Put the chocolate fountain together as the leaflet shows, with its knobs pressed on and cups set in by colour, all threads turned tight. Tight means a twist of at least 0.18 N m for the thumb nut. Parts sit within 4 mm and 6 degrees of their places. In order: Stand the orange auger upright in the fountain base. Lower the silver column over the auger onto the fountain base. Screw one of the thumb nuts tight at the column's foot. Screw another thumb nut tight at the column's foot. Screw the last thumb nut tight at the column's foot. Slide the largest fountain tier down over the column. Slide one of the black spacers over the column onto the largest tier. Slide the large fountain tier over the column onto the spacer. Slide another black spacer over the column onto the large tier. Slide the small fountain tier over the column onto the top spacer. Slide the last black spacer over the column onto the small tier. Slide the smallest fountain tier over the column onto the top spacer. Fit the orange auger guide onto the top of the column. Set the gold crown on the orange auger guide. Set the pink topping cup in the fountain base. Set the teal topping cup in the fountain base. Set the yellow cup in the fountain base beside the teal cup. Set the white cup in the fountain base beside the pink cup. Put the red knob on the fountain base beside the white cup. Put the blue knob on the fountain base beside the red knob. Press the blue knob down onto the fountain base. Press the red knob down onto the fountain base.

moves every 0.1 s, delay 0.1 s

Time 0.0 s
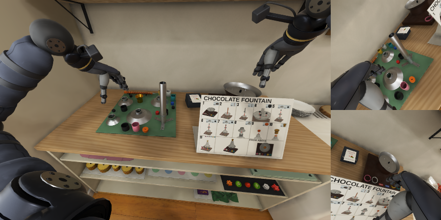C538 R584537345500600500544500590096t515488623i521606624m504606625r487607622l472604602e609529263 L450556349500600500456500410096t515512623i521394624m504394625r487393622l472396602e379552297 E526538

hold
L494498504499498501500
L485496510498495503500
L475494516498492505500
L466493521497489506500
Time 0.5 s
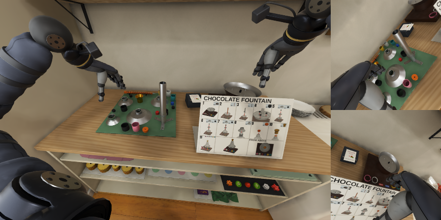C538 R584538345500600500544500590096t515488623i521606624m504606625r487607622l472604602e609529263 L445554352497600498461497408096t515512623i521394624m504394625r487393622l472396602e379550296 E526538

L460494524497489506500
L456496524498490506500
L454500524499490505500
L454503524500491503500
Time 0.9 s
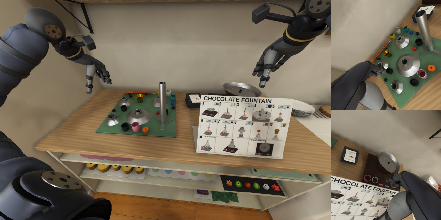C538 R584538345500600500544500590096t515488623i521606624m504606625r487607622l472604602e609529263 L427552362490599493476491403096t515512623i521394624m504394625r487393622l472396602e379546295 E526538

L453502522501493502500
L452498520501494502500
L453492517502495501500
L455485513504497500500
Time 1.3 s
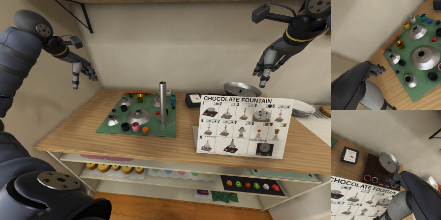C538 R584538345500600500544500590096t515488623i521606624m504606625r487607622l472604602e609529262 L404552372489599492488491401096t515512623i521394624m504394625r487393622l472396602e379552297 E526538

L461482510505499498500
L469482507504500498500
L480488504503500499500
L492495501
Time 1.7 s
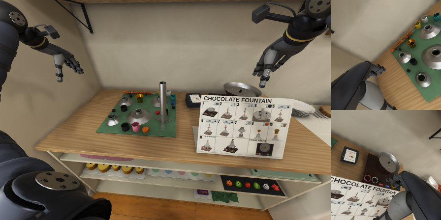C538 R584537345500600500544500590096t515488623i521606624m504606625r487607622l472604602e609529263 L391545375491600497489496401096t515512623i521394624m504394625r487393622l472396602e379549295 E526538

hold
hold
hold
B500500506
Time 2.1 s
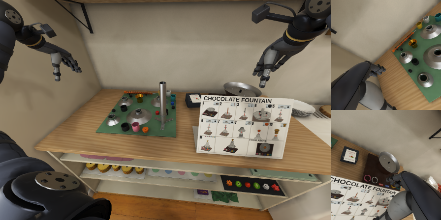C538 R584538345500600500544500590096t515488623i521606624m504606625r487607622l472604602e609529263 L390545375491600498489497401096t515512623i521394624m504394625r487393622l472396602e379549295 E526538

B500500520
L499500499 B500500539
R497499500 L497500499500499500500 B500500553
R496499501 B500500558
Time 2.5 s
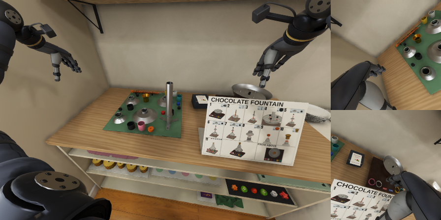C538 R583538345500600500544500590096t515488623i521606624m504606625r487607622l472604602e609529260 L390545375491600498489497401096t515512623i521394624m504394625r487393622l472396602e380549298 E526538

L498500499 B500500554
B500500542
B500500523
R503500498 L504499500 B504500506
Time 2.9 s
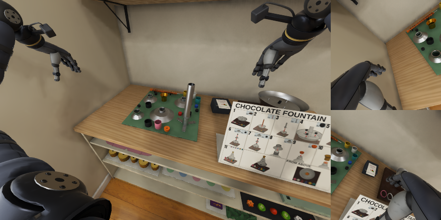C538 R583537345500600500544500590096t515488623i521606624m504606625r487607622l472604602e610529262 L390545375491600498490497401096t515512623i521394624m504394625r487393622l472396602e380549296 E526538

R504501498 L504499501 B516500499
R503501501 B532500498
B545500499
B552500499
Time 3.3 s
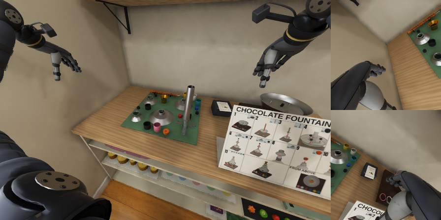C538 R584537345500600501544499590096t515488623i521606624m504606625r487607622l472604602e609530262 L390544375491600499490498401096t515512623i521394624m504394625r487393622l472396602e378549294 E526538

B552500500
B545500500
B532500500
L498498495 B516500500
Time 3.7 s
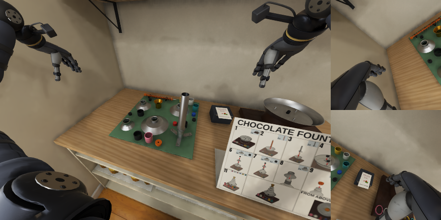C538 R583538345500600500544501590096t515488623i521606624m504606625r487607622l472604602e608529260 L390545375491600498490497401096t515512623i521394624m504394625r487393622l472396602e377548292 E526538

B504500497
B499500489
B499500478
R503501500 L503500501500501500500 B500500467
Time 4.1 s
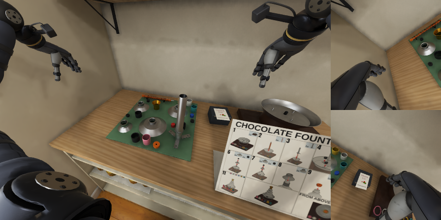C538 R584537345500600500544500590096t515488623i521606624m504606625r487607622l472604602e610529264 L390545375491600498490497401096t515512623i521394624m504394625r487393622l472396602e379549295 E526538

L505500503 B500500457
B500500448
R501499498 B500500441
L500499498 B500500434
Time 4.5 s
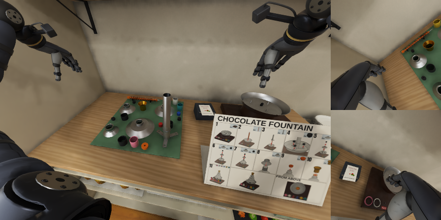C538 R584538345500600500544500590096t515488623i521606624m504606625r487607622l472604602e608529265 L391545375491600498489497401096t515512623i521394624m504394625r487393622l472396602e377548292 E526538

R501500499 L501500500 B500500429
B500500425
B500500422
B500500420
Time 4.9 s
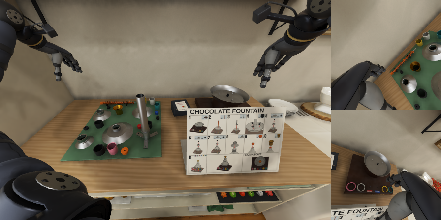C538 R584538345500600500544500590096t515488623i521606624m504606625r487607622l472604602e608529265 L391545376491600498489497401096t515512623i521394624m504394625r487393622l472396602e376548291 E526538

R500499498 B500500420
B500500422
B500500425
B500500430
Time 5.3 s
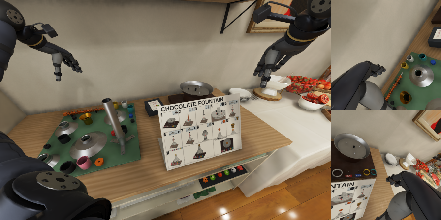C538 R584538344500600500544500590096t515488623i521606624m504606625r487607622l472604602e608529266 L391545376491600498489497401096t515512623i521394624m504394625r487393622l472396602e376548291 E526538

B500500436
B500500442
B500500450
R499500500 B500500459
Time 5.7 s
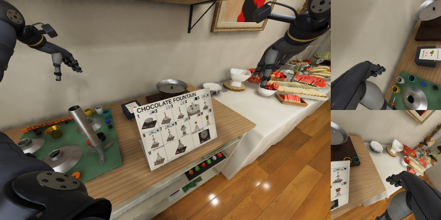C538 R584537344500600500544500590096t515488623i521606624m504606625r487607622l472604602e609529265 L391545376491600498489497401096t515512623i521394624m504394625r487393622l472396602e377548293 E526538

L499500499 B500500469
L498500499 B500500479
B500500489
R498499501 L498500499
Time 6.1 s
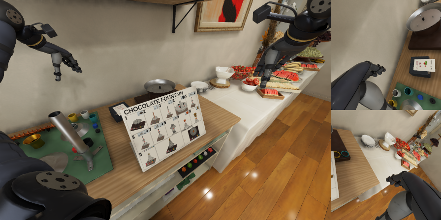C538 R584538345500600500544500590096t515488623i521606624m504606625r487607622l472604602e609530263 L390545375491600498489497401096t515512623i521394624m504394625r487393622l472396602e378548295 E526538

hold
L499500500
hold
hold
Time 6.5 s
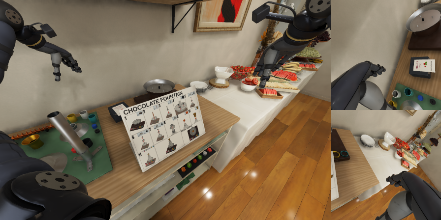C538 R584537345500600500544500590096t515488623i521606624m504606625r487607622l472604602e609529263 L390545375491600498489497401096t515512623i521394624m504394625r487393622l472396602e379549295 E526538

E503498
E520489
E545475
E564465
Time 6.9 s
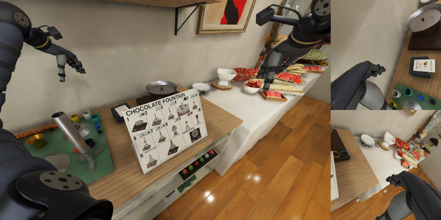C537 R588538341500600500548500588096t515488623i521606624m504606625r487607622l472604602e611530258 L396545380491600498485497401096t515512623i521394624m504394625r487393622l472396602e382549300 E528536

E562466
hold
hold
hold
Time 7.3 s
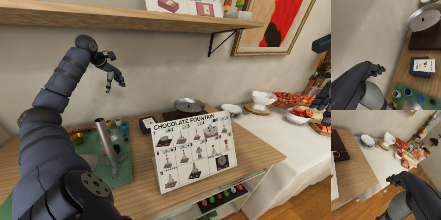C529 R612541317500600500567500575096t515488623i521606624m504606625r487607622l472604602e614533231 L434548399491600501462497407096t515512623i521394624m504394625r487393622l472396602e401552325 E542529

hold
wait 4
Lr500504501
Li501500500m501500500r500524499l501512505
Li502500500m502500500r501558481l505543504
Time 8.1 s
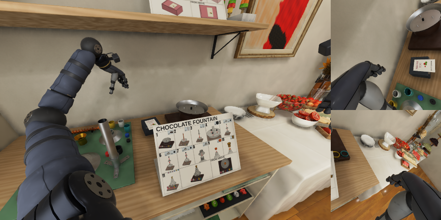C529 R613541315500600500568500574096t515488623i521606624m504606625r487607622l472604602e614533229 L436548399491600501461497408096t515512623i521394624m504394625r487395622l472396602e403552326 E543529

Lr502560455l507563481
Li502500500r502539451l505551456
Lr502512466l503524457
Lr501501488
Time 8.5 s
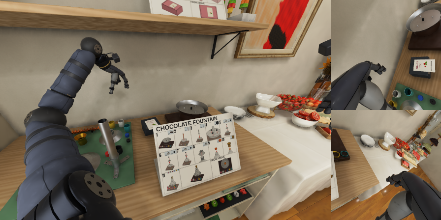C529 R613541315500600500568500574096t515488623i521606624m504606625r487607622l472604602e614533229 L436548399491600501461497408096t515512623i523395624m506394625r489460577l478462576e403552326 E543529

Ll500499491
Lr500500498
Lr500500498l500499497e498495498
Lr500500496e494489492
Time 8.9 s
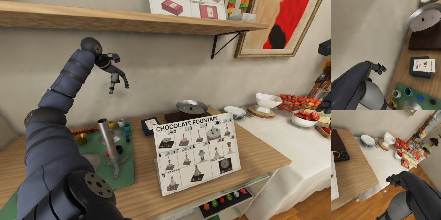C529 R613541315500600500568500574096t515488623i521606624m504606625r487607622l472604602e614533229 L437548400491600501461497408096t515512623i524395624m506394625r490460570l478462560e403552326 E543529

Lr500500498e492483488
Lr500500498e491478484
Le492473482
Le494471482
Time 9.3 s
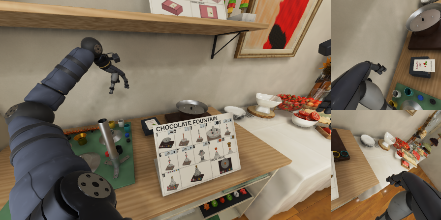C529 R613541315500600500568500574096t515488623i521606624m504606625r487607622l472604602e614533229 L436548399491600501461497408096t515512623i524395624m506394625r490460567l478461559e400545321 E543529

Le496469481
Le499468481
Le502468482
Le503477487
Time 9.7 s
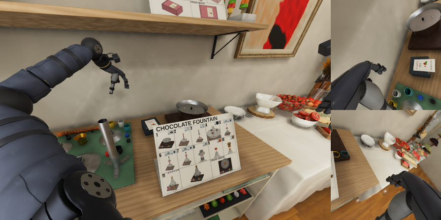C529 R613541315500600500568500574096t515488623i521606624m504606625r487607622l472604602e614533229 L436548399491600500461497408096t515512623i524395624m506394625r490460567l478461559e398532313 E543529

hold
hold
hold
L488506500503498501500t500494501i500510501m500507500
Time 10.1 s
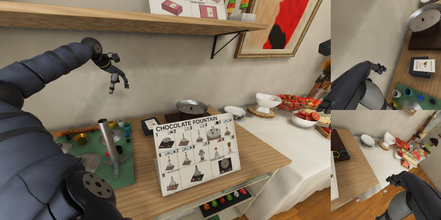C529 R613541315500600500568500574096t515488623i521606624m504606625r487607622l472604602e614533229 L436548399491600501461497408096t515512623i524395624m506394625r490460567l478461559e399526310 E543529

L476512500506495503500t500488501i500515501m500512500
L466518499509493504500t500488501i500514500m500512500e484506476
L459524499510491505500t500487500i500511500m500512500e484503470
L456529499510490505500t500488500i500512500m500512500e486502470
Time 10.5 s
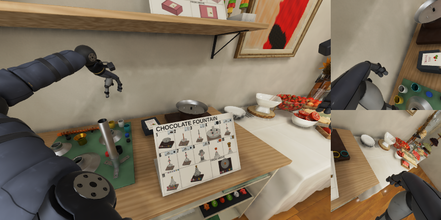C529 R613541315500600500568500574096t515488623i521606624m504606625r487607622l472604602e614533229 L425554400486599510469505405078t515500624i524410625m506406625r490460566l478461559e394528304 E543529

L457533500508490505500t500487500i500513500m500512500
L459536500505490505500t500487500i500510500m500512500
L461539500503490505500t500495500m500505500
L463541499502490505500t500497500m500505500
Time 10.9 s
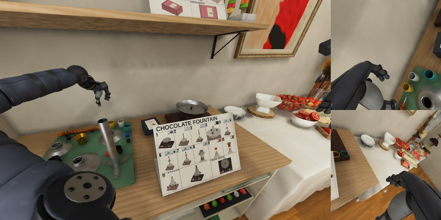C529 R613541315500600500568500574096t515488623i521606624m504606625r487607622l472604602e614533229 L406569400477596517483513402048t515485624i524424625m506420625r490460566l478461559e389529293 E543529

L465542499501491504500t500497500m500503500
L466543499501491504500t500495499i500503499m500504499r500500499
L466544499501491504500t501478496i499511498m500511497r500500497l501500498
L466542502500490504500t500495500i500502500m500503500r500500499l501500500
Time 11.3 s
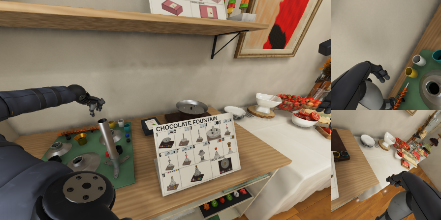C529 R613541315500600500568500574096t515488623i521606624m504606625r487607622l472604602e614533229 L390588400469594515496514401041t515481624i524426625m506425625r490460566l478461559e388530291 E543529

L464539505499489505500t500504501i500496501m501498501r500500501
L459534511496488506500l500500501
L456528518494487507500
L455522523492486507500i500499500m500499500
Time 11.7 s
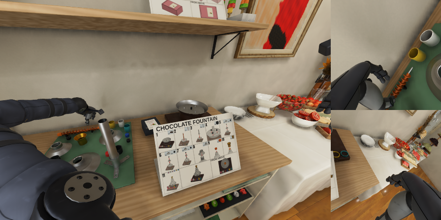C529 R613541315500600500568500574096t515488623i521606624m504606625r487607622l472604602e614533229 L370605404459591503514510401041t515481624i524425626m507425625r490460566l479461559e390537303 E543529

L456518525491487507500
L463520519492489506500
L472524512495492504500
L481524504498496503500
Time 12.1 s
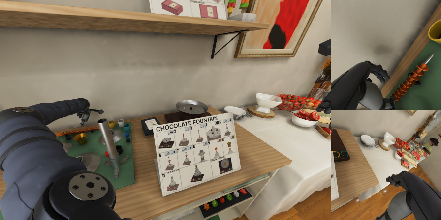C529 R613541315500600500568500574096t515488623i521606624m504606625r487607622l472604602e614533229 L355613411453588487528501404042t515482624i524425625m507425625r490460566l479461559e395547316 E543529

L488521500
L494512499
hold
hold
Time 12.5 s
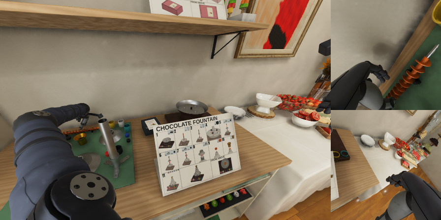C529 R613541315500600500568500574096t515488623i521606624m504606625r487607622l472604602e614533229 L350621412452586485530501405042t515482624i524425625m507425625r490460566l479461559e399553321 E543529

hold
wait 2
L498507497
L496514495
L494517495
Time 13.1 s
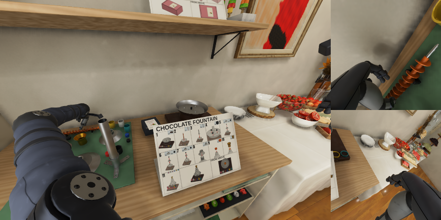C529 R613541315500600500568500574096t515488623i521606624m504606625r487607622l472604602e614533229 L350622411452586485530501405042t515482624i524425625m507425625r490460566l479461559e398553321 E543529

L492516496t500495500i500504500m500504500
L493513498t500494500i500505500m500505500
L496509499i500505500m500505500
L498504499t500495500i500505500m500505500
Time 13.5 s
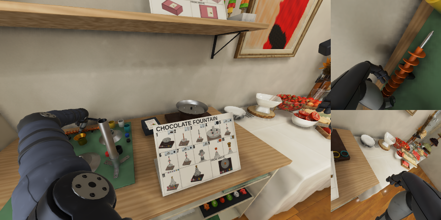C529 R613541315500600500568500574096t515488623i521606624m504606625r487607622l472604602e614533229 L347629409452586485530501405036t515478624i524428625m506428625r490460566l479461559e399556323 E543529

L499501499499500500500t500496500i500505500m500505500
Lt500496500i500505500m500505500
Lt500496500i500505500m500501500
Lt500499500i500501500
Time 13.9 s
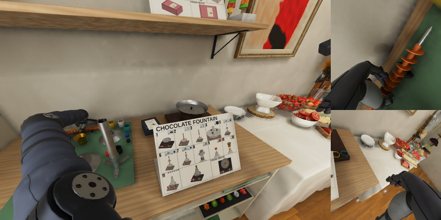C529 R613541315500600500568500574096t515488623i521606624m504606625r487607622l472604602e614533229 L347630409452586485530500405026t515474625i524433626m507432626r490460566l479461559e400557323 E543529

L500499499t501488496i499506498m499506497r500499498l500500499
L500493499t502476492i498511496m499512495r500500497l500500497
L500486500t503470488i498516495m499516494l501500497
L500478500r500500497
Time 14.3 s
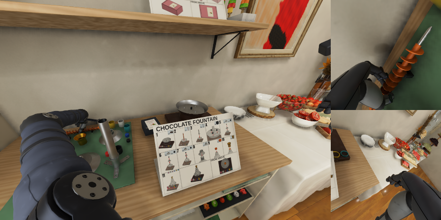C529 R613541315500600500568500574096t515488623i521606624m504606625r487607622l472604602e614533229 L347629409452586484530500405023t515471624i524435625m506433625r490460565l479461558e400556323 E543529

L501473499r500500497l501499497
L500469499m500515494r500500497
L500469500r500500497
L500474500t502472489r500500497l500500498
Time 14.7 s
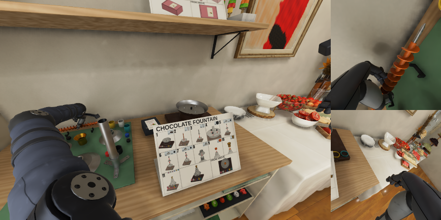C529 R613541315500600500568500574096t515488623i521606624m504606625r487607622l472604602e614533229 L347618409452586484530500405021t516470624i524435625m506433625r490460561l479460555e397552320 E543529

L500482500
L500490500
Lr499499498l500499498
hold
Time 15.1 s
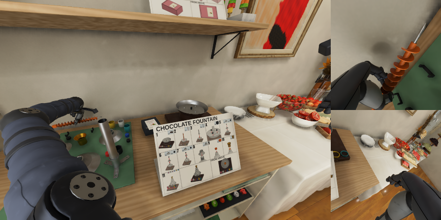C529 R613541315500600500568500574096t515488623i521606624m504606625r487607622l472604602e614533229 L346610409452586485530500405021t516471624i524436625m507433625r491460558l479460553e396549318 E543529

hold
Lr500498499l500499499
hold
L501500500
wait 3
Le499502498
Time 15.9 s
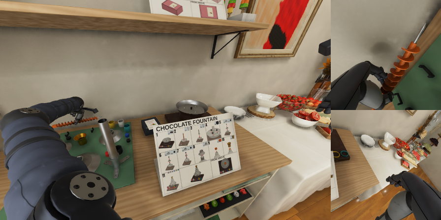C529 R613541315500600500568500574096t515488623i521606624m504606625r487607622l472604602e614533229 L347610409452586484530500405021t516471624i524436625m507433625r490458556l478458551e397549318 E543529

Le497507497
Le497509496
Le497510497
Le497510497
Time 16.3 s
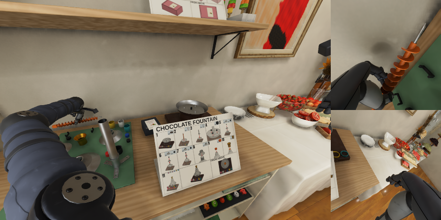C529 R613541315500600500568500574096t515488623i521606624m504606625r487607622l472604602e614533229 L347610409452586485530500405021t516470624i524436625m507433625r490458556l478458551e396552317 E543529

hold
Le498509498
hold
Le497510497
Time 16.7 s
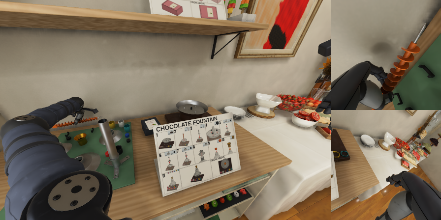C529 R613541315500600500568500574096t515488623i521606624m504606625r487607622l472604602e614533229 L347610409452586484530500405021t516471624i524436625m507433625r490458556l478458551e395555316 E543529

Le497511498
Le497514497
Le498511498
Re500500501 Le499511499
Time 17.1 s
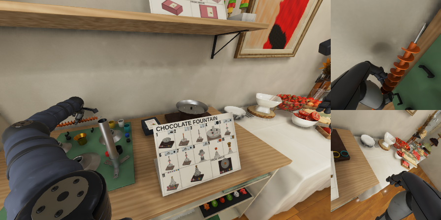C529 R613541315500600500568500574096t515488623i521606624m504606625r487607622l472604602e614533229 L347610409452586485530500405021t516470624i524436625m507433625r490458556l478458551e394559316 E543529

Le500514499
Re500501501 Le500513499
Le501512499
hold
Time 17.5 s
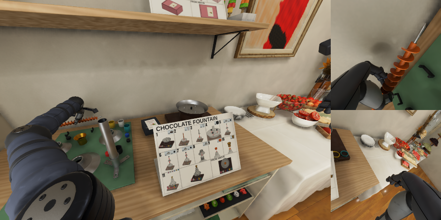C529 R613541315500600500568500574096t515488623i521606624m504606625r487607622l472604602e614533229 L347610409452586484530500405021t516471624i524436625m507433625r490458556l478458551e394564315 E543529

Le502511500
hold
Le502511501
Le503513501
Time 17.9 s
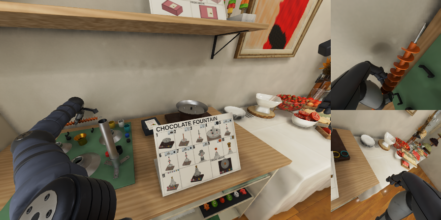C529 R613541315500600500568500574096t515488623i521606624m504606625r487607622l472604602e614533229 L347610409452586485530500405021t516470624i524436625m507433625r490458556l478458551e394568316 E543529

Le504515501
hold
Le504511502
Le506514503
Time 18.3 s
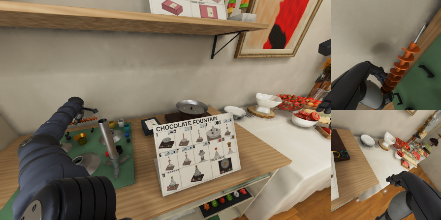C529 R613541315500600500568500574096t515488623i521606624m504606625r487607622l472604602e614533229 L347610409452586485530500405021t516471624i524436625m507433625r490458556l478458551e396573316 E543529

Le506513503
hold
hold
hold
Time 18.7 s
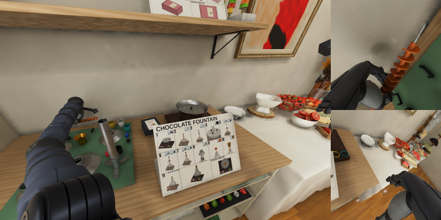C529 R613541315500600500568500574096t515488623i521606624m504606625r487607622l472604602e614533229 L347610409452586485530500405021t516471624i524436625m507433625r490458556l478458551e398578317 E543529

L508494501501500499500
L516489502501499498500
L525483503501498497500i497515495r500499499
L533478504502498496500
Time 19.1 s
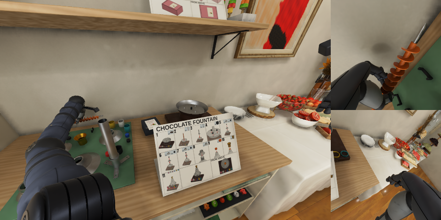C529 R613541315500600500568500574096t515488623i521606624m504606625r487607622l472604602e615533229 L350608410453587485531500405021t516471624i524436625m507433625r490458556l478458551e398578317 E543529

L540474506502498495500
L544471506502498495500
L546469507502498495500
L547470507502498494500
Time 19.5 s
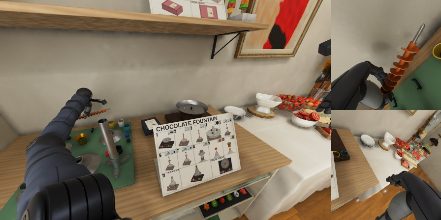C529 R613541315500600500568500574096t515488623i521606624m504606625r487607622l472604602e614533229 L367597412459590486534501406021t516471624i523435625m507433625r490457556l478458550e398575319 E543529

L547470506502497494500
L546470506502497494500
L547470507502498494500
L547472507502498494500
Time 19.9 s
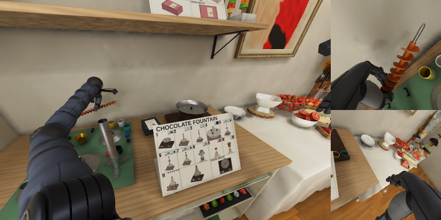C529 R613541315500600500568500574096t515488623i521606624m504606625r487607622l472604602e614533229 L387585415467594488537501407021t516471624i523435625m507433625r490457556l478458550e401567324 E543529

L548474507502498494500
L549475507503498494500
L550477507503498493500
L550479507503498492500
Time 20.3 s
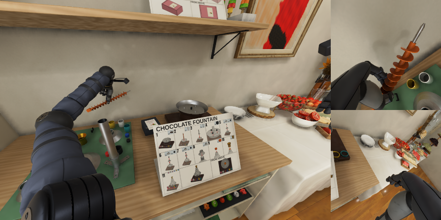C529 R613541315500600500568500574096t515488623i521606624m504606625r487607622l472604602e614533229 L409573418476597491540501408021t516471624i523435625m507433625r490457556l478458550e406556329 E543529

L550481508504499491500
L551483508504499490500e517478509
L551485508505499489500e517480509
L552487508506500489500e516484508
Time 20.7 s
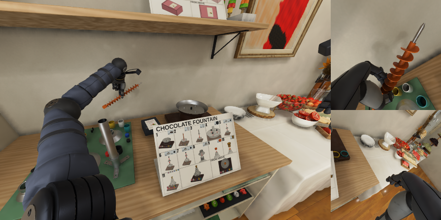C529 R613541315500600500568500574096t515488623i521606624m504606625r487607622l472604602e614533229 L432565422489599496542501409021t516470624i523435625m507433625r490457556l478458550e413546334 E543529

L552490508505501489500e517487508
L552492508505500488500e518487508
L553494509506500488500
L553495509506500488500
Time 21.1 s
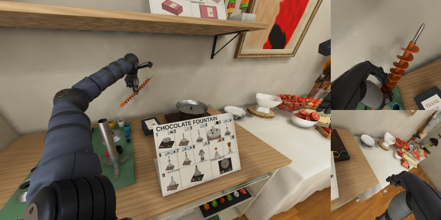C529 R613541315500600500568500574096t515488623i521606624m504606625r487607622l472604602e614533229 L455561426506600504543501410021t516470624i523435625m507433625r490457556l478458550e421540338 E543529

L552495509506500488500
L552495510505500488500t501473490
L552495511505501488500
L552495511506501487500e522494507
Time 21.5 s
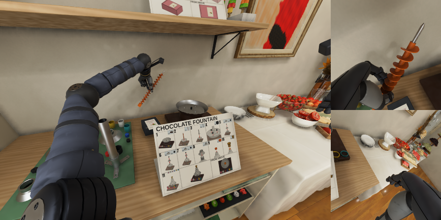C529 R613541315500600500568500574096t515488623i521606624m504606625r487607622l472604602e614533229 L479559431523597512543501410021t515471624i523435625m507433625r490457556l478458550e430536342 E543529

L552496512506501487500e523495506
L551496512506502486500e524498507
L551497513506503485500e524502507
L551497514507503484500e525503508
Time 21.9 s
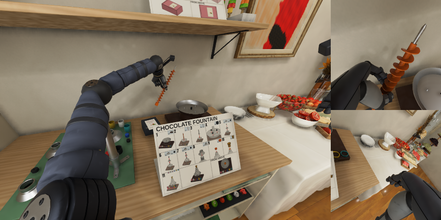C529 R613541315500600500568500574096t515488623i521606624m504606625r487607622l472604602e614533229 L503557436542589519541500409021t515471624i523436625m507433625r490457556l478458550e441535345 E543529

L551497515507503484500
L550497516507503484500
L551497516506503484500
L551497516506503484500
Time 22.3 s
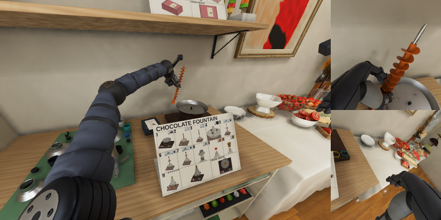C529 R613541315500600500568500574096t515488623i521606624m504606625r487607622l472604602e614533229 L526555443562575524536499407021t515471624i523436625m507433625r490457556l478458550e453537348 E543529

L548498516507502484500
L543501514506502485500
L533508511505502489500
L521516508504501493500
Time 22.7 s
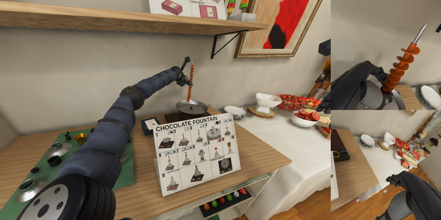C529 R613541315500600500568500574096t515488623i521606624m504606625r487607622l472604602e614533229 L550555450580554526532499405021t515471624i523436625m507433625r490457556l478458550e474545350 E543529

L510520504t503472490
L503520501e501507502
L499512500e497503501
L499503500e500498500
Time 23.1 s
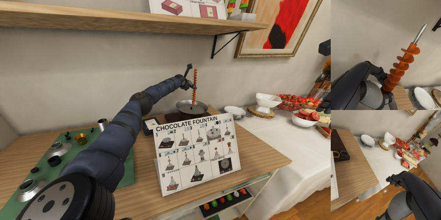C529 R613541315500600500568500574096t515488623i521606624m504606625r487607622l472604602e614533229 L554563452582550527531500405021t515471624i523436625m507433625r490457556l478458550e476548350 E543529

Le501499500
hold
hold
L499501499499500501500
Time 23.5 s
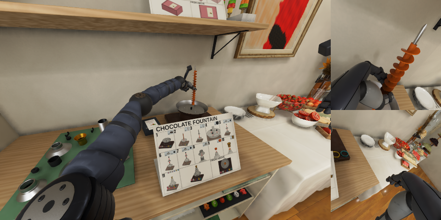C529 R613541315500600500568500574096t515488623i521606624m504606625r487607622l472604602e614533229 L554564452582550527531500405021t515471624i523436625m507433625r490457556l478458550e475549350 E543529

L499503499499500502500
L500504499498500504500
L501506499498500505500
L501505499499500504500
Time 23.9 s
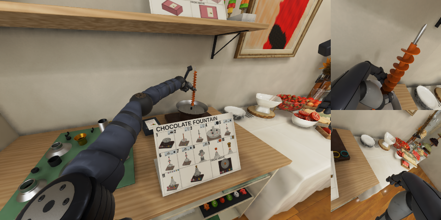C529 R613541315500600500568500574096t515488623i521606624m504606625r487607622l472604602e614533229 L554565452580553526532499405021t515471624i523436625m507433625r490457556l478458550e477549350 E543529

L499504500499500503500
hold
hold
hold
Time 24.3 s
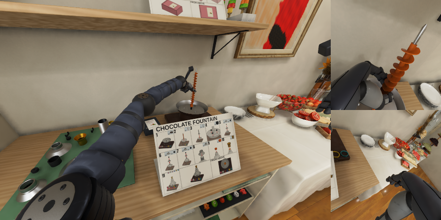C529 R613541315500600500568500574096t515488623i521606624m504606625r487607622l472604602e614533229 L554567452578557525531499405021t515471624i523436625m507433625r490457556l478458550e479549349 E543529

Lt504472489
hold
L500501499
L500503499
L500504500
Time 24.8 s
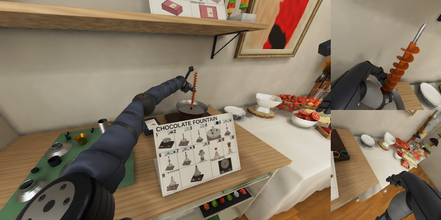C529 R613541315500600500568500574096t515488623i521606624m504606625r487607622l472604602e614533229 L554567452578557525531499405021t515471624i523436625m507433625r490457556l478458550e478549350 E543529

L500505500500499500500
L501505500
L500507500
L501508500499500500500
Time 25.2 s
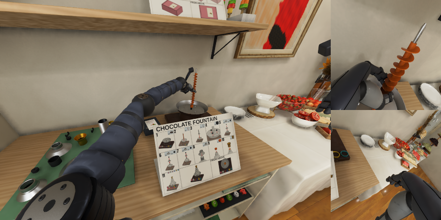C529 R613541315500600500568500574096t515488623i521606624m504606625r487607622l472604602e614533230 L554568452578557526532500405021t516471624i523436625m507433625r490457556l478458550e478550350 E543529

hold
hold
L500505501
L500502501
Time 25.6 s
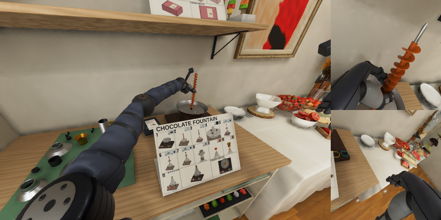C529 R613541315500600500568500574096t515488623i521606624m504606625r487607622l472604602e615533230 L554569452578556526532500405021t517471624i523436625m507434625r490457556l478458550e478550350 E543529

L500498501
L500495500
L500495500500501500500
L499496499
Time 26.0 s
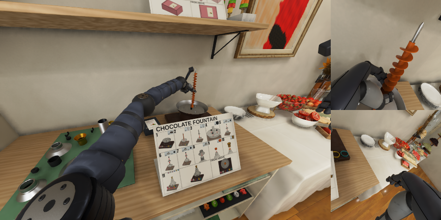C529 R613541315500600500568500574096t515488623i521606624m504606625r487607622l472604602e614533229 L554568451578557526532499405021t516471624i523436625m507434625r490457556l478458550e478549349 E543529

Lt501472489i499515494
hold
L500500500
L500501500
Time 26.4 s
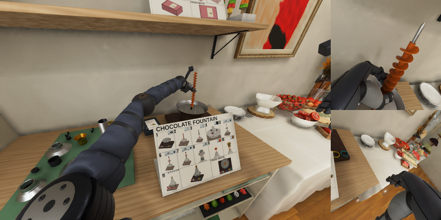C529 R613541315500600500568500574096t515488623i521606624m504606625r487607622l472604602e614533229 L554567451578557525531499405021t515471624i524436625m507434625r490457556l478458550e478549350 E543529

L500501500501501501500
L500502500502502502500
L501503500503502501500
L500503500
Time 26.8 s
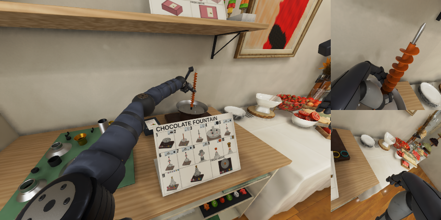C529 R613541315500600500568500574096t515488623i521606624m504606625r487607622l472604602e614533229 L554568452578558525530501405021t515471624i525437625m507434625r490457556l478458550e478549350 E543529

L499502500
L499502500
hold
L500502500
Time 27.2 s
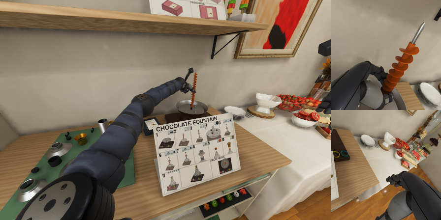C529 R613541315500600500568500574096t515488623i521606624m504606625r487607622l472604602e614533230 L554568452578557525529503404021t515471624i525437625m507434625r490457556l478458550e477550350 E543529

L501503499
hold
L501503501
L500503502499500501500
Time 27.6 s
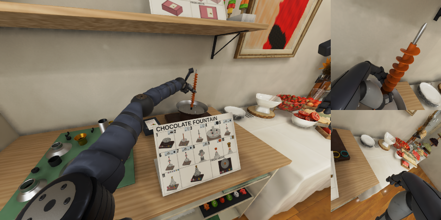C529 R613541315500600500568500574096t515488623i521606624m504606625r487607622l472604602e614533230 L554568451578557525529503404021t515471624i525437625m507433625r490457556l478458550e477550350 E543529

L500504501
L500506500
L500508500
L500508501
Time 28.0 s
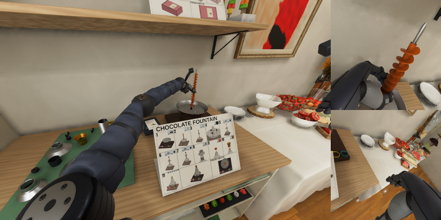C529 R613541315500600500568500574096t515488623i521606624m504606625r487607622l472604602e614533230 L554569452578557525529503404021t516471624i525437625m507433625r490457556l478458550e478550350 E543529

hold
hold
L500505501
L500502501498499500500
L500498501497498499500
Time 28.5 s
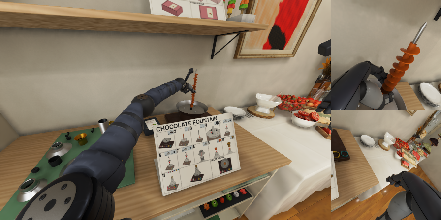C529 R613541315500600500568500574096t515488623i521606624m504606625r487607622l472604602e614533230 L554569452578557525529503404021t516471624i525437625m507434625r490457556l478458550e477550350 E543529

L500495500497498499500
hold
L500496499500499499500t503472489i497513495
hold
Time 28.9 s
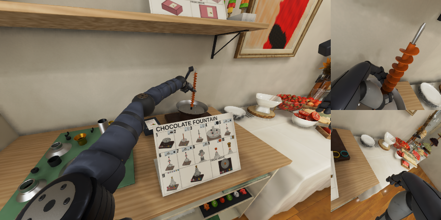C529 R613541315500600500568500574096t515488623i521606624m504606625r487607622l472604602e614533229 L553567451578557525531499405021t515471624i525437625m507433625r490457556l478458550e478549349 E543529

hold
L500501500499501501500
L501502500498501502500
L501502500498501503500
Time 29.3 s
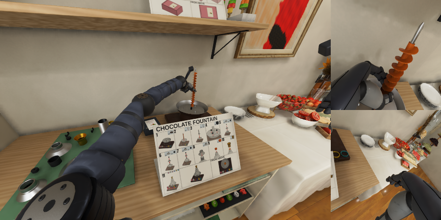C529 R613541315500600500568500574096t515488623i521606624m504606625r487607622l472604602e614533229 L553567452578557525531499405021t516471624i524436625m507434625r490457556l478458550e479549349 E543529

L501502501498501503500
L500502501
L500502500500501500500
L499502500
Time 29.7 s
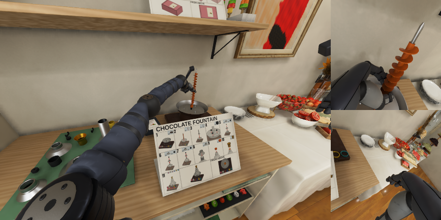C529 R613541315500600500568500574096t515488623i521606624m504606625r487607622l472604602e614533229 L554568452576561522530497405021t516471624i524436625m507434625r490457556l478458550e483550349 E543529

L499502499
hold
L501502499
L502502500
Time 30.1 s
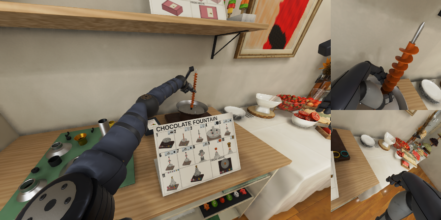C529 R613541315500600500568500574096t515488623i521606624m504606625r487607622l472604602e615533230 L554568452577560522530498404021t516471624i524436625m507434625r490457556l478458550e482550349 E543529

hold
L500503501
L499504501
L499506501
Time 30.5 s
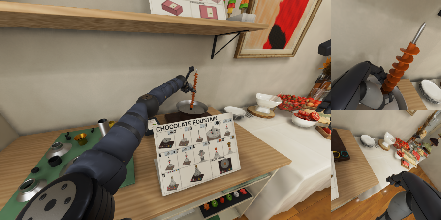C529 R613541315500600500568500574096t515488623i521606624m504606625r487607622l472604602e614533230 L554568452577560522530498404021t516471624i524436625m507434625r490457556l478458550e483550349 E543529

L500508501
hold
hold
hold
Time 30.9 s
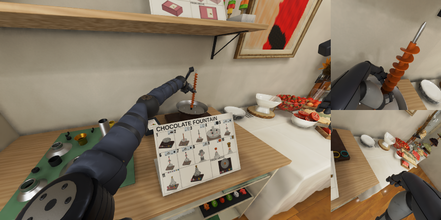C529 R613541315500600500568500574096t515488623i521606624m504606625r487607622l472604602e615533230 L554569452577560523529498404021t517471624i524436624m507434625r490457556l478458550e483550349 E543529

L500505501500499500500
L499502501500498499500
L499498500501498498500
L500495500501499498500
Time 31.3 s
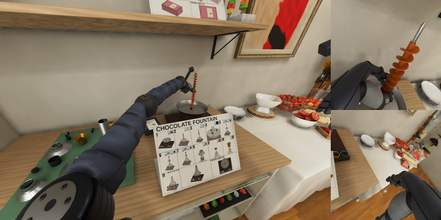C529 R613541315500600500568500574096t515488623i521606624m504606625r487607622l472604602e614533230 L554568452577559524531498405021t516471624i524436625m507434625r490457556l478458550e481550349 E543529

hold
L500496499
hold
hold
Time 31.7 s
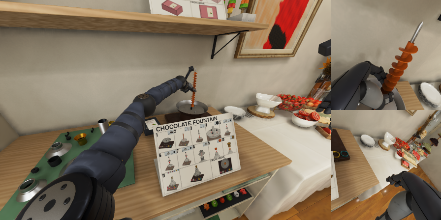C529 R613541315500600500568500574096t515488623i521606624m504606625r487607622l472604602e614533229 L554567452578557525532499405021t516471624i524436625m507434625r490457556l478458550e479549350 E543529

L499501500501500500500
L500501500501501501500
L500501500500503503500
L501502499500503503500
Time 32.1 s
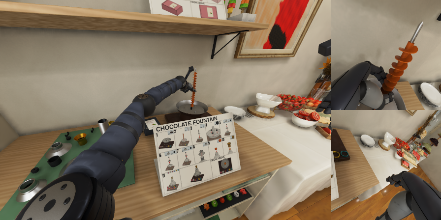C529 R613541315500600500568500574096t515488623i521606624m504606625r487607622l472604602e614533229 L554567452578558525530500405021t516471624i524436625m507434625r490457556l478458550e479550349 E543529

L501503500501502502500
L500503501
hold
L499501500
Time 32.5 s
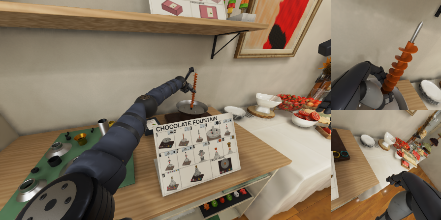C529 R613541315500600500568500574096t515488623i521606624m504606625r487607622l472604602e614533229 L554569452577560523528501404021t516471624i524436625m507434625r490457556l478458550e481550349 E543529

L499500499
L499500498
L500500498t501472489i498514496
L501499499
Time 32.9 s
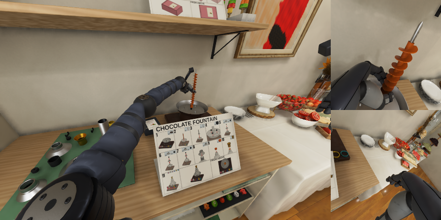C529 R613541315500600500568500574096t515488623i521606624m504606625r487607622l472604602e614533229 L553569451577560523528501404021t516471624i524436625m507434625r490457556l478458550e480550350 E543529

L502499500
hold
L500501500
hold
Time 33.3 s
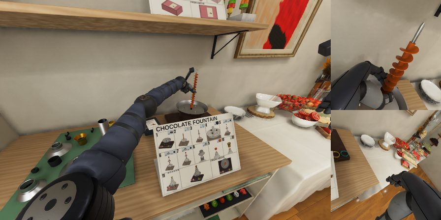C529 R613541315500600500568500574096t515488623i521606624m504606625r487607622l472604602e614533229 L554569451577560523528501404021t516471624i524436625m507434625r490457556l478458550e480551349 E543529

L498503500
L499504500
L500503500
hold
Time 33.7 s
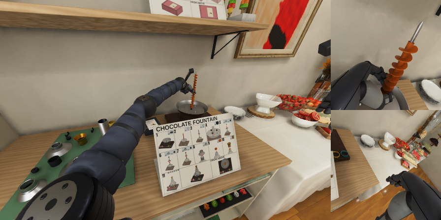C529 R613541315500600500568500574096t515488623i521606624m504606625r487607622l472604602e614533229 L554570452577560523528501404021t516471624i524436625m507434625r490457556l478458550e480551350 E543529

hold
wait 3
L499499499
hold
hold
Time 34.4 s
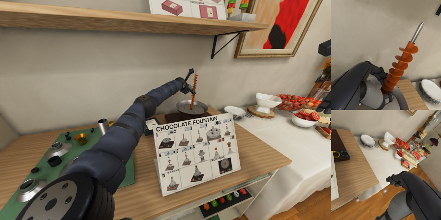C529 R613541315500600500568500574096t515488623i521606624m504606625r487607622l472604602e614533229 L554571451577560523528501404021t516471624i524436625m507433625r490457556l478458550e479551350 E543529

hold
hold
L500503500
L500507500499499501500e503499499
L500508500499498501500
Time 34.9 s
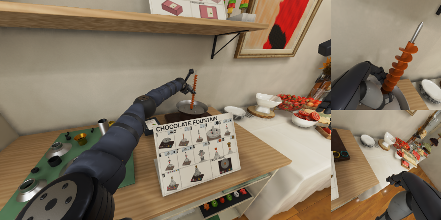C529 R613541315500600500568500574096t515488623i521606624m504606625r487607622l472604602e614533229 L554572452577560523528501404021t516471624i524436625m507433625r490457556l478458550e479551350 E543529

L501506500
L500504500500499500500
hold
hold
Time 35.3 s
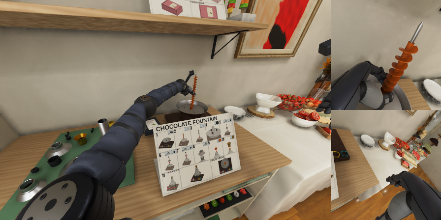C529 R613541315500600500568500574096t515488623i521606624m504606625r487607622l472604602e614533229 L554574452576561524530500405021t516471624i524436625m507433625r490457556l478458550e480551350 E543529

hold
Lt500478493i498511497m499511496
L500500500t500492498i499504499m500504499
Lt500501500i500499500m500499500
Lt500502500i500498500m500498500
Lt500503500i500497500m500497500
L499499500t500504500i500496500m500496500
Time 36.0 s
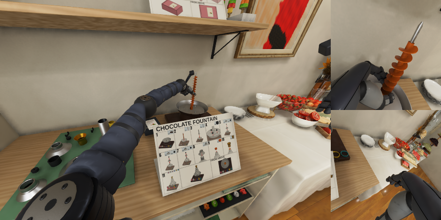C529 R613541315500600500568500574096t515488623i521606624m504606625r487607622l472604602e614533229 L554574452576561524530500405026t516473624i524434625m507431625r490457556l478458550e480551350 E543529

L492498498t500509500i500491500m500492500r500502504l500501503
L483496495t499507500m500495500
L471493492r500502507l501502506
L463488489499500501500l500501503
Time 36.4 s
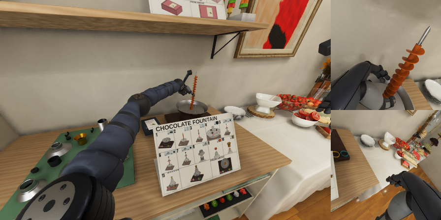C529 R613541315500600500568500574096t515488623i521606624m504606625r487607622l472604602e614533229 L549573450576561524530500405041t515481624i524425625m507425625r490459559l478459553e473550350 E543529

L458479490497498502500i499500500r500500504e456484498
L457471491495497503500r500500502l500500502e464481495
L458466492494496504500r500500502
L458464493494496504500r500500502
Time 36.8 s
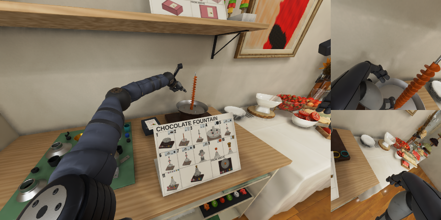C529 R613541315500600500568500574096t515488623i521606624m504606625r487607622l472604602e614533229 L530563447573564524534497406042t515482624i524425625m507425625r490459564l478460557e455543350 E543529

L458465494494496504500l500500502
L457465494494496504500
L457467489494496504500
L458470482495497503500l501500501
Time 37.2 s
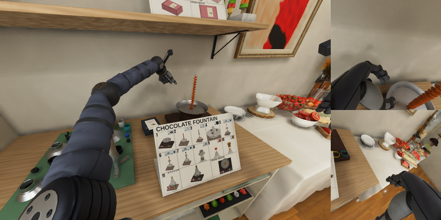C529 R613541315500600500568500574096t515488623i521606624m504606625r487607622l472604602e614533229 L512548443567570523540491409042t515482624i523425625m507425625r490459566l478461559e445537347 E543529

L460475473497498501500e464495487
L462481466e456502484
L464488460500499499500e453513483
L465494457501500498500e454521482
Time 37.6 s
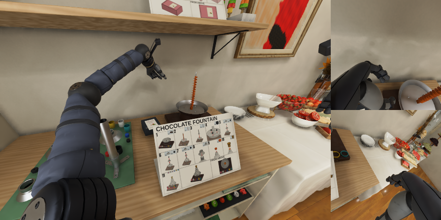C529 R613541315500600500568500574096t515488623i521606624m504606625r487607622l472604602e614533229 L494538431566572522543488411042t515482624i523425625m507425625r490459566l479461560e430536342 E543529

L464503458502501496500
L462511461504503494500
L460519466508505491500
L459526471510506489500
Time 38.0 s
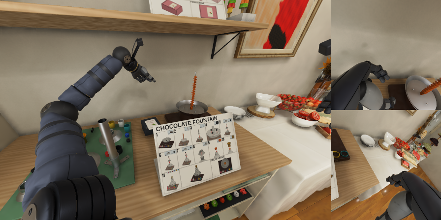C529 R613541315500600500568500574096t515488623i521606624m504606625r487607622l472604602e614533229 L478540414571566525541490409042t515482624i523425625m507425625r490459566l479461560e410549332 E543529

L460530474510506488500
L462531477509506489500e477560458
L468526480508505490500e487552463
L476520485506504492500
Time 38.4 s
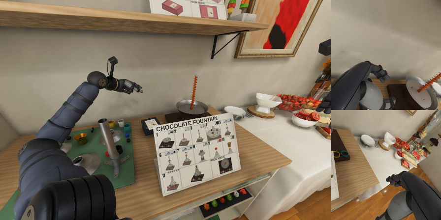C529 R613541315500600500568500574096t515488623i521606624m504606625r487607622l472604602e615533229 L460553402584547527531498405042t515482624i523425625m507425625r490459566l479461560e395581311 E543529

L487511492503502496500
L496504497
hold
hold
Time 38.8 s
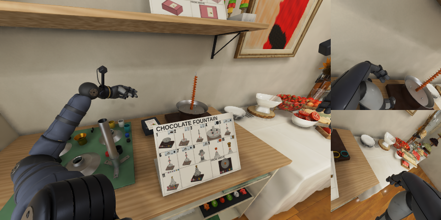C529 R613541315500600500568500574096t515488623i521606624m504606625r487607622l472604602e614533229 L457556400586543527530500405042t515482624i523425625m507425625r490459566l479461560e393586307 E543529

L500499500
R500495500e500494499 L500495500e501496501
R500488500e500487499 L500488500e501489500
R500481499e500481499 L500481500e500481500
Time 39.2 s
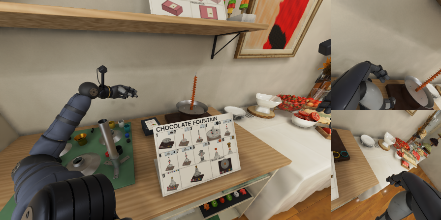C529 R613541315500600500568500574096t515488623i521606624m504606625r487607622l472604602e614534229 L457556400586543527530500405042t515482624i523425625m507425625r490459566l479461560e394587307 E543529

R500476499e499477500 L500476500e500477501
R500473499e498475501 L500473499e500476502
R500476500e499478501 L500476499e500478501
R500479500e500480500 L500479500e500479500
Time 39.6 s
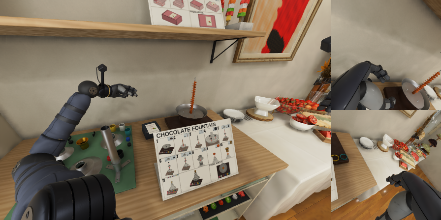C529 R613539315500600500568500574096t515488623i521606624m504606625r487607622l472604602e614533229 L457554400586543527530500405042t515482624i523425625m507425625r490459566l479461560e394587308 E543529

R500481500e500480500 L500480500e500480499
R500481500e500480500 L501480500e500480500
R500481500e500481500 L500481500e500481499
R500483500e501482499 L500483500e500482498
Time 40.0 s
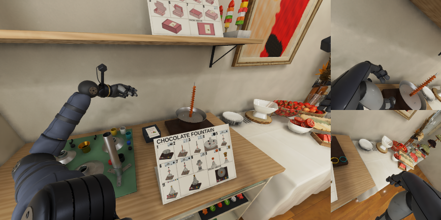C529 R613539315500600500568500574096t515488623i521606624m504606625r487607622l472604602e614533229 L457554400586544527530500405042t515482624i523425625m507425625r490459566l479461560e394587308 E543529

R500490500e502487499 L500490500e500487497
hold
hold
L500499500
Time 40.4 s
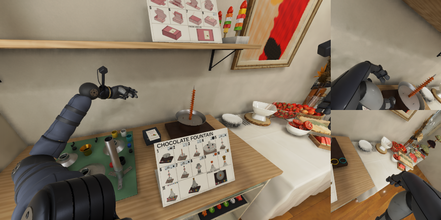C529 R613541315500600500568500574096t515488623i521606624m504606625r487607622l472604602e614533229 L457556400586544527530500405042t515482624i523425625m507425625r490459566l479461560e394587307 E543529

hold
hold
Le498497498
Le493490494
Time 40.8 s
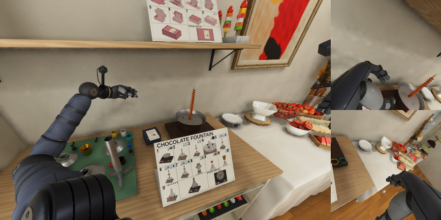C529 R613541315500600500568500574096t515488623i521606624m504606625r487607622l472604602e614533229 L457556400586543527530500405042t515482624i523425625m507425625r490459566l479461560e394587307 E543529

Le491484493
Le490483491
Le491481492
Le492483492
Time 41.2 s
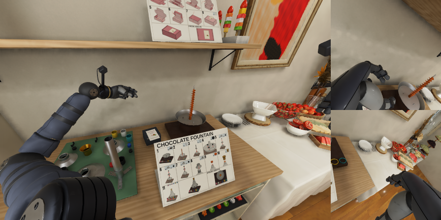C529 R613541315500600500568500574096t515488623i521606624m504606625r487607622l472604602e614533229 L457556400586544527530500405042t515482624i523425625m507425625r490459566l479461560e390581304 E543529

Le493482493
Le493482492
Le494481493
Le494481492
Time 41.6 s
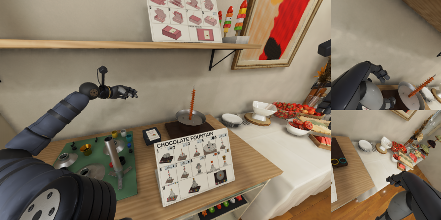C529 R613541315500600500568500574096t515488623i521606624m504606625r487607622l472604602e614533229 L457556400586544527530500405042t515482624i523425625m507425625r490459566l479461560e386571300 E543529

Le495481493
Le495480492
Le496480493
Re500501500 Le497479493
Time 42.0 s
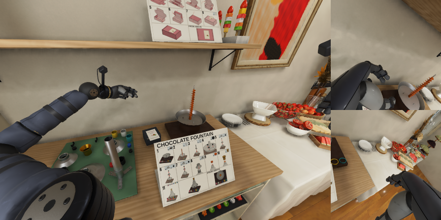C529 R613541315500600500568500574096t515488623i521606624m504606625r487607622l472604602e614533229 L457556400586544527530500405042t515482624i523425625m507425625r490459566l479461560e385564298 E543529

Le498478493
Le499477494
Le500478495
Le500479494
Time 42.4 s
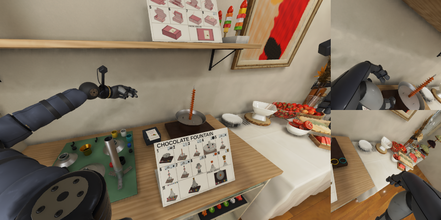C529 R613541315500600500568500574096t515488623i521606624m504606625r487607622l472604602e614533229 L457556400586544527530500405042t515482624i523425625m507425625r490459566l479461560e384555295 E543529

Le501485497
hold
hold
L490496497502496500500t500502500i500498500m500498500
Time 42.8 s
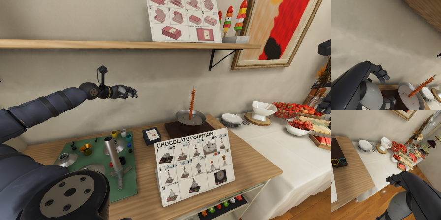C529 R613541315500600500568500574096t515488623i521606624m504606625r487607622l472604602e614533229 L457556400586544527530500405042t515482624i523425625m507425625r490459566l479461560e384548294 E543529

L479494494504492500500t500506500i500494500m500494500
L469495490506488501500
R500499498 L465502487506487501500
L467518484505490500500
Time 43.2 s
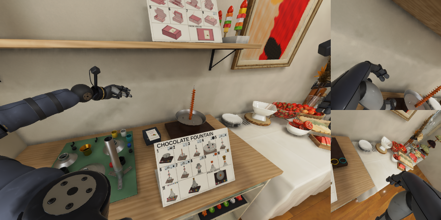C529 R613541315500600500568500574096t515488623i521606624m504606625r487607622l472604602e614533229 L446555397581542541542506410052t515487624i523420625m507419625r490459566l479461560e383544286 E543529

L471533484503495499500
L478544486501498499500
L484550488
L488552488
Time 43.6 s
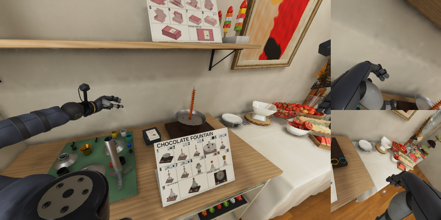C529 R613541315500600500568500574096t515488623i521606624m504606625r487607622l472604602e614533229 L435570391578539548549509413054t515487624i523419625m507419625r490459566l479461560e381547273 E543529

L488551487500500500500
L489550487
L488550486500500499500
L487549482
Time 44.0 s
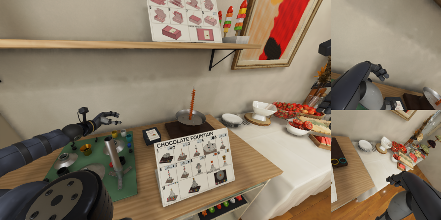C529 R613541315500600500568500574096t515488623i521606624m504606625r487607622l472604602e614533229 L430592386578539549549509413054t515487624i523419625m507419625r490459566l479461560e380562267 E543529

L486546476500501499500
L486539468499503499500
L487532461499505499500
L487524456498507498500
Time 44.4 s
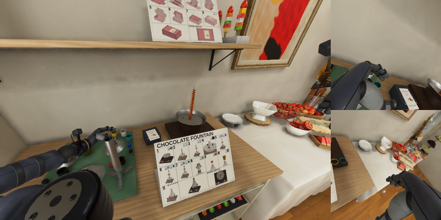C529 R613541315500600500568500574096t515488623i521606624m504606625r487607622l472604602e615533229 L424611374580537546547508412054t515487624i523419625m507419625r490459566l479461560e380565261 E543529

L488516452497508497500e502454500
L488511450497509497500e504451508
L490508451497508497500e506455515
L496510457497508497500e505468520
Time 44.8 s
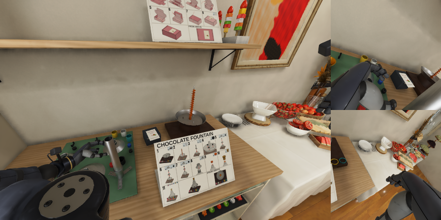C529 R613541315500600500568500574096t515488623i521606624m504606625r487607622l472604602e614533229 L419617352586536535537503407054t515488624i523419625m507419625r490459566l479461560e381547260 E543529

L502513466498507498500e503482523
L509515482e500497521
L513516496e497508513
L510510501
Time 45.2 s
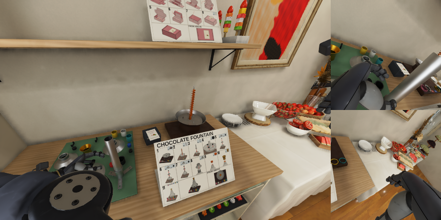C529 R613541315500600500568500574096t515488623i521606624m504606625r487607622l472604602e614533229 L421623340590534528530500405054t515488624i523419625m507419625r490459566l479461560e382539268 E543529

hold
hold
hold
L509503503
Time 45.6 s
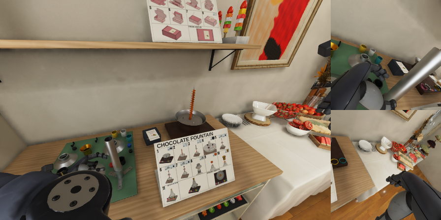C529 R613541315500600500568500574096t515488623i521606624m504606625r487607622l472604602e614533229 L422625340590534528530500405054t515488624i523419625m507419625r490459566l479461560e382541269 E543529

L518507507
L523508508
L522508507t500495500i500504500m500504500
L519507505t500488500i500512500m500512500
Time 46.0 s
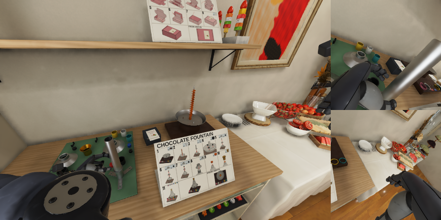C529 R613541315500600500568500574096t515488623i521606624m504606625r487607622l472604602e615533229 L430628343590534528530500405054t515487624i523419625m507419625r490459566l479461560e381545270 E543529

L514505504t500495500i500505500m500506500
L507502503t501488498i500505499m499505498r500500499l500500499
L502501501t500499500i500503500m500503500r500501500l500501500
L500500500t500501500i500502500m500502500
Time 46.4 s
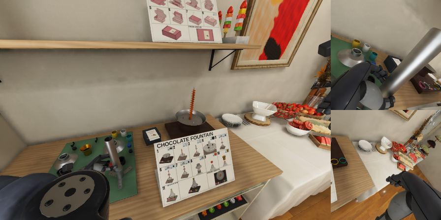C529 R613541315500600500568500574096t515488623i521606624m504606625r487607622l472604602e614533229 L435630344590534528530500405036t515478624i523427625m506427624r490459565l479461559e380549271 E543529

Lt501485497i499508499m500508499r500500499l500500499
Lt503467489i498515496m499514495r500500497l501500497
L500498500t505458483i498520494m499519492
L500491500r500500497l501500497
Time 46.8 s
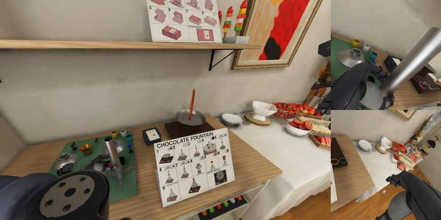C529 R613541315500600500568500574096t515488623i521606624m504606625r487607622l472604602e614533229 L435630344590534528530500405031t515476624i523430625m506429625r490460564l479461558e380549271 E543529

L500482500t505459482i498522493m499522491r500500497e503481500
L501471502t505461484m499521492l500500498e507468507
L503462506501501500500t505466487i498518495m499518493r500500497l500500498e510460510
L508459518503503502500t504472491i499514496m500515495l500500498e510467508
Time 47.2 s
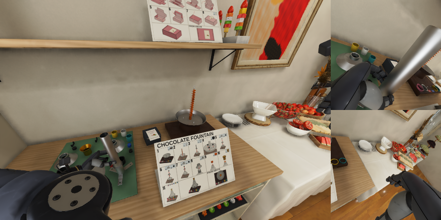C529 R613541315500600500568500574096t515488623i521606624m504606625r487607622l472604602e615533229 L435620345590535528530500405031t514476624i523431625m506430625r491460561l479461555e382541272 E543529

L513460531505504504500t504479495i499510498m500511497r500499497l500499498
L515464538506504505500t503485497i500507499m500508498l500499498
L515465541506504506500t503489498i500505499m500507498
L515466541506505506500t503492498i500503499m500505498r499499499l500499499
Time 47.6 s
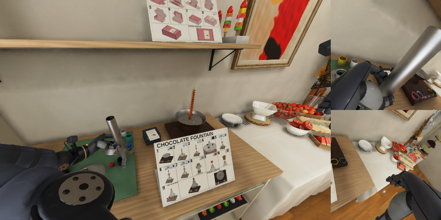C529 R613541315500600500568500574096t515488623i521606624m504606625r487607622l472604602e614533229 L440604359589539525524509403032t514477624i523431625m506429625r491459558l479460552e385531275 E543529

L517465540506505506500t503493499m500504499
L520465539507505506500t503488498i499504499m500506498r499498499
L523466537507505506500t504480495i499508498m500509497l500499500e501504516
L527467534506504505500t504470490i499513497m500514495r500499500
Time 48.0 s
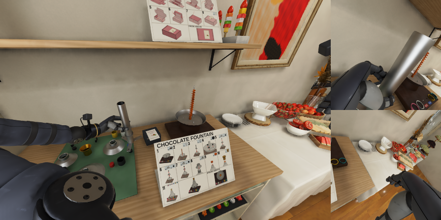C529 R613541315500600500568500574096t515488623i521606624m504606625r487607622l472604602e614533229 L448590376587545521514519403029t515475624i523432625m506431625r490458557l478459552e387528283 E543529

L531468532505503504500t501479492i499511497
L536471529505502503500t497515504i501493502m500494503r500502507l501502506
L539474524505501502500
L529481515t498521506
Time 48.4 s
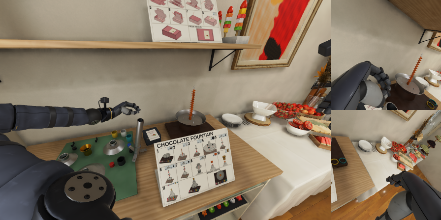C529 R613541315500600500568500574096t515488623i521606624m504606625r487607622l472604602e614533229 L463577390585548521508527404009t516462621i523438624m506437624r490459560l479460554e388530292 E543529

L512491505r500500502
L501498500r500500502l500500502
Lr500500502
Lm500500499r500500502
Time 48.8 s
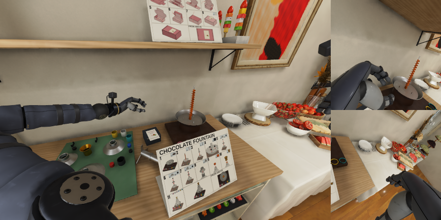C529 R613541315500600500568500574096t515488623i521606624m504606625r487607622l472604602e615533229 L468574392585548522508529405029t515476624i524431625m506431626r490459564l479461558e388536295 E543529

Ll500500501
L501500500t500499500
L503502501500500502500
L506505502500501504500
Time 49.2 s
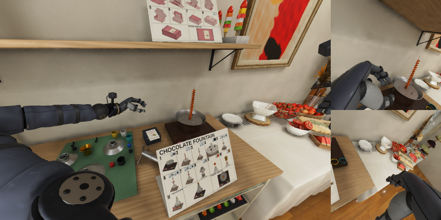C529 R613541315500600500568500574096t515488623i521606624m504606625r487607622l472604602e614533229 L468574392585549522508529405029t515476624i524431625m506431625r490459566l478461560e387537295 E543529

L511510505499502508500
L516516507499503512500
L520520508499503515500
L523523508499503517500e508513525
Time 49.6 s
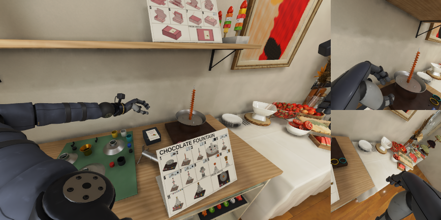C529 R613541315500600500568500574096t515488623i521606624m504606625r487607622l472604602e614533229 L474580395578560518501528404029t515475624i524431625m506431625r490459566l478461560e389537301 E543529

L524526508498504519500e510516528
L524528507498505521500
L523530506498505522500
L522530504498505523500
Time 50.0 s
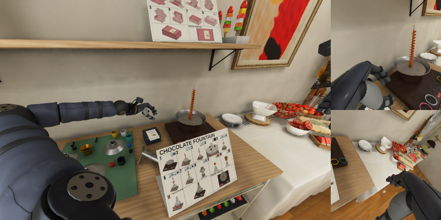C529 R613541315500600500568500574096t515488623i521606624m504606625r487607622l472604602e615533229 L483592397557581512486524404029t515475624i524431625m506431625r490459566l478461560e394543313 E543529

L519531501497506523500
L515531498495505522500
L511530495494505522500
L507529492493505521500
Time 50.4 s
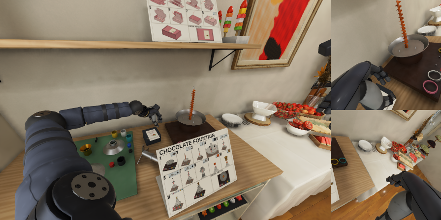C529 R613541315500600500568500574096t515488623i521606624m504606625r487607622l472604602e614533229 L490607397528596503472511404029t515475624i524431625m506431625r490459566l478461560e402555325 E543529

Re500500500 L502527490492505520500e520535516
L498526487490504518500e519538512
L494526484489504516500e518538508
L493521484489504514500e516533505
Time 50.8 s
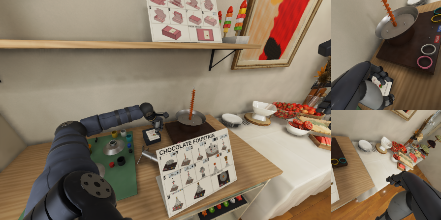C529 R613541315500600500568500574096t515488623i521606624m504606625r487607622l472604602e614533229 L489619392500599488465489407029t515475624i524431625m506431625r490459566l478461560e410571333 E543529

L491519484489503513500e515530503
L491516484489503511500e513526501
L492513485490503508500e510522499
L493509487492502506500e507517498
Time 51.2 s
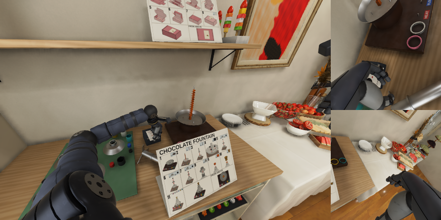C529 R613541315500600500568500574096t515488623i521606624m504606625r487607622l472604602e614533229 L485627384481594473464468412029t515475624i524431625m506431625r490459566l478461560e417584334 E543529

L495507490495501505500e506512499
L497504495497501503500e503507499
L499501498e502503500
hold
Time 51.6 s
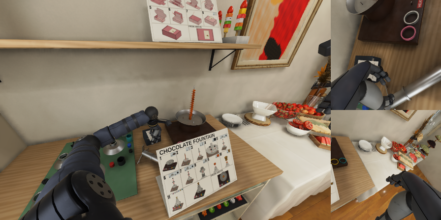C529 R613541315500600500568500574096t515488623i521606624m504606625r487607622l472604602e614533229 L483629381476591467465460416029t515475624i524431625m506431625r490459566l478461560e419589333 E543529

hold
hold
L503507495t500505500i500495500m500495500
L507514491t500513500i500487500m500487500
L509517488
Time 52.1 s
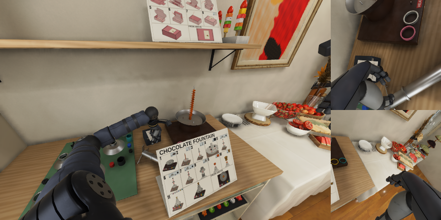C529 R613541315500600500568500574096t515488623i521606624m504606625r487607622l472604602e614533229 L483630380476591467465460415030t515476624i524430625m506430625r490459566l478461560e419590333 E543529

L509517488
L509518487m500498500
L509517487
L508517488
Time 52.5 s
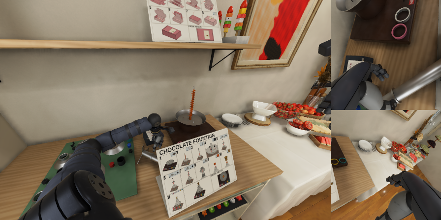C529 R613541315500600500568500574096t515488623i521606624m504606625r487607622l472604602e614533229 L487638375476591467465460416054t515487624i524419625m506418625r490459566l478461560e420594332 E543529

L508516488
L507516489
L506516489500499500500
L504515490
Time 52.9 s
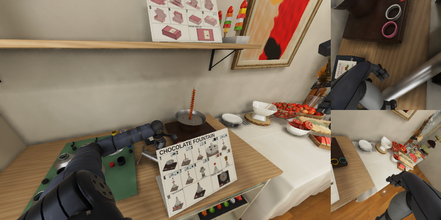C529 R613541315500600500568500574096t515488623i521606624m504606625r487607622l472604602e614533229 L490645370476591467465460416054t515488624i524419625m506419625r490459566l478461560e421597330 E543529

L502514492t500495500i500504500m500504500
L500513494t500487500i500512500m500512500
L499510495i500512500
L500506497t501487498i499506499m500505499r500500499l501500499
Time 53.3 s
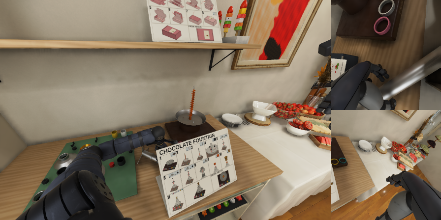C529 R613541315500600500568500574096t515488623i521606624m504606625r487607622l472604602e614533229 L492651366476591467465460415046t515484624i524423625m506423625r490459566l478461560e421600329 E543529

L500502499t503470490i498513496m500512495r500500497l501500497
Lt506453477i497522492m499521490
Lt507451474i498526491m499525489r500500497
Lt507451473i498528490m499526488r500500497l500500498
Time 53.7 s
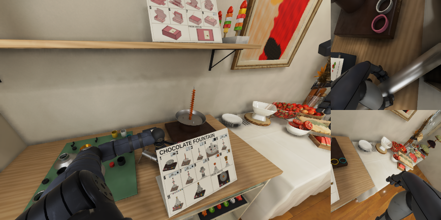C529 R613541315500600500568500574096t515488623i521606624m504606625r487607622l472604602e614533229 L491653365476591467465460415031t515475623i523429625m506429624r490459563l479461557e420600328 E543529

Lm499527489l501500498
Lt506455477i496526491m499524490r500500497l501499498
Lt505461483i496521494m500520493r500499497l500499498
L498495500t504468488i497517496m502516495l500500498
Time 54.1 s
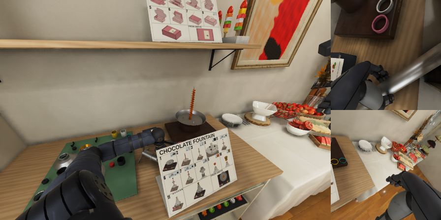C529 R613541315500600500568500574096t515488623i521606624m504606625r487607622l472604602e614533229 L491653365476591467465460415030t515474624i524429625m504429624r490460561l479460555e420600328 E543529

L496488501t503476492i499513497m501513496r500499497l500500498
L493480503t501484496i500510498m500509497l500499498
L490475505t499492499i500506499m500506499r500499497l500499498
L484467507t499492499i500507499m500507498
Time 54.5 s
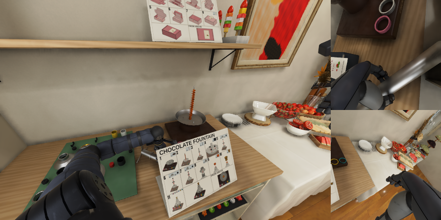C529 R613541315500600500568500574096t515488623i521606624m504606625r487607622l472604602e614533229 L490649366476591466465460415032t516475624i523428625m506428625r490459557l479460552e419598328 E543529

L479462509500500499500t500486496i499509498m500509497r500499499l500499499
L479462508497500493500t501479494i499512497m500512496
L483465505495500487500t502477493i498512497r499499500
L488470502494499484500t502471490i498515496m499515494e476471488
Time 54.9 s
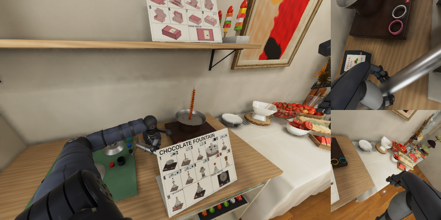C529 R613541315500600500568500574096t515488623i521606624m504606625r487607622l472604602e614533229 L482634369480591465464460416032t515476624i524429625m506428625r490458556l478458551e411586329 E543529

L492475501493499484500t503469489i498516496m499516494e485500485
L493478501493499483500t503468488i498518495m499518493e492522483
L493478501493499483500
L492478500493499483500t503470490i498517496m500517494
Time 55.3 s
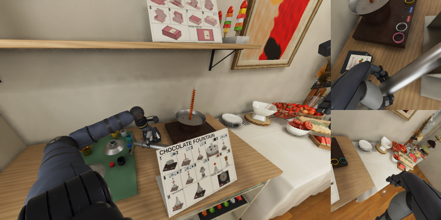C529 R613541315500600500568500574096t515488623i521606624m504606625r487607622l472604602e614533229 L479623370503590456455462419031t514475624i524429625m506428625r490457556l478458551e403583322 E543529

L493478500493499483500t504473491i498516496m500516495
L493480499493499483500t503475492i498514496m500515495
L494481499493500483500t503480494i499511497m500511496
L494485500493500483500t502484496i499509498m500509497
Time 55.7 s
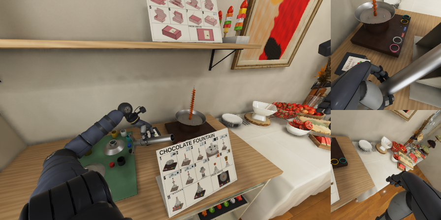C529 R613541315500600500568500574096t515488623i521606624m504606625r487607622l472604602e615533229 L476614369526581447447466422031t514475624i523429625m506429625r490457556l478458551e404594317 E543529

L495490500493499483500t502487497i500507499m500508498
L496497500493499483500m500509497
L497500500493499483500t503484496i499509498m500510497
L497502499493499483500t503481495i499510497m500511496
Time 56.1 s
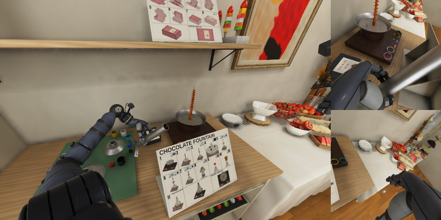C529 R613541315500600500568500574096t515488623i521606624m504606625r487607622l472604602e614533229 L475610369548563439439474425033t514476624i524429625m506428625r490457556l478458551e407604312 E543529

L498504499493499483500t504480494i499511497
L498507500493499483500t504478494m500512496
L498508500493499483500t504474492i498512497m499513495
L499509499493500483500t504472491i498514497m499515495
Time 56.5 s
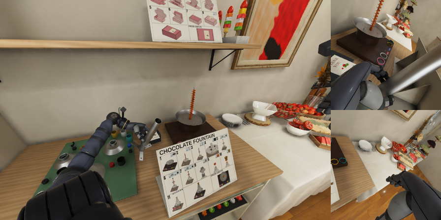C529 R613541315500600500568500574096t515488623i521606624m504606625r487607622l472604602e614533229 L474611369561545435435482427032t514476624i524430625m506429625r490457556l478458551e410610309 E543529

L499509499494500483500
L499509499494499483500t505471491
L499510499493499483500t505472491m500514495
L500512499493499484500t505475493i499512497m500512496
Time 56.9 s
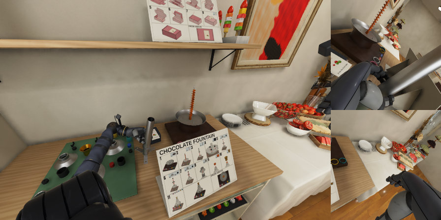C529 R613541315500600500568500574096t515488623i521606624m504606625r487607622l472604602e614533229 L474615369571517432432493427032t514476624i524430625m506429625r490457556l478458551e419620306 E543529

L500515499494499487500t504479495i499510498m500510497
L500519499497500492500t504482495i499508498m500509497
L500523499499500496500t503484496i499507498m500508497
L500523499t503486497i499506499m500507498
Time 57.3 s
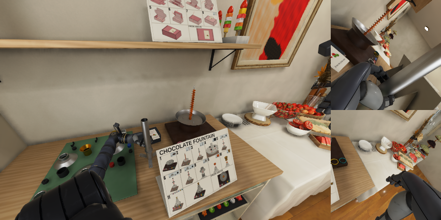C529 R613541315500600500568500574096t515488623i521606624m504606625r487607622l472604602e614533229 L474621368573501432432499427032t514477624i524430625m506429625r490457556l478458551e423624305 E543529

L500520499t503484496i499508498m500508497
L500511500t504477493i499511497m500511496
Lt504475493i499512497m500512496
Lt504473492i499512497m500513496
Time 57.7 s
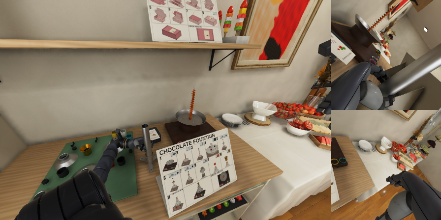C529 R613541315500600500568500574096t515488623i521606624m504606625r487607622l472604602e614533229 L474629368573500432432500427032t514477624i523430625m506429625r490457556l478458551e426625305 E543529

Lt505471491i499514497m500514495
Lt505472491i499513497
L501499499500500501500t505473492m500513496
L501500499500500502500t504475493i499511497m500512496
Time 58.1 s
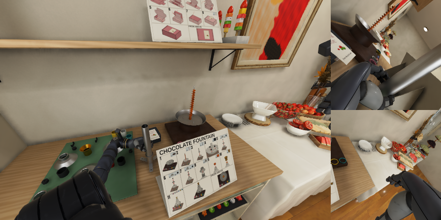C529 R613541315500600500568500574096t515488623i521606624m504606625r487607622l472604602e614533229 L474629369573500432432500427032t515476624i524430625m506430625r490457556l478458551e426625305 E543529

L501501499501500503500t504478493i499510497m500511496
L501501499501500503500t504480495i499509498m500509497
L501502500t504482495i499508498
L501502500500500501500t504480495
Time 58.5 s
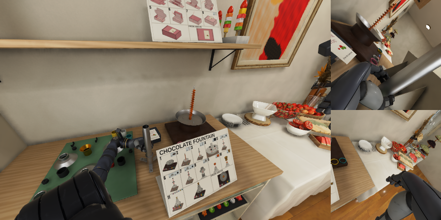C529 R613541315500600500568500574096t515488623i521606624m504606625r487607622l472604602e614533229 L474630368573503432432498427032t515477624i524430625m506429625r490457556l478458551e425624305 E543529

L500502499t503480495i499509498
L500502499t502484497i499507499m499507498
Lt501495499i500503499m500503499
Lt500501500i500499500m500499500
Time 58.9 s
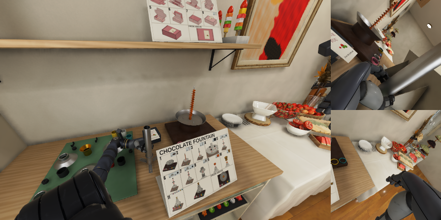C529 R613541315500600500568500574096t515488623i521606624m504606625r487607622l472604602e614533229 L475632368573504432432497427032t515477624i524430625m506429625r490457556l478458551e425624305 E543529

Lt501502500i500498500m501498500
Lt501503500i500496500m500497500
Lt501504500i500496500m500496500
Lt500510500i500490500m500490500r500502504l500502504
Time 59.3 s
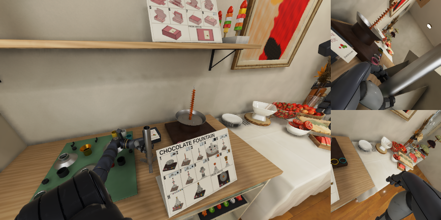C529 R613541315500600500568500574096t515488623i521606624m504606625r487607622l472604602e614533229 L475632368573504432432498427038t515480624i524427625m507427625r490457556l478458551e425624305 E543529

Li500492500m500492500r500501504l500501503
Lt500506500r500502507l501502506
Ll501500503
Lr500500504l500500503
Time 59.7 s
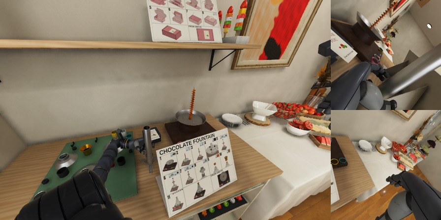C529 R613541315500600500568500574096t515488623i521606624m504606625r487607622l472604602e614533229 L475632368573504432432497427056t515489625i524418625m506418625r490459561l478460556e425624305 E543529

Lr500500502l500500502
Lr500500502
hold
Lr500500502l501500501
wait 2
L500500500500498501500l500501501
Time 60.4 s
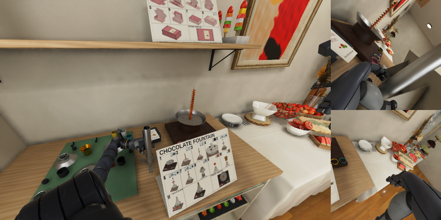C529 R613541315500600500568500574096t515488623i521606624m504606625r487607622l472604602e614533229 L475632368573504432432497427056t515489625i524418625m506418625r490459566l479460559e425624305 E543529

L499500499501495502500
L499499498501491503500e491504482
L499499498501488503500
L499499497502485504500
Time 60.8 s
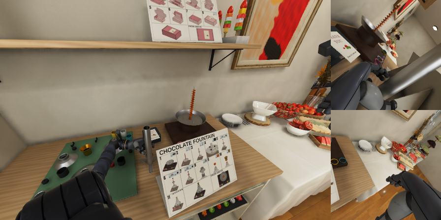C529 R613541315500600500568500574096t515488623i521606624m504606625r487607622l472604602e614533229 L475632368579507439439496421056t515489625i524418625m506418625r490460566l478461560e423626301 E543529

L499499497502483506500
L499499497502482506500
L499499496502482505500
L499499496502482505500
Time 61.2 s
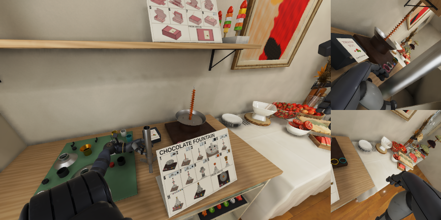C529 R613541315500600500568500574096t515488623i521606624m504606625r487607622l472604602e614533229 L475632368591516462462495408056t515489625i524418625m506418625r490460566l478461560e420629287 E543529

L499499497502482506500
L499499497502482506500
L500499497502482506500
L501499497502482506500
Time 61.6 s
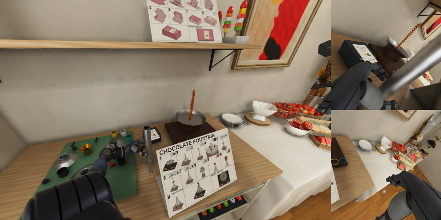C529 R613541315500600500568500574096t515488623i521606624m504606625r487607622l472604602e614533229 L474632368596525488489495401056t515489625i524418625m506418625r490460566l478461560e420631272 E543529

L501499496503483505500
L501500497502485504500
L500500498501488504500
L500499499501492503500e501499488
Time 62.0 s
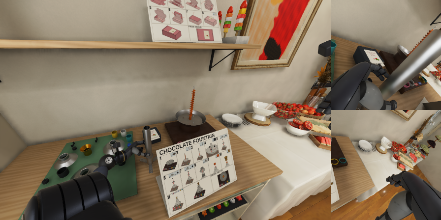C529 R613541315500600500568500574096t515488623i521606624m504606625r487607622l472604602e614533229 L474632368594532512513499401056t515489625i524418625m506418625r490460566l478461560e423632260 E543529

L500499499501495501500e497497492
hold
L500501499500499500500
L501500500
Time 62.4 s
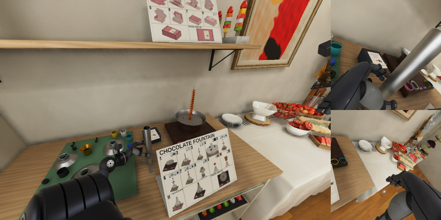C529 R613541315500600500568500574096t515488623i521606624m504606625r487607622l472604602e615533229 L474632367592534519520500402056t515489625i524418625m506418625r490460566l478461560e423632257 E543529

hold
Lt500496500i500504500m500504500
Lt500488500i500512500m500512500
Li500512500m500512500
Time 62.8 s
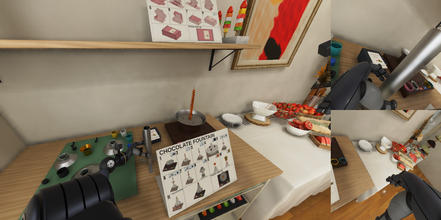C529 R613541315500600500568500574096t515488623i521606624m504606625r487607622l472604602e614533229 L474632367592534519520500402048t515485625i524422625m506422625r490460566l478461560e423632257 E543529

L500501500t500497500i500501500m500501500
Lt501486497i499506499m500506498r500500498l501500499
L500500500t503467489i498516496m499516494r500500497l501500497
Lt506449475i497528491m499527489
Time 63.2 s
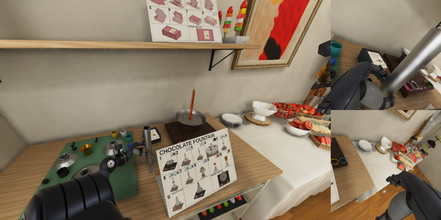C529 R613541315500600500568500574096t515488623i521606624m504606625r487607622l472604602e614533229 L475632367592534519520500402034t515477624i524429625m506428625r490460565l479461559e423632257 E543529

Lt507450473i497527490m499527488r500500497l501500497
Li497527490m499528488r500500497l501499497
Lt505455478i497524492m497525490
L500498500t504461483i498521494m494521492r500500497l500500498
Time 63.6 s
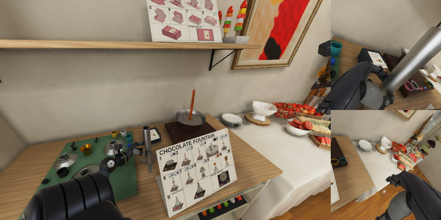C529 R613541315500600500568500574096t515488623i521606624m504606625r487607622l472604602e614533229 L474632367592534519520500402029t516475624i524431625m512430625r490460561l479460555e424632256 E543529

L500491500t503468488i497516495m493518493l500500498
L500483499t504476492i499512497m498514495r500499497l500500498
L500471500t505485496i499506498m500510497r500499497l500499498
L503460502t505491498i500502499m500507498l500499498
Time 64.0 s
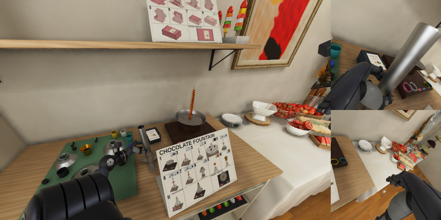C529 R613541315500600500568500574096t515488623i521606624m504606625r487607622l472604602e614533229 L475627367592534519520500402027t514474623i523434625m505430625r490459559l479460553e423632257 E543529

L508454508501501501500t501499501i500501501m500506499r500499498
L514450514501502501500t497504502i500499502m500501501r500499499l500499499
L517451518501503501500t497503501i500500501m501500501l500499500
L518453519502504501500t499501501m501500501r500499501l500500502
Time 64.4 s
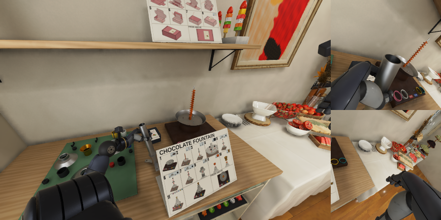C529 R613541315500600500568500574096t515488623i521606624m504606625r487607622l472604602e614533229 L479607372592535518518501402016t516468623i523437625m506437624r490458556l478459551e419630269 E543529

L518454519502504501500r500500503l501501503
L518453519501503500500t500500501r500501504l501501503
L519452518501503500500l501501503
L520452517502503501500t499505500i501496500m500495500r500503504l501502504
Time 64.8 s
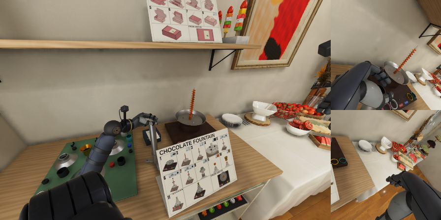C529 R613541315500600500568500574096t515488623i521606624m504606625r487607622l472604602e615533229 L487586380593535513513503401017t516469624i523437625m507437625r490459560l479460554e417625292 E543529

L521452517502503501500t500506500i501495500m500494500r500502504
L523453515502503500500
L526454512504502500500t500503500r500500502l500500502
L528455510505502501500
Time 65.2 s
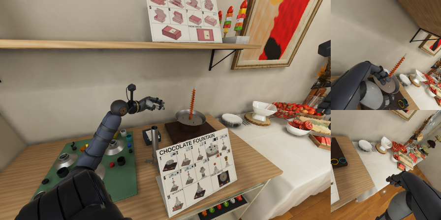C529 R613541315500600500568500574096t515488623i521606624m504606625r487607622l472604602e615533229 L499563387593536510508508401028t515475624i524432625m507431625r490461564l479462558e416607319 E543529

L531455507507501501500r500499501
L533457505508500501500r500499501l500499501e500454530
L533461503509499500500
L532464501509498500500
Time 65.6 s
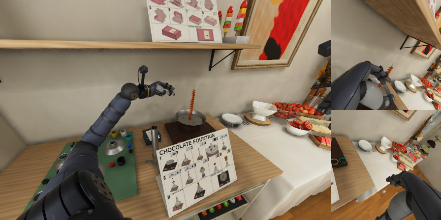C529 R613541315500600500568500574096t515488623i521606624m504606625r487607622l472604602e614533229 L511547390592537513507517402029t515475624i524432625m507431625r490460565l479461559e417592330 E543529

L533466500509498500500
L534467500509499500500
L538469503509499501500
L542472509510498501500
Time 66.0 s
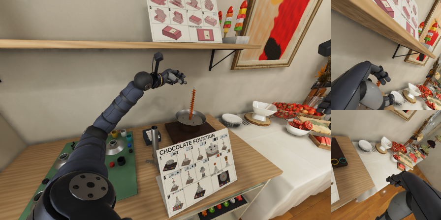C529 R613541315500600500568500574096t515488623i521606624m504606625r487607622l472604602e615533229 L525532391591535520509530405029t515475624i524432625m507431625r490460566l479461560e426581341 E543529

L545477516511497501500
L545485524511495501500
L542493530510493500500
L538502535509493500500
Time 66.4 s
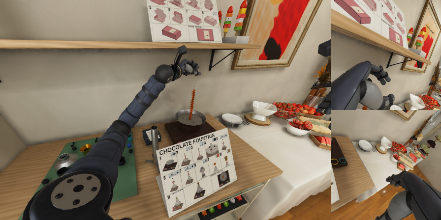C529 R613541315500600500568500574096t515488623i521606624m504606625r487607622l472604602e614533229 L544523400589534530513544411029t515475624i524432625m507431625r490460566l479461560e449579349 E543529

L535508539508493500500
L533510540508493500500
L527511537507493500500e532500498
L516509535505495500500e519495499
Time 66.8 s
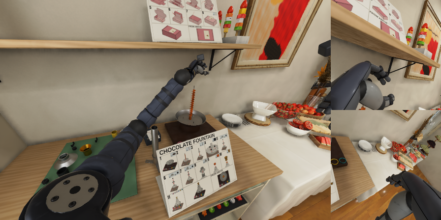C529 R613541315500600500568500574096t515488623i521606624m504606625r487607622l472604602e614533229 L559526417585530543521555419029t515475624i524432625m507431625r490460566l479461560e468580349 E543529

L504508531e511495500
L495506526501499499500e505497500
L493505519e501497501
L496502510
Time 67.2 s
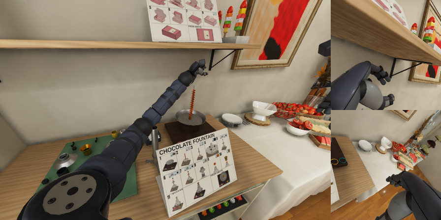C529 R613541315500600500568500574096t515488623i521606624m504606625r487607622l472604602e614533229 L561529430584528546524558422029t515475624i524432625m507431625r490460566l479461560e474577349 E543529

hold
hold
hold
L489503493499499500500t500508500i500491500m500492500
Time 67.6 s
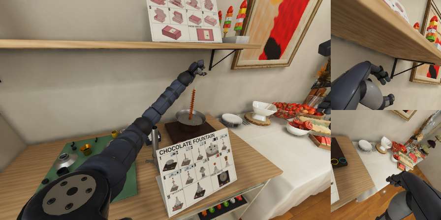C529 R613541315500600500568500574096t515488623i521606624m504606625r487607622l472604602e614533229 L560529431584528547524557422029t515475624i524432625m507431625r490460566l479461560e474577349 E543529

L478507487497498500500t500512500i500487500m500488500
L468511482496497500500t500511500
L463514478496497499500
L459518476495498499500e455517494
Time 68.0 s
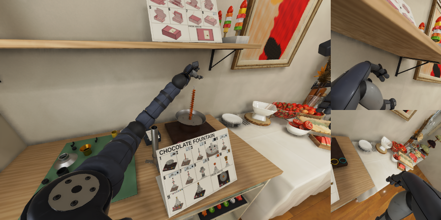C529 R613541315500600500568500574096t515488623i521606624m504606625r487607622l472604602e614533229 L550533425582530548527554420051t515486624i524420625m507420625r490460566l479461560e466582349 E543529

L457520477495498499500e450514491
L456522479495498499500e449511488
L456523481495498499500e447509484
L456525482496499498500e445505480
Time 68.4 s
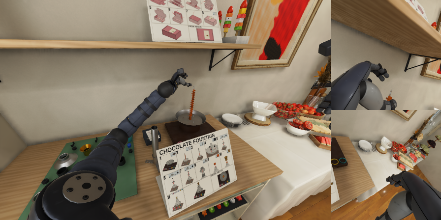C529 R613541315500600500568500574096t515488623i521606624m504606625r487607622l472604602e614533229 L531542415581532549531548418054t515488624i524419625m507419625r490460566l479461560e446589345 E543529

L456526483497500498500
L458526485497500498500
L460525487496500498500e461511471
L460526487496500498500e477531467
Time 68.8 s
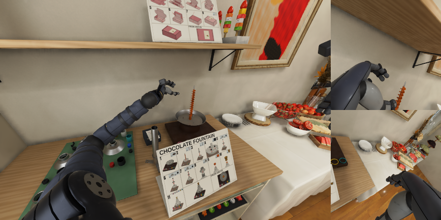C529 R613541315500600500568500574096t515488623i521606624m504606625r487607622l472604602e615533229 L513553408582532549533543416054t515488624i524419625m507419625r490460566l479461560e422590335 E543529

L458528487497499498500e481537462
L456529488497499497500
L455529487496499497500
L454529486496499498500
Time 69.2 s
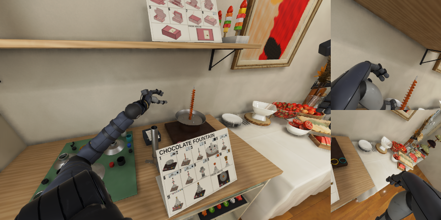C529 R613541315500600500568500574096t515488623i521606624m504606625r487607622l472604602e614533229 L494565402582531547536537414054t515488624i524419625m507419625r490460566l479461560e412603319 E543529

L455529486497499498500
L459531484497499497500
L463533481496499497500e484509450
L469536477495499496500e486506449
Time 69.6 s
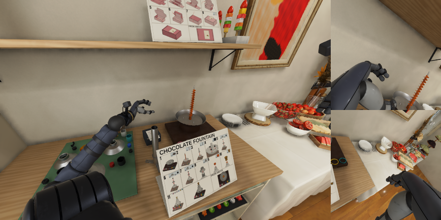C529 R613541315500600500568500574096t515488623i521606624m504606625r487607622l472604602e614533229 L476578396583530547538531413054t515488624i524419625m507419625r490460566l479461560e405611298 E543529

L474538474495499495500e490505448
L482540470494500494500
L489540468493500494500
L496541467493500494500
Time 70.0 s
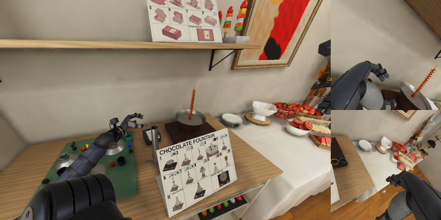C529 R613541315500600500568500574096t515488623i521606624m504606625r487607622l472604602e615533229 L466595384585528545541520411054t515488624i524419625m507419625r490460566l479461560e400614276 E543529

L501541466494500494500
L504540465494500493500
L505540465494501493500
L508538471494501495500
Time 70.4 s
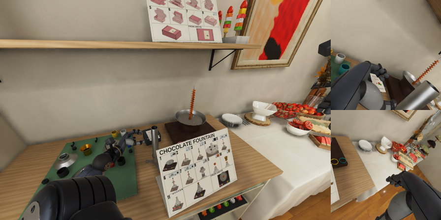C529 R613541315500600500568500574096t515488623i521606624m504606625r487607622l472604602e614533229 L466612368587523544543508410054t515488624i524419625m507419625r490460566l479461560e403616255 E543529

L511534481495500496500
L515527492497500497500
L517520501
L512512503
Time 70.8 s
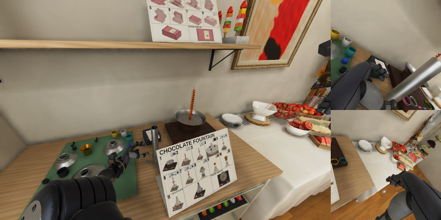C529 R613541315500600500568500574096t515488623i521606624m504606625r487607622l472604602e614533229 L472625362588520542543500410054t515488624i524419625m507419625r490460566l479461560e408618246 E543529

hold
L500500500
hold
hold
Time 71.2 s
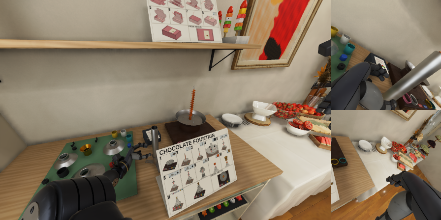C529 R613541315500600500568500574096t515488623i521606624m504606625r487607622l472604602e614533229 L474628362588521542543500410054t515488624i524419625m507419625r490460566l479461560e411620247 E543529

hold
hold
L499500501
hold
hold
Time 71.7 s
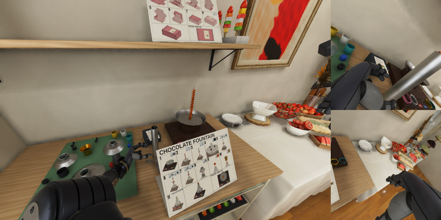C529 R613541315500600500568500574096t515488623i521606624m504606625r487607622l472604602e614533229 L474627362588521542543500410054t515488624i524419625m507419625r490460566l479461560e410620247 E543529

hold
L508501503
L517503507
L520504509
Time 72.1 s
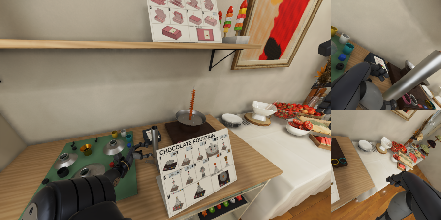C529 R613541315500600500568500574096t515488623i521606624m504606625r487607622l472604602e615533229 L476628364588521542543500410054t515488624i524419625m507419625r490460566l479461560e412622247 E543529

L519504509t500495500i500504500m500504500
L516504508t500487500i500512500m500512500
L512503506i500512500
L506501503t500496500i500504500m500504500
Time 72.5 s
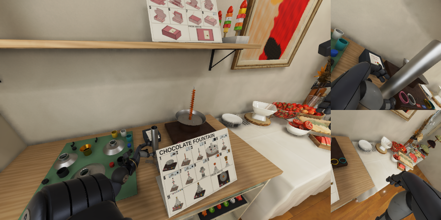C529 R613541315500600500568500574096t515488623i521606624m504606625r487607622l472604602e614533229 L484630367588521542543500410039t515480624i524426625m507426625r490460566l479461560e421629251 E543529

Lt501489498i499503500m499503499r500500499l500500499
Lt503470490i498512497m499512495r500500497l500500497
Lt505454479i497522493m499521491
L500500500t506454477i497523492m499522490r500500497
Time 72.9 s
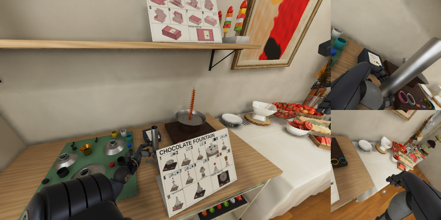C529 R613541315500600500568500574096t515488623i521606624m504606625r487607622l472604602e614533229 L485630368588521542543500410032t515476624i524429625m506429625r490460564l479461558e423630252 E543529

Lt506453476i497526491m499525489r500500497l501499498
Lt506454477i498527491m499526489l501499498
Li498527491r500500497l501499498
Lt506455477i497526491m500525490r500500497l500500498
Lt505458481i497523493m500522492l500500498
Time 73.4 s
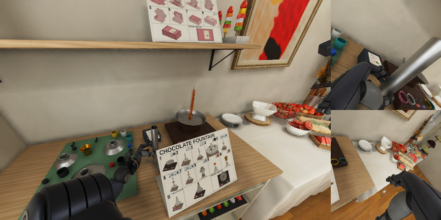C529 R613541315500600500568500574096t515488623i521606624m504606625r487607622l472604602e614533229 L485630368588521542543500410031t515475624i524430625m506429624r491460560l479460555e423630252 E543529

Lt504463484i498519494m500519493r499499498l500500498
Lt503467487i498518495m499518494r499499498l500499498
L500497500t502470490i498516496m499515495
L500493500t502473491i498515496r500499499
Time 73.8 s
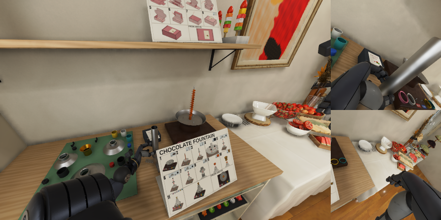C529 R613541315500600500568500574096t515488623i521606624m504606625r487607622l472604602e614533229 L485630368588521542543500410031t515475624i524429625m507429625r490459557l478459552e423630252 E543529

L500486500t502474491r500498499l500499499
L500483500t503474492i498513496m499514495
L500488499t506469489i498516496m499517494
Lt508459482i498520493m499522491
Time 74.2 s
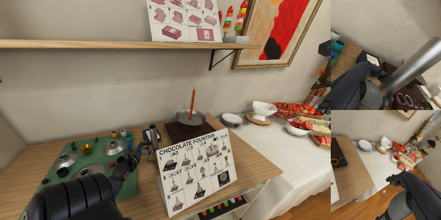C529 R613541315500600500568500574096t515488623i521606624m504606625r487607622l472604602e614533229 L485625368588521542543500410032t512476624i523430625m506429625r490457556l478458551e423631252 E543529

L500498499t509456479i498522492m499523490
Lt509454478i497525492m499525490
Li497524492
Lt508455479
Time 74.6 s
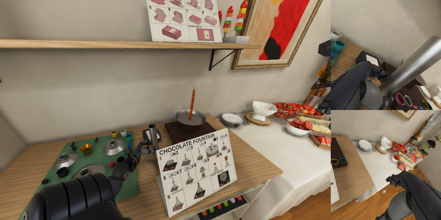C529 R613541315500600500568500574096t515488623i521606624m504606625r487607622l472604602e614533229 L485624367588521542543500410031t513476624i524431625m507429625r490457556l478458551e424631252 E543529

Lt507459482i498521493m498522491
Lt507465487i498517495m498518493
Lt506472491i498513496m498514495
Lt506477494i498510498m499512497
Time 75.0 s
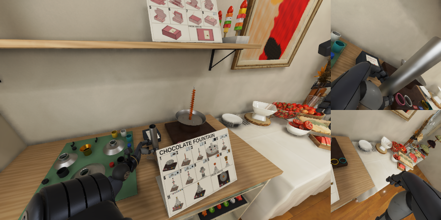C529 R613541315500600500568500574096t515488623i521606624m504606625r487607622l472604602e614533229 L485624367588521542543500410031t513476624i525431625m507430625r490457556l478458551e424631252 E543529

Lt505480495i498509498m499510497
Lt505481495
Lt505476494i498512497m499512496e491496503
Lt505466488i498517495m499517493e482491506
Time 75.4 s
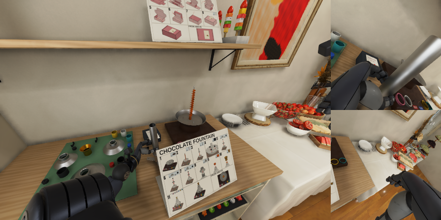C529 R613541315500600500568500574096t515488623i521606624m504606625r487607622l472604602e614533229 L485624367588521542543500410032t515477624i524430625m506430626r490457556l478458551e423631252 E543529

Lt506456480i498523492m499522490e479489508
Lt506455479i498524492m500523490e480489509
Le482489509
Lt506456480i497523492m500522491e483489509
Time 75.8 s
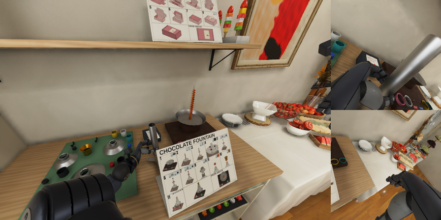C529 R613541315500600500568500574096t515488623i521606624m504606625r487607622l472604602e614533229 L485624367588521542543500410030t515476624i524431625m506430625r490457556l478458551e416627255 E543529

Lt505460483i497520493m499520492e484489509
Lt505466488i497517495m499517494e485489509
L500498499t504474492i498513497m500513496e489491507
Lt504479495i498510498m500510497
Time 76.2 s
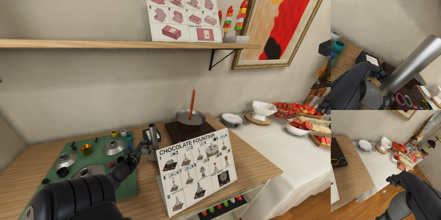C529 R613541315500600500568500574096t515488623i521606624m504606625r487607622l472604602e614533229 L485624367588521542543500410031t515476624i524431625m505430625r490457556l478458551e408622259 E543529

Lt503483496i499509498m501509497
Lt503485496i499508498
Lt503480495i499510498m500510497
Lt504471491i499514496m499514495
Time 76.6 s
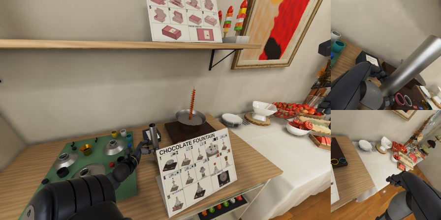C529 R613541315500600500568500574096t515488623i521606624m504606625r487607622l472604602e614533229 L485624367588521542543500410032t515477624i523430625m506430626r490457556l478458551e407621260 E543529

Lt506459483i498520493m499520491
Lt506457481i498522492m499522490
Lt506457481
hold
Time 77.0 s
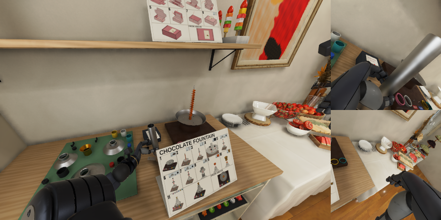C529 R613541315500600500568500574096t515488623i521606624m504606625r487607622l472604602e614533229 L485624367588521542543500410030t515476624i524431625m505430625r490457556l478458551e407621260 E543529

Lt506458482i497521493m501521491
Lt506462485i497519494m501519493
Lt505468488i497516495m500516494
Lt504473492i498513497m499513496
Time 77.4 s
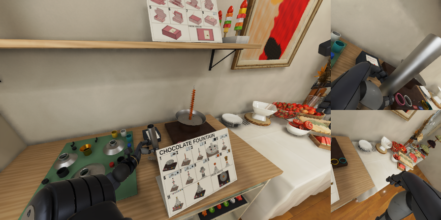C529 R613541315500600500568500574096t515488623i521606624m504606625r487607622l472604602e614533229 L485624367588521542543500410031t514476624i524431625m507430625r490457556l478458551e407621260 E543529

Lt504478494i499510497m500511496
Lt504480495i499509498m500510497
Lt504482496i499509498m500509497
Lt504477494i499511497m500512496
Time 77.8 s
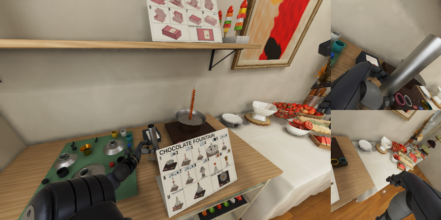C529 R613541315500600500568500574096t515488623i521606624m504606625r487607622l472604602e614533229 L485624367588521542543500410032t514477625i523431625m506430625r490457556l478458551e407621260 E543529

Lt505467489i498516496m500516494
Lt505461485i498519494m500519492
Lt505461484
Lt505462485
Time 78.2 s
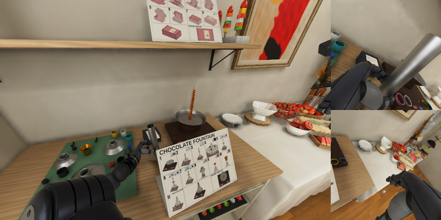C529 R613541315500600500568500574096t515488623i521606624m504606625r487607622l472604602e614533229 L485624367588521542543500410031t514476624i524431625m507430625r490457556l478458551e407621260 E543529

Lt506464486i498518494
Lt506466487i498517495m498518493
Lt506468489i498515495m499516494
Lt505471490i498514496m499515494
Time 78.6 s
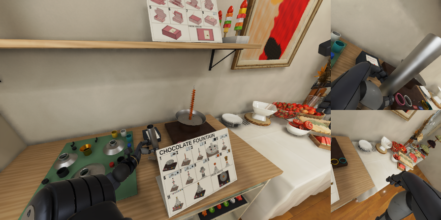C529 R613541315500600500568500574096t515488623i521606624m504606625r487607622l472604602e614533229 L485624367588521542543500410031t514476624i524431625m506430625r490457556l478458551e407621260 E543529

L500499499499500501500t506463486i497518495m500519493
L500498499497500503500i497518494
L500498500496500505500t506462485m499519492
L500498500495500507500i498519494
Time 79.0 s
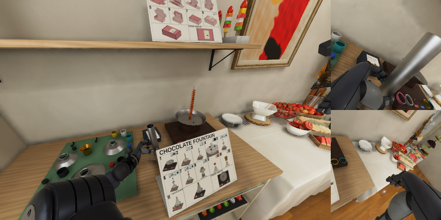C529 R613541315500600500568500574096t515488623i521606624m504606625r487607622l472604602e614533229 L485624367588525541543499410031t515476625i524431625m507430625r490457556l478458551e406620261 E543529

L500498500495500507500
L501497499496500506500
L500498499497500503500
hold
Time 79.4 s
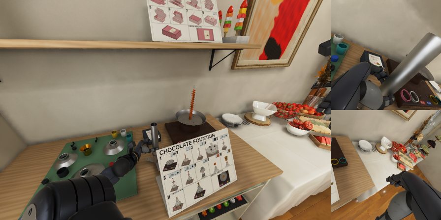C529 R613541315500600500568500574096t515488623i521606624m504606625r487607622l472604602e614533229 L485624367585536539543497410031t515476624i524431625m506430625r490457556l478458551e402616266 E543529

hold
L500498500
hold
hold
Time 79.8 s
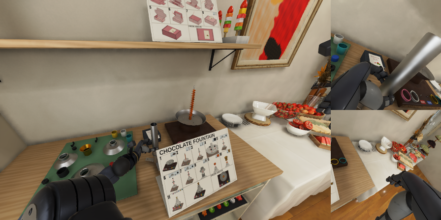C529 R613541315500600500568500574096t515488623i521606624m504606625r487607622l472604602e614533229 L485624367585536539543496410031t515476625i524431625m506430625r490457556l478458551e401615267 E543529

hold
hold
hold
hold
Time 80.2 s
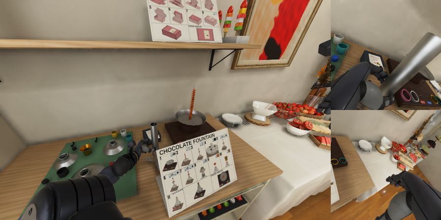C529 R613541315500600500568500574096t515488623i521606624m504606625r487607622l472604602e614533229 L485624367585536539543496410030t515476625i524431625m506430625r490457556l478458551e401615267 E543529

hold
hold
hold
hold
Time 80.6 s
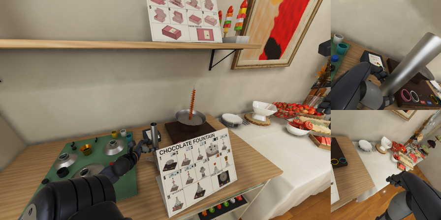C529 R613541315500600500568500574096t515488623i521606624m504606625r487607622l472604602e614533229 L485624367585536539543496410030t515476625i524431625m506430625r490457556l478458551e401615267 E543529

hold
hold
hold
hold
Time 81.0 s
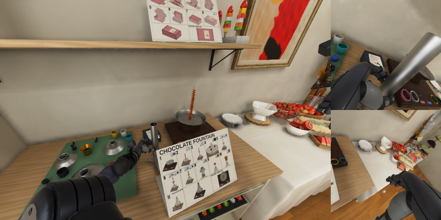C529 R613541315500600500568500574096t515488623i521606624m504606625r487607622l472604602e614533229 L485624367585536539543496410030t515476625i524431625m506430625r490457556l478458551e401615267 E543529

hold
hold
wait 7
L500490499
L500480500e492490511
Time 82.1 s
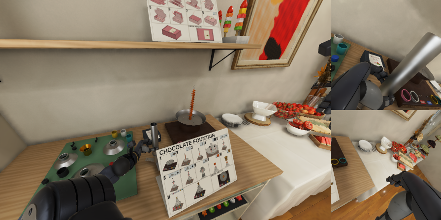C529 R613541315500600500568500574096t515488623i521606624m504606625r487607622l472604602e614533229 L485624367585536539543496410030t515476625i524431625m506430625r490457556l478458551e401615267 E543529

L502471505502501501500
L505465512504503501500
L508463522507504501500
L512465529509505502500e498487542
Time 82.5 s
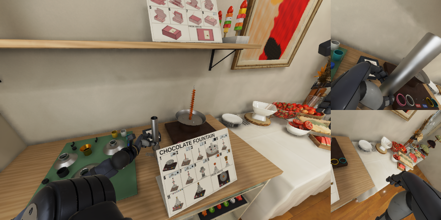C529 R613541315500600500568500574096t515488623i521606624m504606625r487607622l472604602e614533229 L486613370585535538541499409031t514476625i524431625m506430625r490457556l478458551e397611275 E543529

L514467531510506502500e500486543
L517467529511506502500e503486542
L520466526510504502500e507487542
L524466522508503501500e511487542
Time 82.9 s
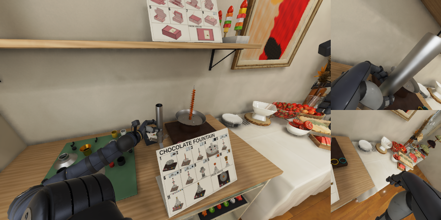C529 R613541315500600500568500574096t515488623i521606624m504606625r487607622l472604602e614533229 L492598383588533536533513407030t515476625i524431625m506430625r490457556l478458551e397605293 E543529

L529467518506502501500e515487542
L532468515504500501500e518486542
L534469513503500501500e521484542
L534470511504500501500e523482540
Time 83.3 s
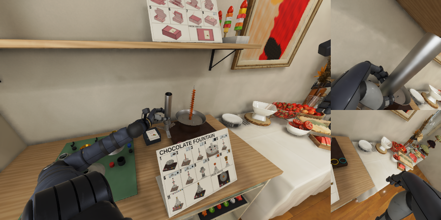C529 R613541315500600500568500574096t515488623i521606624m504606625r487607622l472604602e614533229 L506583392588531536530523407031t515476625i524431625m506430625r490457556l478458551e406597317 E543529

L534469511504500501500e526484537
L534468511504500501500e531491533
L534468512504500500500e537499530
L534468512504500500500
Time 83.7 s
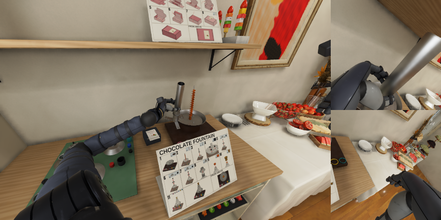C529 R613541315500600500568500574096t515488623i521606624m504606625r487607622l472604602e614533229 L519572397588531538529528409031t515476625i524431625m506430625r490457556l478458551e415593328 E543529

L534468512504500501500
L534467513505500502500
L533466513506499502500
L532465513506499502500
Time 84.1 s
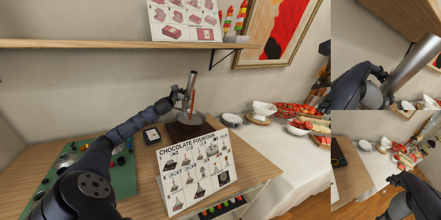C529 R613541315500600500568500574096t515488623i521606624m504606625r487607622l472604602e614533229 L534558403587530540529534411031t515476625i524431625m506430625r490457556l478458551e434594339 E543529

L531466514506498502500
L530465515507498502500e543486513
L530465515508498502500e540482511
L529465515508497502500
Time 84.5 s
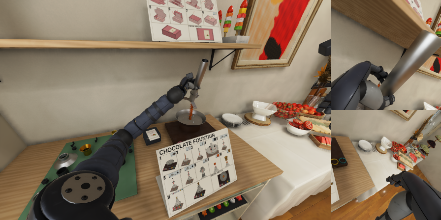C529 R613541315500600500568500574096t515488623i521606624m504606625r487607622l472604602e614533229 L547544411585529545530543415030t516477625i524432625m506431625r490457556l478458551e453589346 E543529

L528466515507497503500
L526467516506498503500
L519475519505498502500
L509485522504499501500
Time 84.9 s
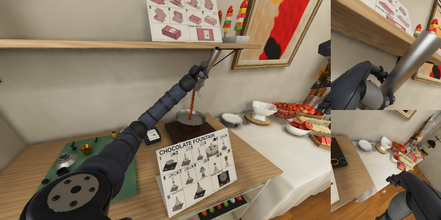C529 R613541315500600500568500574096t515488623i521606624m504606625r487607622l472604602e614533229 L559530419581528551531553421030t516477625i524432625m506431625r490457556l478458551e470580349 E543529

L500495523
L494501520501500499500
L495502511
hold
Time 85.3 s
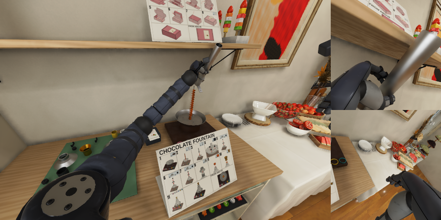C529 R613541315500600500568500574096t515488623i521606624m504606625r487607622l472604602e614533229 L561527428581527553531556423030t516477625i524432625m506431625r490457556l478458551e474576349 E543529

hold
hold
hold
hold
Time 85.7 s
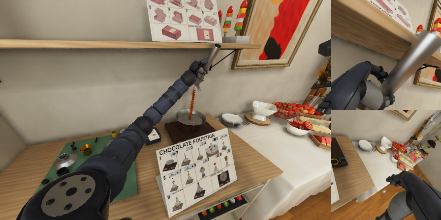C529 R613541315500600500568500574096t515488623i521606624m504606625r487607622l472604602e614533229 L560527429581527553531556423030t516477625i524432625m506431625r490457556l478458551e474576349 E543529

Le494494502
Le488487504
Le485482505
Le486483504
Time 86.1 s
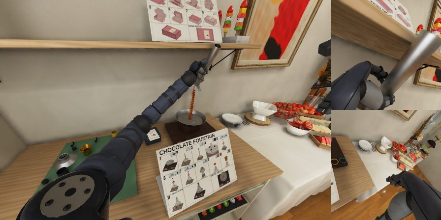C529 R613541315500600500568500574096t515488623i521606624m504606625r487607622l472604602e614533229 L560527429581527553532556423030t516477625i524432625m506431625r490457556l478458551e472574350 E543529

Le486482503
L500498499t504462485m499517494e489480503
Le489480502
Le489482501
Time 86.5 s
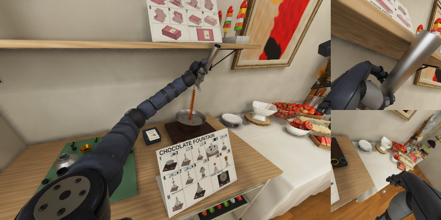C529 R613541315500600500568500574096t515488623i521606624m504606625r487607622l472604602e614533229 L560527429581527553532556423030t516477625i524432625m506431625r490457556l478458551e466566351 E543529

Le491482501
hold
hold
hold
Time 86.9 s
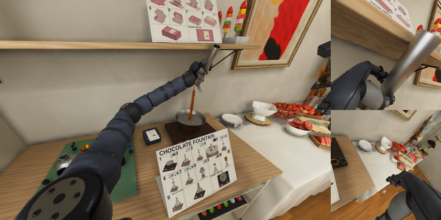C529 R613542315500600500567500574096t515488623i521606624m504606625r487607622l472604602e615534229 L560528429581526553532556423030t516477625i524432625m506431625r490457556l478458551e463560352 E543529

hold
hold
L498498501500499501500
L497499504500498503500
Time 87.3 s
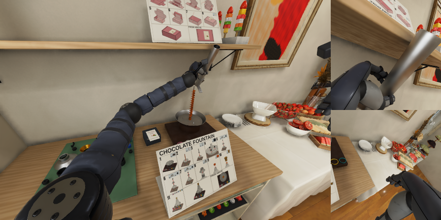C529 R613542315500600500568500574096t515488623i521606624m504606625r487607622l472604602e615534229 L560528429581527553532556423030t516477625i524432625m506431625r490457556l478458551e463560352 E543529

Re499500500 L497500506501497504500e502493500
L497501507501497505500
L497504507499497503500
L498508505t503462485
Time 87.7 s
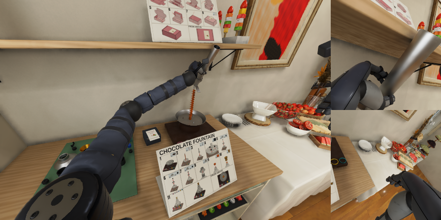C529 R613541315500600500568500574096t515488623i521606624m504606625r487607622l472604602e614533229 L559528432577531556531558425030t516477625i524432625m506431625r490457556l478458551e464557352 E543529

L499511503498500500500
L498510503497500499500
L498508503496500498500
L498505503495500498500
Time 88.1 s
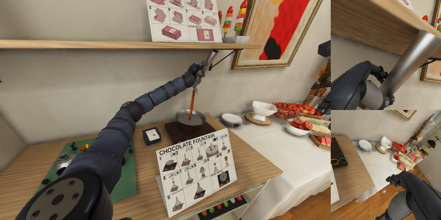C529 R613541315500600500568500574096t515488623i521606624m504606625r487607622l472604602e614533229 L559533435576533556532556423030t514477625i524432625m506431625r490457556l478458551e464559352 E543529

L499502501
hold
hold
hold
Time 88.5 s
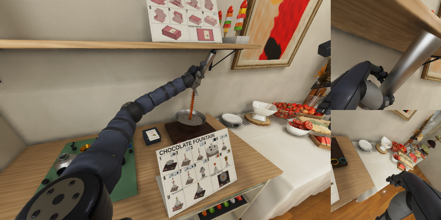C529 R613541315500600500568500574096t515488623i521606624m504606625r487607622l472604602e614533229 L558535436577534554533551421030t514477625i524432625m506431625r490457556l478458551e464559352 E543529

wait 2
L498498499
hold
L499498498
L500498498
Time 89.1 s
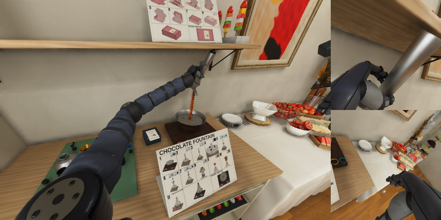C529 R613541315500600500568500574096t515488623i521606624m504606625r487607622l472604602e614533229 L558535436577534554533551421030t514477625i524432625m506431625r490457556l478458551e464559352 E543529

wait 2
L500498499499500500500
L499499500498500500500
L499499502496499499500
L499500503495498498500
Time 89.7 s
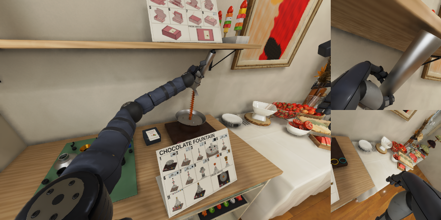C529 R613541315500600500568500574096t515488623i521606624m504606625r487607622l472604602e614533229 L558535436577535554533550420030t514477625i524432625m506431625r490457556l478458551e464559352 E543529

L499500504493499497500
L498501507491499497500
L496501509490499497500
L495502510490500496500
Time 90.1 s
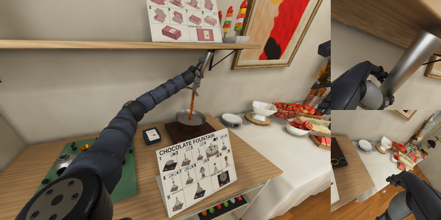C529 R613541315500600500568500574096t515488623i521606624m504606625r487607622l472604602e614533229 L558536439577538551536540416030t514477625i524432625m506431625r490457556l478458551e467557352 E543529

L494501510491500496500
L494501510491500495500
L492501509492500494500
L491502509492500493500e499496499
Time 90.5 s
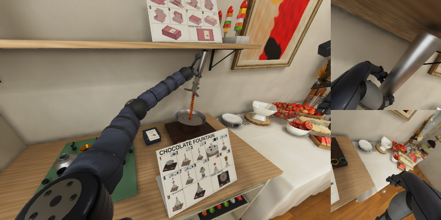C529 R613541315500600500568500574096t515488623i521606624m504606625r487607622l472604602e614533229 L556538443580540546538525411030t514476625i524432625m506430626r490457556l478458551e470555351 E543529

L491504509492501493500
L491504509493501494500
L494505508492500496500t506462485i497518494m500519492
L497506508492500497500
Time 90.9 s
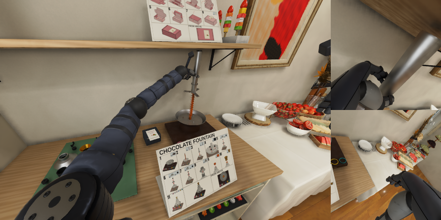C529 R613541315500600500568500574096t515488623i521606624m504606625r487607622l472604602e614533229 L552539448584537540539510409030t514476625i524432625m506430626r490457556l478458551e470554351 E543529

L501506507493500500500
L502507505494500503500
L504507503496500504500
L504507502498500504500
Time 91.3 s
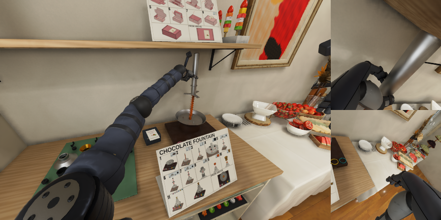C529 R613541315500600500568500574096t515488623i521606624m504606625r487607622l472604602e614533229 L552543451584541536539499408030t514476625i523432625m507430625r490457556l478458551e476552350 E543529

L503509500499500503500
L501509499
L499506499
hold
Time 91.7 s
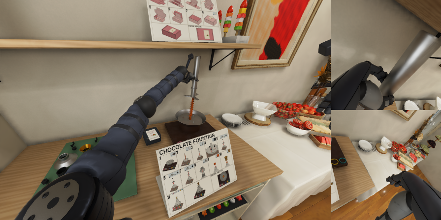C529 R613541315500600500568500574096t515488623i521606624m504606625r487607622l472604602e614533229 L554548452582545534539499408030t514476625i523432625m507430625r490457556l478458551e479552350 E543529

hold
hold
hold
hold
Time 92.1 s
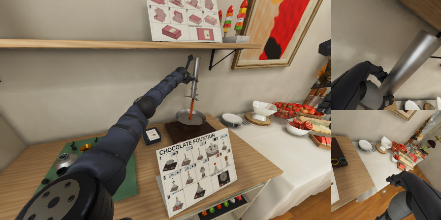C529 R613541315500600500568500574096t515488623i521606624m504606625r487607622l472604602e614533229 L553548452582545535539499408030t514476625i523432625m507430625r490457556l478458551e479552350 E543529

L499503499
L499509499
L499516499
L500520498500500500500
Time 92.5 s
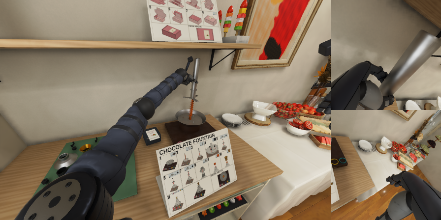C529 R613541315500600500568500574096t515488623i521606624m504606625r487607622l472604602e614533229 L553551452582545535539499408030t514476625i523432625m507430625r490457556l478458551e478554350 E543529

L500527498499499500500
L500533499e493515502
L500537499e493516502
L499538499e493518501
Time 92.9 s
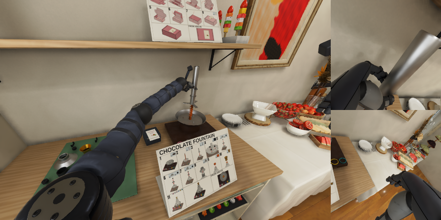C529 R613541315500600500568500574096t515488623i521606624m504606625r487607622l472604602e614533229 L554565452582545535540498408030t514476625i523432625m507430625r490457556l478458551e475560351 E543529

L499539498e495520501
L500537498500499500500e497518499
L500534498e499515499
L500529498
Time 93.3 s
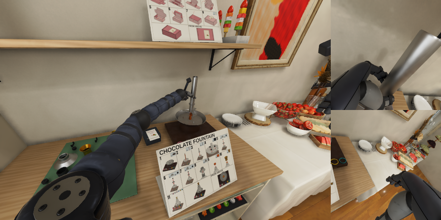C529 R613541315500600500568500574096t515488623i521606624m504606625r487607622l472604602e614533229 L554582451582545536541498409030t514476625i523432625m507430625r490457556l478458551e473568350 E543529

L500523498499500501500
L500516498
L500507498500500500500
L499501499
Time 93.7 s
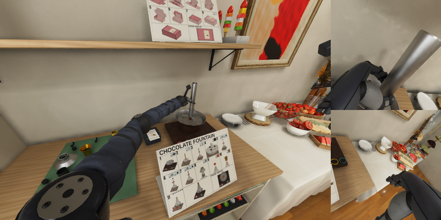C529 R613541315500600500568500574096t515488623i521606624m504606625r487607622l472604602e614533229 L554592451581547535541498409030t514476625i523432625m507430625r490457556l478458551e473573350 E543529

hold
Lt507462485
hold
hold
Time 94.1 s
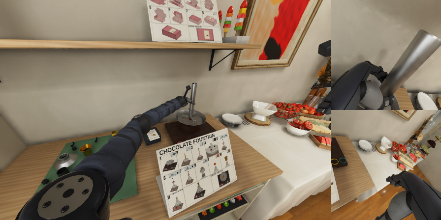C529 R613541315500600500568500574096t515488623i521606624m504606625r487607622l472604602e614533229 L554592451581546535541498409030t514476625i523432625m507430625r490457556l478458551e473574350 E543529

L499502499
L499506499500501500500
L499508500
L499507500
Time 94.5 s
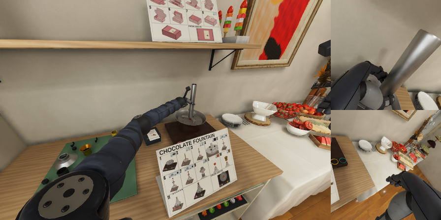C529 R613541315500600500568500574096t515488623i521606624m504606625r487607622l472604602e614533229 L553595452582546535540498408030t515477625i523432625m507431625r490457556l478458551e473575350 E543529

L500505499500500501500
L500504499
L499505499
L498508499
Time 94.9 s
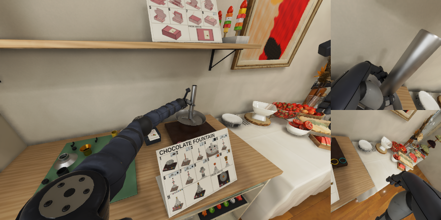C529 R613541315500600500568500574096t515488623i521606624m504606625r487607622l472604602e614533229 L554597452581547535540499408030t516476625i523432625m507431625r490457556l478458551e474575350 E543529

L498510499499500500500
L499512500
hold
L500511500t501462485i498518494m498518493
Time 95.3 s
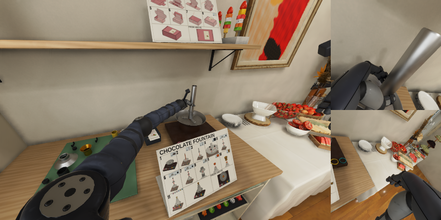C529 R613541315500600500568500574096t515488623i521606624m504606625r487607622l472604602e615533230 L554597452582546535540499408030t518476625i524432625m507431625r490457556l478458551e474576350 E543529

hold
hold
L499504500
L500496500
L500489500499499500500
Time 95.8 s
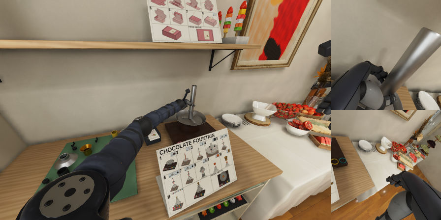C529 R613541315500600500568500574096t515488623i521606624m504606625r487607622l472604602e615533229 L554597452581546535540499408030t518476625i524432625m506431625r490457556l478458551e474576350 E543529

L500482499
L500483498
hold
Lt502463485i498517494
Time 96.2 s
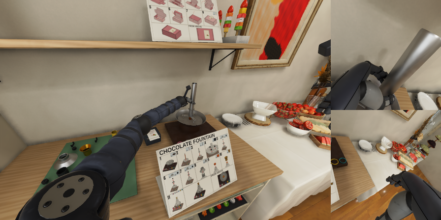C529 R613541315500600500568500574096t515488623i521606624m504606625r487607622l472604602e614533229 L554592451581547535541498409030t515476625i524432625m506430625r490457556l478458551e473574350 E543529

hold
hold
hold
hold
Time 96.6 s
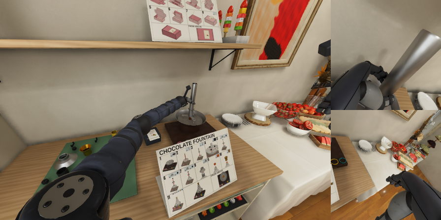C529 R613541315500600500568500574096t515488623i521606624m504606625r487607622l472604602e614533229 L554593451581547535541498409030t514476624i524432625m506430625r490457556l478458551e473574350 E543529

L499502499500500500500
L499506500499501500500
L499508501
L499507500499501500500
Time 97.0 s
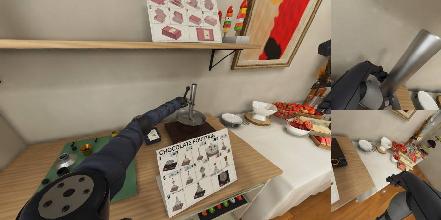C529 R613541315500600500568500574096t515488623i521606624m504606625r487607622l472604602e614533229 L553594452582547534540497408030t514476624i524432625m506430625r490457556l478458551e474574350 E543529

L499505500
L499502500
L499501499
L499500498
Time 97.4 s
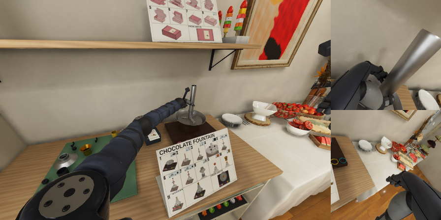C529 R613541315500600500568500574096t515488623i521606624m504606625r487607622l472604602e614533229 L553597452582547533539496408030t514476624i524432625m506430625r490457556l478458551e475575350 E543529

L500498498
L501498499
hold
L500499499
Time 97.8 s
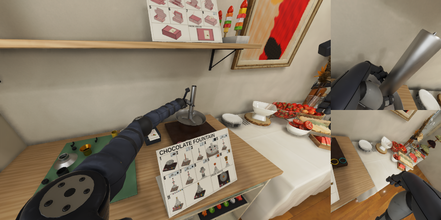C529 R613541315500600500568500574096t515488623i521606624m504606625r487607622l472604602e614533229 L553597451582547533540496408030t514476624i524432625m506430625r490457556l478458551e474576349 E543529

L499502499
L499505500e501499501
L499506500
L500505499
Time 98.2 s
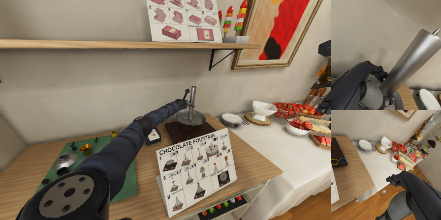C529 R613541315500600500568500574096t515488623i521606624m504606625r487607622l472604602e614533229 L553599452582547533539496408030t514476624i524432625m506430625r490457556l478458551e475576349 E543529

hold
L500500499
hold
Lt504463486m500520492
Lt503471490i498513496m500515494
L500500499t501490498i499505499m500505498
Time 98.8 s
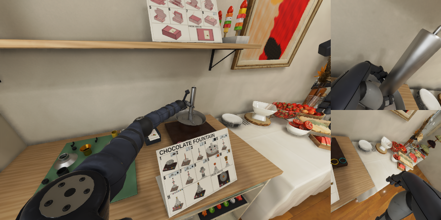C529 R613541315500600500568500574096t515488623i521606624m504606625r487607622l472604602e614533229 L553601452582547533539496408030t515476624i524432625m507430625r490457556l478458551e475576349 E543529

Lt499501500i500499500m499499500
Lt499502500i500498500m499498500
Lt499503500i500497500m500497500
Lt500504500i500497500m500496500
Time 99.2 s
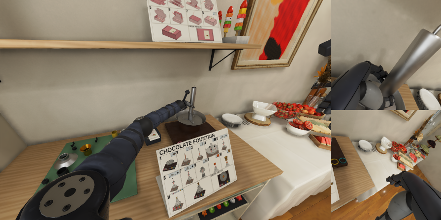C529 R613541315500600500568500574096t515488623i521606624m504606625r487607622l472604602e614533229 L554600452582547533539496408035t515478625i524429625m506427626r490457556l478458551e475576349 E543529

Lt500512500i500488500m500489500r500500503l501502502
Lt500509500i500491500m500492500r500501504l500501503
Lm500496500r500502507l501502505
Lt501501500r500501504l500501503
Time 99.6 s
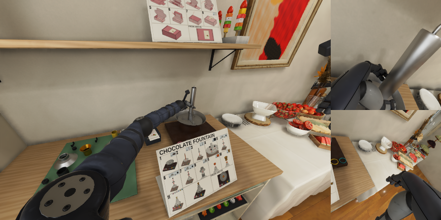C529 R613541315500600500568500574096t515488623i521606624m504606625r487607622l472604602e614533229 L554600452582547533539496408054t514488625i524419625m506418626r490458559l478459553e475576349 E543529

L498500500r500499504l501502503
L493499497r500500502l501501503
L486498494r500500502
L480497492l500500502
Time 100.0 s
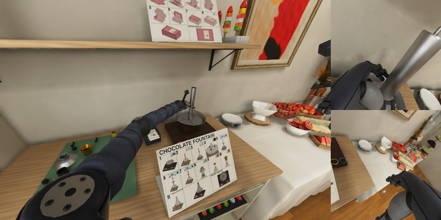C529 R613541315500600500568500574096t515488623i521606624m504606625r487607622l472604602e614533229 L551600451582547533540496408054t515488625i524419625m506419626r490459564l479461558e472577350 E543529

L478497491r500501501
L481497492r500501501
L486498494
L493499497r500500501
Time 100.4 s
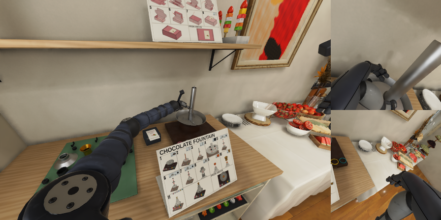C529 R613541315500600500568500574096t515488623i521606624m504606625r487607622l472604602e615533229 L543599447582547533540496408054t515488625i524419625m506419626r490460565l479461559e460578350 E543529

hold
L500500500
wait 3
L500500500
hold
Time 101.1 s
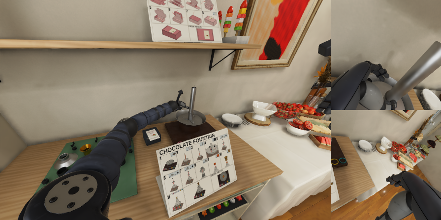C529 R613541315500600500568500574096t515488623i521606624m504606625r487607622l472604602e614533229 L542599447582547533539496408054t515488625i524419625m506419626r490459566l479461559e457578350 E543529

hold
L500500500
hold
L500500500
Li500498501m500501499
Lt500505500i498492501m499511495
Lt500514501i495484501m499527481
Lt500521499i494480498m500533463
Lt500519498i493484497m501525459
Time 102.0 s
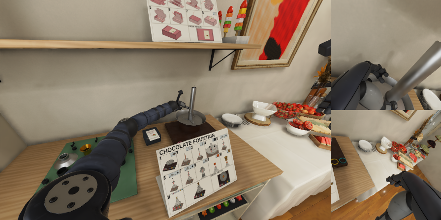C529 R613541315500600500568500574096t515488623i521606624m504606625r487607622l472604602e614533229 L542599447582547533539496408058t515493625i522410627m505431619r490459566l479461559e457578350 E543529

hold
hold
Lm500501494
Lm500500495
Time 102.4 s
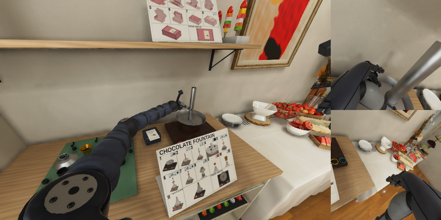C529 R613541315500600500568500574096t515488623i521606624m504606625r487607622l472604602e614533229 L542599447582547533539496408072t515512623i515394624m506456579r490459566l479461559e457578350 E543529

L494497498499500502500t500492502i500508502
L484493495499502505500t500484502i500511502m500500499
L471488491498504509500t500485501i500512501e470483500
L461484487497505513500t500489500i500512500
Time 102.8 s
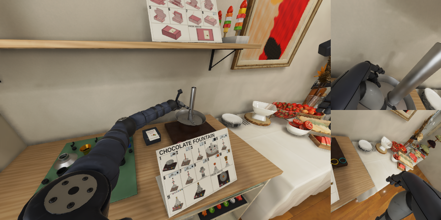C529 R613541315500600500568500574096t515488623i521606624m504606625r487607622l472604602e614533229 L539598446580550532539497408061t515505625i515401625m506456574r490459566l479461559e454577350 E543529

L456481485497506515500t500492499i500511499
L454481484497507517500t500489500i500512500
L453481485497508517500t500488500i500512500
L452482485497508517500t500489500i500511500
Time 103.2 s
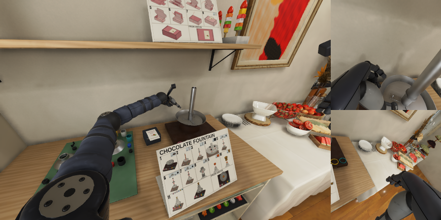C529 R613541315500600500568500574096t515488623i521606624m504606625r487607622l472604602e615533229 L520592440570568524531501405040t515491624i515416625m506456575r490459566l479461559e438568348 E543529

L452484485497507517500t500492500i500505500
L451486484497507517500t500499500i500504500
L451489484497507516500t500498500
L451490484497507515500t500494499i500509499m500500499r500500499
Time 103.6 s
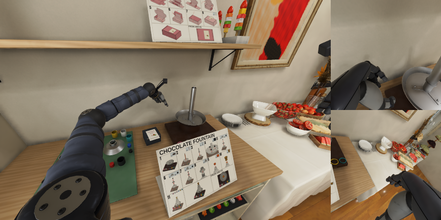C529 R613541315500600500568500574096t515488623i521606624m504606625r487607622l472604602e614533229 L498585433552584514520503402025t515481625i515425625m506456575r490459566l479461559e425563343 E543529

L451492485498507515500t500498500i500501500m500500499r500501500
L450494485499507514500m500499500
L449497485499506513500m500500501r500500501
L450499484499506513500
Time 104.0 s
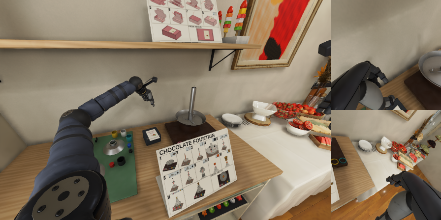C529 R613541315500600500568500574096t515488623i521606624m504606625r487607622l472604602e614533229 L476582426534594507510504401021t515478624i515429625m506456574r490460566l479461559e414560336 E543529

L450500484499506512500
L450502485499506512500
L450504485499506512500
L450506485499506512500e479498478
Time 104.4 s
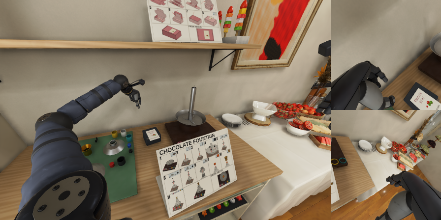C529 R613541315500600500568500574096t515488623i521606624m504606625r487607622l472604602e614533229 L453583419516599504500504400022t515479625i515428625m506456575r490460566l479461559e403558327 E543529

L450507485500505512500e480500477
L451509485500506512500
L451512485499506512500
L451515486499505511500
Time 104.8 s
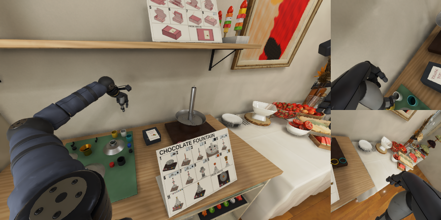C529 R613541315500600500568500574096t515488623i521606624m504606625r487607622l472604602e614533229 L431586413498600503490503401022t515479625i515428625m506456575r490460566l479461559e395558317 E543529

L452517486501505510500
L453519486501504509500
L453521486501504508500e488501476
L454524487501504508500
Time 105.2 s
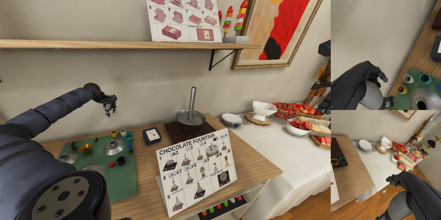C529 R613541315500600500568500574096t515488623i521606624m504606625r487607622l472604602e614533229 L409593406483598504483501401022t515479625i515428625m506456575r490460566l479461559e388556305 E543529

L455527487502503507500
L456528488502503506500
L457529488502503506500
L458531488502503507500
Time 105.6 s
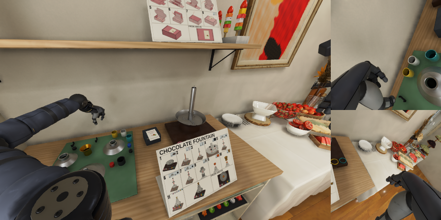C529 R613541315500600500568500574096t515488623i521606624m504606625r487607622l472604602e614533229 L388605401473596507477501403022t515479625i515428625m506456575r490460566l479461559e384556296 E543529

L458532488501503507500
L459532488501503506500e497510490
Re500501500 L459532488502503506500e498514491
L458532489502503507500e499515493
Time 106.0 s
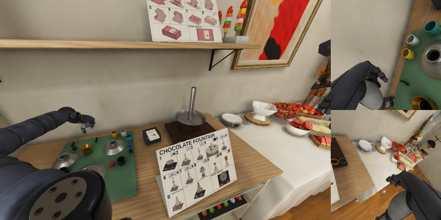C529 R613541315500600500568500574096t515488623i521606624m504606625r487607622l472604602e614533229 L370618396464593511473500404022t515479625i515428625m506456575r490460566l479461559e382559290 E543529

L458531489502503507500e500516495
L460532489502503506500e501522497
L465531491501502505500
L472531495501502504500
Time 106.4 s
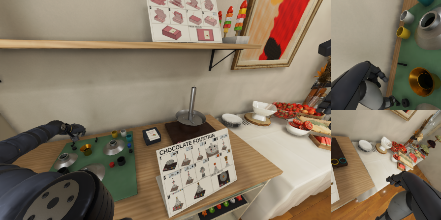C529 R613541315500600500568500574096t515488623i521606624m504606625r487607622l472604602e614533229 L351633391456589515468501405022t515479625i515428625m506456575r490460566l479461559e382567288 E543529

L481529499
L488525501
L493517502500500501500
hold
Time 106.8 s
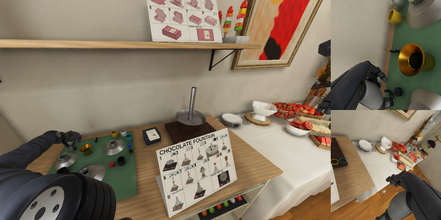C529 R613541315500600500568500574096t515488623i521606624m504606625r487607622l472604602e615533229 L342645390454587517467501406022t515479625i515428625m506456575r490460566l479461559e385578292 E543529

hold
L500499499
L500500499
L498504500
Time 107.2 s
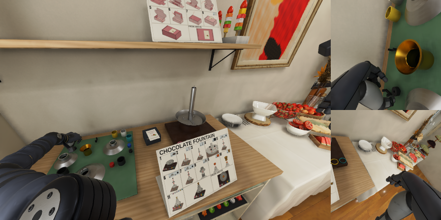C529 R613541315500600500568500574096t515488623i521606624m504606625r487607622l472604602e614533229 L341647391453587517467500406022t515479625i515428625m506456575r490460566l479461559e385580293 E543529

L495510501
L492515502
L491517503
L492515503t500494500i500505500
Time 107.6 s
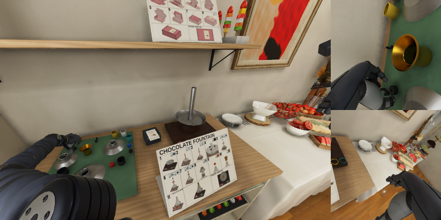C529 R613541315500600500568500574096t515488623i521606624m504606625r487607622l472604602e614533229 L339651391453587517467500406022t515479625i515428625m506456575r490460566l479461559e387584295 E543529

L494510503
L497506501t500494500
Lt500495500i500505500
L499501499t500495499i500504499m500500499r500500499
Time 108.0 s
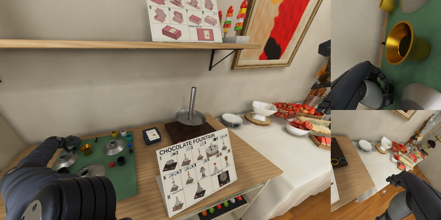C529 R613541315500600500568500574096t515488623i521606624m504606625r487607622l472604602e614533229 L336656392453587517467500406014t515474625i516432625m506457575r490460566l479461559e391588300 E543529

Lt501484495i502516495m500500497r500500497l500499499
Lt503471488i504529488l501500497
Lt504464483i506535483m500500497r500500497
L501495500m500500497r500500497l501499497
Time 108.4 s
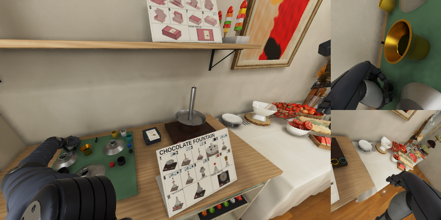C529 R613541315500600500568500574096t515488623i521606624m504606625r487607622l472604602e614533229 L336656392453587517467500406007t514468623i521436625m506457572r490460564l479461557e392589301 E543529

L500488499t507467485i500535482m500500497r500500497l501499497
L502477500t510467484m500500497r500500497
L507468502501499499500t509469486i504532485m500500497r500500497l500500498
L513461504501497498500t507474489i503526489m500500497l500500498
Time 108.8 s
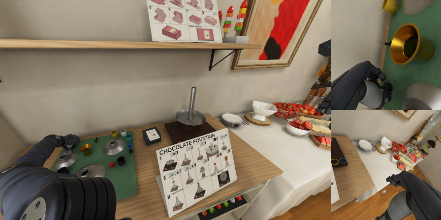C529 R613541315500600500568500574096t515488623i521606624m504606625r487607622l472604602e615533229 L336651392453587517467500406007t513468624i517436625m506456569r491460561l479460554e389585298 E543529

L521456507502495497500t504479492i503522492m500500497r500499497l500500498
L524454511502493497500t503481493i499521492m500500497l500499498
L522453514502490497500t506473488i495530486r499499498
L521454516500489499500t507469486i501533484m500499498r499499499
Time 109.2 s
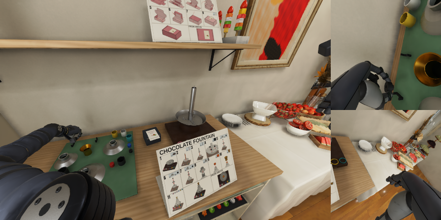C529 R613541315500600500568500574096t515488623i521606624m504606625r487607622l472604602e614533229 L344633395455588516474504404007t514468623i520435625m506456565r491459557l479460552e384570293 E543529

L520455517499488500500t505471488i504529487l500499499
L519461516498488502500t504474490i503527489m500499499r500498499
L519469514497490503500t502476491i504524491
L514480509498493503500t500480492i504521492
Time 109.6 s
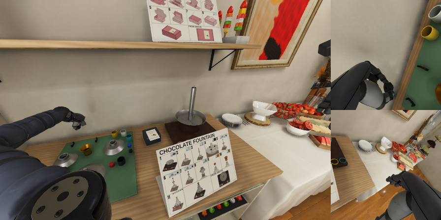C529 R613541315500600500568500574096t515488623i521606624m504606625r487607622l472604602e614533229 L353614402453588507490503401007t520468624i515436625m506455563r490458556l478458551e385556298 E543529

L506491504t498483494i503519494
Lt497485495i502517494
Lt498483494i503520493
hold
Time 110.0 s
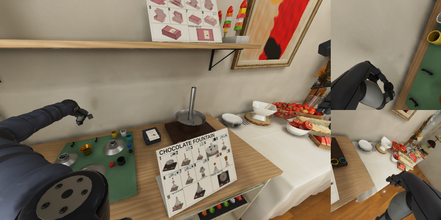C529 R613541315500600500568500574096t515488623i521606624m504606625r487607622l472604602e614533229 L356608404450587502496500400008t519468624i515435625m506455563r490457556l478458551e386554300 E543529

Lt499482494
Lt500479492i504524491
L501500500499500500500t500476491i505526490
Lt500475491i504527489
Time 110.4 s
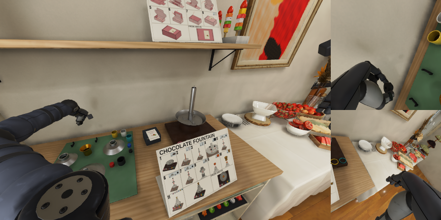C529 R613541315500600500568500574096t515488623i521606624m504606625r487607622l472604602e614533229 L356608404450587502496501400008t518468624i515435625m506455563r490457556l478458551e386554300 E543529

L500500500500500500500t501474490i501528488
L500500499t509468485i491531483
Lt516469485i493533481
Lt517469487i503531485
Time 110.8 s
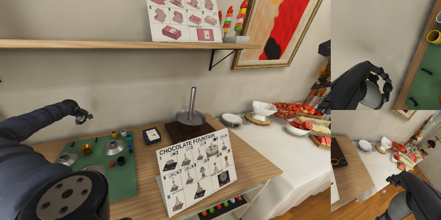C529 R613541315500600500568500574096t515488623i521606624m504606625r487607622l472604602e614533229 L357608404450587502496500400006t507467623i519437625m506455563r490457556l478458551e386554301 E543529

Lt512475490i503522491
Lt503483494i502514495m500499499
Lt495488497i501510497
Lt494492498i499508498
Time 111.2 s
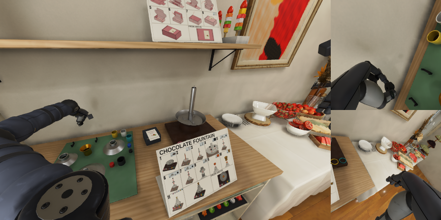C529 R613541315500600500568500574096t515488623i521606624m504606625r487607622l472604602e614533229 L357608404450587502496500400008t524469624i517436625m506455563r490457556l478458551e386554301 E543529

Lt495494498i501507498
Lt498494498i501507498m500501501
hold
Lt500489497i502511497l500500501
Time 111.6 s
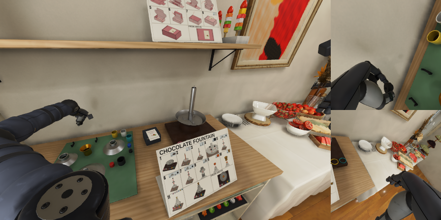C529 R613541315500600500568500574096t515488623i521606624m504606625r487607622l472604602e614533229 L357608404450587502496500400010t518470624i515435625m506454562r490457556l478458551e386554301 E543529

Lt500484495i502516495 B500500499
B500500492
B500500480
R501500499 L502499501i503516495 B500500464
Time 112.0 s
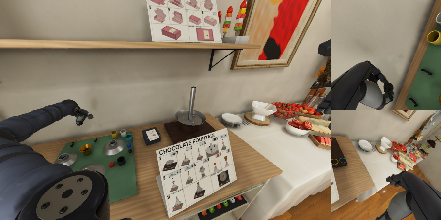C529 R613541315500600500568500574096t515488623i521606624m504606625r487607622l472604602e615533229 L357608404450587502496500400009t518469624i515436625m506455563r490457556l478458551e386554300 E543529

R503500498 Lt500485496 B500500451
L504499501 B500500441
B500500434
R501500499 L501499500 B500500429
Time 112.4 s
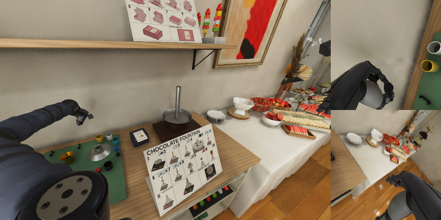C529 R614541315500600500568500574096t515488623i521606624m504606625r487607622l472604602e615533229 L357608404450587502496500400009t517469624i516436625m506455563r490457556l478458551e386554301 E543529

R500500499 Lt499484495 B500500427
B500500429
B500500434
B500500442
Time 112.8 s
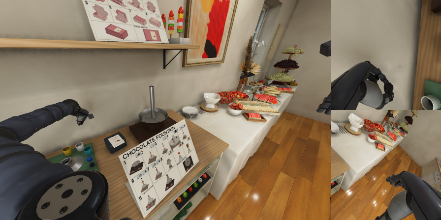C529 R614541315500600500568500574096t515488623i521606624m504606625r487607622l472604602e615533229 L357608405450587502496500400009t516469624i516436625m506455563r490457556l478458551e386554301 E543529

B500500452
L498500499 B500500464
R498499500 B500500479
R498499501 L498501499 B502500493
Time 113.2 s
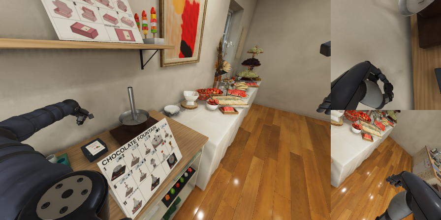C529 R614541315500600500568500574096t515488623i521606624m504606625r487607622l472604602e614533228 L357608404450586502496500400009t516469624i516436625m506455563r490457556l478458551e386554302 E543529

L497501498 B510500500
R499500502 B522500501
B536500501
B548500500
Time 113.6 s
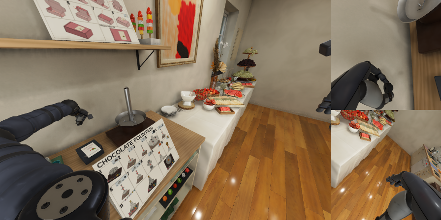C529 R614540315501600501568499574096t515488623i521606624m504606625r487607622l472604602e616533230 L357608404450587502496500400009t516469624i516436625m506455563r490457556l478458551e388554302 E543529

B556500500
B559500500
B559500500
B556500500
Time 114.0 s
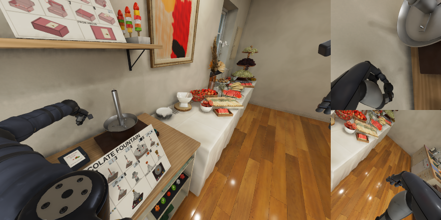C529 R613541315500600500568500574096t515488623i521606624m504606625r487607622l472604602e614533229 L356608404450587502496500400009t516469624i516436625m506455563r490457556l478458551e385554300 E543529

B549500500
B539500500
B527500500
R497498496 B512500500
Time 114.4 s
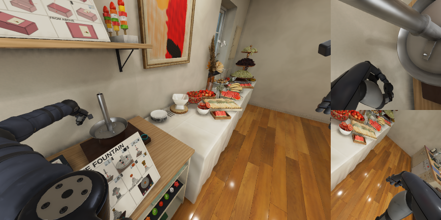C529 R613541315500600500568500574096t515488623i521606624m504606625r487607622l472604602e614533228 L356609404450586501496500400009t516469624i516436625m506455563r490457556l478458551e385554300 E543529

hold
hold
hold
hold
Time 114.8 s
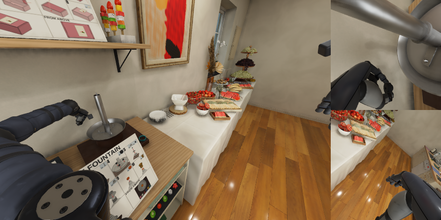C529 R613541315500600500568500574096t515488623i521606624m504606625r487607622l472604602e615533230 L357608404450587502496500400009t516469624i516436625m506455563r490457556l478458551e386554301 E543529

hold
hold
hold
hold
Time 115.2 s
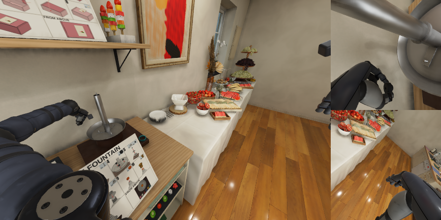C529 R613541315500600500568500574096t515488623i521606624m504606625r487607622l472604602e614533229 L356608404450587502496500400009t516469624i516436625m506455563r490457556l478458551e386554300 E543529

hold
L501493504500499500500
L501485509500498501500i502518494l500500499
L501475514500497502500t501484495
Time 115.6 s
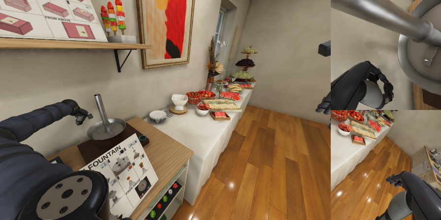C529 R613541315500600500568500574096t515488623i521606624m504606625r487607622l472604602e615533229 L357607405450587502497500400009t516469624i516436625m506455563r490457556l478458551e386554301 E543529

L500467517500495502500
L500460521500494502500
L501455524500494502500i503517494
L502454526500493503500
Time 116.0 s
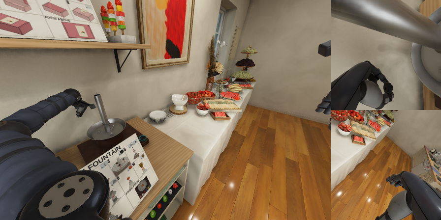C529 R613541315500600500568500574096t515488623i521606624m504606625r487607622l472604602e615533229 L357594412448585498504500400009t516469624i515436625m506455563r490457556l478458550e391554310 E543529

L504456526500492503500
L513468527500491502500
L524482529500488502500
L536495528500487503500
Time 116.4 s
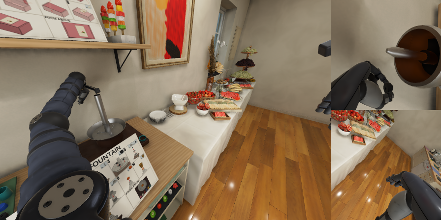C529 R613541315500600500568500574096t515488623i521606624m504606625r487607622l472604602e615533229 L359576423447585492515500401009t516469624i515436625m506455563r490457556l478458550e406558330 E543529

L543507524500487503500
L541520516501487502500
L539530510501488500500
L533538503501489499500
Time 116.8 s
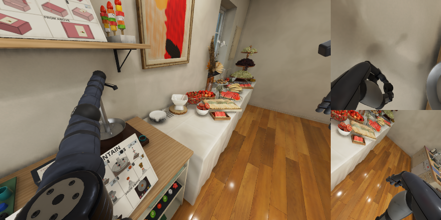C529 R613541315500600500568500574096t515488623i521606624m504606625r487607622l472604602e614533229 L376579432448584482534501406009t516469624i515436625m506455563r490457556l478458550e424557343 E543529

L528543497501491498500e492521495
L524545493501492497500
L523544490501492497500
L521541491501493497500
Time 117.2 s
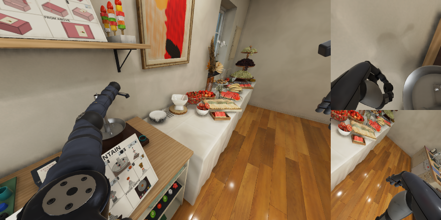C529 R613541315500600500568500574096t515488623i521606624m504606625r487607622l472604602e614533229 L389598432453585476547501412009t516469624i515436625m506455563r490457556l478458550e424566342 E543529

L517537493500494497500
L512532496500496498500
L506528498
L503525499
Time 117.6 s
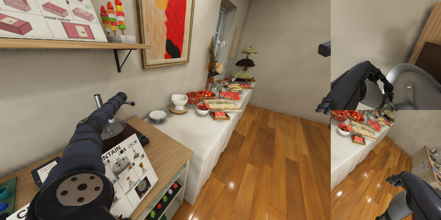C529 R613541315500600500568500574096t515488623i521606624m504606625r487607622l472604602e614533229 L396614429458586472555500416009t516469624i515436625m506455563r490457556l478458550e423572341 E543529

L501522499
L500514499
hold
L500500500
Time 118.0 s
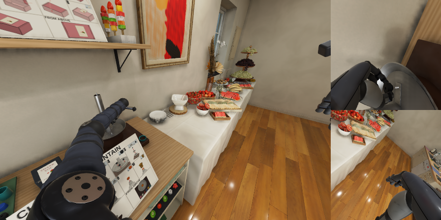C529 R613541315500600500568500574096t515488623i521606624m504606625r487607622l472604602e615533229 L397624428458586472555500417009t516469624i515436625m506455563r490457556l478458550e424576341 E543529

hold
Lt500484495i503518494
L500500500
L500501500499500501500
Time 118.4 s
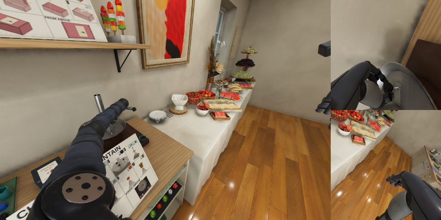C529 R613541315500600500568500574096t515488623i521606624m504606625r487607622l472604602e614533229 L397624428458586472555500416009t515469624i516436625m506455563r490457556l478458550e424576341 E543529

L500502500499500503500
L501503500499500504500
L500504500499500503500
L500505500499500501500
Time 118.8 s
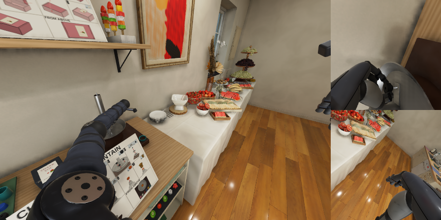C529 R613541315500600500568500574096t515488623i521606624m504606625r487607622l472604602e614533229 L397625428455584471555501416009t515469624i516436625m506455563r490457556l478458550e425577341 E543529

L500504500
L500504500
L500504499
L500504499
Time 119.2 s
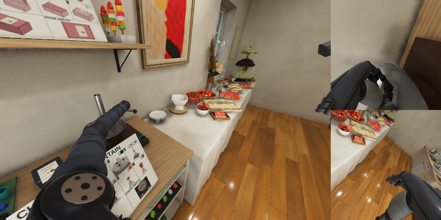C529 R613541315500600500568500574096t515488623i521606624m504606625r487607622l472604602e614533229 L397627428454584470555500416009t515469624i516436625m506455563r490457556l478458550e427577342 E543529

L500502500500506500500
L500501499500514500500
L500500498500518500500
L500500498500519499500t501485495i502515495
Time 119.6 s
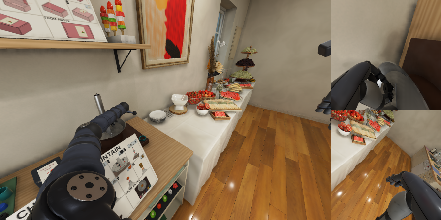C529 R613541315500600500568500574096t515488623i521606624m504606625r487607622l472604602e614533229 L397628428450584477543501410009t515470624i516436625m506455563r490457556l478458550e421577339 E543529

L500500499500514497500t500493498i501507498
L499499499501506495500t499500500i500499500
L498499500501501496500t499502500i500498500
L497499500t499500500i500501500
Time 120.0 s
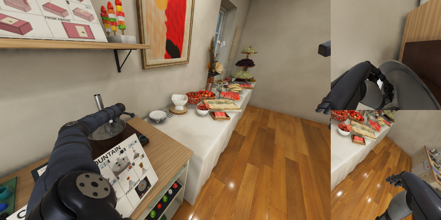C529 R613541315500600500568500574096t515488623i521606624m504606625r487607622l472604602e614533229 L397628428451586486529500404011t515471624i515435625m506455563r490457556l478458550e412572334 E543529

L493499501500500499500t500501500i500499500
L489499503t500499500i499500500m500501505r500502505l501502504
L487499502m500501512r500503510l501503509
L488500499
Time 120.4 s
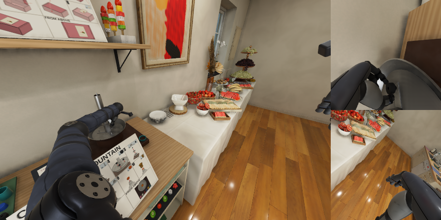C529 R613541315500600500568500574096t515488623i521606624m504606625r487607622l472604602e614533229 L394627429452587486529500404014t515474625i515434625m506456565r490458558l478460552e412572334 E543529

L498500493
L514500486
L525499490
L529499499
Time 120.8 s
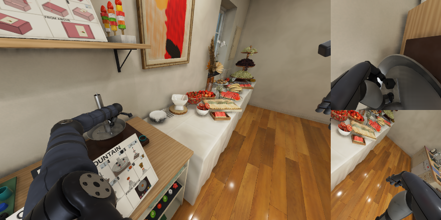C529 R613541315500600500568500574096t515488623i521606624m504606625r487607622l472604602e615533229 L395627425452586486528500404013t515472624i515432626m507456575r490460566l479461559e409568332 E543529

L523500510i501507499
L510500516i502513499
L490499515i501509499
L475500510i500501500
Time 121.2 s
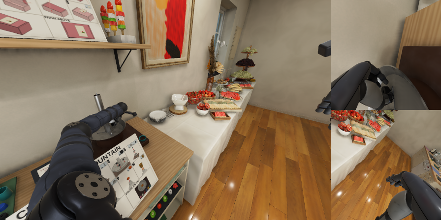C529 R613541315500600500568500574096t515488623i521606624m504606625r487607622l472604602e614533229 L401627430452587485529500404011t515472624i515435625m507456575r490460566l479461559e413573334 E543529

L472500500
L473501490
R496499502 L486502485t493489498i500499500
L508502484t496491498i500499500
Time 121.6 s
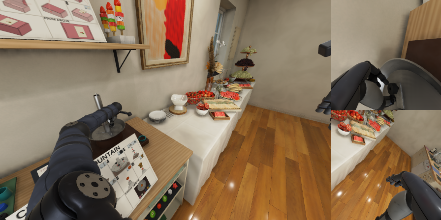C529 R613541315500600500568500574096t515488623i521606624m504606625r487607622l472604602e614533229 L391627429452586485529500404014t516475625i515436625m507456575r490460566l479461559e412572334 E543529

L525500489t500498500
R504501498 L532498499t501501500
L525499510
R503501499 L512500517i502513498e519515512
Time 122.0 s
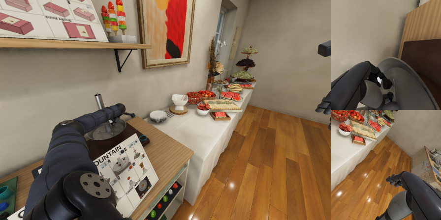C529 R613541315500600500568500574096t515488623i521606624m504606625r487607622l472604602e615533229 L401628426452587486529500404015t515471624i514425627m507456575r490460566l479461559e410570332 E543529

L491500516i501509498
L475500510i500502500
R497499500 L470500499i500499500
L472500489t496495500
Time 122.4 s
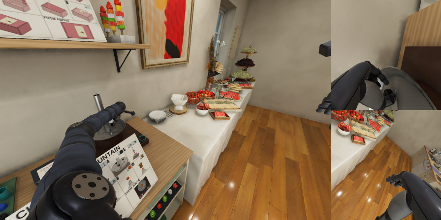C529 R613541315500600500568500574096t515488623i521606624m504606625r487607622l472604602e614533229 L397627432453587485529499404017t521478625i515436625m507456575r490460566l479461559e415574336 E543529

R496499502 L485501485t494490499i500499500
L507502484t495491499
L524501489t499498500
R504501498 L532498499
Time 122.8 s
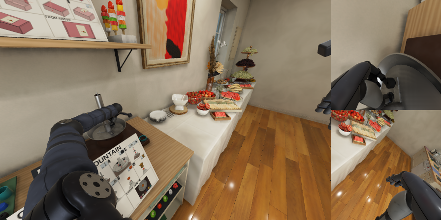C529 R613541315500600500567500574096t515488623i521606624m504606625r487607622l472604602e615533229 L396628425452587486528500404010t514470624i515434625m507456575r490460566l479461559e410568331 E543529

L526499510t501502500
R503501499 L513500517i502512499
R502500499 L491500516i501509499
L474500510i500502500
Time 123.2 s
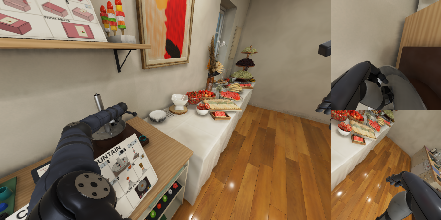C529 R613541315500600500568500574096t515488623i521606624m504606625r487607622l472604602e614533229 L400628431452587485529500404011t515472624i515435625m507456575r490460566l479461559e415574336 E543529

R497499500 L470500499
L473500489t496494499i500498500
R496499502 L486501485t494489499
L508502484t496491499
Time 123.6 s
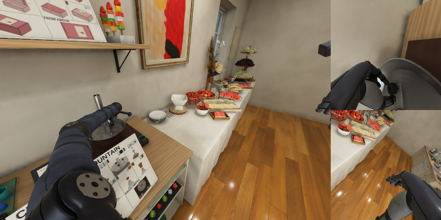C529 R613541315500600500568500574096t515488623i521606624m504606625r487607622l472604602e615533229 L392627428452587486529500404012t515473624i516435625m507456575r490460566l479461559e410570333 E543529

L525501490t499498500
R504501498 L532498499t500501500
L525499510i500505499
R503501499 L512500517i502513498
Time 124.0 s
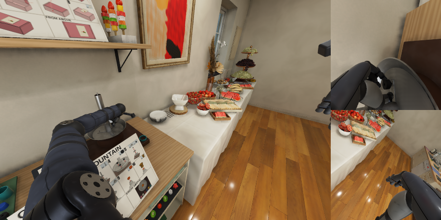C529 R613541315500600500568500574096t515488623i521606624m504606625r487607622l472604602e615533229 L401628426452587486529500404015t514471624i514425627m507456575r490460566l479461559e410570332 E543529

L491499515i501509499
R499499499 L474500510i500502500
R497499500 L470500499i499499500
L473500489
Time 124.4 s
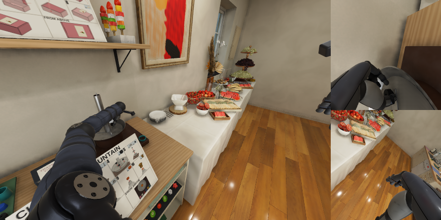C529 R613541315500600500568500574096t515488623i521606624m504606625r487607622l472604602e614533229 L396627432453587485529499404018t521479625i515437625m507456575r490460566l479461559e415575336 E543529

L486501485t494490498
L508502484t496491498i500499500
L525501490t499498500
L532498499
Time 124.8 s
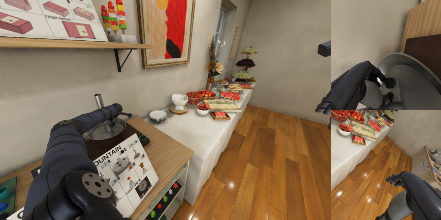C529 R613541315500600500567500574096t515488623i521606624m504606625r487607622l472604602e615533229 L396628425452587486528500404010t514470624i515434625m507456575r490460566l479461559e410569331 E543529

L525499510t501502501
R503500499 L512500517i502513498
L491500516i501509499
L475500510i500502500
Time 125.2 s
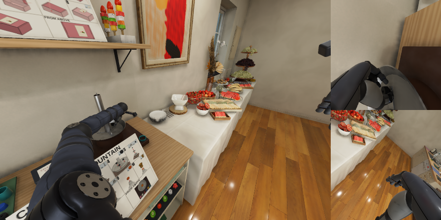C529 R613541315500600500568500574096t515488623i521606624m504606625r487607622l472604602e614533229 L401628430452587486529500404011t515472625i515435625m507456575r490460566l479461559e413574334 E543529

L470500499
L472501489i500498500
R496499502 L478501489t494489498
R495499503 Lt496491498
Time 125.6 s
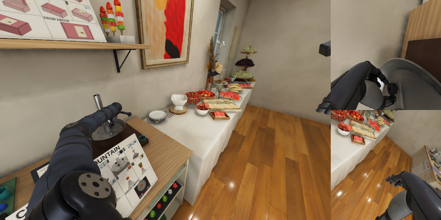C529 R613541315500600500568500574096t515488623i521606624m504606625r487607622l472604602e614533229 L391628428452587486529500404013t516473625i515435625m507456575r490460566l479461559e411572333 E543529

Lt499498499
R504501499 L504499500t500501500
hold
L508499495
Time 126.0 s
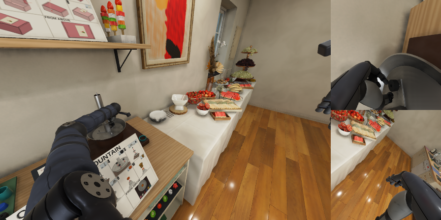C529 R613541315500600500568500574096t515488623i521606624m504606625r487607622l472604602e614533229 L391628428452587486528500404011t515471624i515435625m507456575r490460566l479461559e410572333 E543529

L516500488
L524501491
L528500499
L524500510i501506499
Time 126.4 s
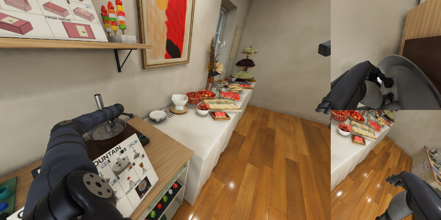C529 R613541315500600500568500574096t515488623i521606624m504606625r487607622l472604602e615533229 L398628425452586486529500404015t515471624i514426626m507456575r490460566l479461559e409569332 E543529

L511500516i502513498e518514511
R503501498 L491499515i501509499
R499500499 L474499510i500502500
L471501499i499499500
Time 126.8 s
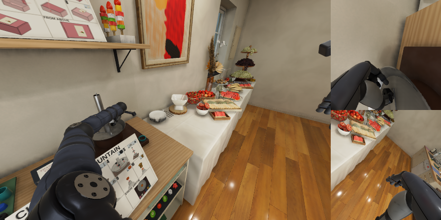C529 R613541315500600500568500574096t515488623i521606624m504606625r487607622l472604602e614533229 L397628431453587485528499404015t519477625i516437625m507456575r490460566l479461559e415575336 E543529

L473501490
L487501486t494489499
R497499502 L509502484t497492499
R501500499 L526500489t499498500i500499501
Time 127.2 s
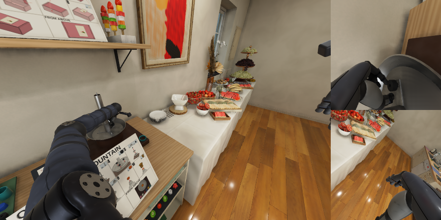C529 R613541315500600500568500574096t515488623i521606624m504606625r487607622l472604602e615533229 L393628427452587486529500404011t515472624i515436625m507456575r490460566l479461559e411571333 E543529

L532498499t500501500
L525499510
L512500517i502513498
R502500499 L491500516i501510498
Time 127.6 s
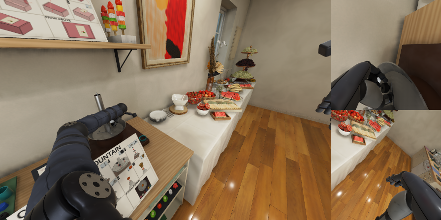C529 R613541315500600500568500574096t515488623i521606624m504606625r487607622l472604602e614533229 L402628429452587486529500404011t515471624i515434626m507456575r490460566l479461559e413574335 E543529

R500499499 L474500510i500502499
R498499500 L470500499i500499500
L472501489
R495499502 L484503485t493491499
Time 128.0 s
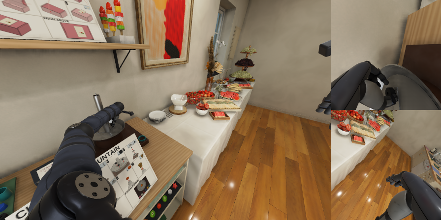C529 R613541315500600500568500574096t515488623i521606624m504606625r487607622l472604602e613533230 L394627430452587485529499404019t520480625i515436625m507456575r490460566l479461559e414575336 E543529

R494499503 L506503484t495491498
R499500501 L524501489t499498499
R505501498 L533498499t500501500
L527498510
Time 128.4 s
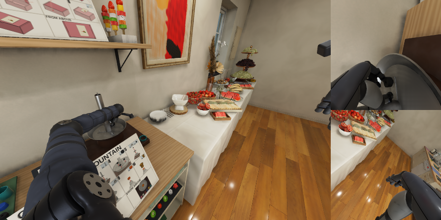C529 R613541315500600500568500574096t515488623i521606624m504606625r487607622l472604602e615533229 L398628425452586486529500404014t514470624i514427626m507456575r490460566l479461559e409569331 E543529

R503500498 L513500517i502512499
L491499516i501509498
R499499499 L474500510i500502499
R498499501 L469500499i500499500
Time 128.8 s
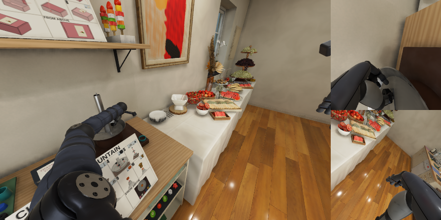C529 R613541315500600500568500574096t515488623i521606624m504606625r487607622l472604602e614533229 L399628431452587485529500404012t516474624i516437625m507456575r490460566l479461559e415576335 E543529

R498500501 L473501489t496494500
L487501485t494489499
R496499502 L509502484t497491498
R500500500 L525500490t499498499
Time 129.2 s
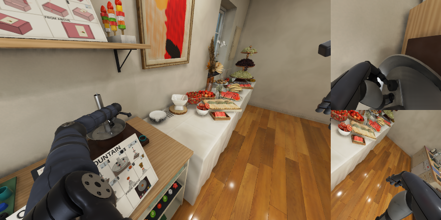C529 R613541315500600500568500574096t515488623i521606624m504606625r487607622l472604602e615533229 L393628427452587486529500404011t515472625i516435625m507456575r490460566l479461559e411572332 E543529

L532498499t500501500
L525499510
R503500499 L511500516i502513498
L490499515i501509498
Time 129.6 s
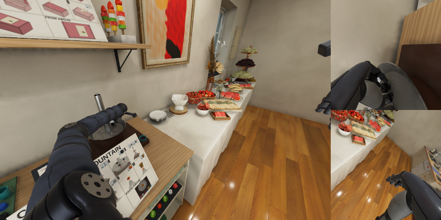C529 R613541315500600500568500574096t515488623i521606624m504606625r487607622l472604602e614533229 L402628428452587486529500404012t515471624i515432626m507456575r490460566l479461559e411573333 E543529

R499499499 L474500510i500502500
L470501499i499499500
L473501489t496494499i499498501
L488501486t494489498
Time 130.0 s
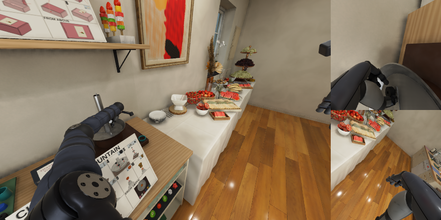C529 R613541315500600500568500574096t515488623i521606624m504606625r487607622l472604602e613533229 L393628430452587485529500404019t518480626i515436625m507456575r490460566l479461559e414576336 E543529

R496499502 L509502484
L525500490t499498500
R504501499 L532498499t500501501
L525499510i501505499
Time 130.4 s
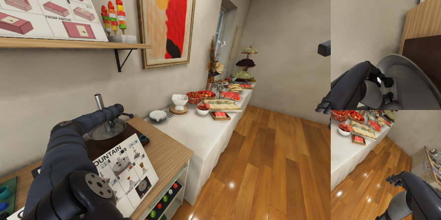C529 R613541315500600500568500574096t515488623i521606624m504606625r487607622l472604602e615533229 L398628425452586486529500404014t514470624i514426627m507456575r490460566l479461559e409570331 E543529

R503501499 L511500516t501501500i502513498
L491499515i502510498
L475500510i500502500
R497499500 L470501499i500499500
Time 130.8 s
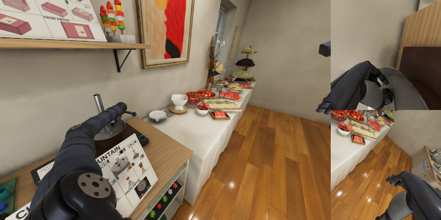C529 R614541315500600500568500574096t515488623i521606624m504606625r487607622l472604602e614533229 L399628431452587485529500404012t517473625i516437625m507456575r490460566l479461559e415577335 E543529

L473501489t495495499
L487501485t493490499
L509501484t496492499
L525500490t500498500
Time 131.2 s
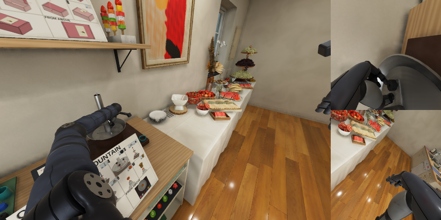C529 R613541315500600500568500574096t515488623i521606624m504606625r487607622l472604602e615533229 L393628426452587486529500404011t515472624i516436625m506456575r490460566l479461559e411572332 E543529

L532498499t501501500
L526500510e515515509
R503501499 L512500517i502513498
R502500498 L491499516i501509499
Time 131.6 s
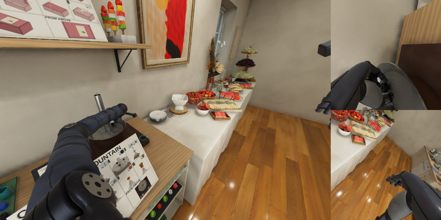C529 R613541315500600500568500574096t515488623i521606624m504606625r487607622l472604602e614533229 L402628428452587486529500404012t515472624i515432626m507456575r490460566l479461559e411574333 E543529

L475500509i500502500
R497499500 L470500499i500499500
L472501489
R496499502 L487502485t494490498
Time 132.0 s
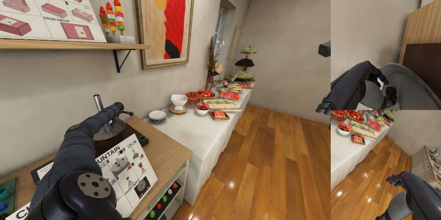C529 R613542315500600500568500574096t515488623i521606624m504606625r487607622l472604602e614533229 L393628430452587485529500404019t519480625i516436625m507456575r490460566l479461559e414576336 E543529

L509502484t497492499
R501500500 L526500490t499498500
L532498499
L525499510t501501500
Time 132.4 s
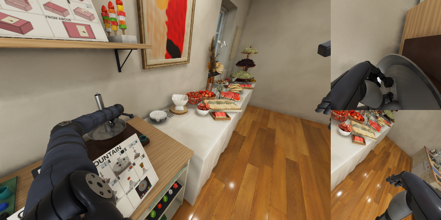C529 R613541315500600500568500574096t515488623i521606624m504606625r487607622l472604602e615533229 L398628425451586486529500404015t514470624i514426626m507456575r490460566l479461559e409570331 E543529

R503501499 L511500517t501501500i502514498
L491499516i501509499
L475500510i500502500
R497499500 L470501499i499499500
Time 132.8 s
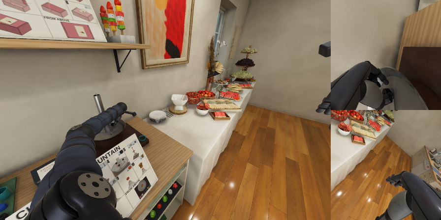C529 R613542315500600500568500574096t515488623i521606624m504606625r487607622l472604602e614533229 L399628431452587485529500404011t517473625i516437625m507456575r490460566l479461559e415577335 E543529

L472501489t495498499i499495500
L482502490501497501500t494498498i500492500
R496499503 L497502497500491500500
L508500500500488500500t500503500
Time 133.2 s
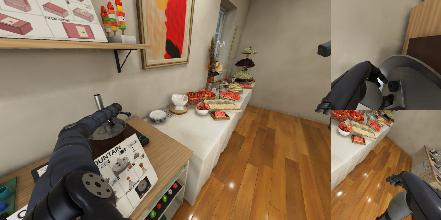C529 R613541315500600500567500574096t515488623i521606624m504606625r487607622l472604602e615533229 L392628428453587484532500405017t515476624i515431625m506456575r490460566l479461559e412574333 E543529

R505501499 L514498501500487500500
L512498501500487501500
L509499501500487500500
L505500500500491500500
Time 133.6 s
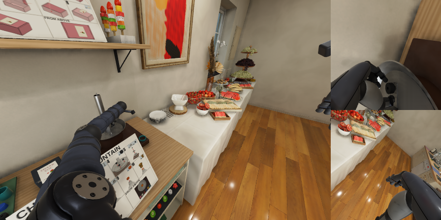C529 R613541315500600500568500574096t515488623i521606624m504606625r487607622l472604602e614533229 L395628428457587475550500413021t515478624i516428625m506456575r490460566l479461559e420579338 E543529

hold
L501500500
hold
Lt500498500
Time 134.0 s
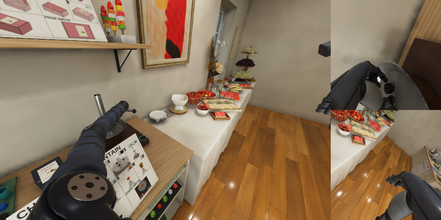C529 R613541315500600500568500574096t515488623i521606624m504606625r487607622l472604602e615533229 L397628428458587473555500416021t515478624i516428625m506456575r490460566l479461559e425580340 E543529

L497500499500503500500t501494499i500504499m500500499
L493501499500509500500t500499500i499499500
L491500499500513500500t500494499i500505499
L491499499500513500500t501481495i502518495m500500497r500500498l500499498
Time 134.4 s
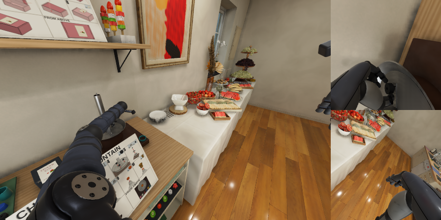C529 R613541315500600500568500574096t515488623i521606624m504606625r487607622l472604602e614533229 L395628428455586477545500411017t515475624i515430625m507456574r490460566l479461559e419579337 E543529

L491500498500513500500t504467488i505532488r500500497l501500497
L492500499500513500500t504467486i505529488m500500497r500500497l501499497
L502500496500509499500t504479492i503514495m500500497r500500497l501499497
L516500490t500513504i497485506m500501500r500500499l501500500
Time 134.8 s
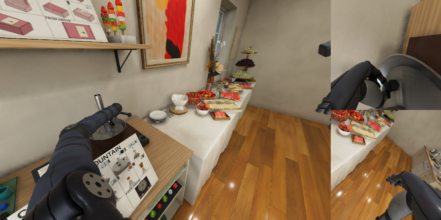C529 R613541315500600500568500574096t515488623i521606624m504606625r487607622l472604602e615533229 L392628427452586485529500404000t514458620i518449620m507456570r490460562l479460556e411573332 E543529

L526500491t501514505m500500502r500500502l500500502
L536502498500501499500t501520506i496488503m500500505r500499503l500500502
L529501509i499499500m500500502r500499503l500500502
L513501517t500502500i501509499m499500502r500500502l500500502
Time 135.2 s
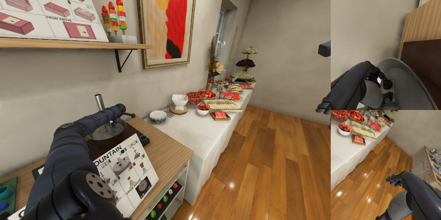C529 R613541315500600500568500574096t515488623i521606624m504606625r487607622l472604602e615533229 L402628426452587486528501404016t515472624i514425626m507457573r490459564l479460558e410572332 E543529

L490500516i500506500
L472501509
L469500498
R498499500 L473500488t495496500
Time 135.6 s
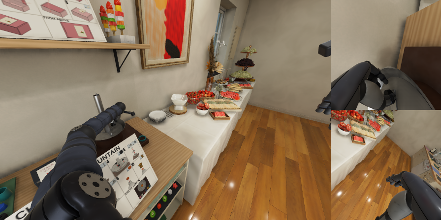C529 R613541315500600500568500574096t515488623i521606624m504606625r487607622l472604602e614533229 L397628432453587486528500404019t521479625i515433626m506457574r490460566l479460559e415578335 E543529

L487502485t493490499
L508502485t496492499i500501499
L525501490t500498499
R503501498 L533498499t501500500
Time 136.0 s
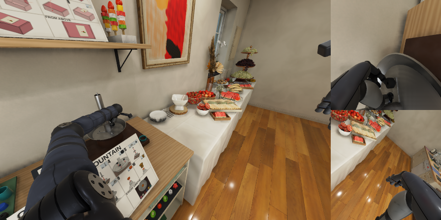C529 R613541315500600500568500574096t515488623i521606624m504606625r487607622l472604602e615533229 L396629425452586486528500404010t514470624i515434626m506457574r490460566l479460559e409571331 E543529

L526499510i501505499
R503501498 L512500517t501501500i502513498
L491499515i501508499
L474500509i500502500
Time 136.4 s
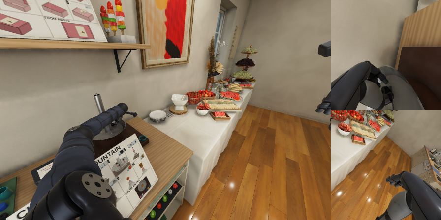C529 R613541315500600500568500574096t515488623i521606624m504606625r487607622l472604602e614533229 L402628430452587486528500404010t515471624i515435625m506457574r490460566l479460559e414578334 E543529

R498499500 L470500499i500499500
L473501489t495496500
R496499502 L486501485t492491499
L507501485t494491499
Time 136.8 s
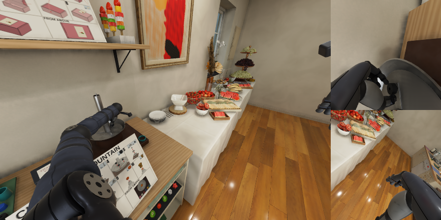C529 R613542315500600500568500574096t515488623i521606624m504606625r487607622l472604602e614533229 L392628428452586486528500404014t516475625i516435625m506457574r490460566l479460559e412576334 E543529

L524501490t499498500e494488498
R504501498 L532499499e506505504
L527499510t501502500
R504501499 L515500517i502513499
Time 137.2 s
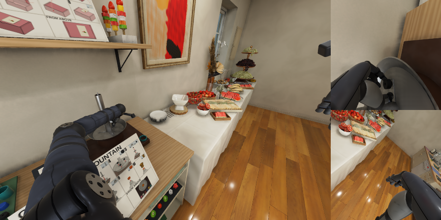C529 R613541315500600500568500574096t515488623i521606624m504606625r487607622l472604602e615533229 L401628426452587486528501404015t514471624i514424626m506456574r490460566l479460559e410572332 E543529

L492499516
L474500510i500502500
R497498500 L469500499
L473500488t496498500i499496500
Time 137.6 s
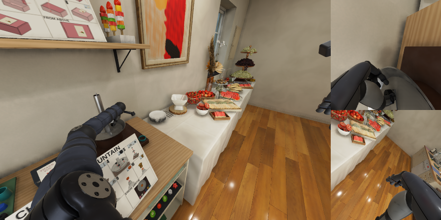C529 R613541315500600500568500574096t515488623i521606624m504606625r487607622l472604602e614533229 L397628432453587486528500404016t521477625i516436625m506457574r490460566l479460559e415578336 E543529

R496499502 L480500488500496501500t490501499i499492500
L490496495500490501500t488500499
L504494501500488500500t497503499
R503501499 L513492503500488500500t500501500
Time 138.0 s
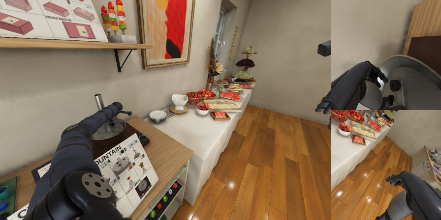C529 R613541316500600500568500574096t515488623i521606624m504606625r487607622l472604602e616533229 L393627428454587481537500407020t513477624i515429625m506456574r490460566l479460559e414576334 E543529

L515490501500487501500t502501500
R503500498 L513490501500487501500
L507494501500491500500t501500500
hold
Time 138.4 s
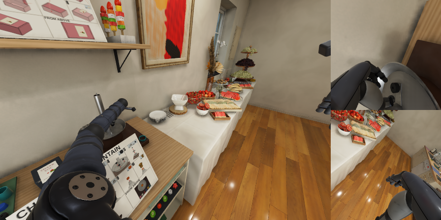C529 R613541315500600500568500574096t515488623i521606624m504606625r487607622l472604602e614533229 L397623429458587473554500416021t515478624i515428625m506456574r490460566l479460559e422579340 E543529

R498500500 L498500499
hold
hold
R501500500 Lt500502501i500497501m500500502
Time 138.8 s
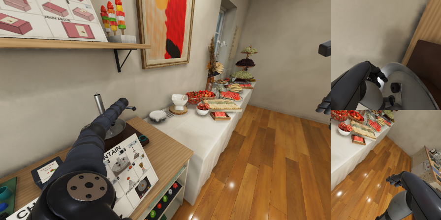C529 R613541315500600500568500574096t515488623i521606624m504606625r487607622l472604602e615533229 L397623428458587473555500416021t515478624i515428625m506456574r490460566l479460559e425579340 E543529

Lt500510502i501488502m500498516
Lt500522501i505476501m499483537
Lt500529499i505473499m498451547
Lt501524497i506479497m500442534
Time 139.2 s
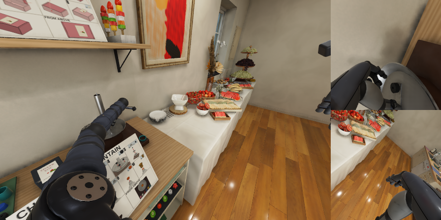C529 R613541315500600500568500574096t515488623i521606624m504606625r487607622l472604602e614533229 L397623428458587473555500416048t515493626i517410627m505450601r490460566l479460559e425579340 E543529

Li505489497m502457513
Lm502478501
hold
hold
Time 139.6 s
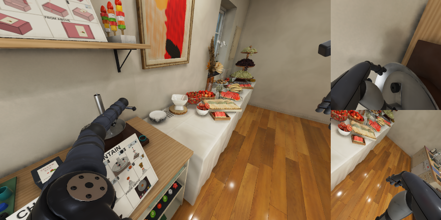C529 R613541315500600500568500574096t515488623i521606624m504606625r487607622l472604602e614533229 L397623428458587473555500416096t516511623i523397625m506396625r490460566l479460559e424579340 E543529

hold
Lm500499500
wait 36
Lt499488501i500506500m500507499
Lt499483501i500511500m500512499
Lt500484501i500511500m500512500
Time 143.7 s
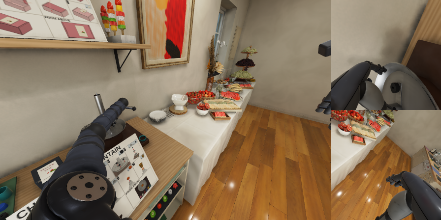C529 R613541315500600500568500574096t515488623i521606624m504606625r487607622l472604602e614533229 L397623428458587473555500416092t515506624i523400626m506397625r490460566l479460559e425579340 E543529

Lt500487500i500511499m500513500
L500500500t500486500i500512500m500513500
Lt500486500i500513500m500512500
Lt500487500i500513500m500512500
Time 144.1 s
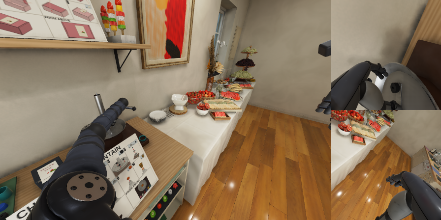C529 R613541315500600500568500574096t515488623i521606624m504606625r487607622l472604602e614533229 L397623428458587473555500416057t515487624i523416625m506414625r490460566l479460559e425579340 E543529

Lt500492500i500512500m500512500
Lt500499500i500505500m500510500
Lt500499500i500504500m500505500
Li500501500m501500500
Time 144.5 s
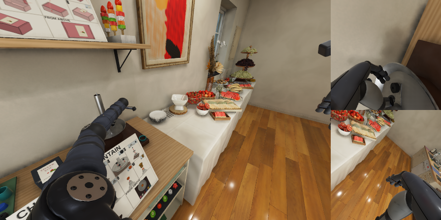C529 R613541315500600500568500574096t515488623i521606624m504606625r487607622l472604602e614533229 L397623428458587473555500416036t515479624i523428625m506428625r490460566l479460559e425579340 E543529

Lt501489498i500506499m500503499r500500499l500500499
Lt500499500i500501500m500501500r499500500l500501500
Lt501488497i500506499m499507498r500500499l500500499
Lt499505501i500498501m500500501r500500501l500500501
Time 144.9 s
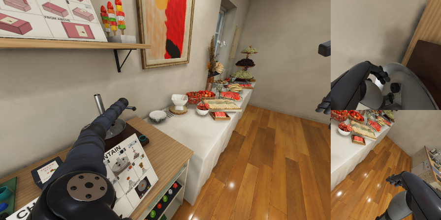C529 R613541315500600500568500574096t515488623i521606624m504606625r487607622l472604602e614533229 L397623428458587473555500416028t515473624i523431625m506430625r490460565l479461559e425579340 E543529

Lm500499501
hold
hold
hold
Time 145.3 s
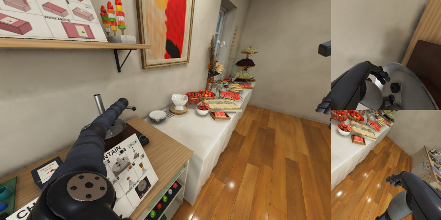C529 R613541315500600500568500574096t515488623i521606624m504606625r487607622l472604602e614533229 L397623428458587473555500416033t514477624i523430626m506430625r490460566l478461560e425579340 E543529

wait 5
L500501500
hold
L500502500
L500505500
L500509499
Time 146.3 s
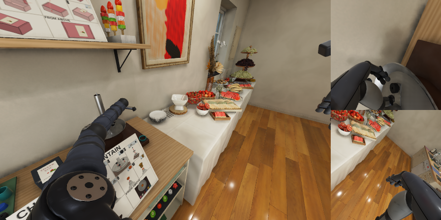C529 R613541315500600500568500574096t515488623i521606624m504606625r487607622l472604602e614533229 L397624428458587473555500416033t514477624i523430626m506430625r490460566l478461560e425579341 E543529

L500511499
L499510500
hold
L500501500
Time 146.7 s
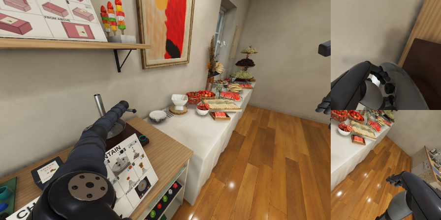C529 R613541315500600500568500574096t515488623i521606624m504606625r487607622l472604602e614533229 L397628428458587473555500416033t514477624i523430626m506430625r490460566l478461560e426581340 E543529

Lt501497500i500504500m500503500
Lt501488500i500511500m500511500
Lt501493499i500504499m500503499r500500499l500500499
Lt500499500i500503500m500502500r500500499l501500500
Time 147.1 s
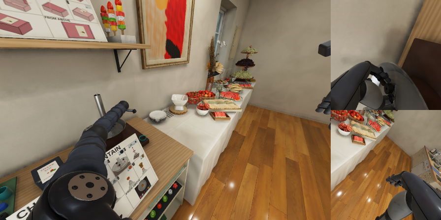C529 R613541315500600500568500574096t515488623i521606624m504606625r487607622l472604602e614533229 L397628428458587473555500416022t515472625i523436626m506436626r490460566l478461560e426581341 E543529

Lt500496499i500504499m500502499
Lt501484496i499510498m500509498r500500498l500500499
Lt503472490i498515495m499514494r500500497l500500497
Lt503472490i498514495m499512495
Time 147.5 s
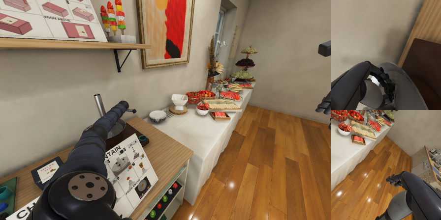C529 R613541315500600500568500574096t515488623i521606624m504606625r487607622l472604602e614533229 L397628428458587473555500416019t515472625i524438626m506438625r490460565l479461559e426581340 E543529

Lt503472489i498514495m499512495r500500497l501499497
Lm500512495r500500497
Lt503472489i498515495l501499498
Lt503471489r500500497l500500498
L500500500m500513494l500500498
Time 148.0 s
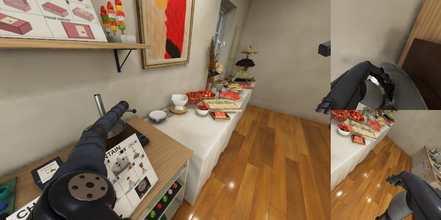C529 R613541315500600500568500574096t515488623i521606624m504606625r487607622l472604602e614533229 L397628428458587473555500416017t515471624i525438626m506438625r490460560l479460554e426581341 E543529

Lt503470488i497515494r500499497l500500498
Lt503469487i496516494l500499498
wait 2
Lr499499499l500499499
hold
L500500499500506500500
L500500499500514500500m499514494r500498499
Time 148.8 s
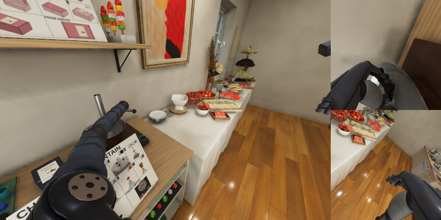C529 R613541315500600500568500574096t515488623i521606624m504606625r487607622l472604602e614533229 L397628428458587473555500416017t515470624i523438625m507438625r490458557l478458551e426581341 E543529

L500500498500519500500
L501500498500520500500
L501500498500520500500
L501500498500519499500
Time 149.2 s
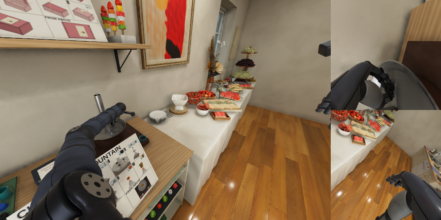C529 R613541315500600500568500574096t515488623i521606624m504606625r487607622l472604602e615533229 L397628428452586484533500405016t517469624i523437626m507439625r490457556l478458551e414577334 E543529

L501500498500519499500t500471488i498519493m499512494
L501501498500520500500
L501501497499520500500
L501500497499519500500t498472489
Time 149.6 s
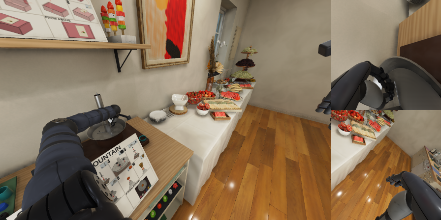C529 R613541315500600500568500574096t515488623i521606624m504606625r487607622l472604602e615533229 L397628428449586500500501400016t518468624i524436626m506439625r490457556l478458551e405559328 E543529

L501500498500513499500
hold
hold
Lt496473489i497521492
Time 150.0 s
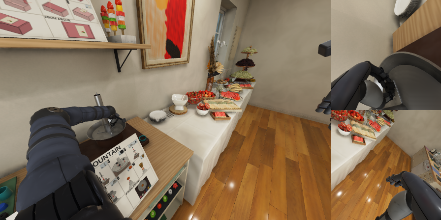C529 R613541315500600500568500574096t515488623i521606624m504606625r487607622l472604602e615533229 L397628428451587507486500401016t519468624i524435626m506439625r490457556l478458551e404553328 E543529

Lt496477492i497518494m499510495
Lt498490497i499508498m500504498
Lt500501500i500499500m500499500
Lt500502500i500498500m501498500
Lt500503500i500497500m500497500
Lt500504500i500497500m500497500
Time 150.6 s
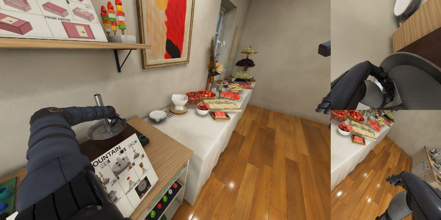C529 R613541315500600500568500574096t515488623i521606624m504606625r487607622l472604602e615533229 L397628427451587507486500401021t519470624i524433627m506436626r490457556l478458551e404553328 E543529

Lt499507500i500494499m500493499r500502504l501502502
Lt498505500i500496499m500492499r500501503l500501503
Lt497504500i500499499r500502507l501502505
Lm500499500r500500504l500501503
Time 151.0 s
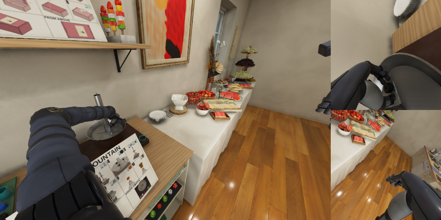C529 R613541315500600500568500574096t515488623i521606624m504606625r487607622l472604602e614533229 L397628427451587507485500401033t517476624i524428626m506429625r490458559l478459553e404553328 E543529

Lr500500504
Lr500500502l500500502
Lr500500502
hold
Lr500500502l500500502
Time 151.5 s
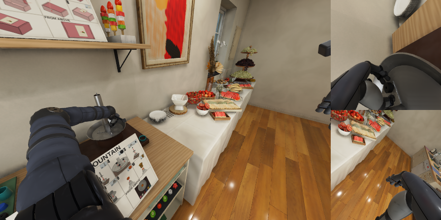C529 R613541315500600500568500574096t515488623i521606624m504606625r487607622l472604602e614533229 L397628427451587507486500401033t516477624i524429625m506429625r490459564l478460557e404553328 E543529

Lr500501501
L500500500500494500500r500501501
L501500501500486500500r500501501l501501501
L501500503500481500500
R500500500 L500500503500480501500
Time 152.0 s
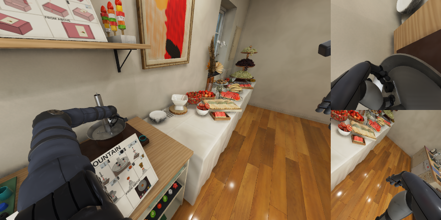C529 R613541315500600500568500574096t515488623i521606624m504606625r487607622l472604602e614533229 L397628428450587502495500400033t516477624i524429625m506429625r490459566l478460559e404558328 E543529

L500501502500481501500e515538510
L500500502500481500500
L500499502500481500500
L500499502500481501500t499499501i500503500m500502501
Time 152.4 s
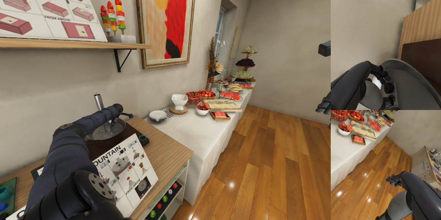C529 R613541315500600500568500574096t515488623i521606624m504606625r487607622l472604602e615533229 L397628428452587488525500403033t516477624i524429625m506429625r490460566l479461560e410574332 E543529

L500500502500481501500t499490501i500511500m500510501
L500500502500481500500t500489500i500511500m500511500
L501500501500487501500t500496499i499502499m500502499
Lt502488496i499505498m500504497r500500498l500499498
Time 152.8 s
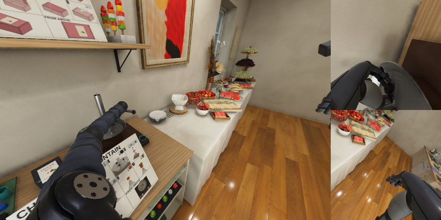C529 R613541315500600500568500574096t515488623i521606624m504606625r487607622l472604602e614533229 L397628428458587474552500414021t515472625i524436626m506437626r490460566l479461560e424581339 E543529

Lt503477492i498510496m500509495r500500497l500500497
Lt504471488i498515495m499515493l501500497
Lt503472489m499514494r500500497l501500497
L500499500500501500500t503472489i497515495m499515494r500500497
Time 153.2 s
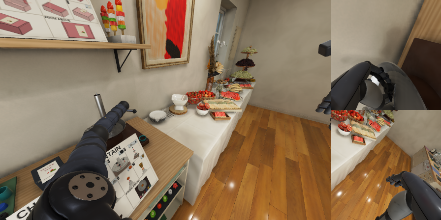C529 R613541315500600500568500574096t515488623i521606624m504606625r487607622l472604602e615533229 L397628428458587472555500417018t515469624i524437625m506436625r490460564l479461557e427582341 E543529

L499500500500507500500l500500498
L500500499500514500500t502477492i498511497m500512496r500500497l500500498
L500499497500518500500m500510496l500500498
L499500497500520500500t502474490i499512496m500512494r500499497l500499498
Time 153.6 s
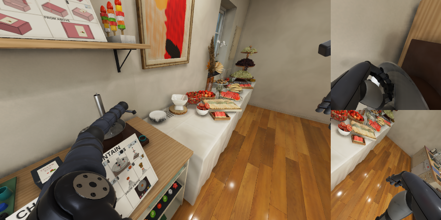C529 R613541315500600500568500574096t515488623i521606624m504606625r487607622l472604602e614533229 L397628428455586477546500411017t516469624i523438625m506437625r490460561l479461555e421581338 E543529

L499500498500520499500t500472489i498515495m500514493l500499498
L499500498500520499500i498516494r500499498
L500501498500520500500t497474489l500499499
L500501498500520500500t495474489r499499499l500499499
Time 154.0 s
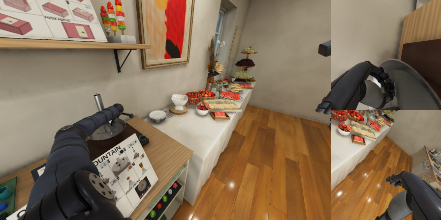C529 R613541315500600500568500574096t515488623i521606624m504606625r487607622l472604602e614533229 L397628428451587491519500402016t520468624i524436626m506438625r490459558l479460552e408573331 E543529

L500501498500520500500
L499501498500520500500t493476490r499499499l500499499
L499501499500514499500
Lt491477490i497518493r500499499
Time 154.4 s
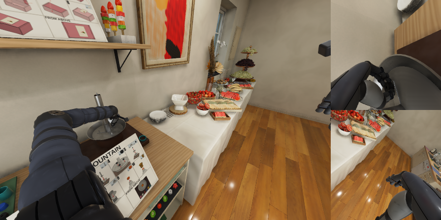C529 R613541315500600500568500574096t515488623i521606624m504606625r487607622l472604602e614533229 L397628427450586505491500400015t521466623i525435626m506437626r490458557l478459551e405555328 E543529

L500501500500502500500
Lt490477490
Lt491480493i497516495m500512494r500499500
Lt496492498i499507499m500505498
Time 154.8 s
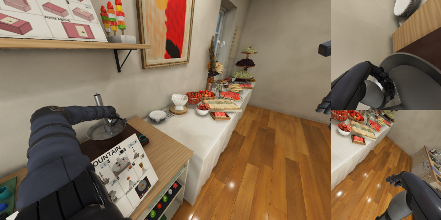C529 R613541315500600500568500574096t515488623i521606624m504606625r487607622l472604602e614533229 L397628427451587507486500401015t521466623i524435626m506437626r490457556l478458551e405552328 E543529

Lt500501500i500499500m500499500r500501500
Lt500502500i500498500m500498500r500501500
L499501500t500503500i500497500m500497500
Lt499504500i500496499m500497499
Lt497507500i500496499m500493499r500501504l500501503
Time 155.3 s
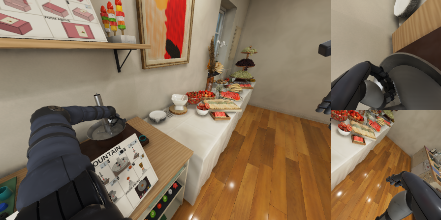C529 R613541315500600500568500574096t515488623i521606624m504606625r487607622l472604602e614533229 L397628427451587507486500401021t522469623i524432626m506434626r490458556l478458551e405552328 E543529

Lt495507501m500495499
Lt495505501m501497500r500503505l501502506
Li499500500r500501505l500501503
Lt498501500r500500504l501502503
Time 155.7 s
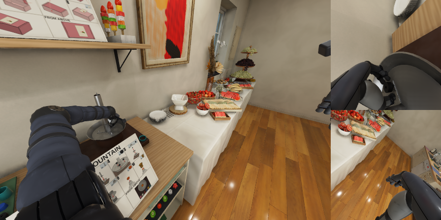C529 R613541315500600500568500574096t515488623i521606624m504606625r487607622l472604602e614533229 L397628427450587507485500401033t518476624i524429625m506429625r490460560l478459554e405552328 E543529

Lr500499503l501501503
Lt499500500r500500502
Lr500500502
Ll500500501
L501499500t499502500i500498500m500498500
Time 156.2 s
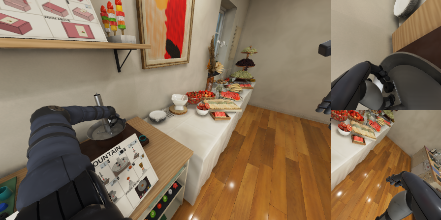C529 R613541315500600500568500574096t515488623i521606624m504606625r487607622l472604602e614533229 L397628427450587508485500401033t516477624i523429625m507429625r490460565l479461559e405552328 E543529

L506492498l500500501e498497498
L513482496t500500501i500501500m500501500e499485496
L520475487500500495500t500494500i500503500m500504499e501466494
L526474476499500489500t501484497i499508499m499509498r500500497l500499498
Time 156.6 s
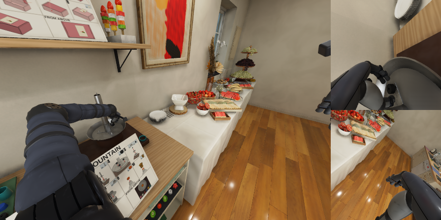C529 R613541315500600500568500574096t515488623i521606624m504606625r487607622l472604602e615533229 L401623426451587508485501401035t515478624i523428625m507428625r490460566l479461560e405549327 E543529

L528477466499500485500t500501500i500501500m499500500r500500501l500499500
L528482461498500482500t500505501m500498501r500500501l500500501
L525485462498499480500l500500501
L522485467498499480500i501498500
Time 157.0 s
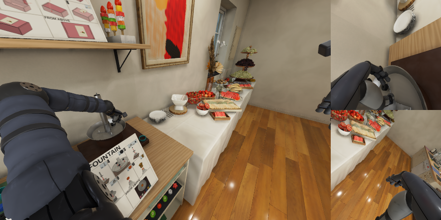C529 R613541315500600500568500574096t515488623i521606624m504606625r487607622l472604602e614533229 L413615412472596506485502401030t515475624i523431625m506430625r490460566l478461560e404530320 E543529

L521485470497499481500t500501500
L520485472497499480500i500499500
L517488471497499480500
L514491470497499480500
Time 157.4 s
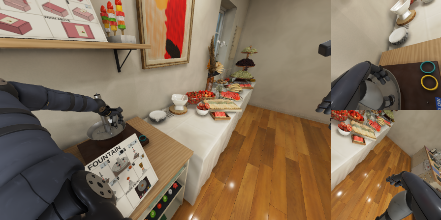C529 R613541315500600500568500574096t515488623i521606624m504606625r487607622l472604602e614533229 L423608399501600503488503401033t515477625i524429625m506430625r490460566l478461560e399522308 E543529

L510496468496499481500
L507500467496499481500
L505505467497499481500
L503507467497499482500
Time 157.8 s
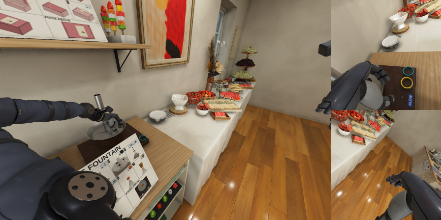C529 R613541315500600500568500574096t515488623i521606624m504606625r487607622l472604602e614533229 L428607384529596499490502400033t515477625i524429625m506430625r490460566l478461560e390528293 E543529

L501507470497499485500
L501506475498499488500
L501504486499500492500
L501501495499500497500
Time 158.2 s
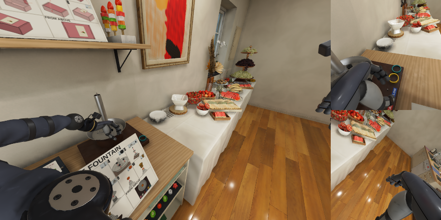C529 R613541315500600500568500574096t515488623i521606624m504606625r487607622l472604602e615533229 L430610372549587497492501400033t515477625i524429625m506430625r490460566l478461560e383539280 E543529

L500500500
hold
hold
hold
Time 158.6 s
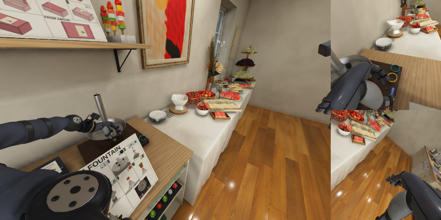C529 R613541315500600500568500574096t515488623i521606624m504606625r487607622l472604602e614533229 L430610372550587496492500400033t515477625i524429625m506430625r490460566l478461560e382541278 E543529

hold
hold
hold
B500500502
B500500508
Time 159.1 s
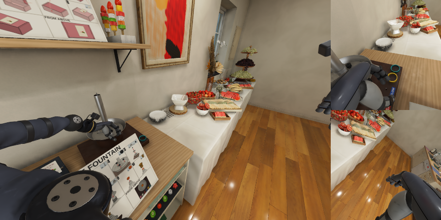C529 R613541315500600500568500574096t515488623i521606624m504606625r487607622l472604602e614533229 L430610372550587496492500400033t515477625i524429625m506430625r490460566l478461560e382541278 E543529

B500500519
L498500500 B500500532
R498500501 B500500543
B500500552
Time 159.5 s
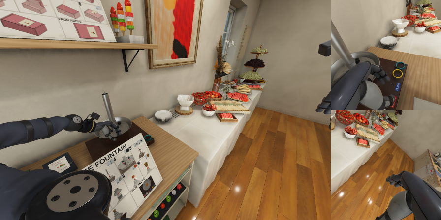C529 R613541315500600500568500574096t515488623i521606624m504606625r487607622l472604602e614533227 L429610372550587496492500400033t515477625i524429625m506430625r490460566l478461560e383541280 E543529

R498500501 L498500499 B500500560
B500500567
R499499500 B500500572
B500500576
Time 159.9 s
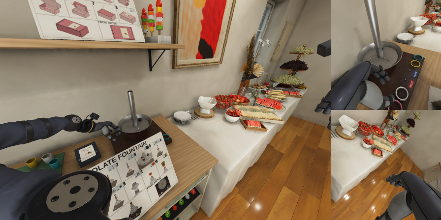C529 R613541316500600500568500574096t515488623i521606624m504606625r487607622l472604602e614533226 L429610372550587496492500400033t515477625i524429625m506430625r490460566l478461560e384541281 E543529

B500500578
B500500578
B500500576
B500500572
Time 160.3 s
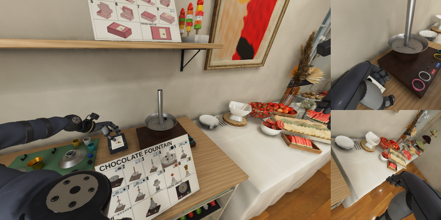C529 R613541316500600500568500574096t515488623i521606624m504606625r487607622l472604602e614533226 L429610372550587496492500400033t515477625i524429625m506430625r490460566l478461560e384541281 E543529

B500500567
B500500560
R501500499 B500500552
B500500543
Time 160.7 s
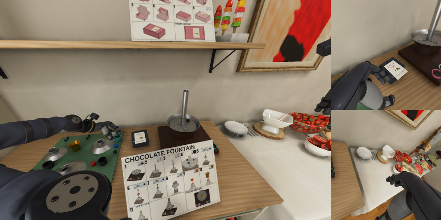C529 R613541316500600500568500574096t515488623i521606624m504606625r487607622l472604602e614533227 L429610372550587496492500400033t515477625i524429625m506430625r490460566l478461560e384541280 E543529

B500500532
R502500499 L502499500 B500500521
B500500509
R502501498 L502500500
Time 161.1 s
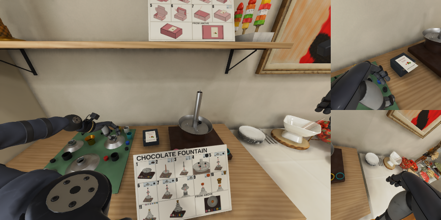C529 R613541316500600500568500574096t515488623i521606624m504606625r487607622l472604602e615533229 L429610372550587496492500400033t515477625i524429625m506430625r490460566l478461560e383541278 E543529

hold
hold
R500499500
hold
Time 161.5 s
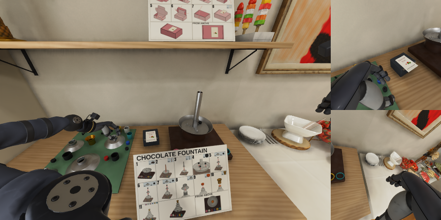C529 R613541315500600500568500574096t515488623i521606624m504606625r487607622l472604602e614533229 L429610372550587496492500400033t515477625i524429625m506430625r490460566l478461560e382541278 E543529

hold
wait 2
Lt500503500i500496501m500502499
Lt500512502i498486503m499514490
Lt499524501i496476501m499524472
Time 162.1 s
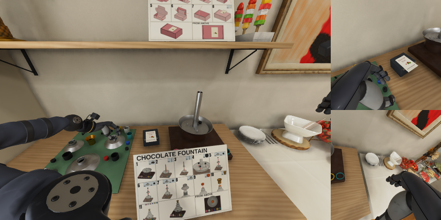C529 R613541315500600500568500574096t515488623i521606624m504606625r487607622l472604602e614533229 L429610372550587496492500400035t515478625i524427626m506431625r490460566l478461560e382541278 E543529

Lt500529499i494472498m500522461
Lt500524497i494479496m501513464
Li495489497
Lm500502491
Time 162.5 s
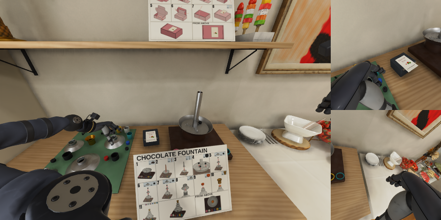C529 R613541315500600500568500574096t515488623i521606624m504606625r487607622l472604602e614533229 L430610372550587496492500400068t515509624i517396625m506456582r490460566l478461560e382541278 E543529

Lm500500495
Lm500499496
Lm500499497
hold
Lt500498501i500501500
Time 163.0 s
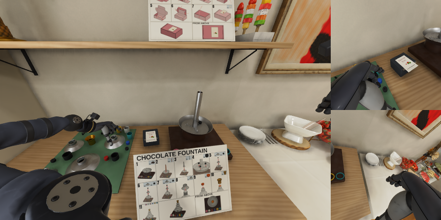C529 R613541315500600500568500574096t515488623i521606624m504606625r487607622l472604602e614533229 L430610372550587496492500400072t515512623i515395624m506456574r490460566l478461560e382541278 E543529

L499506503501502501500t500486502i500509502
L496515507501505502500t500483501i500511501
L494523512502509502500t500487501i500515501
L492530517503512503500i500512500
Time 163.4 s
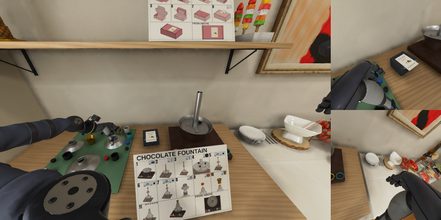C529 R613541315500600500568500574096t515488623i521606624m504606625r487607622l472604602e614533229 L428614374548588495487501401055t515500624i515405625m506456574r490460566l478461560e382544280 E543529

L493533520503514505500i500512500
L495532522503514507500t500500498i500512500
L497529523503514508500t500494499i500512500
L499525524503514508500t500491500i500505500
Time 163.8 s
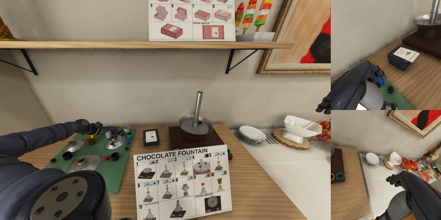C529 R613541315500600500568500574096t515488623i521606624m504606625r487607622l472604602e615533229 L425628383540591490467504406042t515496625i515420626m506456574r490460566l478461560e383558291 E543529

L502518523503514509500t500490500i500505500
L505511521502513509500t500490500
L506512516501510508500t500496500i500501500
L506519510501506505500t501494499i501510498m500500499r500500499l501500499
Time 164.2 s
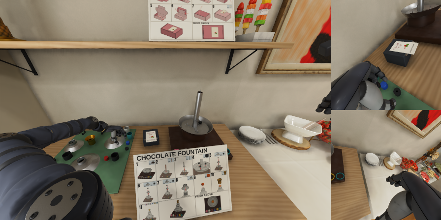C529 R613541315500600500568500574096t515488623i521606624m504606625r487607622l472604602e615533229 L426636392525596486448501415028t515484625i515426626m506456574r490460566l478461560e388563305 E543529

L505523504501503503500t500498500i500501500m500500501r500500499l501500500
L504522499t500492499i500508499m500500499
L502515498t501481496i501515496m500500497r500500497l500500498
Lt500499500i500497500m500500501r500500501l500501500
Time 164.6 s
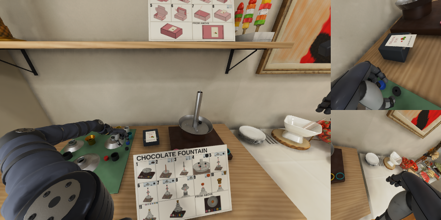C529 R613541315500600500568500574096t515488623i521606624m504606625r487607622l472604602e614533229 L428646394521597485444500417014t515475624i516435624m506456573r490460565l479461559e392564312 E543529

Li499492501m500500502r500500501
Lm500500502
Ll500500501
L501505499
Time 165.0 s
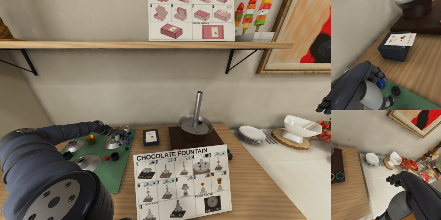C529 R613541315500600500568500574096t515488623i521606624m504606625r487607622l472604602e614533229 L428646394521597486444500417021t515478624i515428625m506457574r490460566l479461559e392564312 E543529

L504512498
L505517498
L505519498t500498500
L504516498t500494500i500504500
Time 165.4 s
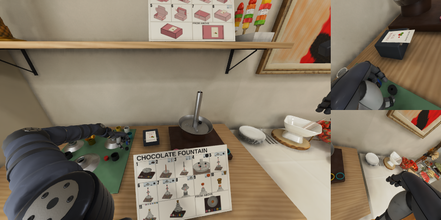C529 R613541315500600500568500574096t515488623i521606624m504606625r487607622l472604602e614533229 L429651393521597485444500417022t515479624i515428625m506457574r490460566l479461560e393565314 E543529

L503512498
L501508498t500495500i500504500
L501503499t500496500i500504500
Li500504500
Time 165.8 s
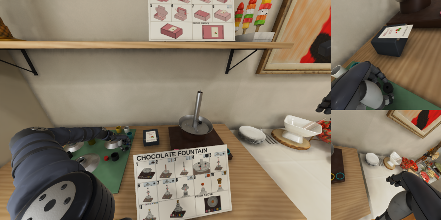C529 R613541315500600500568500574096t515488623i521606624m504606625r487607622l472604602e614533229 L430656392521597486444500417014t515473624i515431625m506457574r490460566l479461560e394565316 E543529

Li500504500
Lt500496499i500504499
Lt501489497i501510497m500500497r500500497l500499498
L500495500t502482494i503516495l501500497
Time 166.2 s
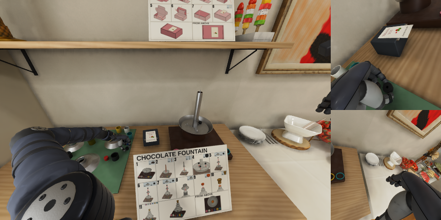C529 R613541315500600500568500574096t515488623i521606624m504606625r487607622l472604602e614533229 L431656392521597486444500417011t515471624i515434625m506457573r490460566l479461559e395565316 E543529

L500487500i503516495m500500497r500500497l501500497
L504479501t502482495i503517495m500500497r500500497l501499497
L511471502500499499500t502484495m500500497r500500497l501500497
L522468506500498499500m500500497r500500497l500500498
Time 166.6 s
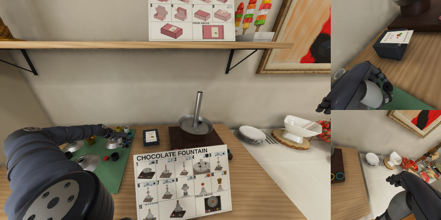C529 R613541315500600500568500574096t515488623i521606624m504606625r487607622l472604602e615533229 L432649393521597486444500417008t515469624i517434625m506457570r490460562l479460556e393564314 E543529

L533470511499498499500m500500497r500500497l500500498
L541471513499497499500
L543472514499497498500t503484495m500500497r500499497l500499498
L542472513499497498500
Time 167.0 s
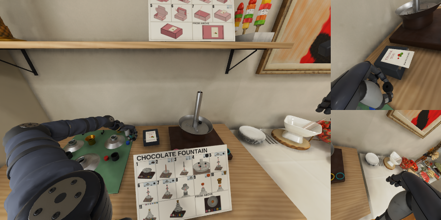C529 R613541315500600500568500574096t515488623i521606624m504606625r487607622l472604602e614533229 L447636397523596486448500415008t514469624i517434625m506457566r490460559l479460553e394561315 E543529

L542471513499497499500
L542472513500497499500t504484495m500499498r499499499l500499499
L543473514500497498500
L544476516499496498500
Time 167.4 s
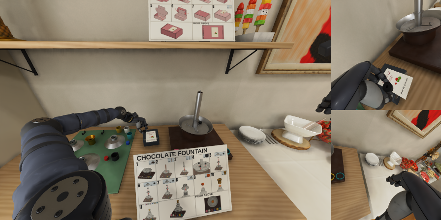C529 R613541315500600500568500574096t515488623i521606624m504606625r487607622l472604602e614533229 L465624403526596486451500413009t515469624i517434625m506456564r490459557l478459552e399560322 E543529

L545480517499494499500i501517495m500499499r500498499l500499499
L546485519500492499500
L547490520500490500500
L547494520499489500500e535499527
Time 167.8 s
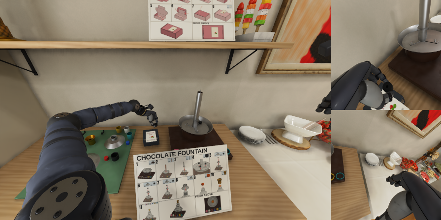C529 R613541315500600500568500574096t515488623i521606624m504606625r487607622l472604602e614533229 L485616411529595488460500408009t516469624i515435625m506455562r490457556l478458551e409561332 E543529

L547497521499488500500e539498527
L548499521500487500500e542497525
L549499520500487501500
L549498519501486501500
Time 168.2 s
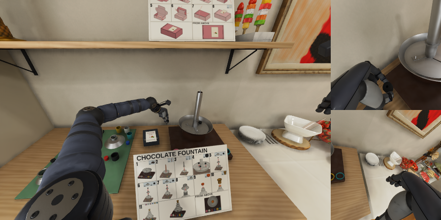C529 R613541315500600500568500574096t515488623i521606624m504606625r487607622l472604602e614533229 L506615420530595492477499403010t516469624i515435625m506455562r490457556l478458551e426561343 E543529

L549498517501485502500
L549498515501484502500
L550497514501483502500
L547498512501484502500e564497505
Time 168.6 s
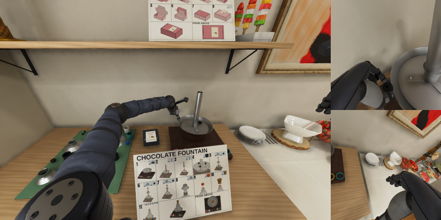C529 R613541315500600500568500574096t515488623i521606624m504606625r487607622l472604602e614533229 L527614428529596499500499400010t516469624i515435625m506455562r490457556l478458551e449560351 E543529

L543500511501486502500
L531508508501489502500
L519518504500493501500
L508521503
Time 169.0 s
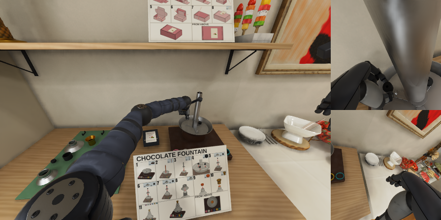C529 R613542315500600500568500574096t515488623i521606624m504606625r487607622l472604602e614533229 L543617433525597505518500402010t516469624i515435625m506455562r490457556l478458551e474562351 E543529

L502521501
L499515500
L499507500
hold
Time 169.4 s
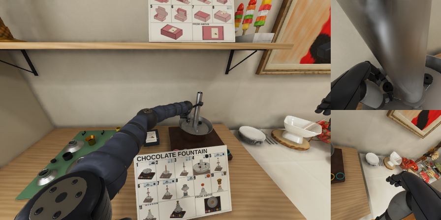C529 R613542315500600500568500574096t515488623i521606624m504606625r487607622l472604602e615533229 L545625433526596505520500402010t516469624i515435625m506455562r490457556l478458551e480566350 E543529

hold
L500500499501500501500
L499501499
L499503498502500502500
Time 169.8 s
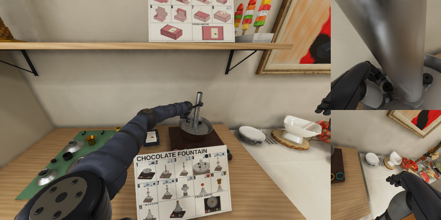C529 R613542315500600500568500574096t515488623i521606624m504606625r487607622l472604602e615533229 L545625433525597506520501402010t516469624i515435625m506455562r490457556l478458551e480566350 E543529

L499505498
L500505499501500501500
L500505500
L500505499
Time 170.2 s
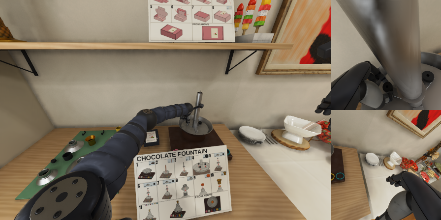C529 R613542315500600500568500574096t515488623i521606624m504606625r487607622l472604602e615533229 L545627433523597508520503402010t516469624i515435625m506455562r490457556l478458551e480567350 E543529

L500505499
L500504500500501500500
L500502500500508500500t501484495i503517494
L499501500500516500500
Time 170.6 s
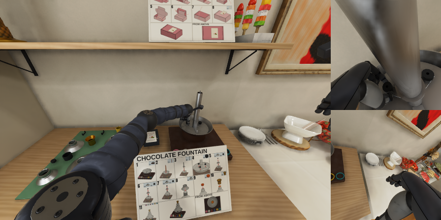C529 R613542315500600500568500574096t515488623i521606624m504606625r487607622l472604602e615533229 L545629433523597507518503402009t516469624i515434625m506455562r490457556l478458551e480568350 E543529

L500501500500519500500
L500501501500518500500t500488497i501513496
L500500502498512499500t500496499i500505499
L500499502497505498500t500501500i500499500
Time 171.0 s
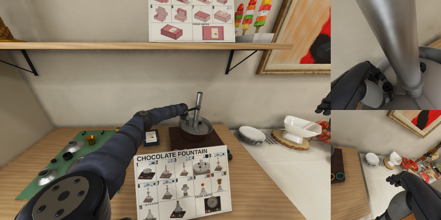C529 R613542315500600500568500574096t515488623i521606624m504606625r487607622l472604602e615533229 L545629433525597501492503400010t516469624i516434625m506455562r490457556l478458551e476569350 E543529

L499500501498501499500t500502500i500498500
L498499502t500499500i500499500
L494499505t500499500
L490499508t498500500i499502500m500502512r500503510l501503509
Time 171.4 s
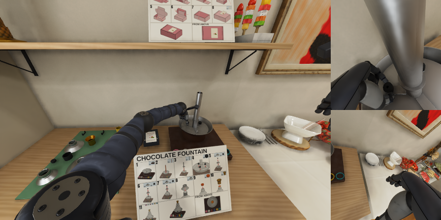C529 R613542315500600500568500574096t515488623i521606624m504606625r487607622l472604602e615533229 L544628434526597497490500401014t517473625i515433625m506455562r490457556l478458551e476570350 E543529

L487500506t498494499i500503500
L487500502t499486497i501509498m500501507r500501506l501502505e485495502
L498500491t501481494i502515495m500499498r500499498l500499498
L511499482t500503501i500499501m500499501r500500501l500500501
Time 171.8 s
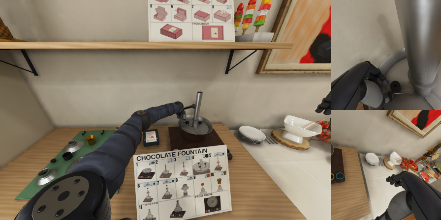C529 R613541315500600500568500574096t515488623i521606624m504606625r487607622l472604602e615533229 L539628435526597498490500400003t516466623i516438624m506457572r490460564l479461558e473569351 E543529

L522499483r500500502l500500502
L531499489t499513503i499493502m500500503r500500502l500500502
L529501501t499505501m500500501r500500501l500500501
R505502499 L517503511
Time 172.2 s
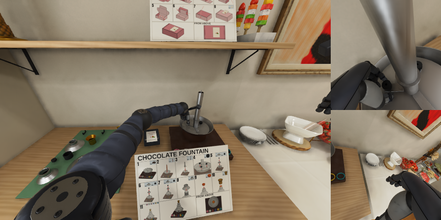C529 R613541315500600500568500574096t515488623i521606624m504606625r487607622l472604602e615533229 L548627430526597498490500400015t515471624i514427627m507456574r490459565l479461559e475567351 E543529

R503501498 L493500518i501505499
R498499500 L475500517i500502500
R495498501 L470499508
L471500498t494496499
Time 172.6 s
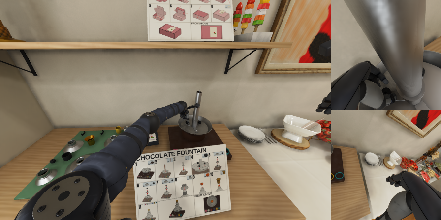C529 R613541315500600500568500574096t515488623i521606624m504606625r487607622l472604602e614533229 L545628436526597497490500401017t522478626i515434625m507456574r490460566l478461560e482570349 E543529

R497499502 L485500489t493491498
L507500481t497494498e483491503
L524500483t500499500
R504501497 L530499490
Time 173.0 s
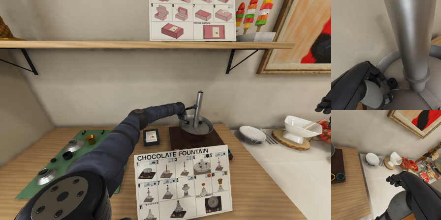C529 R613541316500600500568500574096t515488623i521606624m504606625r487607622l472604602e615533229 L542628431526597498490500400011t515471624i515432626m507456574r490460566l478461560e471568351 E543529

L527499501i501505499
L513501511i502510498
R501500498 L491500518
R498499500 L475500518i500501500
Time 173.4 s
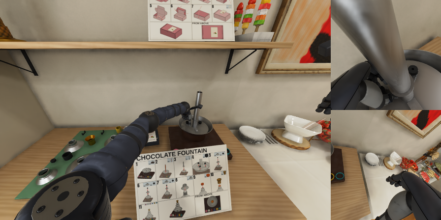C529 R613541315500600500568500574096t515488623i521606624m504606625r487607622l472604602e614533229 L548627435525597497490500401011t515472625i516436625m507456574r490460566l478461560e483570349 E543529

L471500509
L474500498i499499500
R498500502 L487500488t493490498
R498500502 L507500480t497494498e483493504
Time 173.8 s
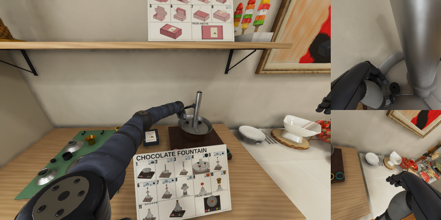C529 R613541315500600500568500574096t515488623i521606624m504606625r487607622l472604602e614533229 L539627435526597498490500400013t516474625i515435625m507456574r490460566l478461560e475569351 E543529

R501500499 L524501483t499499499e506495499
L530500491t500501500
L526499501i501505500
R503501498 L512500511i502510499
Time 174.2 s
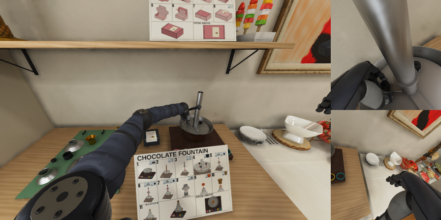C529 R613541315500600500568500574096t515488623i521606624m504606625r487607622l472604602e615533229 L548628430526597498490500400014t514471624i514429626m507456574r490460566l478461560e475568350 E543529

L491500518t501500500
R498499501 L475501518i500501500
L471500509
L474500498t494495499
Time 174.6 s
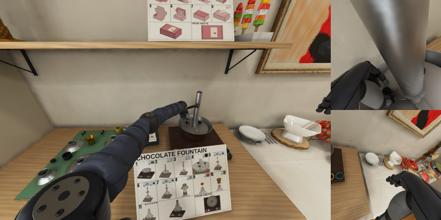C529 R613541315500600500568500574096t515488623i521606624m504606625r487607622l472604602e614533229 L544628436526597497490500401018t522479625i516436625m507456574r490460566l478461560e482570349 E543529

R497500502 L487500488t493490499
L507500480t497494499
R501500499 L524500483t500499500e506495499
L530500491e524498497
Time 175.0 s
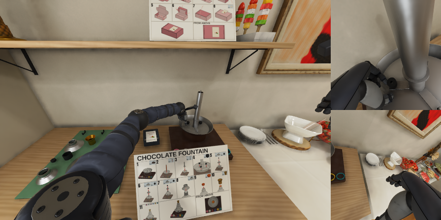C529 R613541315500600500568500574096t515488623i521606624m504606625r487607622l472604602e615533229 L542628431526597498491501400011t514471624i515432626m507456574r490460566l478461560e471568351 E543529

L527499501
R503501498 L513500511i502510498
L491500518
L475500518i500501500
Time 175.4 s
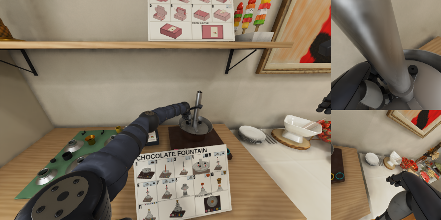C529 R613541315500600500568500574096t515488623i521606624m504606625r487607622l472604602e614533229 L549627434525597497490500401011t515471624i516435625m507456574r490460566l478461560e481569349 E543529

R497499501 L471500509i499499500
L474500498
R497499502 L487500488t493490498
L507500481
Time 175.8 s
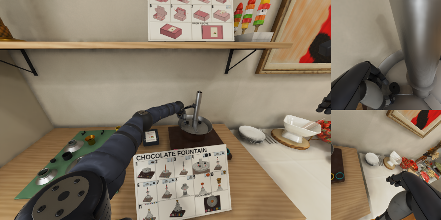C529 R613541315500600500568500574096t515488623i521606624m504606625r487607622l472604602e614533229 L540628435526597498490500400013t515474625i515435625m507456574r490460566l478461560e475569351 E543529

R501500500 L523500483t500499500
R504501498 L530500490
L527500501i501505500
R503501498 L513500511i502510499
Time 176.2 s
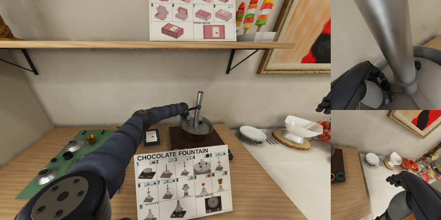C529 R613541315500600500568500574096t515488623i521606624m504606625r487607622l472604602e615533229 L548628430526597498490500400014t515471624i514428626m507456574r490460566l478461560e475568350 E543529

R501500498 L491499518
R497499500 L475500517i500501500
L471500508
L473500499i499499500e465492509
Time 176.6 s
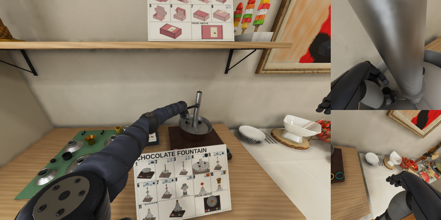C529 R613541315500600500568500574096t515488623i521606624m504606625r487607622l472604602e614533229 L544628436526597497490500401017t521478626i516435625m507456574r490460566l478461560e482570349 E543529

R498499502 L487500489t493491498
L508501480
L523501482t500499500
R503501498 L530499491
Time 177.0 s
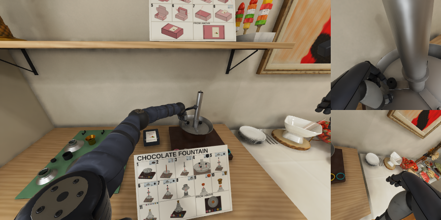C529 R613541315500600500568500574096t515488623i521606624m504606625r487607622l472604602e615533229 L542628431526597498491500400012t514471624i514432626m507456574r490460566l478461560e471568351 E543529

L527499501i501506499
R503500497 L513500511i502510499
L491500518
R498499500 L475501517i500501500
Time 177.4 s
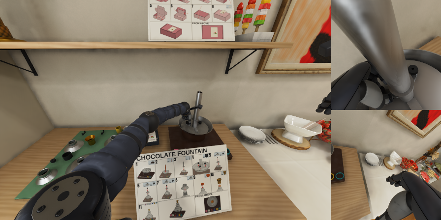C529 R613541315500600500568500574096t515488623i521606624m504606625r487607622l472604602e614533229 L549628434525597497490500401011t515472625i515435625m507456574r490460566l478461560e481569349 E543529

L471500509i499499500
L473500500t495495499
R497500502 L481500499t493491498i500499500
R498500502 L493500499t497494498
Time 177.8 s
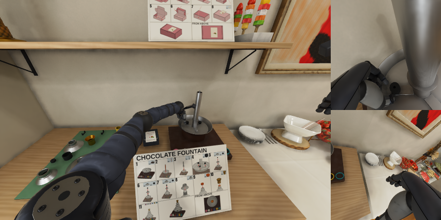C529 R613541315500600500568500574096t515488623i521606624m504606625r487607622l472604602e615533229 L539628436525597498490500400013t516474625i515435625m507456574r490460566l478461560e475570351 E543529

Lt500499500
R503500498 L503499498
hold
L502499498
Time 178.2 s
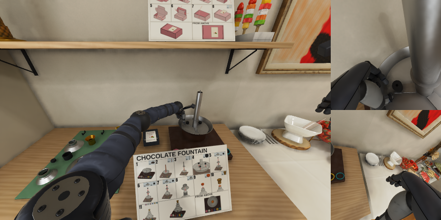C529 R613541315500600500568500574096t515488623i521606624m504606625r487607622l472604602e614533229 L539628435526597498490500401011t515471625i515435625m507456574r490460566l478461560e472569351 E543529

L507500490
L516500482e496492501
L523499484
L529499491
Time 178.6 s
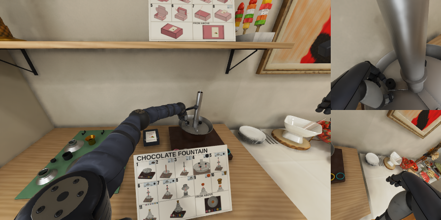C529 R613541315500600500568500574096t515488623i521606624m504606625r487607622l472604602e615533229 L543628431525597498491501400013t515471625i514430626m507456574r490460566l478461560e472568351 E543529

L525500501i501508499
R504501498 L511500512i501511499
R501500499 L490500519i500503500
L476501517i500500499
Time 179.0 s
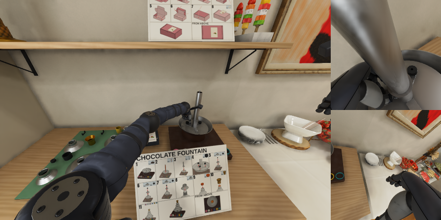C529 R613542315500600500568500574096t515488623i521606624m504606625r487607622l472604602e614533229 L548628435525597497490500401010t515472625i515436626m507456574r490460566l478461560e484570349 E543529

L472500508i500498500
L474500498
R498499501 L486500488t493492498
L505500481t494492498
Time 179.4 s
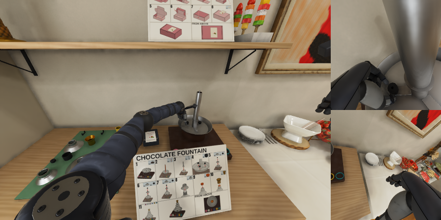C529 R613541315500600500568500574096t515488623i521606624m504606625r487607622l472604602e614533229 L540628435525597498490500400014t516474625i515435625m507456574r490460566l478461560e476570351 E543529

L522500483t499498499
R503501498 L530500491t500501500
L528500501i501506499
R504501497 L514501511i502510498
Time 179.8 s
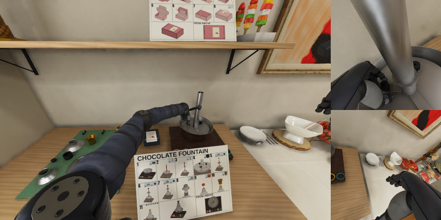C529 R613541315500600500568500574096t515488623i521606624m504606625r487607622l472604602e615533229 L549628430526597498490500400013t514471624i515430626m507456574r490460566l478461560e476569350 E543529

L491500518i500504499
R497499501 L475500518i500501500
L471500509i499499500
L474500498t495496499e461492509
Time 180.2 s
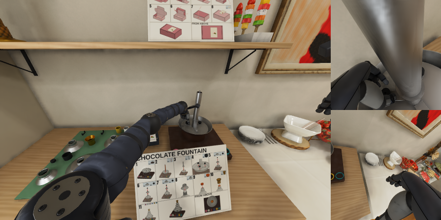C529 R613542315500600500567500574096t515488623i521606624m504606625r487607622l472604602e614533229 L545628436526596497490500401017t522478625i515435625m507456574r490460566l478461560e484571348 E543529

R498499501 L485500488t493492499
L504501481t494491498
L522501482t499498500
R503501498 L530499490i500501500
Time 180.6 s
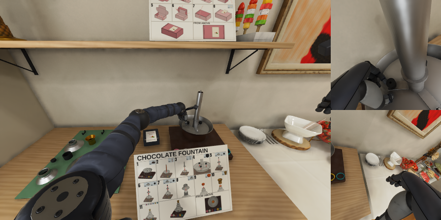C529 R613541315500600500568500574096t515488623i521606624m504606625r487607622l472604602e615533229 L543628431526597498491501400012t514471624i515432625m507456574r490460566l478461560e472568351 E543529

L528500501i501506500
R504501497 L514501511t501501500i502511499
L492500518i501504500
L476500517i500501500
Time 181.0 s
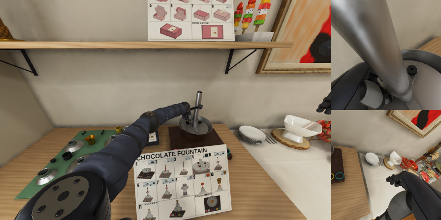C529 R614541315500600500568500574096t515488623i521606624m504606625r487607622l472604602e614533229 L549628434525597497490500401011t515471624i515436625m507456574r490460566l478461560e482569349 E543529

R496499502 L471499509i499499500
L473500498
R497499501 L487500488t493491499
L506500481t496492499e482491503
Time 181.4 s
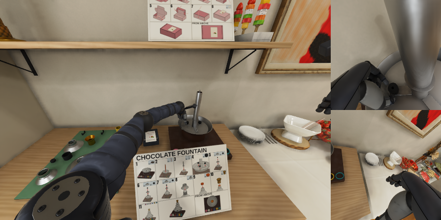C529 R613541315500600500568500574096t515488623i521606624m504606625r487607622l472604602e614533229 L540628435525597498490500400014t516475625i515435625m507456574r490460566l478461560e476570351 E543529

L523500483t499498500
R504501498 L530499490
L527500500t501501500i501506499
R504500498 L513501511t501501500i502510498
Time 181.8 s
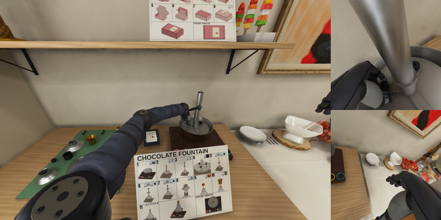C529 R613541315500600500568500574096t515488623i521606624m504606625r487607622l472604602e615533229 L549628430526597498490500400013t514471624i514430626m507456574r490460566l478461560e476568350 E543529

L491500518i501503499
R497499501 L475500518i499500500
L471500509i499499501
L474500498
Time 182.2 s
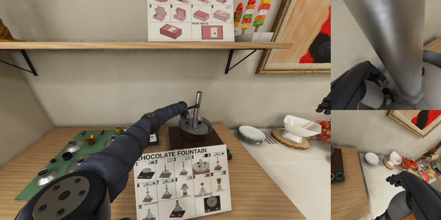C529 R613541315500600500568500574096t515488623i521606624m504606625r487607622l472604602e614533229 L545628436526597497490500401017t522478626i515435625m507456574r490460566l478461560e483571349 E543529

L487500487t493491498
R498500502 L506500481t495492498e481491503
L523500483t499498500
R503500498 L530500490t500501500
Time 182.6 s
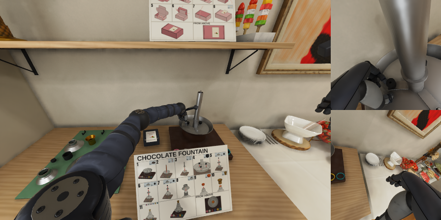C529 R613541315500600500568500574096t515488623i521606624m504606625r487607622l472604602e615533229 L543628431526597498491501400011t514470624i514432626m507456574r490460566l478461560e472568351 E543529

L528500500i501506498
R503500497 L513500511t501501500i502510498
R501500498 L491499518i501503499
R497499501 L475501518
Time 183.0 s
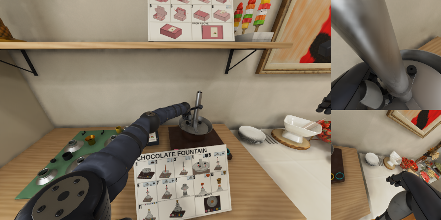C529 R613541315500600500568500574096t515488623i521606624m504606625r487607622l472604602e614533229 L549628434525597497490500401011t515472624i515435625m507456574r490460566l478461560e482570349 E543529

L471500509i499499500
L474500498
R498500501 L487500488t493491499
L506501481t495492499
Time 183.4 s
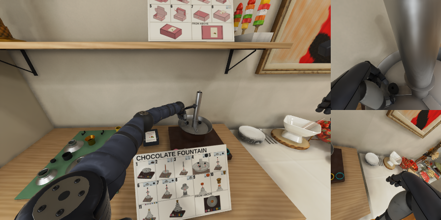C529 R613541315500600500568500574096t515488623i521606624m504606625r487607622l472604602e614533229 L540628435525597498490500400014t516475625i515435625m507456574r490460566l478461560e476570351 E543529

L523500483t499498500e504494499
R504501498 L530500490i500501500
L528500500t501502500i501506499
R503500497 L513500511t501501500i502510499
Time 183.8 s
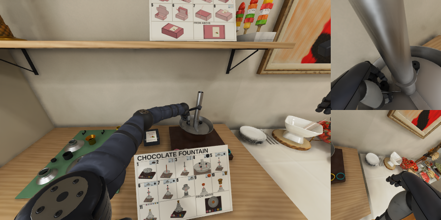C529 R614541315500600500568500574096t515488623i521606624m504606625r487607622l472604602e615533229 L549628430526597498490500400013t514471624i514430626m507456574r490460566l478461560e476568350 E543529

L491499518i501504500
R497499501 L475501518i500501500
L471500509i499499500
L473500499500498500500t495501499i500495500
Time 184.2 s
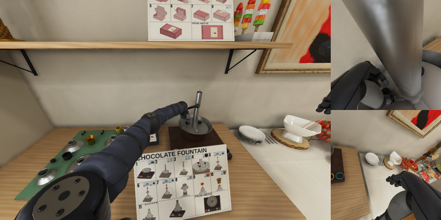C529 R613541315500600500568500574096t515488623i521606624m504606625r487607622l472604602e614533229 L545628436526596497490500401016t522477625i516436625m507456574r490460566l478461560e484570349 E543529

R498499501 L483500497500494500500t492500498i500493500
L499499496500490500500t495501498
L510499495500488500500t499502500
R504501498 L513499494500487500500
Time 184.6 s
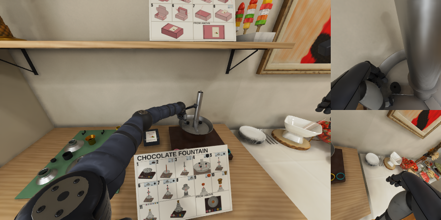C529 R613541315500600500568500574096t515488623i521606624m504606625r487607622l472604602e615532229 L542628435526597500501500400020t514478624i515429625m507456574r490460566l478461560e475569350 E543529

L511499494500487501500t501500501
L508498495500488500500
L504499498500492500500t501500500
hold
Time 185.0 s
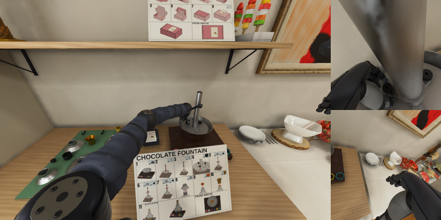C529 R614541315500600500568500574096t515488623i521606624m504606625r487607622l472604602e614533229 L545628433526597505519500402021t514478625i515429625m507456574r490460566l478461560e480568350 E543529

hold
hold
hold
hold
R499500500 L496500502500506500500t500496499i500504499e493498501
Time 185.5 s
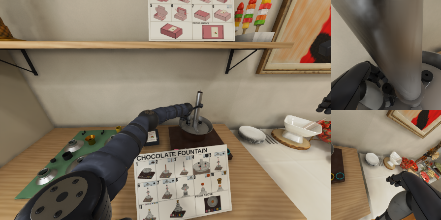C529 R614541315500600500568500574096t515488623i521606624m504606625r487607622l472604602e614533229 L545628433525597505520500402021t515478624i515429625m507456574r490460566l478461560e481568349 E543529

L491501504500511500500t501484496i501515496m500500498r500500498l501500498e487497503
L489500505500513500500t500493499i500506499m499500500r499500500l501500500
L489500504500513500500t501482495i502516495m500500498r500500498l500500498
L488501505501513500500t499503501i499493502m500500502r500500501l500500501
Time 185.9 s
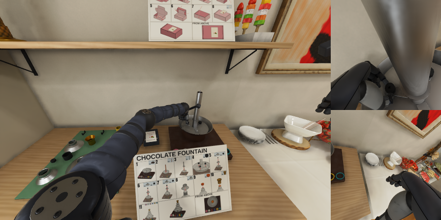C529 R613541315500600500568500574096t515488623i521606624m504606625r487607622l472604602e614533229 L543628434526597501506500400011t516473623i516437623m506456573r490460565l479461559e477567350 E543529

L490501504500512499500t500505501i499496502r500500501
L501501493500507499500t501501501i500498502m500500501r500500501l500500501
L513501482500503500500t502482494i503518494m500500497r500500498l500500498
L523499483t500498501i500499501m499500500r500500501l500500501
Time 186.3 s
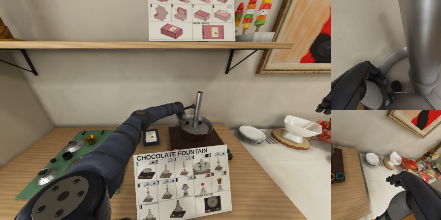C529 R613541315500600500568500574096t515488623i521606624m504606625r487607622l472604602e615533229 L540629434526596498491500400012t515473624i515435625m506456574r490460565l479461559e472568351 E543529

L529499490m500500501r500500501l500500501
L529499499t499511504
R505501497 L519500509i501507499
R505501497 L495500517t500502500i500504499
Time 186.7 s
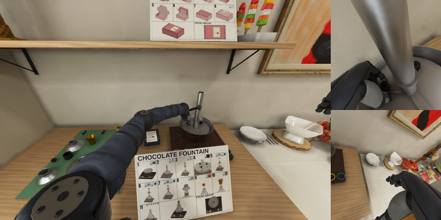C529 R613541315500600500567500574096t515488623i521606624m504606625r487607622l472604602e615533228 L549628431526597497490500401011t515470624i515431626m506456574r490460566l478461560e480569349 E543529

L477500517
R494498502 L469500509
R494498503 L470499500t495501499i500496500
L482496497t490501498i500493500
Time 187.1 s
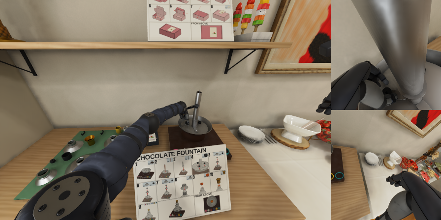C529 R613541315500600500567500574096t515488623i521606624m504606625r487607622l472604602e614533229 L544629436526597497489500401017t523478626i515435625m507456574r490460566l478461560e480571349 E543529

L501494495500499500500t494500498
L515494493t499502500e506493500
R504501498 L518494493e509493499
L511496495
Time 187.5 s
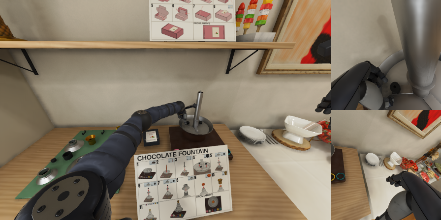C529 R613541315500600500568500574096t515488623i521606624m504606625r487607622l472604602e615533229 L542627434526597498491500400020t514478624i515428625m507456574r490460566l478461560e475568350 E543529

L502498499t501500500
hold
L499500500
hold
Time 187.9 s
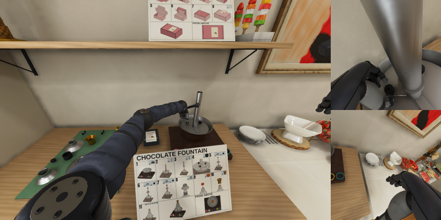C529 R613541315500600500568500574096t515488623i521606624m504606625r487607622l472604602e615533229 L545625433526597498491500400021t515478624i515428625m507456574r490460566l478461560e477567350 E543529

hold
Lt500504501i500495501m499500504
Lt500514502i502484502m499498521
Lt500525501i505474501m498478542
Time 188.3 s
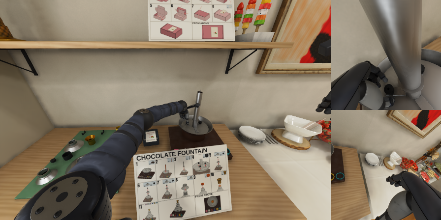C529 R613541315500600500568500574096t515488623i521606624m504606625r487607622l472604602e614533229 L545625433525597498491500400022t515479624i515427626m506456575r490460566l478461560e476567351 E543529

R500500500 Lt500529498i505475498m498445545
Lt500521497i507482497m501445529
Lm502458509
Li503494498m502482500
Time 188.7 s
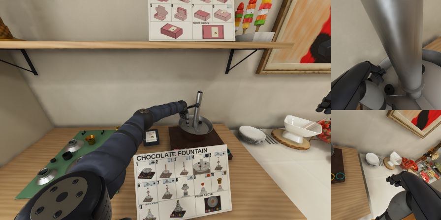C529 R613541315500600500568500574096t515488623i521606624m504606625r487607622l472604602e614533229 L545625433526597498491500400093t515510624i522399626m505405626r490460566l478461560e476567350 E543529

hold
Lt500497501i500504501m500505500
Lt500489501i500511500m500512500
hold
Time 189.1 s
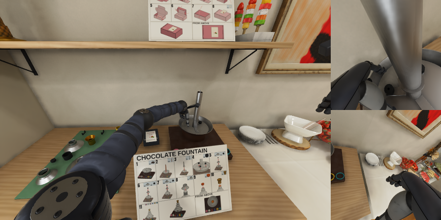C529 R613541315500600500568500574096t515488623i521606624m504606625r487607622l472604602e614533229 L545625433526597498491500400096t515511623i523398626m506395625r490460566l478461560e476567350 E543529

Lt500488500m500511500
Lt500490500i500508499m500512500
Lt500488500i500512500m500512500
Lt500487500i500512500m500512500
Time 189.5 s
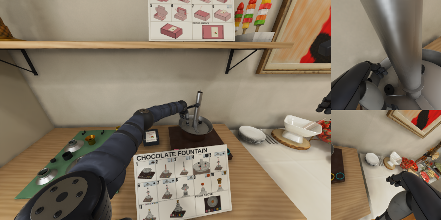C529 R613541315500600500568500574096t515488623i521606624m504606625r487607622l472604602e614533229 L545625433526597498491500400072t515497624i523409625m506411626r490460566l478461560e476567350 E543529

Lt500489500i500512500m500512500
Lt500490500i500511500m500511500
Lt500492500i500505500m500506500
Lt500498500i500504500m500503500
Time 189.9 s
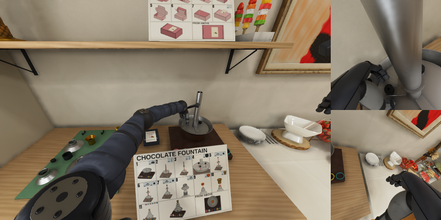C529 R613541315500600500568500574096t515488623i521606624m504606625r487607622l472604602e614533229 L545625433526597498491500400040t515482625i523427625m506427626r490460566l478461560e476567350 E543529

Lt500497500
Lt501495499i500505500m500504499l501500499
Lt500498500i500501500m500501500l501500500
Lt500499500
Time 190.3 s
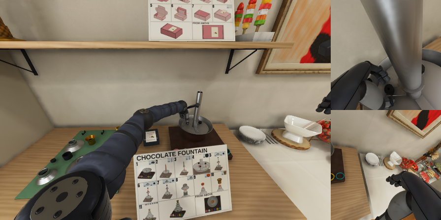C529 R613541315500600500568500574096t515488623i521606624m504606625r487607622l472604602e614533229 L545625433526597498491500400034t515478624i523430625m506429625r490460566l478461560e476567350 E543529

Lm500498500
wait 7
L500501500
hold
hold
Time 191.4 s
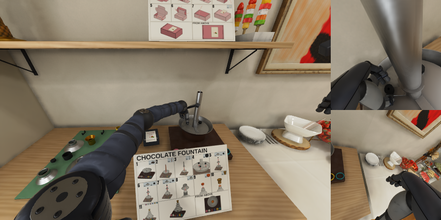C529 R613541315500600500568500574096t515488623i521606624m504606625r487607622l472604602e614533229 L545626433526597498491500400033t515477624i523430625m506429625r490460566l479461560e476567350 E543529

hold
L500500499500495500500
L500502499500490500500
L500503499500487500500
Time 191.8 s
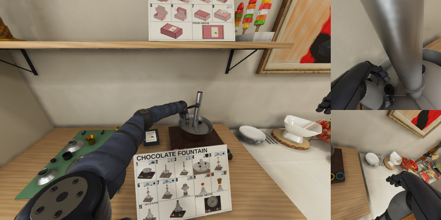C529 R613541315500600500568500574096t515488623i521606624m504606625r487607622l472604602e614533229 L545626433526597498494500400033t515477624i523430625m506429625r490460566l479461560e476567350 E543529

L500503500500487500500
L500503500500487500500
L499504499500488500500
L500502499500492500500
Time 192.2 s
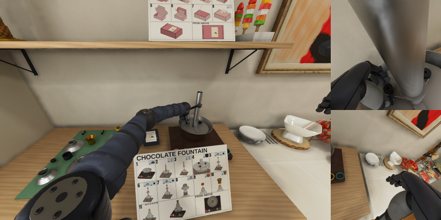C529 R613541315500600500568500574096t515488623i521606624m504606625r487607622l472604602e614533229 L545627433526597503513500401033t515477624i523430625m506429625r490460566l479461560e479567350 E543529

hold
hold
hold
Le498504499
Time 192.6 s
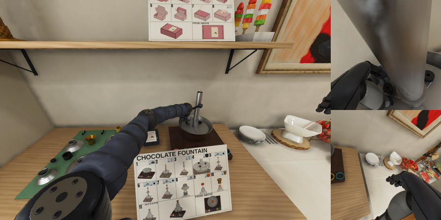C529 R613541315500600500568500574096t515488623i521606624m504606625r487607622l472604602e614533229 L545628433525597505520500402033t515477624i523430625m506429625r490460566l479461560e481567350 E543529

Le498510499
Le497513498
Le498514498
Le498514497
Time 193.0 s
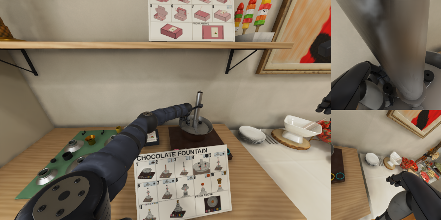C529 R613541315500600500568500574096t515488623i521606624m504606625r487607622l472604602e614533229 L545628433525597505520500402033t515477624i523430625m506429625r490460566l479461560e480571349 E543529

Le502514498
Le502513497
Le502512497
Le503514496
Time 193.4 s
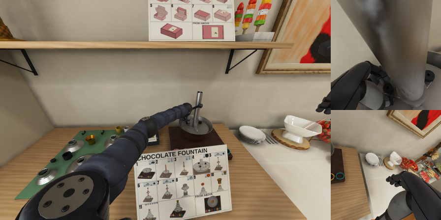C529 R613541315500600500568500574096t515488623i521606624m504606625r487607622l472604602e614533229 L545628433525597505520500402033t515477624i523430625m506429625r490460566l479461560e481578348 E543529

L500500500e504514495
Le505513495
Le506512495
Le506512494
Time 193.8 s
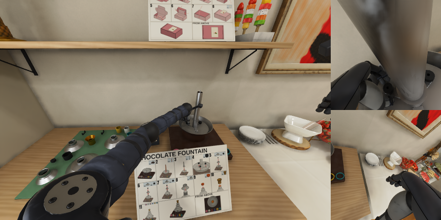C529 R613541315500600500568500574096t515488623i521606624m504606625r487607622l472604602e614533229 L545628433525597505520500402033t515477624i523430625m506429625r490460566l479461560e482582346 E543529

Le507511494
Le508510494
Le509510493
Le510510493
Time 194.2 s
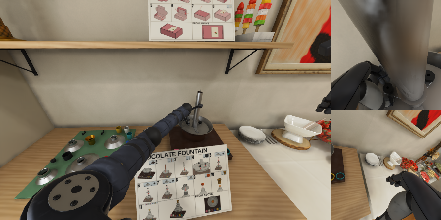C529 R613541315500600500568500574096t515488623i521606624m504606625r487607622l472604602e614533229 L545628433525597505520500402033t515477624i523430625m506429625r490460566l479461560e485587344 E543529

Le511509493
Le511507493
Le512506492
Le513505492
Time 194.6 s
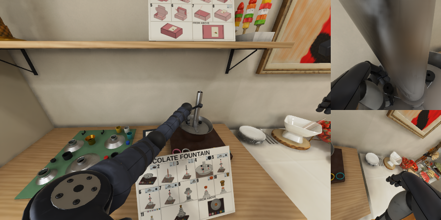C529 R613541315500600500568500574096t515488623i521606624m504606625r487607622l472604602e614532229 L545628433525597505520500402033t515477624i523430625m506429625r490460566l479461560e490590341 E543529

Le513504492
Le514503492
Lt500495500i500504500m500504500e513502493
Lt500488500i500511500m500512500
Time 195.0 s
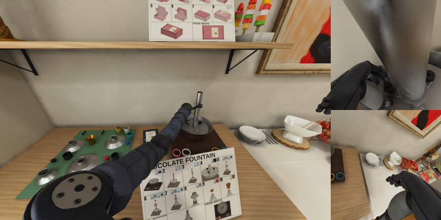C529 R613541315500600500568500574096t515488623i521606624m504606625r487607622l472604602e615533229 L545628433526597505520500402033t515477624i523430625m506429625r490460566l479461560e496592338 E543529

Lt501492498i500504499m500503499r500500499l500500499
Lt500498500i500503500m500502500r500500501l500500499
Lt501493498i499504499m500504499r500500499
Lt502482495i499511497m500510497r500500498l500500498
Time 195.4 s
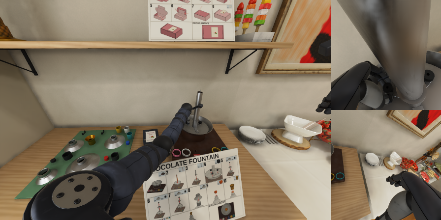C529 R613541315500600500568500574096t515488623i521606624m504606625r487607622l472604602e614533229 L545628433525597505520500402021t515471624i524435625m506434625r490460566l479461559e497593337 E543529

Lt502481494r500500497l501500497
Lt502480493i499510497m500509496r500500497
Lt502479493i498510497m500510496r500500497l501499497
Lt502478493r500500497
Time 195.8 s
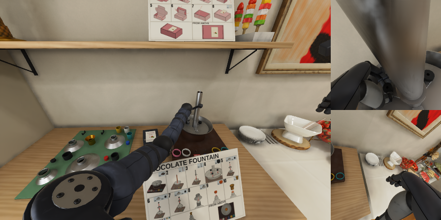C529 R613541315500600500568500574096t515488623i521606624m504606625r487607622l472604602e614533229 L545628433525597505520500402017t515469624i524438625m506437625r490460563l479461557e497593337 E543529

L500500500t502478492i498511497r500500497l500500498
Lt502477492m499511496r500500497l500500498
Lt503476491i498511496l500500498
Lm499511495r500499497l500499498
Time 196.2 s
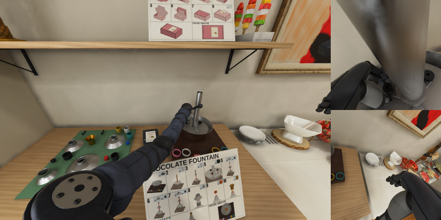C529 R613541315500600500568500574096t515488623i521606624m504606625r487607622l472604602e614533229 L545628433525597505520500402017t515469624i524438625m506437625r490460560l479460554e497593337 E543529

Lt503475491i498512496m500511495
Li498512496l500499499
L500500500500501500500t503474490m500512495r499499499l500499499
L499500501500508500500
L499500501500516500500t503473489i498513495r500499499
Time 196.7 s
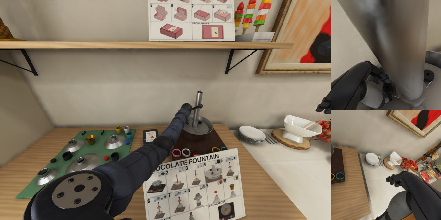C529 R613541315500600500568500574096t515488623i521606624m504606625r487607622l472604602e614533229 L545628433525597505518500402017t515469624i524438625m506437625r490459557l478459551e497593337 E543529

L499500501500519500500t503471488i498514495m500513494r500498499
L499500501500520499500
L500500501500520499500t500471488
L500500500500520500500t498471488
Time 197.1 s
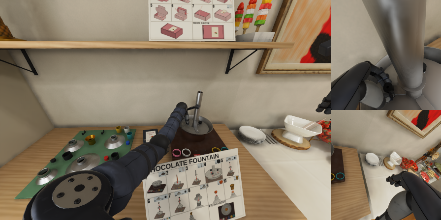C529 R613541315500600500568500574096t515488623i521606624m504606625r487607622l472604602e615533229 L545628433526597498490500401016t519469624i524438625m506438624r490457556l478458551e494592338 E543529

L500499500500520500500
L500499500500519500500
L500499500500517500500
L499499500500514500500t496471488
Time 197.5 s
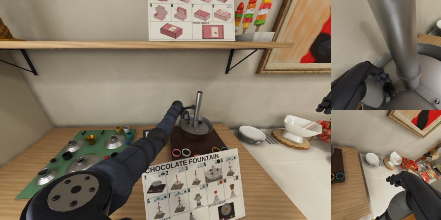C529 R613541315500600500568500574096t515488623i521606624m504606625r487607622l472604602e614533229 L544628433524597491462500407016t520469624i524438625m506439624r490457556l478458551e492586342 E543529

L499500498500512500500e496459512
L499499497500508500500e496466509
Lt494471488m499511496
hold
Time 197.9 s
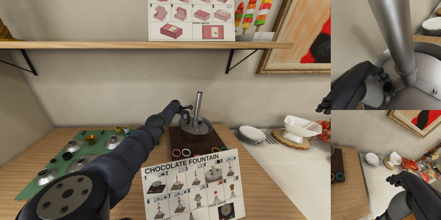C529 R613541315500600500568500574096t515488623i521606624m504606625r487607622l472604602e614533228 L544628433523597487450500414016t520468624i524437625m506438624r490457556l478458551e490571346 E543529

Lt493472488
Lt495478491i498513496m500510496
Lt497491498i499505499m501504499
Lt500501500i500499500m501500500
Lt500502500i500498500m500498500
Lt500503500i500497500m500497500
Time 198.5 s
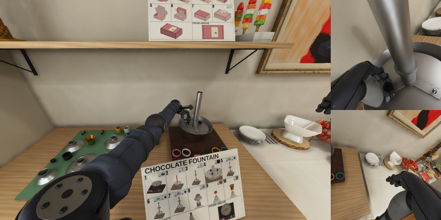C529 R613541315500600500568500574096t515488623i521606624m504606625r487607622l472604602e614533229 L544628433523597488450501414017t520469624i525436626m506437625r490457556l478458551e490571346 E543529

Lt500504500i500497500m500497500
Lt498507500i499495499m500493500r500501502l501502502
Lt496506500m501492500r500502506l500502505
Lt496504500m501495500r500501504l500501504
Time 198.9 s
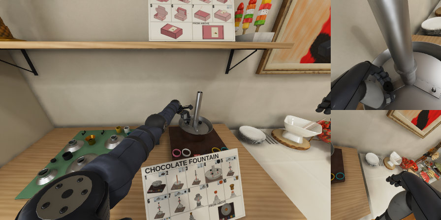C529 R613541315500600500568500574096t515488623i521606624m504606625r487607622l472604602e614533229 L544628433522597487449500414026t520473624i525431626m506432625r490457556l478459551e490571346 E543529

Lt497501500m501500500r500503504l500501503
Li500501500r500502504l500500502
Lt499500500i500501500
Ll501500502
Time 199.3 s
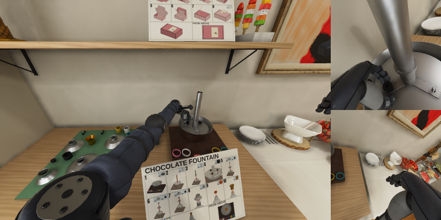C529 R613541315500600500568500574096t515488623i521606624m504606625r487607622l472604602e614533229 L544628433522597487449500414033t516477624i524429625m507429625r490461562l478461556e490571346 E543529

Lr500499502l501500502
hold
Ll500500502
hold
L500500500500499500500
L501500501500497500500e500492501
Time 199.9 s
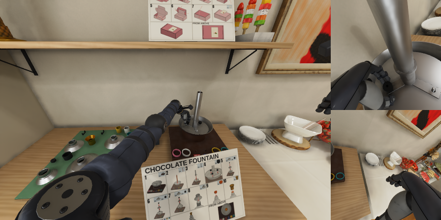C529 R613541315500600500568500574096t515488623i521606624m504606625r487607622l472604602e614533229 L544628433522597487449500414033t516477624i524429625m507429625r490460566l479461559e490571346 E543529

L501500503500494500500e501503500
L501499502500493500500e506534492
L499501499500493500500
L501500497500494500500
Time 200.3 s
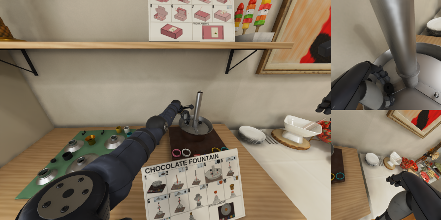C529 R613541315500600500568500574096t515488623i521606624m504606625r487607622l472604602e614533229 L544628434523597489456500410033t516477624i524429625m507429625r490460566l478461560e492576345 E543529

L500499498500491500500
L500499498500486500500
L500500498500482500500
L500500500500481500500
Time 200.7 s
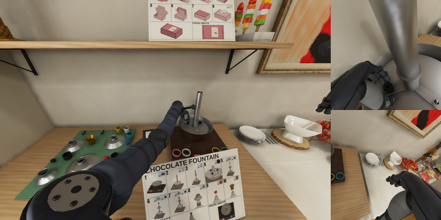C529 R613541315500600500568500574096t515488623i521606624m504606625r487607622l472604602e614533229 L544628433525597492470500405033t516477624i524429625m507429625r490460566l478461560e493588341 E543529

L501500500500481500500
L501500499500480500500
L500500499500485500500e500504498
L500499499500493500500e492501504
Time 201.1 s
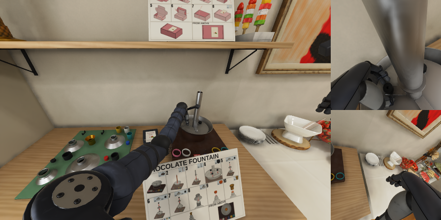C529 R613541315500600500568500574096t515488623i521606624m504606625r487607622l472604602e614533229 L544628433526596500499500400033t516477624i524429625m507429625r490460566l478461560e496593337 E543529

L498502500e487499507
Le487497507
Le488496507
Le488496507
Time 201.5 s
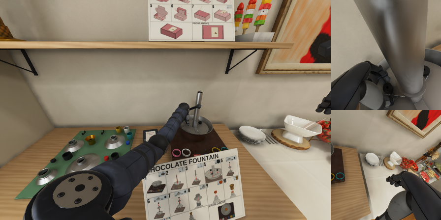C529 R613541315500600500568500574096t515488623i521606624m504606625r487607622l472604602e615533229 L545628433526597502505500400033t516477624i524429625m507429625r490460566l478461560e492593339 E543529

Le488495507
L500499500500500500500e489494507
Le490493507
L499500500500499500500t499497500i500502500m500503500e491493506
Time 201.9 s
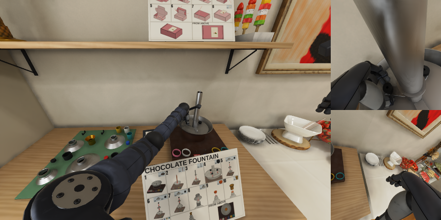C529 R613541315500600500568500574096t515488623i521606624m504606625r487607622l472604602e614533229 L545628433526597502505500400033t516477624i524429625m507429625r490460566l478461560e487591342 E543529

L500500499500493500500t499489500i500511500m500511500e497495503
L501499499500486500500
L501499499500489500500t501493498i499503499m499502499l500500499
Lt502484495i499504498m499503498r500500498l500500498
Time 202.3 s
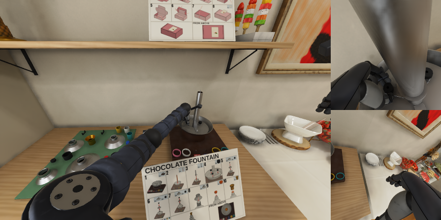C529 R613541315500600500568500574096t515488623i521606624m504606625r487607622l472604602e615533229 L545628433525597504516500401019t514471625i524437626m507437625r490460566l478461560e486588343 E543529

Lt505473489i498509496m499509495r500500497l501500497
L500500501500500500500t505472489i498512496m500511495
Lt505471489i498514496m500513495r500500497l501499497
L500499501500501500500r500500497
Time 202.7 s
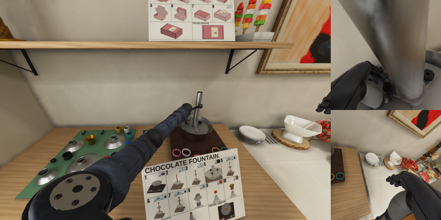C529 R613541315500600500568500574096t515488623i521606624m504606625r487607622l472604602e614533229 L545628433525597505520500402017t513468623i523436625m506437624r490460563l479461557e487588343 E543529

L500499501500507500500i498514495m499512495l500500498
L500500501500515500500t506472488r500500497l500500498
L500500501500519500500l500500498
L500499501500520500500
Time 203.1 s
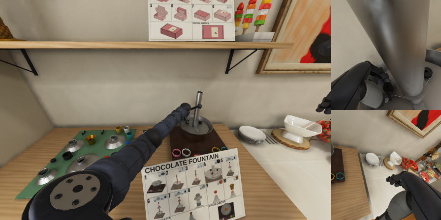C529 R613541315500600500568500574096t515488623i521606624m504606625r487607622l472604602e614533229 L544628433525597502509500400016t515469624i523437625m506439624r490460560l479460554e485589344 E543529

L500499501500520499500t502472488m500509496r500499498l500499498
L501499501500520499500
L501499500501520500500t498472488i499516495
L501499500501519500500m500507497r499499499l500499499
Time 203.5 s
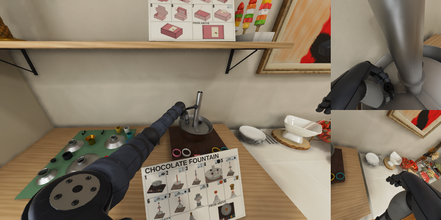C529 R613541315500600500568500574096t515488623i521606624m504606625r487607622l472604602e614533229 L544628433525597494480500402016t520469624i523436625m506441623r490459557l478459552e483587345 E543529

L501499500500516500500
L501498500500512500500t494472488i497515495r500499499
L501498500500511500500
L501499498500510500500t492472488m501505498r500498499e520460501
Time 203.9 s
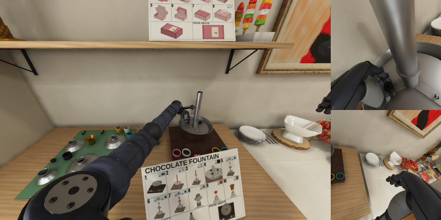C529 R613541315500600500568500574096t515488623i521606624m504606625r487607622l472604602e615533229 L544628433523597489458500409014t521468624i525437625m505441622r490459556l478458551e486580346 E543529

L500498497500507500500e515467499
Lt491472488m501505499
Lt490474488
hold
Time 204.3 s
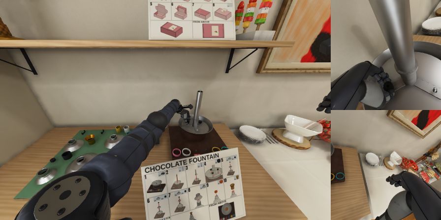C529 R613540315500600500568500574096t515488623i521606624m504606625r487607622l472604602e614532229 L544627433523597487450501414014t521467624i524436625m505441623r490457556l478458551e492567346 E543529

Lt492477490i498514495m500505498
Lt496490497i499506498m500503499
Lt501501500i500499500m500500499
Lt501502500i500498500m501498500
Lt500503500i500498500m501497500
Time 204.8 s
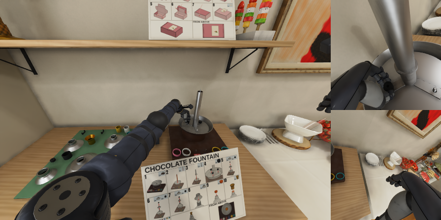C529 R613540315500600500568500574096t515488623i521606624m504606625r487607622l472604602e614532229 L544627433522597488449501414016t520468624i524434625m504440623r490457556l478458551e492567346 E543529

Lt500504500i500497500m500496501
Lt498508500i500495500m501491501r500502504l501502502
Lt496506501m501490502l501502503
Li499499500m502490502r500502507l501502506
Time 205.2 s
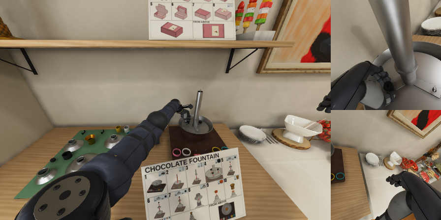C529 R613540315500600500568500574096t515488623i521606624m504606625r487607622l472604602e614532229 L544627433523597487449501414025t520473624i524430626m505435624r490457556l478459551e492567346 E543529

Lt496502500m501497501l500501505
Lm500501500l500501503
Lr500500502l500500502
Lr500500502l500500502
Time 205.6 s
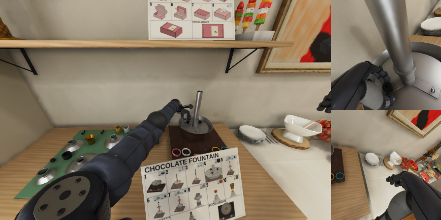C529 R613540315500600500568500574096t515488623i521606624m504606625r487607622l472604602e614532229 L544627433522597487449500414034t516477624i523429626m506427625r490459563l479461557e492567346 E543529

Lr500500502
hold
L500500500
Lr500500501
L500500502500498500500e496508500
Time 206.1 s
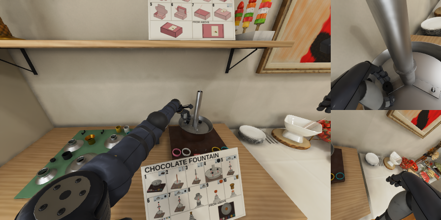C529 R613540315500600500568500574096t515488623i521606624m504606625r487607622l472604602e614532229 L544627433522597487449500414034t515478624i523429626m506429625r490459565l478461559e492568346 E543529

L500500502500495500500e488528501
L500500501500492500500
L501501498500491500500
L500500499500488500500
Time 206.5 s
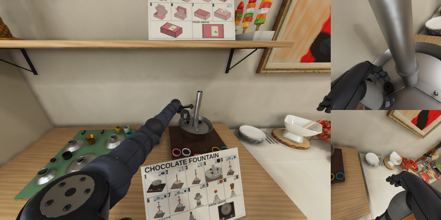C529 R613540315500600500568500574096t515488623i521606624m504606625r487607622l472604602e614532229 L544627433523597489455500411034t515478624i523429626m506429625r490459566l478461559e487578346 E543529

L500500499500485500500
L501499499500482499500
L501499499500481500500
L500500499500481500500
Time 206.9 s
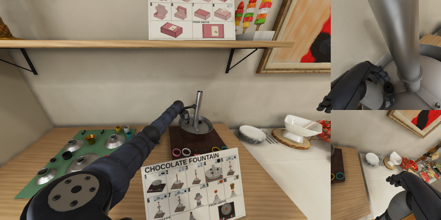C529 R613540315500600500568500574096t515488623i521606624m504606625r487607622l472604602e614532229 L544627433525597494475500403034t515478624i523429626m506429625r490459566l478461559e483586345 E543529

L501500499500480500500
L501500499500483500500
Le508503497
L500499500499498500500
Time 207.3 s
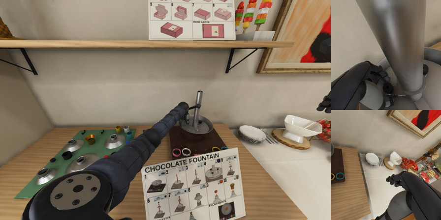C529 R613540315500600500568500574096t515488623i521606624m504606625r487607622l472604602e614532229 L545627433526597501503500400034t515478624i523429626m506429625r490459566l478461559e484589344 E543529

L500500500499499500500t500498500i500503500m500502500e507502496
L499500500500493500500t500490500i500511500m500510500e508504496
L500500499500486500500t500489500m500511500
L501499499500488500500t500491500i500506500m500505500
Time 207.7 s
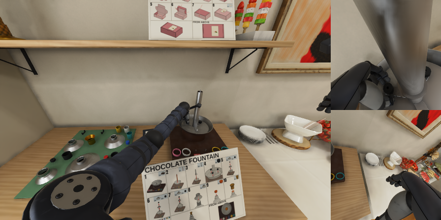C529 R613540315500600500568500574096t515488623i521606624m504606625r487607622l472604602e614532229 L544627433526597502509500400028t515475624i523433626m506432625r490459566l478461559e488590342 E543529

Lt500500499m500502500
L500500500t502490497i499506498m500504498r500500499
L500501500t503479493i498512496m500510496r500500497l501500498
Lt505468488i498517494m499514493
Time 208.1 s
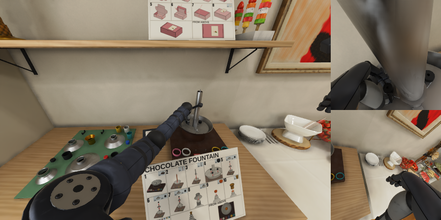C529 R613540315500600500568500574096t515488623i521606624m504606625r487607622l472604602e614532229 L544627433525597505520500402020t514472624i524437626m506437626r490459566l478461559e489590342 E543529

L500500500r500500497l501499497
L500500500500507500500i497516494m499514494r500500497
L500500501500515500500l501500498
L500500501500518500500i497517494r500500497l500500498
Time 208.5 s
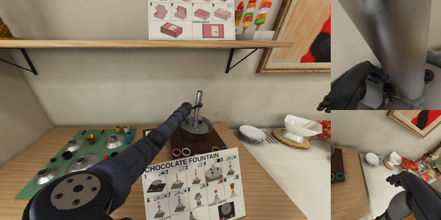C529 R613540315500600500568500574096t515488623i521606624m504606625r487607622l472604602e614532229 L544627433525597504516500401017t515470624i524439626m505439625r490459562l479460556e488590342 E543529

L499500500500519500500
L500500500500520500500t502474491i498515495m501508497r500500497l500500498
L501500500500520500500t500475491l500499498
L501500499500519500500t498472489i497517493m500508496r500499497l500499498
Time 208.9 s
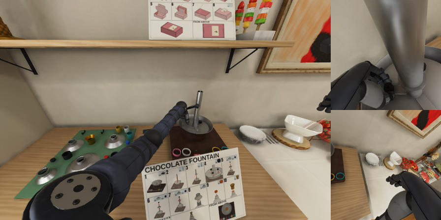C529 R613540315500600500568500574096t515488623i521606624m504606625r487607622l472604602e614532229 L544627433525597497487500401016t519470624i524438626m505441624r490459559l479460554e486589343 E543529

L501500499500519499500t497469487i498519492m500509495l500499498
L501500499500517499500t496470487m500508496
L501500499500513500500r499499499l500499499
L501499499500511500500t494471488
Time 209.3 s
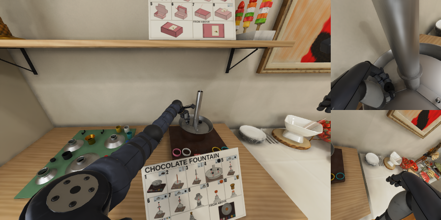C529 R613540315500600500568500574096t515488623i521606624m504606625r487607622l472604602e614532229 L544627433524597490462500408014t521469624i525437626m506442623r490459557l478459551e487583345 E543529

L501499498500510500500e514458503
L501499496500507500500e512463503
Lt492471488m500506498r500499499e506482500
Lt491472488i496520493
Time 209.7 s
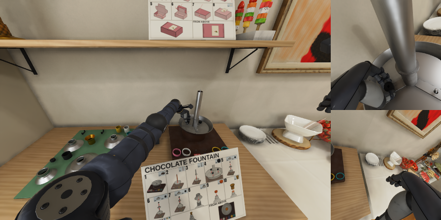C529 R613540315500600500568500574096t515488623i521606624m504606625r487607622l472604602e614532229 L544627433523597487450501413013t522468624i525437626m506443623r490458556l478458551e491569346 E543529

hold
Lt495476490i496519493m500506498
Lt495489497i497509498m500503499
Lt500501500i499500500m501500500
L501499497t500502500i500498500m500498500
Lt500503500i500498499m500497500
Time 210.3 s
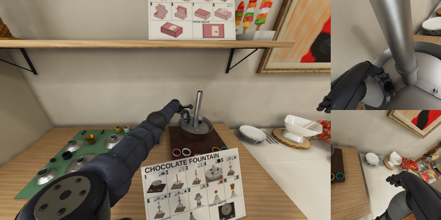C529 R613540315500600500568500574096t515488623i521606624m504606625r487607622l472604602e614532229 L544627433523597488450501414015t522469624i525436627m505442624r490457556l478458551e492568346 E543529

Lt500504500i500497499m500496500
Lt498507500i499494499m501490501r500501502l500501501
Lt496506500i498495499m501488501r500502506l500500503
Lt495504500i498497500m502488502r500501504l500501504
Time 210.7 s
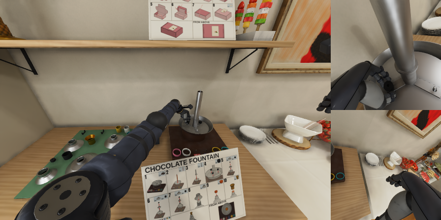C529 R613540315500600500568500574096t515488623i521606624m504606625r487607622l472604602e614532229 L544627433522597487449500414024t522473624i525431626m505437623r490457556l478458551e492568346 E543529

Lt495502500i499500500m501495501r500502504l501502506
Li500501500m501500501r500501505
Lm500503500l500500503
Li500501500r500499503l500500502
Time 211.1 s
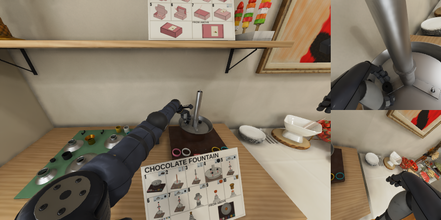C529 R613540315500600500568500574096t515488623i521606624m504606625r487607622l472604602e614532229 L544627433523597487449500414034t516477624i524428625m507427625r490460563l478461558e491568346 E543529

Lr500500502
hold
Lr500500501
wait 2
L500500501500497500500
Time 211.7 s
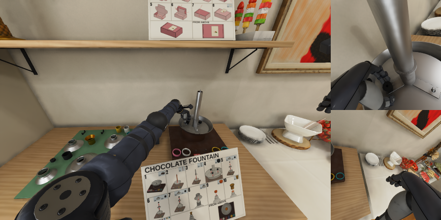C529 R613540315500600500568500574096t515488623i521606624m504606625r487607622l472604602e614532229 L544627433523597487449500414033t515477624i524429625m506429625r490460566l478461559e491568346 E543529

L501499504500494500500e500508500
L501499504500493500500e489532499
L500501499500494500500e482545498
L499501497500494500500
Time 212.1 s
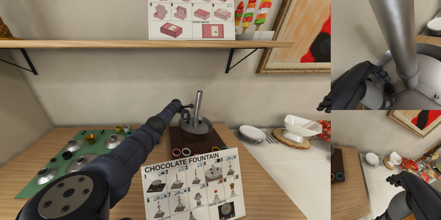C529 R613540315500600500568500574096t515488623i521606624m504606625r487607622l472604602e614532229 L544627434523597489456500410033t515477624i524429625m506429625r490460566l478461559e490573346 E543529

L499500498500491500500
L500499499500486500500
L501499498500483500500
L501499499500481500500
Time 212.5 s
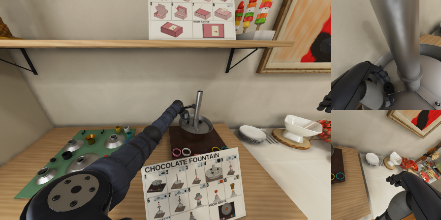C529 R613540315500600500568500574096t515488623i521606624m504606625r487607622l472604602e614532229 L544627433525597494475500403033t515477624i524429625m506429625r490460566l478461559e484587344 E543529

L500500499500480500500
L501500499500481500500
L501500499500481500500t500494500i500507500m500507500
L501499499500481500500t500489500i500512500m500511500
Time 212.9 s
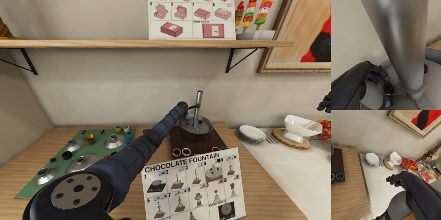C529 R613540315500600500568500574096t515488623i521606624m504606625r487607622l472604602e614532229 L545627433526597500501500400033t515477624i524429625m506429625r490460566l478461559e485590343 E543529

L501500499500484500500t500492500i500508500m500508500
L501500500500491500500t500494499i499502499m500502499r500500499l501500500
Lt502484495i499504498m499505497r500500497l501500498
Lt504473489i498510495m499510494
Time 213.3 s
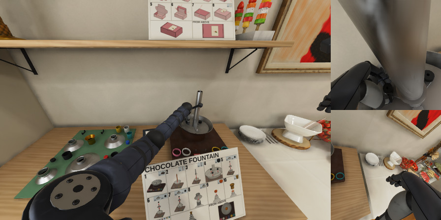C529 R613540315500600500568500574096t515488623i521606624m504606625r487607622l472604602e614532229 L545627433525597505520500402020t514472625i524437625m507436625r490460566l479461559e488589342 E543529

Lt504472488i498512495m499512494r500500497l501500497
L499500501t504471488i498514495m500514494r500500497
L499499501500503500500l500500498
L499499501500510500500t504472489r500500497l500500498
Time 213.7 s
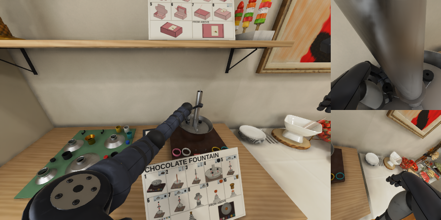C529 R613540315500600500568500574096t515488623i521606624m504606625r487607622l472604602e614532229 L545627433525597505519500402017t515470623i523438624m506437624r490460562l479460556e488589342 E543529

L499500501500517500500t503473490i498513496m499513495l500500498
L499500501500520500500m499512495r500499497l500499498
L500500501500520500500t502471488r500499497l500499498
L500500501500519500500t500476491i498512496m499508497l500499498
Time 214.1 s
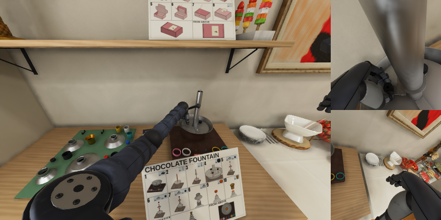C529 R613540315500600500568500574096t515488623i521606624m504606625r487607622l472604602e614532229 L544627433525597499495500400017t518470624i524437625m506439624r490460559l479460553e486590343 E543529

L500499500500519499500r500499498l500499498
L501499500500520499500t497474490i498514495
L501500500500519500500t497471488i498516494m500508496r500499499l500499499
L500499500500515500500r499499499
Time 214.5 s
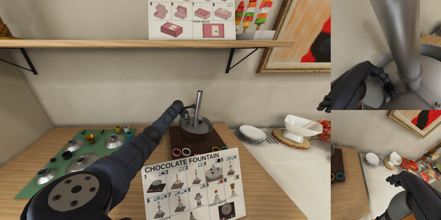C529 R613540315500600500568500574096t515488623i521606624m504606625r487607622l472604602e614532229 L544627433525597491467500406016t520469624i523437625m505441623r490459557l478459551e485586344 E543529

L500499500500511500500t495472488m501507497r499498499
L500499500500510500500e513465503
L500499497500509500500e514458502
Lt492472488m501506498
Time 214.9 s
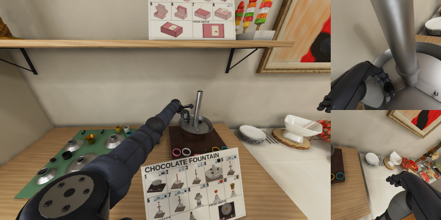C529 R613540315500600500568500574096t515488623i521606624m504606625r487607622l472604602e614532229 L544627433523596487452500412014t521468624i523436625m505442623r490457556l478458551e489574346 E543529

hold
Lt491474489i498518494
hold
Lt493484495i499511497m500504499
L501499497t499497500i499502500m500501500
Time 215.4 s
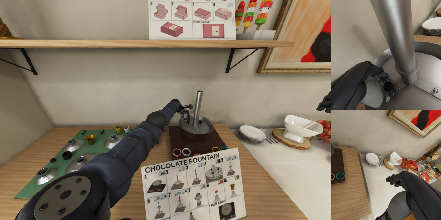C529 R613540315500600500568500574096t515488623i521606624m504606625r487607622l472604602e614532229 L544627433523597487450500413014t520468624i524436625m505441623r490457556l478458551e491568346 E543529

Lt500501500i499499500m500499500
Lt500502500i499498500m500498500
Lt500504499i499497499m500496499
Lt499507499i500495499m501493500r500501501l500501501
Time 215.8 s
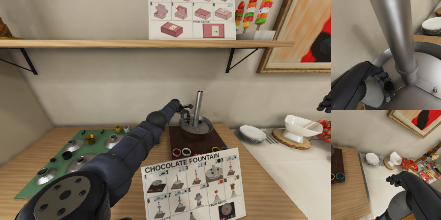C529 R613540315500600500568500574096t515488623i521606624m504606625r487607622l472604602e614532229 L544627433523597487450500414018t521469624i524433626m505440624r490457556l478458551e491567346 E543529

Lt497507500i500494499m501490501r500501502l500500503
Lt496505501i500496500m502490502r500502506l500501504
Lt496502501i500501501m501493502r500501504l501503504
Lm501499501r500501507l501502505
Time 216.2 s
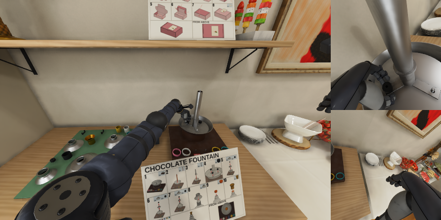C529 R613540315500600500568500574096t515488623i521606624m504606625r487607622l472604602e614532229 L544627433523596487449500414033t518476624i524427625m506430624r490458558l478459553e491568346 E543529

Lt498500500r500501505l501500503
Lm500502500l500499503
Lr500500502l500500502
hold
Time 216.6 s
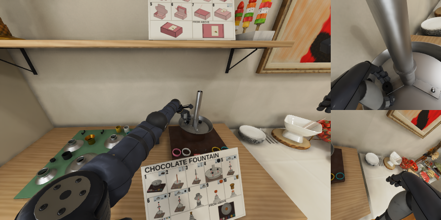C529 R613540315500600500568500574096t515488623i521606624m504606625r487607622l472604602e614532229 L544627433523597487449500414033t515477624i524429626m507429625r490460565l478460558e491568346 E543529

hold
L500500501500498500500
L500500503500495500500l501500500
L500499505500494500500e495520498
L500499501500494500500e484544498
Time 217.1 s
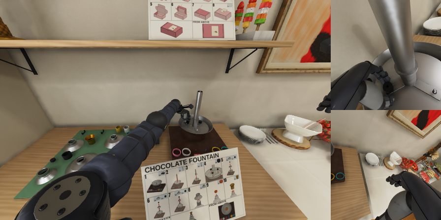C529 R613540315500600500568500574096t515488623i521606624m504606625r487607622l472604602e614532229 L544627433523597488452500412033t515477624i524429626m507429625r490460566l478461559e492567346 E543529

L499501497500494501500
L501501496500493500500
L500500499500488500500
L501499499500484500500
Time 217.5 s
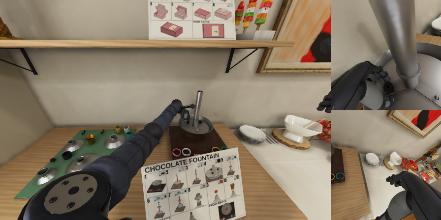C529 R613540315500600500568500574096t515488623i521606624m504606625r487607622l472604602e614532229 L544627433524597490461500408033t515477624i524429626m507429625r490460566l479461559e486582345 E543529

L501499499500481500500
L500500499500480500500
L500500499500481499500
L501499499500482500500
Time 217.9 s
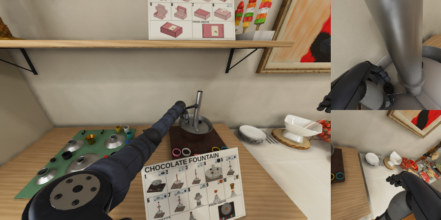C529 R613540315500600500568500574096t515488623i521606624m504606625r487607622l472604602e614532229 L544627433525597497487500401033t515477624i524429626m507429625r490460566l479461559e485588344 E543529

L501499499500488500500e509503496
hold
Le507504496
L499501500500496500500t500493500i500507499m500508500
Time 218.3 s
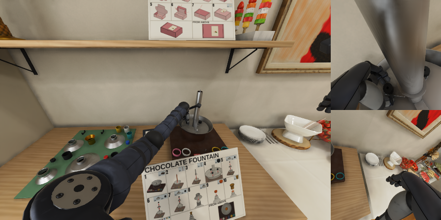C529 R613540315500600500568500574096t515488623i521606624m504606625r487607622l472604602e614532229 L544627433526597502505500400033t515477624i524429626m507429625r490460566l479461559e488591342 E543529

L500501500500489500500t500489500m500512500
L501499500500487500500i500506500
L501499499500492500500t500501500i500504500
Li500504500m500500499
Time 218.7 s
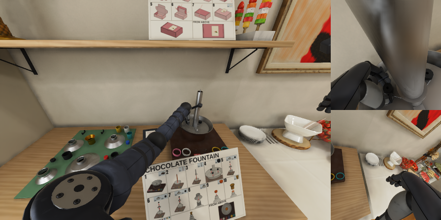C529 R613540315500600500568500574096t515488623i521606624m504606625r487607622l472604602e614532229 L545627433526597504517500402021t514472625i524436625m507437626r490460566l479461559e490591341 E543529

Lt502492498i500502499m499505498
Lt502479494i499506498m499510496r500500498l500500498
L500500499t503473492i498508497m499512495r500500497
L500500500500504500500l501500497
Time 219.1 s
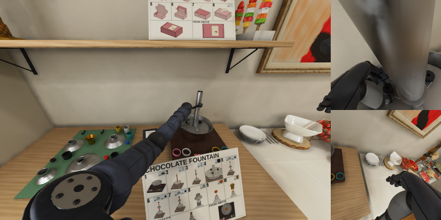C529 R613540315500600500568500574096t515488623i521606624m504606625r487607622l472604602e614532229 L545627433526596505520500402019t514472625i524438625m506438626r490460566l479461559e491591340 E543529

L499500501500511500500t502477492m500512495r500500497
L499500501500517500500t502477492i499509497r500500497l501499498
L499500501500519500500l500500498
L500500501500519500500t500477492r500500497l500500498
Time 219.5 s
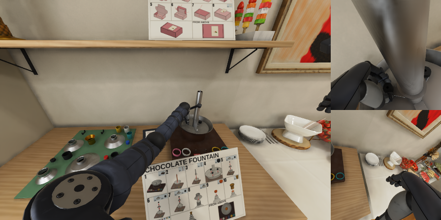C529 R613540315500600500568500574096t515488623i521606624m504606625r487607622l472604602e614532229 L544627433526597501505500400017t516470625i523437625m507439625r490460562l479460556e489591341 E543529

L501500500500520500500t499475491i499511496m499511495l500500498
L501500500500520500500t498472490i498512496m499512495r500499497l500499498
L501500500500520500500t498470488i498514495m499512495r500499497l500499498
L501499499500518500500t497469487i498516495l500499498
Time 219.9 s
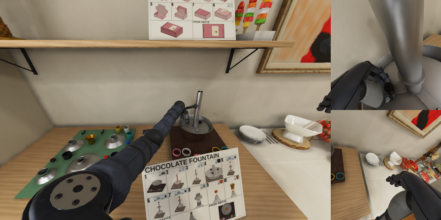C529 R613540315500600500568500574096t515488623i521606624m504606625r487607622l472604602e614532229 L544627433525597494476500403016t518470625i524437625m506441625r490460559l479460553e487588343 E543529

L501499499500514500500t496469487r500499498
L501500499500511500500t495470487i498517494l500499499
L501499499500510500500e510461505
L501499497500509500500t493470487r499498499e510457503
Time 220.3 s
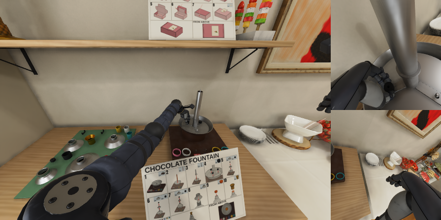C529 R613540315500600500568500574096t515488623i521606624m504606625r487607622l472604602e614532229 L544627434523597489456500410014t520469624i524436625m505442624r490458556l478459551e489579345 E543529

hold
hold
Lt491471487m501509496
hold
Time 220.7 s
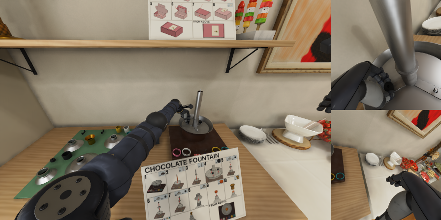C529 R613540315500600500568500574096t515488623i521606624m504606625r487607622l472604602e614532229 L544627433522597488450500414014t520468624i524436625m505442624r489457556l478458551e491568346 E543529

L501499497t494484494i499510497m500505498
Lt499498500i500501500m500501500
Lt500501500i500499500m500499500
Lt500503500i499498500m500498500
Lt500504500i499497500m500497500
Lt499507500i500494500m500491500r500501502l500501501
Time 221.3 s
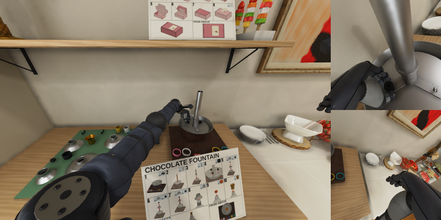C529 R613540315500600500568500574096t515488623i521606624m504606625r487607622l472604602e614532229 L544627433522597487449500414019t520470624i524432626m505440624r489457556l478458551e491568346 E543529

Lt497506500i500493499m501488500r500502504l501502503
Lt496504500i500496500m501488501r501503505l501502506
Li500501500m502493501r500501506l500501504
Lt498501500i500503500m501499501r500500504l500500502
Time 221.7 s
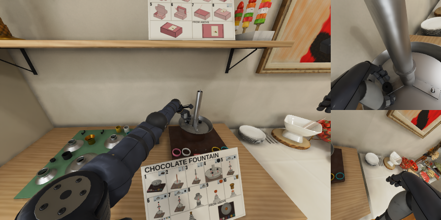C529 R613540315500600500568500574096t515488623i521606624m504606625r487607622l472604602e614532229 L544627433522597487449500414035t517477624i524426626m505428625r490459560l478460555e491568346 E543529

Lm501502500r500499503l500500502
Lt499500500m500503500r500500502
Lr500500502
Ll501500501
Lr500501501l501500501
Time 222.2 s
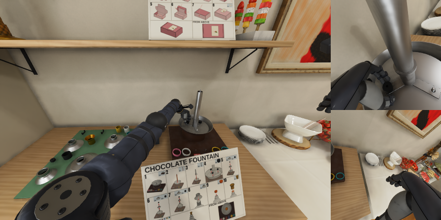C529 R613540315500600500568500574096t515488623i521606624m504606625r487607622l472604602e614532229 L544627433522597487449500414033t516477624i524429625m506429625r490459565l478460558e491568346 E543529

Lr500501501
Ll500501501
L500500501500498500500
L500500503500495500500
L500500504500493500500e496523499
L500499500500493500500
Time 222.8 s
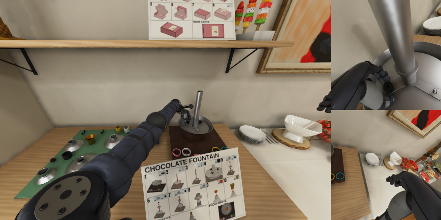C529 R613540315500600500568500574096t515488623i521606624m504606625r487607622l472604602e614532229 L544627434523597488452500412033t515477625i524429625m506429625r490460566l478461559e491568346 E543529

L499501497500493500500
L500500498500492500500
L501499498500488500500
L501499498500483500500
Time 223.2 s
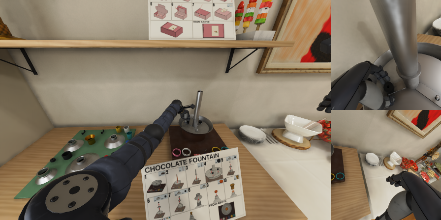C529 R613540315500600500568500574096t515488623i521606624m504606625r487607622l472604602e614532229 L544627433524597490463500407033t515477625i524429625m506429625r490460566l478461559e488583344 E543529

L501500499500481500500
L501500500500481500500
L501500499500481500500
L500500499500482500500
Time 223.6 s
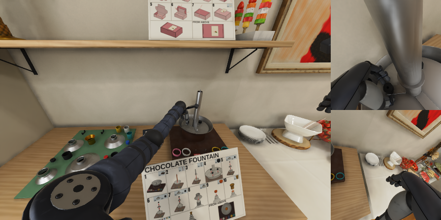C529 R613540315500600500568500574096t515488623i521606624m504606625r487607622l472604602e614532229 L544627433525597498492500400033t515477625i524429625m506429625r490460566l478461559e487590342 E543529

L500500499500489500500e500500500
hold
Lt500499500i500501500m500501500e494496504
L499500501500495500500t500491500i500509500m500510500
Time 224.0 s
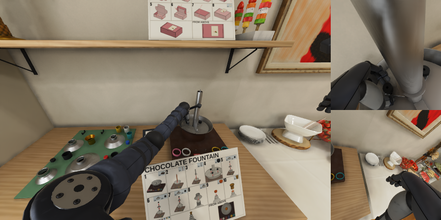C529 R613540315500600500568500574096t515488623i521606624m504606625r487607622l472604602e614532229 L545627433525597502506500400033t515477625i524429625m506429625r490460566l478461559e487590342 E543529

L500499500500487500500t500496499i500502499m500502499
L502499499500488499500t501486496i499507498m500507497r500499498l501499498
L501499499500494500500t502476492i499509497m499509496r500500497
Lt503471489i498513496m499512495r500500497l501499497
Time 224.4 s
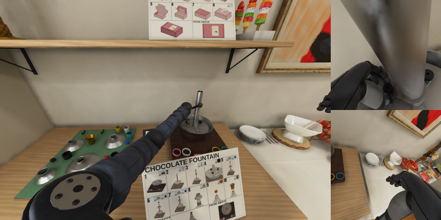C529 R613540315500600500568500574096t515488623i521606624m504606625r487607622l472604602e614532229 L545627433526597505518500402023t515472624i524434624m506434624r490460566l478461559e488589342 E543529

L499500501r500500497
Lt503473489i498511497m500512495r500500497l500500498
Li499511497r500500497l500500498
L499500502500505500500r500500497l500500498
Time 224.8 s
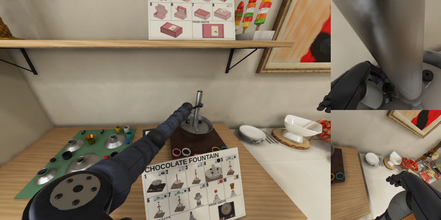C529 R613540315500600500568500574096t515488623i521606624m504606625r487607622l472604602e614532229 L545627433525597505520500402017t515469623i523437624m506437624r490460562l479460556e489589342 E543529

L498500502500513500500l500499498
L498500502500518500500r500499497l500499498
L499500502500520500500
L499500502500521499500t499472489m500510496l500499498
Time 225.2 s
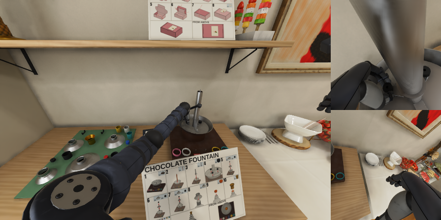C529 R613540315500600500568500574096t515488623i521606624m504606625r487607622l472604602e614532229 L545627433525597501505500400017t518469624i523437624m506438623r490460559l478459553e486590343 E543529

L500500501500521499500r500499499
L500500501500520500500
L501500501500520500500
L501499500500519500500t496473489i498513496m500507497r499499499
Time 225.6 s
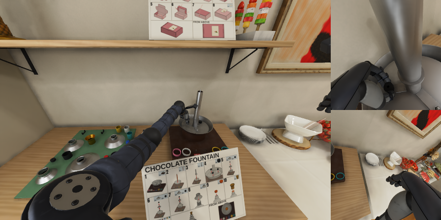C529 R613540315500600500568500574096t515488623i521606624m504606625r487607622l472604602e614532229 L544627433525597493475500403016t519469624i523436625m506440623r490458557l478458551e485587344 E543529

L501499500500517500500
L502499499500515500500e514459504
L501499498501509500500t493474489i499515495r500499499e511469502
hold
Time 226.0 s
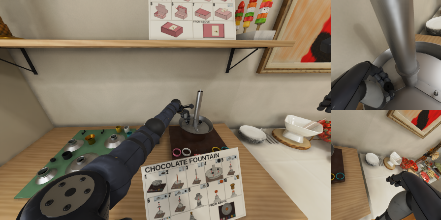C529 R614539315500600500568500574096t515488623i521606624m504606625r487607622l472604602e614532229 L544627433523597487452500413015t521468624i523435625m506440623r490458556l478458551e490573346 E543529

Lt492475489
hold
Lt494480492i498512496m500505498
Lt497492498i499505499m500502500
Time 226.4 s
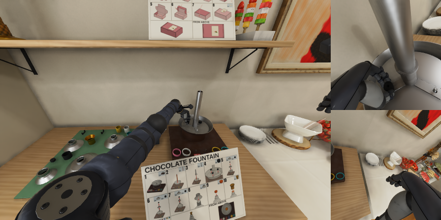C529 R613540315500600500568500574096t515488623i521606624m504606625r487607622l472604602e614532229 L544627433522597487450500413015t520467623i524435625m506440623r490457556l478458551e491571346 E543529

Lt500501500i500499500m500499500
Lt500502500i500498500m500498500
Lt500503500i500497500m500496500
Lt499504500i500496500m500495501
Lt497507500i500495500m501492501r500501502l500500502
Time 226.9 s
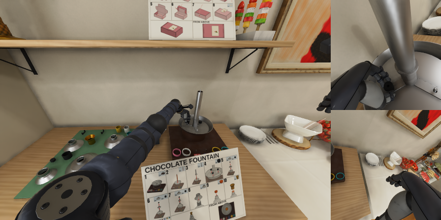C529 R613540315500600500568500574096t515488623i521606624m504606625r487607622l472604602e614532229 L544627433522597487450500414020t521470624i524432625m505438623r490457556l478458551e491571346 E543529

Lt496506500i500498500m501491502r500502506l500501503
Lt496504500m501492501r500501505l500501504
Lt497502500m501498501r500501503l501502506
Lr500502504
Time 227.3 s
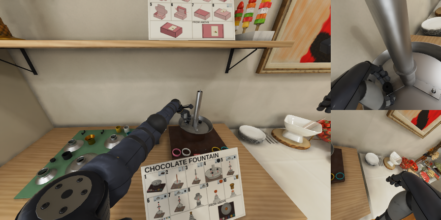C529 R613540315500600500568500574096t515488623i521606624m504606625r487607622l472604602e614532229 L544627433522597487449500414033t517476624i524429625m506428625r490459560l478459554e490571346 E543529

hold
Lm500501500r500501503
Lr500500502l500500501
hold
Lt499500500r500499501
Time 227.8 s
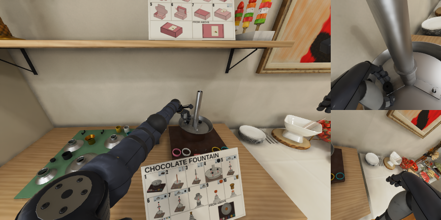C529 R613540315500600500568500574096t515488623i521606624m504606625r487607622l472604602e614532229 L544627433522597487449500414033t516477624i524429625m507429625r490461565l478461559e490571346 E543529

Lr500499501
L499497501500497500500t499501500i500499500m500499500e493511502
L499494502500492500500e482525503
L498492502500486500500
L499491500499484500500
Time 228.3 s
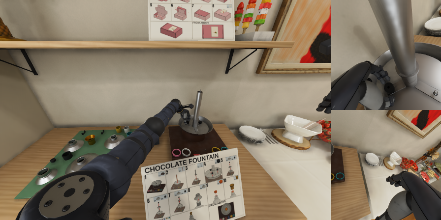C529 R613540315500600500568500574096t515488623i521606624m504606625r487607622l472604602e614532229 L544626434523597489454500411034t515478624i524429625m507429625r490460566l478461559e487576347 E543529

L500489500500484499500
L500493500500489499500
hold
L500499500
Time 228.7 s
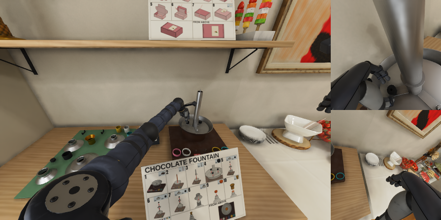C529 R613540315500600500568500574096t515488623i521606624m504606625r487607622l472604602e614532229 L544622434525597493474500403035t515478624i524428625m507428625r490460566l478461559e481582347 E543529

hold
hold
Le497497502
Le494493503
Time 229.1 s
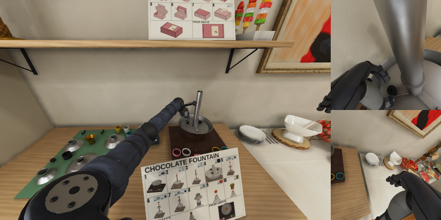C529 R613540315500600500568500574096t515488623i521606624m504606625r487607622l472604602e614532229 L544622434525597493475500403035t515478624i524428625m507428625r490460566l478461559e481582347 E543529

Le493491504
Le494490504
Le494491503
Le495490503
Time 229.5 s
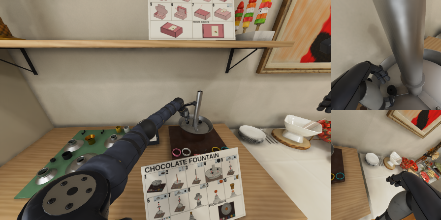C529 R613540315500600500568500574096t515488623i521606624m504606625r487607622l472604602e614532229 L544622434525597493475500403035t515478624i524428625m507428625r490460566l478461559e478578348 E543529

Le496490503
Le497489503
Le496488502
hold
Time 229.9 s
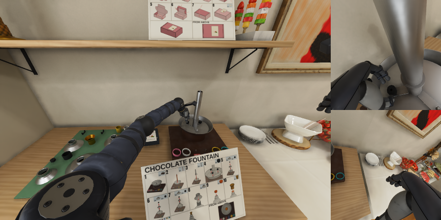C529 R613540315500600500568500574096t515488623i521606624m504606625r487607622l472604602e614532229 L544622434525597493475500403035t515478624i524428625m507428625r490460566l478461559e477574349 E543529

Le499490502
hold
Le499488501
Le500487501
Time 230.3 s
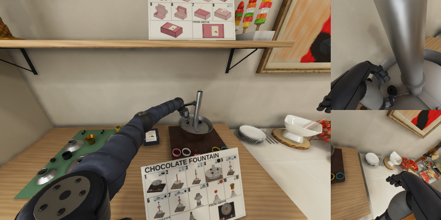C529 R613540315500600500568500574096t515488623i521606624m504606625r487607622l472604602e614532229 L544622434525597493475500403035t515478624i524428625m507428625r490460566l478461559e476570350 E543529

hold
hold
hold
L499500500
R500500499 L497500500 B500500498
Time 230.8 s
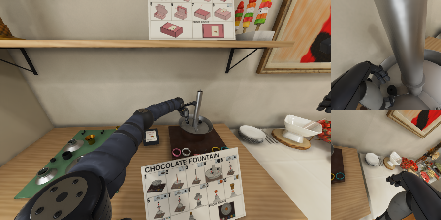C529 R613540315500600500568500574096t515488623i521606624m504606625r487607622l472604602e614532229 L544622434525596493475500403035t515478624i524428625m507428625r490460566l478461559e476567351 E543529

R501500498 L495500501500499500500 B500500495
R503500496500501500500 L494500501 B500500492
R505500494 L493499501500499501500 B500500489
R505500493500501500500 L490499502500499501500 B500500487
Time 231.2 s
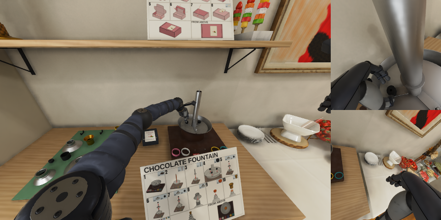C529 R614540315500600500568500573096t515488623i521606624m504606625r487607622l472604602e614532228 L542622434526596493475500403035t515478624i524428625m507428625r490460566l478461559e474567351 E543529

R504500494500502500500 L487499503500498500500 B500500484
R503500495 L481500503500497500500 B500500482
R503499496500501500500 L477500504500497500500e480495501 B500500481
R503499496 L474500505500497500500 B500500480
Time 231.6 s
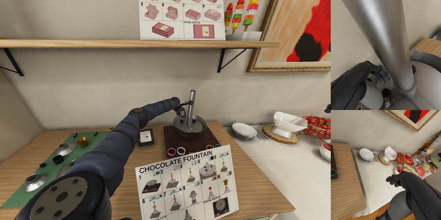C529 R616540312500600500569500572096t515488623i521606624m504606625r487607622l472604602e615532227 L536622436525597494478500402035t515478624i524428625m507428625r490460566l478461559e469566351 E543529

R502500496 L472500505500496500500 B500500478
R502500497500501500500 L471499504500496500500 B500500477
R502500498 L469499504500496500500 B500500477
L467499504500496500500 B500500478
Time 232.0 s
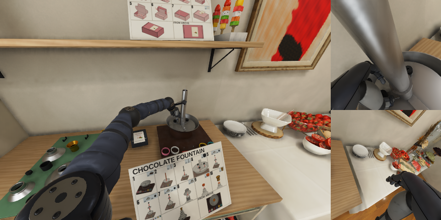C529 R617540311500600500570500571096t515488623i521606624m504606625r487607622l472604602e616532225 L524622438525597496484500401035t515478624i524428625m507428625r490460566l478461559e460565352 E543529

L465500503500496500500 B500500478
L466500503500496500500 B500500479
R499500501 L467500502500496500500 B500500480
R498500502 L469500501500496500500e479495497 B500500482
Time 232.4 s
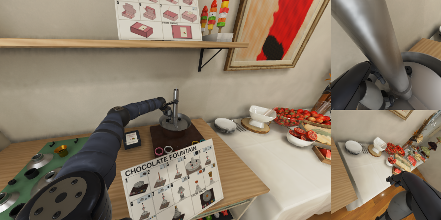C529 R617540311500600500570500571096t515488623i521606624m504606625r487607622l472604602e616532225 L509622440525597498490500400035t515478624i524428625m507428625r490460566l478461559e449564351 E543529

R498500503500499500500 L470500501500496500500 B500500484
R497499503 L473499501500496500500 B500500486
R497499504500499500500 L476500500500497500500 B500500489
R496500504500499500500 L479500500500498500500 B500500492
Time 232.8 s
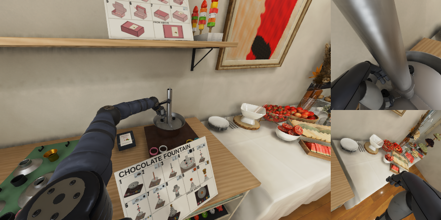C529 R616539312500600500570500572096t515488623i521606624m504606625r487607622l472604602e615532226 L496621440526597499496500400035t515478624i524428625m507428625r490460566l478461559e440562349 E543529

R496500505500499500500 L482500500500498500500 B500500495
R495500506500498500500 L486500500500498500500
R496500505 L489500500
R497500504 L493500499500499500500
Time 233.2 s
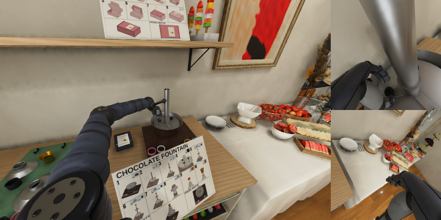C529 R614539314500600500568500573096t515488623i521606624m504606625r487607622l472604602e614532228 L488621440526597500499500400035t515478624i524428625m507428625r490460566l478461559e435562347 E543529

R498500503 L495500499
hold
L499499500
hold
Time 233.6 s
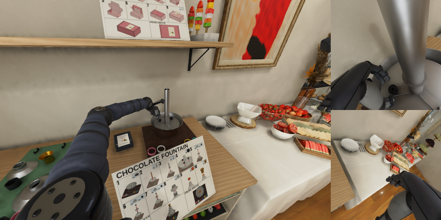C529 R613539315500600500568500573096t515488623i521606624m504606625r487607622l472604602e614531229 L486622440526597500500500400035t515478624i524428625m507428625r490460566l478461559e433562347 E543529

hold
L504502499500492500500e503494500
L508505498500485500500t500495500i499502500m499502500r500500499
L508506497500482500500t500500501i499500500m499500500r500501500
L503507498500482500500t501493499i499504499m500504499r500500499l501500499
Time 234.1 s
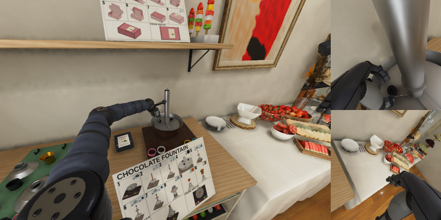C529 R613541315500600500568500573096t515488623i521606624m504606625r487607622l472604602e615533229 L488624440526597503511500401034t515477624i524428625m507429625r490460566l478461559e435563347 E543529

L501505500500484500500t500502500i500500501m501500500r500500501l501500500
L499505500500487500500t500497500i500503500m500503500
L499505499500488500500t500492501i501510501m500510501
L500504498500489500500t500494499i500503499m500503499r500500499
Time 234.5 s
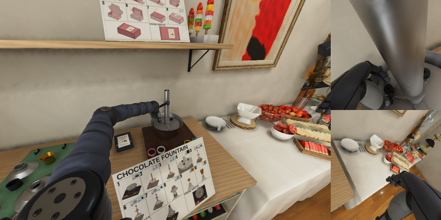C529 R613541315500600500568500573096t515488623i521606624m504606625r487607622l472604602e614533229 L488627440524597509535500406030t515475624i523430626m507431625r490460566l479461559e438563348 E543529

L501503499t501485496i499505498m500505498r500500497l500500498
L500502500500498500500t503476490i498507496m499508495
L499501501t503475490i498510496m499510495r500500497l500500497
Lt503474490i499513496m499513495r500500497
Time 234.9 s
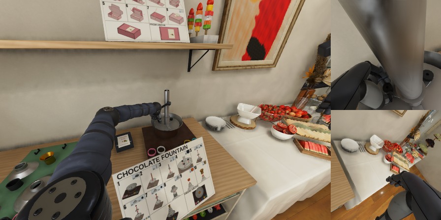C529 R613541315500600500568500573096t515488623i521606624m504606625r487607622l472604602e614533229 L488628440523597512544500410018t515469623i523436624m506435624r490460564l479460558e439564349 E543529

Lr500500497l501499498
L498500501500501500500r500500497l501499498
L498501501500508500500i498511497r500500497l500499498
L498501501500516500500l500500498
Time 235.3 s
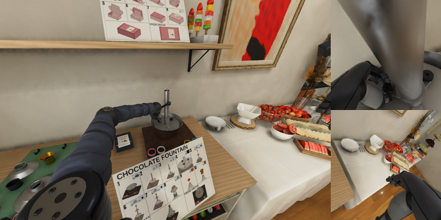C529 R613541315500600500568500573096t515488623i521606624m504606625r487607622l472604602e614533229 L488628440523597512544500410017t515469623i524438624m506437624r490460561l479460555e439564349 E543529

L498501501500519500500r500499497l500500498
L499501501500520500500t500473489l500499498
L499501501500520500500
L500501501500520500500t497473489i499512496m500509496r499499499l500499498
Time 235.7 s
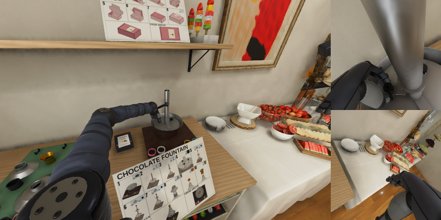C529 R613541315500600500568500573096t515488623i521606624m504606625r487607622l472604602e614533229 L488628440525597505519500402017t519469624i523436625m505438624r490459558l479459553e436564348 E543529

L500500501500520500500
L501500501500520500500
L501500501500520500500t496474490i498514495m501508497r500498499
L501500500500519500500
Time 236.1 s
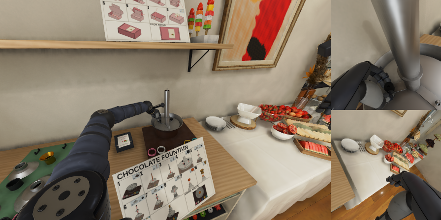C529 R613541315500600500568500573096t515488623i521606624m504606625r487607622l472604602e615533229 L488628440526597498491500400016t519468623i523435625m505440623r490459557l478458551e435566347 E543529

L502500500500513500500t494474490i498515495m501506498
hold
Lt491474489
hold
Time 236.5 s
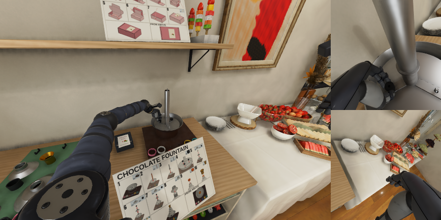C529 R613541315500600500568500573096t515488623i521606624m504606625r487607622l472604602e615533229 L487628440525597494473500404016t521468624i523434625m505440623r490457556l478458551e437569347 E543529

Lt494481492i499512496m500504498
Lt497493498i500504499m500501499
Lt500501500i500499500m500499500
Lt500502500i500498500m500497500
Lt500503500i500497500m500496501
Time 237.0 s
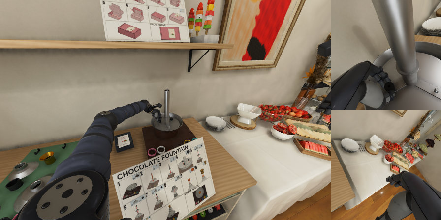C529 R613541315500600500568500573096t515488623i521606624m504606625r487607622l472604602e615533229 L487628440525597494473501404018t521470624i523434625m505440623r490457556l478458551e437569347 E543529

Lt500503500i500496500m500495501
Lt497506500i500496500m501492501r500502504l500502504
Lt496505500i500499500m501491501r500501503l500501503
Lt496504500m501494501r500502507l501502506
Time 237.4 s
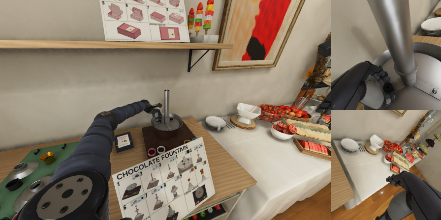C529 R613541315500600500568500573096t515488623i521606624m504606625r487607622l472604602e614533229 L488628440525597493472500404027t520474624i523429625m505434624r490457557l478459551e437569348 E543529

Lt497501500m501498501r500500504l501501503
Lr500500504l500500502
Lr500500502l500500502
Lr500500502
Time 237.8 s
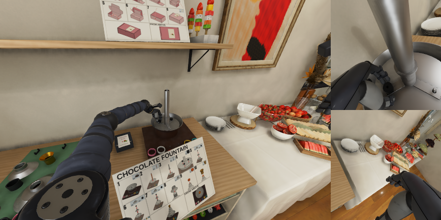C529 R613541315500600500568500573096t515488623i521606624m504606625r487607622l472604602e614533229 L488628440525597493472500404033t516477624i523430625m507429625r490459563l478460556e437569348 E543529

Li501499500r500500502
Lr500500502l500500502
L500500499500498500500r500501501
L500500499500492500500r500501501e496492500
L500499499500485500500
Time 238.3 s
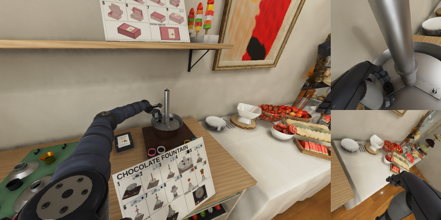C529 R613541315500600500568500573096t515488623i521606624m504606625r487607622l472604602e614532229 L488629439525597494477500403033t515477624i524429625m507429625r490460566l478461559e436567347 E543529

L501498500500481500500l501500500
L501499499500480500500
L502500499500480500500
L501500500500480500500
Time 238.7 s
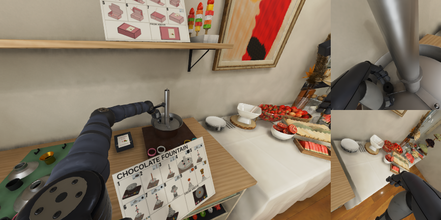C529 R613541315500600500568500573096t515488623i521606624m504606625r487607622l472604602e614532229 L488628439526597501503500400033t515477624i524429625m507429625r490460566l479461559e435564347 E543529

L502499500500481500500
L501500500500481500500t500497500i500503500m500504500
L501499500500480500500t500489500i500511500m500512500
L501499499500482500500
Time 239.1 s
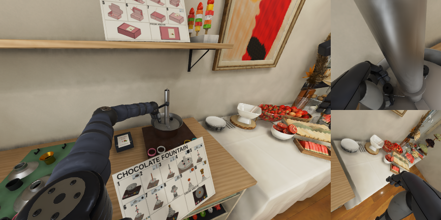C529 R613541315500600500568500573096t515488623i521606624m504606625r487607622l472604602e614532229 L488628440524597508531500405030t516476624i524430625m507431625r490460566l479461559e437563348 E543529

L501500499500489500500t500499500i499499500m500500499
Lt501491497i499499499m499502497r500500498l500500499
Lt502480492i498505497m499508495r500500497l500500497
Lt502477491i499509497m499510496
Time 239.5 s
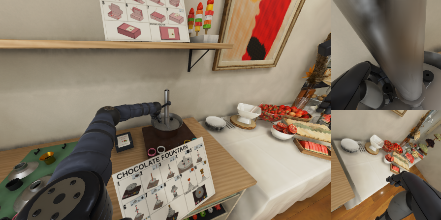C529 R613541315500600500568500573096t515488623i521606624m504606625r487607622l472604602e614532229 L488628440523597512544500410020t515470624i523435625m506436624r490460565l479461559e440563349 E543529

L499500501t502477491i499508498m500510496r500500497
L499500501500501500500t502476490i499508497m500511495r500500497l501499498
L499500501500508500500t502474490i499511497m499514495l501499498
L499500501500515499500m499515495r500500497l501499498
L498500501500519499500t502473490m499514495l500500498
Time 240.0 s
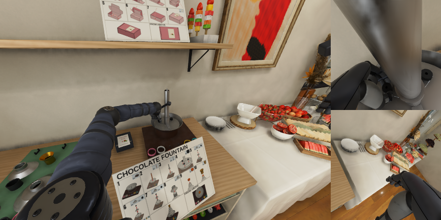C529 R613541315500600500568500573096t515488623i521606624m504606625r487607622l472604602e614532229 L489628440523597510539500408016t516468623i523438624m506436624r490460561l479460555e439563349 E543529

L499500501500520500500t500473489r500499497l500500498e491498496
L499500500500520500500
L500500500500520500500t496473488i498511496m500511495r500499498l500499498
L500500500500520500500
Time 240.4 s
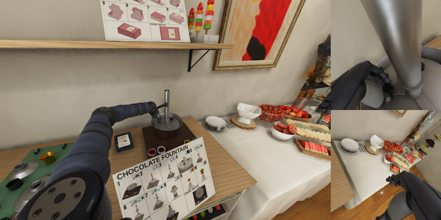C529 R613541315500600500568500573096t515488623i521606624m504606625r487607622l472604602e614532229 L488628440526597503512500401015t521469624i524437624m505439624r490459558l479460553e436563348 E543529

L499499500500520500500t493473489i498512496m501510496r499499498
L499499499500520500500
L500499499500519500500t490474489m501509497r499499499l500499499
L501499499500512499500
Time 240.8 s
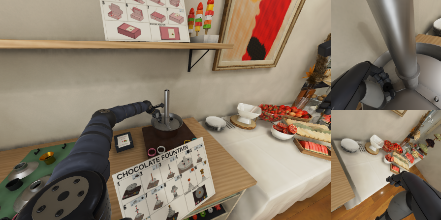C529 R613541315500600500568500573096t515488623i521606624m504606625r487607622l472604602e614533229 L488629439525597496483500401015t523468623i524437625m505440623r490458556l478459552e436566347 E543529

hold
L502499499500502500500t491474489i497514495r500499500
hold
Lt490474489m501508497
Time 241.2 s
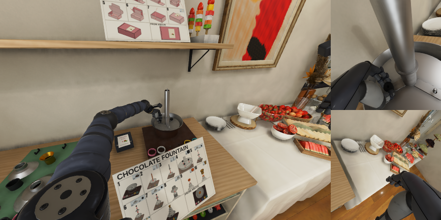C529 R613541315500600500568500573096t515488623i521606624m504606625r487607622l472604602e615532229 L488628439525596493473500404015t521468623i524436625m505440623r490458556l478458551e437568347 E543529

Lt494481493i498511497m500506498
Lt497493498i500504499m500502499
Lt501501500i500499500m500499500
Lt501502500i500498500m500498500
Lt500503500i500497500m500496500
Lt500504500i500496500m500495501
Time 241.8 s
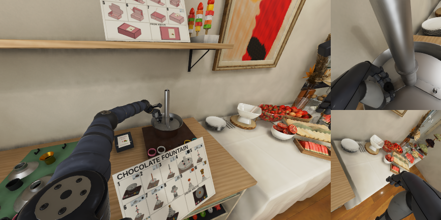C529 R613541315500600500568500573096t515488623i521606624m504606625r487607622l472604602e615533229 L488628440525597493473500404018t521470624i524434625m505440623r490457556l478458551e437568348 E543529

Lt497507500i500495500m501491501r500502503l501502503
Lt496505500i500498500m501491501r500503504l501503504
Lt496504500i500499500m502493501r500502506l500501504
Lt497501500m501498501l500501502
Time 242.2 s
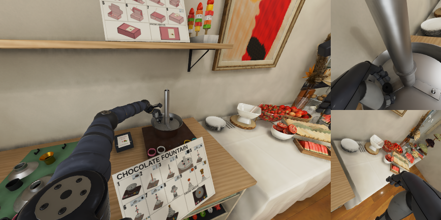C529 R613541315500600500568500573096t515488623i521606624m504606625r487607622l472604602e614533229 L488628439525596493472500404031t518476624i524429625m505431624r490459559l479460553e437568348 E543529

Ll500500502
Lr500500502
Lm500501500r500500502l500500502
Lr500500502
Lr500500502l500500502
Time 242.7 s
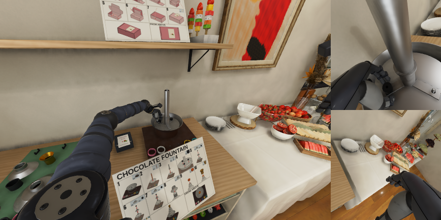C529 R613541315500600500568500573096t515488623i521606624m504606625r487607622l472604602e614533229 L488628439525597493472500404033t516477624i524429625m506429625r490460564l478460557e437568348 E543529

L500500499500499501500r500500502
L500500499500493502500
L501499500500487503500l501500501
L501498500499484504500
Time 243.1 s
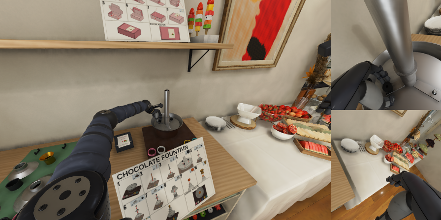C529 R613541315500600500568500573096t515488623i521606624m504606625r487607622l472604602e614532229 L488629439524597495479500402033t516477624i524429625m506429625r490460566l478460558e437567347 E543529

L501499499499484505500
L502499500500484505500l500501501
L502500500500484504500e509492504
L501500500500484504500
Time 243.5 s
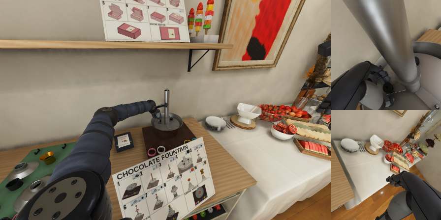C529 R613541315500600500568500573096t515488623i521606624m504606625r487607622l472604602e614532229 L488628440518598499503498400033t516477624i524429625m506429625r490460566l479461560e438564348 E543529

L501499500499483504500
L502499500499484504500
L501499500500484505500t499497500i500504500m500504500
L501499500500484505500t499490500i500511500m500511500
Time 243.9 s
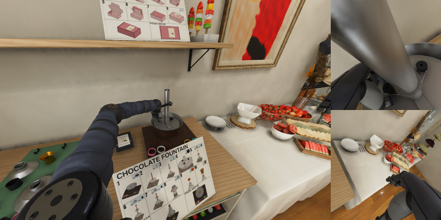C529 R613540315500600500568500573096t515488623i521606624m504606625r487607622l472604602e614532229 L489627440512599502527499404033t516477624i524429625m506429625r490460566l478461560e443561350 E543529

L501499500500485504500t500490500m500511500
L501500500500491502500t500498500i499501500m500501500
Lt502489496i499502498m500503497r500500498l501499498
Lt503478492i498507497m499509495r500500497
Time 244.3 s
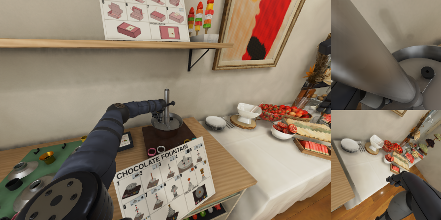C529 R613541315500600500568500573096t515488623i521606624m504606625r487607622l472604602e614532229 L489627440507600504544500410021t514472624i524437625m506436626r490460566l478461560e450561351 E543529

Lt503476491i498510496m499511494l501500497
L499500501t502482494i499507498m499509496r500500497l501500497
L499500501500501500500t502479493i499509497m500510496r500500497
L499500500500507500500t502476491i499510497m500511496r500500497l501500498
L499500500500515500500t503475490m500511495r500500497l500500498
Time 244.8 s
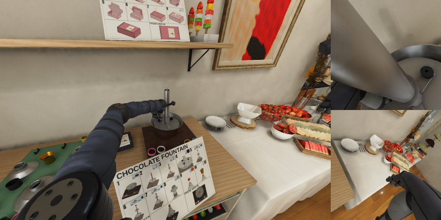C529 R613541315500600500568500573096t515488623i521606624m504606625r487607622l472604602e614532229 L489627440507600503543500410017t515469623i523438624m506437624r490460562l479461556e450561351 E543529

L499500500500519500500t502472489i498513496m500514494l500500498
L499500500500520500500r500499497l500500498e486498498
L500500500500520500500t498472489i498514495m500513495l500499498
L500500500500520500500
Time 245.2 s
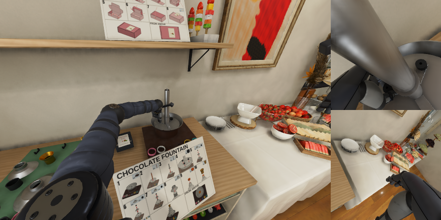C529 R613541315500600500568500573096t515488623i521606624m504606625r487607622l472604602e614532229 L489628440507600502519500402016t520469624i523438625m506438624r490460559l479460553e444561350 E543529

L501500500500520500500
L501500499500520500500t491472489i498515495r500499499l500499499
L501500499500520500500m500510496
L502500499500520500500t489472488i499517494
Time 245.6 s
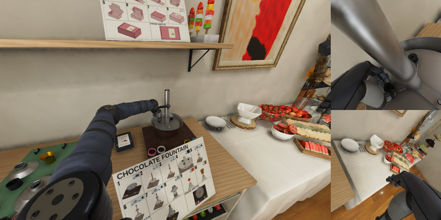C529 R613541315500600500568500573096t515488623i521606624m504606625r487607622l472604602e614532229 L488628440507600500491500400016t524469624i523436625m506440624r490459557l479459552e440562349 E543529

L502500499500521500500m500509496r499499499l500499499
L503500498499521500500
L503500498499520499500t491473488m500508496r500499499
L503500498500519499500
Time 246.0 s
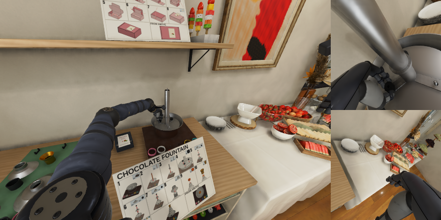C529 R613541315500600500568500573096t515488623i521606624m504606625r487607622l472604602e614532229 L488628440506600498462500407015t520468624i525436625m505441624r490458556l478458551e440565349 E543529

L503500498500513500500
Lt489474489r500499500
hold
hold
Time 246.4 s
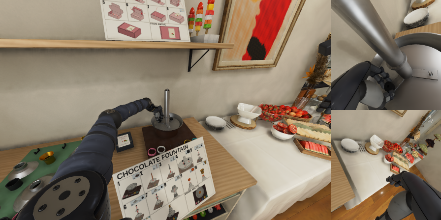C529 R613541315500600500568500573096t515488623i521606624m504606625r487607622l472604602e614532229 L488628440506600497447501415014t520468623i525436625m505441624r490457556l478458551e442567349 E543529

Lt493486495i498509497m501504498
Lt501500500i500500501m500500501r500501500
Lt500501500i500498500m500498500
Lt499503500i500497500m500497500
Lt498503500i500497499m500495500
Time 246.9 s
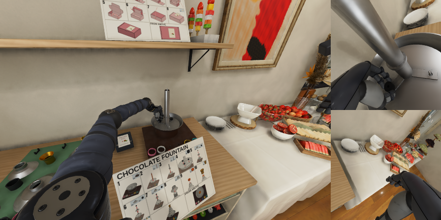C529 R613541315500600500568500573096t515488623i521606624m504606625r487607622l472604602e614532229 L488628440506600497447501415017t522470624i526434626m504441624r490458556l478458551e442567349 E543529

Lt497507500i500494500m500491501r500501502l500501501
Lt496506500i499496500m501489501r500503503l501503503
Lt496504501m502491501r500501506l500501504
Li499500500m502496501r500501504l500501503
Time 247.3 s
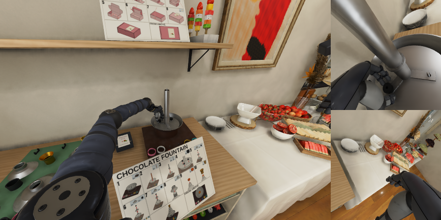C529 R613541315500600500568500573096t515488623i521606624m504606625r487607622l472604602e614532229 L488628440506600497446501416032t518476624i525429626m505431625r490460558l478460553e441567349 E543529

Lt498501500m501500500r500500503l501501506
Lr500500502
Lt499500500i499500500m500501500r500500502
Lr500500502
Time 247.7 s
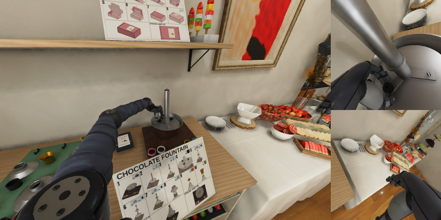C529 R613541315500600500568500573096t515488623i521606624m504606625r487607622l472604602e614532229 L488628439506600497446500416033t515477625i524429625m506429625r491460564l479461559e442567349 E543529

Lr500500502
Lr500500502
L499494500t500502500i500498500m500498500
L497483500
L489475497499499501500t499500500i500501500m500501500
L477473491499496503500t500499500m500501500e475482494
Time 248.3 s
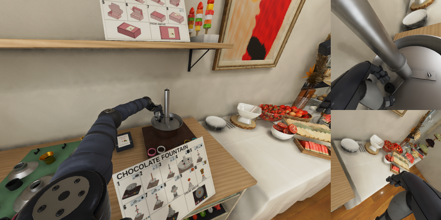C529 R613541315500600500568500573096t515488623i521606624m504606625r487607622l472604602e614532229 L488625439506600497446500416036t515478625i523427625m506428625r491460565l479461559e441566349 E543529

L466479486499493505500
L458487482498491506500
L455493479499490506500
L456497477500490506500
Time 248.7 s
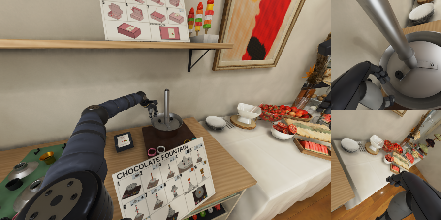C529 R613541315500600500568500573096t515488623i521606624m504606625r487607622l472604602e614532229 L474616434500600495454495411033t515477625i523429625m506429625r491460565l479461559e427560344 E543529

L456502477500491506500
L456506478500491506500
L456511480500492505500
L458516483501494504500
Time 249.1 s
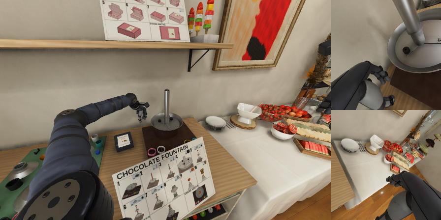C529 R613541315500600500568500573096t515488623i521606624m504606625r487607622l472604602e614532229 L454616424492600495469493405033t515477625i523429625m506429625r491460565l479461559e411560334 E543529

L462518487501496503500
L470516491501497502500
L480511494501498501500
hold
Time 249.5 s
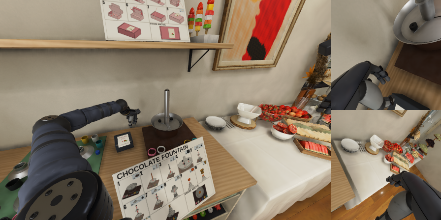C529 R613541315500600500568500573096t515488623i521606624m504606625r487607622l472604602e614532229 L438623418487599496476493403033t515477625i523429625m506429625r491460565l479461559e402561326 E543529

L499501500
hold
L500500500
B500500504
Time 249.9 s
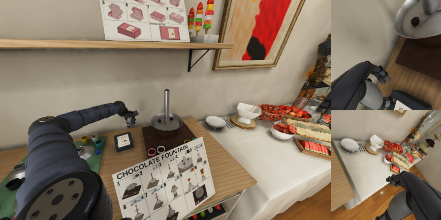C529 R613541315500600500568500573096t515488623i521606624m504606625r487607622l472604602e614532229 L435625418487599496477493403033t515477625i523429625m506429625r491460565l479461559e401561325 E543529

B500500518
R499500500 B500500536
L497500500 B500500552
R496499502 L496501500500500500500 B500500560
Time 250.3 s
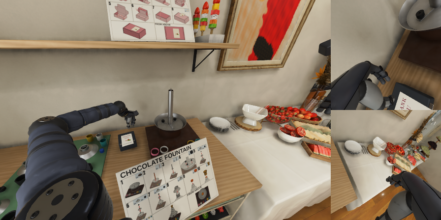C529 R613541315500600500568500573096t515488623i521606624m504606625r487607622l472604602e613532229 L435624418487599496477493403033t515477625i523429625m506429625r491460565l479461559e400561325 E543529

R497499502 L497501500 B500500561
B500500554
B500500541
B500500523
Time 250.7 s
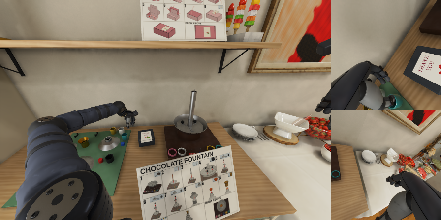C529 R613541316500600500568500573096t515488623i521606624m504606625r487607622l472604602e615532229 L435625418487599496477493403033t515477625i523429625m506429625r491460565l479461559e402561324 E543529

R503500498 L503499499
R503500498 L504499500
hold
hold
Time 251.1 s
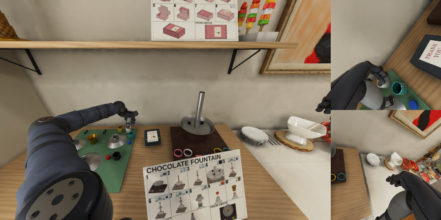C529 R613541315500600500568500573096t515488623i521606624m504606625r487607622l472604602e614532229 L435625418487599496477493403033t515477625i523429625m506429625r491460565l479461559e401561325 E543529

hold
R490509496498498503500
R482521491496497507500
R476530488495495510500
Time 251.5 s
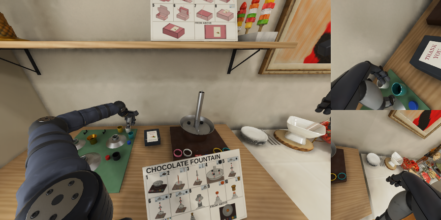C529 R612542315498600499567502574096t515488623i521606624m504606625r487607622l472604602e615533229 L435625418487599496477493403033t515477625i523429625m506429625r491460565l479461559e402561325 E543529

R472534487494494512500
R469536486493494512500
R467537486493494512500
R466538486493494512500
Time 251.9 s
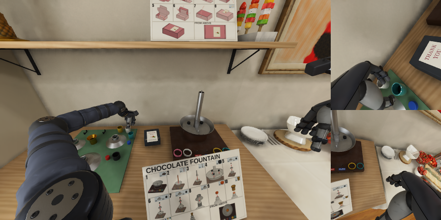C529 R599557309483598489559519578096t515488623i521606624m504606625r487607622l472604602e618541227 L435625418487599496477493403033t515477625i523429625m506429625r491460565l479461559e401561325 E543529

R467539486494495511500
R468539486495496510500
R467538486495496508500
R466538487496497506500
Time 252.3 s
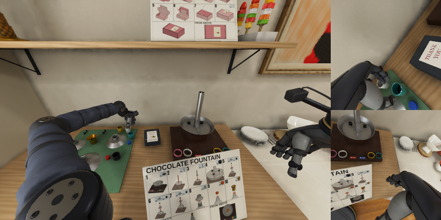C529 R584573302468593479549535580096t515488623i521606624m504606625r487607622l472604602e621552226 L435625418487599496477493403033t515477625i523429625m506429625r491460565l479461559e401561325 E543529

R466539487497498505500
R466539487498498505500
R466538487498498504500
R467538488498498504500
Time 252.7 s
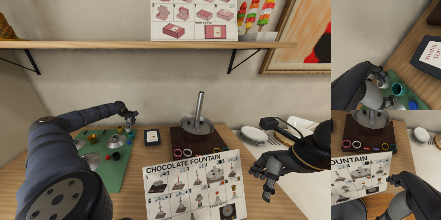C529 R569590296462589473542542580096t515488623i521606624m504606625r487607622l472604602e621563226 L435625418487599496477493403033t515477625i523429625m506429625r491460565l479461559e401561325 E543529

R466539488498498504500
R466539488498499504500
R466539487498499504500
R467538485499499504500
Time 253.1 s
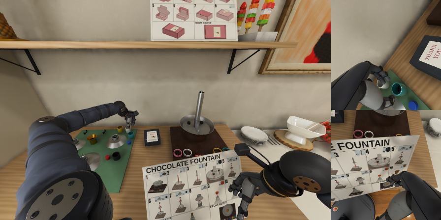C529 R554607291458585469538547580096t515488623i521606624m504606625r487607622l472604602e619573228 L435625418487599496477493403033t515477625i523429625m506429625r491460565l479461559e401561325 E543529

R467537482499499503500
R468536478
R468534475501501501500
R469532473
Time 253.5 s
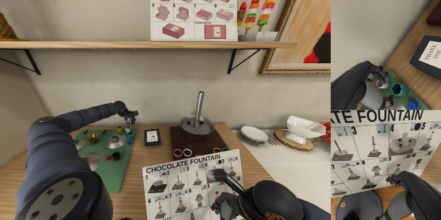C529 R539624283455583467535550579096t515488623i521606624m504606625r487607622l472604602e616584229 L435625418487599496477493403033t515477625i523429625m506429625r491460565l479461559e401561325 E543529

R472531474501501500500
R476529482501501500500
R481525492501501500500
R488521503
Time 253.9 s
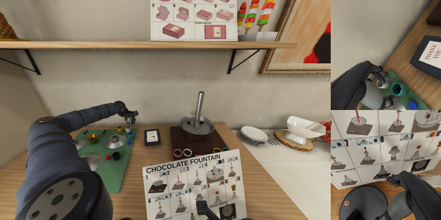C529 R526638273454583470536549580096t515488623i521606624m504606625r487607622l472604602e610596230 L435625418487599496477493403033t515477625i523429625m506429625r491460565l479461559e401561325 E543529

R493516510
R493509513500501500500
R490502513500503500500
R488500513500504500500e486506514
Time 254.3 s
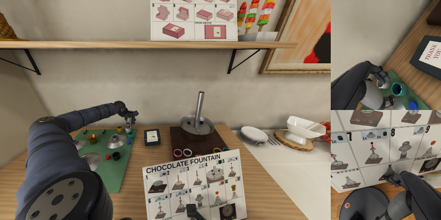C529 R522644277453583470537549579096t515488623i521605624m504606625r487607622l472604602e606599234 L435625418487599496477493403033t515477625i523429625m506429625r491460565l479461559e401561325 E543529

R487500514500504500500e486506514
R487500515500503500500e486505514
R487500515501503500500i501502499
R487500515501504500500
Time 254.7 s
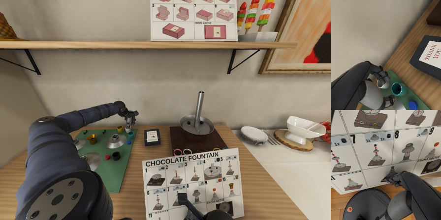C529 R516644283452583473542549577096t515488623i520604625m504606625r487607622l472604602e600601240 L435625418487599496477493403033t515477625i523429625m506429625r491460565l479461559e401561325 E543529

R487500514500504500500i501503499
R487500514500503500500i501503499
R487500514500503500500
R487500514500504500500
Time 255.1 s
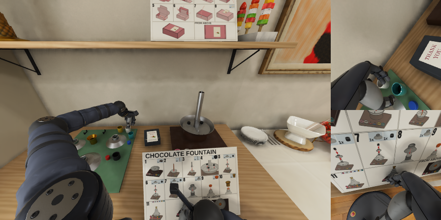C529 R511644289451584476545549575096t515488623i521606624m504606625r487607622l472604602e595602244 L435625418487599496477493403033t515477625i523429625m506429625r491460565l479461559e401561325 E543529

R488500514500504500500i502502499
R489500513500503500500
R490500511500502500500
R494500506
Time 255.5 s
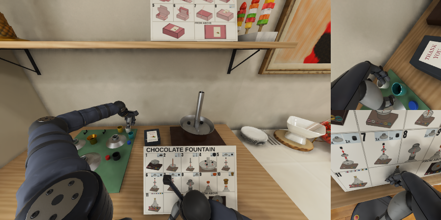C529 R506644295450584478549549572096t515488623i521605624m504606625r487607622l472604602e589602250 L435625418487599496477493403033t515477625i523429625m506429625r491460565l479461559e401561325 E543529

R498500502501501500500
Ri500501500
Ri500499500
Ri499496501
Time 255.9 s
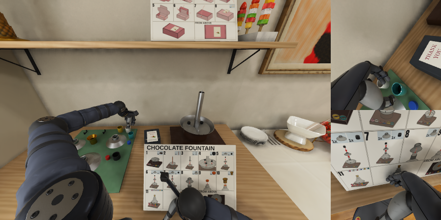C529 R504644296449584479551548572096t515488623i522605624m504606625r487607622l472604602e587602251 L435625418487599496477493403033t515477625i523429625m506429625r491460565l479461559e401561325 E543529

Ri499498501
Ri499501500 Lt500504500i500495501m500504498
Lt500514502i498483502m499517487
Lt500526500i496472500m499526469
Ri500501500 Lt500529498i493472497m500523459
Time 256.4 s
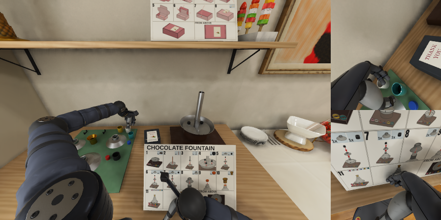C529 R504644296449584479551548572096t515488623i521605624m504606625r487607622l472604602e587602251 L435625418487599496477493403038t515482625i523423627m506435622r491460565l479461559e401561325 E543529

Lt500522497i493481496m501510467
Lm501502480
Li498497499m500500491
Lm500500495
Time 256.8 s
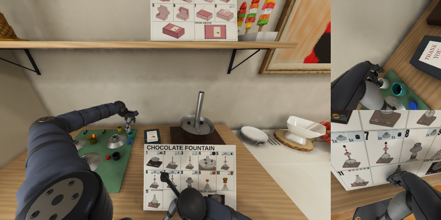C529 R504644296449584479551548572096t515488623i521606624m504606625r487607622l472604602e587602251 L435625418487599496477493403071t515511623i515395624m506456579r491460565l479461559e401561325 E543529

Lm500500498
hold
hold
R502493488 L490498493t500496501i500510502
R506485479 L479495485500499501500t500489501i500518502
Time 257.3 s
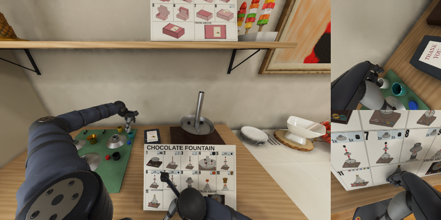C529 R504644296449584479551548572096t515488623i521606624m504606625r487607622l472604602e587602251 L435625418487599496477493403072t515512623i515394624m506456574r491460565l479461559e401561325 E543529

R516476483503501497500e515492494 L467493478500498501500t500489501
R528469494506501495500e520484494 L460493475500498502500t500487500i500512500
R536466503507502494500e523478494 L456496474500498502500t500488500i500511500
R539466508506502493500 L454498474500498502500t500487500i500511500
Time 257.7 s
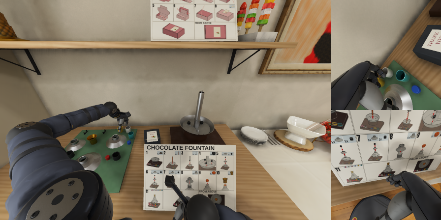C529 R511635291452586484553543573096t515488623i521606624m504606625r487607622l472604602e594598248 L422622410485599496479493402051t515500624i515412626m506456574r491460565l479461559e394561315 E543529

R539467509506502493500 L453501475501498502500t500487500i500511500
R538467509507502494500e525466491 L452503475501498503500t500489500i500505500e485502467
R538467508506502494500e527460489 L451505476501499504500t500499500i500501500e487503470
R539467508505501494500 L451507478501499504500t500494499i501509498m500500499e490500472
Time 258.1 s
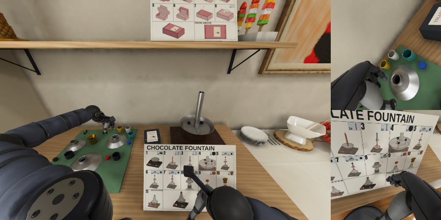C529 R531619295462592496560528575096t515488623i521606624m504606625r487607622l472604602e607581244 L399623397481598497482494402028t515483624i515425626m506456574r491460565l479461559e384561297 E543529

R539467509504501494500 L451510479501498504500t500499500i500503500m501500500e492500476
R540468509503502494500 L451512481501498504500t500496500m500500501e494502479
R540468509502502495500 L451513481501498504500t500494500i500504500m499500500e495504482
R540468509502501495500 L451514481501499505500t501482497i502517496m500500497r499499498l500499498e497506484
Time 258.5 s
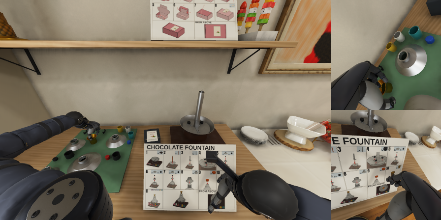C529 R546605299469595502563519575096t515488623i521606624m504606625r487607622l472604602e613572239 L380626390476597498485494401024t515482624i515428625m507457574r491460565l479461559e382561289 E543529

R539468509502501494500 L452514482501499505500t500499500i500499500m500500499r500500501l500500501e497508486
R539468509502501494500 L452514482501499504500m500500501r500500501l500500501
R539468509501501495500 L451514481501498504500
R539465510502501495500 L452511481502498506500
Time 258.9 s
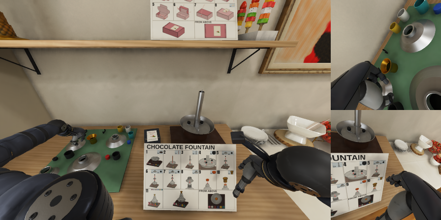C529 R563591303477597505566512574096t515488623i521606624m504606625r487607622l472604602e618562232 L358632381470595499487495401016t515475624i516432625m506457573r490460566l479461560e381563283 E543529

R537466509501501495500 L453510479503498510500
R537465508500501495500 L455508477505498512500
R537464508500501494500 L462512481504498511500
R536464509499500495500 L471518487503498509500
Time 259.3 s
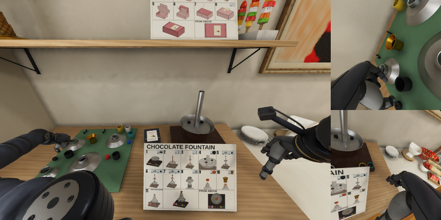C529 R580576307484599506567506574096t515488623i521606624m504606625r487607622l472604602e620553227 L337636372458591502490498400022t515479624i516428625m506457574r490460566l479461560e380567277 E543529

R535463510498500495500 L480521494
R534463510498500495500 L488521499
R533462510498500495500 L495513501500500501500
R533462509498500495500 L498504500
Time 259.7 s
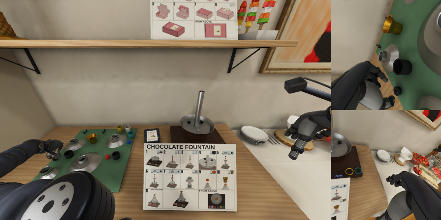C529 R596559311491600503568503573096t515488623i521606624m504606625r487607622l472604602e619544226 L327644369451587504492500400022t515479624i516428625m506457574r490460566l479461560e381573278 E543529

R530465507499500495500
R527469506499500496500
R521476505499500497500
R514483504499500498500
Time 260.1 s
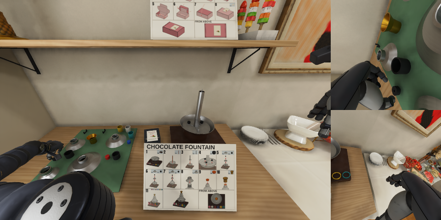C529 R610544314498600501568501574096t515488623i521606624m504606625r487607622l472604602e615535229 L327645369450586504492500400022t515479624i516428625m506457574r490460566l479461560e381573278 E543529

R508491502
hold
hold
R500501500
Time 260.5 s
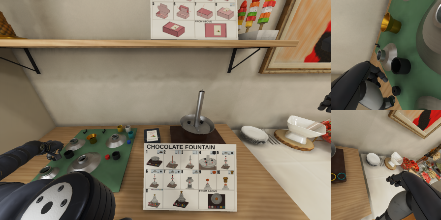C529 R614539315499600499568501574096t515488623i521606624m504606625r487607622l472604602e614532230 L327645369450586504492500400022t515479624i516428625m506457574r490460566l479461560e381573278 E543529

R500501500500500499500
hold
L499504500
L496511500
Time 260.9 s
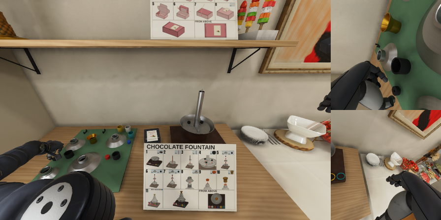C529 R614540315500600499568500574096t515488623i521606624m504606625r487607622l472604602e614532229 L327645369450586504492500400022t515479624i516428625m506457574r490460566l479461560e381573278 E543529

L493515501
L492517502
L492515501t500495500i500505500
L493511500
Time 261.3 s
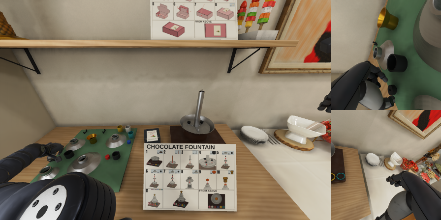C529 R614539315500600500568500574096t515488623i521606624m504606625r487607622l472604602e614532230 L324651370450586504492500400022t515479624i516428625m506457574r490460566l479461560e383579281 E543529

L496506500
Lt500496500i500505500
R500500500 L500500500t500497500
Lt500496500
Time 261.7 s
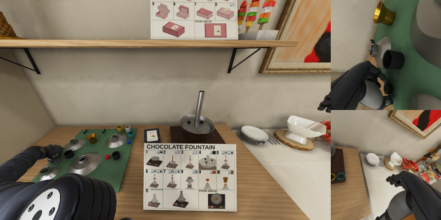C529 R614539315500600500568500574096t515488623i521606624m504606625r487607622l472604602e614532229 L322655370450586504492500400014t515474624i516433626m506457574r490460566l479461560e384583283 E543529

Lt500496499i500505499l500500499
Lt501490498i501511497m500500497r500500498l500500498
L500496500t501484495i502518494r500500497l501500497
L500488500t501483495m500500497
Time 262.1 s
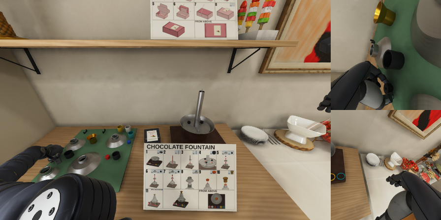C529 R614540315500600499568500574096t515488623i521606624m504606625r487607622l472604602e614532230 L322655370450586504492500400010t515471624i516436625m506457574r490460566l479461559e384583283 E543529

L504480502500501500500t502482494i503518494m500500497r500500497l501499497
L511474507501502501500t501482495m500500497r500500497
L522473515501503502500t501483495m500500497l500500498
L534477524501505504500i502517494m500500497r500500497l500500498
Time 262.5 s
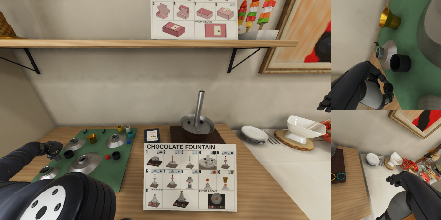C529 R614539315500600500568500574096t515488623i521606624m504606625r487607622l472604602e614532230 L325645372449586505490500400009t515470624i516437625m506456569r490460561l479460555e382574281 E543529

L541481529501507504500t501486496i501514495m500500497l500500498
L543482530501507504500t501488497i501512497m500500497r500500497l500499498
L542482529501507504500t501490497i502510497m500500497r500499498l500499498
L542482529501507505500t501491498e502501508
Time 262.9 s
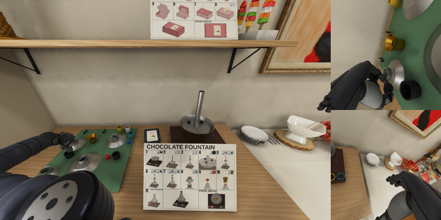C529 R614540315500600499568500574096t515488623i521606624m504606625r487607622l472604602e614532230 L340638383445583511482501402009t515471624i515437625m506456566r491460559l479460553e381567283 E543529

L542482528501507505500t500493499i501508498m500499498r499499499e502505511
L544483527501507504500t501494499i501506499r499499499l500499499e503503512
L546484524501507504500t501493498i501507498m500499500r499498499e503503512
L547485522501507504500t501494498i501506498
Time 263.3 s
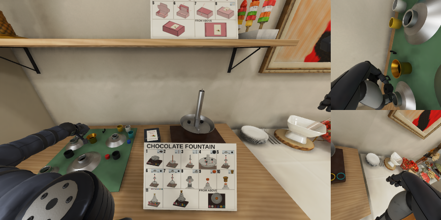C529 R614539315500600499568500574096t515488623i521606624m504606625r487607622l472604602e614532230 L359629395441579518471500404010t515471624i515436625m506456563r490459557l479459552e382567288 E543529

L548487518501507504500t500496499i500505499m500500502r500499501l500500501
L550487516500507503500t500494499i500505499m500501502r500500502l500501502
L551488513500506502500t500490498i501510498e505500515
L552490509500505502500t501486496i502514495l501500500e506503516
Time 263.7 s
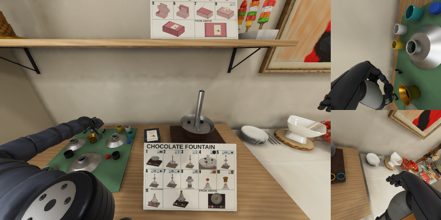C529 R614539315500600499568500574096t515488623i521606624m504606625r487607622l472604602e614532230 L380623404439575525461500408011t515471624i515436626m506456565r490458558l478459552e384567294 E543529

L553491506499505501500t501490497i502511496m500499499r500500499
L554492503499505500500t500493498i501508497m500499498r500499498l500499498
L553493501499505500500t500494498i501507498l500500499
L553495498499505501500t501489497i502511497m500500499
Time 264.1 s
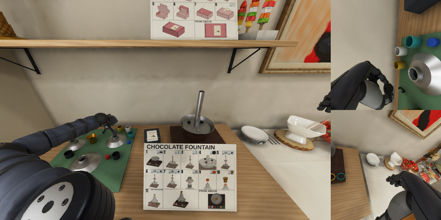C529 R614540315500600500568500574096t515488623i521606624m504606625r487607622l472604602e614532230 L403620407440574529454498411010t515471624i515437625m506455564r490458558l479459552e387567301 E543529

L554496497499504501500t502482495i503516495
L554496497499504500500i503517495e513498524
L554495497499505500500r500500499e514498524
L553495496499505500500i502518494
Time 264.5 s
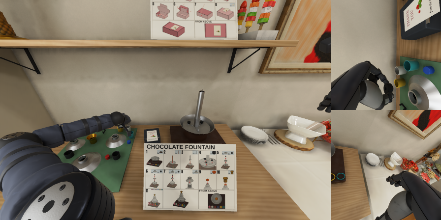C529 R614539315500600500568500574096t515488623i521606624m504606625r487607622l472604602e614532230 L427617407441574532449496414009t515470624i516437625m506455563r490457557l478459552e391565311 E543529

L554495496498505500500t502485496i502516495l500499499
L554495496498504500500t501489497i501512496m500499499
L554496497499504500500t501492498i501509497
L554496497499505500500t501494498i501507498
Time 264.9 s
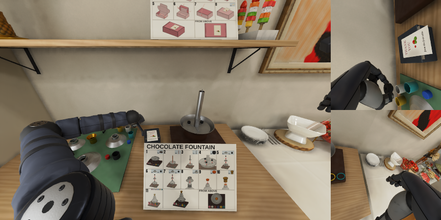C529 R614539315500600500568500574096t515488623i521606624m504606625r487607622l472604602e614532230 L450615405443574535443495418009t515470624i516437625m506455563r490457556l478458551e399563323 E543529

L554496497499505500500t500495499i501506499m500501501r500500501l501501501
L554496498499505500500t500492498i501508498
L553496499499505500500t501487496i502513496e537489526
L553496500499506499500e538489524
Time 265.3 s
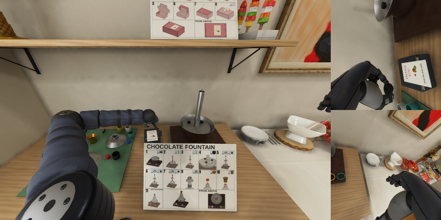C529 R614539315500600500568500574096t515488623i521606624m504606625r487607622l472604602e614532230 L474614404445575538437493423010t515471624i515436625m506455563r490457557l478459551e413559335 E543529

L553496500499507499500t501488497m500499500r500500499e538490521
L553498500498508498500t501487497i502513496
L553497502498510497500t501485496i502515495l500499499
L553497502497511496500
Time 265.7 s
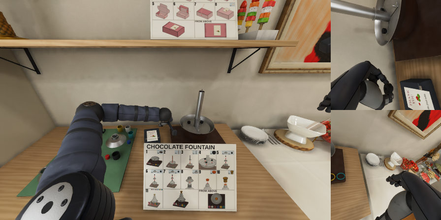C529 R614540315500600500568500574096t515488623i521606624m504606625r487607622l472604602e614532230 L497612404450576542429493430010t515471624i516437625m506455563r490457557l479459552e429555345 E543529

L553498503497511496500t501486496i502513496
L553498504498511496500t501488497i502512497
L552499504498512496500t501489497i502511497e533496507
L552499505497512495500t501490497i501510497m500500499
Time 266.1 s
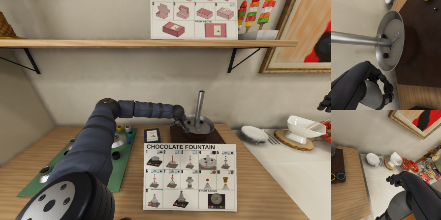C529 R614539315500600500568500574096t515488623i521606624m504606625r487607622l472604602e614532230 L521612406462580546419494442010t515471624i516437625m506455563r490457556l478458551e444554350 E543529

L552498505497511495500t501492498i501509497
L552499505498511496500t501494499i501507498m500500501l500501501
L550499505498511496500r500500501
L546501504498511496500t501489497i502511497
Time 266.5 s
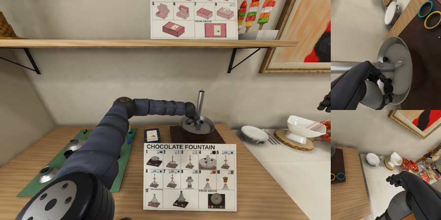C529 R614539315500600500568500574096t515488623i521606624m504606625r487607622l472604602e614532230 L545612408475584547410497457010t515471624i515437625m506455563r490457556l478458551e460554352 E543529

L535507504498508497500t501487497i502512497
L521517502499505498500i501511497m500500499r499500499e521508499
L510522501t500489497
L503522501t500492498i501509497l500499499
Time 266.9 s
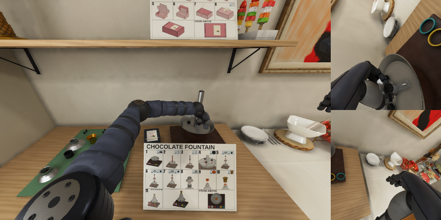C529 R614539315500600500568500574096t515488623i521606624m504606625r487607622l472604602e613532230 L561615410484587547405499468010t515470624i516436626m506455564r490457557l478459552e473557351 E543529

L500516500t500494498i501507498l501500500
L499507500t500495499i501505499m500501502r500500501l501500501
Lm500501503r500500502l501501502
Lt501491498i501509498
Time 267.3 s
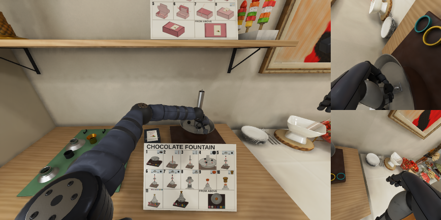C529 R614540315500600499568500574096t515488623i521606624m504606625r487607622l472604602e614532230 L562622410484587548405500469011t515471624i515436625m507455563r489458556l478459551e475560351 E543529

Lm500499500r501500500l501500500
L500501499500500499500t501494498i501507498r500500499
L499503499500500498500t501496499i501505499m500500501r500501500
L499505499501500498500m500501502r500501502l500501501
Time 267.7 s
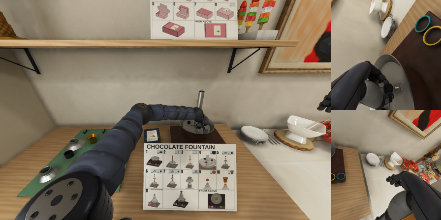C529 R614540315500600500568500574096t515488623i521606624m504606625r487607622l472604602e614532230 L562622410485587548405501469010t515471624i515436626m507455564r490458557l479459552e474561351 E543529

L500505500t500495499m500501503l500501502
L500505499t500493499i501507498m500500501
L500505499t500494499
L500505500t500495499i500506498
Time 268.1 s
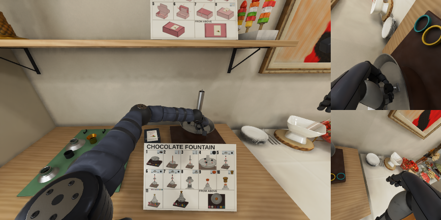C529 R614539315500600500568500574096t515488623i521606624m504606625r487607622l472604602e614532230 L562624410486586548405502469010t515471624i516436626m507456567r490459559l478460554e473562351 E543529

L500504500t500496499i500504499
L499502500500504500500m500500501r500500501
L498501499500512500500t501494499i501506499
L498501499499518500500t501492498i501508498m499500500r500500499
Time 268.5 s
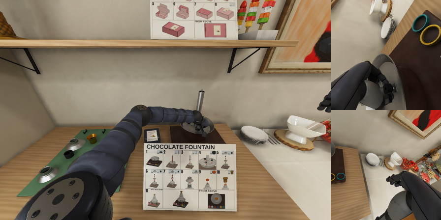C529 R614540315500600500568500574096t515488623i521606624m504606625r487607622l472604602e614532230 L562626410487586549404502471010t515471624i515436626m507456567r490459560l478460554e473563351 E543529

L497501500499520500500m500500499r500499498l500499499
L498501501500515500500t501497499i501504499r500500499l500500499
L499500501500507502500t500501500i500501500m501500500r500500501l500500501
L500500501t500502500i500499500m500500501l500501501
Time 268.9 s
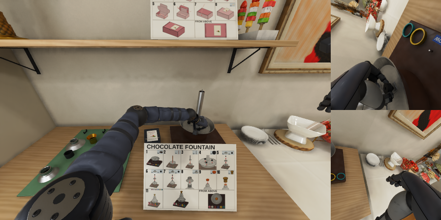C529 R614539315500600500568500574096t515488623i521606624m504606625r487607622l472604602e614532230 L561626410500587550400502496010t515470624i515435626m507456566r490458559l478459553e469564352 E543529

L500500502500501501500t499504500i500498500
L502500505t499502500i500499500
L505499509t500502500i500498500
L506499511t500498500i500501500m500500502r500500502l501500501
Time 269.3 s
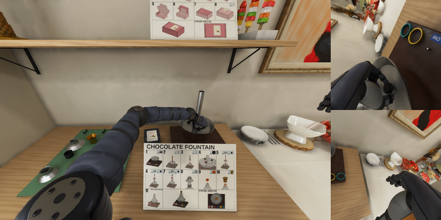C529 R614540315500600500568500574096t515488623i521606624m504606625r487607622l472604602e614532230 L562626411499587550400500498014t515474624i515433626m507456567r490458560l478460554e470564351 E543529

L504499512i500501500
L495500506m500500502l500500502e501497501
L485500493m500500502r500501503l500500502e482491503
L482499481m500500502r500501503
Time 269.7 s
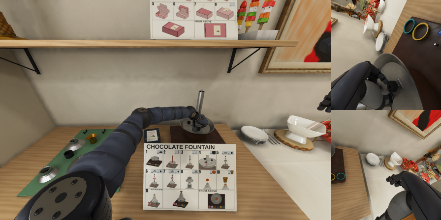C529 R614540315500600500568500574096t515488623i521606624m504606625r487607622l472604602e613532230 L562626415499587550400500498012t515472624i515434626m507456569r490458562l479460556e473565351 E543529

L489499473m500500502r500501503l500500502
L501500475i501507498m499500502
L511500486i502513497m499500502
L517499503i501509498m500500502l501500501
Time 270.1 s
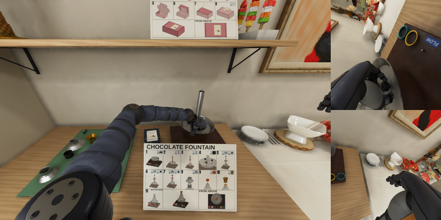C529 R614540315500600499568500574096t515488623i521606624m504606625r487607622l472604602e614532229 L559626406500587550400501498014t515472624i514429626m507456571r490460565l478460558e465561352 E543529

L518500519i500502500m500500502
L510501527i500499501
L499501525501500500500
L491501513t496490499
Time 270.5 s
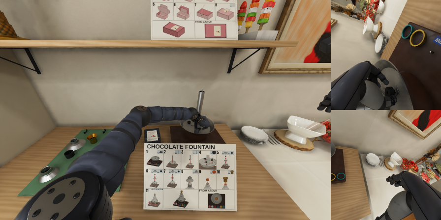C529 R614539315500600500568500574096t515488623i521606624m504606625r487607622l472604602e614532230 L564626412499587550400500498019t518480625i515436625m506457573r490460566l479460559e474564352 E543529

L483501496
L482499481t500499500e472488503
L489498472
L501500474
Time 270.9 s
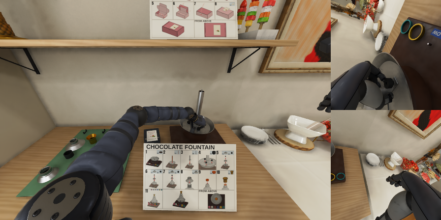C529 R614540315500600499568500574096t515488623i521606624m504606625r487607622l472604602e613532229 L558626411499586551400500498013t514471624i514429627m506456574r490460566l479460559e467563351 E543529

L511500486i501512498
L517500504i500508498
L518501520i500502499
L510501526i500499500
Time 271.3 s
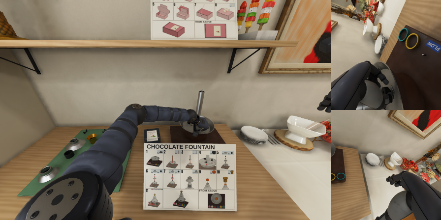C529 R614539315500600500568500574096t515488623i521606624m504606625r487607622l472604602e614532230 L562626407499586550400500498010t515471624i515436625m506456574r490460566l479460559e470562352 E543529

L499499525
L491500513t497490499
L482501496t499494499
L482499481t500499500e472487503
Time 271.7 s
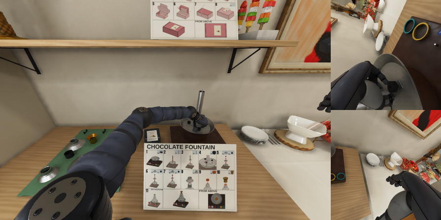C529 R614540315500600499568500574096t515488623i521606624m504606625r487607622l472604602e613532229 L562626415499587550400500498012t515473625i515435625m506456574r490460566l479460559e474565351 E543529

L489498472
L501500474
L511500486i502513499
L517500503i501509499
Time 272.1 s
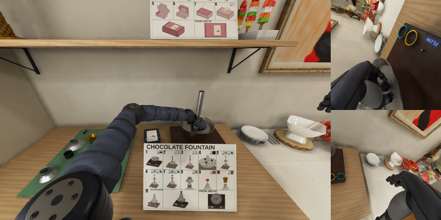C529 R614540315500600499568500574096t515488623i521606624m504606625r487607622l472604602e614532229 L559626406499586550400500498013t515471624i515429626m506457574r490460566l479460559e465561352 E543529

L518501520i500502500
L510501527i499499500
L500499525
L491500513t497490498
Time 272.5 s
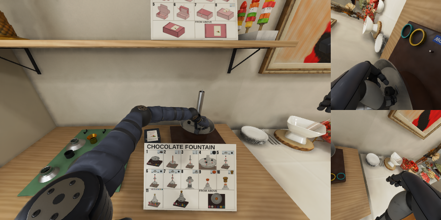C529 R614539315500600500568500574096t515488623i521606624m504606625r487607622l472604602e614532230 L564626412498587550400499498018t518480626i515436625m506456574r490460566l479460559e475564351 E543529

L482500495i500499500
L482499480t500499500e471488503
L489498472e478487502
L501500474i501507499e493492501
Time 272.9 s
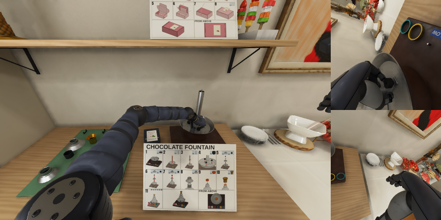C529 R614540315500600499568500574096t515488623i521606624m504606625r487607622l472604602e613532229 L558626411499586551400500498013t515470624i514429626m506456574r490460566l479460559e467562351 E543529

L511500486i502513498
L517500504i501509498
L518501520i500501500
L510501527
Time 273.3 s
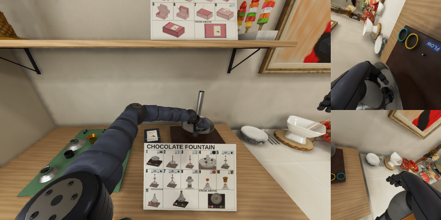C529 R614539315500600500568500574096t515488623i521606624m504606625r487607622l472604602e614532230 L563626408499587550400500498011t516473625i516437625m506456574r490460566l479460559e473562352 E543529

L499500525
L491501513t497490498i500499500
L482500495t499494499
L482498481t500499500e471489503
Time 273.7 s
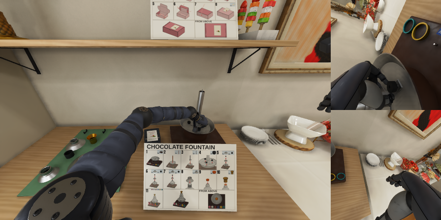C529 R614540315500600499568500574096t515488623i521606624m504606625r487607622l472604602e613532229 L562627415499587550400500498012t515472625i515435626m506456574r490460566l479460559e474565351 E543529

L489498472t500501500e478487502
L501500474i501507499e492491501
R500499498 L511500486i502513498e507496500
L518500504i501510498
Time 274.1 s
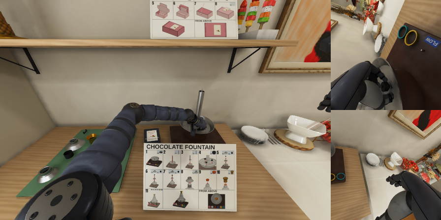C529 R614539315500600499568500574096t515488623i521606624m504606625r487607622l472604602e614532229 L558626406499586550400500498014t515471624i515429626m506456574r490460566l479460559e466560352 E543529

L518501520i500502499
L510501526i499499500
L499500525i499497501
L490501513t496490499
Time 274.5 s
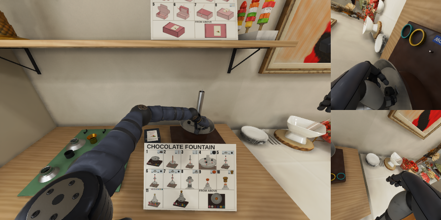C529 R614539315500600500568500574096t515488623i521606624m504606625r487607622l472604602e614532230 L564626412498587550400499498018t518480625i515437625m506456574r490460566l479460559e475563351 E543529

L482501495t498493499
L482498481t500498500
L489498472t501501500
L501500474i501507499e491491501
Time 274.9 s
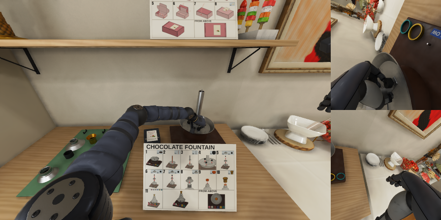C529 R614540315500600499568500574096t515488623i521606624m504606625r487607622l472604602e613532229 L558626411499586551400500498013t514470624i514428627m506456574r490460566l479460559e467562351 E543529

L511500486i502513498e508495500
L517500504i502510498e521500499
L518501520i500502499
L510501527i500499500
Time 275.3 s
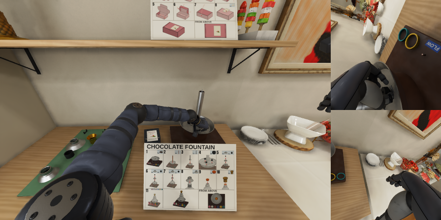C529 R614539315500600500568500574096t515488623i521606624m504606625r487607622l472604602e614532230 L562626406499586550400500498010t515472624i515436625m506457574r490460566l479460559e470560352 E543529

L499500525
L496501517t496490499
L496501507t498494499
Lt499498500
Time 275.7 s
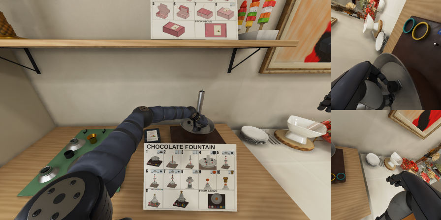C529 R614539315500600499568500574096t515488623i521606624m504606625r487607622l472604602e614532229 L563627416499587550400500498011t515472624i516436625m506456574r490460566l479460559e475564350 E543529

Lt500501500i499499500
hold
L495499497t501501500
L487499489e481489503
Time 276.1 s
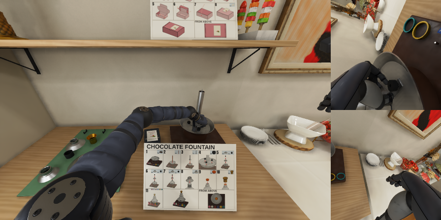C529 R614539315500600500568500574096t515488623i521606624m504606625r487607622l472604602e614532230 L563626416499587550400500498011t514471624i515435625m506456574r490460566l479460559e475564351 E543529

L484499480e475484503
L490499472e478486502
L501501474i501506499
L511500485i502513499
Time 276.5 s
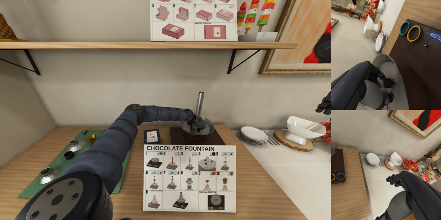C529 R614541315500600499568500574096t515488623i521606624m504606625r487607622l472604602e614533229 L558628408499586551400501498016t515472624i513424626m506456574r490460566l479460559e467561351 E543529

L518498503i502510499
L518501520i500502500
L510501527i500499500
L499500525t496494499
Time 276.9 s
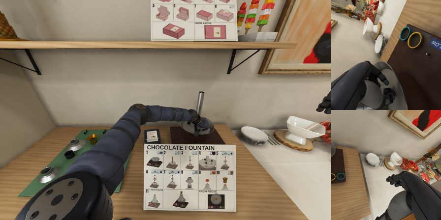C529 R614541315500600500568500574096t515488623i521606624m504606625r487607622l472604602e614533230 L564627409498587550400499498015t519477625i516437625m506457574r490460566l479460559e473562352 E543529

L491501513t495490498
L483501496t498493499
L482499481t500499500i499499500
L489498472e477485502
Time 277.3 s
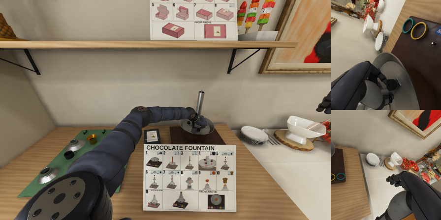C529 R614541315500600499568500574096t515488623i521606624m504606625r487607622l472604602e614533229 L560628413499587550400500498010t514471624i516436625m506456574r490460566l479460559e471564351 E543529

L500500474
L511500486i502512498
L517500504i501509498
L518501520i500502500
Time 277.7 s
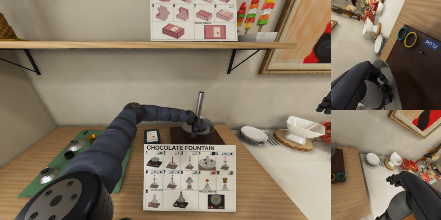C529 R614541315500600500568500574096t515488623i521606624m504606625r487607622l472604602e614533230 L560627405499586550400500498011t515471624i515434626m506457574r490460566l479460559e468560352 E543529

L510501526
L499500525i500498501
L491501513t497490498i500499500
L483501496t499494499
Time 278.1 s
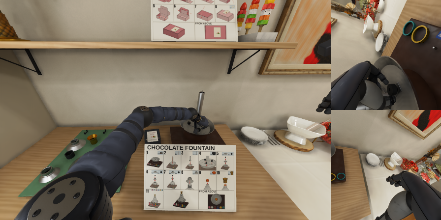C529 R614541315500600500568500574096t515488623i521606624m504606625r487607622l472604602e614533230 L564628414499587550400500498015t515476625i515435626m506457574r490460566l479460559e476564351 E543529

L482499481t500499500e474487504
L489498472e478485502
L500500474i501506499e492491501
L511500486i502512498e507498500
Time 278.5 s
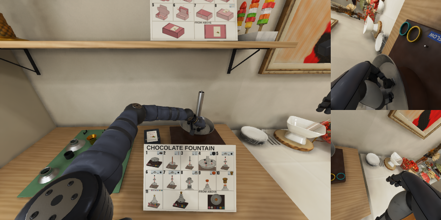C529 R614541315500600499568500574096t515488623i521606624m504606625r487607622l472604602e614533229 L558628408499586550400500498015t515471624i514425627m506456574r490460566l479460559e467560351 E543529

L517499504i501508499e520503499
L518501520i500502500
L510501526i499499500
L499500525
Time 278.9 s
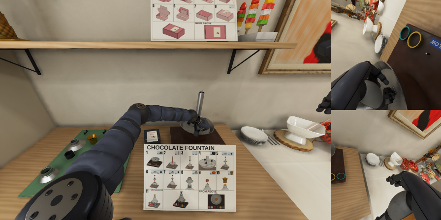C529 R614541315500600500568500574096t515488623i521606624m504606625r487607622l472604602e614533230 L564628409498587550400500498016t518477625i516436625m506456574r490460566l479460559e473561352 E543529

L491501514t497490498i500499500
L483501496t499494499
L482499480t500499500
L489498472e477486503
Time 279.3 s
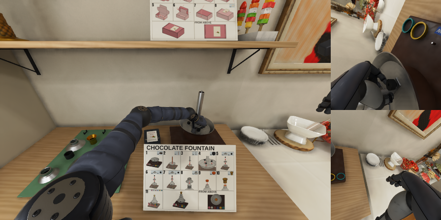C529 R614541315500600499568500574096t515488623i521606624m504606625r487607622l472604602e614533229 L560628413499587550400500498010t515471624i515435625m506456574r490460566l479460559e471563351 E543529

L500500474e494489501
L511500486i501512498
L517500504i501508499
L518501520i500502500
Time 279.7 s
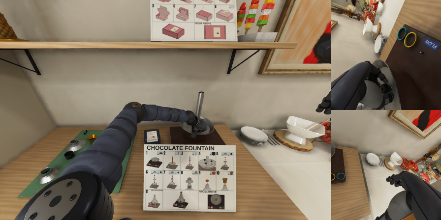C529 R614541315500600500568500574096t515488623i521606624m504606625r487607622l472604602e614533230 L561628406499586550400500498011t515471624i515435625m506456574r490460566l479460559e471560352 E543529

L510501526i500499500
L499500525
L491500514t496490498
L483501496
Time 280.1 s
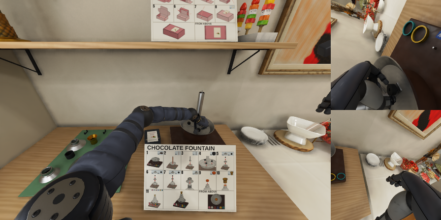C529 R614541315500600500568500574096t515488623i521606624m504606625r487607622l472604602e614533229 L564628414499587550400500498015t516476625i515435625m506456574r490460566l479460559e476564351 E543529

L482499481t500499499
L489498472t501501500e478485503
L500500474i501506499e492488500
L511500486i502512499
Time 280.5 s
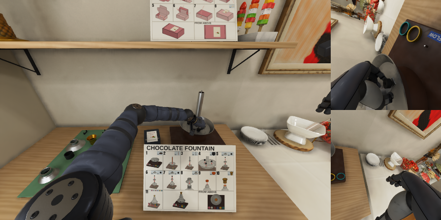C529 R614541315500600499568500574096t515488623i521606624m504606625r487607622l472604602e614533229 L558628408499586550400500498016t515471624i514424626m506456574r490460566l479460559e467561351 E543529

L517500503i501508499
L518500520i500502500
L510501527i500499500
L499500525
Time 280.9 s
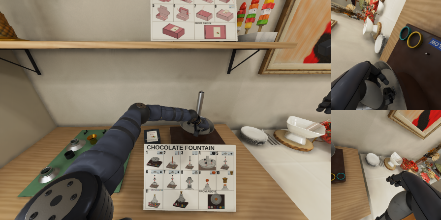C529 R614541315500600500568500574096t515488623i521606624m504606625r487607622l472604602e614533230 L564628409498587550400499498015t518477625i516436625m506457574r490460566l479460559e474561352 E543529

L490501513t496489499
L483501495
L483499481t499498500i499500500e473486503
L489498472t500501500e479486502
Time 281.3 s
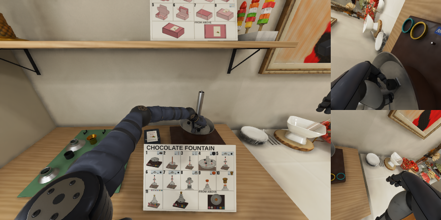C529 R614541315500600499568500574096t515488623i521606624m504606625r487607622l472604602e614533229 L560628413499587550400500498010t515471624i516435625m506456574r490460566l479460559e471563351 E543529

L500500474e493491501
L510500486i502512498e506495499
L517500504i501508498
L519500520i500502500
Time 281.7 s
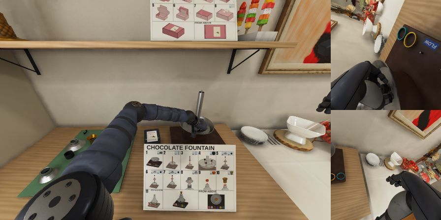C529 R614541315500600500568500574096t515488623i521606624m504606625r487607622l472604602e614533230 L560628405499586550400500498011t515471624i515434626m506457574r490460566l479460559e468558352 E543529

L510501526i500499500
L499500525
L490501514t497489498i500499500
L483501496t499494499
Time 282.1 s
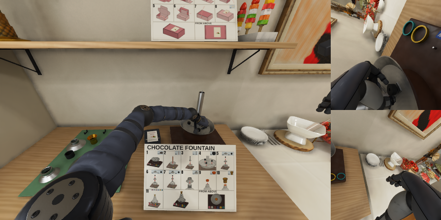C529 R614541315500600500568500574096t515488623i521606624m504606625r487607622l472604602e614533230 L564628414499587550400500498015t515476625i515435625m506456574r490460566l479460559e476563351 E543529

L482499480t500499500
L489498471e480484502
L501500474i501507499
L511500486i502513498
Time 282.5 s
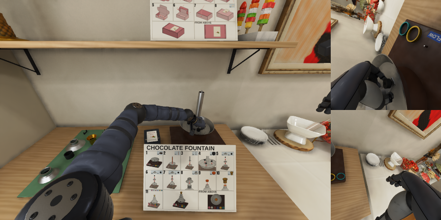C529 R614541315500600499568500574096t515488623i521606624m504606625r487607622l472604602e614533229 L558628408499586550400500498016t515471624i514424627m506456574r490460566l479460559e467559351 E543529

L517500504
L518500521i500501500
L510501527
L499500525
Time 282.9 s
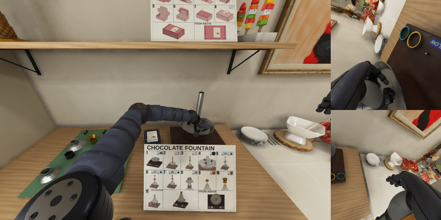C529 R614541315500600500568500574096t515488623i521606624m504606625r487607622l472604602e614533230 L564628409498587550400499498015t518477625i516436625m506457574r490460566l479460559e474561352 E543529

L495501515500498499500t496497498i499493500
L496500502500492500500t499502499i500493500
Re500500499 L498498492500488500500t500505500e502482500
L499497489501487500500e503481499
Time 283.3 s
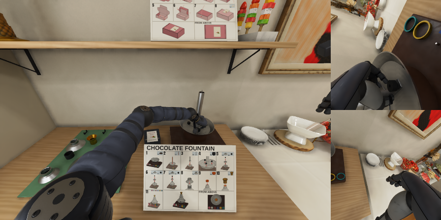C529 R614541315500600499568500574096t515488623i521606624m504606625r487607622l472604602e614533229 L562629415496587549400500492017t514475624i515431625m506456574r490460566l479460559e476562350 E543529

L498498490501487500500e503485499
L499500491500487500500
L499500494499489500500
hold
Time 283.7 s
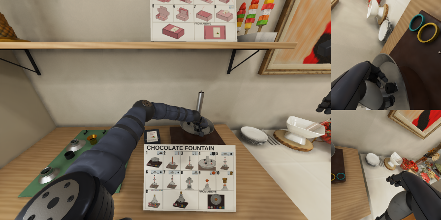C529 R614541315500600500568500574096t515488623i521606624m504606625r487607622l472604602e614533229 L562628411487586549404500474021t515478624i515428625m506456574r490460566l479460559e477556351 E543529

hold
hold
L501500503500505500500t501495499i500504499
L501501507500511500500t501483496i501515496m500500498r500500498l500500499
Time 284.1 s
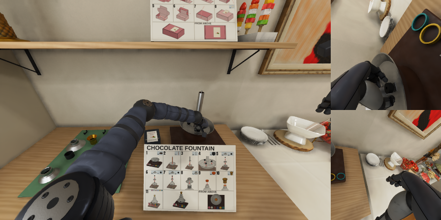C529 R614541315500600500568500574096t515488623i521606624m504606625r487607622l472604602e614533229 L561628410484587547405500469021t515478624i515428625m506456574r490460566l479460559e478556350 E543529

L501501509500513500500t500494499i500505499m500500501r499500500l500500501
L501500509500513500500t501483496i502515496m500500498r500500498l500500499
L503500509500513499500t500504501i499493502m500500502r500500501l500501501
L501500507500513499500t500506501i499496502m500500501r500500501
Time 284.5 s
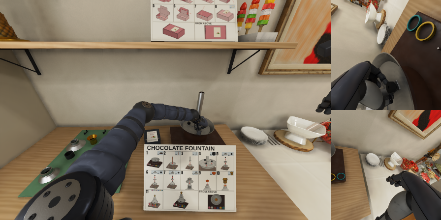C529 R614541315500600500568500574096t515488623i521606624m504606625r487607622l472604602e615533229 L562628413492587549401499486009t515471623i516438623m506457573r490460565l479460559e477559351 E543529

L492501497t500502501i499496502m500500501l500500501
Re500500499 L483500486501503500500t501486496i501513496m500500498r500500498l500499499e476488503
L486499476t503470489i504527489m500500497r500500497l501500497
L494500471t500497500i501506499m500500501r500500501l501500500
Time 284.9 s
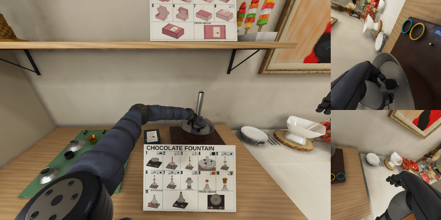C529 R614541315500600499568500574096t515488623i521606624m504606625r487607622l472604602e614533229 L559628412499586550400501498009t515469623i515435625m506457574r490460565l478461559e471560351 E543529

L505501476t502493498i504523493m500500499r500500499l500500499
L513500484t503491497i504526492m500500497r500500497l500500498
L515497508500500501500t501493498i502514496m500500497r500500497
L515500524t499513504i498488504m500500502r500500502l500500502
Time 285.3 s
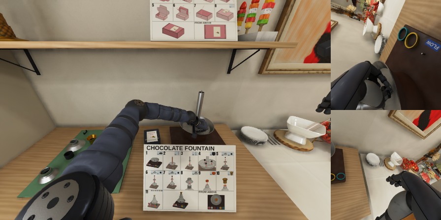C529 R614541315500600500568500574096t515488623i521606624m504606625r487607622l472604602e614532230 L563628406499586550400500498000t516459620i517448621m506456571r490460562l479461557e473558352 E543529

L504503531t496515504m500500502r500500502l501501502
L490505529t491519505m500500502r500500502l500500502
L476506514t487523506m500500502r500500502l500500502
R495499503e500500499 L468507500t488528506e475491504
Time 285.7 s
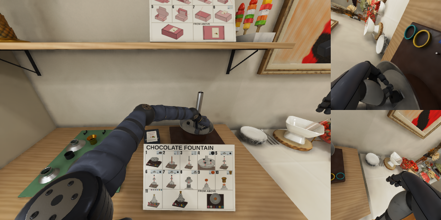C529 R613541315500600500568500574096t515488623i521606624m504606625r487607622l472604602e613533230 L565627413500587550400501499000t522455619i515436625m506457572r490460564l479461558e476562351 E543529

R493498502e499502502 L476507494t496530505
Lt502508501
R503500497 L501500497t504494499
Lt505489499i501509499
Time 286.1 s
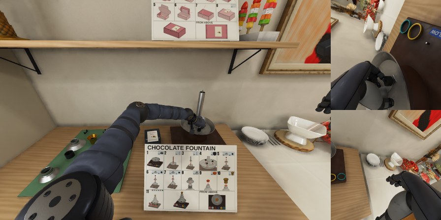C529 R614541315501600499568500574096t515488623i521606624m504606625r487607622l472604602e615532229 L559628412500587550400501498026t510483625i514428626m507457574r490460566l478461560e472559351 E543529

Li501509499
Li502508499
L498499500t501498500i502509498
L499499500500500500500i502510498
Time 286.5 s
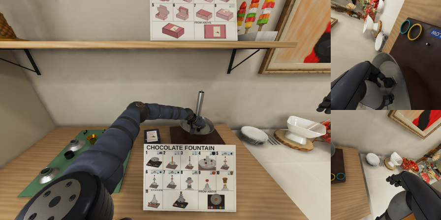C529 R614541315500600499568500574096t515488623i521606624m504606625r487607622l472604602e614533229 L559628412499587550400500498014t515473624i514430626m507457574r490460566l478461560e471559351 E543529

Li501511498
Li501510498
hold
L496500498i502509498
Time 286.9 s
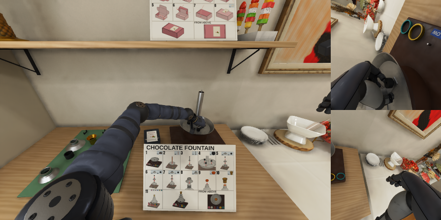C529 R614541315500600499568500574096t515488623i521606624m504606625r487607622l472604602e614532229 L559628413499587550400500498012t515472625i515433626m507457574r490460566l478461560e470559351 E543529

L495500497i502510497
R499499499 L493500493
L493500482i502512497
L495500473i502515497
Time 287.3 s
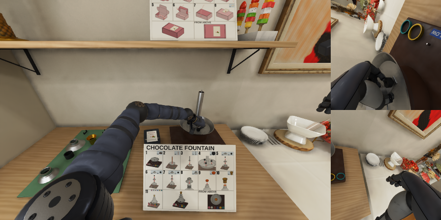C529 R614541315500600499568500574096t515488623i521606624m504606625r487607622l472604602e614532229 L558628412499586550400501498014t515472625i514430626m507457574r490460566l478461560e469558351 E543529

L503500478i503520496
L511499494i503518496
L517500513i501509497
L516502526i499494502
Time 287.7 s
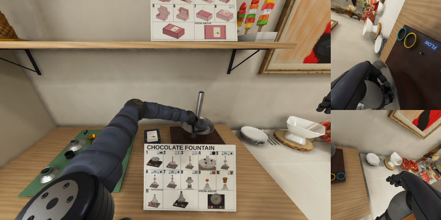C529 R614540315501600500568500574096t515488623i521606624m504606625r487607622l472604602e615533230 L562628406499586550400500498006t515472625i517446623m507457574r490460566l478461560e473557352 E543529

L505501527i498489503
R501501501 L493500523t495494499i498487503
L486502506t496491498i499493501e488498502
L480501489t499497499i500498500e478486503
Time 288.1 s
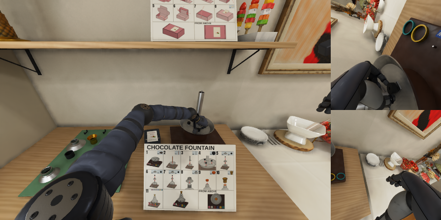C529 R614541315500600500568500574096t515488623i521606624m504606625r487607622l472604602e614533229 L563628414499587550400500498013t516474625i515437625m507457574r490460566l478461560e475561351 E543529

L485498475
L495499470
L506499478i502513499
R498499499 L513499495t500501500i501513498
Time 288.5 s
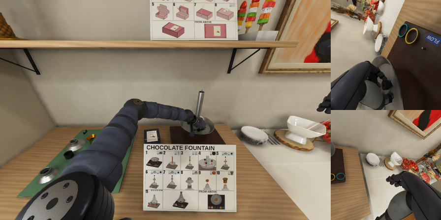C529 R614541315500600499568500574096t515488623i521606624m504606625r487607622l472604602e614532229 L558628406500586550400501498015t515471624i514426626m507457574r490460566l478461560e468555351 E543529

L518500512i500503500
L515502525
L504501526i500498500
R501500500 L495499520t498493500i500499500
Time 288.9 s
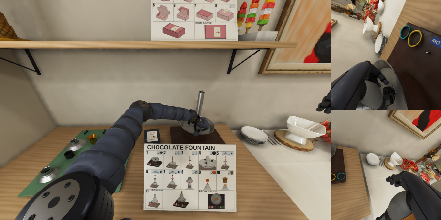C529 R613540315500600500568500574096t515488623i521606624m504606625r487607622l472604602e614532230 L564628410499587550400500498017t517478625i515436625m507457574r490460566l478461560e475558351 E543529

R501500499 L487500503t499493499
L481500487t500498500e478485503
L485499476
L494499472
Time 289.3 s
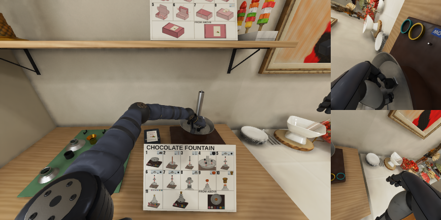C529 R614541315500600499568500574096t515488623i521606624m504606625r487607622l472604602e614533229 L559628412499586550400500498012t515471624i515432626m507457574r490460566l478461560e471558351 E543529

R499499499 L504500478t500501500i502512498
R499499499 L512499494i501512498
L518500512i500504499
L515501526i500500501
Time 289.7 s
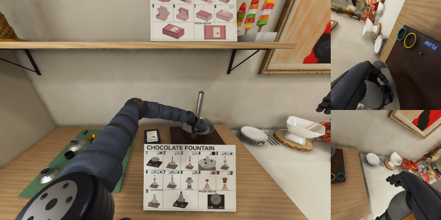C529 R614541315500600500568500574096t515488623i521606624m504606625r487607622l472604602e614533230 L561628405499586550400500498011t515471624i515435625m507457574r490460566l478461560e470555352 E543529

L505502526
R501500500 L495500519t498494499i500498500
L486500503t499493499
L481499488t500498500e477484502
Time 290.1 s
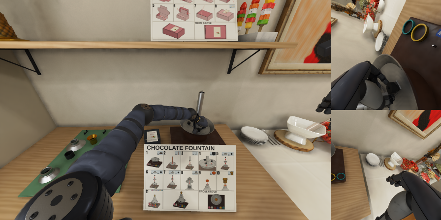C529 R614541315500600499568500574096t515488623i521606624m504606625r487607622l472604602e614533229 L563629414499587550400500498013t515473624i515435626m507457574r490460566l478461560e476561351 E543529

L485498476
L494499471e485488501
L505500478i502513499e496498500
L513499494i502514498e509505499
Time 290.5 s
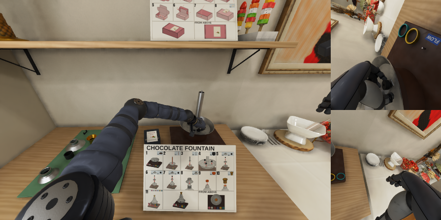C529 R614541315500600499568500574096t515488623i521606624m504606625r487607622l472604602e614533229 L558628406499586550400500498016t515471624i514425626m507457574r490460566l478461560e468555351 E543529

L518500512i500504500
R500501502 L515502525i499500500
L505501526
R501500500 L497499520500500500500t497498499i500494500
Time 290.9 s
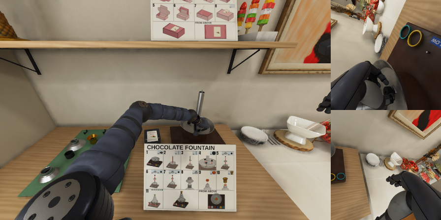C529 R614540315500600500568500574096t515488623i521606624m504606625r487607622l472604602e614532230 L564628410499587550400500498016t518477625i515436625m507457574r490460566l478461560e475559351 E543529

L495498507500495500500t498501499i500492500
L497496496501490500500
L498494491501487500500t500503500
R500500499 L499495490500487500500i500499500
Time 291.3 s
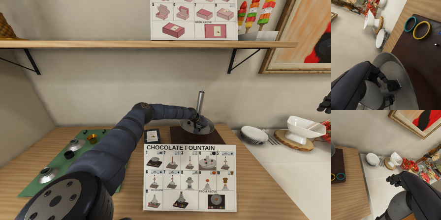C529 R614540315500600499568500574096t515488623i521606624m504606625r487607622l472604602e614532229 L562627414495587550400500490019t515477624i515429625m507457574r490460566l478461560e476558350 E543529

L499496491500487500500e501492499
L498496492500487500500
R499500501 L498497496500492500500
L499498498500497500500
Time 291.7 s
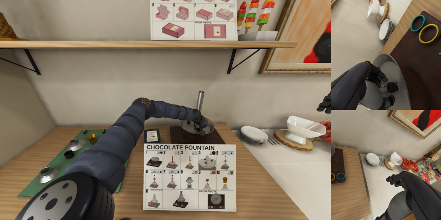C529 R614540315500600499568500574096t515488623i521606624m504606625r487607622l472604602e614532229 L561625410485586548404500471021t515478624i515428625m507457574r490460566l478461560e477554350 E543529

hold
L500500500
hold
Lt500504501i500495501m499500504
Lt500514502i502484502m499498521
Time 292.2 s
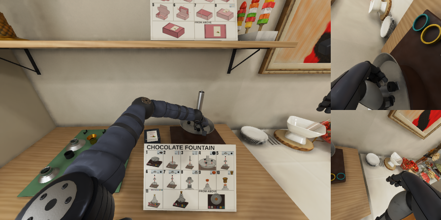C529 R614540315500600500568500574096t515488623i521606624m504606625r487607622l472604602e614532229 L561625410484586548405500469021t515478624i515428625m507457574r490460566l478461560e477553350 E543529

Lt500525501i505474501m498478542
Lt500528498i505475499m498445545
R501500499 L501500499t500521497i507482497m501448530
Lm502461508
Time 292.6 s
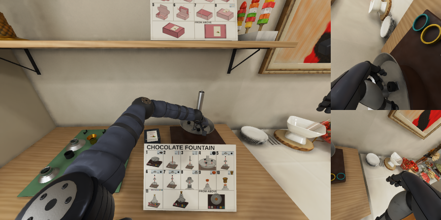C529 R614540315500600500568500574096t515488623i521606624m504606625r487607622l472604602e614532229 L561625410484586548405500469078t515505625i520401626m504423623r490460566l478461560e477553350 E543529

Lm502481500
hold
hold
hold
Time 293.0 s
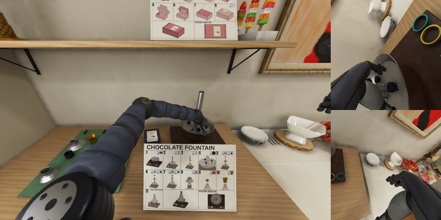C529 R614540315500600500568500574096t515488623i521606624m504606625r487607622l472604602e614532229 L561625410484586548405500469096t515511623i524395624m506395626r490460566l478461560e477553350 E543529

hold
hold
hold
hold
hold
R499500500 L499500500
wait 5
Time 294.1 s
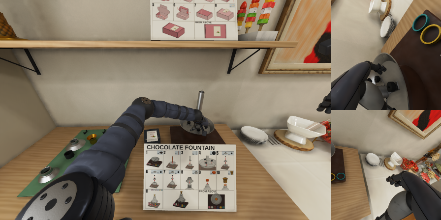C529 R614540315500600500568500574096t515488623i521606624m504606625r487607622l472604602e614532229 L561625410484586548405500469096t515512623i524395624m506394626r490460566l478461560e477553350 E543529

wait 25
Lt500498501i500502501m500501500
Lt500485502i500512501m500509500
Lt500483502i500514501m500512500
Li500511500m500511500
Lt500492499i500509499m500511499
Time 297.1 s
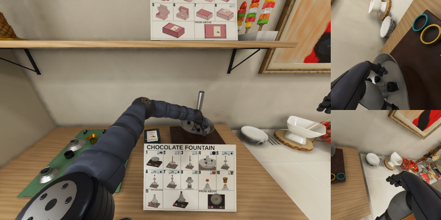C529 R614540315500600500568500574096t515488623i521606624m504606625r487607622l472604602e614532229 L561625410484586548405500469075t515496625i524408626m506405626r490460566l478461560e477553350 E543529

Lt500491500i500511500m500511500
Lt500488500i500512500m500512500
Lt500488500i500512500m500512500
Lt500491500i500511500m500512500
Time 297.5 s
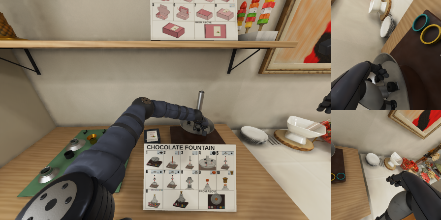C529 R614540315500600500568500574096t515488623i521606624m504606625r487607622l472604602e614532229 L561625410484586548405500469053t515486625i524420626m506417625r490460566l478461560e477553350 E543529

Lt500493500i500505500m500510500
Lt500497500i500504500m500505500
Lt500500499m500501500
Lt501492498i499506499m500504499r500500499l501500499
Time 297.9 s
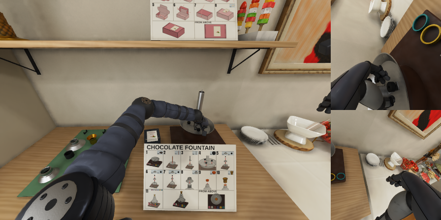C529 R614540315500600500568500574096t515488623i521606624m504606625r487607622l472604602e614532229 L561625410484586548405500469036t515478625i524428625m506428625r490460566l478461560e477553350 E543529

Lt500498500i500501500m500501500r500499500
Lt501489498i499505499m500506498r500500499l500500498
Lt500503501i500498501m500499501r500500501l500500501
Li500498500m500499500l500500501
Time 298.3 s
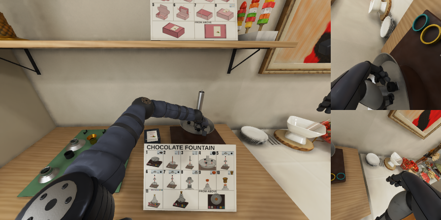C529 R614540315500600500568500574096t515488623i521606624m504606625r487607622l472604602e614532229 L561625410484586548405500469025t515472623i523432625m506431624r490460565l479461559e477553350 E543529

hold
Lm500499500
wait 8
L501503500
L502507501t500498500
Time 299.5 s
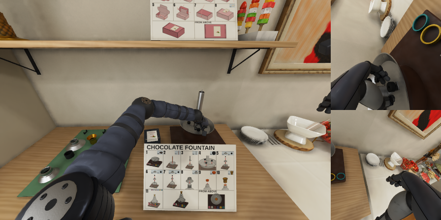C529 R614540315500600500568500574096t515488623i521606624m504606625r487607622l472604602e614532229 L561625410484586548405500469033t515477625i523429625m506429625r490460566l479461560e477553350 E543529

L503507501t500490500i500508500m500509500
L501503500t500489500i500511500m500512500
Lt500494500
Lt500501499i500499500m500502500
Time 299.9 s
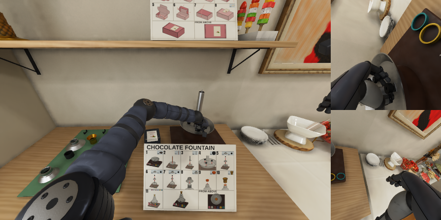C529 R614540315500600499568500574096t515488623i521606624m504606625r487607622l472604602e614532229 L561627410484586548405500469021t515472625i523435625m506436625r490460566l479461560e478555350 E543529

Lt501486496i499505498m500505497r500500498l500500499
Lt502474491i498510496m500510494r500500497l500500497
Lt503467487i498515495m499515493l501500497
L500499500m499515493r500500497
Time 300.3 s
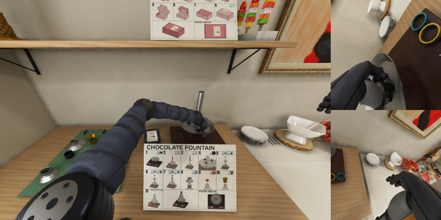C529 R614540315500600499568500574096t515488623i521606624m504606625r487607622l472604602e614532229 L561627410484586548405500469018t515469624i523436625m506437625r490460564l479461558e478555350 E543529

Li498515495r500500497l501499497
Lt502474490i498513496m500513494
Lt501479493i498511497m500511496r500500497
L501500500r500500497l500500498
Lm499511495l500500498
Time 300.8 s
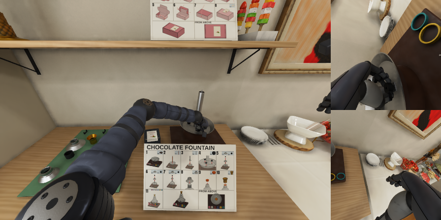C529 R614540315500600500568500574096t515488623i521606624m504606625r487607622l472604602e614532229 L561627410484586548405500469018t515469624i524436625m506437625r490460560l479460555e478555350 E543529

Lt502475491i498512496m499512494r500499497l500500498
Lt502477492i499510497m499511495l500499498
Lt502478492
Lt502475491i499511496m500512495r499499499
Lt501477492i498510496m500511495l500499499
L500500500500505499500t501478492r499499499
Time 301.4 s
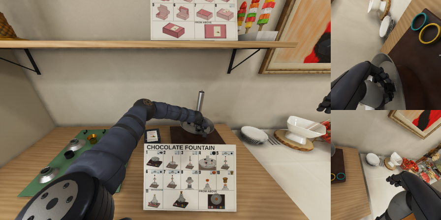C529 R614540315500600500568500574096t515488623i521606624m504606625r487607622l472604602e614532229 L561627410484586548405500469017t515469624i524437625m505437625r490459557l479459552e478555350 E543529

L499500500500513500500i498510497r500498499
L498500500500518500500t502476491
L498500500500520500500t502478492
L498500500500520500500t502475491i499512497m500512495
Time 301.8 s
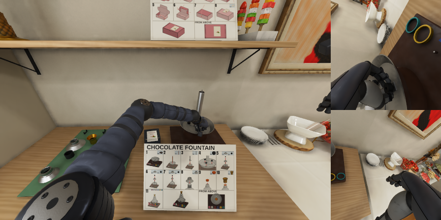C529 R614540315500600500568500574096t515488623i521606624m504606625r487607622l472604602e614532229 L561627410492587550401500484018t515469624i523437625m506437625r490457556l478458551e475556351 E543529

L498500500500520500500t501478492i499511496m500511495
L498500500500520500500
L498500500500520500500i498510496
L498500501500520500500i498510497
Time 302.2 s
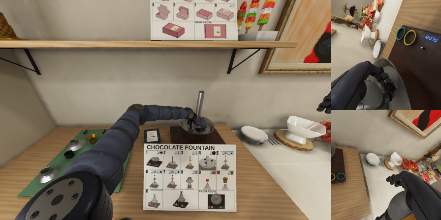C529 R614540315500600500568500574096t515488623i521606624m504606625r487607622l472604602e614532229 L561627410507587549401500514018t515469624i524437625m506437625r490457556l478458551e470563352 E543529

L497500501500520500500
L498500501501520500500
R500499500 L498500501501520500500t500479493i498513496
L498500501500520500500t500478492i498514495
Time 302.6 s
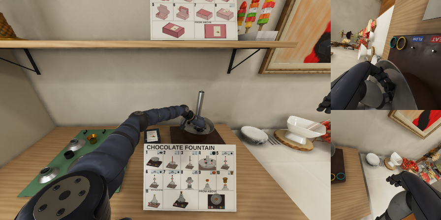C529 R614540315500600499568500574096t515488623i521606624m504606625r487607622l472604602e614532229 L561627410521587545409500542017t516468624i523435626m506437625r490457556l478458551e471571351 E543529

L498500501500519500500t500475491i498516495m500513494
L498500500501514500500t500473489i498517494m500514493
L498500499501507501500t500473489i498519494
hold
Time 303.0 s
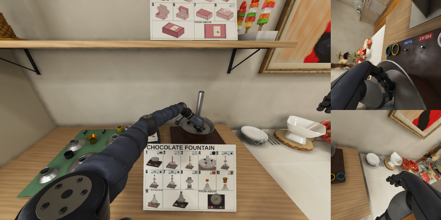C529 R614540315500600499568500574096t515488623i521606624m504606625r487607622l472604602e614532229 L561627411533586538423501563016t517467624i523435626m506438625r490457556l478458551e482573348 E543529

L498500499500501501500t499473489
hold
hold
Lt499474490i499518494m499513494
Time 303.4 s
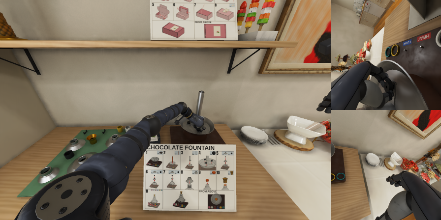C529 R614540315500600499568500574096t515488623i521606624m504606625r487607622l472604602e614532229 L561627411533587538424501565016t517467624i523435626m506438625r490457556l478458551e484573348 E543529

Lt499487496i500509497m500506497
Lt500501500i499500500m500499500
Lt500502500i499498500m500498500
L498500499t500503500i499497500m500497500
R500500499 L499500499t500503500i500496500m500497500
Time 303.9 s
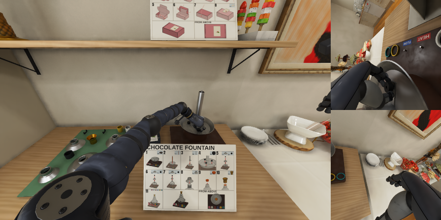C529 R614540315500600499568500574096t515488623i521606624m504606625r487607622l472604602e614532229 L561627411533587537424501565020t517470624i522433626m506436626r490457556l478458551e484573348 E543529

R500500499 Lt500506500i500495500m500494500r500502502l500501502
Lt499506500i501497499m500493499r500501504l500501503
Li501499499m500496499r500503504l501503504
Li501501500m500499500r500501506l501501505
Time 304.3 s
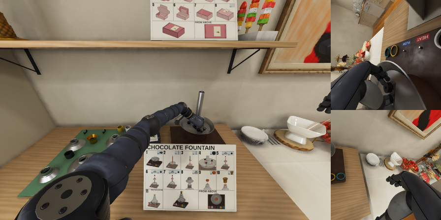C529 R614540315500600500568500574096t515488623i521606624m504606625r487607622l472604602e614532229 L561628411533587538424500565031t516475624i523428626m506430625r490458558l478459552e484573348 E543529

Lt499501500r500501503
Lr500500502l500500503
Lr500500502
Ll500500502
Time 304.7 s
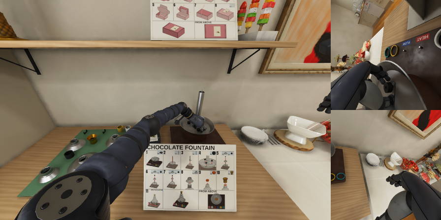C529 R614540315500600500568500574096t515488623i521606624m504606625r487607622l472604602e614532229 L561628411532587538424500565033t515477624i524429626m506429625r490460564l478461558e484573348 E543529

Lr500500502
Lr500500502
L501500500500495500500
L501500499500487500500e474494507
R499500500 L500499499500482500500
L500499498500481499500
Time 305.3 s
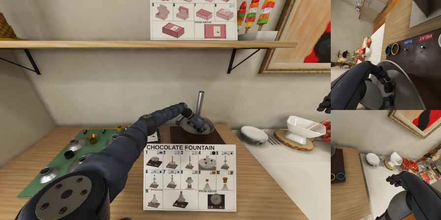C529 R614541315500600499568500574096t515488623i521606624m504606625r487607622l472604602e614532229 L561628411529587541419500558033t515477624i524429626m506429625r490460566l478460559e478573349 E543529

L501500498500481499500
L502499498500481500500
L503499499500480500500
L503499499500480500500
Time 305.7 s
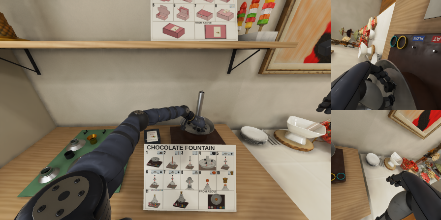C529 R614541315500600499568500574096t515488623i521606624m504606625r487607622l472604602e614533229 L561628410516587547405500532033t515477624i524429626m506429625r490460566l478460559e470568351 E543529

L501499499500481500500
L502499498500481500500
L502500499499480500500
L502500499499480500500i500502500m500501500
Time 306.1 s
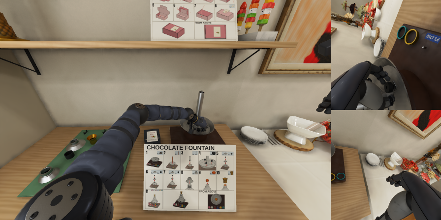C529 R614541315500600499568500574096t515488623i521606624m504606625r487607622l472604602e614533229 L561628410502586550400500504033t515477624i524429626m506429625r490460566l478460559e471559351 E543529

L502500500500480500500t500491500i500511500m500509500e513493498
L503499500500480499500t500497500i500503500m500502500
L502499500500485499500t501487497i499507498m500506498r500500498l501500499
L500499500500493500500t500501500i500502499m500505500r500500501l500501501
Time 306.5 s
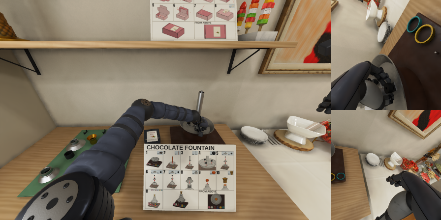C529 R614541315500600500568500574096t515488623i521606624m504606625r487607622l472604602e614532229 L561628410487587548403500475022t515472624i524435626m506434625r490460566l478460559e477555351 E543529

Li500501500m500504500r500500501
L501500499t500499500i500501500m500499500r500500501l500500501
Lt501486496i499507498m500504497r500500498l500499498
Lt502476492i498512496m500509495r500500497l501500497
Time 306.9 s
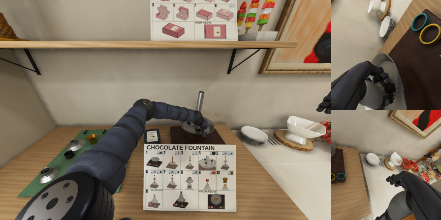C529 R614541315500600500568500574096t515488623i521606624m504606625r487607622l472604602e614532229 L562628410484587547405500469022t515473624i524436626m506436625r490460566l478461560e478555350 E543529

L500500500500505500500t502480494i499510497m500509497r500500497l501500497
L499500499500513500500t502480494i499511497m499510497r500500497l501499497
L498500499500518500500t503479494r500500497l501499497
L498501499500520500500t502481494m500508497r500500497
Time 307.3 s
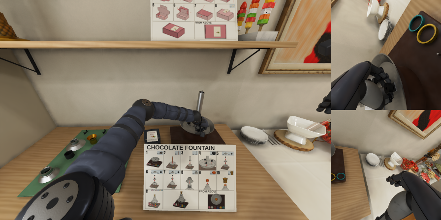C529 R614541315500600500568500574096t515488623i521606624m504606625r487607622l472604602e614532229 L561628410488587549403500477018t515470624i524437625m506437624r490460563l479461556e476556351 E543529

L498500499500520500500r500500497l500500498
L498500499500520500500t500479492i498514495m500509495r500500497l500500498
L498501500500520500500t500476491i497515494m500511494l500500498
L498501499500520500500t499474490i497517494m499512494r499499498l500499498
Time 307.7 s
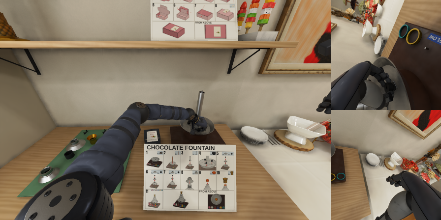C529 R614541315500600499568500574096t515488623i521606624m504606625r487607622l472604602e614532229 L561628410503587550400500506017t518469624i524436626m506438625r491460559l479460553e471561351 E543529

L498500499500520500500
L498500500500520500500
L498500500500521500500t498475490i498518493r500499499l500499499
L497500500501521500500
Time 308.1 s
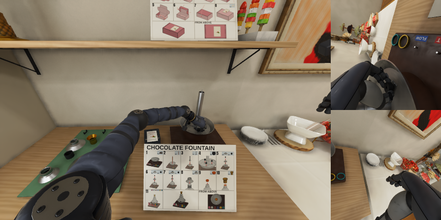C529 R614541315500600499568500574096t515488623i521606624m504606625r487607622l472604602e614532229 L561628410517587547406500534016t518468623i523435626m505438624r490459557l479459552e470569351 E543529

L497500500501515500500
L498500500500507500500t496476491i499520493m501511495r500498499
R499499499
hold
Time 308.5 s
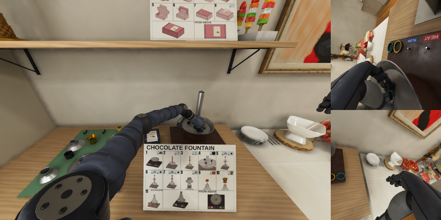C529 R614541315500600499568500574096t515488623i521606624m504606625r487607622l472604602e614532229 L561628411527587542415501553016t519467623i523434626m505438625r490458556l478458551e475573350 E543529

Lt495477491i497518494
Lt497489496i497508497m500506497
Lt501500500i499499500m500500499
Lt500502500i500498500m500499500
L499500499t500503500i500497500m500498500
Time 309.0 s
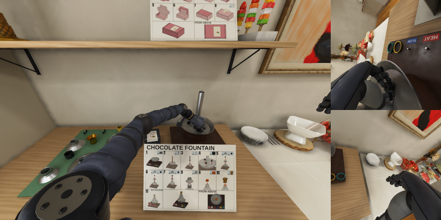C529 R614541315500600499568500574096t515488623i521606624m504606625r487607622l472604602e614532229 L561628411527587542415501553018t519468623i525433626m505437625r490457556l478458551e475573350 E543529

Lt500504500i500497500m500497500
Lt499506501i499496500m501494500r500502502l500501502
Lt498506501m501494499r500501504l500501503
L501499500t497504501i499499500r500502507l501502506
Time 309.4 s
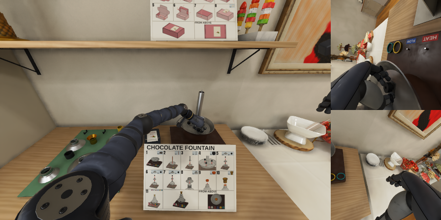C529 R614541315500600500568500574096t515488623i521606624m504606625r487607622l472604602e614532229 L560628410527587542415501553028t518474624i524429626m505432626r490458557l478459552e475573350 E543529

Lt498502500m501498500l500501504
Lr500500504l500500503
L500500500t499501500r500500502l500500502
Lm500501500r500500502
Lr500500502
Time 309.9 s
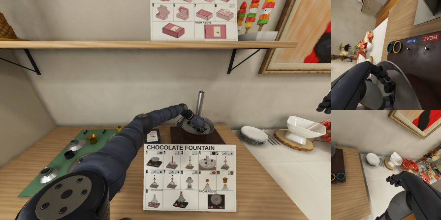C529 R614541315500600500568500574096t515488623i521606624m504606625r487607622l472604602e614532229 L561628410527587542415500553033t515477624i524429626m507428625r490459564l478460557e475573350 E543529

Lr500500502l500500501
Lr500501501
L500500500500495500500
L501500499500487500500l501501501e486491503
L501499499500482500500
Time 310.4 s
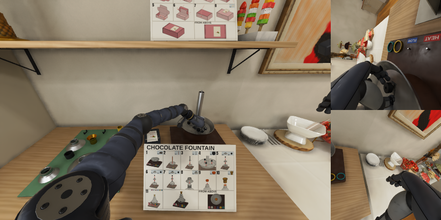C529 R614541315500600499568500574096t515488623i521606624m504606625r487607622l472604602e614532229 L561628410524587543413500548033t515477624i524429626m506429625r490460566l478460559e474573350 E543529

L501499498500481500500
L501499499500481500500
L502499499500481500500
L502499499500480500500
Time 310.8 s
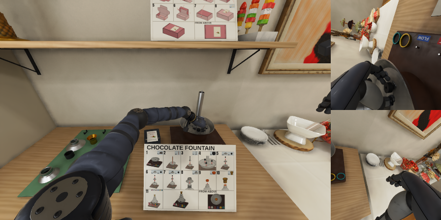C529 R614541315500600500568500574096t515488623i521606624m504606625r487607622l472604602e614533229 L561628410511587549402500522033t515477624i524429626m506429625r490460566l479461559e470567351 E543529

Re500500500 L502499499500480500500e511472499
L502500499500480500500
L502500499500480500500t500499500i500502500m500501500e515485498
L502500499500480500500t500491500i500511500m500509500
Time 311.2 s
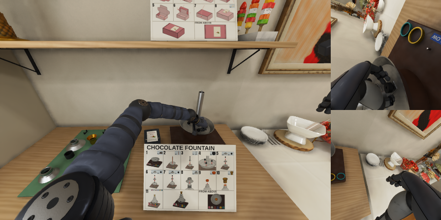C529 R614541315500600500568500574096t515488623i521606624m504606625r487607622l472604602e614532229 L561628410496586550400500493033t515477624i524429626m506429625r490460566l479461559e473556351 E543529

L502499500500480500500t500496499i500503499m500502499
L502498501500485499500t501486497i499507498m500507498r500499498l500500498
Lt500496500i500501499m499500500r500499500l500500501
L500500499t500497500i500503500m500501500l500500501
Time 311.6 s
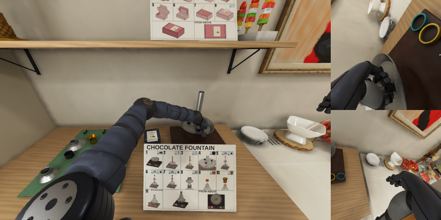C529 R614540315500600500568500574096t515488623i521606624m504606625r487607622l472604602e614532229 L561627410485587548405500469021t515470624i523435625m506435624r490460565l479461559e478554350 E543529

Lt501487496i499509498m500506498r500500499l500500499
L501501500t503475490i498514496m500512495r500500497
Lt503473489i498515495m499513495l501500497
R501500499 L500501499500505500500t503472489i498516495m499514495r500500497l501499497
L499501499500513500500r500500497
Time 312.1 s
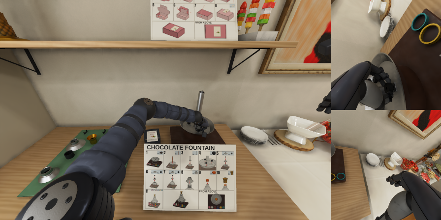C529 R614540315500600500568500574096t515488623i521606624m504606625r487607622l472604602e614532229 L562627410485587548405500469018t515469624i524436625m506436624r490459563l479461558e479554350 E543529

L498501499500518500500l500500498
L498501500500519500500m500513494r500500497l500500498
L498501500500520501500
L498501500500520500500r500499497l500499498
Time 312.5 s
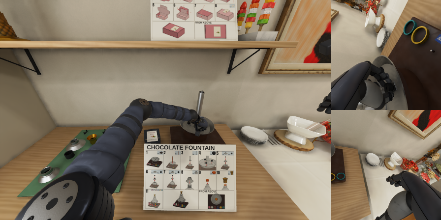C529 R614540315500600500568500574096t515488623i521606624m504606625r487607622l472604602e614532229 L561627410496587550400500491016t517468624i524437625m505437625r490459560l479460555e474556351 E543529

L498501500500520500500
L498502501500520500500t498474489i497516494l500499498
L498502501499520500500t496475490r499499498
L498502501499521500500
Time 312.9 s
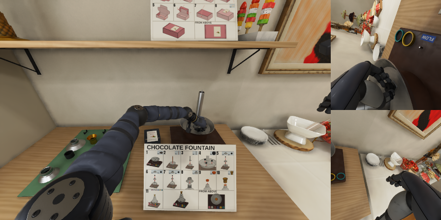C529 R614540315500600500568500574096t515488623i521606624m504606625r487607622l472604602e614532229 L561627410510586549402500520015t521467623i524436626m505438625r491459557l479459552e469564352 E543529

L499502501500521500500t493476490i497518493r499499499l500499499
R500500501 L498503501500520500500
L498503502500520500500t490477490r500499500
L498503502500521501500
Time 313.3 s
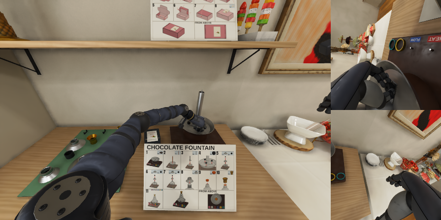C529 R614540315500600500568500574096t515488623i521606624m504606625r487607622l472604602e614532230 L561627411524586544412500547014t523466623i524435626m505438625r490458556l478458551e473571351 E543529

L499503501500516501500t488478491
hold
L500503500500503500500t486479491i498520492m501513493
hold
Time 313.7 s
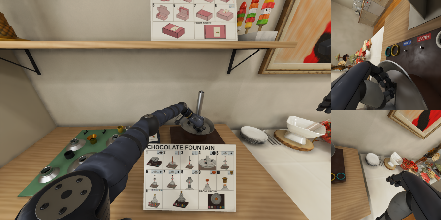C529 R614540315500600500568500574096t515488623i521606624m504606625r487607622l472604602e614532230 L560627411532586539423500564014t524465622i524434626m505438625r490457556l478458551e482573349 E543529

L501503500t484479491i497520493
L501504501t487479492i496515495m501511495
Lt493490497i498507498m501505498
Lt500499500i501500500m500499500
Lt500501500i501498500m500498500
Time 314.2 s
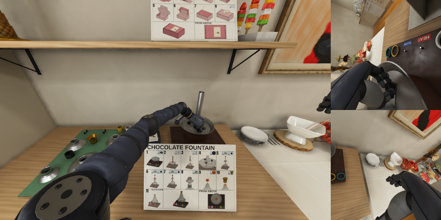C529 R614540315500600500568500574096t515488623i521606624m504606625r487607622l472604602e614532230 L561627411533586538424501565013t523466623i525437625m505439624r490457556l478458551e483573349 E543529

Lt499503500i500497500m500496501
Lt498504500i500497500m500495501
Lt496507501i499495500m500492502r500501502l500501502
Lt492508501i499495500m501492501r500503504l501502503
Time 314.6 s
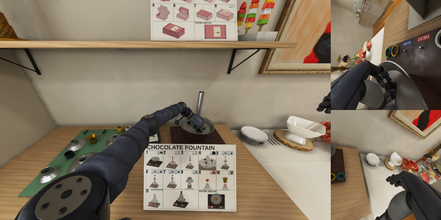C529 R614540315500600500568500574096t515488623i521606624m504606625r487607622l472604602e614532230 L561627411533586538424500565019t524469623i526433625m505436624r490457556l478458551e483573349 E543529

L499500500t492507501i498497500r500502506l501502506
Lt495504501m501498500r500501504l500500504
Lr500500502l500500503
Lr500500502l500500502
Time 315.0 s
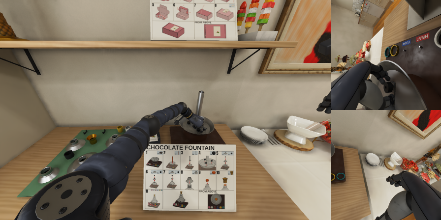C529 R614540315500600499568500574096t515488623i521606624m504606625r487607622l472604602e614532229 L560628411533586538424500565033t516477624i524429625m506429625r490460562l479460556e483573348 E543529

Lr500500502
Lt499500500r500500502l500500502
Lr500500502
Lt499501500i500499500m500499500r500500502
L498494497t500502500i500498500m500498500l501501501
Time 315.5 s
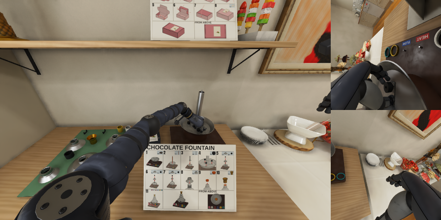C529 R614540315500600500568500574096t515488623i521606624m504606625r487607622l472604602e614532229 L560628411533586538424500565034t515477624i524429625m506429625r490460565l478460559e483573348 E543529

L495486494
L492482492i500499500e473488507
L492482491
R500500499 L495487493
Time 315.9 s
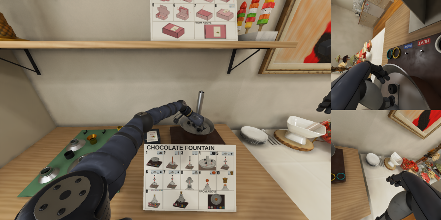C529 R614541315500600499568500574096t515488623i521606624m504606625r487607622l472604602e614533229 L558622408533586538424500565037t515479624i524427625m506427625r490460566l479461560e475571350 E543529

L499495497
hold
L501500500
hold
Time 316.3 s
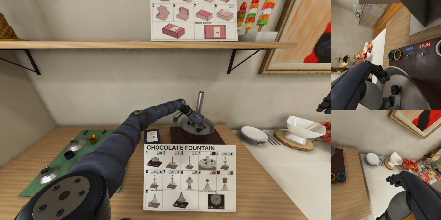C529 R614541315500600500568500574096t515488623i521606624m504606625r487607622l472604602e614533229 L558620407533586538424500565037t515479624i524427625m506427625r490460566l479461560e471569351 E543529

Lt500501500i500498501m500501500
Lt500509501i499489502m499511494
L499500500t500521501i495478501m499524477
R500500500 Lt500528499i495473498m500528458
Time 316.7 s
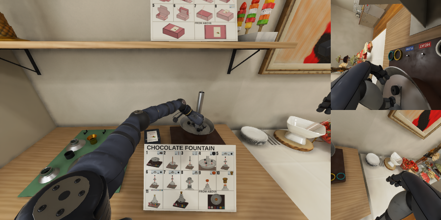C529 R614541315500600500568500574096t515488623i521606624m504606625r487607622l472604602e614533229 L558620407533586538424500565042t515484625i523420627m505434621r490460566l479461560e472569351 E543529

Lt500525497i493478496m501518461
hold
Lm501500489
Li499499500
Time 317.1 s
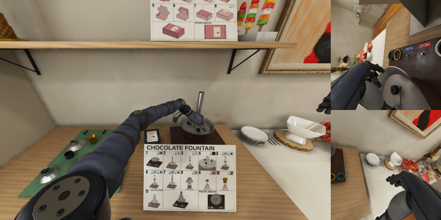C529 R614541315500600500568500574096t515488623i521606624m504606625r487607622l472604602e614533229 L557620407533586538424500565070t515511623i516395624m506457579r490460566l479461560e471569351 E543529

R500500500 Lm500499497
hold
Lm500500499
hold
L496497499499499500500t500487502i500506502
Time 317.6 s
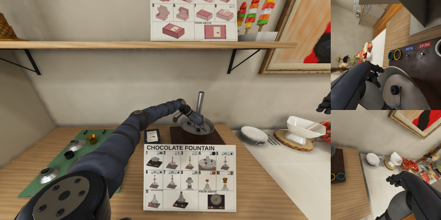C529 R614541315500600500568500574096t515488623i521606624m504606625r487607622l472604602e614533229 L557620407533586538424500565072t515512623i515394624m506456574r490460566l479461560e471569351 E543529

L487491496496496499500t500482502i500512502
L476484493494492497500t500483501
L466478491492489496500t500489500i500511500
L460474489490488495500i500510500
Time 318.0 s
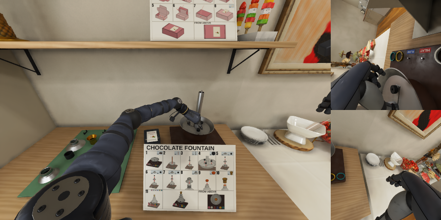C529 R614541315500600499568500574096t515488623i521606624m504606625r487607622l472604602e614533229 L550615405532588535419506558049t515495624i515406626m506456574r490460566l479461560e462568351 E543529

L457472487488487495500t500491500i500507500l500500499e446487493
L456472487488486495500t500499500i499500500l500500499
L457472487488486495500t500496500i500502500
L456474487488486495500t500503500i500501500l500500501
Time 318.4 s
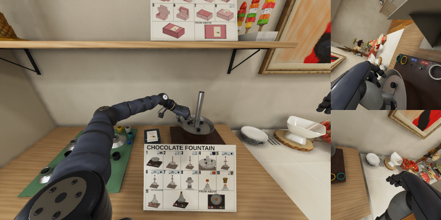C529 R614541315500600499568500574096t515488623i521606624m504606625r487607622l472604602e614532229 L531603399532591527410521538039t515489624i515413626m506456574r490460566l479461559e438563348 E543529

L454478488488486495500t500503500l500500501
L453481489488486495500t500503500
L452484489488486495500
L451488489489486495500
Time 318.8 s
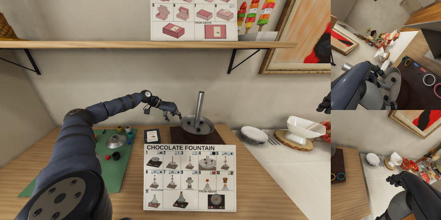C529 R614541315500600499568500574096t515488623i521606624m504606625r487607622l472604602e614532229 L511594394535592518406533514041t515491624i515414626m506456574r490460566l479461560e418561339 E543529

L450492489489486495500
L448496490489486495500
L448500491489486495500
L447505491490487496500e471500464
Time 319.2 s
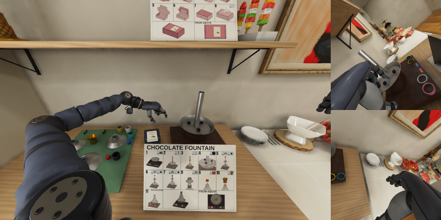C529 R614541315500600499568500574096t515488623i521606624m504606625r487607622l472604602e614532229 L489591389539591511409540487041t515491624i515414626m506456574r490460566l478461560e401559324 E543529

L447509492490487496500e474503464
L447511493490487496500
L448514494491487496500
L448517494491487496500
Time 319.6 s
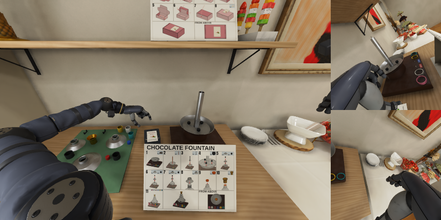C529 R614541315500600500568500574096t515488623i521606624m504606625r487607622l472604602e614532229 L466595385543590506417542463041t515491624i515414626m506456574r490460566l478461560e389560308 E543529

Re500500500 L448517494491487496500e488505470
L448517494491487497500e490514471
L449517493491487496500e492519473
L449517494491487496500e494518475
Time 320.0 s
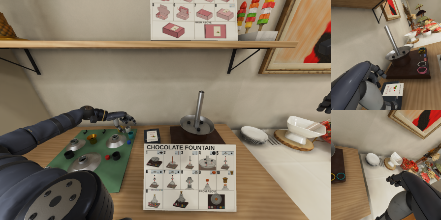C529 R614540315500600499568500574096t515488623i521606624m504606625r487607622l472604602e614532229 L444602382548588503429541442041t515491624i515414626m506456574r490460566l478461560e384562295 E543529

L449517494491487497500e497518479
L449517493491488497500e498516482
L449518492491488496500e499515484
L449518491491487496500e499512485
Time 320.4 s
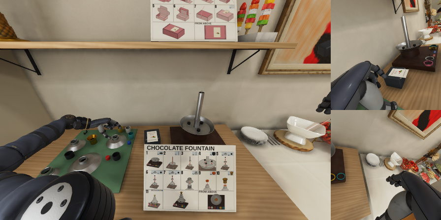C529 R614541315500600500568500574096t515488623i521606624m504606625r487607622l472604602e614532229 L421610379553585501444535425041t515491624i515414626m506456574r490460566l478461560e382571285 E543529

L450517490491486496500
L451517488490485495500
L453517487491484495500e501512486
L455516487491484495500e501513490
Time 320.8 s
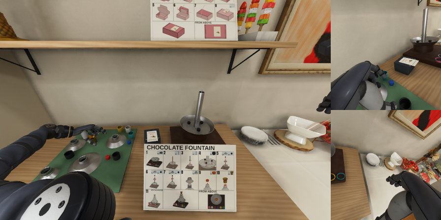C529 R614541315500600500568500574096t515488623i521606624m504606625r487607622l472604602e614532229 L400617375559581501465527410041t515491624i515414626m506456574r490460566l478461560e382574279 E543529

L457516486491485495500e500506493
L458516485491485495500
L458516484491484495500
L458516485491484495500
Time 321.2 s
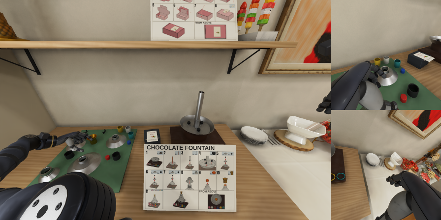C529 R614541315500600500568500574096t515488623i521606624m504606625r487607622l472604602e614532229 L381624368565576505489516402041t515491624i515414626m506456574r490460566l478461560e382578275 E543529

L458516485491485495500e503508501
L463518486492486495500
L474522489493488495500
L487525493495491497500
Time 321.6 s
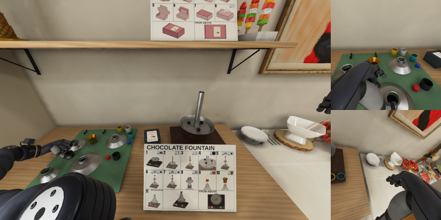C529 R614541315500600500568500574096t515488623i521606624m504606625r487607622l472604602e614532229 L364632362569572511512504401041t515491624i515414626m506456574r490460566l478461560e383581276 E543529

L501523499
L508518501
L506510501
hold
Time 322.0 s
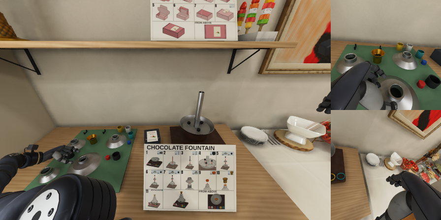C529 R614541315500600500568500574096t515488623i521606624m504606625r487607622l472604602e614532229 L364641362570571513518500402041t515491624i515414626m506456574r490460566l478461560e384586276 E543529

L499500499
L499499499
L502501500
L508506501
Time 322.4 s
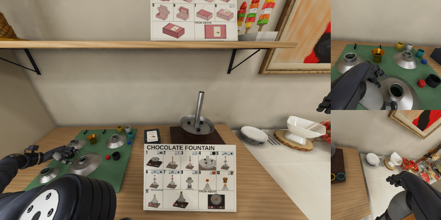C529 R614541315500600500568500574096t515488623i521606624m504606625r487607622l472604602e614532229 L364641362569571513518500402041t515491624i515414626m506456574r490460566l478461560e384587276 E543529

L512511502
L513513503
L513512503t500494500i500505500
L511509502t500490500i500510500
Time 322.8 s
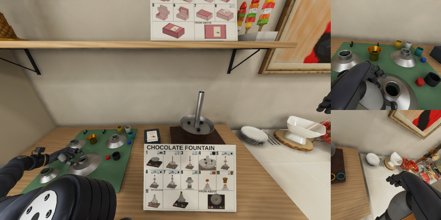C529 R614541315500600500568500574096t515488623i521606624m504606625r487607622l472604602e614532229 L369646363570571513518500402041t515491624i515415626m506456574r490460566l478461560e385589274 E543529

L506506500i500510500
L502503500t500493499i500505499m500500499l500500499
Lt501483497i501516497m500500497r500500497l501500497
L501500501t502471493i503528493
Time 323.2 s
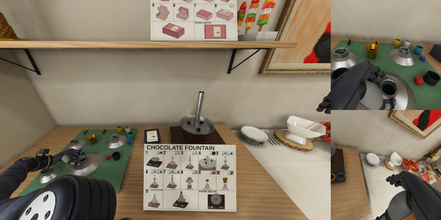C529 R614541315500600500568500574096t515488623i521606624m504606625r487607622l472604602e614532229 L371648363569571513518500402029t515483624i515422625m506456574r490460566l478461559e386591273 E543529

Lt503467491i504531491m500500497r500500497
Lt503464489i504533489m500500497r500500497l501500497
L500497500t503467491i504531491m500500497
L500490500t502470492i503528493m500500497r500500497
L500482500t502476494i504522495m500500497r500500497l500500498
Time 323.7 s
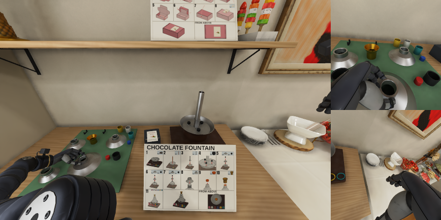C529 R614541315500600500568500574096t515488623i521606624m504606625r487607622l472604602e614532229 L372648363569571513518500402027t514482624i514424625m506456569r490460561l479461555e386591273 E543529

L500473499t502482496i503516497m500500497l500500498e493481492
L500470498t501487498i502512498m500500497r500499497l500499498
L500473499t501491499i501509499m500500497l500499498
L500481500m500499498
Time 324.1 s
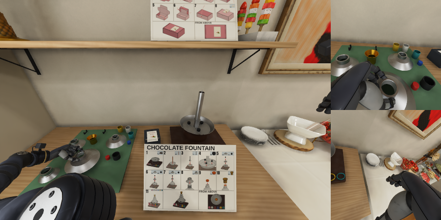C529 R614541315500600499568500574096t515488623i521606624m504606625r487607622l472604602e614532229 L372638363569571513518500402027t514482624i515423625m506456566r490460558l479461553e383584270 E543529

L500490500t502487498i501512498m500499498r499499499l500499499
Lt503481497i502517497
Lt503478496i503521496r500498499
Lt503478495i503522495l500499500
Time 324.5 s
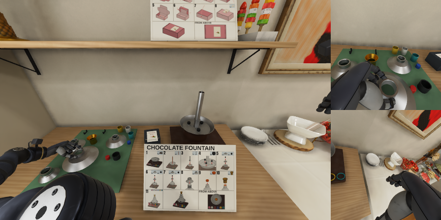C529 R614541315500600499568500574096t515488623i521606624m504606625r487607622l472604602e614533229 L371633363569571513518500402028t514482624i515423625m506455563r490459557l478459551e382581268 E543529

Li502521496
Lt502481496i501519496
L501500500
Lt502483497i502518497
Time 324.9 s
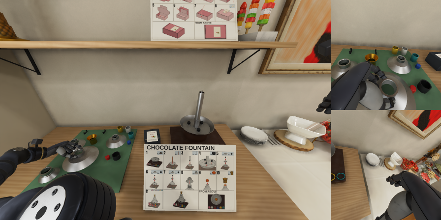C529 R614541315500600499568500574096t515488623i521606624m504606625r487607622l472604602e614533229 L371633363569571513518500402027t515481624i515423625m506455563r490457556l478458551e382581269 E543529

Lt502484497i502517497
Li502516497
Lt502485497i502515497
L501499500
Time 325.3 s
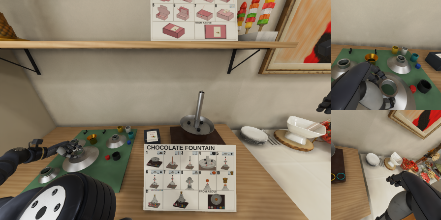C529 R614541315500600499568500574096t515488623i521606624m504606625r487607622l472604602e614533229 L372633363569571513518500402027t515482624i515423625m506455563r490457556l478458551e383582269 E543529

L505496504t502484497i502517497
L510493510t502480496i502520496
L518489518501501499500t502476495i502524495
L524485524502502498500
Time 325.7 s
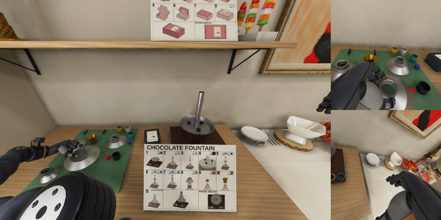C529 R614541315500600500568500574096t515488623i521606624m504606625r487607622l472604602e614533229 L374632365569571513518500402028t515482624i515423625m506455563r490457556l478458551e382581269 E543529

L530481530503503498500t503477495i503522496
L534479534503503499500t502480496i503519497
L536477535503502499500t502484497i502516497e499490520
L537477533503502498500t502486498i501514498e500490519
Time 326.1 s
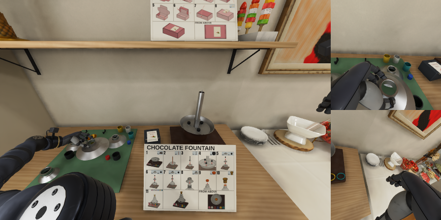C529 R614541315500600499568500574096t515488623i521606624m504606625r487607622l472604602e614532229 L386624378572569512514503401027t514482624i515423626m506455563r490457556l478458551e382580275 E543529

L539477530503503498500t502488498i501512498e501492519
L540476529503503498500t502489498i502511498e501490521
L541475527502503499500i501510498e502489520
L543475525502502499500t501488498i501512498e503491520
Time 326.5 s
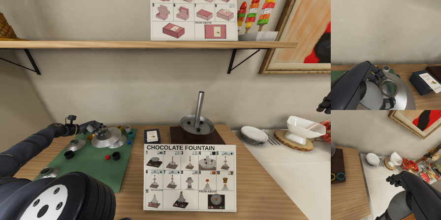C529 R614541315500600500568500574096t515488623i521606624m504606625r487607622l472604602e614532229 L403614392574566512510507401028t515482624i515423625m506455563r490457556l478458551e382575284 E543529

L544475523503502498500t502481497i502518497m500500501e503488519
L545476520502502498500t503472493i504527493e504488521
L546475517501502499500t503471493i504528493e504487519
L547474516502502499500t503473493i503526494e505486519
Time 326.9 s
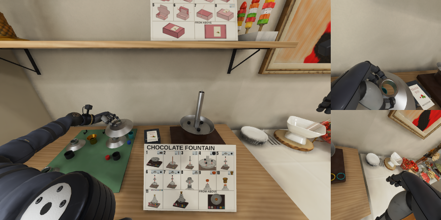C529 R614541315500600499568500574096t515488623i521606624m504606625r487607622l472604602e614533229 L422604402576564511507509401027t515481624i515423625m506455563r490457556l478458551e384570293 E543529

L548475514502503498500t503475494i502525495m500500499
L548474512t503478495i502522496
L548475510501502499500t502481496i501519496
L548475509501502499500t502484497i501516497
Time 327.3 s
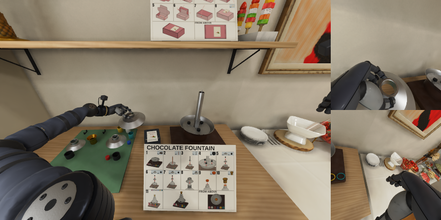C529 R614541315500600499568500574096t515488623i521606624m504606625r487607622l472604602e614533229 L443593408577563510503511401027t514481624i515423626m506455563r490457556l478458551e387564302 E543529

L549474508502502498500t502488498i501512498
L549474507502502498500t501491499i501510499
L549474505501502499500i501509499
L548474503501502499500t501489498i501511498
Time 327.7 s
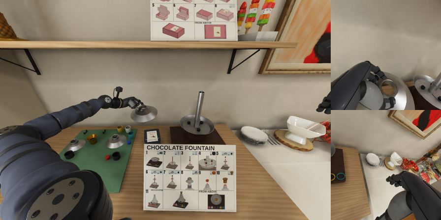C529 R614541315500600499568500574096t515488623i521606624m504606625r487607622l472604602e614533229 L465582412579561509500514401028t515482625i515423626m506455563r490457556l478458551e391559312 E543529

L548474501501502498500t502487498i502512498
L548474498t502485497i502515497
L548474496500501499500t502481496i502518497
L549474495499501499500t502477495i502522496
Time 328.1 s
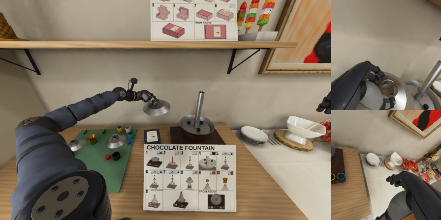C529 R614541315500600499568500574096t515488623i521606624m504606625r487607622l472604602e614532229 L486571413580560507498514401028t514482625i515423625m506455563r490457556l478458551e399558322 E543529

L549473493499502499500
L548474492t503478495i503521496
L548474491500501499500t503482497i502518497
L548474490500501498500t502485497i501514497e531496522
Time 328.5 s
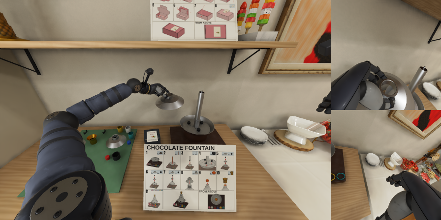C529 R614541315500600499568500574096t515488623i521606624m504606625r487607622l472604602e614532229 L507560410581559504495513401027t514482624i515423626m506455563r490457556l478458551e409559332 E543529

L545476493t502487498i501513498e531494520
L541480496500501499500t501488498i501511498e532493519
L536485503i502512498
L531490511t502485497i502515497
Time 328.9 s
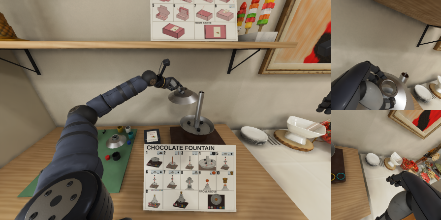C529 R614541315500600499568500574096t515488623i521606624m504606625r487607622l472604602e614533229 L527550407582558503494513401028t515482624i515423625m506455563r490457556l478458551e423557342 E543529

L528493515500500500500t502482497i502518497
L526495516499500501500t502479496i502520496
L523497515499500502500t502478495i502521496
L522499514498500503500t502479495i502520496
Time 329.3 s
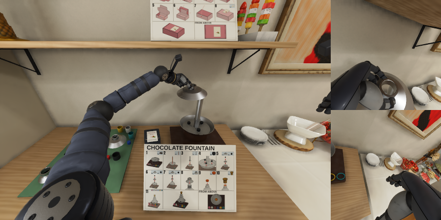C529 R614541315500600499568500574096t515488623i521606624m504606625r487607622l472604602e614533229 L541547414581559501493512401027t515482624i515423625m506455563r490457556l478458551e440555349 E543529

L521501513498500503500t502480496i502519497
L520502512498500503500t502482496i502518497
L517503511498499504500t502483497i502517497e527491504
L514504509498499504500t502485497i502516497e522491502
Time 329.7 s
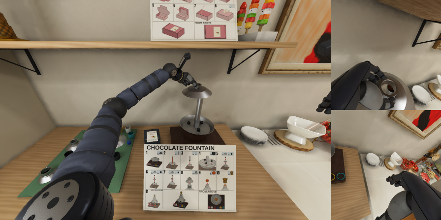C529 R614541315500600500568500574096t515488623i521606624m504606625r487607622l472604602e614533229 L549548419578562499492508401027t514481624i514423625m506455563r490457556l478458551e450554351 E543529

L511506508498500503500i503515498
L509508507498500503500t501486498i502514498
L509509507498499504500
L511508507498499504500t502483497i502518497
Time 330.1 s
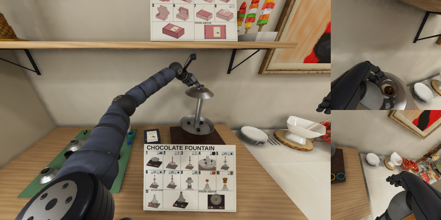C529 R614541315500600500568500574096t515488623i521606624m504606625r487607622l472604602e614533229 L555551423575566497492504400028t515482624i515423626m506455563r490457556l478458551e459551351 E543529

L511508506498500503500t502482497
L510508506498500503500
L507505503498500502500t502483497i501516497
L503501501499500501500
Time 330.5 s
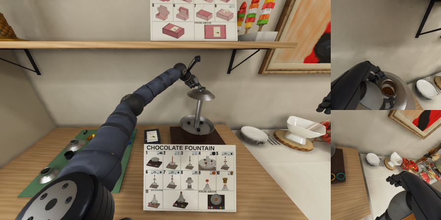C529 R614541315500600499568500574096t515488623i521606624m504606625r487607622l472604602e614533229 L559555426571570495492501400027t514482624i516423626m506455563r490457556l478458551e467550351 E543529

L499499500t502485497i501515497
Lt502486498i501514498
Lt502487498i501513498
hold
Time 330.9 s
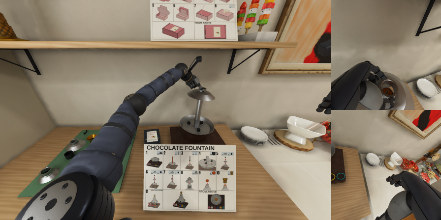C529 R614541315500600499568500574096t515488623i521606624m504606625r487607622l472604602e614533229 L560556426571571494492500400028t514482624i515423625m506455563r490457556l478458551e469550351 E543529

hold
L499499499500500499500i502513498
L499499498500500497500
L499499498500500496500
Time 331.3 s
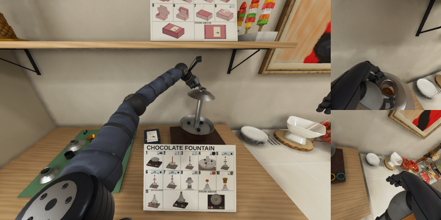C529 R614541315500600499568500574096t515488623i521606624m504606625r487607622l472604602e614533229 L560556426571570494492500400028t514482625i514423625m506455563r490457556l478458551e468551351 E543529

L498499499500500496500t502485497i502514498
L498500498500500496500i502515498
L498502498499500497500t502484497
L499503499t502483497i502517497
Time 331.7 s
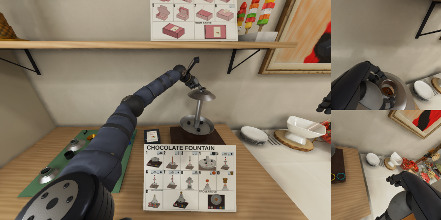C529 R614541315500600499568500574096t515488623i521606624m504606625r487607622l472604602e614533229 L559556425575566494493500400028t515482624i515423626m506455563r490457556l478458551e466552351 E543529

L501504499t502482497i502518497
L501505499
L500505499t502483497
L499507500t502484497i502516497
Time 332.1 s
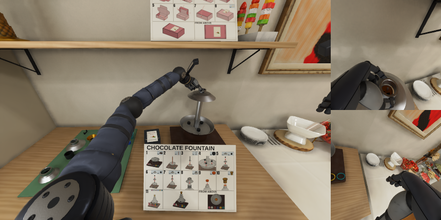C529 R614541315500600499568500574096t515488623i521606624m504606625r487607622l472604602e614533229 L560558425576565494492499400027t515481624i515423626m506455563r490457556l478458551e465553352 E543529

L499512500t501485497i501515497
L500519499t502486498i501514498
L500525499t502485497i501515497
L500532500i502516497e493514500
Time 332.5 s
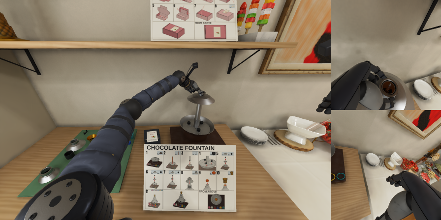C529 R614541315500600500568500574096t515488623i521606624m504606625r487607622l472604602e614533229 L559563425576565494493499400027t514481624i515423625m506455563r490457556l478458551e464556352 E543529

L500537500e493514500
L500540499t502483496i502517497e492515499
L500542499t502479495i502520496
L500542499t502478495i502522496
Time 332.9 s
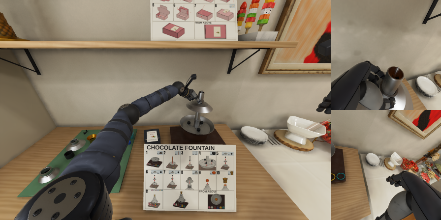C529 R614541315500600499568500574096t515488623i521606624m504606625r487607622l472604602e614532229 L559579425576565494493499400028t514482624i515423625m506455563r490457556l478458551e461563352 E543529

L500541499t503477495i503523495
L500539500i503522495
L500535500t503479496i503521496
L500529499t503480496i502520496
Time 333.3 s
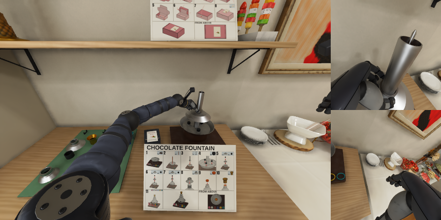C529 R614541315500600499568500574096t515488623i521606624m504606625r487607622l472604602e614533229 L559597425576565494492499400027t514481624i515423625m506455563r490457556l478458551e460571351 E543529

L499522499
L499516499t502481496i501519496e500505499
L500510500i501518497e501501500
L499507500t502482496
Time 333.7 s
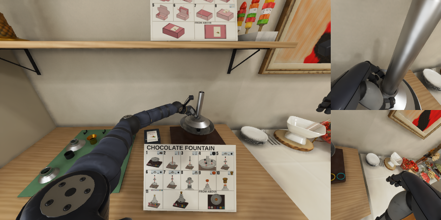C529 R614541315500600499568500574096t515488623i521606624m504606625r487607622l472604602e614533229 L559608425576565494492499400027t515482624i515423625m506455563r490457556l478458551e460575350 E543529

L499505500i502517497
Lt502484497i502516497
hold
L500500499t502482497i502518497
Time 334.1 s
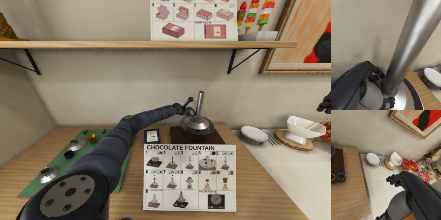C529 R614541315500600500568500574096t515488623i521606624m504606625r487607622l472604602e614532229 L559610425576565494492499400027t515481624i515423625m506455563r490457556l478458551e460575351 E543529

Lt502481496i502519496
Li502520496
Lt501488498i501512498
Lt500498500i500502500
L500499500t500501500i500499500
Lt500502500i500497500
Lt500503500i500496500
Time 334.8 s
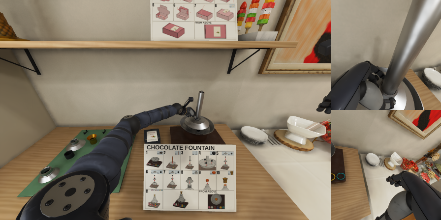C529 R614541315500600500568500574096t515488623i521606624m504606625r487607622l472604602e614532229 L559610425576565494492499400030t514483624i515421625m506455563r490457556l478458551e460575351 E543529

Lt500507500i500494500m500500502r500501501l500501501
L495499500t500508500m500501506r500502504l500500503
L484497501t501506500m500502507r500501504l501502505
L470495500t501501500i501500500m500501507r500501507l500501503
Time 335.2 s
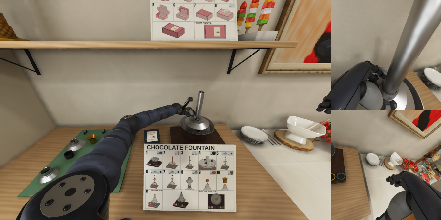C529 R614541315500600500568500574096t515488623i521606624m504606625r487607622l472604602e614532229 L557610425576565494492499400039t514490624i515416625m506456566r490459559l478459553e460575351 E543529

L459490496500499499500m500500506l501503504
L453485490499498498500i500501500r500501505
L453480483499497499500l501501503
L454477479498497499500m500500501
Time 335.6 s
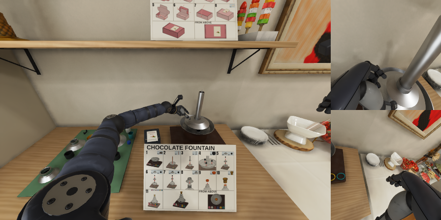C529 R614541315500600499568500574096t515488623i521606624m504606625r487607622l472604602e614532229 L540605423577564495495499400039t515490624i515416625m506457573r491460565l479462558e443573348 E543529

L456476477498497498500
L456477476497497498500l500499501
L455478476497497499500
L454479477498497499500
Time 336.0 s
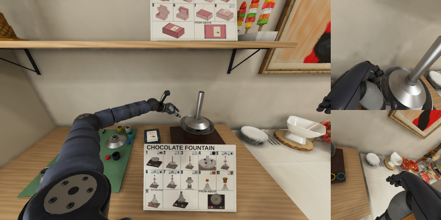C529 R614541315500600499568500574096t515488623i521606624m504606625r487607622l472604602e614532229 L520595413578562498501496400039t515490624i515416625m506457574r491460566l479461559e421567341 E543529

L452483476498497498500
L451488474497497498500
L452495473497497498500
L453504473e467483460
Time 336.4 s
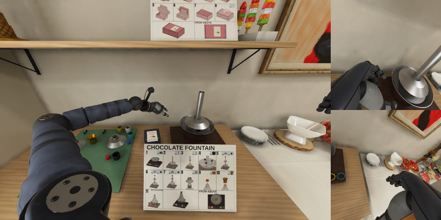C529 R614541315500600499568500574096t515488623i521606624m504606625r487607622l472604602e614532229 L499588403580560500506493400039t515490624i515416625m506457574r491460566l479461560e403559327 E543529

L455514474499501499500e472487460
L458522474499502499500e476489461
L461529475500503500500
L463533477500503500500
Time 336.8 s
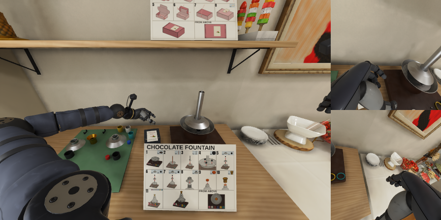C529 R614540315500600499568500574096t515488623i521606624m504606625r487607622l472604602e614532229 L480595391581559499505491400039t515490624i515416625m506457574r491460566l479461560e391552310 E543529

L465538478500503500500
L466539479500503500500
L464537482500503500500
L461536484500504500500
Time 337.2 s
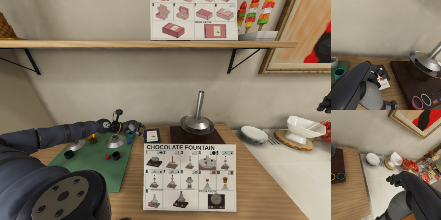C529 R614540315500600499568500574096t515488623i521606624m504606625r487607622l472604602e614532229 L464611382581559496502492400039t515490624i515416625m506457574r491460566l479461560e384557297 E543529

L458533487501506501500
L456530491502507502500
L453526496502509502500
L450522500503510502500
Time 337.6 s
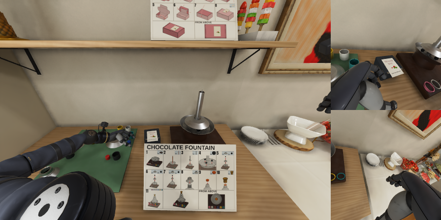C529 R614540315500600500568500574096t515488623i521606624m504606625r487607622l472604602e614532230 L446625377580560490493493400039t515490624i515416625m506457574r491460566l479461560e382575284 E543529

L448518503503511502500
L447516505502511502500
L447514506503510502500
L450515505503509502500
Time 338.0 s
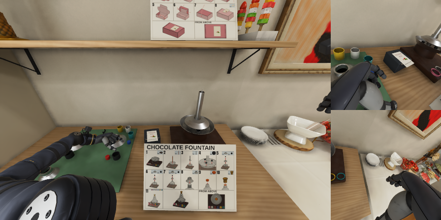C529 R614540315500600500568500574096t515488623i521606624m504606625r487607622l472604602e614532229 L423633378576562481477497403039t515490624i515416625m506457574r491460566l479461560e385585286 E543529

L460520503502508502500e516515530
L475523501502507502500e518520526
L494524498e514521512
L505519496e507517501
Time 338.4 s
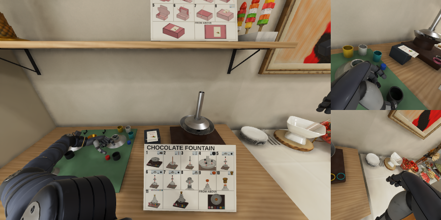C529 R614541315500600500568500574096t515488623i521606624m504606625r487607622l472604602e614532229 L408642379573564475467500406039t515490624i515416625m506457574r491460566l479461560e392592298 E543529

L505509497e503509497
hold
L500500500
hold
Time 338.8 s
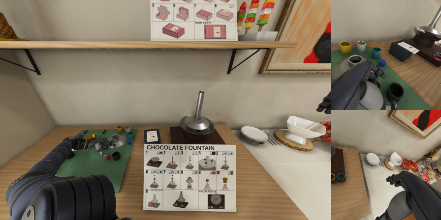C529 R614541315500600500568500574096t515488623i521606624m504606625r487607622l472604602e614533229 L410646378572564475467500406039t515490624i515416625m506457574r491460566l479461560e394597298 E543529

L503502500
L507507497
L511511495
L513513495
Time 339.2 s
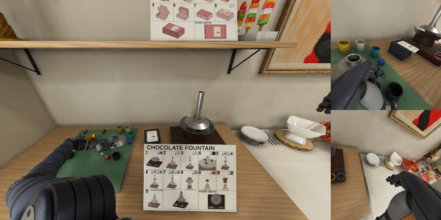C529 R614541315500600499568500574096t515488623i521606624m504606625r487607622l472604602e614532229 L412648377572564475467500406039t515490624i515416625m506457574r491460566l479461560e394597297 E543529

L513512496t500494500i500507500
L511510497t500499500i500502500
L508506498t500491499i501509499m500500499r500500499l500500499
Lt500496500i500505500m500500501r499500500l500501500
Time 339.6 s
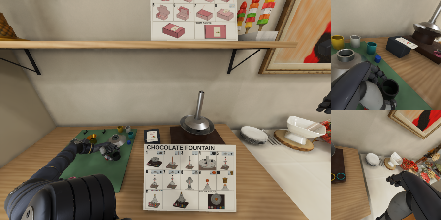C529 R614541315500600499568500574096t515488623i521606624m504606625r487607622l472604602e614532229 L417653375572564475467500406034t515487624i515420625m506457574r491460566l479461560e395601294 E543529

Li500505500l500501500
Li500501500m500500501l500500501
Lt500490499i501510499m500500498r500499499l500499499
Lt501480496i502518496m500500497r500500497l501500497
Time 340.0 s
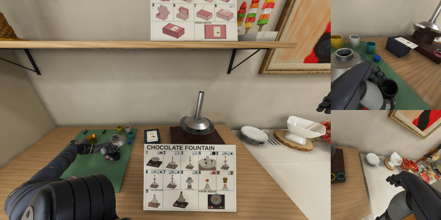C529 R614541315500600500568500574096t515488623i521606624m504606625r487607622l472604602e614532229 L418653375572564475467500406029t515484624i515424625m506457575r490460566l479461560e395601294 E543529

L500497499t502476494i503523494m500500497l501500497
L500490499t502477495m500500497r500500497l501499497
L503480500t502475494i503525493m500500497r500500497l501499497
L508471502499499500500m500500497
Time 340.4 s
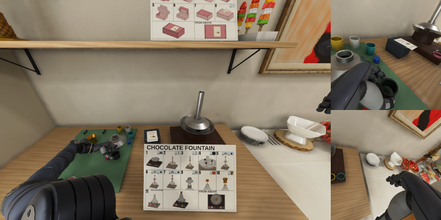C529 R614541315500600499568500574096t515488623i521606624m504606625r487607622l472604602e614532229 L418650375572565475467500406025t515481624i516426625m506457571r490460562l479460556e394601293 E543529

L516465505499496501500t502476495i502524494m500500497r500500497l500500498
L527463508499494502500t502478495i502522495m500500497r500499497l500500498
L534462509499493503500t502479496i502520496m500500497l500500498
L537462510498492503500t502483497i502517497m500500497r500499498l500499498
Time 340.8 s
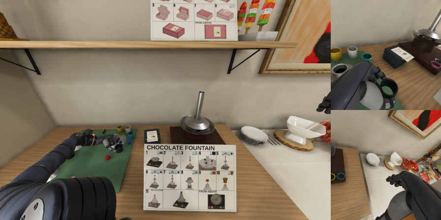C529 R614541315500600499568500574096t515488623i521606624m504606625r487607622l472604602e614532229 L428633379572566479474497403025t515482624i515426625m506457566r490459558l479460553e389593287 E543529

L537462510498492503500t502487498i502513498m500500497r500499498
L536463510498492503500t501491498i501510498m500499498l500499499
L537463510499491503500t501493499i501508499r500499499l500499499
L537463510499491502500t500494499i500507499r500499500
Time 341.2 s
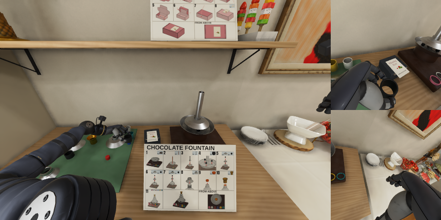C529 R614541315500600499568500574096t515488623i521606624m504606625r487607622l472604602e614532229 L442619383570569485485494401026t515482624i515426625m506456564r490459557l478459552e386585288 E543529

L538463510498492502500t500490499i501510498m500500501l500500501
L539464511498493502500t501484498i502515497
L540465511499494502500t501482497i502517496m500499500l501500500e506481526
L540466511499495501500t501481496i502518496m500499499r499499499e509486528
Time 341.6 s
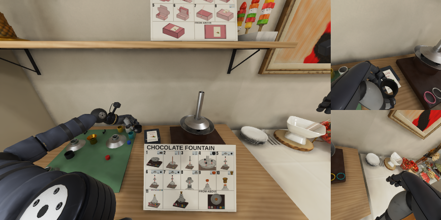C529 R614541315500600500568500574096t515488623i521606624m504606625r487607622l472604602e614532229 L459603388569572492496492400026t515482624i515426625m506456564r490458557l478459552e385572296 E543529

L540466511500495500500t501484497i502516497l500500499e512488530
L540467511500497500500t501485497i502514497e514489531
L540467511500498500500t501487498i502513498e518488534
L540468511t501488498i501512498e521490534
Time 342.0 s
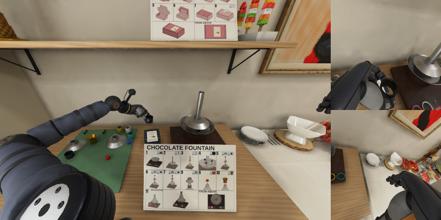C529 R614541315500600500568500574096t515488623i521606624m504606625r487607622l472604602e614532229 L477589393569572495502492400027t515482624i515426625m506455563r489457556l478459551e390566309 E543529

L541469511501499500500
L542469512501499499500m500500499
L543470511501499499500t501489498i502511498
L543471511
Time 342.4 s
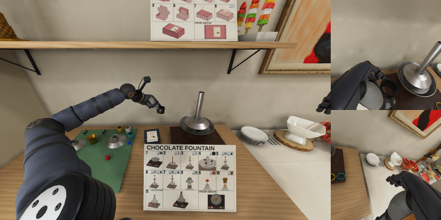C529 R614541315500600500568500574096t515488623i521606624m504606625r487607622l472604602e614533229 L495576398569572497503492400027t515482624i515426625m506455563r489457556l478459551e400561323 E543529

L543472512501499499500i501511498
L544474513503498496500t501486498i501513498
L545477513505499494500t501481497i501518496
L545479513507500491500i502518496
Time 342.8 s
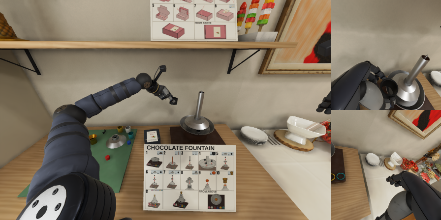C529 R614541315500600500568500574096t515488623i521606624m504606625r487607622l472604602e614533229 L514564403572570500505495400027t515482624i515426625m506455562r489457556l478459551e414555336 E543529

L546480513509499490500t501484497i502516496
L545482513509499489500t501488498i502513498
L545483514508500490500t501491498i501510498
L540486514507500491500t501491499i501509499e530493512
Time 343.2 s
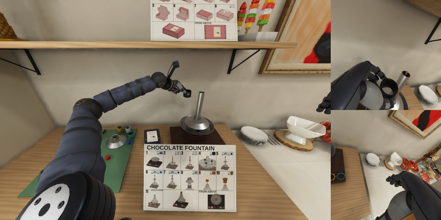C529 R614541315500600500568500574096t515488623i521606624m504606625r487607622l472604602e614533229 L537554410582557508505507400027t515482624i515426625m506455562r489457556l478459551e430551345 E543529

L535488514505499494500i501510498
L527490516501499499500t501486498i502513498m500500501
L523492518498499502500t501483497i502516497
L522493519497500504500t501482497i502517497
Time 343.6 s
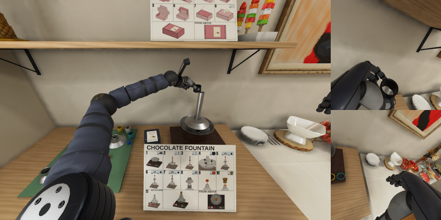C529 R614541315500600500568500574096t515488623i521606624m504606625r487607622l472604602e614533229 L549550417584553510506510401027t515482624i515426625m506455563r489457556l478459551e440549348 E543529

L522496518496500505500t501483497i501516497
L519501516495499505500t501485497i501515497m500500499
L516507513495499506500t501488498i501512498
L510511508496500506500t501491499i501509499
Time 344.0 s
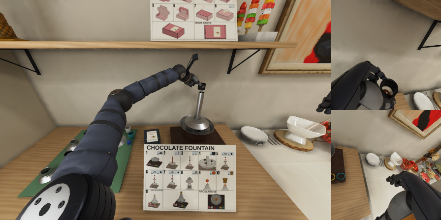C529 R614541315500600500568500574096t515488623i521606624m504606625r487607622l472604602e614533229 L558550424580560507506504400026t515482624i515426625m506455563r489457556l478459551e456545350 E543529

L505511504497500504500t501492499i501508499
L500506502t501494499i501507499m500500502r500500501l501500501
Lt501495499i501506499m500501503r500501502
Lt500495499m500501504l501501502
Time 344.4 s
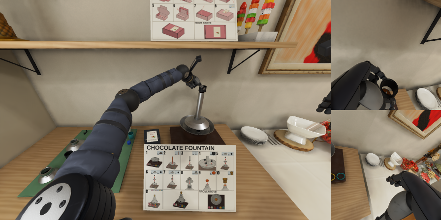C529 R614541315500600499568500574096t515488623i521606624m504606625r487607622l472604602e614533229 L560554426577564504505500400027t515483624i515426626m506455563r489457557l478459552e463545350 E543529

Lt500492499i501508499r500501502
L500500500t500486498i501512498m500500501
L501500500t501479496i502519495m500500499r500500499
L500500500t502478496i502520495m500500498r500499498l500499499
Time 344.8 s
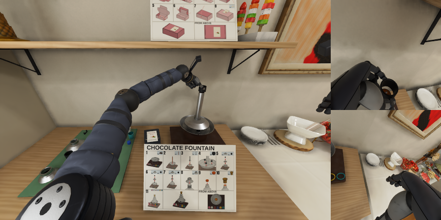C529 R614541315500600500568500574096t515488623i521606624m504606625r487607622l472604602e614533229 L560554426577564504505500400026t515482624i515426626m506456566r490458559l478460553e462545351 E543529

L499500500t502481497i502519496m500499497l500499498
L498500501t502482497i502517497r500499498
Lt502485497i502514497
L499500500499500500500t501489498i502511498
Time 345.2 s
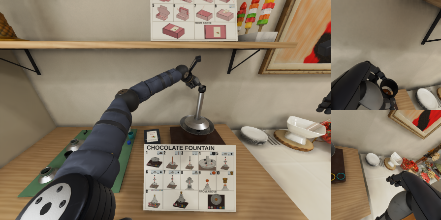C529 R614541315500600500568500574096t515488623i521606624m504606625r487607622l472604602e614533229 L559554426577564505506500400026t515482624i515426626m506455563r490457557l478459551e463545351 E543529

L500500499t501493499i501508499
L501502499500500501500t501494499i501506499m500501501r500500501
L501504498501500501500t501492499i501508499l501500501
L500505498t501490499i501510499e496498499
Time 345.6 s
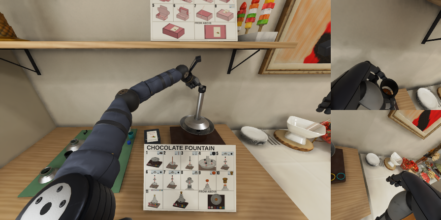C529 R614541315500600500568500574096t515488623i521606624m504606625r487607622l472604602e614533229 L560554426576565504506500400027t515483624i515426626m506455564r490457557l478459551e463545351 E543529

L499505499t500487498i501513497
L500507499t501485498i502515497m500499499r500500499l500500499
L500511500t500488498i501512497
L500517500t501488498i501512498
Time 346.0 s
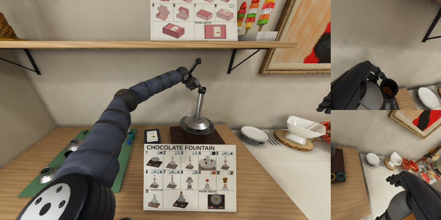C529 R614541315500600500568500574096t515488623i521606624m504606625r487607622l472604602e614532229 L560557425576565505506501400026t515482624i515426625m506455564r490457557l478459552e462545351 E543529

L500524500
L500532500t502485497i502514497
L500538500
L500543500t501486498
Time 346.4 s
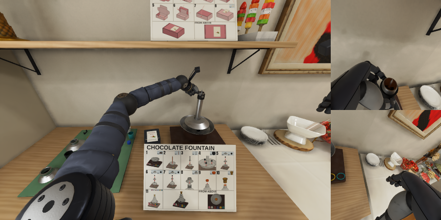C529 R614541315500600500568500574096t515488623i521606624m504606625r487607622l472604602e614532229 L560569426576565505506500400027t515482624i515426625m506455563r490457556l478459551e460549351 E543529

L499544500t501485498i502515497e496515501
L499544500t501482497i502518496e498513501
L500542499r500499499
L500537499t501483497i501517497
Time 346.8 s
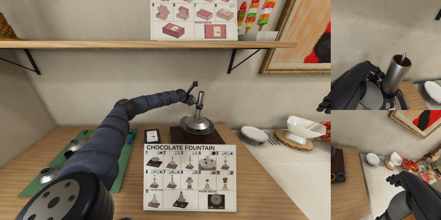C529 R614541315500600499568500574096t515488623i521606624m504606625r487607622l472604602e614532229 L559588426576565504505500400026t515482624i516426625m506455563r490457556l478459551e458556352 E543529

L500531499t501484497i501516497
L500522500t501485497i501515497
L500516500t501488498i501512498
L500511499t501491499i501509499
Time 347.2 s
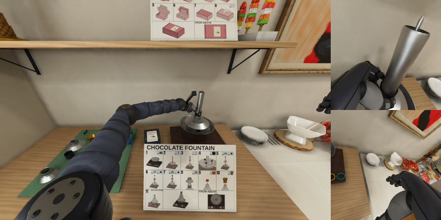C529 R614541315500600499568500574096t515488623i521606624m504606625r487607622l472604602e614532229 L559600426576564504506500400026t515482624i515426625m506455563r490457556l478459551e459562352 E543529

L500508499t501493499i501508499
L500504500t500494499i501507499m500501501r500501501l501500501
Lt500495499i501506499m500501502r500501502l501500502
Lt500494499m500501503r500501503l501501503
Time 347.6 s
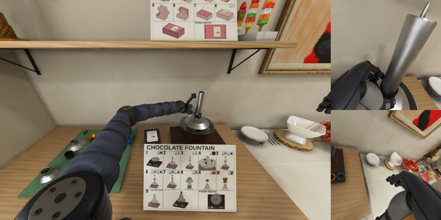C529 R614541315500600500568500574096t515488623i521606624m504606625r487607622l472604602e614532229 L560603426576564505506501400027t515483624i515426626m506456564r490457557l478459552e459564352 E543529

Lt501490499i501509498
Lt501488498i501511498m500500501l500500501
Lt500495500i500504500m500500499r500500499l500499499
Lt500501500i500499500
L501499500t500503500i500498500
L500499500t500504500i500497500
Lt500504500i500496500
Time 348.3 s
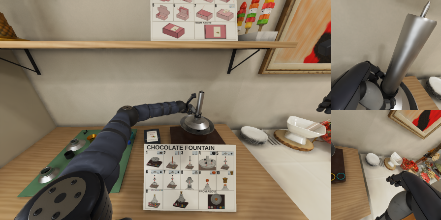C529 R614541315500600500568500574096t515488623i521606624m504606625r487607622l472604602e614532229 L560603426576565505506500400029t515484624i515424625m506456565r490458558l478459553e459564352 E543529

L499499500t500506500i500492500m500500503r500500502l500500502
L490498499t500504500m500500506r500500503
L478497498t500501500i500498500m500500506r500500504l501502504
L465495496t500502500i500498500m500500506r500500503l500501503e468493498
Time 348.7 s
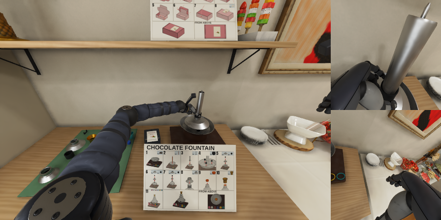C529 R614541315500600500568500574096t515488623i521606624m504606625r487607622l472604602e614532229 L558603425576565505506500400038t515490624i515417626m506456568r490458560l478459554e457564352 E543529

L457492493499499500500i500498500
L452490489499497501500r500500502l500500502
L451489486498496502500m500500501
L453488484498496503500r500500502
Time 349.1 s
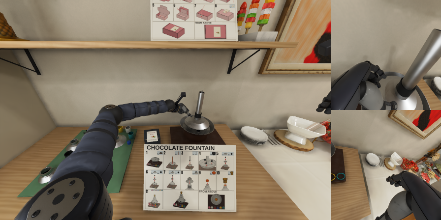C529 R614541315500600499568500574096t515488623i521606624m504606625r487607622l472604602e614533229 L541600423576565506508500400041t515491624i515415626m506456573r490458563l478460557e440561349 E543529

L453488484497496503500r500501501l500500501
L451489484497495502500
L450490485497495502500r500501501
L449492485498496502500l501501501
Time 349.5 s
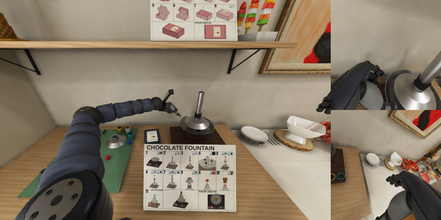C529 R614541315500600499568500574096t515488623i521606624m504606625r487607622l472604602e614533229 L519595416573568509516497401041t515492624i515415625m506456574r490459565l478460559e421560341 E543529

L449494485498496502500r500501501
L449497486498496502500
L450500487499496502500
L450504487499496501500e470504467
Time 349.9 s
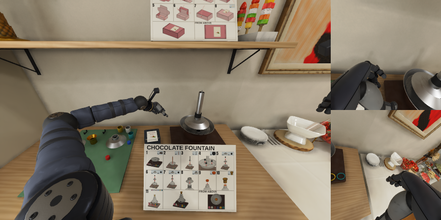C529 R614541315500600499568500574096t515488623i521606624m504606625r487607622l472604602e614533229 L497593410570570512522495403041t515492624i515415625m506456574r490460566l479461560e405560329 E543529

Re500501501 L450506488500497500500e472506466
L449509489500497499500e474506464
L449511489500496499500e477503464
L449515490500496500500e480503464
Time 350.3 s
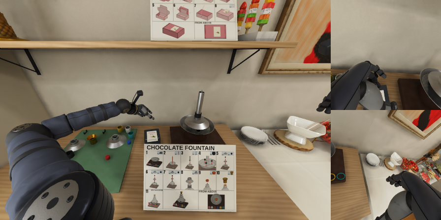C529 R614541315500600500568500574096t515488623i521606624m504606625r487607622l472604602e614533229 L475595405569570516528495404041t515492624i515415625m506456574r490460566l479461560e393562314 E543529

L451514491500497500500
L452516493501497500500
L451518494501497500500
L450519496501497499500e491501474
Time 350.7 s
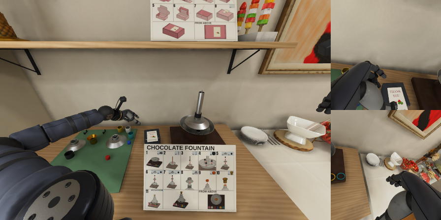C529 R614541315500600500568500574096t515488623i521606624m504606625r487607622l472604602e614533230 L453602401568570520533495406041t515492624i515415625m506456574r490460566l479461560e385563300 E543529

L450520498501497498500e493506477
L452522500502497498500e496510484
L452523502502497498500e498519487
L453525504502498497500e501531490
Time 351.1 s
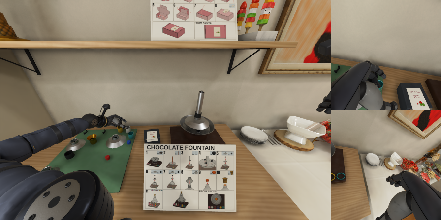C529 R614541315500600500568500574096t515488623i521606624m504606625r487607622l472604602e614533230 L431610400569568525537496407041t515492624i515415625m506456574r490460566l479461560e382565290 E543529

L454526505503498497500e504539493
L455527507503498497500
L456528508503498497500
L457528509503499497500
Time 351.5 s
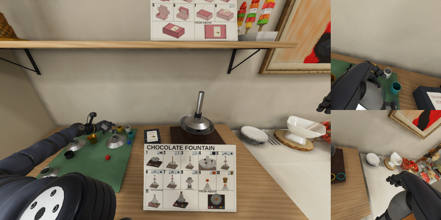C529 R614541315500600500568500574096t515488623i521606624m504606625r487607622l472604602e614533230 L411621403572563530540497409041t515492624i515415625m506456574r490460566l479461560e384580287 E543529

L457528509503498498500
L466529509502498498500
L479530509502499498500
L494527509
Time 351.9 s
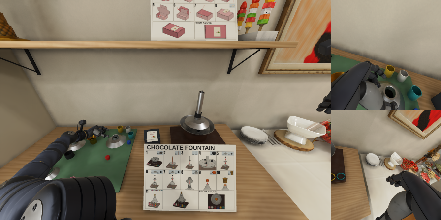C529 R614541315500600500568500574096t515488623i521606624m504606625r487607622l472604602e614533229 L394634407574558534542499409041t515492624i515415625m506456574r490460566l479461560e391595293 E543529

L505522507
R501500499 L506513504500499501500
R500500499
hold
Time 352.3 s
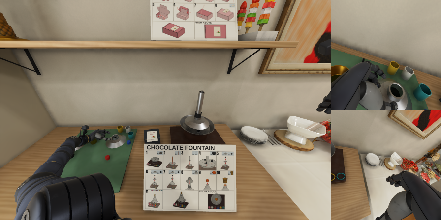C529 R614541315500600499568500574096t515488623i521606624m504606625r487607622l472604602e614533229 L393643410574557535543500409041t515492624i515415625m506456574r490460566l479461560e397600299 E543529

hold
hold
hold
hold
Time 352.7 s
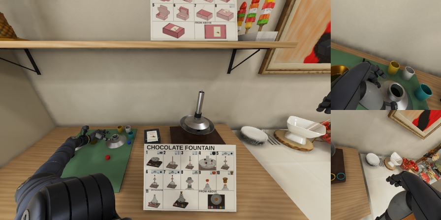C529 R614541315500600500568500574096t515488623i521606624m504606625r487607622l472604602e614533229 L393643410574557535543500410041t515492624i515415625m506456574r490460566l479461560e397600299 E543529

L500499499
hold
L500500499
hold
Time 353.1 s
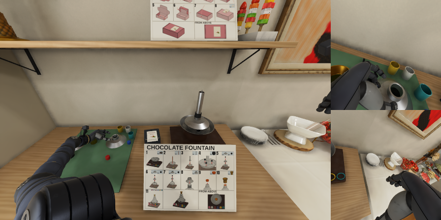C529 R614541315500600500568500574096t515488623i521606624m504606625r487607622l472604602e614533230 L393643410574557535543500410041t515492624i515415625m506456574r490460566l479461560e396600299 E543529

hold
L506504503
L513508506
R501500500 L516510508
L515510507t500496500i500504500
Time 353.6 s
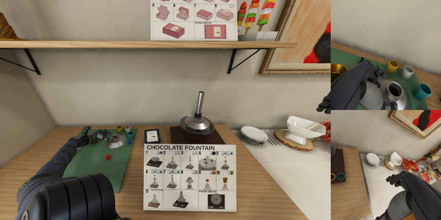C529 R614541315500600500568500574096t515488623i521606624m504606625r487607622l472604602e614533230 L397646411574557535543500410041t515492624i515415625m506456574r490460566l479461560e398602300 E543529

L511509505t500495500i500507500
L507506503t500491500i500508500m500500499l500500499
L503503501t500498500i500502500m500500501l500499500
Lt500497500i500504500l500500501
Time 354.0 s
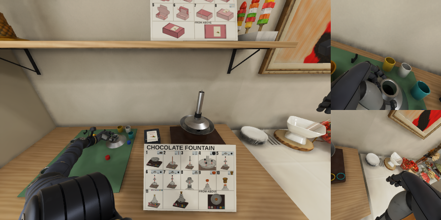C529 R614541315500600499568500574096t515488623i521606624m504606625r487607622l472604602e614533229 L401649413574557535543500410033t515487624i515421626m506456574r490460566l479461559e400604301 E543529

L501500500i500504500m500500501
Lt501485498i502517497m500500498r500500498l500500498
Lt502472494i503528493m500500497r500500497
L501498500t503466491i504533490m500500497l501500497
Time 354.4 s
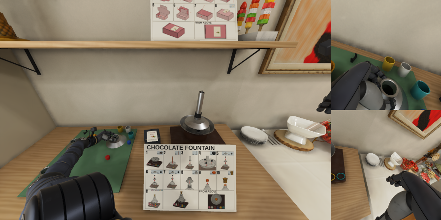C529 R614541315500600500568500574096t515488623i521606624m504606625r487607622l472604602e614533229 L401649413574557535543500410030t515485624i515424625m506456574r490460565l479461560e400604301 E543529

L501491500i504531490m500500497r500500497l501499497
L500482500t503465490i505533489m500500497r500500497
L502471497500501500500t502470493i504529492m500500497l500500498
L505463493500502500500t502476495i503523494m500500497r500500497l500500498
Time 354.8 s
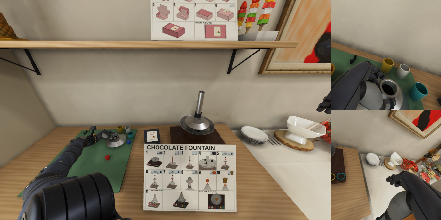C529 R614541315500600499568500574096t515488623i521606624m504606625r487607622l472604602e614533229 L402646413574557535543500410028t515483624i515425625m506456570r490460561l479460556e398602300 E543529

L510456488500504499500t503482497i502517497m500500497l500500498
L516453484501506499500t502487498i502513498m500500497r500499497l500499498e481475482
L521453484501507499500t502490499i501510499m500500497l500499498
L524454485500507498500t501492499i500508499m500500497l500499498
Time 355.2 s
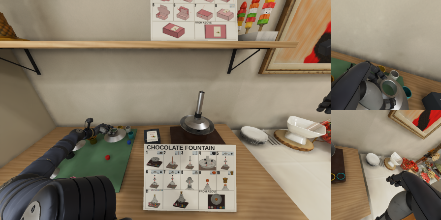C529 R614541315500600499568500574096t515488623i521606624m504606625r487607622l472604602e614533229 L406628409576557531538500408029t515484624i515425625m507456566r491460558l479460553e390593293 E543529

L529457487500506498500t501490499i500510499m500499498r499499499
L535461490501504499500t502485498i501514498
L541466493501503499500t502482497i502518496r499499499
L544471496501502499500t502484498i502516497m500500499r500498499
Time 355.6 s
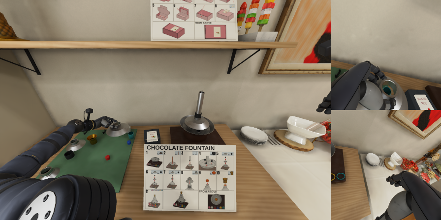C529 R614541315500600499568500574096t515488623i521606624m504606625r487607622l472604602e614533229 L419610403579556525530500405029t515484624i514424626m507455563r490459557l478459552e385583287 E543529

L546474498501501499500t502488498i502513498l500499499
R500500500 L547475498t501489498i502510498
L548475498501501499500t501490499i502509499e500474514
L548475498t501487498i501511498e502480515
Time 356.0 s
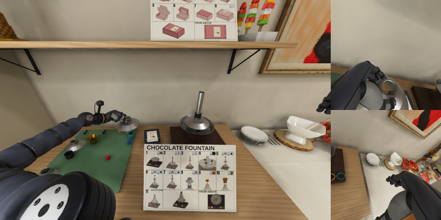C529 R614541315500600499568500574096t515488623i521606624m504606625r487607622l472604602e614533229 L438598402580555524529501404029t515484624i515425626m507455563r490457556l478458551e383571290 E543529

L548474499501500498500t502481497i502517497m500500501l500501501
L548474499501500498500t502475495i503524494
L548475499501501499500
L547474499501501499500t502477495i503523494l501500500
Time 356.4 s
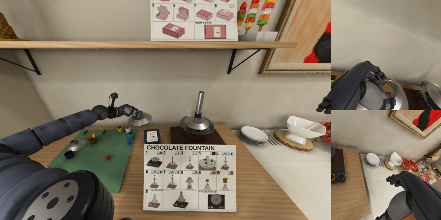C529 R614541315500600500568500574096t515488623i521606624m504606625r487607622l472604602e614533229 L460587401581553524528502404029t515484624i515425626m507455563r490457556l478459551e385564298 E543529

L547474499t502479496i502521495m500500499
L547475499501500499500t502480496i501520495
L548474499i501520496
L548475498501501499500t502481496i502519496
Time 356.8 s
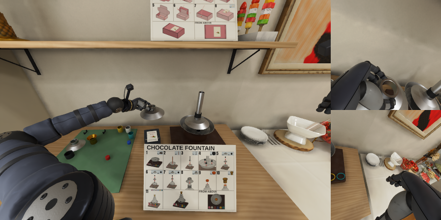C529 R614541315500600499568500574096t515488623i521606624m504606625r487607622l472604602e614533229 L480576401582552524527503404029t515484624i515425625m507455563r490457556l478459551e390563310 E543529

L548475498t502482497i503517497
L548476498501500499500t502485497i503515497
L548477497502499498500t502486498
L549478497503499498500i502514498
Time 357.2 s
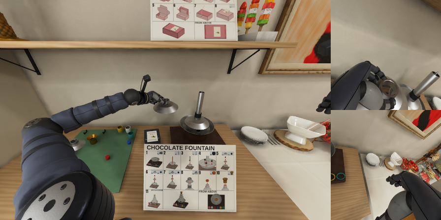C529 R614541315500600499568500574096t515488623i521606624m504606625r487607622l472604602e614533229 L502565400583551524526504404029t515484624i515425625m507455563r490457556l478459551e401560324 E543529

L550478496504498498500t502482497i502517497
L550479496505498498500t502480496i502519496e539487528
L550480496505498497500
L547480497505498497500t501482497i502518496
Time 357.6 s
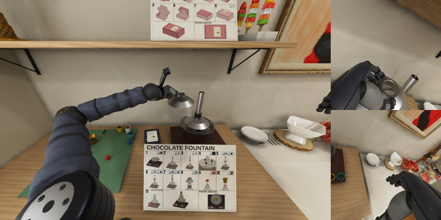C529 R614541315500600499568500574096t515488623i521606624m504606625r487607622l472604602e614533229 L523556399583547529529508404029t515484624i515425625m507455563r490457556l478459551e416556338 E543529

L541485501503498498500t501483497i502517496
L534487508502498499500t501484498i502516497
L526490517
L520493523t501483497
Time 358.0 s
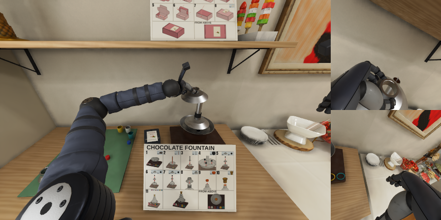C529 R614541315500600500568500574096t515488623i521606624m504606625r487607622l472604602e614533230 L542549400584543534532512406029t515484624i514425625m507455563r490457556l478459551e433551346 E543529

L517496524e522495506
L515498523499500501500e521494505
L515500521497500502500t502484497i502515497e521493504
L514502519496500503500
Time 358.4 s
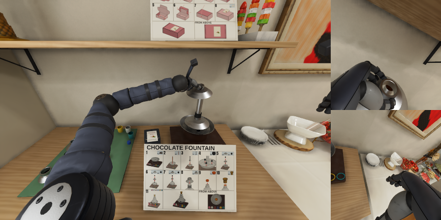C529 R614541315500600499568500574096t515488623i521606624m504606625r487607622l472604602e614533229 L550547410583544534532512406029t514484624i514425625m507455563r490457556l478459551e443549349 E543529

L512503517496500503500
R500499499 L510504515496500502500t502482497i502517497
L508507512496500502500i503518497
R499499500 L505508511496499503500t502481497
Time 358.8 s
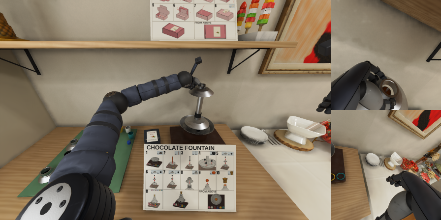C529 R614541315500600499568500574096t515488623i521606624m504606625r487607622l472604602e614533229 L556549418582549530531507405029t515484624i514425625m507455563r490457556l478459551e452547350 E543529

L505508510496499503500t502482497
L506509509496500503500t502483498i502516497
L507509509496500502500t502484498i501516497
L506508508497500502500t502485498i501515497
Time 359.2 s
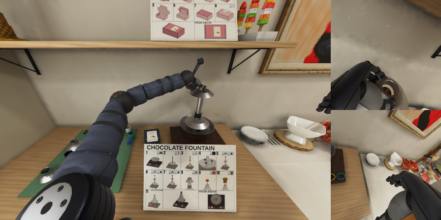C529 R614541315500600500568500574096t515488623i521606624m504606625r487607622l472604602e614533230 L558553423579555527531502405029t515484624i516425626m507455563r490457556l478459551e458547351 E543529

R500500499 L504504505t502486498i501514497
L501500501t501488498i501512498
L499498500500500500500t501489498i501511498
hold
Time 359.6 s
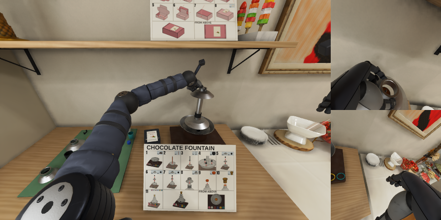C529 R614541315500600499568500574096t515488623i521606624m504606625r487607622l472604602e614533229 L560556425578557526531500405029t515484625i515425625m507455563r490457556l478459551e461547351 E543529

L499499499t502486498i502513498
Lt502481497i502518497
Lt502478496i502520496
hold
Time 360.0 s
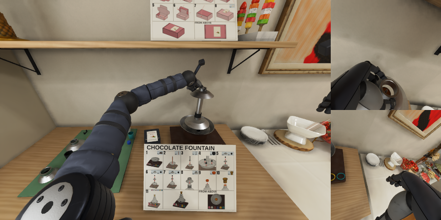C529 R614541315500600499568500574096t515488623i521606624m504606625r487607622l472604602e614533229 L560556425578557525531500405029t515484624i515425626m507455563r490457556l478459551e461547351 E543529

L498502500t502482497i503517496
L497504500t501486498i502514497
L498505500t501489499i502511498
L500505499t501488498i501512498
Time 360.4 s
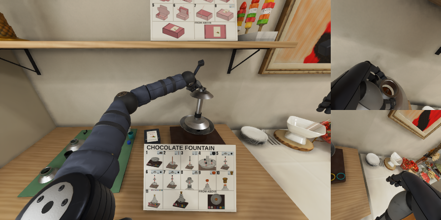C529 R614541315500600500568500574096t515488623i521606624m504606625r487607622l472604602e614533229 L559557425578557526531500405029t515484624i515425625m507455563r490457556l478459551e461548351 E543529

L500505499500500501500t501483497i502516497
L500506499t502480496i503518496e500498500
L500511499i503519496
L500516499t502481497
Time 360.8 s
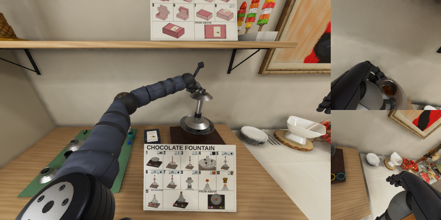C529 R614541315500600499568500574096t515488623i521606624m504606625r487607622l472604602e614533229 L559559425578558526531500405029t515484624i515425625m507455563r490457556l478459551e460548351 E543529

L499524500
L499530500
L500536500
L501539499t502482497i502517497e498514501
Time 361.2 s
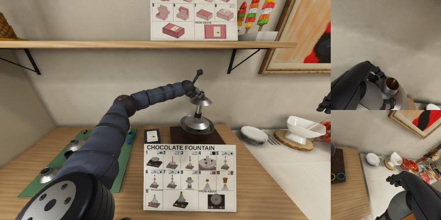C529 R614541315500600500568500574096t515488623i521606624m504606625r487607622l472604602e614533229 L559569425578558526531500405029t515484624i515425625m507455563r490457556l478459551e459552351 E543529

L501540499e500514501
L501538499t502483497e501515501
L500533499e500513500
L500526500i501516497
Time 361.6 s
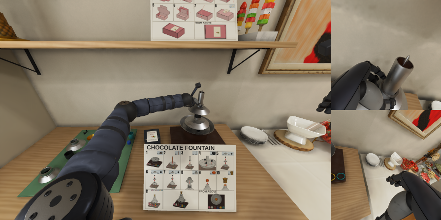C529 R614541315500600500568500574096t515488623i521606624m504606625r487607622l472604602e614533229 L559586425578558526531500405029t515484624i516425626m507455563r490457556l478459551e459559352 E543529

L500518500t502484498
L500512499
L500509499
L500507500t502485498i502514498
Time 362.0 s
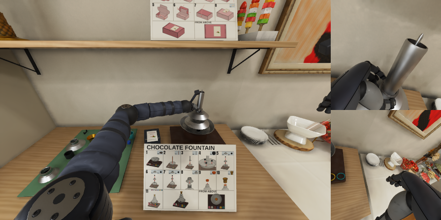C529 R614540315500600499568500574096t515488623i521606624m504606625r487607622l472604602e614533229 L559595425578558526531500405029t515484624i515425625m507455563r490457556l478459551e459563352 E543529

Lt502487498i502513498
Lt501488498i501512498
hold
L500501500t501486498i501514498
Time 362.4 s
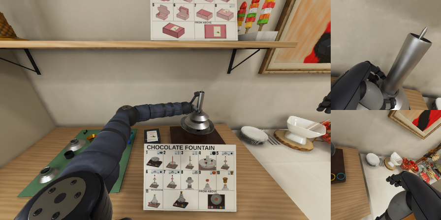C529 R614540315500600500568500574096t515488623i521606624m504606625r487607622l472604602e614533230 L559597425578557526531500405029t516484624i515425626m507455563r490457556l478459551e459564352 E543529

L499501500t501483497i502516497
Lt501482497i502517497
hold
Lt500487498i501513498
Lt500496500i500504500
L500500500t500501500i500499500
Lt500502500i500498500
Lt500503500i500497500
Lt500504500i500496500
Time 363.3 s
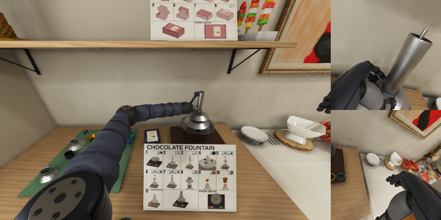C529 R614540315500600500568500574096t515488623i521606624m504606625r487607622l472604602e614533230 L559597425578558526531500405032t516486625i515423626m507455563r490457556l478459551e459564352 E543529

L499499499t500507500i500492500m500501505r500502503l500501501
L489497496t500505500m500502507r500501503l500502505
L475496492t499501500i500497500m500501509r500502506l500501504
L462496488500499500500m500500506r500501504l500501503e461497495
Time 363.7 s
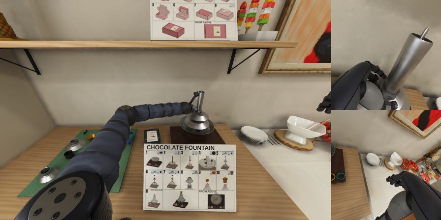C529 R614540315500600499568500574096t515488623i521606624m504606625r487607622l472604602e614533229 L557597424578558526531500405040t516492625i515416626m507457567r490458558l478460553e456563352 E543529

L454496484501497500500m500499504l500500502e455495492
L450496482501496500500t500499500m500499503r500500502
L448498481501494500500r500500502l501500502
L449497481501494501500r500500502
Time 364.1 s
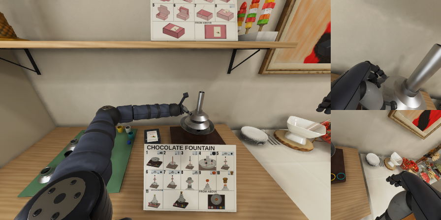C529 R614541315500600499568500574096t515488623i521606624m504606625r487607622l472604602e614533229 L539595418576558529535501406039t515490625i515415626m507456573r490459562l478460556e438562348 E543529

L449498481501494501500r500500502l501500502
L448498481501494501500r500500502
L447498481501493501500
L446499482501493501500r500501501l500500501
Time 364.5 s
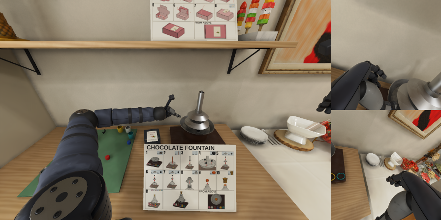C529 R614541315500600499568500574096t515488623i521606624m504606625r487607622l472604602e614533229 L516595410572558538544504410039t515490625i515415626m507456574r490459565l479460559e418562339 E543529

L447500483502493501500
L447501484501493500500
L447503486501493500500
L447505487501491501500e471497465
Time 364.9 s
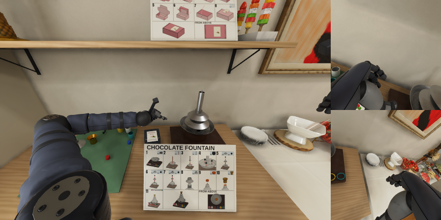C529 R614541315500600499568500574096t515488623i521606624m504606625r487607622l472604602e614533229 L489594402567557548555506416039t515490625i515416626m507456574r490460566l479461559e398559321 E543529

L448507487501489500500e475499466
L448507489500488500500e479498467
L447509490500486500500e481497468
L447512492500484499500
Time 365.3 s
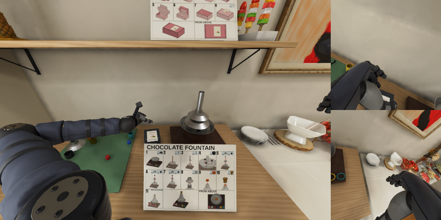C529 R614540315500600500568500574096t515488623i521606624m504606625r487607622l472604602e614533230 L469597398559557557566507425039t515490625i515416626m507456574r490460566l479461559e390559310 E543529

L448513493500484499500
L448514494499484499500
L449515495499483499500
L449516495500483500500e493506482
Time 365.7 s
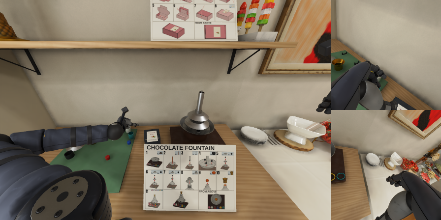C529 R614541315500600500568500574096t515488623i521606624m504606625r487607622l472604602e614533229 L445603395545556569582506443039t515490625i515416626m507456574r490460566l479461559e385558298 E543529

Re500501500 L449516494500483500500e493518479
L449517493499483499500e494527476
L450517491499483499500e496532475
L451518489499484499500e498529476
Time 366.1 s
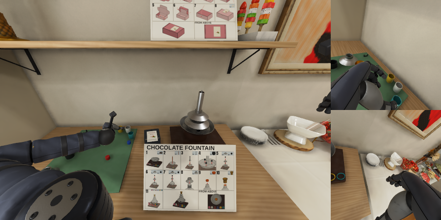C529 R614541315500600500568500574096t515488623i521606624m504606625r487607622l472604602e614533230 L422610393526556578594504465039t515490625i515416626m507456574r490460566l479461559e382565289 E543529

L452518488499485499500e499525476
L452517486499485499500e501522478
L452518484498485499500e501514482
L453518483498485499500e500507485
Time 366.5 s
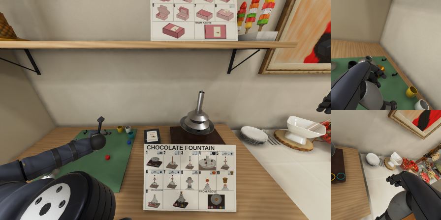C529 R614541315500600499568500574096t515488623i521606624m504606625r487607622l472604602e614533230 L400618388509557582599502488039t515490625i515416626m507456574r490460566l479461559e382576278 E543529

L453518482498485499500
L453518480498486499500
L453518478497486499500
L454518477497486499500
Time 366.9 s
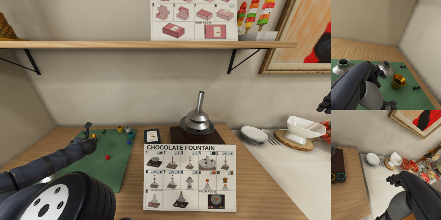C529 R614541315500600499568500574096t515488623i521606624m504606625r487607622l472604602e614533230 L378626380492560580600501510039t515490625i515416626m507456574r490460566l479461559e382578272 E543529

L454517478498486500500
L455517479498486500500
L456519480498486499500
L463522487498488499500
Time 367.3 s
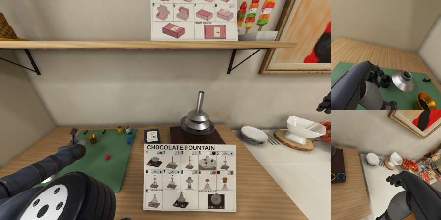C529 R614541315500600500568500574096t515488623i521606624m504606625r487607622l472604602e614533230 L357634370476563574595500530039t515490625i515416626m507456574r490460566l479461559e382581268 E543529

L470523495499491499500
L481522504
L489520509e505514513
L496511507e504511509
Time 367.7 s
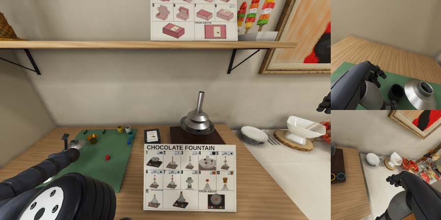C529 R614541315500600500568500574096t515488623i521606624m504606625r487607622l472604602e614533230 L343645368468564570591499543039t515490625i515416626m507456574r490460566l479461559e384587272 E543529

L500503502
hold
hold
L497504505e504511504
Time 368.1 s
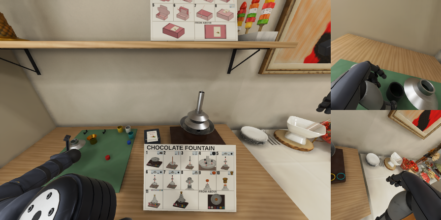C529 R614541315500600500568500574096t515488623i521606624m504606625r487607622l472604602e614533230 L343647369468564570590499543039t515490625i515416626m507456574r490460566l479461559e385588273 E543529

L494509512e508519509
L494512514e510522512
L495512513t500497500i500502500e510520512
L495510509t500490500i500510500e508515509
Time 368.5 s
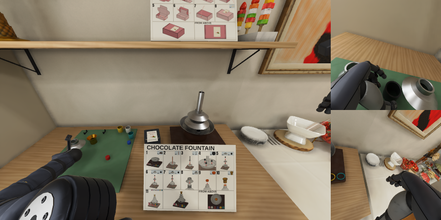C529 R614541315500600500568500574096t515488623i521606624m504606625r487607622l472604602e614533229 L341650373468564570590499543039t515490625i515416626m507456574r490460566l479461559e387594275 E543529

L496506506i500510500e504507509
L498503503t500495499i500505499m500500499
L500501501t501485497i501514497m500500497r500500497l500500498
Lt502477495i503522495
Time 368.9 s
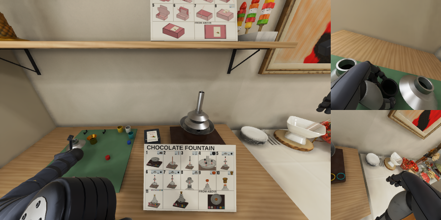C529 R614541315500600500568500574096t515488623i521606624m504606625r487607622l472604602e614533230 L339653376468564570591500542028t515482625i515424626m507456574r490460566l479461559e390598279 E543529

Lt502476495i503523495m500500497r500500497l501500497
L500500500500499500500t502476494i503524494m500500497r500500497
L500498500t502476494m500500497r500500497l501499498
L500492500m500500497r500500497l500500498
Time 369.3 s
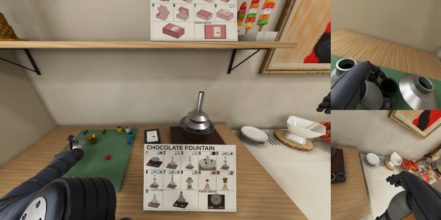C529 R614541315500600500568500574096t515488623i521606624m504606625r487607622l472604602e614533230 L339653376467564569590500543025t515480624i516425625m507456570r490460562l479460557e390598279 E543529

L501484500500501500500m500500497r500500497l500500498
L508475501500503501500t502478495i502522495m500500497l500500498
L518470502500506501500t502480496i502520496m500500497r500499497l500499498
L531471504500510501500t501482496i501518496m500500497l500499498
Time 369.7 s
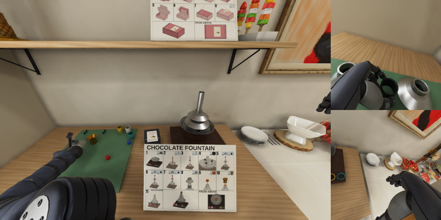C529 R614541315500600499568500574096t515488623i521606624m504606625r487607622l472604602e614533229 L341647376468564570591500541025t515480624i515425625m507456567r490460559l479460554e388596277 E543529

L542475507501514502500t501484497i502515497l500499498
L547477509501516502500t501487498i502513498m500499498r499499499
L547477509501516502500t501488498i502512498l500499499
L547477509500516501500i501511498r499498499
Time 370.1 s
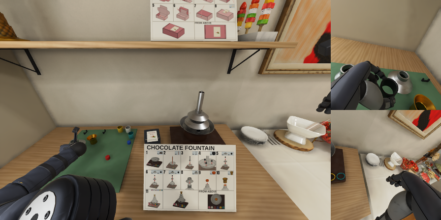C529 R614541315500600499568500574096t515488623i521606624m504606625r487607622l472604602e614533230 L358635379480563575597502524025t515481624i515425625m507456564r490459557l478459552e386592271 E543529

L546477509501516501500t501487498i501513498e495486497
L546477509501516502500t501485497i501515497
L547477509501516502500t501483497i501516497
L547477509501516501500
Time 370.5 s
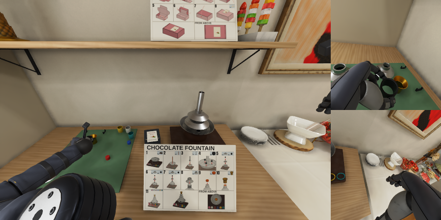C529 R614541315500600500568500574096t515488623i521606624m504606625r487607622l472604602e614533230 L379625383497562578600504500026t515481624i515425625m507455563r490458556l478458551e384586270 E543529

L547477509501516501500
R500500500 L547478510500516501500t501485497i502515497
L546478510501516501500t501486497i502514497
L547478510501516500500t501487498i502513498
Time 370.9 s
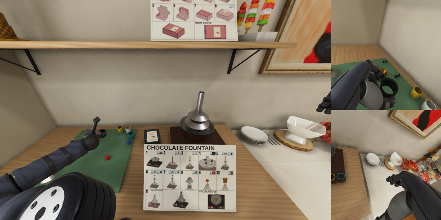C529 R614541315500600500568500574096t515488623i521606624m504606625r487607622l472604602e614533230 L400615387515562577597506477026t515480624i515425625m507455563r490458556l478458551e383582273 E543529

L547477510501516499500
L547478510501516500500t501483497i502516497
L547478510501516500500t501482496i502517496
L547478511501516499500
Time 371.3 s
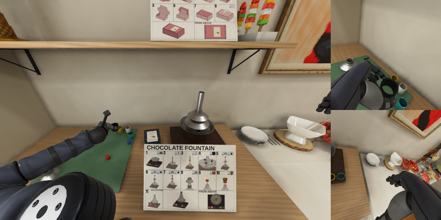C529 R614541315500600500568500574096t515488623i521606624m504606625r487607622l472604602e614533230 L421606392533561573589507454026t515481624i515425625m507455563r490458556l478458551e382578279 E543529

L547478511501516499500i502517497
L547478511501515500500
L547478510501515500500t501480495i502519496e506494527
L547478510500516500500t501481496
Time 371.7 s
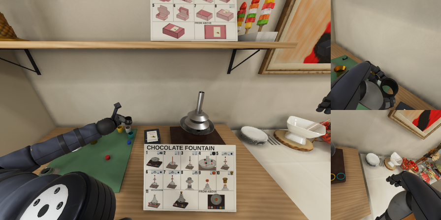C529 R614541315500600500568500574096t515488623i521606624m504606625r487607622l472604602e614533230 L443596396549560564576507435025t515480624i516424625m507455563r490458556l478458551e383573290 E543529

L546477510501516499500t501482496i501519496
L547478510501515499500i501518496
L547478510501514499500t502483497
L549478510501514499500t502484497i502516497
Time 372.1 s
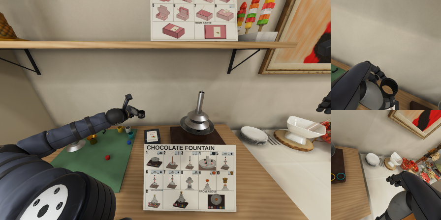C529 R614541315500600500568500574096t515488623i521606624m504606625r487607622l472604602e614533230 L464587400563559551558508419025t515480624i515424625m507455563r490458556l478458551e387569303 E543529

R501500499 L549478510501513499500t501485497
L548478509502511499500t501486497i502514498
L548478508502510499500
R499500500 L548477508502509499500
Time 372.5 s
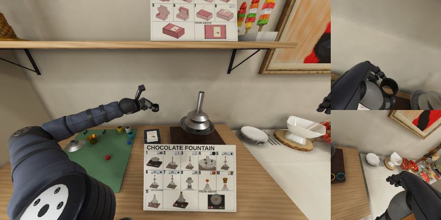C529 R614541315500600500568500574096t515488623i521606624m504606625r487607622l472604602e614533229 L486577404572557539542508410026t515480624i515425625m507455563r490458556l478458551e395564318 E543529

R500500500 L548478508501509498500t501485497i502516497
R500500500 L548478508501509498500
L548478508502508498500t501484497i501517497
L548478508502508498500t501483496i501518496
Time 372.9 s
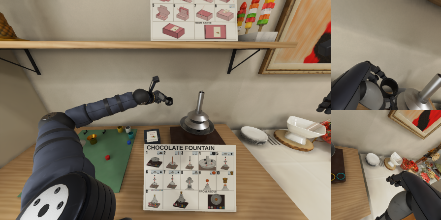C529 R614541315500600500568500574096t515488623i521606624m504606625r487607622l472604602e614533229 L510566408579555528527509404025t515480624i516424625m507455563r490458556l478458551e411557334 E543529

L549478508502509498500t501482496i501519496e535484523
L549478508502509498500t501483497i502517497e535482520
L548477507502508499500
L543480508501507499500t501485497i502515497
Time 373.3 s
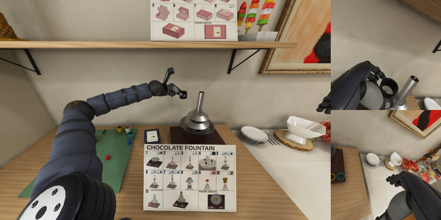C529 R614541315500600500568500574096t515488623i521606624m504606625r487607622l472604602e614533229 L529558410583552520516511402025t515480624i515425625m507455563r490458556l478458551e422551341 E543529

L539482510501507499500t501486497i502514497
L532487513499504501500t500488498i501513498
L527490515497501503500i501512498
L524492517497500504500t501484497i502516497e535486506
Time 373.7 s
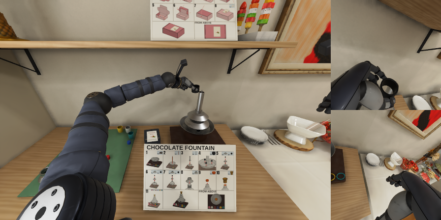C529 R614541315500600500568500574096t515488623i521606624m504606625r487607622l472604602e614533230 L546550415585552512507511401026t515480624i515425625m507455563r490458556l478458551e438546347 E543529

L523494519496500504500e538485505
L521499518495500505500i502516497
L518505515495500506500
L512510510496500506500
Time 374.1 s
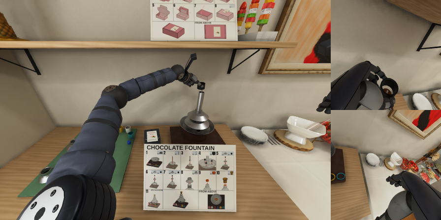C529 R614541315500600500568500574096t515488623i521606624m504606625r487607622l472604602e614533230 L556548422581558507505505400026t515480624i516425625m507455563r490458556l478458551e454541349 E543529

L505512506496499505500
L501508503
L500502500
hold
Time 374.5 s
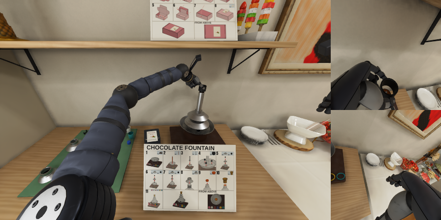C529 R614541315500600499568500574096t515488623i521606624m504606625r487607622l472604602e614533229 L560553425577564504506500400026t515480624i515425625m507455563r490458556l478458551e462541349 E543529

hold
L499502500499500500500
L499505500498500500500
L499506500
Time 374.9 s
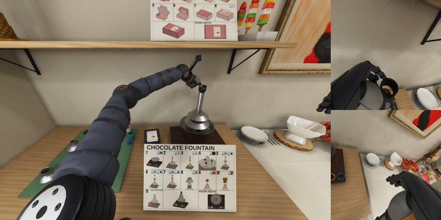C529 R614541315500600500568500574096t515488623i521606624m504606625r487607622l472604602e614533230 L560553425577564504506499400026t515480624i515425625m507455563r490458556l478458551e462541350 E543529

L500506499
L499507499
L499508500
L500512500
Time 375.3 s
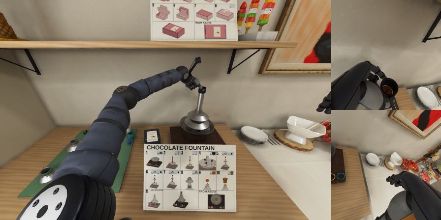C529 R614541315500600500568500574096t515488623i521606624m504606625r487607622l472604602e614533229 L559556425577564503506498400026t515480624i515425625m507455563r490458556l478458551e461542350 E543529

L500519500
L500528500
L500534500e496510502
L500538500
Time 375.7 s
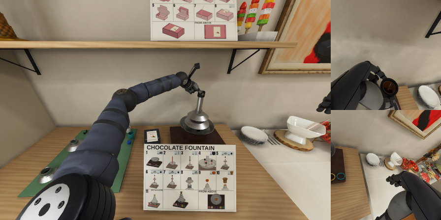C529 R614541315500600500568500574096t515488623i521606624m504606625r487607622l472604602e614533230 L559564425577564503506498400026t515480624i515425625m507455563r490458556l478458551e460546351 E543529

L500539499
L499536499
L499529500
L500521500
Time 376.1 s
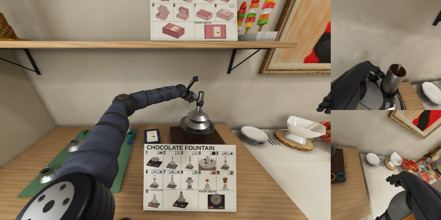C529 R614541315500600500568500574096t515488623i521606624m504606625r487607622l472604602e614533229 L559581425577564503506498400026t515480624i515425625m507455563r490458556l478458551e458551351 E543529

L500514500t503484496
L500510499
L500507499
L500504500t502480496i502519496
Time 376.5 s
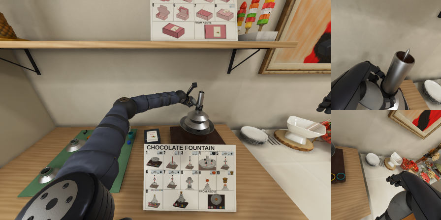C529 R614541315500600500568500574096t515488623i521606624m504606625r487607622l472604602e614533230 L559588425577564503506498400025t516480624i515425625m507455563r490458556l478458551e458554352 E543529

L500501500t501477495i502523495
R500500500 Lt501476494i502524494
hold
Lt501483497i502517497
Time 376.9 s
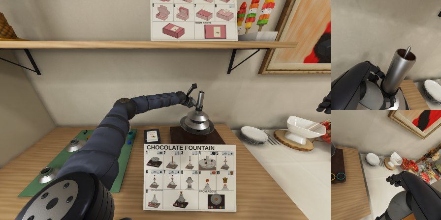C529 R614541315500600500568500574096t515488623i521606624m504606625r487607622l472604602e614533230 L559589425577564503506498400025t516480624i515425625m507455563r490458556l478458551e458555352 E543529

Lt500494499i501506499
L500500500t500501500i500499500
Lt500502500i500498500
L500499500t500503500i500497500
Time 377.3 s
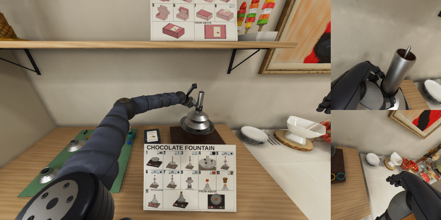C529 R614541315500600500568500574096t515488623i521606624m504606625r487607622l472604602e614533230 L559589425577564503506498400027t516481624i515424625m507455563r490458556l478458551e458555352 E543529

Lt500504500i500496500
L498499500t500508500i500493500m500501505r500500503l501502502
L487497499i500495500m500501506r500501504l500501503e488495499
L475496498t499504500i500498500m500500506r500502507l501502505
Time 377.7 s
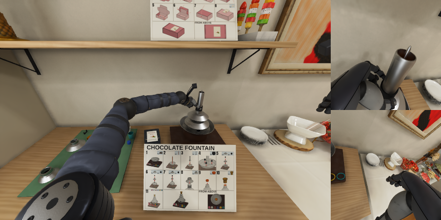C529 R614541315500600499568500574096t515488623i521606624m504606625r487607622l472604602e614533230 L559589425577564503506498400034t516486624i515419625m507455564r490458557l478458552e458555352 E543529

L462495496500499500500t499503500i500498500m500500506r500500504l500501503
L453495494500498500500m500501505r500500504
L448494491500496499500m500501504r500500502l500500502
L446496488500494499500r500500502
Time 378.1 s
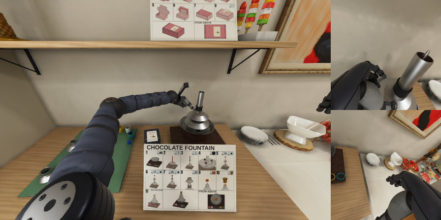C529 R614541315500600499568500574096t515488623i521606624m504606625r487607622l472604602e614533230 L544587424577564505508498400040t515491624i515415625m507456572r490459563l478460556e443554349 E543529

L447497487500494499500r500500502
R501500499 L448496487500494500500l501500502
L448496487500494500500r500501501
L447497487500494499500r500501501
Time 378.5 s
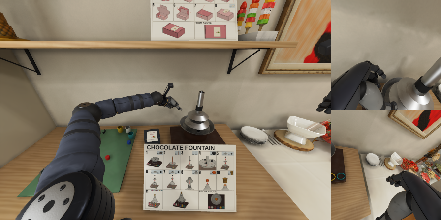C529 R614541315500600499568500574096t515488623i521606624m504606625r487607622l472604602e614533230 L521585419577563512517499401041t515492624i515415625m507457574r490459565l478460558e422556342 E543529

L446498488500494499500
R499499500 L445499489500494499500
L446502490500493500500
R500500500 L447503491500492500500
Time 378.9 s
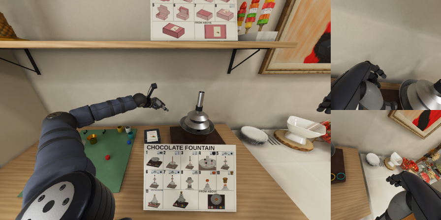C529 R614541315500600499568500574096t515488623i521606624m504606625r487607622l472604602e614533230 L497584414576562520527499404041t515492624i515415625m507457574r490460566l479461559e405560329 E543529

L447505492500491499500e475512467
L446506493500490499500e477514467
L447508494500488500500e480512468
R500500499 L448510495500487500500e484509471
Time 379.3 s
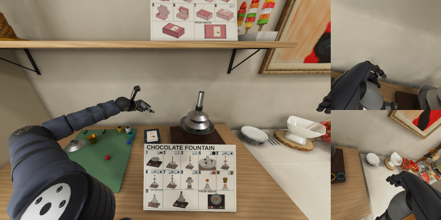C529 R614541315500600499568500574096t515488623i521606624m504606625r487607622l472604602e614533230 L473586411573561531540499408041t515492624i515415625m507457574r490460566l479461559e393565314 E543529

L448512497500487500500e487509473
R500500500 L448513497500487500500e489509474
L448514498501486500500
L448515498501486500500
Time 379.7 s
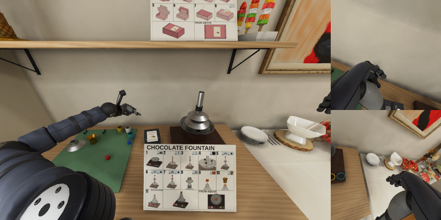C529 R614541315500600500568500574096t515488623i521606624m504606625r487607622l472604602e614533230 L450591410566561544557499418041t515492624i515415625m507457574r490460566l479461559e387569302 E543529

L448515499500486500500
L448514499500487499500
L449515498500487499500e497511483
L449516498500486500500
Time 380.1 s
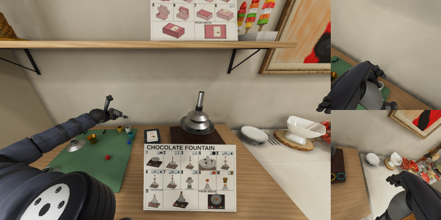C529 R614541315500600499568500574096t515488623i521606624m504606625r487607622l472604602e614533230 L427598410556560557573499431041t515492624i515415625m507457574r490460566l479461559e384571292 E543529

L449516497501486500500
L449517495501486500500
L450517493500486500500
L451518492500486500500
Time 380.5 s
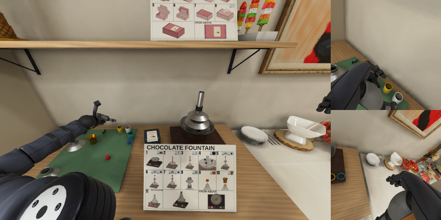C529 R614541315500600500568500574096t515488623i521606624m504606625r487607622l472604602e614533230 L404605409543559568585499448041t515492624i515415625m507457574r490460566l479461559e383576285 E543529

R501500499 L452519491501485500500
L453520489501485500500
L453521487500486500500
L453521485500486501500
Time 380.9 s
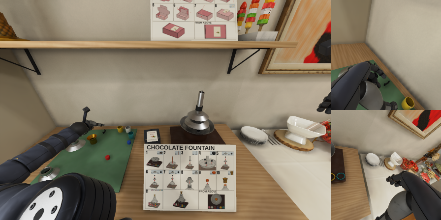C529 R614541315500600500568500574096t515488623i521606624m504606625r487607622l472604602e614533229 L382613405527559576594499467041t515492624i515415625m507457574r490460566l479461559e383582280 E543529

R499499500 L454522483501485501500
R500499500 L455522483501485500500
R500500500 L456523483500485500500
L456523482500485500500
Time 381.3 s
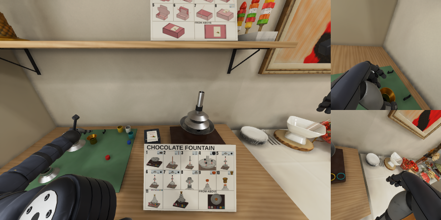C529 R614540315500600500568500574096t515488623i521606624m504606625r487607622l472604602e614533230 L361623398510558581599499488041t515492624i515415625m507457574r490460566l479461559e385589277 E543529

L457523482501486500500
L458523483501486501500
L464525490500488501500
L472526499500491500500
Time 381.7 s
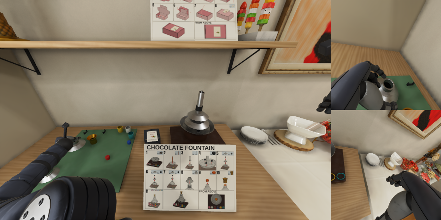C529 R614541315500600500568500574096t515488623i521606624m504606625r487607622l472604602e614533230 L341633391492557581600500510041t515492624i515415625m507457574r490460566l479461559e388596277 E543529

L483523508500495500500
L492519511
L498510508
L499503501
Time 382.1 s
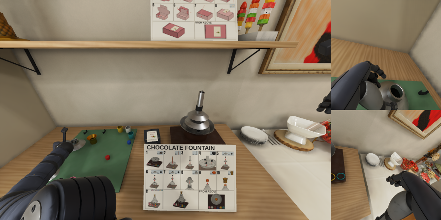C529 R614541315500600500568500574096t515488623i521606624m504606625r487607622l472604602e614533229 L332643393486558581598500518041t515492624i515415625m507457574r490460566l479461559e392600285 E543529

hold
hold
L499504506
R500500501 L498509512
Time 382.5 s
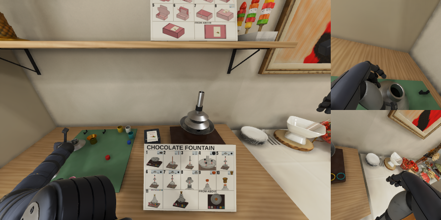C529 R614541315500600500568500574096t515488623i521606624m504606625r487607622l472604602e614533230 L332644393485558580598500518041t515492624i515415625m507457574r490460566l479461559e393601288 E543529

L498510516
R500500500 L498510515t500496500i500505500
L498508511t500489500i500510500
L498505507t501492500i501509500r500500499
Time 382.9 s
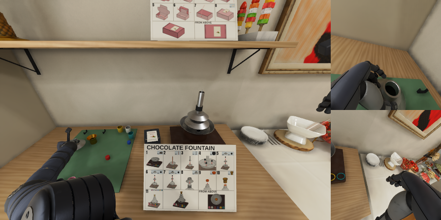C529 R614541315500600499568500574096t515488623i521606624m504606625r487607622l472604602e614533229 L331648399486558580598500518040t515491624i515416625m507457574r490460566l479461559e396602294 E543529

L499503503t500499500i500502500r501500500
R500500500 Lt500498500i500505500
L500500501t501484497i502518497m500500498r500500498l500500498
R500500500 L501500501t502471493i503530492m500500497r499500497
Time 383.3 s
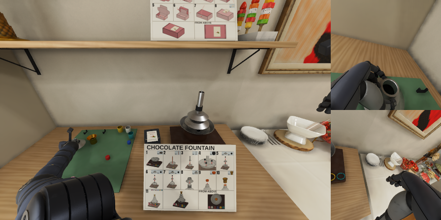C529 R614541315500600500568500574096t515488623i521606624m504606625r487607622l472604602e614533230 L330650401485558580598500518031t515485625i515422625m507457574r491460566l479460559e397602298 E543529

Lt503467491i504532490m500500497l501500497
L501498500t503466491i504534489m500500497r500500497
L500492500t503469492i505531491m500500497r500500497l501499498
L500483500t502475494i504526493m500500497l500500498
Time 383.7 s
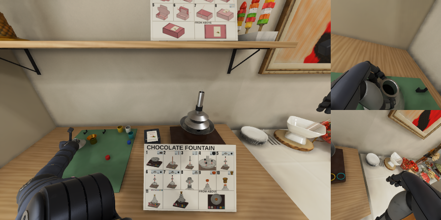C529 R614541315500600499568500574096t515488623i521606624m504606625r487607622l472604602e614533230 L331650401485558580598500518027t515483624i514425625m507457570r490460563l479460556e397602298 E543529

L500470500500501500500t501481496i503519496m500500497r500500497l500500498
L500460498500503499500t501486498i500514497m500500497l500500498
L501451497500506499500t501489498i501511498m500500497r500499497l500499498
L503446497499508499500t501492499i501508499m500500497l500499498
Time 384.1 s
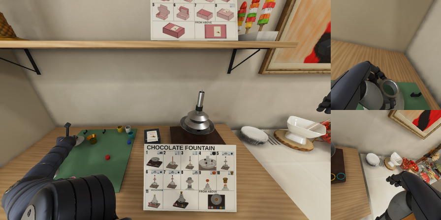C529 R614541315500600499568500574096t515488623i521606624m504606625r487607622l472604602e614533229 L331638401487558581599499516028t514484624i514425625m507456567r490460560l479460554e393597294 E543529

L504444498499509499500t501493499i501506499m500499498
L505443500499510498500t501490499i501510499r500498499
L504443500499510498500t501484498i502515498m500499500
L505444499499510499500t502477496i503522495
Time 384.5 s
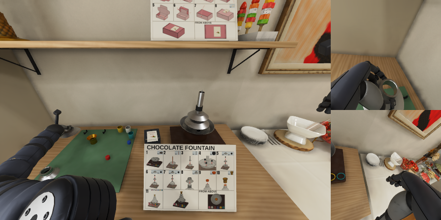C529 R614541315500600499568500574096t515488623i521606624m504606625r487607622l472604602e614533230 L333611401501560580600497501029t515484624i514425625m507456564r490458557l478459552e384580286 E543529

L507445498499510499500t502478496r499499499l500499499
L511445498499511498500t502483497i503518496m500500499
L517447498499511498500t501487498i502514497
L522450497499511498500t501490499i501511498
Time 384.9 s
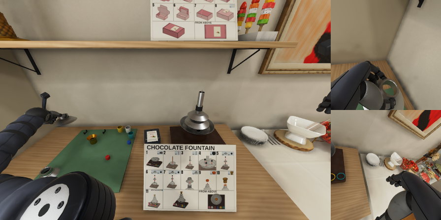C529 R614541315500600499568500574096t515488623i521606624m504606625r487607622l472604602e614533230 L336590400513561578599495488028t515483624i515425625m507455564r490457557l478458551e382572284 E543529

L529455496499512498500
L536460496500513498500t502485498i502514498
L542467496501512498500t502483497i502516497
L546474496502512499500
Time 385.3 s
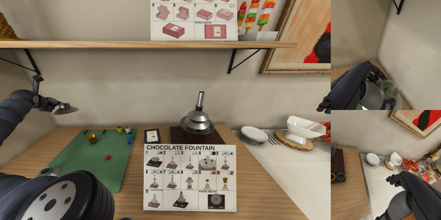C529 R614541315500600499568500574096t515488623i521606624m504606625r487607622l472604602e614533229 L350571398528562573595492470029t514484624i515425625m507455563r490457556l478458551e381565281 E543529

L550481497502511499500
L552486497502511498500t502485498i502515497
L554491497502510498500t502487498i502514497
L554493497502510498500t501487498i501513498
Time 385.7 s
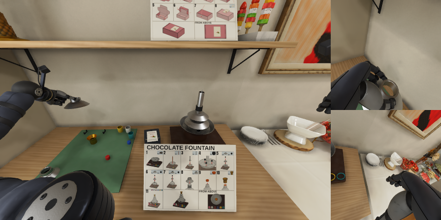C529 R614541315500600499568500574096t515488623i521606624m504606625r487607622l472604602e614533230 L371561397541559569589491455028t515484624i515425625m507455563r490457556l478458551e380565278 E543529

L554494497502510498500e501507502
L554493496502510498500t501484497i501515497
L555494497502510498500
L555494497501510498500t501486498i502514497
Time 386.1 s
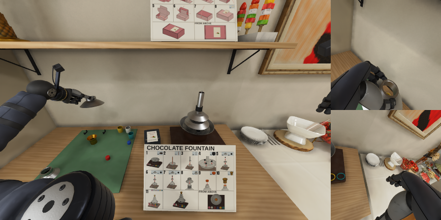C529 R614541315500600500568500574096t515488623i521606624m504606625r487607622l472604602e614533229 L396559395552556564581491442029t515484624i514425625m507455563r490457556l478458551e381568278 E543529

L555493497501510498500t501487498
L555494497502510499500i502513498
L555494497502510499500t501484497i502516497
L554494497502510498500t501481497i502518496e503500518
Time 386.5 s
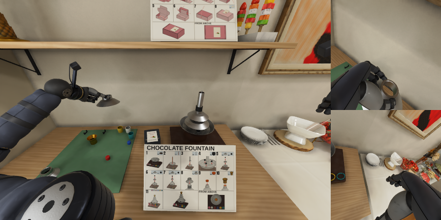C529 R614541315500600499568500574096t515488623i521606624m504606625r487607622l472604602e614533229 L420557394562553557572491431029t515484624i515425625m507455563r490457556l478458551e381567282 E543529

L554493498502510498500i503519496e504500521
L554493499501510498500e506497525
L555494500501510498500t502482497i503518496e508495528
L555495501502510499500
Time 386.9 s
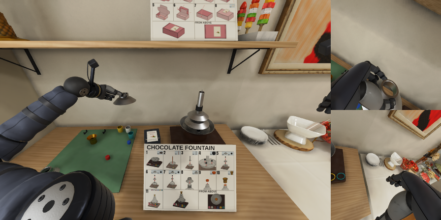C529 R614541315500600500568500574096t515488623i521606624m504606625r487607622l472604602e614533229 L444553392571550548560491421028t514483624i515425625m507455563r490457556l478458551e383565292 E543529

L554495504503511499500t502483497i501517496
L554495506503512499500
L554496507504512499500t503481497i502519496
L554497508504512499500
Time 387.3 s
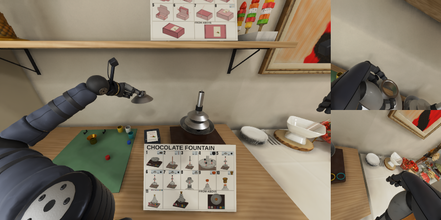C529 R614541315500600500568500574096t515488623i521606624m504606625r487607622l472604602e614533230 L469551394579548538546493412028t514484624i515425625m507455563r490457556l478458551e388562305 E543529

L553497510505512499500
L554497512505513500500t501482497i502517497
L554497514505513500500
L554497515505513499500
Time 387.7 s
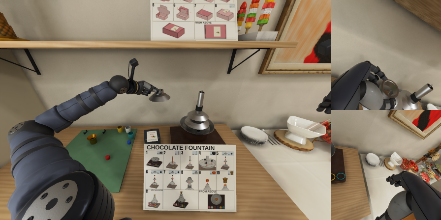C529 R614541315500600500568500574096t515488623i521606624m504606625r487607622l472604602e614533230 L493550398586545525529499404028t515484624i515425625m507455563r490457556l478458551e397559320 E543529

L553498516506513499500t502484498i502517497
L553498516506513499500t502485498i502515497r500500499
L552498516505512500500t501486498i501514497e538495528
L551497516505511500500t501487498i501513498e537494525
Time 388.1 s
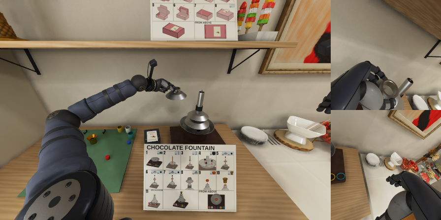C529 R614541315500600500568500574096t515488623i521606624m504606625r487607622l472604602e614533229 L516549404590543511509506401029t515484625i515425625m507455563r490457556l478458551e411558334 E543529

L544496516505509499500t501488498i501512498
L537497516503507499500
L531495517
L528494517t501486498i501514498
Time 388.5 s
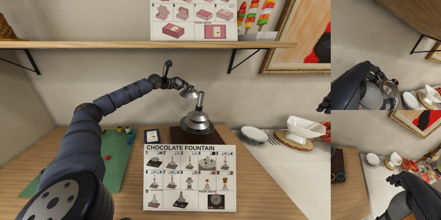C529 R614541315500600500568500574096t515488623i521606624m504606625r487607622l472604602e614533229 L536548411590543500494512401029t515484624i515425625m507455563r490457556l478458551e427556344 E543529

L525496516500500502500t502484498i502516497
L524499516498500503500t502483498
L522502515497499504500t501485498i502515497
L520505513497499505500t501488498i501513498
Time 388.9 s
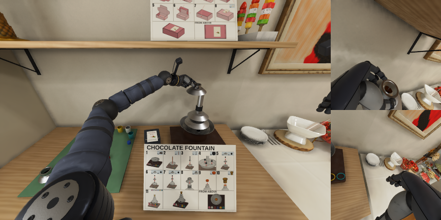C529 R614541315500600500568500574096t515488623i521606624m504606625r487607622l472604602e614533229 L548547418589545498493511401029t515484624i515425626m507455563r490457556l478458551e441555349 E543529

L516506510497499505500t501490498i501510498
L511507508497500505500t501492499i501508499
L509509507497500505500t501492499i501507499m500500501r500500501e517495501
L509509506497499504500t501488498i501511498l501500501e516494501
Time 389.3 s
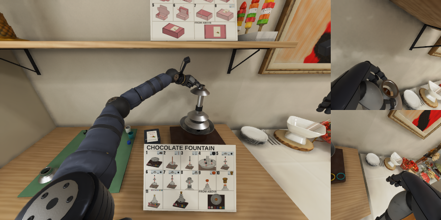C529 R614541315500600500568500574096t515488623i521606624m504606625r487607622l472604602e614533229 L556551423585552496492505400029t515484624i515425625m507455563r490457556l478458551e454552351 E543529

L509509506497499504500t501482497i502517496
L509509505497500505500t502480497i503519496
L507506503m500500499r500500499l500500499
Li502518496
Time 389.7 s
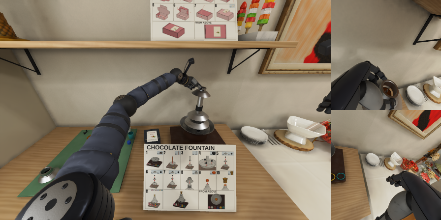C529 R614541315500600500568500574096t515488623i521606624m504606625r487607622l472604602e614533229 L559555425582557494492500400029t515484624i515426625m507455564r490457557l479458552e460551351 E543529

L498499500t501482497i501517496
Lt501483497i501516497
Lt501486498i502514498
L500500499500500499500t501487498i502512498r500499500
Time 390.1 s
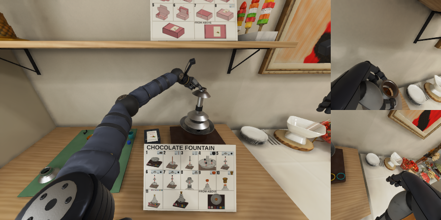C529 R614541315500600500568500574096t515488623i521606624m504606625r487607622l472604602e614533229 L560555426582557494492500400028t515484624i514426625m507455563r490457556l478458551e461551351 E543529

L499500500500500498500t501489498i502511498
L498500500500500497500t501490499i501510498
L498500500500500496500i501511498
L497500501500500495500t501484498i501515497
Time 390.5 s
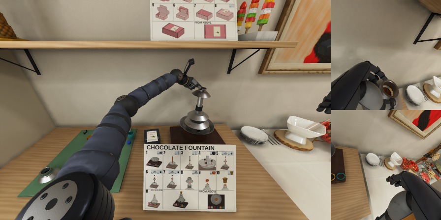C529 R614541315500600499568500574096t515488623i521606624m504606625r487607622l472604602e614533229 L559555426583555494492500400029t515484624i515425625m507455563r490457556l478458551e460552351 E543529

L496501501499500495500t502478496i503521496
L497503500499500496500t502477495i503521495
L499505499500500498500t502479496i503520495
L500505499t502482497i502517496
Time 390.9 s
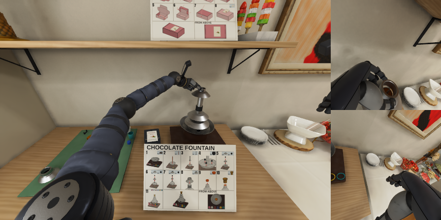C529 R614541315500600499568500574096t515488623i521606624m504606625r487607622l472604602e614533229 L558556426587549493492500400028t515484624i515426625m507455563r490457556l478458551e458554352 E543529

L501506499t501485498i501515497
L501508499
L499510500t501486498i501514498
L498516500
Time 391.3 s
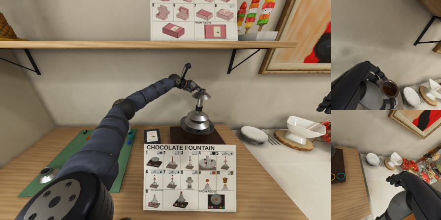C529 R614541315500600500568500574096t515488623i521606624m504606625r487607622l472604602e614533230 L558559426587549494493500400029t515484624i515425625m507455563r490457556l478458551e457556352 E543529

L499522500t502487498i502513498
L499529500t501489499i502512498
L499532500t500491499i501509499
L499530500t500493499i501508499m500500501r500501501l500500501e497509500
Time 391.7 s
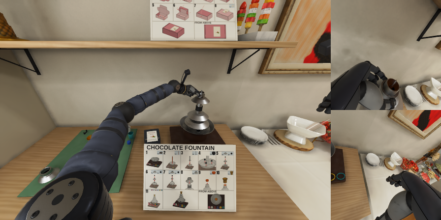C529 R614541315500600500568500574096t515488623i521606624m504606625r487607622l472604602e614533230 L558568426587549494493500400029t515484624i515425626m507455563r490457556l478458551e455560352 E543529

L499525500t500492499
L499518499t501491499i501509498
L499513499t501489499i501511498
L499509500t501487498i501513497
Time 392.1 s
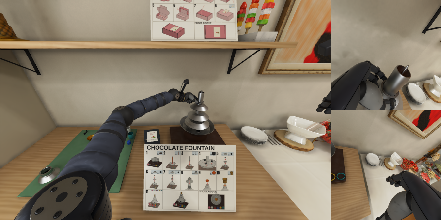C529 R614541315500600500568500574096t515488623i521606624m504606625r487607622l472604602e614533229 L558580426587549494492500400029t515484624i515425626m507455564r490458557l478458552e454564351 E543529

L499507500t501481497i502518497l501500500
Lt501478496i502520495m500500499r500499499
hold
Lt501480497i502519496l500500499
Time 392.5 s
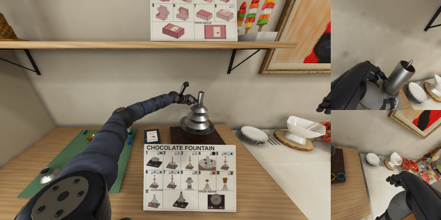C529 R614541315500600500568500574096t515488623i521606624m504606625r487607622l472604602e614533229 L558583426587549494493500400028t515484625i515426625m507455563r490457557l478458552e454566351 E543529

Lt501483497i502517497
Lt501487498i501512498
L500500500t500496499i500504499
L501499500t500501500i500499500l500500501
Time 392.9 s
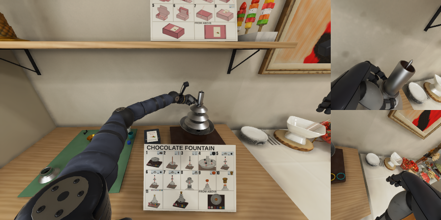C529 R614541315500600500568500574096t515488623i521606624m504606625r487607622l472604602e614533229 L558583426587549494493500400029t515484625i515425626m507455563r490457556l478458551e454566351 E543529

Lt500502500i500498500
Lt500503500i500497500
Lt500504500i500496500
L499499499t500507500i500492500m500501505r500502504l500500502
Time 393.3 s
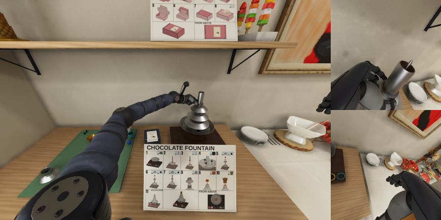C529 R614541315500600500568500574096t515488623i521606624m504606625r487607622l472604602e614533229 L558583426587549494493500400032t515486624i515423625m507455563r490457556l478458551e455566351 E543529

L493499500t500505500m500502507r500501504l501502505
L484498501t500502500m500502508r500502507l501501503
L474498500m500500506l501502505
L467498499m500499504r500501504
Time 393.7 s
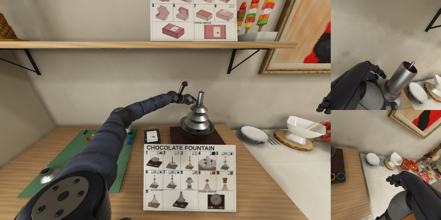C529 R614541315500600500568500574096t515488623i521606624m504606625r487607622l472604602e614533229 L555582426587549494493500400041t515492624i515415625m507457569r490458561l478460555e451566351 E543529

L459500494r500501503
L455502488500500501500m500499502r500500502l500500502
L453504484
L454504481r500500501
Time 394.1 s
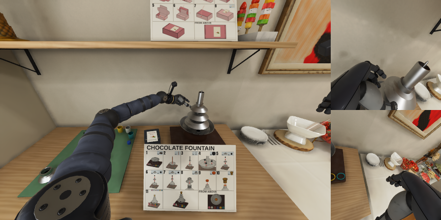C529 R614541315500600499568500574096t515488623i521606624m504606625r487607622l472604602e614533229 L538583424587550494493500400041t515492624i515415625m507456573r490460565l478461559e436566347 E543529

L454506481500501501500
L454506481
L454505481
L454505481500501501500
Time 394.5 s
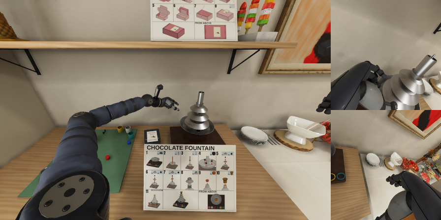C529 R614541315500600499568500574096t515488623i521606624m504606625r487607622l472604602e614533229 L518585416586550494493500400041t515492624i515415625m507456574r490460566l478461560e417564338 E543529

L455505482
L457505483500500501500
L464504486
L473503489e484496482
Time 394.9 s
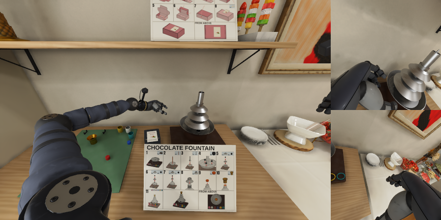C529 R614541315500600499568500574096t515488623i521606624m504606625r487607622l472604602e614533229 L498587408586551494493501400041t515492624i515415625m507456574r490460566l478461560e402559326 E543529

R501500500 L486502494
hold
hold
L500500500
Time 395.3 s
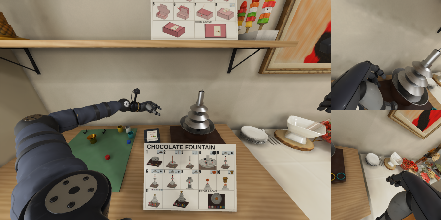C529 R614540315500600500568500574096t515488623i521606624m504606625r487607622l472604602e614532230 L491587405585552494493501400041t515492624i515415625m507456574r490460566l478461560e398557321 E543529

hold
R499500500
R500500500 L501500500 B500500502
B500500511
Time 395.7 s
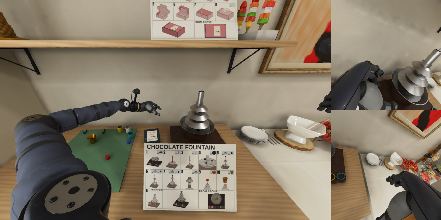C529 R614540315500600500568500574096t515488623i521606624m504606625r487607622l472604602e614532230 L490587405585552494493500400041t515492624i515415625m507456574r490460566l478461560e398557321 E543529

B500500527
L498500500 B500500545
R496499501 L496500501 B500500557
L496500501 B500500561
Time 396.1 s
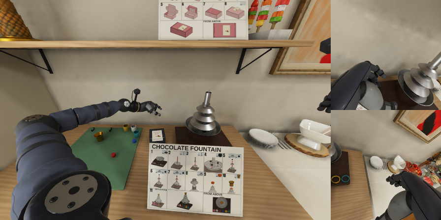C529 R614540315500600500568500574096t515488623i521606624m504606625r487607622l472604602e613532233 L490587405585552494493500400041t515492624i515415625m507456574r490460566l478461560e395557319 E543529

L498500500 B500500556
B500500545
B500500528
L504499498
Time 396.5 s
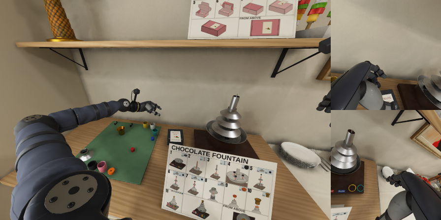C529 R613540315501600499568500574096t515488623i521606624m504606625r487607622l472604602e614532230 L490587405585552494493500400041t515492624i515415625m507456574r490460566l478461560e398557320 E543529

R503500498 L504500499
hold
hold
R499500500
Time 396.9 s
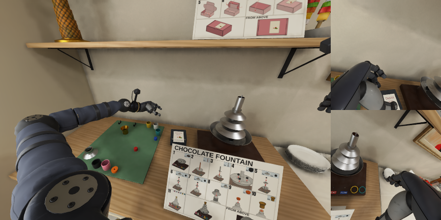C529 R614540315500600499568500574096t515488623i521606624m504606625r487607622l472604602e614532230 L491587405585552494493500400041t515492624i515415625m507456574r490460566l478461560e398557321 E543529

hold
hold
hold
L490505497499499502500t500499500i500501500
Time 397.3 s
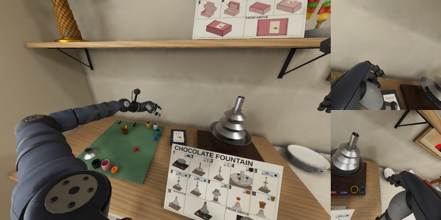C529 R614540315500600500568500574096t515488623i521606624m504606625r487607622l472604602e614532230 L491587405585552494493500400041t515492624i515415625m507456574r490460566l478461560e398557321 E543529

L478511494497498504500t500496500i500505500r500500499
L467516490496498505500t501485499i501515499m500500497r500500498l501500498
L461519488496498506500t500495500i500506500m499500500r500500499l501500500
L457522486496497506500t500503500i500496500r500500501
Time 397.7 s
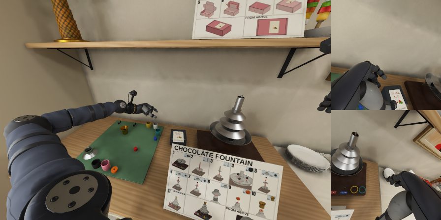C529 R614540315500600499568500574096t515488623i521606624m504606625r487607622l472604602e614532230 L482592403583556494495496400034t515487624i515421625m507456574r490460565l478461559e395555317 E543529

L456523485495497506500
L455522484496498505500
L454522484497499504500
L454522483498500503500i500499500
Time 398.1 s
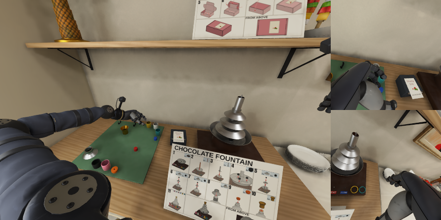C529 R614540315500600499568500574096t515488623i521606624m504606625r487607622l472604602e614532230 L463602397578562493500490401038t515489624i515417625m506456574r490460566l479461559e389552306 E543529

L455522481499500502500
L455521480
L455520480500500501500
L455520479
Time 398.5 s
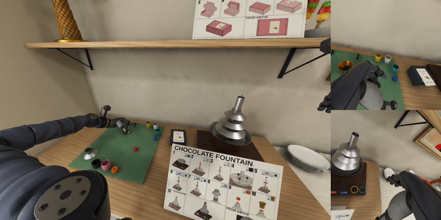C529 R614540315500600499568500574096t515488623i521606624m504606625r487607622l472604602e614532230 L443611389576564493501488401039t515490624i515417625m506456574r490460566l479461559e384556294 E543529

L455521479500500501500e494524472
L455521479e496526475
L455521479500501501500e498520479
L456520479e499514484
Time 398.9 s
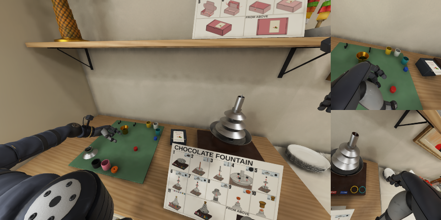C529 R614540315500600500568500574096t515488623i521606624m504606625r487607622l472604602e614533229 L421622378576565493501489401039t515490624i515416625m506456574r490460566l479461559e381568280 E543529

L455520480e500516486
L454520480502501499500
L453519481504502497500e505531493
L453519481505503495500e508536502
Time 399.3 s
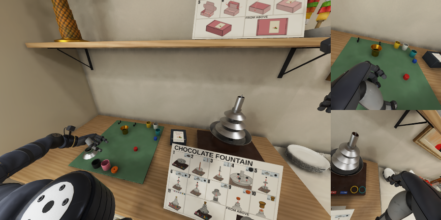C529 R614540315500600499568500574096t515488623i521606624m504606625r487607622l472604602e614532230 L403629371576565493500490401039t515490624i515416625m506456574r490460566l479461559e381573276 E543529

L455520482505504494500e511536513
L465524484505504495500e513533519
L477526487504503496500e514528522
L494524492e511523513
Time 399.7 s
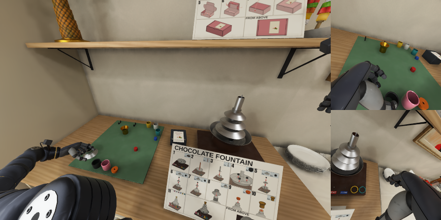C529 R614540315500600500568500574096t515488623i521606624m504606625r487607622l472604602e614532230 L385638363581559494494498400039t515490624i515416625m506456574r490460566l479461559e386589280 E543529

L506520497
L507511498500500500500
hold
hold
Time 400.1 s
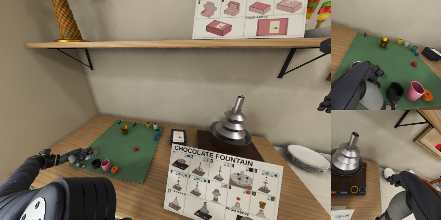C529 R614540315500600499568500574096t515488623i521606624m504606625r487607622l472604602e614532230 L385647360582557494493500400039t515490624i515416625m506456574r490460566l479461559e389596282 E543529

hold
L506504501
L512508501
L515509500
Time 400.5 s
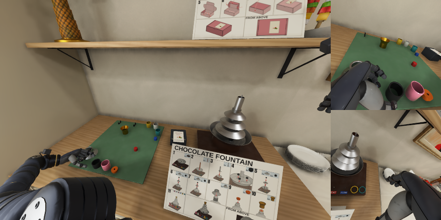C529 R614540315500600500568500574096t515488623i521606624m504606625r487607622l472604602e614532230 L386648361582557494493500400039t515490624i515416625m506456574r490460566l479461559e389597282 E543529

L515509499t500496500i500504500
L512508499t500495500i500505500
L509506500i500505500
L505503500t500496500i500505500
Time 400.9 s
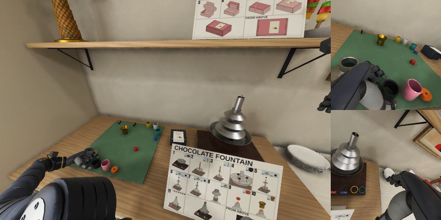C529 R614540315500600500568500574096t515488623i521606624m504606625r487607622l472604602e614532230 L392652360582557494493500400035t515487624i515419625m506456574r490460566l479461559e390600278 E543529

Lt500497500i500505500
Lt500497500
Lt500496500i500503500
Lt500495499i500505499r500500499
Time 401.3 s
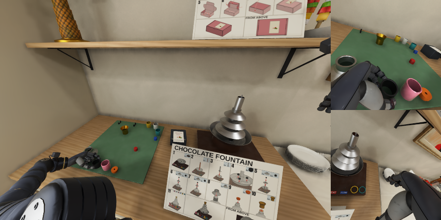C529 R614540315500600500568500574096t515488623i521606624m504606625r487607622l472604602e614532230 L393652360582557494493500400028t515483625i515424626m506456574r490460566l479461559e391601278 E543529

L500499500t501487498i501515497m501500497r500500497l500500498
L500492500t501478495i502523494
L501483501t502477495i503524494m500500497r500500497l500500497
L504472504t502475494i503524494m500500497r500500497
L509464509501501501500m500500497r500500497l501500498
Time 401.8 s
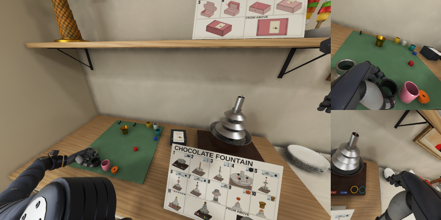C529 R614540315500600499568500574096t515488623i521606624m504606625r487607622l472604602e614532230 L394645361582557494493500400025t515482624i515427625m506456571r490460563l479460557e389598275 E543529

L515459517501501502500t502476494i503523494m500500497r500500497l501499498e490479497
L521456524501501503500t501478495i503522495m500500497r500500497l501499498
L523456527501501503500t501481496i503519496m500500497l500500498
L524456527501501503500t501484497i502517497m500500497r500499497l500500498
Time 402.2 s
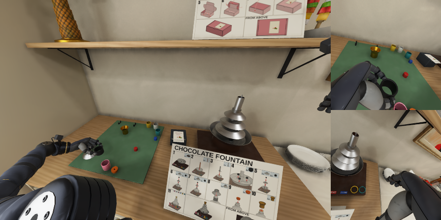C529 R614540315500600500568500574096t515488623i521606624m504606625r487607622l472604602e614532230 L400629369580560494491501400025t515481624i515426625m506456567r491460560l479460554e386591275 E543529

L524457527502501503500t501487498i501514497m500500497l500500498
L524457527502501502500t501489499i501512498
L523456527501501502500t501491499i501511498m500499498r499499499l500499499
L523456527501501503500t501491499i501509499r499499499l500499499
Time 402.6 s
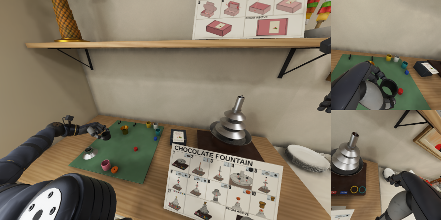C529 R614540315500600500568500574096t515488623i521606624m504606625r487607622l472604602e614532230 L410611381577564494490503401026t515482624i515426625m506456564r491459557l479460552e383582281 E543529

L524457527502501503500t501492499i501508499
L525457526502501503500t501491499i501509499r500499499l500499499
L526457524501501503500t500491499r500498499
L529458523501501503500
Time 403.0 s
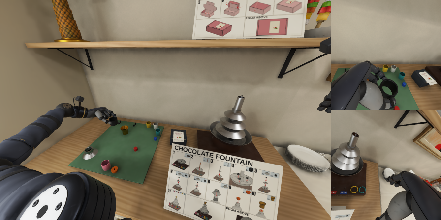C529 R614540315500600500568500574096t515488623i521606624m504606625r487607622l472604602e614532230 L421592393574567494488504401027t515482625i515426626m506455563r490458556l478458551e384573292 E543529

L533459520502501502500t500492499i501508499r500499500
L537461517502501502500t501494499i501506499m500500501r500501501l500501501
L541464512502501502500t501495499m500501502r500501502l501501502
L544467508i500505499m500501503r500501503
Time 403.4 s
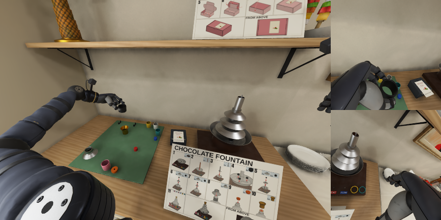C529 R614540315500600499568500574096t515488623i521606624m504606625r487607622l472604602e614532230 L436574401571570494486506401027t515483624i515426626m506455563r490457556l478459551e387565303 E543529

L547470503501499500500t500491499i500508499
L549474499501499500500t501485498i501513498r500500501
L551478495501499500500t501478496i502520495m500500499r500500499
L552481492501499499500t502480496m500499498r500499498l500500499
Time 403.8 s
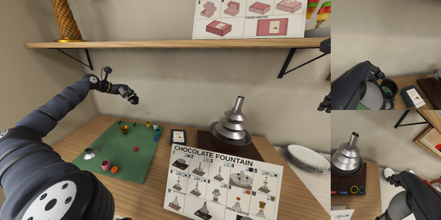C529 R614540315500600499568500574096t515488623i521606624m504606625r487607622l472604602e614532230 L457562402570571495486507401026t515482624i515426626m506456566r490458559l479459553e391561311 E543529

L552485489501499499500t501485497i502516496
L552486487501499498500t501489498i502512498m500499498r499499498l500499498
L553487486t500491499i501509499
L553488486501499499500
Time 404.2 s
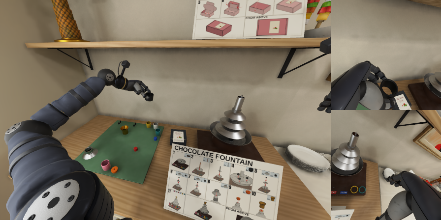C529 R614540315500600499568500574096t515488623i521606624m504606625r487607622l472604602e614532230 L479556397571570497488509401027t515483624i515427625m506455563r490457557l478458551e395559317 E543529

L553488486501499499500t500489498i501510498
L553487486501499499500t501490499i502509498
L553488486501499499500t500493499i501507499
L553488486501499499500t501492499m500500501r500500501l500501501
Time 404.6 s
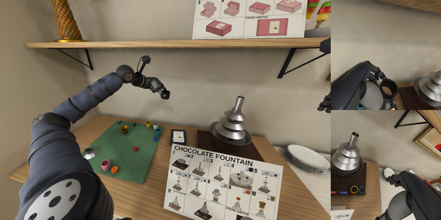C529 R614540315500600499568500574096t515488623i521606624m504606625r487607622l472604602e614532230 L503550391572569499489510401027t515483624i515426625m506455563r489457556l478458551e403558327 E543529

L552488487500499499500t501488498i501512498e534492526
L553488488500498498500t501483497i502517496e536490525
L554490489501498498500t501484497i502516496r500500499
L555494491501498498500i502515497m500500499l500499499
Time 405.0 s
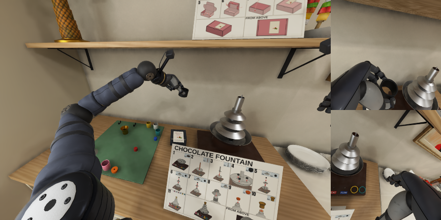C529 R614540315500600500568500574096t515488623i521606624m504606625r487607622l472604602e614532230 L526545386573568501492511401027t515482624i515427625m506455564r490457557l478459552e418555339 E543529

L555496494501497497500t501485497
L555498495501496495500t501482497i502516497
L554500497501495493500i502517497l501500500
L554503499501494492500e547498511
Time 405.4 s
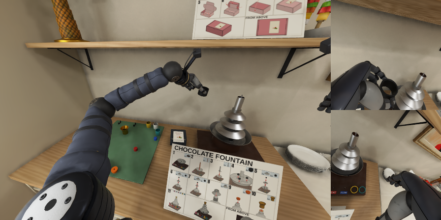C529 R614540315500600500568500574096t515488623i521606624m504606625r487607622l472604602e614532230 L550544384577564506497513401026t515482624i515426625m506455563r490457556l478458551e437552348 E543529

L555506501501493492500t501485498i501516497e547499508
L555507503501493491500t501488498i501513497e548501505
L554508504501493491500t501491499i501510498e551505502
L553508504501493491500t501493499i501507499
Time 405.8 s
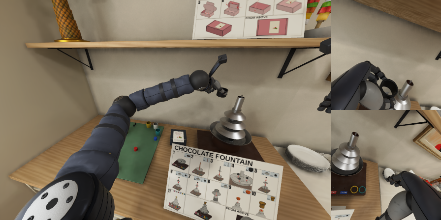C529 R614540315500600500568500574096t515488623i521606624m504606625r487607622l472604602e614532230 L575545385583554514508513401027t515482624i515426625m506455563r490457556l478458551e458552352 E543529

L551508505501494491500t501494499i501506499m500501502r500500501l501501501
L546505507501494493500m500501503r500501502l501501502
L537502512499496497500t501492499i501508499
L529498517497498500500t501487498i501512498m500500501e533493490
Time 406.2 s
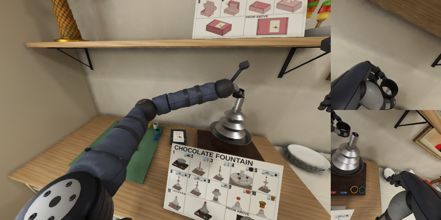C529 R614539315500600500568500574096t515488623i521606624m504606625r487607622l472604602e614532230 L596548388587544522518513403027t515483624i515426625m506456565r490458557l479459552e480555350 E543529

L522494522496499502500t501481496i502518496m500500499e531487490
L519493524495499504500t501479496i502519495r500499499l500499499e529486487
L517498522494500505500t501482497i502518496m500499498r500499498
L514504519494500506500t501484498i502516497
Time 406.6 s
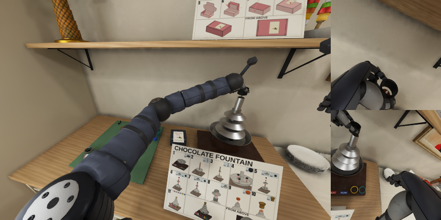C529 R614540315500600500568500574096t515488623i521606624m504606625r487607622l472604602e614532230 L607547397585549520519507402026t515482624i515427625m506456565r490458558l478459552e495551345 E543529

L509509513494500505500t501485498i502514498l500500499
L505512508495500504500t501487498i501512498m500500499
L501508504t501490498i501510498
Lt501493499i501508499
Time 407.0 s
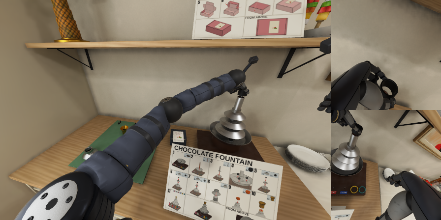C529 R614540315500600500568500574096t515488623i521606624m504606625r487607622l472604602e614532230 L610551402581557515519500402027t515482625i515426626m506455563r490457556l478459551e504549339 E543529

Lt501494499i501506499m500501501r500500501l501500501
Lm500501503r500501502l501501502
L500500499t500492499i500508499
L500503499500500501500t500489499i501510498m500500501l500500501
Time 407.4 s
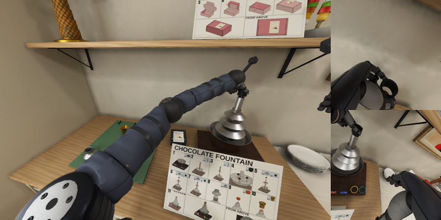C529 R614540315500600500568500574096t515488623i521606624m504606625r487607622l472604602e614532230 L610551402581557516519500402027t515483624i515426626m506456565r490458558l478459552e505549339 E543529

L499505499t501486498i502514497m500499499r500499499l500499499
L499506499m500499498r500499498
L499505499t501488498i501512498
L500505499l500500499
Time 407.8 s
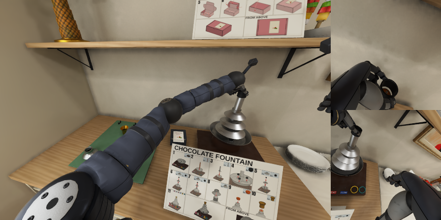C529 R614540315500600500568500574096t515488623i521606624m504606625r487607622l472604602e614532230 L610554401580557516519500402027t515483624i516427625m506455564r490457557l478458552e504550340 E543529

L500506500t501487498m500500499
L500509500
L500512500t501489498i501511498
L499519500t501490499i501510499
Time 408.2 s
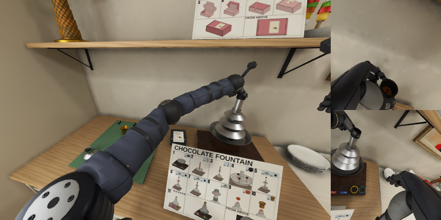C529 R614540315500600500568500574096t515488623i521606624m504606625r487607622l472604602e614532230 L610557401580557516519501402027t515482624i515426625m506455563r490457556l478459551e504552340 E543529

L499525500t501491499i501509499
L500528500t500492499i501508499e497511504
L500526500t500493499i501507499m500500501r500500501l501500501
L500519500t500494499i501506499m500501502l501500502
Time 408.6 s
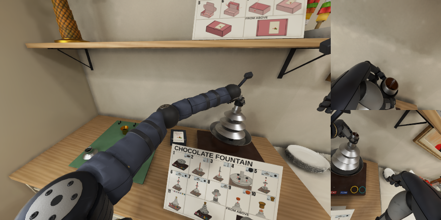C529 R614541315500600500568500574096t515488623i521606624m504606625r487607622l472604602e614533229 L610570401581557516519501402027t515483624i515426626m506455563r490457556l478459551e501559342 E543529

L500515500t500495499i501505499m500501504r500501503l501501503
L500509500t500496499m500501504r500501503
L499507499t501493499i501506499r500501503l500501502
L499504499t501488499i501511498r500500501
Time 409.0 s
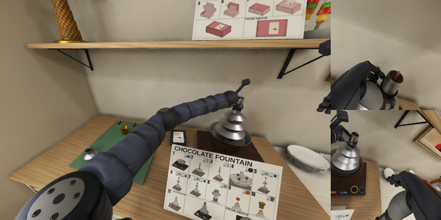C529 R614541315500600500568500574096t515488623i521606624m504606625r487607622l472604602e614533229 L610575401580557516519500402027t515483624i515426625m506456567r490458560l479460554e501561342 E543529

L500501500t502481497i502518496m500500499r500500499l500500499
Lt502475495i503524494m500499498r500499498
Lt501477495i503523494m500500497r500499497l501499498
Lt500484497i501516497
Lt500495499i500505499m500500501r500501500l500500501
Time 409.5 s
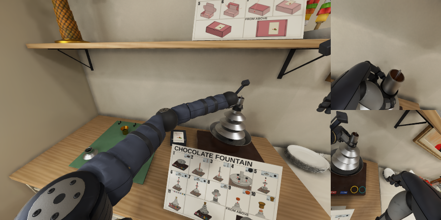C529 R614541315500600500568500574096t515488623i521606624m504606625r487607622l472604602e614533230 L610575401580557516519500402026t515482624i516427625m506456565r490457558l479459553e501562342 E543529

L500499500t500501500i500499500m500500502r500501502
Lt500502500i500498500
Lt500503500i500497500
Lt500504500i500496500
L498499499t500507500i500492500m500500503r500500502l500501502
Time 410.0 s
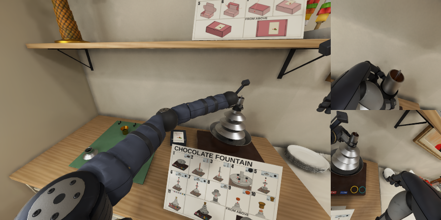C529 R614541315500600500568500574096t515488623i521606624m504606625r487607622l472604602e614533229 L610575401580557516519500402030t515485624i515424626m506456567r490458560l478460554e501562342 E543529

L487498497t500505500m500501505r500502503l501501504
L475497495500499500500t500502500i500497500m500500506r500502504
L461497494499497500500t500502500i500497500l501501502e461500517
L453498492497494501500m500500503r500500502l500500502
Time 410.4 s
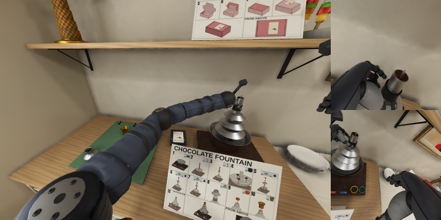C529 R614541315500600500568500574096t515488623i521606624m504606625r487607622l472604602e614533230 L603574400580557517520501402038t515490624i515417626m506457572r490460563l479461558e490562347 E543529

L448500492495489502500r500500502
L447501492494486503500
L447503492494484503500
L447503493494484503500r500499501e470495505
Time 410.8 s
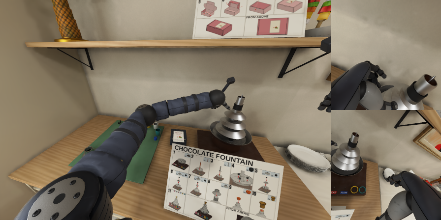C529 R614539315500600499568500574096t515488623i521606624m504606625r487607622l472604602e614532230 L583573397576560525534496406041t515492624i515415626m506457574r490460565l479461559e478562350 E543529

L446504493493484504500
L445504493493483504500
L446505493493483503500
L447507493494484503500
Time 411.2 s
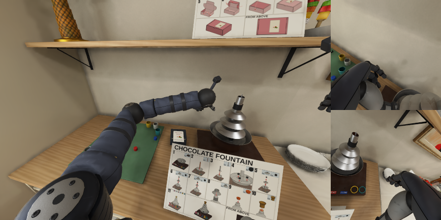C529 R614539315500600499568500574096t515488623i521606624m504606625r487607622l472604602e614532230 L559574394566566536556490418041t515492624i515415626m506457574r490460566l479461559e464560352 E543529

L447508492495486503500e470500498
L447509492495488503500e467497497
L447511492496489503500
L446513492497491503500
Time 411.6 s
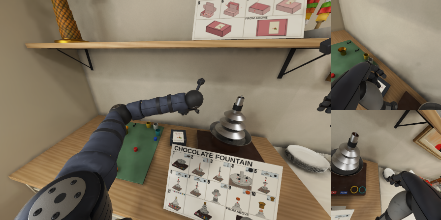C529 R614540315500600500568500574096t515488623i521606624m504606625r487607622l472604602e614532230 L536579391555571544572486432041t515492624i515415626m506457574r490460566l479461559e451561351 E543529

L447513492498493502500
L448515491499494502500
L448515491499494502500
L449516491499494502500
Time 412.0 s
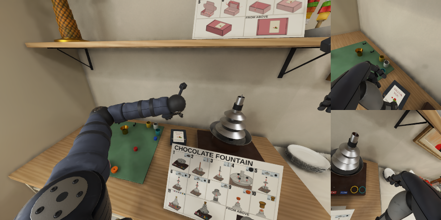C529 R614540315500600499568500574096t515488623i521606624m504606625r487607622l472604602e614532230 L512584388547574548580487441041t515492624i515415626m506457574r490460566l479461559e433563346 E543529

L449517491499494502500
L449517491499494502500
L449516491499494502500
L449516491499494502500
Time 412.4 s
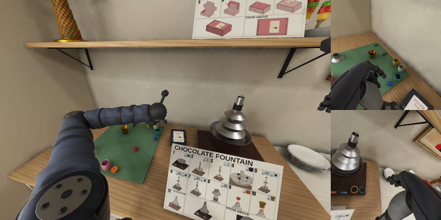C529 R614540315500600499568500574096t515488623i521606624m504606625r487607622l472604602e614532230 L489592384541576551585489449041t515492624i515415626m506457574r490460566l479461559e414562336 E543529

L449516491499494502500
L449516490499494502500
L449516490499494502500e468489460
L449516491499494501500e474489459
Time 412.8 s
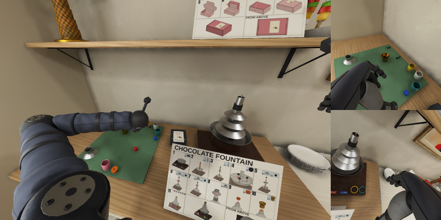C529 R614540315500600499568500574096t515488623i521606624m504606625r487607622l472604602e614532230 L464600379533577554590491458041t515492624i515415626m506457574r490460566l479461559e394556316 E543529

L449516491499494501500
L449517491499494502500
L449517492500494502500
L449517492500494502500
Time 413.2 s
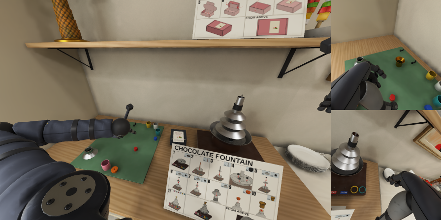C529 R614540315500600499568500574096t515488623i521606624m504606625r487607622l472604602e614532230 L444606376528578555593492465041t515492624i515415626m506457574r490460566l479461559e387551302 E543529

L449517492500494502500
L449518493500494501500e493493469
L449518494502494501500e494498471
L449518494503494501500e494508470
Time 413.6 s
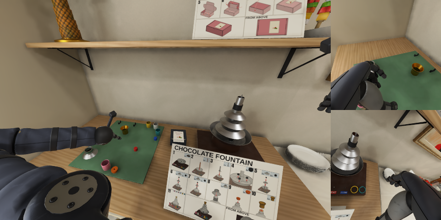C529 R614540315500600500568500574096t515488623i521606624m504606625r487607622l472604602e614532230 L421614373521579558596494473041t515492624i515415626m506457574r490460566l479461559e383546287 E543529

L449519494503494501500e494513470
L449519495504494501500e495521471
L450520495504494501500e496520474
L450520495504495501500e499513483
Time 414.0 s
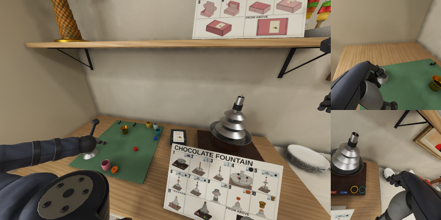C529 R614540315500600499568500574096t515488623i521606624m504606625r487607622l472604602e614532230 L399622371515576564598497482041t515492624i515415626m506457574r490460566l479461559e380551274 E543529

L450520496504495502500e499511486
L452520497504494501500e499513490
L461523501503495501500
L472525506502497501500e500525502
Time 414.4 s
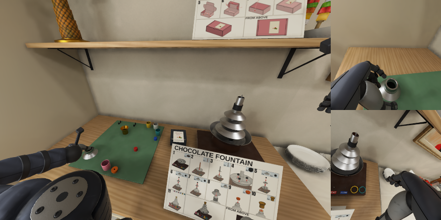C529 R614540315500600500568500574096t515488623i521606624m504606625r487607622l472604602e614533230 L374633370507572569600499490041t515492624i515415626m506457574r490460566l479461559e380560268 E543529

L486524511e501530504
L495520511e502526508
L500512507e501511507
L501504502500499500500
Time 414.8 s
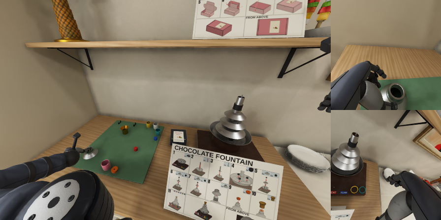C529 R614540315500600500568500574096t515488623i521606624m504606625r487607622l472604602e614532229 L369642373506571571600500492041t515492624i515415626m506457574r490460566l479461559e380569269 E543529

hold
hold
L500505505e502511503
L500510511e503520505
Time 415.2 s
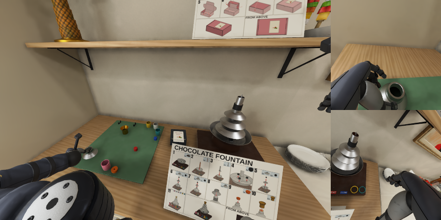C529 R614540315500600500568500574096t515488623i521606624m504606625r487607622l472604602e614532230 L369642374505571571600500493041t515492624i515415626m506457574r490460566l479461559e380569271 E543529

L501512514e504521509
L501512513t500496500i500504500e504519509
L501509510t500494500i500507500e504516506
L501507507t500491500i500508500m500500499r500500499l500500499e503513503
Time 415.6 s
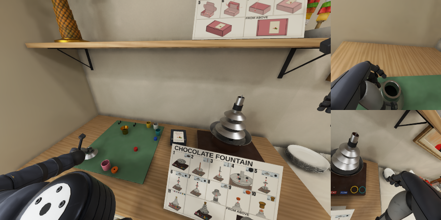C529 R614540315500600500568500574096t515488623i521606624m504606625r487607622l472604602e614532229 L369648379506571571600500493040t515491624i515415626m506457574r490460566l479461559e382578273 E543529

Lt500498500i500502500m500499500r499500500l501500500e503511500
L500501501t500497500i500504500
Lt500497500l500500501
Li500504500
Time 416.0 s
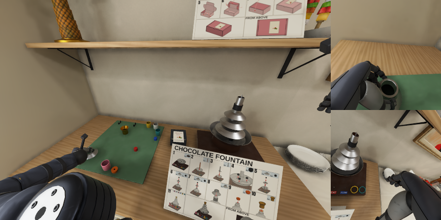C529 R614540315500600500568500574096t515488623i521606624m504606625r487607622l472604602e614532230 L370650381505571571600500493032t515485624i515421626m506456574r490460566l479461559e383583274 E543529

Lt500493499i500508499m500501500
L500499500t501480496i502520495m500501497r500500497l501500498
L500492500t502468491i504532490
L502484500t503467491i504533490m500500497l501500497
L509476500500502501500t503466490m500500497r500500497l501500497
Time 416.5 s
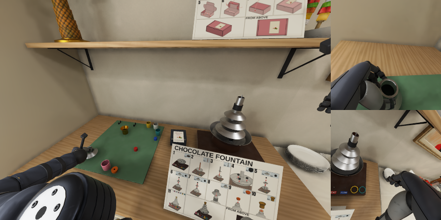C529 R614540315500600499568500574096t515488623i521606624m504606625r487607622l472604602e614532229 L370647381505571571600500493027t515483624i515425625m506457572r490460564l479461558e383582274 E543529

L519471501500505501500t503469492i504531491m500500497
L532472502500508500500t502475494i504526494m500500497r500500497l500500498
L543477503500511501500t501482496i503519496m500500497r500500497l500500498
L548479505500512501500t501487498i503514498m500500497l500500498
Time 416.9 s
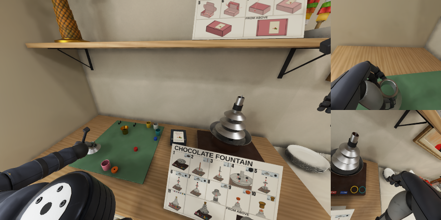C529 R614540315500600500568500574096t515488623i521606624m504606625r487607622l472604602e614532230 L380636382511571570599500484027t515483624i514425625m506457568r490460561l479460555e381576272 E543529

L549479505499512501500t501490499i503511499m500500497r500499497l500499498
L549479505499512501500t501493499i502509499m500500497l500499498
L549479504500512501500t501493499i501507499m500499498
L548479503500512501500t501491499i500509499r500498499l500499499
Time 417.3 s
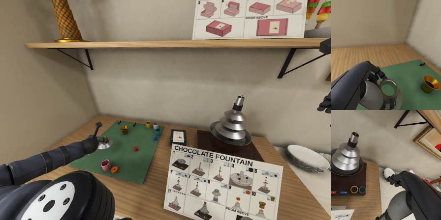C529 R614540315500600499568500574096t515488623i521606624m504606625r487607622l472604602e614532230 L402627384522572566594502466029t515484624i516424626m506457564r490459558l478459552e381572275 E543529

L548479503500513501500t501487498i501513498
L549479503500512500500t502480497i502520496
L549479503500511500500t502478496i503521495r500499499
L548479502500511500500t502479496i502520495m500499499
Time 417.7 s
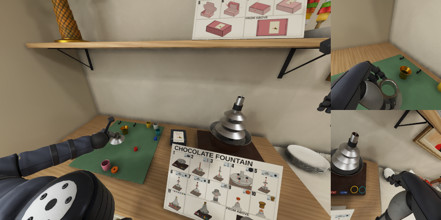C529 R614540315500600500568500574096t515488623i521606624m504606625r487607622l472604602e614532230 L424618385532572561587503450028t515484624i515425626m506456564r490458557l478459552e381568281 E543529

L548479502500511500500t501483497i501517496
L549479501501510499500t501484498i501515497l500500499
L549479501501510499500t501485498
L549478500501510499500i502514498
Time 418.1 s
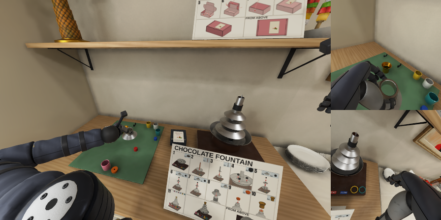C529 R614540315500600500568500574096t515488623i521606624m504606625r487607622l472604602e614532230 L446609386542572556578503437029t515484624i515425625m506455563r490457556l478459551e383567291 E543529

L548478500501509499500t501486498i501513498
L548478500501509498500t501487498
L549478500501510498500i501512498
L549478500501510499500t501489498
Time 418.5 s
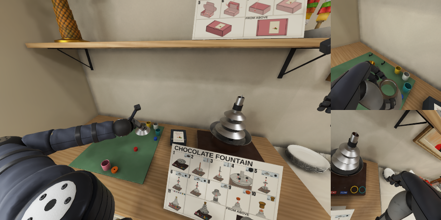C529 R614540315500600500568500574096t515488623i521606624m504606625r487607622l472604602e614532230 L467600385551570550568503427029t515484624i515425626m506455563r490457556l478459551e388565304 E543529

L549478499501510499500i501511498
L548479499501510499500
L548479500501510499500t502484498i502515497
L549478500501509499500t502481497i502518496
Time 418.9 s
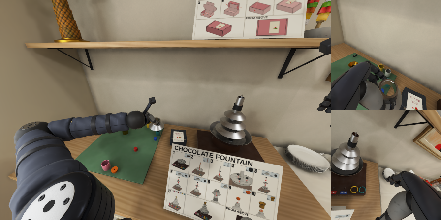C529 R614540315500600500568500574096t515488623i521606624m504606625r487607622l472604602e614532229 L489590385558569542556503417029t515484624i515425625m506455563r490457556l478459551e396562319 E543529

L549478500501509499500t502479496i502519496
L549478500501509498500i502519496
L549479500501509498500t502481497i503518497
L549479499502508499500t502483497i503517497
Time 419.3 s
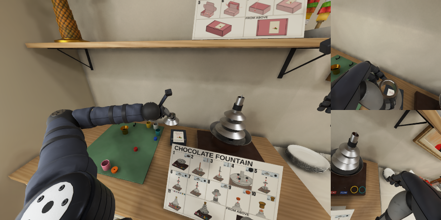C529 R614540315500600500568500574096t515488623i521606624m504606625r487607622l472604602e614532229 L511581385565567535545503411029t515483624i514425625m506455563r490457556l478459551e409558333 E543529

L548478499502508499500t501484498i502516497
L549479500502508498500t501485498i501515497e536485519
L549479500503507497500t501486498
L549479500503507498500t501487498i501513498
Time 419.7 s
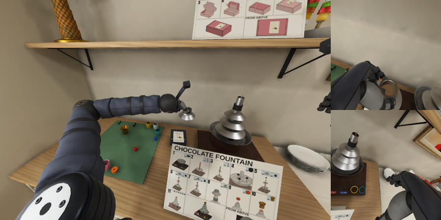C529 R614540315500600500568500574096t515488623i521606624m504606625r487607622l472604602e614532229 L532572385570565529534505406029t515484624i515425626m506455563r490457556l478459551e425553343 E543529

L549479499502507498500t501488498i501512498
L549479499502507498500
L548479500503507498500t501489498i501511498e539487507
L548479500503507498500t501488498i502512498e539488505
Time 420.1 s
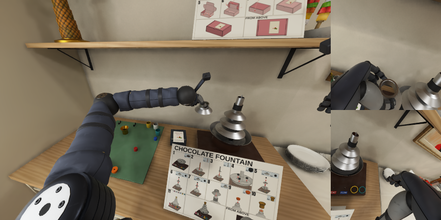C529 R614540315500600500568500574096t515488623i521606624m504606625r487607622l472604602e614532229 L554563384575562523524507403029t515484624i514425626m506455563r490457556l478459551e443548349 E543529

L549479500503507498500t501486498i502513498e540489503
L549480500503507498500t501483498i502516497e541490501
L548479500503506498500t502481497i502518496e540491499
L546480501502506498500e539492497
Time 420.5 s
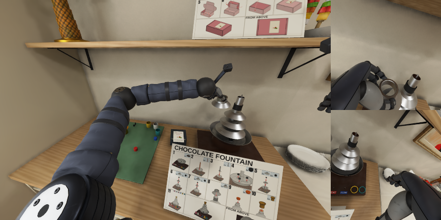C529 R614540315500600500568500574096t515488623i521606624m504606625r487607622l472604602e614532230 L576553384578560517514511402029t515484624i515425625m506455563r490457556l478459551e460543350 E543529

L542483503502506498500t501483497i502516497e535492495
L535486509502504498500t501485498i502515498
L529490514t501486498i502514498
L525494519t501487498i501513498
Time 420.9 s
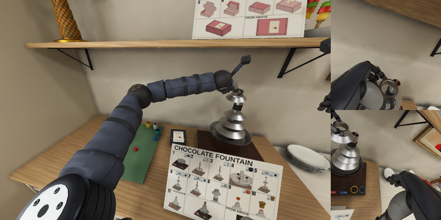C529 R614540315500600500568500574096t515488623i521606624m504606625r487607622l472604602e614532230 L593546387581558513507513401029t515483624i515425626m506455563r490457556l478459551e476539348 E543529

L523497521499500500500t501489499i501512498
L520501519497500503500t501491499i501509498
L517504516496499505500t501493499i501508499m500500501l501500501
L513507513496499505500i501506499m500501502r500501501l501500502
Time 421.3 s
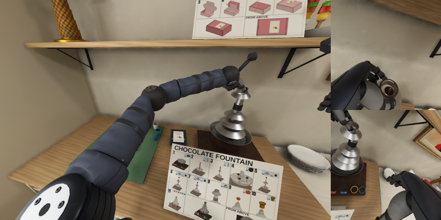C529 R614540315500600499568500574096t515488623i521606624m504606625r487607622l472604602e614532229 L603546395579560511506510401029t515484624i515425625m506455563r490457556l478459551e489540344 E543529

L511509510496500505500t501488498i501511498r500501502
L509510509496500505500t502481497i502517497
L508510508496500504500t502475495i503524494r499500500
L507509507496499504500i503524494m500500499r500499499l500500499
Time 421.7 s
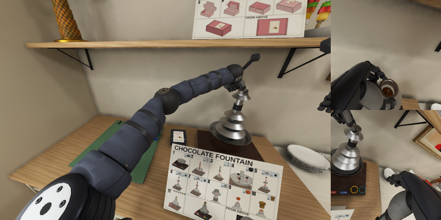C529 R614540315500600500568500574096t515488623i521606624m504606625r487607622l472604602e614532230 L608551399574567507505504400028t515483624i515425625m506456565r490458558l478459553e501541340 E543529

L507509506497499504500t502477495i503523494r500499498
L504506503498500503500t502479496i502521495m500499498
Lt502481497i502519496
Ll500499499
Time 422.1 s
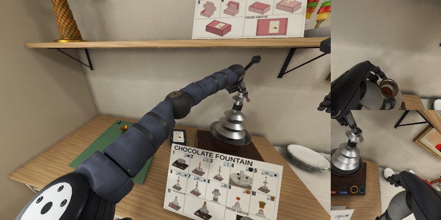C529 R614540315500600500568500574096t515488623i521606624m504606625r487607622l472604602e613532230 L610554401571571504505500400028t515483624i515425625m506455563r490457556l478459552e510541334 E543529

Lt502482497i502518497
Lt502484497i501516497
Lt502485498i501515498
L500501499t502488498i501512498
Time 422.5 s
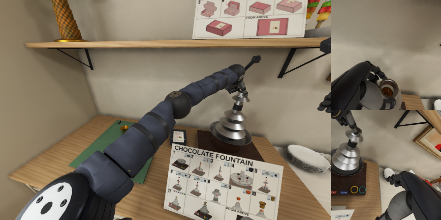C529 R614540315500600499568500574096t515488623i521606624m504606625r487607622l472604602e614532230 L610554401571571504506500400029t515483624i515425626m506455563r490457556l478458551e510541334 E543529

L500503500t501490498i501511498
L499505500499500499500t500492499i501509499
L499505500t500493499i501508499m500501501r500500501l501501501
L499504500t500488498i501511498m500501502
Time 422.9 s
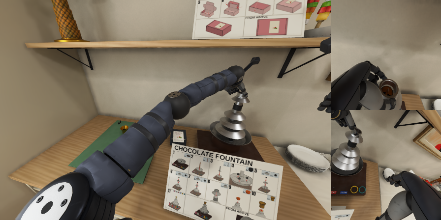C529 R614540315500600500568500574096t515488623i521606624m504606625r487607622l472604602e614532230 L610556401571570503506499400029t515484624i515425626m506455563r490457556l478458551e510542335 E543529

L500504500t501485498i502514497m500500501
L500506500t501484498i501515497
L500508499t502481497i502517496m500499499r500500499
L499511500t502479496i502520496l500499499
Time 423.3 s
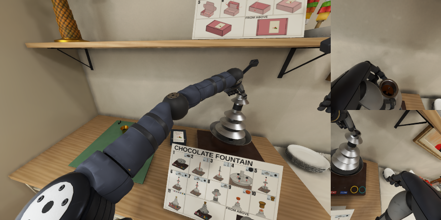C529 R614540315500600500568500574096t515488623i521606624m504606625r487607622l472604602e614532230 L610558401571570503506499400029t515484624i515425625m506455564r490457557l478459552e509543336 E543529

L499516500t502480496i503519496m500500499e494504505
L500517500t501482497i502518497
L500513500t501483497i502517497
L500510499i502516497
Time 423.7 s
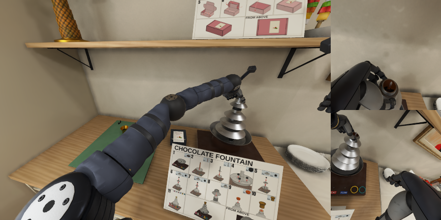C529 R614540315500600500568500574096t515488623i521606624m504606625r487607622l472604602e614532229 L610565401571570503506499400028t515483624i515425626m506455563r490457556l478458551e507546337 E543529

L499508499t501486498i502515497
L499505500t501488499i502512498
Li501512498
hold
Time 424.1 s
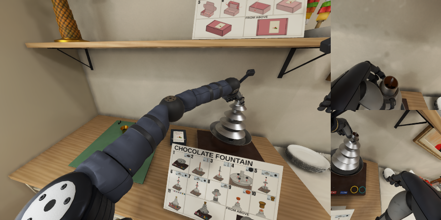C529 R614540315500600500568500574096t515488623i521606624m504606625r487607622l472604602e614532230 L610568401571570504506499400029t515484625i515425626m506455563r490457556l478458551e506547338 E543529

Lt501487498i501512498
hold
Lt501494499i501506499
Lt500501500i499500500
Lt500502500i500499500
Lt500503500i500497500
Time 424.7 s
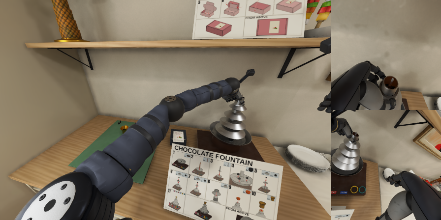C529 R614540315500600500568500574096t515488623i521606624m504606625r487607622l472604602e614532230 L610568401571570503506499400030t515485624i515424625m506455563r490457556l478458551e506547338 E543529

Lt500503500i500496500
L500499500t500507500i500492500m500501503r500501502l500501501
L493498499t500505500i500493500m500501507r500502504l501502505
L481496499m500502508l500502503
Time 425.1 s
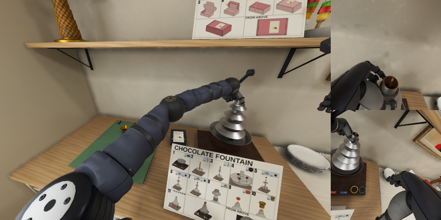C529 R614540315500600500568500574096t515488623i521606624m504606625r487607622l472604602e614532230 L610568401571570503506499400037t515489625i515420626m506455563r490457556l478458551e506547338 E543529

L467497498500502501500t500495500i500504500m500501508r500501508l501502507
L456501495500505501500t501483499i501516499m500500503r500501505l501501504
L450506493501510501500t500495500i500504500m500499503r500500505l501501504e438503522
L449512490501516502500t500494499i500506499e436508517
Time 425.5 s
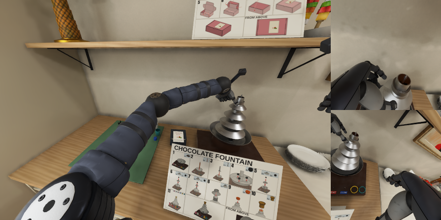C529 R614540315500600500568500574096t515488623i521606624m504606625r487607622l472604602e614532230 L597567400571571502503500400033t515486625i515421626m506457573r490460564l479461558e489547346 E543529

L450515487501519502500t500504500i500495500l500500501e437511511
L451517487501520502500e439513505
L450518487502520502500e444513501
L450517487502520502500
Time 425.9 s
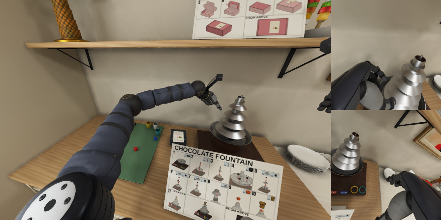C529 R614540315500600499568500574096t515488623i521606624m504606625r487607622l472604602e614532230 L576574395567573486478501402030t515484624i515422625m506456574r490459566l479461559e462551351 E543529

L451518486501520503500
L452519485501520503500
L453520484501520502500
L454522484501519502500
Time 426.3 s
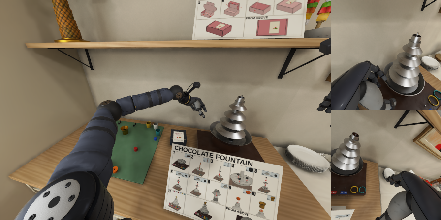C529 R614540315500600500568500574096t515488623i521606624m504606625r487607622l472604602e614532230 L554582388558576470451502413031t515485624i515421625m506456574r490459566l479461559e441557349 E543529

L455523483501519502500
L455524482500519501500
L457524481499519501500
L458526480499518502500
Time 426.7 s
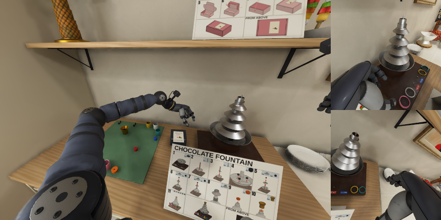C529 R614540315500600499568500574096t515488623i521606624m504606625r487607622l472604602e614532230 L534592380546578456429502429031t515485624i515421625m506456574r490459566l479461559e425562343 E543529

L459527480499518502500
L460528479498518501500
L460528479498518501500
L460528479499518502500
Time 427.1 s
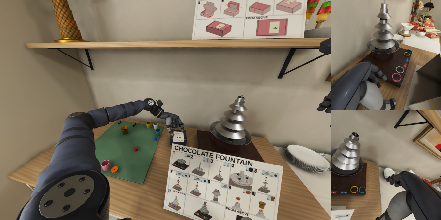C529 R614540315500600500568500574096t515488623i521606624m504606625r487607622l472604602e614532230 L515604371531578445413499451031t515485624i515421625m506456574r490459566l479461559e416564338 E543529

L459528480499518502500
L459528481499518502500
L458527484499518502500
L455525487498519501500
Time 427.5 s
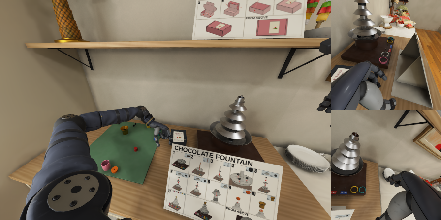C529 R614540315500600500568500574096t515488623i521606624m504606625r487607622l472604602e614532230 L496616361513577438403496475031t515485624i515421625m506456574r490459566l479461559e411564334 E543529

L454523491498519501500
L454522495498519500500
L453520498498520500500
L453518501497520500500
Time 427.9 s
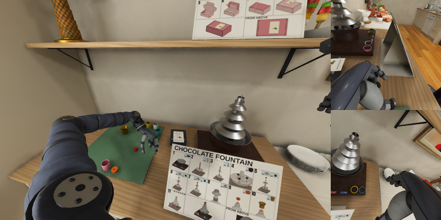C529 R614540315500600500568500574096t515488623i521606624m504606625r487607622l472604602e614532230 L476626357495576435400496503031t515485624i515421625m506456574r490459566l479461559e410565333 E543529

L452517504497519500500e510506508
L451516507497519500500e513506509
L452514509498520499500
L452515508497520499500
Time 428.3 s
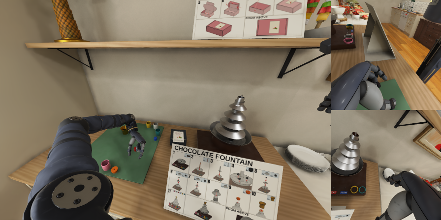C529 R614540315500600500568500574096t515488623i521606624m504606625r487607622l472604602e614532230 L454634359477573436405497531031t515485624i515421625m506456574r490459566l479461559e413568335 E543529

L457517505498517500500
L465521500499513501500
L475523495499509501500
L484522492
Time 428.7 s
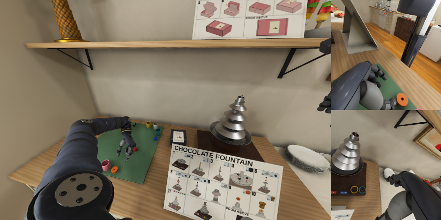C529 R614540315500600500568500574096t515488623i521606624m504606625r487607622l472604602e614532229 L433642360461571441416500555031t515485624i515421625m506456574r490459566l479461559e419574338 E543529

L492517493
hold
L500501499
hold
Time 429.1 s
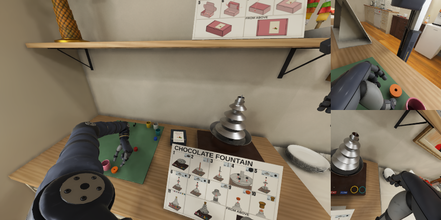C529 R614540315500600500568500574096t515488623i521606624m504606625r487607622l472604602e614532230 L430648358460571441417500556031t515485624i515421625m506456574r490459566l479461559e419576338 E543529

hold
L501501499500503500500
L501502497500506500500
L501502495500509500500
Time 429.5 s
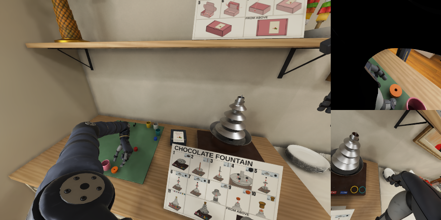C529 R614540315500600500568500574096t515488623i521606624m504606625r487607622l472604602e614532230 L430648358458571443419500559031t515485624i515421625m506456574r490459566l479461559e419575338 E543529

L500502495500510500500
L500504494500512500500
L500505493500513500500
L496508492500509500500
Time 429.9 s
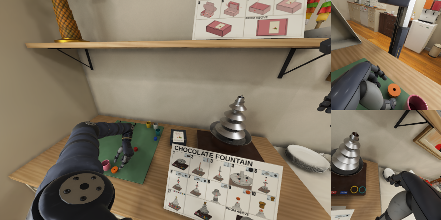C529 R614540315500600500568500574096t515488623i521606624m504606625r487607622l472604602e614532230 L430650355448571452432500573031t515485624i515421625m506456574r490459566l479461559e419575338 E543529

L493511491500504500500t500495500i500504500
L492511491t500494500i500505500
L493509493
L496505497t500496500i500505500
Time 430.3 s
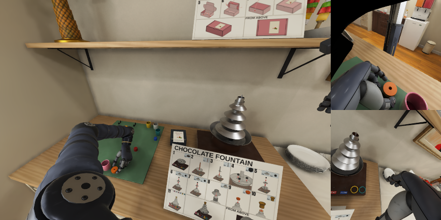C529 R614540315500600500568500574096t515488623i521606624m504606625r487607622l472604602e614532230 L427654352446571454434500576025t515480624i515425625m506456574r490459566l479461559e418576337 E543529

Lt500496500i500504500
L501500500i500504500
Lt500495499i500505499
Lt500488497i501512497m500500497r500500497l500499498
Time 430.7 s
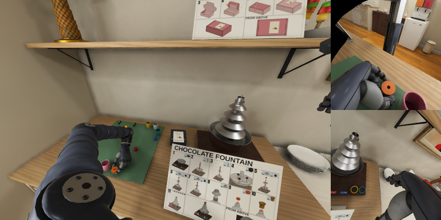C529 R614540315500600500568500574096t515488623i521606624m504606625r487607622l472604602e614532230 L426655352446571454434500575020t516477624i515428625m506456574r490459566l479461559e418576337 E543529

L500498500t501480495i502520495l501500497
L500491499m500500497l501500497
L501482499t502480495i503520495m500500497r500500497l501500498
L504472496501497499500t502479494m500500497l500500498
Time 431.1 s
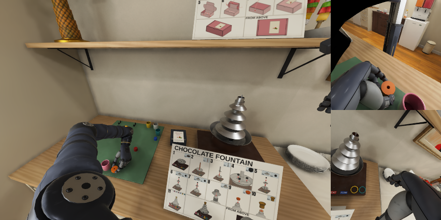C529 R614540315500600499568500574096t515488623i521606624m504606625r487607622l472604602e614532229 L426653352447571454434500575018t515476624i515430625m506456571r490459563l479461557e417575337 E543529

L509464492501493499500i503520494m500500497r500500497l500500498
L515459487502488498500t502480494i502519494m500500497r500500497l500500498
L521458482502483497500
L523457480502481497500i502520494m500500497r499499497l500499498
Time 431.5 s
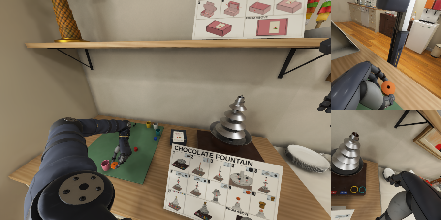C529 R614540315500600499568500574096t515488623i521606624m504606625r487607622l472604602e614532229 L432637347455573449425500566017t515475624i516430625m506456567r491460559l479461554e409566332 E543529

L524457480502480497500e473479473
L524457482502480497500m500500497l500499498e475483471
L523457485501480497500
L523456491501480496500m500499498r500499499l500499499
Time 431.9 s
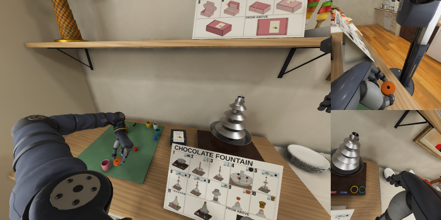C529 R614540315500600499568500574096t515488623i521606624m504606625r487607622l472604602e614532230 L443618339474577442409501542017t516476624i515431625m506456564r490459557l478459552e397557320 E543529

L523456496501480496500
L523456502499481496500
L523456507498481496500
L522456513498481496500t500481495i503519495r500499499
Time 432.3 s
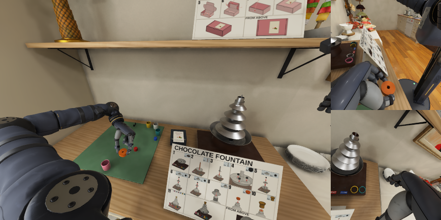C529 R614540315500600500568500574096t515488623i521606624m504606625r487607622l472604602e614532230 L454599338496578438401506515018t516476624i515431625m506455563r490458556l478459551e391552311 E543529

L520456517499481496500
L517459522498481496500
L514462526497481496500t501482495i503518495
L511465530497481496500t501483496i502517496
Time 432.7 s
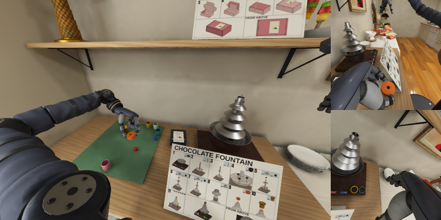C529 R614540315500600500568500574096t515488623i521606624m504606625r487607622l472604602e614532230 L463580346518576438402512486018t515476624i515430625m506455563r490457556l478459551e390552308 E543529

L507468533496481496500t501484496i502516496
L504472536495482497500
L502474538495482497500t501485496i502515496
L500476539495482497500t501486497i502514497
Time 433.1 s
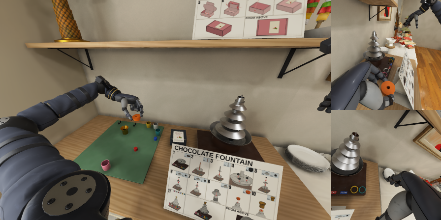C529 R614540315500600500568500574096t515488623i521606624m504606625r487607622l472604602e614532230 L467566362539571441410515459018t515476624i515430625m506455563r490457556l478459551e392552312 E543529

L499478539495483497500
L500481533496485498500
L500485525497488498500
L500492514t501487497i502513497
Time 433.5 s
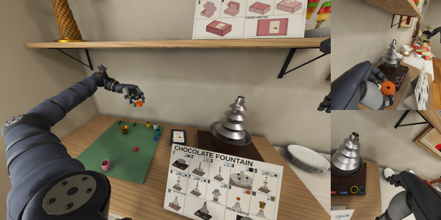C529 R614540315500600500568500574096t515488623i521606624m504606625r487607622l472604602e614532229 L467557377555565447423514437018t515476624i515430625m506455563r490457556l478459551e395554317 E543529

L500497504500498500500t501488497i501512497
Lt501489498i501511498
L500500499500500500500
Li502512497 B500500499
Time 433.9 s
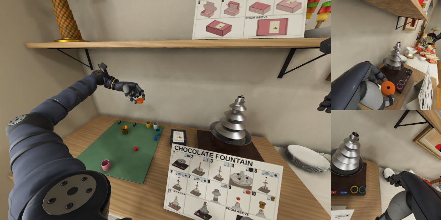C529 R614540315500600500568500574096t515488623i521606624m504606625r487607622l472604602e614532230 L467556380557564449426514435019t515476624i515430625m506455563r490457556l478459551e396554319 E543529

Li502511498 B500500492
Lt501492498i502508498 B500500479
R501500499 Li501507498 B500500464
R503500498 L503499499 B500500451
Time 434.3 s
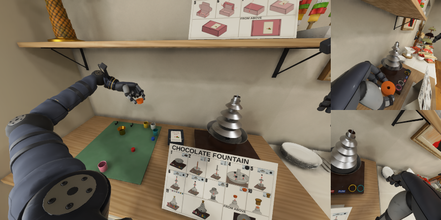C529 R614540315501600499568500574096t515488623i521606624m504606625r487607622l472604602e614532231 L467556380557564449426514435019t515477624i515430625m506455563r490457556l478459551e396554317 E543529

L504499499t501489498i501510498m500500501 B500500440
R502500498 Lt501482496i502517496r500500501 B500500433
R501500498 Lt502479495i503520495 B500500429
L500500499t502479494i503521494r500499500 B500500427
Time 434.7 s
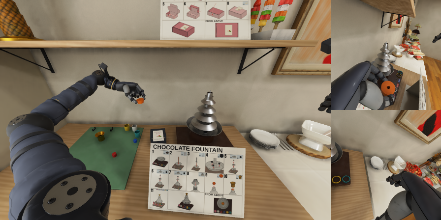C529 R614540315500600499568500574096t515488623i521606624m504606625r487607622l472604602e614532233 L467556380557564449426514435018t515476624i515430625m506455563r490457556l478459551e394554316 E543529

Lm500500499 B500500429
Lt501482495i502518495r500500499 B500500434
Lt501484496i502517496 B500500443
Lt501485496i502516496 B500500453
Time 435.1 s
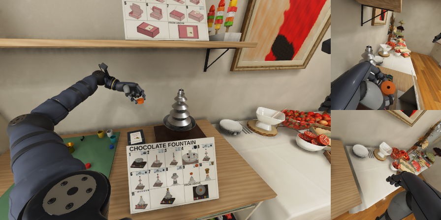C529 R614540315500600500568500574096t515488623i521606624m504606625r487607622l472604602e614532232 L468556380557564449426514435018t515475624i515430625m506455563r490457556l478459551e394554317 E543529

Lt501486497i502515496 B500500466
R498499501 L497500500t501487497i502514496 B500500480
Lt501488497i501513497
R497500502 L497500500t501486497i501514497
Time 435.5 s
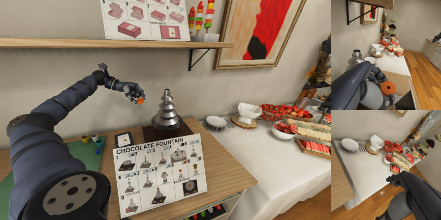C529 R614540315500600500568500574096t515488623i521606624m504606625r487607622l472604602e614532230 L467556380557564449425514435018t515476624i516430625m506455562r490457556l478459551e396554319 E543529

R498500501 Lt502482496i502517496
hold
Lt501485496i502515496
Lt500489497i501512497
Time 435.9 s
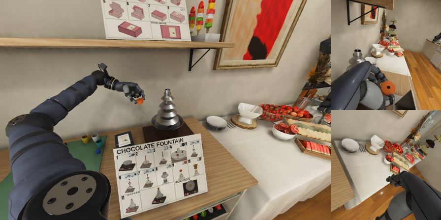C529 R614540315500600499568500574096t515488623i521606624m504606625r487607622l472604602e614532229 L467556380557564449426514435018t516476624i515430625m506455562r490457556l478459551e397554319 E543529

Lt500492498i501509498
Lt500492499i502508499
Lt500489498i502510498
Lt501485497i502513497
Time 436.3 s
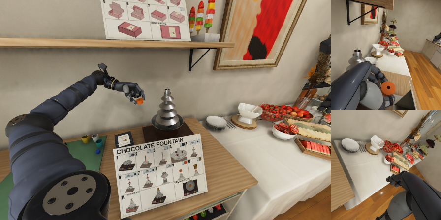C529 R614540315500600500568500574096t515488623i521606624m504606625r487607622l472604602e614532229 L467556380557564449426514435019t515477624i515430625m506455562r490457556l478459551e396554319 E543529

L501499502500499500500t501487497i502512497
L504499507500496500500t501490498i501510498
L507499514500493499500t501491498i501509498
L510498522499489499500
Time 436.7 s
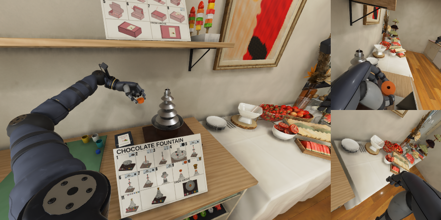C529 R614540315500600500568500574096t515488623i521606624m504606625r487607622l472604602e614532230 L468556382559564451428514432019t515476624i515430625m506455562r490457556l478459551e397554319 E543529

L512498529499486499500t501492498i501508498
L515497534499483498500t501491498
L517497536499481498500t501489498i501510498
L517496537499481498500t501484496i502515496m500500501
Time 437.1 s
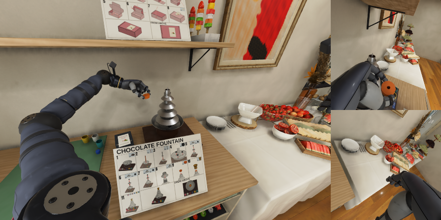C529 R614540315500600500568500574096t515488623i521606624m504606625r487607622l472604602e614532229 L474555396570562464445514418019t515477624i515430625m506455562r490457556l478459551e400556323 E543529

L517496538499481498500t502478494i503520494
L518496538499480498500
L518496538499480498500t501479494i502520494
L518496536499481498500i502521494m500500499
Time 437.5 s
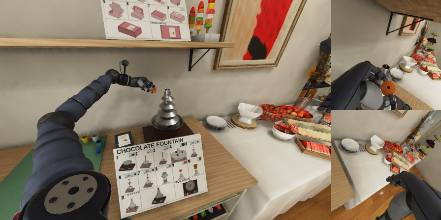C529 R614540315500600500568500574096t515488623i521606624m504606625r487607622l472604602e614532229 L482553413579559484471513405018t516476624i516430625m506455563r490457556l478459551e405559329 E543529

L519496533499483499500
L520495529499487501500
L522495525498492503500t502481495i503519495
L525494521497496505500t502482496i503517496
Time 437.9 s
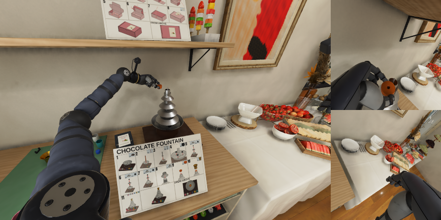C529 R614540315500600500568500574096t515488623i521606624m504606625r487607622l472604602e614532230 L490551427581559500492511401018t515476624i515431625m506455562r490457556l478459551e415562337 E543529

Re500500500 L526495518496499506500t501484496i502516496e539491521
L524497515496500507500t501485496i502515496
L519498512496500508500t500487497i501513497
L513501507496500507500t500489498i502511498
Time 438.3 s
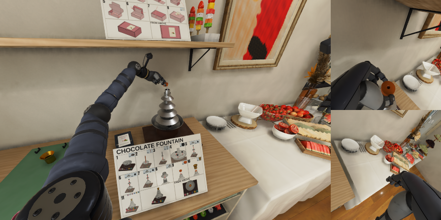C529 R614540315500600500568500574096t515488623i521606624m504606625r487607622l472604602e614532229 L500550435575566497492504400018t515476624i515430625m506455562r490457556l478459551e432559346 E543529

L506502503497499505500t500490498i502510498
L501502501t500491498
Li501509498
hold
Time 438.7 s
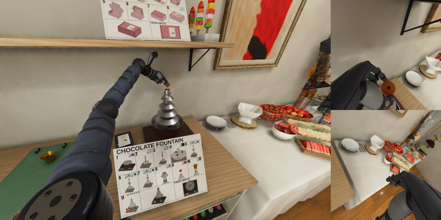C529 R614540315500600500568500574096t515488623i521606624m504606625r487607622l472604602e614532229 L503551436571570495493500400019t515476624i516430625m506455562r490457556l478459551e439555349 E543529

Lt501489498i501510498
L501501500t501487497i501513497
L501503500499500500500
L500506500
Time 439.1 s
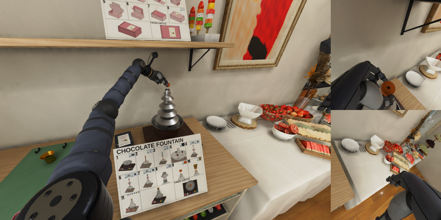C529 R614540315500600500568500574096t515488623i521606624m504606625r487607622l472604602e614532230 L503551437571570495493500400019t515476624i515430625m506455562r490457556l478459551e439556349 E543529

L500507499499500500500t501488497i502512497
L500507499
L500507500t501489498i502511498
L500507500t501487497i502512497
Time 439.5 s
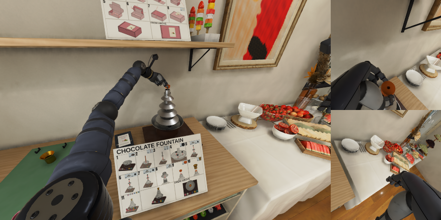C529 R614540315500600499568500574096t515488623i521606624m504606625r487607622l472604602e614532229 L503554436571570494493499400019t515476624i515430625m506455562r490457556l478459551e439557348 E543529

L500506500t502483496i502516496
L499505500
L499504500
L499502500t501484496
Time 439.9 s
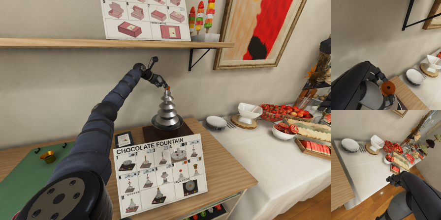C529 R614540315500600499568500574096t515488623i521606624m504606625r487607622l472604602e614532229 L503557437571570494493499400018t515476624i515431625m506455562r490457556l478459551e438558348 E543529

L500501499
Lt501485497i502514497
L501500499
hold
L501501500t501488497i502512497
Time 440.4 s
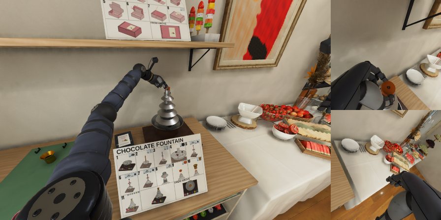C529 R614540315500600500568500574096t515488623i521606624m504606625r487607622l472604602e614532230 L503558436571570494493499400018t515476624i515430625m506455562r490457556l478459551e437559348 E543529

L500502500t500491498i501510498
L500504500t500493499i501507499
L500505500m500500501r500500501
hold
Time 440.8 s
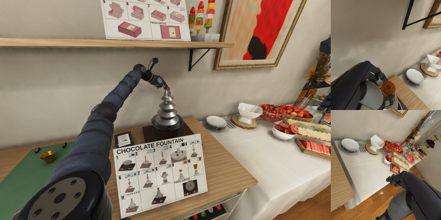C529 R614540315500600500568500574096t515488623i521606624m504606625r487607622l472604602e614532230 L503559437571570494493499400019t515476624i515430625m506455562r490457556l478459551e437559348 E543529

Lt500494499i500506499m500500502l501500501
Lt500499500i500502500m500501503r500501502l501501502
L500501500m500501505r500502504l501501504
Lm500501506r500502505l500501504
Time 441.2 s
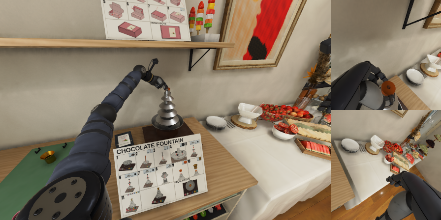C529 R614540315500600500568500574096t515488623i521606624m504606625r487607622l472604602e614532230 L503559437571570495493499400019t515477625i515430626m506455564r490457557l479459552e437560348 E543529

Li500501500m500500502r500500502l500500502
L500500500t500499500m500499497r500500498l500500498
L500499500t500501500i500499500m500500498r500500498l500499498
Lt500502500i500497500m500500497r500500498
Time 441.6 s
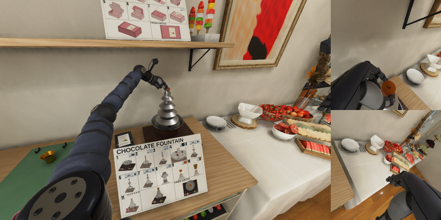C529 R614540315500600500568500574096t515488623i521606624m504606625r487607622l472604602e614532230 L503559437571570494493499400020t516477625i515429626m506456568r490459561l478460555e437560348 E543529

Lt500504500i500496500r500499499l500500499
Lt500506500i500494500m500499500r500499500l501500500
L496498500t500507500i500494500m500501504r500500502l500500502
L485497501t500504499i500496499m500500506r500501505l500500502
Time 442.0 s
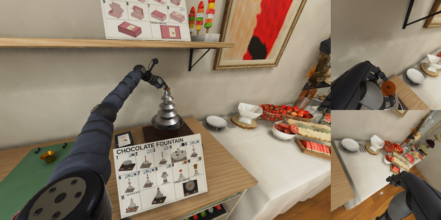C529 R614540315500600499568500574096t515488623i521606624m504606625r487607622l472604602e614532229 L503559437571570494493499400026t515481625i515425626m506456565r490458559l478459553e437559348 E543529

L472497500t500503499i500497499m500500506
L460498495501497500500t500506500i500494500m500500505r500501505l500500502
L454500488502493500500r499500502
L452503479503489501500i500496500r499500502
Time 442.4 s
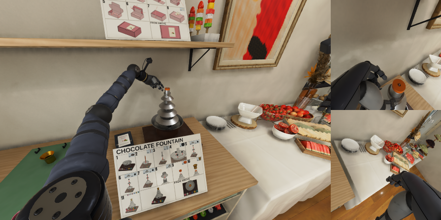C529 R614540315500600499568500574096t515488623i521606624m504606625r487607622l472604602e614532229 L489558435571571497496500400036t515488624i515418626m506456573r491460565l478459556e425560343 E543529

L454506472503486501500t500502500r500500501l500500502
L456508469503486501500
L457509469503486501500
L457510470503486501500l500501501e458482452
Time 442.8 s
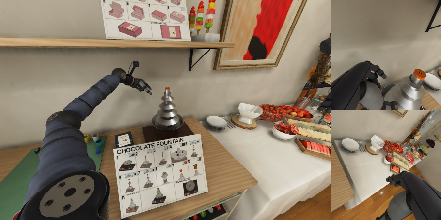C529 R614540315500600499568500574096t515488623i521606624m504606625r487607622l472604602e614532230 L472561426569571513514505401040t515491625i515415625m506456574r490460566l478459558e406559330 E543529

L456511472504486501500l501502502e465484451
L456514474504485501500e471485451
L456518476503484501500e478485455
L456521478503484500500e483490459
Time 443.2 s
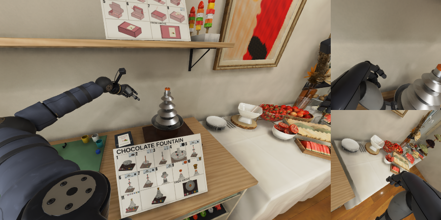C529 R614540315500600499568500574096t515488623i521606624m504606625r487607622l472604602e614532230 L452566415563571533536511407040t515491625i515415625m506456574r490460566l479461560e390551308 E543529

L457523480503484500500e486497463
L458526483503483499500
L459529486503483498500
L460532489503483498500
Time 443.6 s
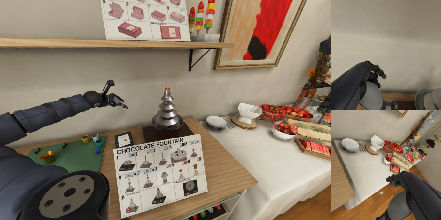C529 R614540315500600500568500574096t515488623i521606624m504606625r487607622l472604602e614532230 L433576407552569551558515420040t515491625i515415625m506456574r490460566l479461560e383550292 E543529

L461534491503482499500
L462535493503482499500
L462536494504483498500
L463536494504483498500
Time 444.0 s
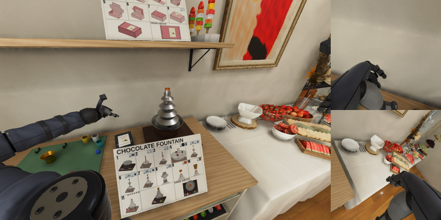C529 R614540315500600500568500574096t515488623i521606624m504606625r487607622l472604602e614533230 L415591403539565566577517438040t515491625i515415625m506456574r490460566l479461560e381557284 E543529

L462536493503482498500
L462534491503482499500
L462533489503482499500
L461531487503482498500
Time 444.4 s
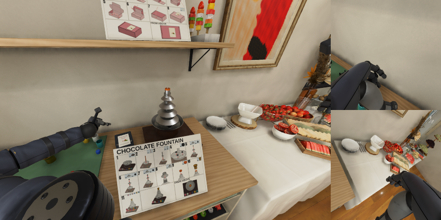C529 R614540315500600500568500574096t515488623i521606624m504606625r487607622l472604602e614533229 L398606400522560577591517461040t515491625i515415625m506456574r490460566l479461560e381568280 E543529

L460530484503482498500
L460528482502482498500
L460525480502482497500
L461523479502481497500
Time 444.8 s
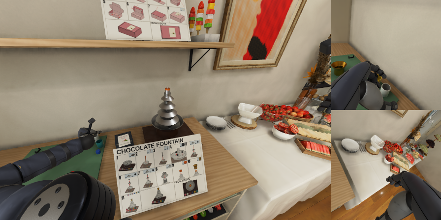C529 R614540315500600500568500574096t515488623i521606624m504606625r487607622l472604602e614533229 L380620394502556583598515488040t515491625i515415625m506456574r490460566l479461560e382577277 E543529

L461521476502481497500
L461519474501482497500
L460517472501482497500
L461515471501482497500
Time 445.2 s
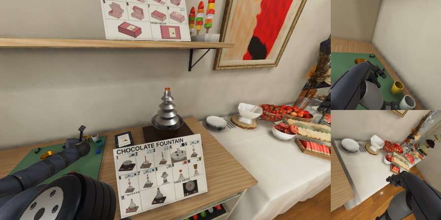C529 R614540315500600500568500574096t515488623i521606624m504606625r487607622l472604602e614532229 L362629383481554582598510516040t515491625i515415625m506456574r490460566l479461560e383584273 E543529

L461514470501482497500
L461513470501482497500
L461512470501482497500e502507496
L461512471501482497500e502506499
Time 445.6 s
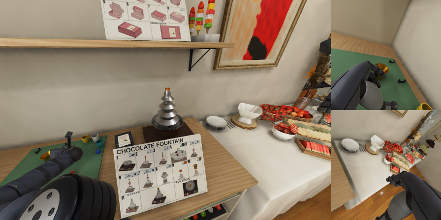C529 R614540315500600500568500574096t515488623i521606624m504606625r487607622l472604602e614533230 L344635370462554576591505542040t515491625i515415625m506456574r490460566l479461560e385589269 E543529

L463514474501483497500e503508502
L468518484501487497500
L474520494501491498500e508518513
L482519503e511523515
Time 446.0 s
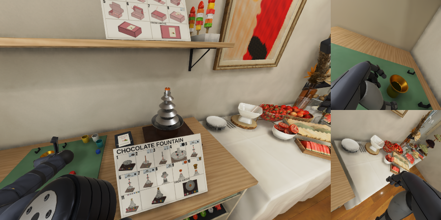C529 R614540315500600500568500574096t515488623i521606624m504606625r487607622l472604602e614532230 L327642360448554566578500562040t515491625i515415625m506456574r490460566l479461560e386592270 E543529

L490516507e510519513
L496508505e506510508
hold
hold
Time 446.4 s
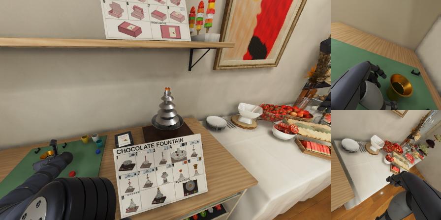C529 R614540315500600499568500574096t515488623i521606624m504606625r487607622l472604602e614532229 L322648361446555564576500565040t515491625i515415625m506456574r490460566l479461560e390600275 E543529

hold
L495503504e504508507
L490507510e509513514
L489509512e510514519
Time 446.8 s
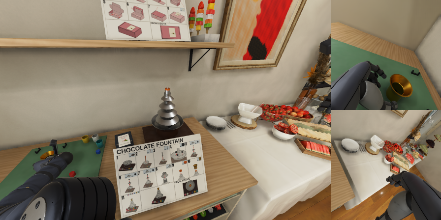C529 R614540315500600500568500574096t515488623i521606624m504606625r487607622l472604602e614532230 L321649362446555564576500565040t515491625i515415625m506456574r490460566l479461560e391601276 E543529

L490509512t500497500i500504500e511513519
L493507509t500489500i500511500e509510517
L495505506t500499500i500503500e507507512
L497503503t500490499i500510499m500500499r500500498l500499498e505506507
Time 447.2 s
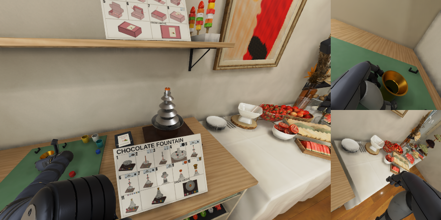C529 R614540315500600499568500574096t515488623i521606624m504606625r487607622l472604602e614532229 L316653367446555564576500565035t515488625i515419625m506456574r490460566l479461560e395606283 E543529

Lt500498500i500504500m500500501r499500500l500500499e504505503
hold
Lt500496500i500505500m500500501r500500501
Lt501484497i502515497m500500497r500500498l500500498
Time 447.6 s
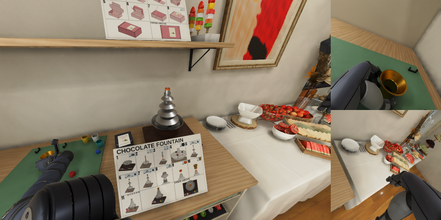C529 R614540315500600500568500574096t515488623i521606624m504606625r487607622l472604602e614532229 L316653367446555564576500565029t515484625i515425625m506456574r490460565l479461559e397608285 E543529

Lt502474494i503524494r500500497l501500497
Lt502473493i503525493m500500497
L500498500t502473493i503527492m500500497r500500497l501499497
L500492500t502476494i503525493m500500497r500500497
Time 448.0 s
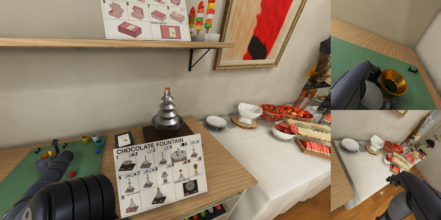C529 R614540315500600499568500574096t515488623i521606624m504606625r487607622l472604602e614532229 L316653367446555564576500565025t515481624i515426625m507456571r490460563l479461556e397608285 E543529

L502483501t502479495i503523494m500500497l501499498
L508474504500501500500t501482497i502519496m500500497r500499497l500500498
L515468509501504500500t501486498i501515497m500500497l500500498
L525468516501508499500t501488498i501513498m500500497r500499497l500500498
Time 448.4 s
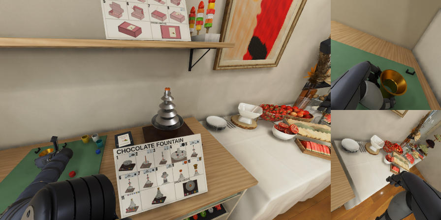C529 R614540315500600499568500574096t515488623i521606624m504606625r487607622l472604602e614532229 L317647368446555564577500564026t515482624i515426625m507456568r490460560l479460554e396607283 E543529

L534471521501510499500t501490498i501511498m500500497l500499498
L538472524502511499500t501491499i501509499r500499498e492490493
L538473525502512499500t501492499m500499498l500499499e491487496
L538473525502512499500t502487498i502513497r500498499e494490500
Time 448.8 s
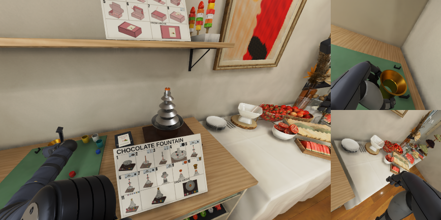C529 R614540315500600499568500574096t515488623i521606624m504606625r487607622l472604602e614532230 L331634377456554572584497553027t515483624i515426625m507456564r490459557l478459552e393604279 E543529

L539472524502512499500t502484498i502516497l500499500
L539472523502512499500t502485498i502515497
L540472521502512499500t502481496i502517496
L541472520502513499500t501483497
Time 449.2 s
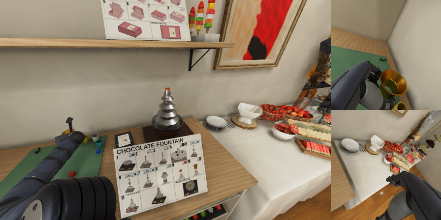C529 R614540315500600499568500574096t515488623i521606624m504606625r487607622l472604602e614532230 L348622388471552580593495537027t515482624i515426625m507455563r490457556l478458551e391601279 E543529

L541472519502514499500t501485497i501515497
L541472517502515499500t501486498
L542472515503516500500t501487498i501514498
L542472514504517501500t501487498i502513498
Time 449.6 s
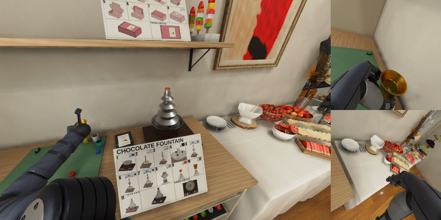C529 R614540315500600499568500574096t515488623i521606624m504606625r487607622l472604602e614532229 L369608397491550586599493514027t515482624i514426625m507455563r490457556l478458551e389597281 E543529

L542473512504518501500t501488498i502512498
L543473511503519500500t501491499i502510498
L543472510503519500500t501493499i502508499
L544473509504518501500t500494499i501506499m500500501r500501501l501501501
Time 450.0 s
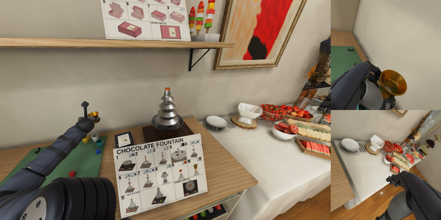C529 R614540315500600499568500574096t515488623i521606624m504606625r487607622l472604602e614532229 L387598402511546588599493491027t515483624i515426626m507455563r490457556l478458551e388595282 E543529

L544473509504518501500t501491499i501508499m500500502
L544473509503518500500t501487498i501513497m500500501
L544473509503518500500t502482497i502518496
L545475510504518501500t502482497m500500499r499499499l500499499
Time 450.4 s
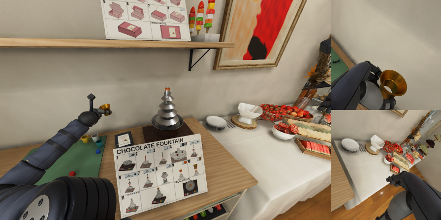C529 R614540315500600499568500574096t515488623i521606624m504606625r487607622l472604602e614532230 L407586406535542584593495464027t515483624i515426625m507455564r490458557l479459552e387590285 E543529

L545475510504519501500t502481496
L546476510503518501500t502482497m500500499e502489520
L546476510503517501500t502483497i502516496
L547477510503517501500
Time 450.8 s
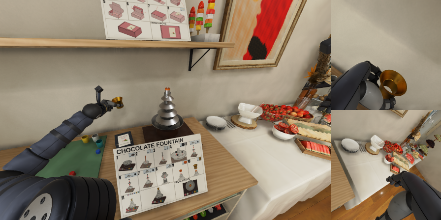C529 R614540315500600500568500574096t515488623i521606624m504606625r487607622l472604602e614532230 L430574411558538572578500437026t515482624i515426625m507455563r490457557l478458551e387583295 E543529

L547478510503517502500t502485498i502515497r500500499
L548479510503517502500
L548480510503517502500t502482497i502517497
L548480510502516502500
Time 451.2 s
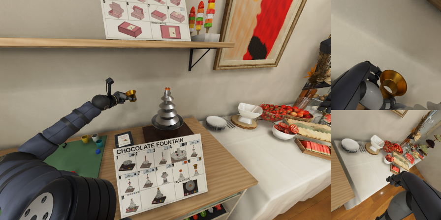C529 R614540315500600500568500574096t515488623i521606624m504606625r487607622l472604602e614532229 L449565414572537559562504421027t515483624i515426625m507455563r490457556l478458551e389577303 E543529

L549481510502516502500t502483497i502516497
L550481511503516502500t501486498i501514497
L549481511503516502500t501490499i501511498
L547482511503515502500t501492499i501508499
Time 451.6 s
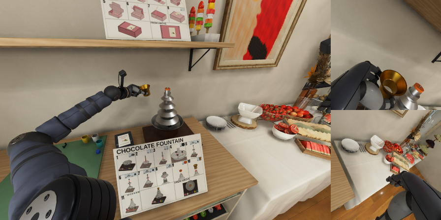C529 R614540315500600500568500574096t515488623i521606624m504606625r487607622l472604602e614532229 L471557418583538541540509409027t515482624i515426626m507455563r490457556l478458551e394567316 E543529

L543484511502514502500t501494499i501506499m500500501r500500501l500500501
L535486513500510502500t501494499m500500502r500501502l501501502
L528489517498505503500m500500503
L523492520496501504500t501489498i501510498
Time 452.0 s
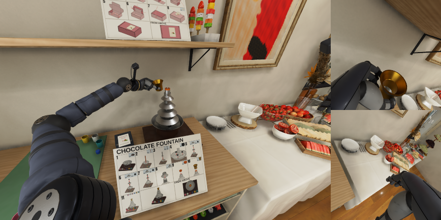C529 R614540315500600500568500574096t515488623i521606624m504606625r487607622l472604602e614532229 L490551423588540524521512403028t515483624i515426626m507455564r490458557l478458552e404559328 E543529

L521494522495500505500t502483497i502515497m500501500e527479519
L519496521494500505500t502477496i502521495m500500498r500499499l500500499e528481519
L516497519494499505500t502477495i503522494l500499499e527483516
L511506513494499506500t502479496i503521495m500499498r500499498
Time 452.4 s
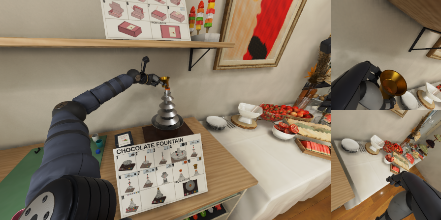C529 R614540315500600499568500574096t515488623i521606624m504606625r487607622l472604602e614532229 L499548432586547519518506402026t515482624i515426625m507456565r490458558l479459553e416551337 E543529

L506505507496500505500t502482497i503518496l500499499
L502504503497500502500t501485498i501515497
Lt501487498i501514497m500500499
Lt501488498i501512498
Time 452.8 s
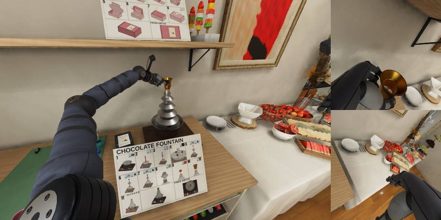C529 R614540315500600499568500574096t515488623i521606624m504606625r487607622l472604602e614532229 L503551436583554515518500402027t515482624i515426625m507455563r490457556l478458551e423548341 E543529

Lt501490498i501510498
L500500499t501491499i501509499
L500502499500500501500
L499505500t502486498i502514497
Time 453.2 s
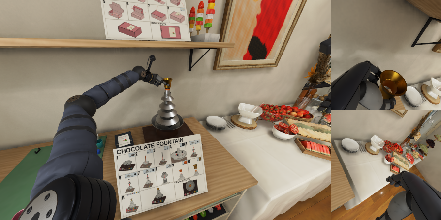C529 R614540315500600499568500574096t515488623i521606624m504606625r487607622l472604602e614532229 L503551436583554516519500402027t515483624i515426625m507455563r490457556l478458551e423548341 E543529

L499506500t501485498
L499506500t501487498i502513497
L500506500t501488498i501512498
L500506500t501487498
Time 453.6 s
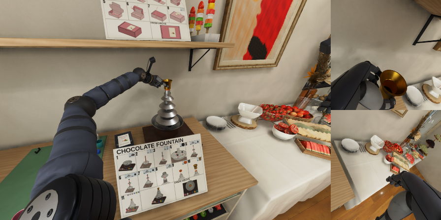C529 R614540315500600499568500574096t515488623i521606624m504606625r487607622l472604602e614532229 L502554436582555516519500402027t515483624i515427625m507455563r490457556l478458551e422548341 E543529

L500505499t502484497i502515497
L500505499
L500506499t501486498i502514497
L500506500t501488498i502513497
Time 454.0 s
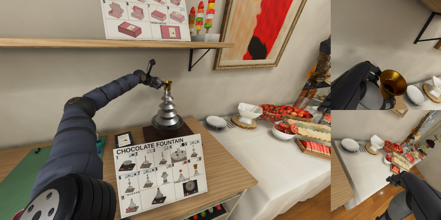C529 R614540315500600499568500574096t515488623i521606624m504606625r487607622l472604602e614532229 L502556436582555516519500402027t515482624i515426625m507455563r490457556l478458551e422549340 E543529

L500506500
L500506500t501487498
L500506499t502482497i502517496
L500505499t502477495i502522494
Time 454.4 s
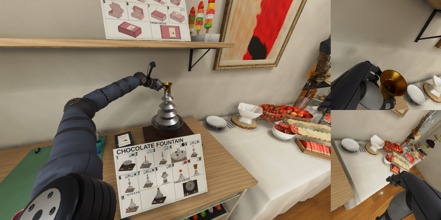C529 R614540315500600499568500574096t515488623i521606624m504606625r487607622l472604602e614532229 L503559436582555516519500402027t515483624i516426625m507455563r490457556l478458551e421550340 E543529

L500505499t502476495i502523494
L500505500t502477495
L500503500t502479496i503521495
Lt502480496i503519496
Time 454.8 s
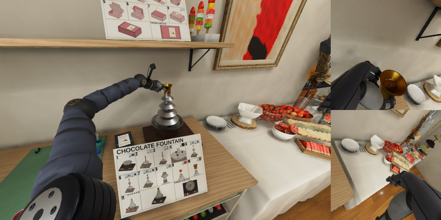C529 R614540315500600500568500574096t515488623i521606624m504606625r487607622l472604602e614532229 L503561436582555516519500402026t515482624i515427625m507455563r490457556l478458551e421551340 E543529

L500501499500500501500t501481496i502518496
Lt501482497
L500500500t501483497i502517496
Lt501487498i502513498
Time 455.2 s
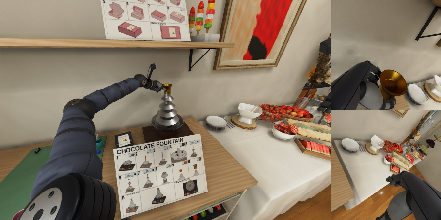C529 R614540315500600500568500574096t515488623i521606624m504606625r487607622l472604602e614532230 L503561436582555516519500402026t515482624i515427625m507455563r490457556l478458551e421551340 E543529

Lt500496500i501504500
Lt500501500i500499500
L500499500t500502500i500498500
Lt500503500i500497500
Lt500504500i500496500
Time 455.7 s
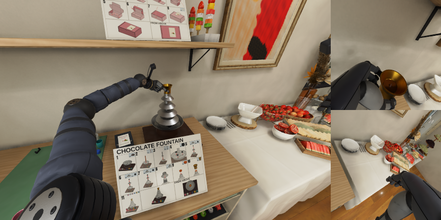C529 R614540315500600500568500574096t515488623i521606624m504606625r487607622l472604602e614532230 L503561436582555516519500402030t515484624i515424625m507455563r490457556l478458551e421551340 E543529

L499499500t500508500i500492500m500501505r500501502l501502502
L493499498t500506500m500501506r500502506l500501503
L485498497i500495500m500500507r500501504l500501504
L479497496t500501500m500500506r500501503l500501503
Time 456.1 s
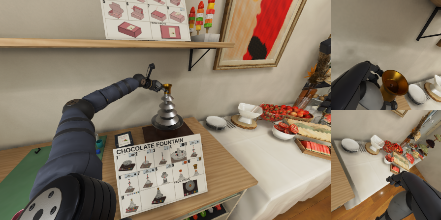C529 R614540315500600499568500574096t515488623i521606624m504606625r487607622l472604602e614532229 L500561436582555516519500402040t515491625i515417625m507456567r490459560l478459553e420551340 E543529

L477497495m500500505r500500502l501502504
L480498495m500501504
L485498497r500500502l501501503
L493499498r500500502
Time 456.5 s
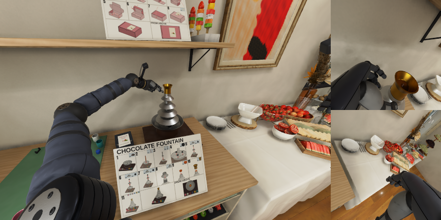C529 R614540315500600500568500574096t515488623i521606624m504606625r487607622l472604602e614532230 L492560434582555516519500402041t515492625i515416625m507457574r490459563l479461558e415553337 E543529

L498499499r500500502
Lr500500502l500500501
hold
L499501499t500497500i500502500r500501501
L491506494497498501500t500494500i500507500l500499500
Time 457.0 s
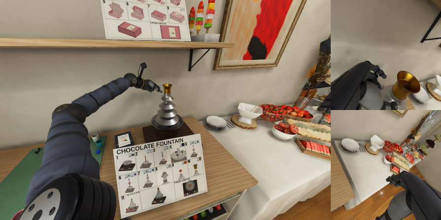C529 R614540315500600499568500574096t515488623i521606624m504606625r487607622l472604602e614532229 L490560434582555516519500402041t515492625i515416625m507457574r490459565l479461559e413554336 E543529

L482512489494496503500t500498500i500501500
L473517483492494505500t500492499i501509499m500500499
L467522479490492506500t500501500i500497500m499500500
L463525476488491506500
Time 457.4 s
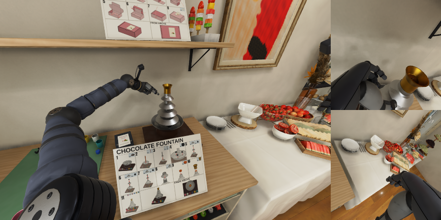C529 R614540315500600499568500574096t515488623i521606624m504606625r487607622l472604602e614532229 L483565429579560516524494403034t515487624i515420625m507457574r490460566l478461559e409556332 E543529

L462525474487492506500m500500501
L462525473487492507500
L463524473487491507500e486515482
L463523472487490507500e487516483
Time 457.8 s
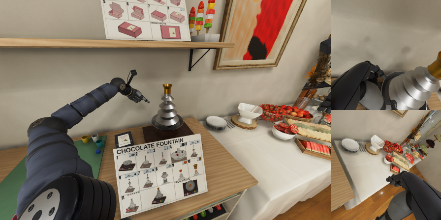C529 R614540315500600499568500574096t515488623i521606624m504606625r487607622l472604602e614532229 L466576418571569514538479410037t515489625i515417626m506457574r490460566l478461559e400562324 E543529

L463523471487490508500e488514483
L463522470487489508500e489511483
L464520470488488508500e489510482
L465520470488488508500e490508483
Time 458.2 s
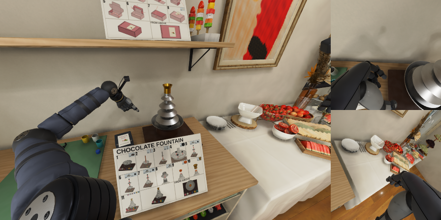C529 R614540315500600499568500574096t515488623i521606624m504606625r487607622l472604602e614532230 L450586406560579511555469423037t515489625i515417626m506457574r490460566l478461559e394568316 E543529

L466519469488488508500e491508483
L467518469488487508500e492506484
L467517469488487509500e492504484
L466517469488488509500e492504483
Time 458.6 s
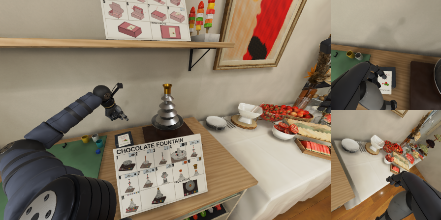C529 R614540315500600500568500574096t515488623i521606624m504606625r487607622l472604602e614532230 L434595392549587508572464441037t515489625i515417626m506457574r490460566l478461559e390572308 E543529

L466517468488488508500
L466518468488487508500e491494481
L466518468488487508500e489481479
L467516468488488508500e489473478
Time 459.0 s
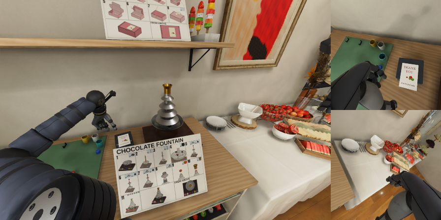C529 R614540315500600499568500574096t515488623i521606624m504606625r487607622l472604602e614532229 L419603378537593500586466462037t515489625i515417626m506457574r490460566l478461559e386572300 E543529

L467516468489488508500e492469482
Re500500500 L467516468489487508500e494468482
L466516467489487508500e496468483
L466515466489488508500e498470485
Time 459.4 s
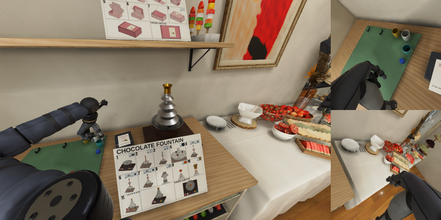C529 R614540315500600499568500574096t515488623i521606624m504606625r487607622l472604602e614532230 L404610364527596491595472485037t515489625i515417626m506457574r490460566l478461559e382559290 E543529

L465515464490488507500e499474484
L465514463492488506500
L465513462493489505500
L465513461494490504500
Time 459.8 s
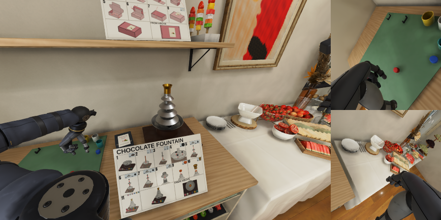C529 R614540315500600499568500574096t515488623i521606624m504606625r487607622l472604602e614532229 L388617348519596481598482507037t515489625i515417626m506457574r490460566l478461559e381549283 E543529

L466513461495491504500e498497474
L466512460495491504500
L466511460495491504500
L466510460496491504500
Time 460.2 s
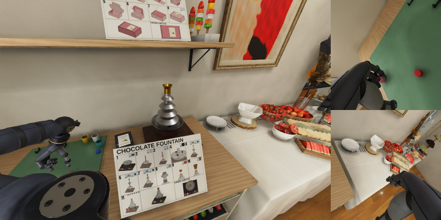C529 R614540315500600499568500574096t515488623i521606624m504606625r487607622l472604602e614532230 L371623328517595475596489524037t515489625i515417626m506457574r490460566l478461559e381546270 E543529

L467510460496491504500
L468511460495491504500e502493486
L469513462495491503500e503489493
L476518469497493503500e502492499
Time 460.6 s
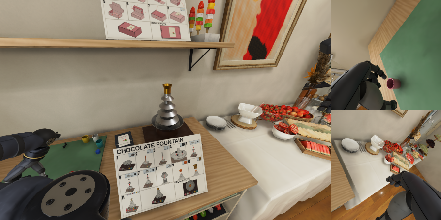C529 R614540315500600500568500574096t515488623i521606624m504606625r487607622l472604602e614532230 L358627313515595472593496536037t515489625i515417626m506457574r490460566l478461559e381544264 E543529

L485522476498495502500e501493507
L494524485e501493514
L500522492499500501500e500497516
L502513497e500499510
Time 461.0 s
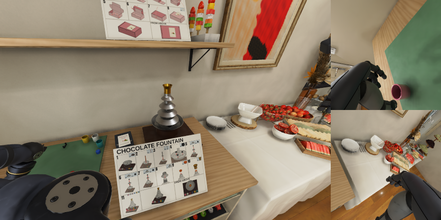C529 R614540315500600500568500574096t515488623i521606624m504606625r487607622l472604602e614532230 L351637302515594469590499543037t515489625i515417626m506457574r490460566l478461559e382540268 E543529

hold
L500500500
hold
L500501499
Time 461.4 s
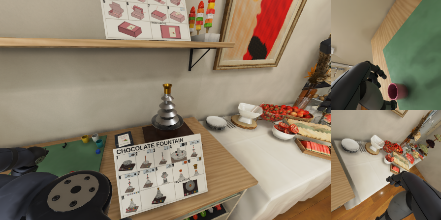C529 R614540315500600499568500574096t515488623i521606624m504606625r487607622l472604602e614532229 L351640301515594469590500543037t515489625i515417626m506457574r490460566l478461559e382540269 E543529

L501507498
L502514495
L503517494
L503517494t500495500i500504500
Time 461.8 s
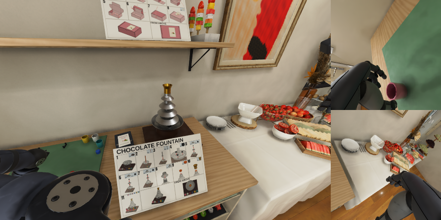C529 R614540315500600500568500574096t515488623i521606624m504606625r487607622l472604602e614532229 L351643300515594469590500543037t515489625i515417626m506457574r490460566l478461559e382541269 E543529

L502514495t500494500i500510500
L501510497i500506500
L501505498t500496500i500505500
Lt500497500i500503500
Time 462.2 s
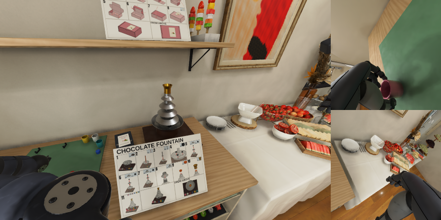C529 R614540315500600500568500574096t515488623i521606624m504606625r487607622l472604602e614532230 L352649298515594469590500543028t515484625i515424626m506457574r490460566l478461559e381544270 E543529

Lt500496500
Lt500496499i500506499m500500499
Lt500489498i501513498m500500497r500499498l501500498
L500498500t501482496i502520495r500500497
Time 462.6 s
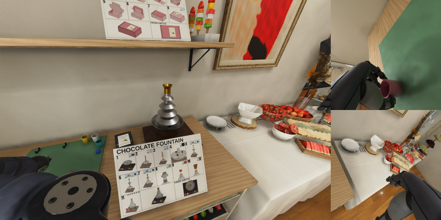C529 R614540315500600500568500574096t515488623i521606624m504606625r487607622l472604602e614532230 L353649298515594469590500543025t515481625i515426626m506457574r490460566l478461559e381544270 E543529

L500491500t501480496m500500497l501500497
L501483502i502519495m500500497r500500497
L505477509500504499500t500483497i502516497m500500497r500500497l500500498
L510475519500509499500t500486497i502513497m500500497r500500497l500500498
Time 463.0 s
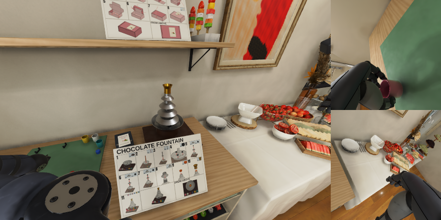C529 R614540315500600499568500574096t515488623i521606624m504606625r487607622l472604602e614532229 L353646298515594469590500543023t515481624i515428625m506457570r490460563l479460556e382542269 E543529

L516481530499513498500t500489498i502510498m500500497r500500497l500500498
L521487538498517498500t500492499i501508499m500500497l500499498e501497515
L522490542498519497500t501494499i501507499m500500497r500499498l500499498
L522491542499519497500t500495499i500506499m500499498
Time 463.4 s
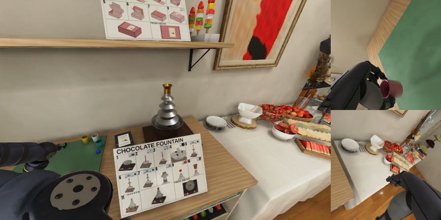C529 R614540315500600500568500574096t515488623i521606624m504606625r487607622l472604602e614532230 L359637310511593465597498525024t515481624i515428625m507457567r490460559l479460554e383538273 E543529

L522490542499519497500t500496499i500505499m500499500r499498500
L523489541499519498500m500500502r499499501l500500501
L523490541499519498500t500492499i501507499e502505519
L523490541499519497500t501488498i502511498m500500501e502507519
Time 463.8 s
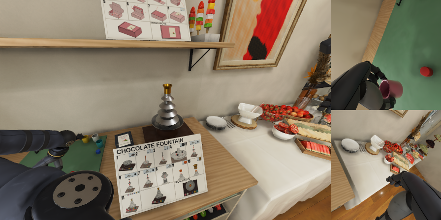C529 R614540315500600500568500574096t515488623i521606624m504606625r487607622l472604602e614532230 L368633328504592461600495497025t515482624i514427625m507456566r490458559l478459553e384537282 E543529

L523490541499519497500t501484498i502515497m500499498r500499499l501500499e502507518
L523489538499519498500r500499498l500499498
L523489533499519498500t501486498i502514497m500500497
L522489527500519497500t500489498i501511498m500500498r500499498
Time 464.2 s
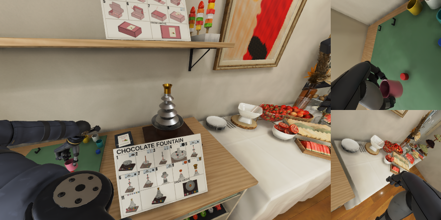C529 R614540315500600500568500574096t515488623i521606624m504606625r487607622l472604602e614532229 L378628346495591459594491468024t515480624i515428625m506455565r490458558l478459553e385540290 E543529

L520490521500519497500t500492499i501509499l500500499
L518492516501519498500t500494499i501507499l501500500
L515493512501519498500t500495499i501506499m500500502r500501501l501501501
L513493509501519497500t500496499i501505499m500500503r500501502l501501502
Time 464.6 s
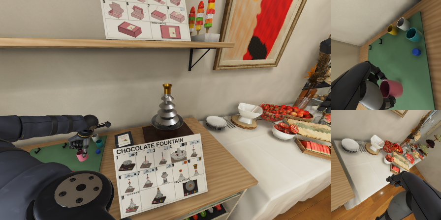C529 R614540315500600499568500574096t515488623i521606624m504606625r487607622l472604602e614532229 L387624356487591462581488443024t515481625i515427626m507455563r490457557l478458551e386540293 E543529

L513493508502519497500t499497499i500504499m500501504r500501503l501501503
L513493508502519498500m500501504r500501503
L512494507502519498500t500491499i501508499e497501489
L512494505501519497500t501486498i501513498m500499500r500500499
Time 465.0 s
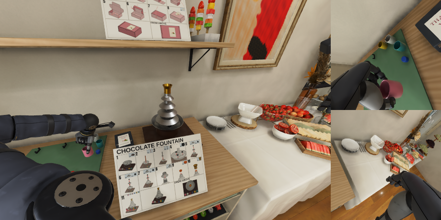C529 R614540315500600499568500574096t515488623i521606624m504606625r487607622l472604602e614532230 L392621360480593468561486422025t515482624i515427625m506456567r490458560l479460554e385538290 E543529

L511494505501518497500t502479496i502520495m500499498l500499499
L511494505502518498500t502481496i502519495m500500497r500499497l500499498
L512494504502519498500t501487498i502514497m500500497
L512494504502519497500t501490499i502510498m500500497r500499498l500499498
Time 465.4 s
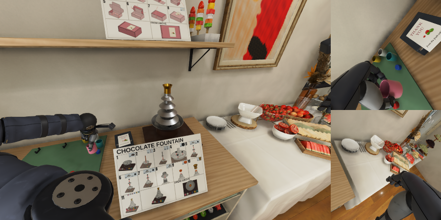C529 R614540315500600499568500574096t515488623i521606624m504606625r487607622l472604602e614532229 L397619363475594476536486408023t515480624i514428625m507456567r490458559l478459554e384538285 E543529

L511493504502519497500t500493499i502508499r500499498
L512493503501519497500t500494499i501506499r500500499l500500499
L512494503501519498500t500495499i501505499m500500501r500500501l501501501
L512494503502519498500t500496499i500504499m500500503r500501503l501501502
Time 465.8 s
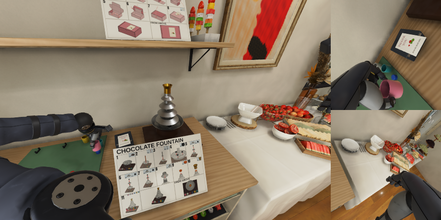C529 R614540315500600499568500574096t515488623i521606624m504606625r487607622l472604602e614532230 L402616365473595486507488401025t515481624i515428626m507456564r490457557l478458552e384537280 E543529

L512494503502519497500t500496500i500503500m500500504r500501503l501501503e499501492
L512494503502519497500t500492499i500507499e499502493
L512495503501519498500t501487498i502512498m500500501e499501495
L512495503501519498500t501486498i502514497m500500498r500499498l500500498
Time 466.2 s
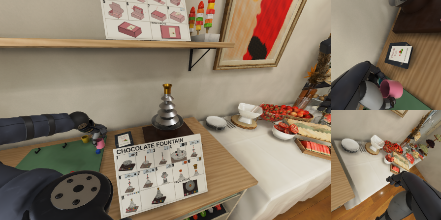C529 R614540315500600500568500574096t515488623i521606624m504606625r487607622l472604602e614532230 L408614367474596496478490403025t515481624i515427626m507456567r490458560l479460554e383536277 E543529

L512495503502519497500t501490499i502511498m500500497
L512496503502519497500t500493499i500508498r500499497
L512496502501519498500t500494499i500506499r500500499l500499499
L513497502501519498500t500495499i500505499m500500501r500500501l500500501
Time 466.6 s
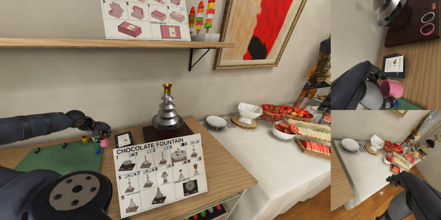C529 R614540315500600500568500574096t515488623i521606624m504606625r487607622l472604602e614532230 L414612369478597507448494415024t515481625i515428625m507456565r490458557l479460552e383539276 E543529

L514497503502519498500t500496499i501504499m500500502r500501502
L514498503502519498500m500500503r500501503l501501502
L515498503501520498500t500493499i501506499
L516498503501520498500t501488498i501511498r500500501
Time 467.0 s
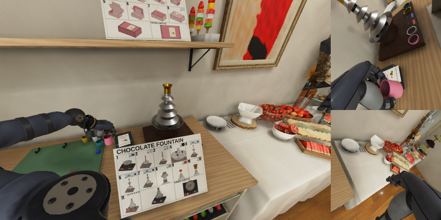C529 R614540315500600500568500574096t515488623i521606624m504606625r487607622l472604602e614532230 L419611370483598514428498430025t515482624i515427625m507456567r490458559l478460554e381544276 E543529

L519499504502519499500t501481496i502518496m500500499r499499499l500499499
L520501504502519499500t502479496i503521495m500500497r499499497
L524502504502519499500l500499498
L527503504502519499500t501481497i502518496m500500497r500499497l500499498
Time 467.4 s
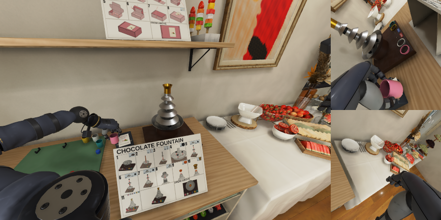C529 R614540315500600500568500574096t515488623i521606624m504606625r487607622l472604602e614532230 L429611372491597520409501458023t515481624i516428625m507456566r490458559l478459553e381553283 E543529

L529506504502519500500t501484497i501515496m500499498
L531508504502519500500t501488498i500512498m500499498
L532510503503519500500t501491498i501509498l500500499
L531511503503519500500t501493499i501507499
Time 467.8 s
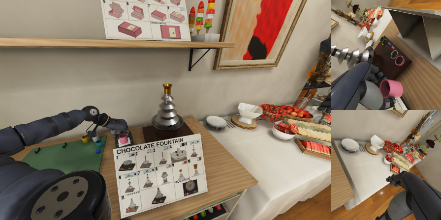C529 R614540315500600500568500574096t515488623i521606624m504606625r487607622l472604602e614532230 L440613374498597525402502482024t515481624i515428625m507455563r490457557l478458551e383556291 E543529

L531512503502519500500t500495499i501506499m500501502r500500501l501501501
L532512503502519500500t500495499i500505499m500501503r500501502l501501502
L532512504503519500500m500501504r500501503l501501503
L531512503503519500500t500492499i501507499
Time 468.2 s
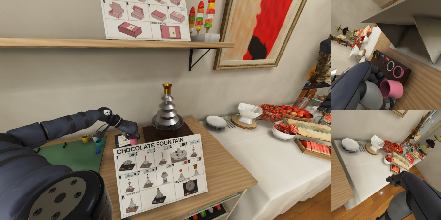C529 R614540315500600500568500574096t515488623i521606624m504606625r487607622l472604602e614532230 L454618376505596528401502511025t516482624i515428625m507456564r490457557l478459552e387559303 E543529

L531511503502519500500t500488498i501511498m500499500r499500500l500499500
L531511503502518500500t501483497i502516497m500499498r500499498l500499499
L529512503503517500500t501484497m500500497l500499498
L526513503503516500500t501486498i502514497m500500498r500499498
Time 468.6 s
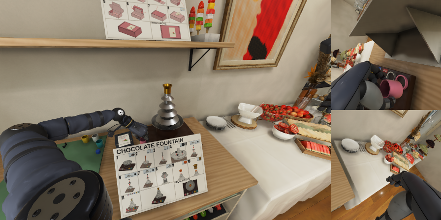C529 R614540315500600500568500574096t515488623i521606624m504606625r487607622l472604602e614532229 L468623377513595529408501539024t515481624i515428625m507455566r490458559l478459553e394561316 E543529

L520516502502512500500t500489499i501511498m500500498
L514520501501508500500t500492499i501508498l500500499
L506522501t500494499i501506499m500500501
L501521500t500495499i501505499r500501501l501501501
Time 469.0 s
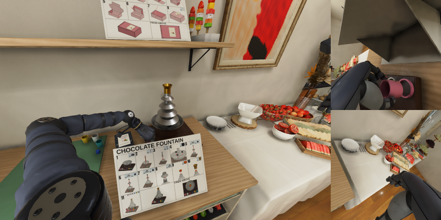C529 R614540315500600500568500574096t515488623i521606624m504606625r487607622l472604602e614532229 L478632378519594528417500556025t515481625i515428625m507455563r490457557l478458551e402561326 E543529

L500512500500500499500t500496499i501504499m500501503r500501502l501501502
L500504499t500495499i501505499m500501503r500501503l501501503
Lt500490499i501508499
Lt501485498i502514498m500499500r500500499l501500500
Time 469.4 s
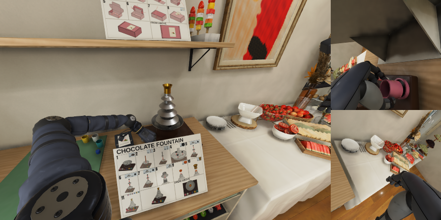C529 R614540315500600499568500574096t515488623i521606624m504606625r487607622l472604602e614532229 L478637378520594528417500556025t515482624i515428625m507456566r490458559l479459553e403562326 E543529

Lt501479495i502520495m500499498l500499499
Lt501482496i502519495r500499497l500499498
L500500500t501489498i501512497m500500497
L501503500499500500500t500492499i501509498r500499498l500499498
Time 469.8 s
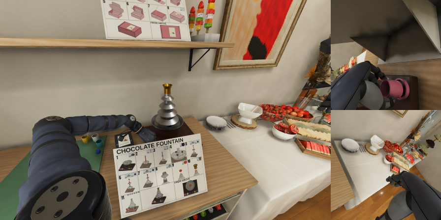C529 R614540315500600500568500574096t515488623i521606624m504606625r487607622l472604602e614532229 L478637378519594528417500556024t515480624i515428625m507455565r490458558l478459553e403562326 E543529

L502505499498500501500t500494499i501507499m500500499r500500499l500500499
L501505499t500494499i501506499m500500501r500500501l500500501
L500505500t500494499m500500502r500501502l501501502
L500505500t500493499
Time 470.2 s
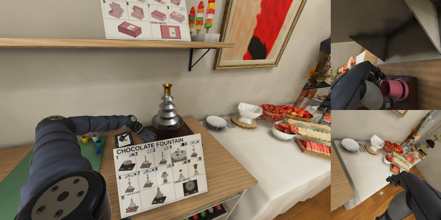C529 R614540315500600499568500574096t515488623i521606624m504606625r487607622l472604602e614532229 L479638378519595527417501556025t515481624i515428625m507455564r490457557l478458551e404562328 E543529

L500506499t501490498i501509498
L500506499t501488498i501511498m500500499r500499499l500500499
L500504500t501487498i501512498r500499498
Lt501485498i502515497m500500498l500499498
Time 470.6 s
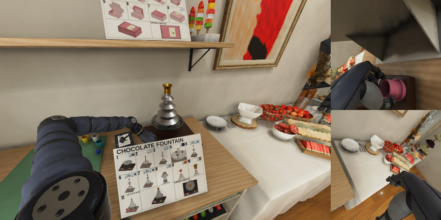C529 R614540315500600500568500574096t515488623i521606624m504606625r487607622l472604602e614532230 L479641378519595527417501556024t515481624i515428625m507455565r490458558l479459553e404562328 E543529

Li502514497
Lt500488498i501512497
Lt500491498i501509498
Lt500495499i500505499
Lt500499500i501500500
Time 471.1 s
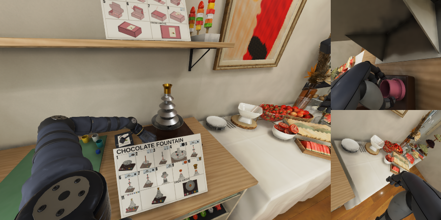C529 R614540315500600500568500574096t515488623i521606624m504606625r487607622l472604602e614532229 L479641378519595527417501556024t515481624i515428625m507455563r490457556l478458551e405562328 E543529

Lt500501500i500499500
L500499500t500502500i500497500
Lt500504500i500496500
Lt500508500i500492500m500501503r500501502l500501501
L499494498t500506500i500493500m500500506r500502504l501503503
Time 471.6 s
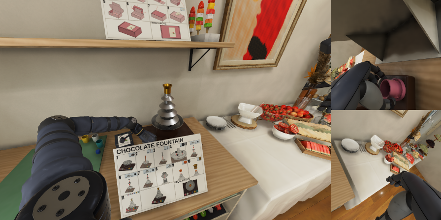C529 R614540315500600500568500574096t515488623i521606624m504606625r487607622l472604602e614532230 L479641378519595527417501556030t515484624i515424625m507455563r490457556l478458551e405562328 E543529

L497485495i500495500m500500506r500501503l500502505
L496480494m500500506r500503504l500501503
L496480494m500501505r500501505l500500502
L497485495m500501504l501500502
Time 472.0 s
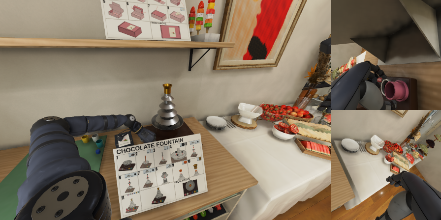C529 R614540315500600500568500574096t515488623i521606624m504606625r487607622l472604602e614532230 L477635377519594527417500556038t515489624i515418625m507456571r490460561l478461555e402561326 E543529

Lr500499503
L500499500r500500502l500500502
Lm500500501l500500502
hold
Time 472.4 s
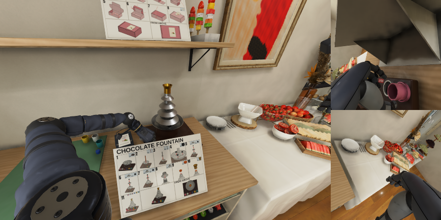C529 R614540315500600499568500574096t515488623i521606624m504606625r487607622l472604602e614532229 L477632376519595527417501556037t515490624i515418625m507457573r490460565l479461557e400561324 E543529

L497494501500498500500l500500502
L492485504501494500500
L487474508501489500500
L483466511501485500500e486501481
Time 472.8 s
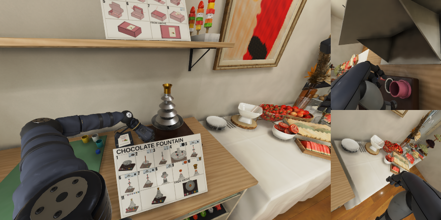C529 R614540315500600499568500574096t515488623i521606624m504606625r487607622l472604602e614532229 L473626378516594529412500548037t515490624i515418625m507457574r490460566l478461560e397560320 E543529

L480460512502483501500e486502480
L478457513502481501500e488501481
L478457514502481501500e490500484
L478457514502481501500
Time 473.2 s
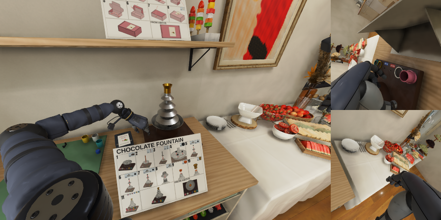C529 R614539315500600500568500574096t515488623i521606624m504606625r487607622l472604602e614532230 L465610383508594534403498526037t515490624i515418625m507457574r490460566l478461560e393561314 E543529

L478459514502481501500
L478463513502481501500
L478470511502481500500
L478479509502481500500
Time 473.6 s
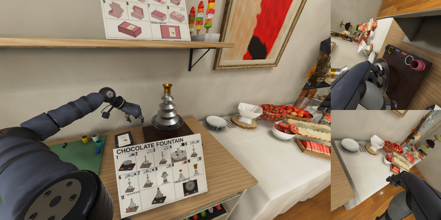C529 R614540315500600499568500574096t515488623i521606624m504606625r487607622l472604602e614532230 L455593389496593538400497498037t515490624i515418625m507457574r490460566l478461560e390560309 E543529

L479489506502481499500
L481497504502481498500
L482503503502481497500
L484508502501481497500e493501485
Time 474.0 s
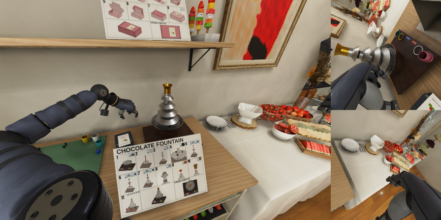C529 R614540315500600499568500574096t515488623i521606624m504606625r487607622l472604602e614532230 L446589392487592538405500469037t515490624i515418625m507457574r490460566l478461560e387559304 E543529

L484513500501481496500e493502485
L484516499502482496500
L484520498502482496500
L484524497501481496500
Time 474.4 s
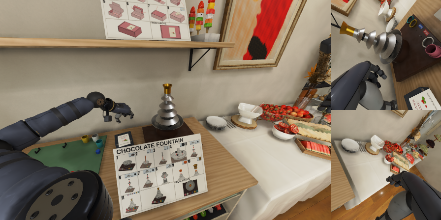C529 R614540315500600499568500574096t515488623i521606624m504606625r487607622l472604602e614532229 L438595392482592535418506444037t515490624i515418625m507457574r490460566l478461560e384560297 E543529

L484525498501481495500
L483526498501482495500e496502488
Re500499500 L481524499501482496500e497506490
L480522500501481496500
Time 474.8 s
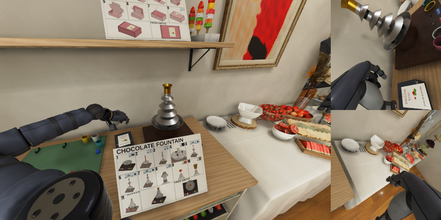C529 R614540315500600499568500574096t515488623i521606624m504606625r487607622l472604602e614532230 L431606391480593531437512423037t515490624i515418625m507457574r490460566l478461560e382559291 E543529

L480521500501481495500
L479519501501481495500
L478516502500481495500
L478514503499482495500
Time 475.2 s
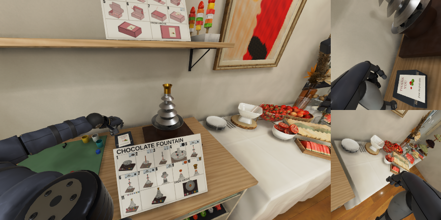C529 R614540315500600500568500574096t515488623i521606624m504606625r487607622l472604602e614532229 L422615391478594526462516409037t515490624i515418625m507457574r490460566l478461560e382562288 E543529

L478513504499482495500e501512501
L477511505499482495500
L476509505498482494500
L475508505498482494500
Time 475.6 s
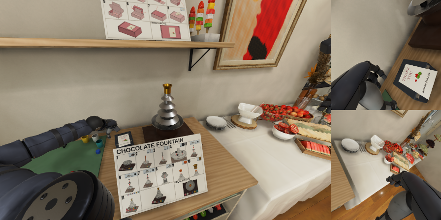C529 R614540315500600500568500574096t515488623i521606624m504606625r487607622l472604602e614532229 L412621392480596518490517402037t515490624i515418625m507457574r490460566l478461560e382567288 E543529

L475507506498482494500
L475506507498482494500
L474505507498482494500
L473505507498482495500e503505509
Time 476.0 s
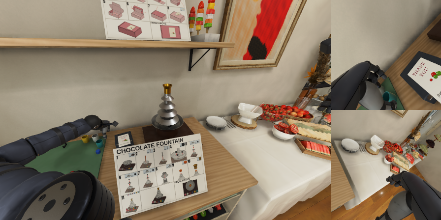C529 R614540315500600500568500574096t515488623i521606624m504606625r487607622l472604602e614532229 L401624395486598510518513403037t515490624i515418625m507457574r490460566l478461560e383568291 E543529

L473505507498482494500
L473504507498482494500
L473505507497482494500
L475506507498482494500
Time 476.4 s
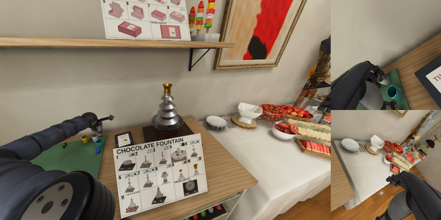C529 R614540315500600500568500574096t515488623i521606624m504606625r487607622l472604602e614532230 L388626398494600503548505412037t515490624i515418625m507457574r490460566l478461560e385569297 E543529

L477510506498484495500
L480517505498487497500
L486522504499491498500
L493524502e504505508
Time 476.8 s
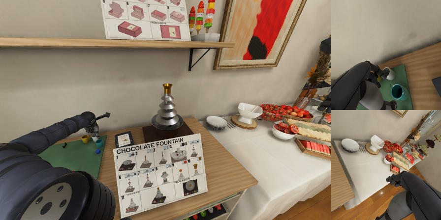C529 R614540315500600500568500574096t515488623i521606624m504606625r487607622l472604602e614532229 L380632400499600500564500423037t515490624i515418625m507457574r490460566l478461560e387569301 E543529

L498519500
L500509499
hold
hold
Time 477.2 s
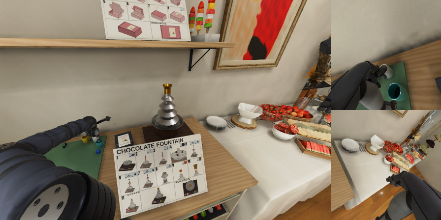C529 R614540315500600500568500574096t515488623i521606624m504606625r487607622l472604602e614532229 L379639400500600500565500424037t515490624i515418625m507457574r490460566l478461560e388570303 E543529

hold
L501507500
L501515500
L500519500
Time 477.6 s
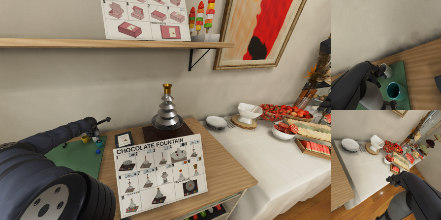C529 R614540315500600500568500574096t515488623i521606624m504606625r487607622l472604602e614532229 L379641400500600500565500424037t515490624i515418625m507457574r490460566l478461560e388570304 E543529

L500518500t500496500i500504500
L501515500t500490500i500505500
L500510500t500490500i500505500
L500505500t500496500i500505500
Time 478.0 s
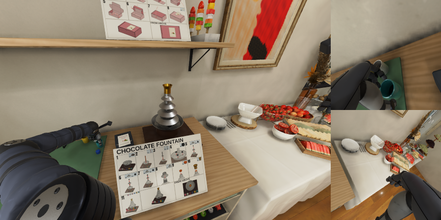C529 R614540315500600500568500574096t515488623i521606624m504606625r487607622l472604602e614532229 L379648400500600500565500424030t515484624i515421625m507457574r490460566l478461560e389570306 E543529

Lt500497500i500505500
Li500503500
Lt501490498i501510498m500500498r500499498l501500498
L500500500t501482496i502516496m500500497r500500497
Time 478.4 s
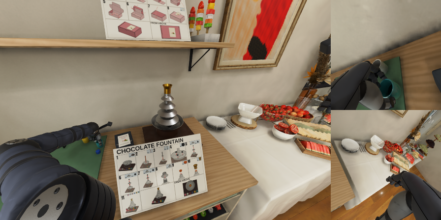C529 R614540315500600500568500574096t515488623i521606624m504606625r487607622l472604602e614532229 L379649401500600500565500424026t515481625i515425625m507457574r490460566l478461560e389570307 E543529

L500499500t501481496i502518496m500500497l501500497
L500491500t501480496i502519496m500500497r500500497
L502482499m500500497r500500497l501500497
L508474499500502500500m500500497r500500497
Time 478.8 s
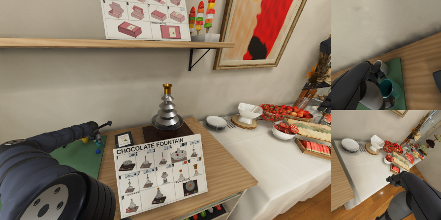C529 R614540315500600499568500574096t515488623i521606624m504606625r487607622l472604602e614532229 L379647400500600500565500424023t515479624i515426625m507457570r490460562l479461557e389570306 E543529

L516467500500504500500i502519496m500500497r500500497l500500498e495500489
L528465500500507500500m500500497r500500497l500500498e496501491
L539466501499509500500t503482496i502518496m500500497l500500498e498498495
L543466501499510500500t502483496i501516496m500500497r499499498l500499498e500496501
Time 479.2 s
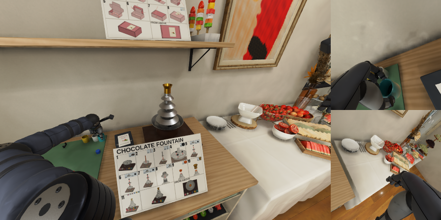C529 R614540315500600499568500574096t515488623i521606624m504606625r487607622l472604602e614532230 L388633401500600500559500419023t514479624i515426625m507457567r491460559l479461554e387570302 E543529

L544467501499511500500t502485497i501515497e501497503
L544467501499511500500i501514497m500499498l500499499e502497505
L544468501500511499500t502486497r500499499l500499499e504499509
L546470500500511499500i502513498m500499499
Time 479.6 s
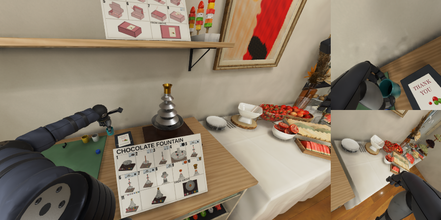C529 R614540315500600499568500574096t515488623i521606624m504606625r487607622l472604602e614532229 L407618401500600499545500411023t515479624i515426625m507456564r490459557l479459552e387568304 E543529

L548473499499511500500t501487497m500499499r500498499l500499499
L549476498499511500500t501486497
L550479498500511500500t501485497i502516497
L552484496500511499500t501483496i502518496
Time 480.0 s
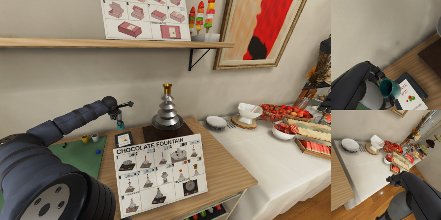C529 R614540315500600499568500574096t515488623i521606624m504606625r487607622l472604602e614532229 L431606400499600499528499404024t515479624i515426625m507455563r490458556l478458551e391566311 E543529

L553488495499510499500t501482496
L553491495499510500500
L554495494500510500500
L554499493500509500500
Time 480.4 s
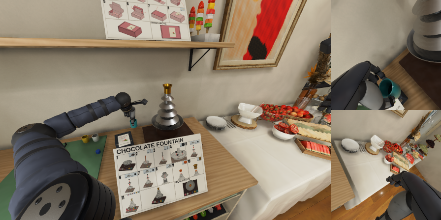C529 R614540315500600500568500574096t515488623i521606624m504606625r487607622l472604602e614532229 L451602398499600498514498401024t515479624i515426625m507455563r490457556l478458551e396563318 E543529

L554501493500509499500t502484496i502517496
L553502492500509499500
L553503492500509500500
L554504492500509500500t502481496i502518496
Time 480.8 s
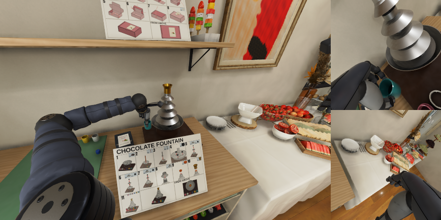C529 R614540315500600500568500574096t515488623i521606624m504606625r487607622l472604602e614532229 L475603395500600498501498400024t515480624i516426625m507455563r490457556l478458551e404560328 E543529

L554504492500509499500e530491523
L554504493500509499500t502480496i502519496e533488522
L554504494500509499500e535491522
L553506496500509500500e536493520
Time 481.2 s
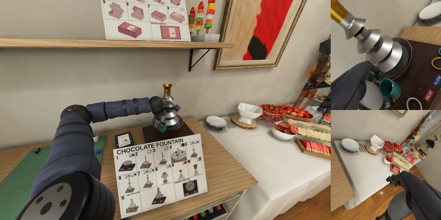C529 R614540315500600499568500574096t515488623i521606624m504606625r487607622l472604602e614532229 L499605392499600498487498401024t515479624i516426625m507455563r490457556l478458551e417556338 E543529

L553509498500510500500t502482496i501518496
L552512502500512499500t502484497i501516497
L552515505501513499500t502486497i501515497
L550518509501515499500t501487498i501513498
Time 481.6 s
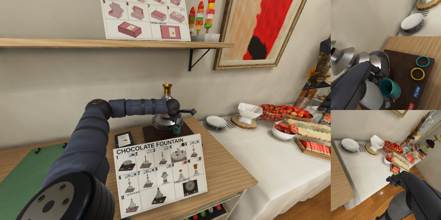C529 R614540315500600500568500574096t515488623i521606624m504606625r487607622l472604602e614532229 L522610392500600498471498404024t515479624i515426625m507455563r490457556l478458551e434554347 E543529

L548520512501516499500t501489498i501512498
L546522515501517500500i501511498
L545523517501517500500t501490498i501510498e542509505
L542523517501515499500t501491498i501509498e541511503
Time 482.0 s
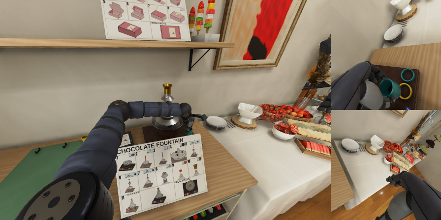C529 R614540315500600500568500574096t515488623i521606624m504606625r487607622l472604602e614532229 L543619397499600499449498414024t515480624i515426625m507455563r490457556l478458551e452557351 E543529

L537522515501514499500e537513500
L526523511501510499500t501487498i501513498
L514524507501505499500t501481496i502518496
L505524504501502499500t501480496i502519496
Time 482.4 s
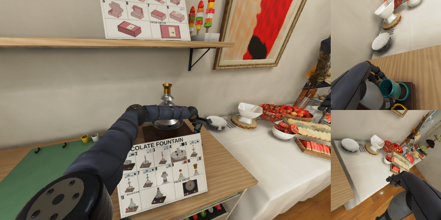C529 R614540315500600500568500574096t515488623i521606624m504606625r487607622l472604602e613532229 L557629403499600499434499424024t515480624i515426625m507455563r490457556l478458551e469562352 E543529

L501520502t502479495i503520495
L499512500t502480496i503519496
Lt501482496i502518496
L499500500t501483496i501517496
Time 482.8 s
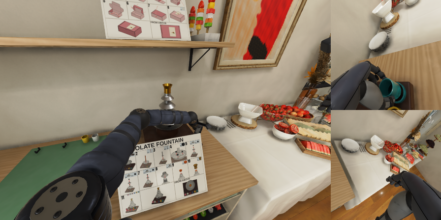C529 R614539315500600500568500574096t515488623i521606624m504606625r487607622l472604602e614532229 L558636403500600500434500425023t515479624i516426625m507455563r490457556l478458551e472567351 E543529

Lt501484497i501516497
Lt501486497i502514497
L500502500t501487498i502513498
L499504499t501488498i502512498
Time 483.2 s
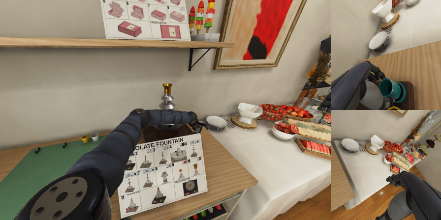C529 R614539315500600500568500574096t515488623i521606624m504606625r487607622l472604602e614532229 L558636404500600500434500425024t515479624i515426625m507455563r490457556l478458551e472567351 E543529

L499505499500500501500t501489498
L499505500i501511498
L500505500t501488498i501512498
L500505500
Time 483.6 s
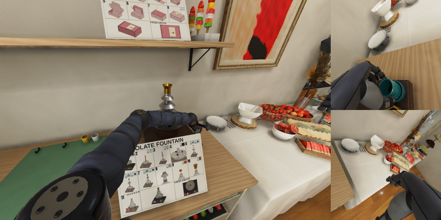C529 R614540315500600499568500574096t515488623i521606624m504606625r487607622l472604602e614532230 L558639403499600500434499425024t515480624i515426625m507455563r490457556l478458551e472568351 E543529

L500505499
L500505499
L500503500
L500501500
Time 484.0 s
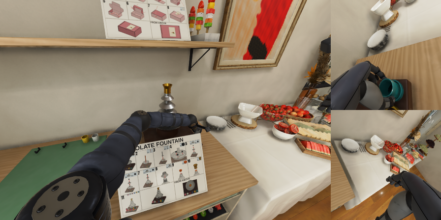C529 R614540315500600500568500574096t515488623i521606624m504606625r487607622l472604602e614532229 L558641403499600500434500425024t515480624i515426625m507455563r490457556l478458551e472569351 E543529

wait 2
Lt501494499i501506499
L500499500t500501500i500501500
Lt500502500i500498500
Lt500503500i500497500
Lt500503500i500496500
L499497500t500508500i500493500m500501503r500501502l500501501
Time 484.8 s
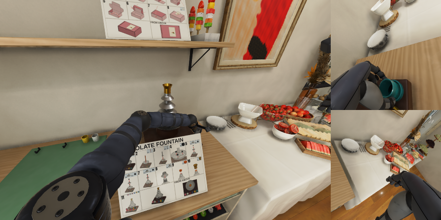C529 R614540315500600499568500574096t515488623i521606624m504606625r487607622l472604602e614532229 L558641403499600500434500425028t515482625i515424625m507455563r490457556l478458551e473569351 E543529

L499487500t500507500m500501507r500503503l501503503
L496475500m500502507r500502506l501502505e492484502
L487466499500497499500t500501500i500499500m500501507r500501504l501501503
L475462499500494499500m500500505r500500503l500500502
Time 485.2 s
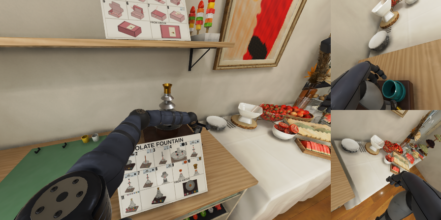C529 R614540315500600499568500574096t515488623i521606624m504606625r487607622l472604602e614532229 L557636403499600500434500425037t515489625i515417625m507456568r490460559l479461554e471566351 E543529

L465462499501492499500r500500502l500500502
L459463499501491499500m500499502r500500502
L457464499501490499500r500500502
L458464499501490499500r500500502l501500502
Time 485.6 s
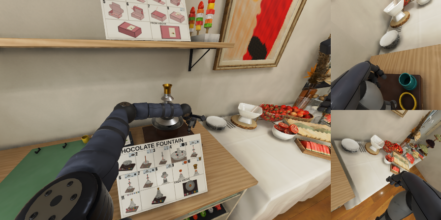C529 R614540315500600500568500574096t515488623i521606624m504606625r487607622l472604602e614532229 L543620403501600502443502418037t515489625i515417625m507456573r490460563l478461557e455559352 E543529

L458464499501490499500r500500502e462485491
L457465499501490500500r500500502e465488490
L457465499501490500500l500500501e465492488
L458465499501490499500
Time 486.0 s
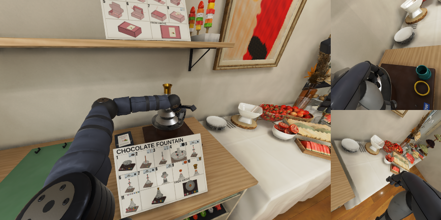C529 R614540315500600499568500574096t515488623i521606624m504606625r487607622l472604602e614532229 L525604403502600504456505410038t515489625i515417625m507456574r490460565l479461559e437553348 E543529

L458464499501490499500
L458464499501491500500
L457465499501491500500
L457466499501490499500
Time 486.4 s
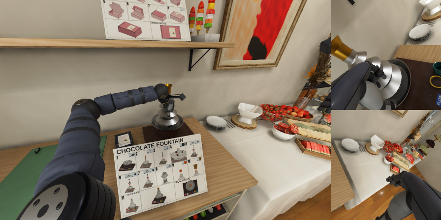C529 R614540315500600499568500574096t515488623i521606624m504606625r487607622l472604602e614532229 L506588402503600507470508405038t515489625i515417625m507456574r490460566l479461559e424552342 E543529

L456468499501489499500
L454471500501489499500
L451475500502489499500
L449479499502489499500
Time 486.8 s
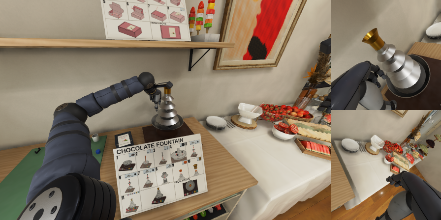C529 R614540315500600500568500574096t515488623i521606624m504606625r487607622l472604602e614532229 L487574402504599509485510402038t515489625i515417625m507456574r490460566l479461559e413553336 E543529

L447485499502488498500
L446490499503486497500
L446495499504485497500
L446500499504485497500
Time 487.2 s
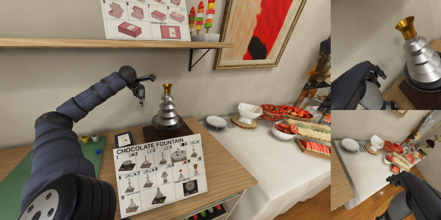C529 R614540315500600500568500574096t515488623i521606624m504606625r487607622l472604602e614532229 L464567402505599514504514401038t515489625i515417625m507456574r490460566l479461559e403559327 E543529

L446506499504485496500e481521475
L446510499504485496500
L447514499504486496500
L447516499504486496500
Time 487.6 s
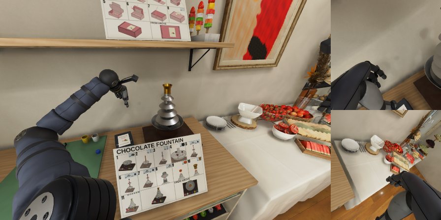C529 R614540315500600500568500574096t515488623i521606624m504606625r487607622l472604602e614532229 L440569402507597522528519406038t515489625i515417625m507456574r490460566l479461559e395567317 E543529

L448519499504486496500
L449521499504485496500e490518475
L450523499504485495500e492518476
L451524499504485495500e494516478
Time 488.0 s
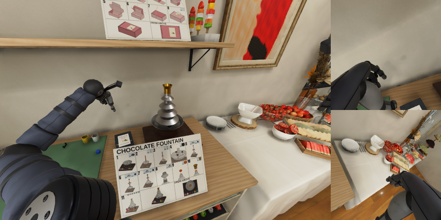C529 R614540315500600500568500574096t515488623i521606624m504606625r487607622l472604602e614532230 L417577402508595529548522415038t515489625i515417625m507456574r490460566l479461559e389574305 E543529

L452527499504484495500e495514478
L453528499504484494500e496514479
L454530498504484493500e498514483
L456532498504484493500e500515486
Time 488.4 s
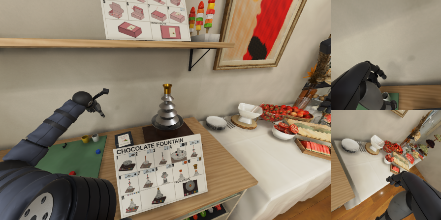C529 R614540315500600500568500574096t515488623i521606624m504606625r487607622l472604602e614532229 L396589402509593537569521430038t515489625i515417625m507456574r490460566l479461559e387581295 E543529

L457534499504484493500
L458535499504484492500
L458536498505484492500
L459536498505483493500
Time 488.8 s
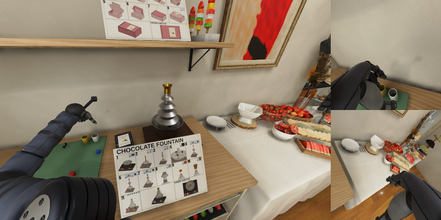C529 R614540315500600500568500574096t515488623i521606624m504606625r487607622l472604602e614532229 L377603402510589544585516450038t515489625i515417625m507456574r490460566l479461559e387587290 E543529

L459536498504483493500e506515501
L459536499504484493500e507514505
L460536499504484493500e508512508
L462536499504485493500
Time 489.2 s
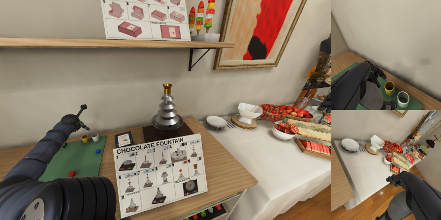C529 R614540315500600500568500574096t515488623i521606624m504606625r487607622l472604602e614532229 L358619401508585552596508473038t515489625i515417625m507456574r490460566l479461559e389593290 E543529

L471535502503488495500
L481532506502492497500
L491527509501496499500
L498522509
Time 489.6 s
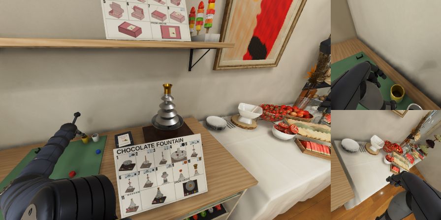C529 R614540315500600500568500574096t515488623i521606624m504606625r487607622l472604602e614532229 L345635403505582557600500491037t515489625i515417625m507456574r490460566l479461559e393596296 E543529

L500512505
hold
hold
hold
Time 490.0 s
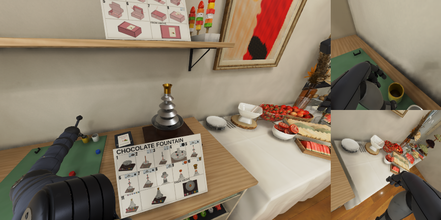C529 R614540315500600499568500574096t515488623i521606624m504606625r487607622l472604602e614532229 L344641405504582557600500492038t515489625i515417625m507456574r490460566l479461559e395597299 E543529

L501506505
L502513510
L502516512
L501515511t500496500i500504500
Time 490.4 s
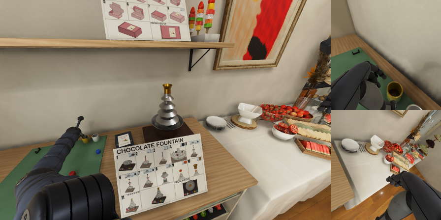C529 R614540315500600500568500574096t515488623i521606624m504606625r487607622l472604602e614532230 L345644407504582557600500492037t515489625i515417625m507456574r490460566l479461559e396597302 E543529

L501512508t500490500i500505500
L501508505i500505500
L500504502t500496500i500505500
Lt500497500i500505500
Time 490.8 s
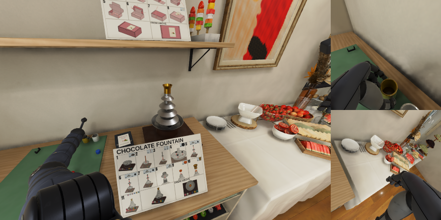C529 R614540315500600500568500574096t515488623i521606624m504606625r487607622l472604602e614532229 L345649411504582557600500492028t515482625i515422625m507456574r490460566l479461559e399598307 E543529

L500500500i500503500
Lt501490498i501510498m500500498r500500498l500500499
Lt501483496i502517497m500500497r500500497l501500497
L500498500t501481495i502519496m500500497
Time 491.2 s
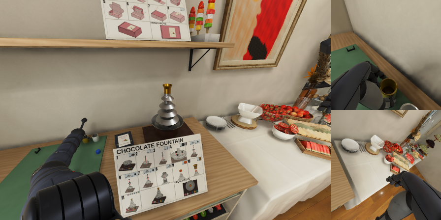C529 R614540315500600500568500574096t515488623i521606624m504606625r487607622l472604602e614532229 L345649411504582557600500492025t515480625i515425625m507456573r490460566l479461559e400598308 E543529

L501491500t501480495i502520495m500500497r500500497l501499497
L502482500i503521495m500500497r500500497l501500498
L507473500500502500500m500500497l500500498
L515466501499505500500m500500497r500500497l500500498
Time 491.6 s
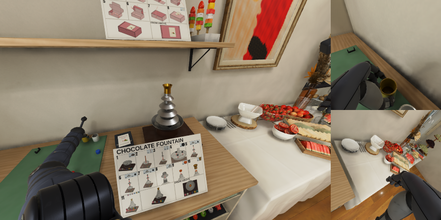C529 R614540315500600499568500574096t515488623i521606624m504606625r487607622l472604602e614532229 L346646411504582557600500492023t515479624i515426625m507456569r490460562l479460556e398597307 E543529

L526462503498510501500
L535462504497513502500t503480495m500500497r500499497l500499498
L538463504497514502500
L539462505498515501500m500500497l500499498
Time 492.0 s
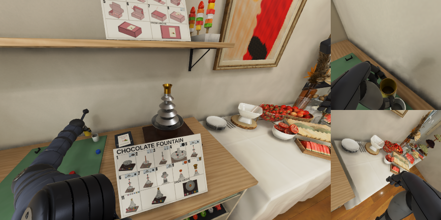C529 R614540315500600499568500574096t515488623i521606624m504606625r487607622l472604602e614532229 L356630412510584554598502479023t514478624i516426625m507456566r490460559l479460553e394593302 E543529

L540462505497515501500m500499498r499499498
L541463504497515502500
L542466503497515502500e499493504
L544468503497515501500m500500499r500498499l500499499
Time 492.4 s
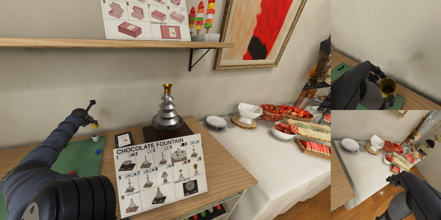C529 R614540315500600499568500574096t515488623i521606624m504606625r487607622l472604602e614532229 L374614414519586547591503458023t515478624i516426625m507455563r490459557l478459551e391589301 E543529

L546471502498515501500
L548474500498514501500
L550478497498513501500
L551481496498511500500e503495510
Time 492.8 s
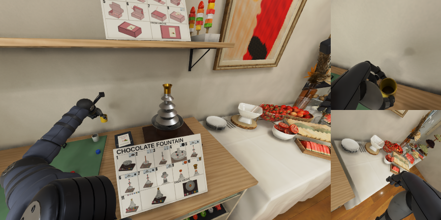C529 R614540315500600499568500574096t515488623i521606624m504606625r487607622l472604602e614532229 L394602414526588539580503440023t515478624i516426625m507455562r490457556l478458551e391585303 E543529

L552486495498510499500
L553490494499509499500
L553494492499508499500
L553497491499507499500t503481495e504494510
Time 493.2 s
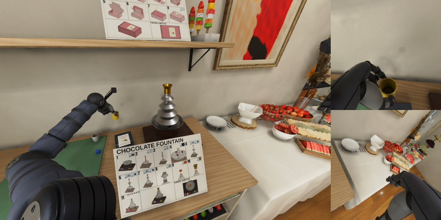C529 R614540315500600499568500574096t515488623i521606624m504606625r487607622l472604602e614532229 L417595412532589533569502428023t515478624i516426625m507455562r490457556l478458550e392582307 E543529

L553498491499507499500e505493512
L553499490499508499500e505490513
L554500490499508499500e505487514
L554500490499508499500e507486516
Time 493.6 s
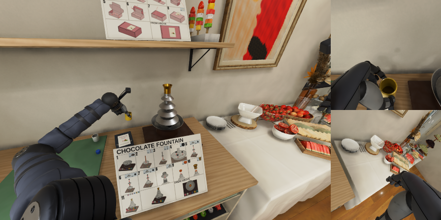C529 R614540315500600500568500574096t515488623i521606624m504606625r487607622l472604602e614532229 L441595407536589528561500421023t516478624i516426625m507455562r490457556l478458550e394579312 E543529

L553500490499508499500
L553500490499507499500
L553500490499507499500
L553500490499508499500
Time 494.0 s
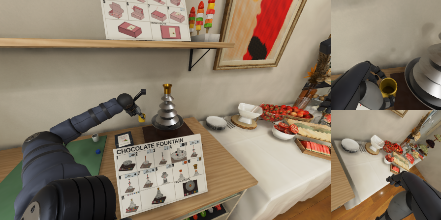C529 R614540315500600500568500574096t515488623i521606624m504606625r487607622l472604602e614532229 L464595403540589522552498415023t516478624i516426625m507455562r490457556l478458550e398570320 E543529

L553503491499508499500
L553506492499508499500
L553510494500509498500
L552514496500510498500e529483523
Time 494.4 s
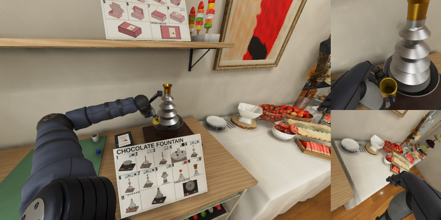C529 R614540315500600500568500574096t515488623i521606624m504606625r487607622l472604602e614532229 L488597399543589516542497409023t516478624i516426625m507455562r490457556l478458550e406558330 E543529

L550519497501511497500e528488520
L549523499502512496500
L546525501502513496500
L544529502502514496500e528503516
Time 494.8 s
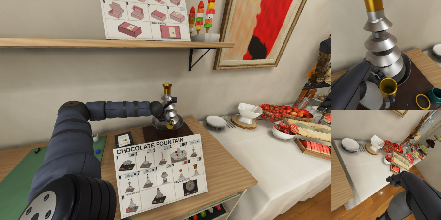C529 R614540315500600500568500574096t515488623i521606624m504606625r487607622l472604602e614532229 L510605397548587510526496404023t516478624i516426625m507455562r490457556l478458550e419552339 E543529

L543531503502514496500e531508516
L542532504502513496500
L539531505503512496500
L534530504503511496500t503481496i501520495
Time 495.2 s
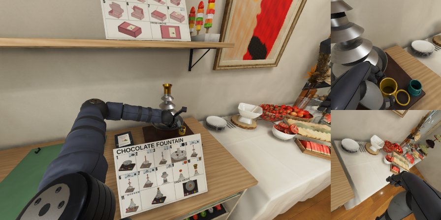C529 R614540315500600500568500574096t515488623i521606624m504606625r487607622l472604602e614532229 L530618398554584501506497400023t516478624i516426625m507455562r490457556l478458550e433554346 E543529

L524527503502508497500
L513525503501504498500
L505523502
L500520501t501482496i503518496e508509502
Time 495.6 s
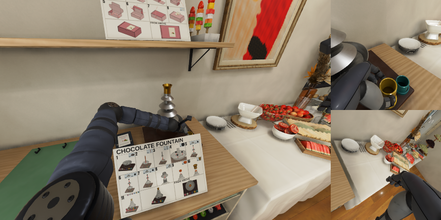C529 R614540315500600500568500574096t515488623i521606624m504606625r487607622l472604602e614532229 L542631399557582496493499400023t517479624i514426625m507455562r490457556l478458550e443559350 E543529

L499511501501500500500t501484497i503517497e505503501
L500503500i502516497e500501500
Lt500485497i502516497
hold
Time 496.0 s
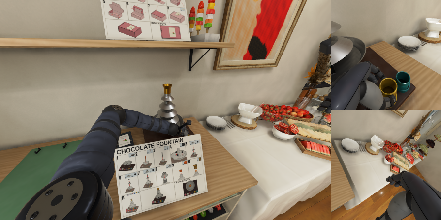C529 R614540315500600500568500574096t515488623i521606624m504606625r487607622l472604602e614532229 L542637399557582496493500400024t517479624i515426625m507455562r490457556l478458550e446562350 E543529

Lt500486497i502515497
Li502514497
L499500500501500500500t500487498
L499502499502500501500i502514498
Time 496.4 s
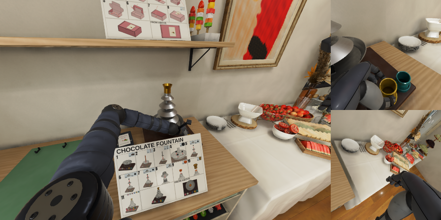C529 R614539315500600500568500574096t515488623i521606624m504606625r487607622l472604602e614532229 L542636399557582496493500400024t516479624i514426625m507455562r490457556l478458550e445561350 E543529

L499504498502500501500t500486497
L499506498
L499507499501500500500
L500506500t501490498i502511498
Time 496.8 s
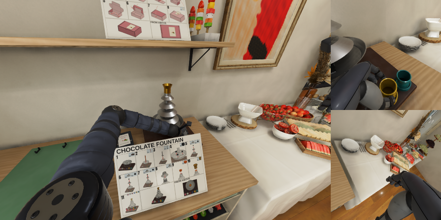C529 R614539315500600500568500574096t515488623i521606624m504606625r487607622l472604602e614532230 L541638398557582498493502400024t515479624i514426625m507455562r490457556l478458550e445563350 E543529

L500506500t501492499i501509499
L500506500t501493499i501508499m500500501l500500501
L500504500t501492499r500500501
hold
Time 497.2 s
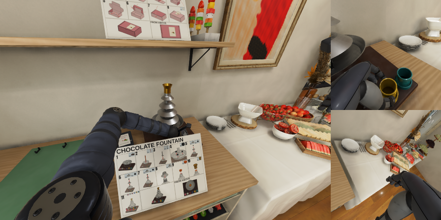C529 R614539315500600500568500574096t515488623i521606624m504606625r487607622l472604602e614532230 L541641399557582498493503400024t515480624i515425626m507455562r490457556l478458551e446565350 E543529

hold
Lt500496499i500504499
L500500500t499500500i500501500r500500499
Lt500502500i500499500
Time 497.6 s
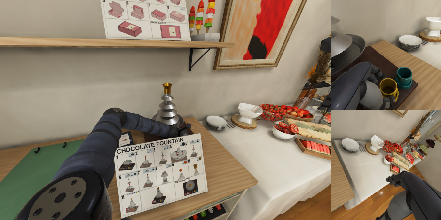C529 R614539315500600500568500574096t515488623i521606624m504606625r487607622l472604602e614532230 L541641399557582498493503400025t515480624i514425625m507455563r490457557l478458551e446565350 E543529

Lt500503500i500497500
Lt500504500i500496500
L500497499t500508500i500493500m500501503r500501502l500500501
L499487499m500501506r500503503l501502503
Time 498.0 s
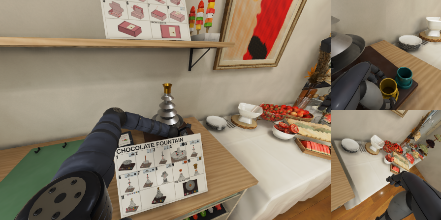C529 R614539315500600500568500574096t515488623i521606624m504606625r487607622l472604602e614532230 L541641399557582498493503400030t515483624i514421626m507455563r490457556l478458551e446565350 E543529

L497475498m500500506r500502506l501502505
L488466495499500503500i501499500m500500506r500501504
L476462494499501506500m500500505r500500503l500500503e476472493
L467460493499501508500r500500502l500500503e469474489
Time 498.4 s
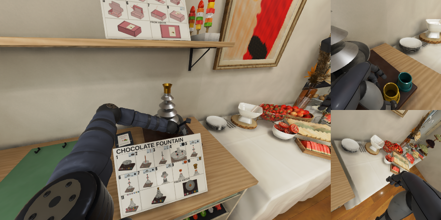C529 R614540315500600499568500574096t515488623i521606624m504606625r487607622l472604602e614532229 L538630397554584498493502400038t515489624i515417626m507456571r490460562l478460556e441560349 E543529

L463462492499501509500m500500502r500500502l500500502e462486485
L460464491499502509500m500500501r500500502e462496483
L459464493499502509500r500500502l501500501
L457468495499501510500r500500502
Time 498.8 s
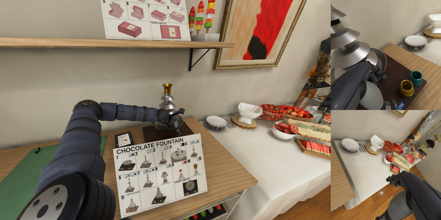C529 R614540315500600500568500574096t515488623i521606624m504606625r487607622l472604602e614532229 L521614394543590497491501400038t515490624i515417626m507456574r490460564l478460558e426553343 E543529

L454473498499501510500r500500502
L451481503499500510500l500501501
L449488507499499510500
L448497512499497509500
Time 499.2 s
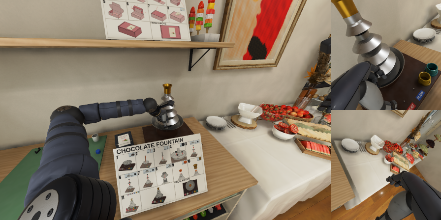C529 R614540315500600500568500574096t515488623i521606624m504606625r487607622l472604602e614532230 L500604394530595495491498400038t515490624i515417626m507456574r490460566l479461560e412555335 E543529

L449505515499497508500
L451511517500497507500
L452514519500496506500
L452516520500496507500
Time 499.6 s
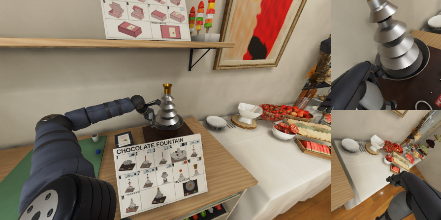C529 R614540315500600500568500574096t515488623i521606624m504606625r487607622l472604602e614532229 L478607400519598496495496400038t515490624i515417626m507456574r490460566l479461560e404561328 E543529

L453517520500497507500
L453517520500497506500
L453517520500496506500
L453517519500496507500
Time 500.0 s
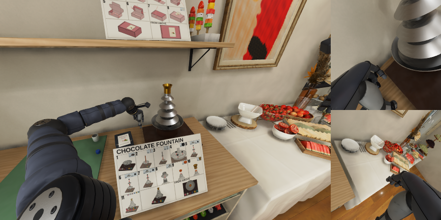C529 R614540315500600500568500574096t515488623i521606624m504606625r487607622l472604602e614532229 L456614409510599496501496400038t515490624i515417626m507456574r490460566l479461560e401563324 E543529

L453517519500497507500e500503498
L454517520501497507500e501503499
L454516520501497506500
L453516518500497506500
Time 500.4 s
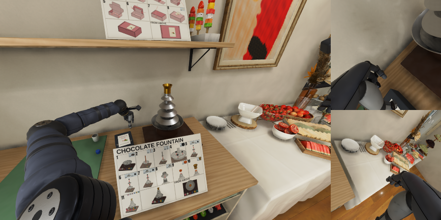C529 R614540315500600500568500574096t515488623i521606624m504606625r487607622l472604602e614532229 L435622418500600496506496400038t515490624i515417626m507456574r490460566l479461560e400564324 E543529

L451516516500496507500
L450513513500495508500
L449511510500494508500
L448508504500492508500
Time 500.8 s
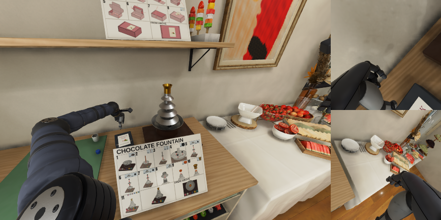C529 R614540315500600500568500574096t515488623i521606624m504606625r487607622l472604602e614532229 L413628425490599495513496401038t515490624i515417626m507456574r490460566l479461560e402563326 E543529

L448505499499491508500
L448502495499489509500
L448500491499488509500
L449499489499488509500
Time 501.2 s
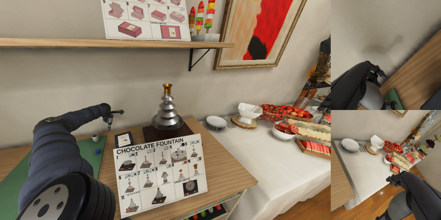C529 R614540315500600500568500574096t515488623i521606624m504606625r487607622l472604602e614532229 L390630424479597491528497404038t515490624i515417626m507456574r490460566l479461560e403562327 E543529

L450500488499489509500
L458508489499491507500
L469517491499494505500
L482521495
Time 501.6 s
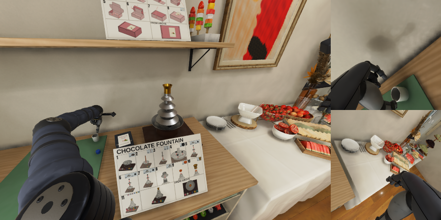C529 R614540315500600500568500574096t515488623i521606624m504606625r487607622l472604602e614532230 L370632419471595486542499409038t515490624i515417626m507456574r490460566l479461560e403563326 E543529

L491521497500499501500
L496513499
hold
hold
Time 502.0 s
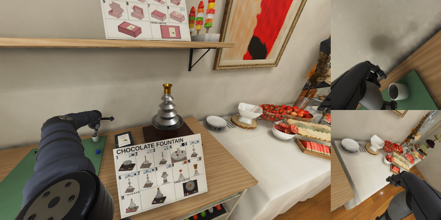C529 R614540315500600499568500574096t515488623i521606624m504606625r487607622l472604602e614532229 L366639417469594485544500410038t515490624i515417626m507456574r490460566l479461560e406563329 E543529

hold
hold
L499508498
L497515497
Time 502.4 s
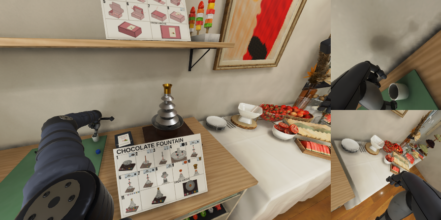C529 R614540315500600500568500574096t515488623i521606624m504606625r487607622l472604602e614532229 L366640418469594485544500410038t515490624i515417626m507456574r490460566l479461560e406563330 E543529

L495518497
L494517498t500496500i500504500
L496514498t500494500i500507500
L497510498i500505500r500500499l500500499e504508502
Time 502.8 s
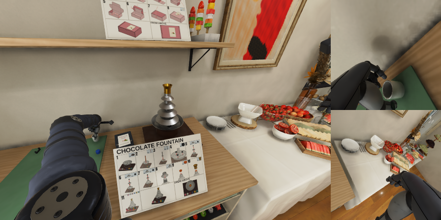C529 R614540315500600500568500574096t515488623i521606624m504606625r487607622l472604602e614532229 L364647416469594485544500410036t515488624i515419626m507456574r490460566l479461560e409565333 E543529

L498505498t500498500r499500500e500505500
L499502499t500497500i500505500r499500500e500503499
L500500500t500497500r500500501l501500500
Lt500496500
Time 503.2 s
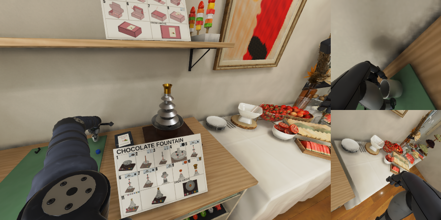C529 R614540315500600500568500574096t515488623i521606624m504606625r487607622l472604602e614532229 L363649416469594485544500410028t515484624i515424626m507456574r490460566l478461559e410567333 E543529

Li500503499
L500498500t501490499i501511498m500500498r500500498l500499499
L500491500t501483497i502518496m500500497r500500497l500500497
L501483499t501480495i502519495m500500497
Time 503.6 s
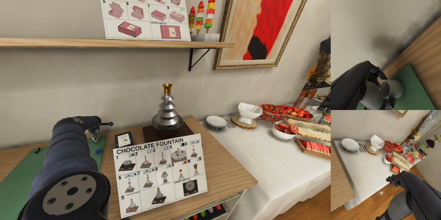C529 R614540315500600499568500574096t515488623i521606624m504606625r487607622l472604602e614532229 L363649416469594485543500410026t515482625i515427625m507456573r490460565l479461559e410567333 E543529

L507474499500499499500t501478495i502520495m500500497r500500497l501500497
L516467500500497498500m500500497r500500497
L528464502499495496500m500500497l501499498
L537464503499493495500t502481496i502518496m500500497r500500497l500500498
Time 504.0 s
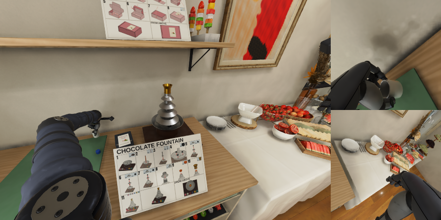C529 R614540315500600499568500574096t515488623i521606624m504606625r487607622l472604602e614532230 L368637416472595484546499411024t515481624i515428625m507456569r490460562l479461555e404563328 E543529

L541466503499493494500t502482496i502517496m500500497l500500498
L542467502499493494500t502484497i502515497m500500497r500499497l500500498
L544470498499492495500t502485497i502514497m500500497r500499497l500499498
L546474495498492495500t502486498
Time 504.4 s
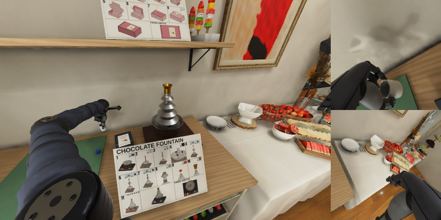C529 R614540315500600499568500574096t515488623i521606624m504606625r487607622l472604602e614532229 L386622417482596481555494417024t515481624i515428625m507456565r490460559l479460553e402561326 E543529

L548478491498493496500t501487498i501513498m500499498r500499498l500499499
L550483488499494498500i501514497l500499499
L550488485499494499500i501513498r499499499
L551492482498495499500t501488498i501511498r499499499l500499499
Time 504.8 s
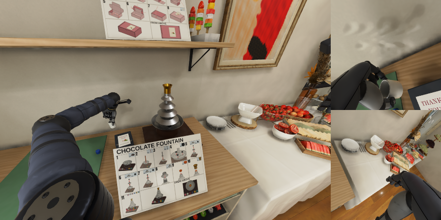C529 R614540315500600499568500574096t515488623i521606624m504606625r487607622l472604602e614532229 L407613413488597478563490423025t515482624i515428625m507455563r490458556l478459551e403561327 E543529

L551495481498495500500t501490498i501509498r499498499
L551497480498495500500t501493499i501507499r500499500
L551498479498495500500t501494499i501506499m500500501r500500501l501500501
L551498479498495500500t501492499i501508499m500501502r500501502l501501502
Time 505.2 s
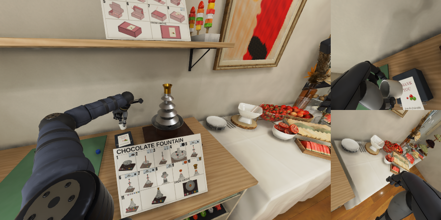C529 R614540315500600499568500574096t515488623i521606624m504606625r487607622l472604602e614532229 L429611404490597476569489429026t515482624i515427626m507455563r490457556l478458551e406560329 E543529

L551501480498495500500t501487498i501513497r500500501
L551503481498496500500t501484498i501515497m499500500l500500501
Re500500500 L552506482499497501500t501485498m500499499r500499499l500499499e525496518
L552510483499498502500i502513497e529495519
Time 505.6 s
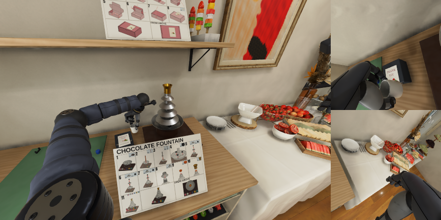C529 R614540315500600499568500574096t515488623i521606624m504606625r487607622l472604602e614532229 L451611396491596474574489434025t515481624i515428625m506456564r490458557l478459552e413560336 E543529

L551513485500499504500t501489498i502511498m500500499
L550517485500500505500t500492499i501508499r500500499
L550519487500501505500t500493499i500507499
L549521488500501505500t500494499i500506499m500500501r500500501l500501501
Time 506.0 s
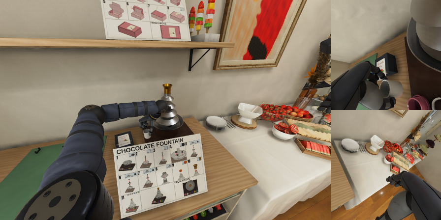C529 R614540315500600500568500574096t515488623i521606624m504606625r487607622l472604602e614532229 L473617389485595474575494434025t515482625i515427626m506455563r490457556l478458551e427559344 E543529

L545522489500500505500t500495499i500505499m500500502r500501502e544505514
L540522490500500504500t500496499m500501503r500501503l501501502e543500511
L529521493500501502500t501494499m500501504l501501502e534502507
L516523496500501501500t501489498i502509498m500500502e520506503
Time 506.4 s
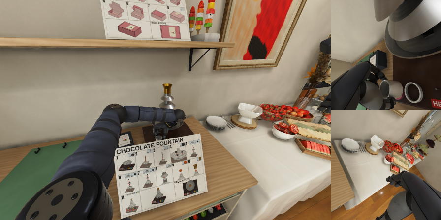C529 R614540315500600499568500574096t515488623i521606624m504606625r487607622l472604602e614532229 L492627384478594475575499434026t515483624i515427625m506456565r490458559l478459553e447561350 E543529

L506524498t501483497i502515497
L501520499500500500500t501478495i503520495m500499498r500499498l500499499
L500512500m500500497l500499498
Lm500500497r500499497
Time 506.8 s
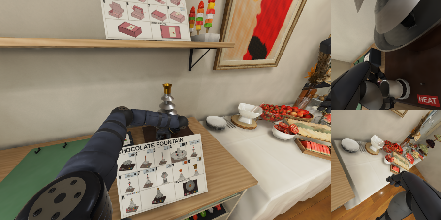C529 R614540315500600500568500574096t515488623i521606624m504606625r487607622l472604602e614532229 L495636384477594474575500433024t515481624i515428625m506455566r490458559l478459553e453564351 E543529

Lt502481496l500499498
Li502518496m500499499
Lt502482497
Lt502483497i501517496m500500499
L499500500i501516496
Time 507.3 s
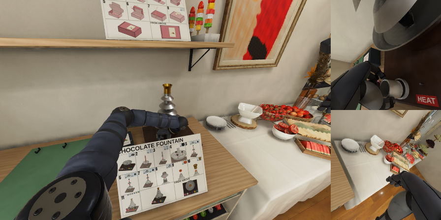C529 R614540315500600500568500574096t515488623i521606624m504606625r487607622l472604602e614532229 L495637384477594474575500433025t515481624i516428625m506455563r490457556l478458551e453565351 E543529

L498502501501500501500t502485497i501514497
L498504501t502488498i502512498
L499504500t501489498i501510498
L500504500t500490499
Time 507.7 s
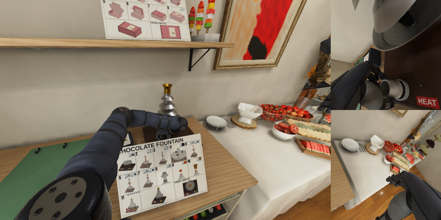C529 R614540315500600500568500574096t515488623i521606624m504606625r487607622l472604602e614532229 L494638384477594475575501433025t515481624i515428625m506455563r490457556l478458551e453565351 E543529

L500505500t500491499i501509499
L500505500
L500504499
L499504499t501492499i501508499
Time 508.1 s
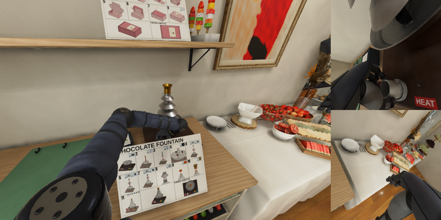C529 R614540315500600500568500574096t515488623i521606624m504606625r487607622l472604602e614532229 L494640384477594475575501433025t515482624i515427626m506455563r490457556l478458551e454566351 E543529

L499505500t500494499i500506499m500500501l501501501
L500504500t500495499i500505499m500500503r500501502l501501502
Lt500496499i500504499m500501504r500501503l501501503
Lm500501504r500501503l500501503
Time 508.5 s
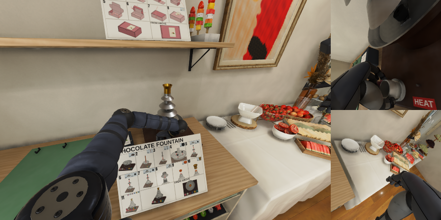C529 R614540315500600500568500574096t515488623i521606624m504606625r487607622l472604602e614532229 L494642384476594475575501433026t515482624i515427626m506455564r490457557l479459552e454567351 E543529

Lt501493500i501507499r500501502
Lt502488499i502512498
Lt501494499i501506499
Lt500501500i499500500m500500499r500499499l500500499
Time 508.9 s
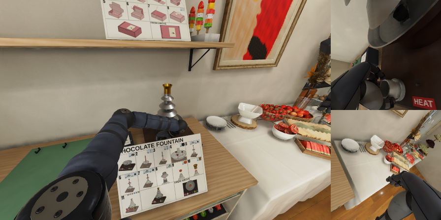C529 R614540315500600500568500574096t515488623i521606624m504606625r487607622l472604602e614532229 L494642384477594475575501433025t515481624i515427626m506456567r490459560l478460554e454567351 E543529

L500500500t500503500i500498500
Lt500504500i500497500
L500499500t500504500i500496500
Lt500507500i500492500m500500502r500501502l501500502
L500493501t500504500m500500505r500502503l501501504
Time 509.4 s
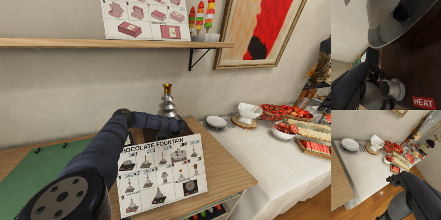C529 R614540315500600499568500574096t515488623i521606624m504606625r487607622l472604602e614532229 L494642384477594475575501433030t515485624i515424626m506456567r490458559l478460554e454567351 E543529

L502483504m500500506r500501505
L494477507501499500500t500493500i500505500m500500506r500501505l500501504
L477477508502498499500t500494500i500505500
L461482508503497498500t500494500i500505500
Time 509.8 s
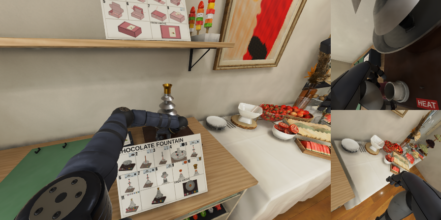C529 R614540315500600500568500574096t515488623i521606624m504606625r487607622l472604602e614532229 L493636386477594476575501434035t515488624i515418626m506457573r490460564l479461558e453565351 E543529

L451489506503497498500t501500500
L447493505503497497500t501495499i501507499m500500499e453492487
L447494504504497497500t500498500i500503500m500500499
L448494502504497498500t500495499i501506499
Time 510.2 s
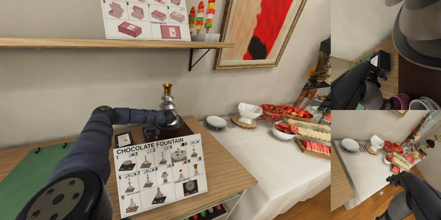C529 R614540315500600500568500574096t515488623i521606624m504606625r487607622l472604602e614532229 L474630389481596479578502437027t515483624i515424625m506457574r490460566l479461559e434561347 E543529

L448495499504496498500t500488498i501512498m500500497r500500498l500499498
L447497496504495498500t500501500i500499500m500500501r499500500l501500500
L447500493504495497500
L447502489504494497500l500500501
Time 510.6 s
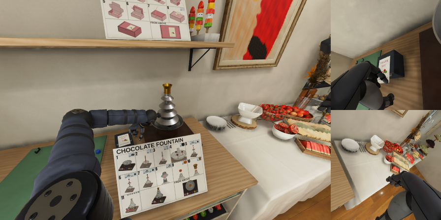C529 R614540315500600499568500574096t515488623i521606624m504606625r487607622l472604602e614532229 L451628389486598484582502442014t515474623i516433624m506457572r490460565l479461558e414561337 E543529

L449502486504492498500r500500501l500500501
L450503483503492498500
L451505480503492498500
L451506478504491498500e473503460
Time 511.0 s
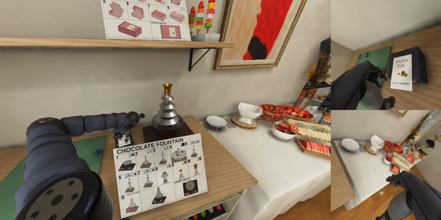C529 R614540315500600499568500574096t515488623i521606624m504606625r487607622l472604602e614532229 L429629384492599488587502451025t515481624i515426625m506457574r490460566l479461560e399561322 E543529

L452505479504492498500
L453505478503492497500
L453505476503492498500
L454504474504491498500e484501458
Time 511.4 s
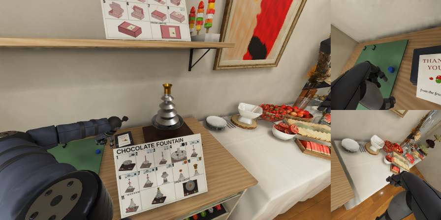C529 R614540315500600499568500574096t515488623i521606624m504606625r487607622l472604602e614532229 L408632374496600493593501463025t515481624i515426625m506457574r490460566l479461560e388562304 E543529

L455503472503491499500e486502457
L456502470502491499500e489500458
L458501468502491500500e492499460
L460501466502490500500
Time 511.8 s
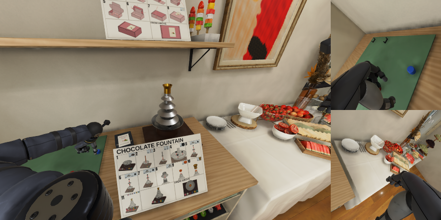C529 R614540315500600499568500574096t515488623i521606624m504606625r487607622l472604602e614532229 L388633362500600497597500475025t515481624i515426625m506457574r490460566l479461560e381562286 E543529

L461501466501490500500
L466505470501492500500
L474515477501494500500
L484522486500496500500
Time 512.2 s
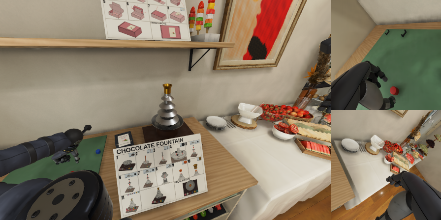C529 R614540315500600500568500574096t515488623i521606624m504606625r487607622l472604602e614532230 L371634348500600500599500489025t515481624i515426625m506457574r490460566l479461560e380561270 E543529

L493524495500498500500e500509499
L498518500e500509502
L500508500
L501501500
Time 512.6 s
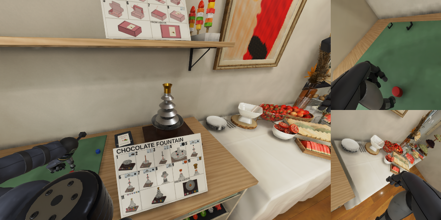C529 R614539315500600499568500574096t515488623i521606624m504606625r487607622l472604602e614532229 L367643345500600500600500493025t515481624i515426625m506457574r490460566l479461560e380563269 E543529

hold
hold
Re503497498 L500508500e500498505
L501516501
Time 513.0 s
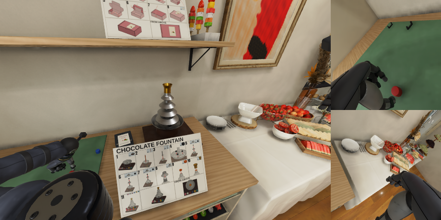C529 R614539315500600500568500574096t515488623i521606624m504606625r487607622l472604602e614532230 L367643345500600500600500493025t515481624i515426625m506457574r490460566l479461560e380563269 E543529

L501519501
L500519500t500496500i500504500
L500515500t500495500i500510500
L500510500i500504500
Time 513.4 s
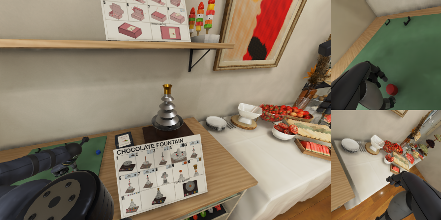C529 R614541315500600499568500574096t515488623i521606624m504606625r487607622l472604602e614533229 L367652345500600500600500493024t515480624i515426625m506457574r490460566l479461560e380566272 E543529

L500505500t500496500i500505500
Lt500497500i500503500
Lt500497500
Lt500497500
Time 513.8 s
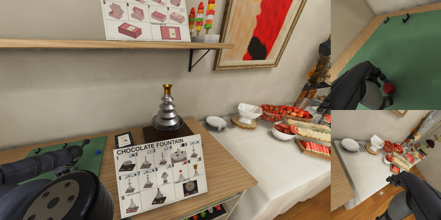C529 R614541315500600500568500574096t515488623i521606624m504606625r487607622l472604602e614533229 L367655345500600500600500492015t515475624i516433625m506457574r490460566l479461560e380568273 E543529

Li500504499
L500499500t500491498i501511497m500500498r500499498l500500498
L500492500t501485496i502517495m500500497r500500497l501500497
L501484500t501482495i502517494m500500497
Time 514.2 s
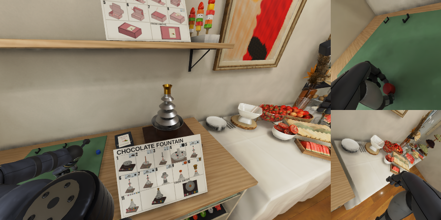C529 R614541315500600500568500574096t515488623i521606624m504606625r487607622l472604602e614533229 L367655345500600500600500492013t515474624i515435625m506457574r490460566l479461559e380568273 E543529

L508476504500501500500t502481495i503518495m500500497r500500497l501499497
L516472510501502500500m500500497r500500497
L527474519502503500500m500500497l500500498e500497508
L536478525502503500500t501483495i502516494m500500497r500500497l500500498e501501518
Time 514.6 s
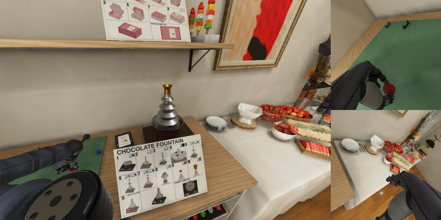C529 R614541315500600500568500574096t515488623i521606624m504606625r487607622l472604602e614533229 L371646347500600501600500491012t515473624i516436625m506456570r490460562l479460556e380564273 E543529

L540479528502504500500t501488497i501512496m500500497l500500498e502501524
L540480528502504499500t501491498i501508498m500500497r500499497l500499498e503500526
L541481527502504499500t501493498i501506498m500500497l500499498e505503529
L542482527502504500500
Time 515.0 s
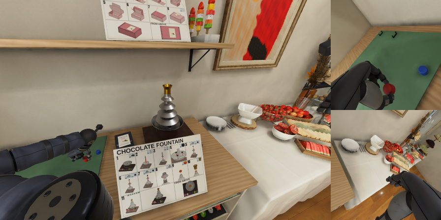C529 R614541315500600499568500574096t515488623i521606624m504606625r487607622l472604602e614533229 L387636359501600504599500486012t515474624i515436625m506456566r490460559l479460553e381564282 E543529

L543483526503505500500t500495499i500505499m500499499r500499499l500499499
L545485524502504499500t501491498i501508498r500498500
L547488522502503499500t501485496i502514496
L548490521502503500500t502481495i503518494r500499499
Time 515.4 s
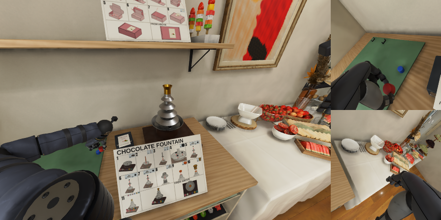C529 R614541315500600500568500574096t515488623i521606624m504606625r487607622l472604602e614533229 L406629370501600507598500479013t515474624i515435625m506456564r490458557l478459552e384565297 E543529

L548493519i502518494m500500499
L549495517l500500499
L551497515t501482495
L551499513t501484496i503516495m500499499r499499499
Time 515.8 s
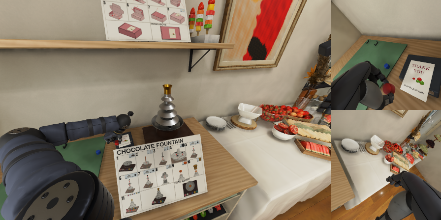C529 R614541315500600500568500574096t515488623i521606624m504606625r487607622l472604602e614533229 L427626379502600509597501477012t516473624i515436625m507456564r490458557l478459552e393563315 E543529

L551501512t501486496i503515496
L551502512500500499500t501487497i502513497
L552502512t500489497i501512497
Re500500499 L552501511t500491498i500510497e543494531
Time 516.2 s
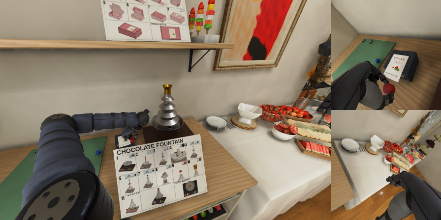C529 R614541315500600500568500574096t515488623i521606624m504606625r487607622l472604602e614533229 L450626384502600509597500477013t515473624i516436626m507455563r489457556l478459551e408561332 E543529

L552501511t500493499i501508498e544493528
L551501511t500495499i501506498m500501501r500501501l501500501
L551504509499499500500t501495499i501504499m500501503r500501502l501500502
L552506507498497500500t500496499i500503499m500501504r500501503l501501503
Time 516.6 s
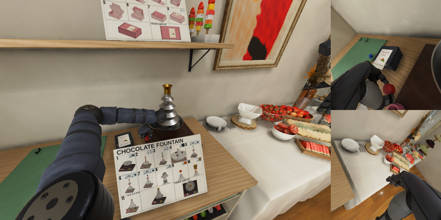C529 R614541315500600500568500574096t515488623i521606624m504606625r487607622l472604602e614533229 L472627389502600509597500477014t515474625i515436626m507455563r489457556l478459551e427559344 E543529

L553507505497495500500m500501504r500501503l501501503
L552509503496493500500t501492498i501507498
L548510501496492500500t501489497i502511497m500499500r500500499l501500500e555506507
L542512500496493500500t501484496i502515496m500499498r500499498l500499498e551507503
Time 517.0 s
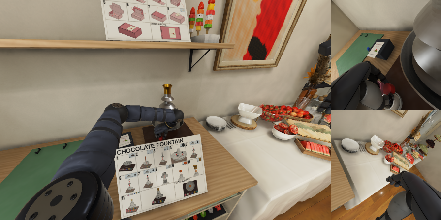C529 R614541315500600500568500574096t515488623i521606624m504606625r487607622l472604602e614533229 L495630391501600504599500485013t515474624i515435625m507457567r490458560l479460554e451561351 E543529

L529516500497495500500t502482495i503518494r500499497
L517521500499497500500m500500497l500499498
L507522500t501483495r500499498
L501520500t501484495i502516495m500499498
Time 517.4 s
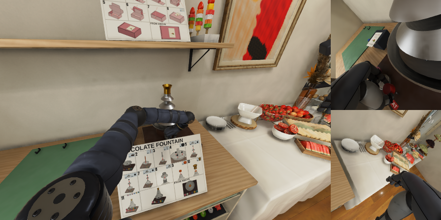C529 R614541315500600500568500574096t515488623i521606624m504606625r487607622l472604602e614532229 L509637391500600500600500493012t515473624i516436625m507456565r490457557l478459552e468565352 E543529

L499511500500500500500
L500503500
hold
hold
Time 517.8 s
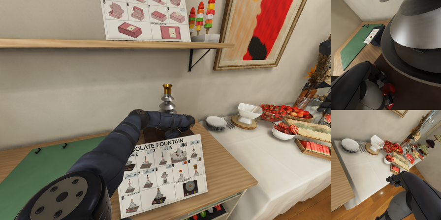C529 R614541315500600500568500574096t515488623i521606624m504606625r487607622l472604602e614532229 L509642391500600500600500493012t515473624i515436625m507455563r490457556l478458551e471568351 E543529

L499500499500500499500
L499500499500500498500
L499501500501500496500
L498501500501500495500
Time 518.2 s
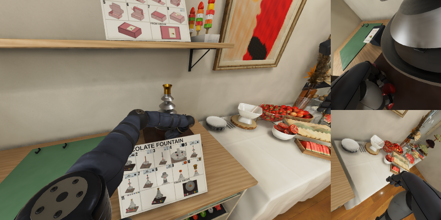C529 R614541315500600500568500574096t515488623i521606624m504606625r487607622l472604602e614532229 L509643391501600500600499493012t515473624i515436625m507455563r490457556l478458551e470568351 E543529

L498502499500500495500
L499503499500500496500
L499504500
L500505500500500499500
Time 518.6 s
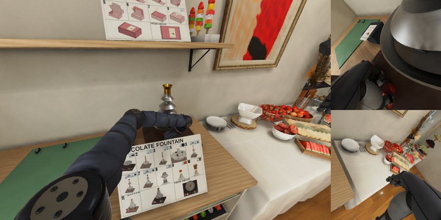C529 R614541315500600500568500574096t515488623i521606624m504606625r487607622l472604602e614532229 L509644391508600501599492493012t515473624i515436625m507455563r490457556l478458551e465568352 E543529

L500505500
L500505500
L500505500
L500505499
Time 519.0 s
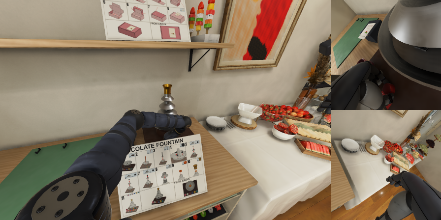C529 R614541315500600500568500574096t515488623i521606624m504606625r487607622l472604602e614532229 L509646391509600501599491493012t515473624i515436625m507455563r490457556l478458551e465569351 E543529

L500503499
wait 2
Lt500491498i501509498
L500500500t500499500i500501500
Lt500502500i500498500
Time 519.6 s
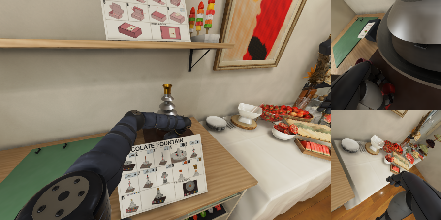C529 R614541315500600500568500574096t515488623i521606624m504606625r487607622l472604602e614532229 L509647391509600501599491493014t515474624i515435626m507455563r490457556l478458551e466569351 E543529

Lt500503500i500497500
Lt500504500i500496500
L500498500t500507500i500492500m500501503r500501502l500501502
L498487499t500504500m500501506r500503504l500502504
L494475499500501500500r500501503l500501503e487485501
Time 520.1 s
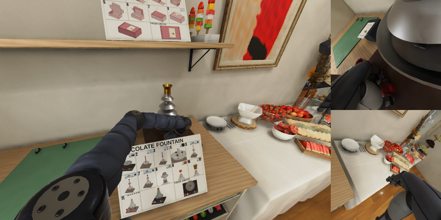C529 R614541315500600499568500574096t515488623i521606624m504606625r487607622l472604602e614532229 L509647391509600501599491493020t515478624i515431626m507455563r490457557l478459552e466569351 E543529

L482469498500506500500m500500506r500503504l501502503e473481501
L471469497499512500500m499500505r500502504l501502503e458480498
L462473496498516499500m499501505e449484495
L457477495498518499500r500500502l501500502e447486490
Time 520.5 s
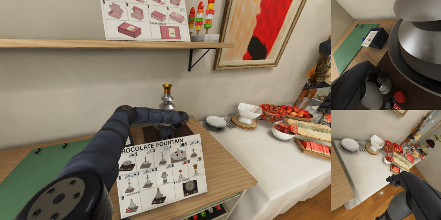C529 R614541315500600499568500574096t515488623i521606624m504606625r487607622l472604602e614532229 L502635390509600499598491484024t515480624i515426625m507456571r490461562l479461556e454562352 E543529

L454480494498519500500m500500502r500500502
L455481494497519500500l500499501
L454485494498519500500r500499502l500500501
L452488493499519500500l500500501
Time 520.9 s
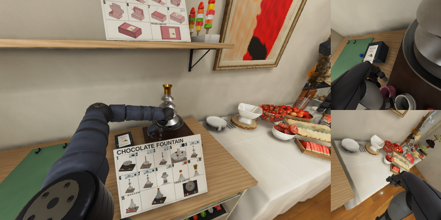C529 R614541315500600499568500574096t515488623i521606624m504606625r487607622l472604602e614533229 L483626388509599494590489457024t515480624i515425625m506457574r490461565l479461558e430558346 E543529

L449492493500519501500
L447496493500519502500
L447499492500518502500
L447501492501518502500
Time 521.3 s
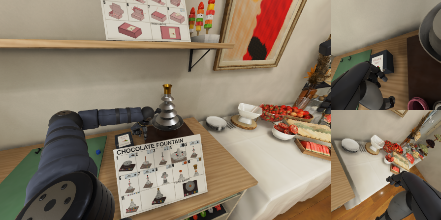C529 R614541315500600499568500574096t515488623i521606624m504606625r487607622l472604602e614533229 L461622385506599491574489434024t515480624i515425625m506456574r490460566l479461559e407560331 E543529

L447503491501519502500
L446503492501519502500e466511447
L446504493501519502500e472511447
L447506495500519502500e477508449
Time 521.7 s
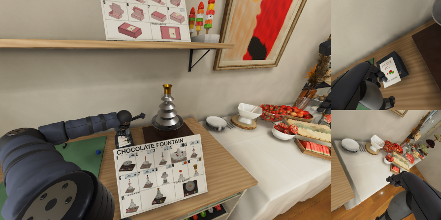C529 R614541315500600499568500574096t515488623i521606624m504606625r487607622l472604602e614532229 L437623381501600491553492415024t515480624i515425625m506456574r490460566l479461559e390564309 E543529

L448508498501519503500e484505456
L449509500502518504500
L450511503502518505500
L451514505502518505500
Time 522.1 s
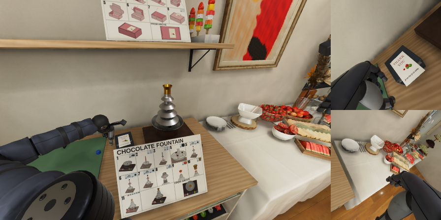C529 R614541315500600500568500574096t515488623i521606624m504606625r487607622l472604602e614533229 L414626380494600493527495404024t515480624i515425625m506456574r490460566l479461559e383567290 E543529

L453516506502518506500
L455517506503518506500e498499490
L464521505502514504500e500505497
L475525504501509503500
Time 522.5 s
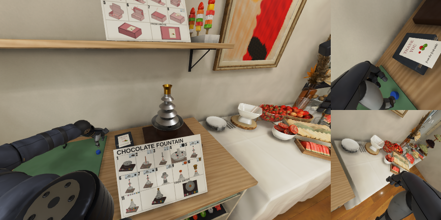C529 R614541315500600500568500574096t515488623i521606624m504606625r487607622l472604602e614533229 L393633383485599499501499400024t515480624i515425625m506456574r490460566l479461559e381565284 E543529

L486526503
L493524501
L498513500501500500500
L500504500
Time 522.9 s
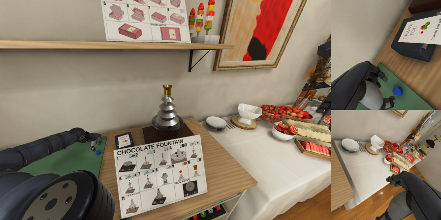C529 R614542315500600499568500574096t515488623i521606624m504606625r487607622l472604602e615533229 L385645384483598501493499400024t515480624i515425625m506456574r490460566l479461559e382568286 E543529

hold
hold
L500507500
L499515501
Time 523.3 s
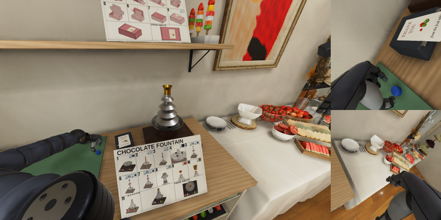C529 R614542315500600500568500574096t515488623i521606624m504606625r487607622l472604602e615533229 L385646384483598501493500400024t515480624i515425625m506456574r490460566l479461559e382569286 E543529

L497519501
L496518501t500496500i500505500
L497515500
L499511500t500496500i500505500e501506502
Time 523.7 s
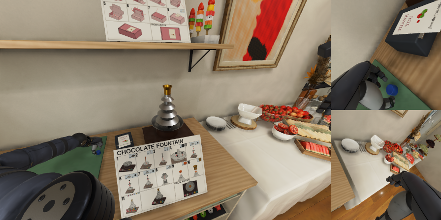C529 R614542315500600500568500574096t515488623i521606624m504606625r487607622l472604602e615533229 L384653384483598501493500400023t515480624i515426626m506456574r490460566l479461559e383570288 E543529

Lt500496500i500505500
Li500505500
L500500499t500497500
Lt500497500
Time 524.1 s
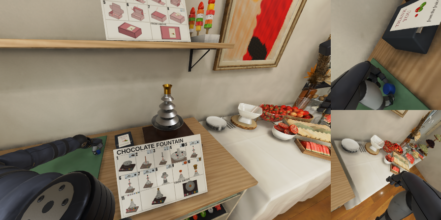C529 R614541315500600500568500574096t515488623i521606624m504606625r487607622l472604602e614533229 L383655385483598502493500400015t515475624i515433626m506456574r490460566l479461559e383571289 E543529

Lt500495499i500507498m500500499r500500499l500499500
L500498500t501488497i502514496m500500497r500500497l500499498
L500491500t502483495i503519494l501500497
L501483500500501500500m500500497r500500497l501499497
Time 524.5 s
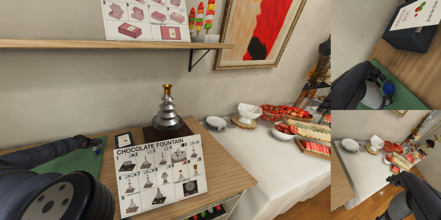C529 R614541315500600500568500574096t515488623i521606624m504606625r487607622l472604602e614533229 L383655384483598501493500400013t515473624i515435625m506456573r490460565l478461559e383571289 E543529

L509474501500503499500t501482495m500500497r500500497l501499498
L520468501500506499500m500500497r500500497l501500498e498492495
L532468502499510498500m500500497r500500497l500500498e498491495
L541470503499513497500t502482495m500500497r500500497l500500498e499492500
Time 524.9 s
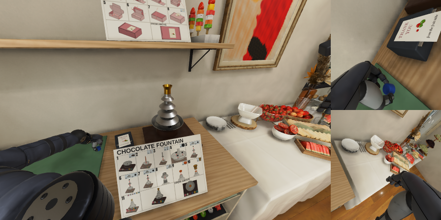C529 R614541315500600499568500574096t515488623i521606624m504606625r487607622l472604602e614533229 L388645385483599502488500401012t515473624i516436625m506456569r490460561l479460555e382568287 E543529

L547471504499515497500e501496505
L547471504499515497500m500500497r500499497l500499498
L548474503499515497500
L549477503499515497500m500500497l500499498
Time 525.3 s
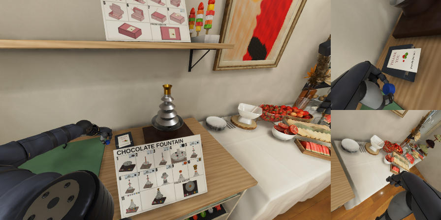C529 R614541315500600500568500574096t515488623i521606624m504606625r487607622l472604602e614533229 L407632386488599504468500405012t515473624i516436625m506456566r490460558l479460553e382565288 E543529

L550478504500516497500
L551482503500517497500t503482495m500499498r499499499l500499499e505503517
L553485503500517498500e507505521
L553488503501517498500
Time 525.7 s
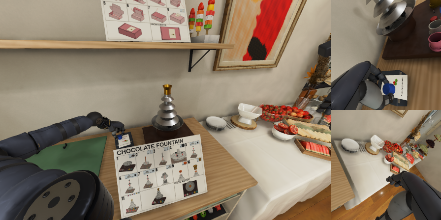C529 R614541315500600500568500574096t515488623i521606624m504606625r487607622l472604602e614533229 L429623388493600506446501416012t515473624i516436625m506456563r490459557l478459551e384564295 E543529

L554491503501517499500r500498499
L554495502501517499500
L555497502502517499500
L555498502502518499500
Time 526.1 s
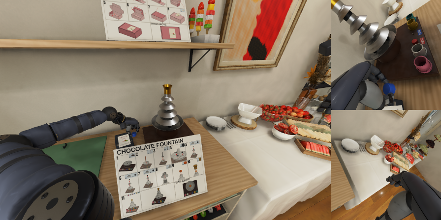C529 R614541315500600500568500574096t515488623i521606624m504606625r487607622l472604602e614533229 L453619389497600508426503433012t516473624i516436625m506455562r490457556l478458551e389564307 E543529

L555500503501518499500
L554503504501517499500
L554506504502517500500
L553508504502517500500
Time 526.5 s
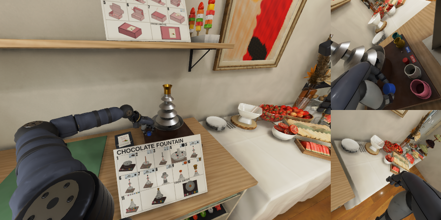C529 R614541315500600500568500574096t515488623i521606624m504606625r487607622l472604602e614533229 L477619391500599511411505455012t516473624i516436625m506455562r490457555l478458551e398562321 E543529

L553511504502517501500
L553514505503516502500
L552517506503516502500
L551518506502516502500e547500529
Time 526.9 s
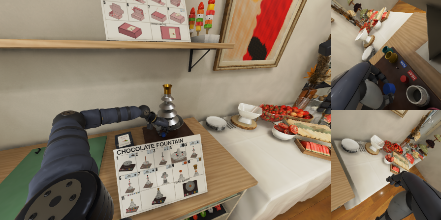C529 R614541315500600500568500574096t515488623i521606624m504606625r487607622l472604602e614533229 L500624393501599514402504479012t516473624i516436625m506455562r490457555l478458551e414561336 E543529

L548518505502515502500
L543517505503514502500
L530521503502510502500
L518523502501505501500
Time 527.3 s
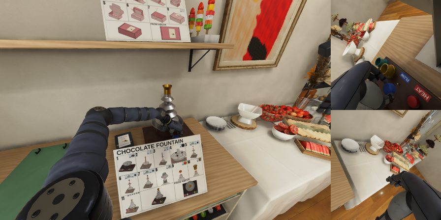C529 R614541315500600500568500574096t515488623i521606624m504606625r487607622l472604602e614533229 L521632395501599517400501502012t516473624i516436625m506455562r490457555l478458551e434563347 E543529

L507523501
L501521500
L499512500
L500503500
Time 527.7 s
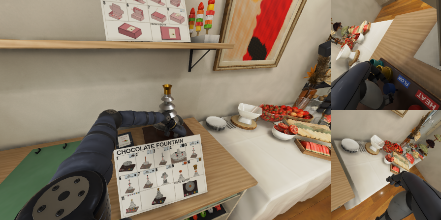C529 R614541315500600500568500574096t515488623i521606624m504606625r487607622l472604602e614533229 L526642396501599517400500507012t516473624i516436625m506455562r490457555l478458551e441568349 E543529

hold
hold
L500500499500500501500
L500501499501500502500
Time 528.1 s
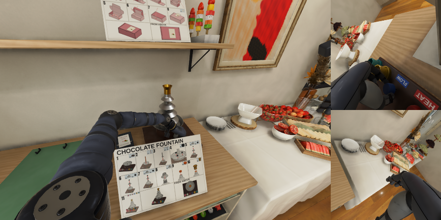C529 R614541315500600500568500574096t515488623i521606624m504606625r487607622l472604602e614533229 L526643396501598517400500507012t516473624i516436625m506455562r490457555l478458551e441568349 E543529

L500501499501500503500
L500501499501500504500
L501502499501500504500e506494502
L502503499501500503500
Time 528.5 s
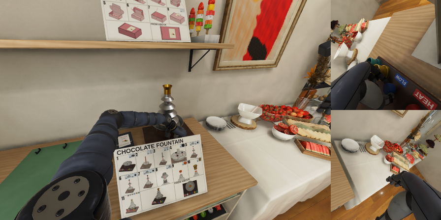C529 R614541315500600500568500574096t515488623i521606624m504606625r487607622l472604602e614533229 L526644396497598518400496507012t516473624i516436625m506455562r490457555l478458551e443567349 E543529

L501504499501500502500
L500505499
L499505499
L499505500
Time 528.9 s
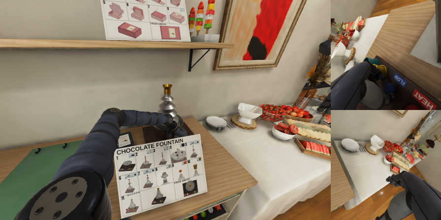C529 R614541315500600500568500574096t515488623i521606624m504606625r487607622l472604602e614532229 L526645395494598520401492507012t516473624i516436625m506455562r490457555l478458551e444566350 E543529

L500505500
L500505500
L500503500
hold
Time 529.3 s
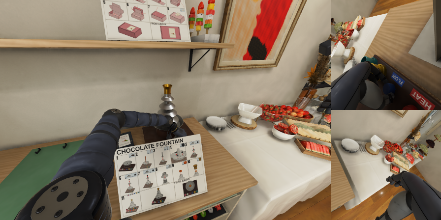C529 R614541315500600500568500574096t515488623i521606624m504606625r487607622l472604602e614532229 L526647395494598520401492507012t516473624i516436625m506455562r490457555l478458551e445567350 E543529

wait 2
Lt501491498i501508498
L500500499t500499500i500500501
Lt500502500i500498500
L500500500t500503500i500498500
Lt500504500i500497499
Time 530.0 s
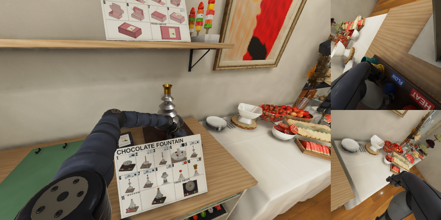C529 R614541315500600500568500574096t515488623i521606624m504606625r487607622l472604602e614532229 L526647395494598520401492507014t516474624i516434626m506455562r490457555l478458551e445567350 E543529

L500498500t500506500i500493500m500501503r500501502l500501501
L501489498m500501507r500504503l501503503
L500479497m500501509r500501505l500501504
L497471499m500501507r500501504l500501503
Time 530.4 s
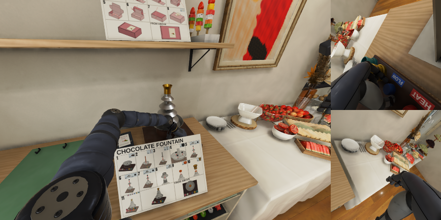C529 R614541315500600499568500574096t515488623i521606624m504606625r487607622l472604602e614532229 L526645395494598520401492507022t515479624i516428625m506456565r490458557l478459552e444566350 E543529

L493468501i499499500m500500505r500500507l501501506
L492472503e490488498
L491481505e494491499
L495490504m500500501
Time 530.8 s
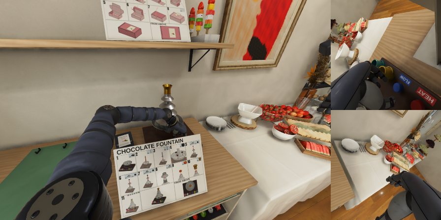C529 R614541315500600500568500574096t515488623i521606624m504606625r487607622l472604602e614532229 L524633395494598520401492507024t515481624i515426625m506457573r490460564l479461558e440561349 E543529

hold
hold
hold
Li500499500
Lt515494500i500489500m500500505r500500502
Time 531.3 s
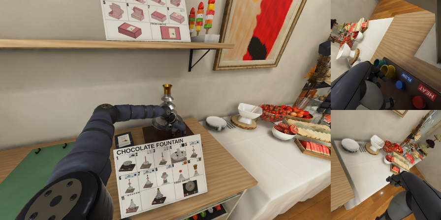C529 R614541315500600499568500574096t515488623i521606624m504606625r487607622l472604602e614533229 L522631396494598520401492507024t515481624i515426625m506457574r490460566l479461559e439560348 E543529

Lt540473493i500464495m498489532r500502515l500500505
Lt551452477i507449486m497446551r496477547l496492529
Lt537437461i508446474m498402530r491426548l487460544
Lt502436454i508469481m500401496r492396514l479425525
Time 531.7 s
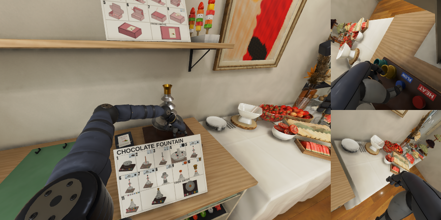C529 R614541315500600500568500574096t515488623i521606624m504606625r487607622l472604602e614533229 L522631396494598520401492507024t553459619i516393622m504446607r490461585l480461568e439560349 E543529

Lt488458468i506485488r496417486l483425498
Lt491484487i504494494m501487491r501469486l493459488
Lt500503503i499507507m500508506r501497497l499487491
Lt498516511i492537523m499543520r501522514l500504503
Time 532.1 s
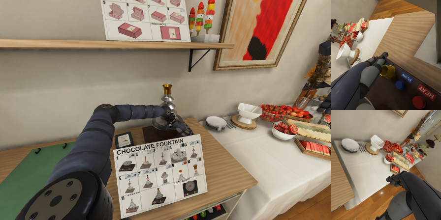C529 R614541315500600500568500574096t515488623i521606624m504606625r487607622l472604602e614533229 L522631396494598520401492507028t560398574i525360601m504350606r482359602l459383591e439560349 E543529

Lt487528514i491571527m500587501r504571510l506536513
Lt474539508i495578515m502592465r507594476l516571497
Lt467542496m503560451r506573451l518570468
Lt475531494m502520465r504530453l507542460
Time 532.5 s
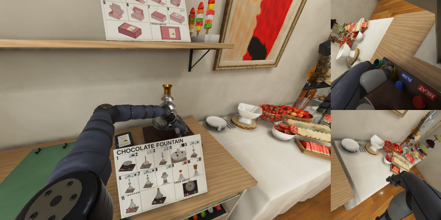C529 R614541315500600500568500574096t515488623i521606624m504606625r487607622l472604602e614533229 L522631396494598520401492507000t548424589i516423629m504437613r486430614l471419603e439560349 E543529

Lt486516495i500505499l504511473
Lt494504496i500503499m500501495r500500493l504500492
L498499500t497502498i500505499l501500495
L490497501500501497500t498502498
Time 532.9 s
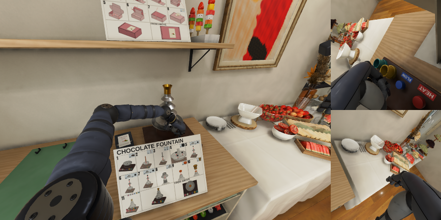C529 R614541315500600500568500574096t515488623i521606624m504606625r487607622l472604602e614533229 L522631396494598520401492507000t523454582i517447626m506457577r490460567l477462564e439560349 E543529

L483494502500502493500
L487495501499502489500
L496498499499502486500
L507508499500502485500
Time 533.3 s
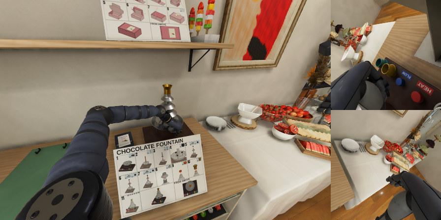C529 R614541315500600500568500574096t515488623i521606624m504606625r487607622l472604602e614533229 L518629397504598519400502509000t522456580i517453624m506457575r490460566l477462560e432562346 E543529

L515519499500502486500
L515526499500502489500
L511526499500501492500
L506522499
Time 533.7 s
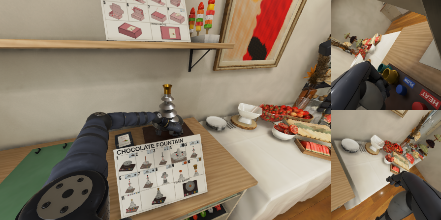C529 R614541315500600500568500574096t515488623i521606624m504606625r487607622l472604602e614533229 L523635396524595519403522512000t522456580i517453624m506457575r490460566l477462560e431569345 E543529

L503518499
L501515500
L501513499e504504501
L500514499500501500500
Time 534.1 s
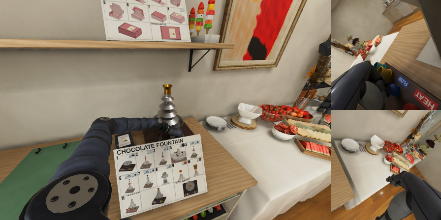C529 R614541315500600500568500574096t515488623i521606624m504606625r487607622l472604602e614533229 L525644396527594518404525512000t522456580i517454624m506457575r490460566l477462560e434575346 E543529

L499518499
L499521499
L499524500i500497501
Le504512499
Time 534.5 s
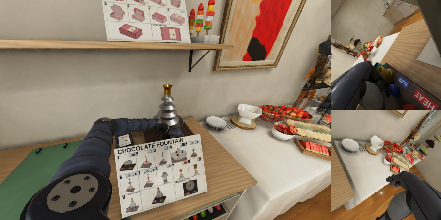C529 R614540315500600500568500574096t515488623i521606624m504606625r487607622l472604602e615533231 L526644398529594519405527512000t522456580i518454624m506457575r490460566l477462560e435576347 E543529

L499523499i499497501
L499514499i499496501
L499504499
L498492499i499496501
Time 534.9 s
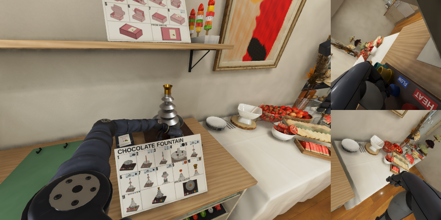C529 R614540315500600500568500574096t515488623i521606624m504606625r487607622l472604602e615533231 L526644398529594519405527512000t521456580i517453624m506457575r490460566l477462560e434577347 E543529

L493482497
L479482492i499497501
L467491488i500498501
L466500489
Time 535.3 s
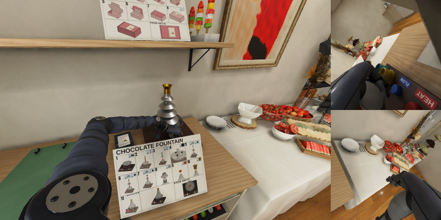C529 R614541315500600499568500574096t515488623i521606624m504606625r487607622l472604602e614532229 L521639395527594518404525513000t521456580i517453624m506457575r490460566l477462560e428572343 E543529

L474504492i500501500
L485510496i500501500
L493514498
L498515499
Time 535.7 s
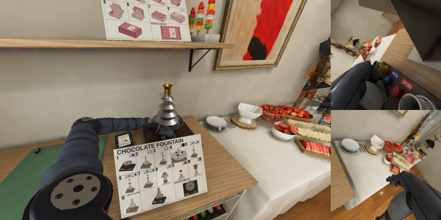C529 R614540315500600499568500574096t515488623i521606624m504606625r487607622l472604602e614532229 L510640391527594518404525513000t521456580i517453624m506457575r490460566l477462560e420571339 E543529

L500513500e505503502
L499514500e505503502
L499518500e505506502
L499521500
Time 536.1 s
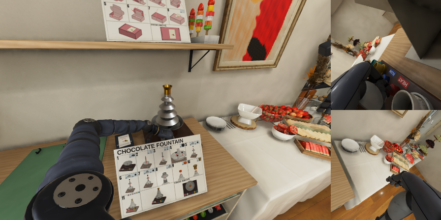C529 R614541315500600500568500574096t515488623i521606624m504606625r487607622l472604602e615533230 L510644392528594519404526513000t521456580i517453624m506457575r490460566l477462560e421573341 E543529

L499524500
L499525500
L499523500i500498501
L499515500
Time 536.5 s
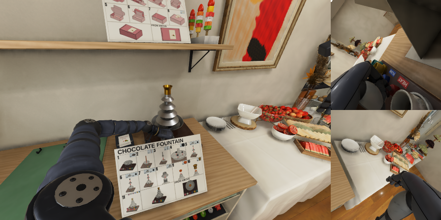C529 R614541315500600500568500574096t515488623i521606624m504606625r487607622l472604602e615533231 L510644393530593520405528512000t521456580i517453624m506457575r490460566l477462560e421574342 E543529

L500504500i500498501
L501493500
L500482499
L500471499
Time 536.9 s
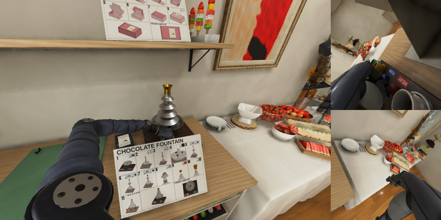C529 R614541315500600499568500574096t515488623i521606624m504606625r487607622l472604602e614533229 L509643391528594518404526513000t521456580i517452625m506457575r490460566l477462560e420572339 E543529

L500468498
L500473499i500501500
L500481501
L500491502
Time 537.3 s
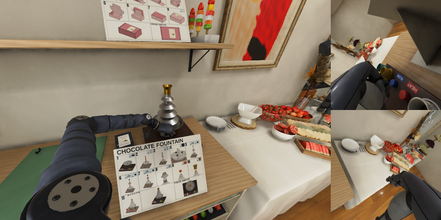C529 R614541315500600500568500574096t515488623i521606624m504606625r487607622l472604602e614533230 L509631391527594518404525513000t521456580i517451625m506457575r490460566l477462560e417568339 E543529

L500497500
hold
hold
L493492495
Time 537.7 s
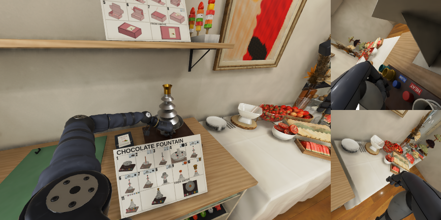C529 R614541315500600499568500574096t515488623i521606624m504606625r487607622l472604602e614533229 L509629391527594518404525513000t521456580i518453624m506457575r490460566l477462560e417567338 E543529

L485484490500500501500
L478475484
L474470479500500501500
L471467476
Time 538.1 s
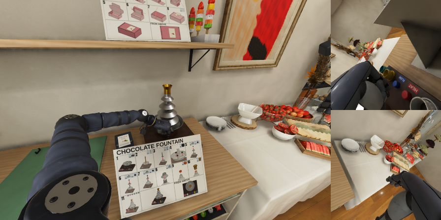C529 R614541315500600499568500574096t515488623i521606624m504606625r487607622l472604602e614533229 L503622387526595518404524513000t521456580i518453624m506457575r490460566l477462560e410564333 E543529

L471466474499500501500
L472466473
L473466472500500501500
L473467470
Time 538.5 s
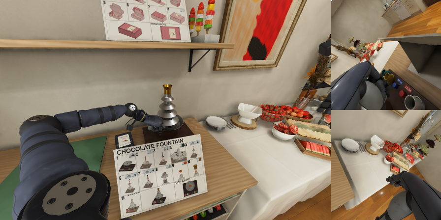C529 R614541315500600499568500574096t515488623i521606624m504606625r487607622l472604602e614533229 L491608376525595519403523512000t521456580i518453624m506457575r490460566l477462560e398557321 E543529

L473467469e478495464
L474466469e481497464
L474467470e483495463
L473467471499500499500
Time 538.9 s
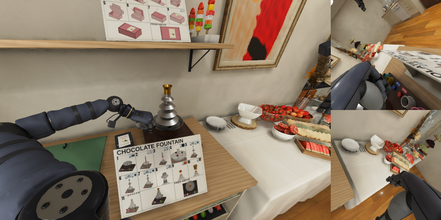C529 R614541315500600499568500574096t515488623i521606624m504606625r487607622l472604602e614533229 L479593363525595519403523512000t521456580i518453624m506457575r490460566l477462560e388554305 E543529

L473466472
L474468473499501499500
L476472476499501499500
L481477482
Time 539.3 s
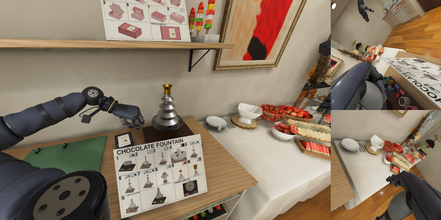C529 R614541315500600499568500574096t515488623i521606624m504606625r487607622l472604602e614533229 L467578350526595519404524512000t521456580i518453624m506457575r490460566l477462560e382553289 E543529

L486483487499500499500
L493491494
hold
hold
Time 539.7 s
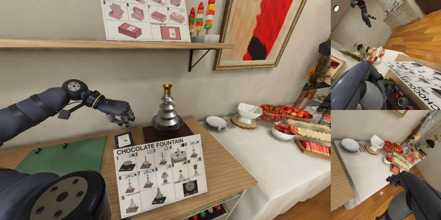C529 R614541315500600500568500574096t515488623i521606624m504606625r487607622l472604602e614533229 L461571344527595518404525512000t521456580i518453624m506457575r490460566l477462560e381553281 E543529

hold
hold
Lt499500508i499490503m500500504r500500501
Lt498508528i498471505m499495522r500501513l501501505
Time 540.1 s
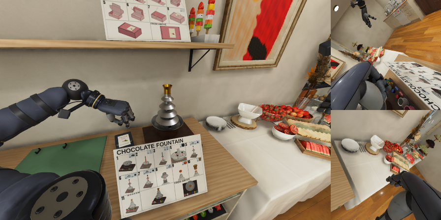C529 R614541315500600500568500574096t515488623i521606624m504606625r487607622l472604602e614533229 L461571344527595518404525512000t521456580i518453624m506457575r490460566l477462560e381553281 E543529

Lt495531542i498456502m498472543r499493537l501499526
Lt495550535i503453498m498448544r497456553l497475546
Lt496544517i505467495m499448527r498439542l492441539
Lt498529502i502480496m500467510r499447519l493442519
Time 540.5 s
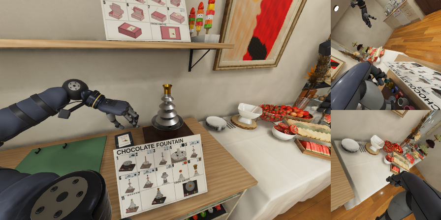C529 R614541315500600500568500574096t515488623i521606624m504606625r487607622l472604602e614533229 L461571344527595518404525512076t516499625i519403627m504412625r488426621l474440607e381553281 E543529

Lt499514498i503491498m500482501r500470501l497461498
Lr500486498l501484493
Lt500503499i502499500m500494499l501491495
hold
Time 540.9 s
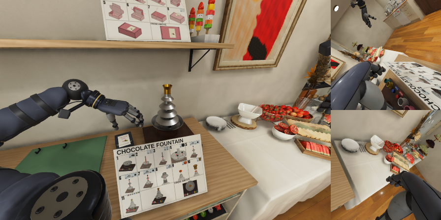C529 R614541315500600500568500574096t515488623i521606624m504606625r487607622l472604602e614533229 L461571344527595518404525512096t515512623i521395625m504395626r488394622l472398603e381553281 E543529

hold
hold
hold
hold
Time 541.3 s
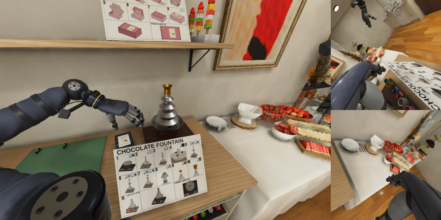C529 R614541315500600500568500574096t515488623i521606624m504606625r487607622l472604602e614533229 L461571344527595518404525512096t515512623i521394624m504394625r488393622l472396602e381553281 E543529

hold
hold
hold
hold
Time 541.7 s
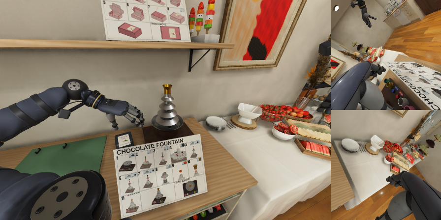C529 R614541315500600500568500574096t515488623i521606624m504606625r487607622l472604602e614533229 L461571344527595518404525512096t515512623i521394624m504394625r488393622l472396602e381553281 E543529

done
